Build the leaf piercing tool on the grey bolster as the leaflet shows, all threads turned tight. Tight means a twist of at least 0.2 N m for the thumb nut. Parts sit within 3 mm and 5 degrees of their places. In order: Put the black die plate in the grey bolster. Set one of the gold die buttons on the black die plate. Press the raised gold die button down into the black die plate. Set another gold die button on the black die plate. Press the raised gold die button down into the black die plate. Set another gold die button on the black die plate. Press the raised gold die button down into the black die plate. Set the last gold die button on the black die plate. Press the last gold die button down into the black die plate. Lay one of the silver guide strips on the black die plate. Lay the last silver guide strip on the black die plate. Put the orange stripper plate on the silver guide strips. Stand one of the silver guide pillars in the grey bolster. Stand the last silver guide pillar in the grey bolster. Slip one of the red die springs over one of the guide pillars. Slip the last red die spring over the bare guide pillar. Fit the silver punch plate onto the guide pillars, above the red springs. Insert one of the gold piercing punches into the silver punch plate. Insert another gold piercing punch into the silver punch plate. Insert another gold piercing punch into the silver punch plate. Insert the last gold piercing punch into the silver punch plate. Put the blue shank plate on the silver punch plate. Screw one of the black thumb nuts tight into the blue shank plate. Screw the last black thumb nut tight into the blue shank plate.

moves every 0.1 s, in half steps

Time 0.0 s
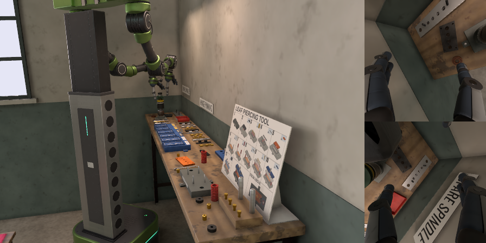C513 R476566848511588546544454577126t500425646i512574647m488574647e455521753 L449577863532588535461546420126t500575645i512426647m488426647e381522791

R499498498t500501500i500499500m500499500 L499498498t500499500i500501500m500501500
R502498495501496497500t500509500i500491500m500491500 L493498498499496498500t500491500i500509500m500509500
R507498491504492494500t500512500i500488500m500488500 L486496501499490496500t500488500i500512500m500512500
R515498483507484491500t500511500i500489500m500489500 L472494505498480494500t500489500i500511500m500511500
R522498479512476487500t500510499i500490499m500490499 L462492506497470493500t500489500i500511500m500511500
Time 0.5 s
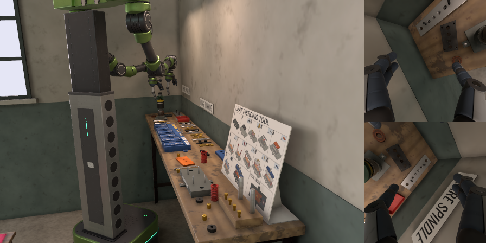C513 R477566848511587548541452578111t500435646i512563647m488563647e455522751 L448577863532588536464546419112t500565646i512436647m488436647e380523790

R525498471512468482500t500511500i500489500m500489500 L452488508496462489500t500489500i500511500m500511500
R529498465512464480500t500511500i500489500m500489500 L443488507493458488500t500489500i500511500m500511500
R528500457508462477500t500512500i500488500m500488500 L438486505492456486500t500489500i500511500m500511500
R528502452508460476500t500511500i500489500m500489500 L436486502490456487500t500489500i500511500m500511500
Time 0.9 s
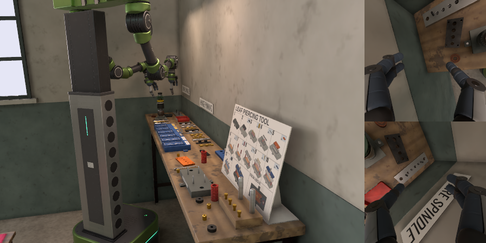C513 R482566843510582556519443580082t500450646i512549647m488549647e454528744 L438575865528587540489545411083t500551646i512450647m488450647e374527788

R526502447505460474500t500511500i500489500m500489500 L436484495490456487500t500500499i500500499m500500499
R527504442503460475500t500511500i500488500m500488500 L434482491489456487500t500486498i500511499m500511499
R524506437499460475500t500512500i500488500m500488500 L433482488488456485500t500496500i500504500m500504500
R521506434495462476500t500508500i500493500m500493500 L431480484488454485500t500498500i500502500m500502500
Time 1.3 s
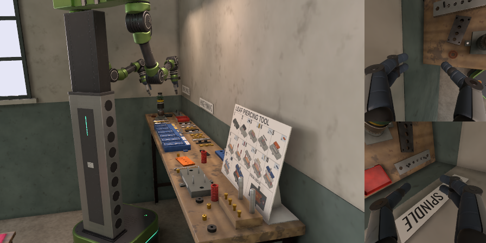C513 R486566835508580560495440580058t500461646i512537647m488537647e453534735 L429573865525587542512540409066t500542645i512458646m488458646e366532784

R519508428491462478500t500514497i500489498m500489498 L432480480486456486500t500501500i500501500m500501500
R518512420487462479500t500504500i500496500m500496500 L434478474486456486500i500501500m500501500
R516516410483462479500t500514497i500489498m500489498 L434478468483458485500t500499500i500501500m500501500
R513516402481462479500t500527490i500478494m500478494 L434476464482458486500
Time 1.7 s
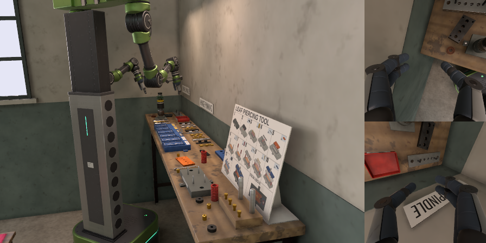C513 R489569821505582556466448579035t500474645i512527646m488527646e451538726 L416569861521589540541529414064t500541645i512460646m488460646e359537779

R510518395477464481500t500497501i500501501m500501501 L434474457482458486500
R511518390476464482500i500508502m500508502 L434470453482458486500
R508518385472466483500 L436468446479460485500
R507518381470466484500 L436466441476460484500
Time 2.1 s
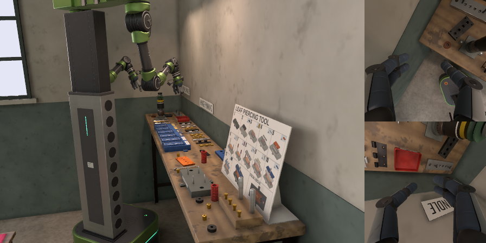C513 R491572803503589546445463575035t500473645i512526646m488526646e448542715 L405564853520591535563516424064t500541645i512460646m488460646e352541772

R505518377466468485500 L442466439477462485500
R504518374465470488500 L446468440478466487500
R501516371462470491500 L456472444482472488500
R497514368463472493500 L467476455486478491500
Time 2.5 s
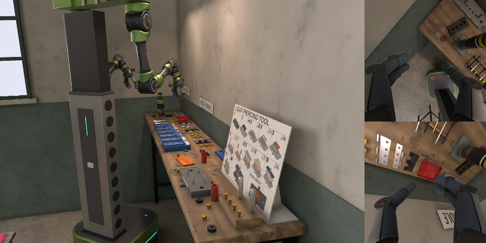C513 R492575782503596528430482569039t500471646i512528646m488528646e444545704 L396559843521594528578501437064t500541645i512460646m488460646e347543764

R495510373464474495500 L479484468491486493500
R494508382466478496500
R493506402471484497500 L495496493497498499500
R494504425476488499500
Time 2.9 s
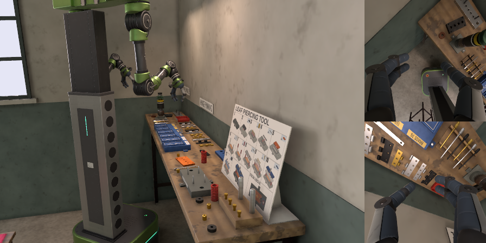C513 R491577764502599512421495562039t500471646i512528646m488528646e439546693 L394557839523594525581496442064t500541645i512460646m488460646e346544761

R496502452
R499500475491496499500
hold
R499500496
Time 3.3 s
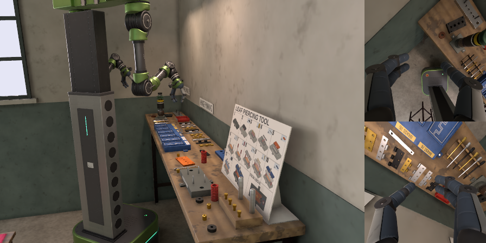C513 R491577756503600503419501558039t500471646i512528646m488528646e438546691 L394557840522594525581496442064t500541645i512460646m488460646e346544762

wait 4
R499498498 L499498496
R499498496
hold
R499498496 L499498496
hold
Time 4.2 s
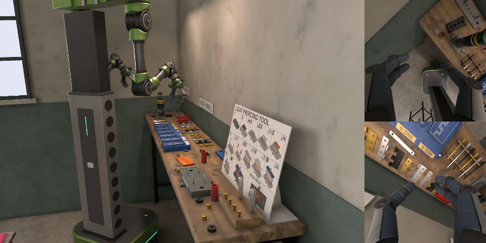C513 R491577756503600503419501558039t500471646i512528646m488528646e438546690 L394557839522594525581496442064t500541645i512460646m488460646e346544761

hold
hold
B500502497
B501507489
B503514479
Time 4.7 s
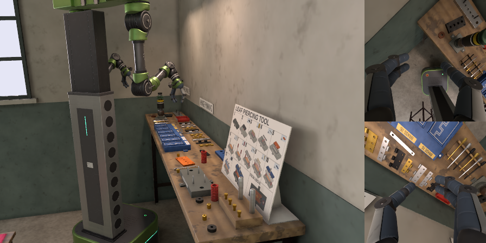C513 R491577755503600503420501559039t500471646i512528646m488528646e437546690 L395557839523594525581496441064t500541645i512460646m488460646e345544762

B505521468
B506528458
B507533449
B509538442
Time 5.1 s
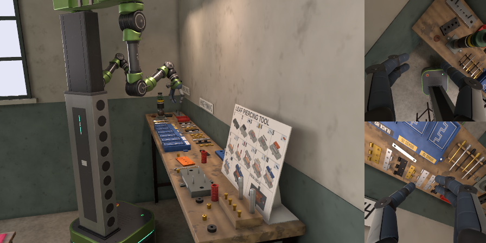C513 R489577750503600502426501567039t500471646i512528646m488528646e427546691 L402557844525594522574496433064t500541645i512460646m488460646e345544774

B510543435
B511546429
B512548424
B513550422
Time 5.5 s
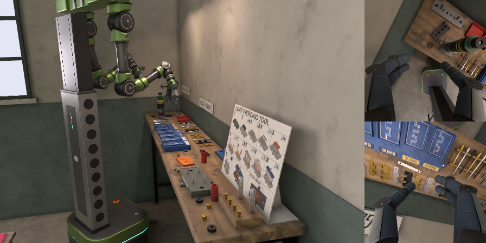C513 R482577740504600502441501581039t500471646i512528646m488528646e409546696 L416557850529594517559496420064t500541645i512460646m488460646e347544794

B514552420
B514552421
B513550422
B512548425
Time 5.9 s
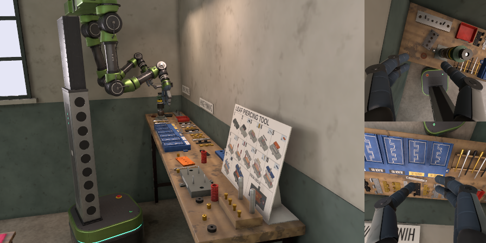C513 R472577730504600500464501593039t500471646i512528646m488528646e392546705 L437557854532594508536496407064t500541645i512460646m488460646e354544815

B511545430
B510542436
B508537443
B507532451
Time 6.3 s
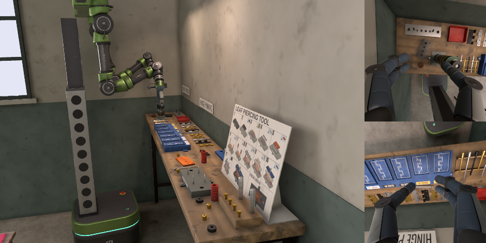C513 R462577725504600500483501599039t500471646i512528646m488528646e379546716 L452557853533594502517496402064t500541645i512460646m488460646e363544831

B506525460
B504519470
B502513480
B501506491
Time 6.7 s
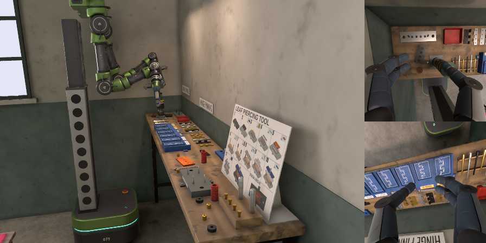C513 R457577723504600499493501600039t500471646i512528646m488528646e373546722 L460557851533594498507496400064t500541645i512460646m488460646e369544838

hold
hold
hold
hold
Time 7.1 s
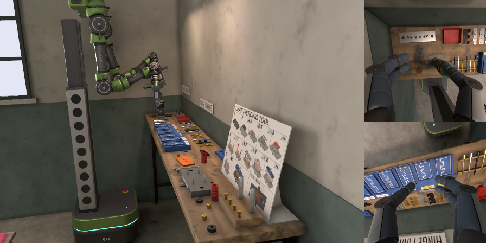C513 R457577722504600499493501600039t500471646i512528646m488528646e373546722 L460557850533594499507496400064t500541645i512460646m488460646e369544838

hold
L497520510501502502500
L497540514500502504500
L499570520500504511500
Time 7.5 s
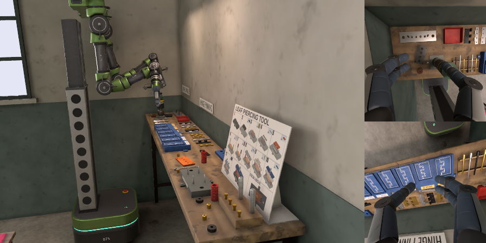C513 R457577722504600499493501600039t500471646i512528646m488528646e373546722 L460560852532595498506496400064t500541645i512460646m488460646e369544838

L501588523501508514500
L502604523503510518500
L504610520502512521500
L504612516502510521500
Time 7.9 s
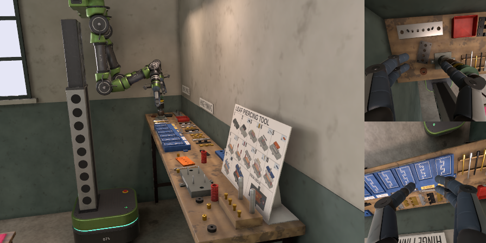C513 R457577722504600499493501600039t500471646i512528646m488528646e373546722 L460576855523597498502497400064t500541645i512460646m488460646e371544839

L504612509502510521500
L504612505504510520500
L503612501504512520500
L504610499505512519500
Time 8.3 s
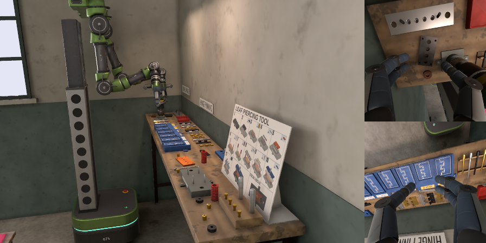C513 R457577722504600499493501600039t500471646i512528646m488528646e373546722 L461593857512599498497498400064t500541645i512460646m488460646e377542841

L503606497505510519500
L503588497504508516500
L499568498502504510500
L497540499
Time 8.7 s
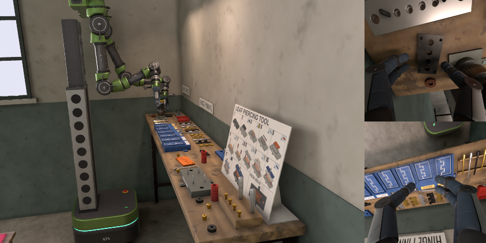C513 R457577722504600499493501600039t500471646i512528646m488528646e373546722 L462611856501600499491500400064t500541645i512460646m488460646e384539843

L497518499501500502500
hold
hold
hold
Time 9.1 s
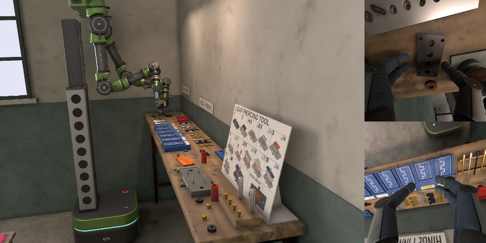C513 R457577722504600499493501600039t500471646i512528646m488528646e373546722 L462614856500600500491500400064t500541645i512460646m488460646e385539843

hold
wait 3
L496510491
L496520484500502500500
L496528484
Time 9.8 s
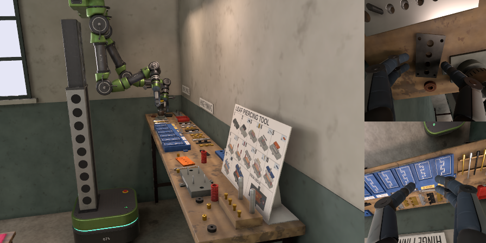C513 R457577722504600499493501600039t500471646i512528646m488528646e373546722 L462615855500600500491500400064t500541645i512460646m488460646e385539843

L499528492
L499520503
L501510513
L501502519
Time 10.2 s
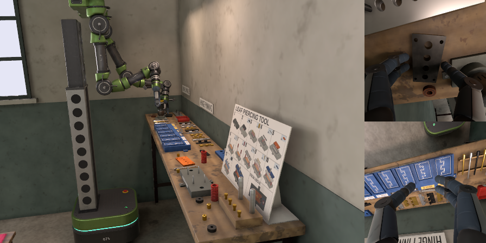C513 R457577722504600499493501600039t500471646i512528646m488528646e373546722 L462619855500600500490500401064t500541645i512460646m488460646e386539843

L499500520
L500506515
L498512507
L499512503t500496500
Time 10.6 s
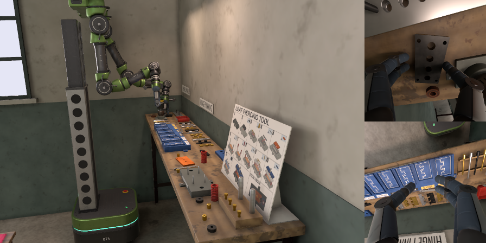C513 R457577722504600499493501600039t500471646i512528646m488528646e373546722 L462620857500600499490499401067t500544645i512460646m488460646e387538844

hold
Lt500496500
Lt500499500i500504500m500504500
Li500505500m500505500
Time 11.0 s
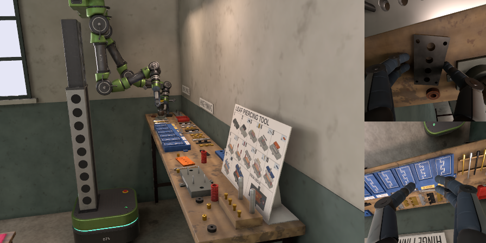C513 R457577722504600499493501600039t500471646i512528646m488528646e373546722 L462621857500600500490500401065t500543645i512461646m488461646e388538845

Li500505500m500505500
Lt500499500i500505500m500505500
Li500505500m500505500
Lt500499500i500505500m500505500
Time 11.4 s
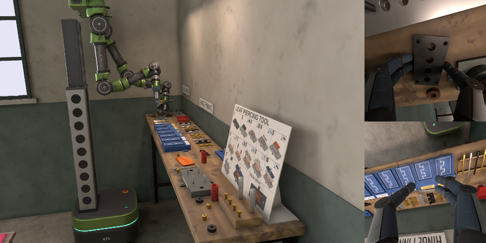C513 R457577722504600499493501600039t500471646i512528646m488528646e373546722 L462621857500600500490500401060t500544645i512466647m488466647e388538845

Li500505500m500505500
Lt500499500i500505500m500505500
Li500505500m500505500
Li500505500m500505500
Lt500493500i500504499m500504499
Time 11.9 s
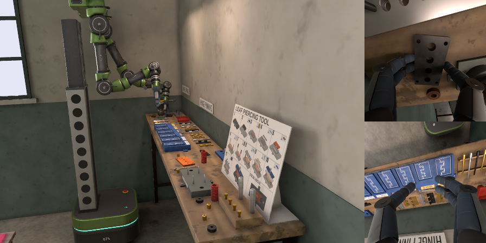C513 R457577722504600499493501600039t500471646i512528646m488528646e373546722 L462621857500600500490500401054t500544645i512473647m488473647e388538845

Lt500479497i500513496m500513496
Lt500466492i500522493m500522493
Lt500463489i500525491m500525491
Lt500463489i500527490m500527490
hold
Lt500464490
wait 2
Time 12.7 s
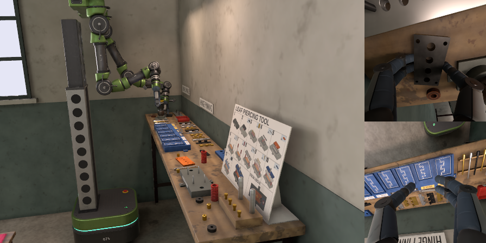C513 R457577722504600499493501600039t500471646i512528646m488528646e373546722 L462621857500600500490500401051t500541645i512473646m488473646e387538844

L491478499
L480458499
L454444497
L424438493
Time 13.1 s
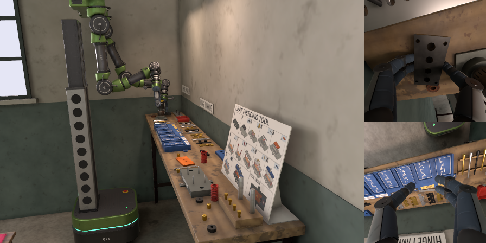C513 R458577722504600499493501600039t500471646i512528646m488528646e373546722 L459617857500600500490500401051t500541645i512473646m488473646e383540843

L390448489
L373458483
L363470474501500497500
L364476465
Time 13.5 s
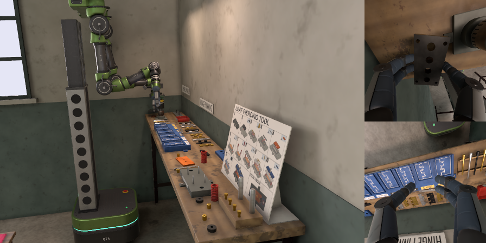C513 R457577722504600499493501600039t500471646i512528646m488528646e373546722 L440610855501600500490500400051t500541645i512473646m488473646e364545836

L373480445501504497500
L388480428502506499500
L411482417501510502500
L434484414499510503500
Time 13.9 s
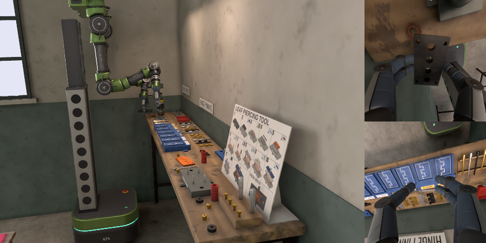C513 R457577722504600499493501600039t500471646i512528646m488528646e373546722 L420607843502600501486502401051t500541645i512473646m488473646e343546826

L456486410497512503500
L473486403497512503500
L490484388498512501500
L505484376498512501500
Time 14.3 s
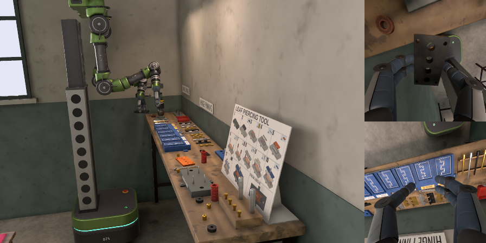C513 R457577722504600499493501600039t500471646i512528646m488528646e373546722 L416606829500600501480501402051t500541645i512473646m488473646e335544826

L521484367497514499500
L537482365497514499500
L557480372497514499500
L573478381498514501500
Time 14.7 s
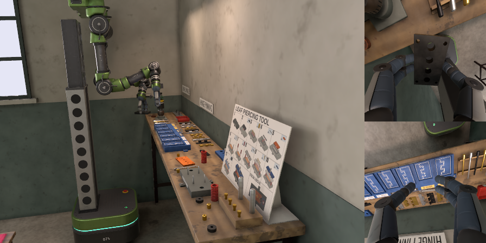C513 R457577722504600499493501600039t500471646i512528646m488528646e373546722 L422603805500600501472501404051t500541645i512473646m488473646e339545831

L593478399498512501500
L611476417497510499500
L625476446497508499500
L630478470497506499500
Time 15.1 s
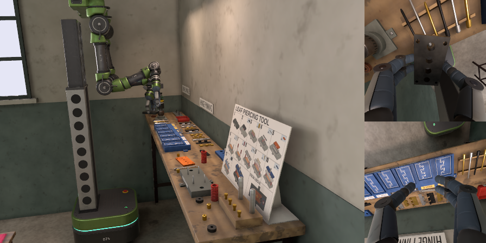C513 R457577722504600499493501600039t500471646i512528646m488528646e373546722 L441601792500600500466500406051t500541645i512473646m488473646e359546828

L621480491
L607482503
L579484510
L556488510
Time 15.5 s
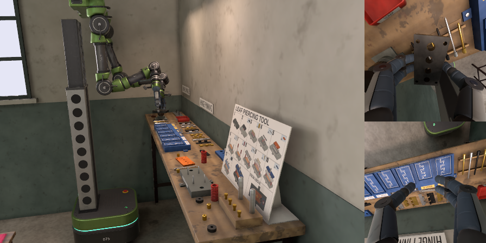C513 R457577722504600499493501600039t500471646i512528646m488528646e373546722 L458599792500600500465500406051t500541645i512473646m488473646e378542825

L528490506
L512492504
hold
hold
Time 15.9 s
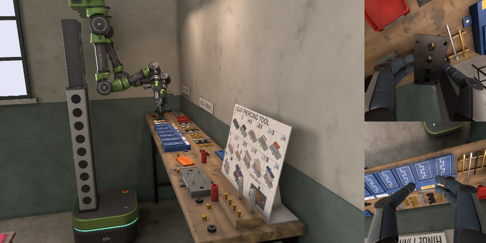C513 R457577722504600499493501600039t500471646i512528646m488528646e373546722 L461598793500600500465500406051t500541645i512473646m488473646e381541825

hold
hold
B502497498
B504492494
B507486490
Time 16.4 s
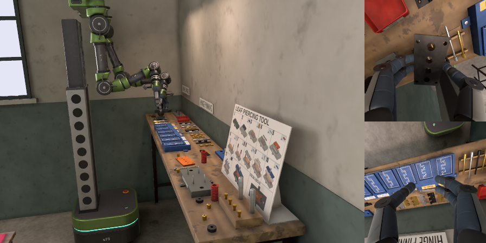C513 R458577721504600499494501600039t500471646i512528646m488528646e374546720 L462598791500600500464500407051t500541645i512473646m488473646e383541823

B510481486
B514476482
B516471478
B519466474
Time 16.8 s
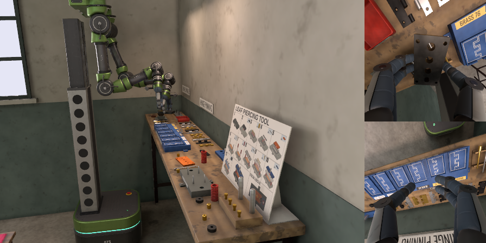C513 R462577708504600499498501600039t500471646i512528646m488528646e378546710 L469598778500600500460500408051t500541645i512473646m488473646e393541812

B521461470
B523457467
B524453464
B526449461
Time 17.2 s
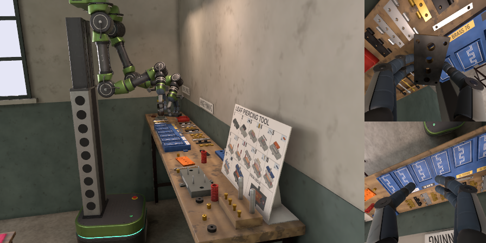C513 R468577678504600499509501600039t500471646i512528646m488528646e385546691 L483599747500600500451500413051t500541645i512473646m488473646e410541791

B528445459
B530442457
B531440455
B532438453
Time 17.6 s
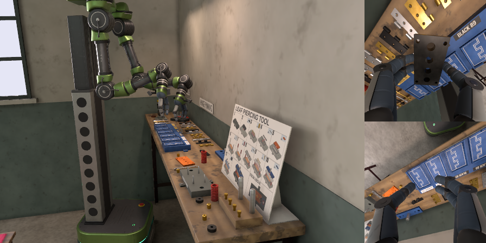C513 R472577640503600498522501598039t500471646i512528646m488528646e391546664 L495599707500600500440500420051t500541645i512473646m488473646e428541760

B533437452
B533436451
B533435451
B534434451
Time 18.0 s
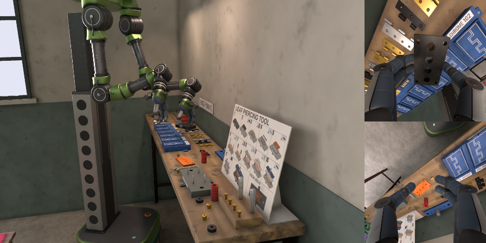C513 R470577598503600498536501593039t500471646i512528646m488528646e393546633 L503599660500600500429500430051t500541645i512473646m488473646e445541723

B534434451
B533435451
B532437452
B531439454
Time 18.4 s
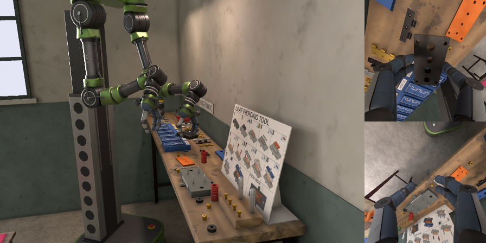C513 R462577555503600498549501587039t500471646i512528646m488528646e391546602 L504599612500600500419500441051t500541645i512473646m488473646e455541683

B530441456
B529444458
B528447460
B526451462
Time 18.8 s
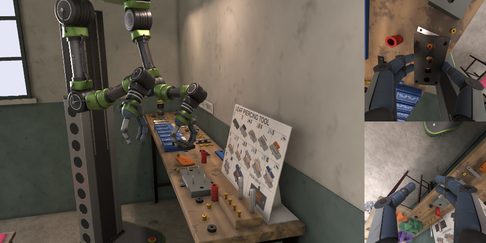C513 R452577524503600497559501581039t500471646i512528646m488528646e386546575 L500599575500600500413500451051t500541645i512473646m488473646e460541647

B524455465
B522459468
B520463472
B517468476
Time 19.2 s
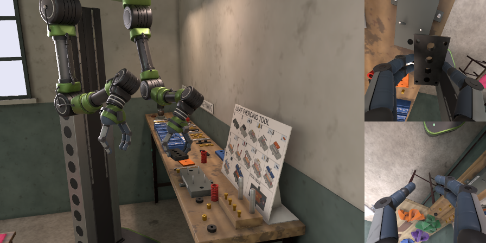C513 R438577494502600497568501574039t500471646i512528646m488528646e379546556 L491599540500600500408500461051t500541645i512473646m488473646e460541620

B515473480
B512478483
B509483487
B506489491
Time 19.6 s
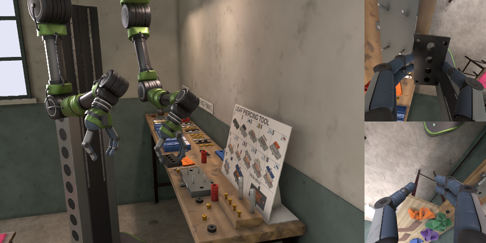C513 R430577481502600497572501570039t500471646i512528646m488528646e375546545 L486599524500600500406500466051t500541645i512473646m488473646e459541606

B503495496
hold
hold
hold
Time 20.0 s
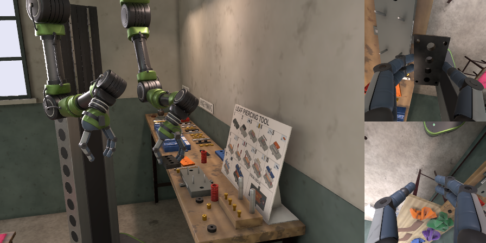C513 R429577480502600497572501569039t500471646i512528646m488528646e375546544 L485598522500600500406500466051t500541645i512473646m488473646e459541604

hold
hold
L497476499
L500458500
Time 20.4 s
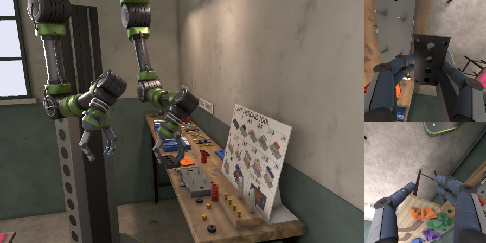C513 R429577479502600497572501569039t500471646i512528646m488528646e375546544 L485598522500600500406500466051t500541645i512473646m488473646e459541604

L509454496500502500500
L522466491500504500500
L543490479500508500500
L560512466500512500500
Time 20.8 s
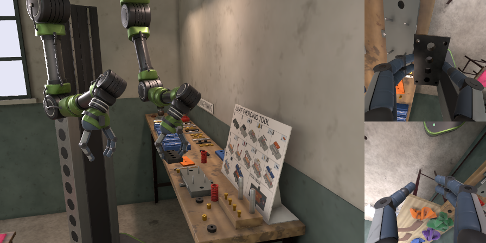C513 R429577480502600497572501569039t500471646i512528646m488528646e375546544 L488593521500600500405500468051t500541645i512473646m488473646e461540601

L574532458502516499500
L577540455502518499500
L569536462502516499500
L553528471500512500500
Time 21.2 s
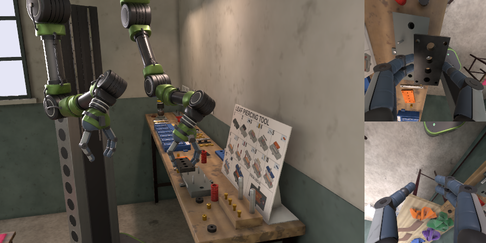C513 R429577479502600497572501569039t500471646i512528646m488528646e375546544 L500599514500600501403500476051t500541645i512473646m488473646e471532588

L531514486
hold
hold
hold
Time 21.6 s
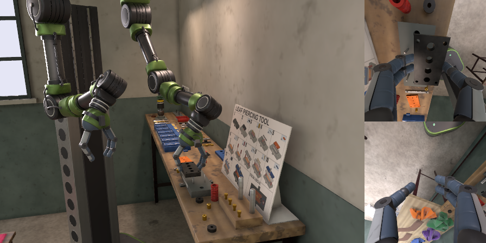C513 R429577479502600497572501569039t500471646i512528646m488528646e375546544 L505603511500600501402500480051t500541645i512473646m488473646e475528584

hold
hold
hold
hold
hold
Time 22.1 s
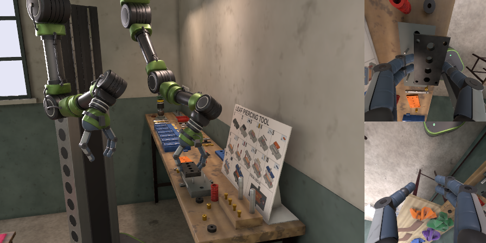C513 R429577479502600497572501569039t500471646i512528646m488528646e375546544 L505602511500600501402500480051t500541645i512473646m488473646e475528584

hold
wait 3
L508496514
L515498528
L524502544498502501500
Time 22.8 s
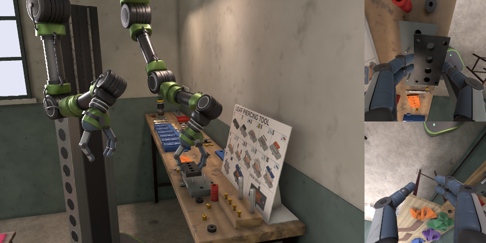C513 R429577479502600497572501569039t500471646i512528646m488528646e375546544 L506603512500600501402500480051t500541645i512473646m488473646e475529585

L529504551
L526508550
L522506539
L512504525
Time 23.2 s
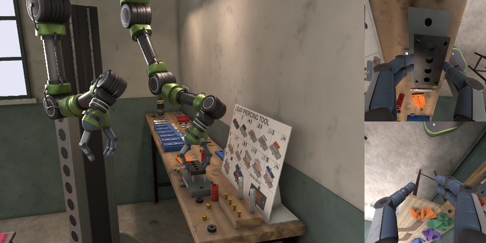C513 R429577480502600497572501569039t500471646i512528646m488528646e375546544 L511605520500600500402500481051t500541645i512473646m488473646e475531590

hold
hold
hold
hold
L499498503
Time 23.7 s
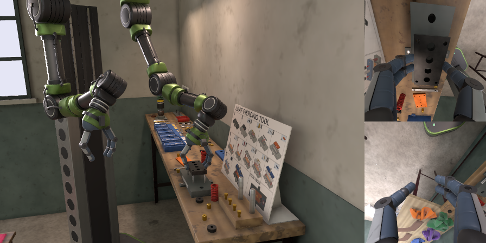C513 R429577479502600497572501569039t500471646i512528646m488528646e375546544 L511605521500600500402500481051t500541645i512473646m488473646e475531591

L499502503
L499506503
L499506503
L499506503
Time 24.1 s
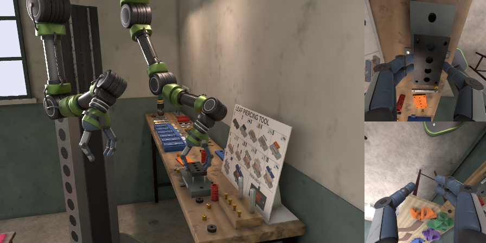C513 R429577480502600497572501569039t500471646i512528646m488528646e375546544 L511607521500600500402500481051t500541645i512473646m488473646e476531590

L499506503
L499508503
L499508503
L499508503
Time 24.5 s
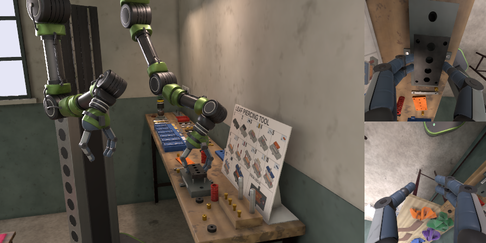C513 R429577479502600497572501569039t500471646i512528646m488528646e375546544 L512609521500600500402500481051t500541645i512473646m488473646e476531590

L498506501
L499508503
L498508501
L498508501
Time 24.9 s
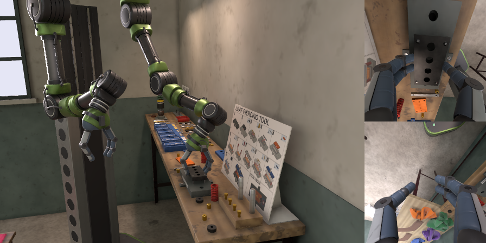C513 R429577479502600497572501569039t500471646i512528646m488528646e375546544 L512611521500600500402500481051t500541645i512473646m488473646e477530589

L498508501
L499506503
L499506503
L499506503
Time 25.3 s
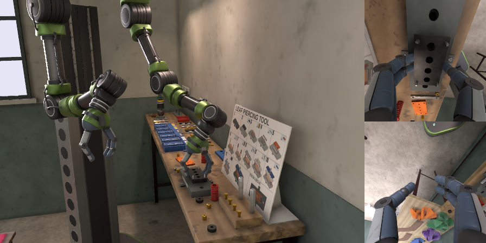C513 R429577479502600497572501569039t500471646i512528646m488528646e375546544 L511614521500600500402500481051t500541645i512473646m488473646e477530589

L499506503
L499504503
hold
hold
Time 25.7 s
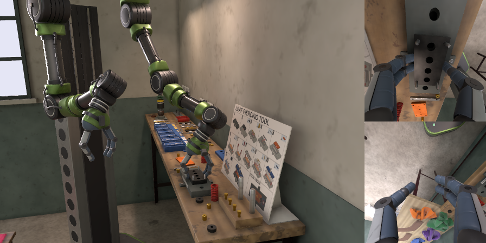C513 R429577480502600497572501569039t500471646i512528646m488528646e375546544 L512615521500600500402500481051t500541645i512473646m488473646e478529588

hold
L496502501t500472494i500522493m500521493
L494502502t500490499i500508498m500508498
L492502501t500501500i500499500m500499500
L492502501t500502500i500498500m500498500
L490502502t500503500i500498500m500498500
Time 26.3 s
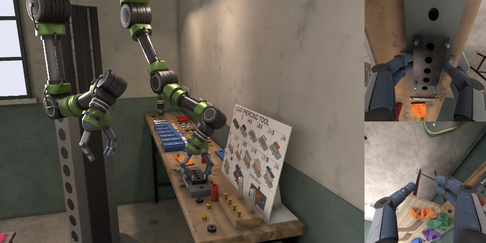C513 R429577480502600497572501569039t500471646i512528646m488528646e375546544 L511615521500600500402500481056t500543645i512470646m488470646e478529588

L490500502t500504500i500497500m500497500
L490500502t500505500i500488500m500488500
Lt500501501i500487500m500487500
Lt500498501i500488500m500488500
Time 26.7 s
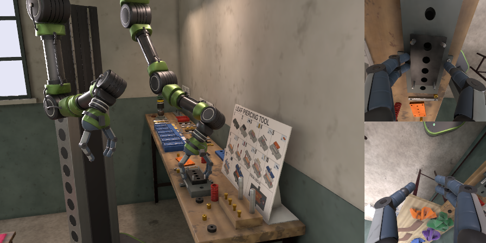C513 R429577480502600497572501569039t500471646i512528646m488528646e375546544 L510615521500600500402500481070t500547645i512459646m488459647e477530588

Lt500496501i500491500m500491500
hold
Lt500498500i500501500m500501500
Li500504500m500504500
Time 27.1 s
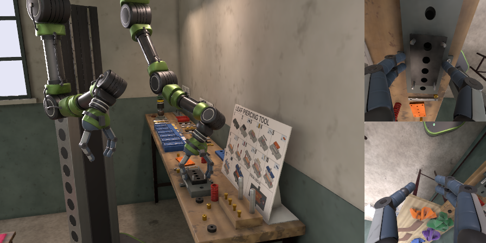C513 R429577479502600497572501569039t500471646i512528646m488528646e375546544 L510615521500600500402500481072t500543646i512454647m488454647e477530588

Li500505500m500505500
hold
Li500502500
Li500502500m500502500
hold
Li500503500m500502500
Lm500503500
Li500503500
hold
L499494503i500503500m500503500
L499478503i500504500
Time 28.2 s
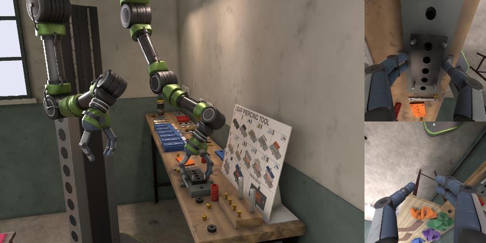C513 R429577480502600497572501569039t500471646i512528646m488528646e375546544 L510615521500600500402500481068t500543646i512457647m488457647e477530588

L498456505500502500500t500499500i500502500m500502500
L497444520500508500500t500492500i500505500m500505500
L498442539500514500500t500491499m500505499
L499454552500520500500t500501500i500499500m500499500
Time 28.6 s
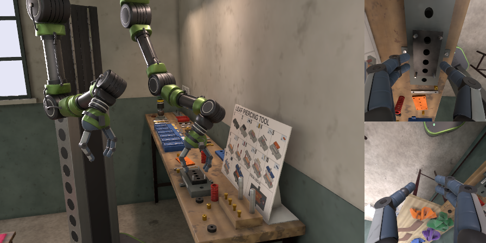C513 R429577479502600497572501569039t500471646i512528646m488528646e375546544 L510607523500600500401500485058t500537645i512462647m488462646e474533592

L501466551497522499500t500504500i500498500m500498500
L509478539493524494500
L517486528489522487500m500499500
L528490523484524481500
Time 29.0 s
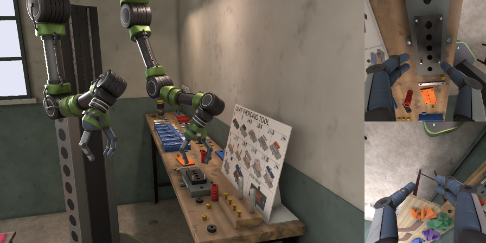C513 R429577480502600497572501569039t500471646i512528646m488528646e375546544 L511603530503600496400503497063t500541645i512461647m488461646e471536598

L533490524480528476500
L535490529481532473500
L537490533482534471500
L536490537486536471500
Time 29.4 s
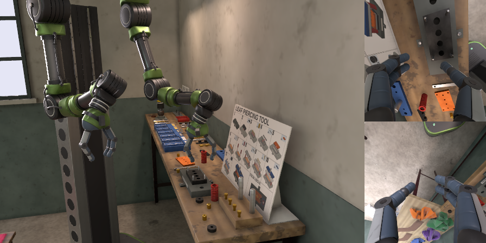C513 R429577480502600497572501569039t500471646i512528646m488528646e375546544 L518601534515597484402518513063t500541645i512461647m488460646e467539604

L532492539488538470500
L531490540493540471500
L528492543497540471500
L525490546502540473500
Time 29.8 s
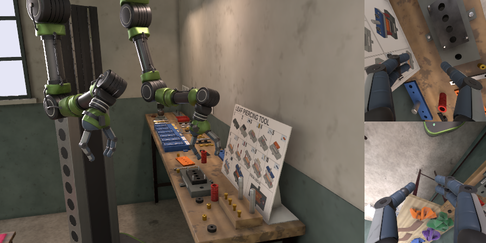C513 R429577480502600497572501569039t500471646i512528646m488528646e375546544 L523600540526593474412534533063t500541645i512461647m488460646e463542611

L522492550505542474500
L519492553508542476500
L518492555508542477500
L515490559511542479500
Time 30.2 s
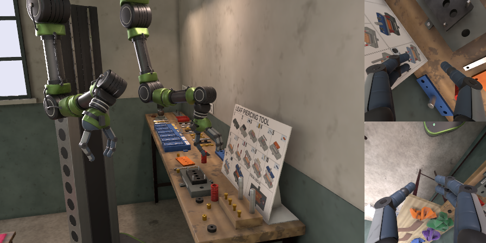C513 R429577480502600497572501569039t500471646i512528646m488528646e375546544 L527599548532589469428544554063t500541645i512461647m488460646e459544616

L511492560513542480500
L508492564519542482500
L503492568519542484500
L501492573523542487500
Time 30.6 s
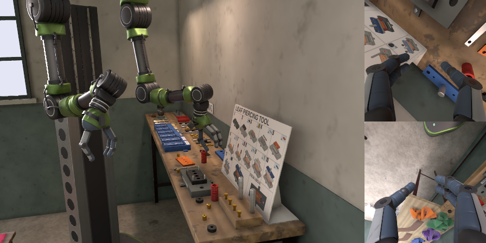C513 R429577480502600497572501569039t500471646i512528646m488528646e375546544 L529597559534589469449545573063t500541645i512461647m488460646e454545621

L496492577524542490500
L492492583528542493500
L487490587528540495500
L481492593530540499500
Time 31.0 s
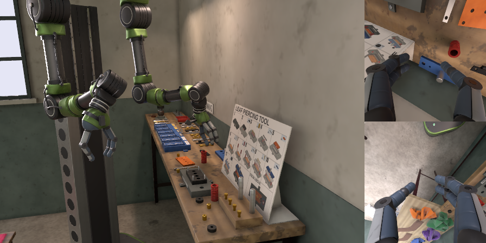C513 R429577480502600497572501569039t500471646i512528646m488528646e375546544 L528596572531591474471536589063t500541645i512461647m488460646e449546626

L474490598530538501500
L466490606531536507500
L458490611532536511500
L447490617530534516500
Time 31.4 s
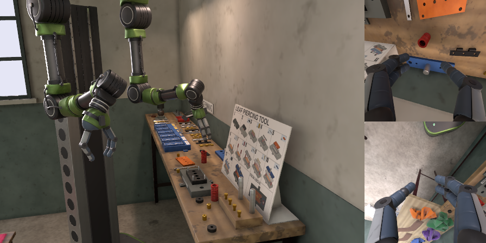C513 R429577480502600497572501569039t500471646i512528646m488528646e375546544 L524595587525595482489521597063t500541645i512461647m488460646e442546631

L440490620530532521500
L433490619527526524500
L428490612523522525500
L435490597516518524500
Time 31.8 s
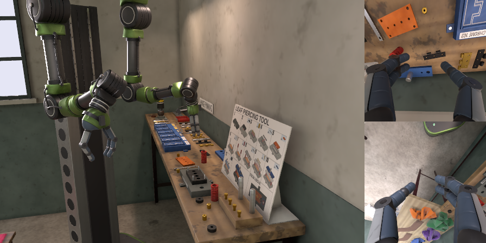C513 R429577480502600497572501569039t500471646i512528646m488528646e375546544 L514594607511599494505505600063t500541645i512461647m488460646e432545637

L447492579510514520500
L465494563507512512500
L481496550505508507500
L492498533
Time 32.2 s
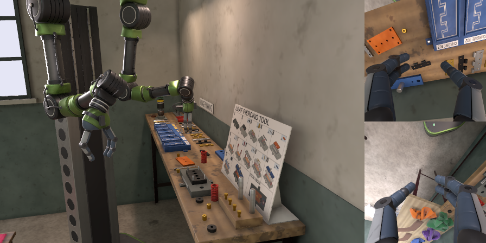C513 R429577480502600497572501569039t500471646i512528646m488528646e375546544 L506592621500600500514500599063t500541645i512461647m488460646e424544639

hold
L498500507500502500500
hold
L498498501
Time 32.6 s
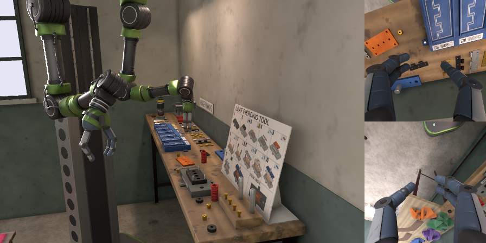C513 R429577480502600497572501569039t500471646i512528646m488528646e375546544 L505592623500600500515500599063t500541645i512461647m488460646e423543638

hold
B500499502
B501494510
B502487520
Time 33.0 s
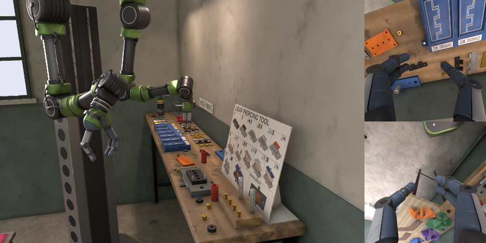C513 R431577480502600496571501571039t500471646i512528646m488528646e375546543 L504592624500600500513500599063t500541645i512461647m488460646e422543638

B503479531
B504473541
B505467551
B506462558
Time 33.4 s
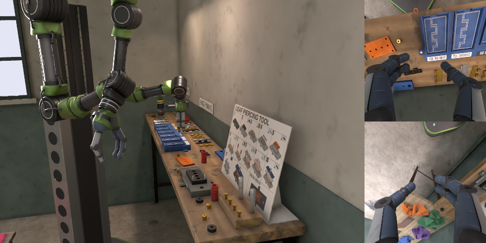C513 R440577474502600497561501580039t500471646i512528646m488528646e377546531 L494592627500600500500500600063t500541645i512461647m488460646e412543631

B508458565
B509455571
B509452576
B509450578
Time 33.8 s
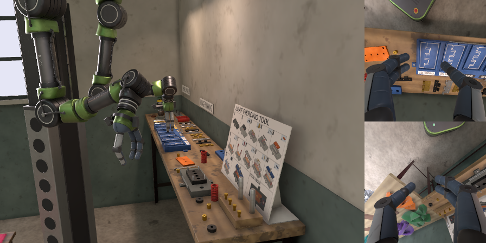C513 R458577469503600497542501591039t500471646i512528646m488528646e383546511 L477592630500600500478500598063t500541645i512461647m488460646e397543617

B510449579
B510449579
B510450578
B509452575
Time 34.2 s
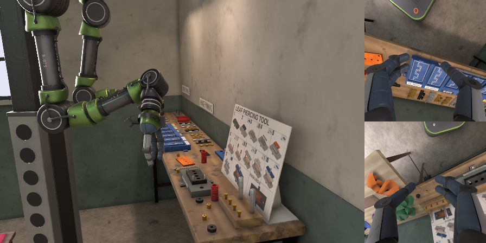C513 R477577467504600498519501598039t500471646i512528646m488528646e395546490 L458592628500600500456500590063t500541645i512461647m488460646e383543596

B509455570
B508459564
B506464557
B505469549
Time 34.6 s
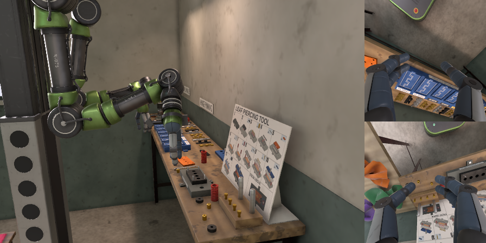C513 R493577469504600499501501600039t500471646i512528646m488528646e408546476 L444592623500600500440500580063t500541645i512461647m488460646e376543578

B504475539
B503481529
B501488519
hold
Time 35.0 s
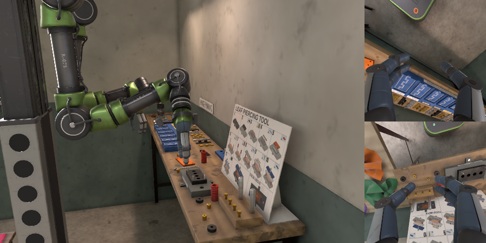C513 R500577470504600500493501600039t500471646i512528646m488528646e415546470 L438592621500600500434499575063t500541645i512461647m488460646e374543568

hold
hold
hold
hold
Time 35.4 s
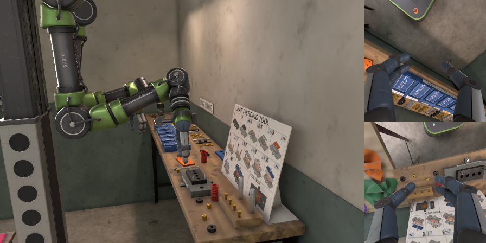C513 R499577471504600499493501600039t500471646i512528646m488528646e415546470 L438592622500600500434500575063t500541645i512461647m488460646e374543568

hold
R506518487t500504500i500497500m500497500
R513540480t500505500i500490500m500490500
R524568469501500502500t500505500i500494500m500494500
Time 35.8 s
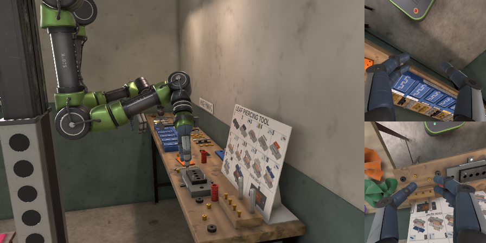C513 R501581469504600499493501600030t500475646i512522647m488522647e415546470 L438592621500600500434500575063t500541645i512461647m488460646e374543568

R532590462t500505500i500495500m500495500
R539606457501502504500t500505500i500496500m500496500
R541616452t500505498i500496499m500496499
R541614452501502504500t500518493i500486495m500486495
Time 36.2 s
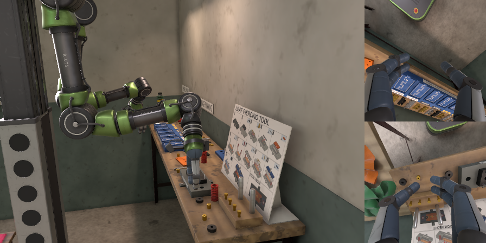C513 R507599462501600500494500600019t500481645i512517646m488517646e419546471 L438592621500600500434500575063t500541645i512461647m488460646e374543568

R538604455t500506498i500496499m500496499
R530584462t500513495i500490497m500490497
R521564472500500500500t500492504i500506503m500506503
R513536484
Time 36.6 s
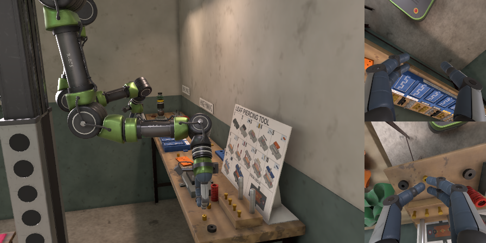C513 R513613456500600501494499600006t500488643i512512645m488512645e426546471 L438592621500600500434500575063t500541645i512461647m488460646e374543568

Rt500490504
R501504497
hold
hold
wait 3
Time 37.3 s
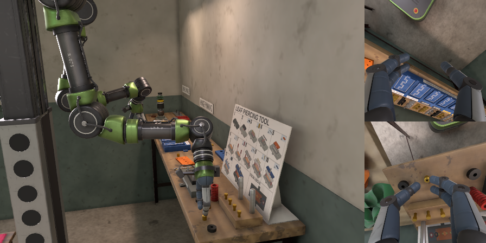C513 R513614455500600501494499600018t500482645i512517647m488517647e427545471 L438592621500600500434500575063t500541645i512461647m488460646e374543568

hold
R498512501
R497526503498500501500
R497534503
R496532501
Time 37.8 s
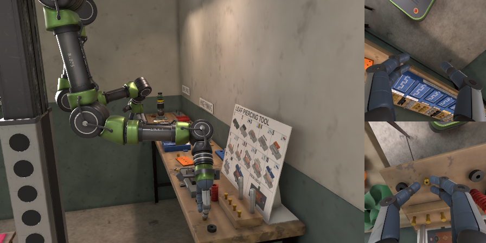C513 R513617456500600500494500600018t500482645i512517647m488517647e427545471 L438592621500600500434500575063t500541645i512461647m488460646e374543568

R497522499
hold
hold
Rt500504500i500496500m500496500
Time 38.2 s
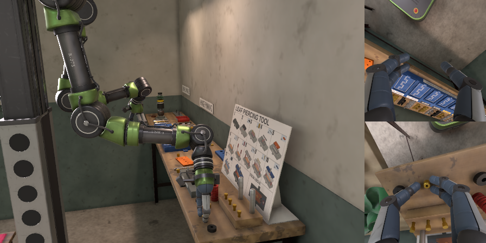C513 R513620456500600500494500600018t500482645i512517647m488517647e428545471 L438592621500600500434500575063t500541645i512461647m488460646e374543568

Ri500495500m500495500
Rt500505500i500495500m500495500
Rt500505500i500494500m500494500
Rt500505500i500495500m500494500
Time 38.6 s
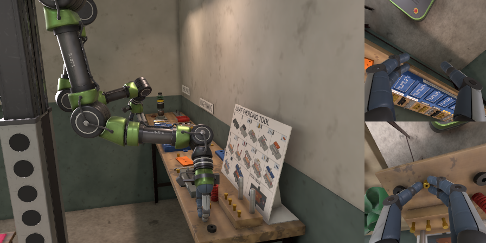C513 R513620455500600500494500600009t500486645i512512647m488512647e428545471 L438592621500600500434500575063t500541645i512461647m488460646e374543568

Rt500505500i500494500m500494500
Rt500501499i500498499m500498499
Rt500503498i500497498m500498498
hold
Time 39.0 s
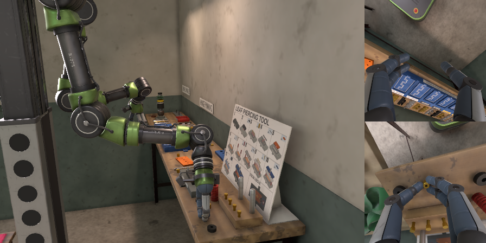C513 R513620456500600500494500600004t500488645i512510647m488509647e428545471 L438592621500600500434500575063t500541645i512461647m488460646e374543568

Rt500505499i500496499m500497499
hold
hold
hold
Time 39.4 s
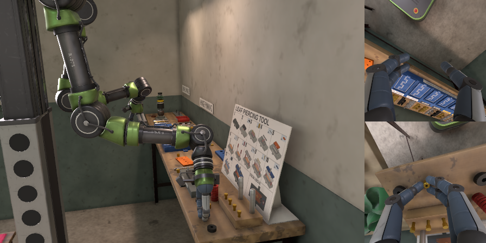C513 R513620455500600500494500600004t500489646i512510647m488509647e428545471 L438592621500600500434500575063t500541645i512461647m488460646e374543568

hold
R499478503
R498456512
R497440536499498498500
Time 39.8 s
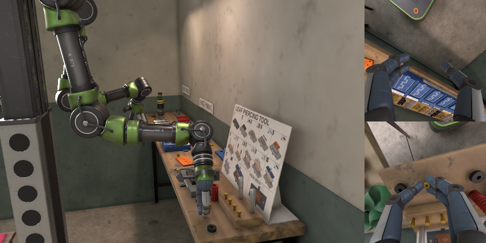C513 R513616456500600500494500600003t500489646i512510647m488509647e427545471 L438592621500600500434500575063t500541645i512461647m488460646e374543568

R495436564500494500500
R497444596500492500500
R495452618502490499500
R496464633502490499500
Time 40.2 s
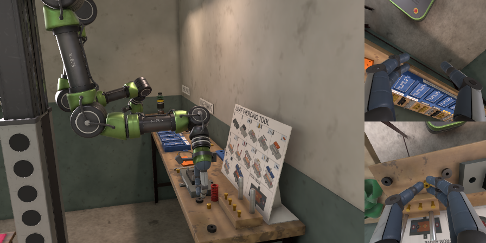C513 R513607472500600499490501599003t500489646i512510647m488509647e426545472 L438592621500600500434500575063t500541645i512461647m488460646e374543568

R494472638502490499500
R495482640502490499500
R493488640503490501500
R494498631501490502500
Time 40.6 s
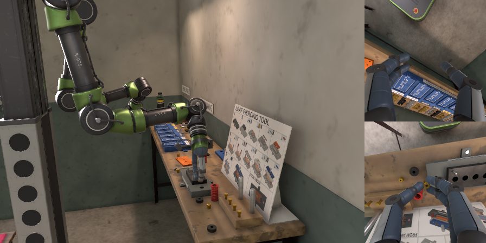C513 R512604495501600500484500599003t500489646i512510647m488509647e430545476 L438592621500600500434500575063t500541645i512461647m488460646e374543568

R494504621501492502500
R495514592502494499500
R495520564502496499500
R496518534
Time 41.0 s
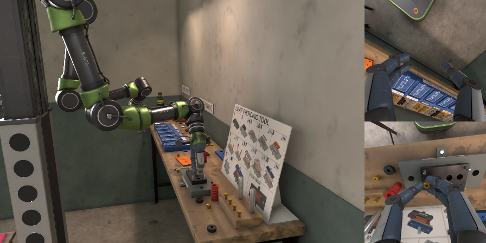C513 R512607511501600499480501598003t500489646i512510647m488509647e435543482 L438592621500600500434500575063t500541645i512461647m488460646e374543568

hold
hold
hold
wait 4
R499504498503500501500
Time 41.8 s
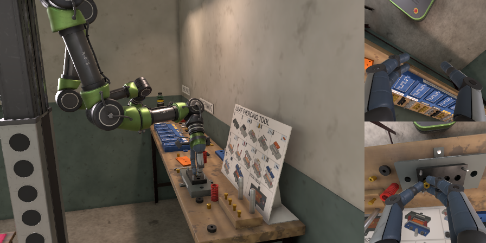C513 R511608512501600500480500598003t500489646i512510647m488509647e435543483 L438592621500600500434500575063t500541645i512461647m488460646e374543568

R500510496
R500514494
R500512496i500495498
R500508500
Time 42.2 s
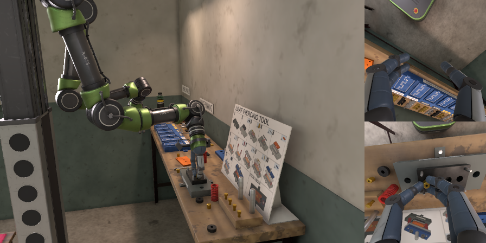C513 R512610511500600501480499598003t500489646i512510647m488509647e435543483 L438592621500600500434500575063t500541645i512461647m488460646e374543568

hold
R496502501
R496500500
R495502498
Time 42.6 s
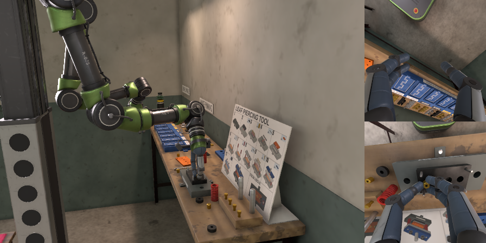C513 R512610511500600501480499598003t500489646i512509647m488509647e435543483 L438592621500600500434500575063t500541645i512461647m488460646e374543568

R496502495
R500502496
R501500497
R502500499
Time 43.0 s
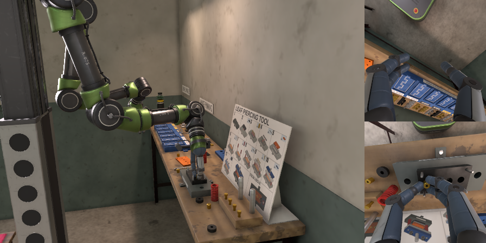C513 R512610511500600501480499598003t500489646i512509647m488509647e435543482 L438592621500600500434500575063t500541645i512461647m488460646e374543568

R501500502
hold
R498500501
R497500499
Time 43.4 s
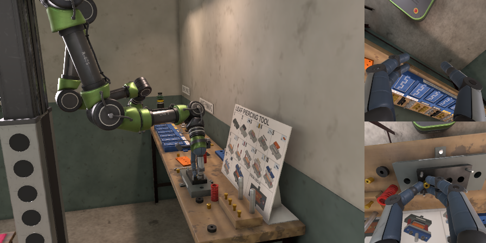C513 R512610511500600501480499598003t500489646i512509647m488509647e436543483 L438592621500600500434500575063t500541645i512461647m488460646e374543568

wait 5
Rt500503499i500497499
Rt500499499i500502499m500502499
Rt500494500i500506500m500506500
Rt500493500i500507500m500508500
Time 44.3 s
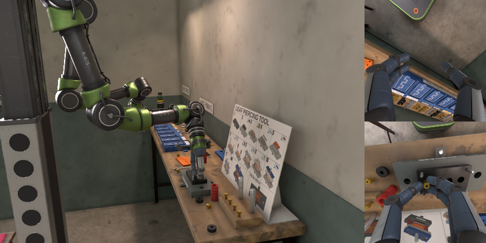C513 R512611511500600501480499598009t500486646i512512647m488512647e435543483 L438592621500600500434500575063t500541645i512461647m488460646e374543568

Ri500507500m500507500
Ri500504500m500504500
Ri500501500m500501500
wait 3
R499494498
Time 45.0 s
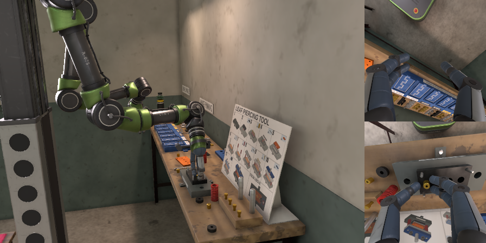C513 R512611511500600501480499598018t500482646i512517647m488517647e435543483 L438592621500600500434500575063t500541645i512461647m488460646e374543568

R499492498
R497484499503498501500
R497476499
R499474498510500503500
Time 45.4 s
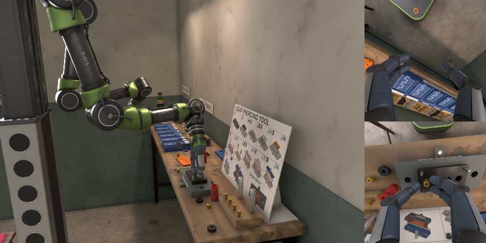C513 R512609511499600502480498598018t500482646i512517647m488517647e435543482 L438592621500600500434500575063t500541645i512461647m488460646e374543568

R499480498519500503500
R500486496528500506500
R500490494537500507500
R499490492540500508500
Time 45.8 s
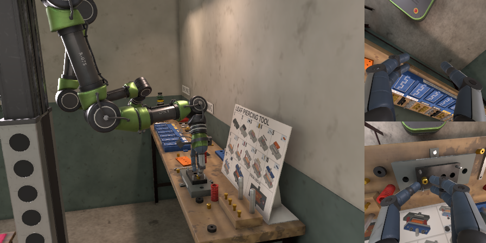C513 R512606511496599515480484597018t500482646i512517647m488517647e434544480 L438592621500600500434500575063t500541645i512461647m488460646e374543568

R499490492544500508500
R499490492544500508500
R499492492544500508500
R500492494542500507500
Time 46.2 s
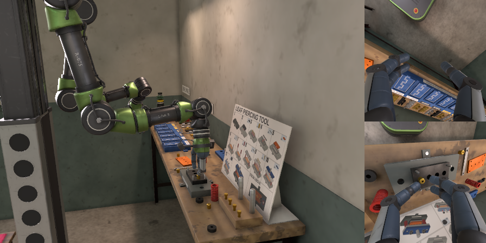C513 R512604510491590542482457588018t500482646i512517647m488517647e431545476 L438592621500600500434500575063t500541645i512461647m488460646e374543568

R502494493539500506500
R500494494533500506500
R499496492526500505500
R498498494519500503500
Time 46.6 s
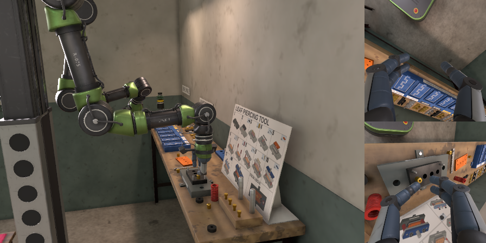C513 R512603510488581558483441579018t500482646i512517647m488517647e431545474 L438592621500600500434500575063t500541645i512461647m488460646e374543568

hold
hold
hold
hold
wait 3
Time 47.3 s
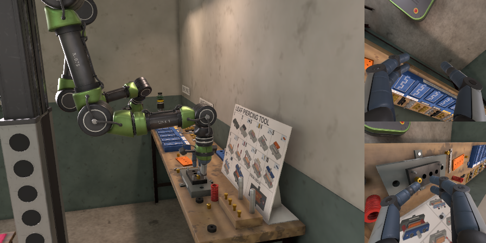C513 R512603510488579561484438577018t500482646i512517647m488517647e431545473 L438592621500600500434500575063t500541645i512461647m488460646e374543568

R497500510
R495500519
R494504522499500503500
R495506519
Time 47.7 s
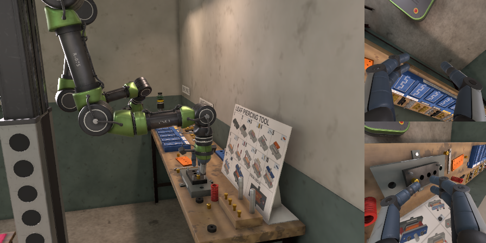C513 R511604512487579560484438577018t500482646i512517647m488517647e431545474 L438592621500600500434500575063t500541645i512461647m488460646e374543568

R496508512
R498510505
R498510501
R499510498
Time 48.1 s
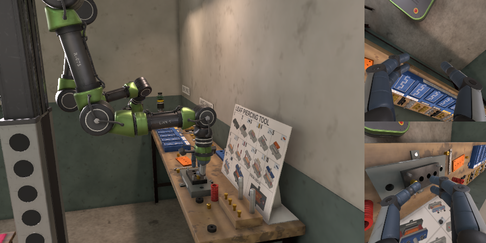C513 R511605513487579560484438577017t500483645i512517647m488517647e432545474 L438592621500600500434500575063t500541645i512461647m488460646e374543568

R499512498
R497514499
R497514499
R497516499t500495502
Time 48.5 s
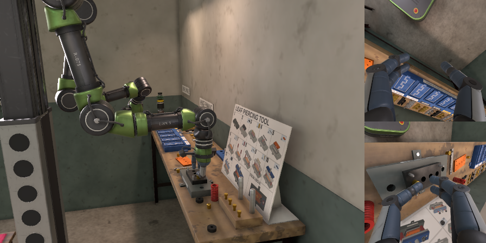C513 R511607513487579560484439577013t500487644i512517647m488517647e432544474 L438592621500600500434500575063t500541645i512461647m488460646e374543568

R498518501t500494502
R498520501t500491503
R496524501t500489504
R496524500t500487505
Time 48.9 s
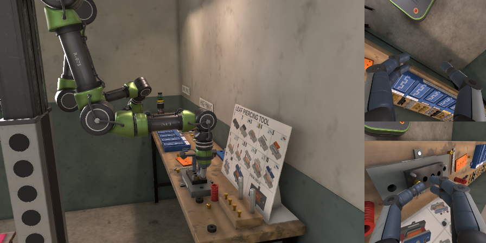C513 R512608513487579560484439577009t500491642i512517647m488517647e433544474 L438592621500600500434500575063t500541645i512461647m488460646e374543568

R494528500t500484505
R494530502t500482506
R494530502t500480506
R494530502t500478507
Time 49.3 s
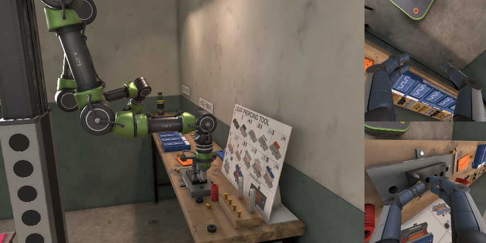C513 R512611513487579560484439577009t500491642i512517647m488517647e433544474 L438592621500600500434500575063t500541645i512461647m488460646e374543568

Rt500476507
Rt500474507
Rt500472507
Rt500470507
Rt500468507
Rt500466507
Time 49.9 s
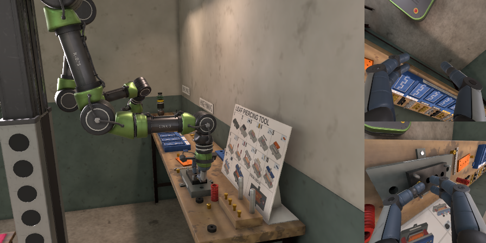C513 R512611513487579560484439577009t500491642i512517647m488517647e433544474 L437592621500600500434500575063t500541645i512461647m488460646e374543568

R494504502t500464507
R494474500500500500500t500463507
R495454493498500501500t500463506i500501500
R497450482496498500500t500468504
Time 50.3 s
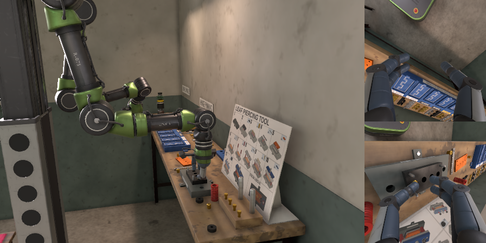C513 R512608513487579560484439577021t500478647i512517647m488517647e432545474 L438592622500600500434500575063t500541645i512461647m488460646e374543568

R502458467488494498500t500479501
R505468453483488496500t500496500
R507476441476484494500t500521498
R510482432471478492500t500526497
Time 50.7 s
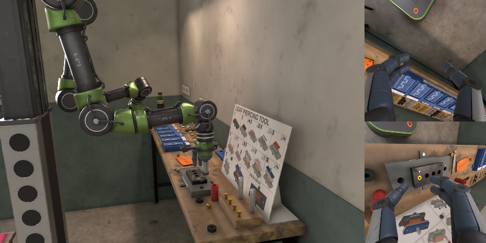C513 R512601506486584552479446581040t500460649i512518647m488517647e432545474 L438592621500600500434500575063t500541645i512461647m488460646e374543568

R513488424466476490500t500521497
R515494417464476486500
R514502415464476484500t500505499
R512508416464474484500t500502499
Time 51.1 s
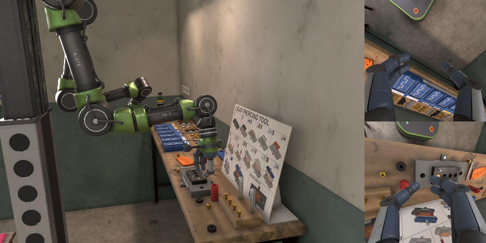C513 R515600494486592536466462586020t500480646i512518647m488517647e431545473 L438592621500600500434500575063t500541645i512461647m488460646e374543568

R511516418464474484500
R510526421465474482500
R507536431467476481500
R505546447471478481500
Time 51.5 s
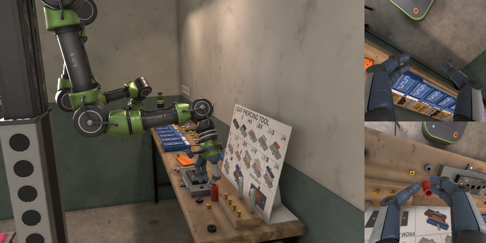C513 R517604479492599512449486585019t500481645i512518647m488517647e427545472 L438592621500600500434500575063t500541645i512461647m488460646e374543568

R503550464477482485500
R503546480482486488500
R498536490
R499520496
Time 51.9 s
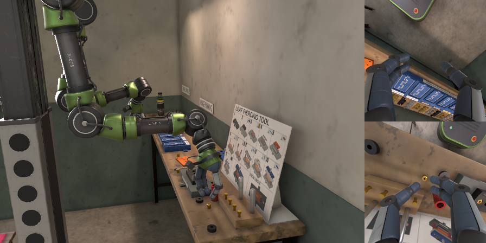C513 R518612474499600500441499581019t500481645i512518647m488517647e424546472 L438592621500600500434500575063t500541645i512461647m488460646e374543568

hold
R497502499499500498500
R497500499
hold
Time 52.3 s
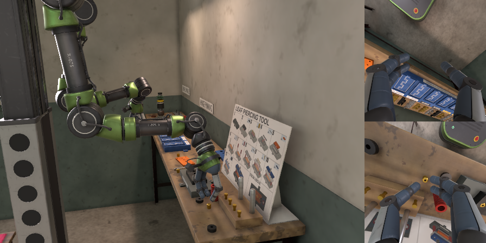C513 R518613474500600500441500580019t500481645i512518647m488517647e424546472 L438592621500600500434500575063t500541645i512461647m488460646e374543568

hold
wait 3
R501514497
R502528495
R502538495
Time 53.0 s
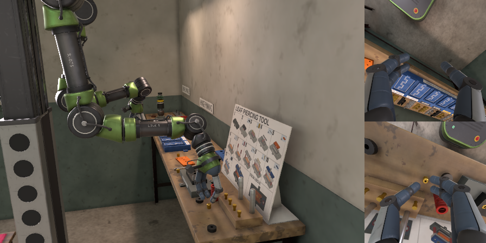C513 R518615473500600499441500580019t500481645i512518647m488517647e424546472 L438592621500600500434500575063t500541645i512461647m488460646e374543568

R501536497
R499524498
R497512499
hold
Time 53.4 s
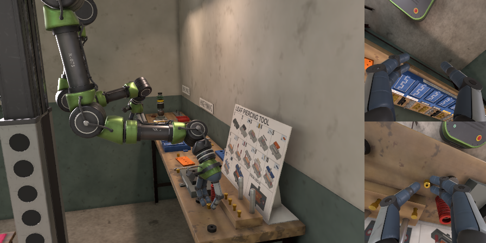C513 R519620473500600500441500580019t500481645i512518647m488517647e425546472 L438592621500600500434500575063t500541645i512461647m488460646e374543568

Rt500504500i500495500m500496500
Rt500505500m500495500
Ri500495500m500495500
Rt500505500i500494500m500495500
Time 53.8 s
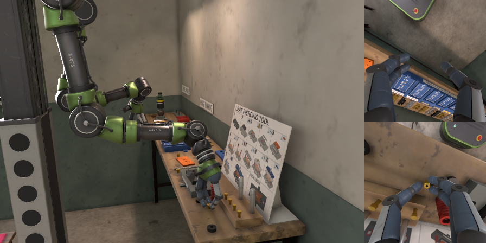C513 R519620473500600500441500580010t500486645i512513647m488513647e425546472 L438592621500600500434500575063t500541645i512461647m488460646e374543568

Rt500505500i500494500m500495500
Rt500505500i500494500m500495500
Rt500501499i500498499m500499499
Rt500503498i500497498m500497498
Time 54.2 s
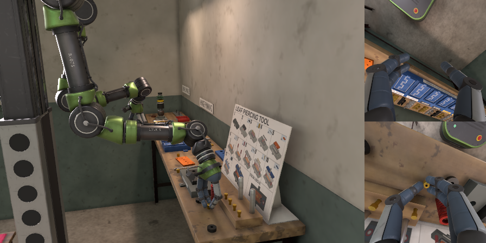C513 R519620473500600500441500580004t500488646i512510648m488510647e425546472 L438592621500600500434500575063t500541645i512461647m488460646e374543568

hold
Ri500498499m500498499
hold
hold
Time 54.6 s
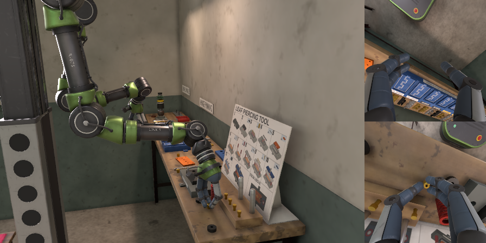C513 R518620473500600500441500580004t500488645i512509647m488510646e425546472 L438592621500600500434500575063t500541645i512461647m488460646e374543568

R498478501
R498456501
R497428510502506499500
R494414522502512499500
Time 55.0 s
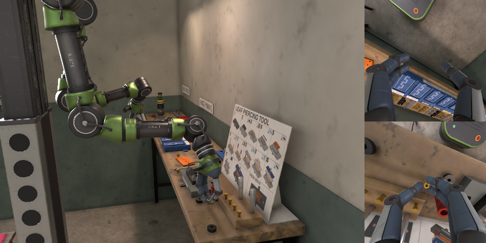C513 R518614473500600500441500581004t500488645i512509647m488510646e424546472 L438592621500600500434500575063t500541645i512461647m488460646e374543568

R490412551500520500500
R484424579500526500500
R479446605500530500500
R477470621501532502500
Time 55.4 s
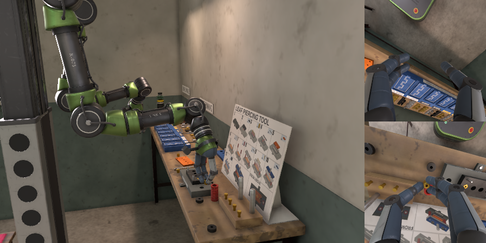C513 R517602484501600500453500588004t500488645i512509647m488510646e426545474 L438592621500600500434500575063t500541645i512461647m488460646e374543568

R473490629501532502500
R474506631501532502500
R475520622500530500500
R477528606502528499500
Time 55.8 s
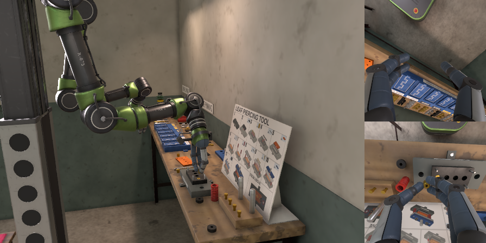C513 R513602506500600500469501595004t500488645i512509647m488510646e432544480 L438592621500600500434500575063t500541645i512461647m488460646e374543568

R484534579502520499500
R488534552503514501500
R493524526
R495512510
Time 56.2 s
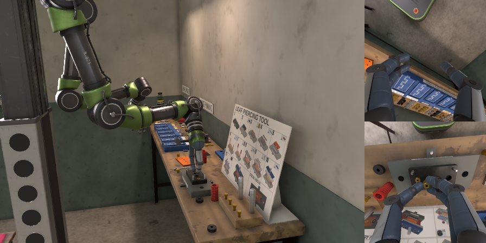C513 R511607517500600500479500598004t500488645i512510647m488510646e436543485 L438592621500600500434500575063t500541645i512461647m488460646e374543568

hold
hold
hold
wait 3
R497504499
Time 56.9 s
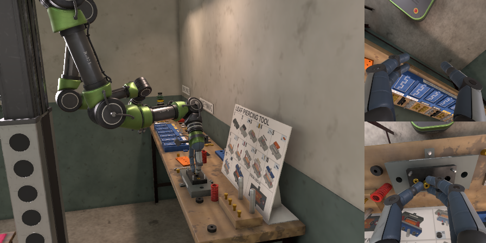C513 R510608517500600500479500598004t500488645i512509647m488510646e436543485 L438592621500600500434500575063t500541645i512461647m488460646e374543568

R497510499500502500500
R497514499
R500512500
hold
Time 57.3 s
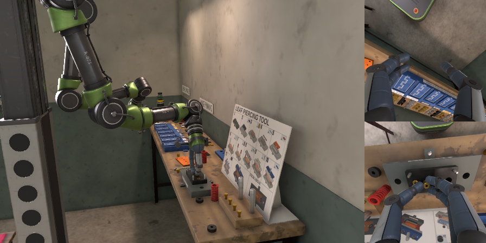C513 R510610517500600500480500598004t500488645i512510647m488510646e437542485 L438592621500600500434500575063t500541645i512461647m488460646e374543568

R501502502
R496502501
R496500500
R494500496
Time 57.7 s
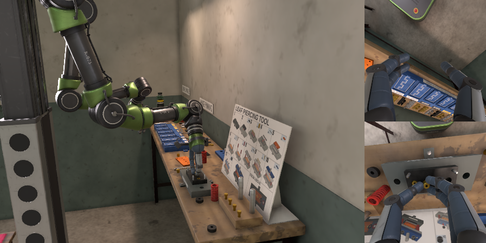C513 R510610518500600500480500598004t500488645i512509647m488510646e437542485 L438592621500600500434500575063t500541645i512461647m488460646e374543568

R498500494
R500502496
hold
R501500502
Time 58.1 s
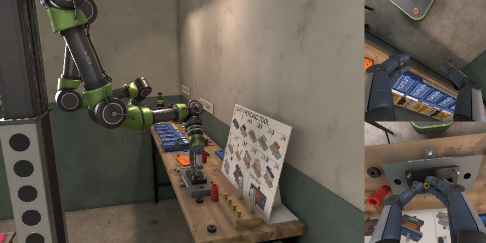C513 R510610517500600500480500598004t500489645i512509647m488510646e437542485 L438592621500600500434500575063t500541645i512461647m488460646e374543568

hold
R499500503
R497500499
hold
hold
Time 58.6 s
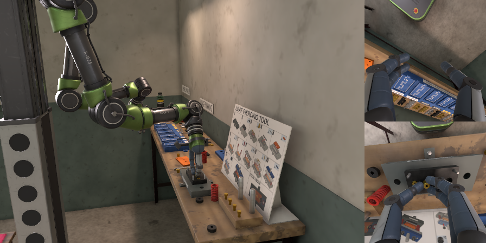C513 R511610517500600500480500598004t500489645i512509647m488510646e437542485 L438592621500600500434500575063t500541645i512461647m488460646e374543568

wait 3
Rt500501500i500499500m500499500
Rt500499500i500499500m500499500
Rt500498500i500502500m500502500
Rt500497500i500503500m500503500
Rt500496500i500505500m500505500
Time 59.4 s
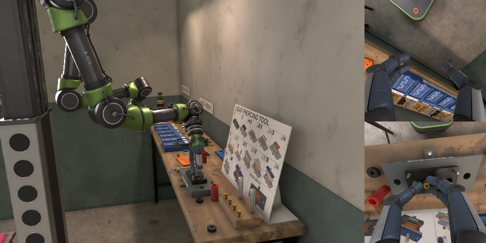C513 R510611517500600500480500598007t500487645i512511647m488512647e437542485 L438592621500600500434500575063t500541645i512461647m488460646e374543568

Rt500496500i500506500m500505500
hold
hold
hold
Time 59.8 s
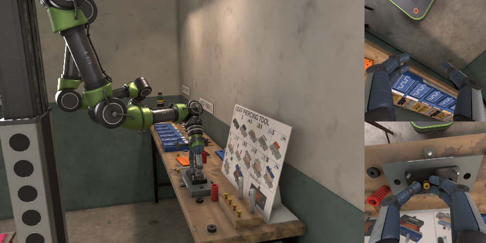C513 R510611517500600500480500598016t500483645i512516647m488516647e437542485 L438592621500600500434500575063t500541645i512461647m488460646e374543568

R499496498
R499494498t500499500
R497492499
R497486499502500499500
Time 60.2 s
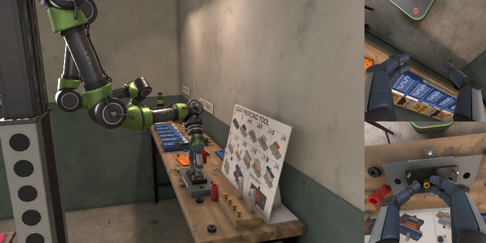C513 R510610517500600500480500598017t500482645i512517647m488517647e437542485 L438592621500600500434500575063t500541645i512461647m488460646e374543568

R497476499504500500500
R499472498510500503500
R499478498519500503500
R500486496528500506500
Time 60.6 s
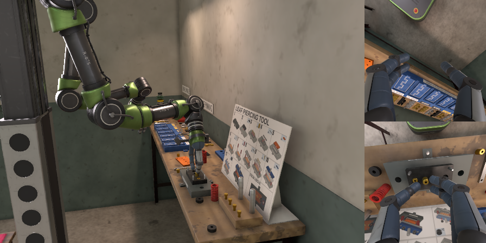C513 R510606517499600507480493598018t500482645i512517647m488517647e436543484 L438592621500600500434500575063t500541645i512461647m488460646e374543568

R500490494535500508500
R499490492540500508500
R499490492544500508500
R499492492544500508500
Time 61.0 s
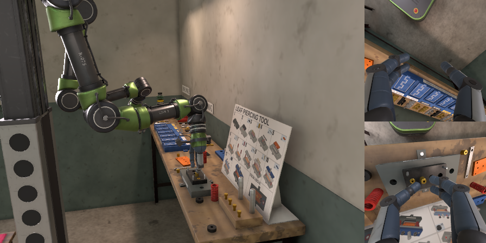C513 R510605517494595530481470593018t500482645i512517647m488517647e433544479 L438592621500600500434500575063t500541645i512461647m488460646e374543568

R501492491544500508500
R501492491542500509500
R501492491540500508500
R499494492535500506500
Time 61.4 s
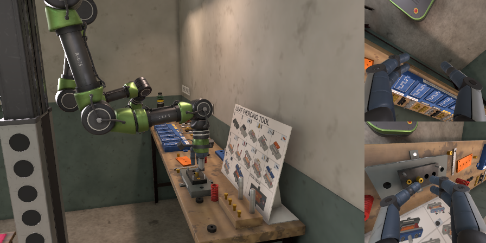C513 R511603516489585552483447583018t500482645i512517647m488517647e432545476 L438592621500600500434500575063t500541645i512461647m488460646e374543568

R500496494527500504500
R499498496519500503500
R499498496
R497498499504500500500
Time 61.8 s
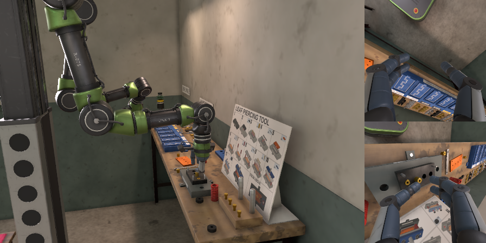C513 R511603516487579560484439577018t500482645i512517647m488517647e431545474 L438592621500600500434500575063t500541645i512461647m488460646e374543568

hold
hold
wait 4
R497502508
R494502517
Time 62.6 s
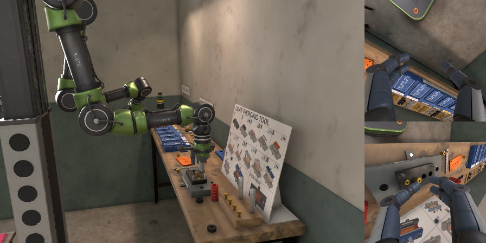C513 R511603516488579561484438577018t500482645i512517647m488517647e431545474 L438592621500600500434500575063t500541645i512461647m488460646e374543568

R494506522
R495508519
R496510512
R498510505
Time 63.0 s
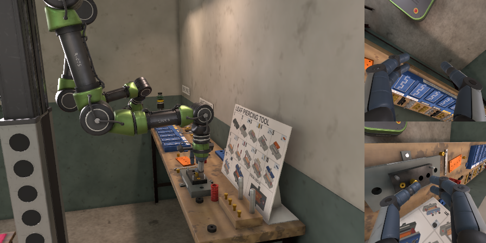C513 R510604519488579560484438577018t500482645i512517647m488517647e431545475 L438592621500600500434500575063t500541645i512461647m488460646e374543568

R498510501
R499510498
R499510496
R499512498t500499501
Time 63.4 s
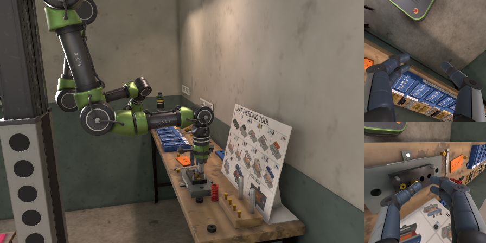C513 R510606519488579561484438577015t500484644i512517647m488517647e431545475 L438592621500600500434500575063t500541645i512461647m488460646e374543568

R497514499
R497516499t500496502
R497516499t500494503
R497520499t500492503
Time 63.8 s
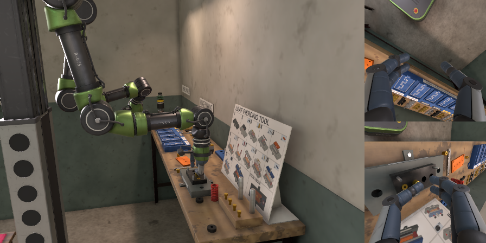C513 R510607519488579560484438577011t500488643i512517647m488517647e432545475 L438592621500600500434500575063t500541645i512461647m488460646e374543568

R497522499t500490504
R496524501t500488504
R496526501t500486505
R496526501t500484505
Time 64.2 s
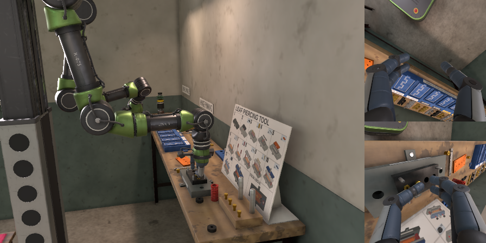C513 R510610519488579560484438577010t500489643i512517647m488517647e432544475 L438592621500600500434500575063t500541645i512461647m488460646e374543568

R496526501t500483505
R496526501t500481505
Rt500479506
Rt500477506
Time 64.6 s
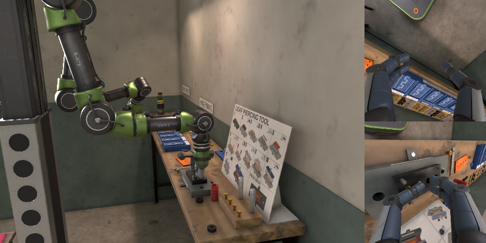C513 R510611518488579560484438577009t500491642i512517647m488517647e432544475 L438592621500600500434500575063t500541645i512461647m488460646e374543568

Rt500474507
Rt500472507
Rt500471507
Rt500469507
R496504501t500467507 L512502497500502500500t500492500i500508500m500508500
R496472501498500501500t500465507 L529508493500504500500t500488500i500512500m500512500
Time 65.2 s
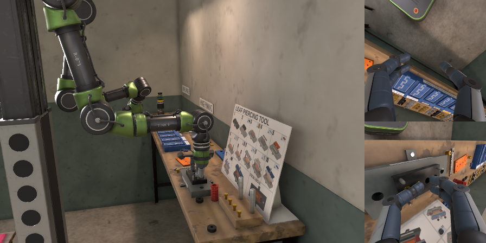C513 R510610519488579560484438577013t500487644i512517647m488517647e432544475 L438592621500600500434500575056t500537645i512464647m488464647e374543568

R495450493496500501500t500465507 L552518486500512500500t500488500i500512500m500512500
R495442481494500500500 L577524476500522500500t500488500i500512500m500512500
R492444464487500499500 L593530470500532500500t500488500i500512500m500512500
R490444446479500495500t500503499 L606534465500540500500t500495499i500504499m500504499
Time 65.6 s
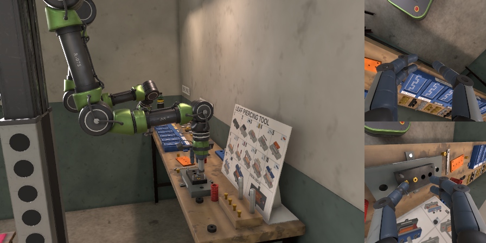C513 R510601516489582556484443580044t500455650i512517647m488517647e430545475 L451597618499600500444499583027t500522646i512478647m488478647e379545573

R486442430470498495500t500521497 L610538463499544498500t500480492i500516495m500516495
R484440416463498493500t500524496 L615540463499544498500t500497499i500503499m500502499
R483440408458500493500t500518497 L616540463499544498500t500483493i500514496m500514496
R483442401456500492500t500509498 L618540462499544498500t500506504i500497503m500497503
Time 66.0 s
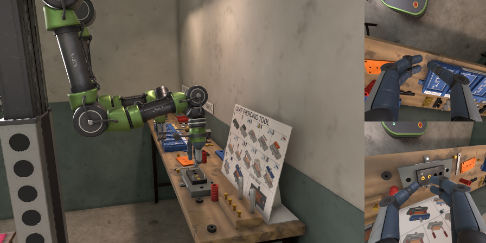C513 R507592501492592538481461590020t500480646i512517647m488517647e427545473 L471604612499600500467499594003t500509641i512489644m488488644e390546578

R482444400454500492500 L613538464499544498500t500493498i500506499m500506499
R483444397454500492500 L603536466499540498500t500510505i500494503m500494503
R483448401456500492500 L586530473499532498500t500507503
R484452410458500493500 L567522478499522498500
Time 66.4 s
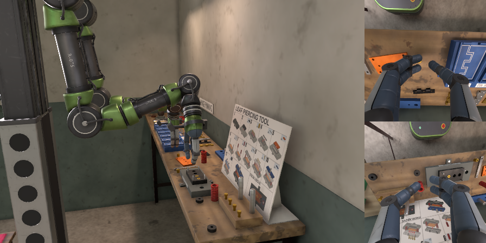C513 R505583484497599514480486597018t500482646i512517647m488517647e423546472 L488610606499600500488500599015t500517645i512484647m488484646e403546580

R484460422465500494500 L544514485499514498500
R487468439475500497500 L522506491
R491478456484500498500 Li500499500
L502500499
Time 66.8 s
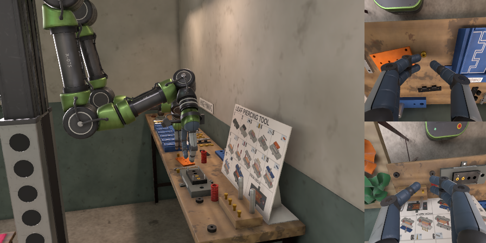C513 R504578474499600500480500598018t500482646i512517647m488517647e420546471 L492611605500600500493500600018t500518646i512483647m488483647e408545580

hold
hold
hold
hold
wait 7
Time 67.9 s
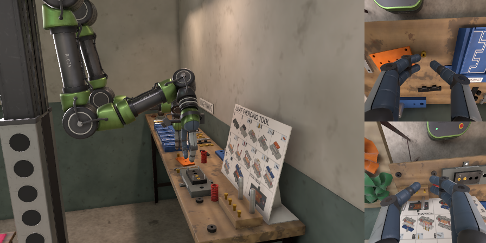C513 R504578473499600499480501598018t500482646i512517647m488517647e420546471 L492611605500600500493500600018t500518646i512483647m488483647e408545580

L495520498
L490540495
L490550495
L493546498
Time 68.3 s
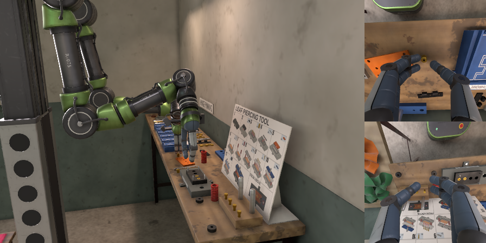C513 R504578473499600499480501598018t500482646i512517647m488517647e420546471 L491617604500600500493500600018t500518646i512483647m488483647e408545580

L497530499
hold
hold
Lt500495500i500505500m500504500
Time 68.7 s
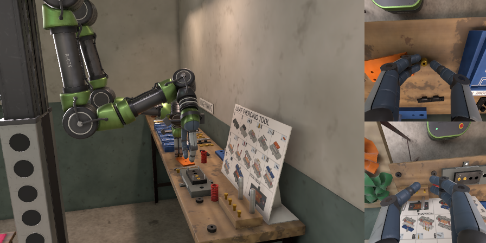C513 R504578473499600499480501598018t500482646i512517647m488517647e420546471 L491620604500600500493500600018t500518646i512483647m488483647e408545580

Li500506500m500505500
L498500501t500494500i500506500m500505500
Lt500494500i500506500m500506500
Lt500494500i500506500m500505500
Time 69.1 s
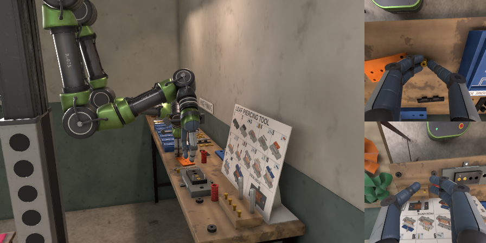C513 R504578473499600499480501598018t500482646i512517647m488517647e420546471 L491620604500600500493500600005t500512646i512489647m488489647e408545580

Lt500499500i500501500m500506500
Lt500497498i500503498m500502498
Lt500496498i500503498m500502498
Lt500494497i500505498m500503498
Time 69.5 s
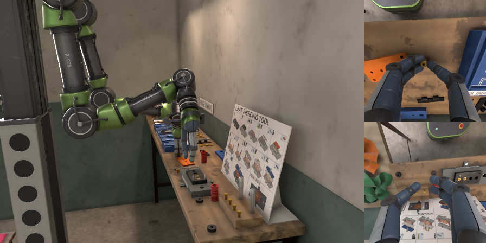C513 R504578473499600499480501598018t500482646i512517647m488517647e420546471 L491620604500600500493500600004t500511646i512490647m488489647e408545580

Lt500495498
Lm500504499
L497498499
hold
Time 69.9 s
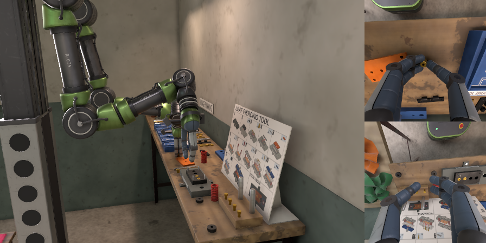C513 R504578473499600499480501598018t500482646i512517647m488517647e420546471 L491620604500600500493500600003t500510645i512490647m488490647e408545580

hold
L498480501
L499462498
L502454484
L508458465
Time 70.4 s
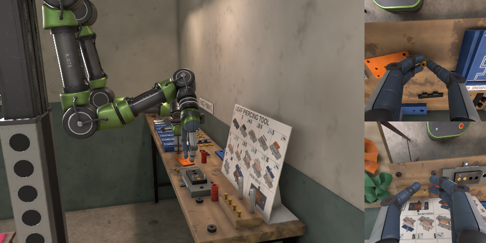C513 R504578473499600499480501598018t500482646i512517647m488517647e420546471 L491616604500600500493500600003t500510645i512490647m488490647e407545580

L515464434
L522468408
L525470385
L526474369500500500500
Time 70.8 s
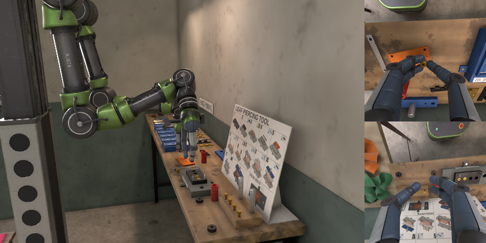C513 R504578473499600499480501598018t500482646i512517647m488517647e420546471 L494611593500600500493500600003t500510645i512491647m488490647e410545578

L527476362
L529478360
L529482360
L529484360
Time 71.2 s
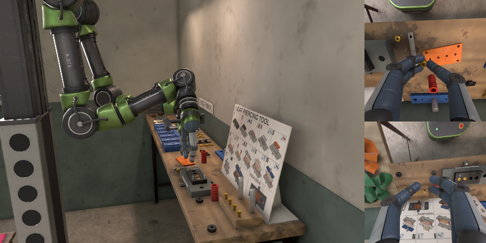C513 R504578473499600499480501598018t500482646i512517647m488517647e420546471 L500607567500600501493499600003t500510645i512491647m488490647e418543572

L530486359
L529490362
L528496369
L524502381
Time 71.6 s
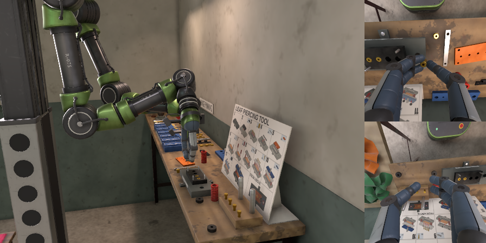C513 R504578473499600499480501598018t500482646i512517647m488517647e420546471 L505605544500600501493499600003t500510645i512491647m488490647e428538562

L518510409
L511516435
R496498501 L506512465
L500506485
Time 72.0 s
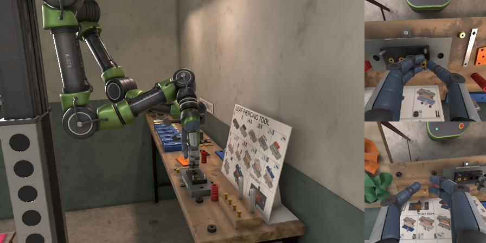C513 R504578473499600499480501598018t500482646i512517647m488517647e420546471 L508608531500600501493499600003t500510645i512491647m488490647e435533555

hold
hold
hold
hold
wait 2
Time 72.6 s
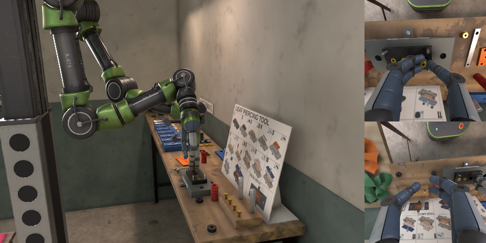C513 R504578473499600499480501598018t500482646i512517647m488517647e420546471 L508608531500600500493500600003t500510645i512491647m488490647e435533554

L499498503t500496499m500505498
hold
hold
hold
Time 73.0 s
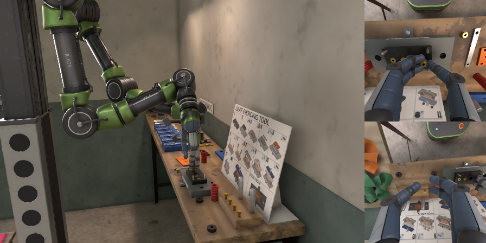C513 R504578473499600499480501598018t500482646i512517647m488517647e420546471 L508608531500600500493500600003t500511646i512491647m488490647e436532554

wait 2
L499504503
L499510503
L499512503
L497512503
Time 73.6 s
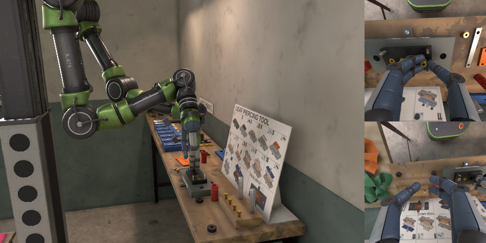C513 R504578473499600499480501598018t500482646i512517647m488517647e420546471 L508609531500600500493500600003t500511646i512491647m488490647e436532554

L499508503
L500504504
L497500503
L494500502t500495498m500504499
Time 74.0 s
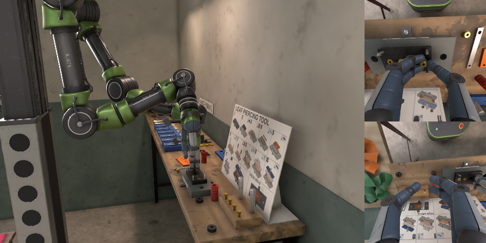C513 R504578473499600499480501598018t500482646i512517647m488517647e420546471 L508610531500600500493500600003t500511646i512491647m488490647e436532554

L496500500
L497500497
L499500498
L500500500
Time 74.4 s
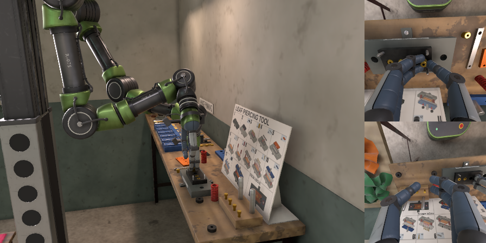C513 R504578473499600499480501598018t500482646i512517647m488517647e420546471 L508610531500600500493500600003t500510646i512491647m488490647e436532554

L501500502
L500500504
hold
L499500503
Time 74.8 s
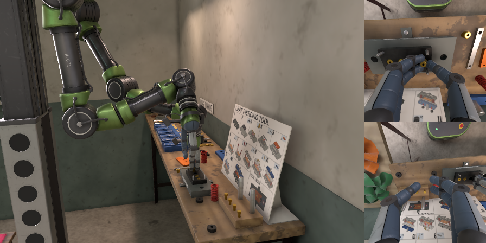C513 R504578473499600499480501598018t500482646i512517647m488517647e420546471 L508611531500600500493500600003t500510645i512491647m488490647e436532554

L498500501
hold
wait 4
Lt500485493i500512495m500511495
L498498501t500479489i500517492m500517492
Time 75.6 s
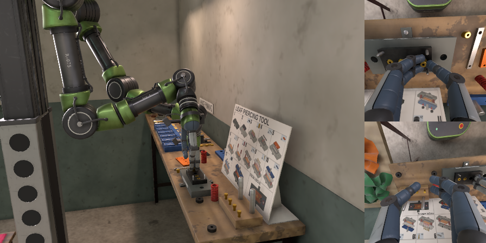C513 R504578473499600499480501598018t500482646i512517647m488517647e420546471 L508611531500600500493500600001t500509645i512491646m488491646e436532554

Lt500485493i500511495m500511495
Lt500499498i500500498m500500498
Lt500509501i500492500m500492500
Lt500510501i500492500m500491500
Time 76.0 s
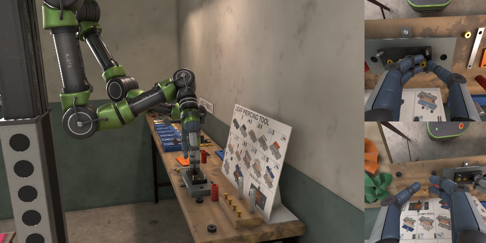C513 R504578473499600499480501598018t500482646i512517647m488517647e420546471 L508611531500600500493500600008t500513645i512487646m488488646e436532554

Lt500510501i500492501m500491501
Lt500504501m500495501
Li500499500m500499500
Lt500499500m500501500
L497498503
L496496501
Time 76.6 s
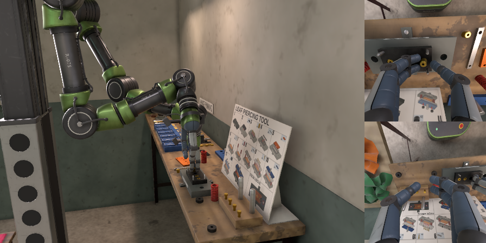C513 R504578473499600499480501598018t500482646i512517647m488517647e420546471 L508610531500600500493500600019t500519646i512482647m488483646e436532554

L496492501
L496488501
L498480501497500499500
L499472503493500498500
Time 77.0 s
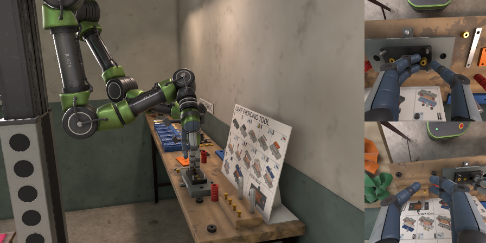C513 R504578473499600499480501598018t500482646i512517647m488517647e420546471 L508608531500600500493501600019t500518646i512482647m488483646e436532555

L497474503485498500500
L498482505476496499500
L498488505466494496500
L497492508462492496500
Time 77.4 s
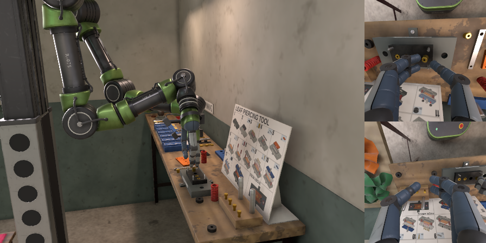C513 R504578473499600499480501598018t500482646i512517647m488517647e420546471 L508606531501599488491512599019t500518646i512482647m488483646e432535559

L497490508457492495500
L497490508455490494500
L497492508454490492500
L496492506456492492500
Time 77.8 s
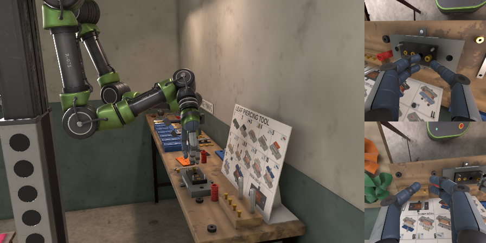C513 R504578473499600499480501598018t500482646i512517647m488517647e420546471 L508604532506592461486539591019t500518646i512482647m488483646e426539566

L496492506458492493500
L496492506461492494500
L496494506467494494500
L496496506476496494500
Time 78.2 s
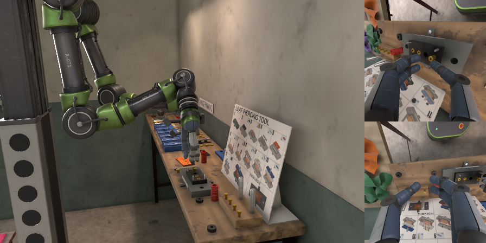C513 R504578473499600499480501598018t500482646i512517647m488517647e420546471 L508603532511582444484557581019t500518646i512482647m488483646e421542571

hold
L496498501493498498500
hold
hold
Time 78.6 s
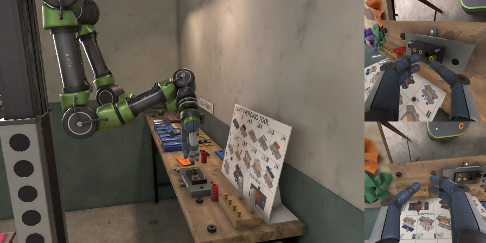C513 R504578473499600499480501598018t500482646i512517647m488517647e420546471 L507603532513579439484562577019t500518646i512482647m488483646e419542572

hold
hold
hold
hold
L497500499
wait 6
L501500491
L502502482
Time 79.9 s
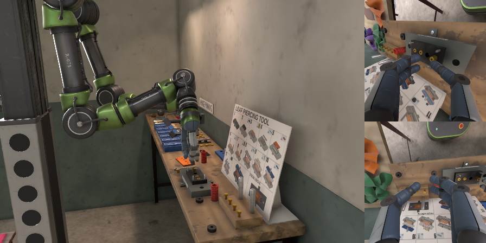C513 R504578473499600499480501598018t500482646i512517647m488517647e420546471 L508603531513579439484562577019t500518646i512482647m488483646e419542572

L503504480
L502508482
L500510489
L500510496
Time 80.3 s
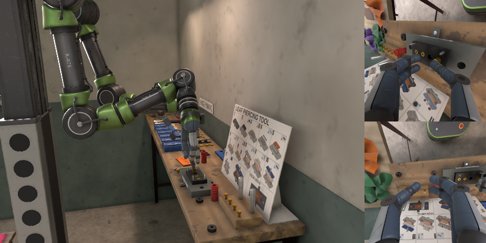C513 R504578473499600499480501598018t500482646i512517647m488517647e420546471 L508605528513579440484562577019t500518646i512482647m488483646e421542571

L500510500500500500500
L498510501
L496510501
L496512501
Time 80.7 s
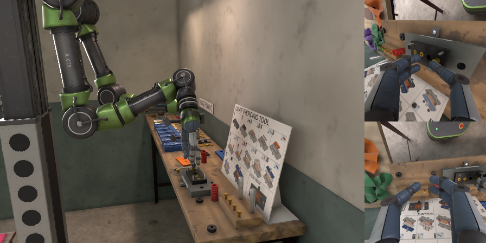C513 R504578473499600499480501598018t500482646i512517647m488517647e420546471 L508606529513579440484562577015t500515644i512482647m488483646e421541571

L496514501t500503501
L498516501
L498518501t500506502
L498520501t500508503
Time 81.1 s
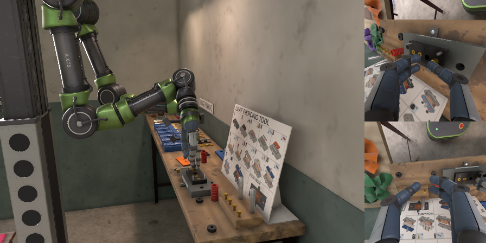C513 R503578473499600499480501598018t500482646i512517647m488517647e420546471 L508607529513579440484562577011t500511643i512482647m488483646e421541571

L496522500t500510504
L496526500t500513505
L495528498t500515505
L495528498t500518506
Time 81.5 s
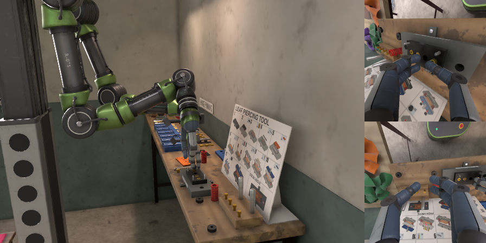C513 R503578473499600499480501598018t500482646i512517647m488517647e420546471 L509609529513579440485562577009t500509642i512482647m488483646e422541571

L493530498t500520506
L492530501t500522506
L492526501t500524507
Lt500526507
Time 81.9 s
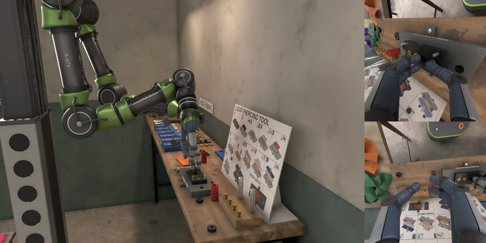C513 R503578473499600499480501598018t500482646i512517647m488517647e420546471 L509611529513579439485562577009t500509642i512482647m488483646e422541571

L492520501501500502500t500528507
Lt500530507
Lt500531507
Lt500533507
L492504501t500535507
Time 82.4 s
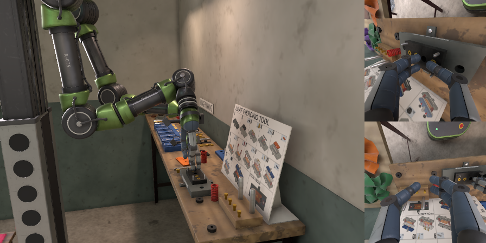C513 R503578473499600499480501598018t500482646i512517647m488517647e420546471 L509611529513579440485562577010t500510642i512482647m488483646e422541571

L492474501t500536507
L490456506503502503500t500536506
L487456511505506502500t500532503
L485468517510514503500t500521501
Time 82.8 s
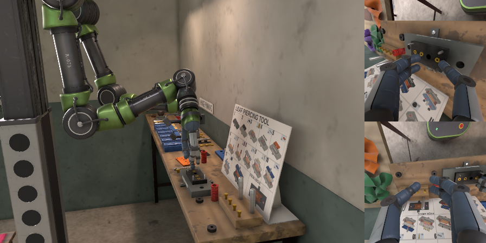C513 R504578473499600499480501598018t500482646i512517647m488517647e420546471 L508604529511580441485560579042t500542649i512482647m488483646e421542571

L482480520513524501500t500508500
L481486523518532502500t500482498
L479494528522536500500t500474497
L477498528523540499500t500477497
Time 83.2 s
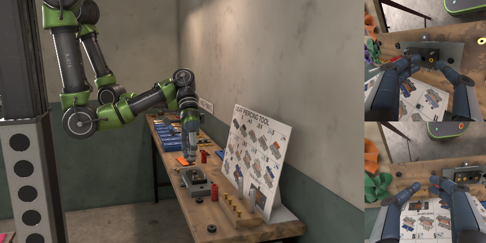C513 R504578473499600499480501598018t500482646i512517647m488517647e420546471 L505603534501586448500552586027t500527647i512482647m488483646e421541571

L478502530523540499500
L476504531525542499500t500495499
L476506531525542497500
L475508529524542495500
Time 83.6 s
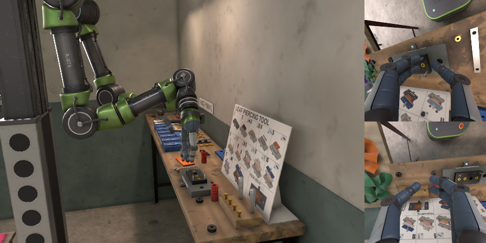C513 R504578473499600499480501598018t500482646i512517647m488517647e420546471 L501604539491592462522539589019t500519646i512482647m488483646e420542570

L475510529523542493500
L475510529522542491500
L476510527524542490500
L476512527523540489500
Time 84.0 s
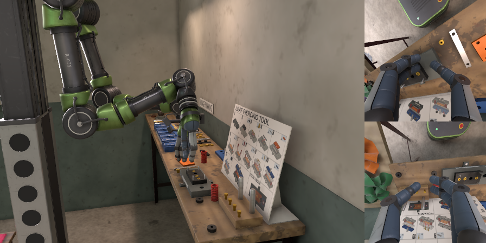C513 R504578473499600499480501598018t500482646i512517647m488517647e420546471 L497605544488597477545526586019t500519646i512482647m488483646e415543571

L476514527521540487500
L476516527520540486500
L476518527519542484500
L475520525519540484500
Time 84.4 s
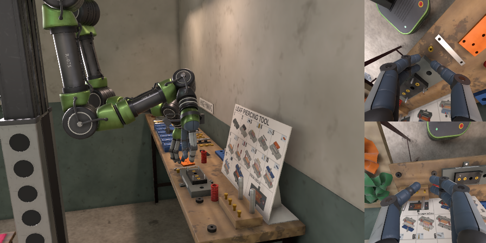C513 R504578473499600499480501598018t500482646i512517647m488517647e420546471 L494608549492599491565512575019t500519646i512482647m488483646e408545573

L478520521518538484500
L483522517514532486500
L488524513508526488500
L490520508505518491500
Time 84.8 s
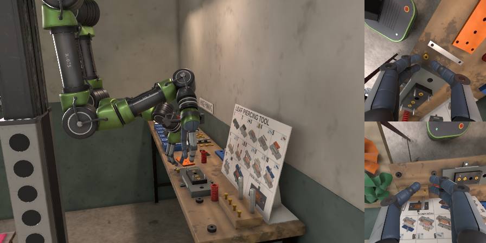C513 R504578473499600499480501598018t500482646i512517647m488517647e420546471 L491612551498600500577502564019t500519646i512482647m488483646e400546575

hold
hold
hold
L498500501
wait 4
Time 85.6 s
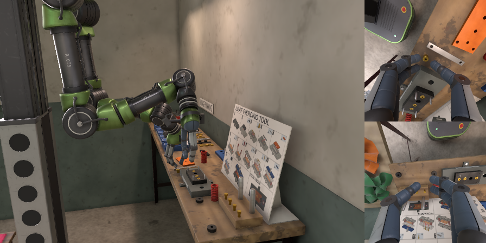C513 R504578473499600499480501598018t500482646i512517647m488517647e420546471 L491613552500600501580499560019t500519646i512482647m488483646e399546576

hold
L502514499
L504528500498502501500
L503536501
L500536500t500495500i500504500m500504500
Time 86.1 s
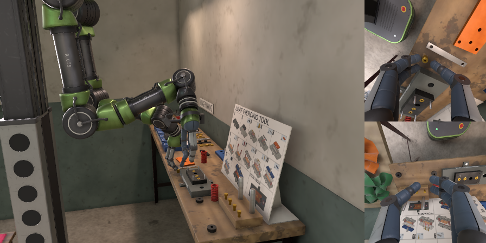C513 R504578473499600499480501598018t500482646i512517647m488517647e420546471 L492617552500600500580500560019t500519646i512482647m488483646e400546576

L498524501t500494500i500505500
L501512502t500494500i500505500m500504500
Lt500494500i500505500m500505500
Lt500494500i500505500
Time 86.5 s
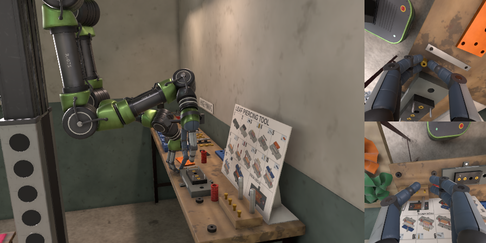C513 R504578473499600499480501598018t500482646i512517647m488517647e420546471 L492620552500600500580500560008t500512646i512488647m488487646e400546575

Lt500494500i500505500m500505500
Lt500498499i500501500m500501500
Lt500496498i500503499m500502499
Li500503498
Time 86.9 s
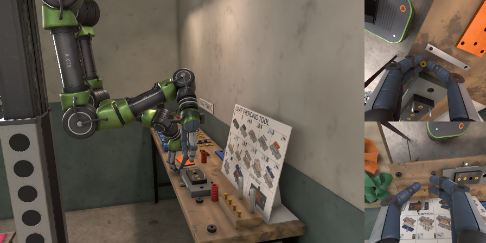C513 R504578473499600499480501598018t500482646i512517647m488517647e420546471 L492620552500600500580500559004t500510646i512489647m488489647e400546575

Lt500494498i500505498m500504499
Lt500495498
L498488501
L498470501
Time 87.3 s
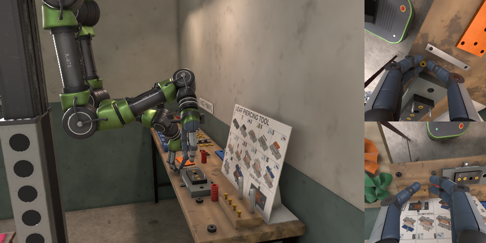C513 R504578473499600499480501598018t500482646i512517647m488517647e420546471 L492620552500600500580500559003t500510646i512489647m488490647e400546575

L500456496500496500500
L505452490500490500500
L510454481502482499500
L516458474502472499500
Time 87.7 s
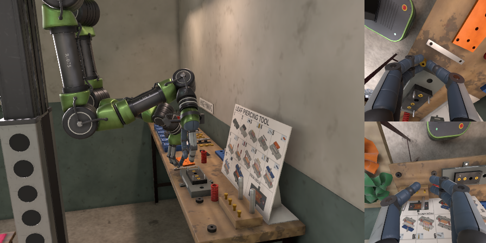C513 R504578473499600499480501598018t500482646i512517647m488517647e420546471 L493614551500600500578500562003t500510646i512489647m488490647e401546575

L521462466500464500500
L523464461500458500500
L525464456500454500500
L527466455500452500500
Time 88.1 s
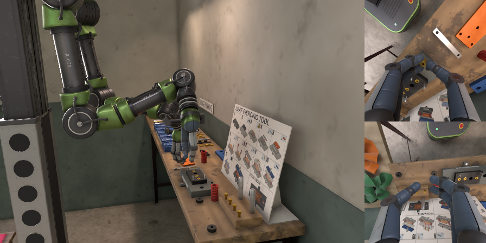C513 R504578473499600499480501598018t500482646i512517647m488517647e420546471 L497607545500600500561500579003t500510646i512489647m488490647e409544570

L528468452500452500500
L528470452500454500500
L530474450500454500500
L530480450500454500500
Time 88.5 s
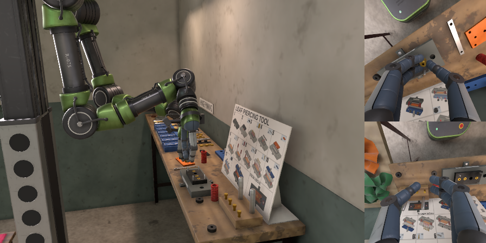C513 R504578473499600499480501598018t500482646i512517647m488517647e420546471 L502602536500600500538500593003t500510646i512489647m488490647e420541563

L531488449500452500500
L531498449500452500500
L527510453500454500500
L520522464500458500500
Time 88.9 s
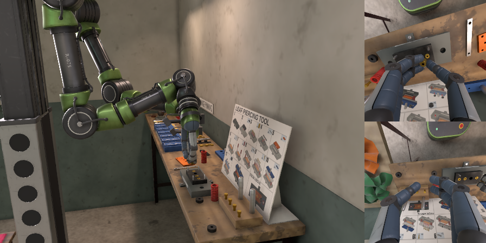C513 R504578473499600499480501598018t500482646i512517647m488517647e420546471 L507601529500600500514499599003t500510646i512489647m488490647e432534555

L513532478500466500500
L506534489500474500500
L500528496500484500500
hold
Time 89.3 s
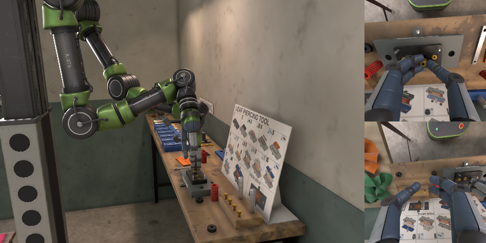C513 R504578473499600499480501598018t500482646i512517647m488517647e420546471 L509606525500600501495499600003t500510646i512489647m488490647e439529550

L496506501498496501500
hold
hold
hold
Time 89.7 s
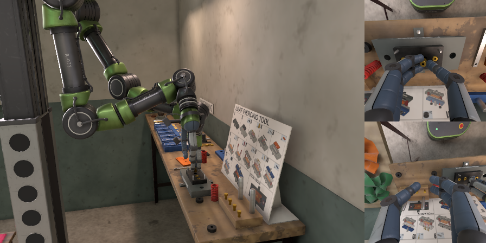C513 R504578473499600499480501598018t500482646i512517647m488517647e420546471 L509608524500600500492500600003t500510646i512489647m488490647e439529550

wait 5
L499496503
hold
hold
hold
L498504505
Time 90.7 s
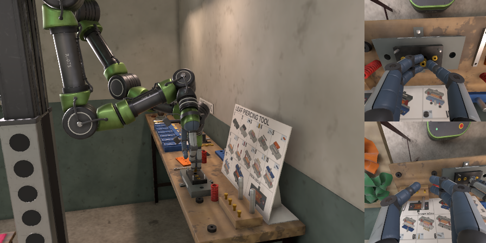C513 R504578473499600499480501598018t500482646i512517647m488517647e420546471 L509608525500600500493500600003t500510646i512489647m488490647e439529550

L498510507
L498512507501500497500
L498510505
L497506503
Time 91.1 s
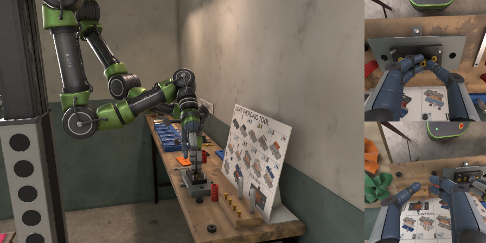C513 R504578473499600499480501598018t500482646i512517647m488517647e420546471 L510610525500600501492499600003t500510646i512489647m488490647e440529550

L497504503
hold
L496500501
L496500500
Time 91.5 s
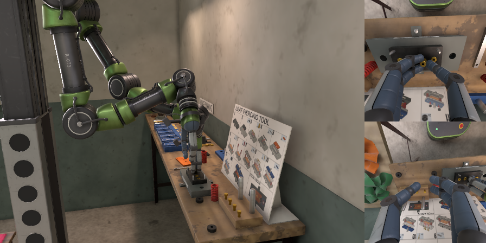C513 R504578473499600499480501598018t500482646i512517647m488517647e420546471 L509610526501600501492499600003t500510646i512489647m488490647e440529550

L497500497
L499502498
hold
L501500504
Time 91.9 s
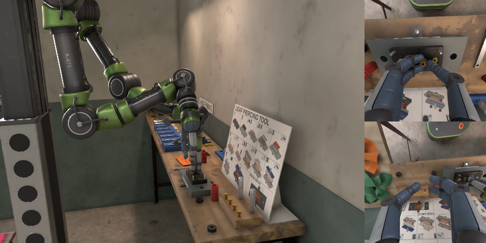C513 R504578473499600499480501598018t500482646i512517647m488517647e420546471 L509610525500600501493499600003t500509646i512489647m488490647e440529550

L500498506
L500500504
L497500503
hold
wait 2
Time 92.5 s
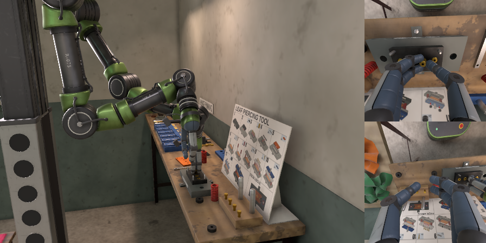C513 R504578473499600499480501598018t500482646i512517647m488517647e420546471 L509610525501600501493499600003t500509646i512489647m488490647e440529550

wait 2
L498498501t500487494i500514494m500512494
Lt500484492i500515493m500514493
Lt500495498i500505498m500504498
Lt500502501i500498501m500498501
Lt500504501i500496501m500496501
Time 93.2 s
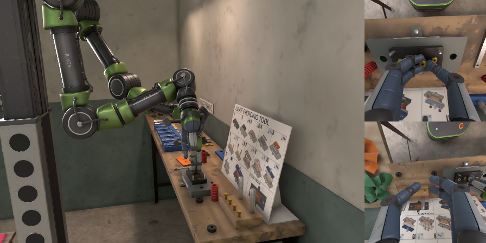C513 R504578473499600499480501598018t500482646i512517647m488517647e420546471 L509611525500600501493499600002t500509645i512489647m488490646e440529550

Lt500504500i500495500m500496500
Lt500505500i500495500m500495500
Lt500507500i500494500m500493500
Lt500505500i500497500m500496500
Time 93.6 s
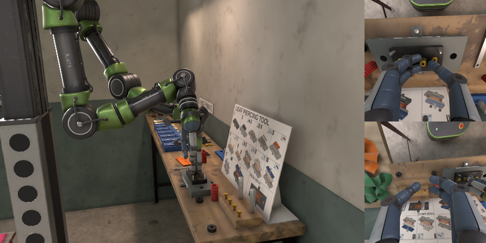C513 R504578473499600499480501598018t500482646i512517647m488517647e420546471 L509610525501600501493499600014t500515646i512483647m488485647e440529550

Li500500499
hold
hold
L497496503
hold
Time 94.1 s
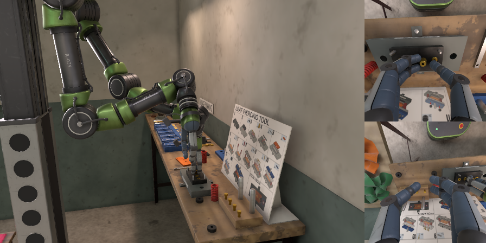C513 R504578473499600499480501598018t500482646i512517647m488517647e420546471 L509610525501600501493499600018t500518646i512483646m488483647e440529550

L497492503
L496490501
L496480501498500501500
L498472501494500500500
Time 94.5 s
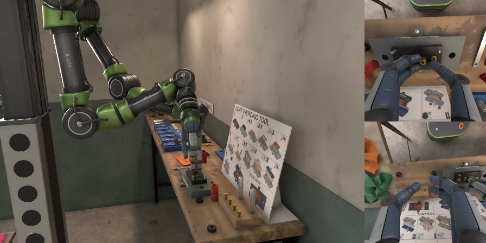C513 R504578473499600499480501598018t500482646i512517647m488517647e420546471 L509608525500600500493500600018t500518646i512483646m488483647e439529551

L497474503485498500500
L498482505475496497500
L496488506466494496500
L497490508460492496500
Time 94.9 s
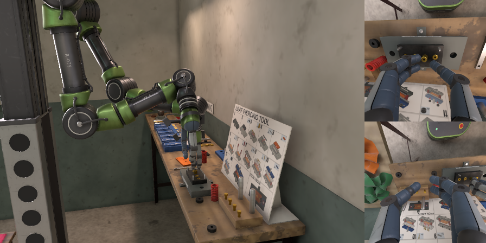C513 R504578473499600499480501598018t500482646i512517647m488517647e420546471 L509605525502599489491511599018t500518646i512483646m488483647e435533555

L496490506455492496500
L497492508455492494500
L496492506455492494500
L496492506455492494500
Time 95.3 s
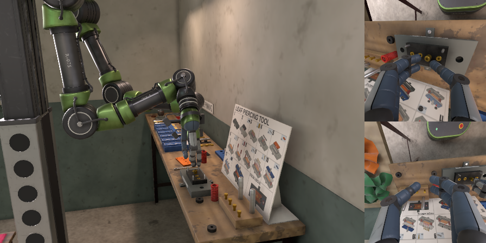C513 R504578473499600499480501598018t500482646i512517647m488517647e420546471 L509604526506592461486539591018t500518646i512483646m488483647e429538563

L496490506457492493500
L496492506461492494500
L496494506469494493500
L498496505476494494500
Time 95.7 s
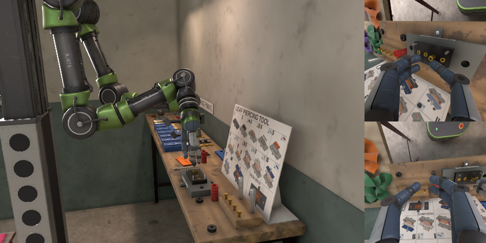C513 R504578473499600499480501598018t500482646i512517647m488517647e420546471 L509603526510583445485556581018t500518646i512483646m488483647e424540569

L497498503
L496498501493498498500
hold
hold
L498500501
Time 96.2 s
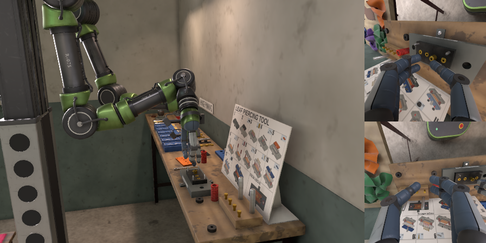C513 R504578473499600499480501598018t500482646i512517647m488517647e420546471 L509603526512579440484562577018t500518646i512483646m488483647e422541570

hold
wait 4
L499500492
L502502482
L502506478
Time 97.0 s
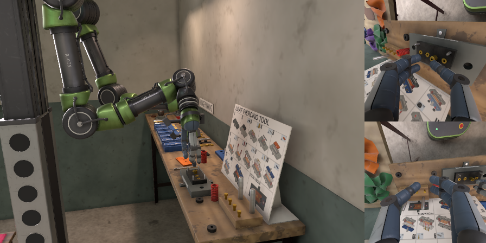C513 R504578473499600499480501598018t500482646i512517647m488517647e420546471 L509603525512579440484562577018t500518646i512483646m488483647e422541570

L501508480
L499510487
L500510494
L497510499
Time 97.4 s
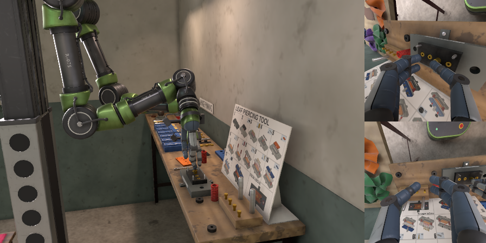C513 R504578473499600499480501598018t500482646i512517647m488517647e420546471 L509605522512579440484561577018t500518646i512483646m488483647e423541569

L498510501
L497510503
L497512503
L497514503t500503501
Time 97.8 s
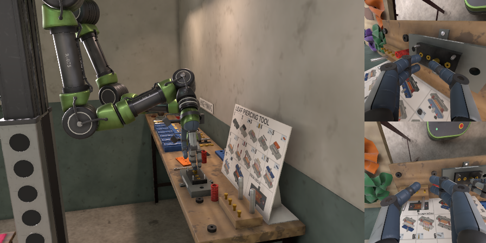C513 R503578473499600499480501598018t500482646i512517647m488517647e420546471 L509606523512579440484562577015t500515645i512483646m488483647e424540569

L498514501t500504501
L498516501t500506502
L498520501t500507502
L496522501t500509503
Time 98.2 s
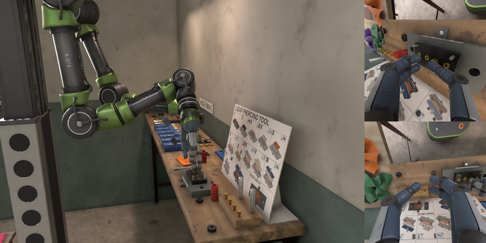C513 R503578473499600499480501598018t500482646i512517647m488517647e420546471 L510607523513579440484562577012t500513643i512483646m488483647e424540569

L496524501t500511503
L494526500t500513504
L494526500t500514505
L494526500t500516505
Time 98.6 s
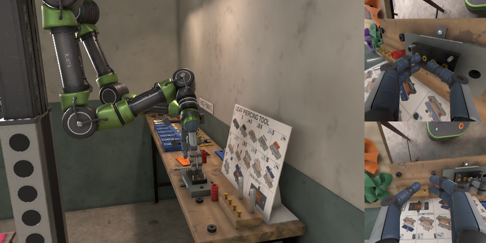C513 R503578473499600499480501598018t500482646i512517647m488517647e420546471 L510610523513579440485562577011t500512643i512483646m488483647e424540569

L494526500t500517505
Lt500518505
L494522500t500521506
Lt500523507
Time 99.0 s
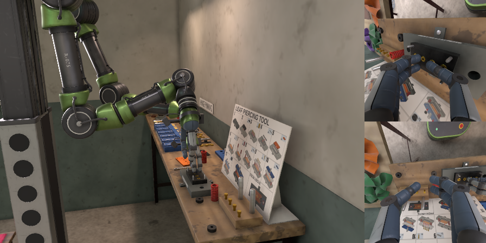C513 R503578473499600499480501598018t500482646i512517647m488517647e420546471 L510611523513579440485562577010t500510642i512483646m488483647e425540568

Lt500525507
Lt500527507
Lt500528508
L494504500t500530508
L494472500t500532508
L490454508501500504500t500532506
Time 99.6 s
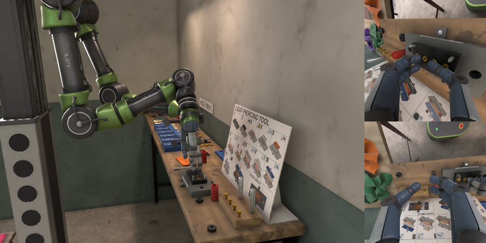C513 R503578473499600499480501598018t500482646i512517647m488517647e420546471 L510609522513579440485562577016t500517646i512483646m488483647e424540569

L485450523503500503500
R496502512 L478454547507500502500t500517501
R492506529 L468454573512500502500t500499500
R491516553 L458454594519500503500t500481497
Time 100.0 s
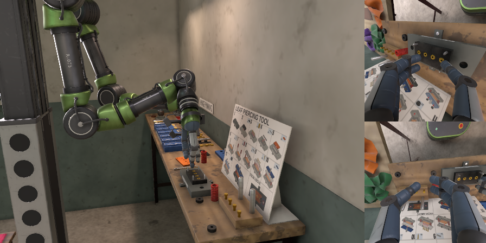C513 R504578474499600499480501598018t500482646i512517647m488517647e420546471 L508602527512580442484559579042t500542650i512483646m488483647e420542571

R493524574502498499500 L451454610524500506500t500478496
R497532591 L448458619528500506500t500483496
R504536602503496497500 L448460626528500506500
R505540612505496496500 L449462627529500508500
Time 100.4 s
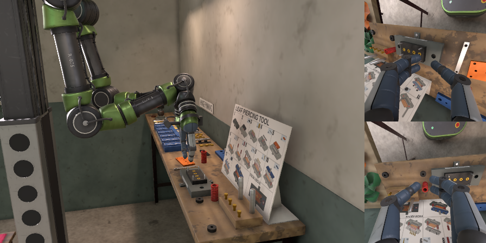C513 R503583488500600499479501598018t500482646i512517647m488517647e422546473 L499594548509589455482546587019t500519646i512483646m488483647e413544575

R504542619507494495500 L447462628531500507500
R502544624507494495500 L448464626531502507500
R498544626 L450464623530502505500
R496546626506498498500 L451466620530502505500
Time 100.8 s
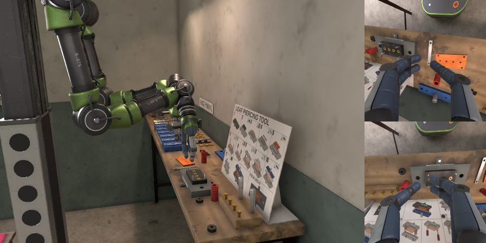C513 R504590506502600502476499597018t500482646i512517647m488517647e427545478 L492589567506595468481532593018t500518645i512483646m488483647e406545577

R493546625504498500500 L450466623530500505500
R488548623505500502500 L449468621531500507500
R485548620504502505500 L448468619529498508500
R482546612 L450470612527500509500
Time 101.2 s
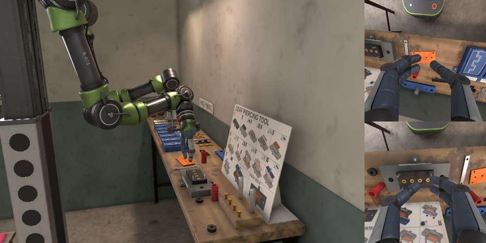C513 R503599529501600504476497597018t500482646i512517647m488517647e434543487 L483583590503599486481514597018t500518645i512483646m488483647e401546579

R483540599501502504500 L454472606526500507500
R487538591 L459476593522500506500
R489540592 L468480573516500502500
R492544595503500501500 L479486549
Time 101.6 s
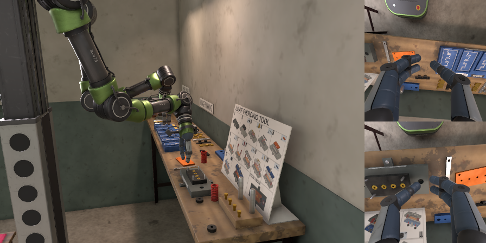C513 R501605544500600504477496597018t500482646i512517647m488517647e440539497 L477579605499600497480503598018t500518645i512483646m488483647e398546579

R494548593 L488492524504500500500
R495546579
R497542557503500501500
R496530534
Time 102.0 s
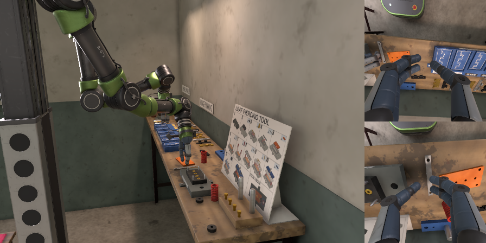C513 R500613559499600504476496597018t500482646i512517647m488517647e446532509 L475578610499600500480500598018t500518645i512483646m488483647e397546579

hold
hold
hold
hold
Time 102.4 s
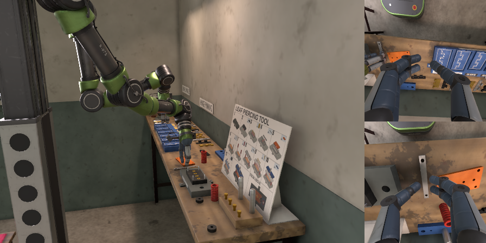C513 R500616562499600505476495597018t500482646i512517647m488517647e447531511 L475578610499600500480500598018t500518645i512483646m488483647e397546579

hold
hold
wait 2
L500498496
hold
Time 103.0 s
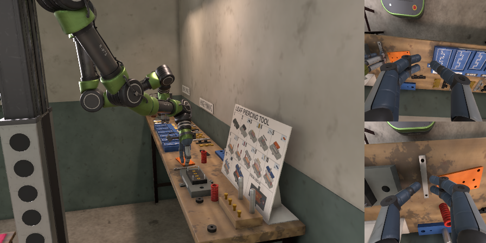C513 R500616562499600505476495597018t500482646i512517647m488517647e447531511 L475578610499600500480500598018t500518645i512483646m488483647e397546579

hold
hold
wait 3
R499508498
R499518498
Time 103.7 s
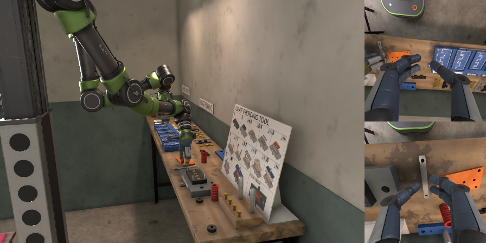C513 R500616562499600505476495597018t500482646i512517647m488517647e447531512 L475578610499600500480500598018t500518645i512483646m488483647e397546579

R499524498
R499522498
R499514498
hold
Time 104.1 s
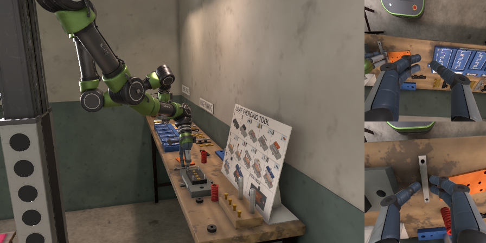C513 R500620562499600505476495597018t500482646i512517647m488517647e448529513 L475578610499600500480500598018t500518645i512483646m488483647e397546579

hold
Rt500505500i500495500m500496500
R497498499m500495500
Rt500505500i500494500m500495500
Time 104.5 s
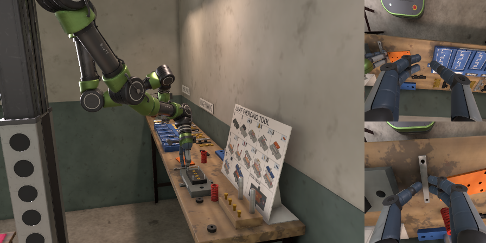C513 R500620562499600505476495597010t500486646i512513647m488513647e449529513 L475578610499600500480500598018t500518645i512483646m488483647e397546579

Rt500505500i500494500m500495500
Rt500501500i500494500m500495500
Rt500502499i500498499m500499499
Rt500507497i500495497m500496498
Rm500497498
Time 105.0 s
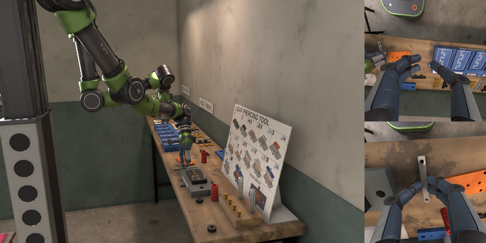C513 R500620562499600505476495597007t500486646i512511647m488511647e449529513 L475578610499600500480500598018t500518645i512483646m488483647e397546579

R499500498t500507497i500495498m500496499
hold
Rt500503499i500497499m500497499
Rt500504499i500496499m500497499
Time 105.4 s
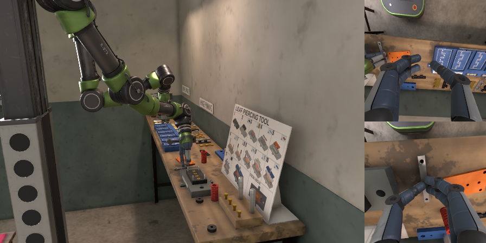C513 R500620562499600505476495597000t500492644i512507646m488508645e449529514 L475578610499600500480500598018t500518645i512483646m488483647e397546579

Rm500496499
Rt500505498i500495498
Rt500506497m500495498
hold
Rt500508497i500493498m500494498
hold
Rt500509496i500492497m500493497
Rt500510495
Rt500511495i500491496m500492496
hold
Rt500513493i500490495m500491495
hold
Rt500514493i500488495m500489495
R497490497
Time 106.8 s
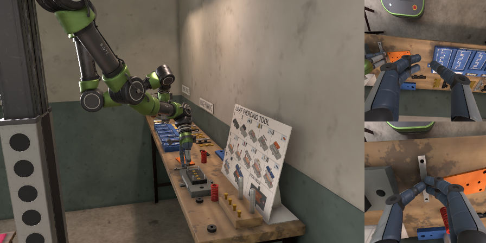C513 R500620562499600505476495597000t500493644i512507646m488507645e449529514 L475578610499600500480500598018t500518645i512483646m488483647e397546579

R497468497t500515492i500487494m500488494
R499448496502494499500t500516491i500486493m500487494
R498442490502486499500
R499448481502476499500
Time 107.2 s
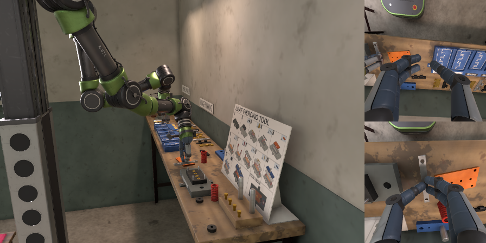C513 R500614562499600506473494596000t500493644i512507646m488508646e446532510 L475578610499600500480500598018t500518645i512483646m488483647e397546579

R500456472500466500500
R503462464500458500500
R504468460500452500500
R504472455500450500500
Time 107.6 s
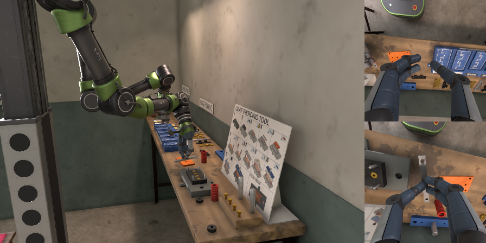C513 R501607556497600505450494586000t500493643i512507646m488508646e441537502 L475578610499600500480500598018t500518645i512483646m488483647e397546579

R502476452500450500500
R502478450502450499500
R502480450502452499500
R504482449502452499500
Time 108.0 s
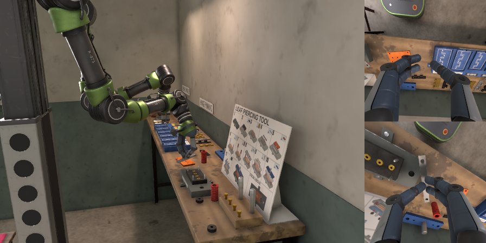C513 R501604549495600505430493571000t500493643i512507646m488508646e435541493 L475578610499600500480500598018t500518645i512483646m488483647e397546579

R504484449500450500500
R504486449500450500500
R504488449500450500500
R503490447500450500500
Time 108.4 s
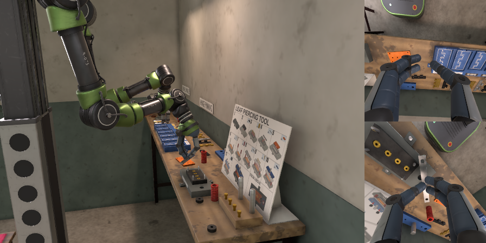C513 R502601540493600504411493545000t500493643i512507646m488508646e430544485 L475578610499600500480500598018t500518645i512483646m488483647e397546579

R503492447500452500500
R503492447500452500500
R504494449500452500500
R504496449501450502500 L497500499
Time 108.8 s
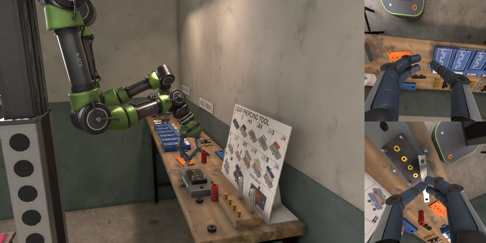C513 R503600533492600502403492522000t500493643i512507646m488508646e425545478 L475578610499600500480500598018t500518645i512483646m488483647e397546579

R503498447501450502500
R504500449500452500500
R502504452500454500500
R502508461500462500500
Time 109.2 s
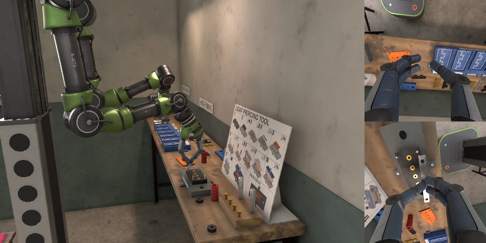C513 R504600524491600500401491494000t500493643i512507646m488508646e420546474 L475578610499600500480500598018t500518645i512483646m488483647e397546579

R501516470500472500500
R501516480500482500500
hold
hold
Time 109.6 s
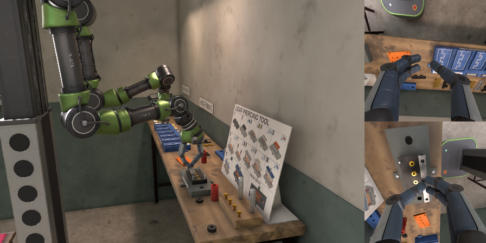C513 R504603520491600499402491481000t500493643i512507646m488508646e418546472 L475578610499600500480500598018t500518645i512483646m488483647e397546579

hold
hold
R497498499
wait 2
R499500498
R499506498499500498500
R500510500497500499500
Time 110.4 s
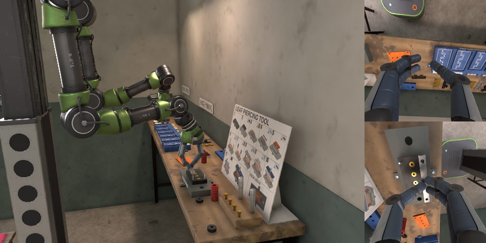C513 R504603520491600498402491481000t500493643i512507646m488508646e418546472 L475578610499600500480500598018t500518645i512483646m488483647e397546579

R498512501
R500512500
R499512498
R499512498
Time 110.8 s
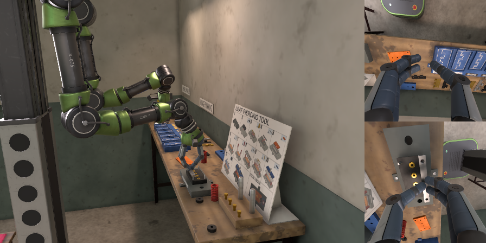C513 R504606520491600497402491481000t500493643i512507646m488508646e419546472 L475578610499600500480500598018t500518645i512483646m488483647e397546579

R497512499
R497514499
R499512498
R499512498
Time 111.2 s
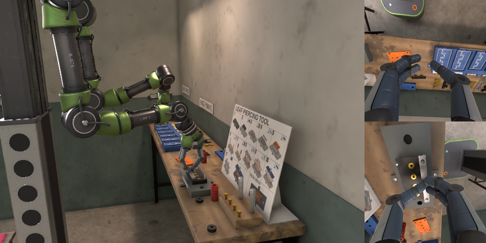C513 R504608520491600497402491481000t500493643i512508646m488508646e419546472 L475578610499600500480500598018t500518645i512483646m488483647e397546579

R497512499
R497512499
hold
R497498499
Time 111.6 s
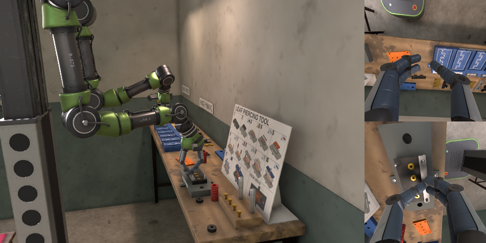C513 R504610520491600497402491481000t500493643i512508646m488508646e419546472 L475578610499600500480500598018t500518645i512483646m488483647e397546579

hold
hold
hold
hold
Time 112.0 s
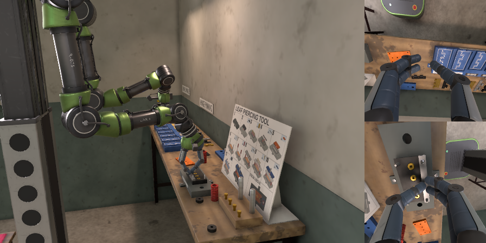C513 R504610520491600497402491481000t500493643i512508646m488508646e419546472 L475578610499600500480500598018t500518645i512483646m488483647e397546579

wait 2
Rt500513493i500488494m500489494
Rt500502498i500498498m500498498
Rt500491501i500508500m500508500
Rt500488502i500511501m500511501
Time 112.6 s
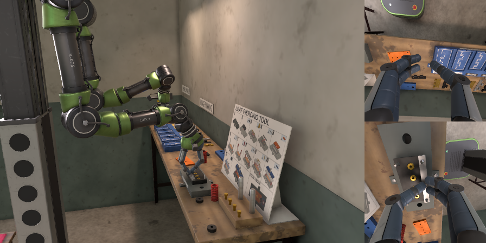C513 R504610520491600497402491481000t500492643i512508645m488508645e419546472 L475578610499600500480500598018t500518645i512483646m488483647e397546579

Rt500487503i500511502m500511502
Rt500493502i500506501m500506501
hold
hold
hold
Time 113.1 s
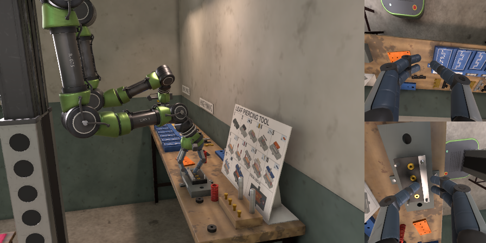C513 R504610520491600497402491481022t500480646i512518647m488519647e419546472 L475578610499600500480500598018t500518645i512483646m488483647e397546579

R498484501t500501500
R499468503t500497500i500504500m500504500
R500456517501500497500t500488500i500512500m500512500
R501452534500502496500t500480500i500520500m500520500
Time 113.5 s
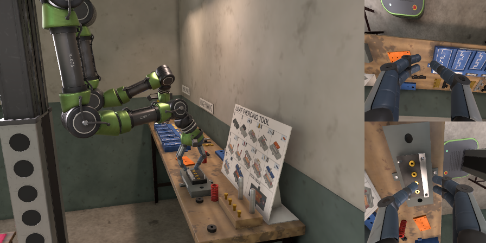C513 R504605522492600498402492481035t500473646i512525647m488525647e419546472 L475578610499600500480500598018t500518645i512483646m488483647e397546579

R502450559501506491500t500475500i500525500m500525500
R504452580503508490500t500476499i500524499m500524499
R505456588503508490500m500516499
R506462586503506490500
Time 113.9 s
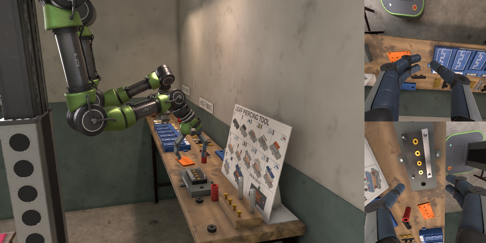C513 R505598532497600499401496484084t500449646i512549647m488549647e423546476 L475578610499600500480500598018t500518645i512483646m488483647e397546579

R504470571503506492500
R502478553m500502500
R499486530501502497500
hold
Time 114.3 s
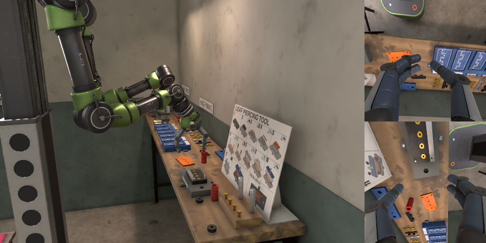C513 R506594543500600500401500487089t500446645i512552646m488553646e426545481 L475578610499600500480500598018t500518645i512483646m488483647e397546579

hold
hold
hold
B500501500
B501505500
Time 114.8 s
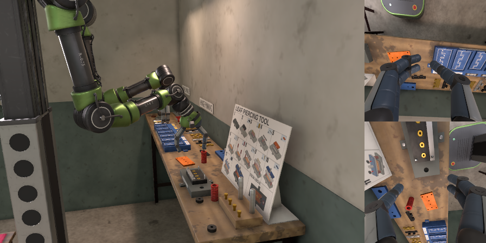C513 R506594543500600500401500487090t500446645i512552646m488553646e427545481 L475578610499600500480500598018t500518645i512483646m488483647e397546579

B502511500
B502517500
B503523500
B504529500
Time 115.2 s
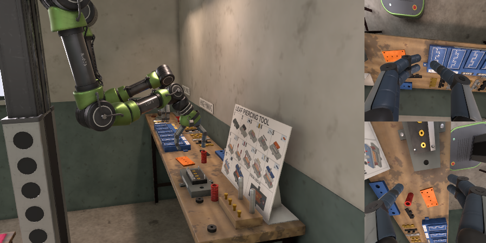C513 R506594549500600500401500487090t500446645i512552646m488553646e426545488 L475578616499600500480499598018t500518645i512483646m488483647e397546586

B505534500
B506538500
B506543499
B507548499
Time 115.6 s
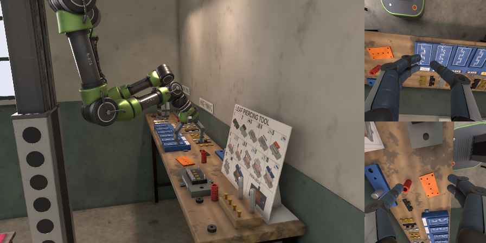C513 R505594569500600500401500487090t500446645i512552646m488553646e425545504 L474578635499600500480500598018t500518645i512483646m488483647e396546602

B507552500
B508555500
B508558500
B509561499
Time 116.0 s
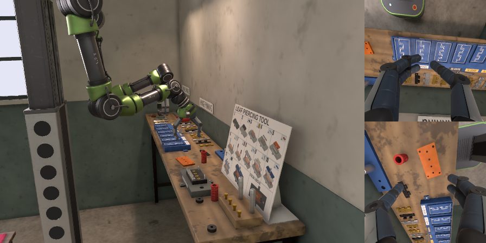C513 R503594590500600500401500487090t500446645i512552646m488553646e424545528 L472578657499600500480500598018t500518645i512483646m488483647e394546626

B509563499
B509565500
B509567500
B510568500
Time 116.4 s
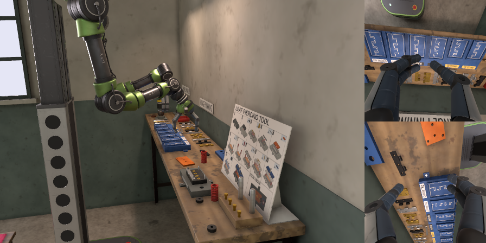C513 R501594622500600500401500487090t500446645i512552646m488553646e422545557 L470578689499600500480500598018t500518645i512483646m488483647e392546655

B510568499
B510567499
B509567499
B509566500
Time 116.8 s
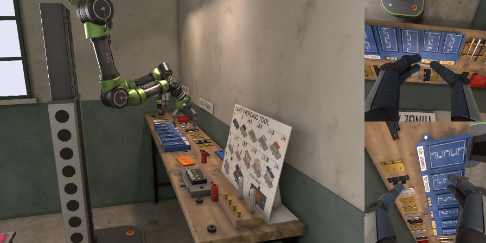C513 R500594652500600500401500487090t500446645i512552646m488553646e420545586 L469578718499600500481500598018t500518645i512483646m488483647e391546684

B509564500
B509561500
B509559500
B508556500
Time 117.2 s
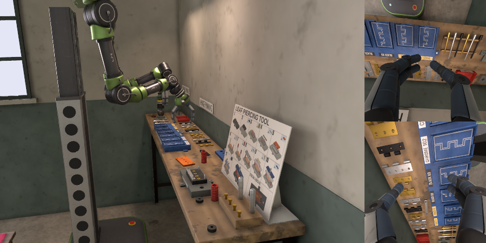C513 R498594678500600500401500487090t500446645i512552646m488553646e418545613 L467578745499600500481500598018t500518645i512483646m488483647e389546712

B508553499
B507549499
B506544500
B505539500
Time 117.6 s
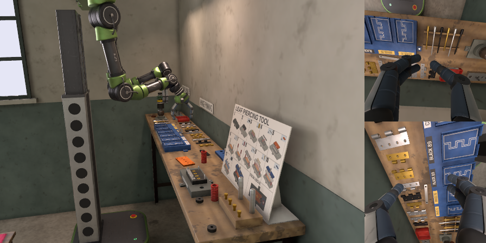C513 R497594699500600499401500487090t500446645i512552646m488553646e417545635 L466578766499600500481500598018t500518645i512483646m488483647e388546733

B505535500
B504530500
B503524500
B503519500
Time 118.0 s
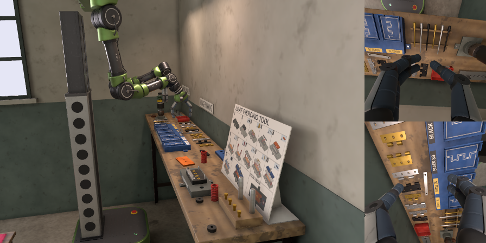C513 R496594710500600499401500487090t500446645i512552646m488553646e416545648 L465578777499600500481500598018t500518645i512483646m488483647e387546747

B502513500
B501507500
hold
hold
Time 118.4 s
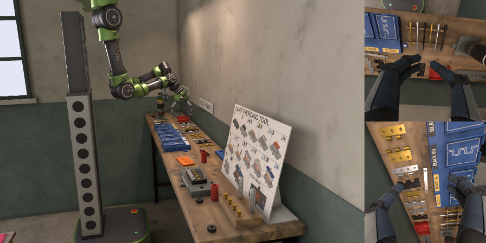C513 R496594714500600500401500487090t500446645i512552646m488553646e416545652 L465578781499600500481500598018t500518645i512483646m488483647e387546751

hold
hold
hold
R508512514499500498500
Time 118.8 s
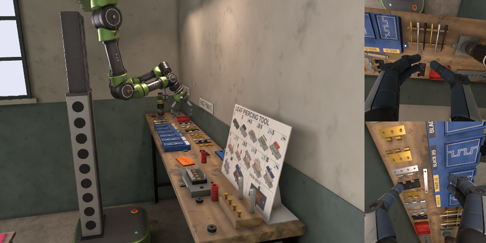C513 R496594714500600500401500487090t500446645i512552646m488553646e416545652 L465578780499600500481500598018t500518645i512483646m488483647e387546750

R522528528500502496500
R535548544501502491500
R545562555502504488500
R545572555503504486500
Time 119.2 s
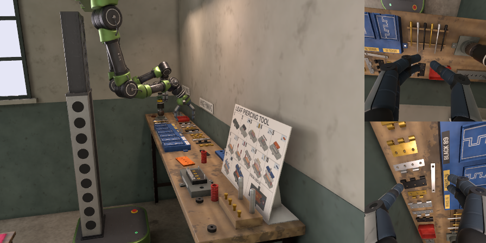C513 R502602721505600500401505489090t500446645i512552646m488553646e420544657 L465578781499600500481500598018t500518645i512483646m488483647e387546750

R539574549504504488500
R524564534503502490500
R511552517
R502540506500500496500
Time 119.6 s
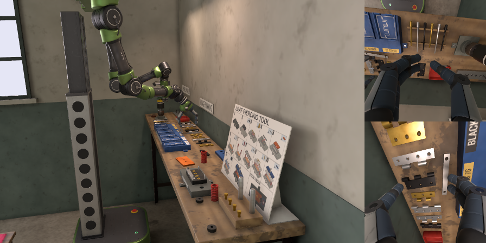C513 R507612727509600501401509490090t500446645i512552646m488553646e425541663 L465578781499600500481500598018t500518645i512483646m488483647e387546750

R500532500501500497500
R499526498
R499522498
hold
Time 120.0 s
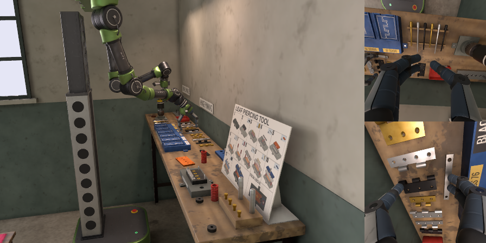C513 R507617727510599501401510490090t500446645i512552646m488553646e426541664 L465578781499600500481500598018t500518645i512483646m488483647e387546750

R497506499
R497502499
hold
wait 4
R499500496i500501500
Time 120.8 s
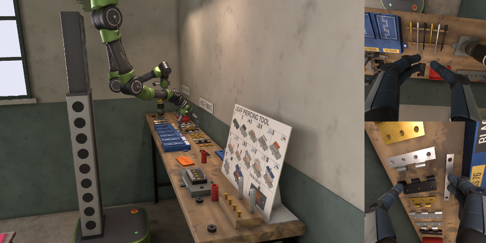C513 R507618727510599501401510490090t500446645i512552646m488553646e426541664 L465578781499600500481500598018t500518645i512483646m488483647e387546750

Rm500500501
Ri500501501
hold
R499500498
Ri500499500
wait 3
R500502506499498498500
R502500516499494498500
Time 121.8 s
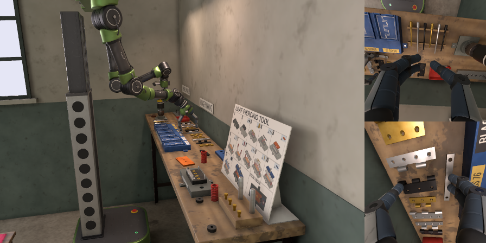C513 R507618727510599501401510490090t500446645i512553647m488553647e426541664 L465578781499600500481500598018t500518645i512483646m488483647e387546750

R503500525499492498500
R502500527500492500500
R502500527500492500500m500499499
R503500529502492499500
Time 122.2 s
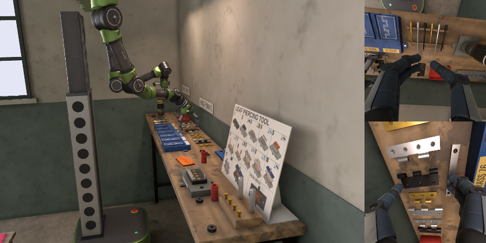C513 R508618732510600501402510485090t500446645i512553647m488553647e428539667 L465578781499600500481500598018t500518645i512483646m488483647e387546750

R503500529501492497500
R502500527501492497500
hold
Rm500501501
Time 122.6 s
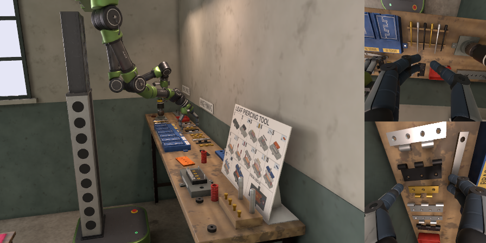C513 R508618736510599502402510481090t500446645i512553647m488552646e430538670 L465578781499600500481500598018t500518645i512483646m488483647e387546750

R499500503500498500500
hold
R499500498
hold
Rm500499500
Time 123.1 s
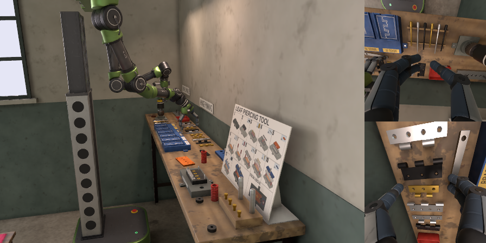C513 R508618736510600502402510480090t500446645i512553647m488554647e431538670 L465578781499600500481500598018t500518645i512483646m488483647e387546750

R496496491502502499500
R491492478502506499500
R486490465501510497500
R484492455501514497500
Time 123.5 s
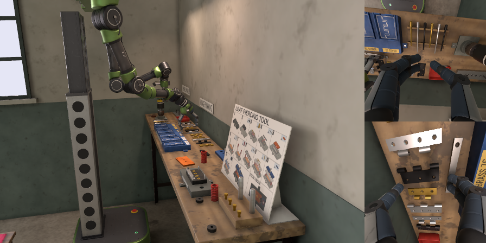C513 R507617733510599502402511484090t500446645i512553647m488553647e429539668 L465578781499600500481500598018t500518645i512483646m488483647e387546750

R484498455501514497500
R486508460500512500500
R489510472
R494508485
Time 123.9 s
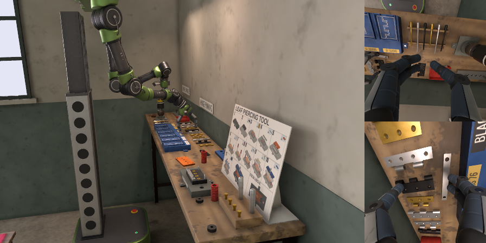C513 R505618727511599501401511490090t500446645i512553647m488553647e425541663 L465578781499600500481500598018t500518645i512483646m488483647e387546750

hold
hold
Ri500501500
hold
Ri500502499
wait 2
R500500506502498499500
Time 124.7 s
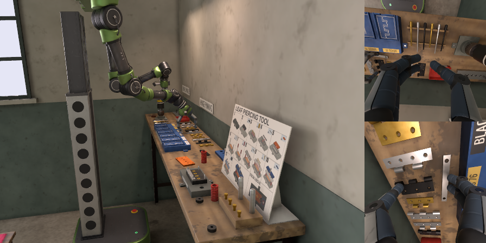C513 R505618726510599501401510490089t500446645i512551646m488553647e425541663 L465578781499600500481500598018t500518645i512483646m488483647e387546750

R500500517502496499500i500503500
R501500525502492499500i500503500
R503500529499492498500
R505500528499492498500
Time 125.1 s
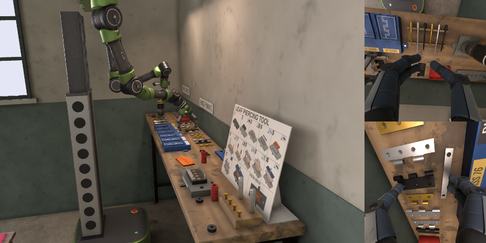C513 R506619731511599502402511486091t500446645i512554646m488553647e426541665 L465578781499600500481500598018t500518645i512483646m488483647e387546750

R505498528500492500500i500499500
R504498526500492500500
R504498526502492499500
R501498519
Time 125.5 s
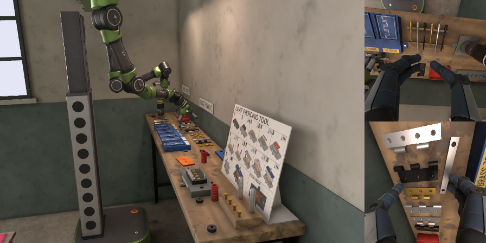C513 R507619735510599502402511482090t500446645i512554646m488553647e429539669 L465578781499600500481500598018t500518645i512483646m488483647e387546750

R499500509i500498500
hold
hold
hold
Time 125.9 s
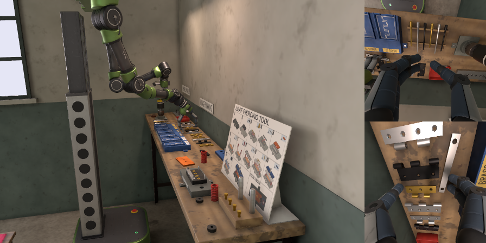C513 R507619736511599503402511481090t500446645i512553646m488553647e429539669 L465578781499600500481500598018t500518645i512483646m488483647e387546750

R498488484t500509501m500492500
R498478467499500498500t500513500m500488500
R498474445500500496500t500512500m500488500
R497480428500500494500t500500499i500497501m500499500
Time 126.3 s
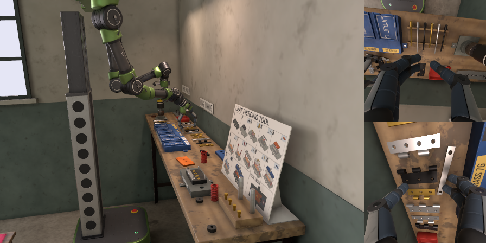C513 R507616732511599503402512481074t500457645i512553646m488543647e427540665 L465578781499600500481500598018t500518645i512483646m488483647e387546750

R498488419500498494500t500512499i500484500m500491499
R499496416500498494500t500504500i500496500m500497500
R500504418t500504500i500492500m500495500
R499510421502500495500i500495500
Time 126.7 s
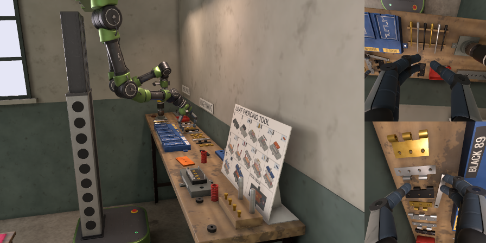C513 R507615717515599503403515481061t500462645i512543647m488538647e420544656 L465578780499600500481500598018t500518645i512483646m488483647e387546750

R497518439502500495500i500495500m500499500
R496524457500500496500i500495500
R498518484
R500510504
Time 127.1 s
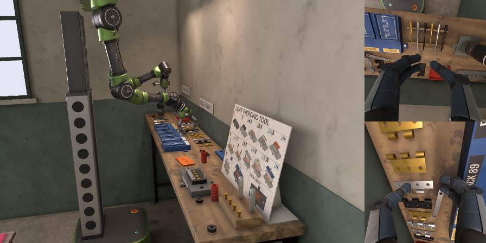C513 R507619711517598504403517481058t500462645i512538647m488537647e416545651 L465578780499600500481500598018t500518645i512483646m488483647e387546750

R501504519
R502500523
R502500523
R503498525
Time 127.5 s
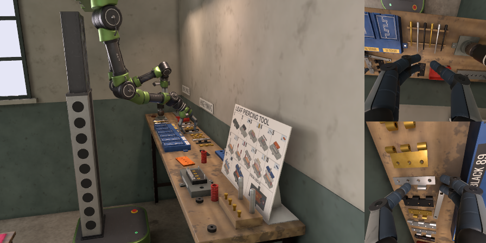C513 R507619714517598503403517481058t500462645i512537647m488537647e418544653 L465578781499600500481500598018t500518645i512483646m488483647e387546750

R502498523
R501496523t500504500i500496500m500496500
R495488521499502503500t500512500i500488500m500488500
R490478523498502507500i500488500m500488500
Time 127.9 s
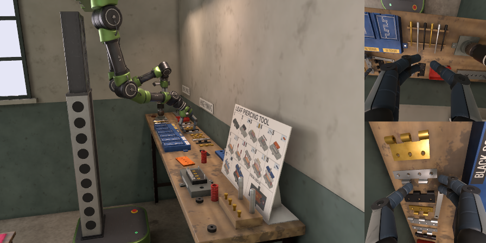C513 R508619718517599503403517481050t500466645i512533647m488533647e420544656 L465578781499600500481500598018t500518645i512483646m488483647e387546750

R479476530498502512500t500512500i500488500m500488500
R473478536497502514500t500511500i500488500m500488500
R469484542498504516500t500511497i500491498m500491498
R469488547498504518500t500502500i500497500m500497500
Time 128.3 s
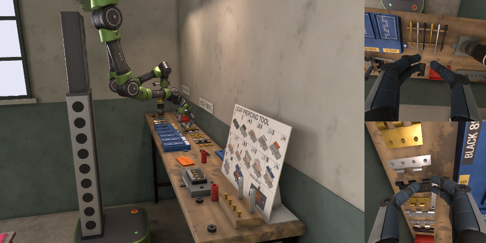C513 R503615724508600501402509482019t500482644i512518646m488518646e422543659 L465578781499600500481500598018t500518645i512483646m488483647e387546750

R469494547497504519500t500507498i500493498m500494498
R469496547497504519500t500520491i500482493m500483494
R471500541498504516500t500503499i500496499m500497499
R475502536499504513500t500511496i500490497m500490497
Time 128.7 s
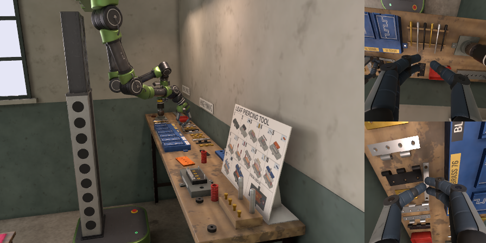C513 R498615732498600499401498485000t500492640i512508643m488509643e426541665 L465578781499600500481500598018t500518645i512483646m488483647e387546750

R484502524499502509500t500488506i500510504m500509504
hold
hold
hold
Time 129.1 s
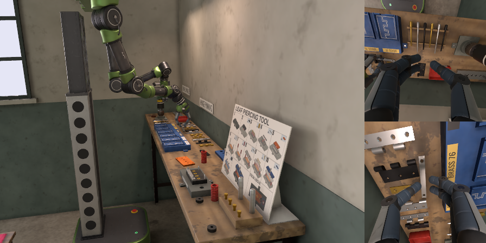C513 R497615735495600499401495485016t500483645i512516646m488516646e427540668 L465578781499600500481500598018t500518645i512483646m488483647e387546750

hold
hold
R500510500501506502500
R503520501501508502500
R503528503501510502500
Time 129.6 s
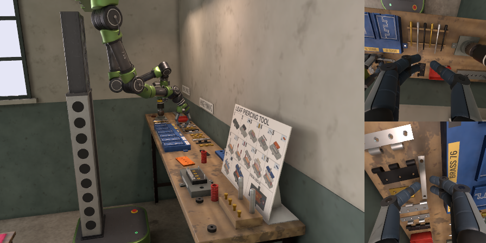C513 R497617735495600499401495487017t500482645i512517646m488517647e428539669 L465578781499600500481500598018t500518645i512483646m488483647e387546750

R501526502500508500500
R500518500
hold
hold
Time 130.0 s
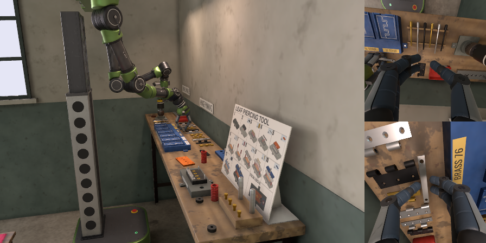C513 R497620735494600499401494491017t500482645i512517646m488517647e429538671 L465578781499600500481500598018t500518645i512483646m488483647e387546750

Rt500504500i500496500m500496500
Rt500505500m500495500
Rt500505500i500495500m500495500
Rt500505500i500495500m500495500
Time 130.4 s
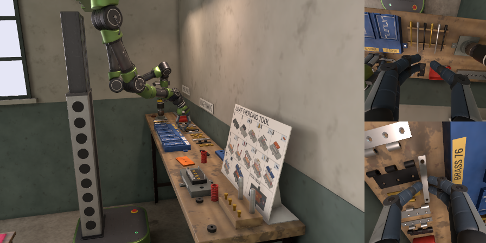C513 R497620735495600500401495491010t500486646i512513646m488513647e429538671 L465578781499600500481500598018t500518645i512483646m488483647e387546750

Rt500505500i500495500m500495500
Rt500500499i500495500m500499500
Rt500506497i500496498m500495498
Ri500497498
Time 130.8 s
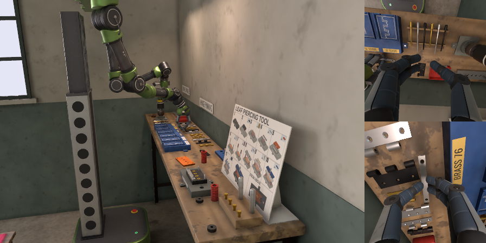C513 R497620735495600500401495491003t500489645i512509646m488510647e429538670 L465578781499600500481500598018t500518645i512483646m488483647e387546750

Rt500507498i500497498m500495498
hold
Ri500497499m500497499
Rt500504499m500496499
Rt500504498i500496499
Rt500505498m500495498
Rt500506497i500495498m500494498
hold
Rt500508496i500494497m500493497
hold
Rt500509496i500493497m500492497
Rt500510495i500492497m500491496
hold
Rt500512494i500491496m500490495
hold
R497492499t500513493i500490495m500489495
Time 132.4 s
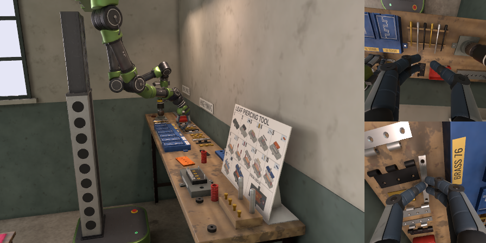C513 R497620735495600500401495491000t500493644i512508645m488508646e429538670 L465578781499600500481500598018t500518645i512483646m488483647e387546750

R497474499
R498454494t500515492i500488494m500488494
R496442489
R489436472t500516491i500487494m500486493
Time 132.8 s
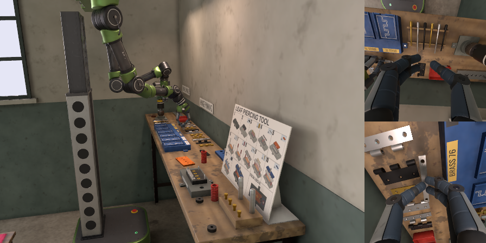C513 R497614735495600500401495491000t500493644i512508645m488508646e428539669 L465578781499600500481500598018t500518645i512483646m488483647e387546750

R482434449499500498500
R473432427500500496500
R469430409500500494500
R466432404
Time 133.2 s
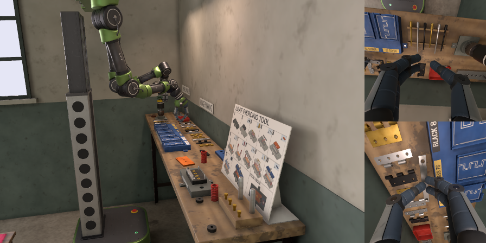C513 R494603725497600500400497491000t500493644i512508646m488508646e420543659 L465578781499600500481500598018t500518645i512483646m488483647e387546750

R467438405500500496500
R470448419
R477460436
R485474456499500498500
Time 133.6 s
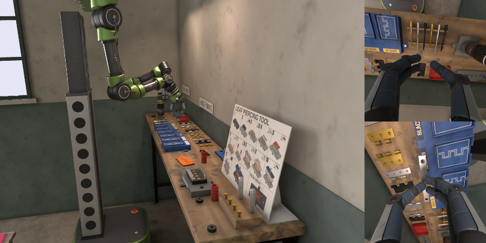C513 R489594710499600500400499491000t500493644i512508646m488508646e411546648 L465578780499600500481500598018t500518645i512483646m488483647e387546750

R491486478
hold
hold
hold
hold
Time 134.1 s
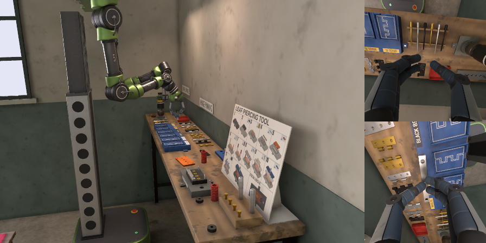C513 R488593708500600500400500491000t500493644i512508646m488508646e409546646 L465578781499600500481500598018t500518645i512483646m488483647e387546750

B500497500
B500491500
B500484500
B499478500
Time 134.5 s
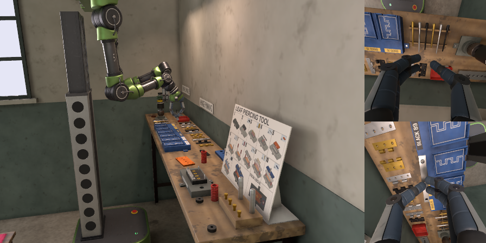C513 R489593705500600500400500491000t500493644i512508646m488508646e410546643 L466578778499600500481500598018t500518645i512483646m488483647e388546747

B499472499
B499467499
B499461500
B499456500
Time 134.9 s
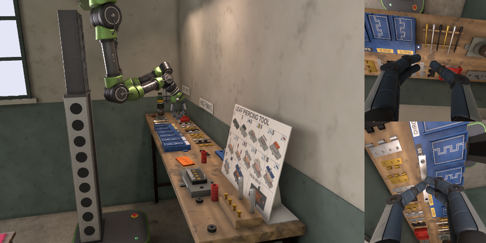C513 R491593690499600500400499491000t500493644i512508646m488508646e412546629 L468578763499600500481500598018t500518645i512483646m488483647e390546733

B499452499
B499448499
B499443499
B499439500
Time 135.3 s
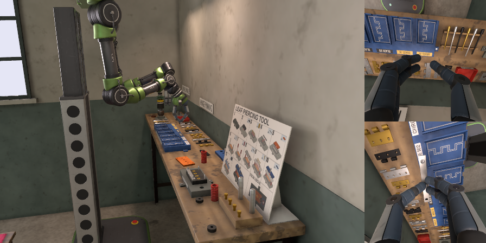C513 R495593668499600500400499491000t500493644i512508646m488508646e416546606 L473578741499600500481500598018t500518645i512483646m488483647e394546711

B499436499
B499433499
B498431499
B498430500
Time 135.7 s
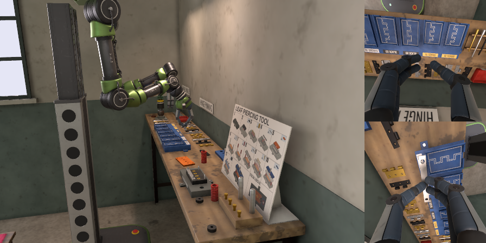C513 R500593643499600500400499491000t500493644i512508646m488508646e421546578 L477578716499600500481500598018t500518645i512483646m488483647e399546683

B499430499
B499429499
B498429499
B498430499
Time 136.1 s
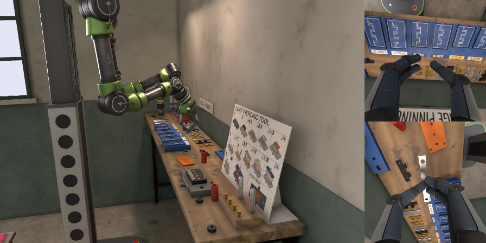C513 R505593613499600500400499492000t500493644i512508646m488508646e426546548 L483578685499600500482500598018t500518645i512483646m488483647e405546652

B499431499
B499433499
B499435499
B498439499
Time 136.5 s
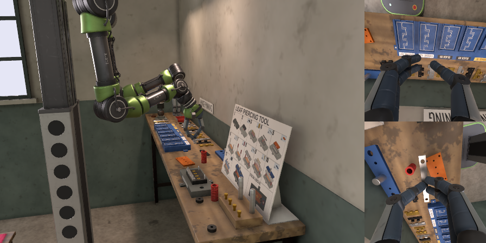C513 R511593579499600500400499492000t500493644i512508646m488508646e431546519 L489578652499600500482500598018t500518645i512483646m488483647e410546623

B499442500
B499446500
B499450499
B499455499
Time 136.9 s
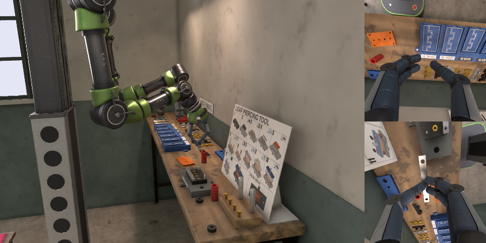C513 R514593558499600500400499492000t500493644i512508646m488508646e435546495 L492578631499600500482500598018t500518645i512483646m488483647e414546600

B499460500
B499465500
B499471499
B500477499
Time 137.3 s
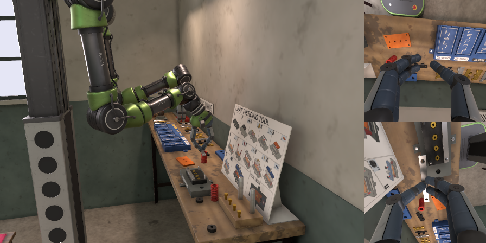C513 R517593540499600500400499492000t500493644i512508646m488508646e437546480 L495578613499600500482500598018t500518645i512483646m488483647e417546584

B500483500
B500489500
hold
hold
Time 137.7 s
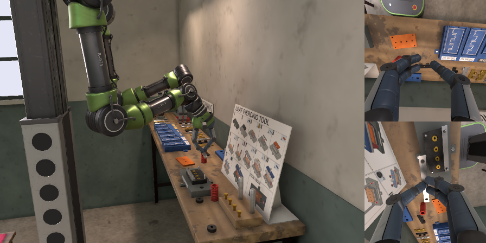C513 R518593534499600500400499492000t500493644i512508646m488508646e438546474 L496578607499600500482500598018t500518645i512483646m488483647e418546579

hold
hold
hold
hold
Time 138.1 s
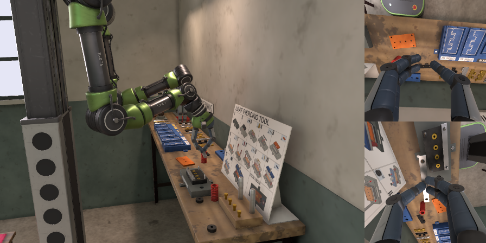C513 R518593536500600500400500492000t500493644i512508646m488508646e438546475 L496578609499600500482500598018t500518645i512483646m488483647e417546579

R495510481501496502500
R489524466500492504500
R483538446497488510500
R480544439497486510500
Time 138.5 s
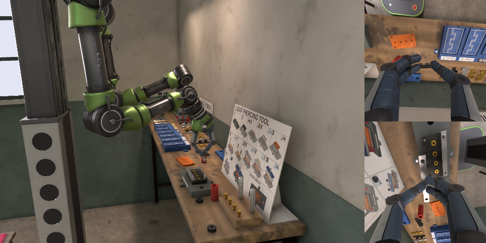C513 R517596531497600500401497489000t500493644i512508646m488508646e436546472 L496578608499600500482500598018t500518645i512483646m488483647e417546579

R480542439497486510500
R485534450498488507500
R489520468
R494510485499496503500
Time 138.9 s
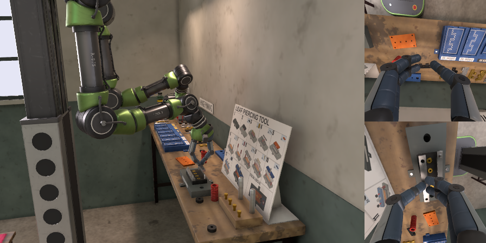C513 R514602522492600498402492482000t500493644i512508646m488508646e432546469 L496578608499600500482500598018t500518645i512483646m488483647e417546579

hold
hold
hold
R499498498
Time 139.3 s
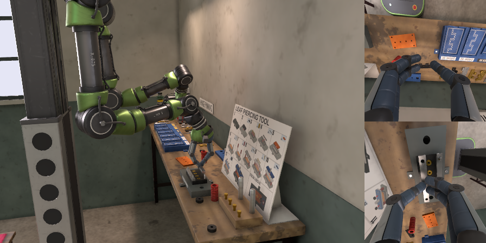C513 R514603522492600498402491481000t500493644i512508646m488508646e432546469 L496578608499600500482500598018t500518645i512483646m488483647e418546579

hold
hold
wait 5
R496498501
hold
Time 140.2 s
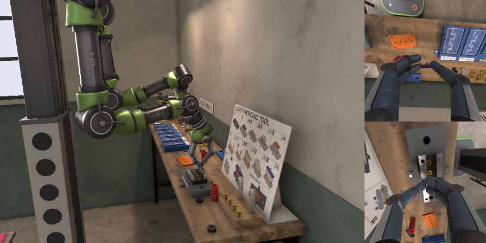C513 R514603522492600498402491481000t500493644i512508646m488508646e432546469 L496578608499600500482500598018t500518645i512483646m488483647e417546579

hold
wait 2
R500502500
R503506501
R503508503500498500500
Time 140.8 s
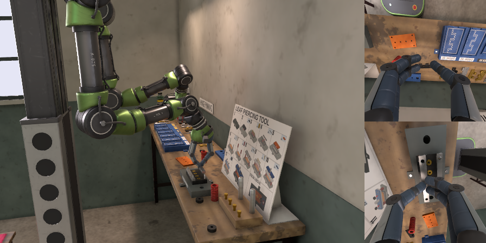C513 R514603522492600498402491481000t500493644i512508646m488508646e432546469 L496578608499600500482500598018t500518645i512483646m488483647e417546579

R503510503
R503510503
R503510501
R500510500
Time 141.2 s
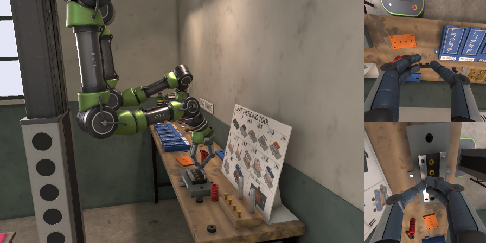C513 R515605522492600497402491480000t500493644i512508646m488508646e433546469 L496578608499600500482500598018t500518645i512483646m488483647e417546579

R497512499
R497512499
R497512499
R497512499
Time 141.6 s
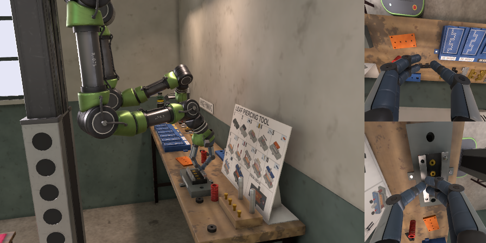C513 R515607522492600497402491480000t500493644i512508646m488508646e433546469 L496578608499600500482500598018t500518645i512483646m488483647e417546579

R497512499
R497512499
R497512499
hold
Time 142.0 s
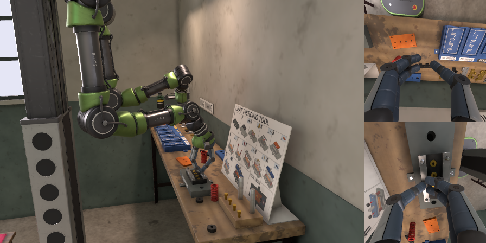C513 R515610522492600497402491480000t500493644i512508646m488508646e433546470 L496578608499600500482500598018t500518645i512483646m488483647e417546579

hold
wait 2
Rt500510495i500492496m500492496
Rt500497499i500503499m500502499
Rt500489502i500510501m500510501
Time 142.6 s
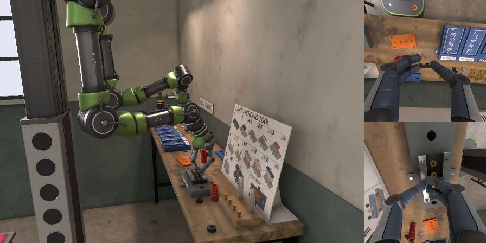C513 R515610522492600498402491480000t500493643i512508645m488508645e433546470 L496578608499600500482500598018t500518645i512483646m488483647e417546579

R497502499t500487502i500511501m500512501
Rt500486503
Rt500493501m500504500
Rt500499500m500501500
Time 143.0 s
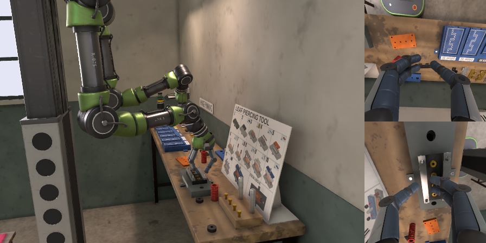C513 R515610522492600497402491480022t500479645i512519646m488519646e433546470 L496578608499600500482500598018t500518645i512483646m488483647e418546579

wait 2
R498478501t500491500i500509500m500509500
R496454501502498499500t500483500i500518500m500518500
R495424510t500481500i500520500m500520500
R492408523502496499500
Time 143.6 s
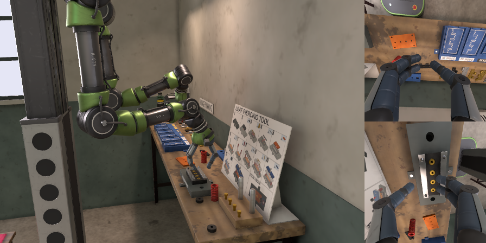C513 R515604523492600498402492480050t500465646i512533647m488533647e433546469 L496578608499600500482500598018t500518645i512483646m488483647e417546579

R485414544501494497500
R480434568501492497500
R475466594501492497500
R469496613501492497500
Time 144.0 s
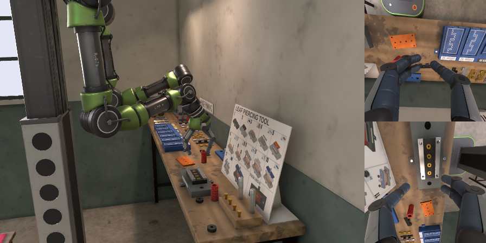C513 R512593533493600498403493476063t500459645i512540646m488540646e435546472 L496578608499600500482500598018t500518645i512483646m488483647e417546579

R466522621501492497500
R465538623501492497500
R464550622501490497500
R465558619503490497500
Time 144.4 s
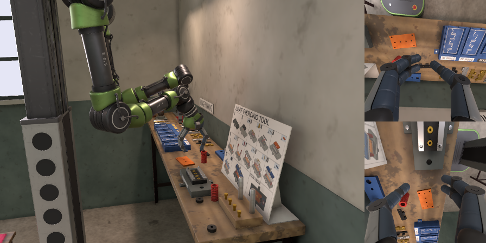C513 R507598553495600498404495471063t500459645i512540646m488540646e441545480 L496578608499600500482500598018t500518645i512483646m488483647e418546579

R466564616503490497500
R467566614503492497500
R470564604504492499500
R472558593504492499500
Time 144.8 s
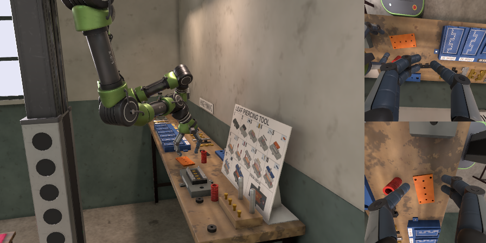C513 R503607570497600498406496467063t500459645i512540646m488540646e446543492 L496578608499600500482500598018t500518645i512483646m488483647e417546579

R477546573
R483534554
R490520530
hold
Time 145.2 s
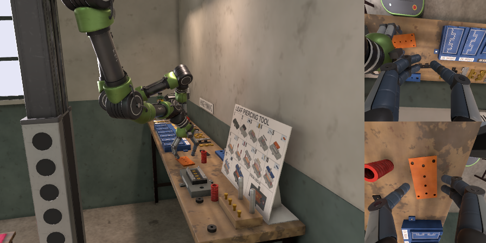C513 R499615583497600499407497464063t500459645i512540646m488540646e448540501 L496578608499600500482500598018t500518645i512483646m488483647e417546579

hold
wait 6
R499498496
hold
hold
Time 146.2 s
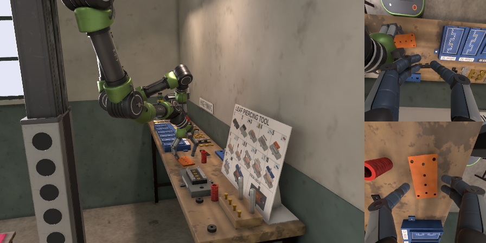C513 R499616584497600500407497464063t500459645i512540646m488540646e448540501 L496578608499600500482500598018t500518645i512483646m488483647e417546579

hold
R499508496499500498500
R499518496
R497522497
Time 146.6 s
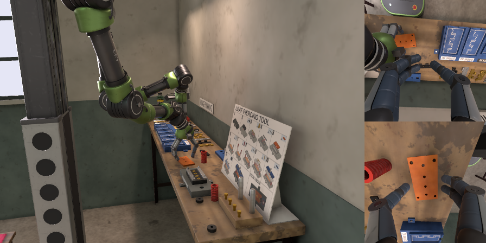C513 R499617583498600499407497464063t500459645i512540646m488540646e448539502 L496578608499600500482500598018t500518645i512483646m488483647e417546579

R497520497
R497514497
hold
hold
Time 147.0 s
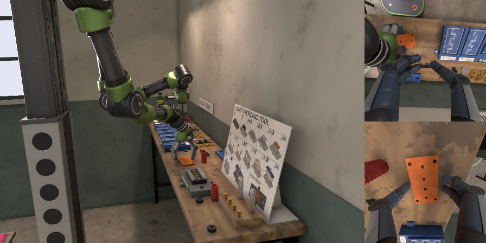C513 R499620583498600499407498464063t500459645i512540646m488540646e449539502 L496578608499600500482500598018t500518645i512483646m488483647e417546579

Rt500504500i500496500m500496500
Rt500505500i500495500m500495500
Rt500505500i500495500
Rt500505500i500495500m500495500
Rt500501500i500495500m500495500
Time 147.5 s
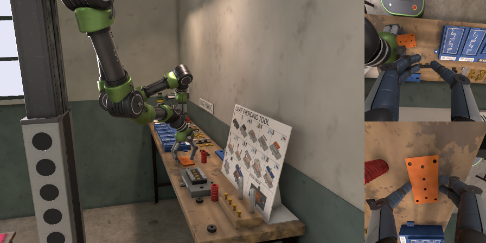C513 R499620583498600499407498464055t500464645i512535646m488536646e449539502 L496578608499600500482500598018t500518645i512483646m488483647e417546579

Rt500499500i500495500m500495500
Rt500499500i500495500m500495500
Ri500499500m500495500
Rt500507499i500497499m500497499
Ri500497499
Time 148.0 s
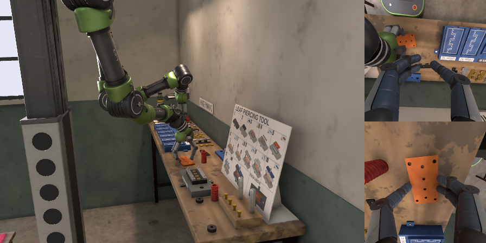C513 R499620583498600499407498464049t500464645i512531646m488530646e449539502 L496578608499600500482500598018t500518645i512483646m488483647e417546579

Ri500496499m500497499
Rt500506499i500496500m500496500
Rt500505499i500495500m500496500
Rt500505500m500495500
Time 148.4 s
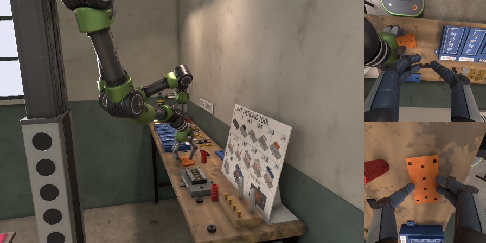C513 R499620583498600499407498464040t500471644i512528646m488528646e449539502 L496578608499600500482500598018t500518645i512483646m488483647e417546579

Rt500504499i500494499m500495499
Rt500505499m500494499
Rt500506499i500493499
Rt500507499m500493499
Rt500508498i500492498m500492498
hold
Rt500510498i500491498m500491498
hold
Rt500511497i500489497m500489497
Rt500512497
Rt500513496i500488497m500488497
hold
Rt500515496i500486497m500486497
hold
Rt500517495i500485496m500485496
R499492496
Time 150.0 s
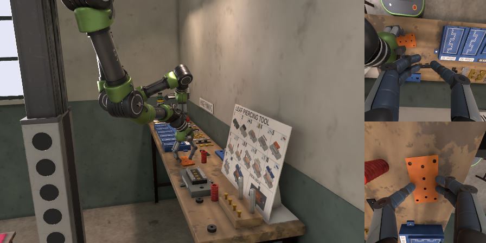C513 R499620583498600499407498464039t500471644i512528646m488528647e449539502 L496578608499600500482500598018t500518645i512483646m488483647e418546579

R500472494t500518494i500484495m500484495
R501450480
R504432462501504497500t500520494i500482495m500483495
R504430434499506498500t500521493m500482494
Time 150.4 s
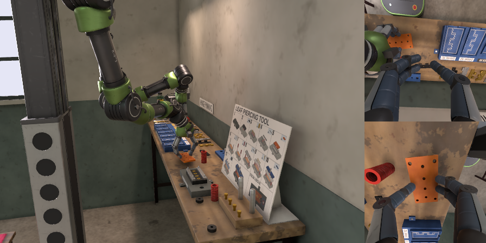C513 R500612580498600499406498465039t500471644i512528646m488528647e447541498 L496578609499600500482500598018t500518645i512483646m488483647e417546579

R505436408500508500500
R508444389500508500500t500522492i500480494m500481494
R510454378500510500500t500523492m500480494
R509462376500510500500
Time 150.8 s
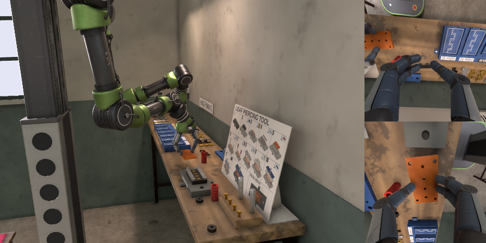C513 R501604562498600500405498470039t500471644i512528647m488528647e442545484 L496578608499600500482500598018t500518645i512483646m488483647e417546579

R508468374500510500500
R508474374498510501500
R510478372497510499500
R509486376497510499500
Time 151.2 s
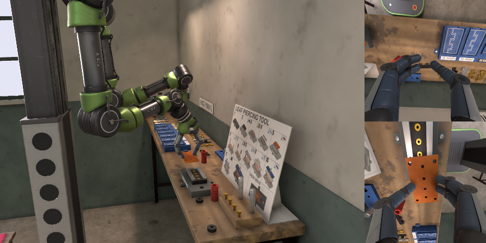C513 R503600541498600500403498476039t500471644i512528647m488528647e434546471 L496578608499600500482500598018t500518645i512483646m488483647e417546579

R507492388499510498500
R506502407500508500500
R504512434500506500500
R501514459
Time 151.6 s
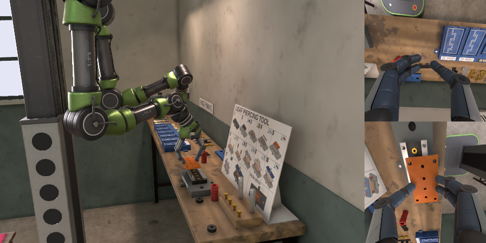C513 R504601526498600500402498480039t500471644i512528647m488528647e426545463 L496578608499600500482500598018t500518645i512483646m488483647e418546579

R501510480
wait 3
R497496499
hold
hold
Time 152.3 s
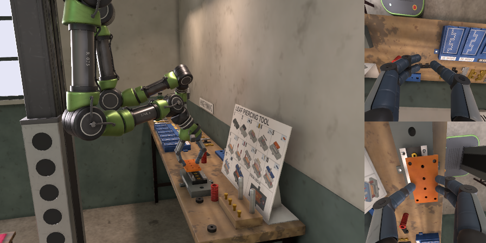C513 R504602524498600500402498480039t500471644i512528647m488528647e425545462 L496578608499600500482500598018t500518645i512483646m488483647e418546579

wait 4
R496498501
hold
hold
hold
R510500492
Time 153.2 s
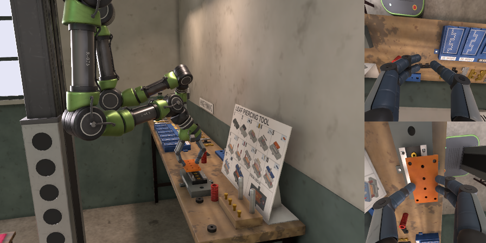C513 R504602525498600499402498480039t500471644i512528647m488528647e425545462 L496578608499600500482500598018t500518645i512483646m488483647e418546579

R521502483
R527506481501500502500
R525510482
R516508487
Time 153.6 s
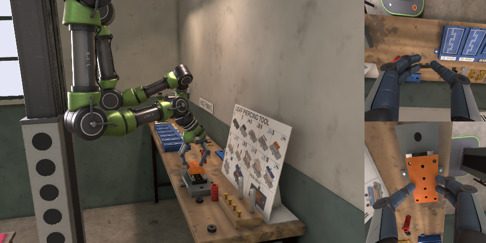C513 R508603522497600500402497480039t500471644i512528647m488528647e426545463 L496578608499600500482500598018t500518645i512483646m488483647e418546579

hold
hold
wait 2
R497500499
R497504499
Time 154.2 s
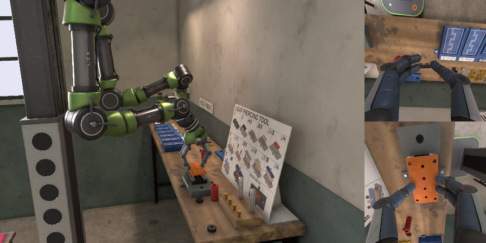C513 R509604521497600500402497480039t500471644i512528647m488528647e426545464 L496578608499600500482500598018t500518645i512483646m488483647e417546579

R497506499
R498508501
R498508501
R498508501
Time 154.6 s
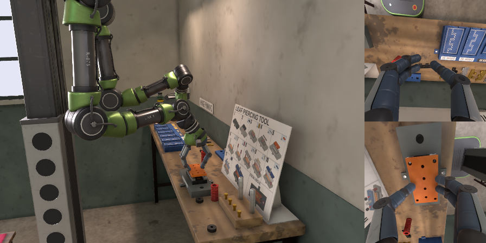C513 R509606521497600500402497480039t500471644i512528647m488528647e426545464 L496578608499600500482500598018t500518645i512483646m488483647e418546579

R498496501
hold
hold
R496494501
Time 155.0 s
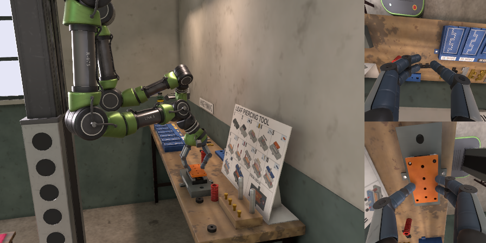C513 R509606521497600500402497480039t500471644i512528647m488528647e426546464 L496578608499600500482500598018t500518645i512483646m488483647e418546579

hold
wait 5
R498498501
R499500503
R499504503
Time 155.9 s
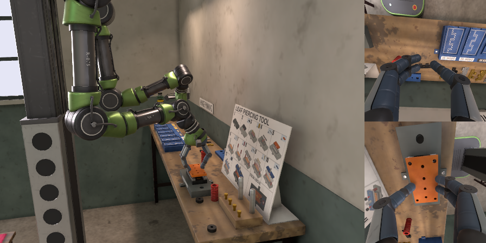C513 R509606521497600500402497480039t500471644i512528647m488528647e426545464 L496578608499600500482500598018t500518645i512483646m488483647e417546579

R499508503
R499512503
R499510503
R498504501500500500500
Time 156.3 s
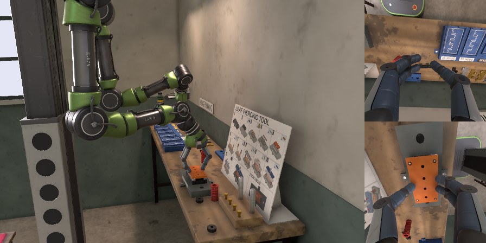C513 R509607521497600499402497480039t500471644i512528647m488528647e426546464 L496578608499600500482500598018t500518645i512483646m488483647e418546579

R498496501
hold
hold
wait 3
R496498501i500480493m500480493
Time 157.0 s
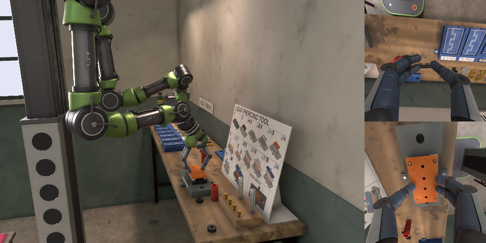C513 R509607521497600499402497480039t500471644i512528647m488528647e426546464 L496578608499600500482500598018t500518645i512483646m488483647e418546579

Rt500517495i500486496m500486496
Rt500501500i500501499m500501499
Rt500488501i500512500m500512500
Rt500485501i500514500m500514500
R498500501
Rt500494500
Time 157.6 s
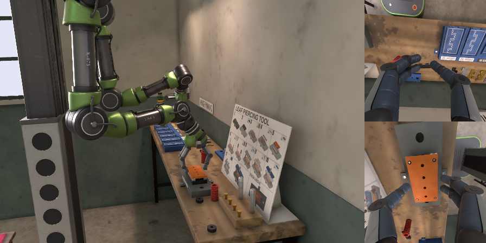C513 R509607521497600499402497480064t500459645i512540647m488540647e426546464 L496578608499600500482500598018t500518645i512483646m488483647e417546579

Ri500502500m500502500
hold
hold
hold
R499482498t500504500i500497500m500497500
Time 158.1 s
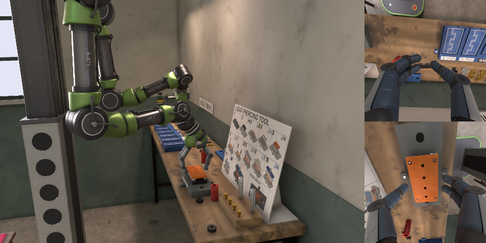C513 R509607521497600499402497480067t500457645i512541647m488541647e426546464 L496578608499600500482500598018t500518645i512483646m488483647e418546579

R502468495500502500500t500512500i500488500m500488500
R512458480500510500500t500512500i500488500m500488500
R522462463500518500500t500512500i500488500m500488500
R536464445500528500500t500512500i500488500m500488500
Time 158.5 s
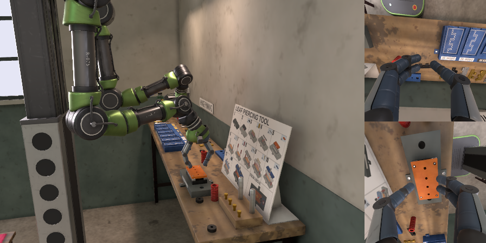C513 R511602519497600500401497484044t500469645i512530647m488530647e426546464 L496578608499600500482500598018t500518645i512483646m488483647e418546579

R545468433499536498500t500512500i500488500m500488500
R552470426499544498500t500511497i500491498m500491498
R555472420499546498500t500502500i500497500m500497500
R556474418499548498500t500509497i500492498m500492498
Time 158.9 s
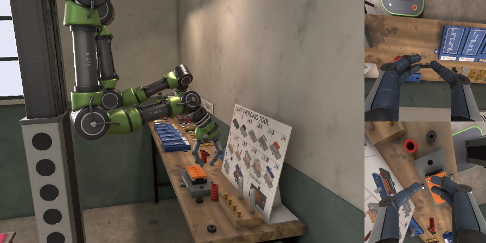C513 R519597507497600501400497507020t500482644i512519646m488519646e428546467 L496578608499600500482500598018t500518645i512483646m488483647e418546579

R557474415499548498500t500522490i500482493m500482493
R557476415497550499500t500503499i500497499m500497499
R557476415497550499500t500491504i500506502m500506502
R559476416497550497500
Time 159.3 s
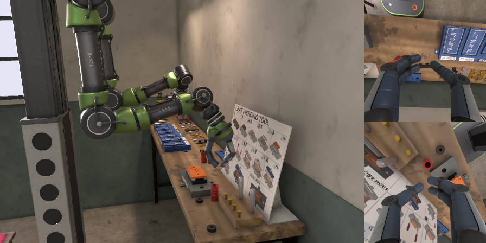C513 R531593491498600501408498538012t500485644i512515645m488515645e433546470 L496578608499600500482500598018t500518645i512483646m488483647e418546579

R558478417497548497500
R555480420497546499500i500502501m500502501
R549482427499540498500
R540484439499532498500
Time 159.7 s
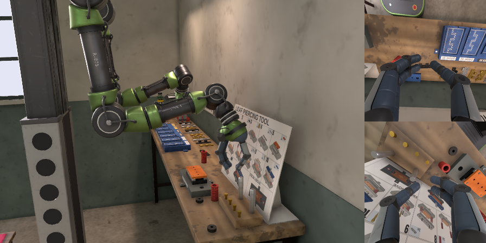C513 R540590479499600501420499561020t500481645i512518646m488518646e441546472 L496578608499600500482500598018t500518645i512483646m488483647e417546579

R530488452497522499500
R520490469
hold
hold
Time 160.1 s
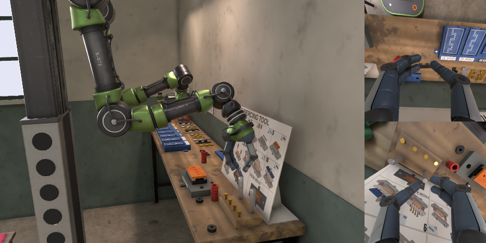C513 R544588473500600500425500566020t500481645i512518646m488518646e446545472 L496578608499600500482500598018t500518645i512483646m488483647e417546579

hold
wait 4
R501516504502500499500
R505532507
R505542507
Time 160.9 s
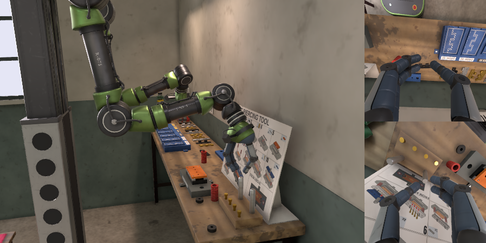C513 R544590474500600500425500566020t500481645i512518646m488518646e446545472 L496578608499600500482500598018t500518645i512483646m488483647e417546579

R503542503
R501540502
R500540500
R498540501
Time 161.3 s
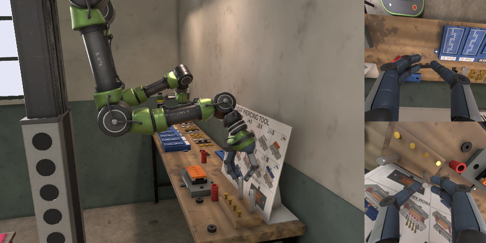C513 R545597474500600500425500566020t500481645i512518646m488518646e446545472 L496578608499600500482500598018t500518645i512483646m488483647e417546579

R497538499
R497536499
R497532499t500504500i500496500m500496500
R499522498t500505500i500495500m500495500
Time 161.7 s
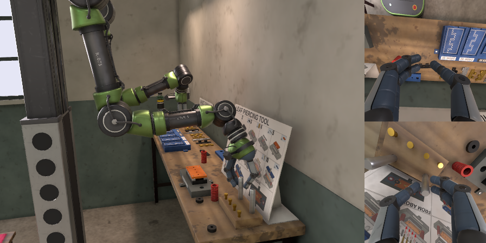C513 R545604474500600500425500566019t500481645i512518646m488518646e446545472 L496578608499600500482500598018t500518645i512483646m488483647e417546579

R501512497t500505500
Rt500505500i500495500m500495500
Rt500505500i500495500m500495500
Rt500505500i500495500m500495500
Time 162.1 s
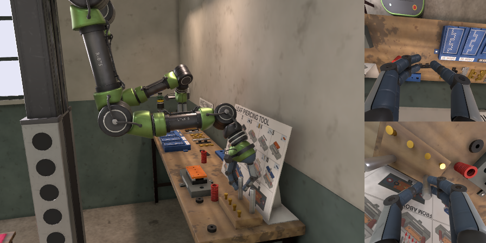C513 R545606474500600500425500566008t500487646i512512647m488513647e446545472 L496578608499600500482500598018t500518645i512483646m488483647e417546579

Rt500501500i500499500m500499500
Rt500504498i500498499m500497499
Rt500507496i500495497m500494497
Ri500495498
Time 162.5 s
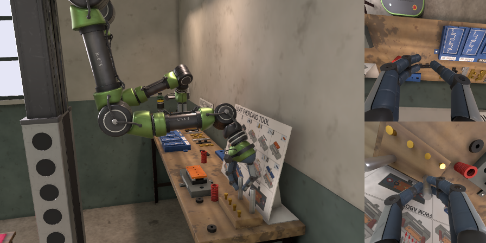C513 R545606474500600500425500566005t500488645i512511646m488512647e446545472 L496578608499600500482500598018t500518645i512483646m488483647e417546579

Rt500507497i500495498m500493497
R498486501
R498466501
R496448501
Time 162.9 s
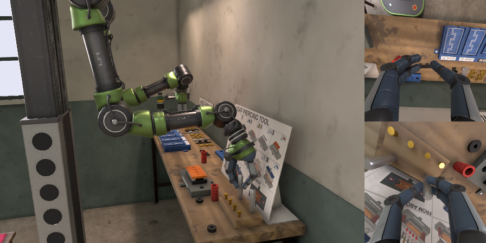C513 R545603474500600500425500566005t500489645i512510646m488512647e446545472 L496578608499600500482500598018t500518645i512483646m488483647e417546579

R493438503
R478438515500498500500
R459444533500496500500
R435450554501492502500
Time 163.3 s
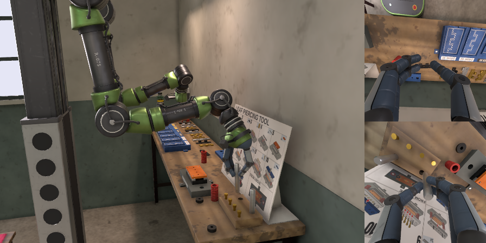C513 R542594476500600500424500566005t500489645i512510646m488512647e444545472 L496578608499600500482500598018t500518645i512483646m488483647e417546579

R416456570501490502500
R400466580503488503500
R392480586503488503500
R397500583503488503500
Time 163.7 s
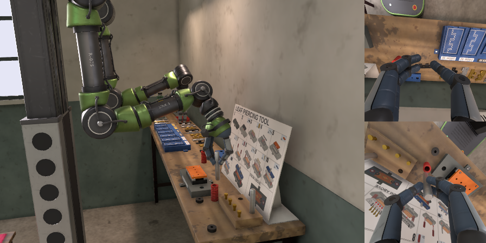C513 R528589489499600501420499561005t500489645i512510646m488512647e433546470 L496578608499600500482500598018t500518645i512483646m488483647e417546579

R410524572501490504500
R433542554501490504500
R459550533
R479542517
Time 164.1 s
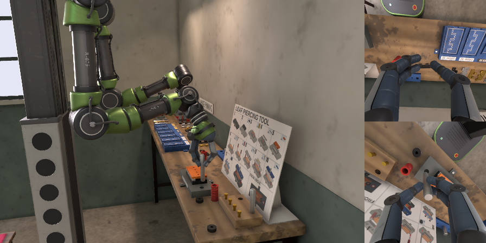C513 R515595499498600501417497556005t500489645i512510646m488512647e427546466 L496578608499600500482500598018t500518645i512483646m488483647e418546579

R490526506
hold
hold
hold
hold
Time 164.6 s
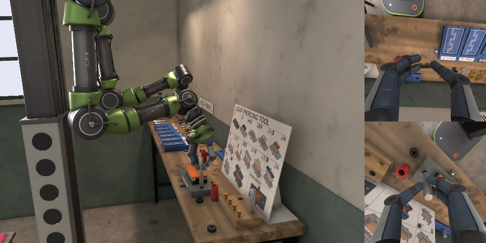C513 R514597500497600502417497556005t500489645i512510646m488512647e426546466 L496578608499600500482500598018t500518645i512483646m488483647e418546579

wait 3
R499500498
R499504498503498501500
R499508496
R499510496
R499512496503500501500
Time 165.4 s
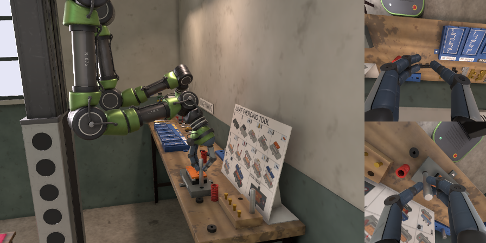C513 R514599500497600503417496555005t500489645i512510646m488512647e426546466 L496578608499600500482500598018t500518645i512483646m488483647e418546579

R499512496
R499512498
R499512498
R500510500t500506498m500492497
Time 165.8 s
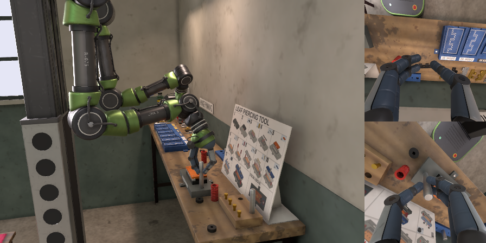C513 R514601499496600504417495555005t500489645i512510646m488512647e426546466 L496578608499600500482500598018t500518645i512483646m488483647e418546579

R498510501
R498510501
R497512499
R497512499
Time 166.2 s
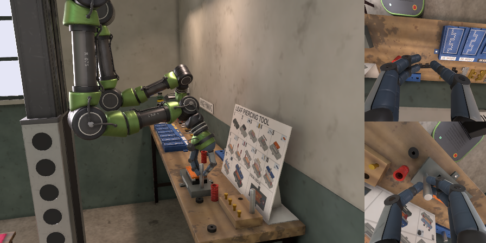C513 R515603499496600504417495555005t500488645i512510646m488511647e426546466 L496578608499600500482500598018t500518645i512483646m488483647e418546579

R497512499
R497512499
R498512501
hold
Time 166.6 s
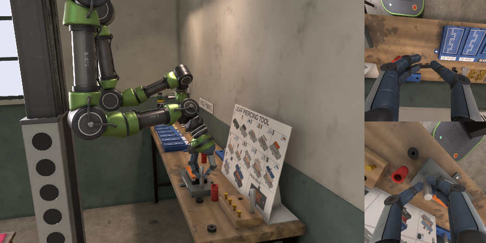C513 R515605499496600504417495555005t500488645i512510646m488511647e426546466 L496578608499600500482500598018t500518645i512483646m488483647e418546579

R498504501
R497502499
hold
R497498499
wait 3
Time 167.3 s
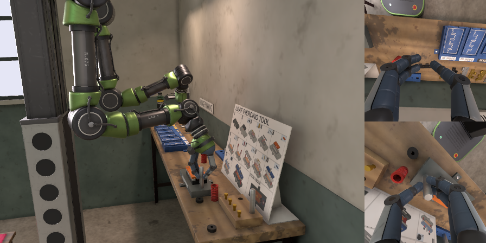C513 R515606499496600504417495555005t500489645i512510646m488511647e426546466 L496578608499600500482500598018t500518645i512483646m488483647e418546579

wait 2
R499500498t500505499i500497499m500494498
Rt500502499i500499499m500498499
Rt500499500i500501500m500501500
Rt500498500i500502500m500502500
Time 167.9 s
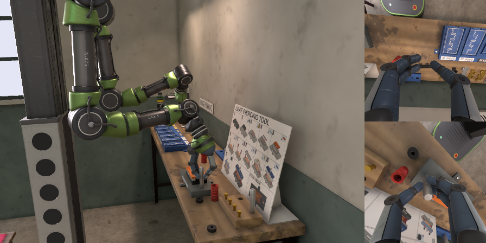C513 R515606499496600504417495555007t500488645i512511646m488512647e426546466 L496578608499600500482500598018t500518645i512483646m488483647e418546579

Rt500497500i500503500m500503500
Rt500496500i500504500m500504500
Rt500494500i500507500m500506500
Rm500504500
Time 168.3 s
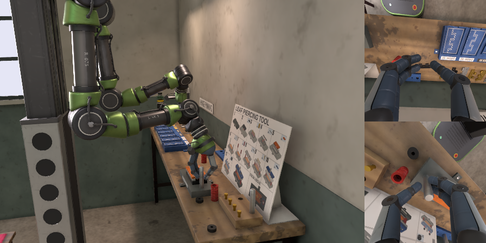C513 R515606499496600504417495555015t500483645i512515646m488517647e426546466 L496578608499600500482500598018t500518645i512483646m488483647e418546579

hold
hold
Rt500499500
hold
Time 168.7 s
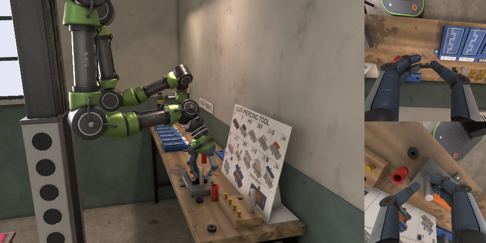C513 R515606499496600504417495555021t500480645i512519646m488519647e426546466 L496578608499600500482500598018t500518645i512483646m488483647e418546579

hold
hold
hold
hold
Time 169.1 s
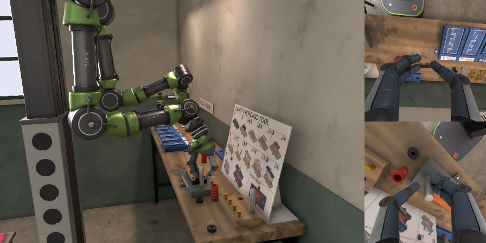C513 R515606499496600504417495555022t500480645i512519646m488519647e426546466 L496578608499600500482500598018t500518645i512483646m488483647e418546579

hold
R497478499
R497458499
R497438499
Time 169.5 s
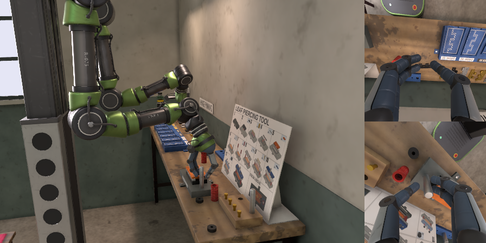C513 R515604499496600504417495555022t500480645i512519646m488519647e426546466 L496578608499600500482500598018t500518645i512483646m488483647e418546579

R499432498m500499500
R505438491t500504499i500498500m500496499
R515452479498502501500t500501500i500499501m500499500
R532468455498504501500
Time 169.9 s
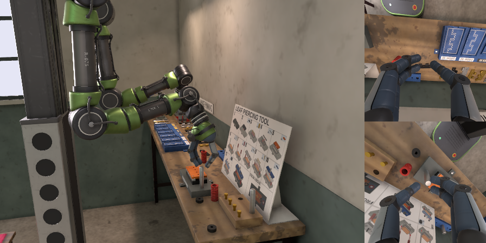C513 R516593498496600504417495555018t500482645i512518646m488517647e427546466 L496578608499600500482500598018t500518645i512483646m488483647e418546579

R547480434497506499500m500501500
R562486413499508496500
R571492401497508497500
R576496393497508497500
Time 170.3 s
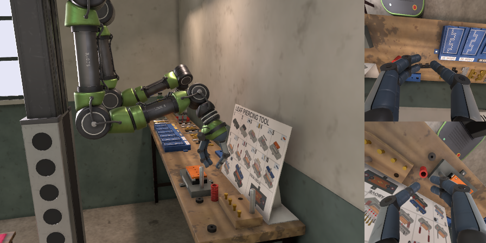C513 R523591488497600503419495558020t500481645i512518647m488518647e430546469 L496578608499600500482500598018t500518645i512483646m488483647e418546579

R578498392497510497500
R580500391497510497500
R578500392496510495500
R572502399496508495500
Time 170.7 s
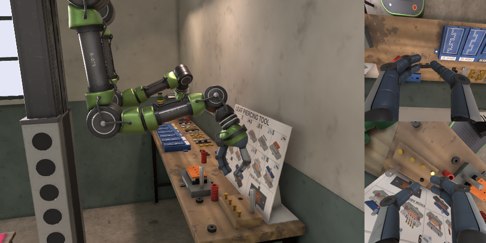C513 R539591468498600502422497563020t500481645i512518647m488518647e440546471 L496578608499600500482500598018t500518645i512483646m488483647e417546579

R565502408496508495500
R552502426497506497500
R538500444
R522498468497502499500
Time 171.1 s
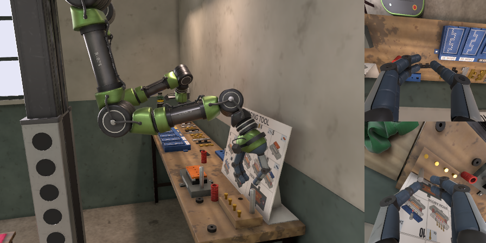C513 R548591454500600501425499566020t500481645i512518647m488518647e449545469 L496578608499600500482500598018t500518645i512483646m488483647e417546579

hold
R500498496
hold
hold
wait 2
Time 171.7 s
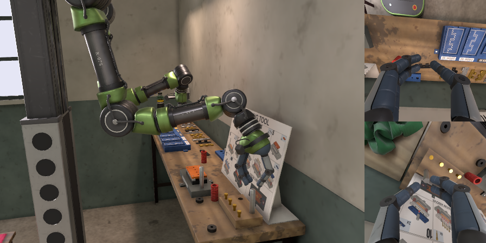C513 R550591452500600500425500566020t500481645i512518647m488518647e451545469 L496578608499600500482500598018t500518645i512483646m488483647e417546579

hold
R498498501500508500500t500497500i500503499m500503500
R498498501500514500500
R496498501500524500500
R496498501500530500500i500501500
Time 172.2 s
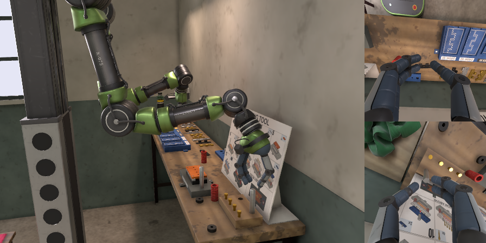C513 R550591452500600500429500571025t500478645i512520646m488520647e451544469 L496578608499600500482500598018t500518645i512483646m488483647e417546579

R496498501500536500500
R496500501500538500500
R496500501500538500500
R496498501500536500500
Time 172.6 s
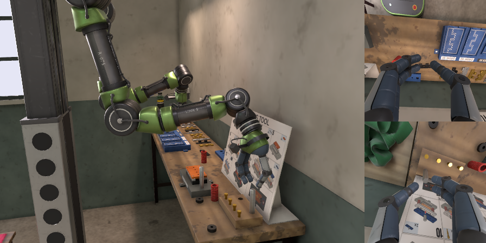C513 R549591452500600500446500584025t500478645i512521646m488521647e454544470 L496578608499600500482500598018t500518645i512483646m488483647e417546579

R496498501500530500500
R496498500500524500500
hold
hold
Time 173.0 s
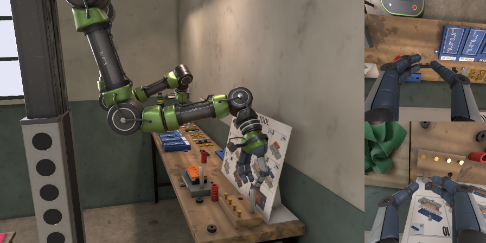C513 R549591452500600500459500591025t500478645i512521646m488521647e456543470 L496578608499600500482500598018t500518645i512483646m488483647e417546579

R498498501
hold
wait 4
R498498501500494500500t500503499i500498499m500497499
R498498501499488498500t500514495i500489497m500489497
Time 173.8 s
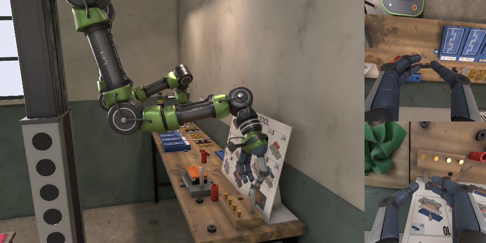C513 R549591452500600500459500591025t500479645i512521646m488520646e456543470 L496578608499600500482500598018t500518645i512483646m488483647e417546579

R497498499499482498500t500505498i500497499m500496499
R497500499499478498500t500515494i500488496m500488496
R497500499500478500500t500494503i500503502m500504502
R499498498500482500500
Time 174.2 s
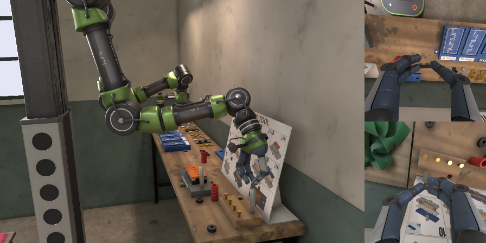C513 R549591452500600500449500586004t500490641i512512644m488511644e454544470 L496578608499600500482500598018t500518645i512483646m488483647e417546579

R499498498500488500500
hold
R498498501
hold
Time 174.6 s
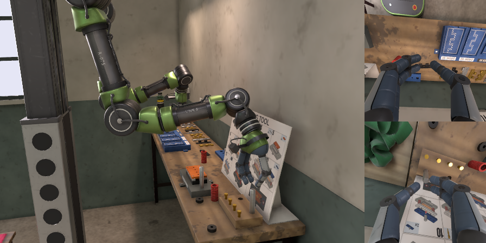C513 R549591452500600500445500583019t500481645i512517646m488518647e453544470 L496578608499600500482500598018t500518645i512483646m488483647e417546579

hold
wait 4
R498514501
R498530501502500499500
R497540499
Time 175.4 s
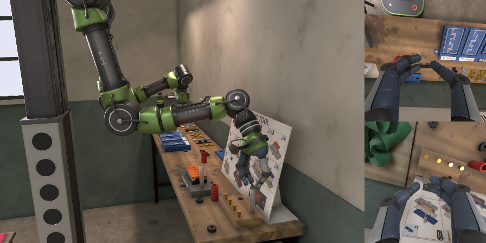C513 R549593452500600500444500583019t500481645i512517647m488518647e453544470 L496578608499600500482500598018t500518645i512483646m488483647e417546579

R497542499
R497542499500500500500
R496542501
R498540501
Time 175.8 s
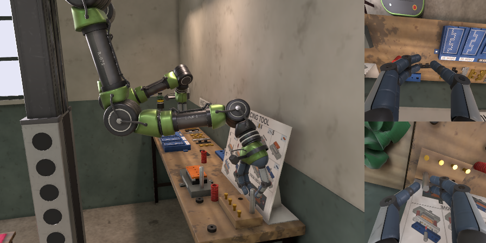C513 R549601452500600500445500583019t500481645i512517647m488518647e453544470 L496578608499600500482500598018t500518645i512483646m488483647e417546579

R498536501t500504500i500496500m500495500
R499524498t500505500i500495500
R499512498t500505500i500495500m500494500
Rt500505500i500495500m500494500
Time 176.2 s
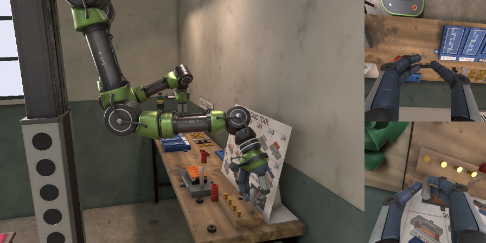C513 R549605452500600500445500583011t500485645i512513647m488513647e453544470 L496578608499600500482500598018t500518645i512483646m488483647e417546579

R499500498t500505500i500495500m500494500
Rt500499500i500495500m500499500
Rt500502499i500498499m500497499
Rt500506497i500497498m500495497
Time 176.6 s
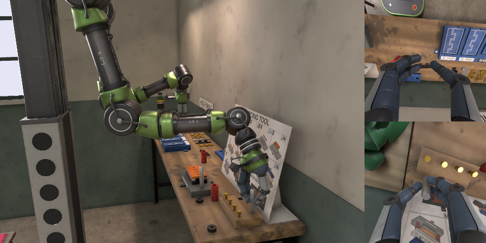C513 R549606452500600500445500583008t500486646i512510647m488511647e453544469 L496578608499600500482500598018t500518645i512483646m488483647e417546579

Ri500499499m500496498
Ri500498499
Rt500505499
Rt500504499i500497499
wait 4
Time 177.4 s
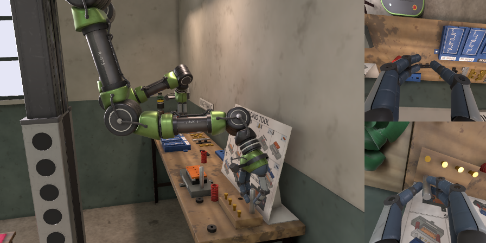C513 R549606452500600500445500583006t500487645i512511647m488511647e453544469 L496578608499600500482500598018t500518645i512483646m488483647e417546579

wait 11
Rt500502499i500498499m500498499
Rt500500499i500499500m500499500
Rt500498500i500502500m500502500
Rt500497500i500503500m500503500
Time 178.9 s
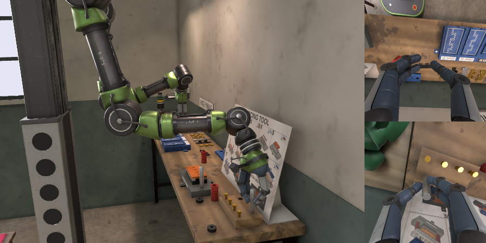C513 R549606452500600500445500583008t500486645i512511647m488512647e453544469 L496578608499600500482500598018t500518645i512483646m488483647e417546579

Rt500496500i500505500m500504500
Rt500494500i500507500m500507500
Rt500496500
Rm500504500
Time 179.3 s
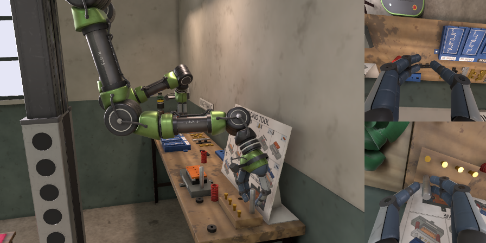C513 R549606452500600500445500583021t500480645i512518647m488519647e453544469 L496578608499600500482500598018t500518645i512483646m488483647e417546579

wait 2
Rt500505500i500495500m500494500
hold
Rt500505500i500495500m500494500
Rt500505500i500495500m500494499
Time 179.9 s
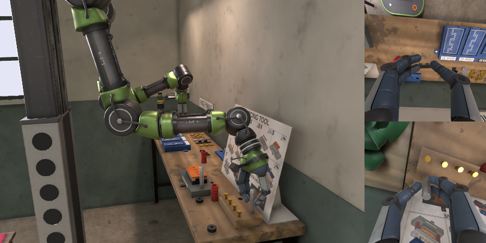C513 R549606452500600500445500583012t500485645i512515647m488514647e453544469 L496578608499600500482500598018t500518645i512483646m488483647e417546579

Rt500505500i500495500m500494499
Rt500502500i500495500m500494500
Ri500499499m500499499
Rt500505498i500497498m500497498
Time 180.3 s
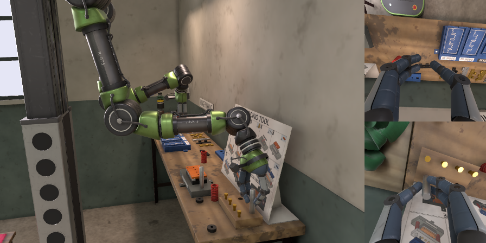C513 R549606452500600500445500583007t500486646i512511647m488511647e453544469 L496578608499600500482500598018t500518645i512483646m488483647e417546579

Rt500508497i500496498m500496498
Rt500507497m500495498
Ri500495498
Rm500494498
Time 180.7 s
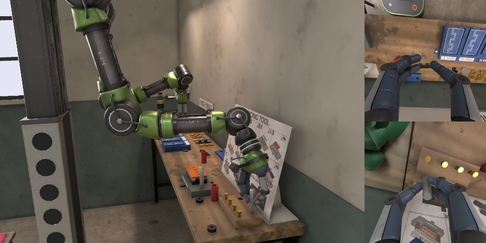C513 R549606452500600500445500583006t500488645i512511646m488511647e453544469 L496578608499600500482500598018t500518645i512483646m488483647e417546579

hold
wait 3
R498478501
R498458501
R497442503
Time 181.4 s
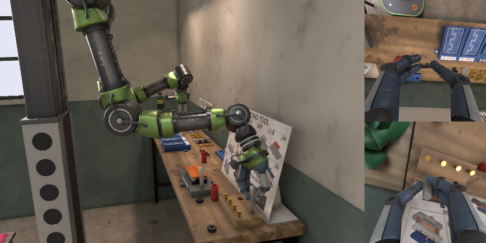C513 R550602452500600500445500583006t500488645i512511646m488511647e453544470 L496578608499600500482500598018t500518645i512483646m488483647e417546579

R493442509
R483448528500498500500
R474456549500496500500
R461460576501492502500
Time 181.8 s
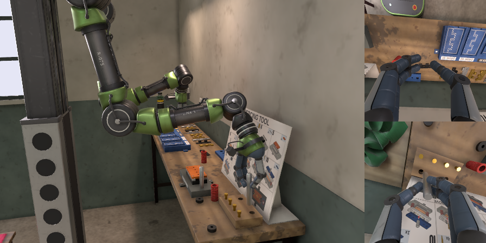C513 R547594457500600500443500582006t500488645i512511646m488511647e451544470 L496578608499600500482500598018t500518645i512483646m488483647e417546579

R451460594501490502500
R446460607503488501500
R442464615503486501500
R441466618503484501500
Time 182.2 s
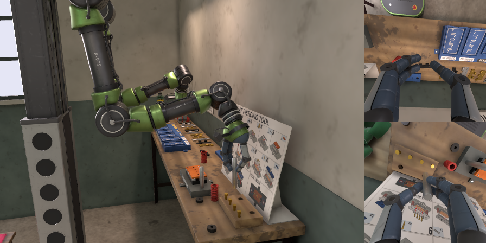C513 R538588475500600501438499578006t500488645i512511646m488511647e444545472 L496578608499600500482500598018t500518645i512483646m488483647e417546579

R440470620501484502500
R439472619501484502500
R439476619503486501500
R440478620503486501500
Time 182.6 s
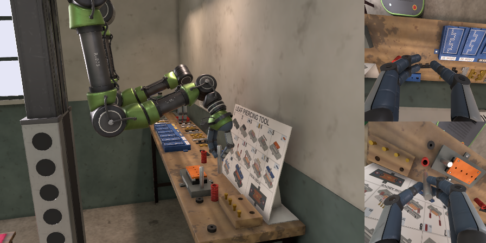C513 R530584492499600501432499573005t500488645i512511646m488511647e440546473 L496578608499600500482500598018t500518645i512483646m488483647e417546579

R438482621503486501500
R438486621501484504500
R438490621503484503500
R439498623503484503500
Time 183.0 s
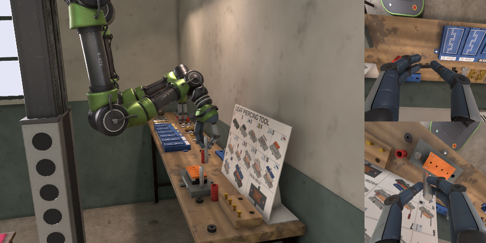C513 R520581512499600501426498567005t500488645i512511646m488511647e440546474 L496578608499600500482500598018t500518645i512483646m488483647e417546579

R441506622503484501500
R441522618503484501500
R444538610501486502500
R453558589501488502500
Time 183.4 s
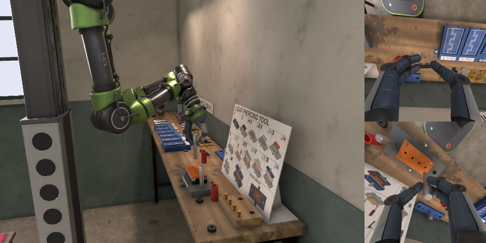C513 R509586534498600501419498559005t500488645i512511646m488511647e441545479 L496578608499600500482500598018t500518645i512483646m488483647e417546579

R466568567503488501500
R479566539
R488554520
R494532507
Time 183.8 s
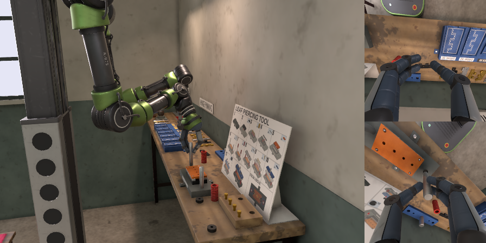C513 R506595541497600502417497556005t500488645i512511646m488511647e442545481 L496578608499600500482500598018t500518645i512483646m488483647e417546579

hold
hold
hold
hold
hold
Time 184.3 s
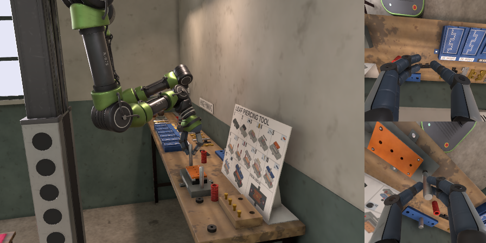C513 R506597542497600502417497556005t500488645i512511646m488511647e442545481 L496578608499600500482500598018t500518645i512483646m488483647e417546579

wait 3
R499498496
Ri500496499m500493497
hold
hold
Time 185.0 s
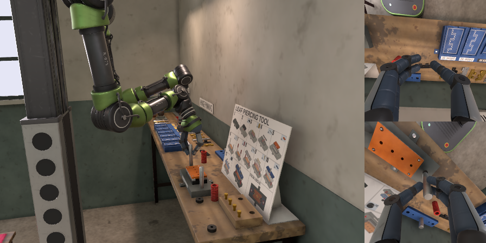C513 R506597541497600502417497556005t500488645i512511646m488511647e441545481 L496578608499600500482500598018t500518645i512483646m488483647e417546579

hold
R499502498
R499506498501500502500
R499510498
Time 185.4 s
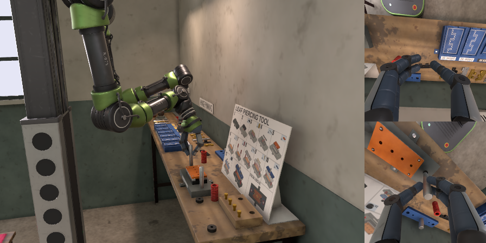C513 R506598541497600502417496556005t500488645i512511647m488511647e441545481 L496578608499600500482500598018t500518645i512483646m488483647e417546579

R497510497501500504500
R497512497
R497512497
R499512498
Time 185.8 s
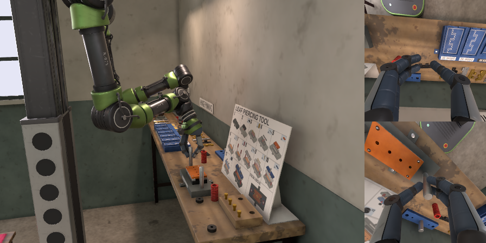C513 R506600541495600503417495556005t500488645i512511647m488511647e442545480 L496578608499600500482500598018t500518645i512483646m488483647e417546579

R499510498
R499510498
R499510498
R497512499
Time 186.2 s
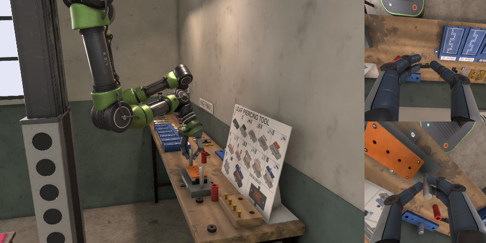C513 R506602541495600503417495555005t500488645i512511647m488511646e442545480 L496578608499600500482500598018t500518645i512483646m488483647e417546579

R497512499
R497510499
R499510498
R499510498
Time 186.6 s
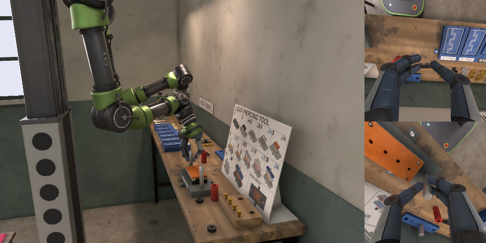C513 R506605541495600503417495555005t500488645i512511647m488511646e442545480 L496578608499600500482500598018t500518645i512483646m488483647e417546579

R499510498
R497506499
hold
R497500499
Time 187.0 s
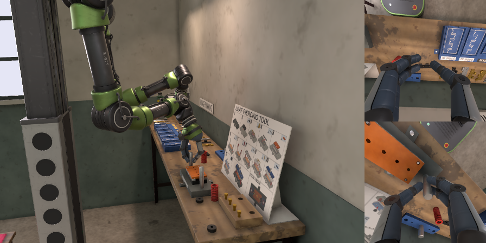C513 R506606541495600503417495556005t500488645i512511647m488511646e442545481 L496578608499600500482500598018t500518645i512483646m488483647e417546579

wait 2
R499502498t500503499i500498499m500497499
Rt500500501i500499500m500500501
Rt500498500i500502500m500502500
Rt500497500i500503500m500503500
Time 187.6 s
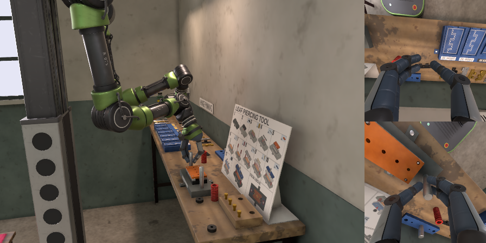C513 R506606541495600503417495556007t500487646i512511647m488512647e442545481 L496578608499600500482500598018t500518645i512483646m488483647e417546579

Rt500496499i500504500m500504499
Rt500494500i500507500m500506500
Rm500506500
R497498499i500504500m500504500
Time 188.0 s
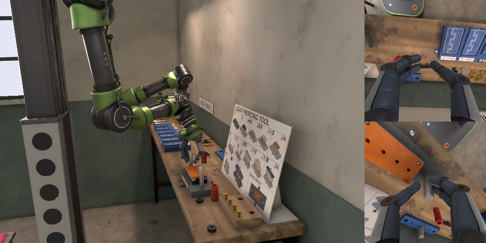C513 R506606541495600503417495556017t500482645i512517647m488517647e442545481 L496578608499600500482500598018t500518645i512483646m488483647e417546579

Rm500501500
hold
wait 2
R499480498 L481498512
R499460498 L463500527
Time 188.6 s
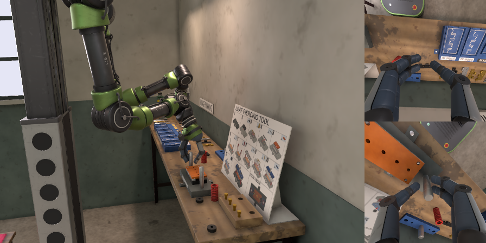C513 R506606541495600503417495556021t500480645i512519647m488519647e442545481 L496578608499600500482500598018t500518645i512483646m488483647e417546579

R497440499 L439500548
R498432501t500495500i500504500m500504500 L425500562
R500440506m500505500 L415500568501500497500
R505456517 L417500567
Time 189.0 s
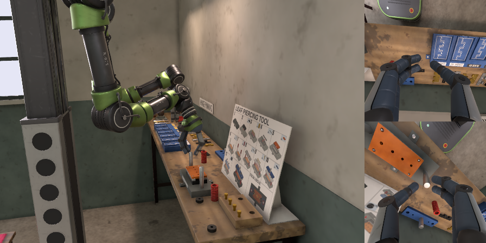C513 R506596541496600503417495556027t500477645i512522647m488521647e442545481 L485578618500600500482500598018t500518645i512483646m488483647e408546577

R515478539 L430500556
R524498561499500498500 L447500545
R533514584499498496500 L467500526
R540526600
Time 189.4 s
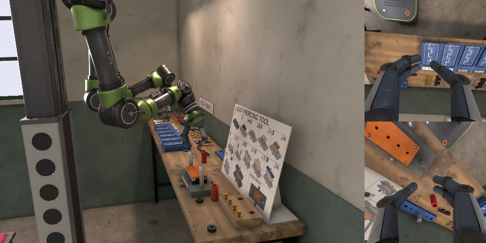C513 R510594550496600502417496555031t500475645i512523647m488524647e447543489 L475579626500600500482500598018t500518645i512483646m488483647e403545574

R543532610499500496500
R543536614498500494500
R540536607
R536534596
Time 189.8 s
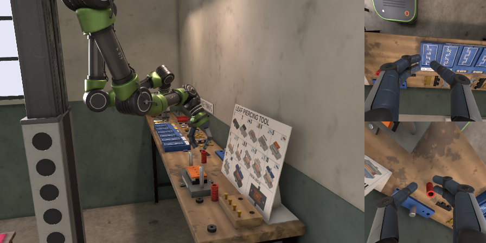C513 R517600569498600501417498555031t500475645i512523647m488524647e457536506 L475579627500600500482500598018t500518645i512483646m488483647e402545573

R527526575500500496500
R519520555
R512510530
R505504513
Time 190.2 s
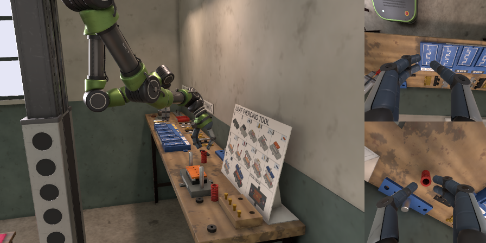C513 R522604580500600500417500555031t500475645i512523647m488524647e463528518 L475579627500600500482500598018t500518645i512483646m488483647e402545573

hold
hold
R499498498500500500500 L499498498
hold
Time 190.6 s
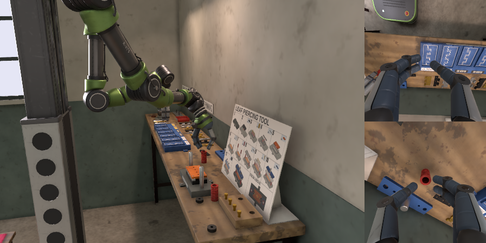C513 R522604580500600500417500555031t500475645i512523647m488524647e463527518 L474579627500600500482500598018t500518645i512483646m488483647e402545573

hold
hold
R497498497
hold
hold
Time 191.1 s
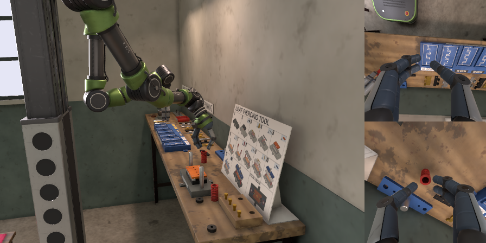C513 R522604580500600500417500555031t500475645i512523647m488524647e463527518 L475579627500600500482500598018t500518645i512483646m488483647e402545573

hold
R499516496
R499534496
R499544496
R499540496
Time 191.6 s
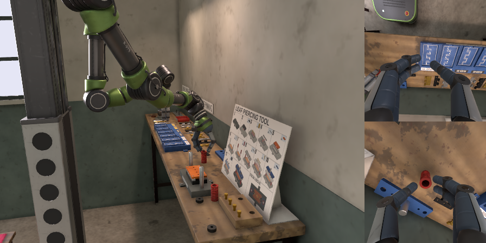C513 R522609580500600500417500555031t500475645i512523647m488524647e464526520 L475579627500600500482500598018t500518645i512483646m488483647e402545573

R497528497
hold
hold
Rt500504500i500496500m500496500
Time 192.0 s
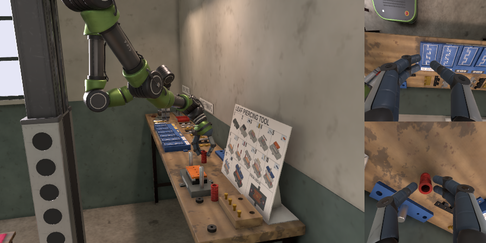C513 R522613580500600500417500555031t500475645i512523647m488524647e465525521 L475579627500600500482500598018t500518645i512483646m488483647e402545573

Rt500505500i500495500m500495500
Rt500505500i500495500m500495500
Rt500505500i500495500m500495500
Rt500505500i500495500m500495500
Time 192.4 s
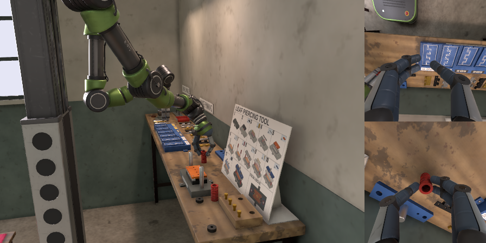C513 R522613580500600500417500555020t500481646i512518647m488519647e465525521 L475579627500600500482500598018t500518645i512483646m488483647e402545573

Rt500499500i500495500m500495500
Rt500502499i500499499m500498499
Rt500506497i500497498m500497498
Rt500511496i500496498m500496498
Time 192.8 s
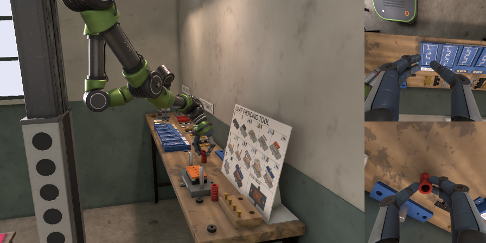C513 R522613580500600500417500555019t500480646i512516647m488517647e465525521 L475579627500600500482500598018t500518645i512483646m488483647e402545573

Ri500494498m500494498
Rm500493498
hold
hold
R498482494t500507498
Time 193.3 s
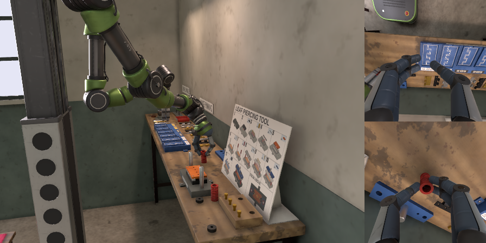C513 R522612580500600500417500555017t500483645i512516646m488517647e465525521 L475579627500600500482500598018t500518645i512483646m488483647e402545573

R496466491
R490450476
R481442458501502502500
R472432436
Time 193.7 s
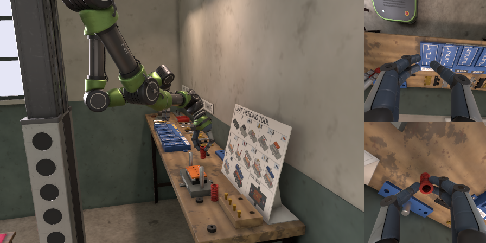C513 R520605576500600501417500556017t500483645i512516646m488517647e461530515 L475579627500600500482500598018t500518645i512483646m488483647e402545573

R466426419
R461424406501500502500
R459424400501500504500
R456428399
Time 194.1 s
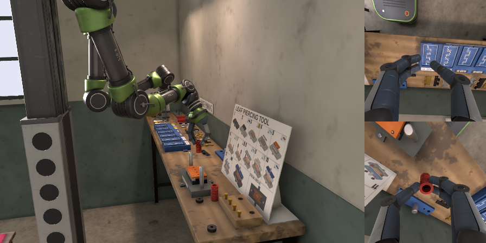C513 R514592561499600502417498556017t500483645i512516646m488517647e453539500 L475578627500600500482500598018t500518645i512483646m488483647e402545573

R456432399500500504500
R460444404
R464456413
R472476434
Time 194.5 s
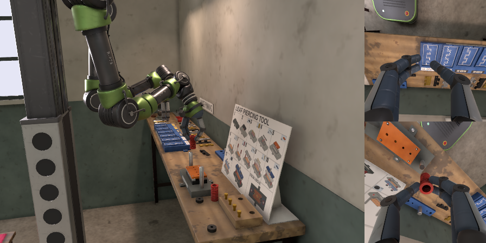C513 R508584548497600502417497556017t500483645i512516646m488517647e446544487 L475579627500600500482500598018t500518645i512483646m488483647e402545573

R479494452
R487504473
hold
hold
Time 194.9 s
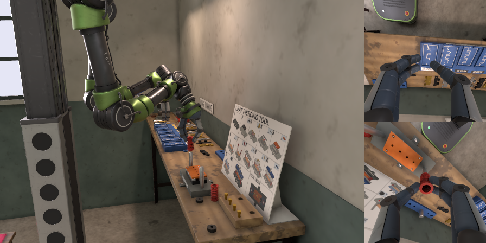C513 R506584542497600501417497556017t500483645i512516646m488517647e443545482 L475579627500600500482500598018t500518645i512483646m488483647e402545573

hold
R499498498
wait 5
R499500498503500501500
R499506498
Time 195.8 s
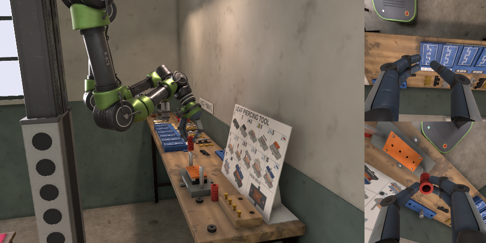C513 R506584542497600502417497556017t500483645i512516646m488517647e443545482 L475579627500600500482500598018t500518645i512483646m488483647e402545573

R500510496503500501500
R500512496503500501500
R501512497
R499512498502500499500
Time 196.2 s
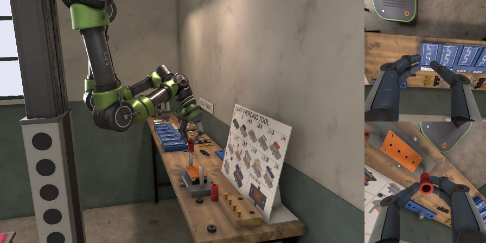C513 R506586541496600503417495556017t500483645i512516646m488517647e442545482 L475578627500600500482500598018t500518645i512483646m488483647e402545573

R497514499
R497514499
R497514499
R499512498
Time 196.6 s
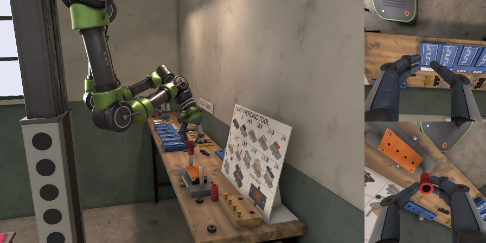C513 R506588541496600503417495556017t500483645i512516646m488517647e442545481 L475578627500600500482500598018t500518645i512483646m488483647e402545573

R499510498
hold
hold
hold
hold
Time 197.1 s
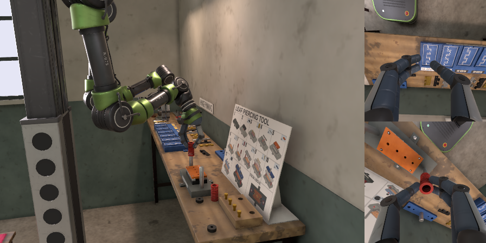C513 R506590541496600503417495556017t500483645i512516646m488517647e442545481 L475579627500600500482500598018t500518645i512483646m488483647e402545573

R497518499
R497538499
R497558499
R497566499
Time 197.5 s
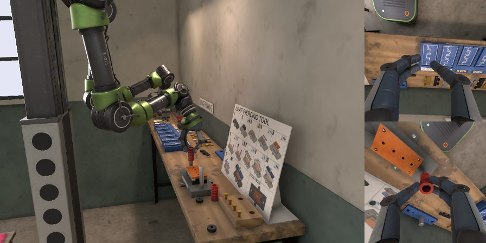C513 R506596541496600503417495556017t500483645i512516646m488517647e442545481 L475578627500600500482500598018t500518645i512483646m488483647e402545573

R497562499
R497554499
R497540499
R497528499
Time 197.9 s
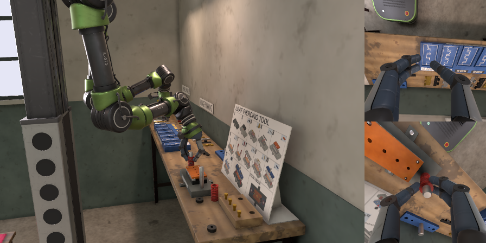C513 R506605541496600503417495556017t500483645i512516646m488517647e441545480 L475578627500600500482500598018t500518645i512483646m488483647e402545573

hold
R497506499
hold
hold
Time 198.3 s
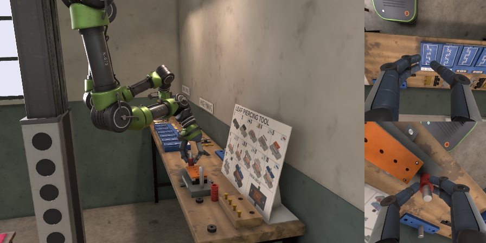C513 R506607542497600503417495556017t500483645i512516646m488517647e441545480 L475578627500600500482500598018t500518645i512483646m488483647e402545573

hold
Rt500504499i500497499m500496499
Rt500500499i500499500m500499500
Rt500498500i500502500m500502500
Rt500497500i500503500m500503500
Rt500497500i500504500m500504500
Rt500494500i500507500m500506500
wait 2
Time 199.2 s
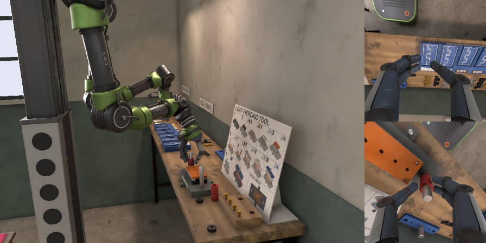C513 R506607542497600503417495556030t500476645i512523646m488523647e441545480 L475579627500600500482500598018t500518645i512483646m488483647e402545573

hold
Ri500501500
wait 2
R499476498
R499452498
R499430498
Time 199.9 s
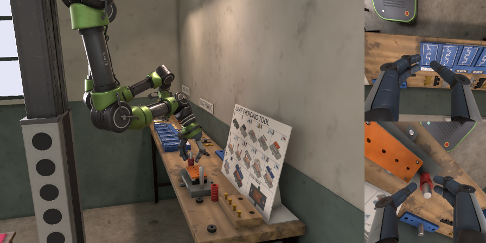C513 R506605542497600503417495556033t500474645i512525647m488525647e441545480 L475579627500600500482500598018t500518645i512483646m488483647e402545573

R498418494t500499501m500499500
R505410479500496500500t500504499i500496499m500495499
R513408456497492499500t500501500i500499500m500499500
R523410427497486499500t500507498i500494499m500494498
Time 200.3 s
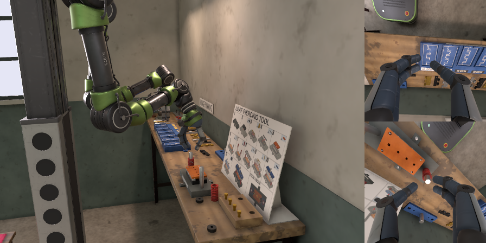C513 R507589539497600503416496554029t500476645i512523646m488522646e441545479 L475579627500600500482500598018t500518645i512483646m488483647e402545573

R531418404497482499500t500499501i500501501m500501500
R538428384499480498500
R541442374499480498500
R544458367497480497500i500501500
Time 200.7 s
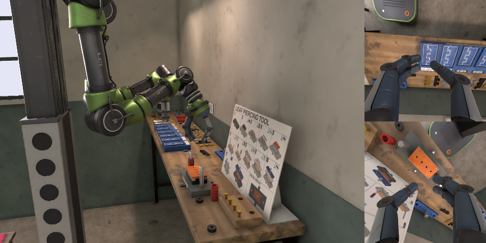C513 R513577522497600503411496545030t500476646i512523647m488523646e437546473 L475578627500600500482500598018t500518645i512483646m488483647e402545573

R545478364497480497500
R542508367497480497500
R540538377499478496500
R532574397499478496500
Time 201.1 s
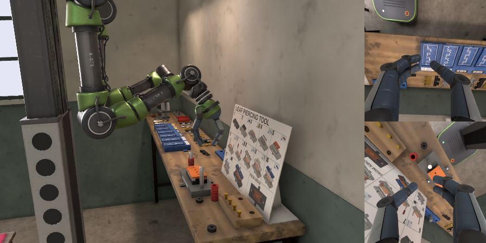C513 R520576502497600501407497535030t500475646i512523647m488523646e431546469 L475578627500600500482500598018t500518645i512483646m488483647e402545573

R524604420499480496500
R516618447498482494500
R509618468499484496500
R503598486499486496500
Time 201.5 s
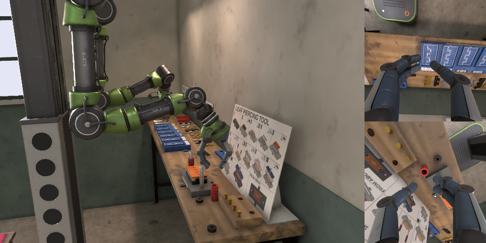C513 R524594489499600500403499523031t500475646i512523647m488523646e425546468 L475578627500600500482500598018t500518645i512483646m488483647e402545573

R500574494
R497544499
R497522499
hold
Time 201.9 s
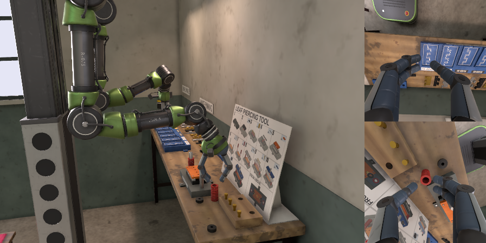C513 R525604488500600500402500519031t500475646i512523647m488523646e424546468 L475578627500600500482500598018t500518645i512483646m488483647e402545573

hold
hold
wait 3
R497514499
R497532499
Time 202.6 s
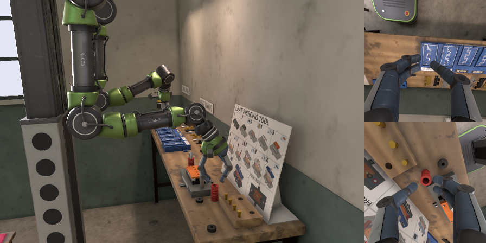C513 R525604488500600500402500519031t500475646i512523647m488523646e424546467 L475578627500600500482500598018t500518645i512483646m488483647e402545573

R497542499
R498542501
R498530501
hold
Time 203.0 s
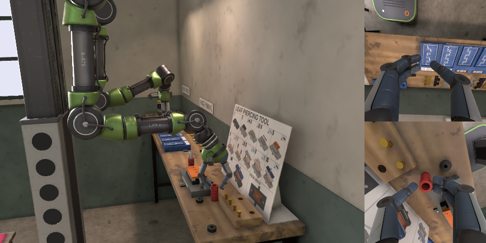C513 R525612488500600500402500519031t500475646i512523647m488523646e425546468 L475578627500600500482500598018t500518645i512483646m488483647e402545573

hold
Rt500505500i500496500m500496500
Ri500495500
Rt500506500i500495500m500495500
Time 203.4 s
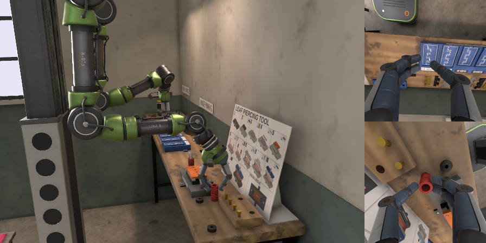C513 R525612488500600500402500519025t500479646i512521647m488521646e425546468 L475578627500600500482500598018t500518645i512483646m488483647e402545573

Rt500506500i500495500m500496500
Rt500506500i500495500m500496500
Rt500500499i500498500m500501500
Rt500504498i500497499m500498499
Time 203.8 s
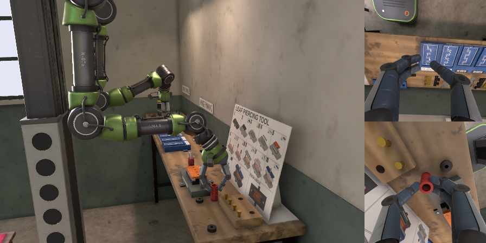C513 R525612488500600500402500519018t500482646i512518647m488518647e425546468 L475578627500600500482500598018t500518645i512483646m488483647e402545573

Rt500507497i500495498m500495498
Rt500508497i500494498m500494498
Rt500506498i500495498m500495499
Rm500496499
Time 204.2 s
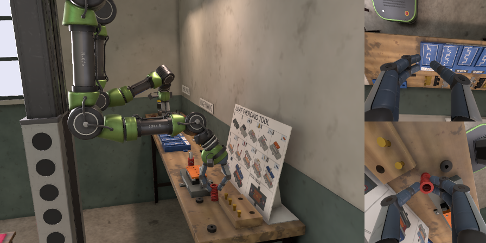C513 R525612488500600500402500519017t500483645i512517647m488518646e425546468 L475578627500600500482500598018t500518645i512483646m488483647e402545573

hold
hold
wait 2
Rt500506498
Ri500494498m500495498
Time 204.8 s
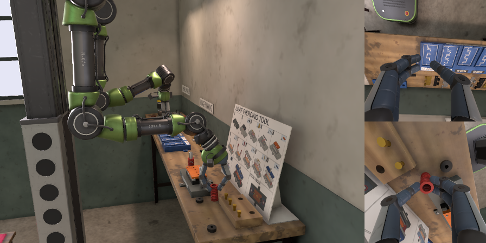C513 R525612488500600500402500519017t500483645i512517647m488518646e425546468 L475578627500600500482500598018t500518645i512483646m488483647e402545573

hold
hold
R497480499t500507498
R497460499
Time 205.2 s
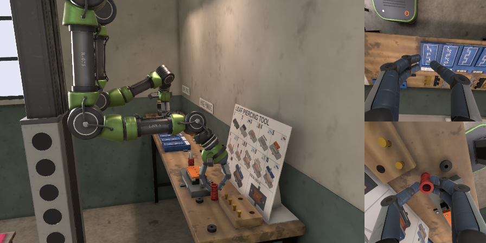C513 R525611488500600500402500519017t500483645i512517647m488517646e425546468 L475578627500600500482500598018t500518645i512483646m488483647e402545573

R496434501500502500500
R495418504501504502500i500493498
R488400513501508502500m500494499
R480392521501512504500t500508497i500493497m500494498
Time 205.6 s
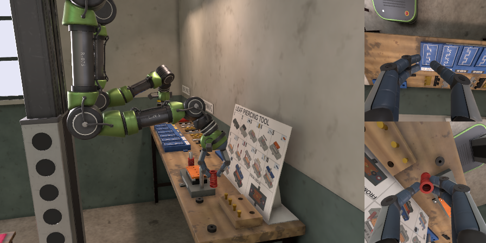C513 R524597489500600500403500522017t500483645i512517647m488517646e424546467 L475578627500600500482500598018t500518645i512483646m488483647e402545573

R468396534500514504500
R461408543500514504500
R456430547501510504500
R459454544501508504500
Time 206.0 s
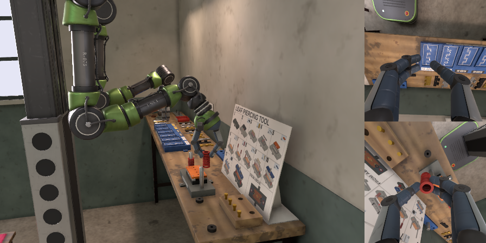C513 R519584495498600501404498529016t500483645i512517646m488517646e425546467 L475578627500600500482500598018t500518645i512483646m488483647e402545573

R468484534501506502500
R479504523501504502500
R487512511
hold
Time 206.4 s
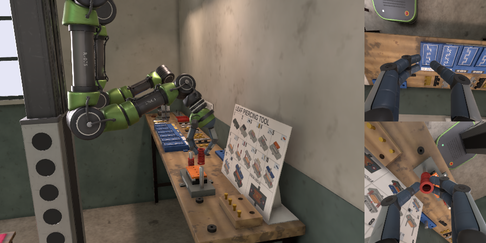C513 R514583500497600501405497531016t500483645i512517646m488517646e425546466 L475578627500600500482500598018t500518645i512483646m488483647e402545573

hold
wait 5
R497500499
R499504498500502500500
R499508498
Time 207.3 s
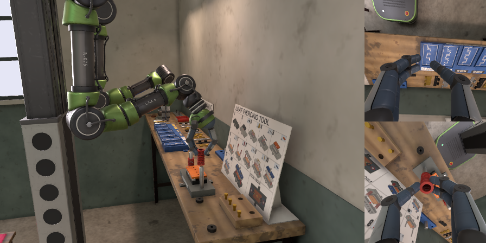C513 R514584500497600501405496532016t500483645i512517646m488517646e425545465 L475578627500600500482500598018t500518645i512483646m488483647e402545573

R502512499499502498500
R500512500
R497514499
R497512499
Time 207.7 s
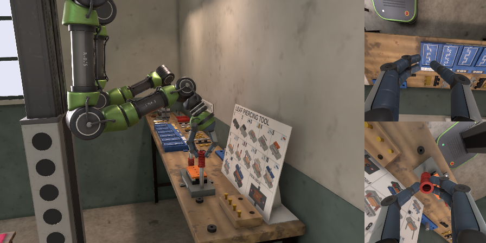C513 R515586500497600501405497532016t500483645i512517646m488517646e425545465 L475578627500600500482500598018t500518645i512483646m488483647e402545573

R497512499
R497512499
R497514499
R497512499
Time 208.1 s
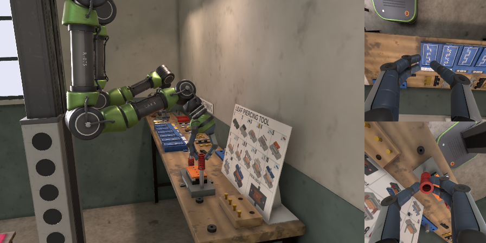C513 R515588500497600501405497532016t500483645i512517646m488517646e424545465 L475578627500600500482500598018t500518645i512483646m488483647e402545573

hold
hold
hold
hold
R497516499
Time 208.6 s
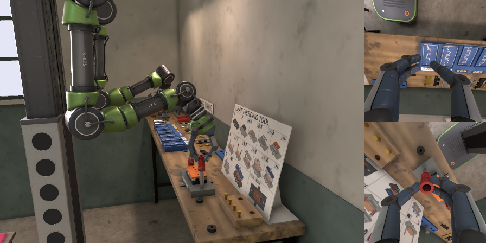C513 R515589500497600501405497532016t500483645i512517646m488517646e424545465 L475578627500600500482500598018t500518645i512483646m488483647e402545573

R497536499
R497558499
R497566499
R497564499
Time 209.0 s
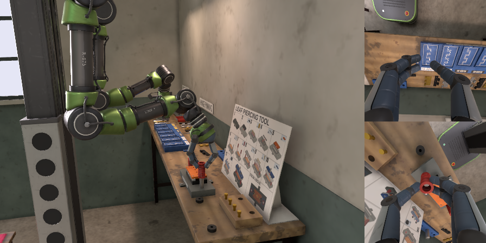C513 R515597500497600501405497532016t500483645i512517646m488517646e424545465 L475578627500600500482500598018t500518645i512483646m488483647e402545573

R497554499
R497540499
R497528499
R497516499
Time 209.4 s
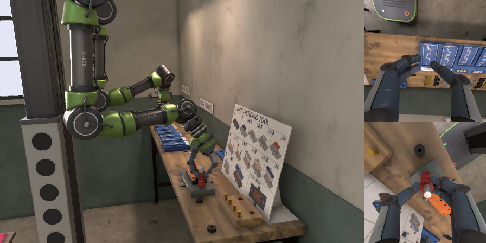C513 R515605500497600501405497532016t500483645i512517646m488517646e423545465 L475578627500600500482500598018t500518645i512483646m488483647e402545573

hold
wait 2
Rt500505499i500495499m500495499
Rt500502500i500498500m500498500
Rt500499500i500501500m500501500
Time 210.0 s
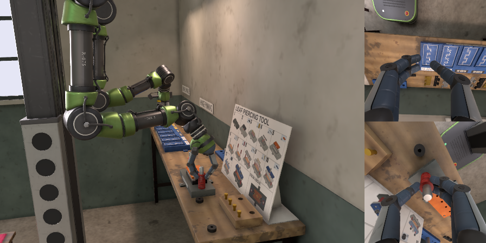C513 R515606500497600501405497532018t500483646i512518647m488518646e423545465 L475578627500600500482500598018t500518645i512483646m488483647e402545573

Rt500498500i500502500m500502500
Rt500497500i500503500m500503500
Rt500496500i500504500m500504500
Rt500493500i500506500m500506500
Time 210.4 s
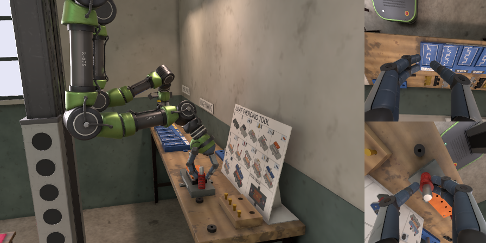C513 R515606500497600501405497532024t500480646i512521647m488521646e423545465 L475578627500600500482500598018t500518645i512483646m488483647e402545573

Ri500504500m500504500
hold
Rm500501500
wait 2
R497478499 L496498478500504500500
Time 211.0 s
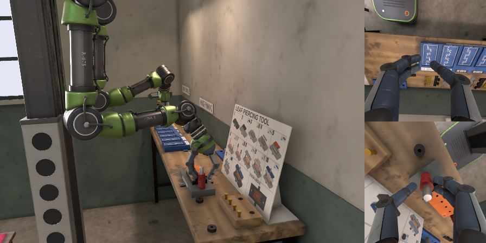C513 R515606500497600501405497532033t500474646i512525647m488525647e423545465 L475578627500600500482500598018t500518645i512483646m488483647e402545573

R497456499 L492500454500508500500
R497434499 L488500421500518500500
R497428497t500496500i500504500m500504500 L488500397500528500500
R493430488500496500500t500488500i500513500m500512500 L487498378500536500500
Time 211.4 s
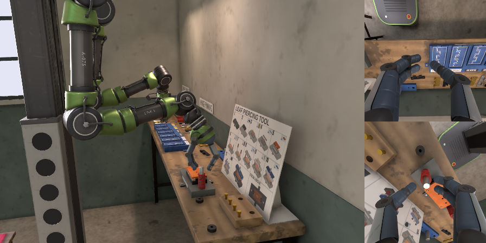C513 R514596500498600501405497532037t500472646i512526647m488527647e423545464 L474579614500600501493499600018t500518645i512483646m488483647e395544573

R488436475499492498500t500480500i500520500m500520500 L487498368498540501500
R480440454499488498500t500476500i500524500m500524500 L484500362498540501500
R472444440499484496500 L486500361497542499500
R471452436499484496500 L485500368497540499500
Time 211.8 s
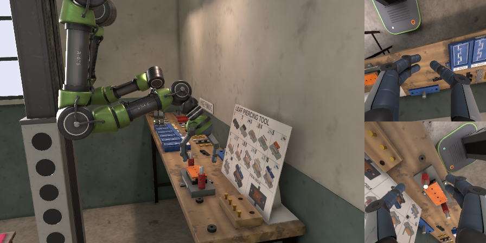C513 R511586492499600500403499525085t500448646i512550647m488550647e418544463 L472579591500600501517499599018t500518645i512483646m488483647e385542580

R474460446499486496500 L487498380498536501500
R484476465 L490498403498528501500
R492488484m500501500 L493500428498518501500
L496500457
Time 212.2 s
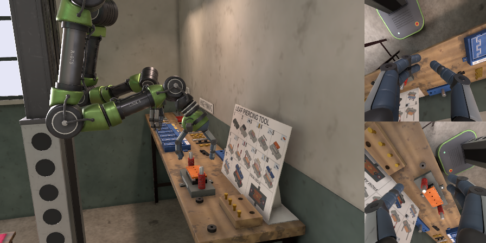C513 R509582487500600500402500521089t500446646i512552647m488552647e412543462 L470578576500600501532499595018t500518645i512483646m488483647e386541589

hold
L499500492498502501500
hold
hold
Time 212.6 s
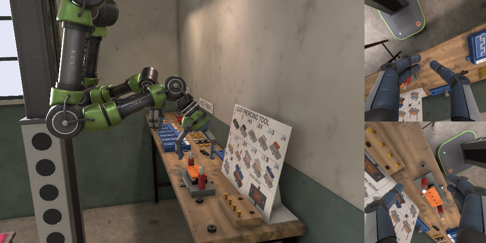C513 R509582487500600500402500521089t500446646i512552647m488553647e412543462 L470578574500600500533500594018t500518645i512483646m488483647e387541590

hold
B500501500
B501504501
B502508502
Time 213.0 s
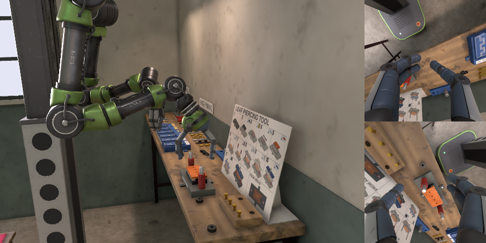C513 R509582487500600500402500521089t500446646i512552647m488553647e412543463 L470578574500600500533500594018t500518645i512483646m488483647e387541591

B503513503
R500498504500500500500 B503517504
B504522506
B505526507
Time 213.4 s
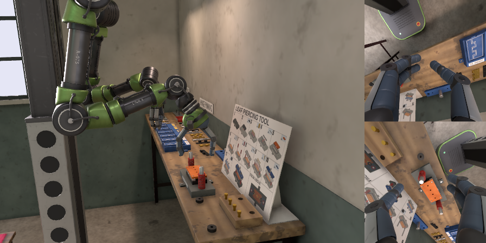C513 R509582497500600500402500519089t500446646i512552647m488553647e413543470 L469578584500600500531500595018t500518645i512483646m488483647e386541598

B506530507
B507533508
B508537509
B508541510
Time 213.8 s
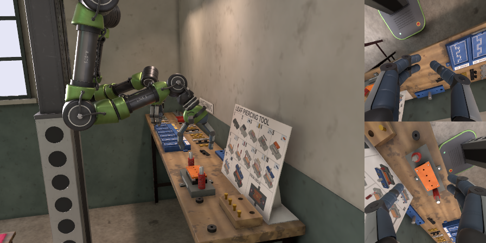C513 R510582513500600500401500517089t500446646i512552647m488553647e414543485 L468578598500600500529500596018t500518645i512483646m488483647e384541612

B509544511
B509547512
B510551513
B511555513
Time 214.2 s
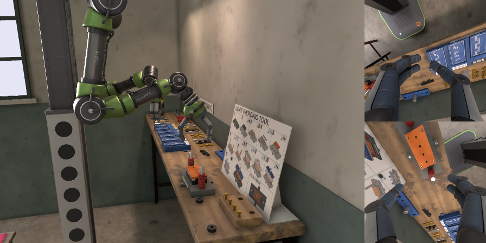C513 R511582541500600500401500513089t500446646i512552647m488553647e415543506 L465578625500600500525500597018t500518645i512483646m488483647e381541632

B511557514
B511559515
B512562515
B513564516
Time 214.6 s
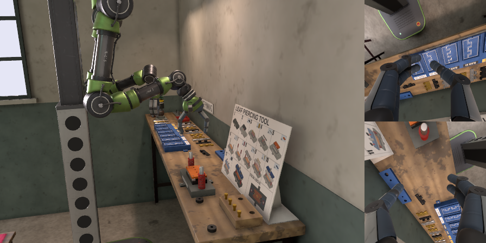C513 R509582572500600500400500509089t500446646i512552647m488553647e416543533 L460578654500600500521500598018t500518645i512483646m488483647e376541657

B513566516
B513567517
B513569517
B513570517
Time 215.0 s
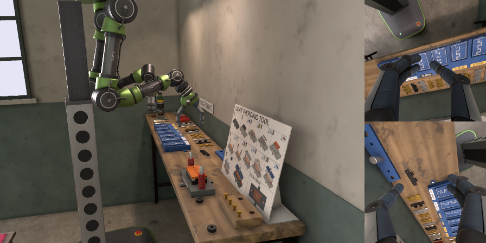C513 R507582608500600500400500503089t500446646i512552647m488553647e415543563 L453578687500600500516500599018t500518645i512483646m488483647e369541685

B514571517
B514571518
B514572518
B514572518
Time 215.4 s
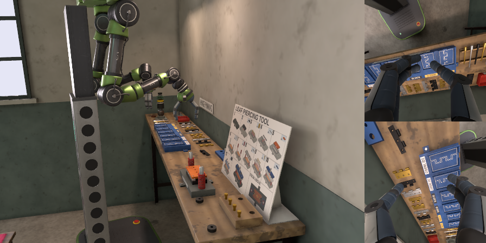C513 R502582645500600500400500498089t500446646i512552647m488553647e413543596 L444578721500600500511500599018t500518645i512483646m488483647e361541715

B514572518
B513571518
B513571517
B513570517
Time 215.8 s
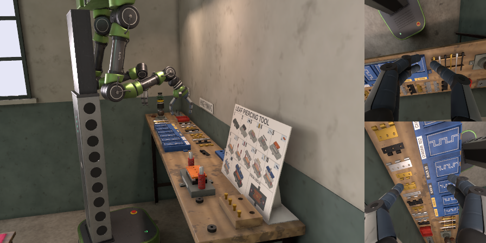C513 R495582682500600500400500493089t500446646i512552647m488553647e409543628 L433579755500600500505500600018t500518645i512483646m488483647e350541744

B513568517
B513566517
B513565516
B513563515
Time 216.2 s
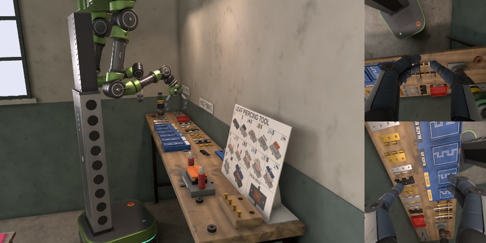C513 R488582712500600500401500488089t500446646i512552647m488553647e403543657 L423579782500600500501500600018t500518645i512483646m488483647e339541771

B512561515
B511558515
B510555514
B510552513
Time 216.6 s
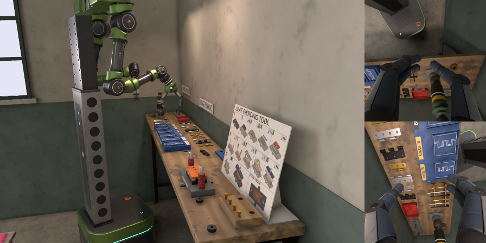C513 R478582744500600500401500484089t500446646i512552647m488553647e397543683 L410579811500600500496500600018t500518645i512483646m488483647e328541793

B510550512
B510546511
B509543510
B508539510
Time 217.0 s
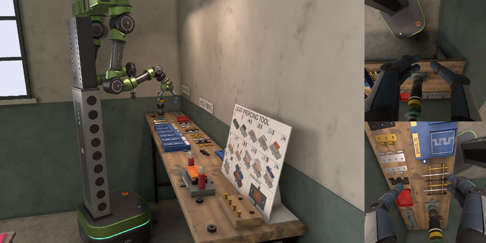C513 R471582767500600500402500480089t500446646i512552647m488553647e392543704 L400579832500600500493500600018t500518645i512483646m488483647e319541811

B507535509
B506531508
B505528507
B505524506
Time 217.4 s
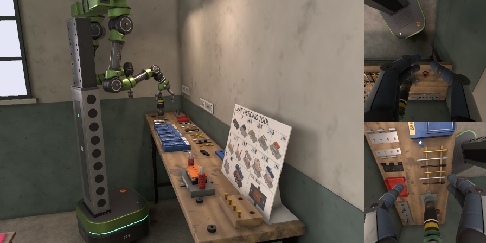C513 R465582782500600500402500478089t500446646i512552647m488553647e387543718 L393579845500600500490500600018t500518645i512483646m488483647e311541823

B504519505
B503514503
B502510502
B501506502
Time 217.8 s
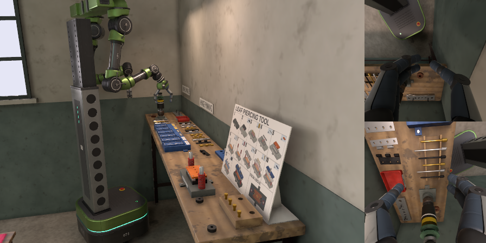C513 R463582788500600500403500477089t500446646i512552647m488553647e385543724 L390579850500600500489500599018t500518645i512483646m488483647e308541829

hold
hold
hold
R499500498
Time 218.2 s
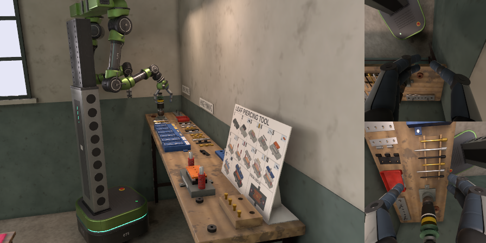C513 R462582788500600500403500477089t500446646i512552647m488553647e385543725 L390578850500600500489500599018t500518645i512483646m488483647e308541830

hold
hold
R516500509
R537500518
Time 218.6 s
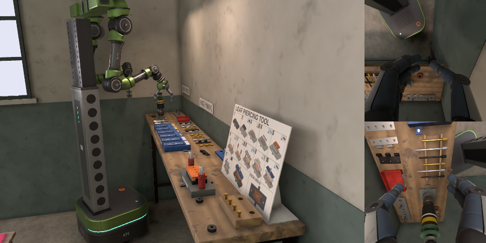C513 R464582789500600500403500477089t500446646i512552647m488553647e385543725 L390578850500600500489500599018t500518645i512483646m488483647e308541830

R563504533
R579506548
R586510565
R584510581
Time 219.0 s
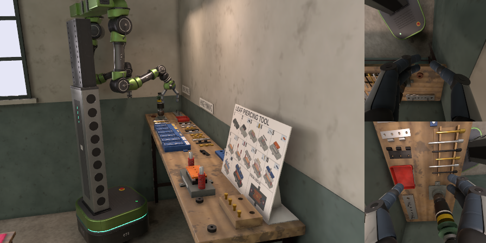C513 R476584797500600500403500477089t500446646i512552647m488553647e395546735 L390578850500600500489500599018t500518645i512483646m488483647e308541830

R568514596
R549516608
R524518615
R506518620502502499500
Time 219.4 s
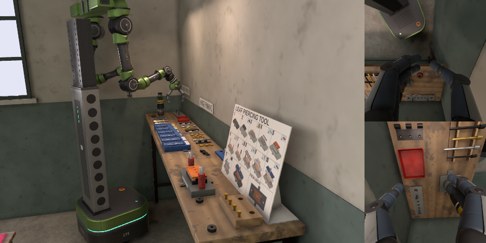C513 R484587815500600499403499477089t500446646i512552647m488553647e408546748 L390579850500600500489500599018t500518645i512483646m488483647e308541830

R492520621
R486524622
R482530619
R481538615
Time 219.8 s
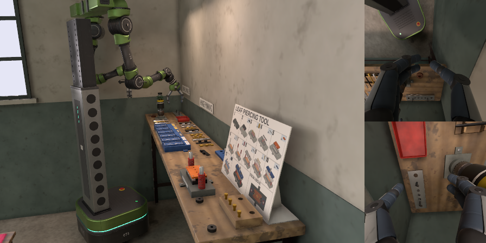C513 R483591836500600500402500478089t500446646i512552647m488553647e415543760 L390578850500600500489500599018t500518645i512483646m488483647e308541830

R481548611
R481560604
R484568590
R488572573
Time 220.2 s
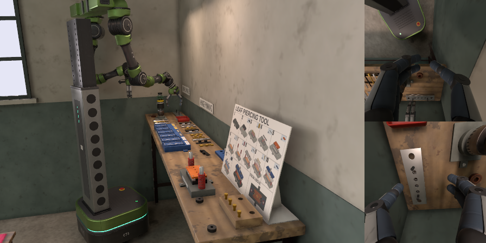C513 R480602853500600500402500478089t500446646i512552647m488553647e420539773 L390579851500600500489500599018t500518645i512483646m488483647e308541830

R491566553
R494552535
R497532519
R498514507
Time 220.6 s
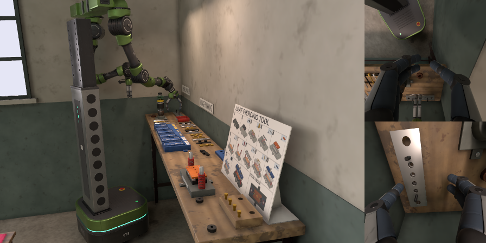C513 R479610859500600500402500478089t500446646i512552647m488553647e422535780 L390579851500600500489500599018t500518645i512483646m488483647e308541830

hold
hold
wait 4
R506512500t500497500i500504500m500503500
R514524503500502500500
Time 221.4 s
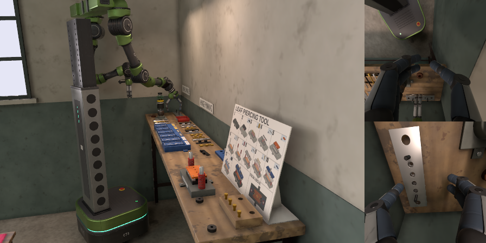C513 R479610859500600500403500478089t500446646i512552647m488553647e423535781 L390579851500600500489500599018t500518645i512483646m488483647e308541830

R517534504
R514534503
R509530501
R504528499
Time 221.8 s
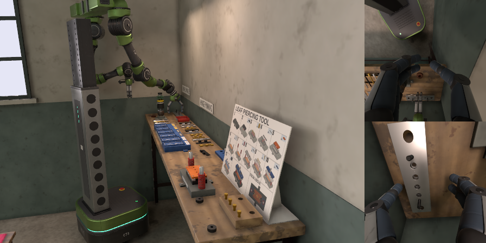C513 R482616860500600500402500479095t500443646i512556647m488555647e425532785 L390579851500600500489500599018t500518645i512483646m488483647e308541830

R499524498
R499520496
R494514496
R490506495
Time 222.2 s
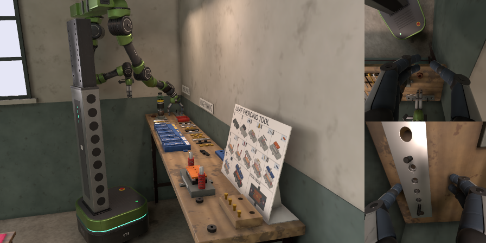C513 R482620860500600500402500479095t500443646i512556647m488555647e426531786 L390579851500600500489500599018t500518645i512483646m488483647e308541830

R485502495
R480500493
R477500492
R478498494t500502501i500497500m500496500
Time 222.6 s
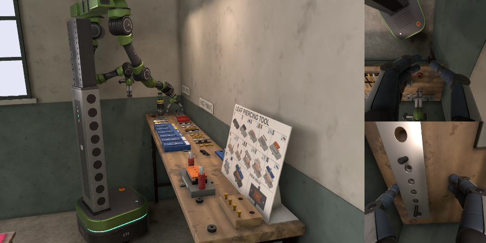C513 R480621859500600500402500479101t500438645i512556647m488555647e425532785 L390579851500600500489500599018t500518645i512483646m488483647e308541830

R490500495t500503501i500496500
R504500499t500503501m500496500
R516502502t500503501i500496500m500495500
R523502504i500496500
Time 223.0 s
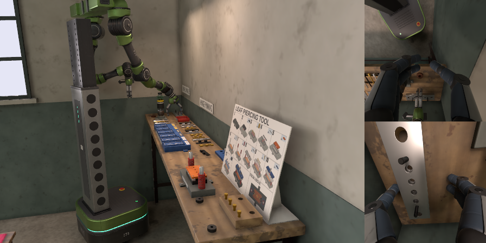C513 R480621859500600500402500479096t500438645i512552647m488551647e425532785 L390578850500600500489500599018t500518645i512483646m488483647e307541830

R519500503i500496500m500495500
Ri500496500m500495500
Ri500496500m500495500
Ri500496500m500495500
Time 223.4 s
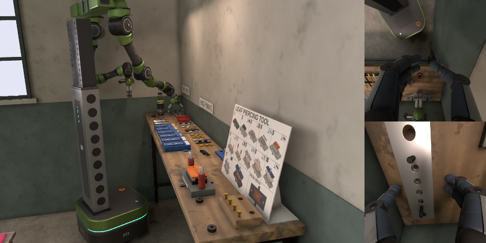C513 R482621860500600500402500479090t500439646i512548647m488545647e427530787 L390579851500600500489500599018t500518645i512483646m488483647e308541830

Ri500495500m500495500
R499498498i500495500m500495500
Ri500495500m500495500
Ri500495500m500495500
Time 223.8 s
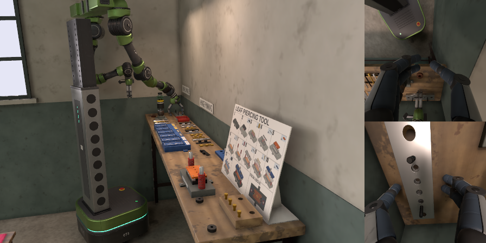C513 R482621860500600500402500479084t500439646i512542647m488540647e427530787 L390579851500600500489500599018t500518645i512483646m488483647e308541830

Ri500495500m500495500
Ri500495500m500495500
Ri500495500m500495500
Ri500495500m500495500
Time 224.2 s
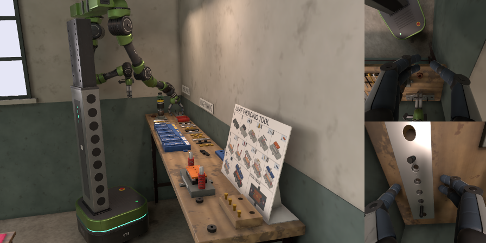C513 R482621860500600500402500479079t500439646i512537647m488534647e427530787 L390579851500600500489500599018t500518645i512483646m488483647e308541830

Ri500495500m500495500
Ri500495500m500495500
Ri500495500m500495500
Ri500495500m500495500
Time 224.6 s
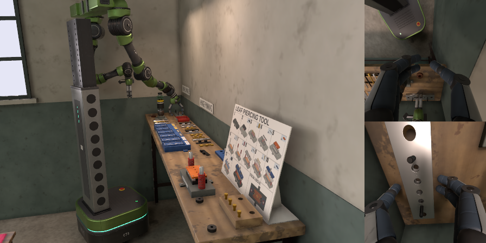C513 R482621860500600500402500479074t500439646i512532647m488528647e427530787 L390579851500600500489500599018t500518645i512483646m488483647e308541830

Ri500494500m500494500
Ri500494500m500495500
Ri500494500m500495500
Ri500494500m500495500
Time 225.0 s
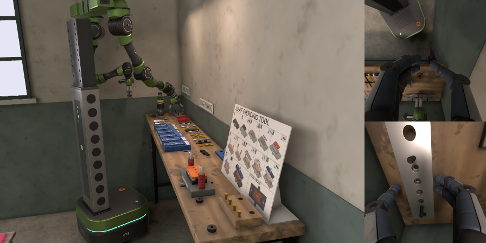C513 R482621860500600500402500479068t500439646i512526647m488523647e427530787 L390579851500600500489500599018t500518645i512483646m488483647e308541830

Ri500494500m500499500
Ri500494500
Rt500501500i500498499m500498499
Rt500516501i500489496m500488496
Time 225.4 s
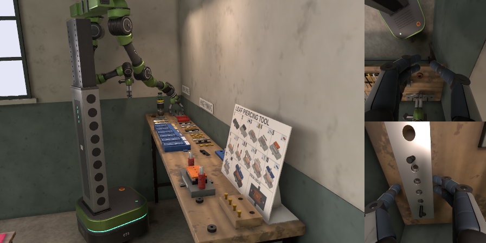C513 R482621860500600500402500479064t500440646i512521647m488522647e427530787 L390579851500600500489500599018t500518645i512483646m488483647e308541830

Rt500536499i500477490m500475490
Rt500551490i500466482m500465482
Rt500546490i500468484
Rt500522499i500484494m500484494
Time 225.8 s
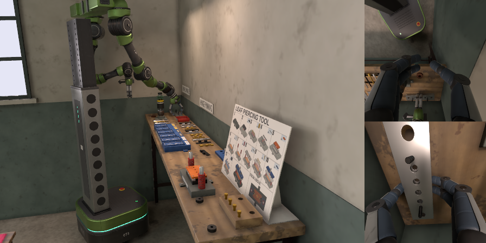C513 R482621860500600500402500479051t500450646i512518646m488518646e427531787 L390579851500600500489500599018t500518645i512483646m488483647e308541830

Rt500498500i500501500m500501500
Rt500497500i500502500m500502500
Rt500496500i500503500m500503500
Rt500496501i500504500m500503500
Rt500495500i500510500m500510500
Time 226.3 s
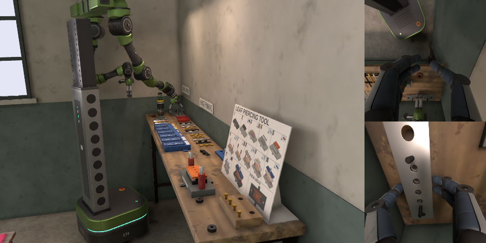C513 R482621860500600500402500479058t500446646i512521646m488521646e427530787 L390578851500600500489500599018t500518645i512483646m488483647e308541830

Ri500518501m500518501
Rt500500499i500518500m500519500
R502498499t500503499i500513500
Rt500505499m500507500
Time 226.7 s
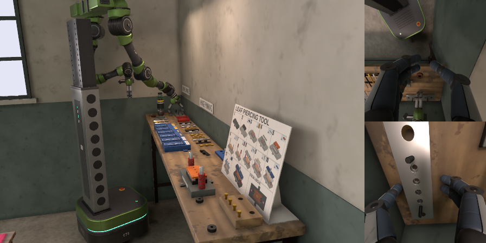C513 R482621860500600500402500479078t500443646i512538646m488538647e427530787 L390579851500600500489500599018t500518645i512483646m488483647e308541830

R504498499t500506500
R504500499t500506500
R506500500t500507500
R506498500t500507500
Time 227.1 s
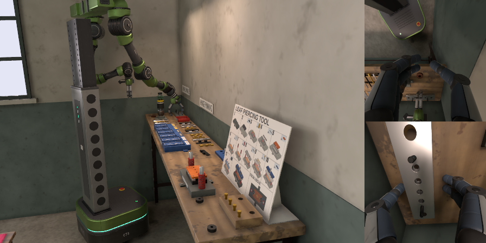C513 R483621860500600500402500479075t500451646i512542646m488543647e427530787 L390579851500600500489500599018t500518645i512483646m488483647e308541830

R506498500
Rt500504500
Rt500503500
Rt500503500
hold
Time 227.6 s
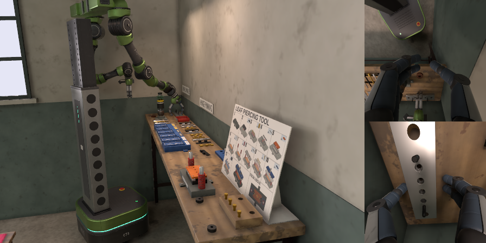C513 R484621860500600500402500479070t500456646i512542646m488543647e428529788 L390579851500600500489500599018t500518645i512483646m488483647e308541830

hold
Rt500501500i500495500m500495500
Rt500500499
Rt500500499i500495500m500495500
Rt500501500i500495500m500495500
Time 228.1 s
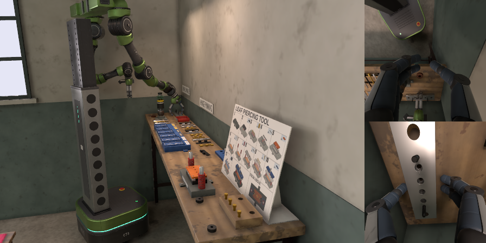C513 R484621860500600500402500479066t500455645i512538646m488539647e428529788 L390579851500600500489500599018t500518645i512483646m488483647e307541830

Rt500500501i500495501m500495500
Ri500495501m500495500
Ri500495500m500495500
Ri500494500m500495500
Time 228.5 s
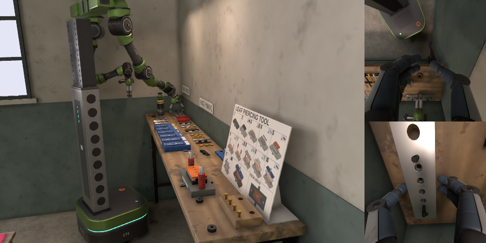C513 R484621860500600500402500479061t500455646i512532647m488533647e428529788 L390579851500600500489500599018t500518645i512483646m488483647e308541830

Rt500500499i500494500m500495500
Ri500495500m500494500
Ri500494500m500494500
Ri500494500m500494500
Rt500502500i500499499m500499499
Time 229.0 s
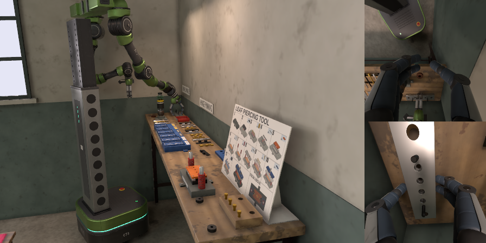C513 R484621860500600500402500479056t500454645i512527647m488527647e428529788 L390579851500600500489500599018t500518645i512483646m488483647e308541830

Rt500523497i500485495m500485495
Rt500541489i500472489m500472489
Rt500551480i500463483m500463483
Rt500549481
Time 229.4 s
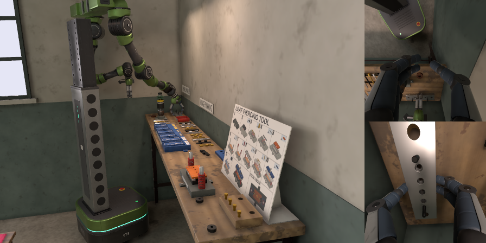C513 R484621860500600500402500479051t500458644i512526646m488526646e428529788 L390579851500600500489500599018t500518645i512483646m488483647e308541830

Rt500549480i500461482m500461482
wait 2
R497486497
R494472496
R490450495499500498500
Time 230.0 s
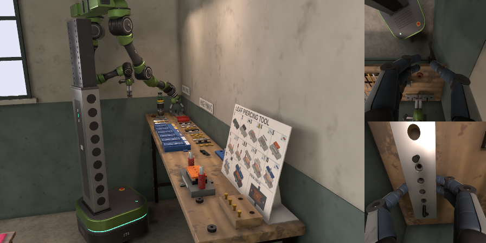C513 R484620860499600499402499479051t500459644i512526646m488526646e428530787 L390579851500600500489500599018t500518645i512483646m488483647e307541830

R485428495
R480408487
R474388472
R481382456501498497500
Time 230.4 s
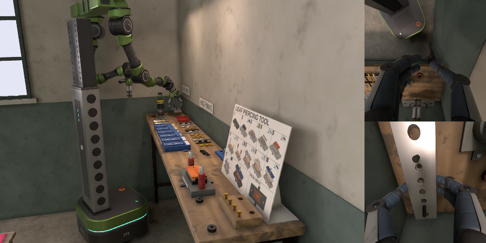C513 R480607857500600499402500479051t500459644i512526646m488526646e423535780 L390579851500600500489500599018t500518645i512483646m488483647e307541830

R490384442
R502402422
R511418408
R517438396
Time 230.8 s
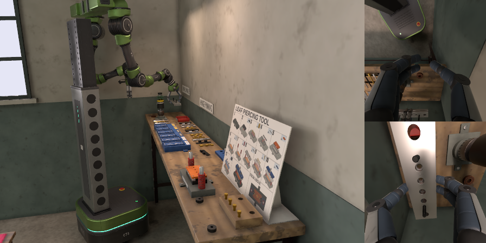C513 R481592845500600500402500478051t500459644i512526646m488526646e418540769 L390579851500600500489500599018t500518645i512483646m488483647e307541830

R519454389500498500500
R519466385
R518472383
R517476384499496498500
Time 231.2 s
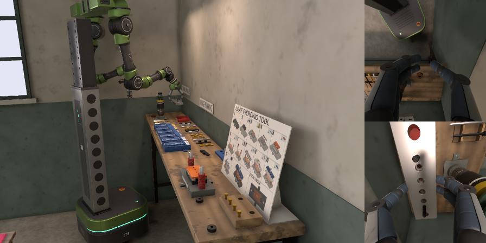C513 R484588828500600500403500477051t500459644i512526646m488526646e413544757 L390579850500600500489500599018t500518645i512483646m488483647e307541830

R514480383499494498500
R510480382499494498500
R501482383499494498500
R487482385499492498500
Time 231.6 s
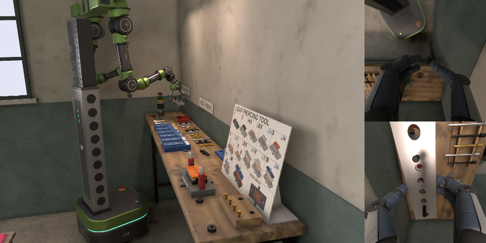C513 R486586806500600500404500473051t500459644i512526646m488526646e406546746 L390579850500600500489500599018t500518645i512483646m488483647e308541830

R469482390499490498500
R450482399499490498500
R436484413500490500500
R431486433500490500500
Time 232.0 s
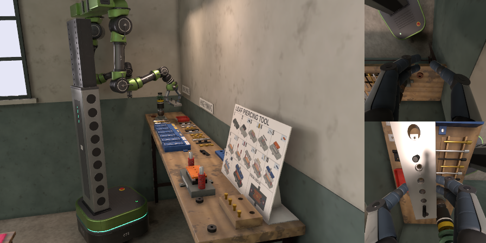C513 R478585790500600500405500468051t500459644i512527646m488527646e394546736 L390578850500600500489500599018t500518645i512483646m488483647e308541830

R433486449500492500500
R444488466499494498500
R456490476500496500500
R473490487
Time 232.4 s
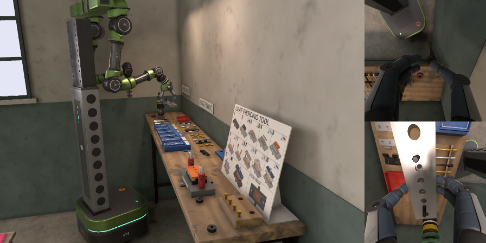C513 R469585784500600500407500464051t500459644i512527646m488527646e384544729 L390578850500600500489500599018t500518645i512483646m488483647e308541830

R484490493500498500500
hold
R496492500
hold
hold
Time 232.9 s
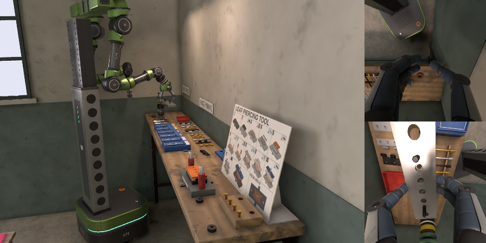C513 R468585784500600500407500464051t500459644i512527646m488527646e383543728 L390579850500600500489500599018t500518645i512483646m488483647e308541830

B500499500
B499496499
B498492498
R499490496 B497487497
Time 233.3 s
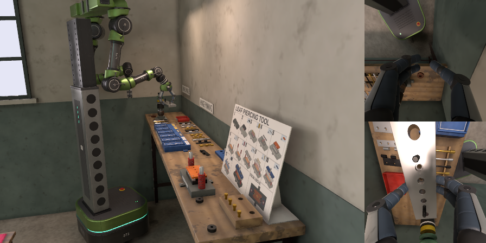C513 R469585783500600500407500464051t500459644i512527646m488527646e383543726 L390579850500600500489500599018t500518645i512483646m488483647e308541828

B497483496
B496479495
R500492496 B495475494
B493471493
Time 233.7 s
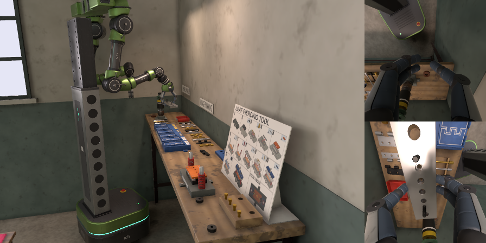C513 R473585772500600500406500465051t500459644i512527646m488527646e386543717 L395579840500600500491500600018t500518645i512483646m488483647e313541821

B493467492
B492463491
B491459490
B490456489
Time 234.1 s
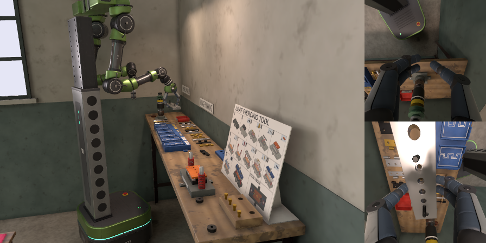C513 R478585757500600500405500467051t500459644i512527646m488527646e391543702 L402579827500600500493500600018t500518645i512483646m488483647e321541807

B490453488
B489450488
B488447487
B488444486
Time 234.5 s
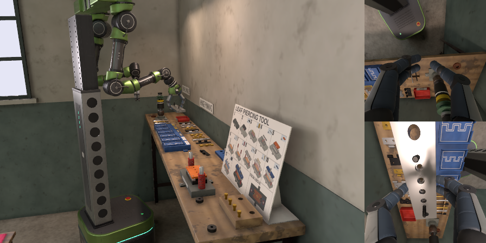C513 R487585729500600500404500471051t500459644i512527646m488527646e397543680 L414579802500600500497500600018t500518645i512483646m488483647e330541788

B487442486
B486439485
B486437485
B486435484
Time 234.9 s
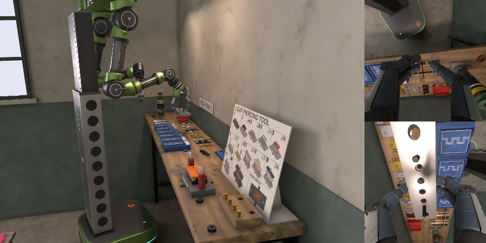C513 R495585698500600500403500476051t500459644i512527646m488527646e403543653 L426579774500600500502500600018t500518645i512483646m488483647e342541764

B485434484
B485432483
B485431483
B484430483
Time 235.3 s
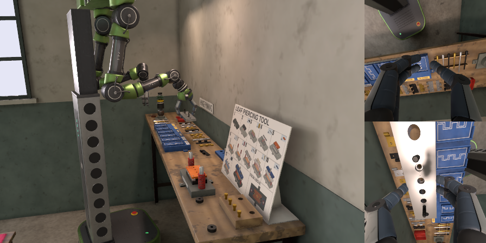C513 R503585664500600500402500481051t500459644i512527646m488527646e409543623 L437579743500600500507500600018t500518645i512483646m488483647e353541737

B484429483
B484429483
B484429482
B484429482
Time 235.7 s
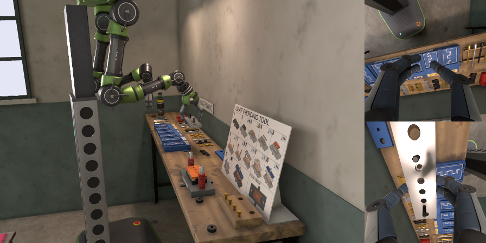C513 R508585631500600500401500485051t500459644i512527646m488527646e413543591 L447578713500600500511500599018t500518645i512483646m488483647e363541708

B484430483
B485431483
B485431483
B485432484
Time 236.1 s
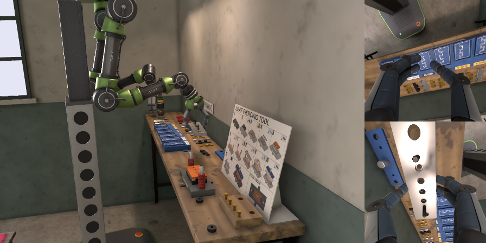C513 R513585590500600500400500491051t500459644i512527646m488527646e415543560 L456578676500600500517500599018t500518645i512483646m488483647e372541679

B485434484
B486436484
B486437485
R496490501499500498500 B486439485
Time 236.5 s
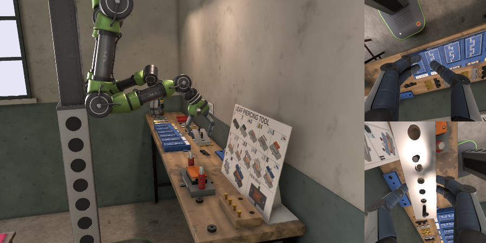C513 R515585556500600500400500496051t500459644i512527646m488527646e416543530 L463578644500600500522500598018t500518645i512483646m488483647e378541651

B487442486
R496490501 B488445486
B489447487
B489450488
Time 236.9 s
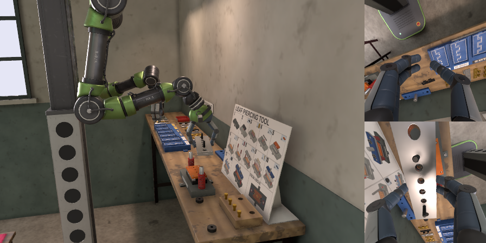C513 R516585526500600500400500500051t500459644i512527646m488527646e416543505 L467578616500600500526500597018t500518645i512483646m488483647e383541627

B490454489
B490457490
B491460490
B492464491
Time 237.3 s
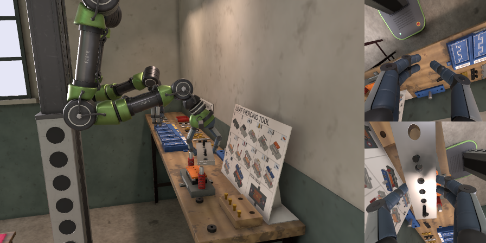C513 R515585503500600500400500503051t500459644i512527646m488527646e414543485 L469578595500600500529500596018t500518645i512483646m488483647e386541608

B494468492
B494472493
B495476494
B496480495
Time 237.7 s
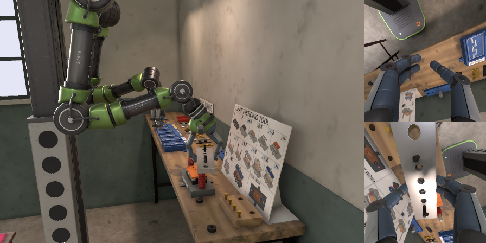C513 R515585489500600500400500505051t500459644i512527646m488527646e413543472 L471578582500600500531500595018t500518645i512483646m488483647e387541596

B497484496
B497488497
B498493499
hold
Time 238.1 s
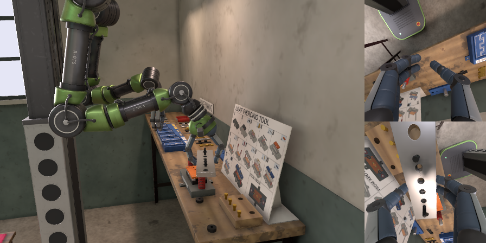C513 R514585481500600500400500506051t500459644i512527646m488527646e413543466 L471578575500600500532500595018t500518645i512483646m488483647e388541590

hold
hold
hold
hold
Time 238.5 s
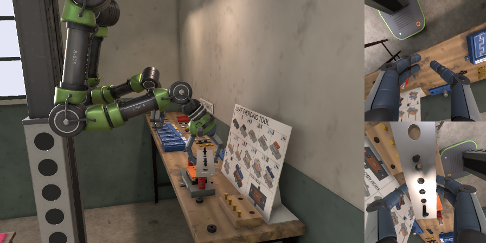C513 R514585482500600499400500506051t500459644i512527646m488527646e413543466 L471579575500600500532500595018t500518645i512483646m488483647e388541591

hold
R500492515500498500500
R501494536500494500500
R505498562500488500500
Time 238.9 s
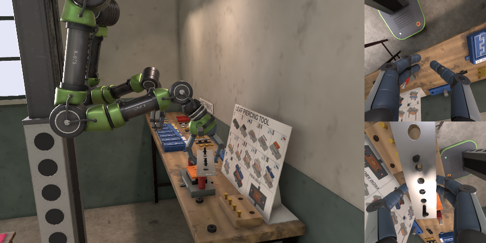C513 R515585483500600500400500505051t500459644i512527646m488527646e414543466 L471578575500600500532500595018t500518645i512483646m488483647e388541591

R506502581500482500500
R508504598499478498500
R509506606500474500500
R508506602500476500500
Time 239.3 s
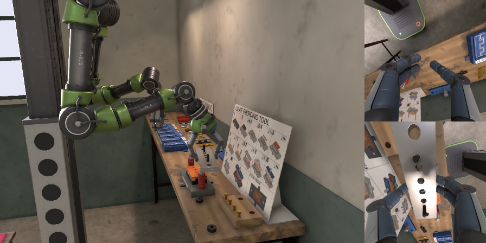C513 R516587498500600499400500494051t500459644i512527646m488527646e420544464 L471579575500600500532500595018t500518645i512483646m488483647e388541590

R508504591500478500500
R506500575500484500500
R503498557500488500500
R501494534
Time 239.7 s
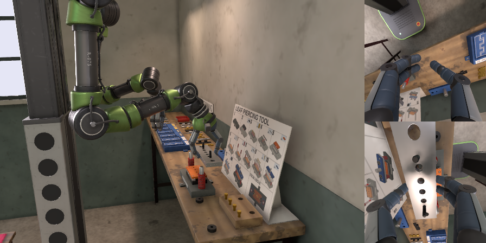C513 R518589511499600498401499484051t500459644i512527646m488527646e427546466 L471579575500600500532500595018t500518645i512483646m488483647e388541591

R500492515
hold
hold
hold
hold
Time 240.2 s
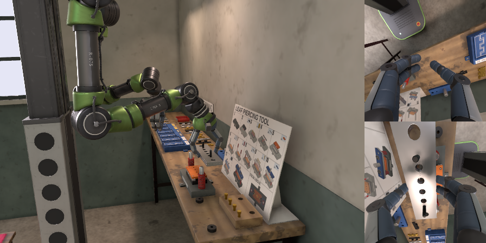C513 R518589514499600498402499482051t500459644i512527646m488527646e429546466 L471579575500600500532500595018t500518645i512483646m488483647e388541591

hold
hold
hold
R496490501
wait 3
R486494508
R470498516501498497500
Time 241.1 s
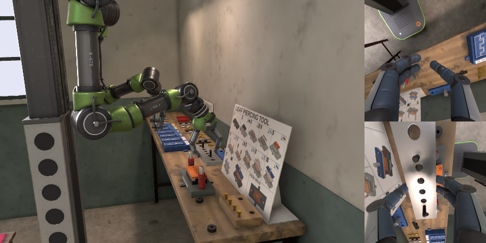C513 R518589514499600498402499482051t500459644i512526646m488526646e428546466 L471579575500600500532500595018t500518645i512483646m488483647e388541591

R455502527
R448504531t500548481i500460481
R452506530501500497500
R460506524
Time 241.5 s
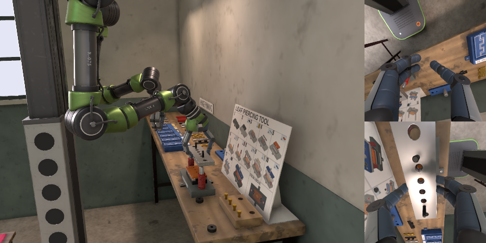C513 R510591519500600499402500481051t500459644i512526646m488527646e426545463 L471579575500600500532500595018t500518645i512483646m488483647e388541591

R476502516502500499500
hold
hold
hold
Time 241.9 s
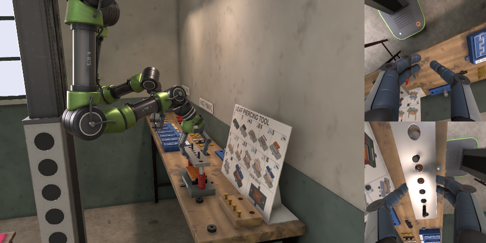C513 R508593521500600499402500481051t500459644i512526646m488526646e425545462 L471579575500600500532500595018t500518645i512483646m488483647e388541590

hold
hold
R497494499501500497500
R497498499
R497504499
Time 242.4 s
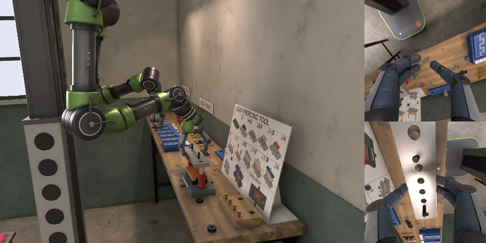C513 R508593521500600500402500481051t500459644i512526646m488526646e425545461 L471579575500600500532500595018t500518645i512483646m488483647e388541591

R497504499
R497504499
R498504501
R498504501
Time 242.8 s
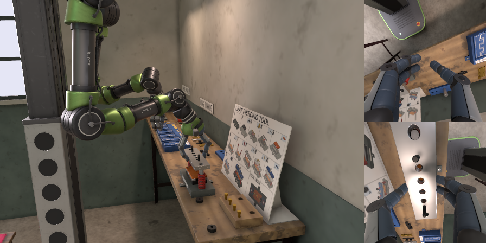C513 R508596521501600500402501481051t500459644i512526646m488526646e425545461 L471579575500600500532500595018t500518645i512483646m488483647e388541591

R498506501
R497504499
R497504499
R497504499
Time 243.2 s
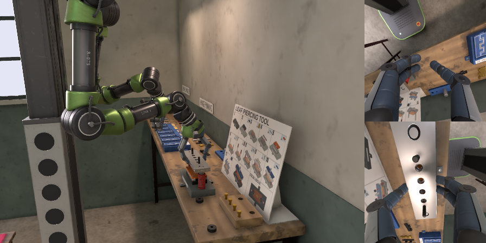C513 R508598521501600500402501481051t500459644i512526646m488526646e425545461 L471579575500600500532500595018t500518645i512483646m488483647e388541591

R497504499
hold
R498496501
hold
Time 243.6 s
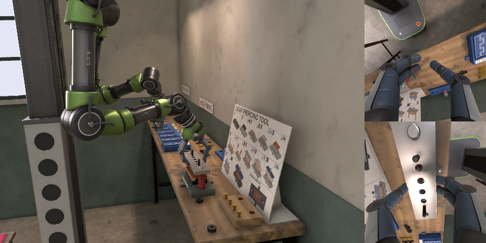C513 R508600521501600500402501481051t500459644i512526646m488527646e424545461 L471579575500600500532500595018t500518645i512483646m488483647e388541591

hold
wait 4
R497492499
R497494499
R497498497
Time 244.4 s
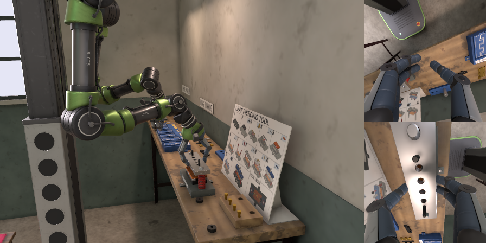C513 R508600521501600500402501481051t500459644i512526646m488526646e425545461 L471579575500600500532500595018t500518645i512483646m488483647e388541591

R497500499
hold
hold
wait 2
R497492499
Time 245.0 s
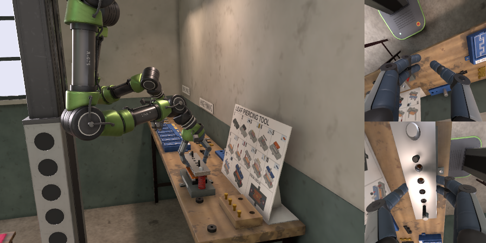C513 R508601521501600500402501481051t500459644i512526646m488527646e425545461 L471579575500600500532500595018t500518645i512483646m488483647e388541590

R499500498498500501500t500527494i500478493m500478493
Rt500501500i500499500m500499500
R502500499t500499500i500501500m500501500
R502500499t500498500i500502500m500502500
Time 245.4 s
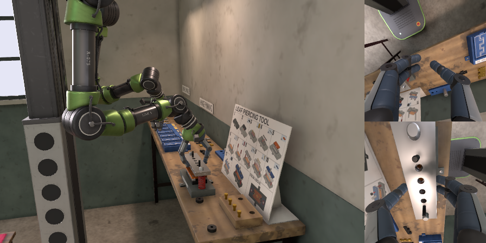C513 R508601521500600499402500481055t500456644i512529647m488529647e425545462 L471578575500600500532500595018t500518645i512483646m488483647e388541590

R504500499t500497500i500503500m500503500
R504500500t500494501i500510500m500510500
Ri500515500m500514500
Rt500499501i500511500m500511500
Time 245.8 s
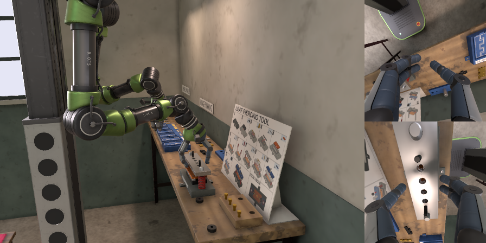C513 R509601521500600499402500481068t500451645i512537647m488537647e426545462 L471579575500600500532500595018t500518645i512483646m488483647e388541591

Rt500504500i500505499m500505499
Rt500506500
Rt500505500i500499500m500499500
hold
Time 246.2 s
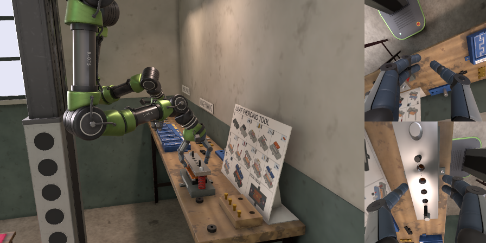C513 R509601521500600499402500481068t500457645i512542647m488542646e426545462 L471579575500600500532500595018t500518645i512483646m488483647e388541591

hold
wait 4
R499480498
R500460496t500504500i500496500m500496500
R505444485500504500500t500512500i500488500m500488500
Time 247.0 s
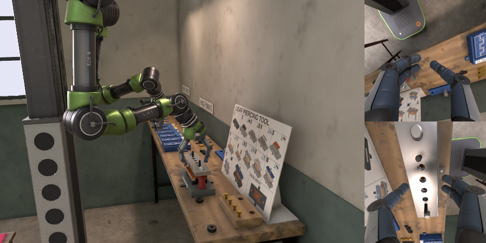C513 R509599521500600499402500481066t500458645i512541647m488541647e426545462 L471579575500600500532500595018t500518645i512483646m488483647e388541590

R514442469500508500500t500512500i500488500m500488500
R527448444501514502500t500512500i500488500m500488500
R541458419501520502500t500512500i500488500m500488500
R551472400501524502500t500512500i500487500m500488500
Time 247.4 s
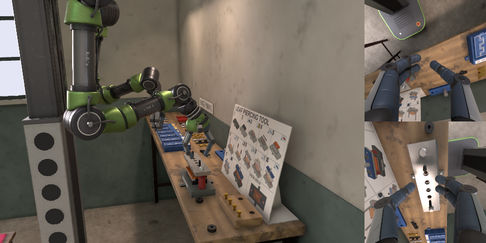C513 R513590513500600500401500487036t500473646i512526647m488526647e425545463 L471579575500600500532500595018t500518645i512483646m488483647e388541590

R556486390499524503500t500505499i500496499m500496499
R558498385499526503500t500519493i500484495m500484495
R558510385499526503500t500503499i500497499m500497499
R557522387501526502500t500517493i500485495m500486495
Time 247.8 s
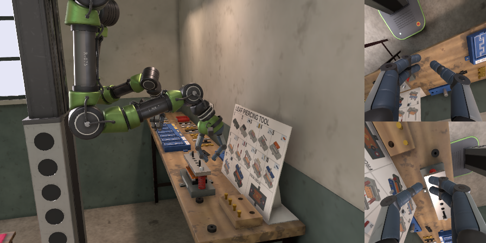C513 R522589497498600500400498500011t500486642i512515645m488515645e426545467 L471578575500600500532500595018t500518645i512483646m488483647e388541591

R554534391501526502500t500495503i500503502m500503502
R547546406501524502500t500507498i500494499m500494499
R537556425498520501500t500491504i500507503m500506503
R524556452498516501500t500493503
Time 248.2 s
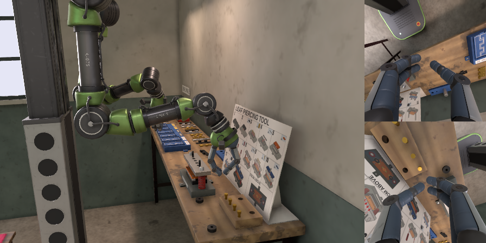C513 R531596478496600502401496516004t500490642i512511645m488511644e431546470 L471578575500600500532500595018t500518645i512483646m488483647e388541591

R511550472
R504532488
R500516496499502498500
hold
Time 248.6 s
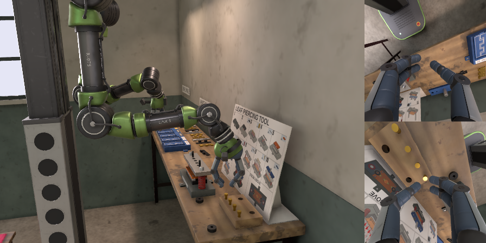C513 R533603475496600501402496520016t500482645i512516646m488516646e432546471 L471579575500600500532500595018t500518645i512483646m488483647e388541591

R498500501
hold
hold
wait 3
R498512501
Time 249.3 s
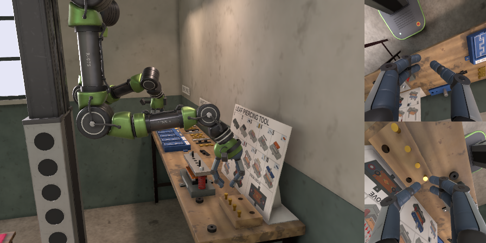C513 R533603475496600501402496520017t500482645i512516646m488516646e432546471 L471578575500600500532500595018t500518645i512483646m488483647e388541590

R500528500
R500538500499500503500
R500540500
R500536500
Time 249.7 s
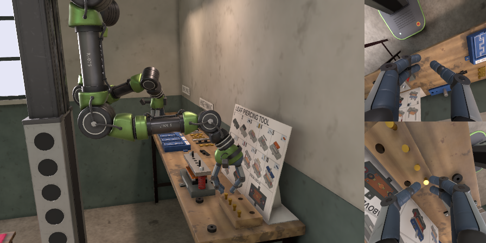C513 R533609475495600501402495521017t500482645i512516646m488516646e433546471 L471578575500600500532500595018t500518645i512483646m488483647e388541590

R498530501
R497520499
hold
hold
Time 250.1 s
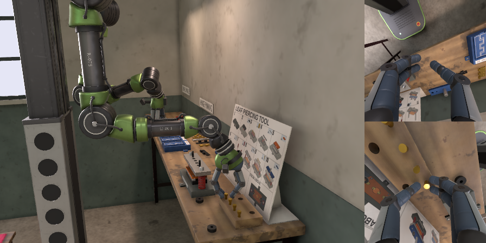C513 R533612475495600501402495521017t500482645i512516646m488516646e433546471 L471578575500600500532500595018t500518645i512483646m488483647e388541590

Rt500504500i500496500m500497500
Rt500505500m500496500
Rt500505500i500495500
Rt500505500i500495500m500496500
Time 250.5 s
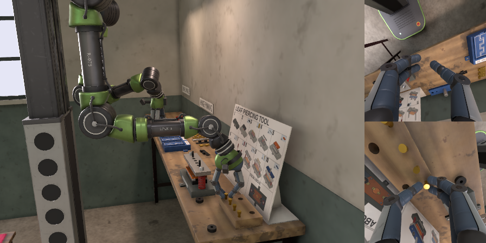C513 R533612475495600501402495521008t500487645i512512646m488512646e433546471 L471578575500600500532500595018t500518645i512483646m488483647e388541590

Rt500505500i500495500m500496500
Rt500505500i500495500m500496500
Rt500501500i500495500m500496500
Rt500502499i500499500m500499500
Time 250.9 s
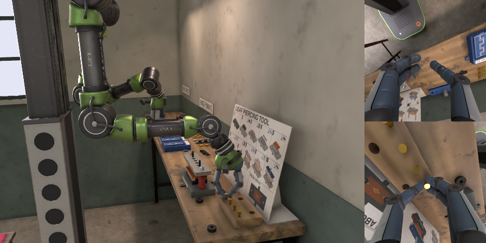C513 R533612475495600501402495521002t500490646i512508647m488510647e433546471 L471578575500600500532500595018t500518645i512483646m488483647e388541590

Rt500503498i500500499m500499499
hold
Ri500499499
Rm500498499
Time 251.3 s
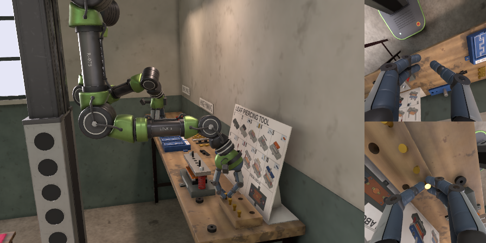C513 R533612475495600501402495521002t500491645i512509646m488511647e433546471 L471578575500600500532500595018t500518645i512483646m488483647e388541590

hold
R498498501
hold
R498488501
R498468501t500501500
R496450501
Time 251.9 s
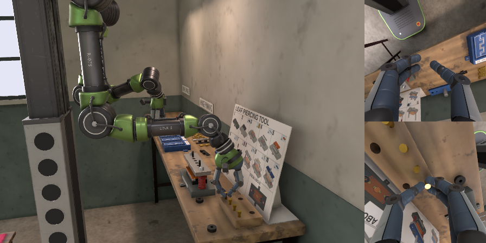C513 R533611475495600501402495521002t500491645i512509646m488511646e433546471 L471578575500600500532500595018t500518645i512483646m488483647e388541590

R495438504
R489430515
R480424531
R469418551
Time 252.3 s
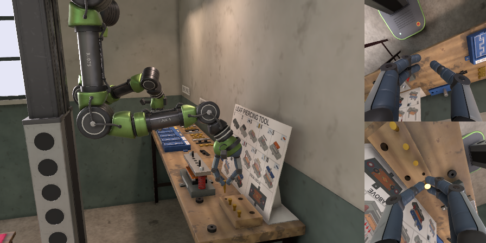C513 R532600477495600501402495520002t500490645i512509646m488511646e432546470 L471579575500600500532500595018t500518645i512483646m488483647e388541590

R460414567501500502500
R454412578
R448412587
R447418590501500504500
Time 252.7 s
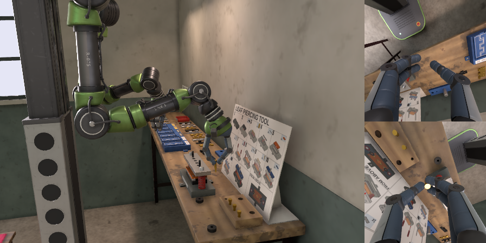C513 R525586489495600501402495520002t500490645i512509646m488511646e429546469 L471578575500600500532500595018t500518645i512483646m488483647e388541590

R445428595
R448450591
R451476584
R460510567
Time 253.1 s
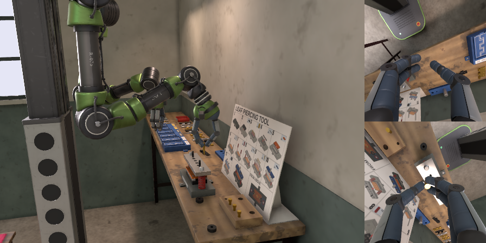C513 R517576504494600501402494520002t500490645i512509646m488511646e431546468 L471578575500600500532500595018t500518645i512483646m488483647e388541590

R470544548
R479562530
R487562516503500501500
R494546507503500501500
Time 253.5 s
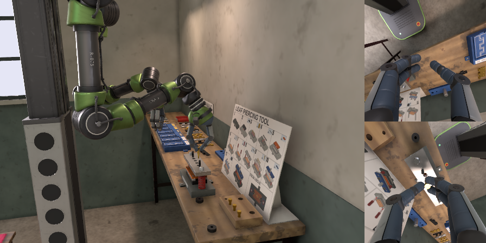C513 R513584511493600501402493521002t500490645i512509646m488511646e430546467 L471578575500600500532500595018t500518645i512483646m488483647e388541590

hold
R498510501
hold
hold
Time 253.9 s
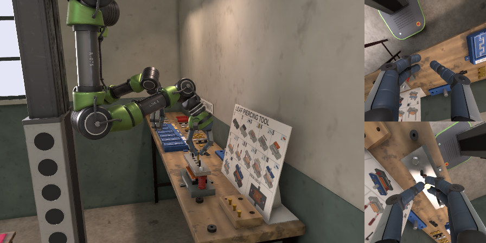C513 R513588512493600502402493520002t500490645i512509646m488511646e429546466 L471578575500600500532500595018t500518645i512483646m488483647e388541590

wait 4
R499502498
R499506498499500503500
R502510499
R502512499
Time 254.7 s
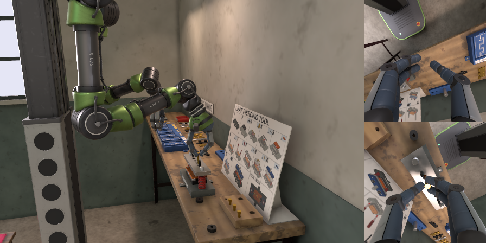C513 R513589511492600501402492520002t500490645i512509646m488511646e429546467 L471578575500600500532500595018t500518645i512483646m488483647e388541590

R502512499
R499512498
R499512498
R497514499
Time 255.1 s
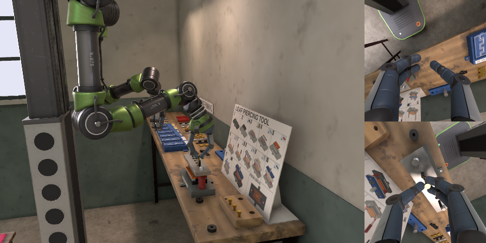C513 R513591511492600501402492521002t500490645i512509646m488511646e430546467 L471578575500600500532500595018t500518645i512483646m488483647e388541590

R498514501
R498514501
R497512499
R497512499
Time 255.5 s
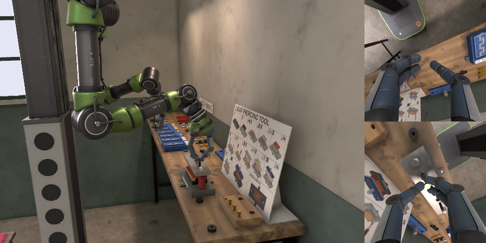C513 R513593511492600501402492521002t500490645i512509646m488511646e429546466 L471578575500600500532500595018t500518645i512483646m488483647e388541590

R499512498
R499514498
R497514499
R497514499
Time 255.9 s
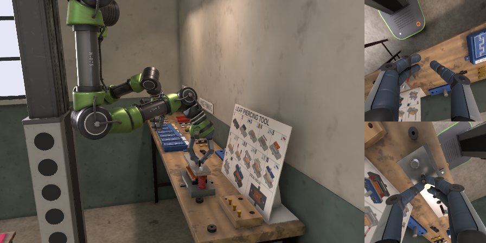C513 R513596511492600501402492521002t500490645i512509646m488511646e429546466 L471578575500600500532500595018t500518645i512483646m488483647e388541590

R498510501
hold
hold
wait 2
Rt500501500i500499500m500499500
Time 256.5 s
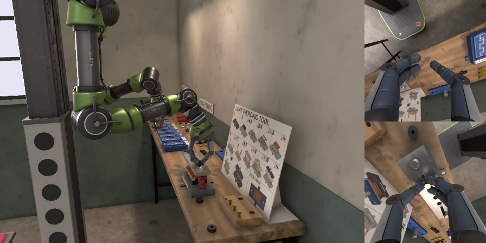C513 R513597511492600501402492521002t500490645i512509646m488511646e429546466 L471578575500600500532500595018t500518645i512483646m488483647e388541590

Rt500499500i500501500m500501500
Rt500498500i500503500m500502500
Rt500496500i500504500m500504500
Rt500495500i500505500m500505500
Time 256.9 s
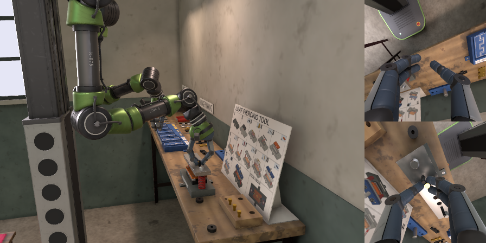C513 R513597511492600501402492521005t500489646i512510646m488512646e429546466 L471578575500600500532500595018t500518645i512483646m488483647e388541590

Rt500495500i500505500
Rm500502500
Rt500498500
hold
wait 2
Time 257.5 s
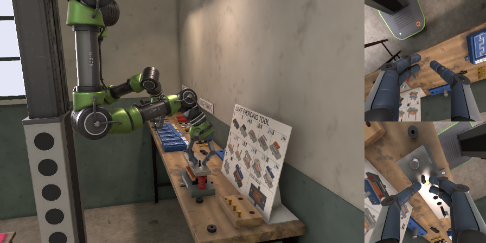C513 R513597511492600501402492521015t500483646i512516647m488516647e429546466 L471578575500600500532500595018t500518645i512483646m488483647e388541590

R497480499
R499460498t500499500i500501500
R502444493500502500500
R507444484500504500500
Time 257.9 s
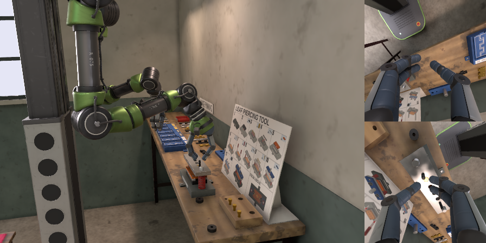C513 R513592511492600501403492521016t500483646i512516647m488516647e429546466 L471578575500600500532500595018t500518645i512483646m488483647e388541590

R516460464500508500500
R526480440500514500500
R538506416499520498500
R547524400499524496500
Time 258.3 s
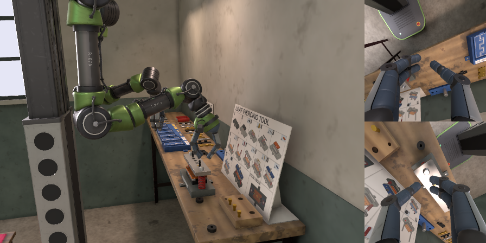C513 R518588501492600502405492529017t500482646i512517647m488516647e429546467 L471578575500600500532500595018t500518645i512483646m488483647e388541590

R550540392499526496500
R549548390499528496500
R549552390499528496500
R550554392497528497500
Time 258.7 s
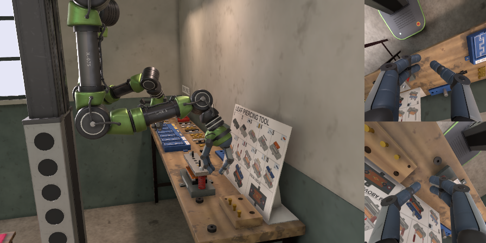C513 R527596483494600503410493544017t500482646i512517647m488516647e430546469 L471578575500600500532500595018t500518645i512483646m488483647e388541590

R546554398497526497500
R541550408497524497500
R533540427499518496500
R524530446499512496500
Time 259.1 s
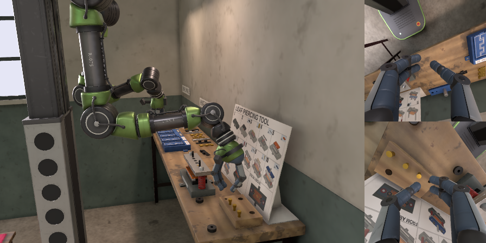C513 R533603469495600503416494554017t500482646i512517647m488516647e435546471 L471578575500600500532500595018t500518645i512483646m488483647e388541591

R513516467
hold
R500502496
hold
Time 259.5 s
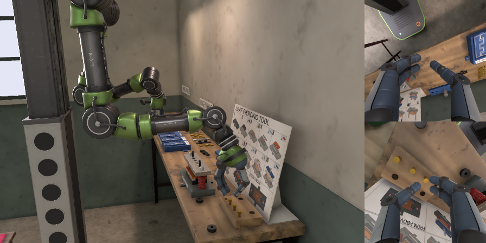C513 R535606465496600503417495556017t500482646i512517647m488516647e436546471 L471578575500600500532500595018t500518645i512483646m488483647e388541590

hold
hold
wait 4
R497512499
R497526499
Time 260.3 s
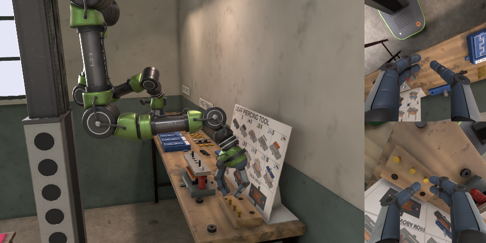C513 R535607465496600502417496556017t500482646i512517647m488516647e436546471 L471578575500600500532500595018t500518645i512483646m488483647e388541590

R497536499
R498534501
R498524501
hold
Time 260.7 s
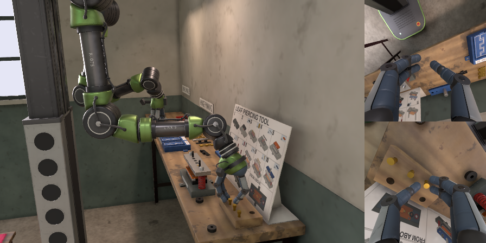C513 R535612465496600503417495556017t500482646i512517647m488516647e437546471 L471578575500600500532500595018t500518645i512483646m488483647e388541590

hold
Rt500505500i500496500m500496500
Ri500495500m500495500
Rt500505500i500495500m500495500
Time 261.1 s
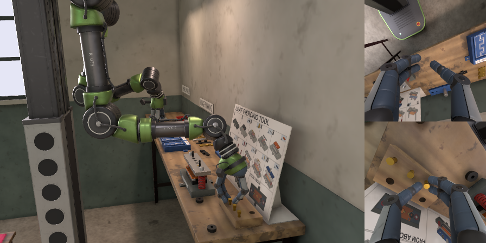C513 R535612465496600502417496556009t500486646i512513647m488513647e437546471 L471578575500600500532500595018t500518645i512483646m488483647e388541590

Rt500506500i500495500m500495500
Rt500505500i500495500m500495500
Rt500506500i500495500m500495500
Rt500501500i500499500m500499500
Rt500503498i500499499m500498499
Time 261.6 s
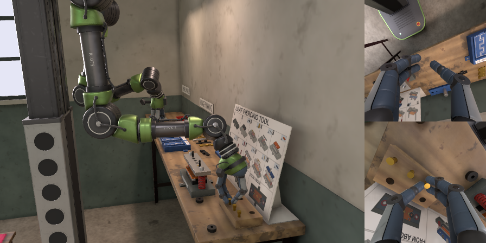C513 R535612465496600502417496556002t500490647i512509647m488509647e437546471 L471578575500600500532500595018t500518645i512483646m488483647e388541590

hold
Ri500498499
Rt500502499
hold
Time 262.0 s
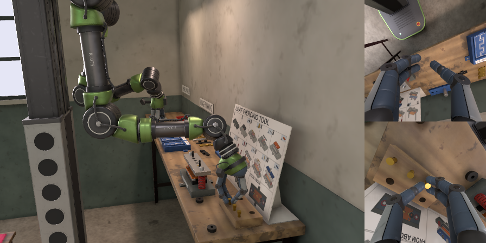C513 R535612465496600502417496556001t500491645i512510647m488509647e437546471 L471578575500600500532500595018t500518645i512483646m488483647e388541590

hold
R497476499
R497456499
R494442502
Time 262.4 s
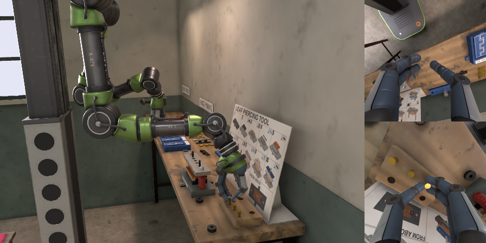C513 R535610465496600502417496556001t500491645i512510647m488509647e436546471 L471578575500600500532500595018t500518645i512483646m488483647e388541590

R486442508
R467446520
R447448534501500502500
R427446555
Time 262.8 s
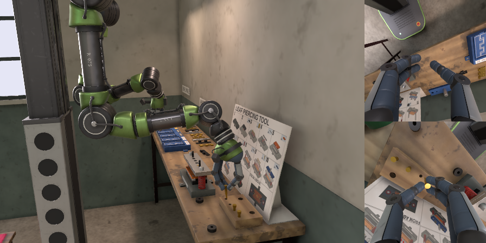C513 R531601468496600502417496556001t500491645i512510647m488509647e432546471 L471579575500600500532500595018t500518645i512483646m488483647e388541590

R415444572
R412442586501500502500
R416442598
R427444608503500503500
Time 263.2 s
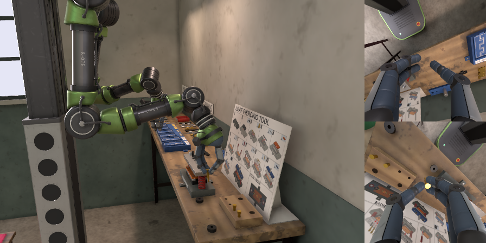C513 R517591481496600502417495556001t500491645i512510647m488509647e422545467 L471578575500600500532500595018t500518645i512483646m488483647e388541590

R441446618
R460454628
R477462632501500504500
R495484624
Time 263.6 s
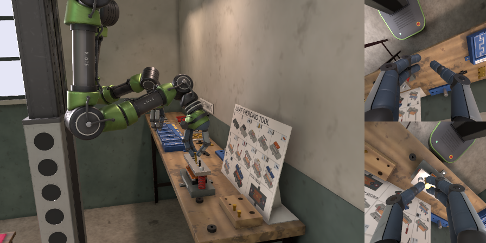C513 R509583501495600503417494556001t500491645i512510647m488509647e426545465 L471578575500600500532500595018t500518645i512483646m488483647e388541590

R508504608501500504500
R514524578
R510534548503500501500
R504528522
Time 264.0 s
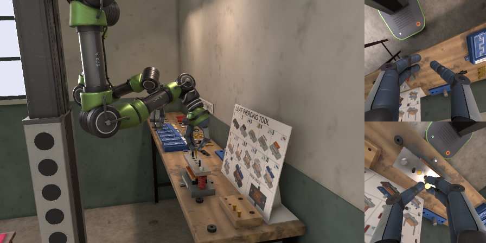C513 R511586516494600503418493556001t500491645i512510647m488509647e435546470 L471579575500600500532500595018t500518645i512483646m488483647e388541590

R500516506
hold
hold
hold
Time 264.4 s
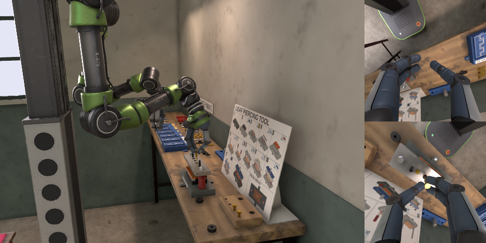C513 R511588517494600504418492556001t500491645i512510647m488509647e435546470 L471578575500600500532500595018t500518645i512483646m488483647e388541590

hold
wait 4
R500502500501500502500
R502506499504500505500
R502508499
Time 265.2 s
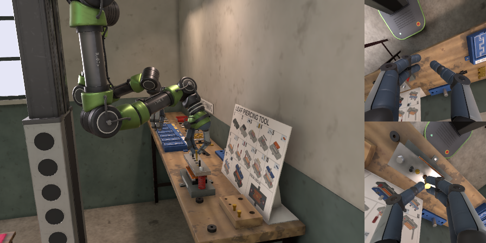C513 R511588517492600505418491556001t500491645i512510647m488509647e435546470 L471578575500600500532500595018t500518645i512483646m488483647e388541590

R502510499504500505500
R502512499
R500514500501500504500
R497514499
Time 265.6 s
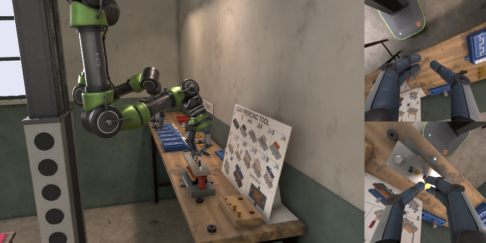C513 R512591517490599507418488556001t500491645i512510647m488509647e436546471 L471578575500600500532500595018t500518645i512483646m488483647e388541590

R497514499
R497512499
R497512499
R497512499
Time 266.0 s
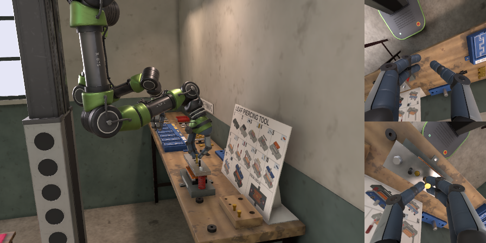C513 R512593517489599506418488556001t500491645i512510647m488509647e436546471 L471579575500600500532500595018t500518645i512483646m488483647e388541590

R497514499
R500514500
R500512500
R500512500
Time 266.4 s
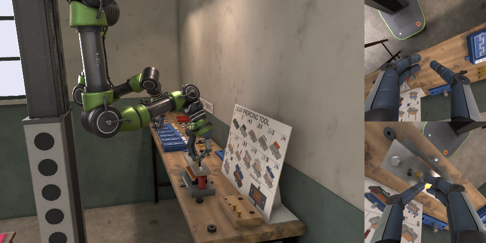C513 R512595517489599506418488556001t500491645i512510647m488509647e436546471 L471578575500600500532500595018t500518645i512483646m488483647e388541590

R497512499
R497510499
R497506499
hold
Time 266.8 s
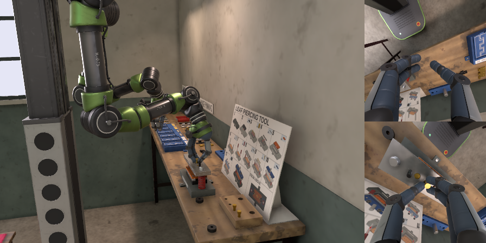C513 R512597517489599506418488556001t500491645i512510647m488509647e435546471 L471578575500600500532500595018t500518645i512483646m488483647e388541590

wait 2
Rt500501499i500499499m500500499
Rt500498500i500502500m500503500
Rt500494500i500505500m500506500
Rt500493500i500506500m500507500
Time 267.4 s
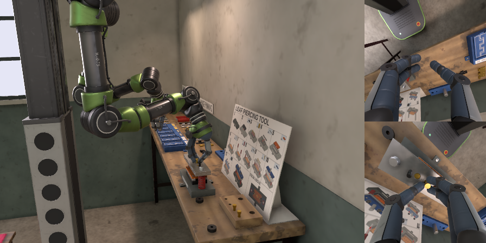C513 R512597517489599506418488556004t500490645i512511647m488510647e435546470 L471579575500600500532500595018t500518645i512483646m488483647e388541590

hold
Rt500496500
Rm500501500
Rt500498501
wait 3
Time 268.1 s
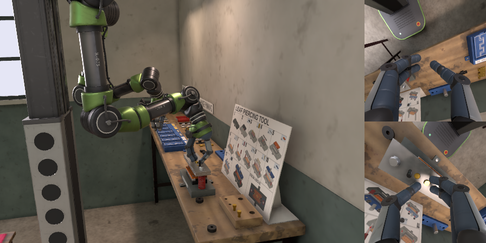C513 R512597517490599506418488556016t500483645i512516647m488516647e435546470 L471578575500600500532500595018t500518645i512483646m488483647e388541590

R497480499
R499460498t500498500
R503444490t500499500
R507444480
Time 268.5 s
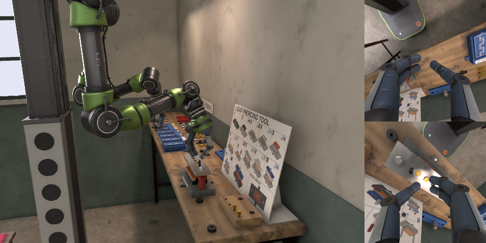C513 R512591516490599507418488556017t500481646i512516647m488516647e436546471 L471579575500600500532500595018t500518645i512483646m488483647e388541590

R517460455499498498500t500501500
R526480430499496496500
R535502404499494496500
R542516389499494496500
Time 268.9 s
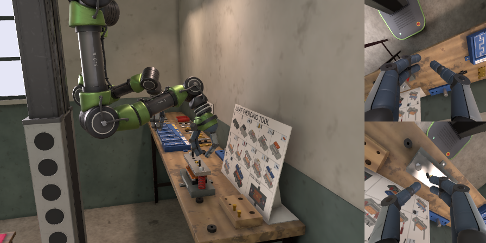C513 R517588505491599506417489554017t500482646i512516647m488516647e434546470 L471579575500600500532500595018t500518645i512483646m488483647e388541590

R546530381496492495500
R547536380496492495500
R547542380496492495500
R547544380498492494500
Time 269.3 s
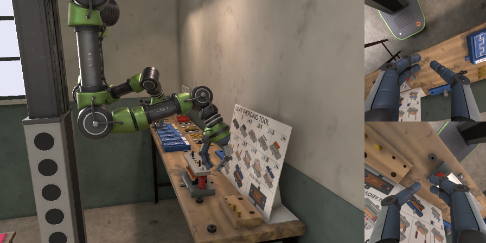C513 R525594485492600504414491550016t500482646i512516647m488516647e431546470 L471578575500600500532500595018t500518645i512483646m488483647e388541590

R547546380498492494500
R546546381497494493500
R544544388497494493500
R538542399496494495500
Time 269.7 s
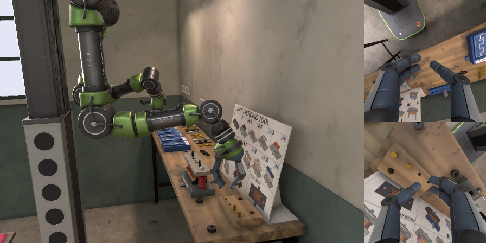C513 R533602466495600503412494547016t500482646i512516647m488516647e433546471 L471578575500600500532500595018t500518645i512483646m488483647e388541591

R531534421
R522524442497496497500
R512514465
R504506483
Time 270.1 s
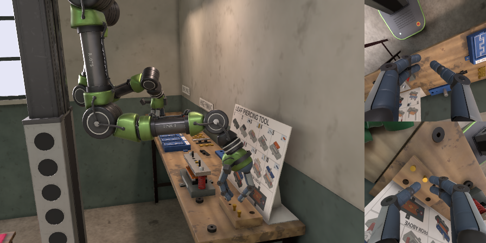C513 R537606456496600502411495545016t500482646i512516647m488516647e437546471 L471579575500600500532500595018t500518645i512483646m488483647e388541591

hold
hold
hold
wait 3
R498512501
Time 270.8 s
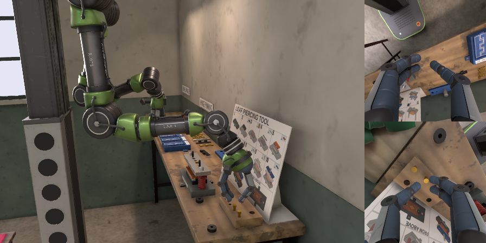C513 R537606456496600502411496545016t500482646i512516647m488516647e437546471 L471578575500600500532500595018t500518645i512483646m488483647e388541590

R498526501
R498536501
R498534501
R498524501
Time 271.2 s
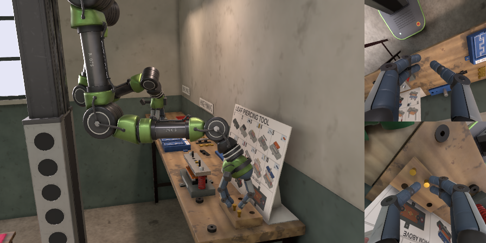C513 R537611456496600502411496545016t500482646i512516647m488516647e438546471 L471578575500600500532500595018t500518645i512483646m488483647e388541590

hold
hold
Rt500505500i500496500m500496500
Ri500495500m500495500
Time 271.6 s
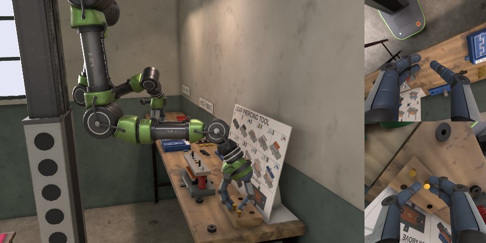C513 R537612456496600502411496545013t500485646i512515647m488515647e438546471 L471578575500600500532500595018t500518645i512483646m488483647e388541590

Rt500505500i500495500m500495500
Rt500505500i500495500m500495500
Rt500505500i500495500m500495500
Rt500505500i500495500m500495500
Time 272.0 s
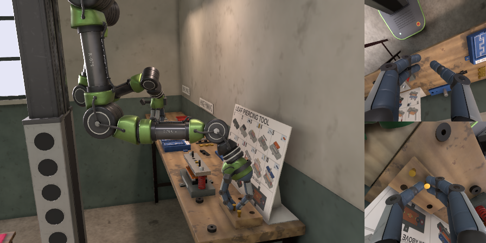C513 R537612456496600502411496545002t500490646i512510647m488509647e438546471 L471578575500600500532500595018t500518645i512483646m488483647e388541590

Rt500501500i500499500m500495500
Rt500503499i500498499m500498499
Rt500503498
hold
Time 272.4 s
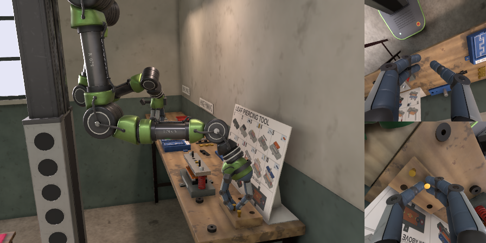C513 R537612456496600502411496545001t500491646i512509647m488509647e438546471 L471578575500600500532500595018t500518645i512483646m488483647e388541590

hold
hold
R498476501
R498454501
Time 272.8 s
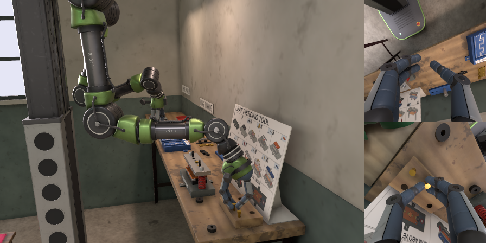C513 R537612456496600502411496545001t500491645i512509647m488509647e438546471 L471578575500600500532500595018t500518645i512483646m488483647e388541590

R497434508501498502500
R492424518501496502500
R481422544501484502500
R468426573501474502500
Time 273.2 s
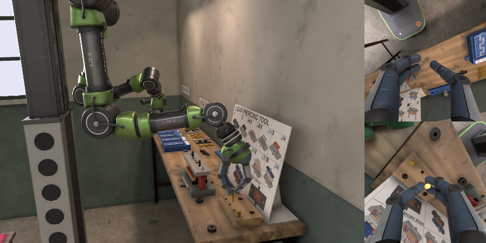C513 R536599460496600502409495541001t500491645i512509647m488509647e436546471 L471579575500600500532500595018t500518645i512483646m488483647e388541590

R460432600501464502500
R455438615501458502500
R451446622501454502500
R449452627503454501500
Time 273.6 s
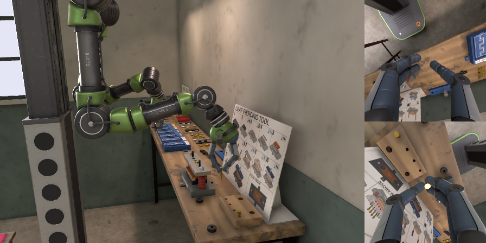C513 R529589479495600500402495518001t500491645i512509647m488509647e430546470 L471578575500600500532500595018t500518645i512483646m488483647e388541590

R448460630503454503500
R449464632501454504500
R449468632501454504500
R447474633501454502500
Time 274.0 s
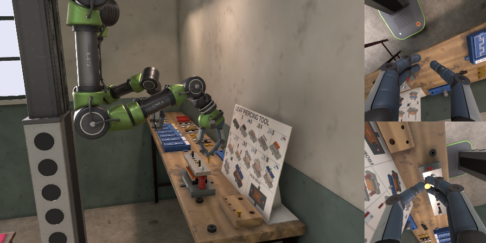C513 R521583498493600499400493495001t500491645i512509647m488509647e429546468 L471578575500600500532500595018t500518645i512483646m488483647e388541590

R448480635501454502500
R447490633501454504500
R452504624501458504500
R457522609501462504500
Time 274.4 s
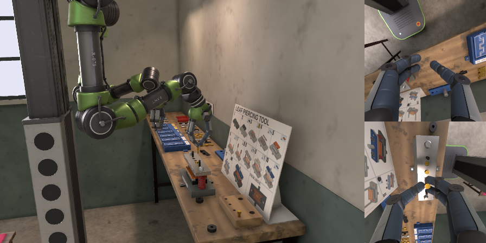C513 R512582522493600496406492467001t500491645i512509647m488509647e432546468 L471578575500600500532500595018t500518645i512483646m488483647e388541590

R469536579503472501500
R480538549503482501500
R491530521
hold
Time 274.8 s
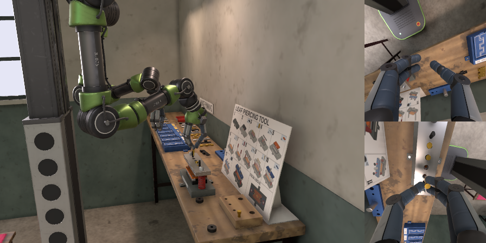C513 R509587530492600496410491458001t500491645i512509647m488509647e434546469 L471579575500600500532500595018t500518645i512483646m488483647e388541590

hold
hold
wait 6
R498500501
R500504500501498504500
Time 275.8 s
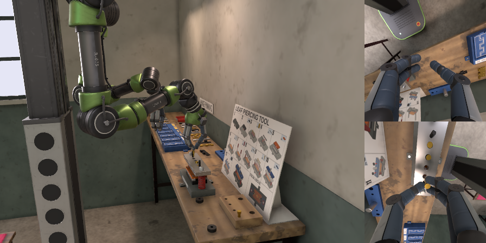C513 R509588530492600497410492457001t500491645i512509647m488509647e434546469 L471578575500600500532500595018t500518645i512483646m488483647e388541590

R500510500500498506500
R500512500
R500512500500500504500
R500512500501500502500
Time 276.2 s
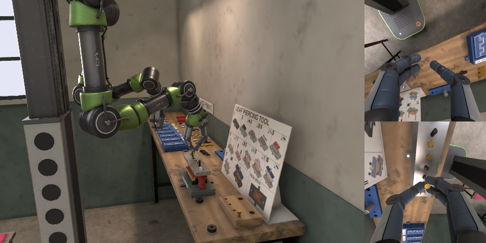C513 R509590531489599497411489457001t500491645i512509647m488509647e434546470 L471579575500600500532500595018t500518645i512483646m488483647e388541590

R499514498
R497514499
R497514499
R497512499
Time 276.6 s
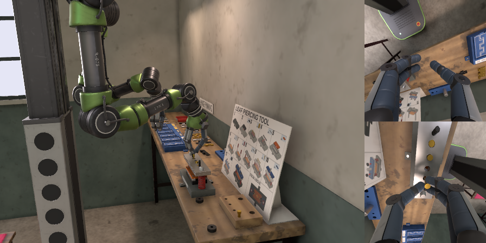C513 R509592531489599497411489457001t500491645i512509647m488509647e434546470 L471578575500600500532500595018t500518645i512483646m488483647e388541590

R497512499
R498512501
R500514500
R500514500
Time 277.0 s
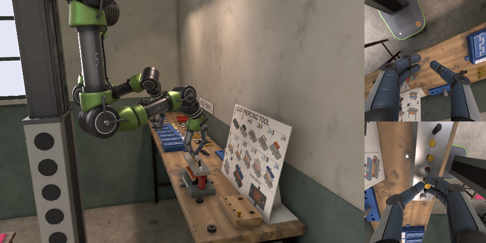C513 R509594531489599497411489456001t500491645i512509647m488509647e434546469 L471578575500600500532500595018t500518645i512483646m488483647e388541590

R500514500
R497514499
R498510501
hold
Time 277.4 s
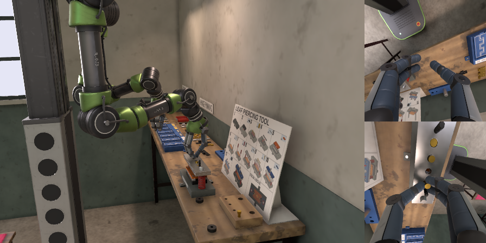C513 R509597531489599497411489456001t500491645i512509647m488510647e434546469 L471578575500600500532500595018t500518645i512483646m488483647e388541590

hold
hold
Rm500498499
Rt500501500i500499500m500499500
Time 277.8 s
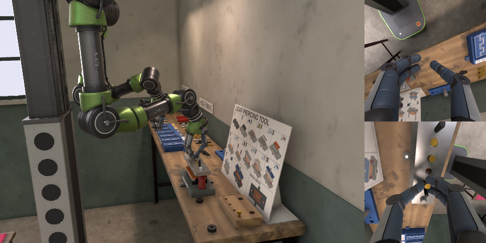C513 R509597531489599497411489456001t500491645i512509647m488510647e434546469 L471578575500600500532500595018t500518645i512483646m488483647e388541590

Rt500499500i500501500m500501500
Rt500498500i500502500m500502500
Rt500496500i500504500m500503500
R497500499t500495500i500505500m500504500
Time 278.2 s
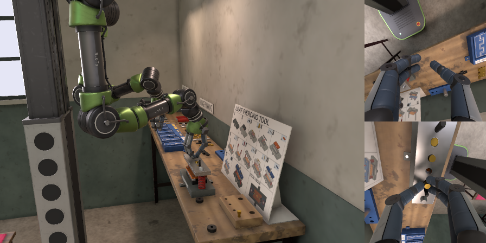C513 R509597531489599497411489456005t500489645i512511647m488512647e434546469 L471579575500600500532500595018t500518645i512483646m488483647e388541590

Rt500494500i500506500m500505500
Ri500504500
Rt500496500m500502499
R499500498
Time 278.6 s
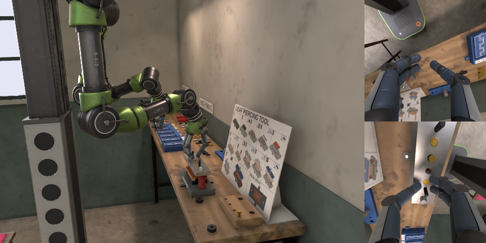C513 R509597531489599497411489456016t500483645i512516647m488516647e434546469 L471578575500600500532500595018t500518645i512483646m488483647e388541590

hold
Rt500498501
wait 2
R497480499
R499460498t500498501
R501444491500502500500t500499500
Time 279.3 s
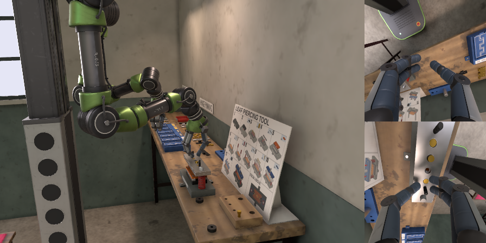C513 R509595531489599497411489457017t500482646i512516647m488516646e434546469 L471579575500600500532500595018t500518645i512483646m488483647e388541590

R506444478500504500500t500501499
R516454453500512500500
R525470426499520498500t500501500
R533486399499530498500
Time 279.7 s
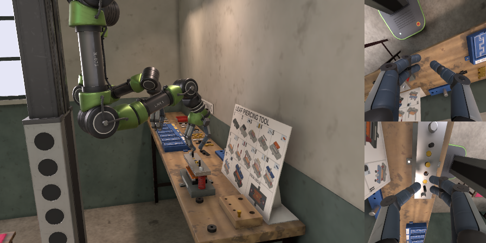C513 R512587524489599498408489462017t500482645i512516647m488516646e433546469 L471579575500600500532500595018t500518645i512483646m488483647e388541590

R539500381499536498500
R543508374499538496500
R542516372499540496500
R544520371498542494500
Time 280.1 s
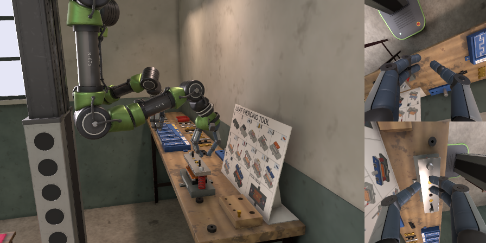C513 R519587504490599500402490482017t500482646i512516647m488516646e429546468 L471578575500600500532500595018t500518645i512483646m488483647e388541590

R544524371499542496500
R544526371499542496500
R542530372497542497500
R542532372496542495500
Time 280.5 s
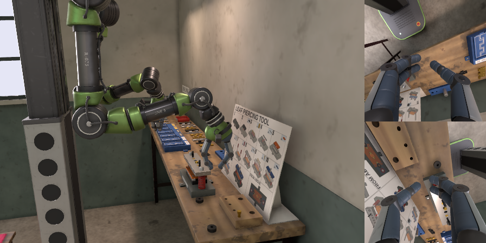C513 R526592483492600503401492506017t500482646i512516647m488516646e429546470 L471578575500600500532500595018t500518645i512483646m488483647e388541590

R542534372496542495500
R543536374496542495500
R542538376497540497500
R539540386497538497500
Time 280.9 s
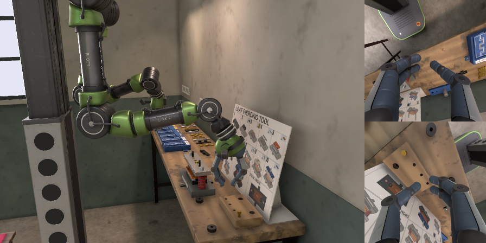C513 R533598462494600503405494530017t500482646i512516647m488516646e434546471 L471578575500600500532500595018t500518645i512483646m488483647e388541591

R534540401497534497500
R526538425497524497500
R516534448497514499500
R509522473497506499500
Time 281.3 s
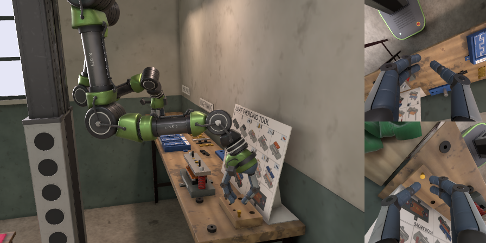C513 R538604448495600503410495544017t500482646i512516647m488516646e440546470 L471578575500600500532500595018t500518645i512483646m488483647e388541591

hold
hold
hold
hold
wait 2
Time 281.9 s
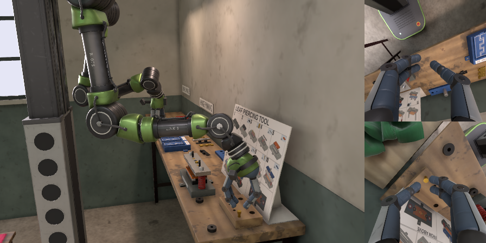C513 R539606447496600502411495545017t500482646i512516647m488516646e441546470 L471578575500600500532500595018t500518645i512483646m488483647e388541590

hold
R497512499
R497526499
R497536499499500498500
R498534501
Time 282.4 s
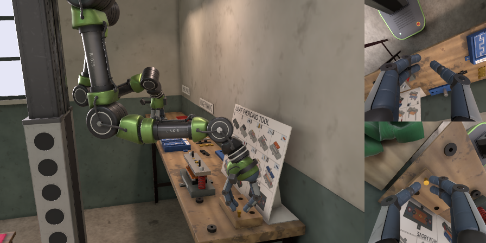C513 R539609447496600502411495545017t500482646i512516647m488516646e441546470 L471578575500600500532500595018t500518645i512483646m488483647e388541590

R498524501
hold
hold
Rt500505500i500495500m500496501
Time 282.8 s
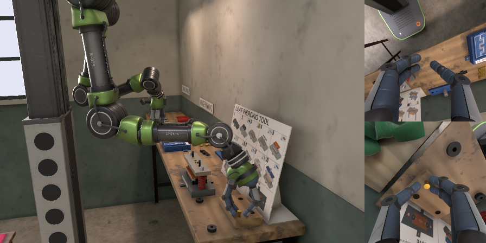C513 R539612447497600502411496545017t500482646i512516647m488516646e441546470 L471578575500600500532500595018t500518645i512483646m488483647e388541590

Ri500494500
Rt500505500i500494500m500495500
Rt500505500i500494500m500494500
Rt500505500i500494500m500494500
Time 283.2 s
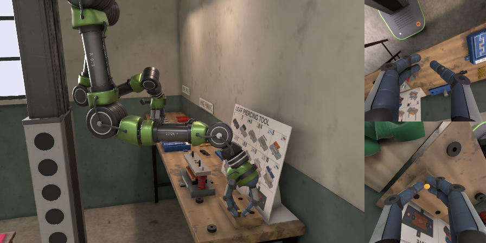C513 R539612447497600502411496545007t500488646i512511647m488512647e441546470 L471578575500600500532500595018t500518645i512483646m488483647e388541590

Rt500505500i500494500m500494500
Rt500502499i500498499m500498499
Rt500502498i500498498m500498498
hold
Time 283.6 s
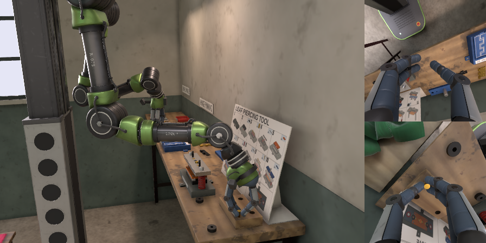C513 R539612447497600502411496545001t500490646i512507647m488509647e441546470 L471578575500600500532500595018t500518645i512483646m488483647e388541590

hold
hold
hold
R498478501
R498460501
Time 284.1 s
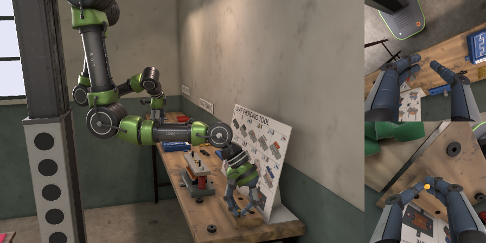C513 R539612447497600502411496545001t500490645i512507647m488509647e441546470 L471578575500600500532500595018t500518645i512483646m488483647e388541590

R497444503
R496438506
R491432516499500498500
R488426529
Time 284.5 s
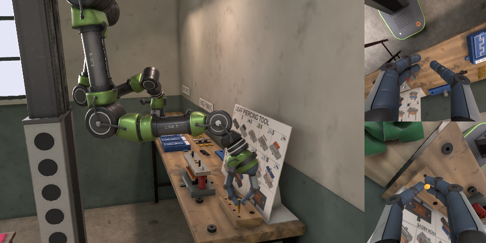C513 R539602448497600502411497545001t500490645i512507647m488509647e440546470 L471578575500600500532500595018t500518645i512483646m488483647e388541590

R484418541499500496500
R482416548499500496500
R483426545499500496500
R486442536
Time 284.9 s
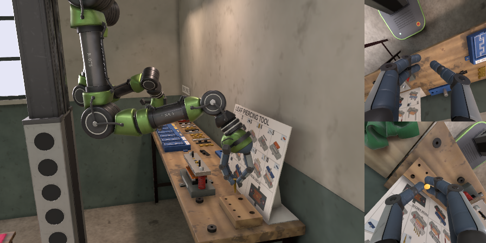C513 R537590454499600501411499545001t500490645i512507647m488509647e436546471 L471578575500600500532500595018t500518645i512483646m488483647e388541590

R489464521
hold
R497494503500500500500
hold
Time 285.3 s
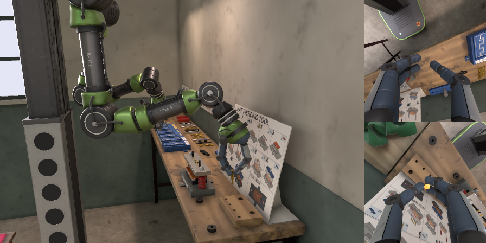C513 R535585458500600500411499545001t500490645i512507647m488509647e435546471 L471578575500600500532500595018t500518645i512483646m488483647e388541590

hold
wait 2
B501504500
B503514500
R498498501 B505528499
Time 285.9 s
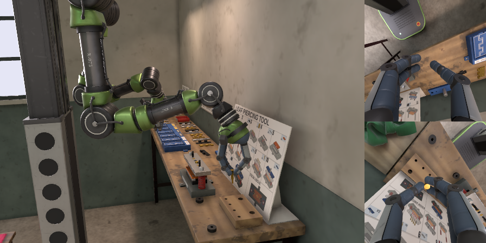C513 R535585459500600501411499545001t500490645i512507647m488509647e436546473 L471578576500600501532499595018t500518645i512483646m488483647e388541593

B508541499
B510551499
B511556499
B511556498
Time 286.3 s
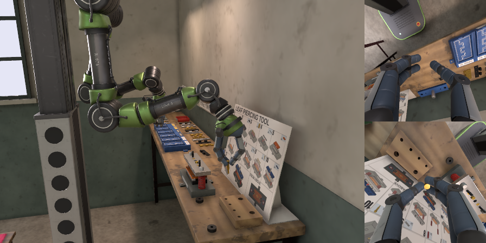C513 R535585481500600500411500545001t500490645i512507647m488509647e435546494 L471579598500600500532500595018t500518645i512483646m488483647e387541614

B510551498
B509542499
B506530500
B503517500
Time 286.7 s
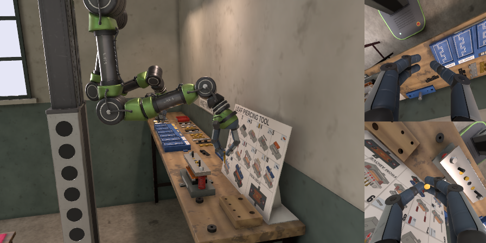C513 R535584500500600500411500546001t500490645i512507647m488509647e435546513 L472579618500600500533500595018t500518645i512483646m488483647e389541633

hold
hold
hold
hold
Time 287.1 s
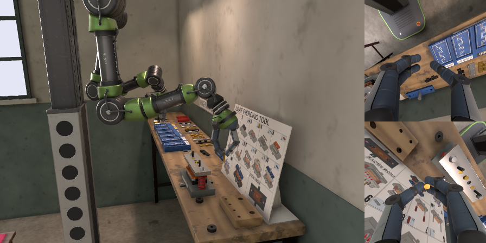C513 R535585500500600501411499546001t500490645i512507647m488509647e435546514 L471578618500600500533500595018t500518645i512483646m488483647e388541635

hold
hold
hold
hold
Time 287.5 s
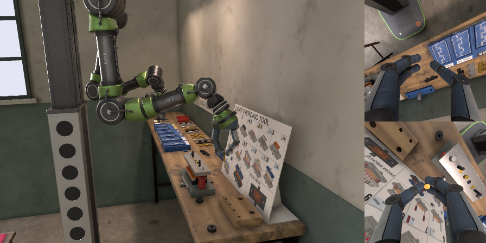C513 R535585501500600500411499546001t500490645i512507647m488509647e435546515 L471579619500600500533500595018t500518645i512483646m488483647e388541634

hold
hold
R485496510500498500500
R468494528501496502500
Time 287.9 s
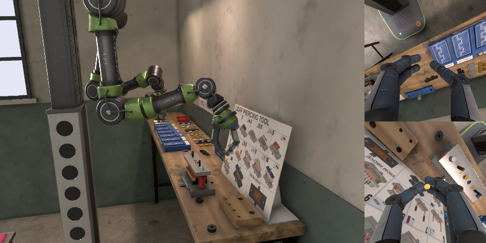C513 R535585501500600500411499546001t500490645i512507647m488509647e435546515 L471578618500600500533500595018t500518645i512483646m488483647e388541635

R447492547501494504500
R434492561501490504500
R420492570502488506500
R412494576503486507500
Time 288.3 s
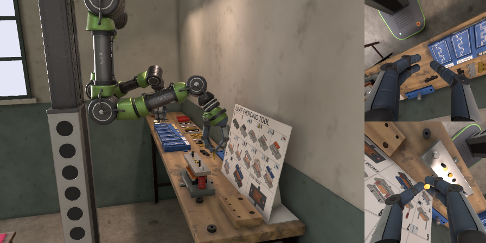C513 R527584508498600501409498542001t500490645i512507647m488509647e426546514 L472579618500600500533500595018t500518645i512483646m488483647e388541634

R415502572503486507500
R425510566502488506500
R444520550504490505500
R462524534
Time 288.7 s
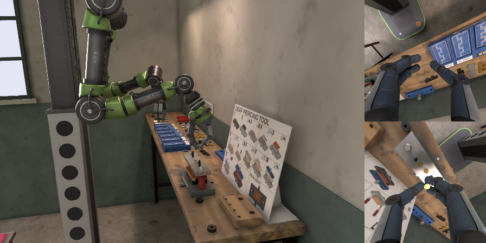C513 R513584520494600501407494535001t500490645i512507647m488509647e416544511 L471578618500600500533500595018t500518645i512483646m488483647e388541634

R479520517
R490510508501498502500
hold
R498500501
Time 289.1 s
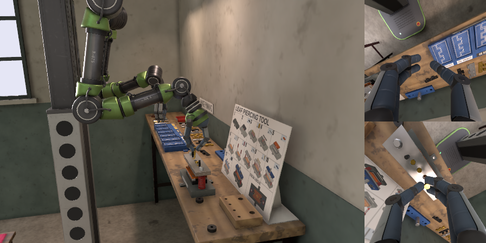C513 R510587523493600502406493533001t500490645i512507647m488509647e414543510 L471578618500600500533500595018t500518645i512483646m488483647e388541634

hold
hold
hold
hold
R500500500
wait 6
R500502500
R500506500
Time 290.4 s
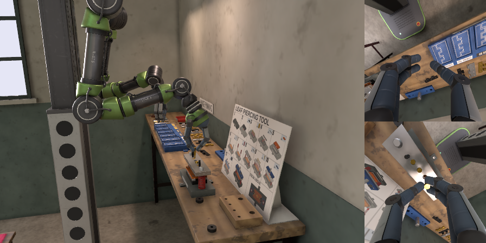C513 R510587523493600502406492533001t500490645i512507647m488509647e414543510 L471578618500600500533500595018t500518645i512483646m488483647e388541634

R500510500
R500512500497500499500
R500514500
R500514500
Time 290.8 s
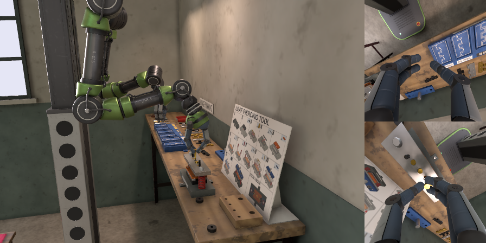C513 R510590523493600501406493533001t500490645i512507647m488509647e414543510 L471578618500600500533500595018t500518645i512483646m488483647e388541634

R498514501
R498514501
R498514501
R497514499
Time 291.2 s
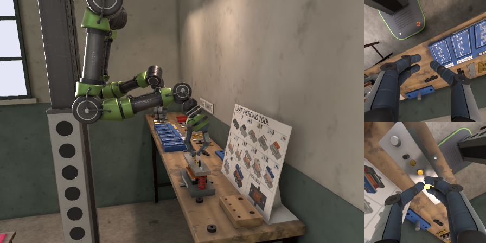C513 R510592523493600501406493533001t500490645i512507647m488509647e414543510 L471578618500600500533500595018t500518645i512483646m488483647e388541634

R497514499
R499514498
R500514500
R500514500
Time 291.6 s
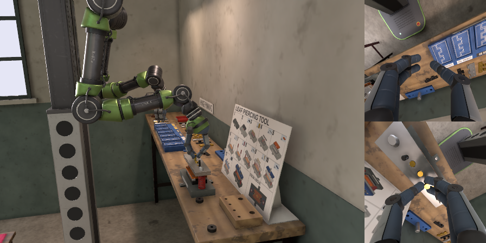C513 R510595523493600501406493533001t500490645i512507647m488509647e414543510 L471578618500600500533500595018t500518645i512483646m488483647e388541634

R498512501
R498512501
R498510501
hold
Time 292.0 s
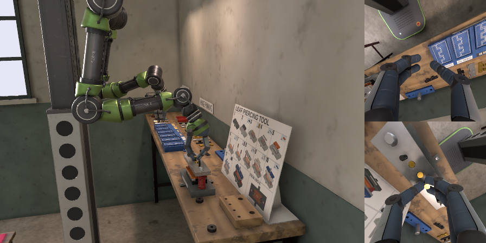C513 R510597523493600501406493533001t500490645i512507647m488509647e413543510 L471578618500600500533500595018t500518645i512483646m488483647e388541634

hold
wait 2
Rt500501500i500499500m500499500
Rt500498500i500503500m500502500
Rt500494500i500507500m500506500
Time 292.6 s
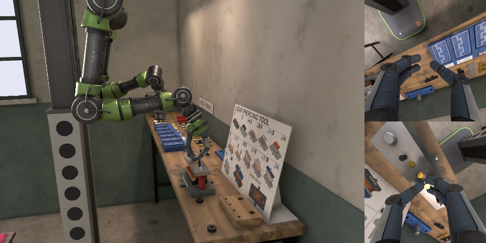C513 R510597523493600501406493533002t500489645i512508647m488510647e413543510 L471578618500600500533500595018t500518645i512483646m488483647e388541634

Rt500493500i500508500m500506500
Ri500507500m500505500
Ri500504500
Ri500501500
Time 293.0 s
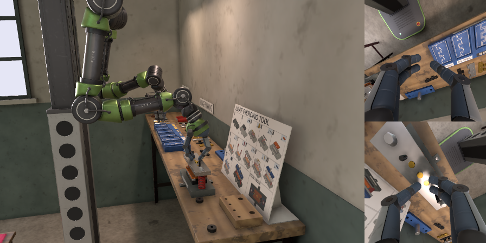C513 R510597523493600501406493533016t500483645i512516647m488516647e413543510 L471578618500600500533500595018t500518645i512483646m488483647e388541634

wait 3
R499480498
R498458501t500496500i500505500m500505500
R497444508502502499500t500492500i500508500m500508500
R495444521502506499500t500493500
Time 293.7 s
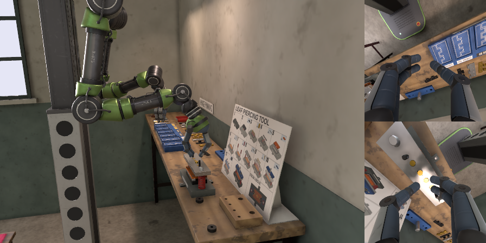C513 R510592524493600501406493533023t500479645i512519647m488520647e414543509 L471578618500600500533500595018t500518645i512483646m488483647e388541634

R499460548501512497500
R505478573503520497500
R517502599504528494500
R529518613506536493500
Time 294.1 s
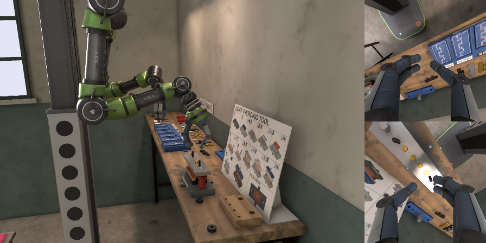C513 R511587534496600503409495542032t500475645i512524647m488524647e419544508 L471578618500600500533500595018t500518645i512483646m488483647e388541634

R545528620505540491500
R554532621505540491500
R563534617505540490500
R568534613503540490500
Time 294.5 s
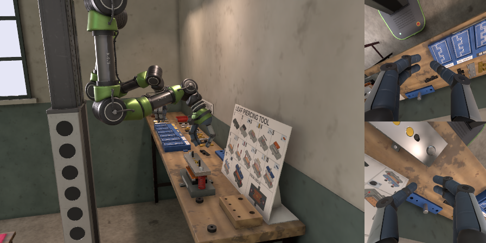C513 R520593554501600506421497561032t500475645i512524647m488524647e434546513 L471578618500600500533500595018t500518645i512483646m488483647e388541635

R576534610503540490500
R580534606503542490500
R585532602502542488500
R586532597502540488500
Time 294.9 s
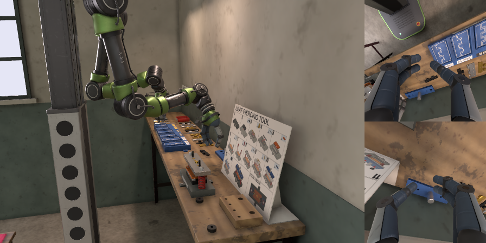C513 R533599572508599506438501578032t500475645i512524647m488524647e451544527 L471578618500600500533500595018t500518645i512483646m488483647e388541635

R582528588500536489500
R578524577501532491500
R562518559502524493500
R547512542500516496500
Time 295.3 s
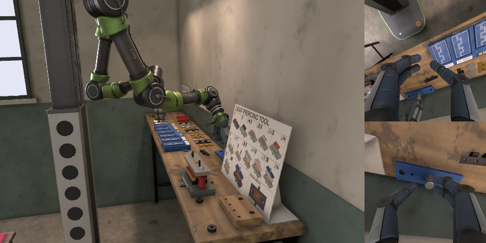C513 R547603586515599503454504589032t500475645i512524647m488524647e467536542 L471579619500600500533500595018t500518645i512483646m488483647e388541635

R526506522
hold
hold
hold
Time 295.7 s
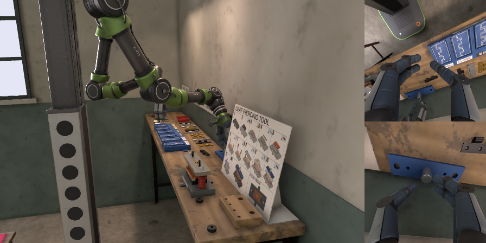C513 R550604589516599503457504590032t500475645i512524647m488524647e471533546 L471579619500600500533500595018t500518645i512483646m488483647e388541635

hold
hold
hold
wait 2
R497514499
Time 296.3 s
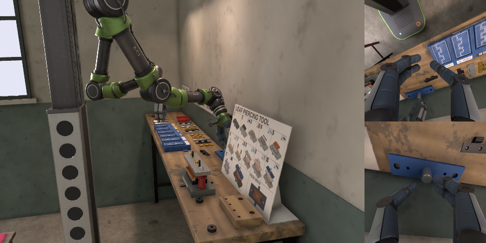C513 R550604588516599503457504590032t500475645i512524647m488524647e471533546 L471579619500600500533500595018t500518645i512483646m488483647e388541635

R497528499
R497538499
R497538499
R497536499
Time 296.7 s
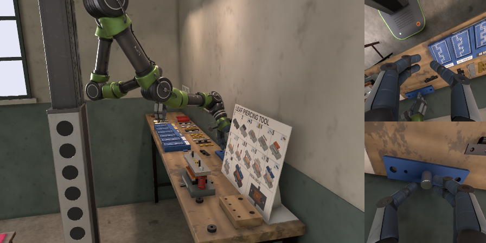C513 R550610589515599503457504590032t500475645i512524647m488524647e472532547 L471579618500600500533500595018t500518645i512483646m488483647e388541635

R497532499
R499522498
hold
hold
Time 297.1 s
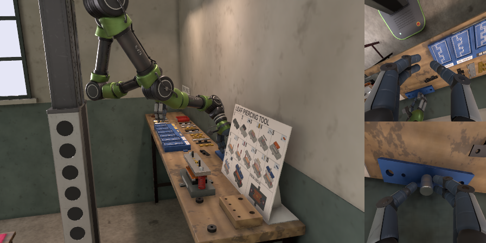C513 R550614588515599503457504590032t500475645i512524647m488524647e473531548 L471579619500600500533500595018t500518645i512483646m488483647e388541635

R497500499t500504500i500496500m500496500
Rt500505500i500495500m500495500
Ri500495500m500495500
Rt500505500i500495500m500495500
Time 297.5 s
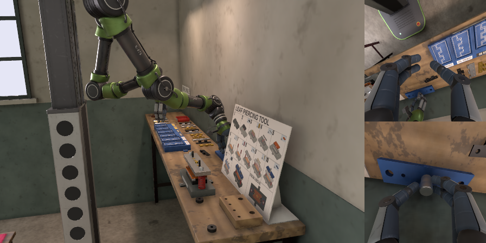C513 R550614589516599503457504590022t500479645i512519647m488519647e473531548 L471579619500600500533500595018t500518645i512483646m488483647e388541635

Rt500505500i500495500m500495500
Rt500505500i500495500m500495500
Rt500507498i500494498m500493498
Rt500524487i500480491m500480491
Rt500538475i500469483m500468483
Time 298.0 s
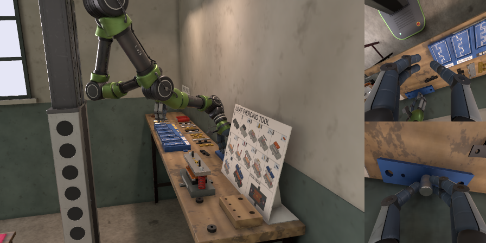C513 R550614589516599503457504590017t500483646i512516647m488517647e473531548 L471579619500600500533500595018t500518645i512483646m488483647e388541635

Rt500541469i500466480m500465479
Rt500540471i500466481m500465480
hold
hold
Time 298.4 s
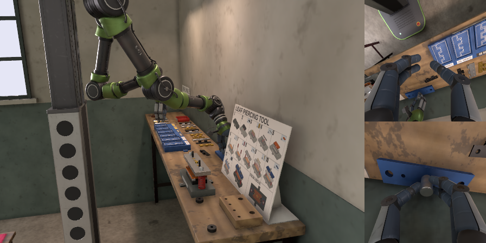C513 R550615588515599503457503590013t500485644i512515646m488516646e473531548 L471579618500600500533500595018t500518645i512483646m488483647e388541635

hold
hold
R499494498
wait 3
R497472499
R497450499
R485422495
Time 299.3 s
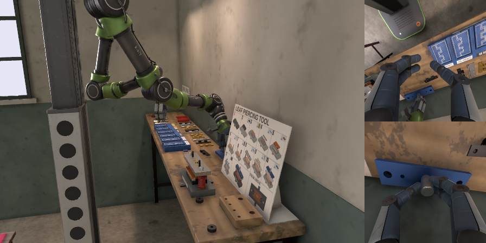C513 R550611588515599503457504590013t500486643i512515646m488516647e472532547 L472579619500600500533500595018t500518645i512483646m488483647e388541635

R467404487t500538473i500465480m500464479
R437392471
R415396458
R399408450
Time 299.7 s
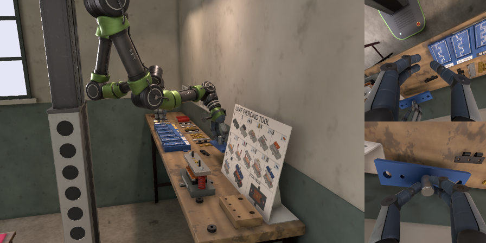C513 R543597585516599503457504590013t500486643i512515646m488516647e463538540 L472579619500600500533500595018t500518645i512483646m488483647e388541635

R390424444
R386438440
R387446437500498500500m500463478
R388452434
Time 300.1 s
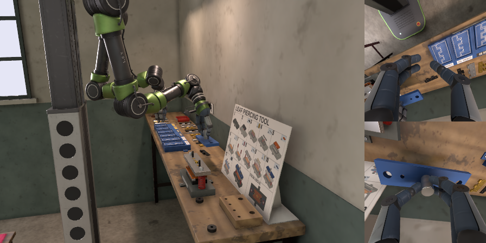C513 R524587575516599503457504590013t500486643i512515646m488516647e448544528 L471579618500600500533500595018t500518645i512483646m488483647e388541635

R389456432502498499500
R390458427503496497500
R392460422504494494500
R396462416504492494500
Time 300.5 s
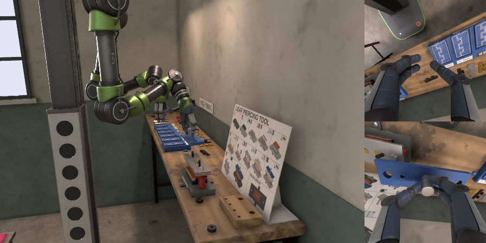C513 R506581564517598505455503589013t500486643i512515646m488516647e434546513 L471579618500600500533500595018t500518645i512483646m488483647e388541635

R402466410
R410470402500498500500
R421476398497504503500
R440480401496506506500t500537474m500463477
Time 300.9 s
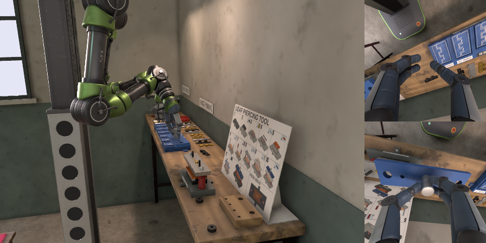C513 R490577546517598505454503589013t500486643i512515646m488516647e420543495 L471578618500600500533500595018t500518645i512483646m488483647e388541634

R460484410496506506500
R490488414
R518490415
R555494420
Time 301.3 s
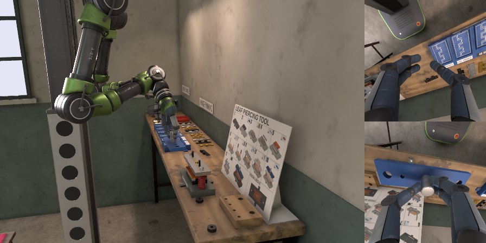C513 R489577531515599504456503590013t500486643i512515646m488516647e409539490 L471578618500600500533500595018t500518645i512483646m488483647e388541634

R583498427
R597502440
R596506456
R578508474
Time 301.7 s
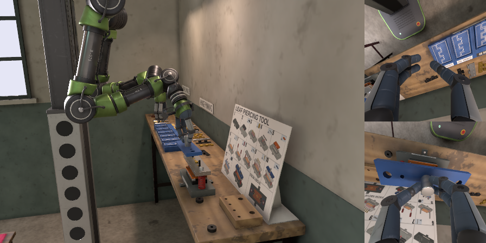C513 R502578522515599504456503590013t500486643i512515646m488516647e408541503 L471578618500600500533500595018t500518645i512483646m488483647e388541635

R556510484
R529504493
R512498497
hold
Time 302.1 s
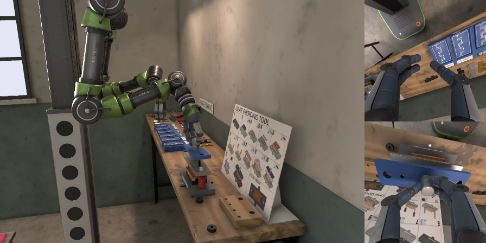C513 R510581520515599504456503590013t500486643i512515646m488516647e413543507 L472579618500600500533500595018t500518645i512483646m488483647e388541635

hold
hold
Rt500537475m500462476
hold
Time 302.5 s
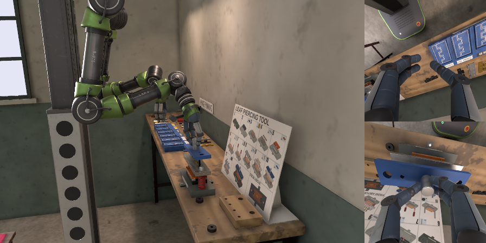C513 R510581520515599504456503590013t500486643i512515646m488516647e413543507 L472579618500600500533500595018t500518645i512483646m488483647e388541634

hold
R496492501
R494492502
hold
hold
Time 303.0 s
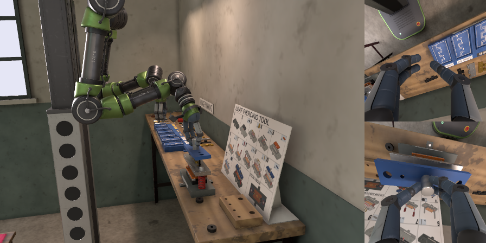C513 R510581520515599504456503590013t500486643i512515646m488516647e413543507 L472579618500600500533500595018t500518645i512483646m488483647e388541634

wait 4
R497492499503500501500
R497496499505500502500
R499500498509500505500
R499504498509500507500
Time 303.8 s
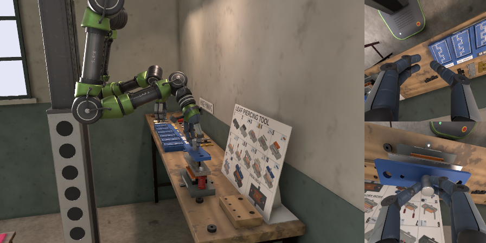C513 R510582520513599507456500590013t500486643i512515646m488516647e413543508 L472579618500600500533500595018t500518645i512483646m488483647e388541634

R499506498507500508500t500536476i500465479
R497506499506500504500
R497506499503500503500
R497504499
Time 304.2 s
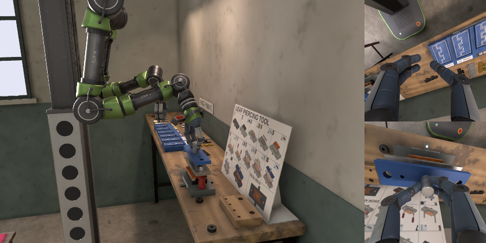C513 R510585520510599510456496590013t500486643i512515646m488516647e414543509 L472579618500600500533500595018t500518645i512483646m488483647e388541634

R497504499
R496504500
R496506500
R496506501
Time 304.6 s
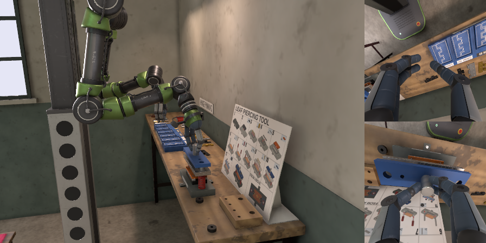C513 R510587520510599510456495590013t500486643i512515646m488516647e414543509 L472579618500600500533500595018t500518645i512483646m488483647e388541634

R498502501
R498498501
hold
hold
hold
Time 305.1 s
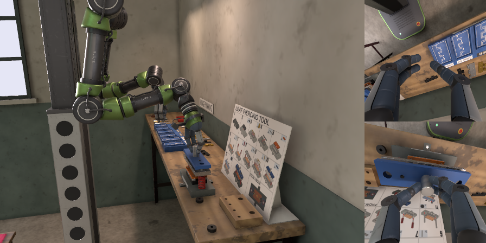C513 R510588520510599510456495590013t500486643i512515646m488516647e414543509 L472579618500600500533500595018t500518645i512483646m488483647e388541634

R496490500
R493490498502500499500
R490490497t500536477m500461475
R487492494
R487492494
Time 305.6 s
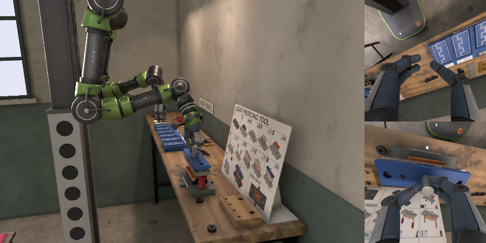C513 R510588520510599511456495590013t500486643i512515646m488516647e413543509 L472579618500600500533500595018t500518645i512483646m488483647e388541634

hold
R495490493
R503490492
R509490494
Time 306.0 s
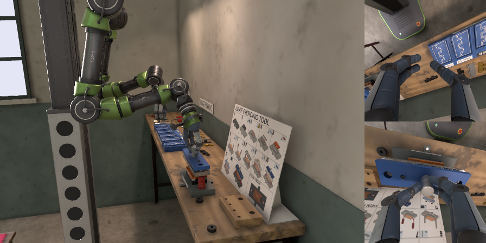C513 R509588519510599511456495589013t500486644i512515646m488516647e412543509 L472579618500600500533500595018t500518645i512483646m488483647e388541635

R511490500
R509490505
R504490509
R497492510
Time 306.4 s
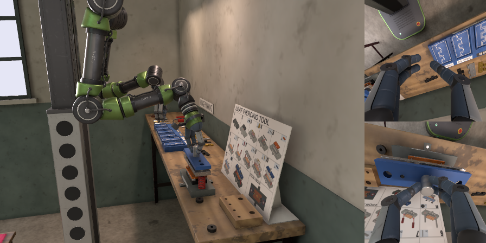C513 R511588520510599511456495590013t500485644i512515646m488516647e414543509 L471579618500600500533500595018t500518645i512483646m488483647e388541635

R491492510
R488490507
R486490501
R487490494
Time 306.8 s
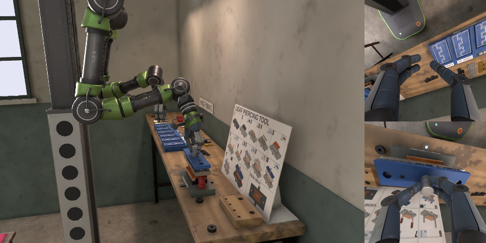C513 R510588520510599510456495590013t500485644i512515646m488516647e413543508 L472579618500600500533500595018t500518645i512483646m488483647e388541634

R490490491
R496490491
R503490492
R505492496
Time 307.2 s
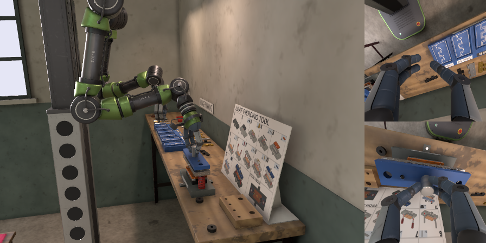C513 R509588519510599511456495590013t500485644i512515646m488516647e412543509 L472579618500600500533500595018t500518645i512483646m488483647e388541634

R506492500
R503490503
R500490504
R497490503
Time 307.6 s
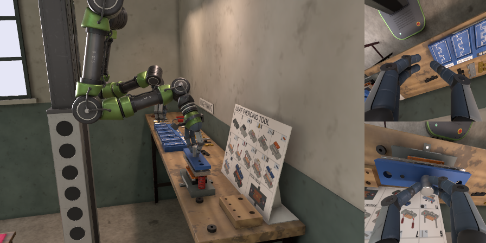C513 R510588520510599511456495590013t500485644i512515646m488516647e414543509 L471578618500600500533500595018t500518645i512483646m488483647e388541635

R494490502
hold
R496492500
hold
hold
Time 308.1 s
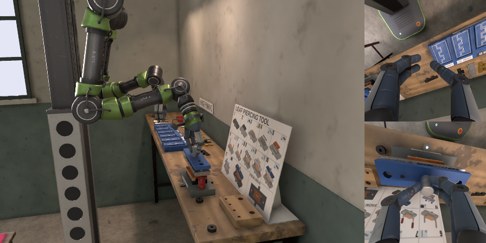C513 R510588520510599511456495590013t500485644i512515646m488516647e413543509 L472579618500600500533500595018t500518645i512483646m488483647e388541634

Rt500536478m500461474
hold
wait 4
R496492501
R496494501497498499500
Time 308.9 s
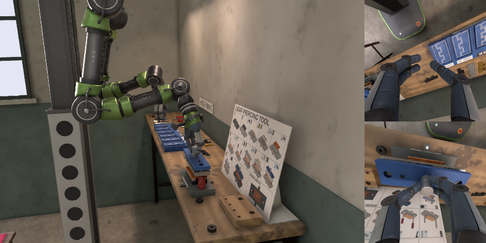C513 R510589520510599511456495590013t500485644i512514646m488516646e413543509 L472579618500600500533500595018t500518645i512483646m488483647e388541634

R496498501
R496502501
R496504501
R496502501
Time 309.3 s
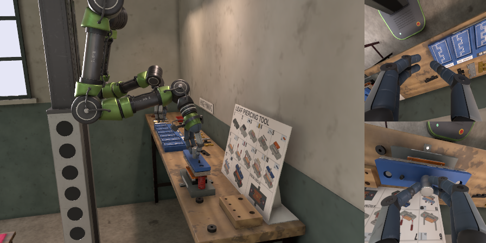C513 R510590520510599509455496589013t500485644i512514646m488515646e413543509 L472579618500600500533500595018t500518645i512483646m488483647e388541634

R496500500
hold
hold
hold
R498502501t500520491i500481491m500478489
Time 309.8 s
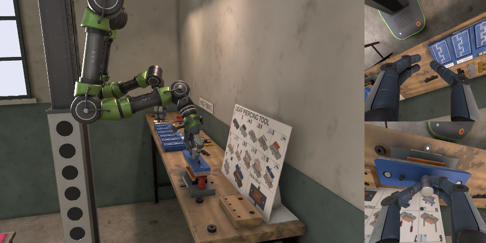C513 R510591520510599509455496589013t500485644i512514646m488516646e413543508 L471579618500600500533500595018t500518645i512483646m488483647e388541634

Rt500501500i500499500m500499500
R498502501500500500500t500498500i500501500m500501500
Rt500498500i500502500m500502500
Rt500497500i500503500m500503500
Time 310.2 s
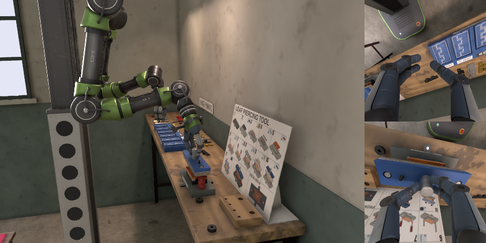C513 R509591520511599509455497589018t500482645i512516646m488518647e413543508 L471579618500600500533500595018t500518645i512483646m488483647e388541635

Rt500494500i500508500m500507499
Rt500492500i500509500
Rt500495501i500506500m500504500
R497498499i500502500
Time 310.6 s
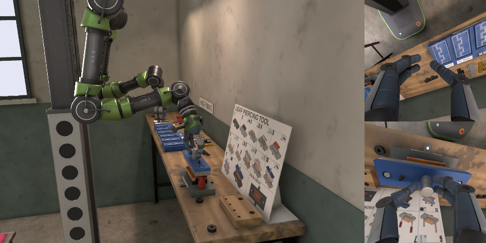C513 R510591520510599509455496589032t500475645i512525646m488524646e413543508 L471579618500600500533500595018t500518645i512483646m488483647e388541635

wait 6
R500500500
hold
hold
R499482498
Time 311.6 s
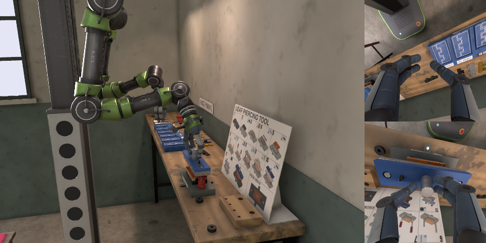C513 R510591520510599509455496589033t500475646i512525646m488525647e413543508 L471578618500600500533500595018t500518645i512483646m488483647e388541634

R497464499
R497450499
R493448498498500501500t500498500i500502500m500502500
R483464494496500501500
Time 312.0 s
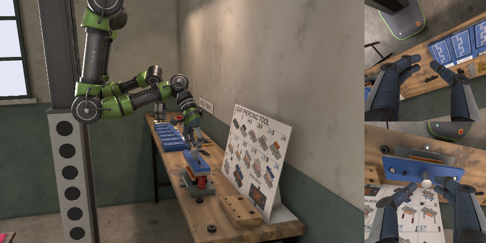C513 R509584520510599509455497589034t500474646i512525646m488525647e413543509 L471578618500600500533500595018t500518645i512483646m488483647e388541634

R468484489495500504500
R450510481494500507500
R435526476491500510500
R426538471490500513500
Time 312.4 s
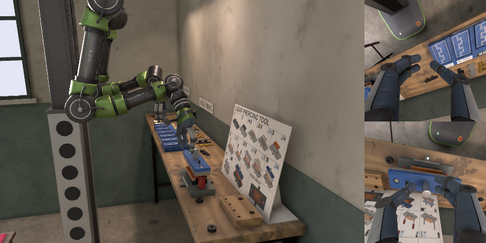C513 R501585517506600505455498589037t500473646i512527646m488527647e408542507 L471579618500600500533500595018t500518645i512483646m488483647e388541634

R427542473490500513500
R437540477491500510500
R450532483492500507500
R470520488
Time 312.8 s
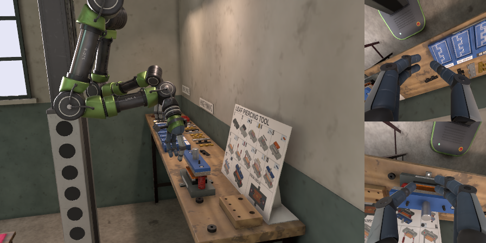C513 R491592513501600500455501589037t500473646i512527646m488527647e400539504 L471578618500600500533500595018t500518645i512483646m488483647e388541634

hold
hold
hold
hold
B499497500
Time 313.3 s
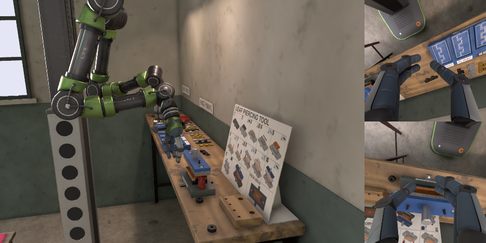C513 R490592512500600499455501589037t500473646i512527646m488527647e399538504 L471578618500600500533500595018t500518645i512483646m488483647e388541634

B494487500
B488473501
B483460502
B480451502
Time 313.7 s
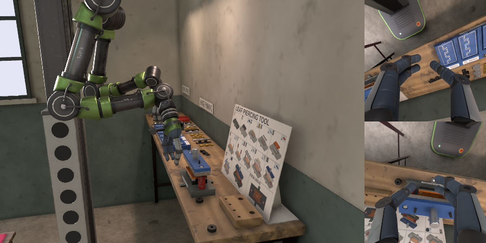C513 R488592503500600498455501589037t500473646i512527646m488527647e397538493 L469579609500600499532501595018t500518645i512483646m488483647e386541624

B477447501
B477448501
B480454501
B485463501
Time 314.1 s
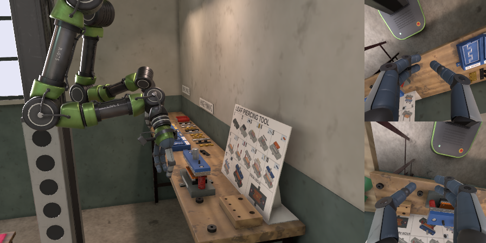C513 R482593477500600500455500589037t500473646i512527646m488527647e392538469 L463578583500600501532499595018t500518645i512483646m488483647e380541600

B490476501
B495490501
hold
hold
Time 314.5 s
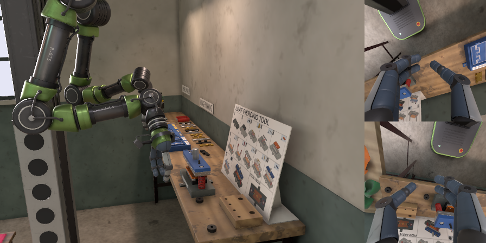C513 R481592471500600500454501589037t500473646i512527646m488527647e391538462 L461578577500600500532500595018t500518645i512483646m488483647e378541593

hold
hold
hold
hold
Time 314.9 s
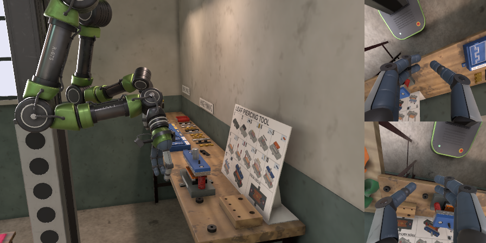C513 R481592472500600499455501589037t500473646i512527646m488527647e391538463 L462579578500600500532500595018t500518645i512483646m488483647e379541593

hold
hold
hold
hold
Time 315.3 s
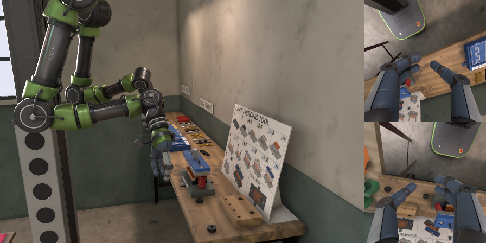C513 R481592472500600499455501589037t500473646i512527646m488527647e391538462 L462578578500600500532500595018t500518645i512483646m488483647e379541593

hold
hold
R514508486500498500500t500503500i500497500m500497500
R531518470500494500500t500508498i500494499m500493498
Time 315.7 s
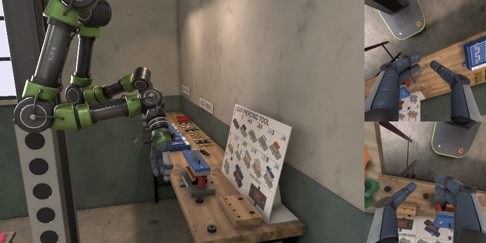C513 R481592472500600499454501589037t500473646i512527646m488527647e391538463 L462578578500600500532500595018t500518645i512483646m488483647e379541593

R554532453500486500500t500502500i500497500m500497500
R571542440500480500500t500510497i500493498m500492498
R584550430500474500500t500498501i500501501m500501501
R591554421499472498500
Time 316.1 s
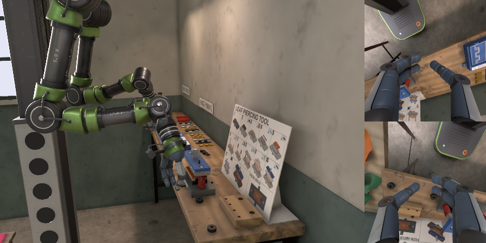C513 R492599463499600500446500584022t500481644i512521645m488520646e397541472 L462578578500600500532500595018t500518645i512483646m488483647e379541593

R594558418499470498500i500503501m500504501
R596556415499468498500
R591554419499470498500
R583548427499474498500
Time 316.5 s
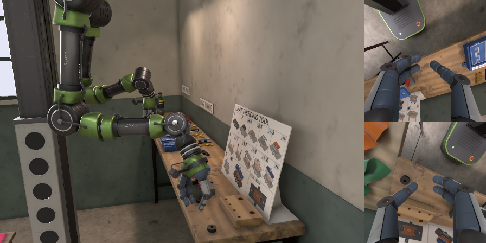C513 R508609449499600500432499573030t500476646i512523647m488523647e411545476 L462578578500600500532500595018t500518645i512483646m488483647e379541593

R567538441499480498500
R550528457499486498500
R528516474
hold
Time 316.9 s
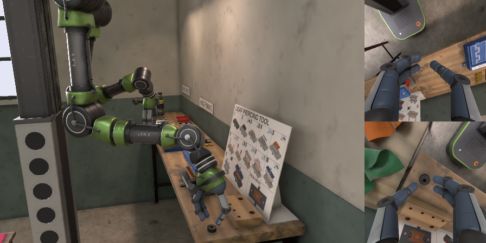C513 R517614441500600500426499567030t500476646i512523647m488524647e422546475 L462578578500600500532500595018t500518645i512483646m488483647e379541593

hold
hold
hold
hold
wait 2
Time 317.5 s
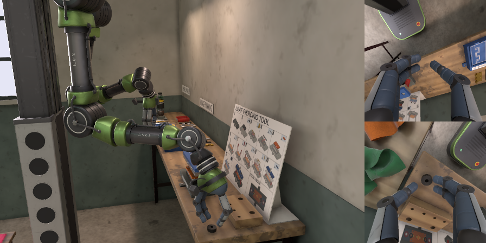C513 R518615440500600500425500566030t500476646i512523647m488524647e422546475 L462578578500600500532500595018t500518645i512483646m488483647e379541593

R497512503
R495526504
R495534504
R496534501
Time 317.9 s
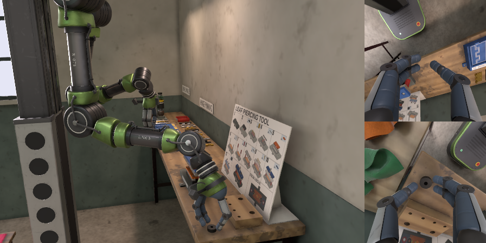C513 R517619441500600500425500566030t500476646i512523647m488524647e423546475 L462578578500600500532500595018t500518645i512483646m488483647e379541593

R498522501
hold
R500502500
Rt500504500i500496500m500496500
Rt500505500i500495500m500495500
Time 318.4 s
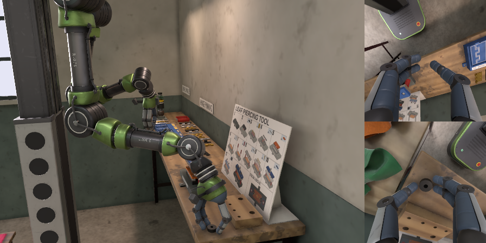C513 R518621441500600500425500566029t500477646i512523647m488523647e423546475 L462578578500600500532500595018t500518645i512483646m488483647e379541593

Rt500505500m500495500
Rt500505500i500495500m500495500
Rt500505500i500495500m500495500
Rt500501500i500499500m500499500
Rt500504498i500497499m500497499
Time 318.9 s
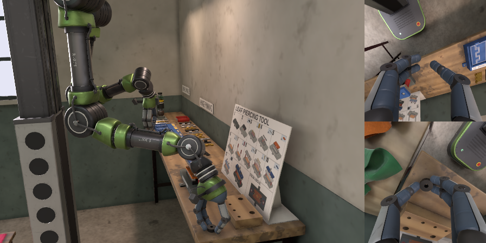C513 R518621441500600500425500566020t500481646i512519647m488518647e423546475 L462578578500600500532500595018t500518645i512483646m488483647e379541593

Rt500507497i500495498m500495498
Rt500510496i500493497m500493497
Rt500509497
Ri500493498m500493498
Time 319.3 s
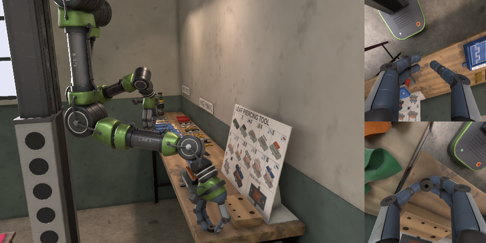C513 R518621441500600500425500566018t500482645i512518646m488517646e423546475 L462578578500600500532500595018t500518645i512483646m488483647e379541593

hold
hold
R497482503
R498466512500498500500
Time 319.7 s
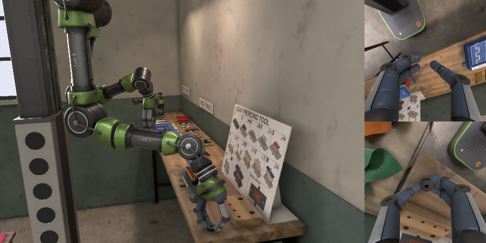C513 R518621441500600500425500566018t500483645i512518647m488518647e423546475 L462578578500600500532500595018t500518645i512483646m488483647e379541593

R495452532500492500500
R493444552500486500500
R488436580500476500500
R487430598500466500500
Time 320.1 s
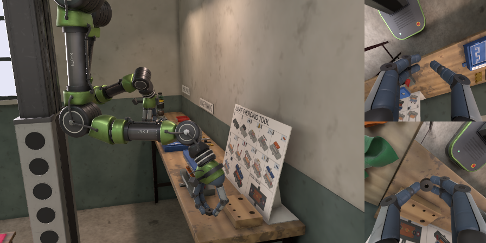C513 R517610450500600500419500559018t500483645i512518647m488517647e419546475 L462578578500600500532500595018t500518645i512483646m488483647e379541593

R485428609500460500500
R485428615500456500500
R486430617503456501500
R487432619503456501500
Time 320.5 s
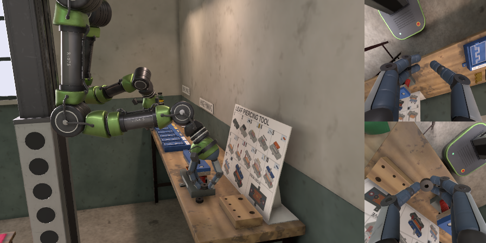C513 R515599469500600499407501538018t500483645i512518647m488518647e412545474 L462578578500600500532500595018t500518645i512483646m488483647e379541593

R485434620503456501500
R486436622503454501500
R486438622502454499500
R486440624502454499500
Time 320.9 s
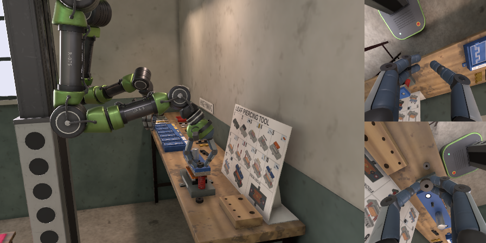C513 R512588489500600500401500513018t500483645i512518647m488518647e412545470 L462578578500600500532500595018t500518645i512483646m488483647e379541593

R485444626500456500500
R486448628501456502500
R485454631501456502500
R485462631503456501500
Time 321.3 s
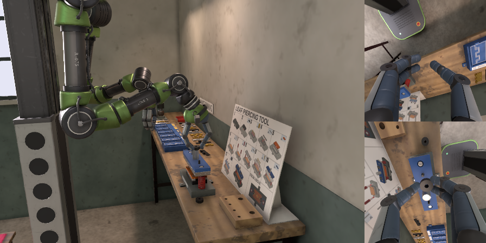C513 R511581508500600499400500490018t500483645i512518647m488517647e418545469 L462578578500600500532500595018t500518645i512483646m488483647e379541593

R485478631503456501500
R484496624503458501500
R486522602502462499500
R490544577502468499500
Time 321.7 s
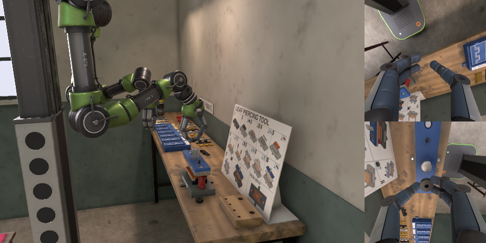C513 R508579528500600499406500467018t500483645i512518647m488517647e425546472 L462579578500600500532500595018t500518645i512483646m488483647e379541593

R494554545502478499500i500492497
R496548523
R497532508
hold
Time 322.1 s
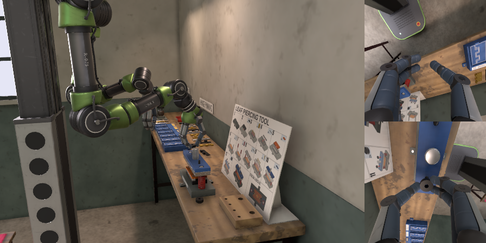C513 R508588534500600500409500458018t500483645i512518646m488517647e426546473 L462578578500600500532500595018t500518645i512483646m488483647e379541593

hold
hold
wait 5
R499500498500498500500
R499502498
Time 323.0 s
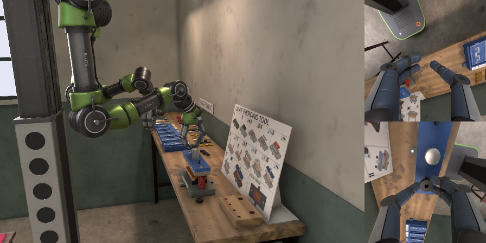C513 R508588534500600500410500457018t500483645i512518646m488517647e426546473 L462579578500600500532500595018t500518645i512483646m488483647e379541593

R499506498499500503500
R501508497499500503500
R501510497
R501512497
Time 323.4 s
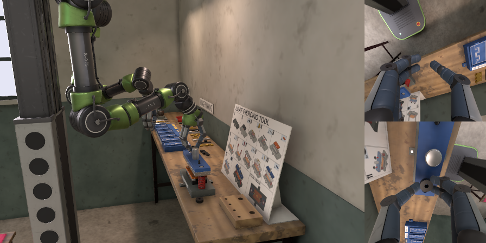C513 R508590534499600500410499457018t500483645i512518646m488517647e426546473 L462579578500600500532500595018t500518645i512483646m488483647e379541593

R499512498
R497512499
R497512499
R497512499
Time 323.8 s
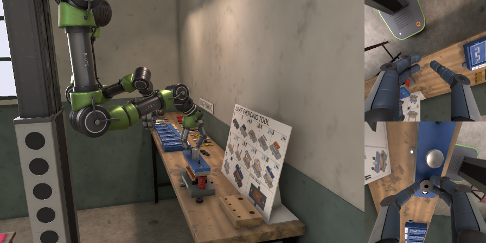C513 R508591534499600500410499457018t500483645i512518646m488517647e426546473 L462578578500600500532500595018t500518645i512483646m488483647e379541593

R497498499
hold
hold
hold
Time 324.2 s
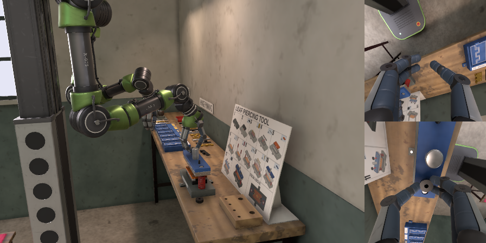C513 R508591534499600500410499457018t500482645i512518646m488517647e426546473 L462579578500600500532500595018t500518645i512483646m488483647e379541593

hold
hold
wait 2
Rt500508498m500492497
hold
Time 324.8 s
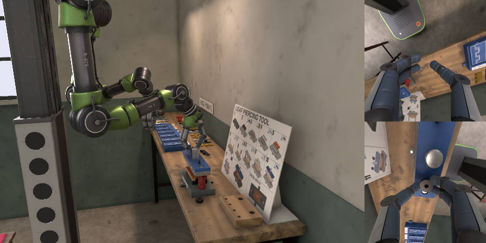C513 R508591534499600500410499457018t500482645i512518646m488517647e426546473 L462578578500600500532500595018t500518645i512483646m488483647e379541593

hold
hold
Rt500507498i500494499m500494498
R497500499499500498500t500506498i500495499m500495498
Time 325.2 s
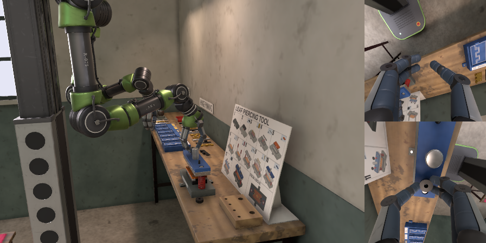C513 R508591534499600500410499457018t500482646i512518646m488517646e426546473 L462578578500600500532500595018t500518645i512483646m488483647e379541593

R497504499
R497508499
R497510499
R499510498
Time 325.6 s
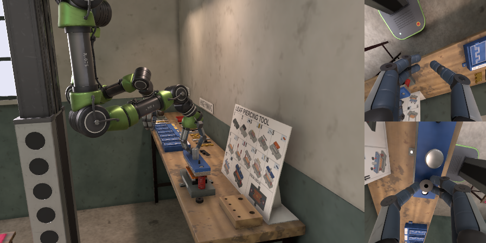C513 R508592534500600499410500457018t500482646i512518647m488517646e426546473 L462578578500600500532500595018t500518645i512483646m488483647e379541593

hold
hold
Ri500493498m500493498
Rt500507498
Rt500508497i500492497m500492497
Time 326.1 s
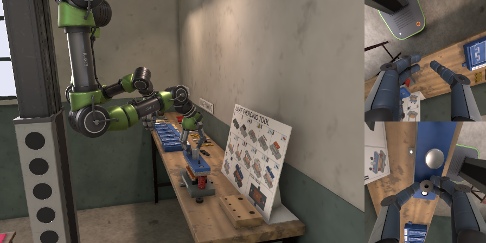C513 R508593534500600499410500457018t500482645i512518647m488518646e426546473 L462578578500600500532500595018t500518645i512483646m488483647e379541593

R499500498500506500500t500509497i500491497m500491497
R499500496498536501500t500511496i500489496m500489496
R499500496498570501500t500512496
R499500498500596500500
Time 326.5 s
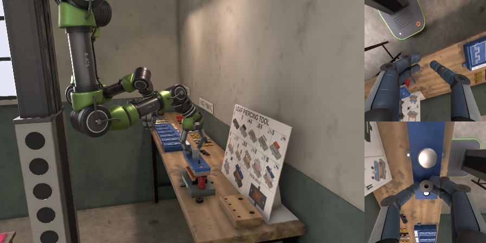C513 R508593534499600499402499479017t500483645i512518646m488517646e427546473 L462579578500600500532500595018t500518645i512483646m488483647e379541593

R499500498499608498500
R499500498499612498500
R500500500499614498500
R500500500499614498500
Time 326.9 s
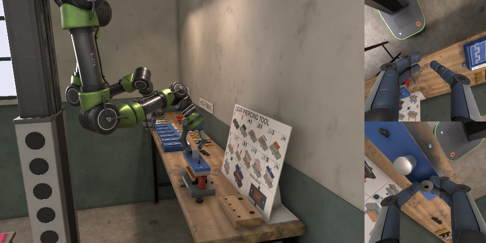C513 R508593534499600499409499542017t500483645i512517646m488517646e432546479 L462578578500600500532500595018t500518645i512483646m488483647e379541593

R500500500499606498500t500509497i500492498m500492498
R497500499499572498500t500503499i500497499m500497499
R497502499500526500500t500499500i500501500m500501500
R496502500500462500500t500498500i500502500m500502500
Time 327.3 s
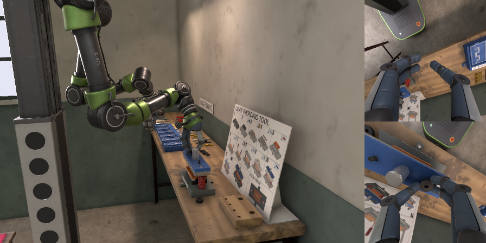C513 R508593534500600499430500571020t500481645i512519646m488518647e437545484 L462579578500600500532500595018t500518645i512483646m488483647e379541593

R496502500501408502500t500497500i500503500m500503500
R497500497501374502500t500496500i500504500m500504500
R497498497500360500500t500501500i500497500m500497500
R499498496502356499500t500505498i500496499m500496499
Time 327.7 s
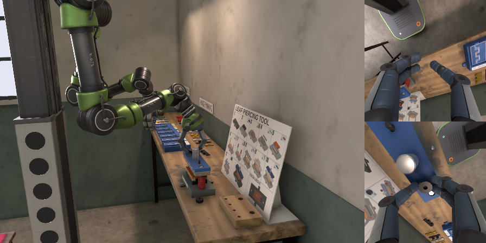C513 R507594534498600498401498510024t500479646i512520646m488519647e430546477 L462578578500600500532500595018t500518645i512483646m488483647e379541593

R500498500503364497500t500503500i500497500m500497500
R502498499503406497500t500503499m500499500
R500498500503462497500t500508498i500496499m500496499
R498498501502532499500t500511496i500493498m500492497
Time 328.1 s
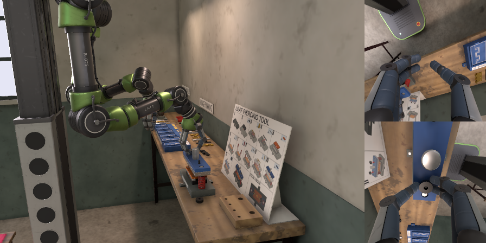C513 R508594534500600499407499463019t500482645i512517646m488518647e426546473 L462579578500600500532500595018t500518645i512483646m488483647e379541593

R497498499500590500500t500505498i500497499m500494498
R497498499500626500500t500505498m500494498
R497498499499642498500t500507498i500498499m500494498
R498498501499646496500t500509497i500497499m500493498
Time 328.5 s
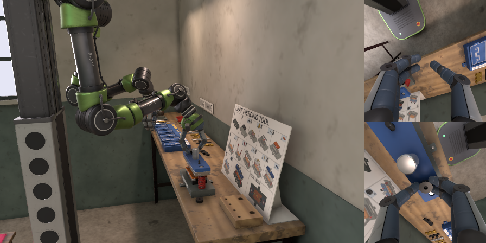C513 R507594534498600500402498520017t500481645i512515645m488517646e430546477 L462579578500600500532500595018t500518645i512483646m488483647e379541593

R500498500497638497500t500507498m500494498
R500496500497596497500t500502500i500499500m500498500
R500496500497540499500t500499500i500501500m500501500
R500498500500468500500t500497500i500502500m500502500
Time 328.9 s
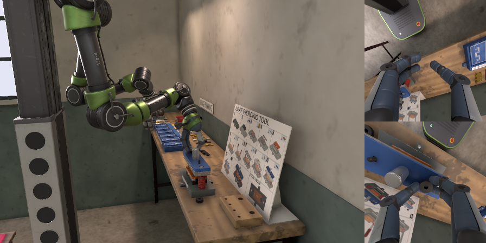C513 R507594534499600499430500572018t500481645i512516646m488518647e436545484 L462579578500600500532500595018t500518645i512483646m488483647e379541593

R500498500501410502500t500496500i500503500m500503500
R499498498501374502500t500496500i500503500m500503500
R497498497500360500500t500503500i500502501m500498500
R497498497501356497500t500503499i500499500
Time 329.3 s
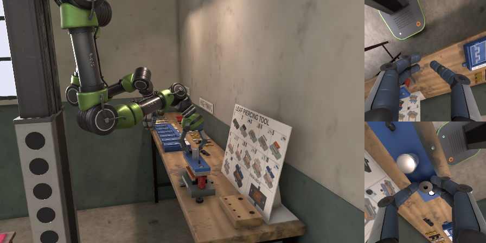C513 R507594534498600499402498520024t500478645i512519646m488520646e431546477 L462579578500600500532500595018t500518645i512483646m488483647e379541593

R499498498503364497500t500502500i500499501
R502498499503406497500t500501500i500499500m500499500
R502498499503462497500t500506498i500496499m500496498
R499498498501532497500t500510496i500493497m500493497
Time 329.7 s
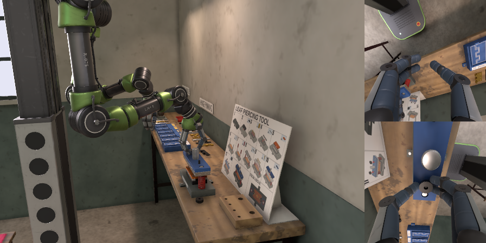C513 R508594534500600499407499462021t500480645i512518646m488518646e426546473 L462578578500600500532500595018t500518645i512483646m488483647e379541593

R497500499500590500500t500509497i500494498
R497498499500626500500t500507498m500493498
R498498501499640498500t500508498m500492498
R498498501499646496500t500510497i500496499m500491497
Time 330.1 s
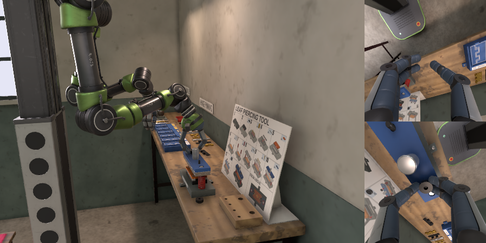C513 R507594533498600500402498519018t500481644i512515645m488517646e430546477 L462578578500600500532500595018t500518645i512483646m488483647e379541593

R500498500497638497500t500508498m500493498
R500496500497598499500t500502499i500499499m500497499
R501496502497542499500t500499500i500501500m500501500
R500498500500470500500t500497500i500502500m500502500
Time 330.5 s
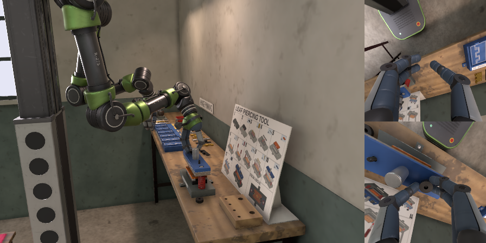C513 R507594534499600500430500571019t500481644i512516645m488519646e436545484 L462579578500600500532500595018t500518645i512483646m488483647e379541593

R500498500500412500500t500496500i500503500m500503500
R497498499500374500500
R497498497500360500500t500502501i500502501m500497500
R499498496502356499500i500502501
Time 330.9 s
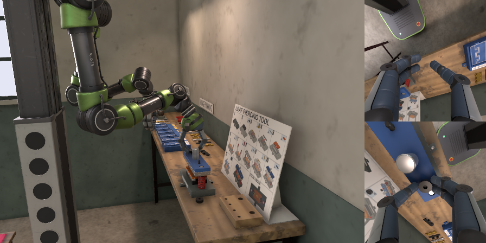C513 R507594534498600499402498520025t500478645i512519646m488520646e430546477 L462579578500600500532500595018t500518645i512483646m488483647e379541593

R499498498502364499500i500502501
R502498499503406497500i500499500m500499500
R500498500501460497500t500506498i500495499m500497499
R499498498501532497500t500511496i500492498m500494498
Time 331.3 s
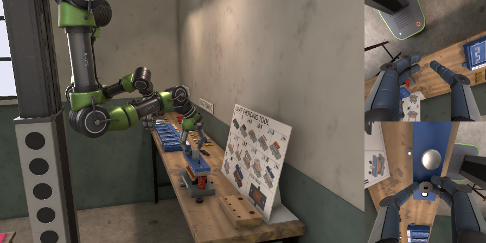C513 R508594534499600499407499463020t500481645i512518646m488517646e426546473 L462579578500600500532500595018t500518645i512483646m488483647e379541593

R497500499500590500500t500505498i500496499m500496499
R497500499499626498500i500498500m500495499
R497498499499640498500t500506498i500498499m500494498
R499498498499646496500t500508498i500497499m500494498
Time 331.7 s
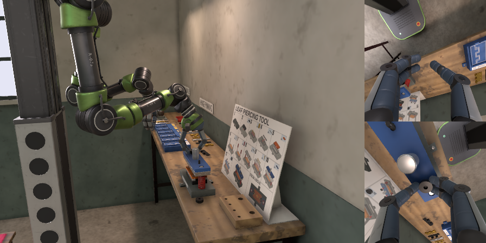C513 R507594534498600500404498529018t500481645i512516645m488516646e430546477 L462578578500600500532500595018t500518645i512483646m488483647e379541593

R500498500497640497500t500509497i500496499m500493498
R500498500497602497500t500510497i500495499m500492498
Rt500510496i500494498m500491497
Rt500511496i500493498m500490497
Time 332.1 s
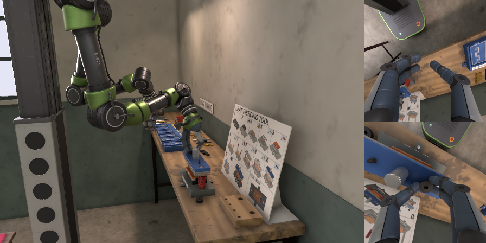C513 R507594534500600499433500574017t500482645i512516646m488516646e437545484 L462579578500600500532500595018t500518645i512483646m488483647e379541593

Rm500490496
Rt500510496
hold
R500498500500498500500t500505498i500496499m500495498
R500498500500494500500t500501500i500500501m500500501
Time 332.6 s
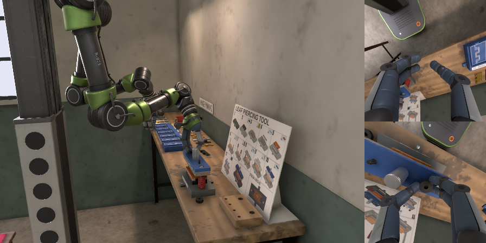C513 R507594534499600499434500575017t500482645i512516646m488517646e437545485 L462578578500600500532500595018t500518645i512483646m488483647e379541593

R500498500500468500500t500499500i500502500m500502500
R498498501501424502500t500497500i500503500m500503500
R497500499501386502500t500496500i500504500m500504500
R497498497501364502500i500503500
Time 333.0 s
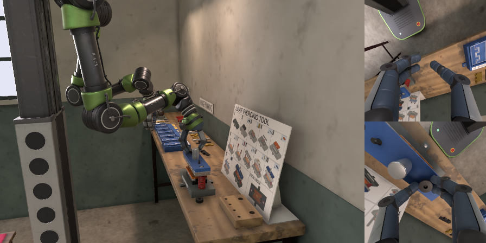C513 R507594534498600499408499540024t500478645i512520646m488520646e434546481 L462579578500600500532500595018t500518645i512483646m488483647e379541593

R499498496502358499500t500501500i500499500m500498500
R499496498502356499500t500508499i500494499m500494499
R501496497503382497500t500502500i500498500m500497500
R502496499503430497500
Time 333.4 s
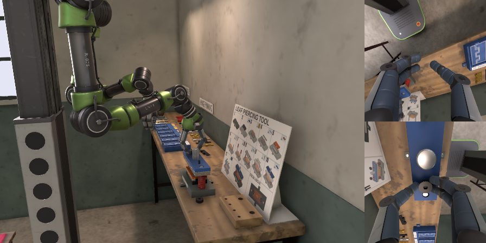C513 R507594534499600498406498466020t500480645i512517646m488518647e427546474 L462578578500600500532500595018t500518645i512483646m488483647e379541593

R500498500501498497500t500505498i500498499m500496498
R498500501500564500500t500510496i500494498m500492497
R498500501500610500500t500511496i500493498m500491497
R498498501499634498500t500511496i500494498m500490497
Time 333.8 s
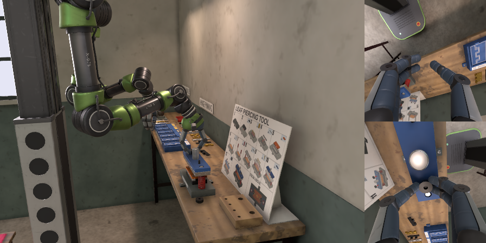C513 R507594534498600499400498499017t500482644i512515645m488517646e428546474 L462578578500600500532500595018t500518645i512483646m488483647e379541593

R498498501499644496500
R498498501499648496500
R500498500499622496500t500505499i500498500m500495499
Rt500499500i500500501m500501500
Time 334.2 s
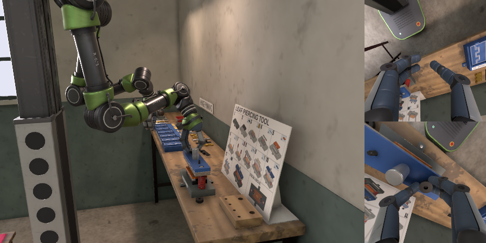C513 R507594534499600500427499568018t500482644i512515645m488518646e435545482 L462578578500600500532500595018t500518645i512483646m488483647e379541593

R500498500497506499500t500498500i500501500m500501500
R500498500498438501500t500497500i500502500m500502500
R499498498500390500500t500497500i500503499m500503500
R499498496500366500500
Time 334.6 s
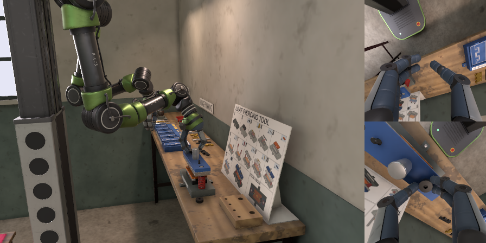C513 R507594534498600499408499540024t500478644i512518645m488520646e434546481 L462579578500600500532500595018t500518645i512483646m488483647e379541593

R499498496502358499500t500500501i500500501m500498500
R499498498502356499500t500506499i500495500m500493499
R500496500501382497500t500511497i500492498m500490497
R502496499t500499500i500501500m500501500
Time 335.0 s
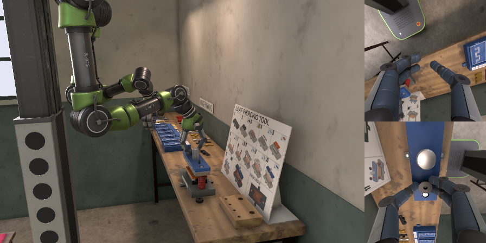C513 R507594534499600498406498466018t500480645i512515645m488517646e427546473 L462578578500600500532500595018t500518645i512483646m488483647e379541593

R500498500501498497500t500503499i500499500m500498499
R497498499502564499500t500508497i500496499m500494498
R497498499500610500500t500509497i500494498
R498498501499634498500m500492498
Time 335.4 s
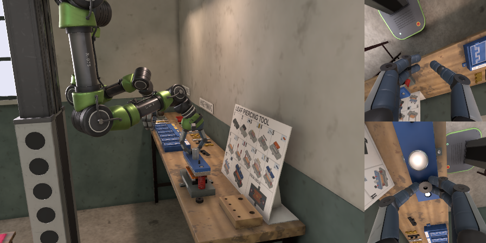C513 R507594534498600499400498499018t500481644i512514645m488517646e428546474 L462578578500600500532500595018t500518645i512483646m488483647e379541593

R500498500499644496500t500510497i500495498m500491497
R500498500499646496500
R500496500499620496500t500505499i500497500m500495499
Rt500499500i500499500m500499500
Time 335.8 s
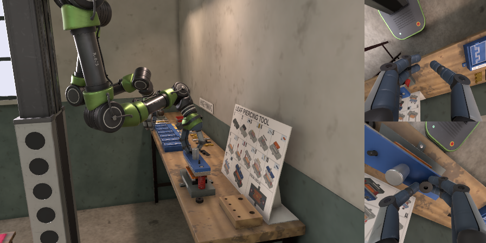C513 R507594534499600500427499568018t500481644i512515646m488518646e435545482 L462578578500600500532500595018t500518645i512483646m488483647e379541593

R500498500497506499500t500498500i500501500m500501500
R500498500498438501500t500497500i500503500m500502500
R499498498499390503500t500497500m500502500
R499498496501366502500
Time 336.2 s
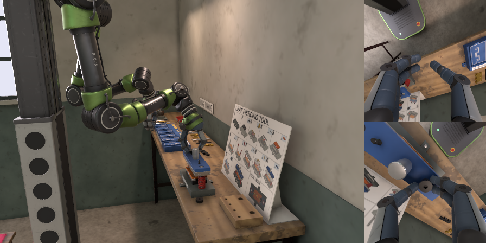C513 R507594534498600499408499540024t500478644i512518646m488520646e434546481 L462579578500600500532500595018t500518645i512483646m488483647e379541593

R499498496502358499500t500502501i500501501m500497500
R499498498502356499500
R500498500503382497500t500503501i500501501
Rt500501500i500499500m500499500
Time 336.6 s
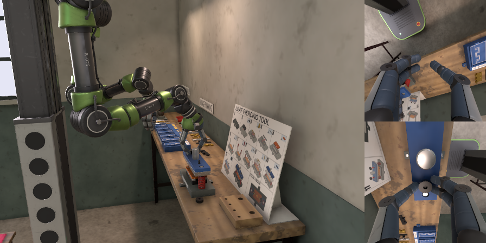C513 R507594534498600498404498472022t500479646i512519647m488517646e427546473 L462578578500600500532500595018t500518645i512483646m488483647e379541593

R499498498501496497500t500506498i500495499m500496499
R499498498499564498500t500508497i500493498m500494498
R497500499500610500500t500504499i500496499m500497499
R499498498499636498500t500505499i500497499m500496499
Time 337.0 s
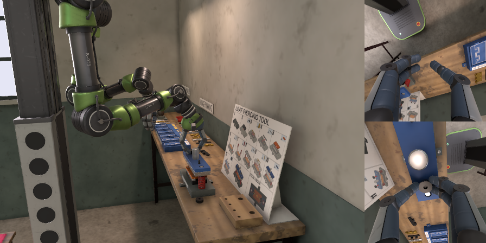C513 R507594534498600499400498499019t500480645i512516646m488516646e428546474 L462579578500600500532500595018t500518645i512483646m488483647e379541593

R499498498499644496500t500506498i500497499m500495498
R500498500499646496500t500508497i500496499m500494498
R500498500499620496500t500504499i500498499m500497499
Rt500499500i500501500m500500501
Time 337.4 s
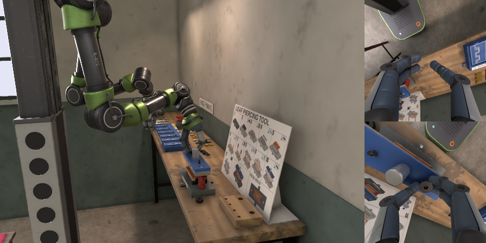C513 R507594534499600500427500569018t500481645i512516646m488517646e435545482 L462579578500600500532500595018t500518645i512483646m488483647e379541593

R500498500499504498500t500497500i500502500m500501500
R500498500500436500500t500496500i500503500m500502500
R500498500501388502500t500495500i500503500m500504499
R499498498501364502500t500498501i500503500
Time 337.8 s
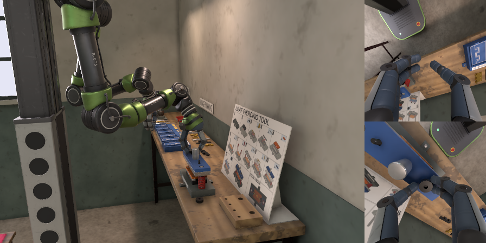C513 R507594534498600499408499540026t500476645i512519646m488520646e433546481 L462579578500600500532500595018t500518645i512483646m488483647e379541593

R499498496500356500500t500504500i500501500m500498500
R499498498502356499500t500504500
R500496500503382497500t500505500i500501500
Rt500501500i500499500m500500499
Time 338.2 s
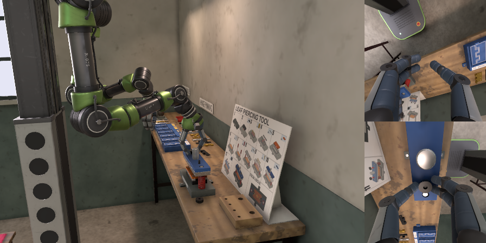C513 R507594534498600498406498466022t500480646i512521646m488518647e427546474 L462578578500600500532500595018t500518645i512483646m488483647e379541593

R499498498501498497500t500505498i500495499m500497499
R499498498499564498500t500509496i500492498m500493498
R497500499500610500500t500511495i500491497m500491497
R498498501499634498500t500511496i500493498m500490497
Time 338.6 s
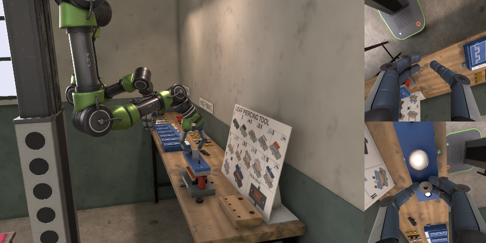C513 R507594534498600499401498490017t500482644i512515645m488518646e428546474 L462579578500600500532500595018t500518645i512483646m488483647e379541593

R498498501499644496500
R500498500499646496500
R500496500499622496500
R500496500497578497500
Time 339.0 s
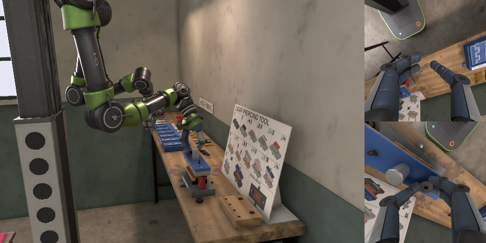C513 R507594534499600500427499568016t500482644i512515645m488517646e435545482 L462578578500600500532500595018t500518645i512483646m488483647e379541593

hold
hold
hold
hold
R500498500500496500500t500507498i500495499m500493498
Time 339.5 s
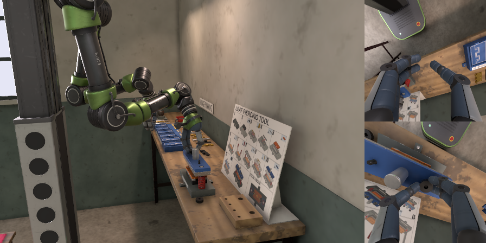C513 R507594534499600499434500575016t500483644i512515645m488517646e437545485 L462578578500600500532500595018t500518645i512483646m488483647e379541593

R500498500500484500500t500502499i500498499m500498499
R500498500503446501500t500499500i500501500m500501500
R498498501501404502500t500498500i500502500m500502500
R497498499501372502500t500497500i500503500m500503500
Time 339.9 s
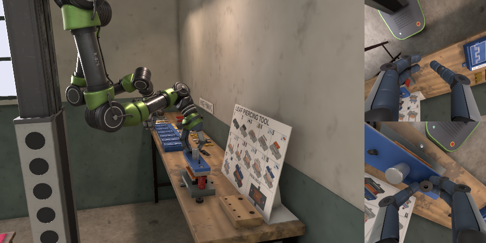C513 R507594534499600499423500564019t500481644i512517645m488518646e435545482 L462579578500600500532500595018t500518645i512483646m488483647e379541593

R497498497501360502500t500500501i500501501m500499500
R499498496502356499500t500504499i500497500m500496499
R499498498504364499500t500508498i500494499m500493499
R501498497503406497500t500511496i500491497m500491497
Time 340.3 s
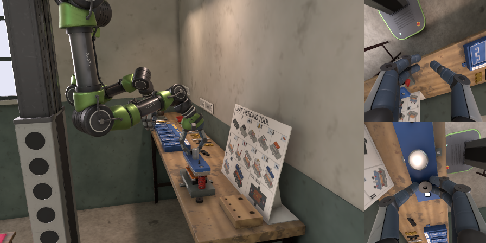C513 R507594534498600498402497480019t500480645i512516646m488517646e427546474 L462579578500600500532500595018t500518645i512483646m488483647e379541593

R500498500503460497500t500512496
R498498501501532497500i500494498m500491497
R498498501499590498500t500507498i500497499m500494498
R498498501499626498500m500493498
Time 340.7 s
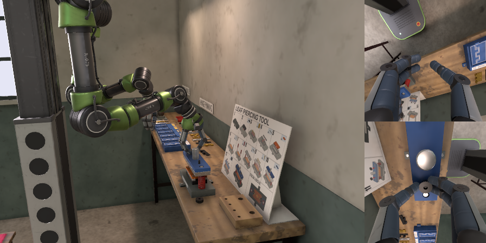C513 R507594533498600499402498480017t500481644i512514645m488517646e427546474 L462578578500600500532500595018t500518645i512483646m488483647e379541593

R498498501499642498500t500509497i500496499m500492497
R500498500499646496500t500510496m500491497
R500498500499640496500t500508497m500493498
R500496500497598497500t500503499i500499499m500498499
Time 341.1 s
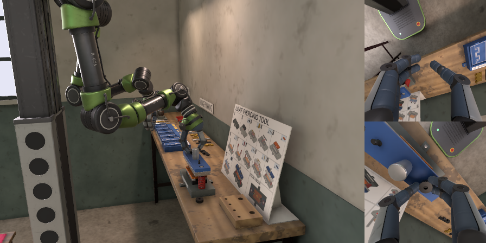C513 R507594533498600500417498556017t500482644i512514645m488517646e434545481 L462578578500600500532500595018t500518645i512483646m488483647e379541593

R500496500497544497500t500499500i500501500m500501500
R500498500497470499500t500497500i500502500m500502500
R500498500500412500500t500496500i500503500m500503500
R499498498501376502500
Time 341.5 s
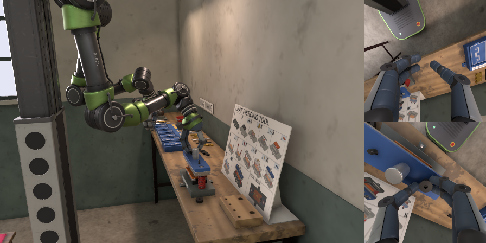C513 R507594534499600499417499556023t500479644i512517646m488520646e434545482 L462579578500600500532500595018t500518645i512483646m488483647e379541593

R499498496501362502500t500498501i500502501m500497501
R499498496502356499500t500503500i500498500m500497500
R499498498502364499500t500508498i500495499m500493498
R502498499503406497500t500502501i500498501m500498500
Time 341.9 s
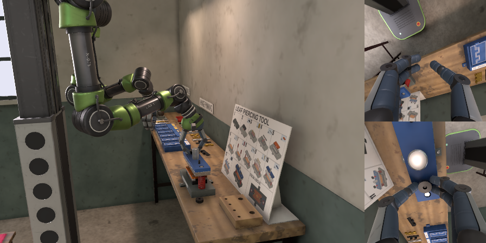C513 R507594534498600498402497480021t500479645i512517646m488517646e427546474 L462578578500600500532500595018t500518645i512483646m488483647e379541593

R502498499501462497500t500501500i500500501m500498500
R499498498501532497500t500506498i500497499m500495499
R497500499499588498500t500507497i500495498m500493498
R497500499499624498500t500503499i500498499m500496499
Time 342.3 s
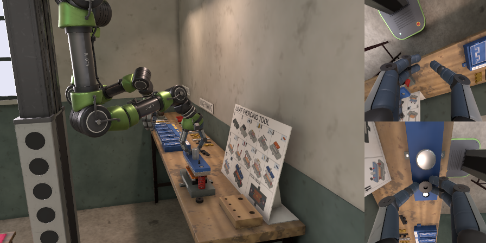C513 R507594534498600499402498480019t500480645i512516646m488516646e427546474 L462578578500600500532500595018t500518645i512483646m488483647e379541593

R498498501499640498500t500504498m500496498
R500498500499646496500t500506498i500498499m500495498
R500498500499640496500t500505498m500496498
R500496500499598496500t500501500i500499500m500498500
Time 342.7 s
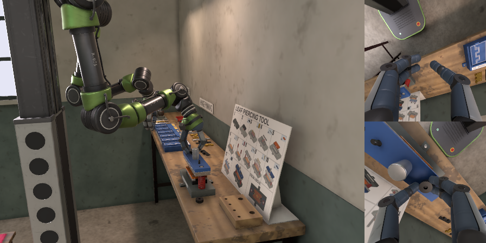C513 R507594534498600500418499557019t500480644i512516646m488517646e434545481 L462579578500600500532500595018t500518645i512483646m488483647e379541593

R500496500497542499500t500499500i500501500m500501500
R500498500498468501500t500497500i500502500m500502500
R500498500501410502500t500496500i500503500m500503500
R499500498501374502500
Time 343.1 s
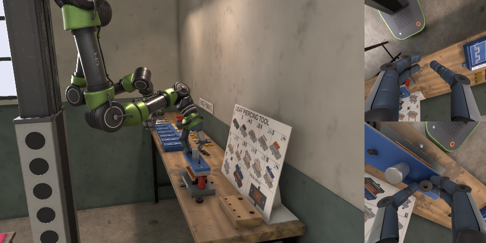C513 R507594534498600499418499557024t500478644i512519646m488519646e435545482 L462579578500600500532500595018t500518645i512483646m488483647e379541593

R497498497500360500500t500502501m500498500
R499498496502356499500t500503501
R499498498502364499500
R501498497503406497500t500499500m500501500
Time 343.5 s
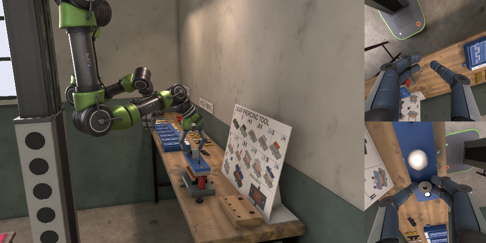C513 R507594534497600498401497490023t500478645i512520646m488518646e427546474 L462578578500600500532500595018t500518645i512483646m488483647e379541593

R502498499503460497500t500503499i500497500m500498500
R499498498501532497500t500508497i500494498m500495498
R497498499500588500500t500511496i500491497m500491497
R498498501499626498500t500508497i500494498m500493497
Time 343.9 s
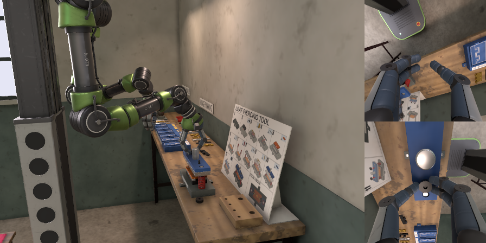C513 R507594534499600499404498473019t500481644i512516645m488517646e427546474 L462578578500600500532500595018t500518645i512483646m488483647e379541593

R500498500499640496500t500506498i500498500m500495499
R500498500499646496500t500507498
R499498498499638496500t500506498
R500498500499596496500t500502499i500499499m500498499
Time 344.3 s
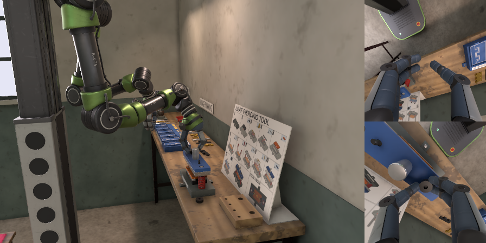C513 R507594534498600500413499549017t500481644i512515645m488516646e434545482 L462579578500600500532500595018t500518645i512483646m488483647e379541593

R500498500499540498500t500499500i500500499m500500499
R500498500500468500500t500497500i500501499m500502499
R500498500501410502500t500496500i500502500m500502500
R499498498501374502500m500502500
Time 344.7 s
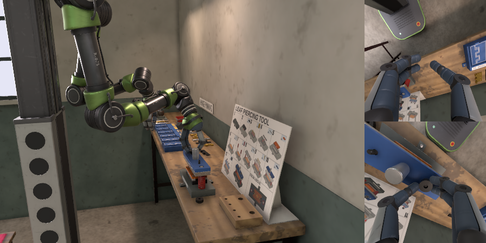C513 R507594534499600500423499563021t500479644i512517645m488518645e434545482 L462579578500600500532500595018t500518645i512483646m488483647e379541593

R497498497500360500500t500502501i500504502m500498501
R499498496502356499500t500502501
R499498498502364499500t500502501
R502498499503406497500t500499500i500499500m500501500
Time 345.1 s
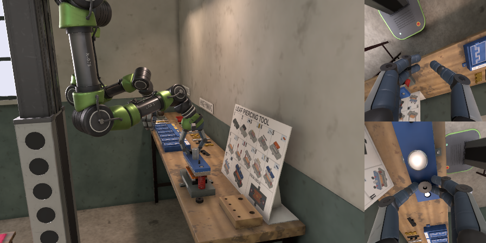C513 R507594534497600498402497480023t500479645i512521647m488517647e427546474 L462578578500600500532500595018t500518645i512483646m488483647e379541593

R502498499503460497500t500505498i500495498m500497498
R500498500501532497500t500510496i500491497m500493497
R497498499500588500500t500511496i500491497m500491497
R498498501499626498500t500510497m500491497
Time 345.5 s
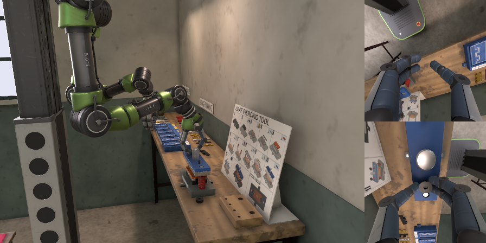C513 R507594534498600499404498473018t500481644i512515645m488517646e427546474 L462578578500600500532500595018t500518645i512483646m488483647e379541593

R498498501499642496500m500490497
R500496500499646496500
R500496500499640496500
R500496500499602496500i500495499
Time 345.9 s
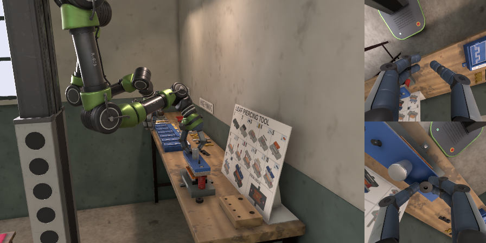C513 R507594533498600500418498557017t500482644i512515645m488517646e434545481 L462578578500600500532500595018t500518645i512483646m488483647e379541593

hold
R500496500497522499500
hold
hold
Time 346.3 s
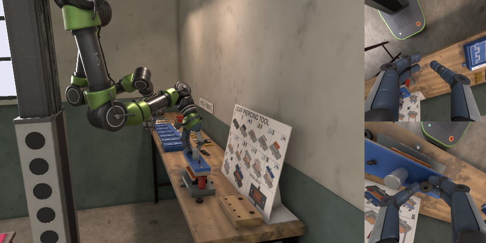C513 R507594534499600499434500575017t500482644i512515645m488517646e437545484 L462579578500600500532500595018t500518645i512483646m488483647e379541593

hold
R502498499500496500500t500505498i500497499m500494498
R502498499500484500500t500499500i500499500m500499500
R500498500500446500500t500498500i500502500m500502500
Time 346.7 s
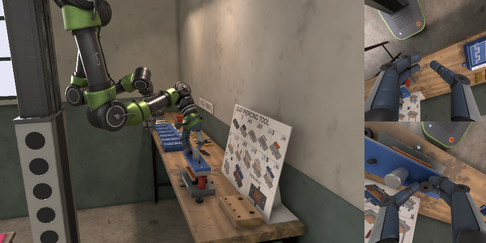C513 R507594534499600499430500572019t500480644i512516645m488518646e437545484 L462578578500600500532500595018t500518645i512483646m488483647e379541593

R500498500500404500500t500497500i500503500m500503500
R499498498502374499500t500497500i500503500m500503500
R497500497502360499500t500498501i500502501m500501500
R499498496502356499500t500504500i500498500m500496499
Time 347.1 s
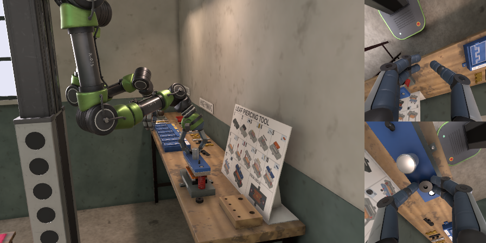C513 R507594534498600499402498520025t500478645i512519646m488520646e430546477 L462579578500600500532500595018t500518645i512483646m488483647e379541593

R499498498502364499500t500509498i500493499m500492498
R502496499503406497500t500499500i500498500m500498500
R500498500503462497500t500502499
R497498499501532497500t500506498i500498499m500497499
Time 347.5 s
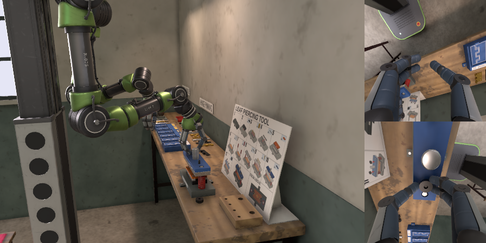C513 R508593534500600499407499463020t500480644i512517646m488518646e426546473 L462578578500600500532500595018t500518645i512483646m488483647e379541593

R497500499500588500500t500509497i500495498m500494498
R497500499500624500500t500507498m500495498
R499498498499642498500t500508498m500495499
R499498498497646499500t500509497i500495498m500494498
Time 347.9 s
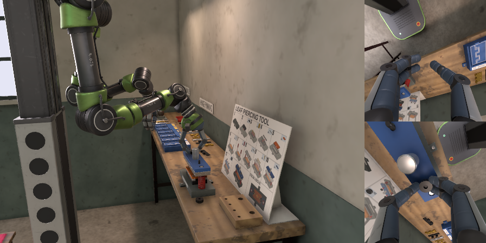C513 R507594534498600500405498530017t500482644i512515645m488517646e430546477 L462579578500600500532500595018t500518645i512483646m488483647e379541593

R500498500497640497500t500507498i500496499m500495499
R500498500497596497500t500502499i500499499m500498499
R500498500497540499500t500498500i500501500m500501500
R500498500500468500500t500497500i500502500m500502500
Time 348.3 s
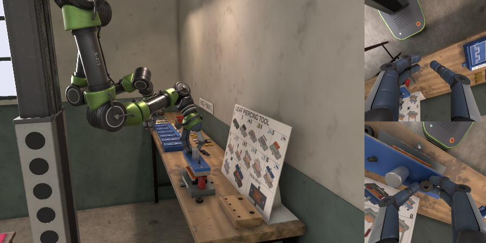C513 R507594534499600499430500571020t500481644i512517645m488518646e436545484 L462579578500600500532500595018t500518645i512483646m488483647e379541593

R500498500501410502500t500496500i500502500m500502500
R497498499503374501500i500502500
R497498497502360499500t500501501i500502501m500498500
R497498497502356499500i500502501
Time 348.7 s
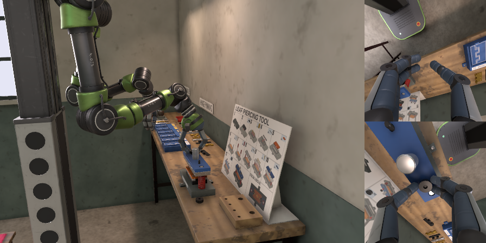C513 R507594534498600499401498510023t500478645i512519646m488518646e430546477 L462579578500600500532500595018t500518645i512483646m488483647e379541593

R499498498503364497500t500502501i500502501m500497501
R502498499503406497500t500499500i500499500m500501500
R502498499503460497500t500504498i500495499m500497499
R500498500501532497500t500509496i500492497m500493497
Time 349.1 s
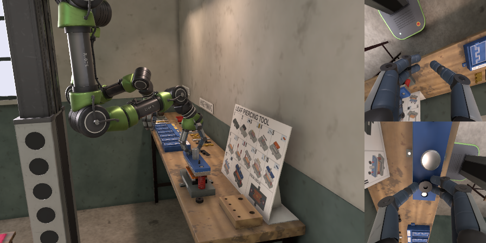C513 R507594534499600499407499463021t500480644i512517646m488518646e426546473 L462578578500600500532500595018t500518645i512483646m488483647e379541593

R497500499500588500500t500510496i500492497m500492497
R498498501499626498500t500508498i500495499
R500498500499642498500t500508498m500492498
R500498500497646497500t500509497i500496499m500491497
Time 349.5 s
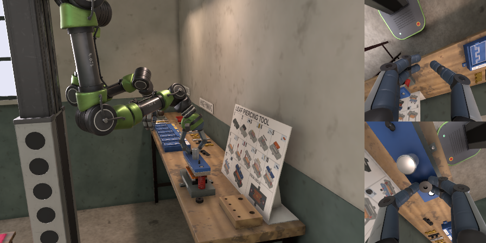C513 R507594534498600500404498530017t500481644i512514645m488517646e430546477 L462578578500600500532500595018t500518645i512483646m488483647e379541593

R500498500497638497500t500507498m500493498
R500498500497596497500t500502499i500499499m500497499
R500498500497542499500t500499500i500501500m500501500
R500498500500470500500t500497500i500502500m500502500
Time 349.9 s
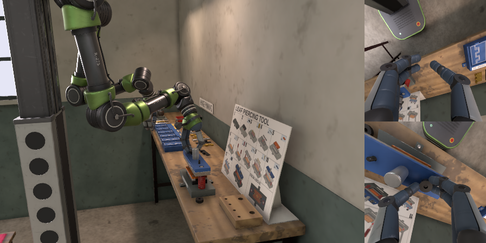C513 R507594534499600499429500571020t500480644i512516645m488519646e436545484 L462579578500600500532500595018t500518645i512483646m488483647e379541593

R499498498500412500500t500497500i500502500m500502500
R499498498500374500500
R497498497500360500500t500501501i500502501m500497500
R499498496502356499500i500502501
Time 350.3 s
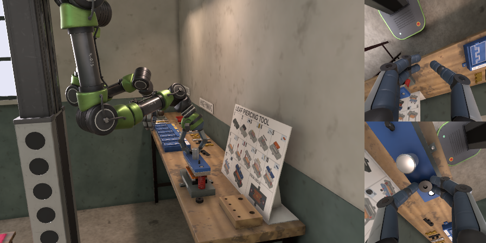C513 R507594534498600499401498510023t500479644i512519646m488518646e430546477 L462578578500600500532500595018t500518645i512483646m488483647e379541593

R499498498504364499500t500502501
R502498499503406497500t500499500m500501500
R502498499503462497500t500504499i500496499m500498499
R499498498499532498500t500509497i500493498m500494498
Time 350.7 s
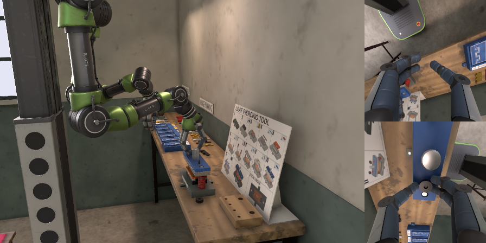C513 R508594534499600499407499463021t500480645i512518646m488518646e426546473 L462578578500600500532500595018t500518645i512483646m488483647e379541593

R497498499500590500500
R497498499499626498500t500504499i500498500m500496499
R498498501499640498500t500505499m500496499
R500498500497646497500t500506498i500497499m500495498
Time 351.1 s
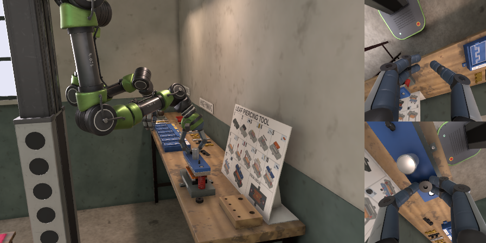C513 R507594534498600500402498519019t500480645i512516646m488517646e430546477 L462579578500600500532500595018t500518645i512483646m488483647e379541593

R500498500497640497500t500505498i500497499m500496499
R500498500497598497500t500502500i500499500m500498500
R500498500497542499500t500499500i500501500m500501500
R500498500500468500500t500497500i500502500m500502500
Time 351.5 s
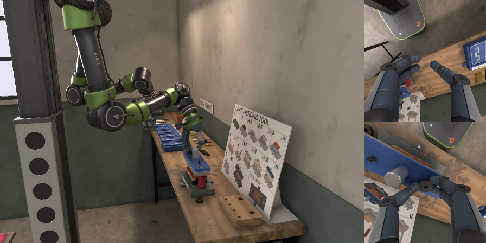C513 R507594534499600499430500571021t500480645i512518646m488518646e436545484 L462579578500600500532500595018t500518645i512483646m488483647e379541593

R499498498501412502500t500496500i500503500m500503500
R499498496501374502500
R497498497500360500500t500503501m500498500
R499498496501356497500t500503501i500501501
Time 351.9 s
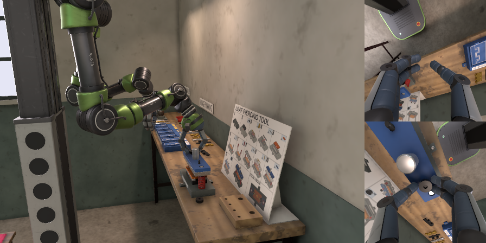C513 R507594534498600499402498520025t500477645i512520646m488519646e430546477 L462579578500600500532500595018t500518645i512483646m488483647e379541593

R499498498503364497500t500504500
R501498497503406497500t500501499i500499500m500499500
R502498499503462497500t500505498i500496499m500497499
R500498500501532497500t500509496i500492497m500493497
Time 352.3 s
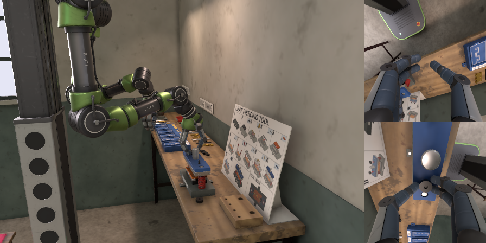C513 R508594534499600499407499463020t500481645i512518646m488518647e426546473 L462578578500600500532500595018t500518645i512483646m488483647e379541593

R497500499500588500500t500509497i500492498m500491497
R497498499500626500500t500508497i500494498m500491497
R499498498499642498500t500509497m500492497
R499498498497646497500t500508498i500497499m500493498
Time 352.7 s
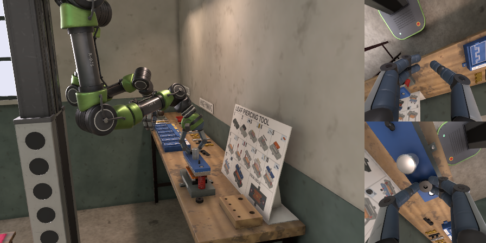C513 R507594534498600500405498530016t500482644i512515645m488516646e430546477 L462579578500600500532500595018t500518645i512483646m488483647e379541593

R499498498497638497500t500505499i500499500m500495499
R500496500497600499500
Ri500498499m500494498
R499498498t500506498i500496498m500492497
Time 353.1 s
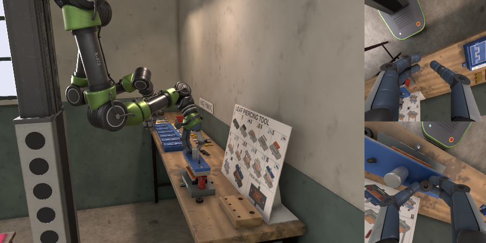C513 R507594534499600499433500574017t500482644i512516645m488517646e437545484 L462579578500600500532500595018t500518645i512483646m488483647e379541593

Rt500508497i500495498
Ri500494498m500491497
Rt500509497i500493498m500489497
Rt500505499i500496499m500495499
R500498500499494498500t500499500i500501500m500501500
R499498498502468499500t500498500i500502500m500502500
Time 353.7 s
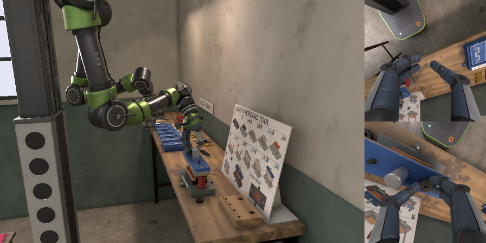C513 R507594534499600499434500575017t500482644i512516645m488517646e437545485 L462579578500600500532500595018t500518645i512483646m488483647e379541593

R497498499502424499500t500497500i500503500m500503500
R497500499503386501500t500497500i500503500m500503500
R497500499503366501500
R499498498502358499500t500499501i500501501m500499500
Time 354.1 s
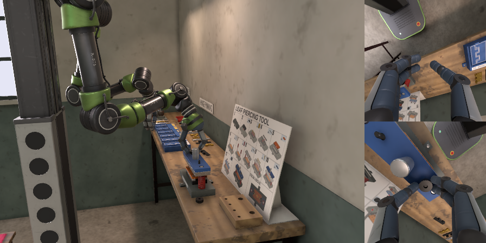C513 R507594534498600500408498539024t500479645i512519646m488520647e431546478 L462579578500600500532500595018t500518645i512483646m488483647e379541593

R499498498504356499500t500504499i500497500m500495499
R501496497503382497500t500510497i500493498m500491497
Rt500499500i500500501m500501500
R500498500501498497500t500503500i500499500m500499500
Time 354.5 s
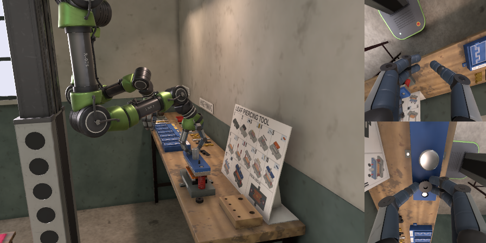C513 R507594534498600499406498466019t500480644i512516645m488517646e426546473 L462578578500600500532500595018t500518645i512483646m488483647e379541593

R497498499499564498500t500507498i500497499m500494498
R496500500499610498500t500507498m500493498
R497498499499634498500t500504499i500498500m500495499
R500498500497644497500t500505499i500499500m500494499
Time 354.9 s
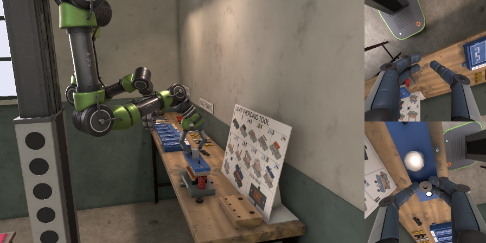C513 R507594534498600500400498509018t500481645i512515645m488517646e429546476 L462579578500600500532500595018t500518645i512483646m488483647e379541593

R500498500497646497500t500506498i500498499
R500498500497620497500t500503499i500499499m500496499
Rt500499500i500500499m500500499
R500498500498504501500t500498500i500501500m500501499
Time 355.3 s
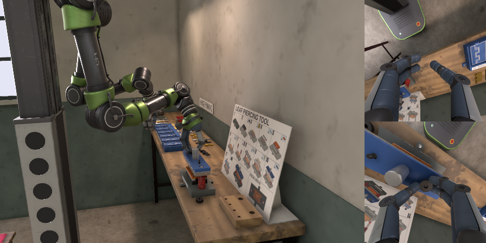C513 R507594534499600500429500571019t500481644i512516645m488518646e436545484 L462579578500600500532500595018t500518645i512483646m488483647e379541593

R499498498500438500500t500497500i500502500m500503499
R499498498501390502500t500497500i500503500m500503500
R497498497503366501500i500502500
R499498496502358499500t500503501i500503501m500497501
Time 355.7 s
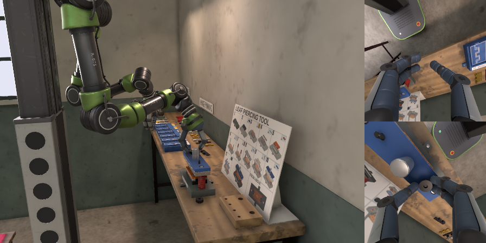C513 R507594534498600499405498530025t500478645i512519645m488521646e431546478 L462579578500600500532500595018t500518645i512483646m488483647e379541593

R499498498504356499500t500503501m500497501
R502496499503382497500t500503500m500496500
Ri500499500m500499499
R500498500501496497500t500507497i500495499m500497498
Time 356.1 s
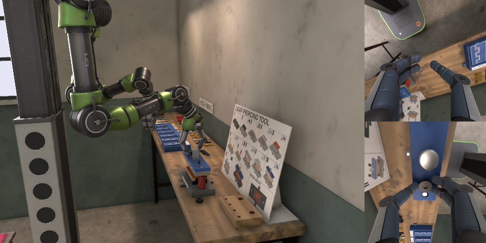C513 R508594534498600499407498463023t500479645i512521646m488518646e426546473 L462578578500600500532500595018t500518645i512483646m488483647e379541593

R497500499499564498500t500508497i500494499m500495498
R496500500500610500500t500505498i500497499m500496499
R497498499499636498500t500506498i500497499m500495499
R497498499497644497500t500507498i500497499m500494499
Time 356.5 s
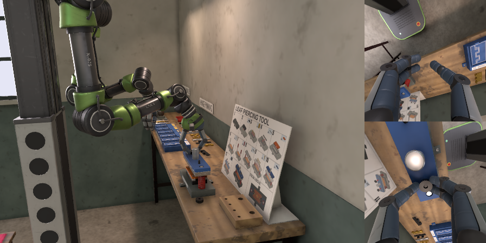C513 R507594534498600500400498509019t500481645i512516645m488517646e429546476 L462579578500600500532500595018t500518645i512483646m488483647e379541593

R500498500497648497500t500509497i500496499m500493498
R500496500497620497500t500504499i500498500m500497499
Rt500499500i500501500m500500499
R499496498497504499500t500498500i500502500m500502500
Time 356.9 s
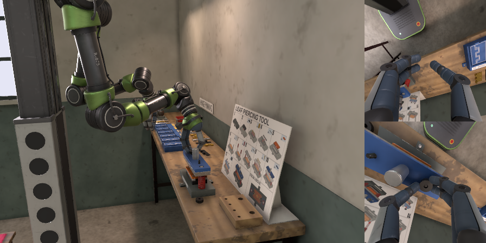C513 R507594534499600500427499568018t500481644i512516645m488518646e436545484 L462579578500600500532500595018t500518645i512483646m488483647e379541593

R499498498500438500500t500496500i500503500m500503500
R497498497501390502500
R497498497501366502500
R499498496502358499500t500503501i500498501m500496501
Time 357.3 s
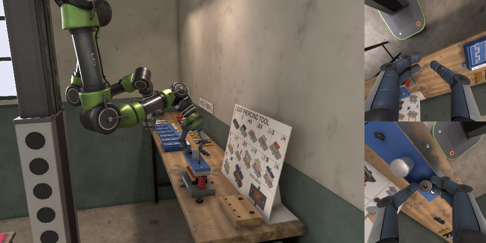C513 R507594534497600499405498530025t500477645i512519645m488521646e431546478 L462579578500600500532500595018t500518645i512483646m488483647e379541593

R499498498504356499500t500503501m500496501
R502498499503382497500t500503501
Rt500501499i500501500m500499499
R500498500501498497500t500505498i500498499m500497498
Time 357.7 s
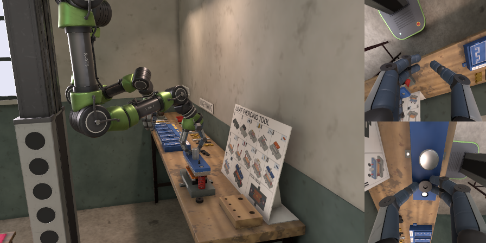C513 R507594534498600499407498463021t500479646i512517646m488517647e426546473 L462578578500600500532500595018t500518645i512483646m488483647e379541593

R497498499499564498500t500508496i500495498m500494497
R497498499499610498500t500504499i500498499m500497499
R499498498499636498500t500505499i500498500m500496499
R499498498499644496500t500506498i500497499
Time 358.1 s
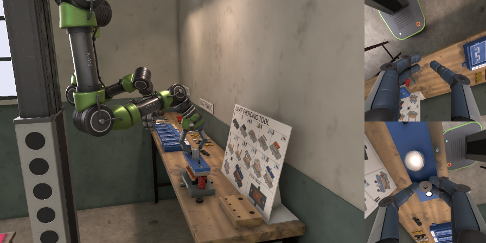C513 R507594534498600499400498499019t500480645i512516646m488517646e429546476 L462579578500600500532500595018t500518645i512483646m488483647e379541593

R500498500497646497500t500507498i500496499m500495499
R500496500497620497500t500503499i500498499m500497499
Rt500499500i500501500m500499500
R500498500499504498500t500498500i500502500m500501500
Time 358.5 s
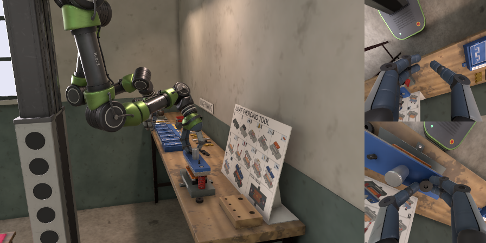C513 R507594534499600499430500571020t500480645i512517646m488517646e436545484 L462579578500600500532500595018t500518645i512483646m488483647e379541593

R500498500500436500500t500496500i500503500m500503500
R497500499501388502500
R497498497503364501500t500498500
R499498496503358501500t500503501i500501501m500497501
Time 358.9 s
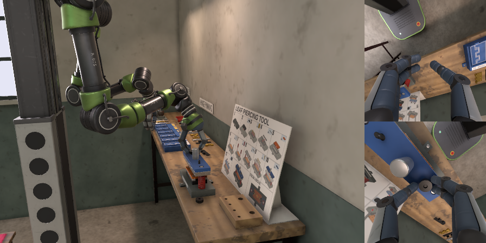C513 R507594534498600499405498530026t500477645i512520646m488520646e431546478 L462579578500600500532500595018t500518645i512483646m488483647e379541593

R501496497504356499500i500501501
R502496499503382497500t500504500m500497500
Rt500502499i500498499m500499499
R500498500501498497500t500505498i500495499m500496498
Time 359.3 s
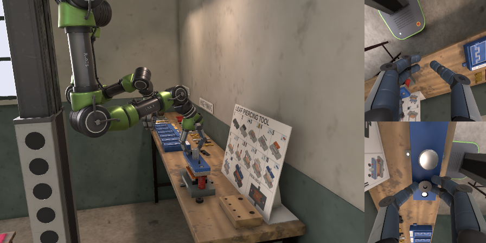C513 R507594534498600499407498463022t500479645i512520647m488518647e426546473 L462578578500600500532500595018t500518645i512483646m488483647e379541593

R497500499500564500500t500507497i500493498m500494497
R497500499500610500500t500504498i500496499m500495498
R499498498499634498500t500504499m500496499
R499498498499644496500t500505499i500498500m500495499
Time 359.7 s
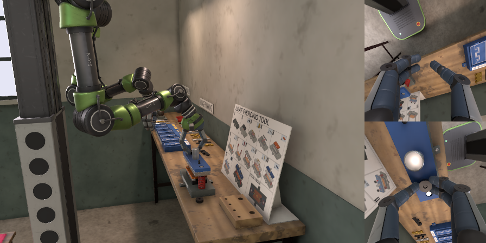C513 R507594534497600500400497509018t500480644i512516645m488516646e429546476 L462579578500600500532500595018t500518645i512483646m488483647e379541593

R500498500497646497500t500507499i500497500
R500498500497622497500t500507498i500496499m500494498
R500496500497576497500t500507498m500493498
R499498498497536499500t500508498i500494498m500492498
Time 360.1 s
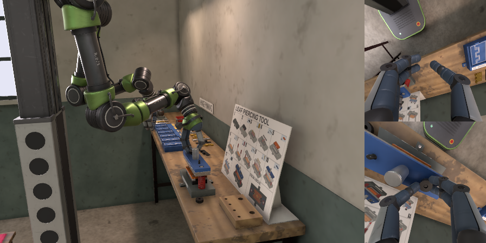C513 R507594534499600500430500572017t500482645i512516646m488516646e436545484 L462579578500600500532500595018t500518645i512483646m488483647e379541593

Rt500509497i500493497m500491497
R499498498t500510496i500492497m500490497
hold
Rt500507498i500494498m500492498
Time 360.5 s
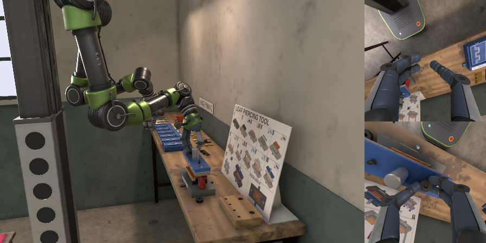C513 R507594534499600499434500575016t500482644i512515646m488516646e437545485 L462579578500600500532500595018t500518645i512483646m488483647e379541593

R500498500500496500500t500502499i500498499m500497499
R500498500500484500500t500499500i500501500m500501500
R499498498502446499500t500498500i500502500m500502500
R497498499502404499500t500497500i500503500m500503500
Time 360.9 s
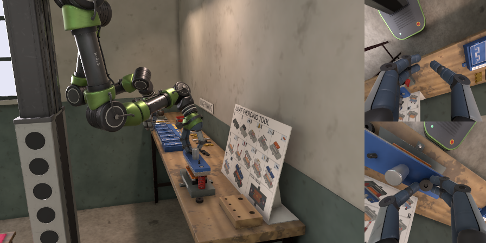C513 R508594534499600499423499563020t500480645i512518646m488518647e436545484 L462579578500600500532500595018t500518645i512483646m488483647e379541593

R497500497503374501500t500496500i500504500m500504500
R497500497502360499500t500502501i500501501m500499500
R499498496502356499500t500504499i500497500m500496499
R499496498504364499500t500509498i500493499m500492498
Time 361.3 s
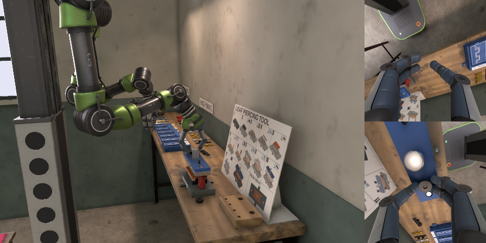C513 R507594533497600499401497489021t500480645i512518646m488518646e428546475 L462578578500600500532500595018t500518645i512483646m488483647e379541593

R502496499503406497500t500512495i500490497m500490497
R500498500503460497500
R498498501501532497500t500512496i500494498m500490497
R496498501500588500500t500507498i500497499m500492498
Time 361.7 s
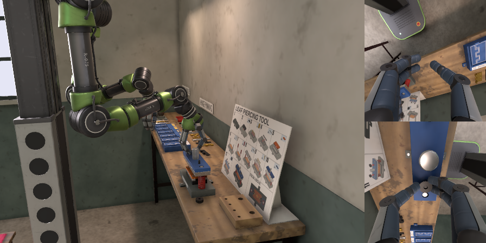C513 R508594533499600499406499467016t500482644i512514645m488517646e426546473 L462579578500600500532500595018t500518645i512483646m488483647e379541593

R498498501499626498500
R498498501499642498500t500509497m500491497
R499498503497648497500t500510497i500497499m500490497
R501498502497640497500t500508497m500492497
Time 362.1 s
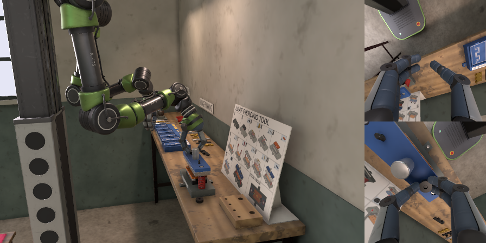C513 R507594533498600500412498548017t500482645i512514645m488517646e432546479 L462578578500600500532500595018t500518645i512483646m488483647e379541593

R501496502497598497500t500503499i500499499m500497499
R503496501497542497500t500499500i500501500m500501500
R500498500499470498500t500497500i500502500m500502500
R500498500500412500500t500496500i500503500m500503500
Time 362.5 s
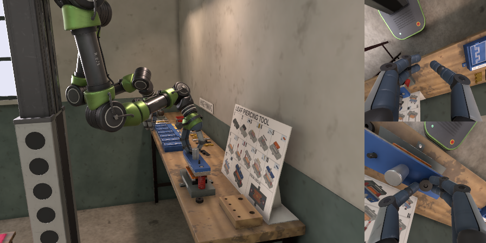C513 R507594534499600499422500563021t500479645i512517646m488519646e436545483 L462579578500600500532500595018t500518645i512483646m488483647e379541593

R499498498501376502500t500496500i500503500m500503500
R499498496501360502500t500503501i500502501m500497500
R499498496502356499500t500503501i500502501
R499498496504364499500t500504500i500502501
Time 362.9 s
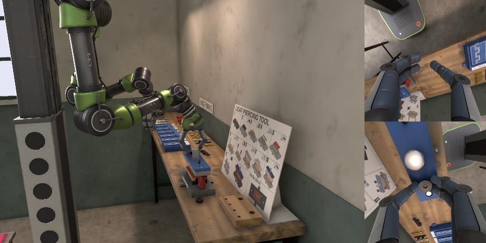C513 R507594534497600499401497489022t500479646i512520646m488518647e429546475 L462578578500600500532500595018t500518645i512483646m488483647e379541593

R499498498503406497500t500502499i500498500m500499500
R500498500503462497500t500507497i500494498m500496498
R498498501501532497500t500512495i500491497m500492497
R497500499500590500500t500508497i500495498m500494497
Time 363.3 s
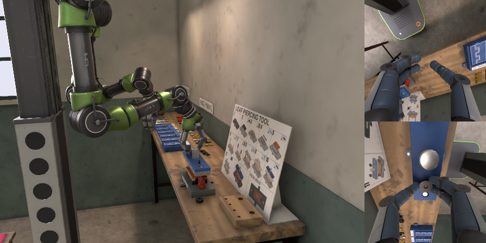C513 R507594534499600499404498472018t500481645i512516645m488517646e426546473 L462579578500600500532500595018t500518645i512483646m488483647e379541593

R497498499497626499500t500505498i500498499m500495498
R497498499497642499500t500506498i500498499m500494498
R498498501497646497500t500508497i500497499
R500498500497640497500t500507498m500495499
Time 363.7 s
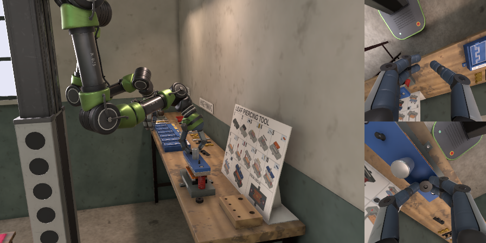C513 R507594534498600500412498548018t500481644i512516645m488517646e432546479 L462578578500600500532500595018t500518645i512483646m488483647e379541593

R500496500497598497500t500502500i500499500m500498500
R500496500497544497500t500499500i500501500m500501500
R500498500499470498500t500497500i500502500m500502500
R500498500500412500500t500497500i500503500m500503500
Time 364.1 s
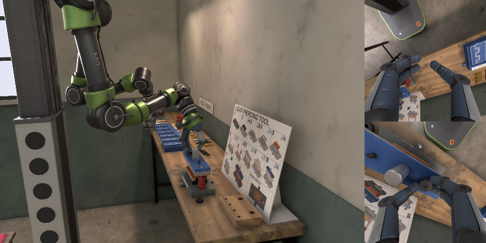C513 R507594534499600499426500568021t500479645i512518645m488518646e436545483 L462579578500600500532500595018t500518645i512483646m488483647e379541593

R499498498500376500500m500502500
R499498496502362499500t500503501i500502501m500498500
R499498496502358499500t500503501i500502501
R499498496504364499500t500504500i500502501
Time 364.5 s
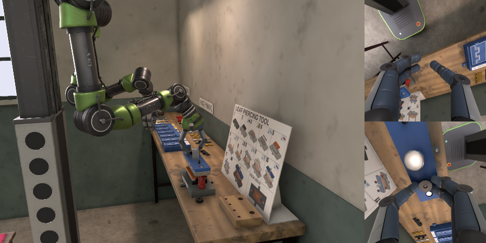C513 R507594534498600499401497490023t500479646i512520646m488518646e429546475 L462578578500600500532500595018t500518645i512483646m488483647e379541593

R499498498503406497500t500501499i500499500m500499500
R499498498501460497500t500505498i500496499m500497499
R499498498499532498500t500510496i500492498m500493498
R497498499500588500500t500511496i500492497m500491497
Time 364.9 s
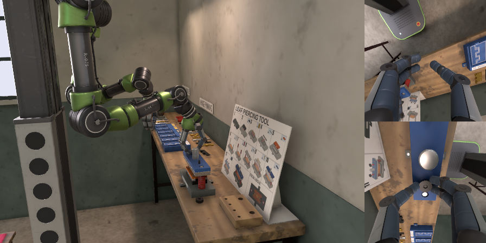C513 R507594534499600499404498473018t500481645i512516645m488517646e426546473 L462579578500600500532500595018t500518645i512483646m488483647e379541593

R497498499499626498500t500511496i500493498m500490497
R499498498499642498500
R499498498499646496500
R499498498497638497500t500508498i500497499m500493498
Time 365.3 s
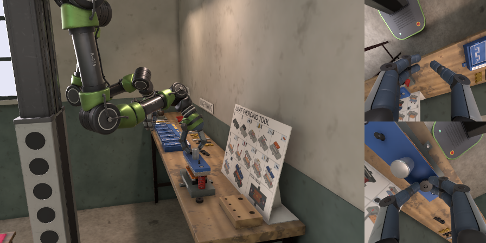C513 R507594534498600500413498549016t500482644i512515645m488516646e432546479 L462579578500600500532500595018t500518645i512483646m488483647e379541593

R500498500497596497500t500502499i500499499m500498499
R500496500497540499500t500499500i500501500m500501500
R500498500500468500500t500497500i500502500m500502500
R499498498501410502500t500496500i500503500m500503500
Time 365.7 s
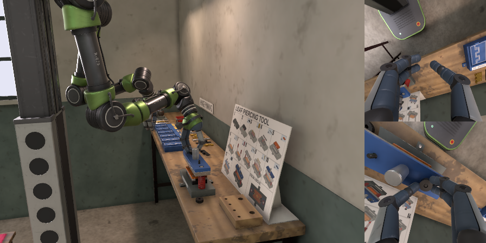C513 R507594534499600499423499563021t500480644i512517645m488518646e436545483 L462579578500600500532500595018t500518645i512483646m488483647e379541593

R499498498503374501500
R497498497502360499500t500502501i500503501m500498500
R499498496502356499500t500503501i500503502
R499498498503364497500
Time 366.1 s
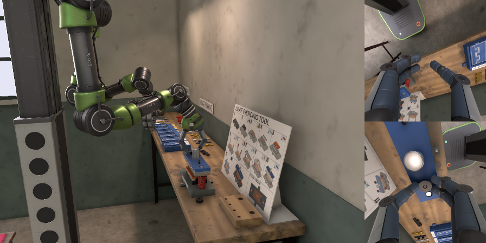C513 R507594533497600498401497489023t500479646i512521646m488518646e429546475 L462578578500600500532500595018t500518645i512483646m488483647e379541593

R502498499503406497500t500501499i500499500m500499500
R500498500503460497500t500506497i500495498m500496498
R498498501501532497500t500510496i500492497m500493497
R497498499500588500500t500507498i500495499m500494498
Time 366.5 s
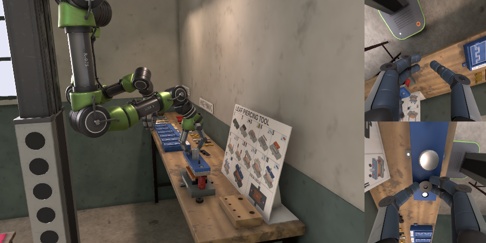C513 R507594534499600499404498473018t500481644i512516645m488517646e426546473 L462579578500600500532500595018t500518645i512483646m488483647e379541593

R498498501499626498500t500507498i500497499m500494498
R498498501499642498500t500508498i500497500m500493498
R498498501497648497500t500510497i500496499m500492498
R500496500497640497500m500491497
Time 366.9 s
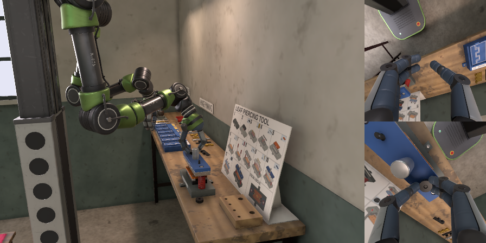C513 R507594534498600500412498548017t500481644i512515645m488517646e432546479 L462578578500600500532500595018t500518645i512483646m488483647e379541593

R500496500497602497500
Rt500511496i500495498m500489496
Ri500494498
hold
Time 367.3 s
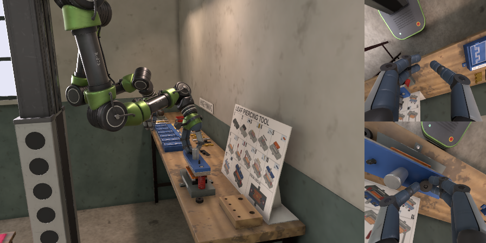C513 R507594534499600500433500574017t500482644i512515645m488517646e437545484 L462579578500600500532500595018t500518645i512483646m488483647e379541593

hold
hold
R500498500500498500500t500505498i500497499m500494498
R500498500500486500500t500499500i500499500m500499500
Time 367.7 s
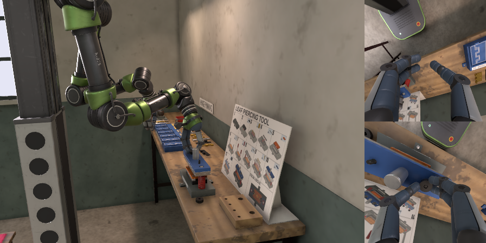C513 R507594534499600499433500574018t500481644i512515645m488517646e437545485 L462578578500600500532500595018t500518645i512483646m488483647e379541593

R500498500500448500500t500498500i500502500m500502500
R499498498502406499500t500498500i500503500m500503500
R497498499502374499500t500498500i500503500m500504500
R497498497502360499500t500498501i500502501m500498501
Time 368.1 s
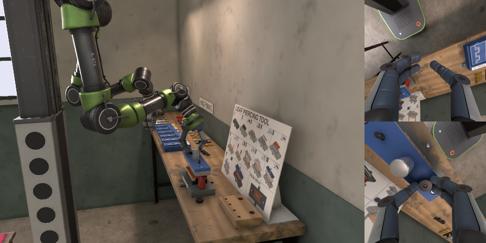C513 R507594534498600500408498540023t500479645i512518645m488520646e432546479 L462579578500600500532500595018t500518645i512483646m488483647e379541593

R499498496502356499500t500503499i500499500m500496499
R499498496503364497500t500509498i500494499m500492498
R501498497503406497500t500500501i500501501m500499500
R500498500503460497500t500504499i500499500m500497500
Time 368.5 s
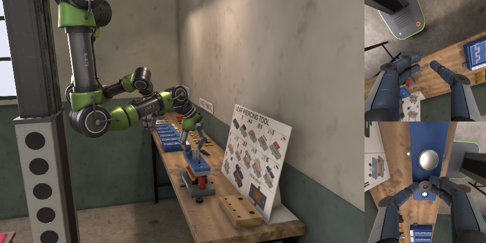C513 R507594534499600499406498466019t500480645i512516645m488517646e426546473 L462578578500600500532500595018t500518645i512483646m488483647e379541593

R497498499499532498500t500508497i500496499m500494498
R497500497498590501500t500511496i500493498m500491497
R497500499498626501500t500506498i500497499m500495498
R499498498499642498500t500508497i500496499m500493498
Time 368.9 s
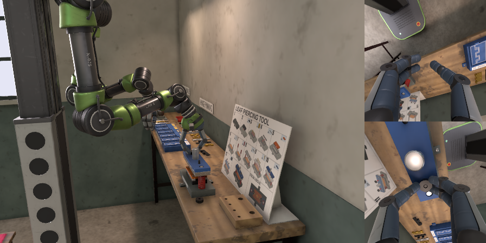C513 R507594534498600500400498509017t500481644i512515645m488516646e428546475 L462579578500600500532500595018t500518645i512483646m488483647e379541593

R499498498497646497500t500510497i500495499m500492498
R500498500497638497500t500511496i500494498m500490497
R500498500497600497500
Ri500493498
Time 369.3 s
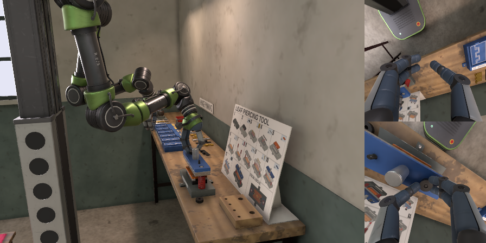C513 R507594534499600500427499569017t500482644i512515646m488516646e436545483 L462579578500600500532500595018t500518645i512483646m488483647e379541593

Rt500510497
R500498500500506500500
hold
hold
R500498500500498500500t500505498i500497499m500494498
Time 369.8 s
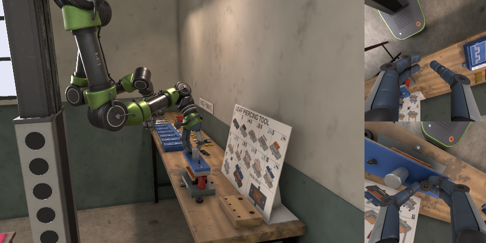C513 R507594534499600499434500575017t500482644i512515646m488516646e437545485 L462578578500600500532500595018t500518645i512483646m488483647e379541593

Rt500500499i500499500m500499500
R500498500500496500500t500498500i500501500m500502500
R500500500502490499500t500497500i500503500m500503500
R500500500502460499500t500497500i500504500m500504500
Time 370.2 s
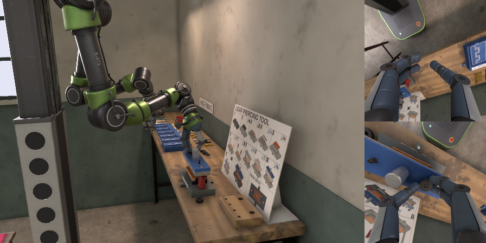C513 R507593534499600499432500574020t500480644i512517646m488518647e437545484 L462578578500600500532500595018t500518645i512483646m488483647e379541593

R499500498500426500500t500497500
R497500499500402500500t500499500i500502500
R497498497500392500500
R497498499502388499500i500502500m500502500
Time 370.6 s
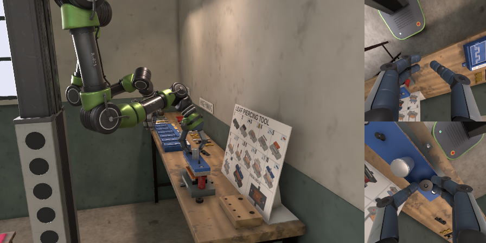C513 R507594534498600499406499533026t500477644i512520646m488521647e432546479 L462579578500600500532500595018t500518645i512483646m488483647e379541593

R499496498502394499500t500502501i500497500m500495500
R499498498502426499500t500509501i500496500
Rt500509501
R499500498502490499500t500501500i500496500m500494499
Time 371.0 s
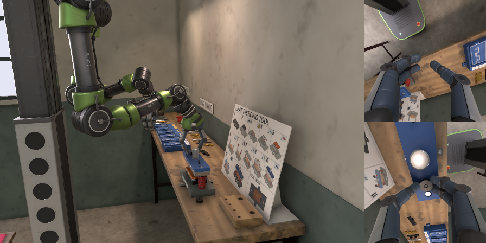C513 R508593534499600499401499487019t500482646i512518646m488519647e427546474 L462578578500600500532500595018t500518645i512483646m488483647e379541593

R497500499500502500500t500498499i500496500m500499499
Rt500501499i500501500m500498499
Rt500514495i500495498m500492497
Rt500523491i500488495m500485495
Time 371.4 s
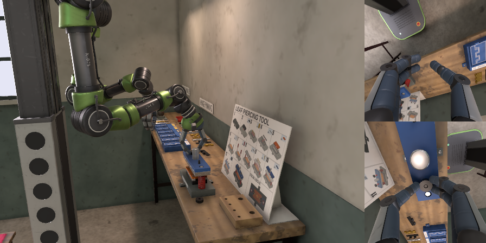C513 R507594534499600499401499487018t500482645i512516646m488518647e427546474 L462579578500600500532500595018t500518645i512483646m488483647e379541593

Rt500522491i500487495m500484494
Rt500522490i500485494m500482493
Rt500524488i500483493m500480492
R495498498500508500500t500526487i500481492m500478491
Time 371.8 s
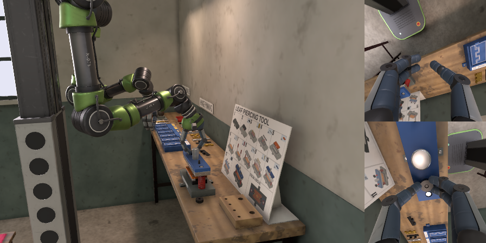C513 R508594534499600499401499488015t500484645i512515646m488518646e427546474 L462579578500600500532500595018t500518645i512483646m488483647e379541593

R497498499500524500500
R497498499500538500500
R497498499499546498500
R497498499499548498500
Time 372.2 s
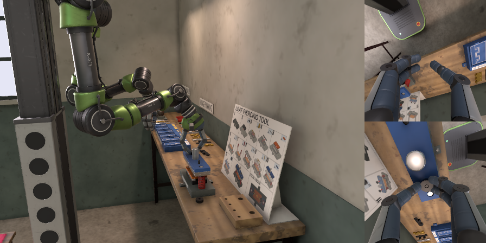C513 R508594534499600499400499501014t500484645i512515646m488517646e429546475 L462579578500600500532500595018t500518645i512483646m488483647e379541593

R497498499499550498500
R497498499499544498500
R496498500500534500500
R496498501500526500500
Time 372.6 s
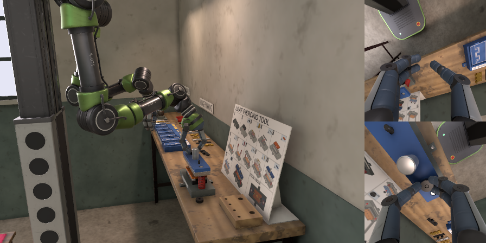C513 R508594533499600499403499526014t500484645i512515646m488517646e431546478 L462579578500600500532500595018t500518645i512483646m488483647e379541593

R497498499500492500500
hold
hold
R497498499
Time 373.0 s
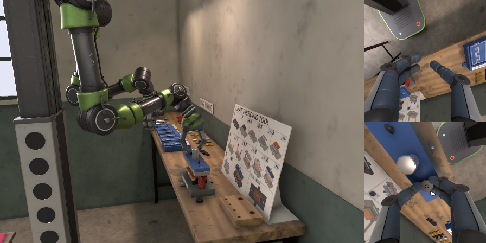C513 R508594533499600499403499525014t500484645i512515646m488517646e431546477 L462579578500600500532500595018t500518645i512483646m488483647e379541593

hold
R497498499500498500500t500514494i500491496m500488496
R497498499500496500500t500501500i500499500m500499500
R497498499500494500500t500499500i500501500m500501500
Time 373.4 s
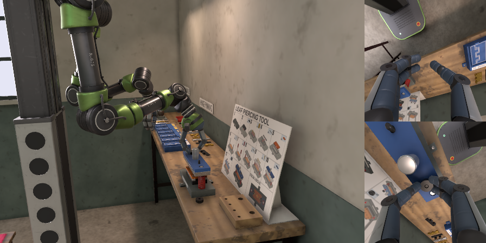C513 R508594534499600499403499523017t500483645i512516646m488518647e430546477 L462579578500600500532500595018t500518645i512483646m488483647e379541593

R497500499500494500500t500498500i500503500m500503500
R499500498500492500500t500497500i500504500m500504500
R499500498500492500500t500493500i500508500m500507500
Rt500492500i500508501
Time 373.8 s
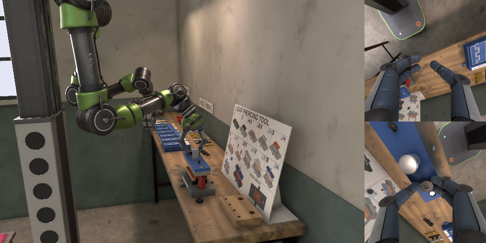C513 R508594533499600499402499519025t500479645i512520646m488522647e430546477 L462579578500600500532500595018t500518645i512483646m488483647e379541593

Rt500495500i500505501m500503500
hold
hold
R497478499
R499456496
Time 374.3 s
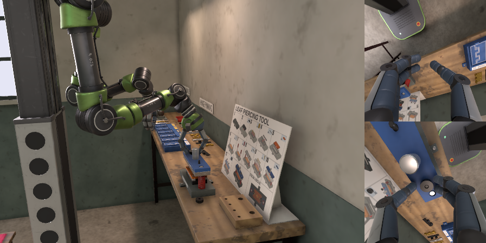C513 R508593533499600499402499518034t500474645i512525647m488525647e430546477 L462579578500600500532500595018t500518645i512483646m488483647e379541593

R497434488502502499500
R494426474500506500500
R489432444500514500500
R483446414500524500500
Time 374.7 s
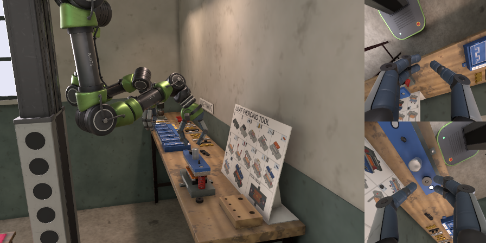C513 R507583531499600499402499520034t500474645i512525647m488525647e429546476 L462579578500600500532500595018t500518645i512483646m488483647e379541593

R477466387500532500500
R474480373500538500500
R472494365499540498500
R472504363499540498500
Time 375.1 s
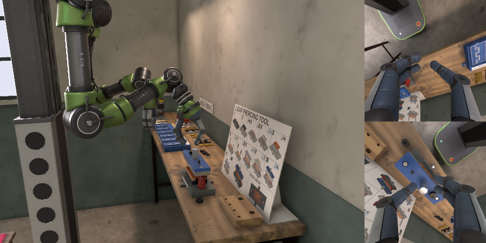C513 R504578510499600500408499540034t500474645i512525647m488525647e420546469 L462578578500600500532500595018t500518645i512483646m488483647e379541593

R472512365499540498500
R472516365498540501500
R472518365498540501500
R474522364497540499500
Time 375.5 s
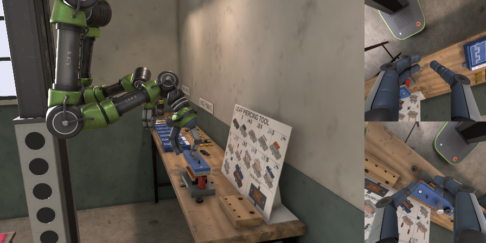C513 R499580487499600501420499560034t500474645i512525647m488525647e408544466 L462578578500600500532500595018t500518645i512483646m488483647e379541593

R474524364497540499500
R475526366497540499500
R473526367499540498500
R473528367499540498500
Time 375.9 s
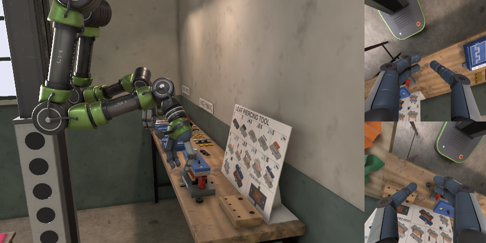C513 R496584468500600501434499575034t500474645i512525647m488525647e399542472 L462578578500600500532500595018t500518645i512483646m488483647e379541593

R475530366497540499500
R476530368497538499500
R477530376498536501500
R480526390498532501500
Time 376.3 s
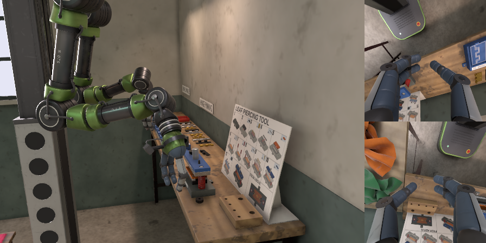C513 R491589443500600501454499589034t500474645i512525647m488525647e400542481 L462578578500600500532500595018t500518645i512483646m488483647e379541593

R483520412498522501500
R490514435497512499500 L498496501
R492508462 L498480501
R497504482 L498460501
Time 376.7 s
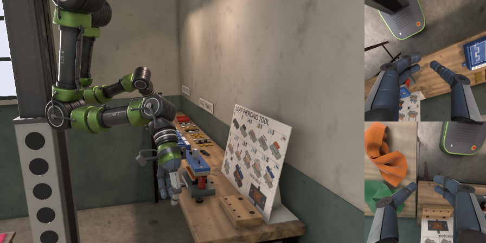C513 R489592432500600501463499593034t500474645i512525647m488525647e405543484 L462578578500600500532500595018t500518645i512483646m488483647e379541593

L502448499499502498500
L508446499500504496500t500505500i500495500m500496500
L519452493502506493500t500509500i500490500m500491500
L530456484500508489500
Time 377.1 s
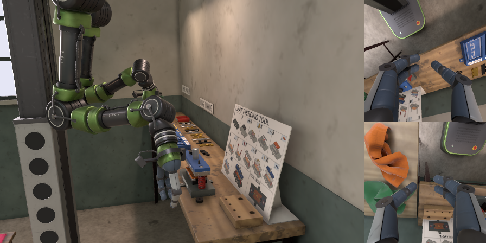C513 R489592430500600500464500593034t500474645i512525647m488525647e405543485 L463570578501600500533499594022t500521645i512481646m488481647e381542592

L544466463499512487500
L555476442499516487500t500502500
L566486416500520489500
L569492397501522491500
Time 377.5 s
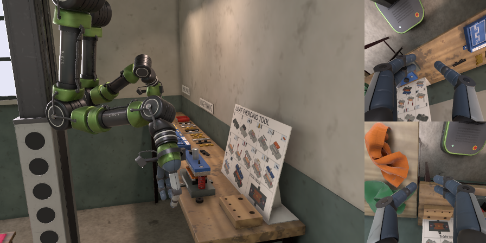C513 R489592430500600500464500593034t500474645i512525647m488525647e405543484 L470565571508600500540497592036t500527645i512473646m488474647e390544590

L569498385500524494500
L564504378499524496500
L557508377498522501500
L552512374499520503500
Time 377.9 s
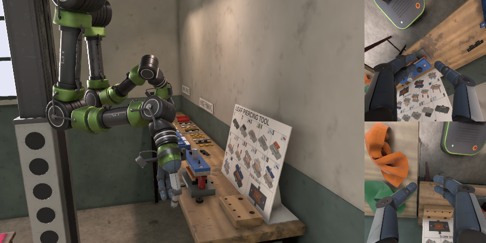C513 R489592430500600500464500593034t500474645i512525647m488525647e405543484 L483565550511599499553495585036t500527645i512473646m488474647e405546582

L546516372498518507500
L544522371499518509500
L539526375501516513500
L534530384503514512500
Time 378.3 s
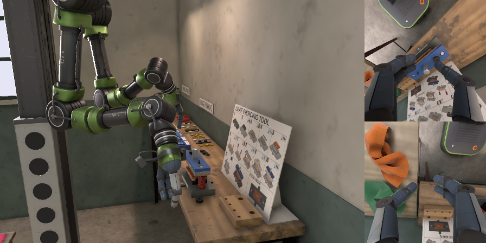C513 R489592430500600500464500593034t500474645i512525647m488525647e405543484 L490568531506600499560497580036t500527645i512473646m488474647e418544570

L531528398502512510500
L529528411501512508500
L535530413501514504500
L542536406501518502500
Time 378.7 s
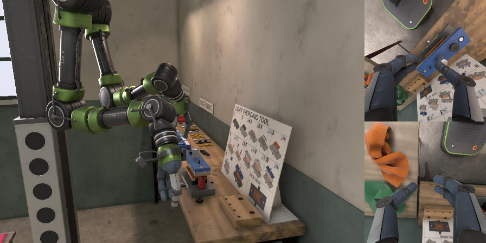C513 R489592430500600500464500593034t500474645i512525647m488525647e405543484 L496573513500600500566500575036t500527645i512473646m488474647e427540559

L548546399499522498500
L552556398497524499500
L550572403497524499500
L545584411497522499500
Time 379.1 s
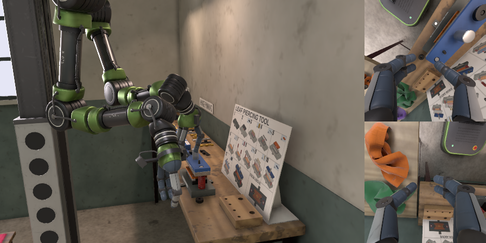C513 R489592430500600500464500593034t500474645i512525647m488525647e405543484 L504582497500600501575500566036t500527645i512473646m488474647e435534548

L535596430497522499500
L523600450497520499500
L512594471
L504580488
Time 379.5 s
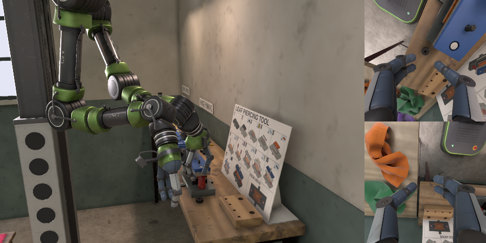C513 R489592430500600500464500593034t500474645i512525647m488525647e405543485 L510599484499600501583500556036t500527645i512473646m488474647e441528539

L499568498
L499560503
L499554503
L499546503
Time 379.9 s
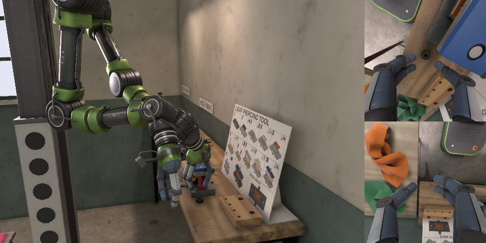C513 R489592430500600500464500593034t500474645i512525647m488525647e405543485 L511609484500600500583500556036t500527645i512473646m488474647e444525536

L498530501
hold
hold
hold
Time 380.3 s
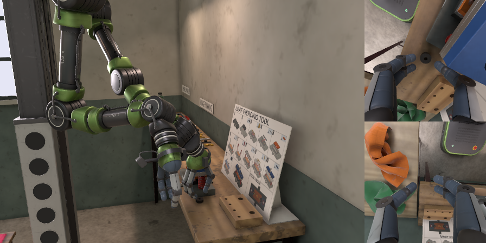C513 R489592430500600500464500593034t500474645i512525647m488525647e405543485 L511614484500600500583500556036t500527645i512473646m488474647e446523534

hold
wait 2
R497498503 L497498503
hold
hold
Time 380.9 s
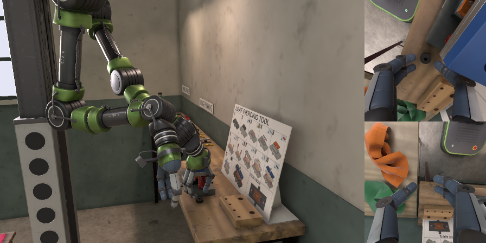C513 R489592430500600500464500593034t500474645i512525647m488525647e405543485 L511614484500600500583500556036t500527645i512473646m488474647e445523535

L499498503
hold
hold
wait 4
L496512501
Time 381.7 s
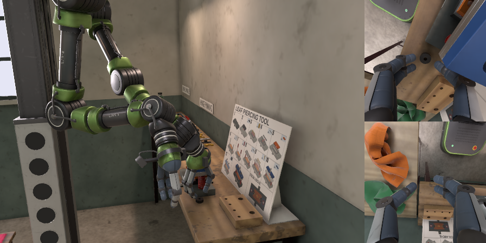C513 R489592430500600500464500593034t500474645i512525647m488525647e405543485 L511614484500600500583500556036t500527645i512473646m488474647e445523535

L497526499
L499536498499502498500
L497534499t500496500i500504500m500505500
L497522503t500495500e536438456
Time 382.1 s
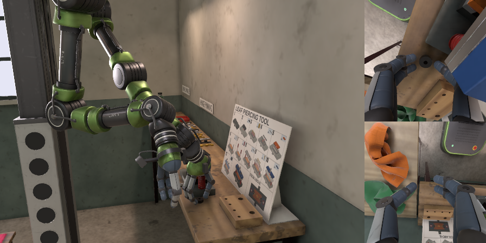C513 R489592430500600500464500593034t500474645i512525647m488525647e405543485 L511620484500600500583500555033t500525645i512475646m488476647e449517530

L498508505500500500500i500504500m500505500e530448467
Lt500495500i500504500m500505500e520468479
Lt500495500i500504500m500505500
Lt500495500i500504500m500505500
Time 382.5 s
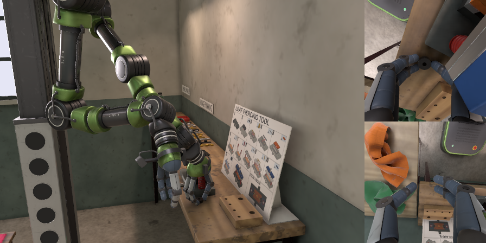C513 R489592430500600500464500593034t500474645i512525647m488525647e405542485 L511621484500600500583500555023t500520645i512479646m488481647e453510526

Lt500495500i500504500m500505500
Lt500501500i500504500m500501500
Lt500498499i500501500m500502499
Lt500494498i500503499m500504498
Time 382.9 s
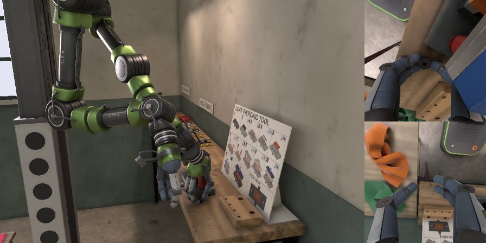C513 R489592430500600500464500593034t500474645i512525647m488525647e405543485 L511621484500600500583500555020t500519646i512481647m488483647e453510526

Lt500490496i500504498m500506497
Li500506498m500507498
Lt500492497
L500492500i500507498e489524515
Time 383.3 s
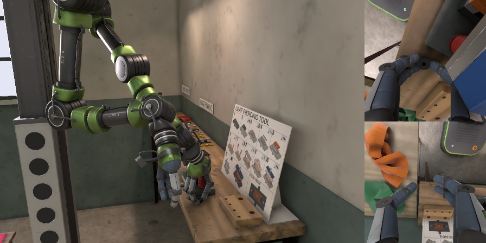C513 R489592430500600500464500593034t500474645i512525647m488525647e405543485 L511621484500600500583500555017t500517644i512481646m488483647e453510526

L500480500t500493498e465562542
L497468503e455576554
L495454504e456568552
L495436504
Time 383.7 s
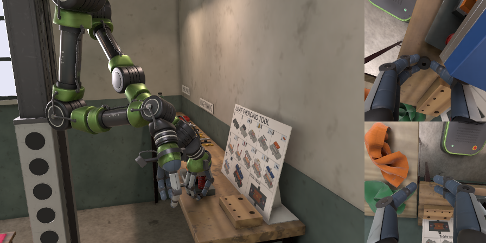C513 R489592430500600500464500593034t500474645i512525647m488525647e405543485 L511617484500600500583500555018t500517645i512481646m488484647e447521533

L494424502
L497416503500496500500
L497414503500490500500
L498416507500480500500
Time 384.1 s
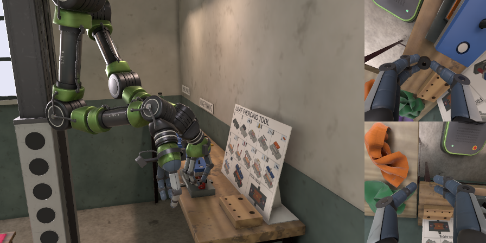C513 R489592430500600500464500593034t500474645i512525647m488525647e405543485 L511604484500600500582500557018t500517645i512481646m488484647e442527538

L499418513500470500500
L499418526500462500500
L500416539501456502500
L501418551501452502500
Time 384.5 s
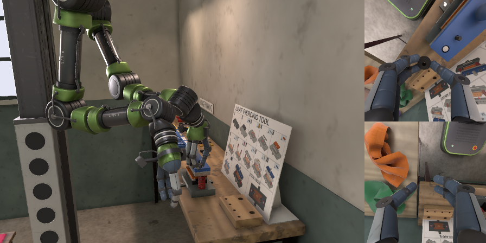C513 R489592430500600500464500593034t500474645i512525647m488525647e405543485 L511589488500600500567500574018t500517645i512481646m488484647e442528540

L500424560501452502500
L502438564500456500500
L504450559500464500500
L509464550499472498500
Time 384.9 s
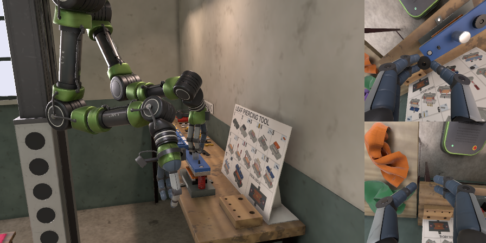C513 R489592430500600500464500593034t500474645i512525647m488525647e405543485 L512579498500600499547501588018t500517645i512481646m488484647e443530544

L514474542498480494500
L518486540497482493500
L517496536497484493500
L504516531499486498500
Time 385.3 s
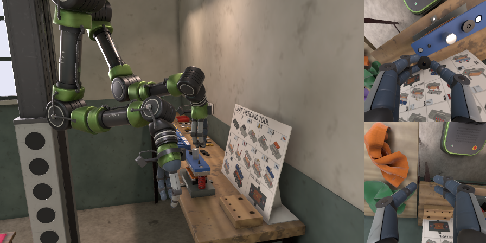C513 R489592430500600500464500593034t500474645i512525647m488525647e405543485 L515577504504600498538501593018t500517645i512481646m488484647e443531547

L492532523501490504500
L483544517503492507500
L482548514505492507500
L485546510
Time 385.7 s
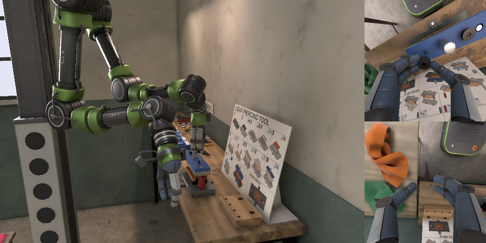C513 R489592430500600500464500593034t500474645i512525647m488525647e405543485 L514583507501600499533500594018t500517645i512481646m488484647e443532549

L489540504
L494526502
hold
hold
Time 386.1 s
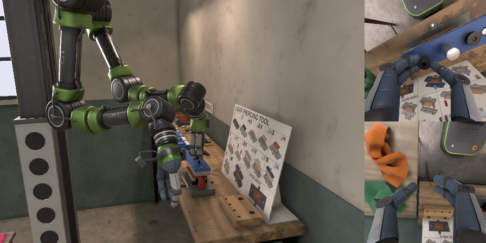C513 R489592430500600500464500593034t500474645i512525647m488525647e405543485 L513588508500600500532500595018t500517645i512481646m488484647e442532549

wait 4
L497500503498500501500
L497506503
L498510505
L498512505498500501500
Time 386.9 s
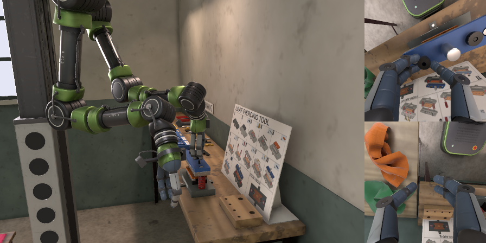C513 R489592430500600500464500593034t500474645i512525647m488525647e405543485 L513589508500600500532500595018t500517645i512481646m488484647e442532549

L500512504
L499512503
L498512501
L498512501
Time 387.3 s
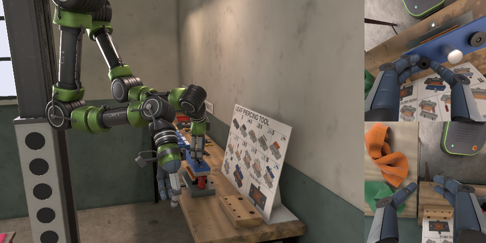C513 R489592430500600500464500593034t500474645i512525647m488525647e405543485 L513591508499600499532501595018t500517645i512481646m488484647e443532549

L496510501
hold
hold
hold
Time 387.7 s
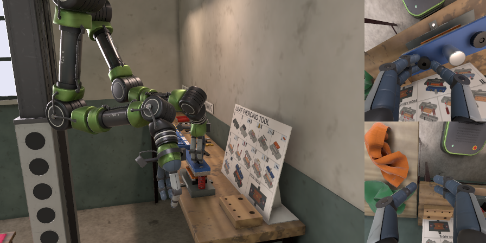C513 R489592430500600500464500593034t500474645i512525647m488525647e405543485 L513593508500600499532501595018t500517645i512481646m488484647e443532549

L496500501500538500500t500490497i500510497m500509497
L496500501500574500500t500489496i500510496m500510496
L497500503499604498500
L497500503499614498500m500509497
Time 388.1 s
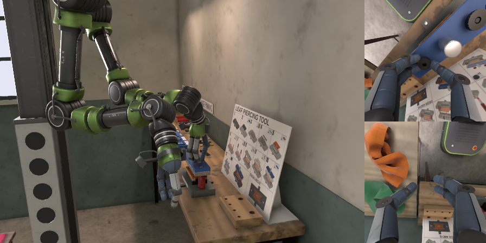C513 R489592430500600500464500593034t500474645i512525647m488525647e405543485 L513593508499600499567502575017t500517645i512482646m488485646e438535552

L495500504499616498500
L495500504499618498500
L496500506499618496500
L498500505499618496500
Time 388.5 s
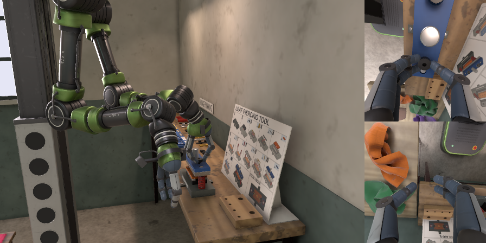C513 R489592430500600500464500593034t500474645i512525647m488525647e405543485 L513593507498600499599502517017t500517645i512482646m488485646e431540560

L496500506499616496500
L498500505499610496500t500491497i500507498m500507498
L498502505499576496500t500497499i500502499m500502499
L498502505499530498500t500501500i500499500m500499500
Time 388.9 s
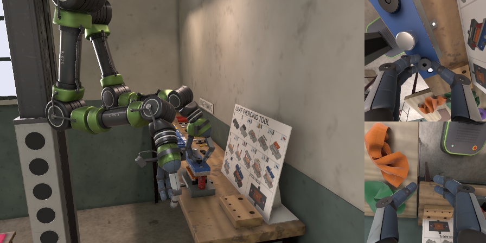C513 R489592430500600500464500593034t500474645i512525647m488525647e405543485 L513593507499600499593500463018t500519645i512482645m488484646e427542566

L496504506500466500500t500502500i500498500m500498500
L496504506501412502500t500503500i500496500m500497500
L497502503501378502500t500503500i500495500m500496500
L498498501502362499500i500498500
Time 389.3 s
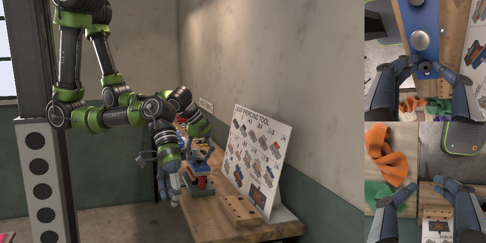C513 R489592430500600500464500593034t500474645i512525647m488525647e405543485 L512594508498600499600502499025t500522645i512479645m488482646e428541563

L499496498502358499500
L502496499502356499500t500496500i500502501m500503500
L502496499502356499500i500503501
L503496501504366499500t500495500i500503501
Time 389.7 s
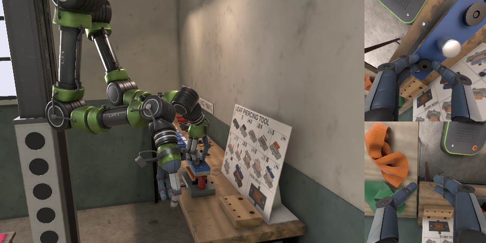C513 R489592430500600500464500593034t500474645i512525647m488525647e405543485 L512594508499600498561502579022t500520645i512480646m488482647e437536554

L499496503504406499500t500499500i500501500m500501500
L497496503502462499500t500496498i500502499m500503499
L496496501500532500500t500492497i500505498m500507498
L496498501500588500500t500490496i500507497m500508497
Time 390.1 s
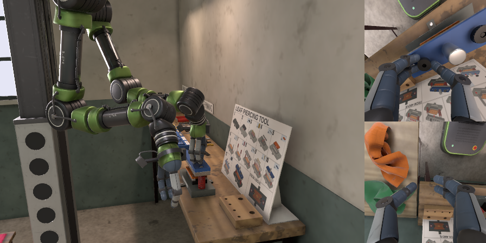C513 R489592430500600500464500593034t500474645i512525647m488525647e405543485 L513594508499600499547501588018t500518645i512482646m488484646e441533550

L496498501500624500500t500490497i500508498m500508497
L496498501499638498500t500489496m500508497
L497498503499642498500m500509497
L497498503499644496500i500506498
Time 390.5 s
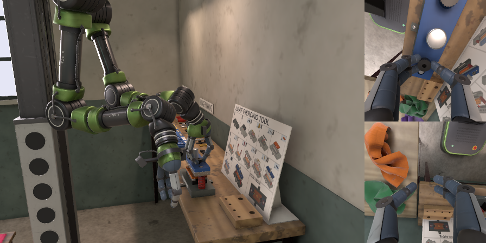C513 R489592430500600500464500593034t500474645i512525647m488525647e405543485 L512594508498600499595502530016t500517644i512483646m488484646e432539558

L497496503499644496500
L497496503496636495500t500492497i500504499m500506498
L498496505496594495500t500497499i500501499m500502499
L498496505497540497500t500501500i500499500m500499500
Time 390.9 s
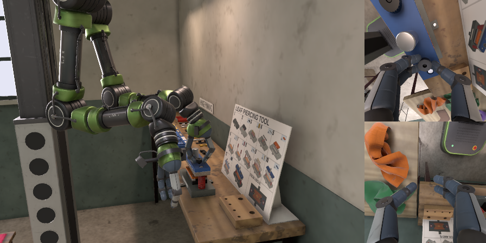C513 R489592430500600500464500593034t500474645i512525647m488525647e405543485 L512594508499600500593501464018t500519645i512484645m488484646e427542566

L498498505499470498500t500501500i500497500m500497500
L497498503500414500500t500502500i500496501m500496500
L498498501500378500500t500502500i500496501m500496500
L498498501502362499500i500497500
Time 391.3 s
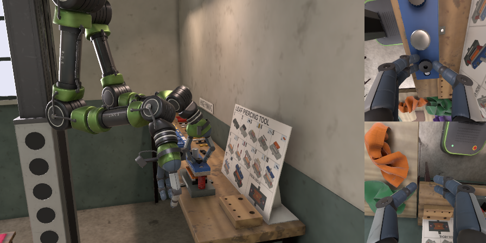C513 R489592430500600500464500593034t500474645i512525647m488525647e405543485 L512594508498600499600502509025t500522645i512480646m488480646e428541563

L500496500502358499500t500501499
L502496499502356499500t500497500i500503500m500504500
L502496499502356499500i500503501
L500496500502366499500i500503501
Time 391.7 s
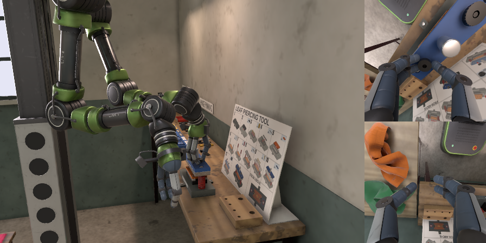C513 R489592430500600500464500593034t500474645i512525647m488525647e405543485 L512594508499600498561502579022t500520645i512481646m488482646e437536554

L499496503504408499500t500501500i500499500m500499500
L497496503502462499500t500496499i500502499m500503499
L497498503500532500500t500490497i500507498m500508498
L496498501500588500500t500488496i500510497m500510497
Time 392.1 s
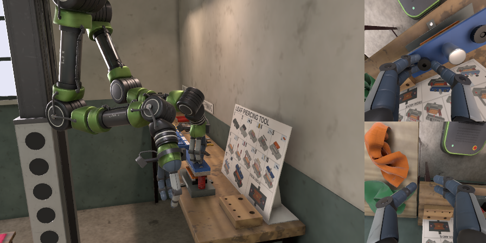C513 R489592430500600500464500593034t500474645i512525647m488525647e405543485 L513594508499600499547502588017t500518645i512483646m488484646e441533550

L496498501500622500500t500492497i500507498m500507498
L496498501499638498500t500491497i500507498m500508498
L497498503499642498500t500490496m500509497
L497498503499644496500m500508497
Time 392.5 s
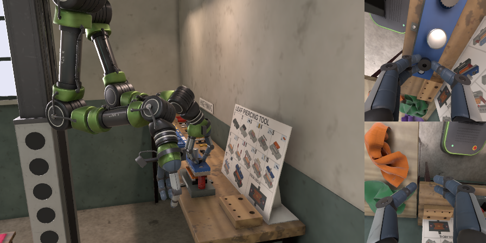C513 R489592430500600500464500593034t500474645i512525647m488525647e405543485 L512594508498600499592502540016t500518644i512484646m488485646e432539558

L497498503499644496500
L497498503498636494500t500492497i500505498m500506498
L498498505496594495500t500497499i500501499m500502499
L498498505497540497500t500501500i500499500m500499500
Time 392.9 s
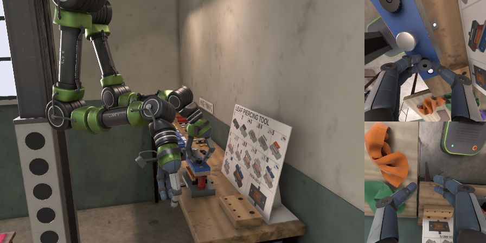C513 R489592430500600500464500593034t500474645i512525647m488525647e405543485 L512594508499600500593501464017t500519645i512484646m488485646e427542566

L498498505499470498500t500502500i500497500m500497500
L497498503500414500500t500502500i500496500m500496500
L498498501500378500500t500503500i500495500m500496500
L500498500500362500500
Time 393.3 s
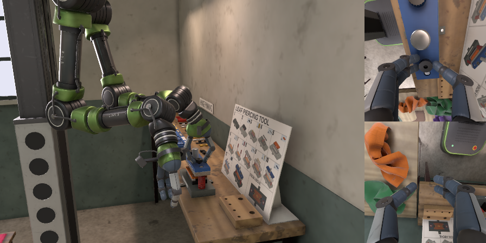C513 R489592430500600500464500593034t500474645i512525647m488525647e405543485 L512594508498600499600502509026t500523645i512480646m488480646e428541563

L500496500502358499500
L500496500502356499500t500497501i500503501m500503501
L500496500502356499500i500503501
L500496500502366499500t500496500i500504500m500504500
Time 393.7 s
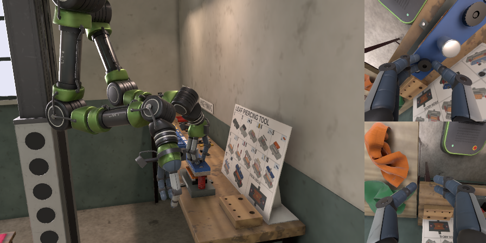C513 R489592430500600500464500593034t500474645i512525647m488525647e405543485 L512594508499600498561502579022t500521646i512481647m488482647e436536554

L501496502502408499500i500501499
L499498503503462501500t500494498i500504499m500506498
L497498503502532499500t500490496i500507498m500509497
L496498501500588500500t500490496i500508498
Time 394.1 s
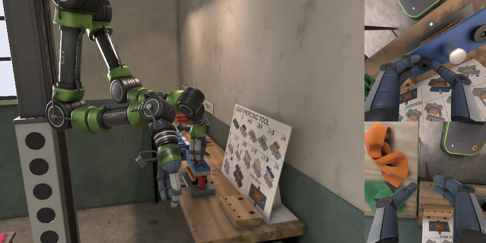C513 R489592430500600500464500593034t500474645i512525647m488525647e405543485 L513594508499600499542501591017t500518645i512483646m488484646e441533550

L496498501499622498500i500508497m500508497
L497498503499638498500t500490496i500509497m500509497
L497498503499642498500t500489496
L497498503499644496500
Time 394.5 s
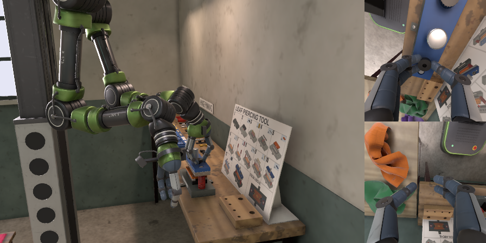C513 R489592430500600500464500593034t500474645i512525647m488525647e405543485 L513594508498600499595502530016t500518644i512484646m488485646e432539558

L497496503499644496500
L498496505498636494500
L498496505498598494500
hold
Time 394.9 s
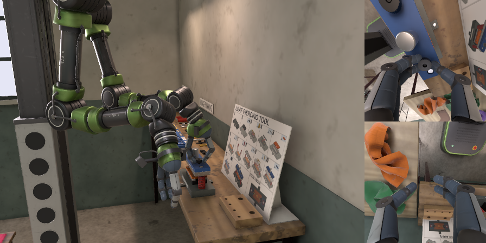C513 R489592430500600500464500593034t500474645i512525647m488525647e405543485 L512594508499600500593501463016t500518644i512485646m488485646e427542566

hold
L500496504497508499500
hold
hold
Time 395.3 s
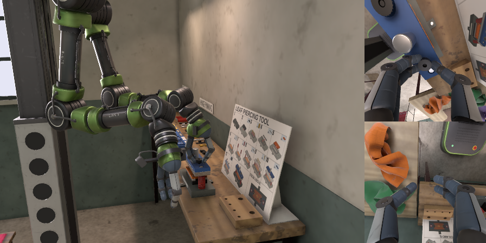C513 R489592430500600500464500593034t500474645i512525647m488525647e405543485 L512594508499600499591500458016t500518644i512485646m488485646e427542566

L498496505500500500500
hold
hold
L497498503
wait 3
L498498505500496500500t500493498i500504499m500505499
L498496505500486500500t500499500i500501500m500501500
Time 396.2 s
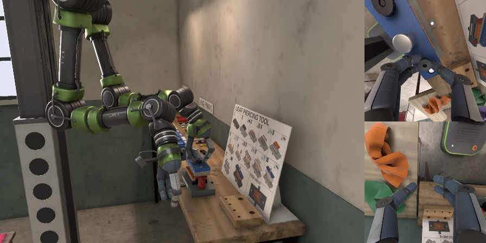C513 R489592430500600500464500593034t500474645i512525647m488525647e405543485 L512594508499600499591500459017t500519645i512485646m488485646e427542566

L498496505500448500500t500501500i500499500m500499500
L498498505501406502500t500502500i500497500m500498500
L499498503503376501500t500503500i500496500m500496500
L499498503502362499500t500502499i500496500
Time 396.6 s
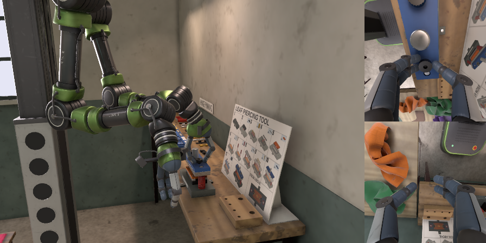C513 R489592430500600500464500593034t500474645i512525647m488525647e405543485 L512594508498600499600502509023t500522645i512482646m488482647e429541563

L499496498502358499500t500502499i500497500
L500496500502356499500t500496501i500502501m500502500
L502496499502358499500t500497501m500503500
L501496502504366499500t500497501
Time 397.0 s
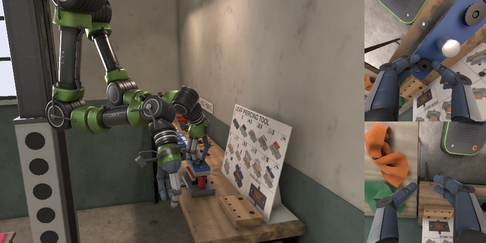C513 R489592430500600500464500593034t500474645i512525647m488525647e405543485 L512594508499600498561502579021t500521646i512482647m488482647e437536554

L499496503504406499500t500498499m500502499
L499496503503460501500t500494498i500504498m500506498
L499498503500532500500t500490496i500507497m500509497
L498498501500588500500t500493498i500506498m500507498
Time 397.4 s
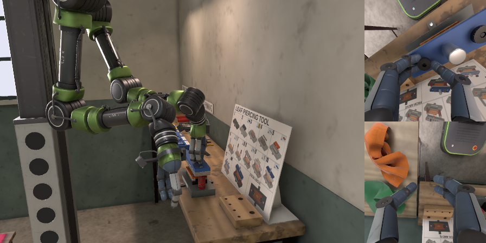C513 R489592430500600500464500593034t500474645i512525647m488525647e405543485 L513594508499600499547502588017t500518644i512483646m488484646e441533550

L496498501499624498500t500493498i500507498m500507498
L496498501499638498500
L497498503499642498500t500492497i500507498m500507498
L497498503499644496500t500490496m500508497
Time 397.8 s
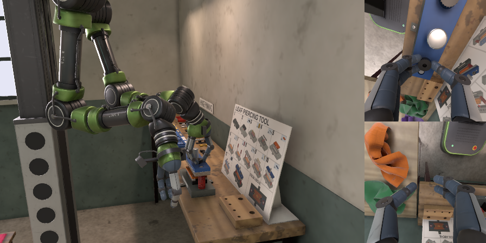C513 R489592430500600500464500593034t500474645i512525647m488525647e405543485 L512594508498600500592502540017t500518645i512484646m488485646e433539558

L497498503497644497500t500489496i500508497m500509497
L497498503496634495500t500491497i500506498m500507498
L498496505496592495500t500497499i500502499m500502499
L498496505499538496500t500501500i500499500m500499500
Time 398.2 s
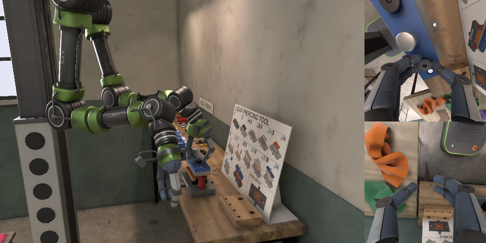C513 R489592430500600500464500593034t500474645i512525647m488525647e405543485 L512594508499600500593501464017t500519645i512484646m488484646e427542566

L498498505500470500500t500502500i500497500m500498500
L497498503501414502500t500503500i500496500m500497500
L498500501500378500500t500504500i500495500m500496500
L500498500500362500500
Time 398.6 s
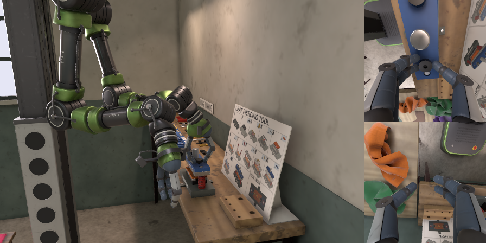C513 R489592430500600500464500593034t500474645i512525647m488525647e405543485 L512594508498600500600502499025t500523645i512481646m488481646e429541563

L500496500502358499500
L500496500502356499500t500497500i500503500m500504500
L500496500502356499500m500504500
L500496500504366499500t500496500
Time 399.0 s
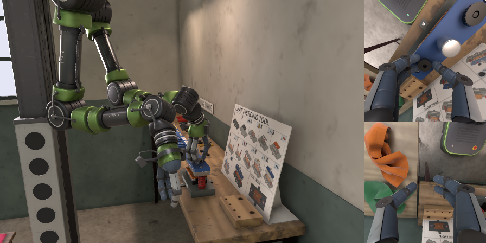C513 R489592430500600500464500593034t500474645i512525647m488525647e405543485 L512594508498600498569502572023t500522645i512481646m488482647e437536554

L499496503504408499500t500496500i500502500
L499498503503462501500t500499500m500503499
L497498503500532500500t500495498i500504499m500506498
L496498501498588501500t500491497i500507498m500509497
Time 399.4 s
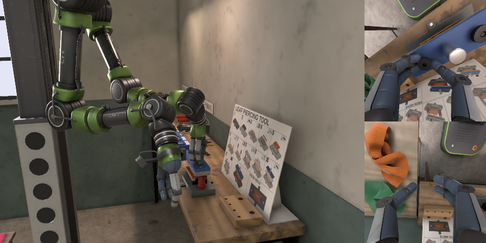C513 R489592430500600500464500593034t500474645i512525647m488525647e405543485 L513594508499600499542501591019t500519645i512482646m488483646e441533550

L497498503499622498500
L497498503499638498500t500491496i500507497m500508497
L497498503499642496500i500507497
L497498503499644496500t500490496i500509497m500510497
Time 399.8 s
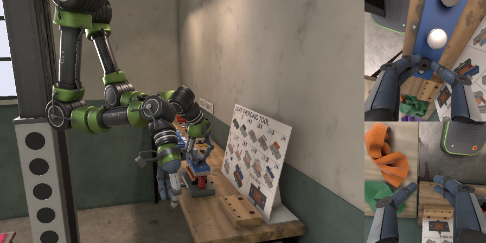C513 R489592430500600500464500593034t500474645i512525647m488525647e405543485 L512594508498600499595503531016t500518644i512484645m488485646e433539558

L497496503499644496500i500508498
L498496505498636494500t500492498i500506499m500507498
L500496504498594494500t500497499i500501499m500502499
L500496504496540495500t500500499i500498500m500498500
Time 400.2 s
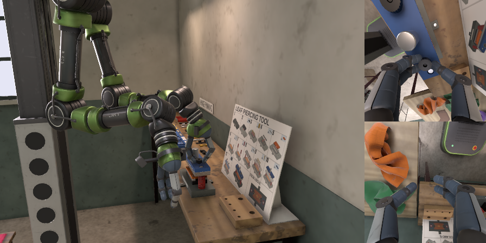C513 R489592430500600500464500593034t500474645i512525647m488525647e405543485 L512594508499600500593501464018t500519645i512485646m488485646e427542566

L498498505499470498500t500501500i500497500m500497500
L498498505500414500500t500503500i500496500m500496500
L499498503501378502500
L500498500500364500500
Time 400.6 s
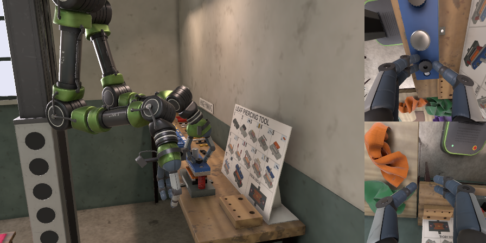C513 R489592430500600500464500593034t500474645i512525647m488525647e405543485 L512594508498600499600502499024t500523645i512481646m488481646e429541563

L501496497502358499500
L499496498504358499500t500498501i500502501m500503500
L499496498504358499500i500503501
L501496502504366499500t500497501
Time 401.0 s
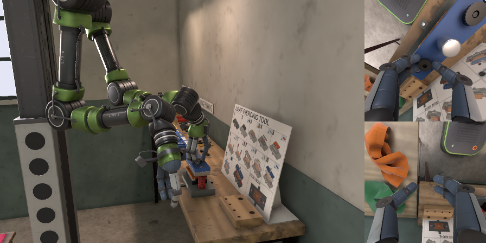C513 R489592430500600500464500593034t500474645i512525647m488525647e405543485 L512594508499600499562502579022t500521645i512482647m488482646e437536554

L501496502502406499500t500500501i500501500m500500501
L499496503502460499500t500496499i500503499m500504499
L497498503500532500500t500491496i500506497m500507497
L497498503500588500500t500489495i500509496m500509496
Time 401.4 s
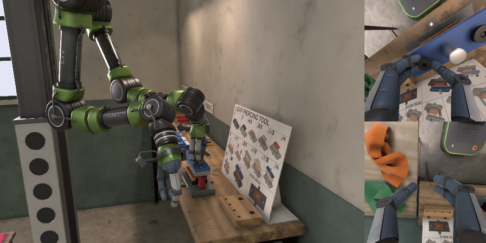C513 R489592430500600500464500593034t500474645i512525647m488525647e405543485 L513594508499600499547501588017t500518644i512483646m488484646e441533550

L497498503499624498500t500494498i500506498m500505498
L497498503499638498500t500494498i500506498m500506498
L495498504499642498500t500492498i500507498m500507498
L497498503499644496500t500491496i500508497
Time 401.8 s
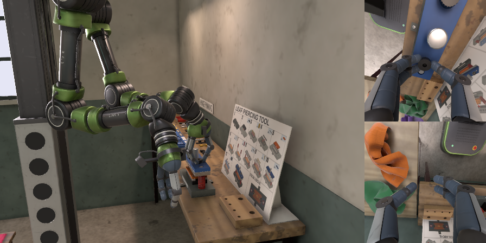C513 R489592430500600500464500593034t500474645i512525647m488525647e405543485 L512594508498600500595502531017t500518645i512484646m488485646e433539558

L497496503499644496500
L498496505496636495500t500489496i500508497m500508497
L500496504496598495500i500507498
L500496504496554495500
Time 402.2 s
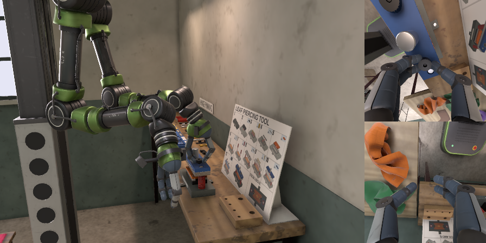C513 R489592430500600500464500593034t500474645i512525647m488525647e405543485 L512594508499600500593501463016t500519644i512485646m488485646e427542566

L500496504499522496500
hold
hold
hold
L499498503500500500500
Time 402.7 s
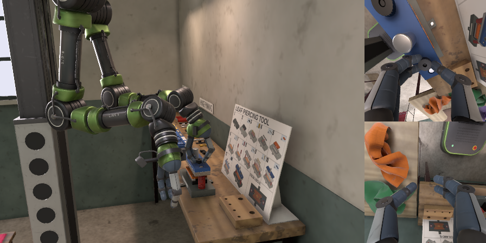C513 R489592430500600500464500593034t500474645i512525647m488525647e405543485 L512594507499600499591500458016t500518644i512485646m488485646e427542566

hold
hold
hold
L498498501
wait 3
L498498505500496500500t500493497i500506498m500506498
L498496505500486500500t500498500i500502500m500502500
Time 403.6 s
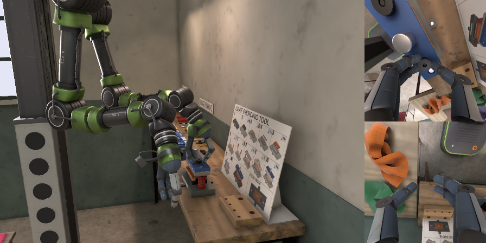C513 R489592430500600500464500593034t500474645i512525647m488525647e405543485 L512594507499600499591501458016t500518644i512485646m488485646e427542566

L498496505500448500500t500501500i500499500m500499500
L498496505500408500500t500502500i500497500m500498500
L497498503502376499500t500503500i500496500m500497500
L499498503502364499500i500496500m500497500
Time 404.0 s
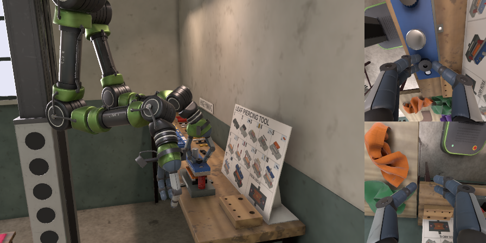C513 R489592430500600500464500593034t500474645i512525647m488525647e405543485 L512594508498600499600502499022t500522645i512482646m488482646e429541563

L500496500501358497500t500501500
L500496500501356497500t500497501i500502501m500502501
L500496500502356499500
L500496500504366499500t500496500m500503500
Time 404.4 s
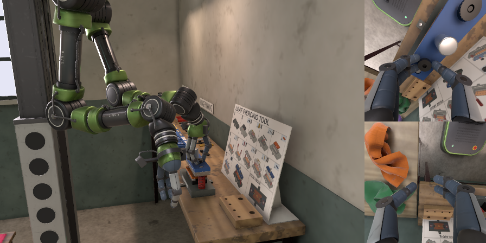C513 R489592430500600500464500593034t500474645i512525647m488525647e405543485 L512594508499600498569502572022t500521646i512482647m488482647e436536554

L500496500504408500500i500502499m500503499
L499496503503462501500t500493497i500505498m500507497
L497498503500532500500t500489495i500509496m500510496
L497498503497588499500
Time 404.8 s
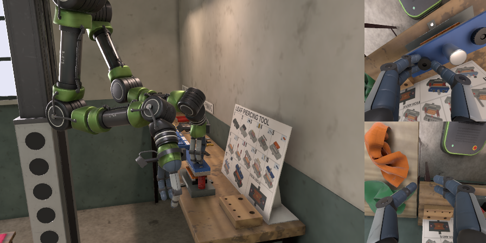C513 R489592430500600500464500593034t500474645i512525647m488525647e405543485 L513594508499600500542501591017t500518645i512483646m488484646e441533550

L496498501499622498500t500491497i500509497m500507498
L496496501499638498500t500490497i500509497m500508498
L497496503499642498500i500510497
L497496503499644498500t500489496i500509497m500508497
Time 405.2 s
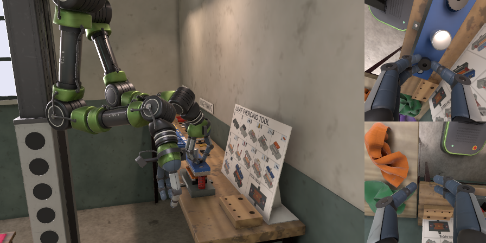C513 R489592430500600500464500593034t500474645i512525647m488525647e405543485 L512594508498600499592502540016t500518645i512485646m488485646e432539558

L497498503499644496500
L498496505496636495500t500491497i500506498m500506498
L498496505496594495500t500497499i500502499m500502499
L500496504497540497500t500501500i500499500m500499500
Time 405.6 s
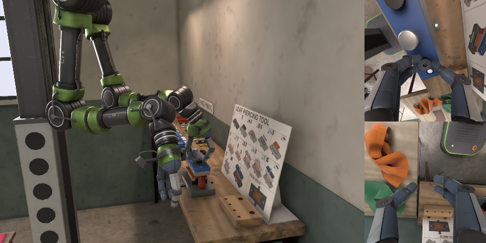C513 R489592430500600500464500593034t500474645i512525647m488525647e405543485 L512594508498600500594501467017t500519645i512485646m488485646e427542566

L498498505499470498500t500502500i500498500m500498500
L498498505500414500500t500503500i500496500m500496500
L499498503502378499500t500503500i500495500m500496500
L500498500502362499500t500502500
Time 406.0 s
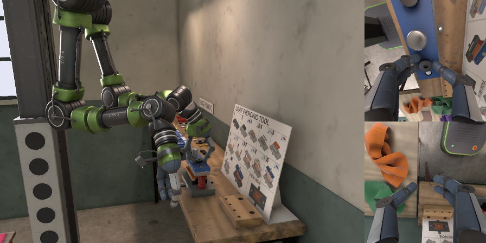C513 R489592430500600500464500593034t500474645i512525647m488525647e405543485 L512594508498600499600502499025t500523645i512481646m488481646e428541563

L501496497502358499500
L501496497501358497500t500497500i500503500m500503500
L500496500502358499500t500496500
L498496501504366499500t500496500
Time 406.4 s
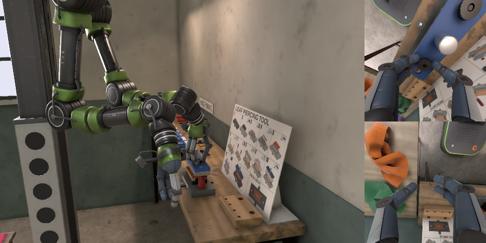C513 R489592430500600500464500593034t500474645i512525647m488525647e405543485 L512594508499600499576502565024t500522645i512481646m488481646e437536554

L499496503504406499500t500501500i500499500m500500501
L499496503502460499500t500496499i500502500m500504499
L499498503500532500500t500491497i500506498m500507497
L497500503498588501500t500488495i500509497m500509496
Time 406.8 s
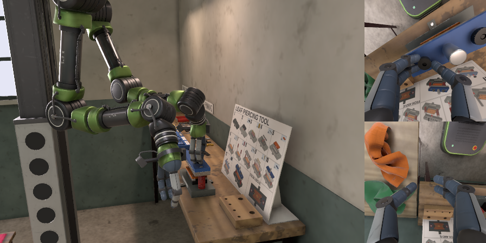C513 R489592430500600500464500593034t500474645i512525647m488525647e405543485 L513594508500600499542501591018t500519645i512482646m488484646e441533550

L496498501500624500500t500490496
L494498502499638498500t500490496i500509497m500508497
L494498502499642498500
L497498503499644496500t500490497m500508498
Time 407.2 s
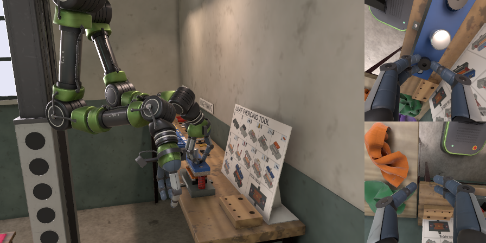C513 R489592430500600500464500593034t500474645i512525647m488525647e405543485 L512594508498600499592502540016t500518644i512484646m488484645e432539558

L498498505499644496500
L498496505497636497500t500493497i500506498m500506498
L498496505497594497500t500497499i500502499m500502499
L498496505497538497500t500500499i500499500m500499500
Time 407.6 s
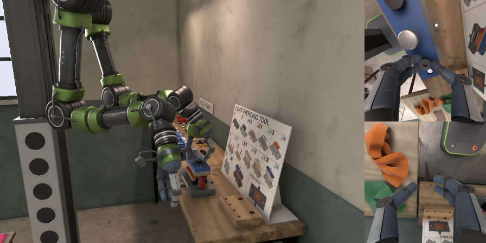C513 R489592430500600500464500593034t500474645i512525647m488525647e405543485 L512594507498600500594502467017t500519644i512484645m488485646e428542565

L498498505499468498500t500501500i500497500m500497500
L498498505500414500500t500502500i500496500m500496500
L499498503500378500500i500496500
L500498500502362499500
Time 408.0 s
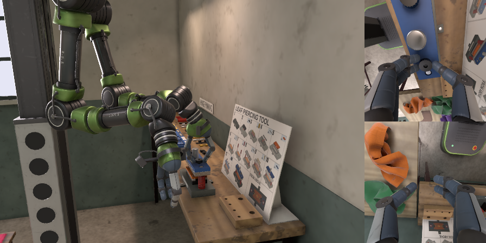C513 R489592430500600500464500593034t500474645i512525647m488525647e405543485 L512594508498600499600502499024t500522645i512481646m488481646e428541563

L499498498502358499500t500500499
L501496497503356497500t500498501i500502501m500503501
L500496500504358499500t500498501
L501496502504366499500i500503501
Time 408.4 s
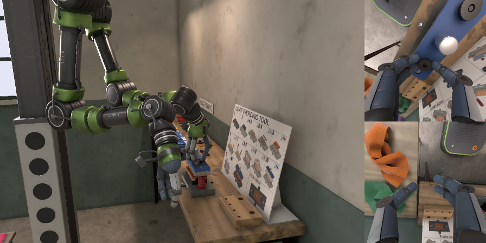C513 R489592430500600500464500593034t500474645i512525647m488525647e405543485 L512594508499600499569502572022t500521645i512481646m488482647e437536554

L499496503502406499500t500501500i500499500m500501500
L499496503502460499500t500496498i500503499m500504498
L499498503500532500500t500491497i500506498m500508497
L497500503500588500500t500489496i500508497m500509496
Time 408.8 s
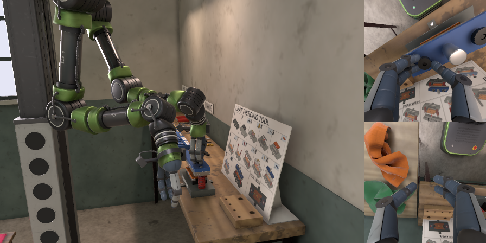C513 R489592430500600500464500593034t500474645i512525647m488525647e405543485 L513594508500600499542501591018t500519644i512482646m488484646e441533550

L494498502500624500500t500494498i500505498m500505498
L494498502499638498500t500494498i500506498m500506498
L495498504499642498500t500492498i500506498m500507498
L497498503499644496500t500491497i500507498m500508498
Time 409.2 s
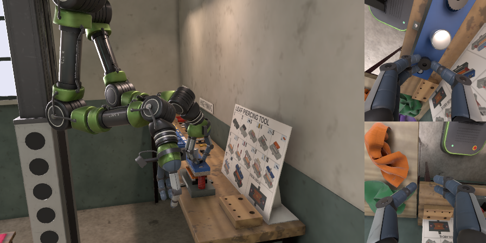C513 R489592430500600500464500593034t500474645i512525647m488525647e405543485 L512594508498600499587502549017t500518644i512483646m488484646e432539558

L498498505497644497500
L498498505497636497500t500489496i500507498m500509497
L500496504497598497500m500508497
L500496504499554496500
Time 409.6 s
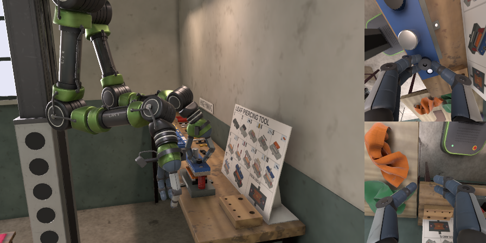C513 R489592430500600500464500593034t500474645i512525647m488525647e405543485 L512594507498600500594502466016t500518644i512484646m488485646e428542566

hold
hold
hold
hold
L499498503
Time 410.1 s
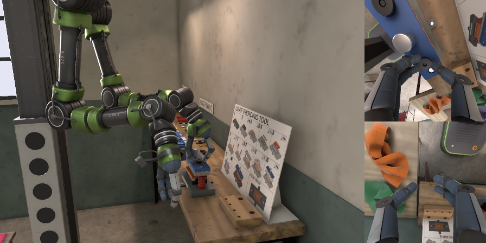C513 R489592430500600500464500593034t500474645i512525647m488525647e405543485 L512594507499600500591501458016t500518644i512484646m488485646e427542566

hold
hold
L497498503
L498498501
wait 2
L497498503
Lt500493497i500505498m500506498
L498498505500496500500t500498499i500501499m500502499
L498498507500482500500t500501500i500499500m500499500
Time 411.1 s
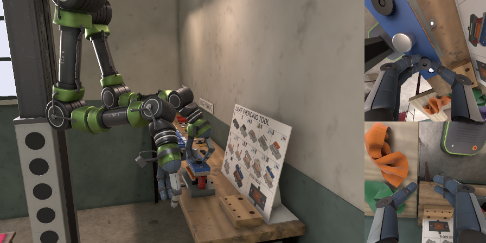C513 R489592430500600500464500593034t500474645i512525647m488525647e405543485 L512594507499600500591501458017t500519644i512484646m488485646e427542566

L498498507500444500500t500502500i500498500m500498500
L498498505500404500500t500503500i500496500m500497500
L497498503500374500500t500503500m500497500
L498498501502362499500
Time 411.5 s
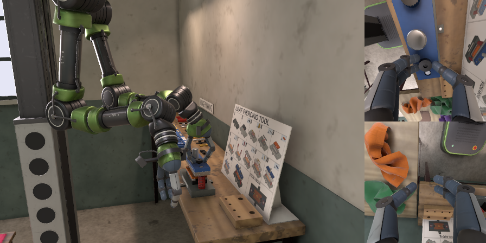C513 R489592430500600500464500593034t500474645i512525647m488525647e405543485 L512594508498600499600502501024t500522644i512481646m488482646e429541563

L499496498503358497500t500501500
L501496497503356497500t500498501i500503501m500503500
L502496499504356499500
L500496500502368499500t500497501
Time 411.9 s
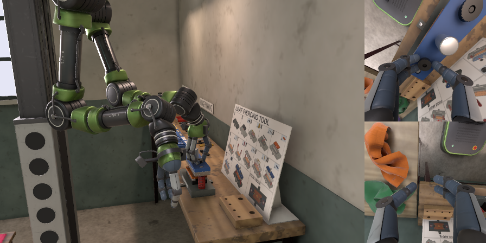C513 R489592430500600500464500593034t500474645i512525647m488525647e405543485 L512594508499600499567501574023t500522645i512481647m488482646e437536554

L499496503502412499500t500496500i500502500
L497496503502468499500t500497499i500502499m500503499
L497498503500538500500t500494497i500506498m500506498
L496498501500592500500t500494497
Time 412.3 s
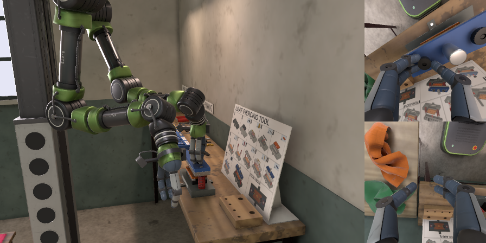C513 R489592430500600500464500593034t500474645i512525647m488525647e405543485 L513594508500600500543500590019t500519645i512483646m488484646e441533550

L496498501500626500500t500493498i500508498m500507498
L497498503499640498500t500492498i500508498m500508498
L497498503499644498500t500491497i500508497m500508497
L498498505499644498500t500489496i500508497m500509497
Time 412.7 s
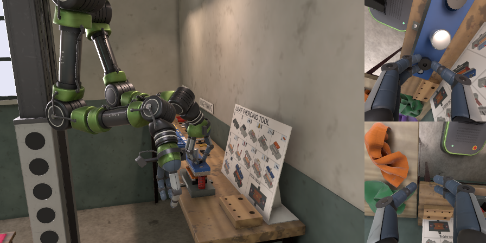C513 R489592430500600500464500593034t500474645i512525647m488525647e405543485 L512594508498600500593502538017t500519645i512485646m488485646e432539558

L498498505497644497500
L498496505497632497500t500492497i500505498m500506498
L500496504496590495500t500498500i500501500m500501500
L500496504499534496500t500501500i500499500m500499500
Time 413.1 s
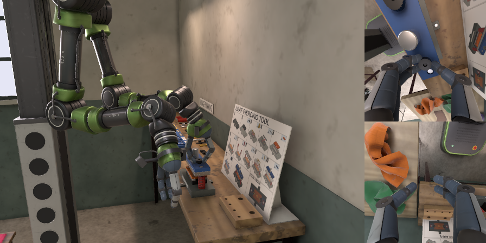C513 R489592430500600500464500593034t500474645i512525647m488525647e405543485 L512594508498600500594501466017t500519645i512485646m488485646e427542566

L498498505499464498500t500502500i500497500m500498500
L497498503500408500500t500503500i500496500m500497500
L498498501500374500500t500503500i500495500m500496500
L500498500502362499500t500502500i500497500
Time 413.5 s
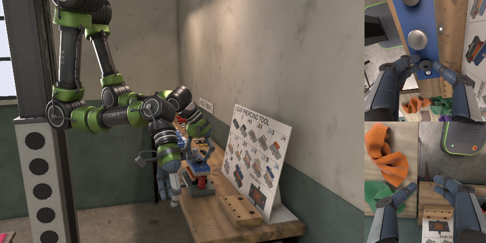C513 R489592430500600500464500593034t500474645i512525647m488525647e405543485 L512594508498600499600502501025t500523645i512481646m488482646e429541563

L502496499501358497500
L502496499503358497500t500496500i500504500m500503500
L500496500504356499500
L500496500504368499500
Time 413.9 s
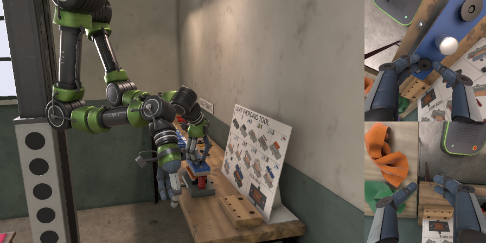C513 R489592430500600500464500593034t500474645i512525647m488525647e405543485 L512594508499600499568501574022t500521645i512482646m488482647e437536554

L499496503502412499500t500501500i500499500m500501500
L499496503502468499500t500496498i500503499m500504498
L497498503500538500500t500491497i500507498m500508497
L496500501500592500500t500490496i500508497m500508497
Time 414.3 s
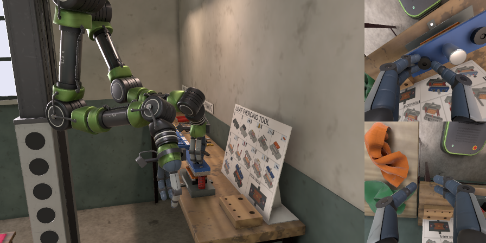C513 R489592430500600500464500593034t500474645i512525647m488525647e405543485 L513594508500600500543500590018t500519644i512483646m488484646e441533550

L496498501498626501500t500494498i500506498m500505498
L497498503499640498500t500493498i500507498m500506498
L497498503499644498500t500492497m500507498
L497498503499644496500t500491497i500507498
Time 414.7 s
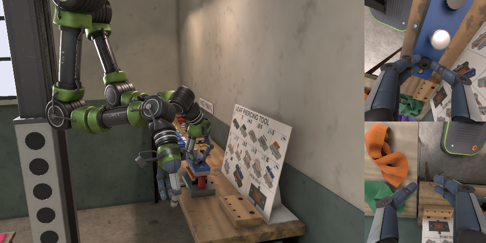C513 R489592430500600500464500593034t500474645i512525647m488525647e405543485 L513594508498600499588502547017t500518644i512484646m488484646e432539558

L497498503497644497500t500490497i500508498m500508498
L498498505497632497500t500493498i500505498m500505498
L500496504497590497500t500498499i500501499m500501499
L500498504499534496500t500501500i500498500m500499500
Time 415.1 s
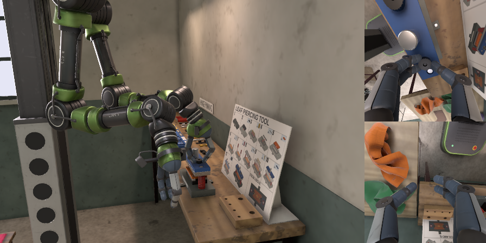C513 R489592430500600500464500593034t500474645i512525647m488525647e405543485 L512594508498600500596502471017t500519644i512485646m488485646e427542566

L498498505499464498500t500502500i500497500m500497500
L498498505500410500500t500503500i500496500m500496500
L499498503500376500500m500497500
L500498500502362499500
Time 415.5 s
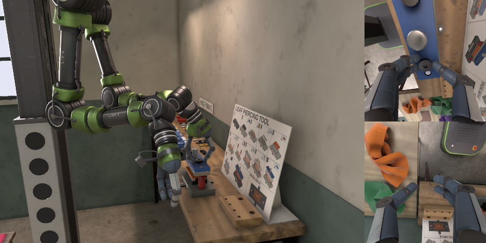C513 R489592430500600500464500593034t500474645i512525647m488525647e405543485 L512594508498600499600502501025t500523645i512481646m488481646e429541563

L499496498503358497500
L499496498503356497500t500498501i500503501m500503501
L500496500503356497500
L500496500502368499500t500497501
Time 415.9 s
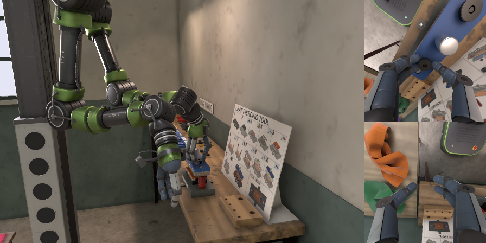C513 R489592430500600500464500593034t500474645i512525647m488525647e405543485 L512594508499600499568501574023t500521645i512482647m488482647e437536554

L501496502502412499500t500499500i500501500m500501500
L499496503502468499500t500496498i500504498m500504498
L497498503500538500500t500491497i500507497m500508497
L496498501500592500500t500493498
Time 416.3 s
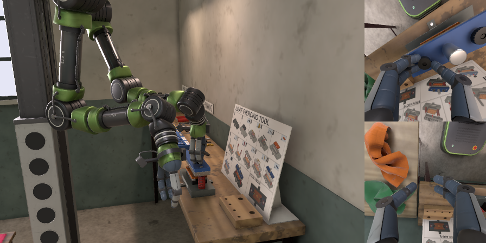C513 R489592430500600500464500593034t500474645i512525647m488525647e405543485 L513594508500600500543500590018t500519644i512483646m488484646e441533550

L497498503500626500500t500493498i500507498
L497498503499638498500t500492497i500508498m500507498
L497498503499642498500t500491497
L497498503499644498500t500490496i500509497m500508497
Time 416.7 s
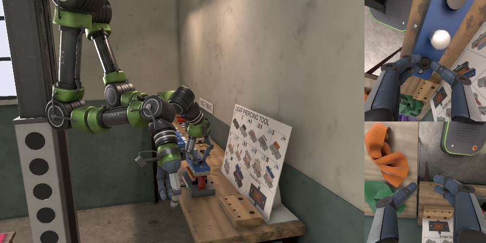C513 R489592430500600500464500593034t500474645i512525647m488525647e405543485 L512594508499600500592502538017t500518644i512484646m488485646e432539558

L498498505497644499500
L498498505497634497500i500508497
L500496504496594495500t500489496
hold
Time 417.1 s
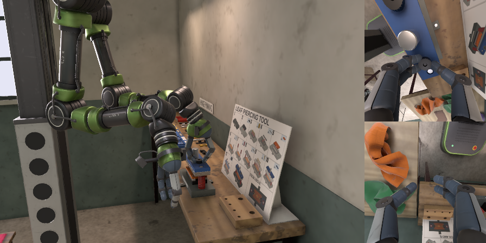C513 R489592430500600500464500593034t500474645i512525647m488525647e405543485 L512594508498600500594501465016t500519644i512485646m488485646e427542566

hold
hold
hold
Lt500490497m500507498
L500496504500496500500t500495499i500503499m500503499
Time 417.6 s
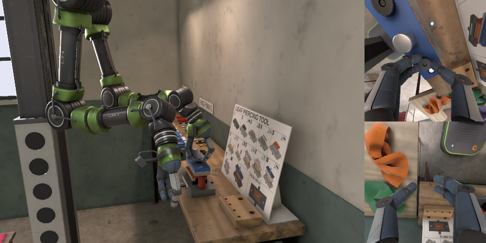C513 R489592430500600500464500593034t500474645i512525647m488525647e405543485 L512594508499600499591500458016t500519644i512485646m488485646e427542566

L498496505500486500500t500501500i500499500m500500499
L498498505500448500500t500502500i500498500m500499500
L498498505501408502500t500503500i500497500m500498500
L499498503500376500500t500503500i500496500m500496500
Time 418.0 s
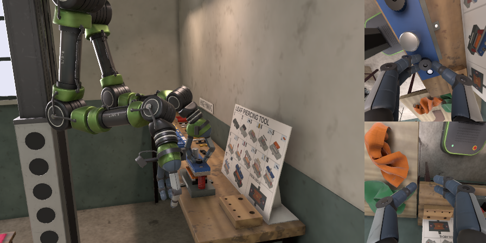C513 R489592430500600500464500593034t500474645i512525647m488525647e405543485 L512594508499600499598501481021t500522645i512483646m488483646e427542565

L500498500502362499500
L499496498502358499500m500498500
L501496497502358499500t500497501i500503501m500503501
L500496500502358499500
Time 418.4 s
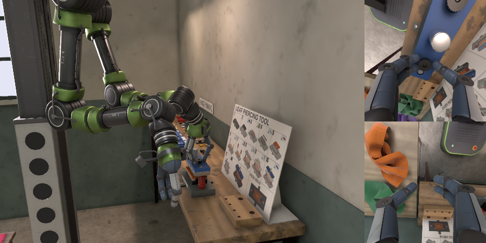C513 R489592430500600500464500593034t500474645i512525647m488525647e405543485 L512594508498600499588502548026t500523645i512480646m488480646e434538557

L501496502504364499500t500496500i500503500
L499496503504406499500t500498499m500502499
L499496503502460499500t500494498i500505498m500505498
L497498503500532500500t500490496i500508497m500508497
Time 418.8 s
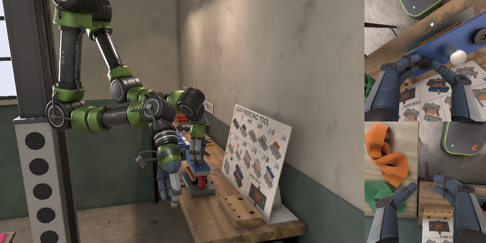C513 R489592430500600500464500593034t500474645i512525647m488525647e405543485 L513594508500600499537501593019t500519645i512483647m488483646e442533550

L497498503500588500500i500509497
L496498501499624498500t500491497i500510497m500508498
L496498501499638498500t500491497m500508497
L497498503499642498500t500490497i500510497m500509497
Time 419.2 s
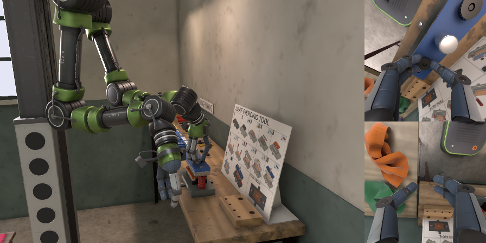C513 R489592430500600500464500593034t500474645i512525647m488525647e405543485 L512594508499600499582502558016t500518644i512484646m488485646e434538556

L497498503499644498500t500489496
L497498503499644496500
L498496505497636497500t500492497i500507498m500506498
L500496504496594495500t500497499i500502499m500502499
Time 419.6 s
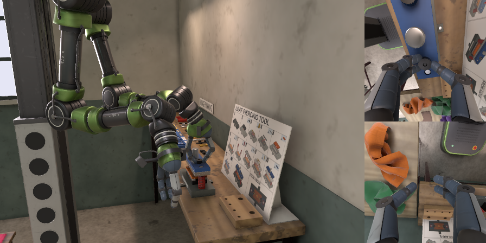C513 R489592430500600500464500593034t500474645i512525647m488525647e405543485 L512594508498600500598502480016t500519645i512485646m488485646e428542564

L500496504497540497500t500501500i500499500m500499500
L498498505499468498500t500502500i500497500m500498500
L497498503500414500500t500503500i500497500m500497500
L499498503500378500500t500504500i500495500m500496500
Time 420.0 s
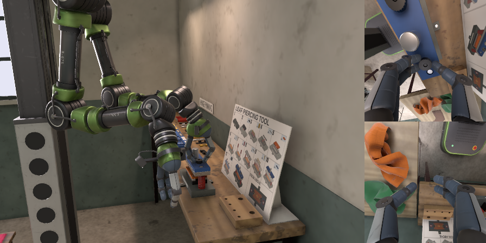C513 R489592430500600500464500593034t500474645i512525647m488525647e405543485 L512594508498600499598501481022t500522645i512483646m488483646e428542565

L500498500502362499500
L500496500502358499500
L499496498502356499500t500497500i500504500m500503500
L499496498502358499500i500504500
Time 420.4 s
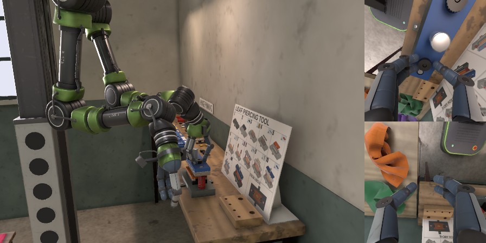C513 R489592430500600500464500593034t500474645i512525647m488525647e405543485 L512594508498600498582502557027t500524645i512480647m488480646e434538557

L500496500504366499500
L501496502504406499500t500496501
L499498503502460499500
L497498503500532500500t500499499i500502499m500502499
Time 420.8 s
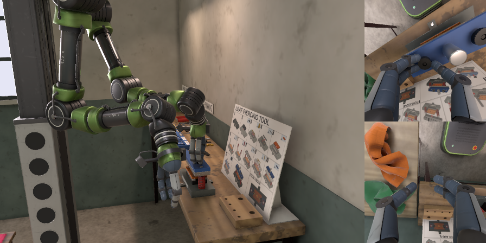C513 R489592430500600500464500593034t500474645i512525647m488525647e405543485 L513594508500600499538501592020t500520645i512483647m488482646e442533550

L497500503500588500500t500496497i500506498m500505498
L497498503499624498500t500492496i500509497m500508498
L497498503499638498500t500493497m500506498
L497498503499642498500t500492497m500507498
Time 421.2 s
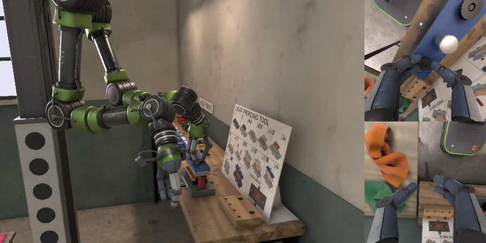C513 R489592430500600500464500593034t500474645i512525647m488525647e405543485 L512594508499600499582502558017t500519644i512485646m488484646e434538556

L497498503499644496500t500491497i500508497
L498496505499644496500t500490497m500507498
L498496505499636496500t500492498i500506498m500506498
L500496504498594494500t500497499i500502499m500502499
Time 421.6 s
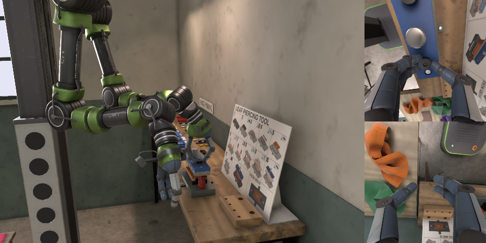C513 R489592430500600500464500593034t500474645i512525647m488525647e405543485 L512594508498600500598502480017t500519644i512486646m488485646e428542564

L500496504497540497500t500501500i500499500m500499500
L500498504497470499500t500502500i500497500m500497500
L499498503500414500500t500503500i500496500m500497500
L498498501500378500500m500497500
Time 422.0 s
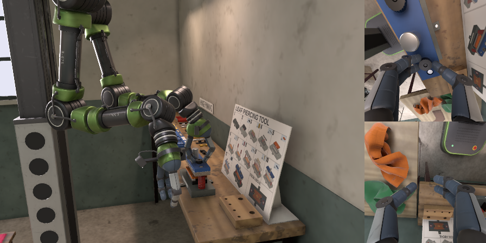C513 R489592430500600500464500593034t500474645i512525647m488525647e405543485 L512594508498600499598502481022t500522645i512483646m488482646e428542565

L500498500502362499500
L500496500501358497500m500499500
L502496499501356497500t500498501i500502501m500503501
L500496500502356499500t500497501
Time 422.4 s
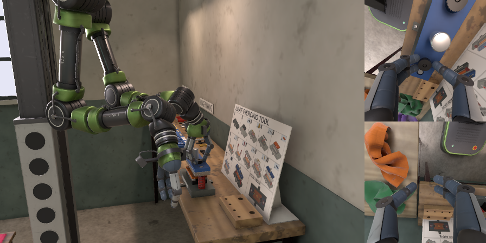C513 R489592430500600500464500593034t500474645i512525647m488525647e405543485 L512594508499600499582502557025t500523645i512481646m488481646e434538557

L500496500502366499500t500496500m500503500
L499496503503406501500t500499500i500501500m500501500
L499496503503462501500t500497499i500503499m500504499
L497498503502532499500t500492497i500507497m500507497
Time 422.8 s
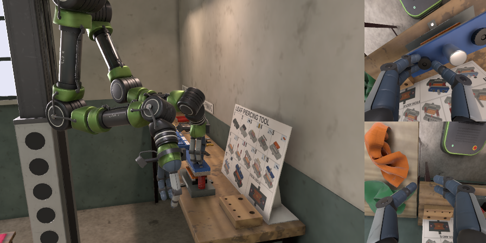C513 R489592430500600500464500593034t500474645i512525647m488525647e405543485 L513594508500600499537501593021t500520645i512482647m488482647e442533550

L496498501500588500500t500488495i500510496m500510496
L496498501499622498500t500490496
L497498503499638498500t500490496i500510497m500509497
L497498503499644498500
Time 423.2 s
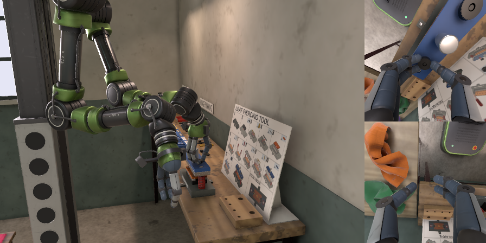C513 R489592430500600500464500593034t500474645i512525647m488525647e405543485 L513594508499600499581502558017t500518644i512484646m488485646e435538556

L497496503499644496500
L497496503499644496500
L498496505497636497500
L500496504496598495500
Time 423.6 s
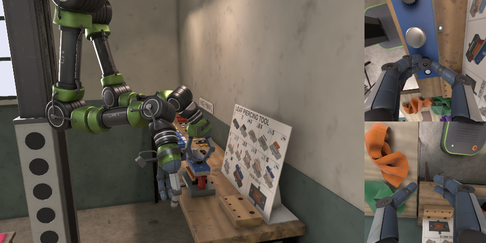C513 R489592430500600500464500593034t500474645i512525647m488525647e405543485 L512594508498600500598502481016t500519644i512485646m488485646e428542564

L500496504496554495500
L500496504499522496500
hold
hold
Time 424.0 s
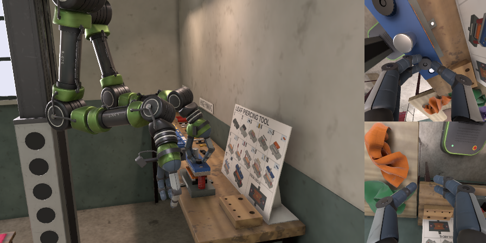C513 R489592430500600500464500593034t500474645i512525647m488525647e405543485 L512594508499600499591500458016t500519644i512485646m488485646e427542566

hold
L499498503
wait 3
L500498504500496500500t500493498i500504499m500505499
L500496504500486500500t500499500i500501500m500501500
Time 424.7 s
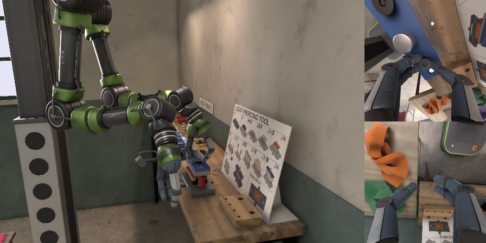C513 R489592430500600500464500593034t500474645i512525647m488525647e405543485 L512594508499600499591501459017t500519644i512485646m488485646e427542566

L498496505500448500500t500501500i500499500m500499500
L498498505500408500500t500503500i500498500m500498500
L499498503500376500500t500503500i500496500m500497500
L501498502502362499500t500503500i500496500
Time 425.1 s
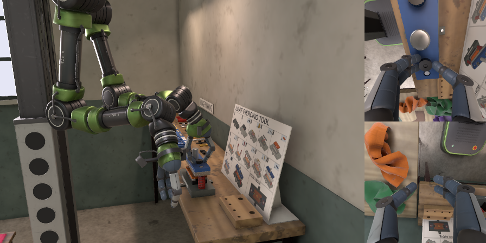C513 R489592430500600500464500593034t500474645i512525647m488525647e405543485 L512594508498600499600502509023t500523645i512482646m488482647e428541563

L499496498502358499500
L499496498504358499500t500498501i500502500m500502500
L500496500504358499500t500497501m500501500
L501496502504364499500t500496501
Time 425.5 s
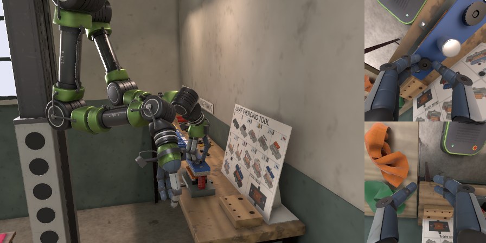C513 R489592430500600500464500593034t500474645i512525647m488525647e405543485 L512594508499600499562501579022t500522646i512483646m488482647e437536554

L501496502502406499500t500498500i500499500m500501500
L499496503502460499500t500497499i500502499m500504499
L497498503500532500500t500493497i500506498m500508498
L496498501500588500500t500495498i500506498m500506498
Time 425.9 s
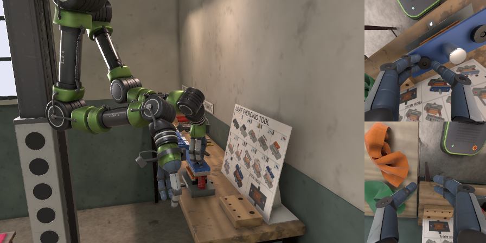C513 R489592430500600500464500593034t500474645i512525647m488525647e405543485 L513594508499600499547501588018t500518645i512483646m488484646e441533550

L496498501499624498500i500505499m500504499
L497498503499638498500t500496498i500505498m500504498
L497498503499644498500t500494498i500506498m500505498
L497498503499644498500t500493497i500506498m500506498
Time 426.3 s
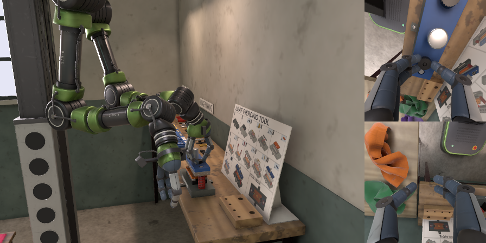C513 R489592430500600500464500593034t500474645i512525647m488525647e405543485 L512594508498600500595502530017t500519644i512484646m488485646e432539558

L497496503497644497500t500491497i500507498m500507498
L500496504497636497500t500493497i500505498m500505498
L500496504496594495500t500498499i500501499m500501499
L500496504498540494500t500501500i500499500m500499500
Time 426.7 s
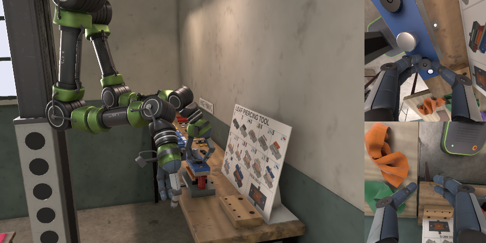C513 R489592430500600500464500593034t500474645i512525647m488525647e405543485 L512594508498600500595502467018t500520644i512485646m488484646e427542565

L499496503499470498500t500502500i500497500m500498500
L498498501500414500500t500503500i500496500m500497500
L499498498500380500500i500496500
L499498498502364499500
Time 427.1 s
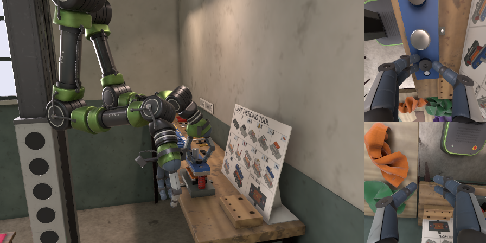C513 R489592430500600500464500593034t500474645i512525647m488525647e405543485 L512594508498600499600502509025t500523644i512481646m488481646e429541563

L501496497501358497500i500497501m500497500
L500496500501356497500t500498501i500502501m500503500
L501496502502356499500t500497501i500503501
L501496502504366499500i500504500
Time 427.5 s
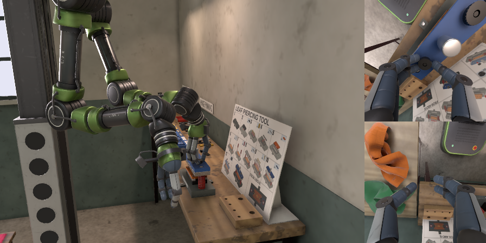C513 R489592430500600500464500593034t500474645i512525647m488525647e405543485 L512594508499600498569502572023t500522645i512481647m488482646e436536554

L499496503504408499500t500496500
L499496503502462499500t500497499i500503499m500502500
L497498503500532500500t500493497i500506498m500505498
L496498501498588501500t500489496i500510497m500509497
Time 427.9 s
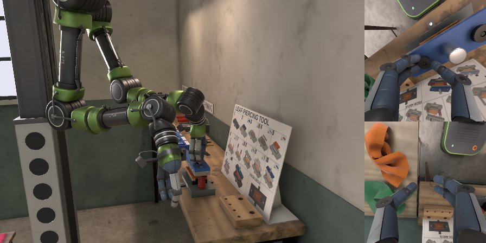C513 R489592430500600500464500593034t500474645i512525647m488525647e405543485 L513594508500600499547501588018t500519645i512482647m488484646e441533550

L496498501500622500500m500509497
L495498504499638498500t500490496i500512496
L497498503499642498500
L497498503499644496500
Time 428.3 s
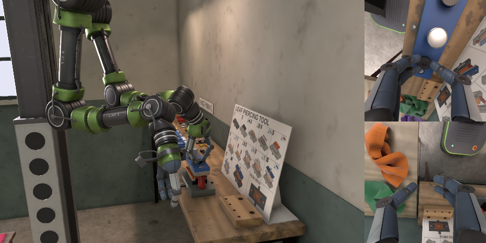C513 R489592430500600500464500593034t500474645i512525647m488525647e405543485 L512594507498600499595502531016t500518644i512483646m488487645e432539558

L498498505499646496500
L497498508499638496500t500489497m500503499
L500496511498600494500i500513496m500499501
Li500515495m500497501
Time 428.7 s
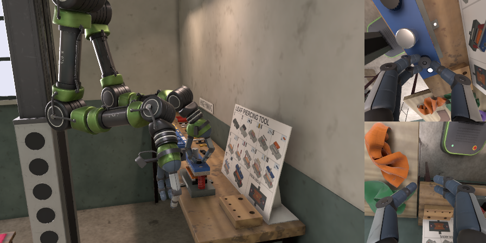C513 R489592430500600500464500593034t500474645i512525647m488525647e405543484 L512594507499600500593501463016t500518645i512483647m488487646e427542565

Lt500489496i500513495m500503499
hold
Lt500490496i500511496
hold
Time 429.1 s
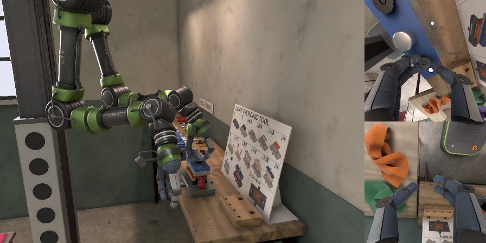C513 R489592430500600500464500593034t500474645i512525647m488525647e405543485 L512594507499600499591500459016t500518645i512483646m488487646e427542566

L499498503500500500500
hold
hold
L499498503
L498498501500500500500
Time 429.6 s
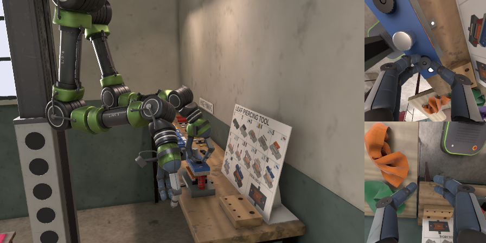C513 R489592430500600500464500593034t500474645i512525647m488525647e405543485 L512594507499600499591501459016t500518645i512483646m488487646e427542566

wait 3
L500498504t500493498i500509497m500503499
L500498506t500498499i500503499m500501499
L500498506499498498500t500501500i500499500m500499500
L500500506499490498500t500502500i500498500m500498500
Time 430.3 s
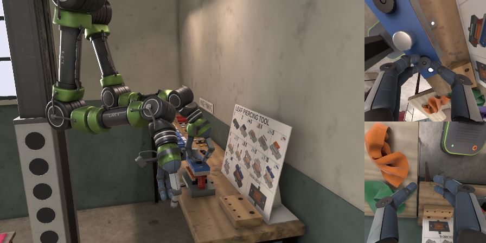C513 R489592430500600500464500593034t500474645i512525647m488525647e405543485 L512593507499600499592501460018t500519645i512482647m488486646e427542566

L498500507500462500500t500503500i500497500m500496500
L498500505501428502500t500504500i500496500m500496500
L499498503503404501500t500503500m500497500
L498498501502392499500t500501500m500498500
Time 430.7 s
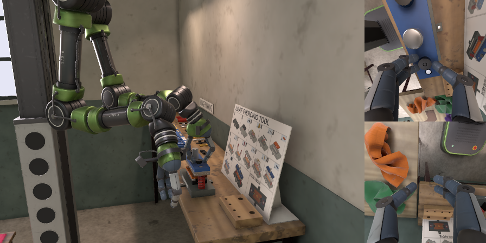C513 R489592430500600500464500593034t500474645i512525647m488525647e405543485 L512594508498600499600502491026t500523645i512478647m488482646e428541564

L500496500502388499500m500496500
L498498501501394497500t500498501i500505500m500502501
L500496500501426497500t500490501i500511500
Li500506500
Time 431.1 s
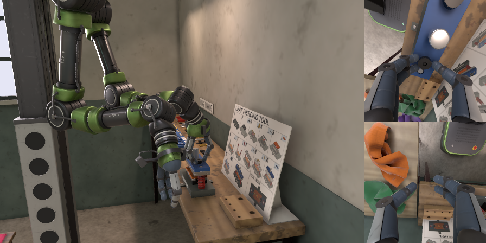C513 R489592430500600500464500593034t500474645i512525647m488525647e405543485 L512594508499600499588501548022t500520646i512481647m488481647e433539558

L499498503500490500500t500495500i500506500m500505500
Lt500501499i500501499m500506500
L496500501500504500500t500488495i500511496m500508497
Lt500477490i500518493m500514494
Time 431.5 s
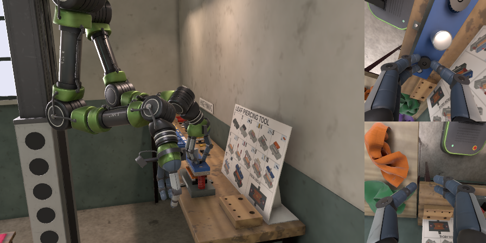C513 R489592430500600500464500593034t500474645i512525647m488525647e405543485 L512593508499600499586501551017t500518646i512483647m488484647e433538557

Lt500476489i500519493m500515493
Lt500479490i500517493m500513494
hold
Lt500480491
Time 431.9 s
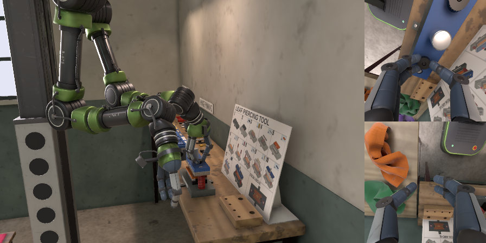C513 R489592430500600500464500593034t500474645i512525647m488525647e405543485 L513594508499600499586501551015t500516645i512483647m488485646e433538557

L497498499500508500500
L497498499500524500500t500477489i500519492m500515493
L498498501500536500500t500475488i500521491m500517493
L496498501499546498500t500473486i500523490m500519492
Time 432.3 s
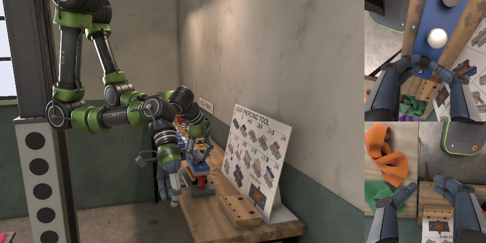C513 R489592430500600500464500593034t500474645i512525647m488525647e405543485 L513594508499600500592501539015t500516645i512483647m488485646e432539558

L496498501499548498500
L496498501499550498500
L496498501500500500500
hold
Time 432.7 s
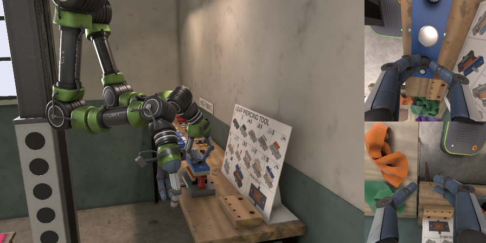C513 R489592430500600500464500593034t500474645i512525647m488525647e405543485 L513594508499600500597501525014t500516645i512483647m488485646e430540561

hold
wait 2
Lt500474487i500522490m500518492
L496498501500498500500t500487495i500511496m500509497
L498498501500496500500t500501500i500500501m500500501
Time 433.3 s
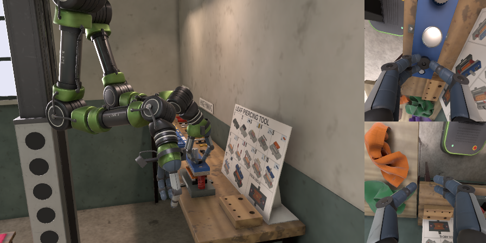C513 R489592430500600500464500593034t500474645i512525647m488525647e405543485 L513594508499600500595501530015t500516645i512483647m488485646e431540560

L498498501500494500500t500502500i500498500m500498500
L496498501500492500500t500502500i500497500m500497500
L496500501499492498500t500502499i500496499m500496499
L499500503499492498500t500507500i500492500m500492500
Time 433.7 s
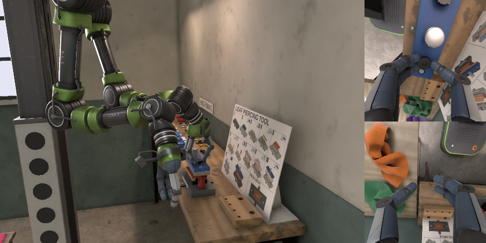C513 R489592430500600500464500593034t500474645i512525647m488525647e405543485 L512594508499600500594501534021t500520645i512480647m488482646e431539559

Lt500508500i500494500
L499498503t500506500
Lt500502500
hold
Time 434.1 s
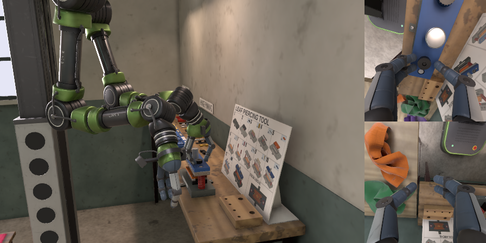C513 R489592430500600500464500593034t500474645i512525647m488525647e405543485 L513594508500600499593500536035t500527645i512475647m488475646e431539559

hold
L498478501
L496460501
L494450500500496500500
L487452499500490500500
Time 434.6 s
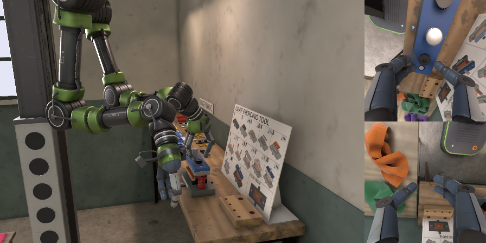C513 R489592430500600500464500593034t500474645i512525647m488525647e405543485 L513590508500600499593500536034t500527645i512475647m488475646e431539559

L480454497500482500500
L468456495500472500500
L458454493500464500500
L450452492501458502500
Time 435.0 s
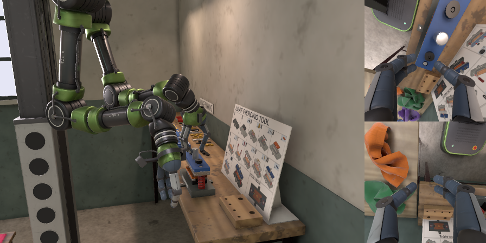C513 R489592430500600500464500593034t500474645i512525647m488525647e405543485 L508582507500600499587500549034t500527645i512475647m488475646e431539558

L448454493501458502500
L450458492501460502500
L457466493500468500500
L465472494500476500500
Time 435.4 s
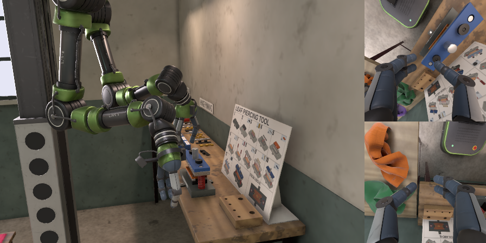C513 R489592430500600500464500593034t500474645i512525647m488525647e405543485 L500575505500600499574501568034t500527645i512475647m488475646e430539556

L478482498500486500500
hold
hold
hold
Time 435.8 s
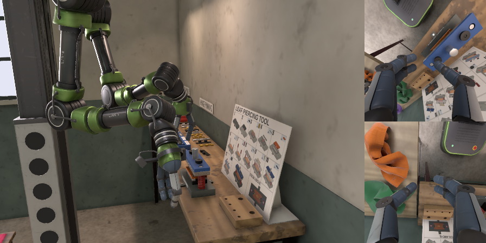C513 R489592430500600500464500593034t500474645i512525647m488525647e405543485 L498573505500600499569501572034t500527645i512475647m488475646e430539555

hold
hold
hold
hold
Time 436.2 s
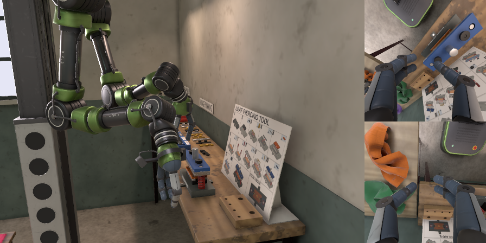C513 R489592430500600500464500593034t500474645i512525647m488525647e405543485 L498573505500600499569501572034t500527645i512475647m488475646e430539555

hold
hold
hold
hold
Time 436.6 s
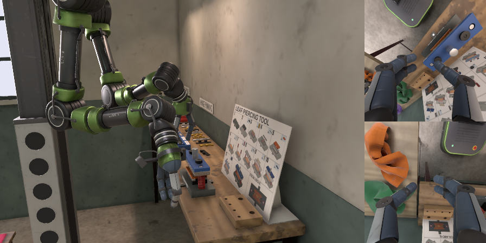C513 R489592430500600500464500593034t500474645i512525647m488525647e405543485 L498573505500600499569501572034t500527645i512475647m488475646e430539555

done
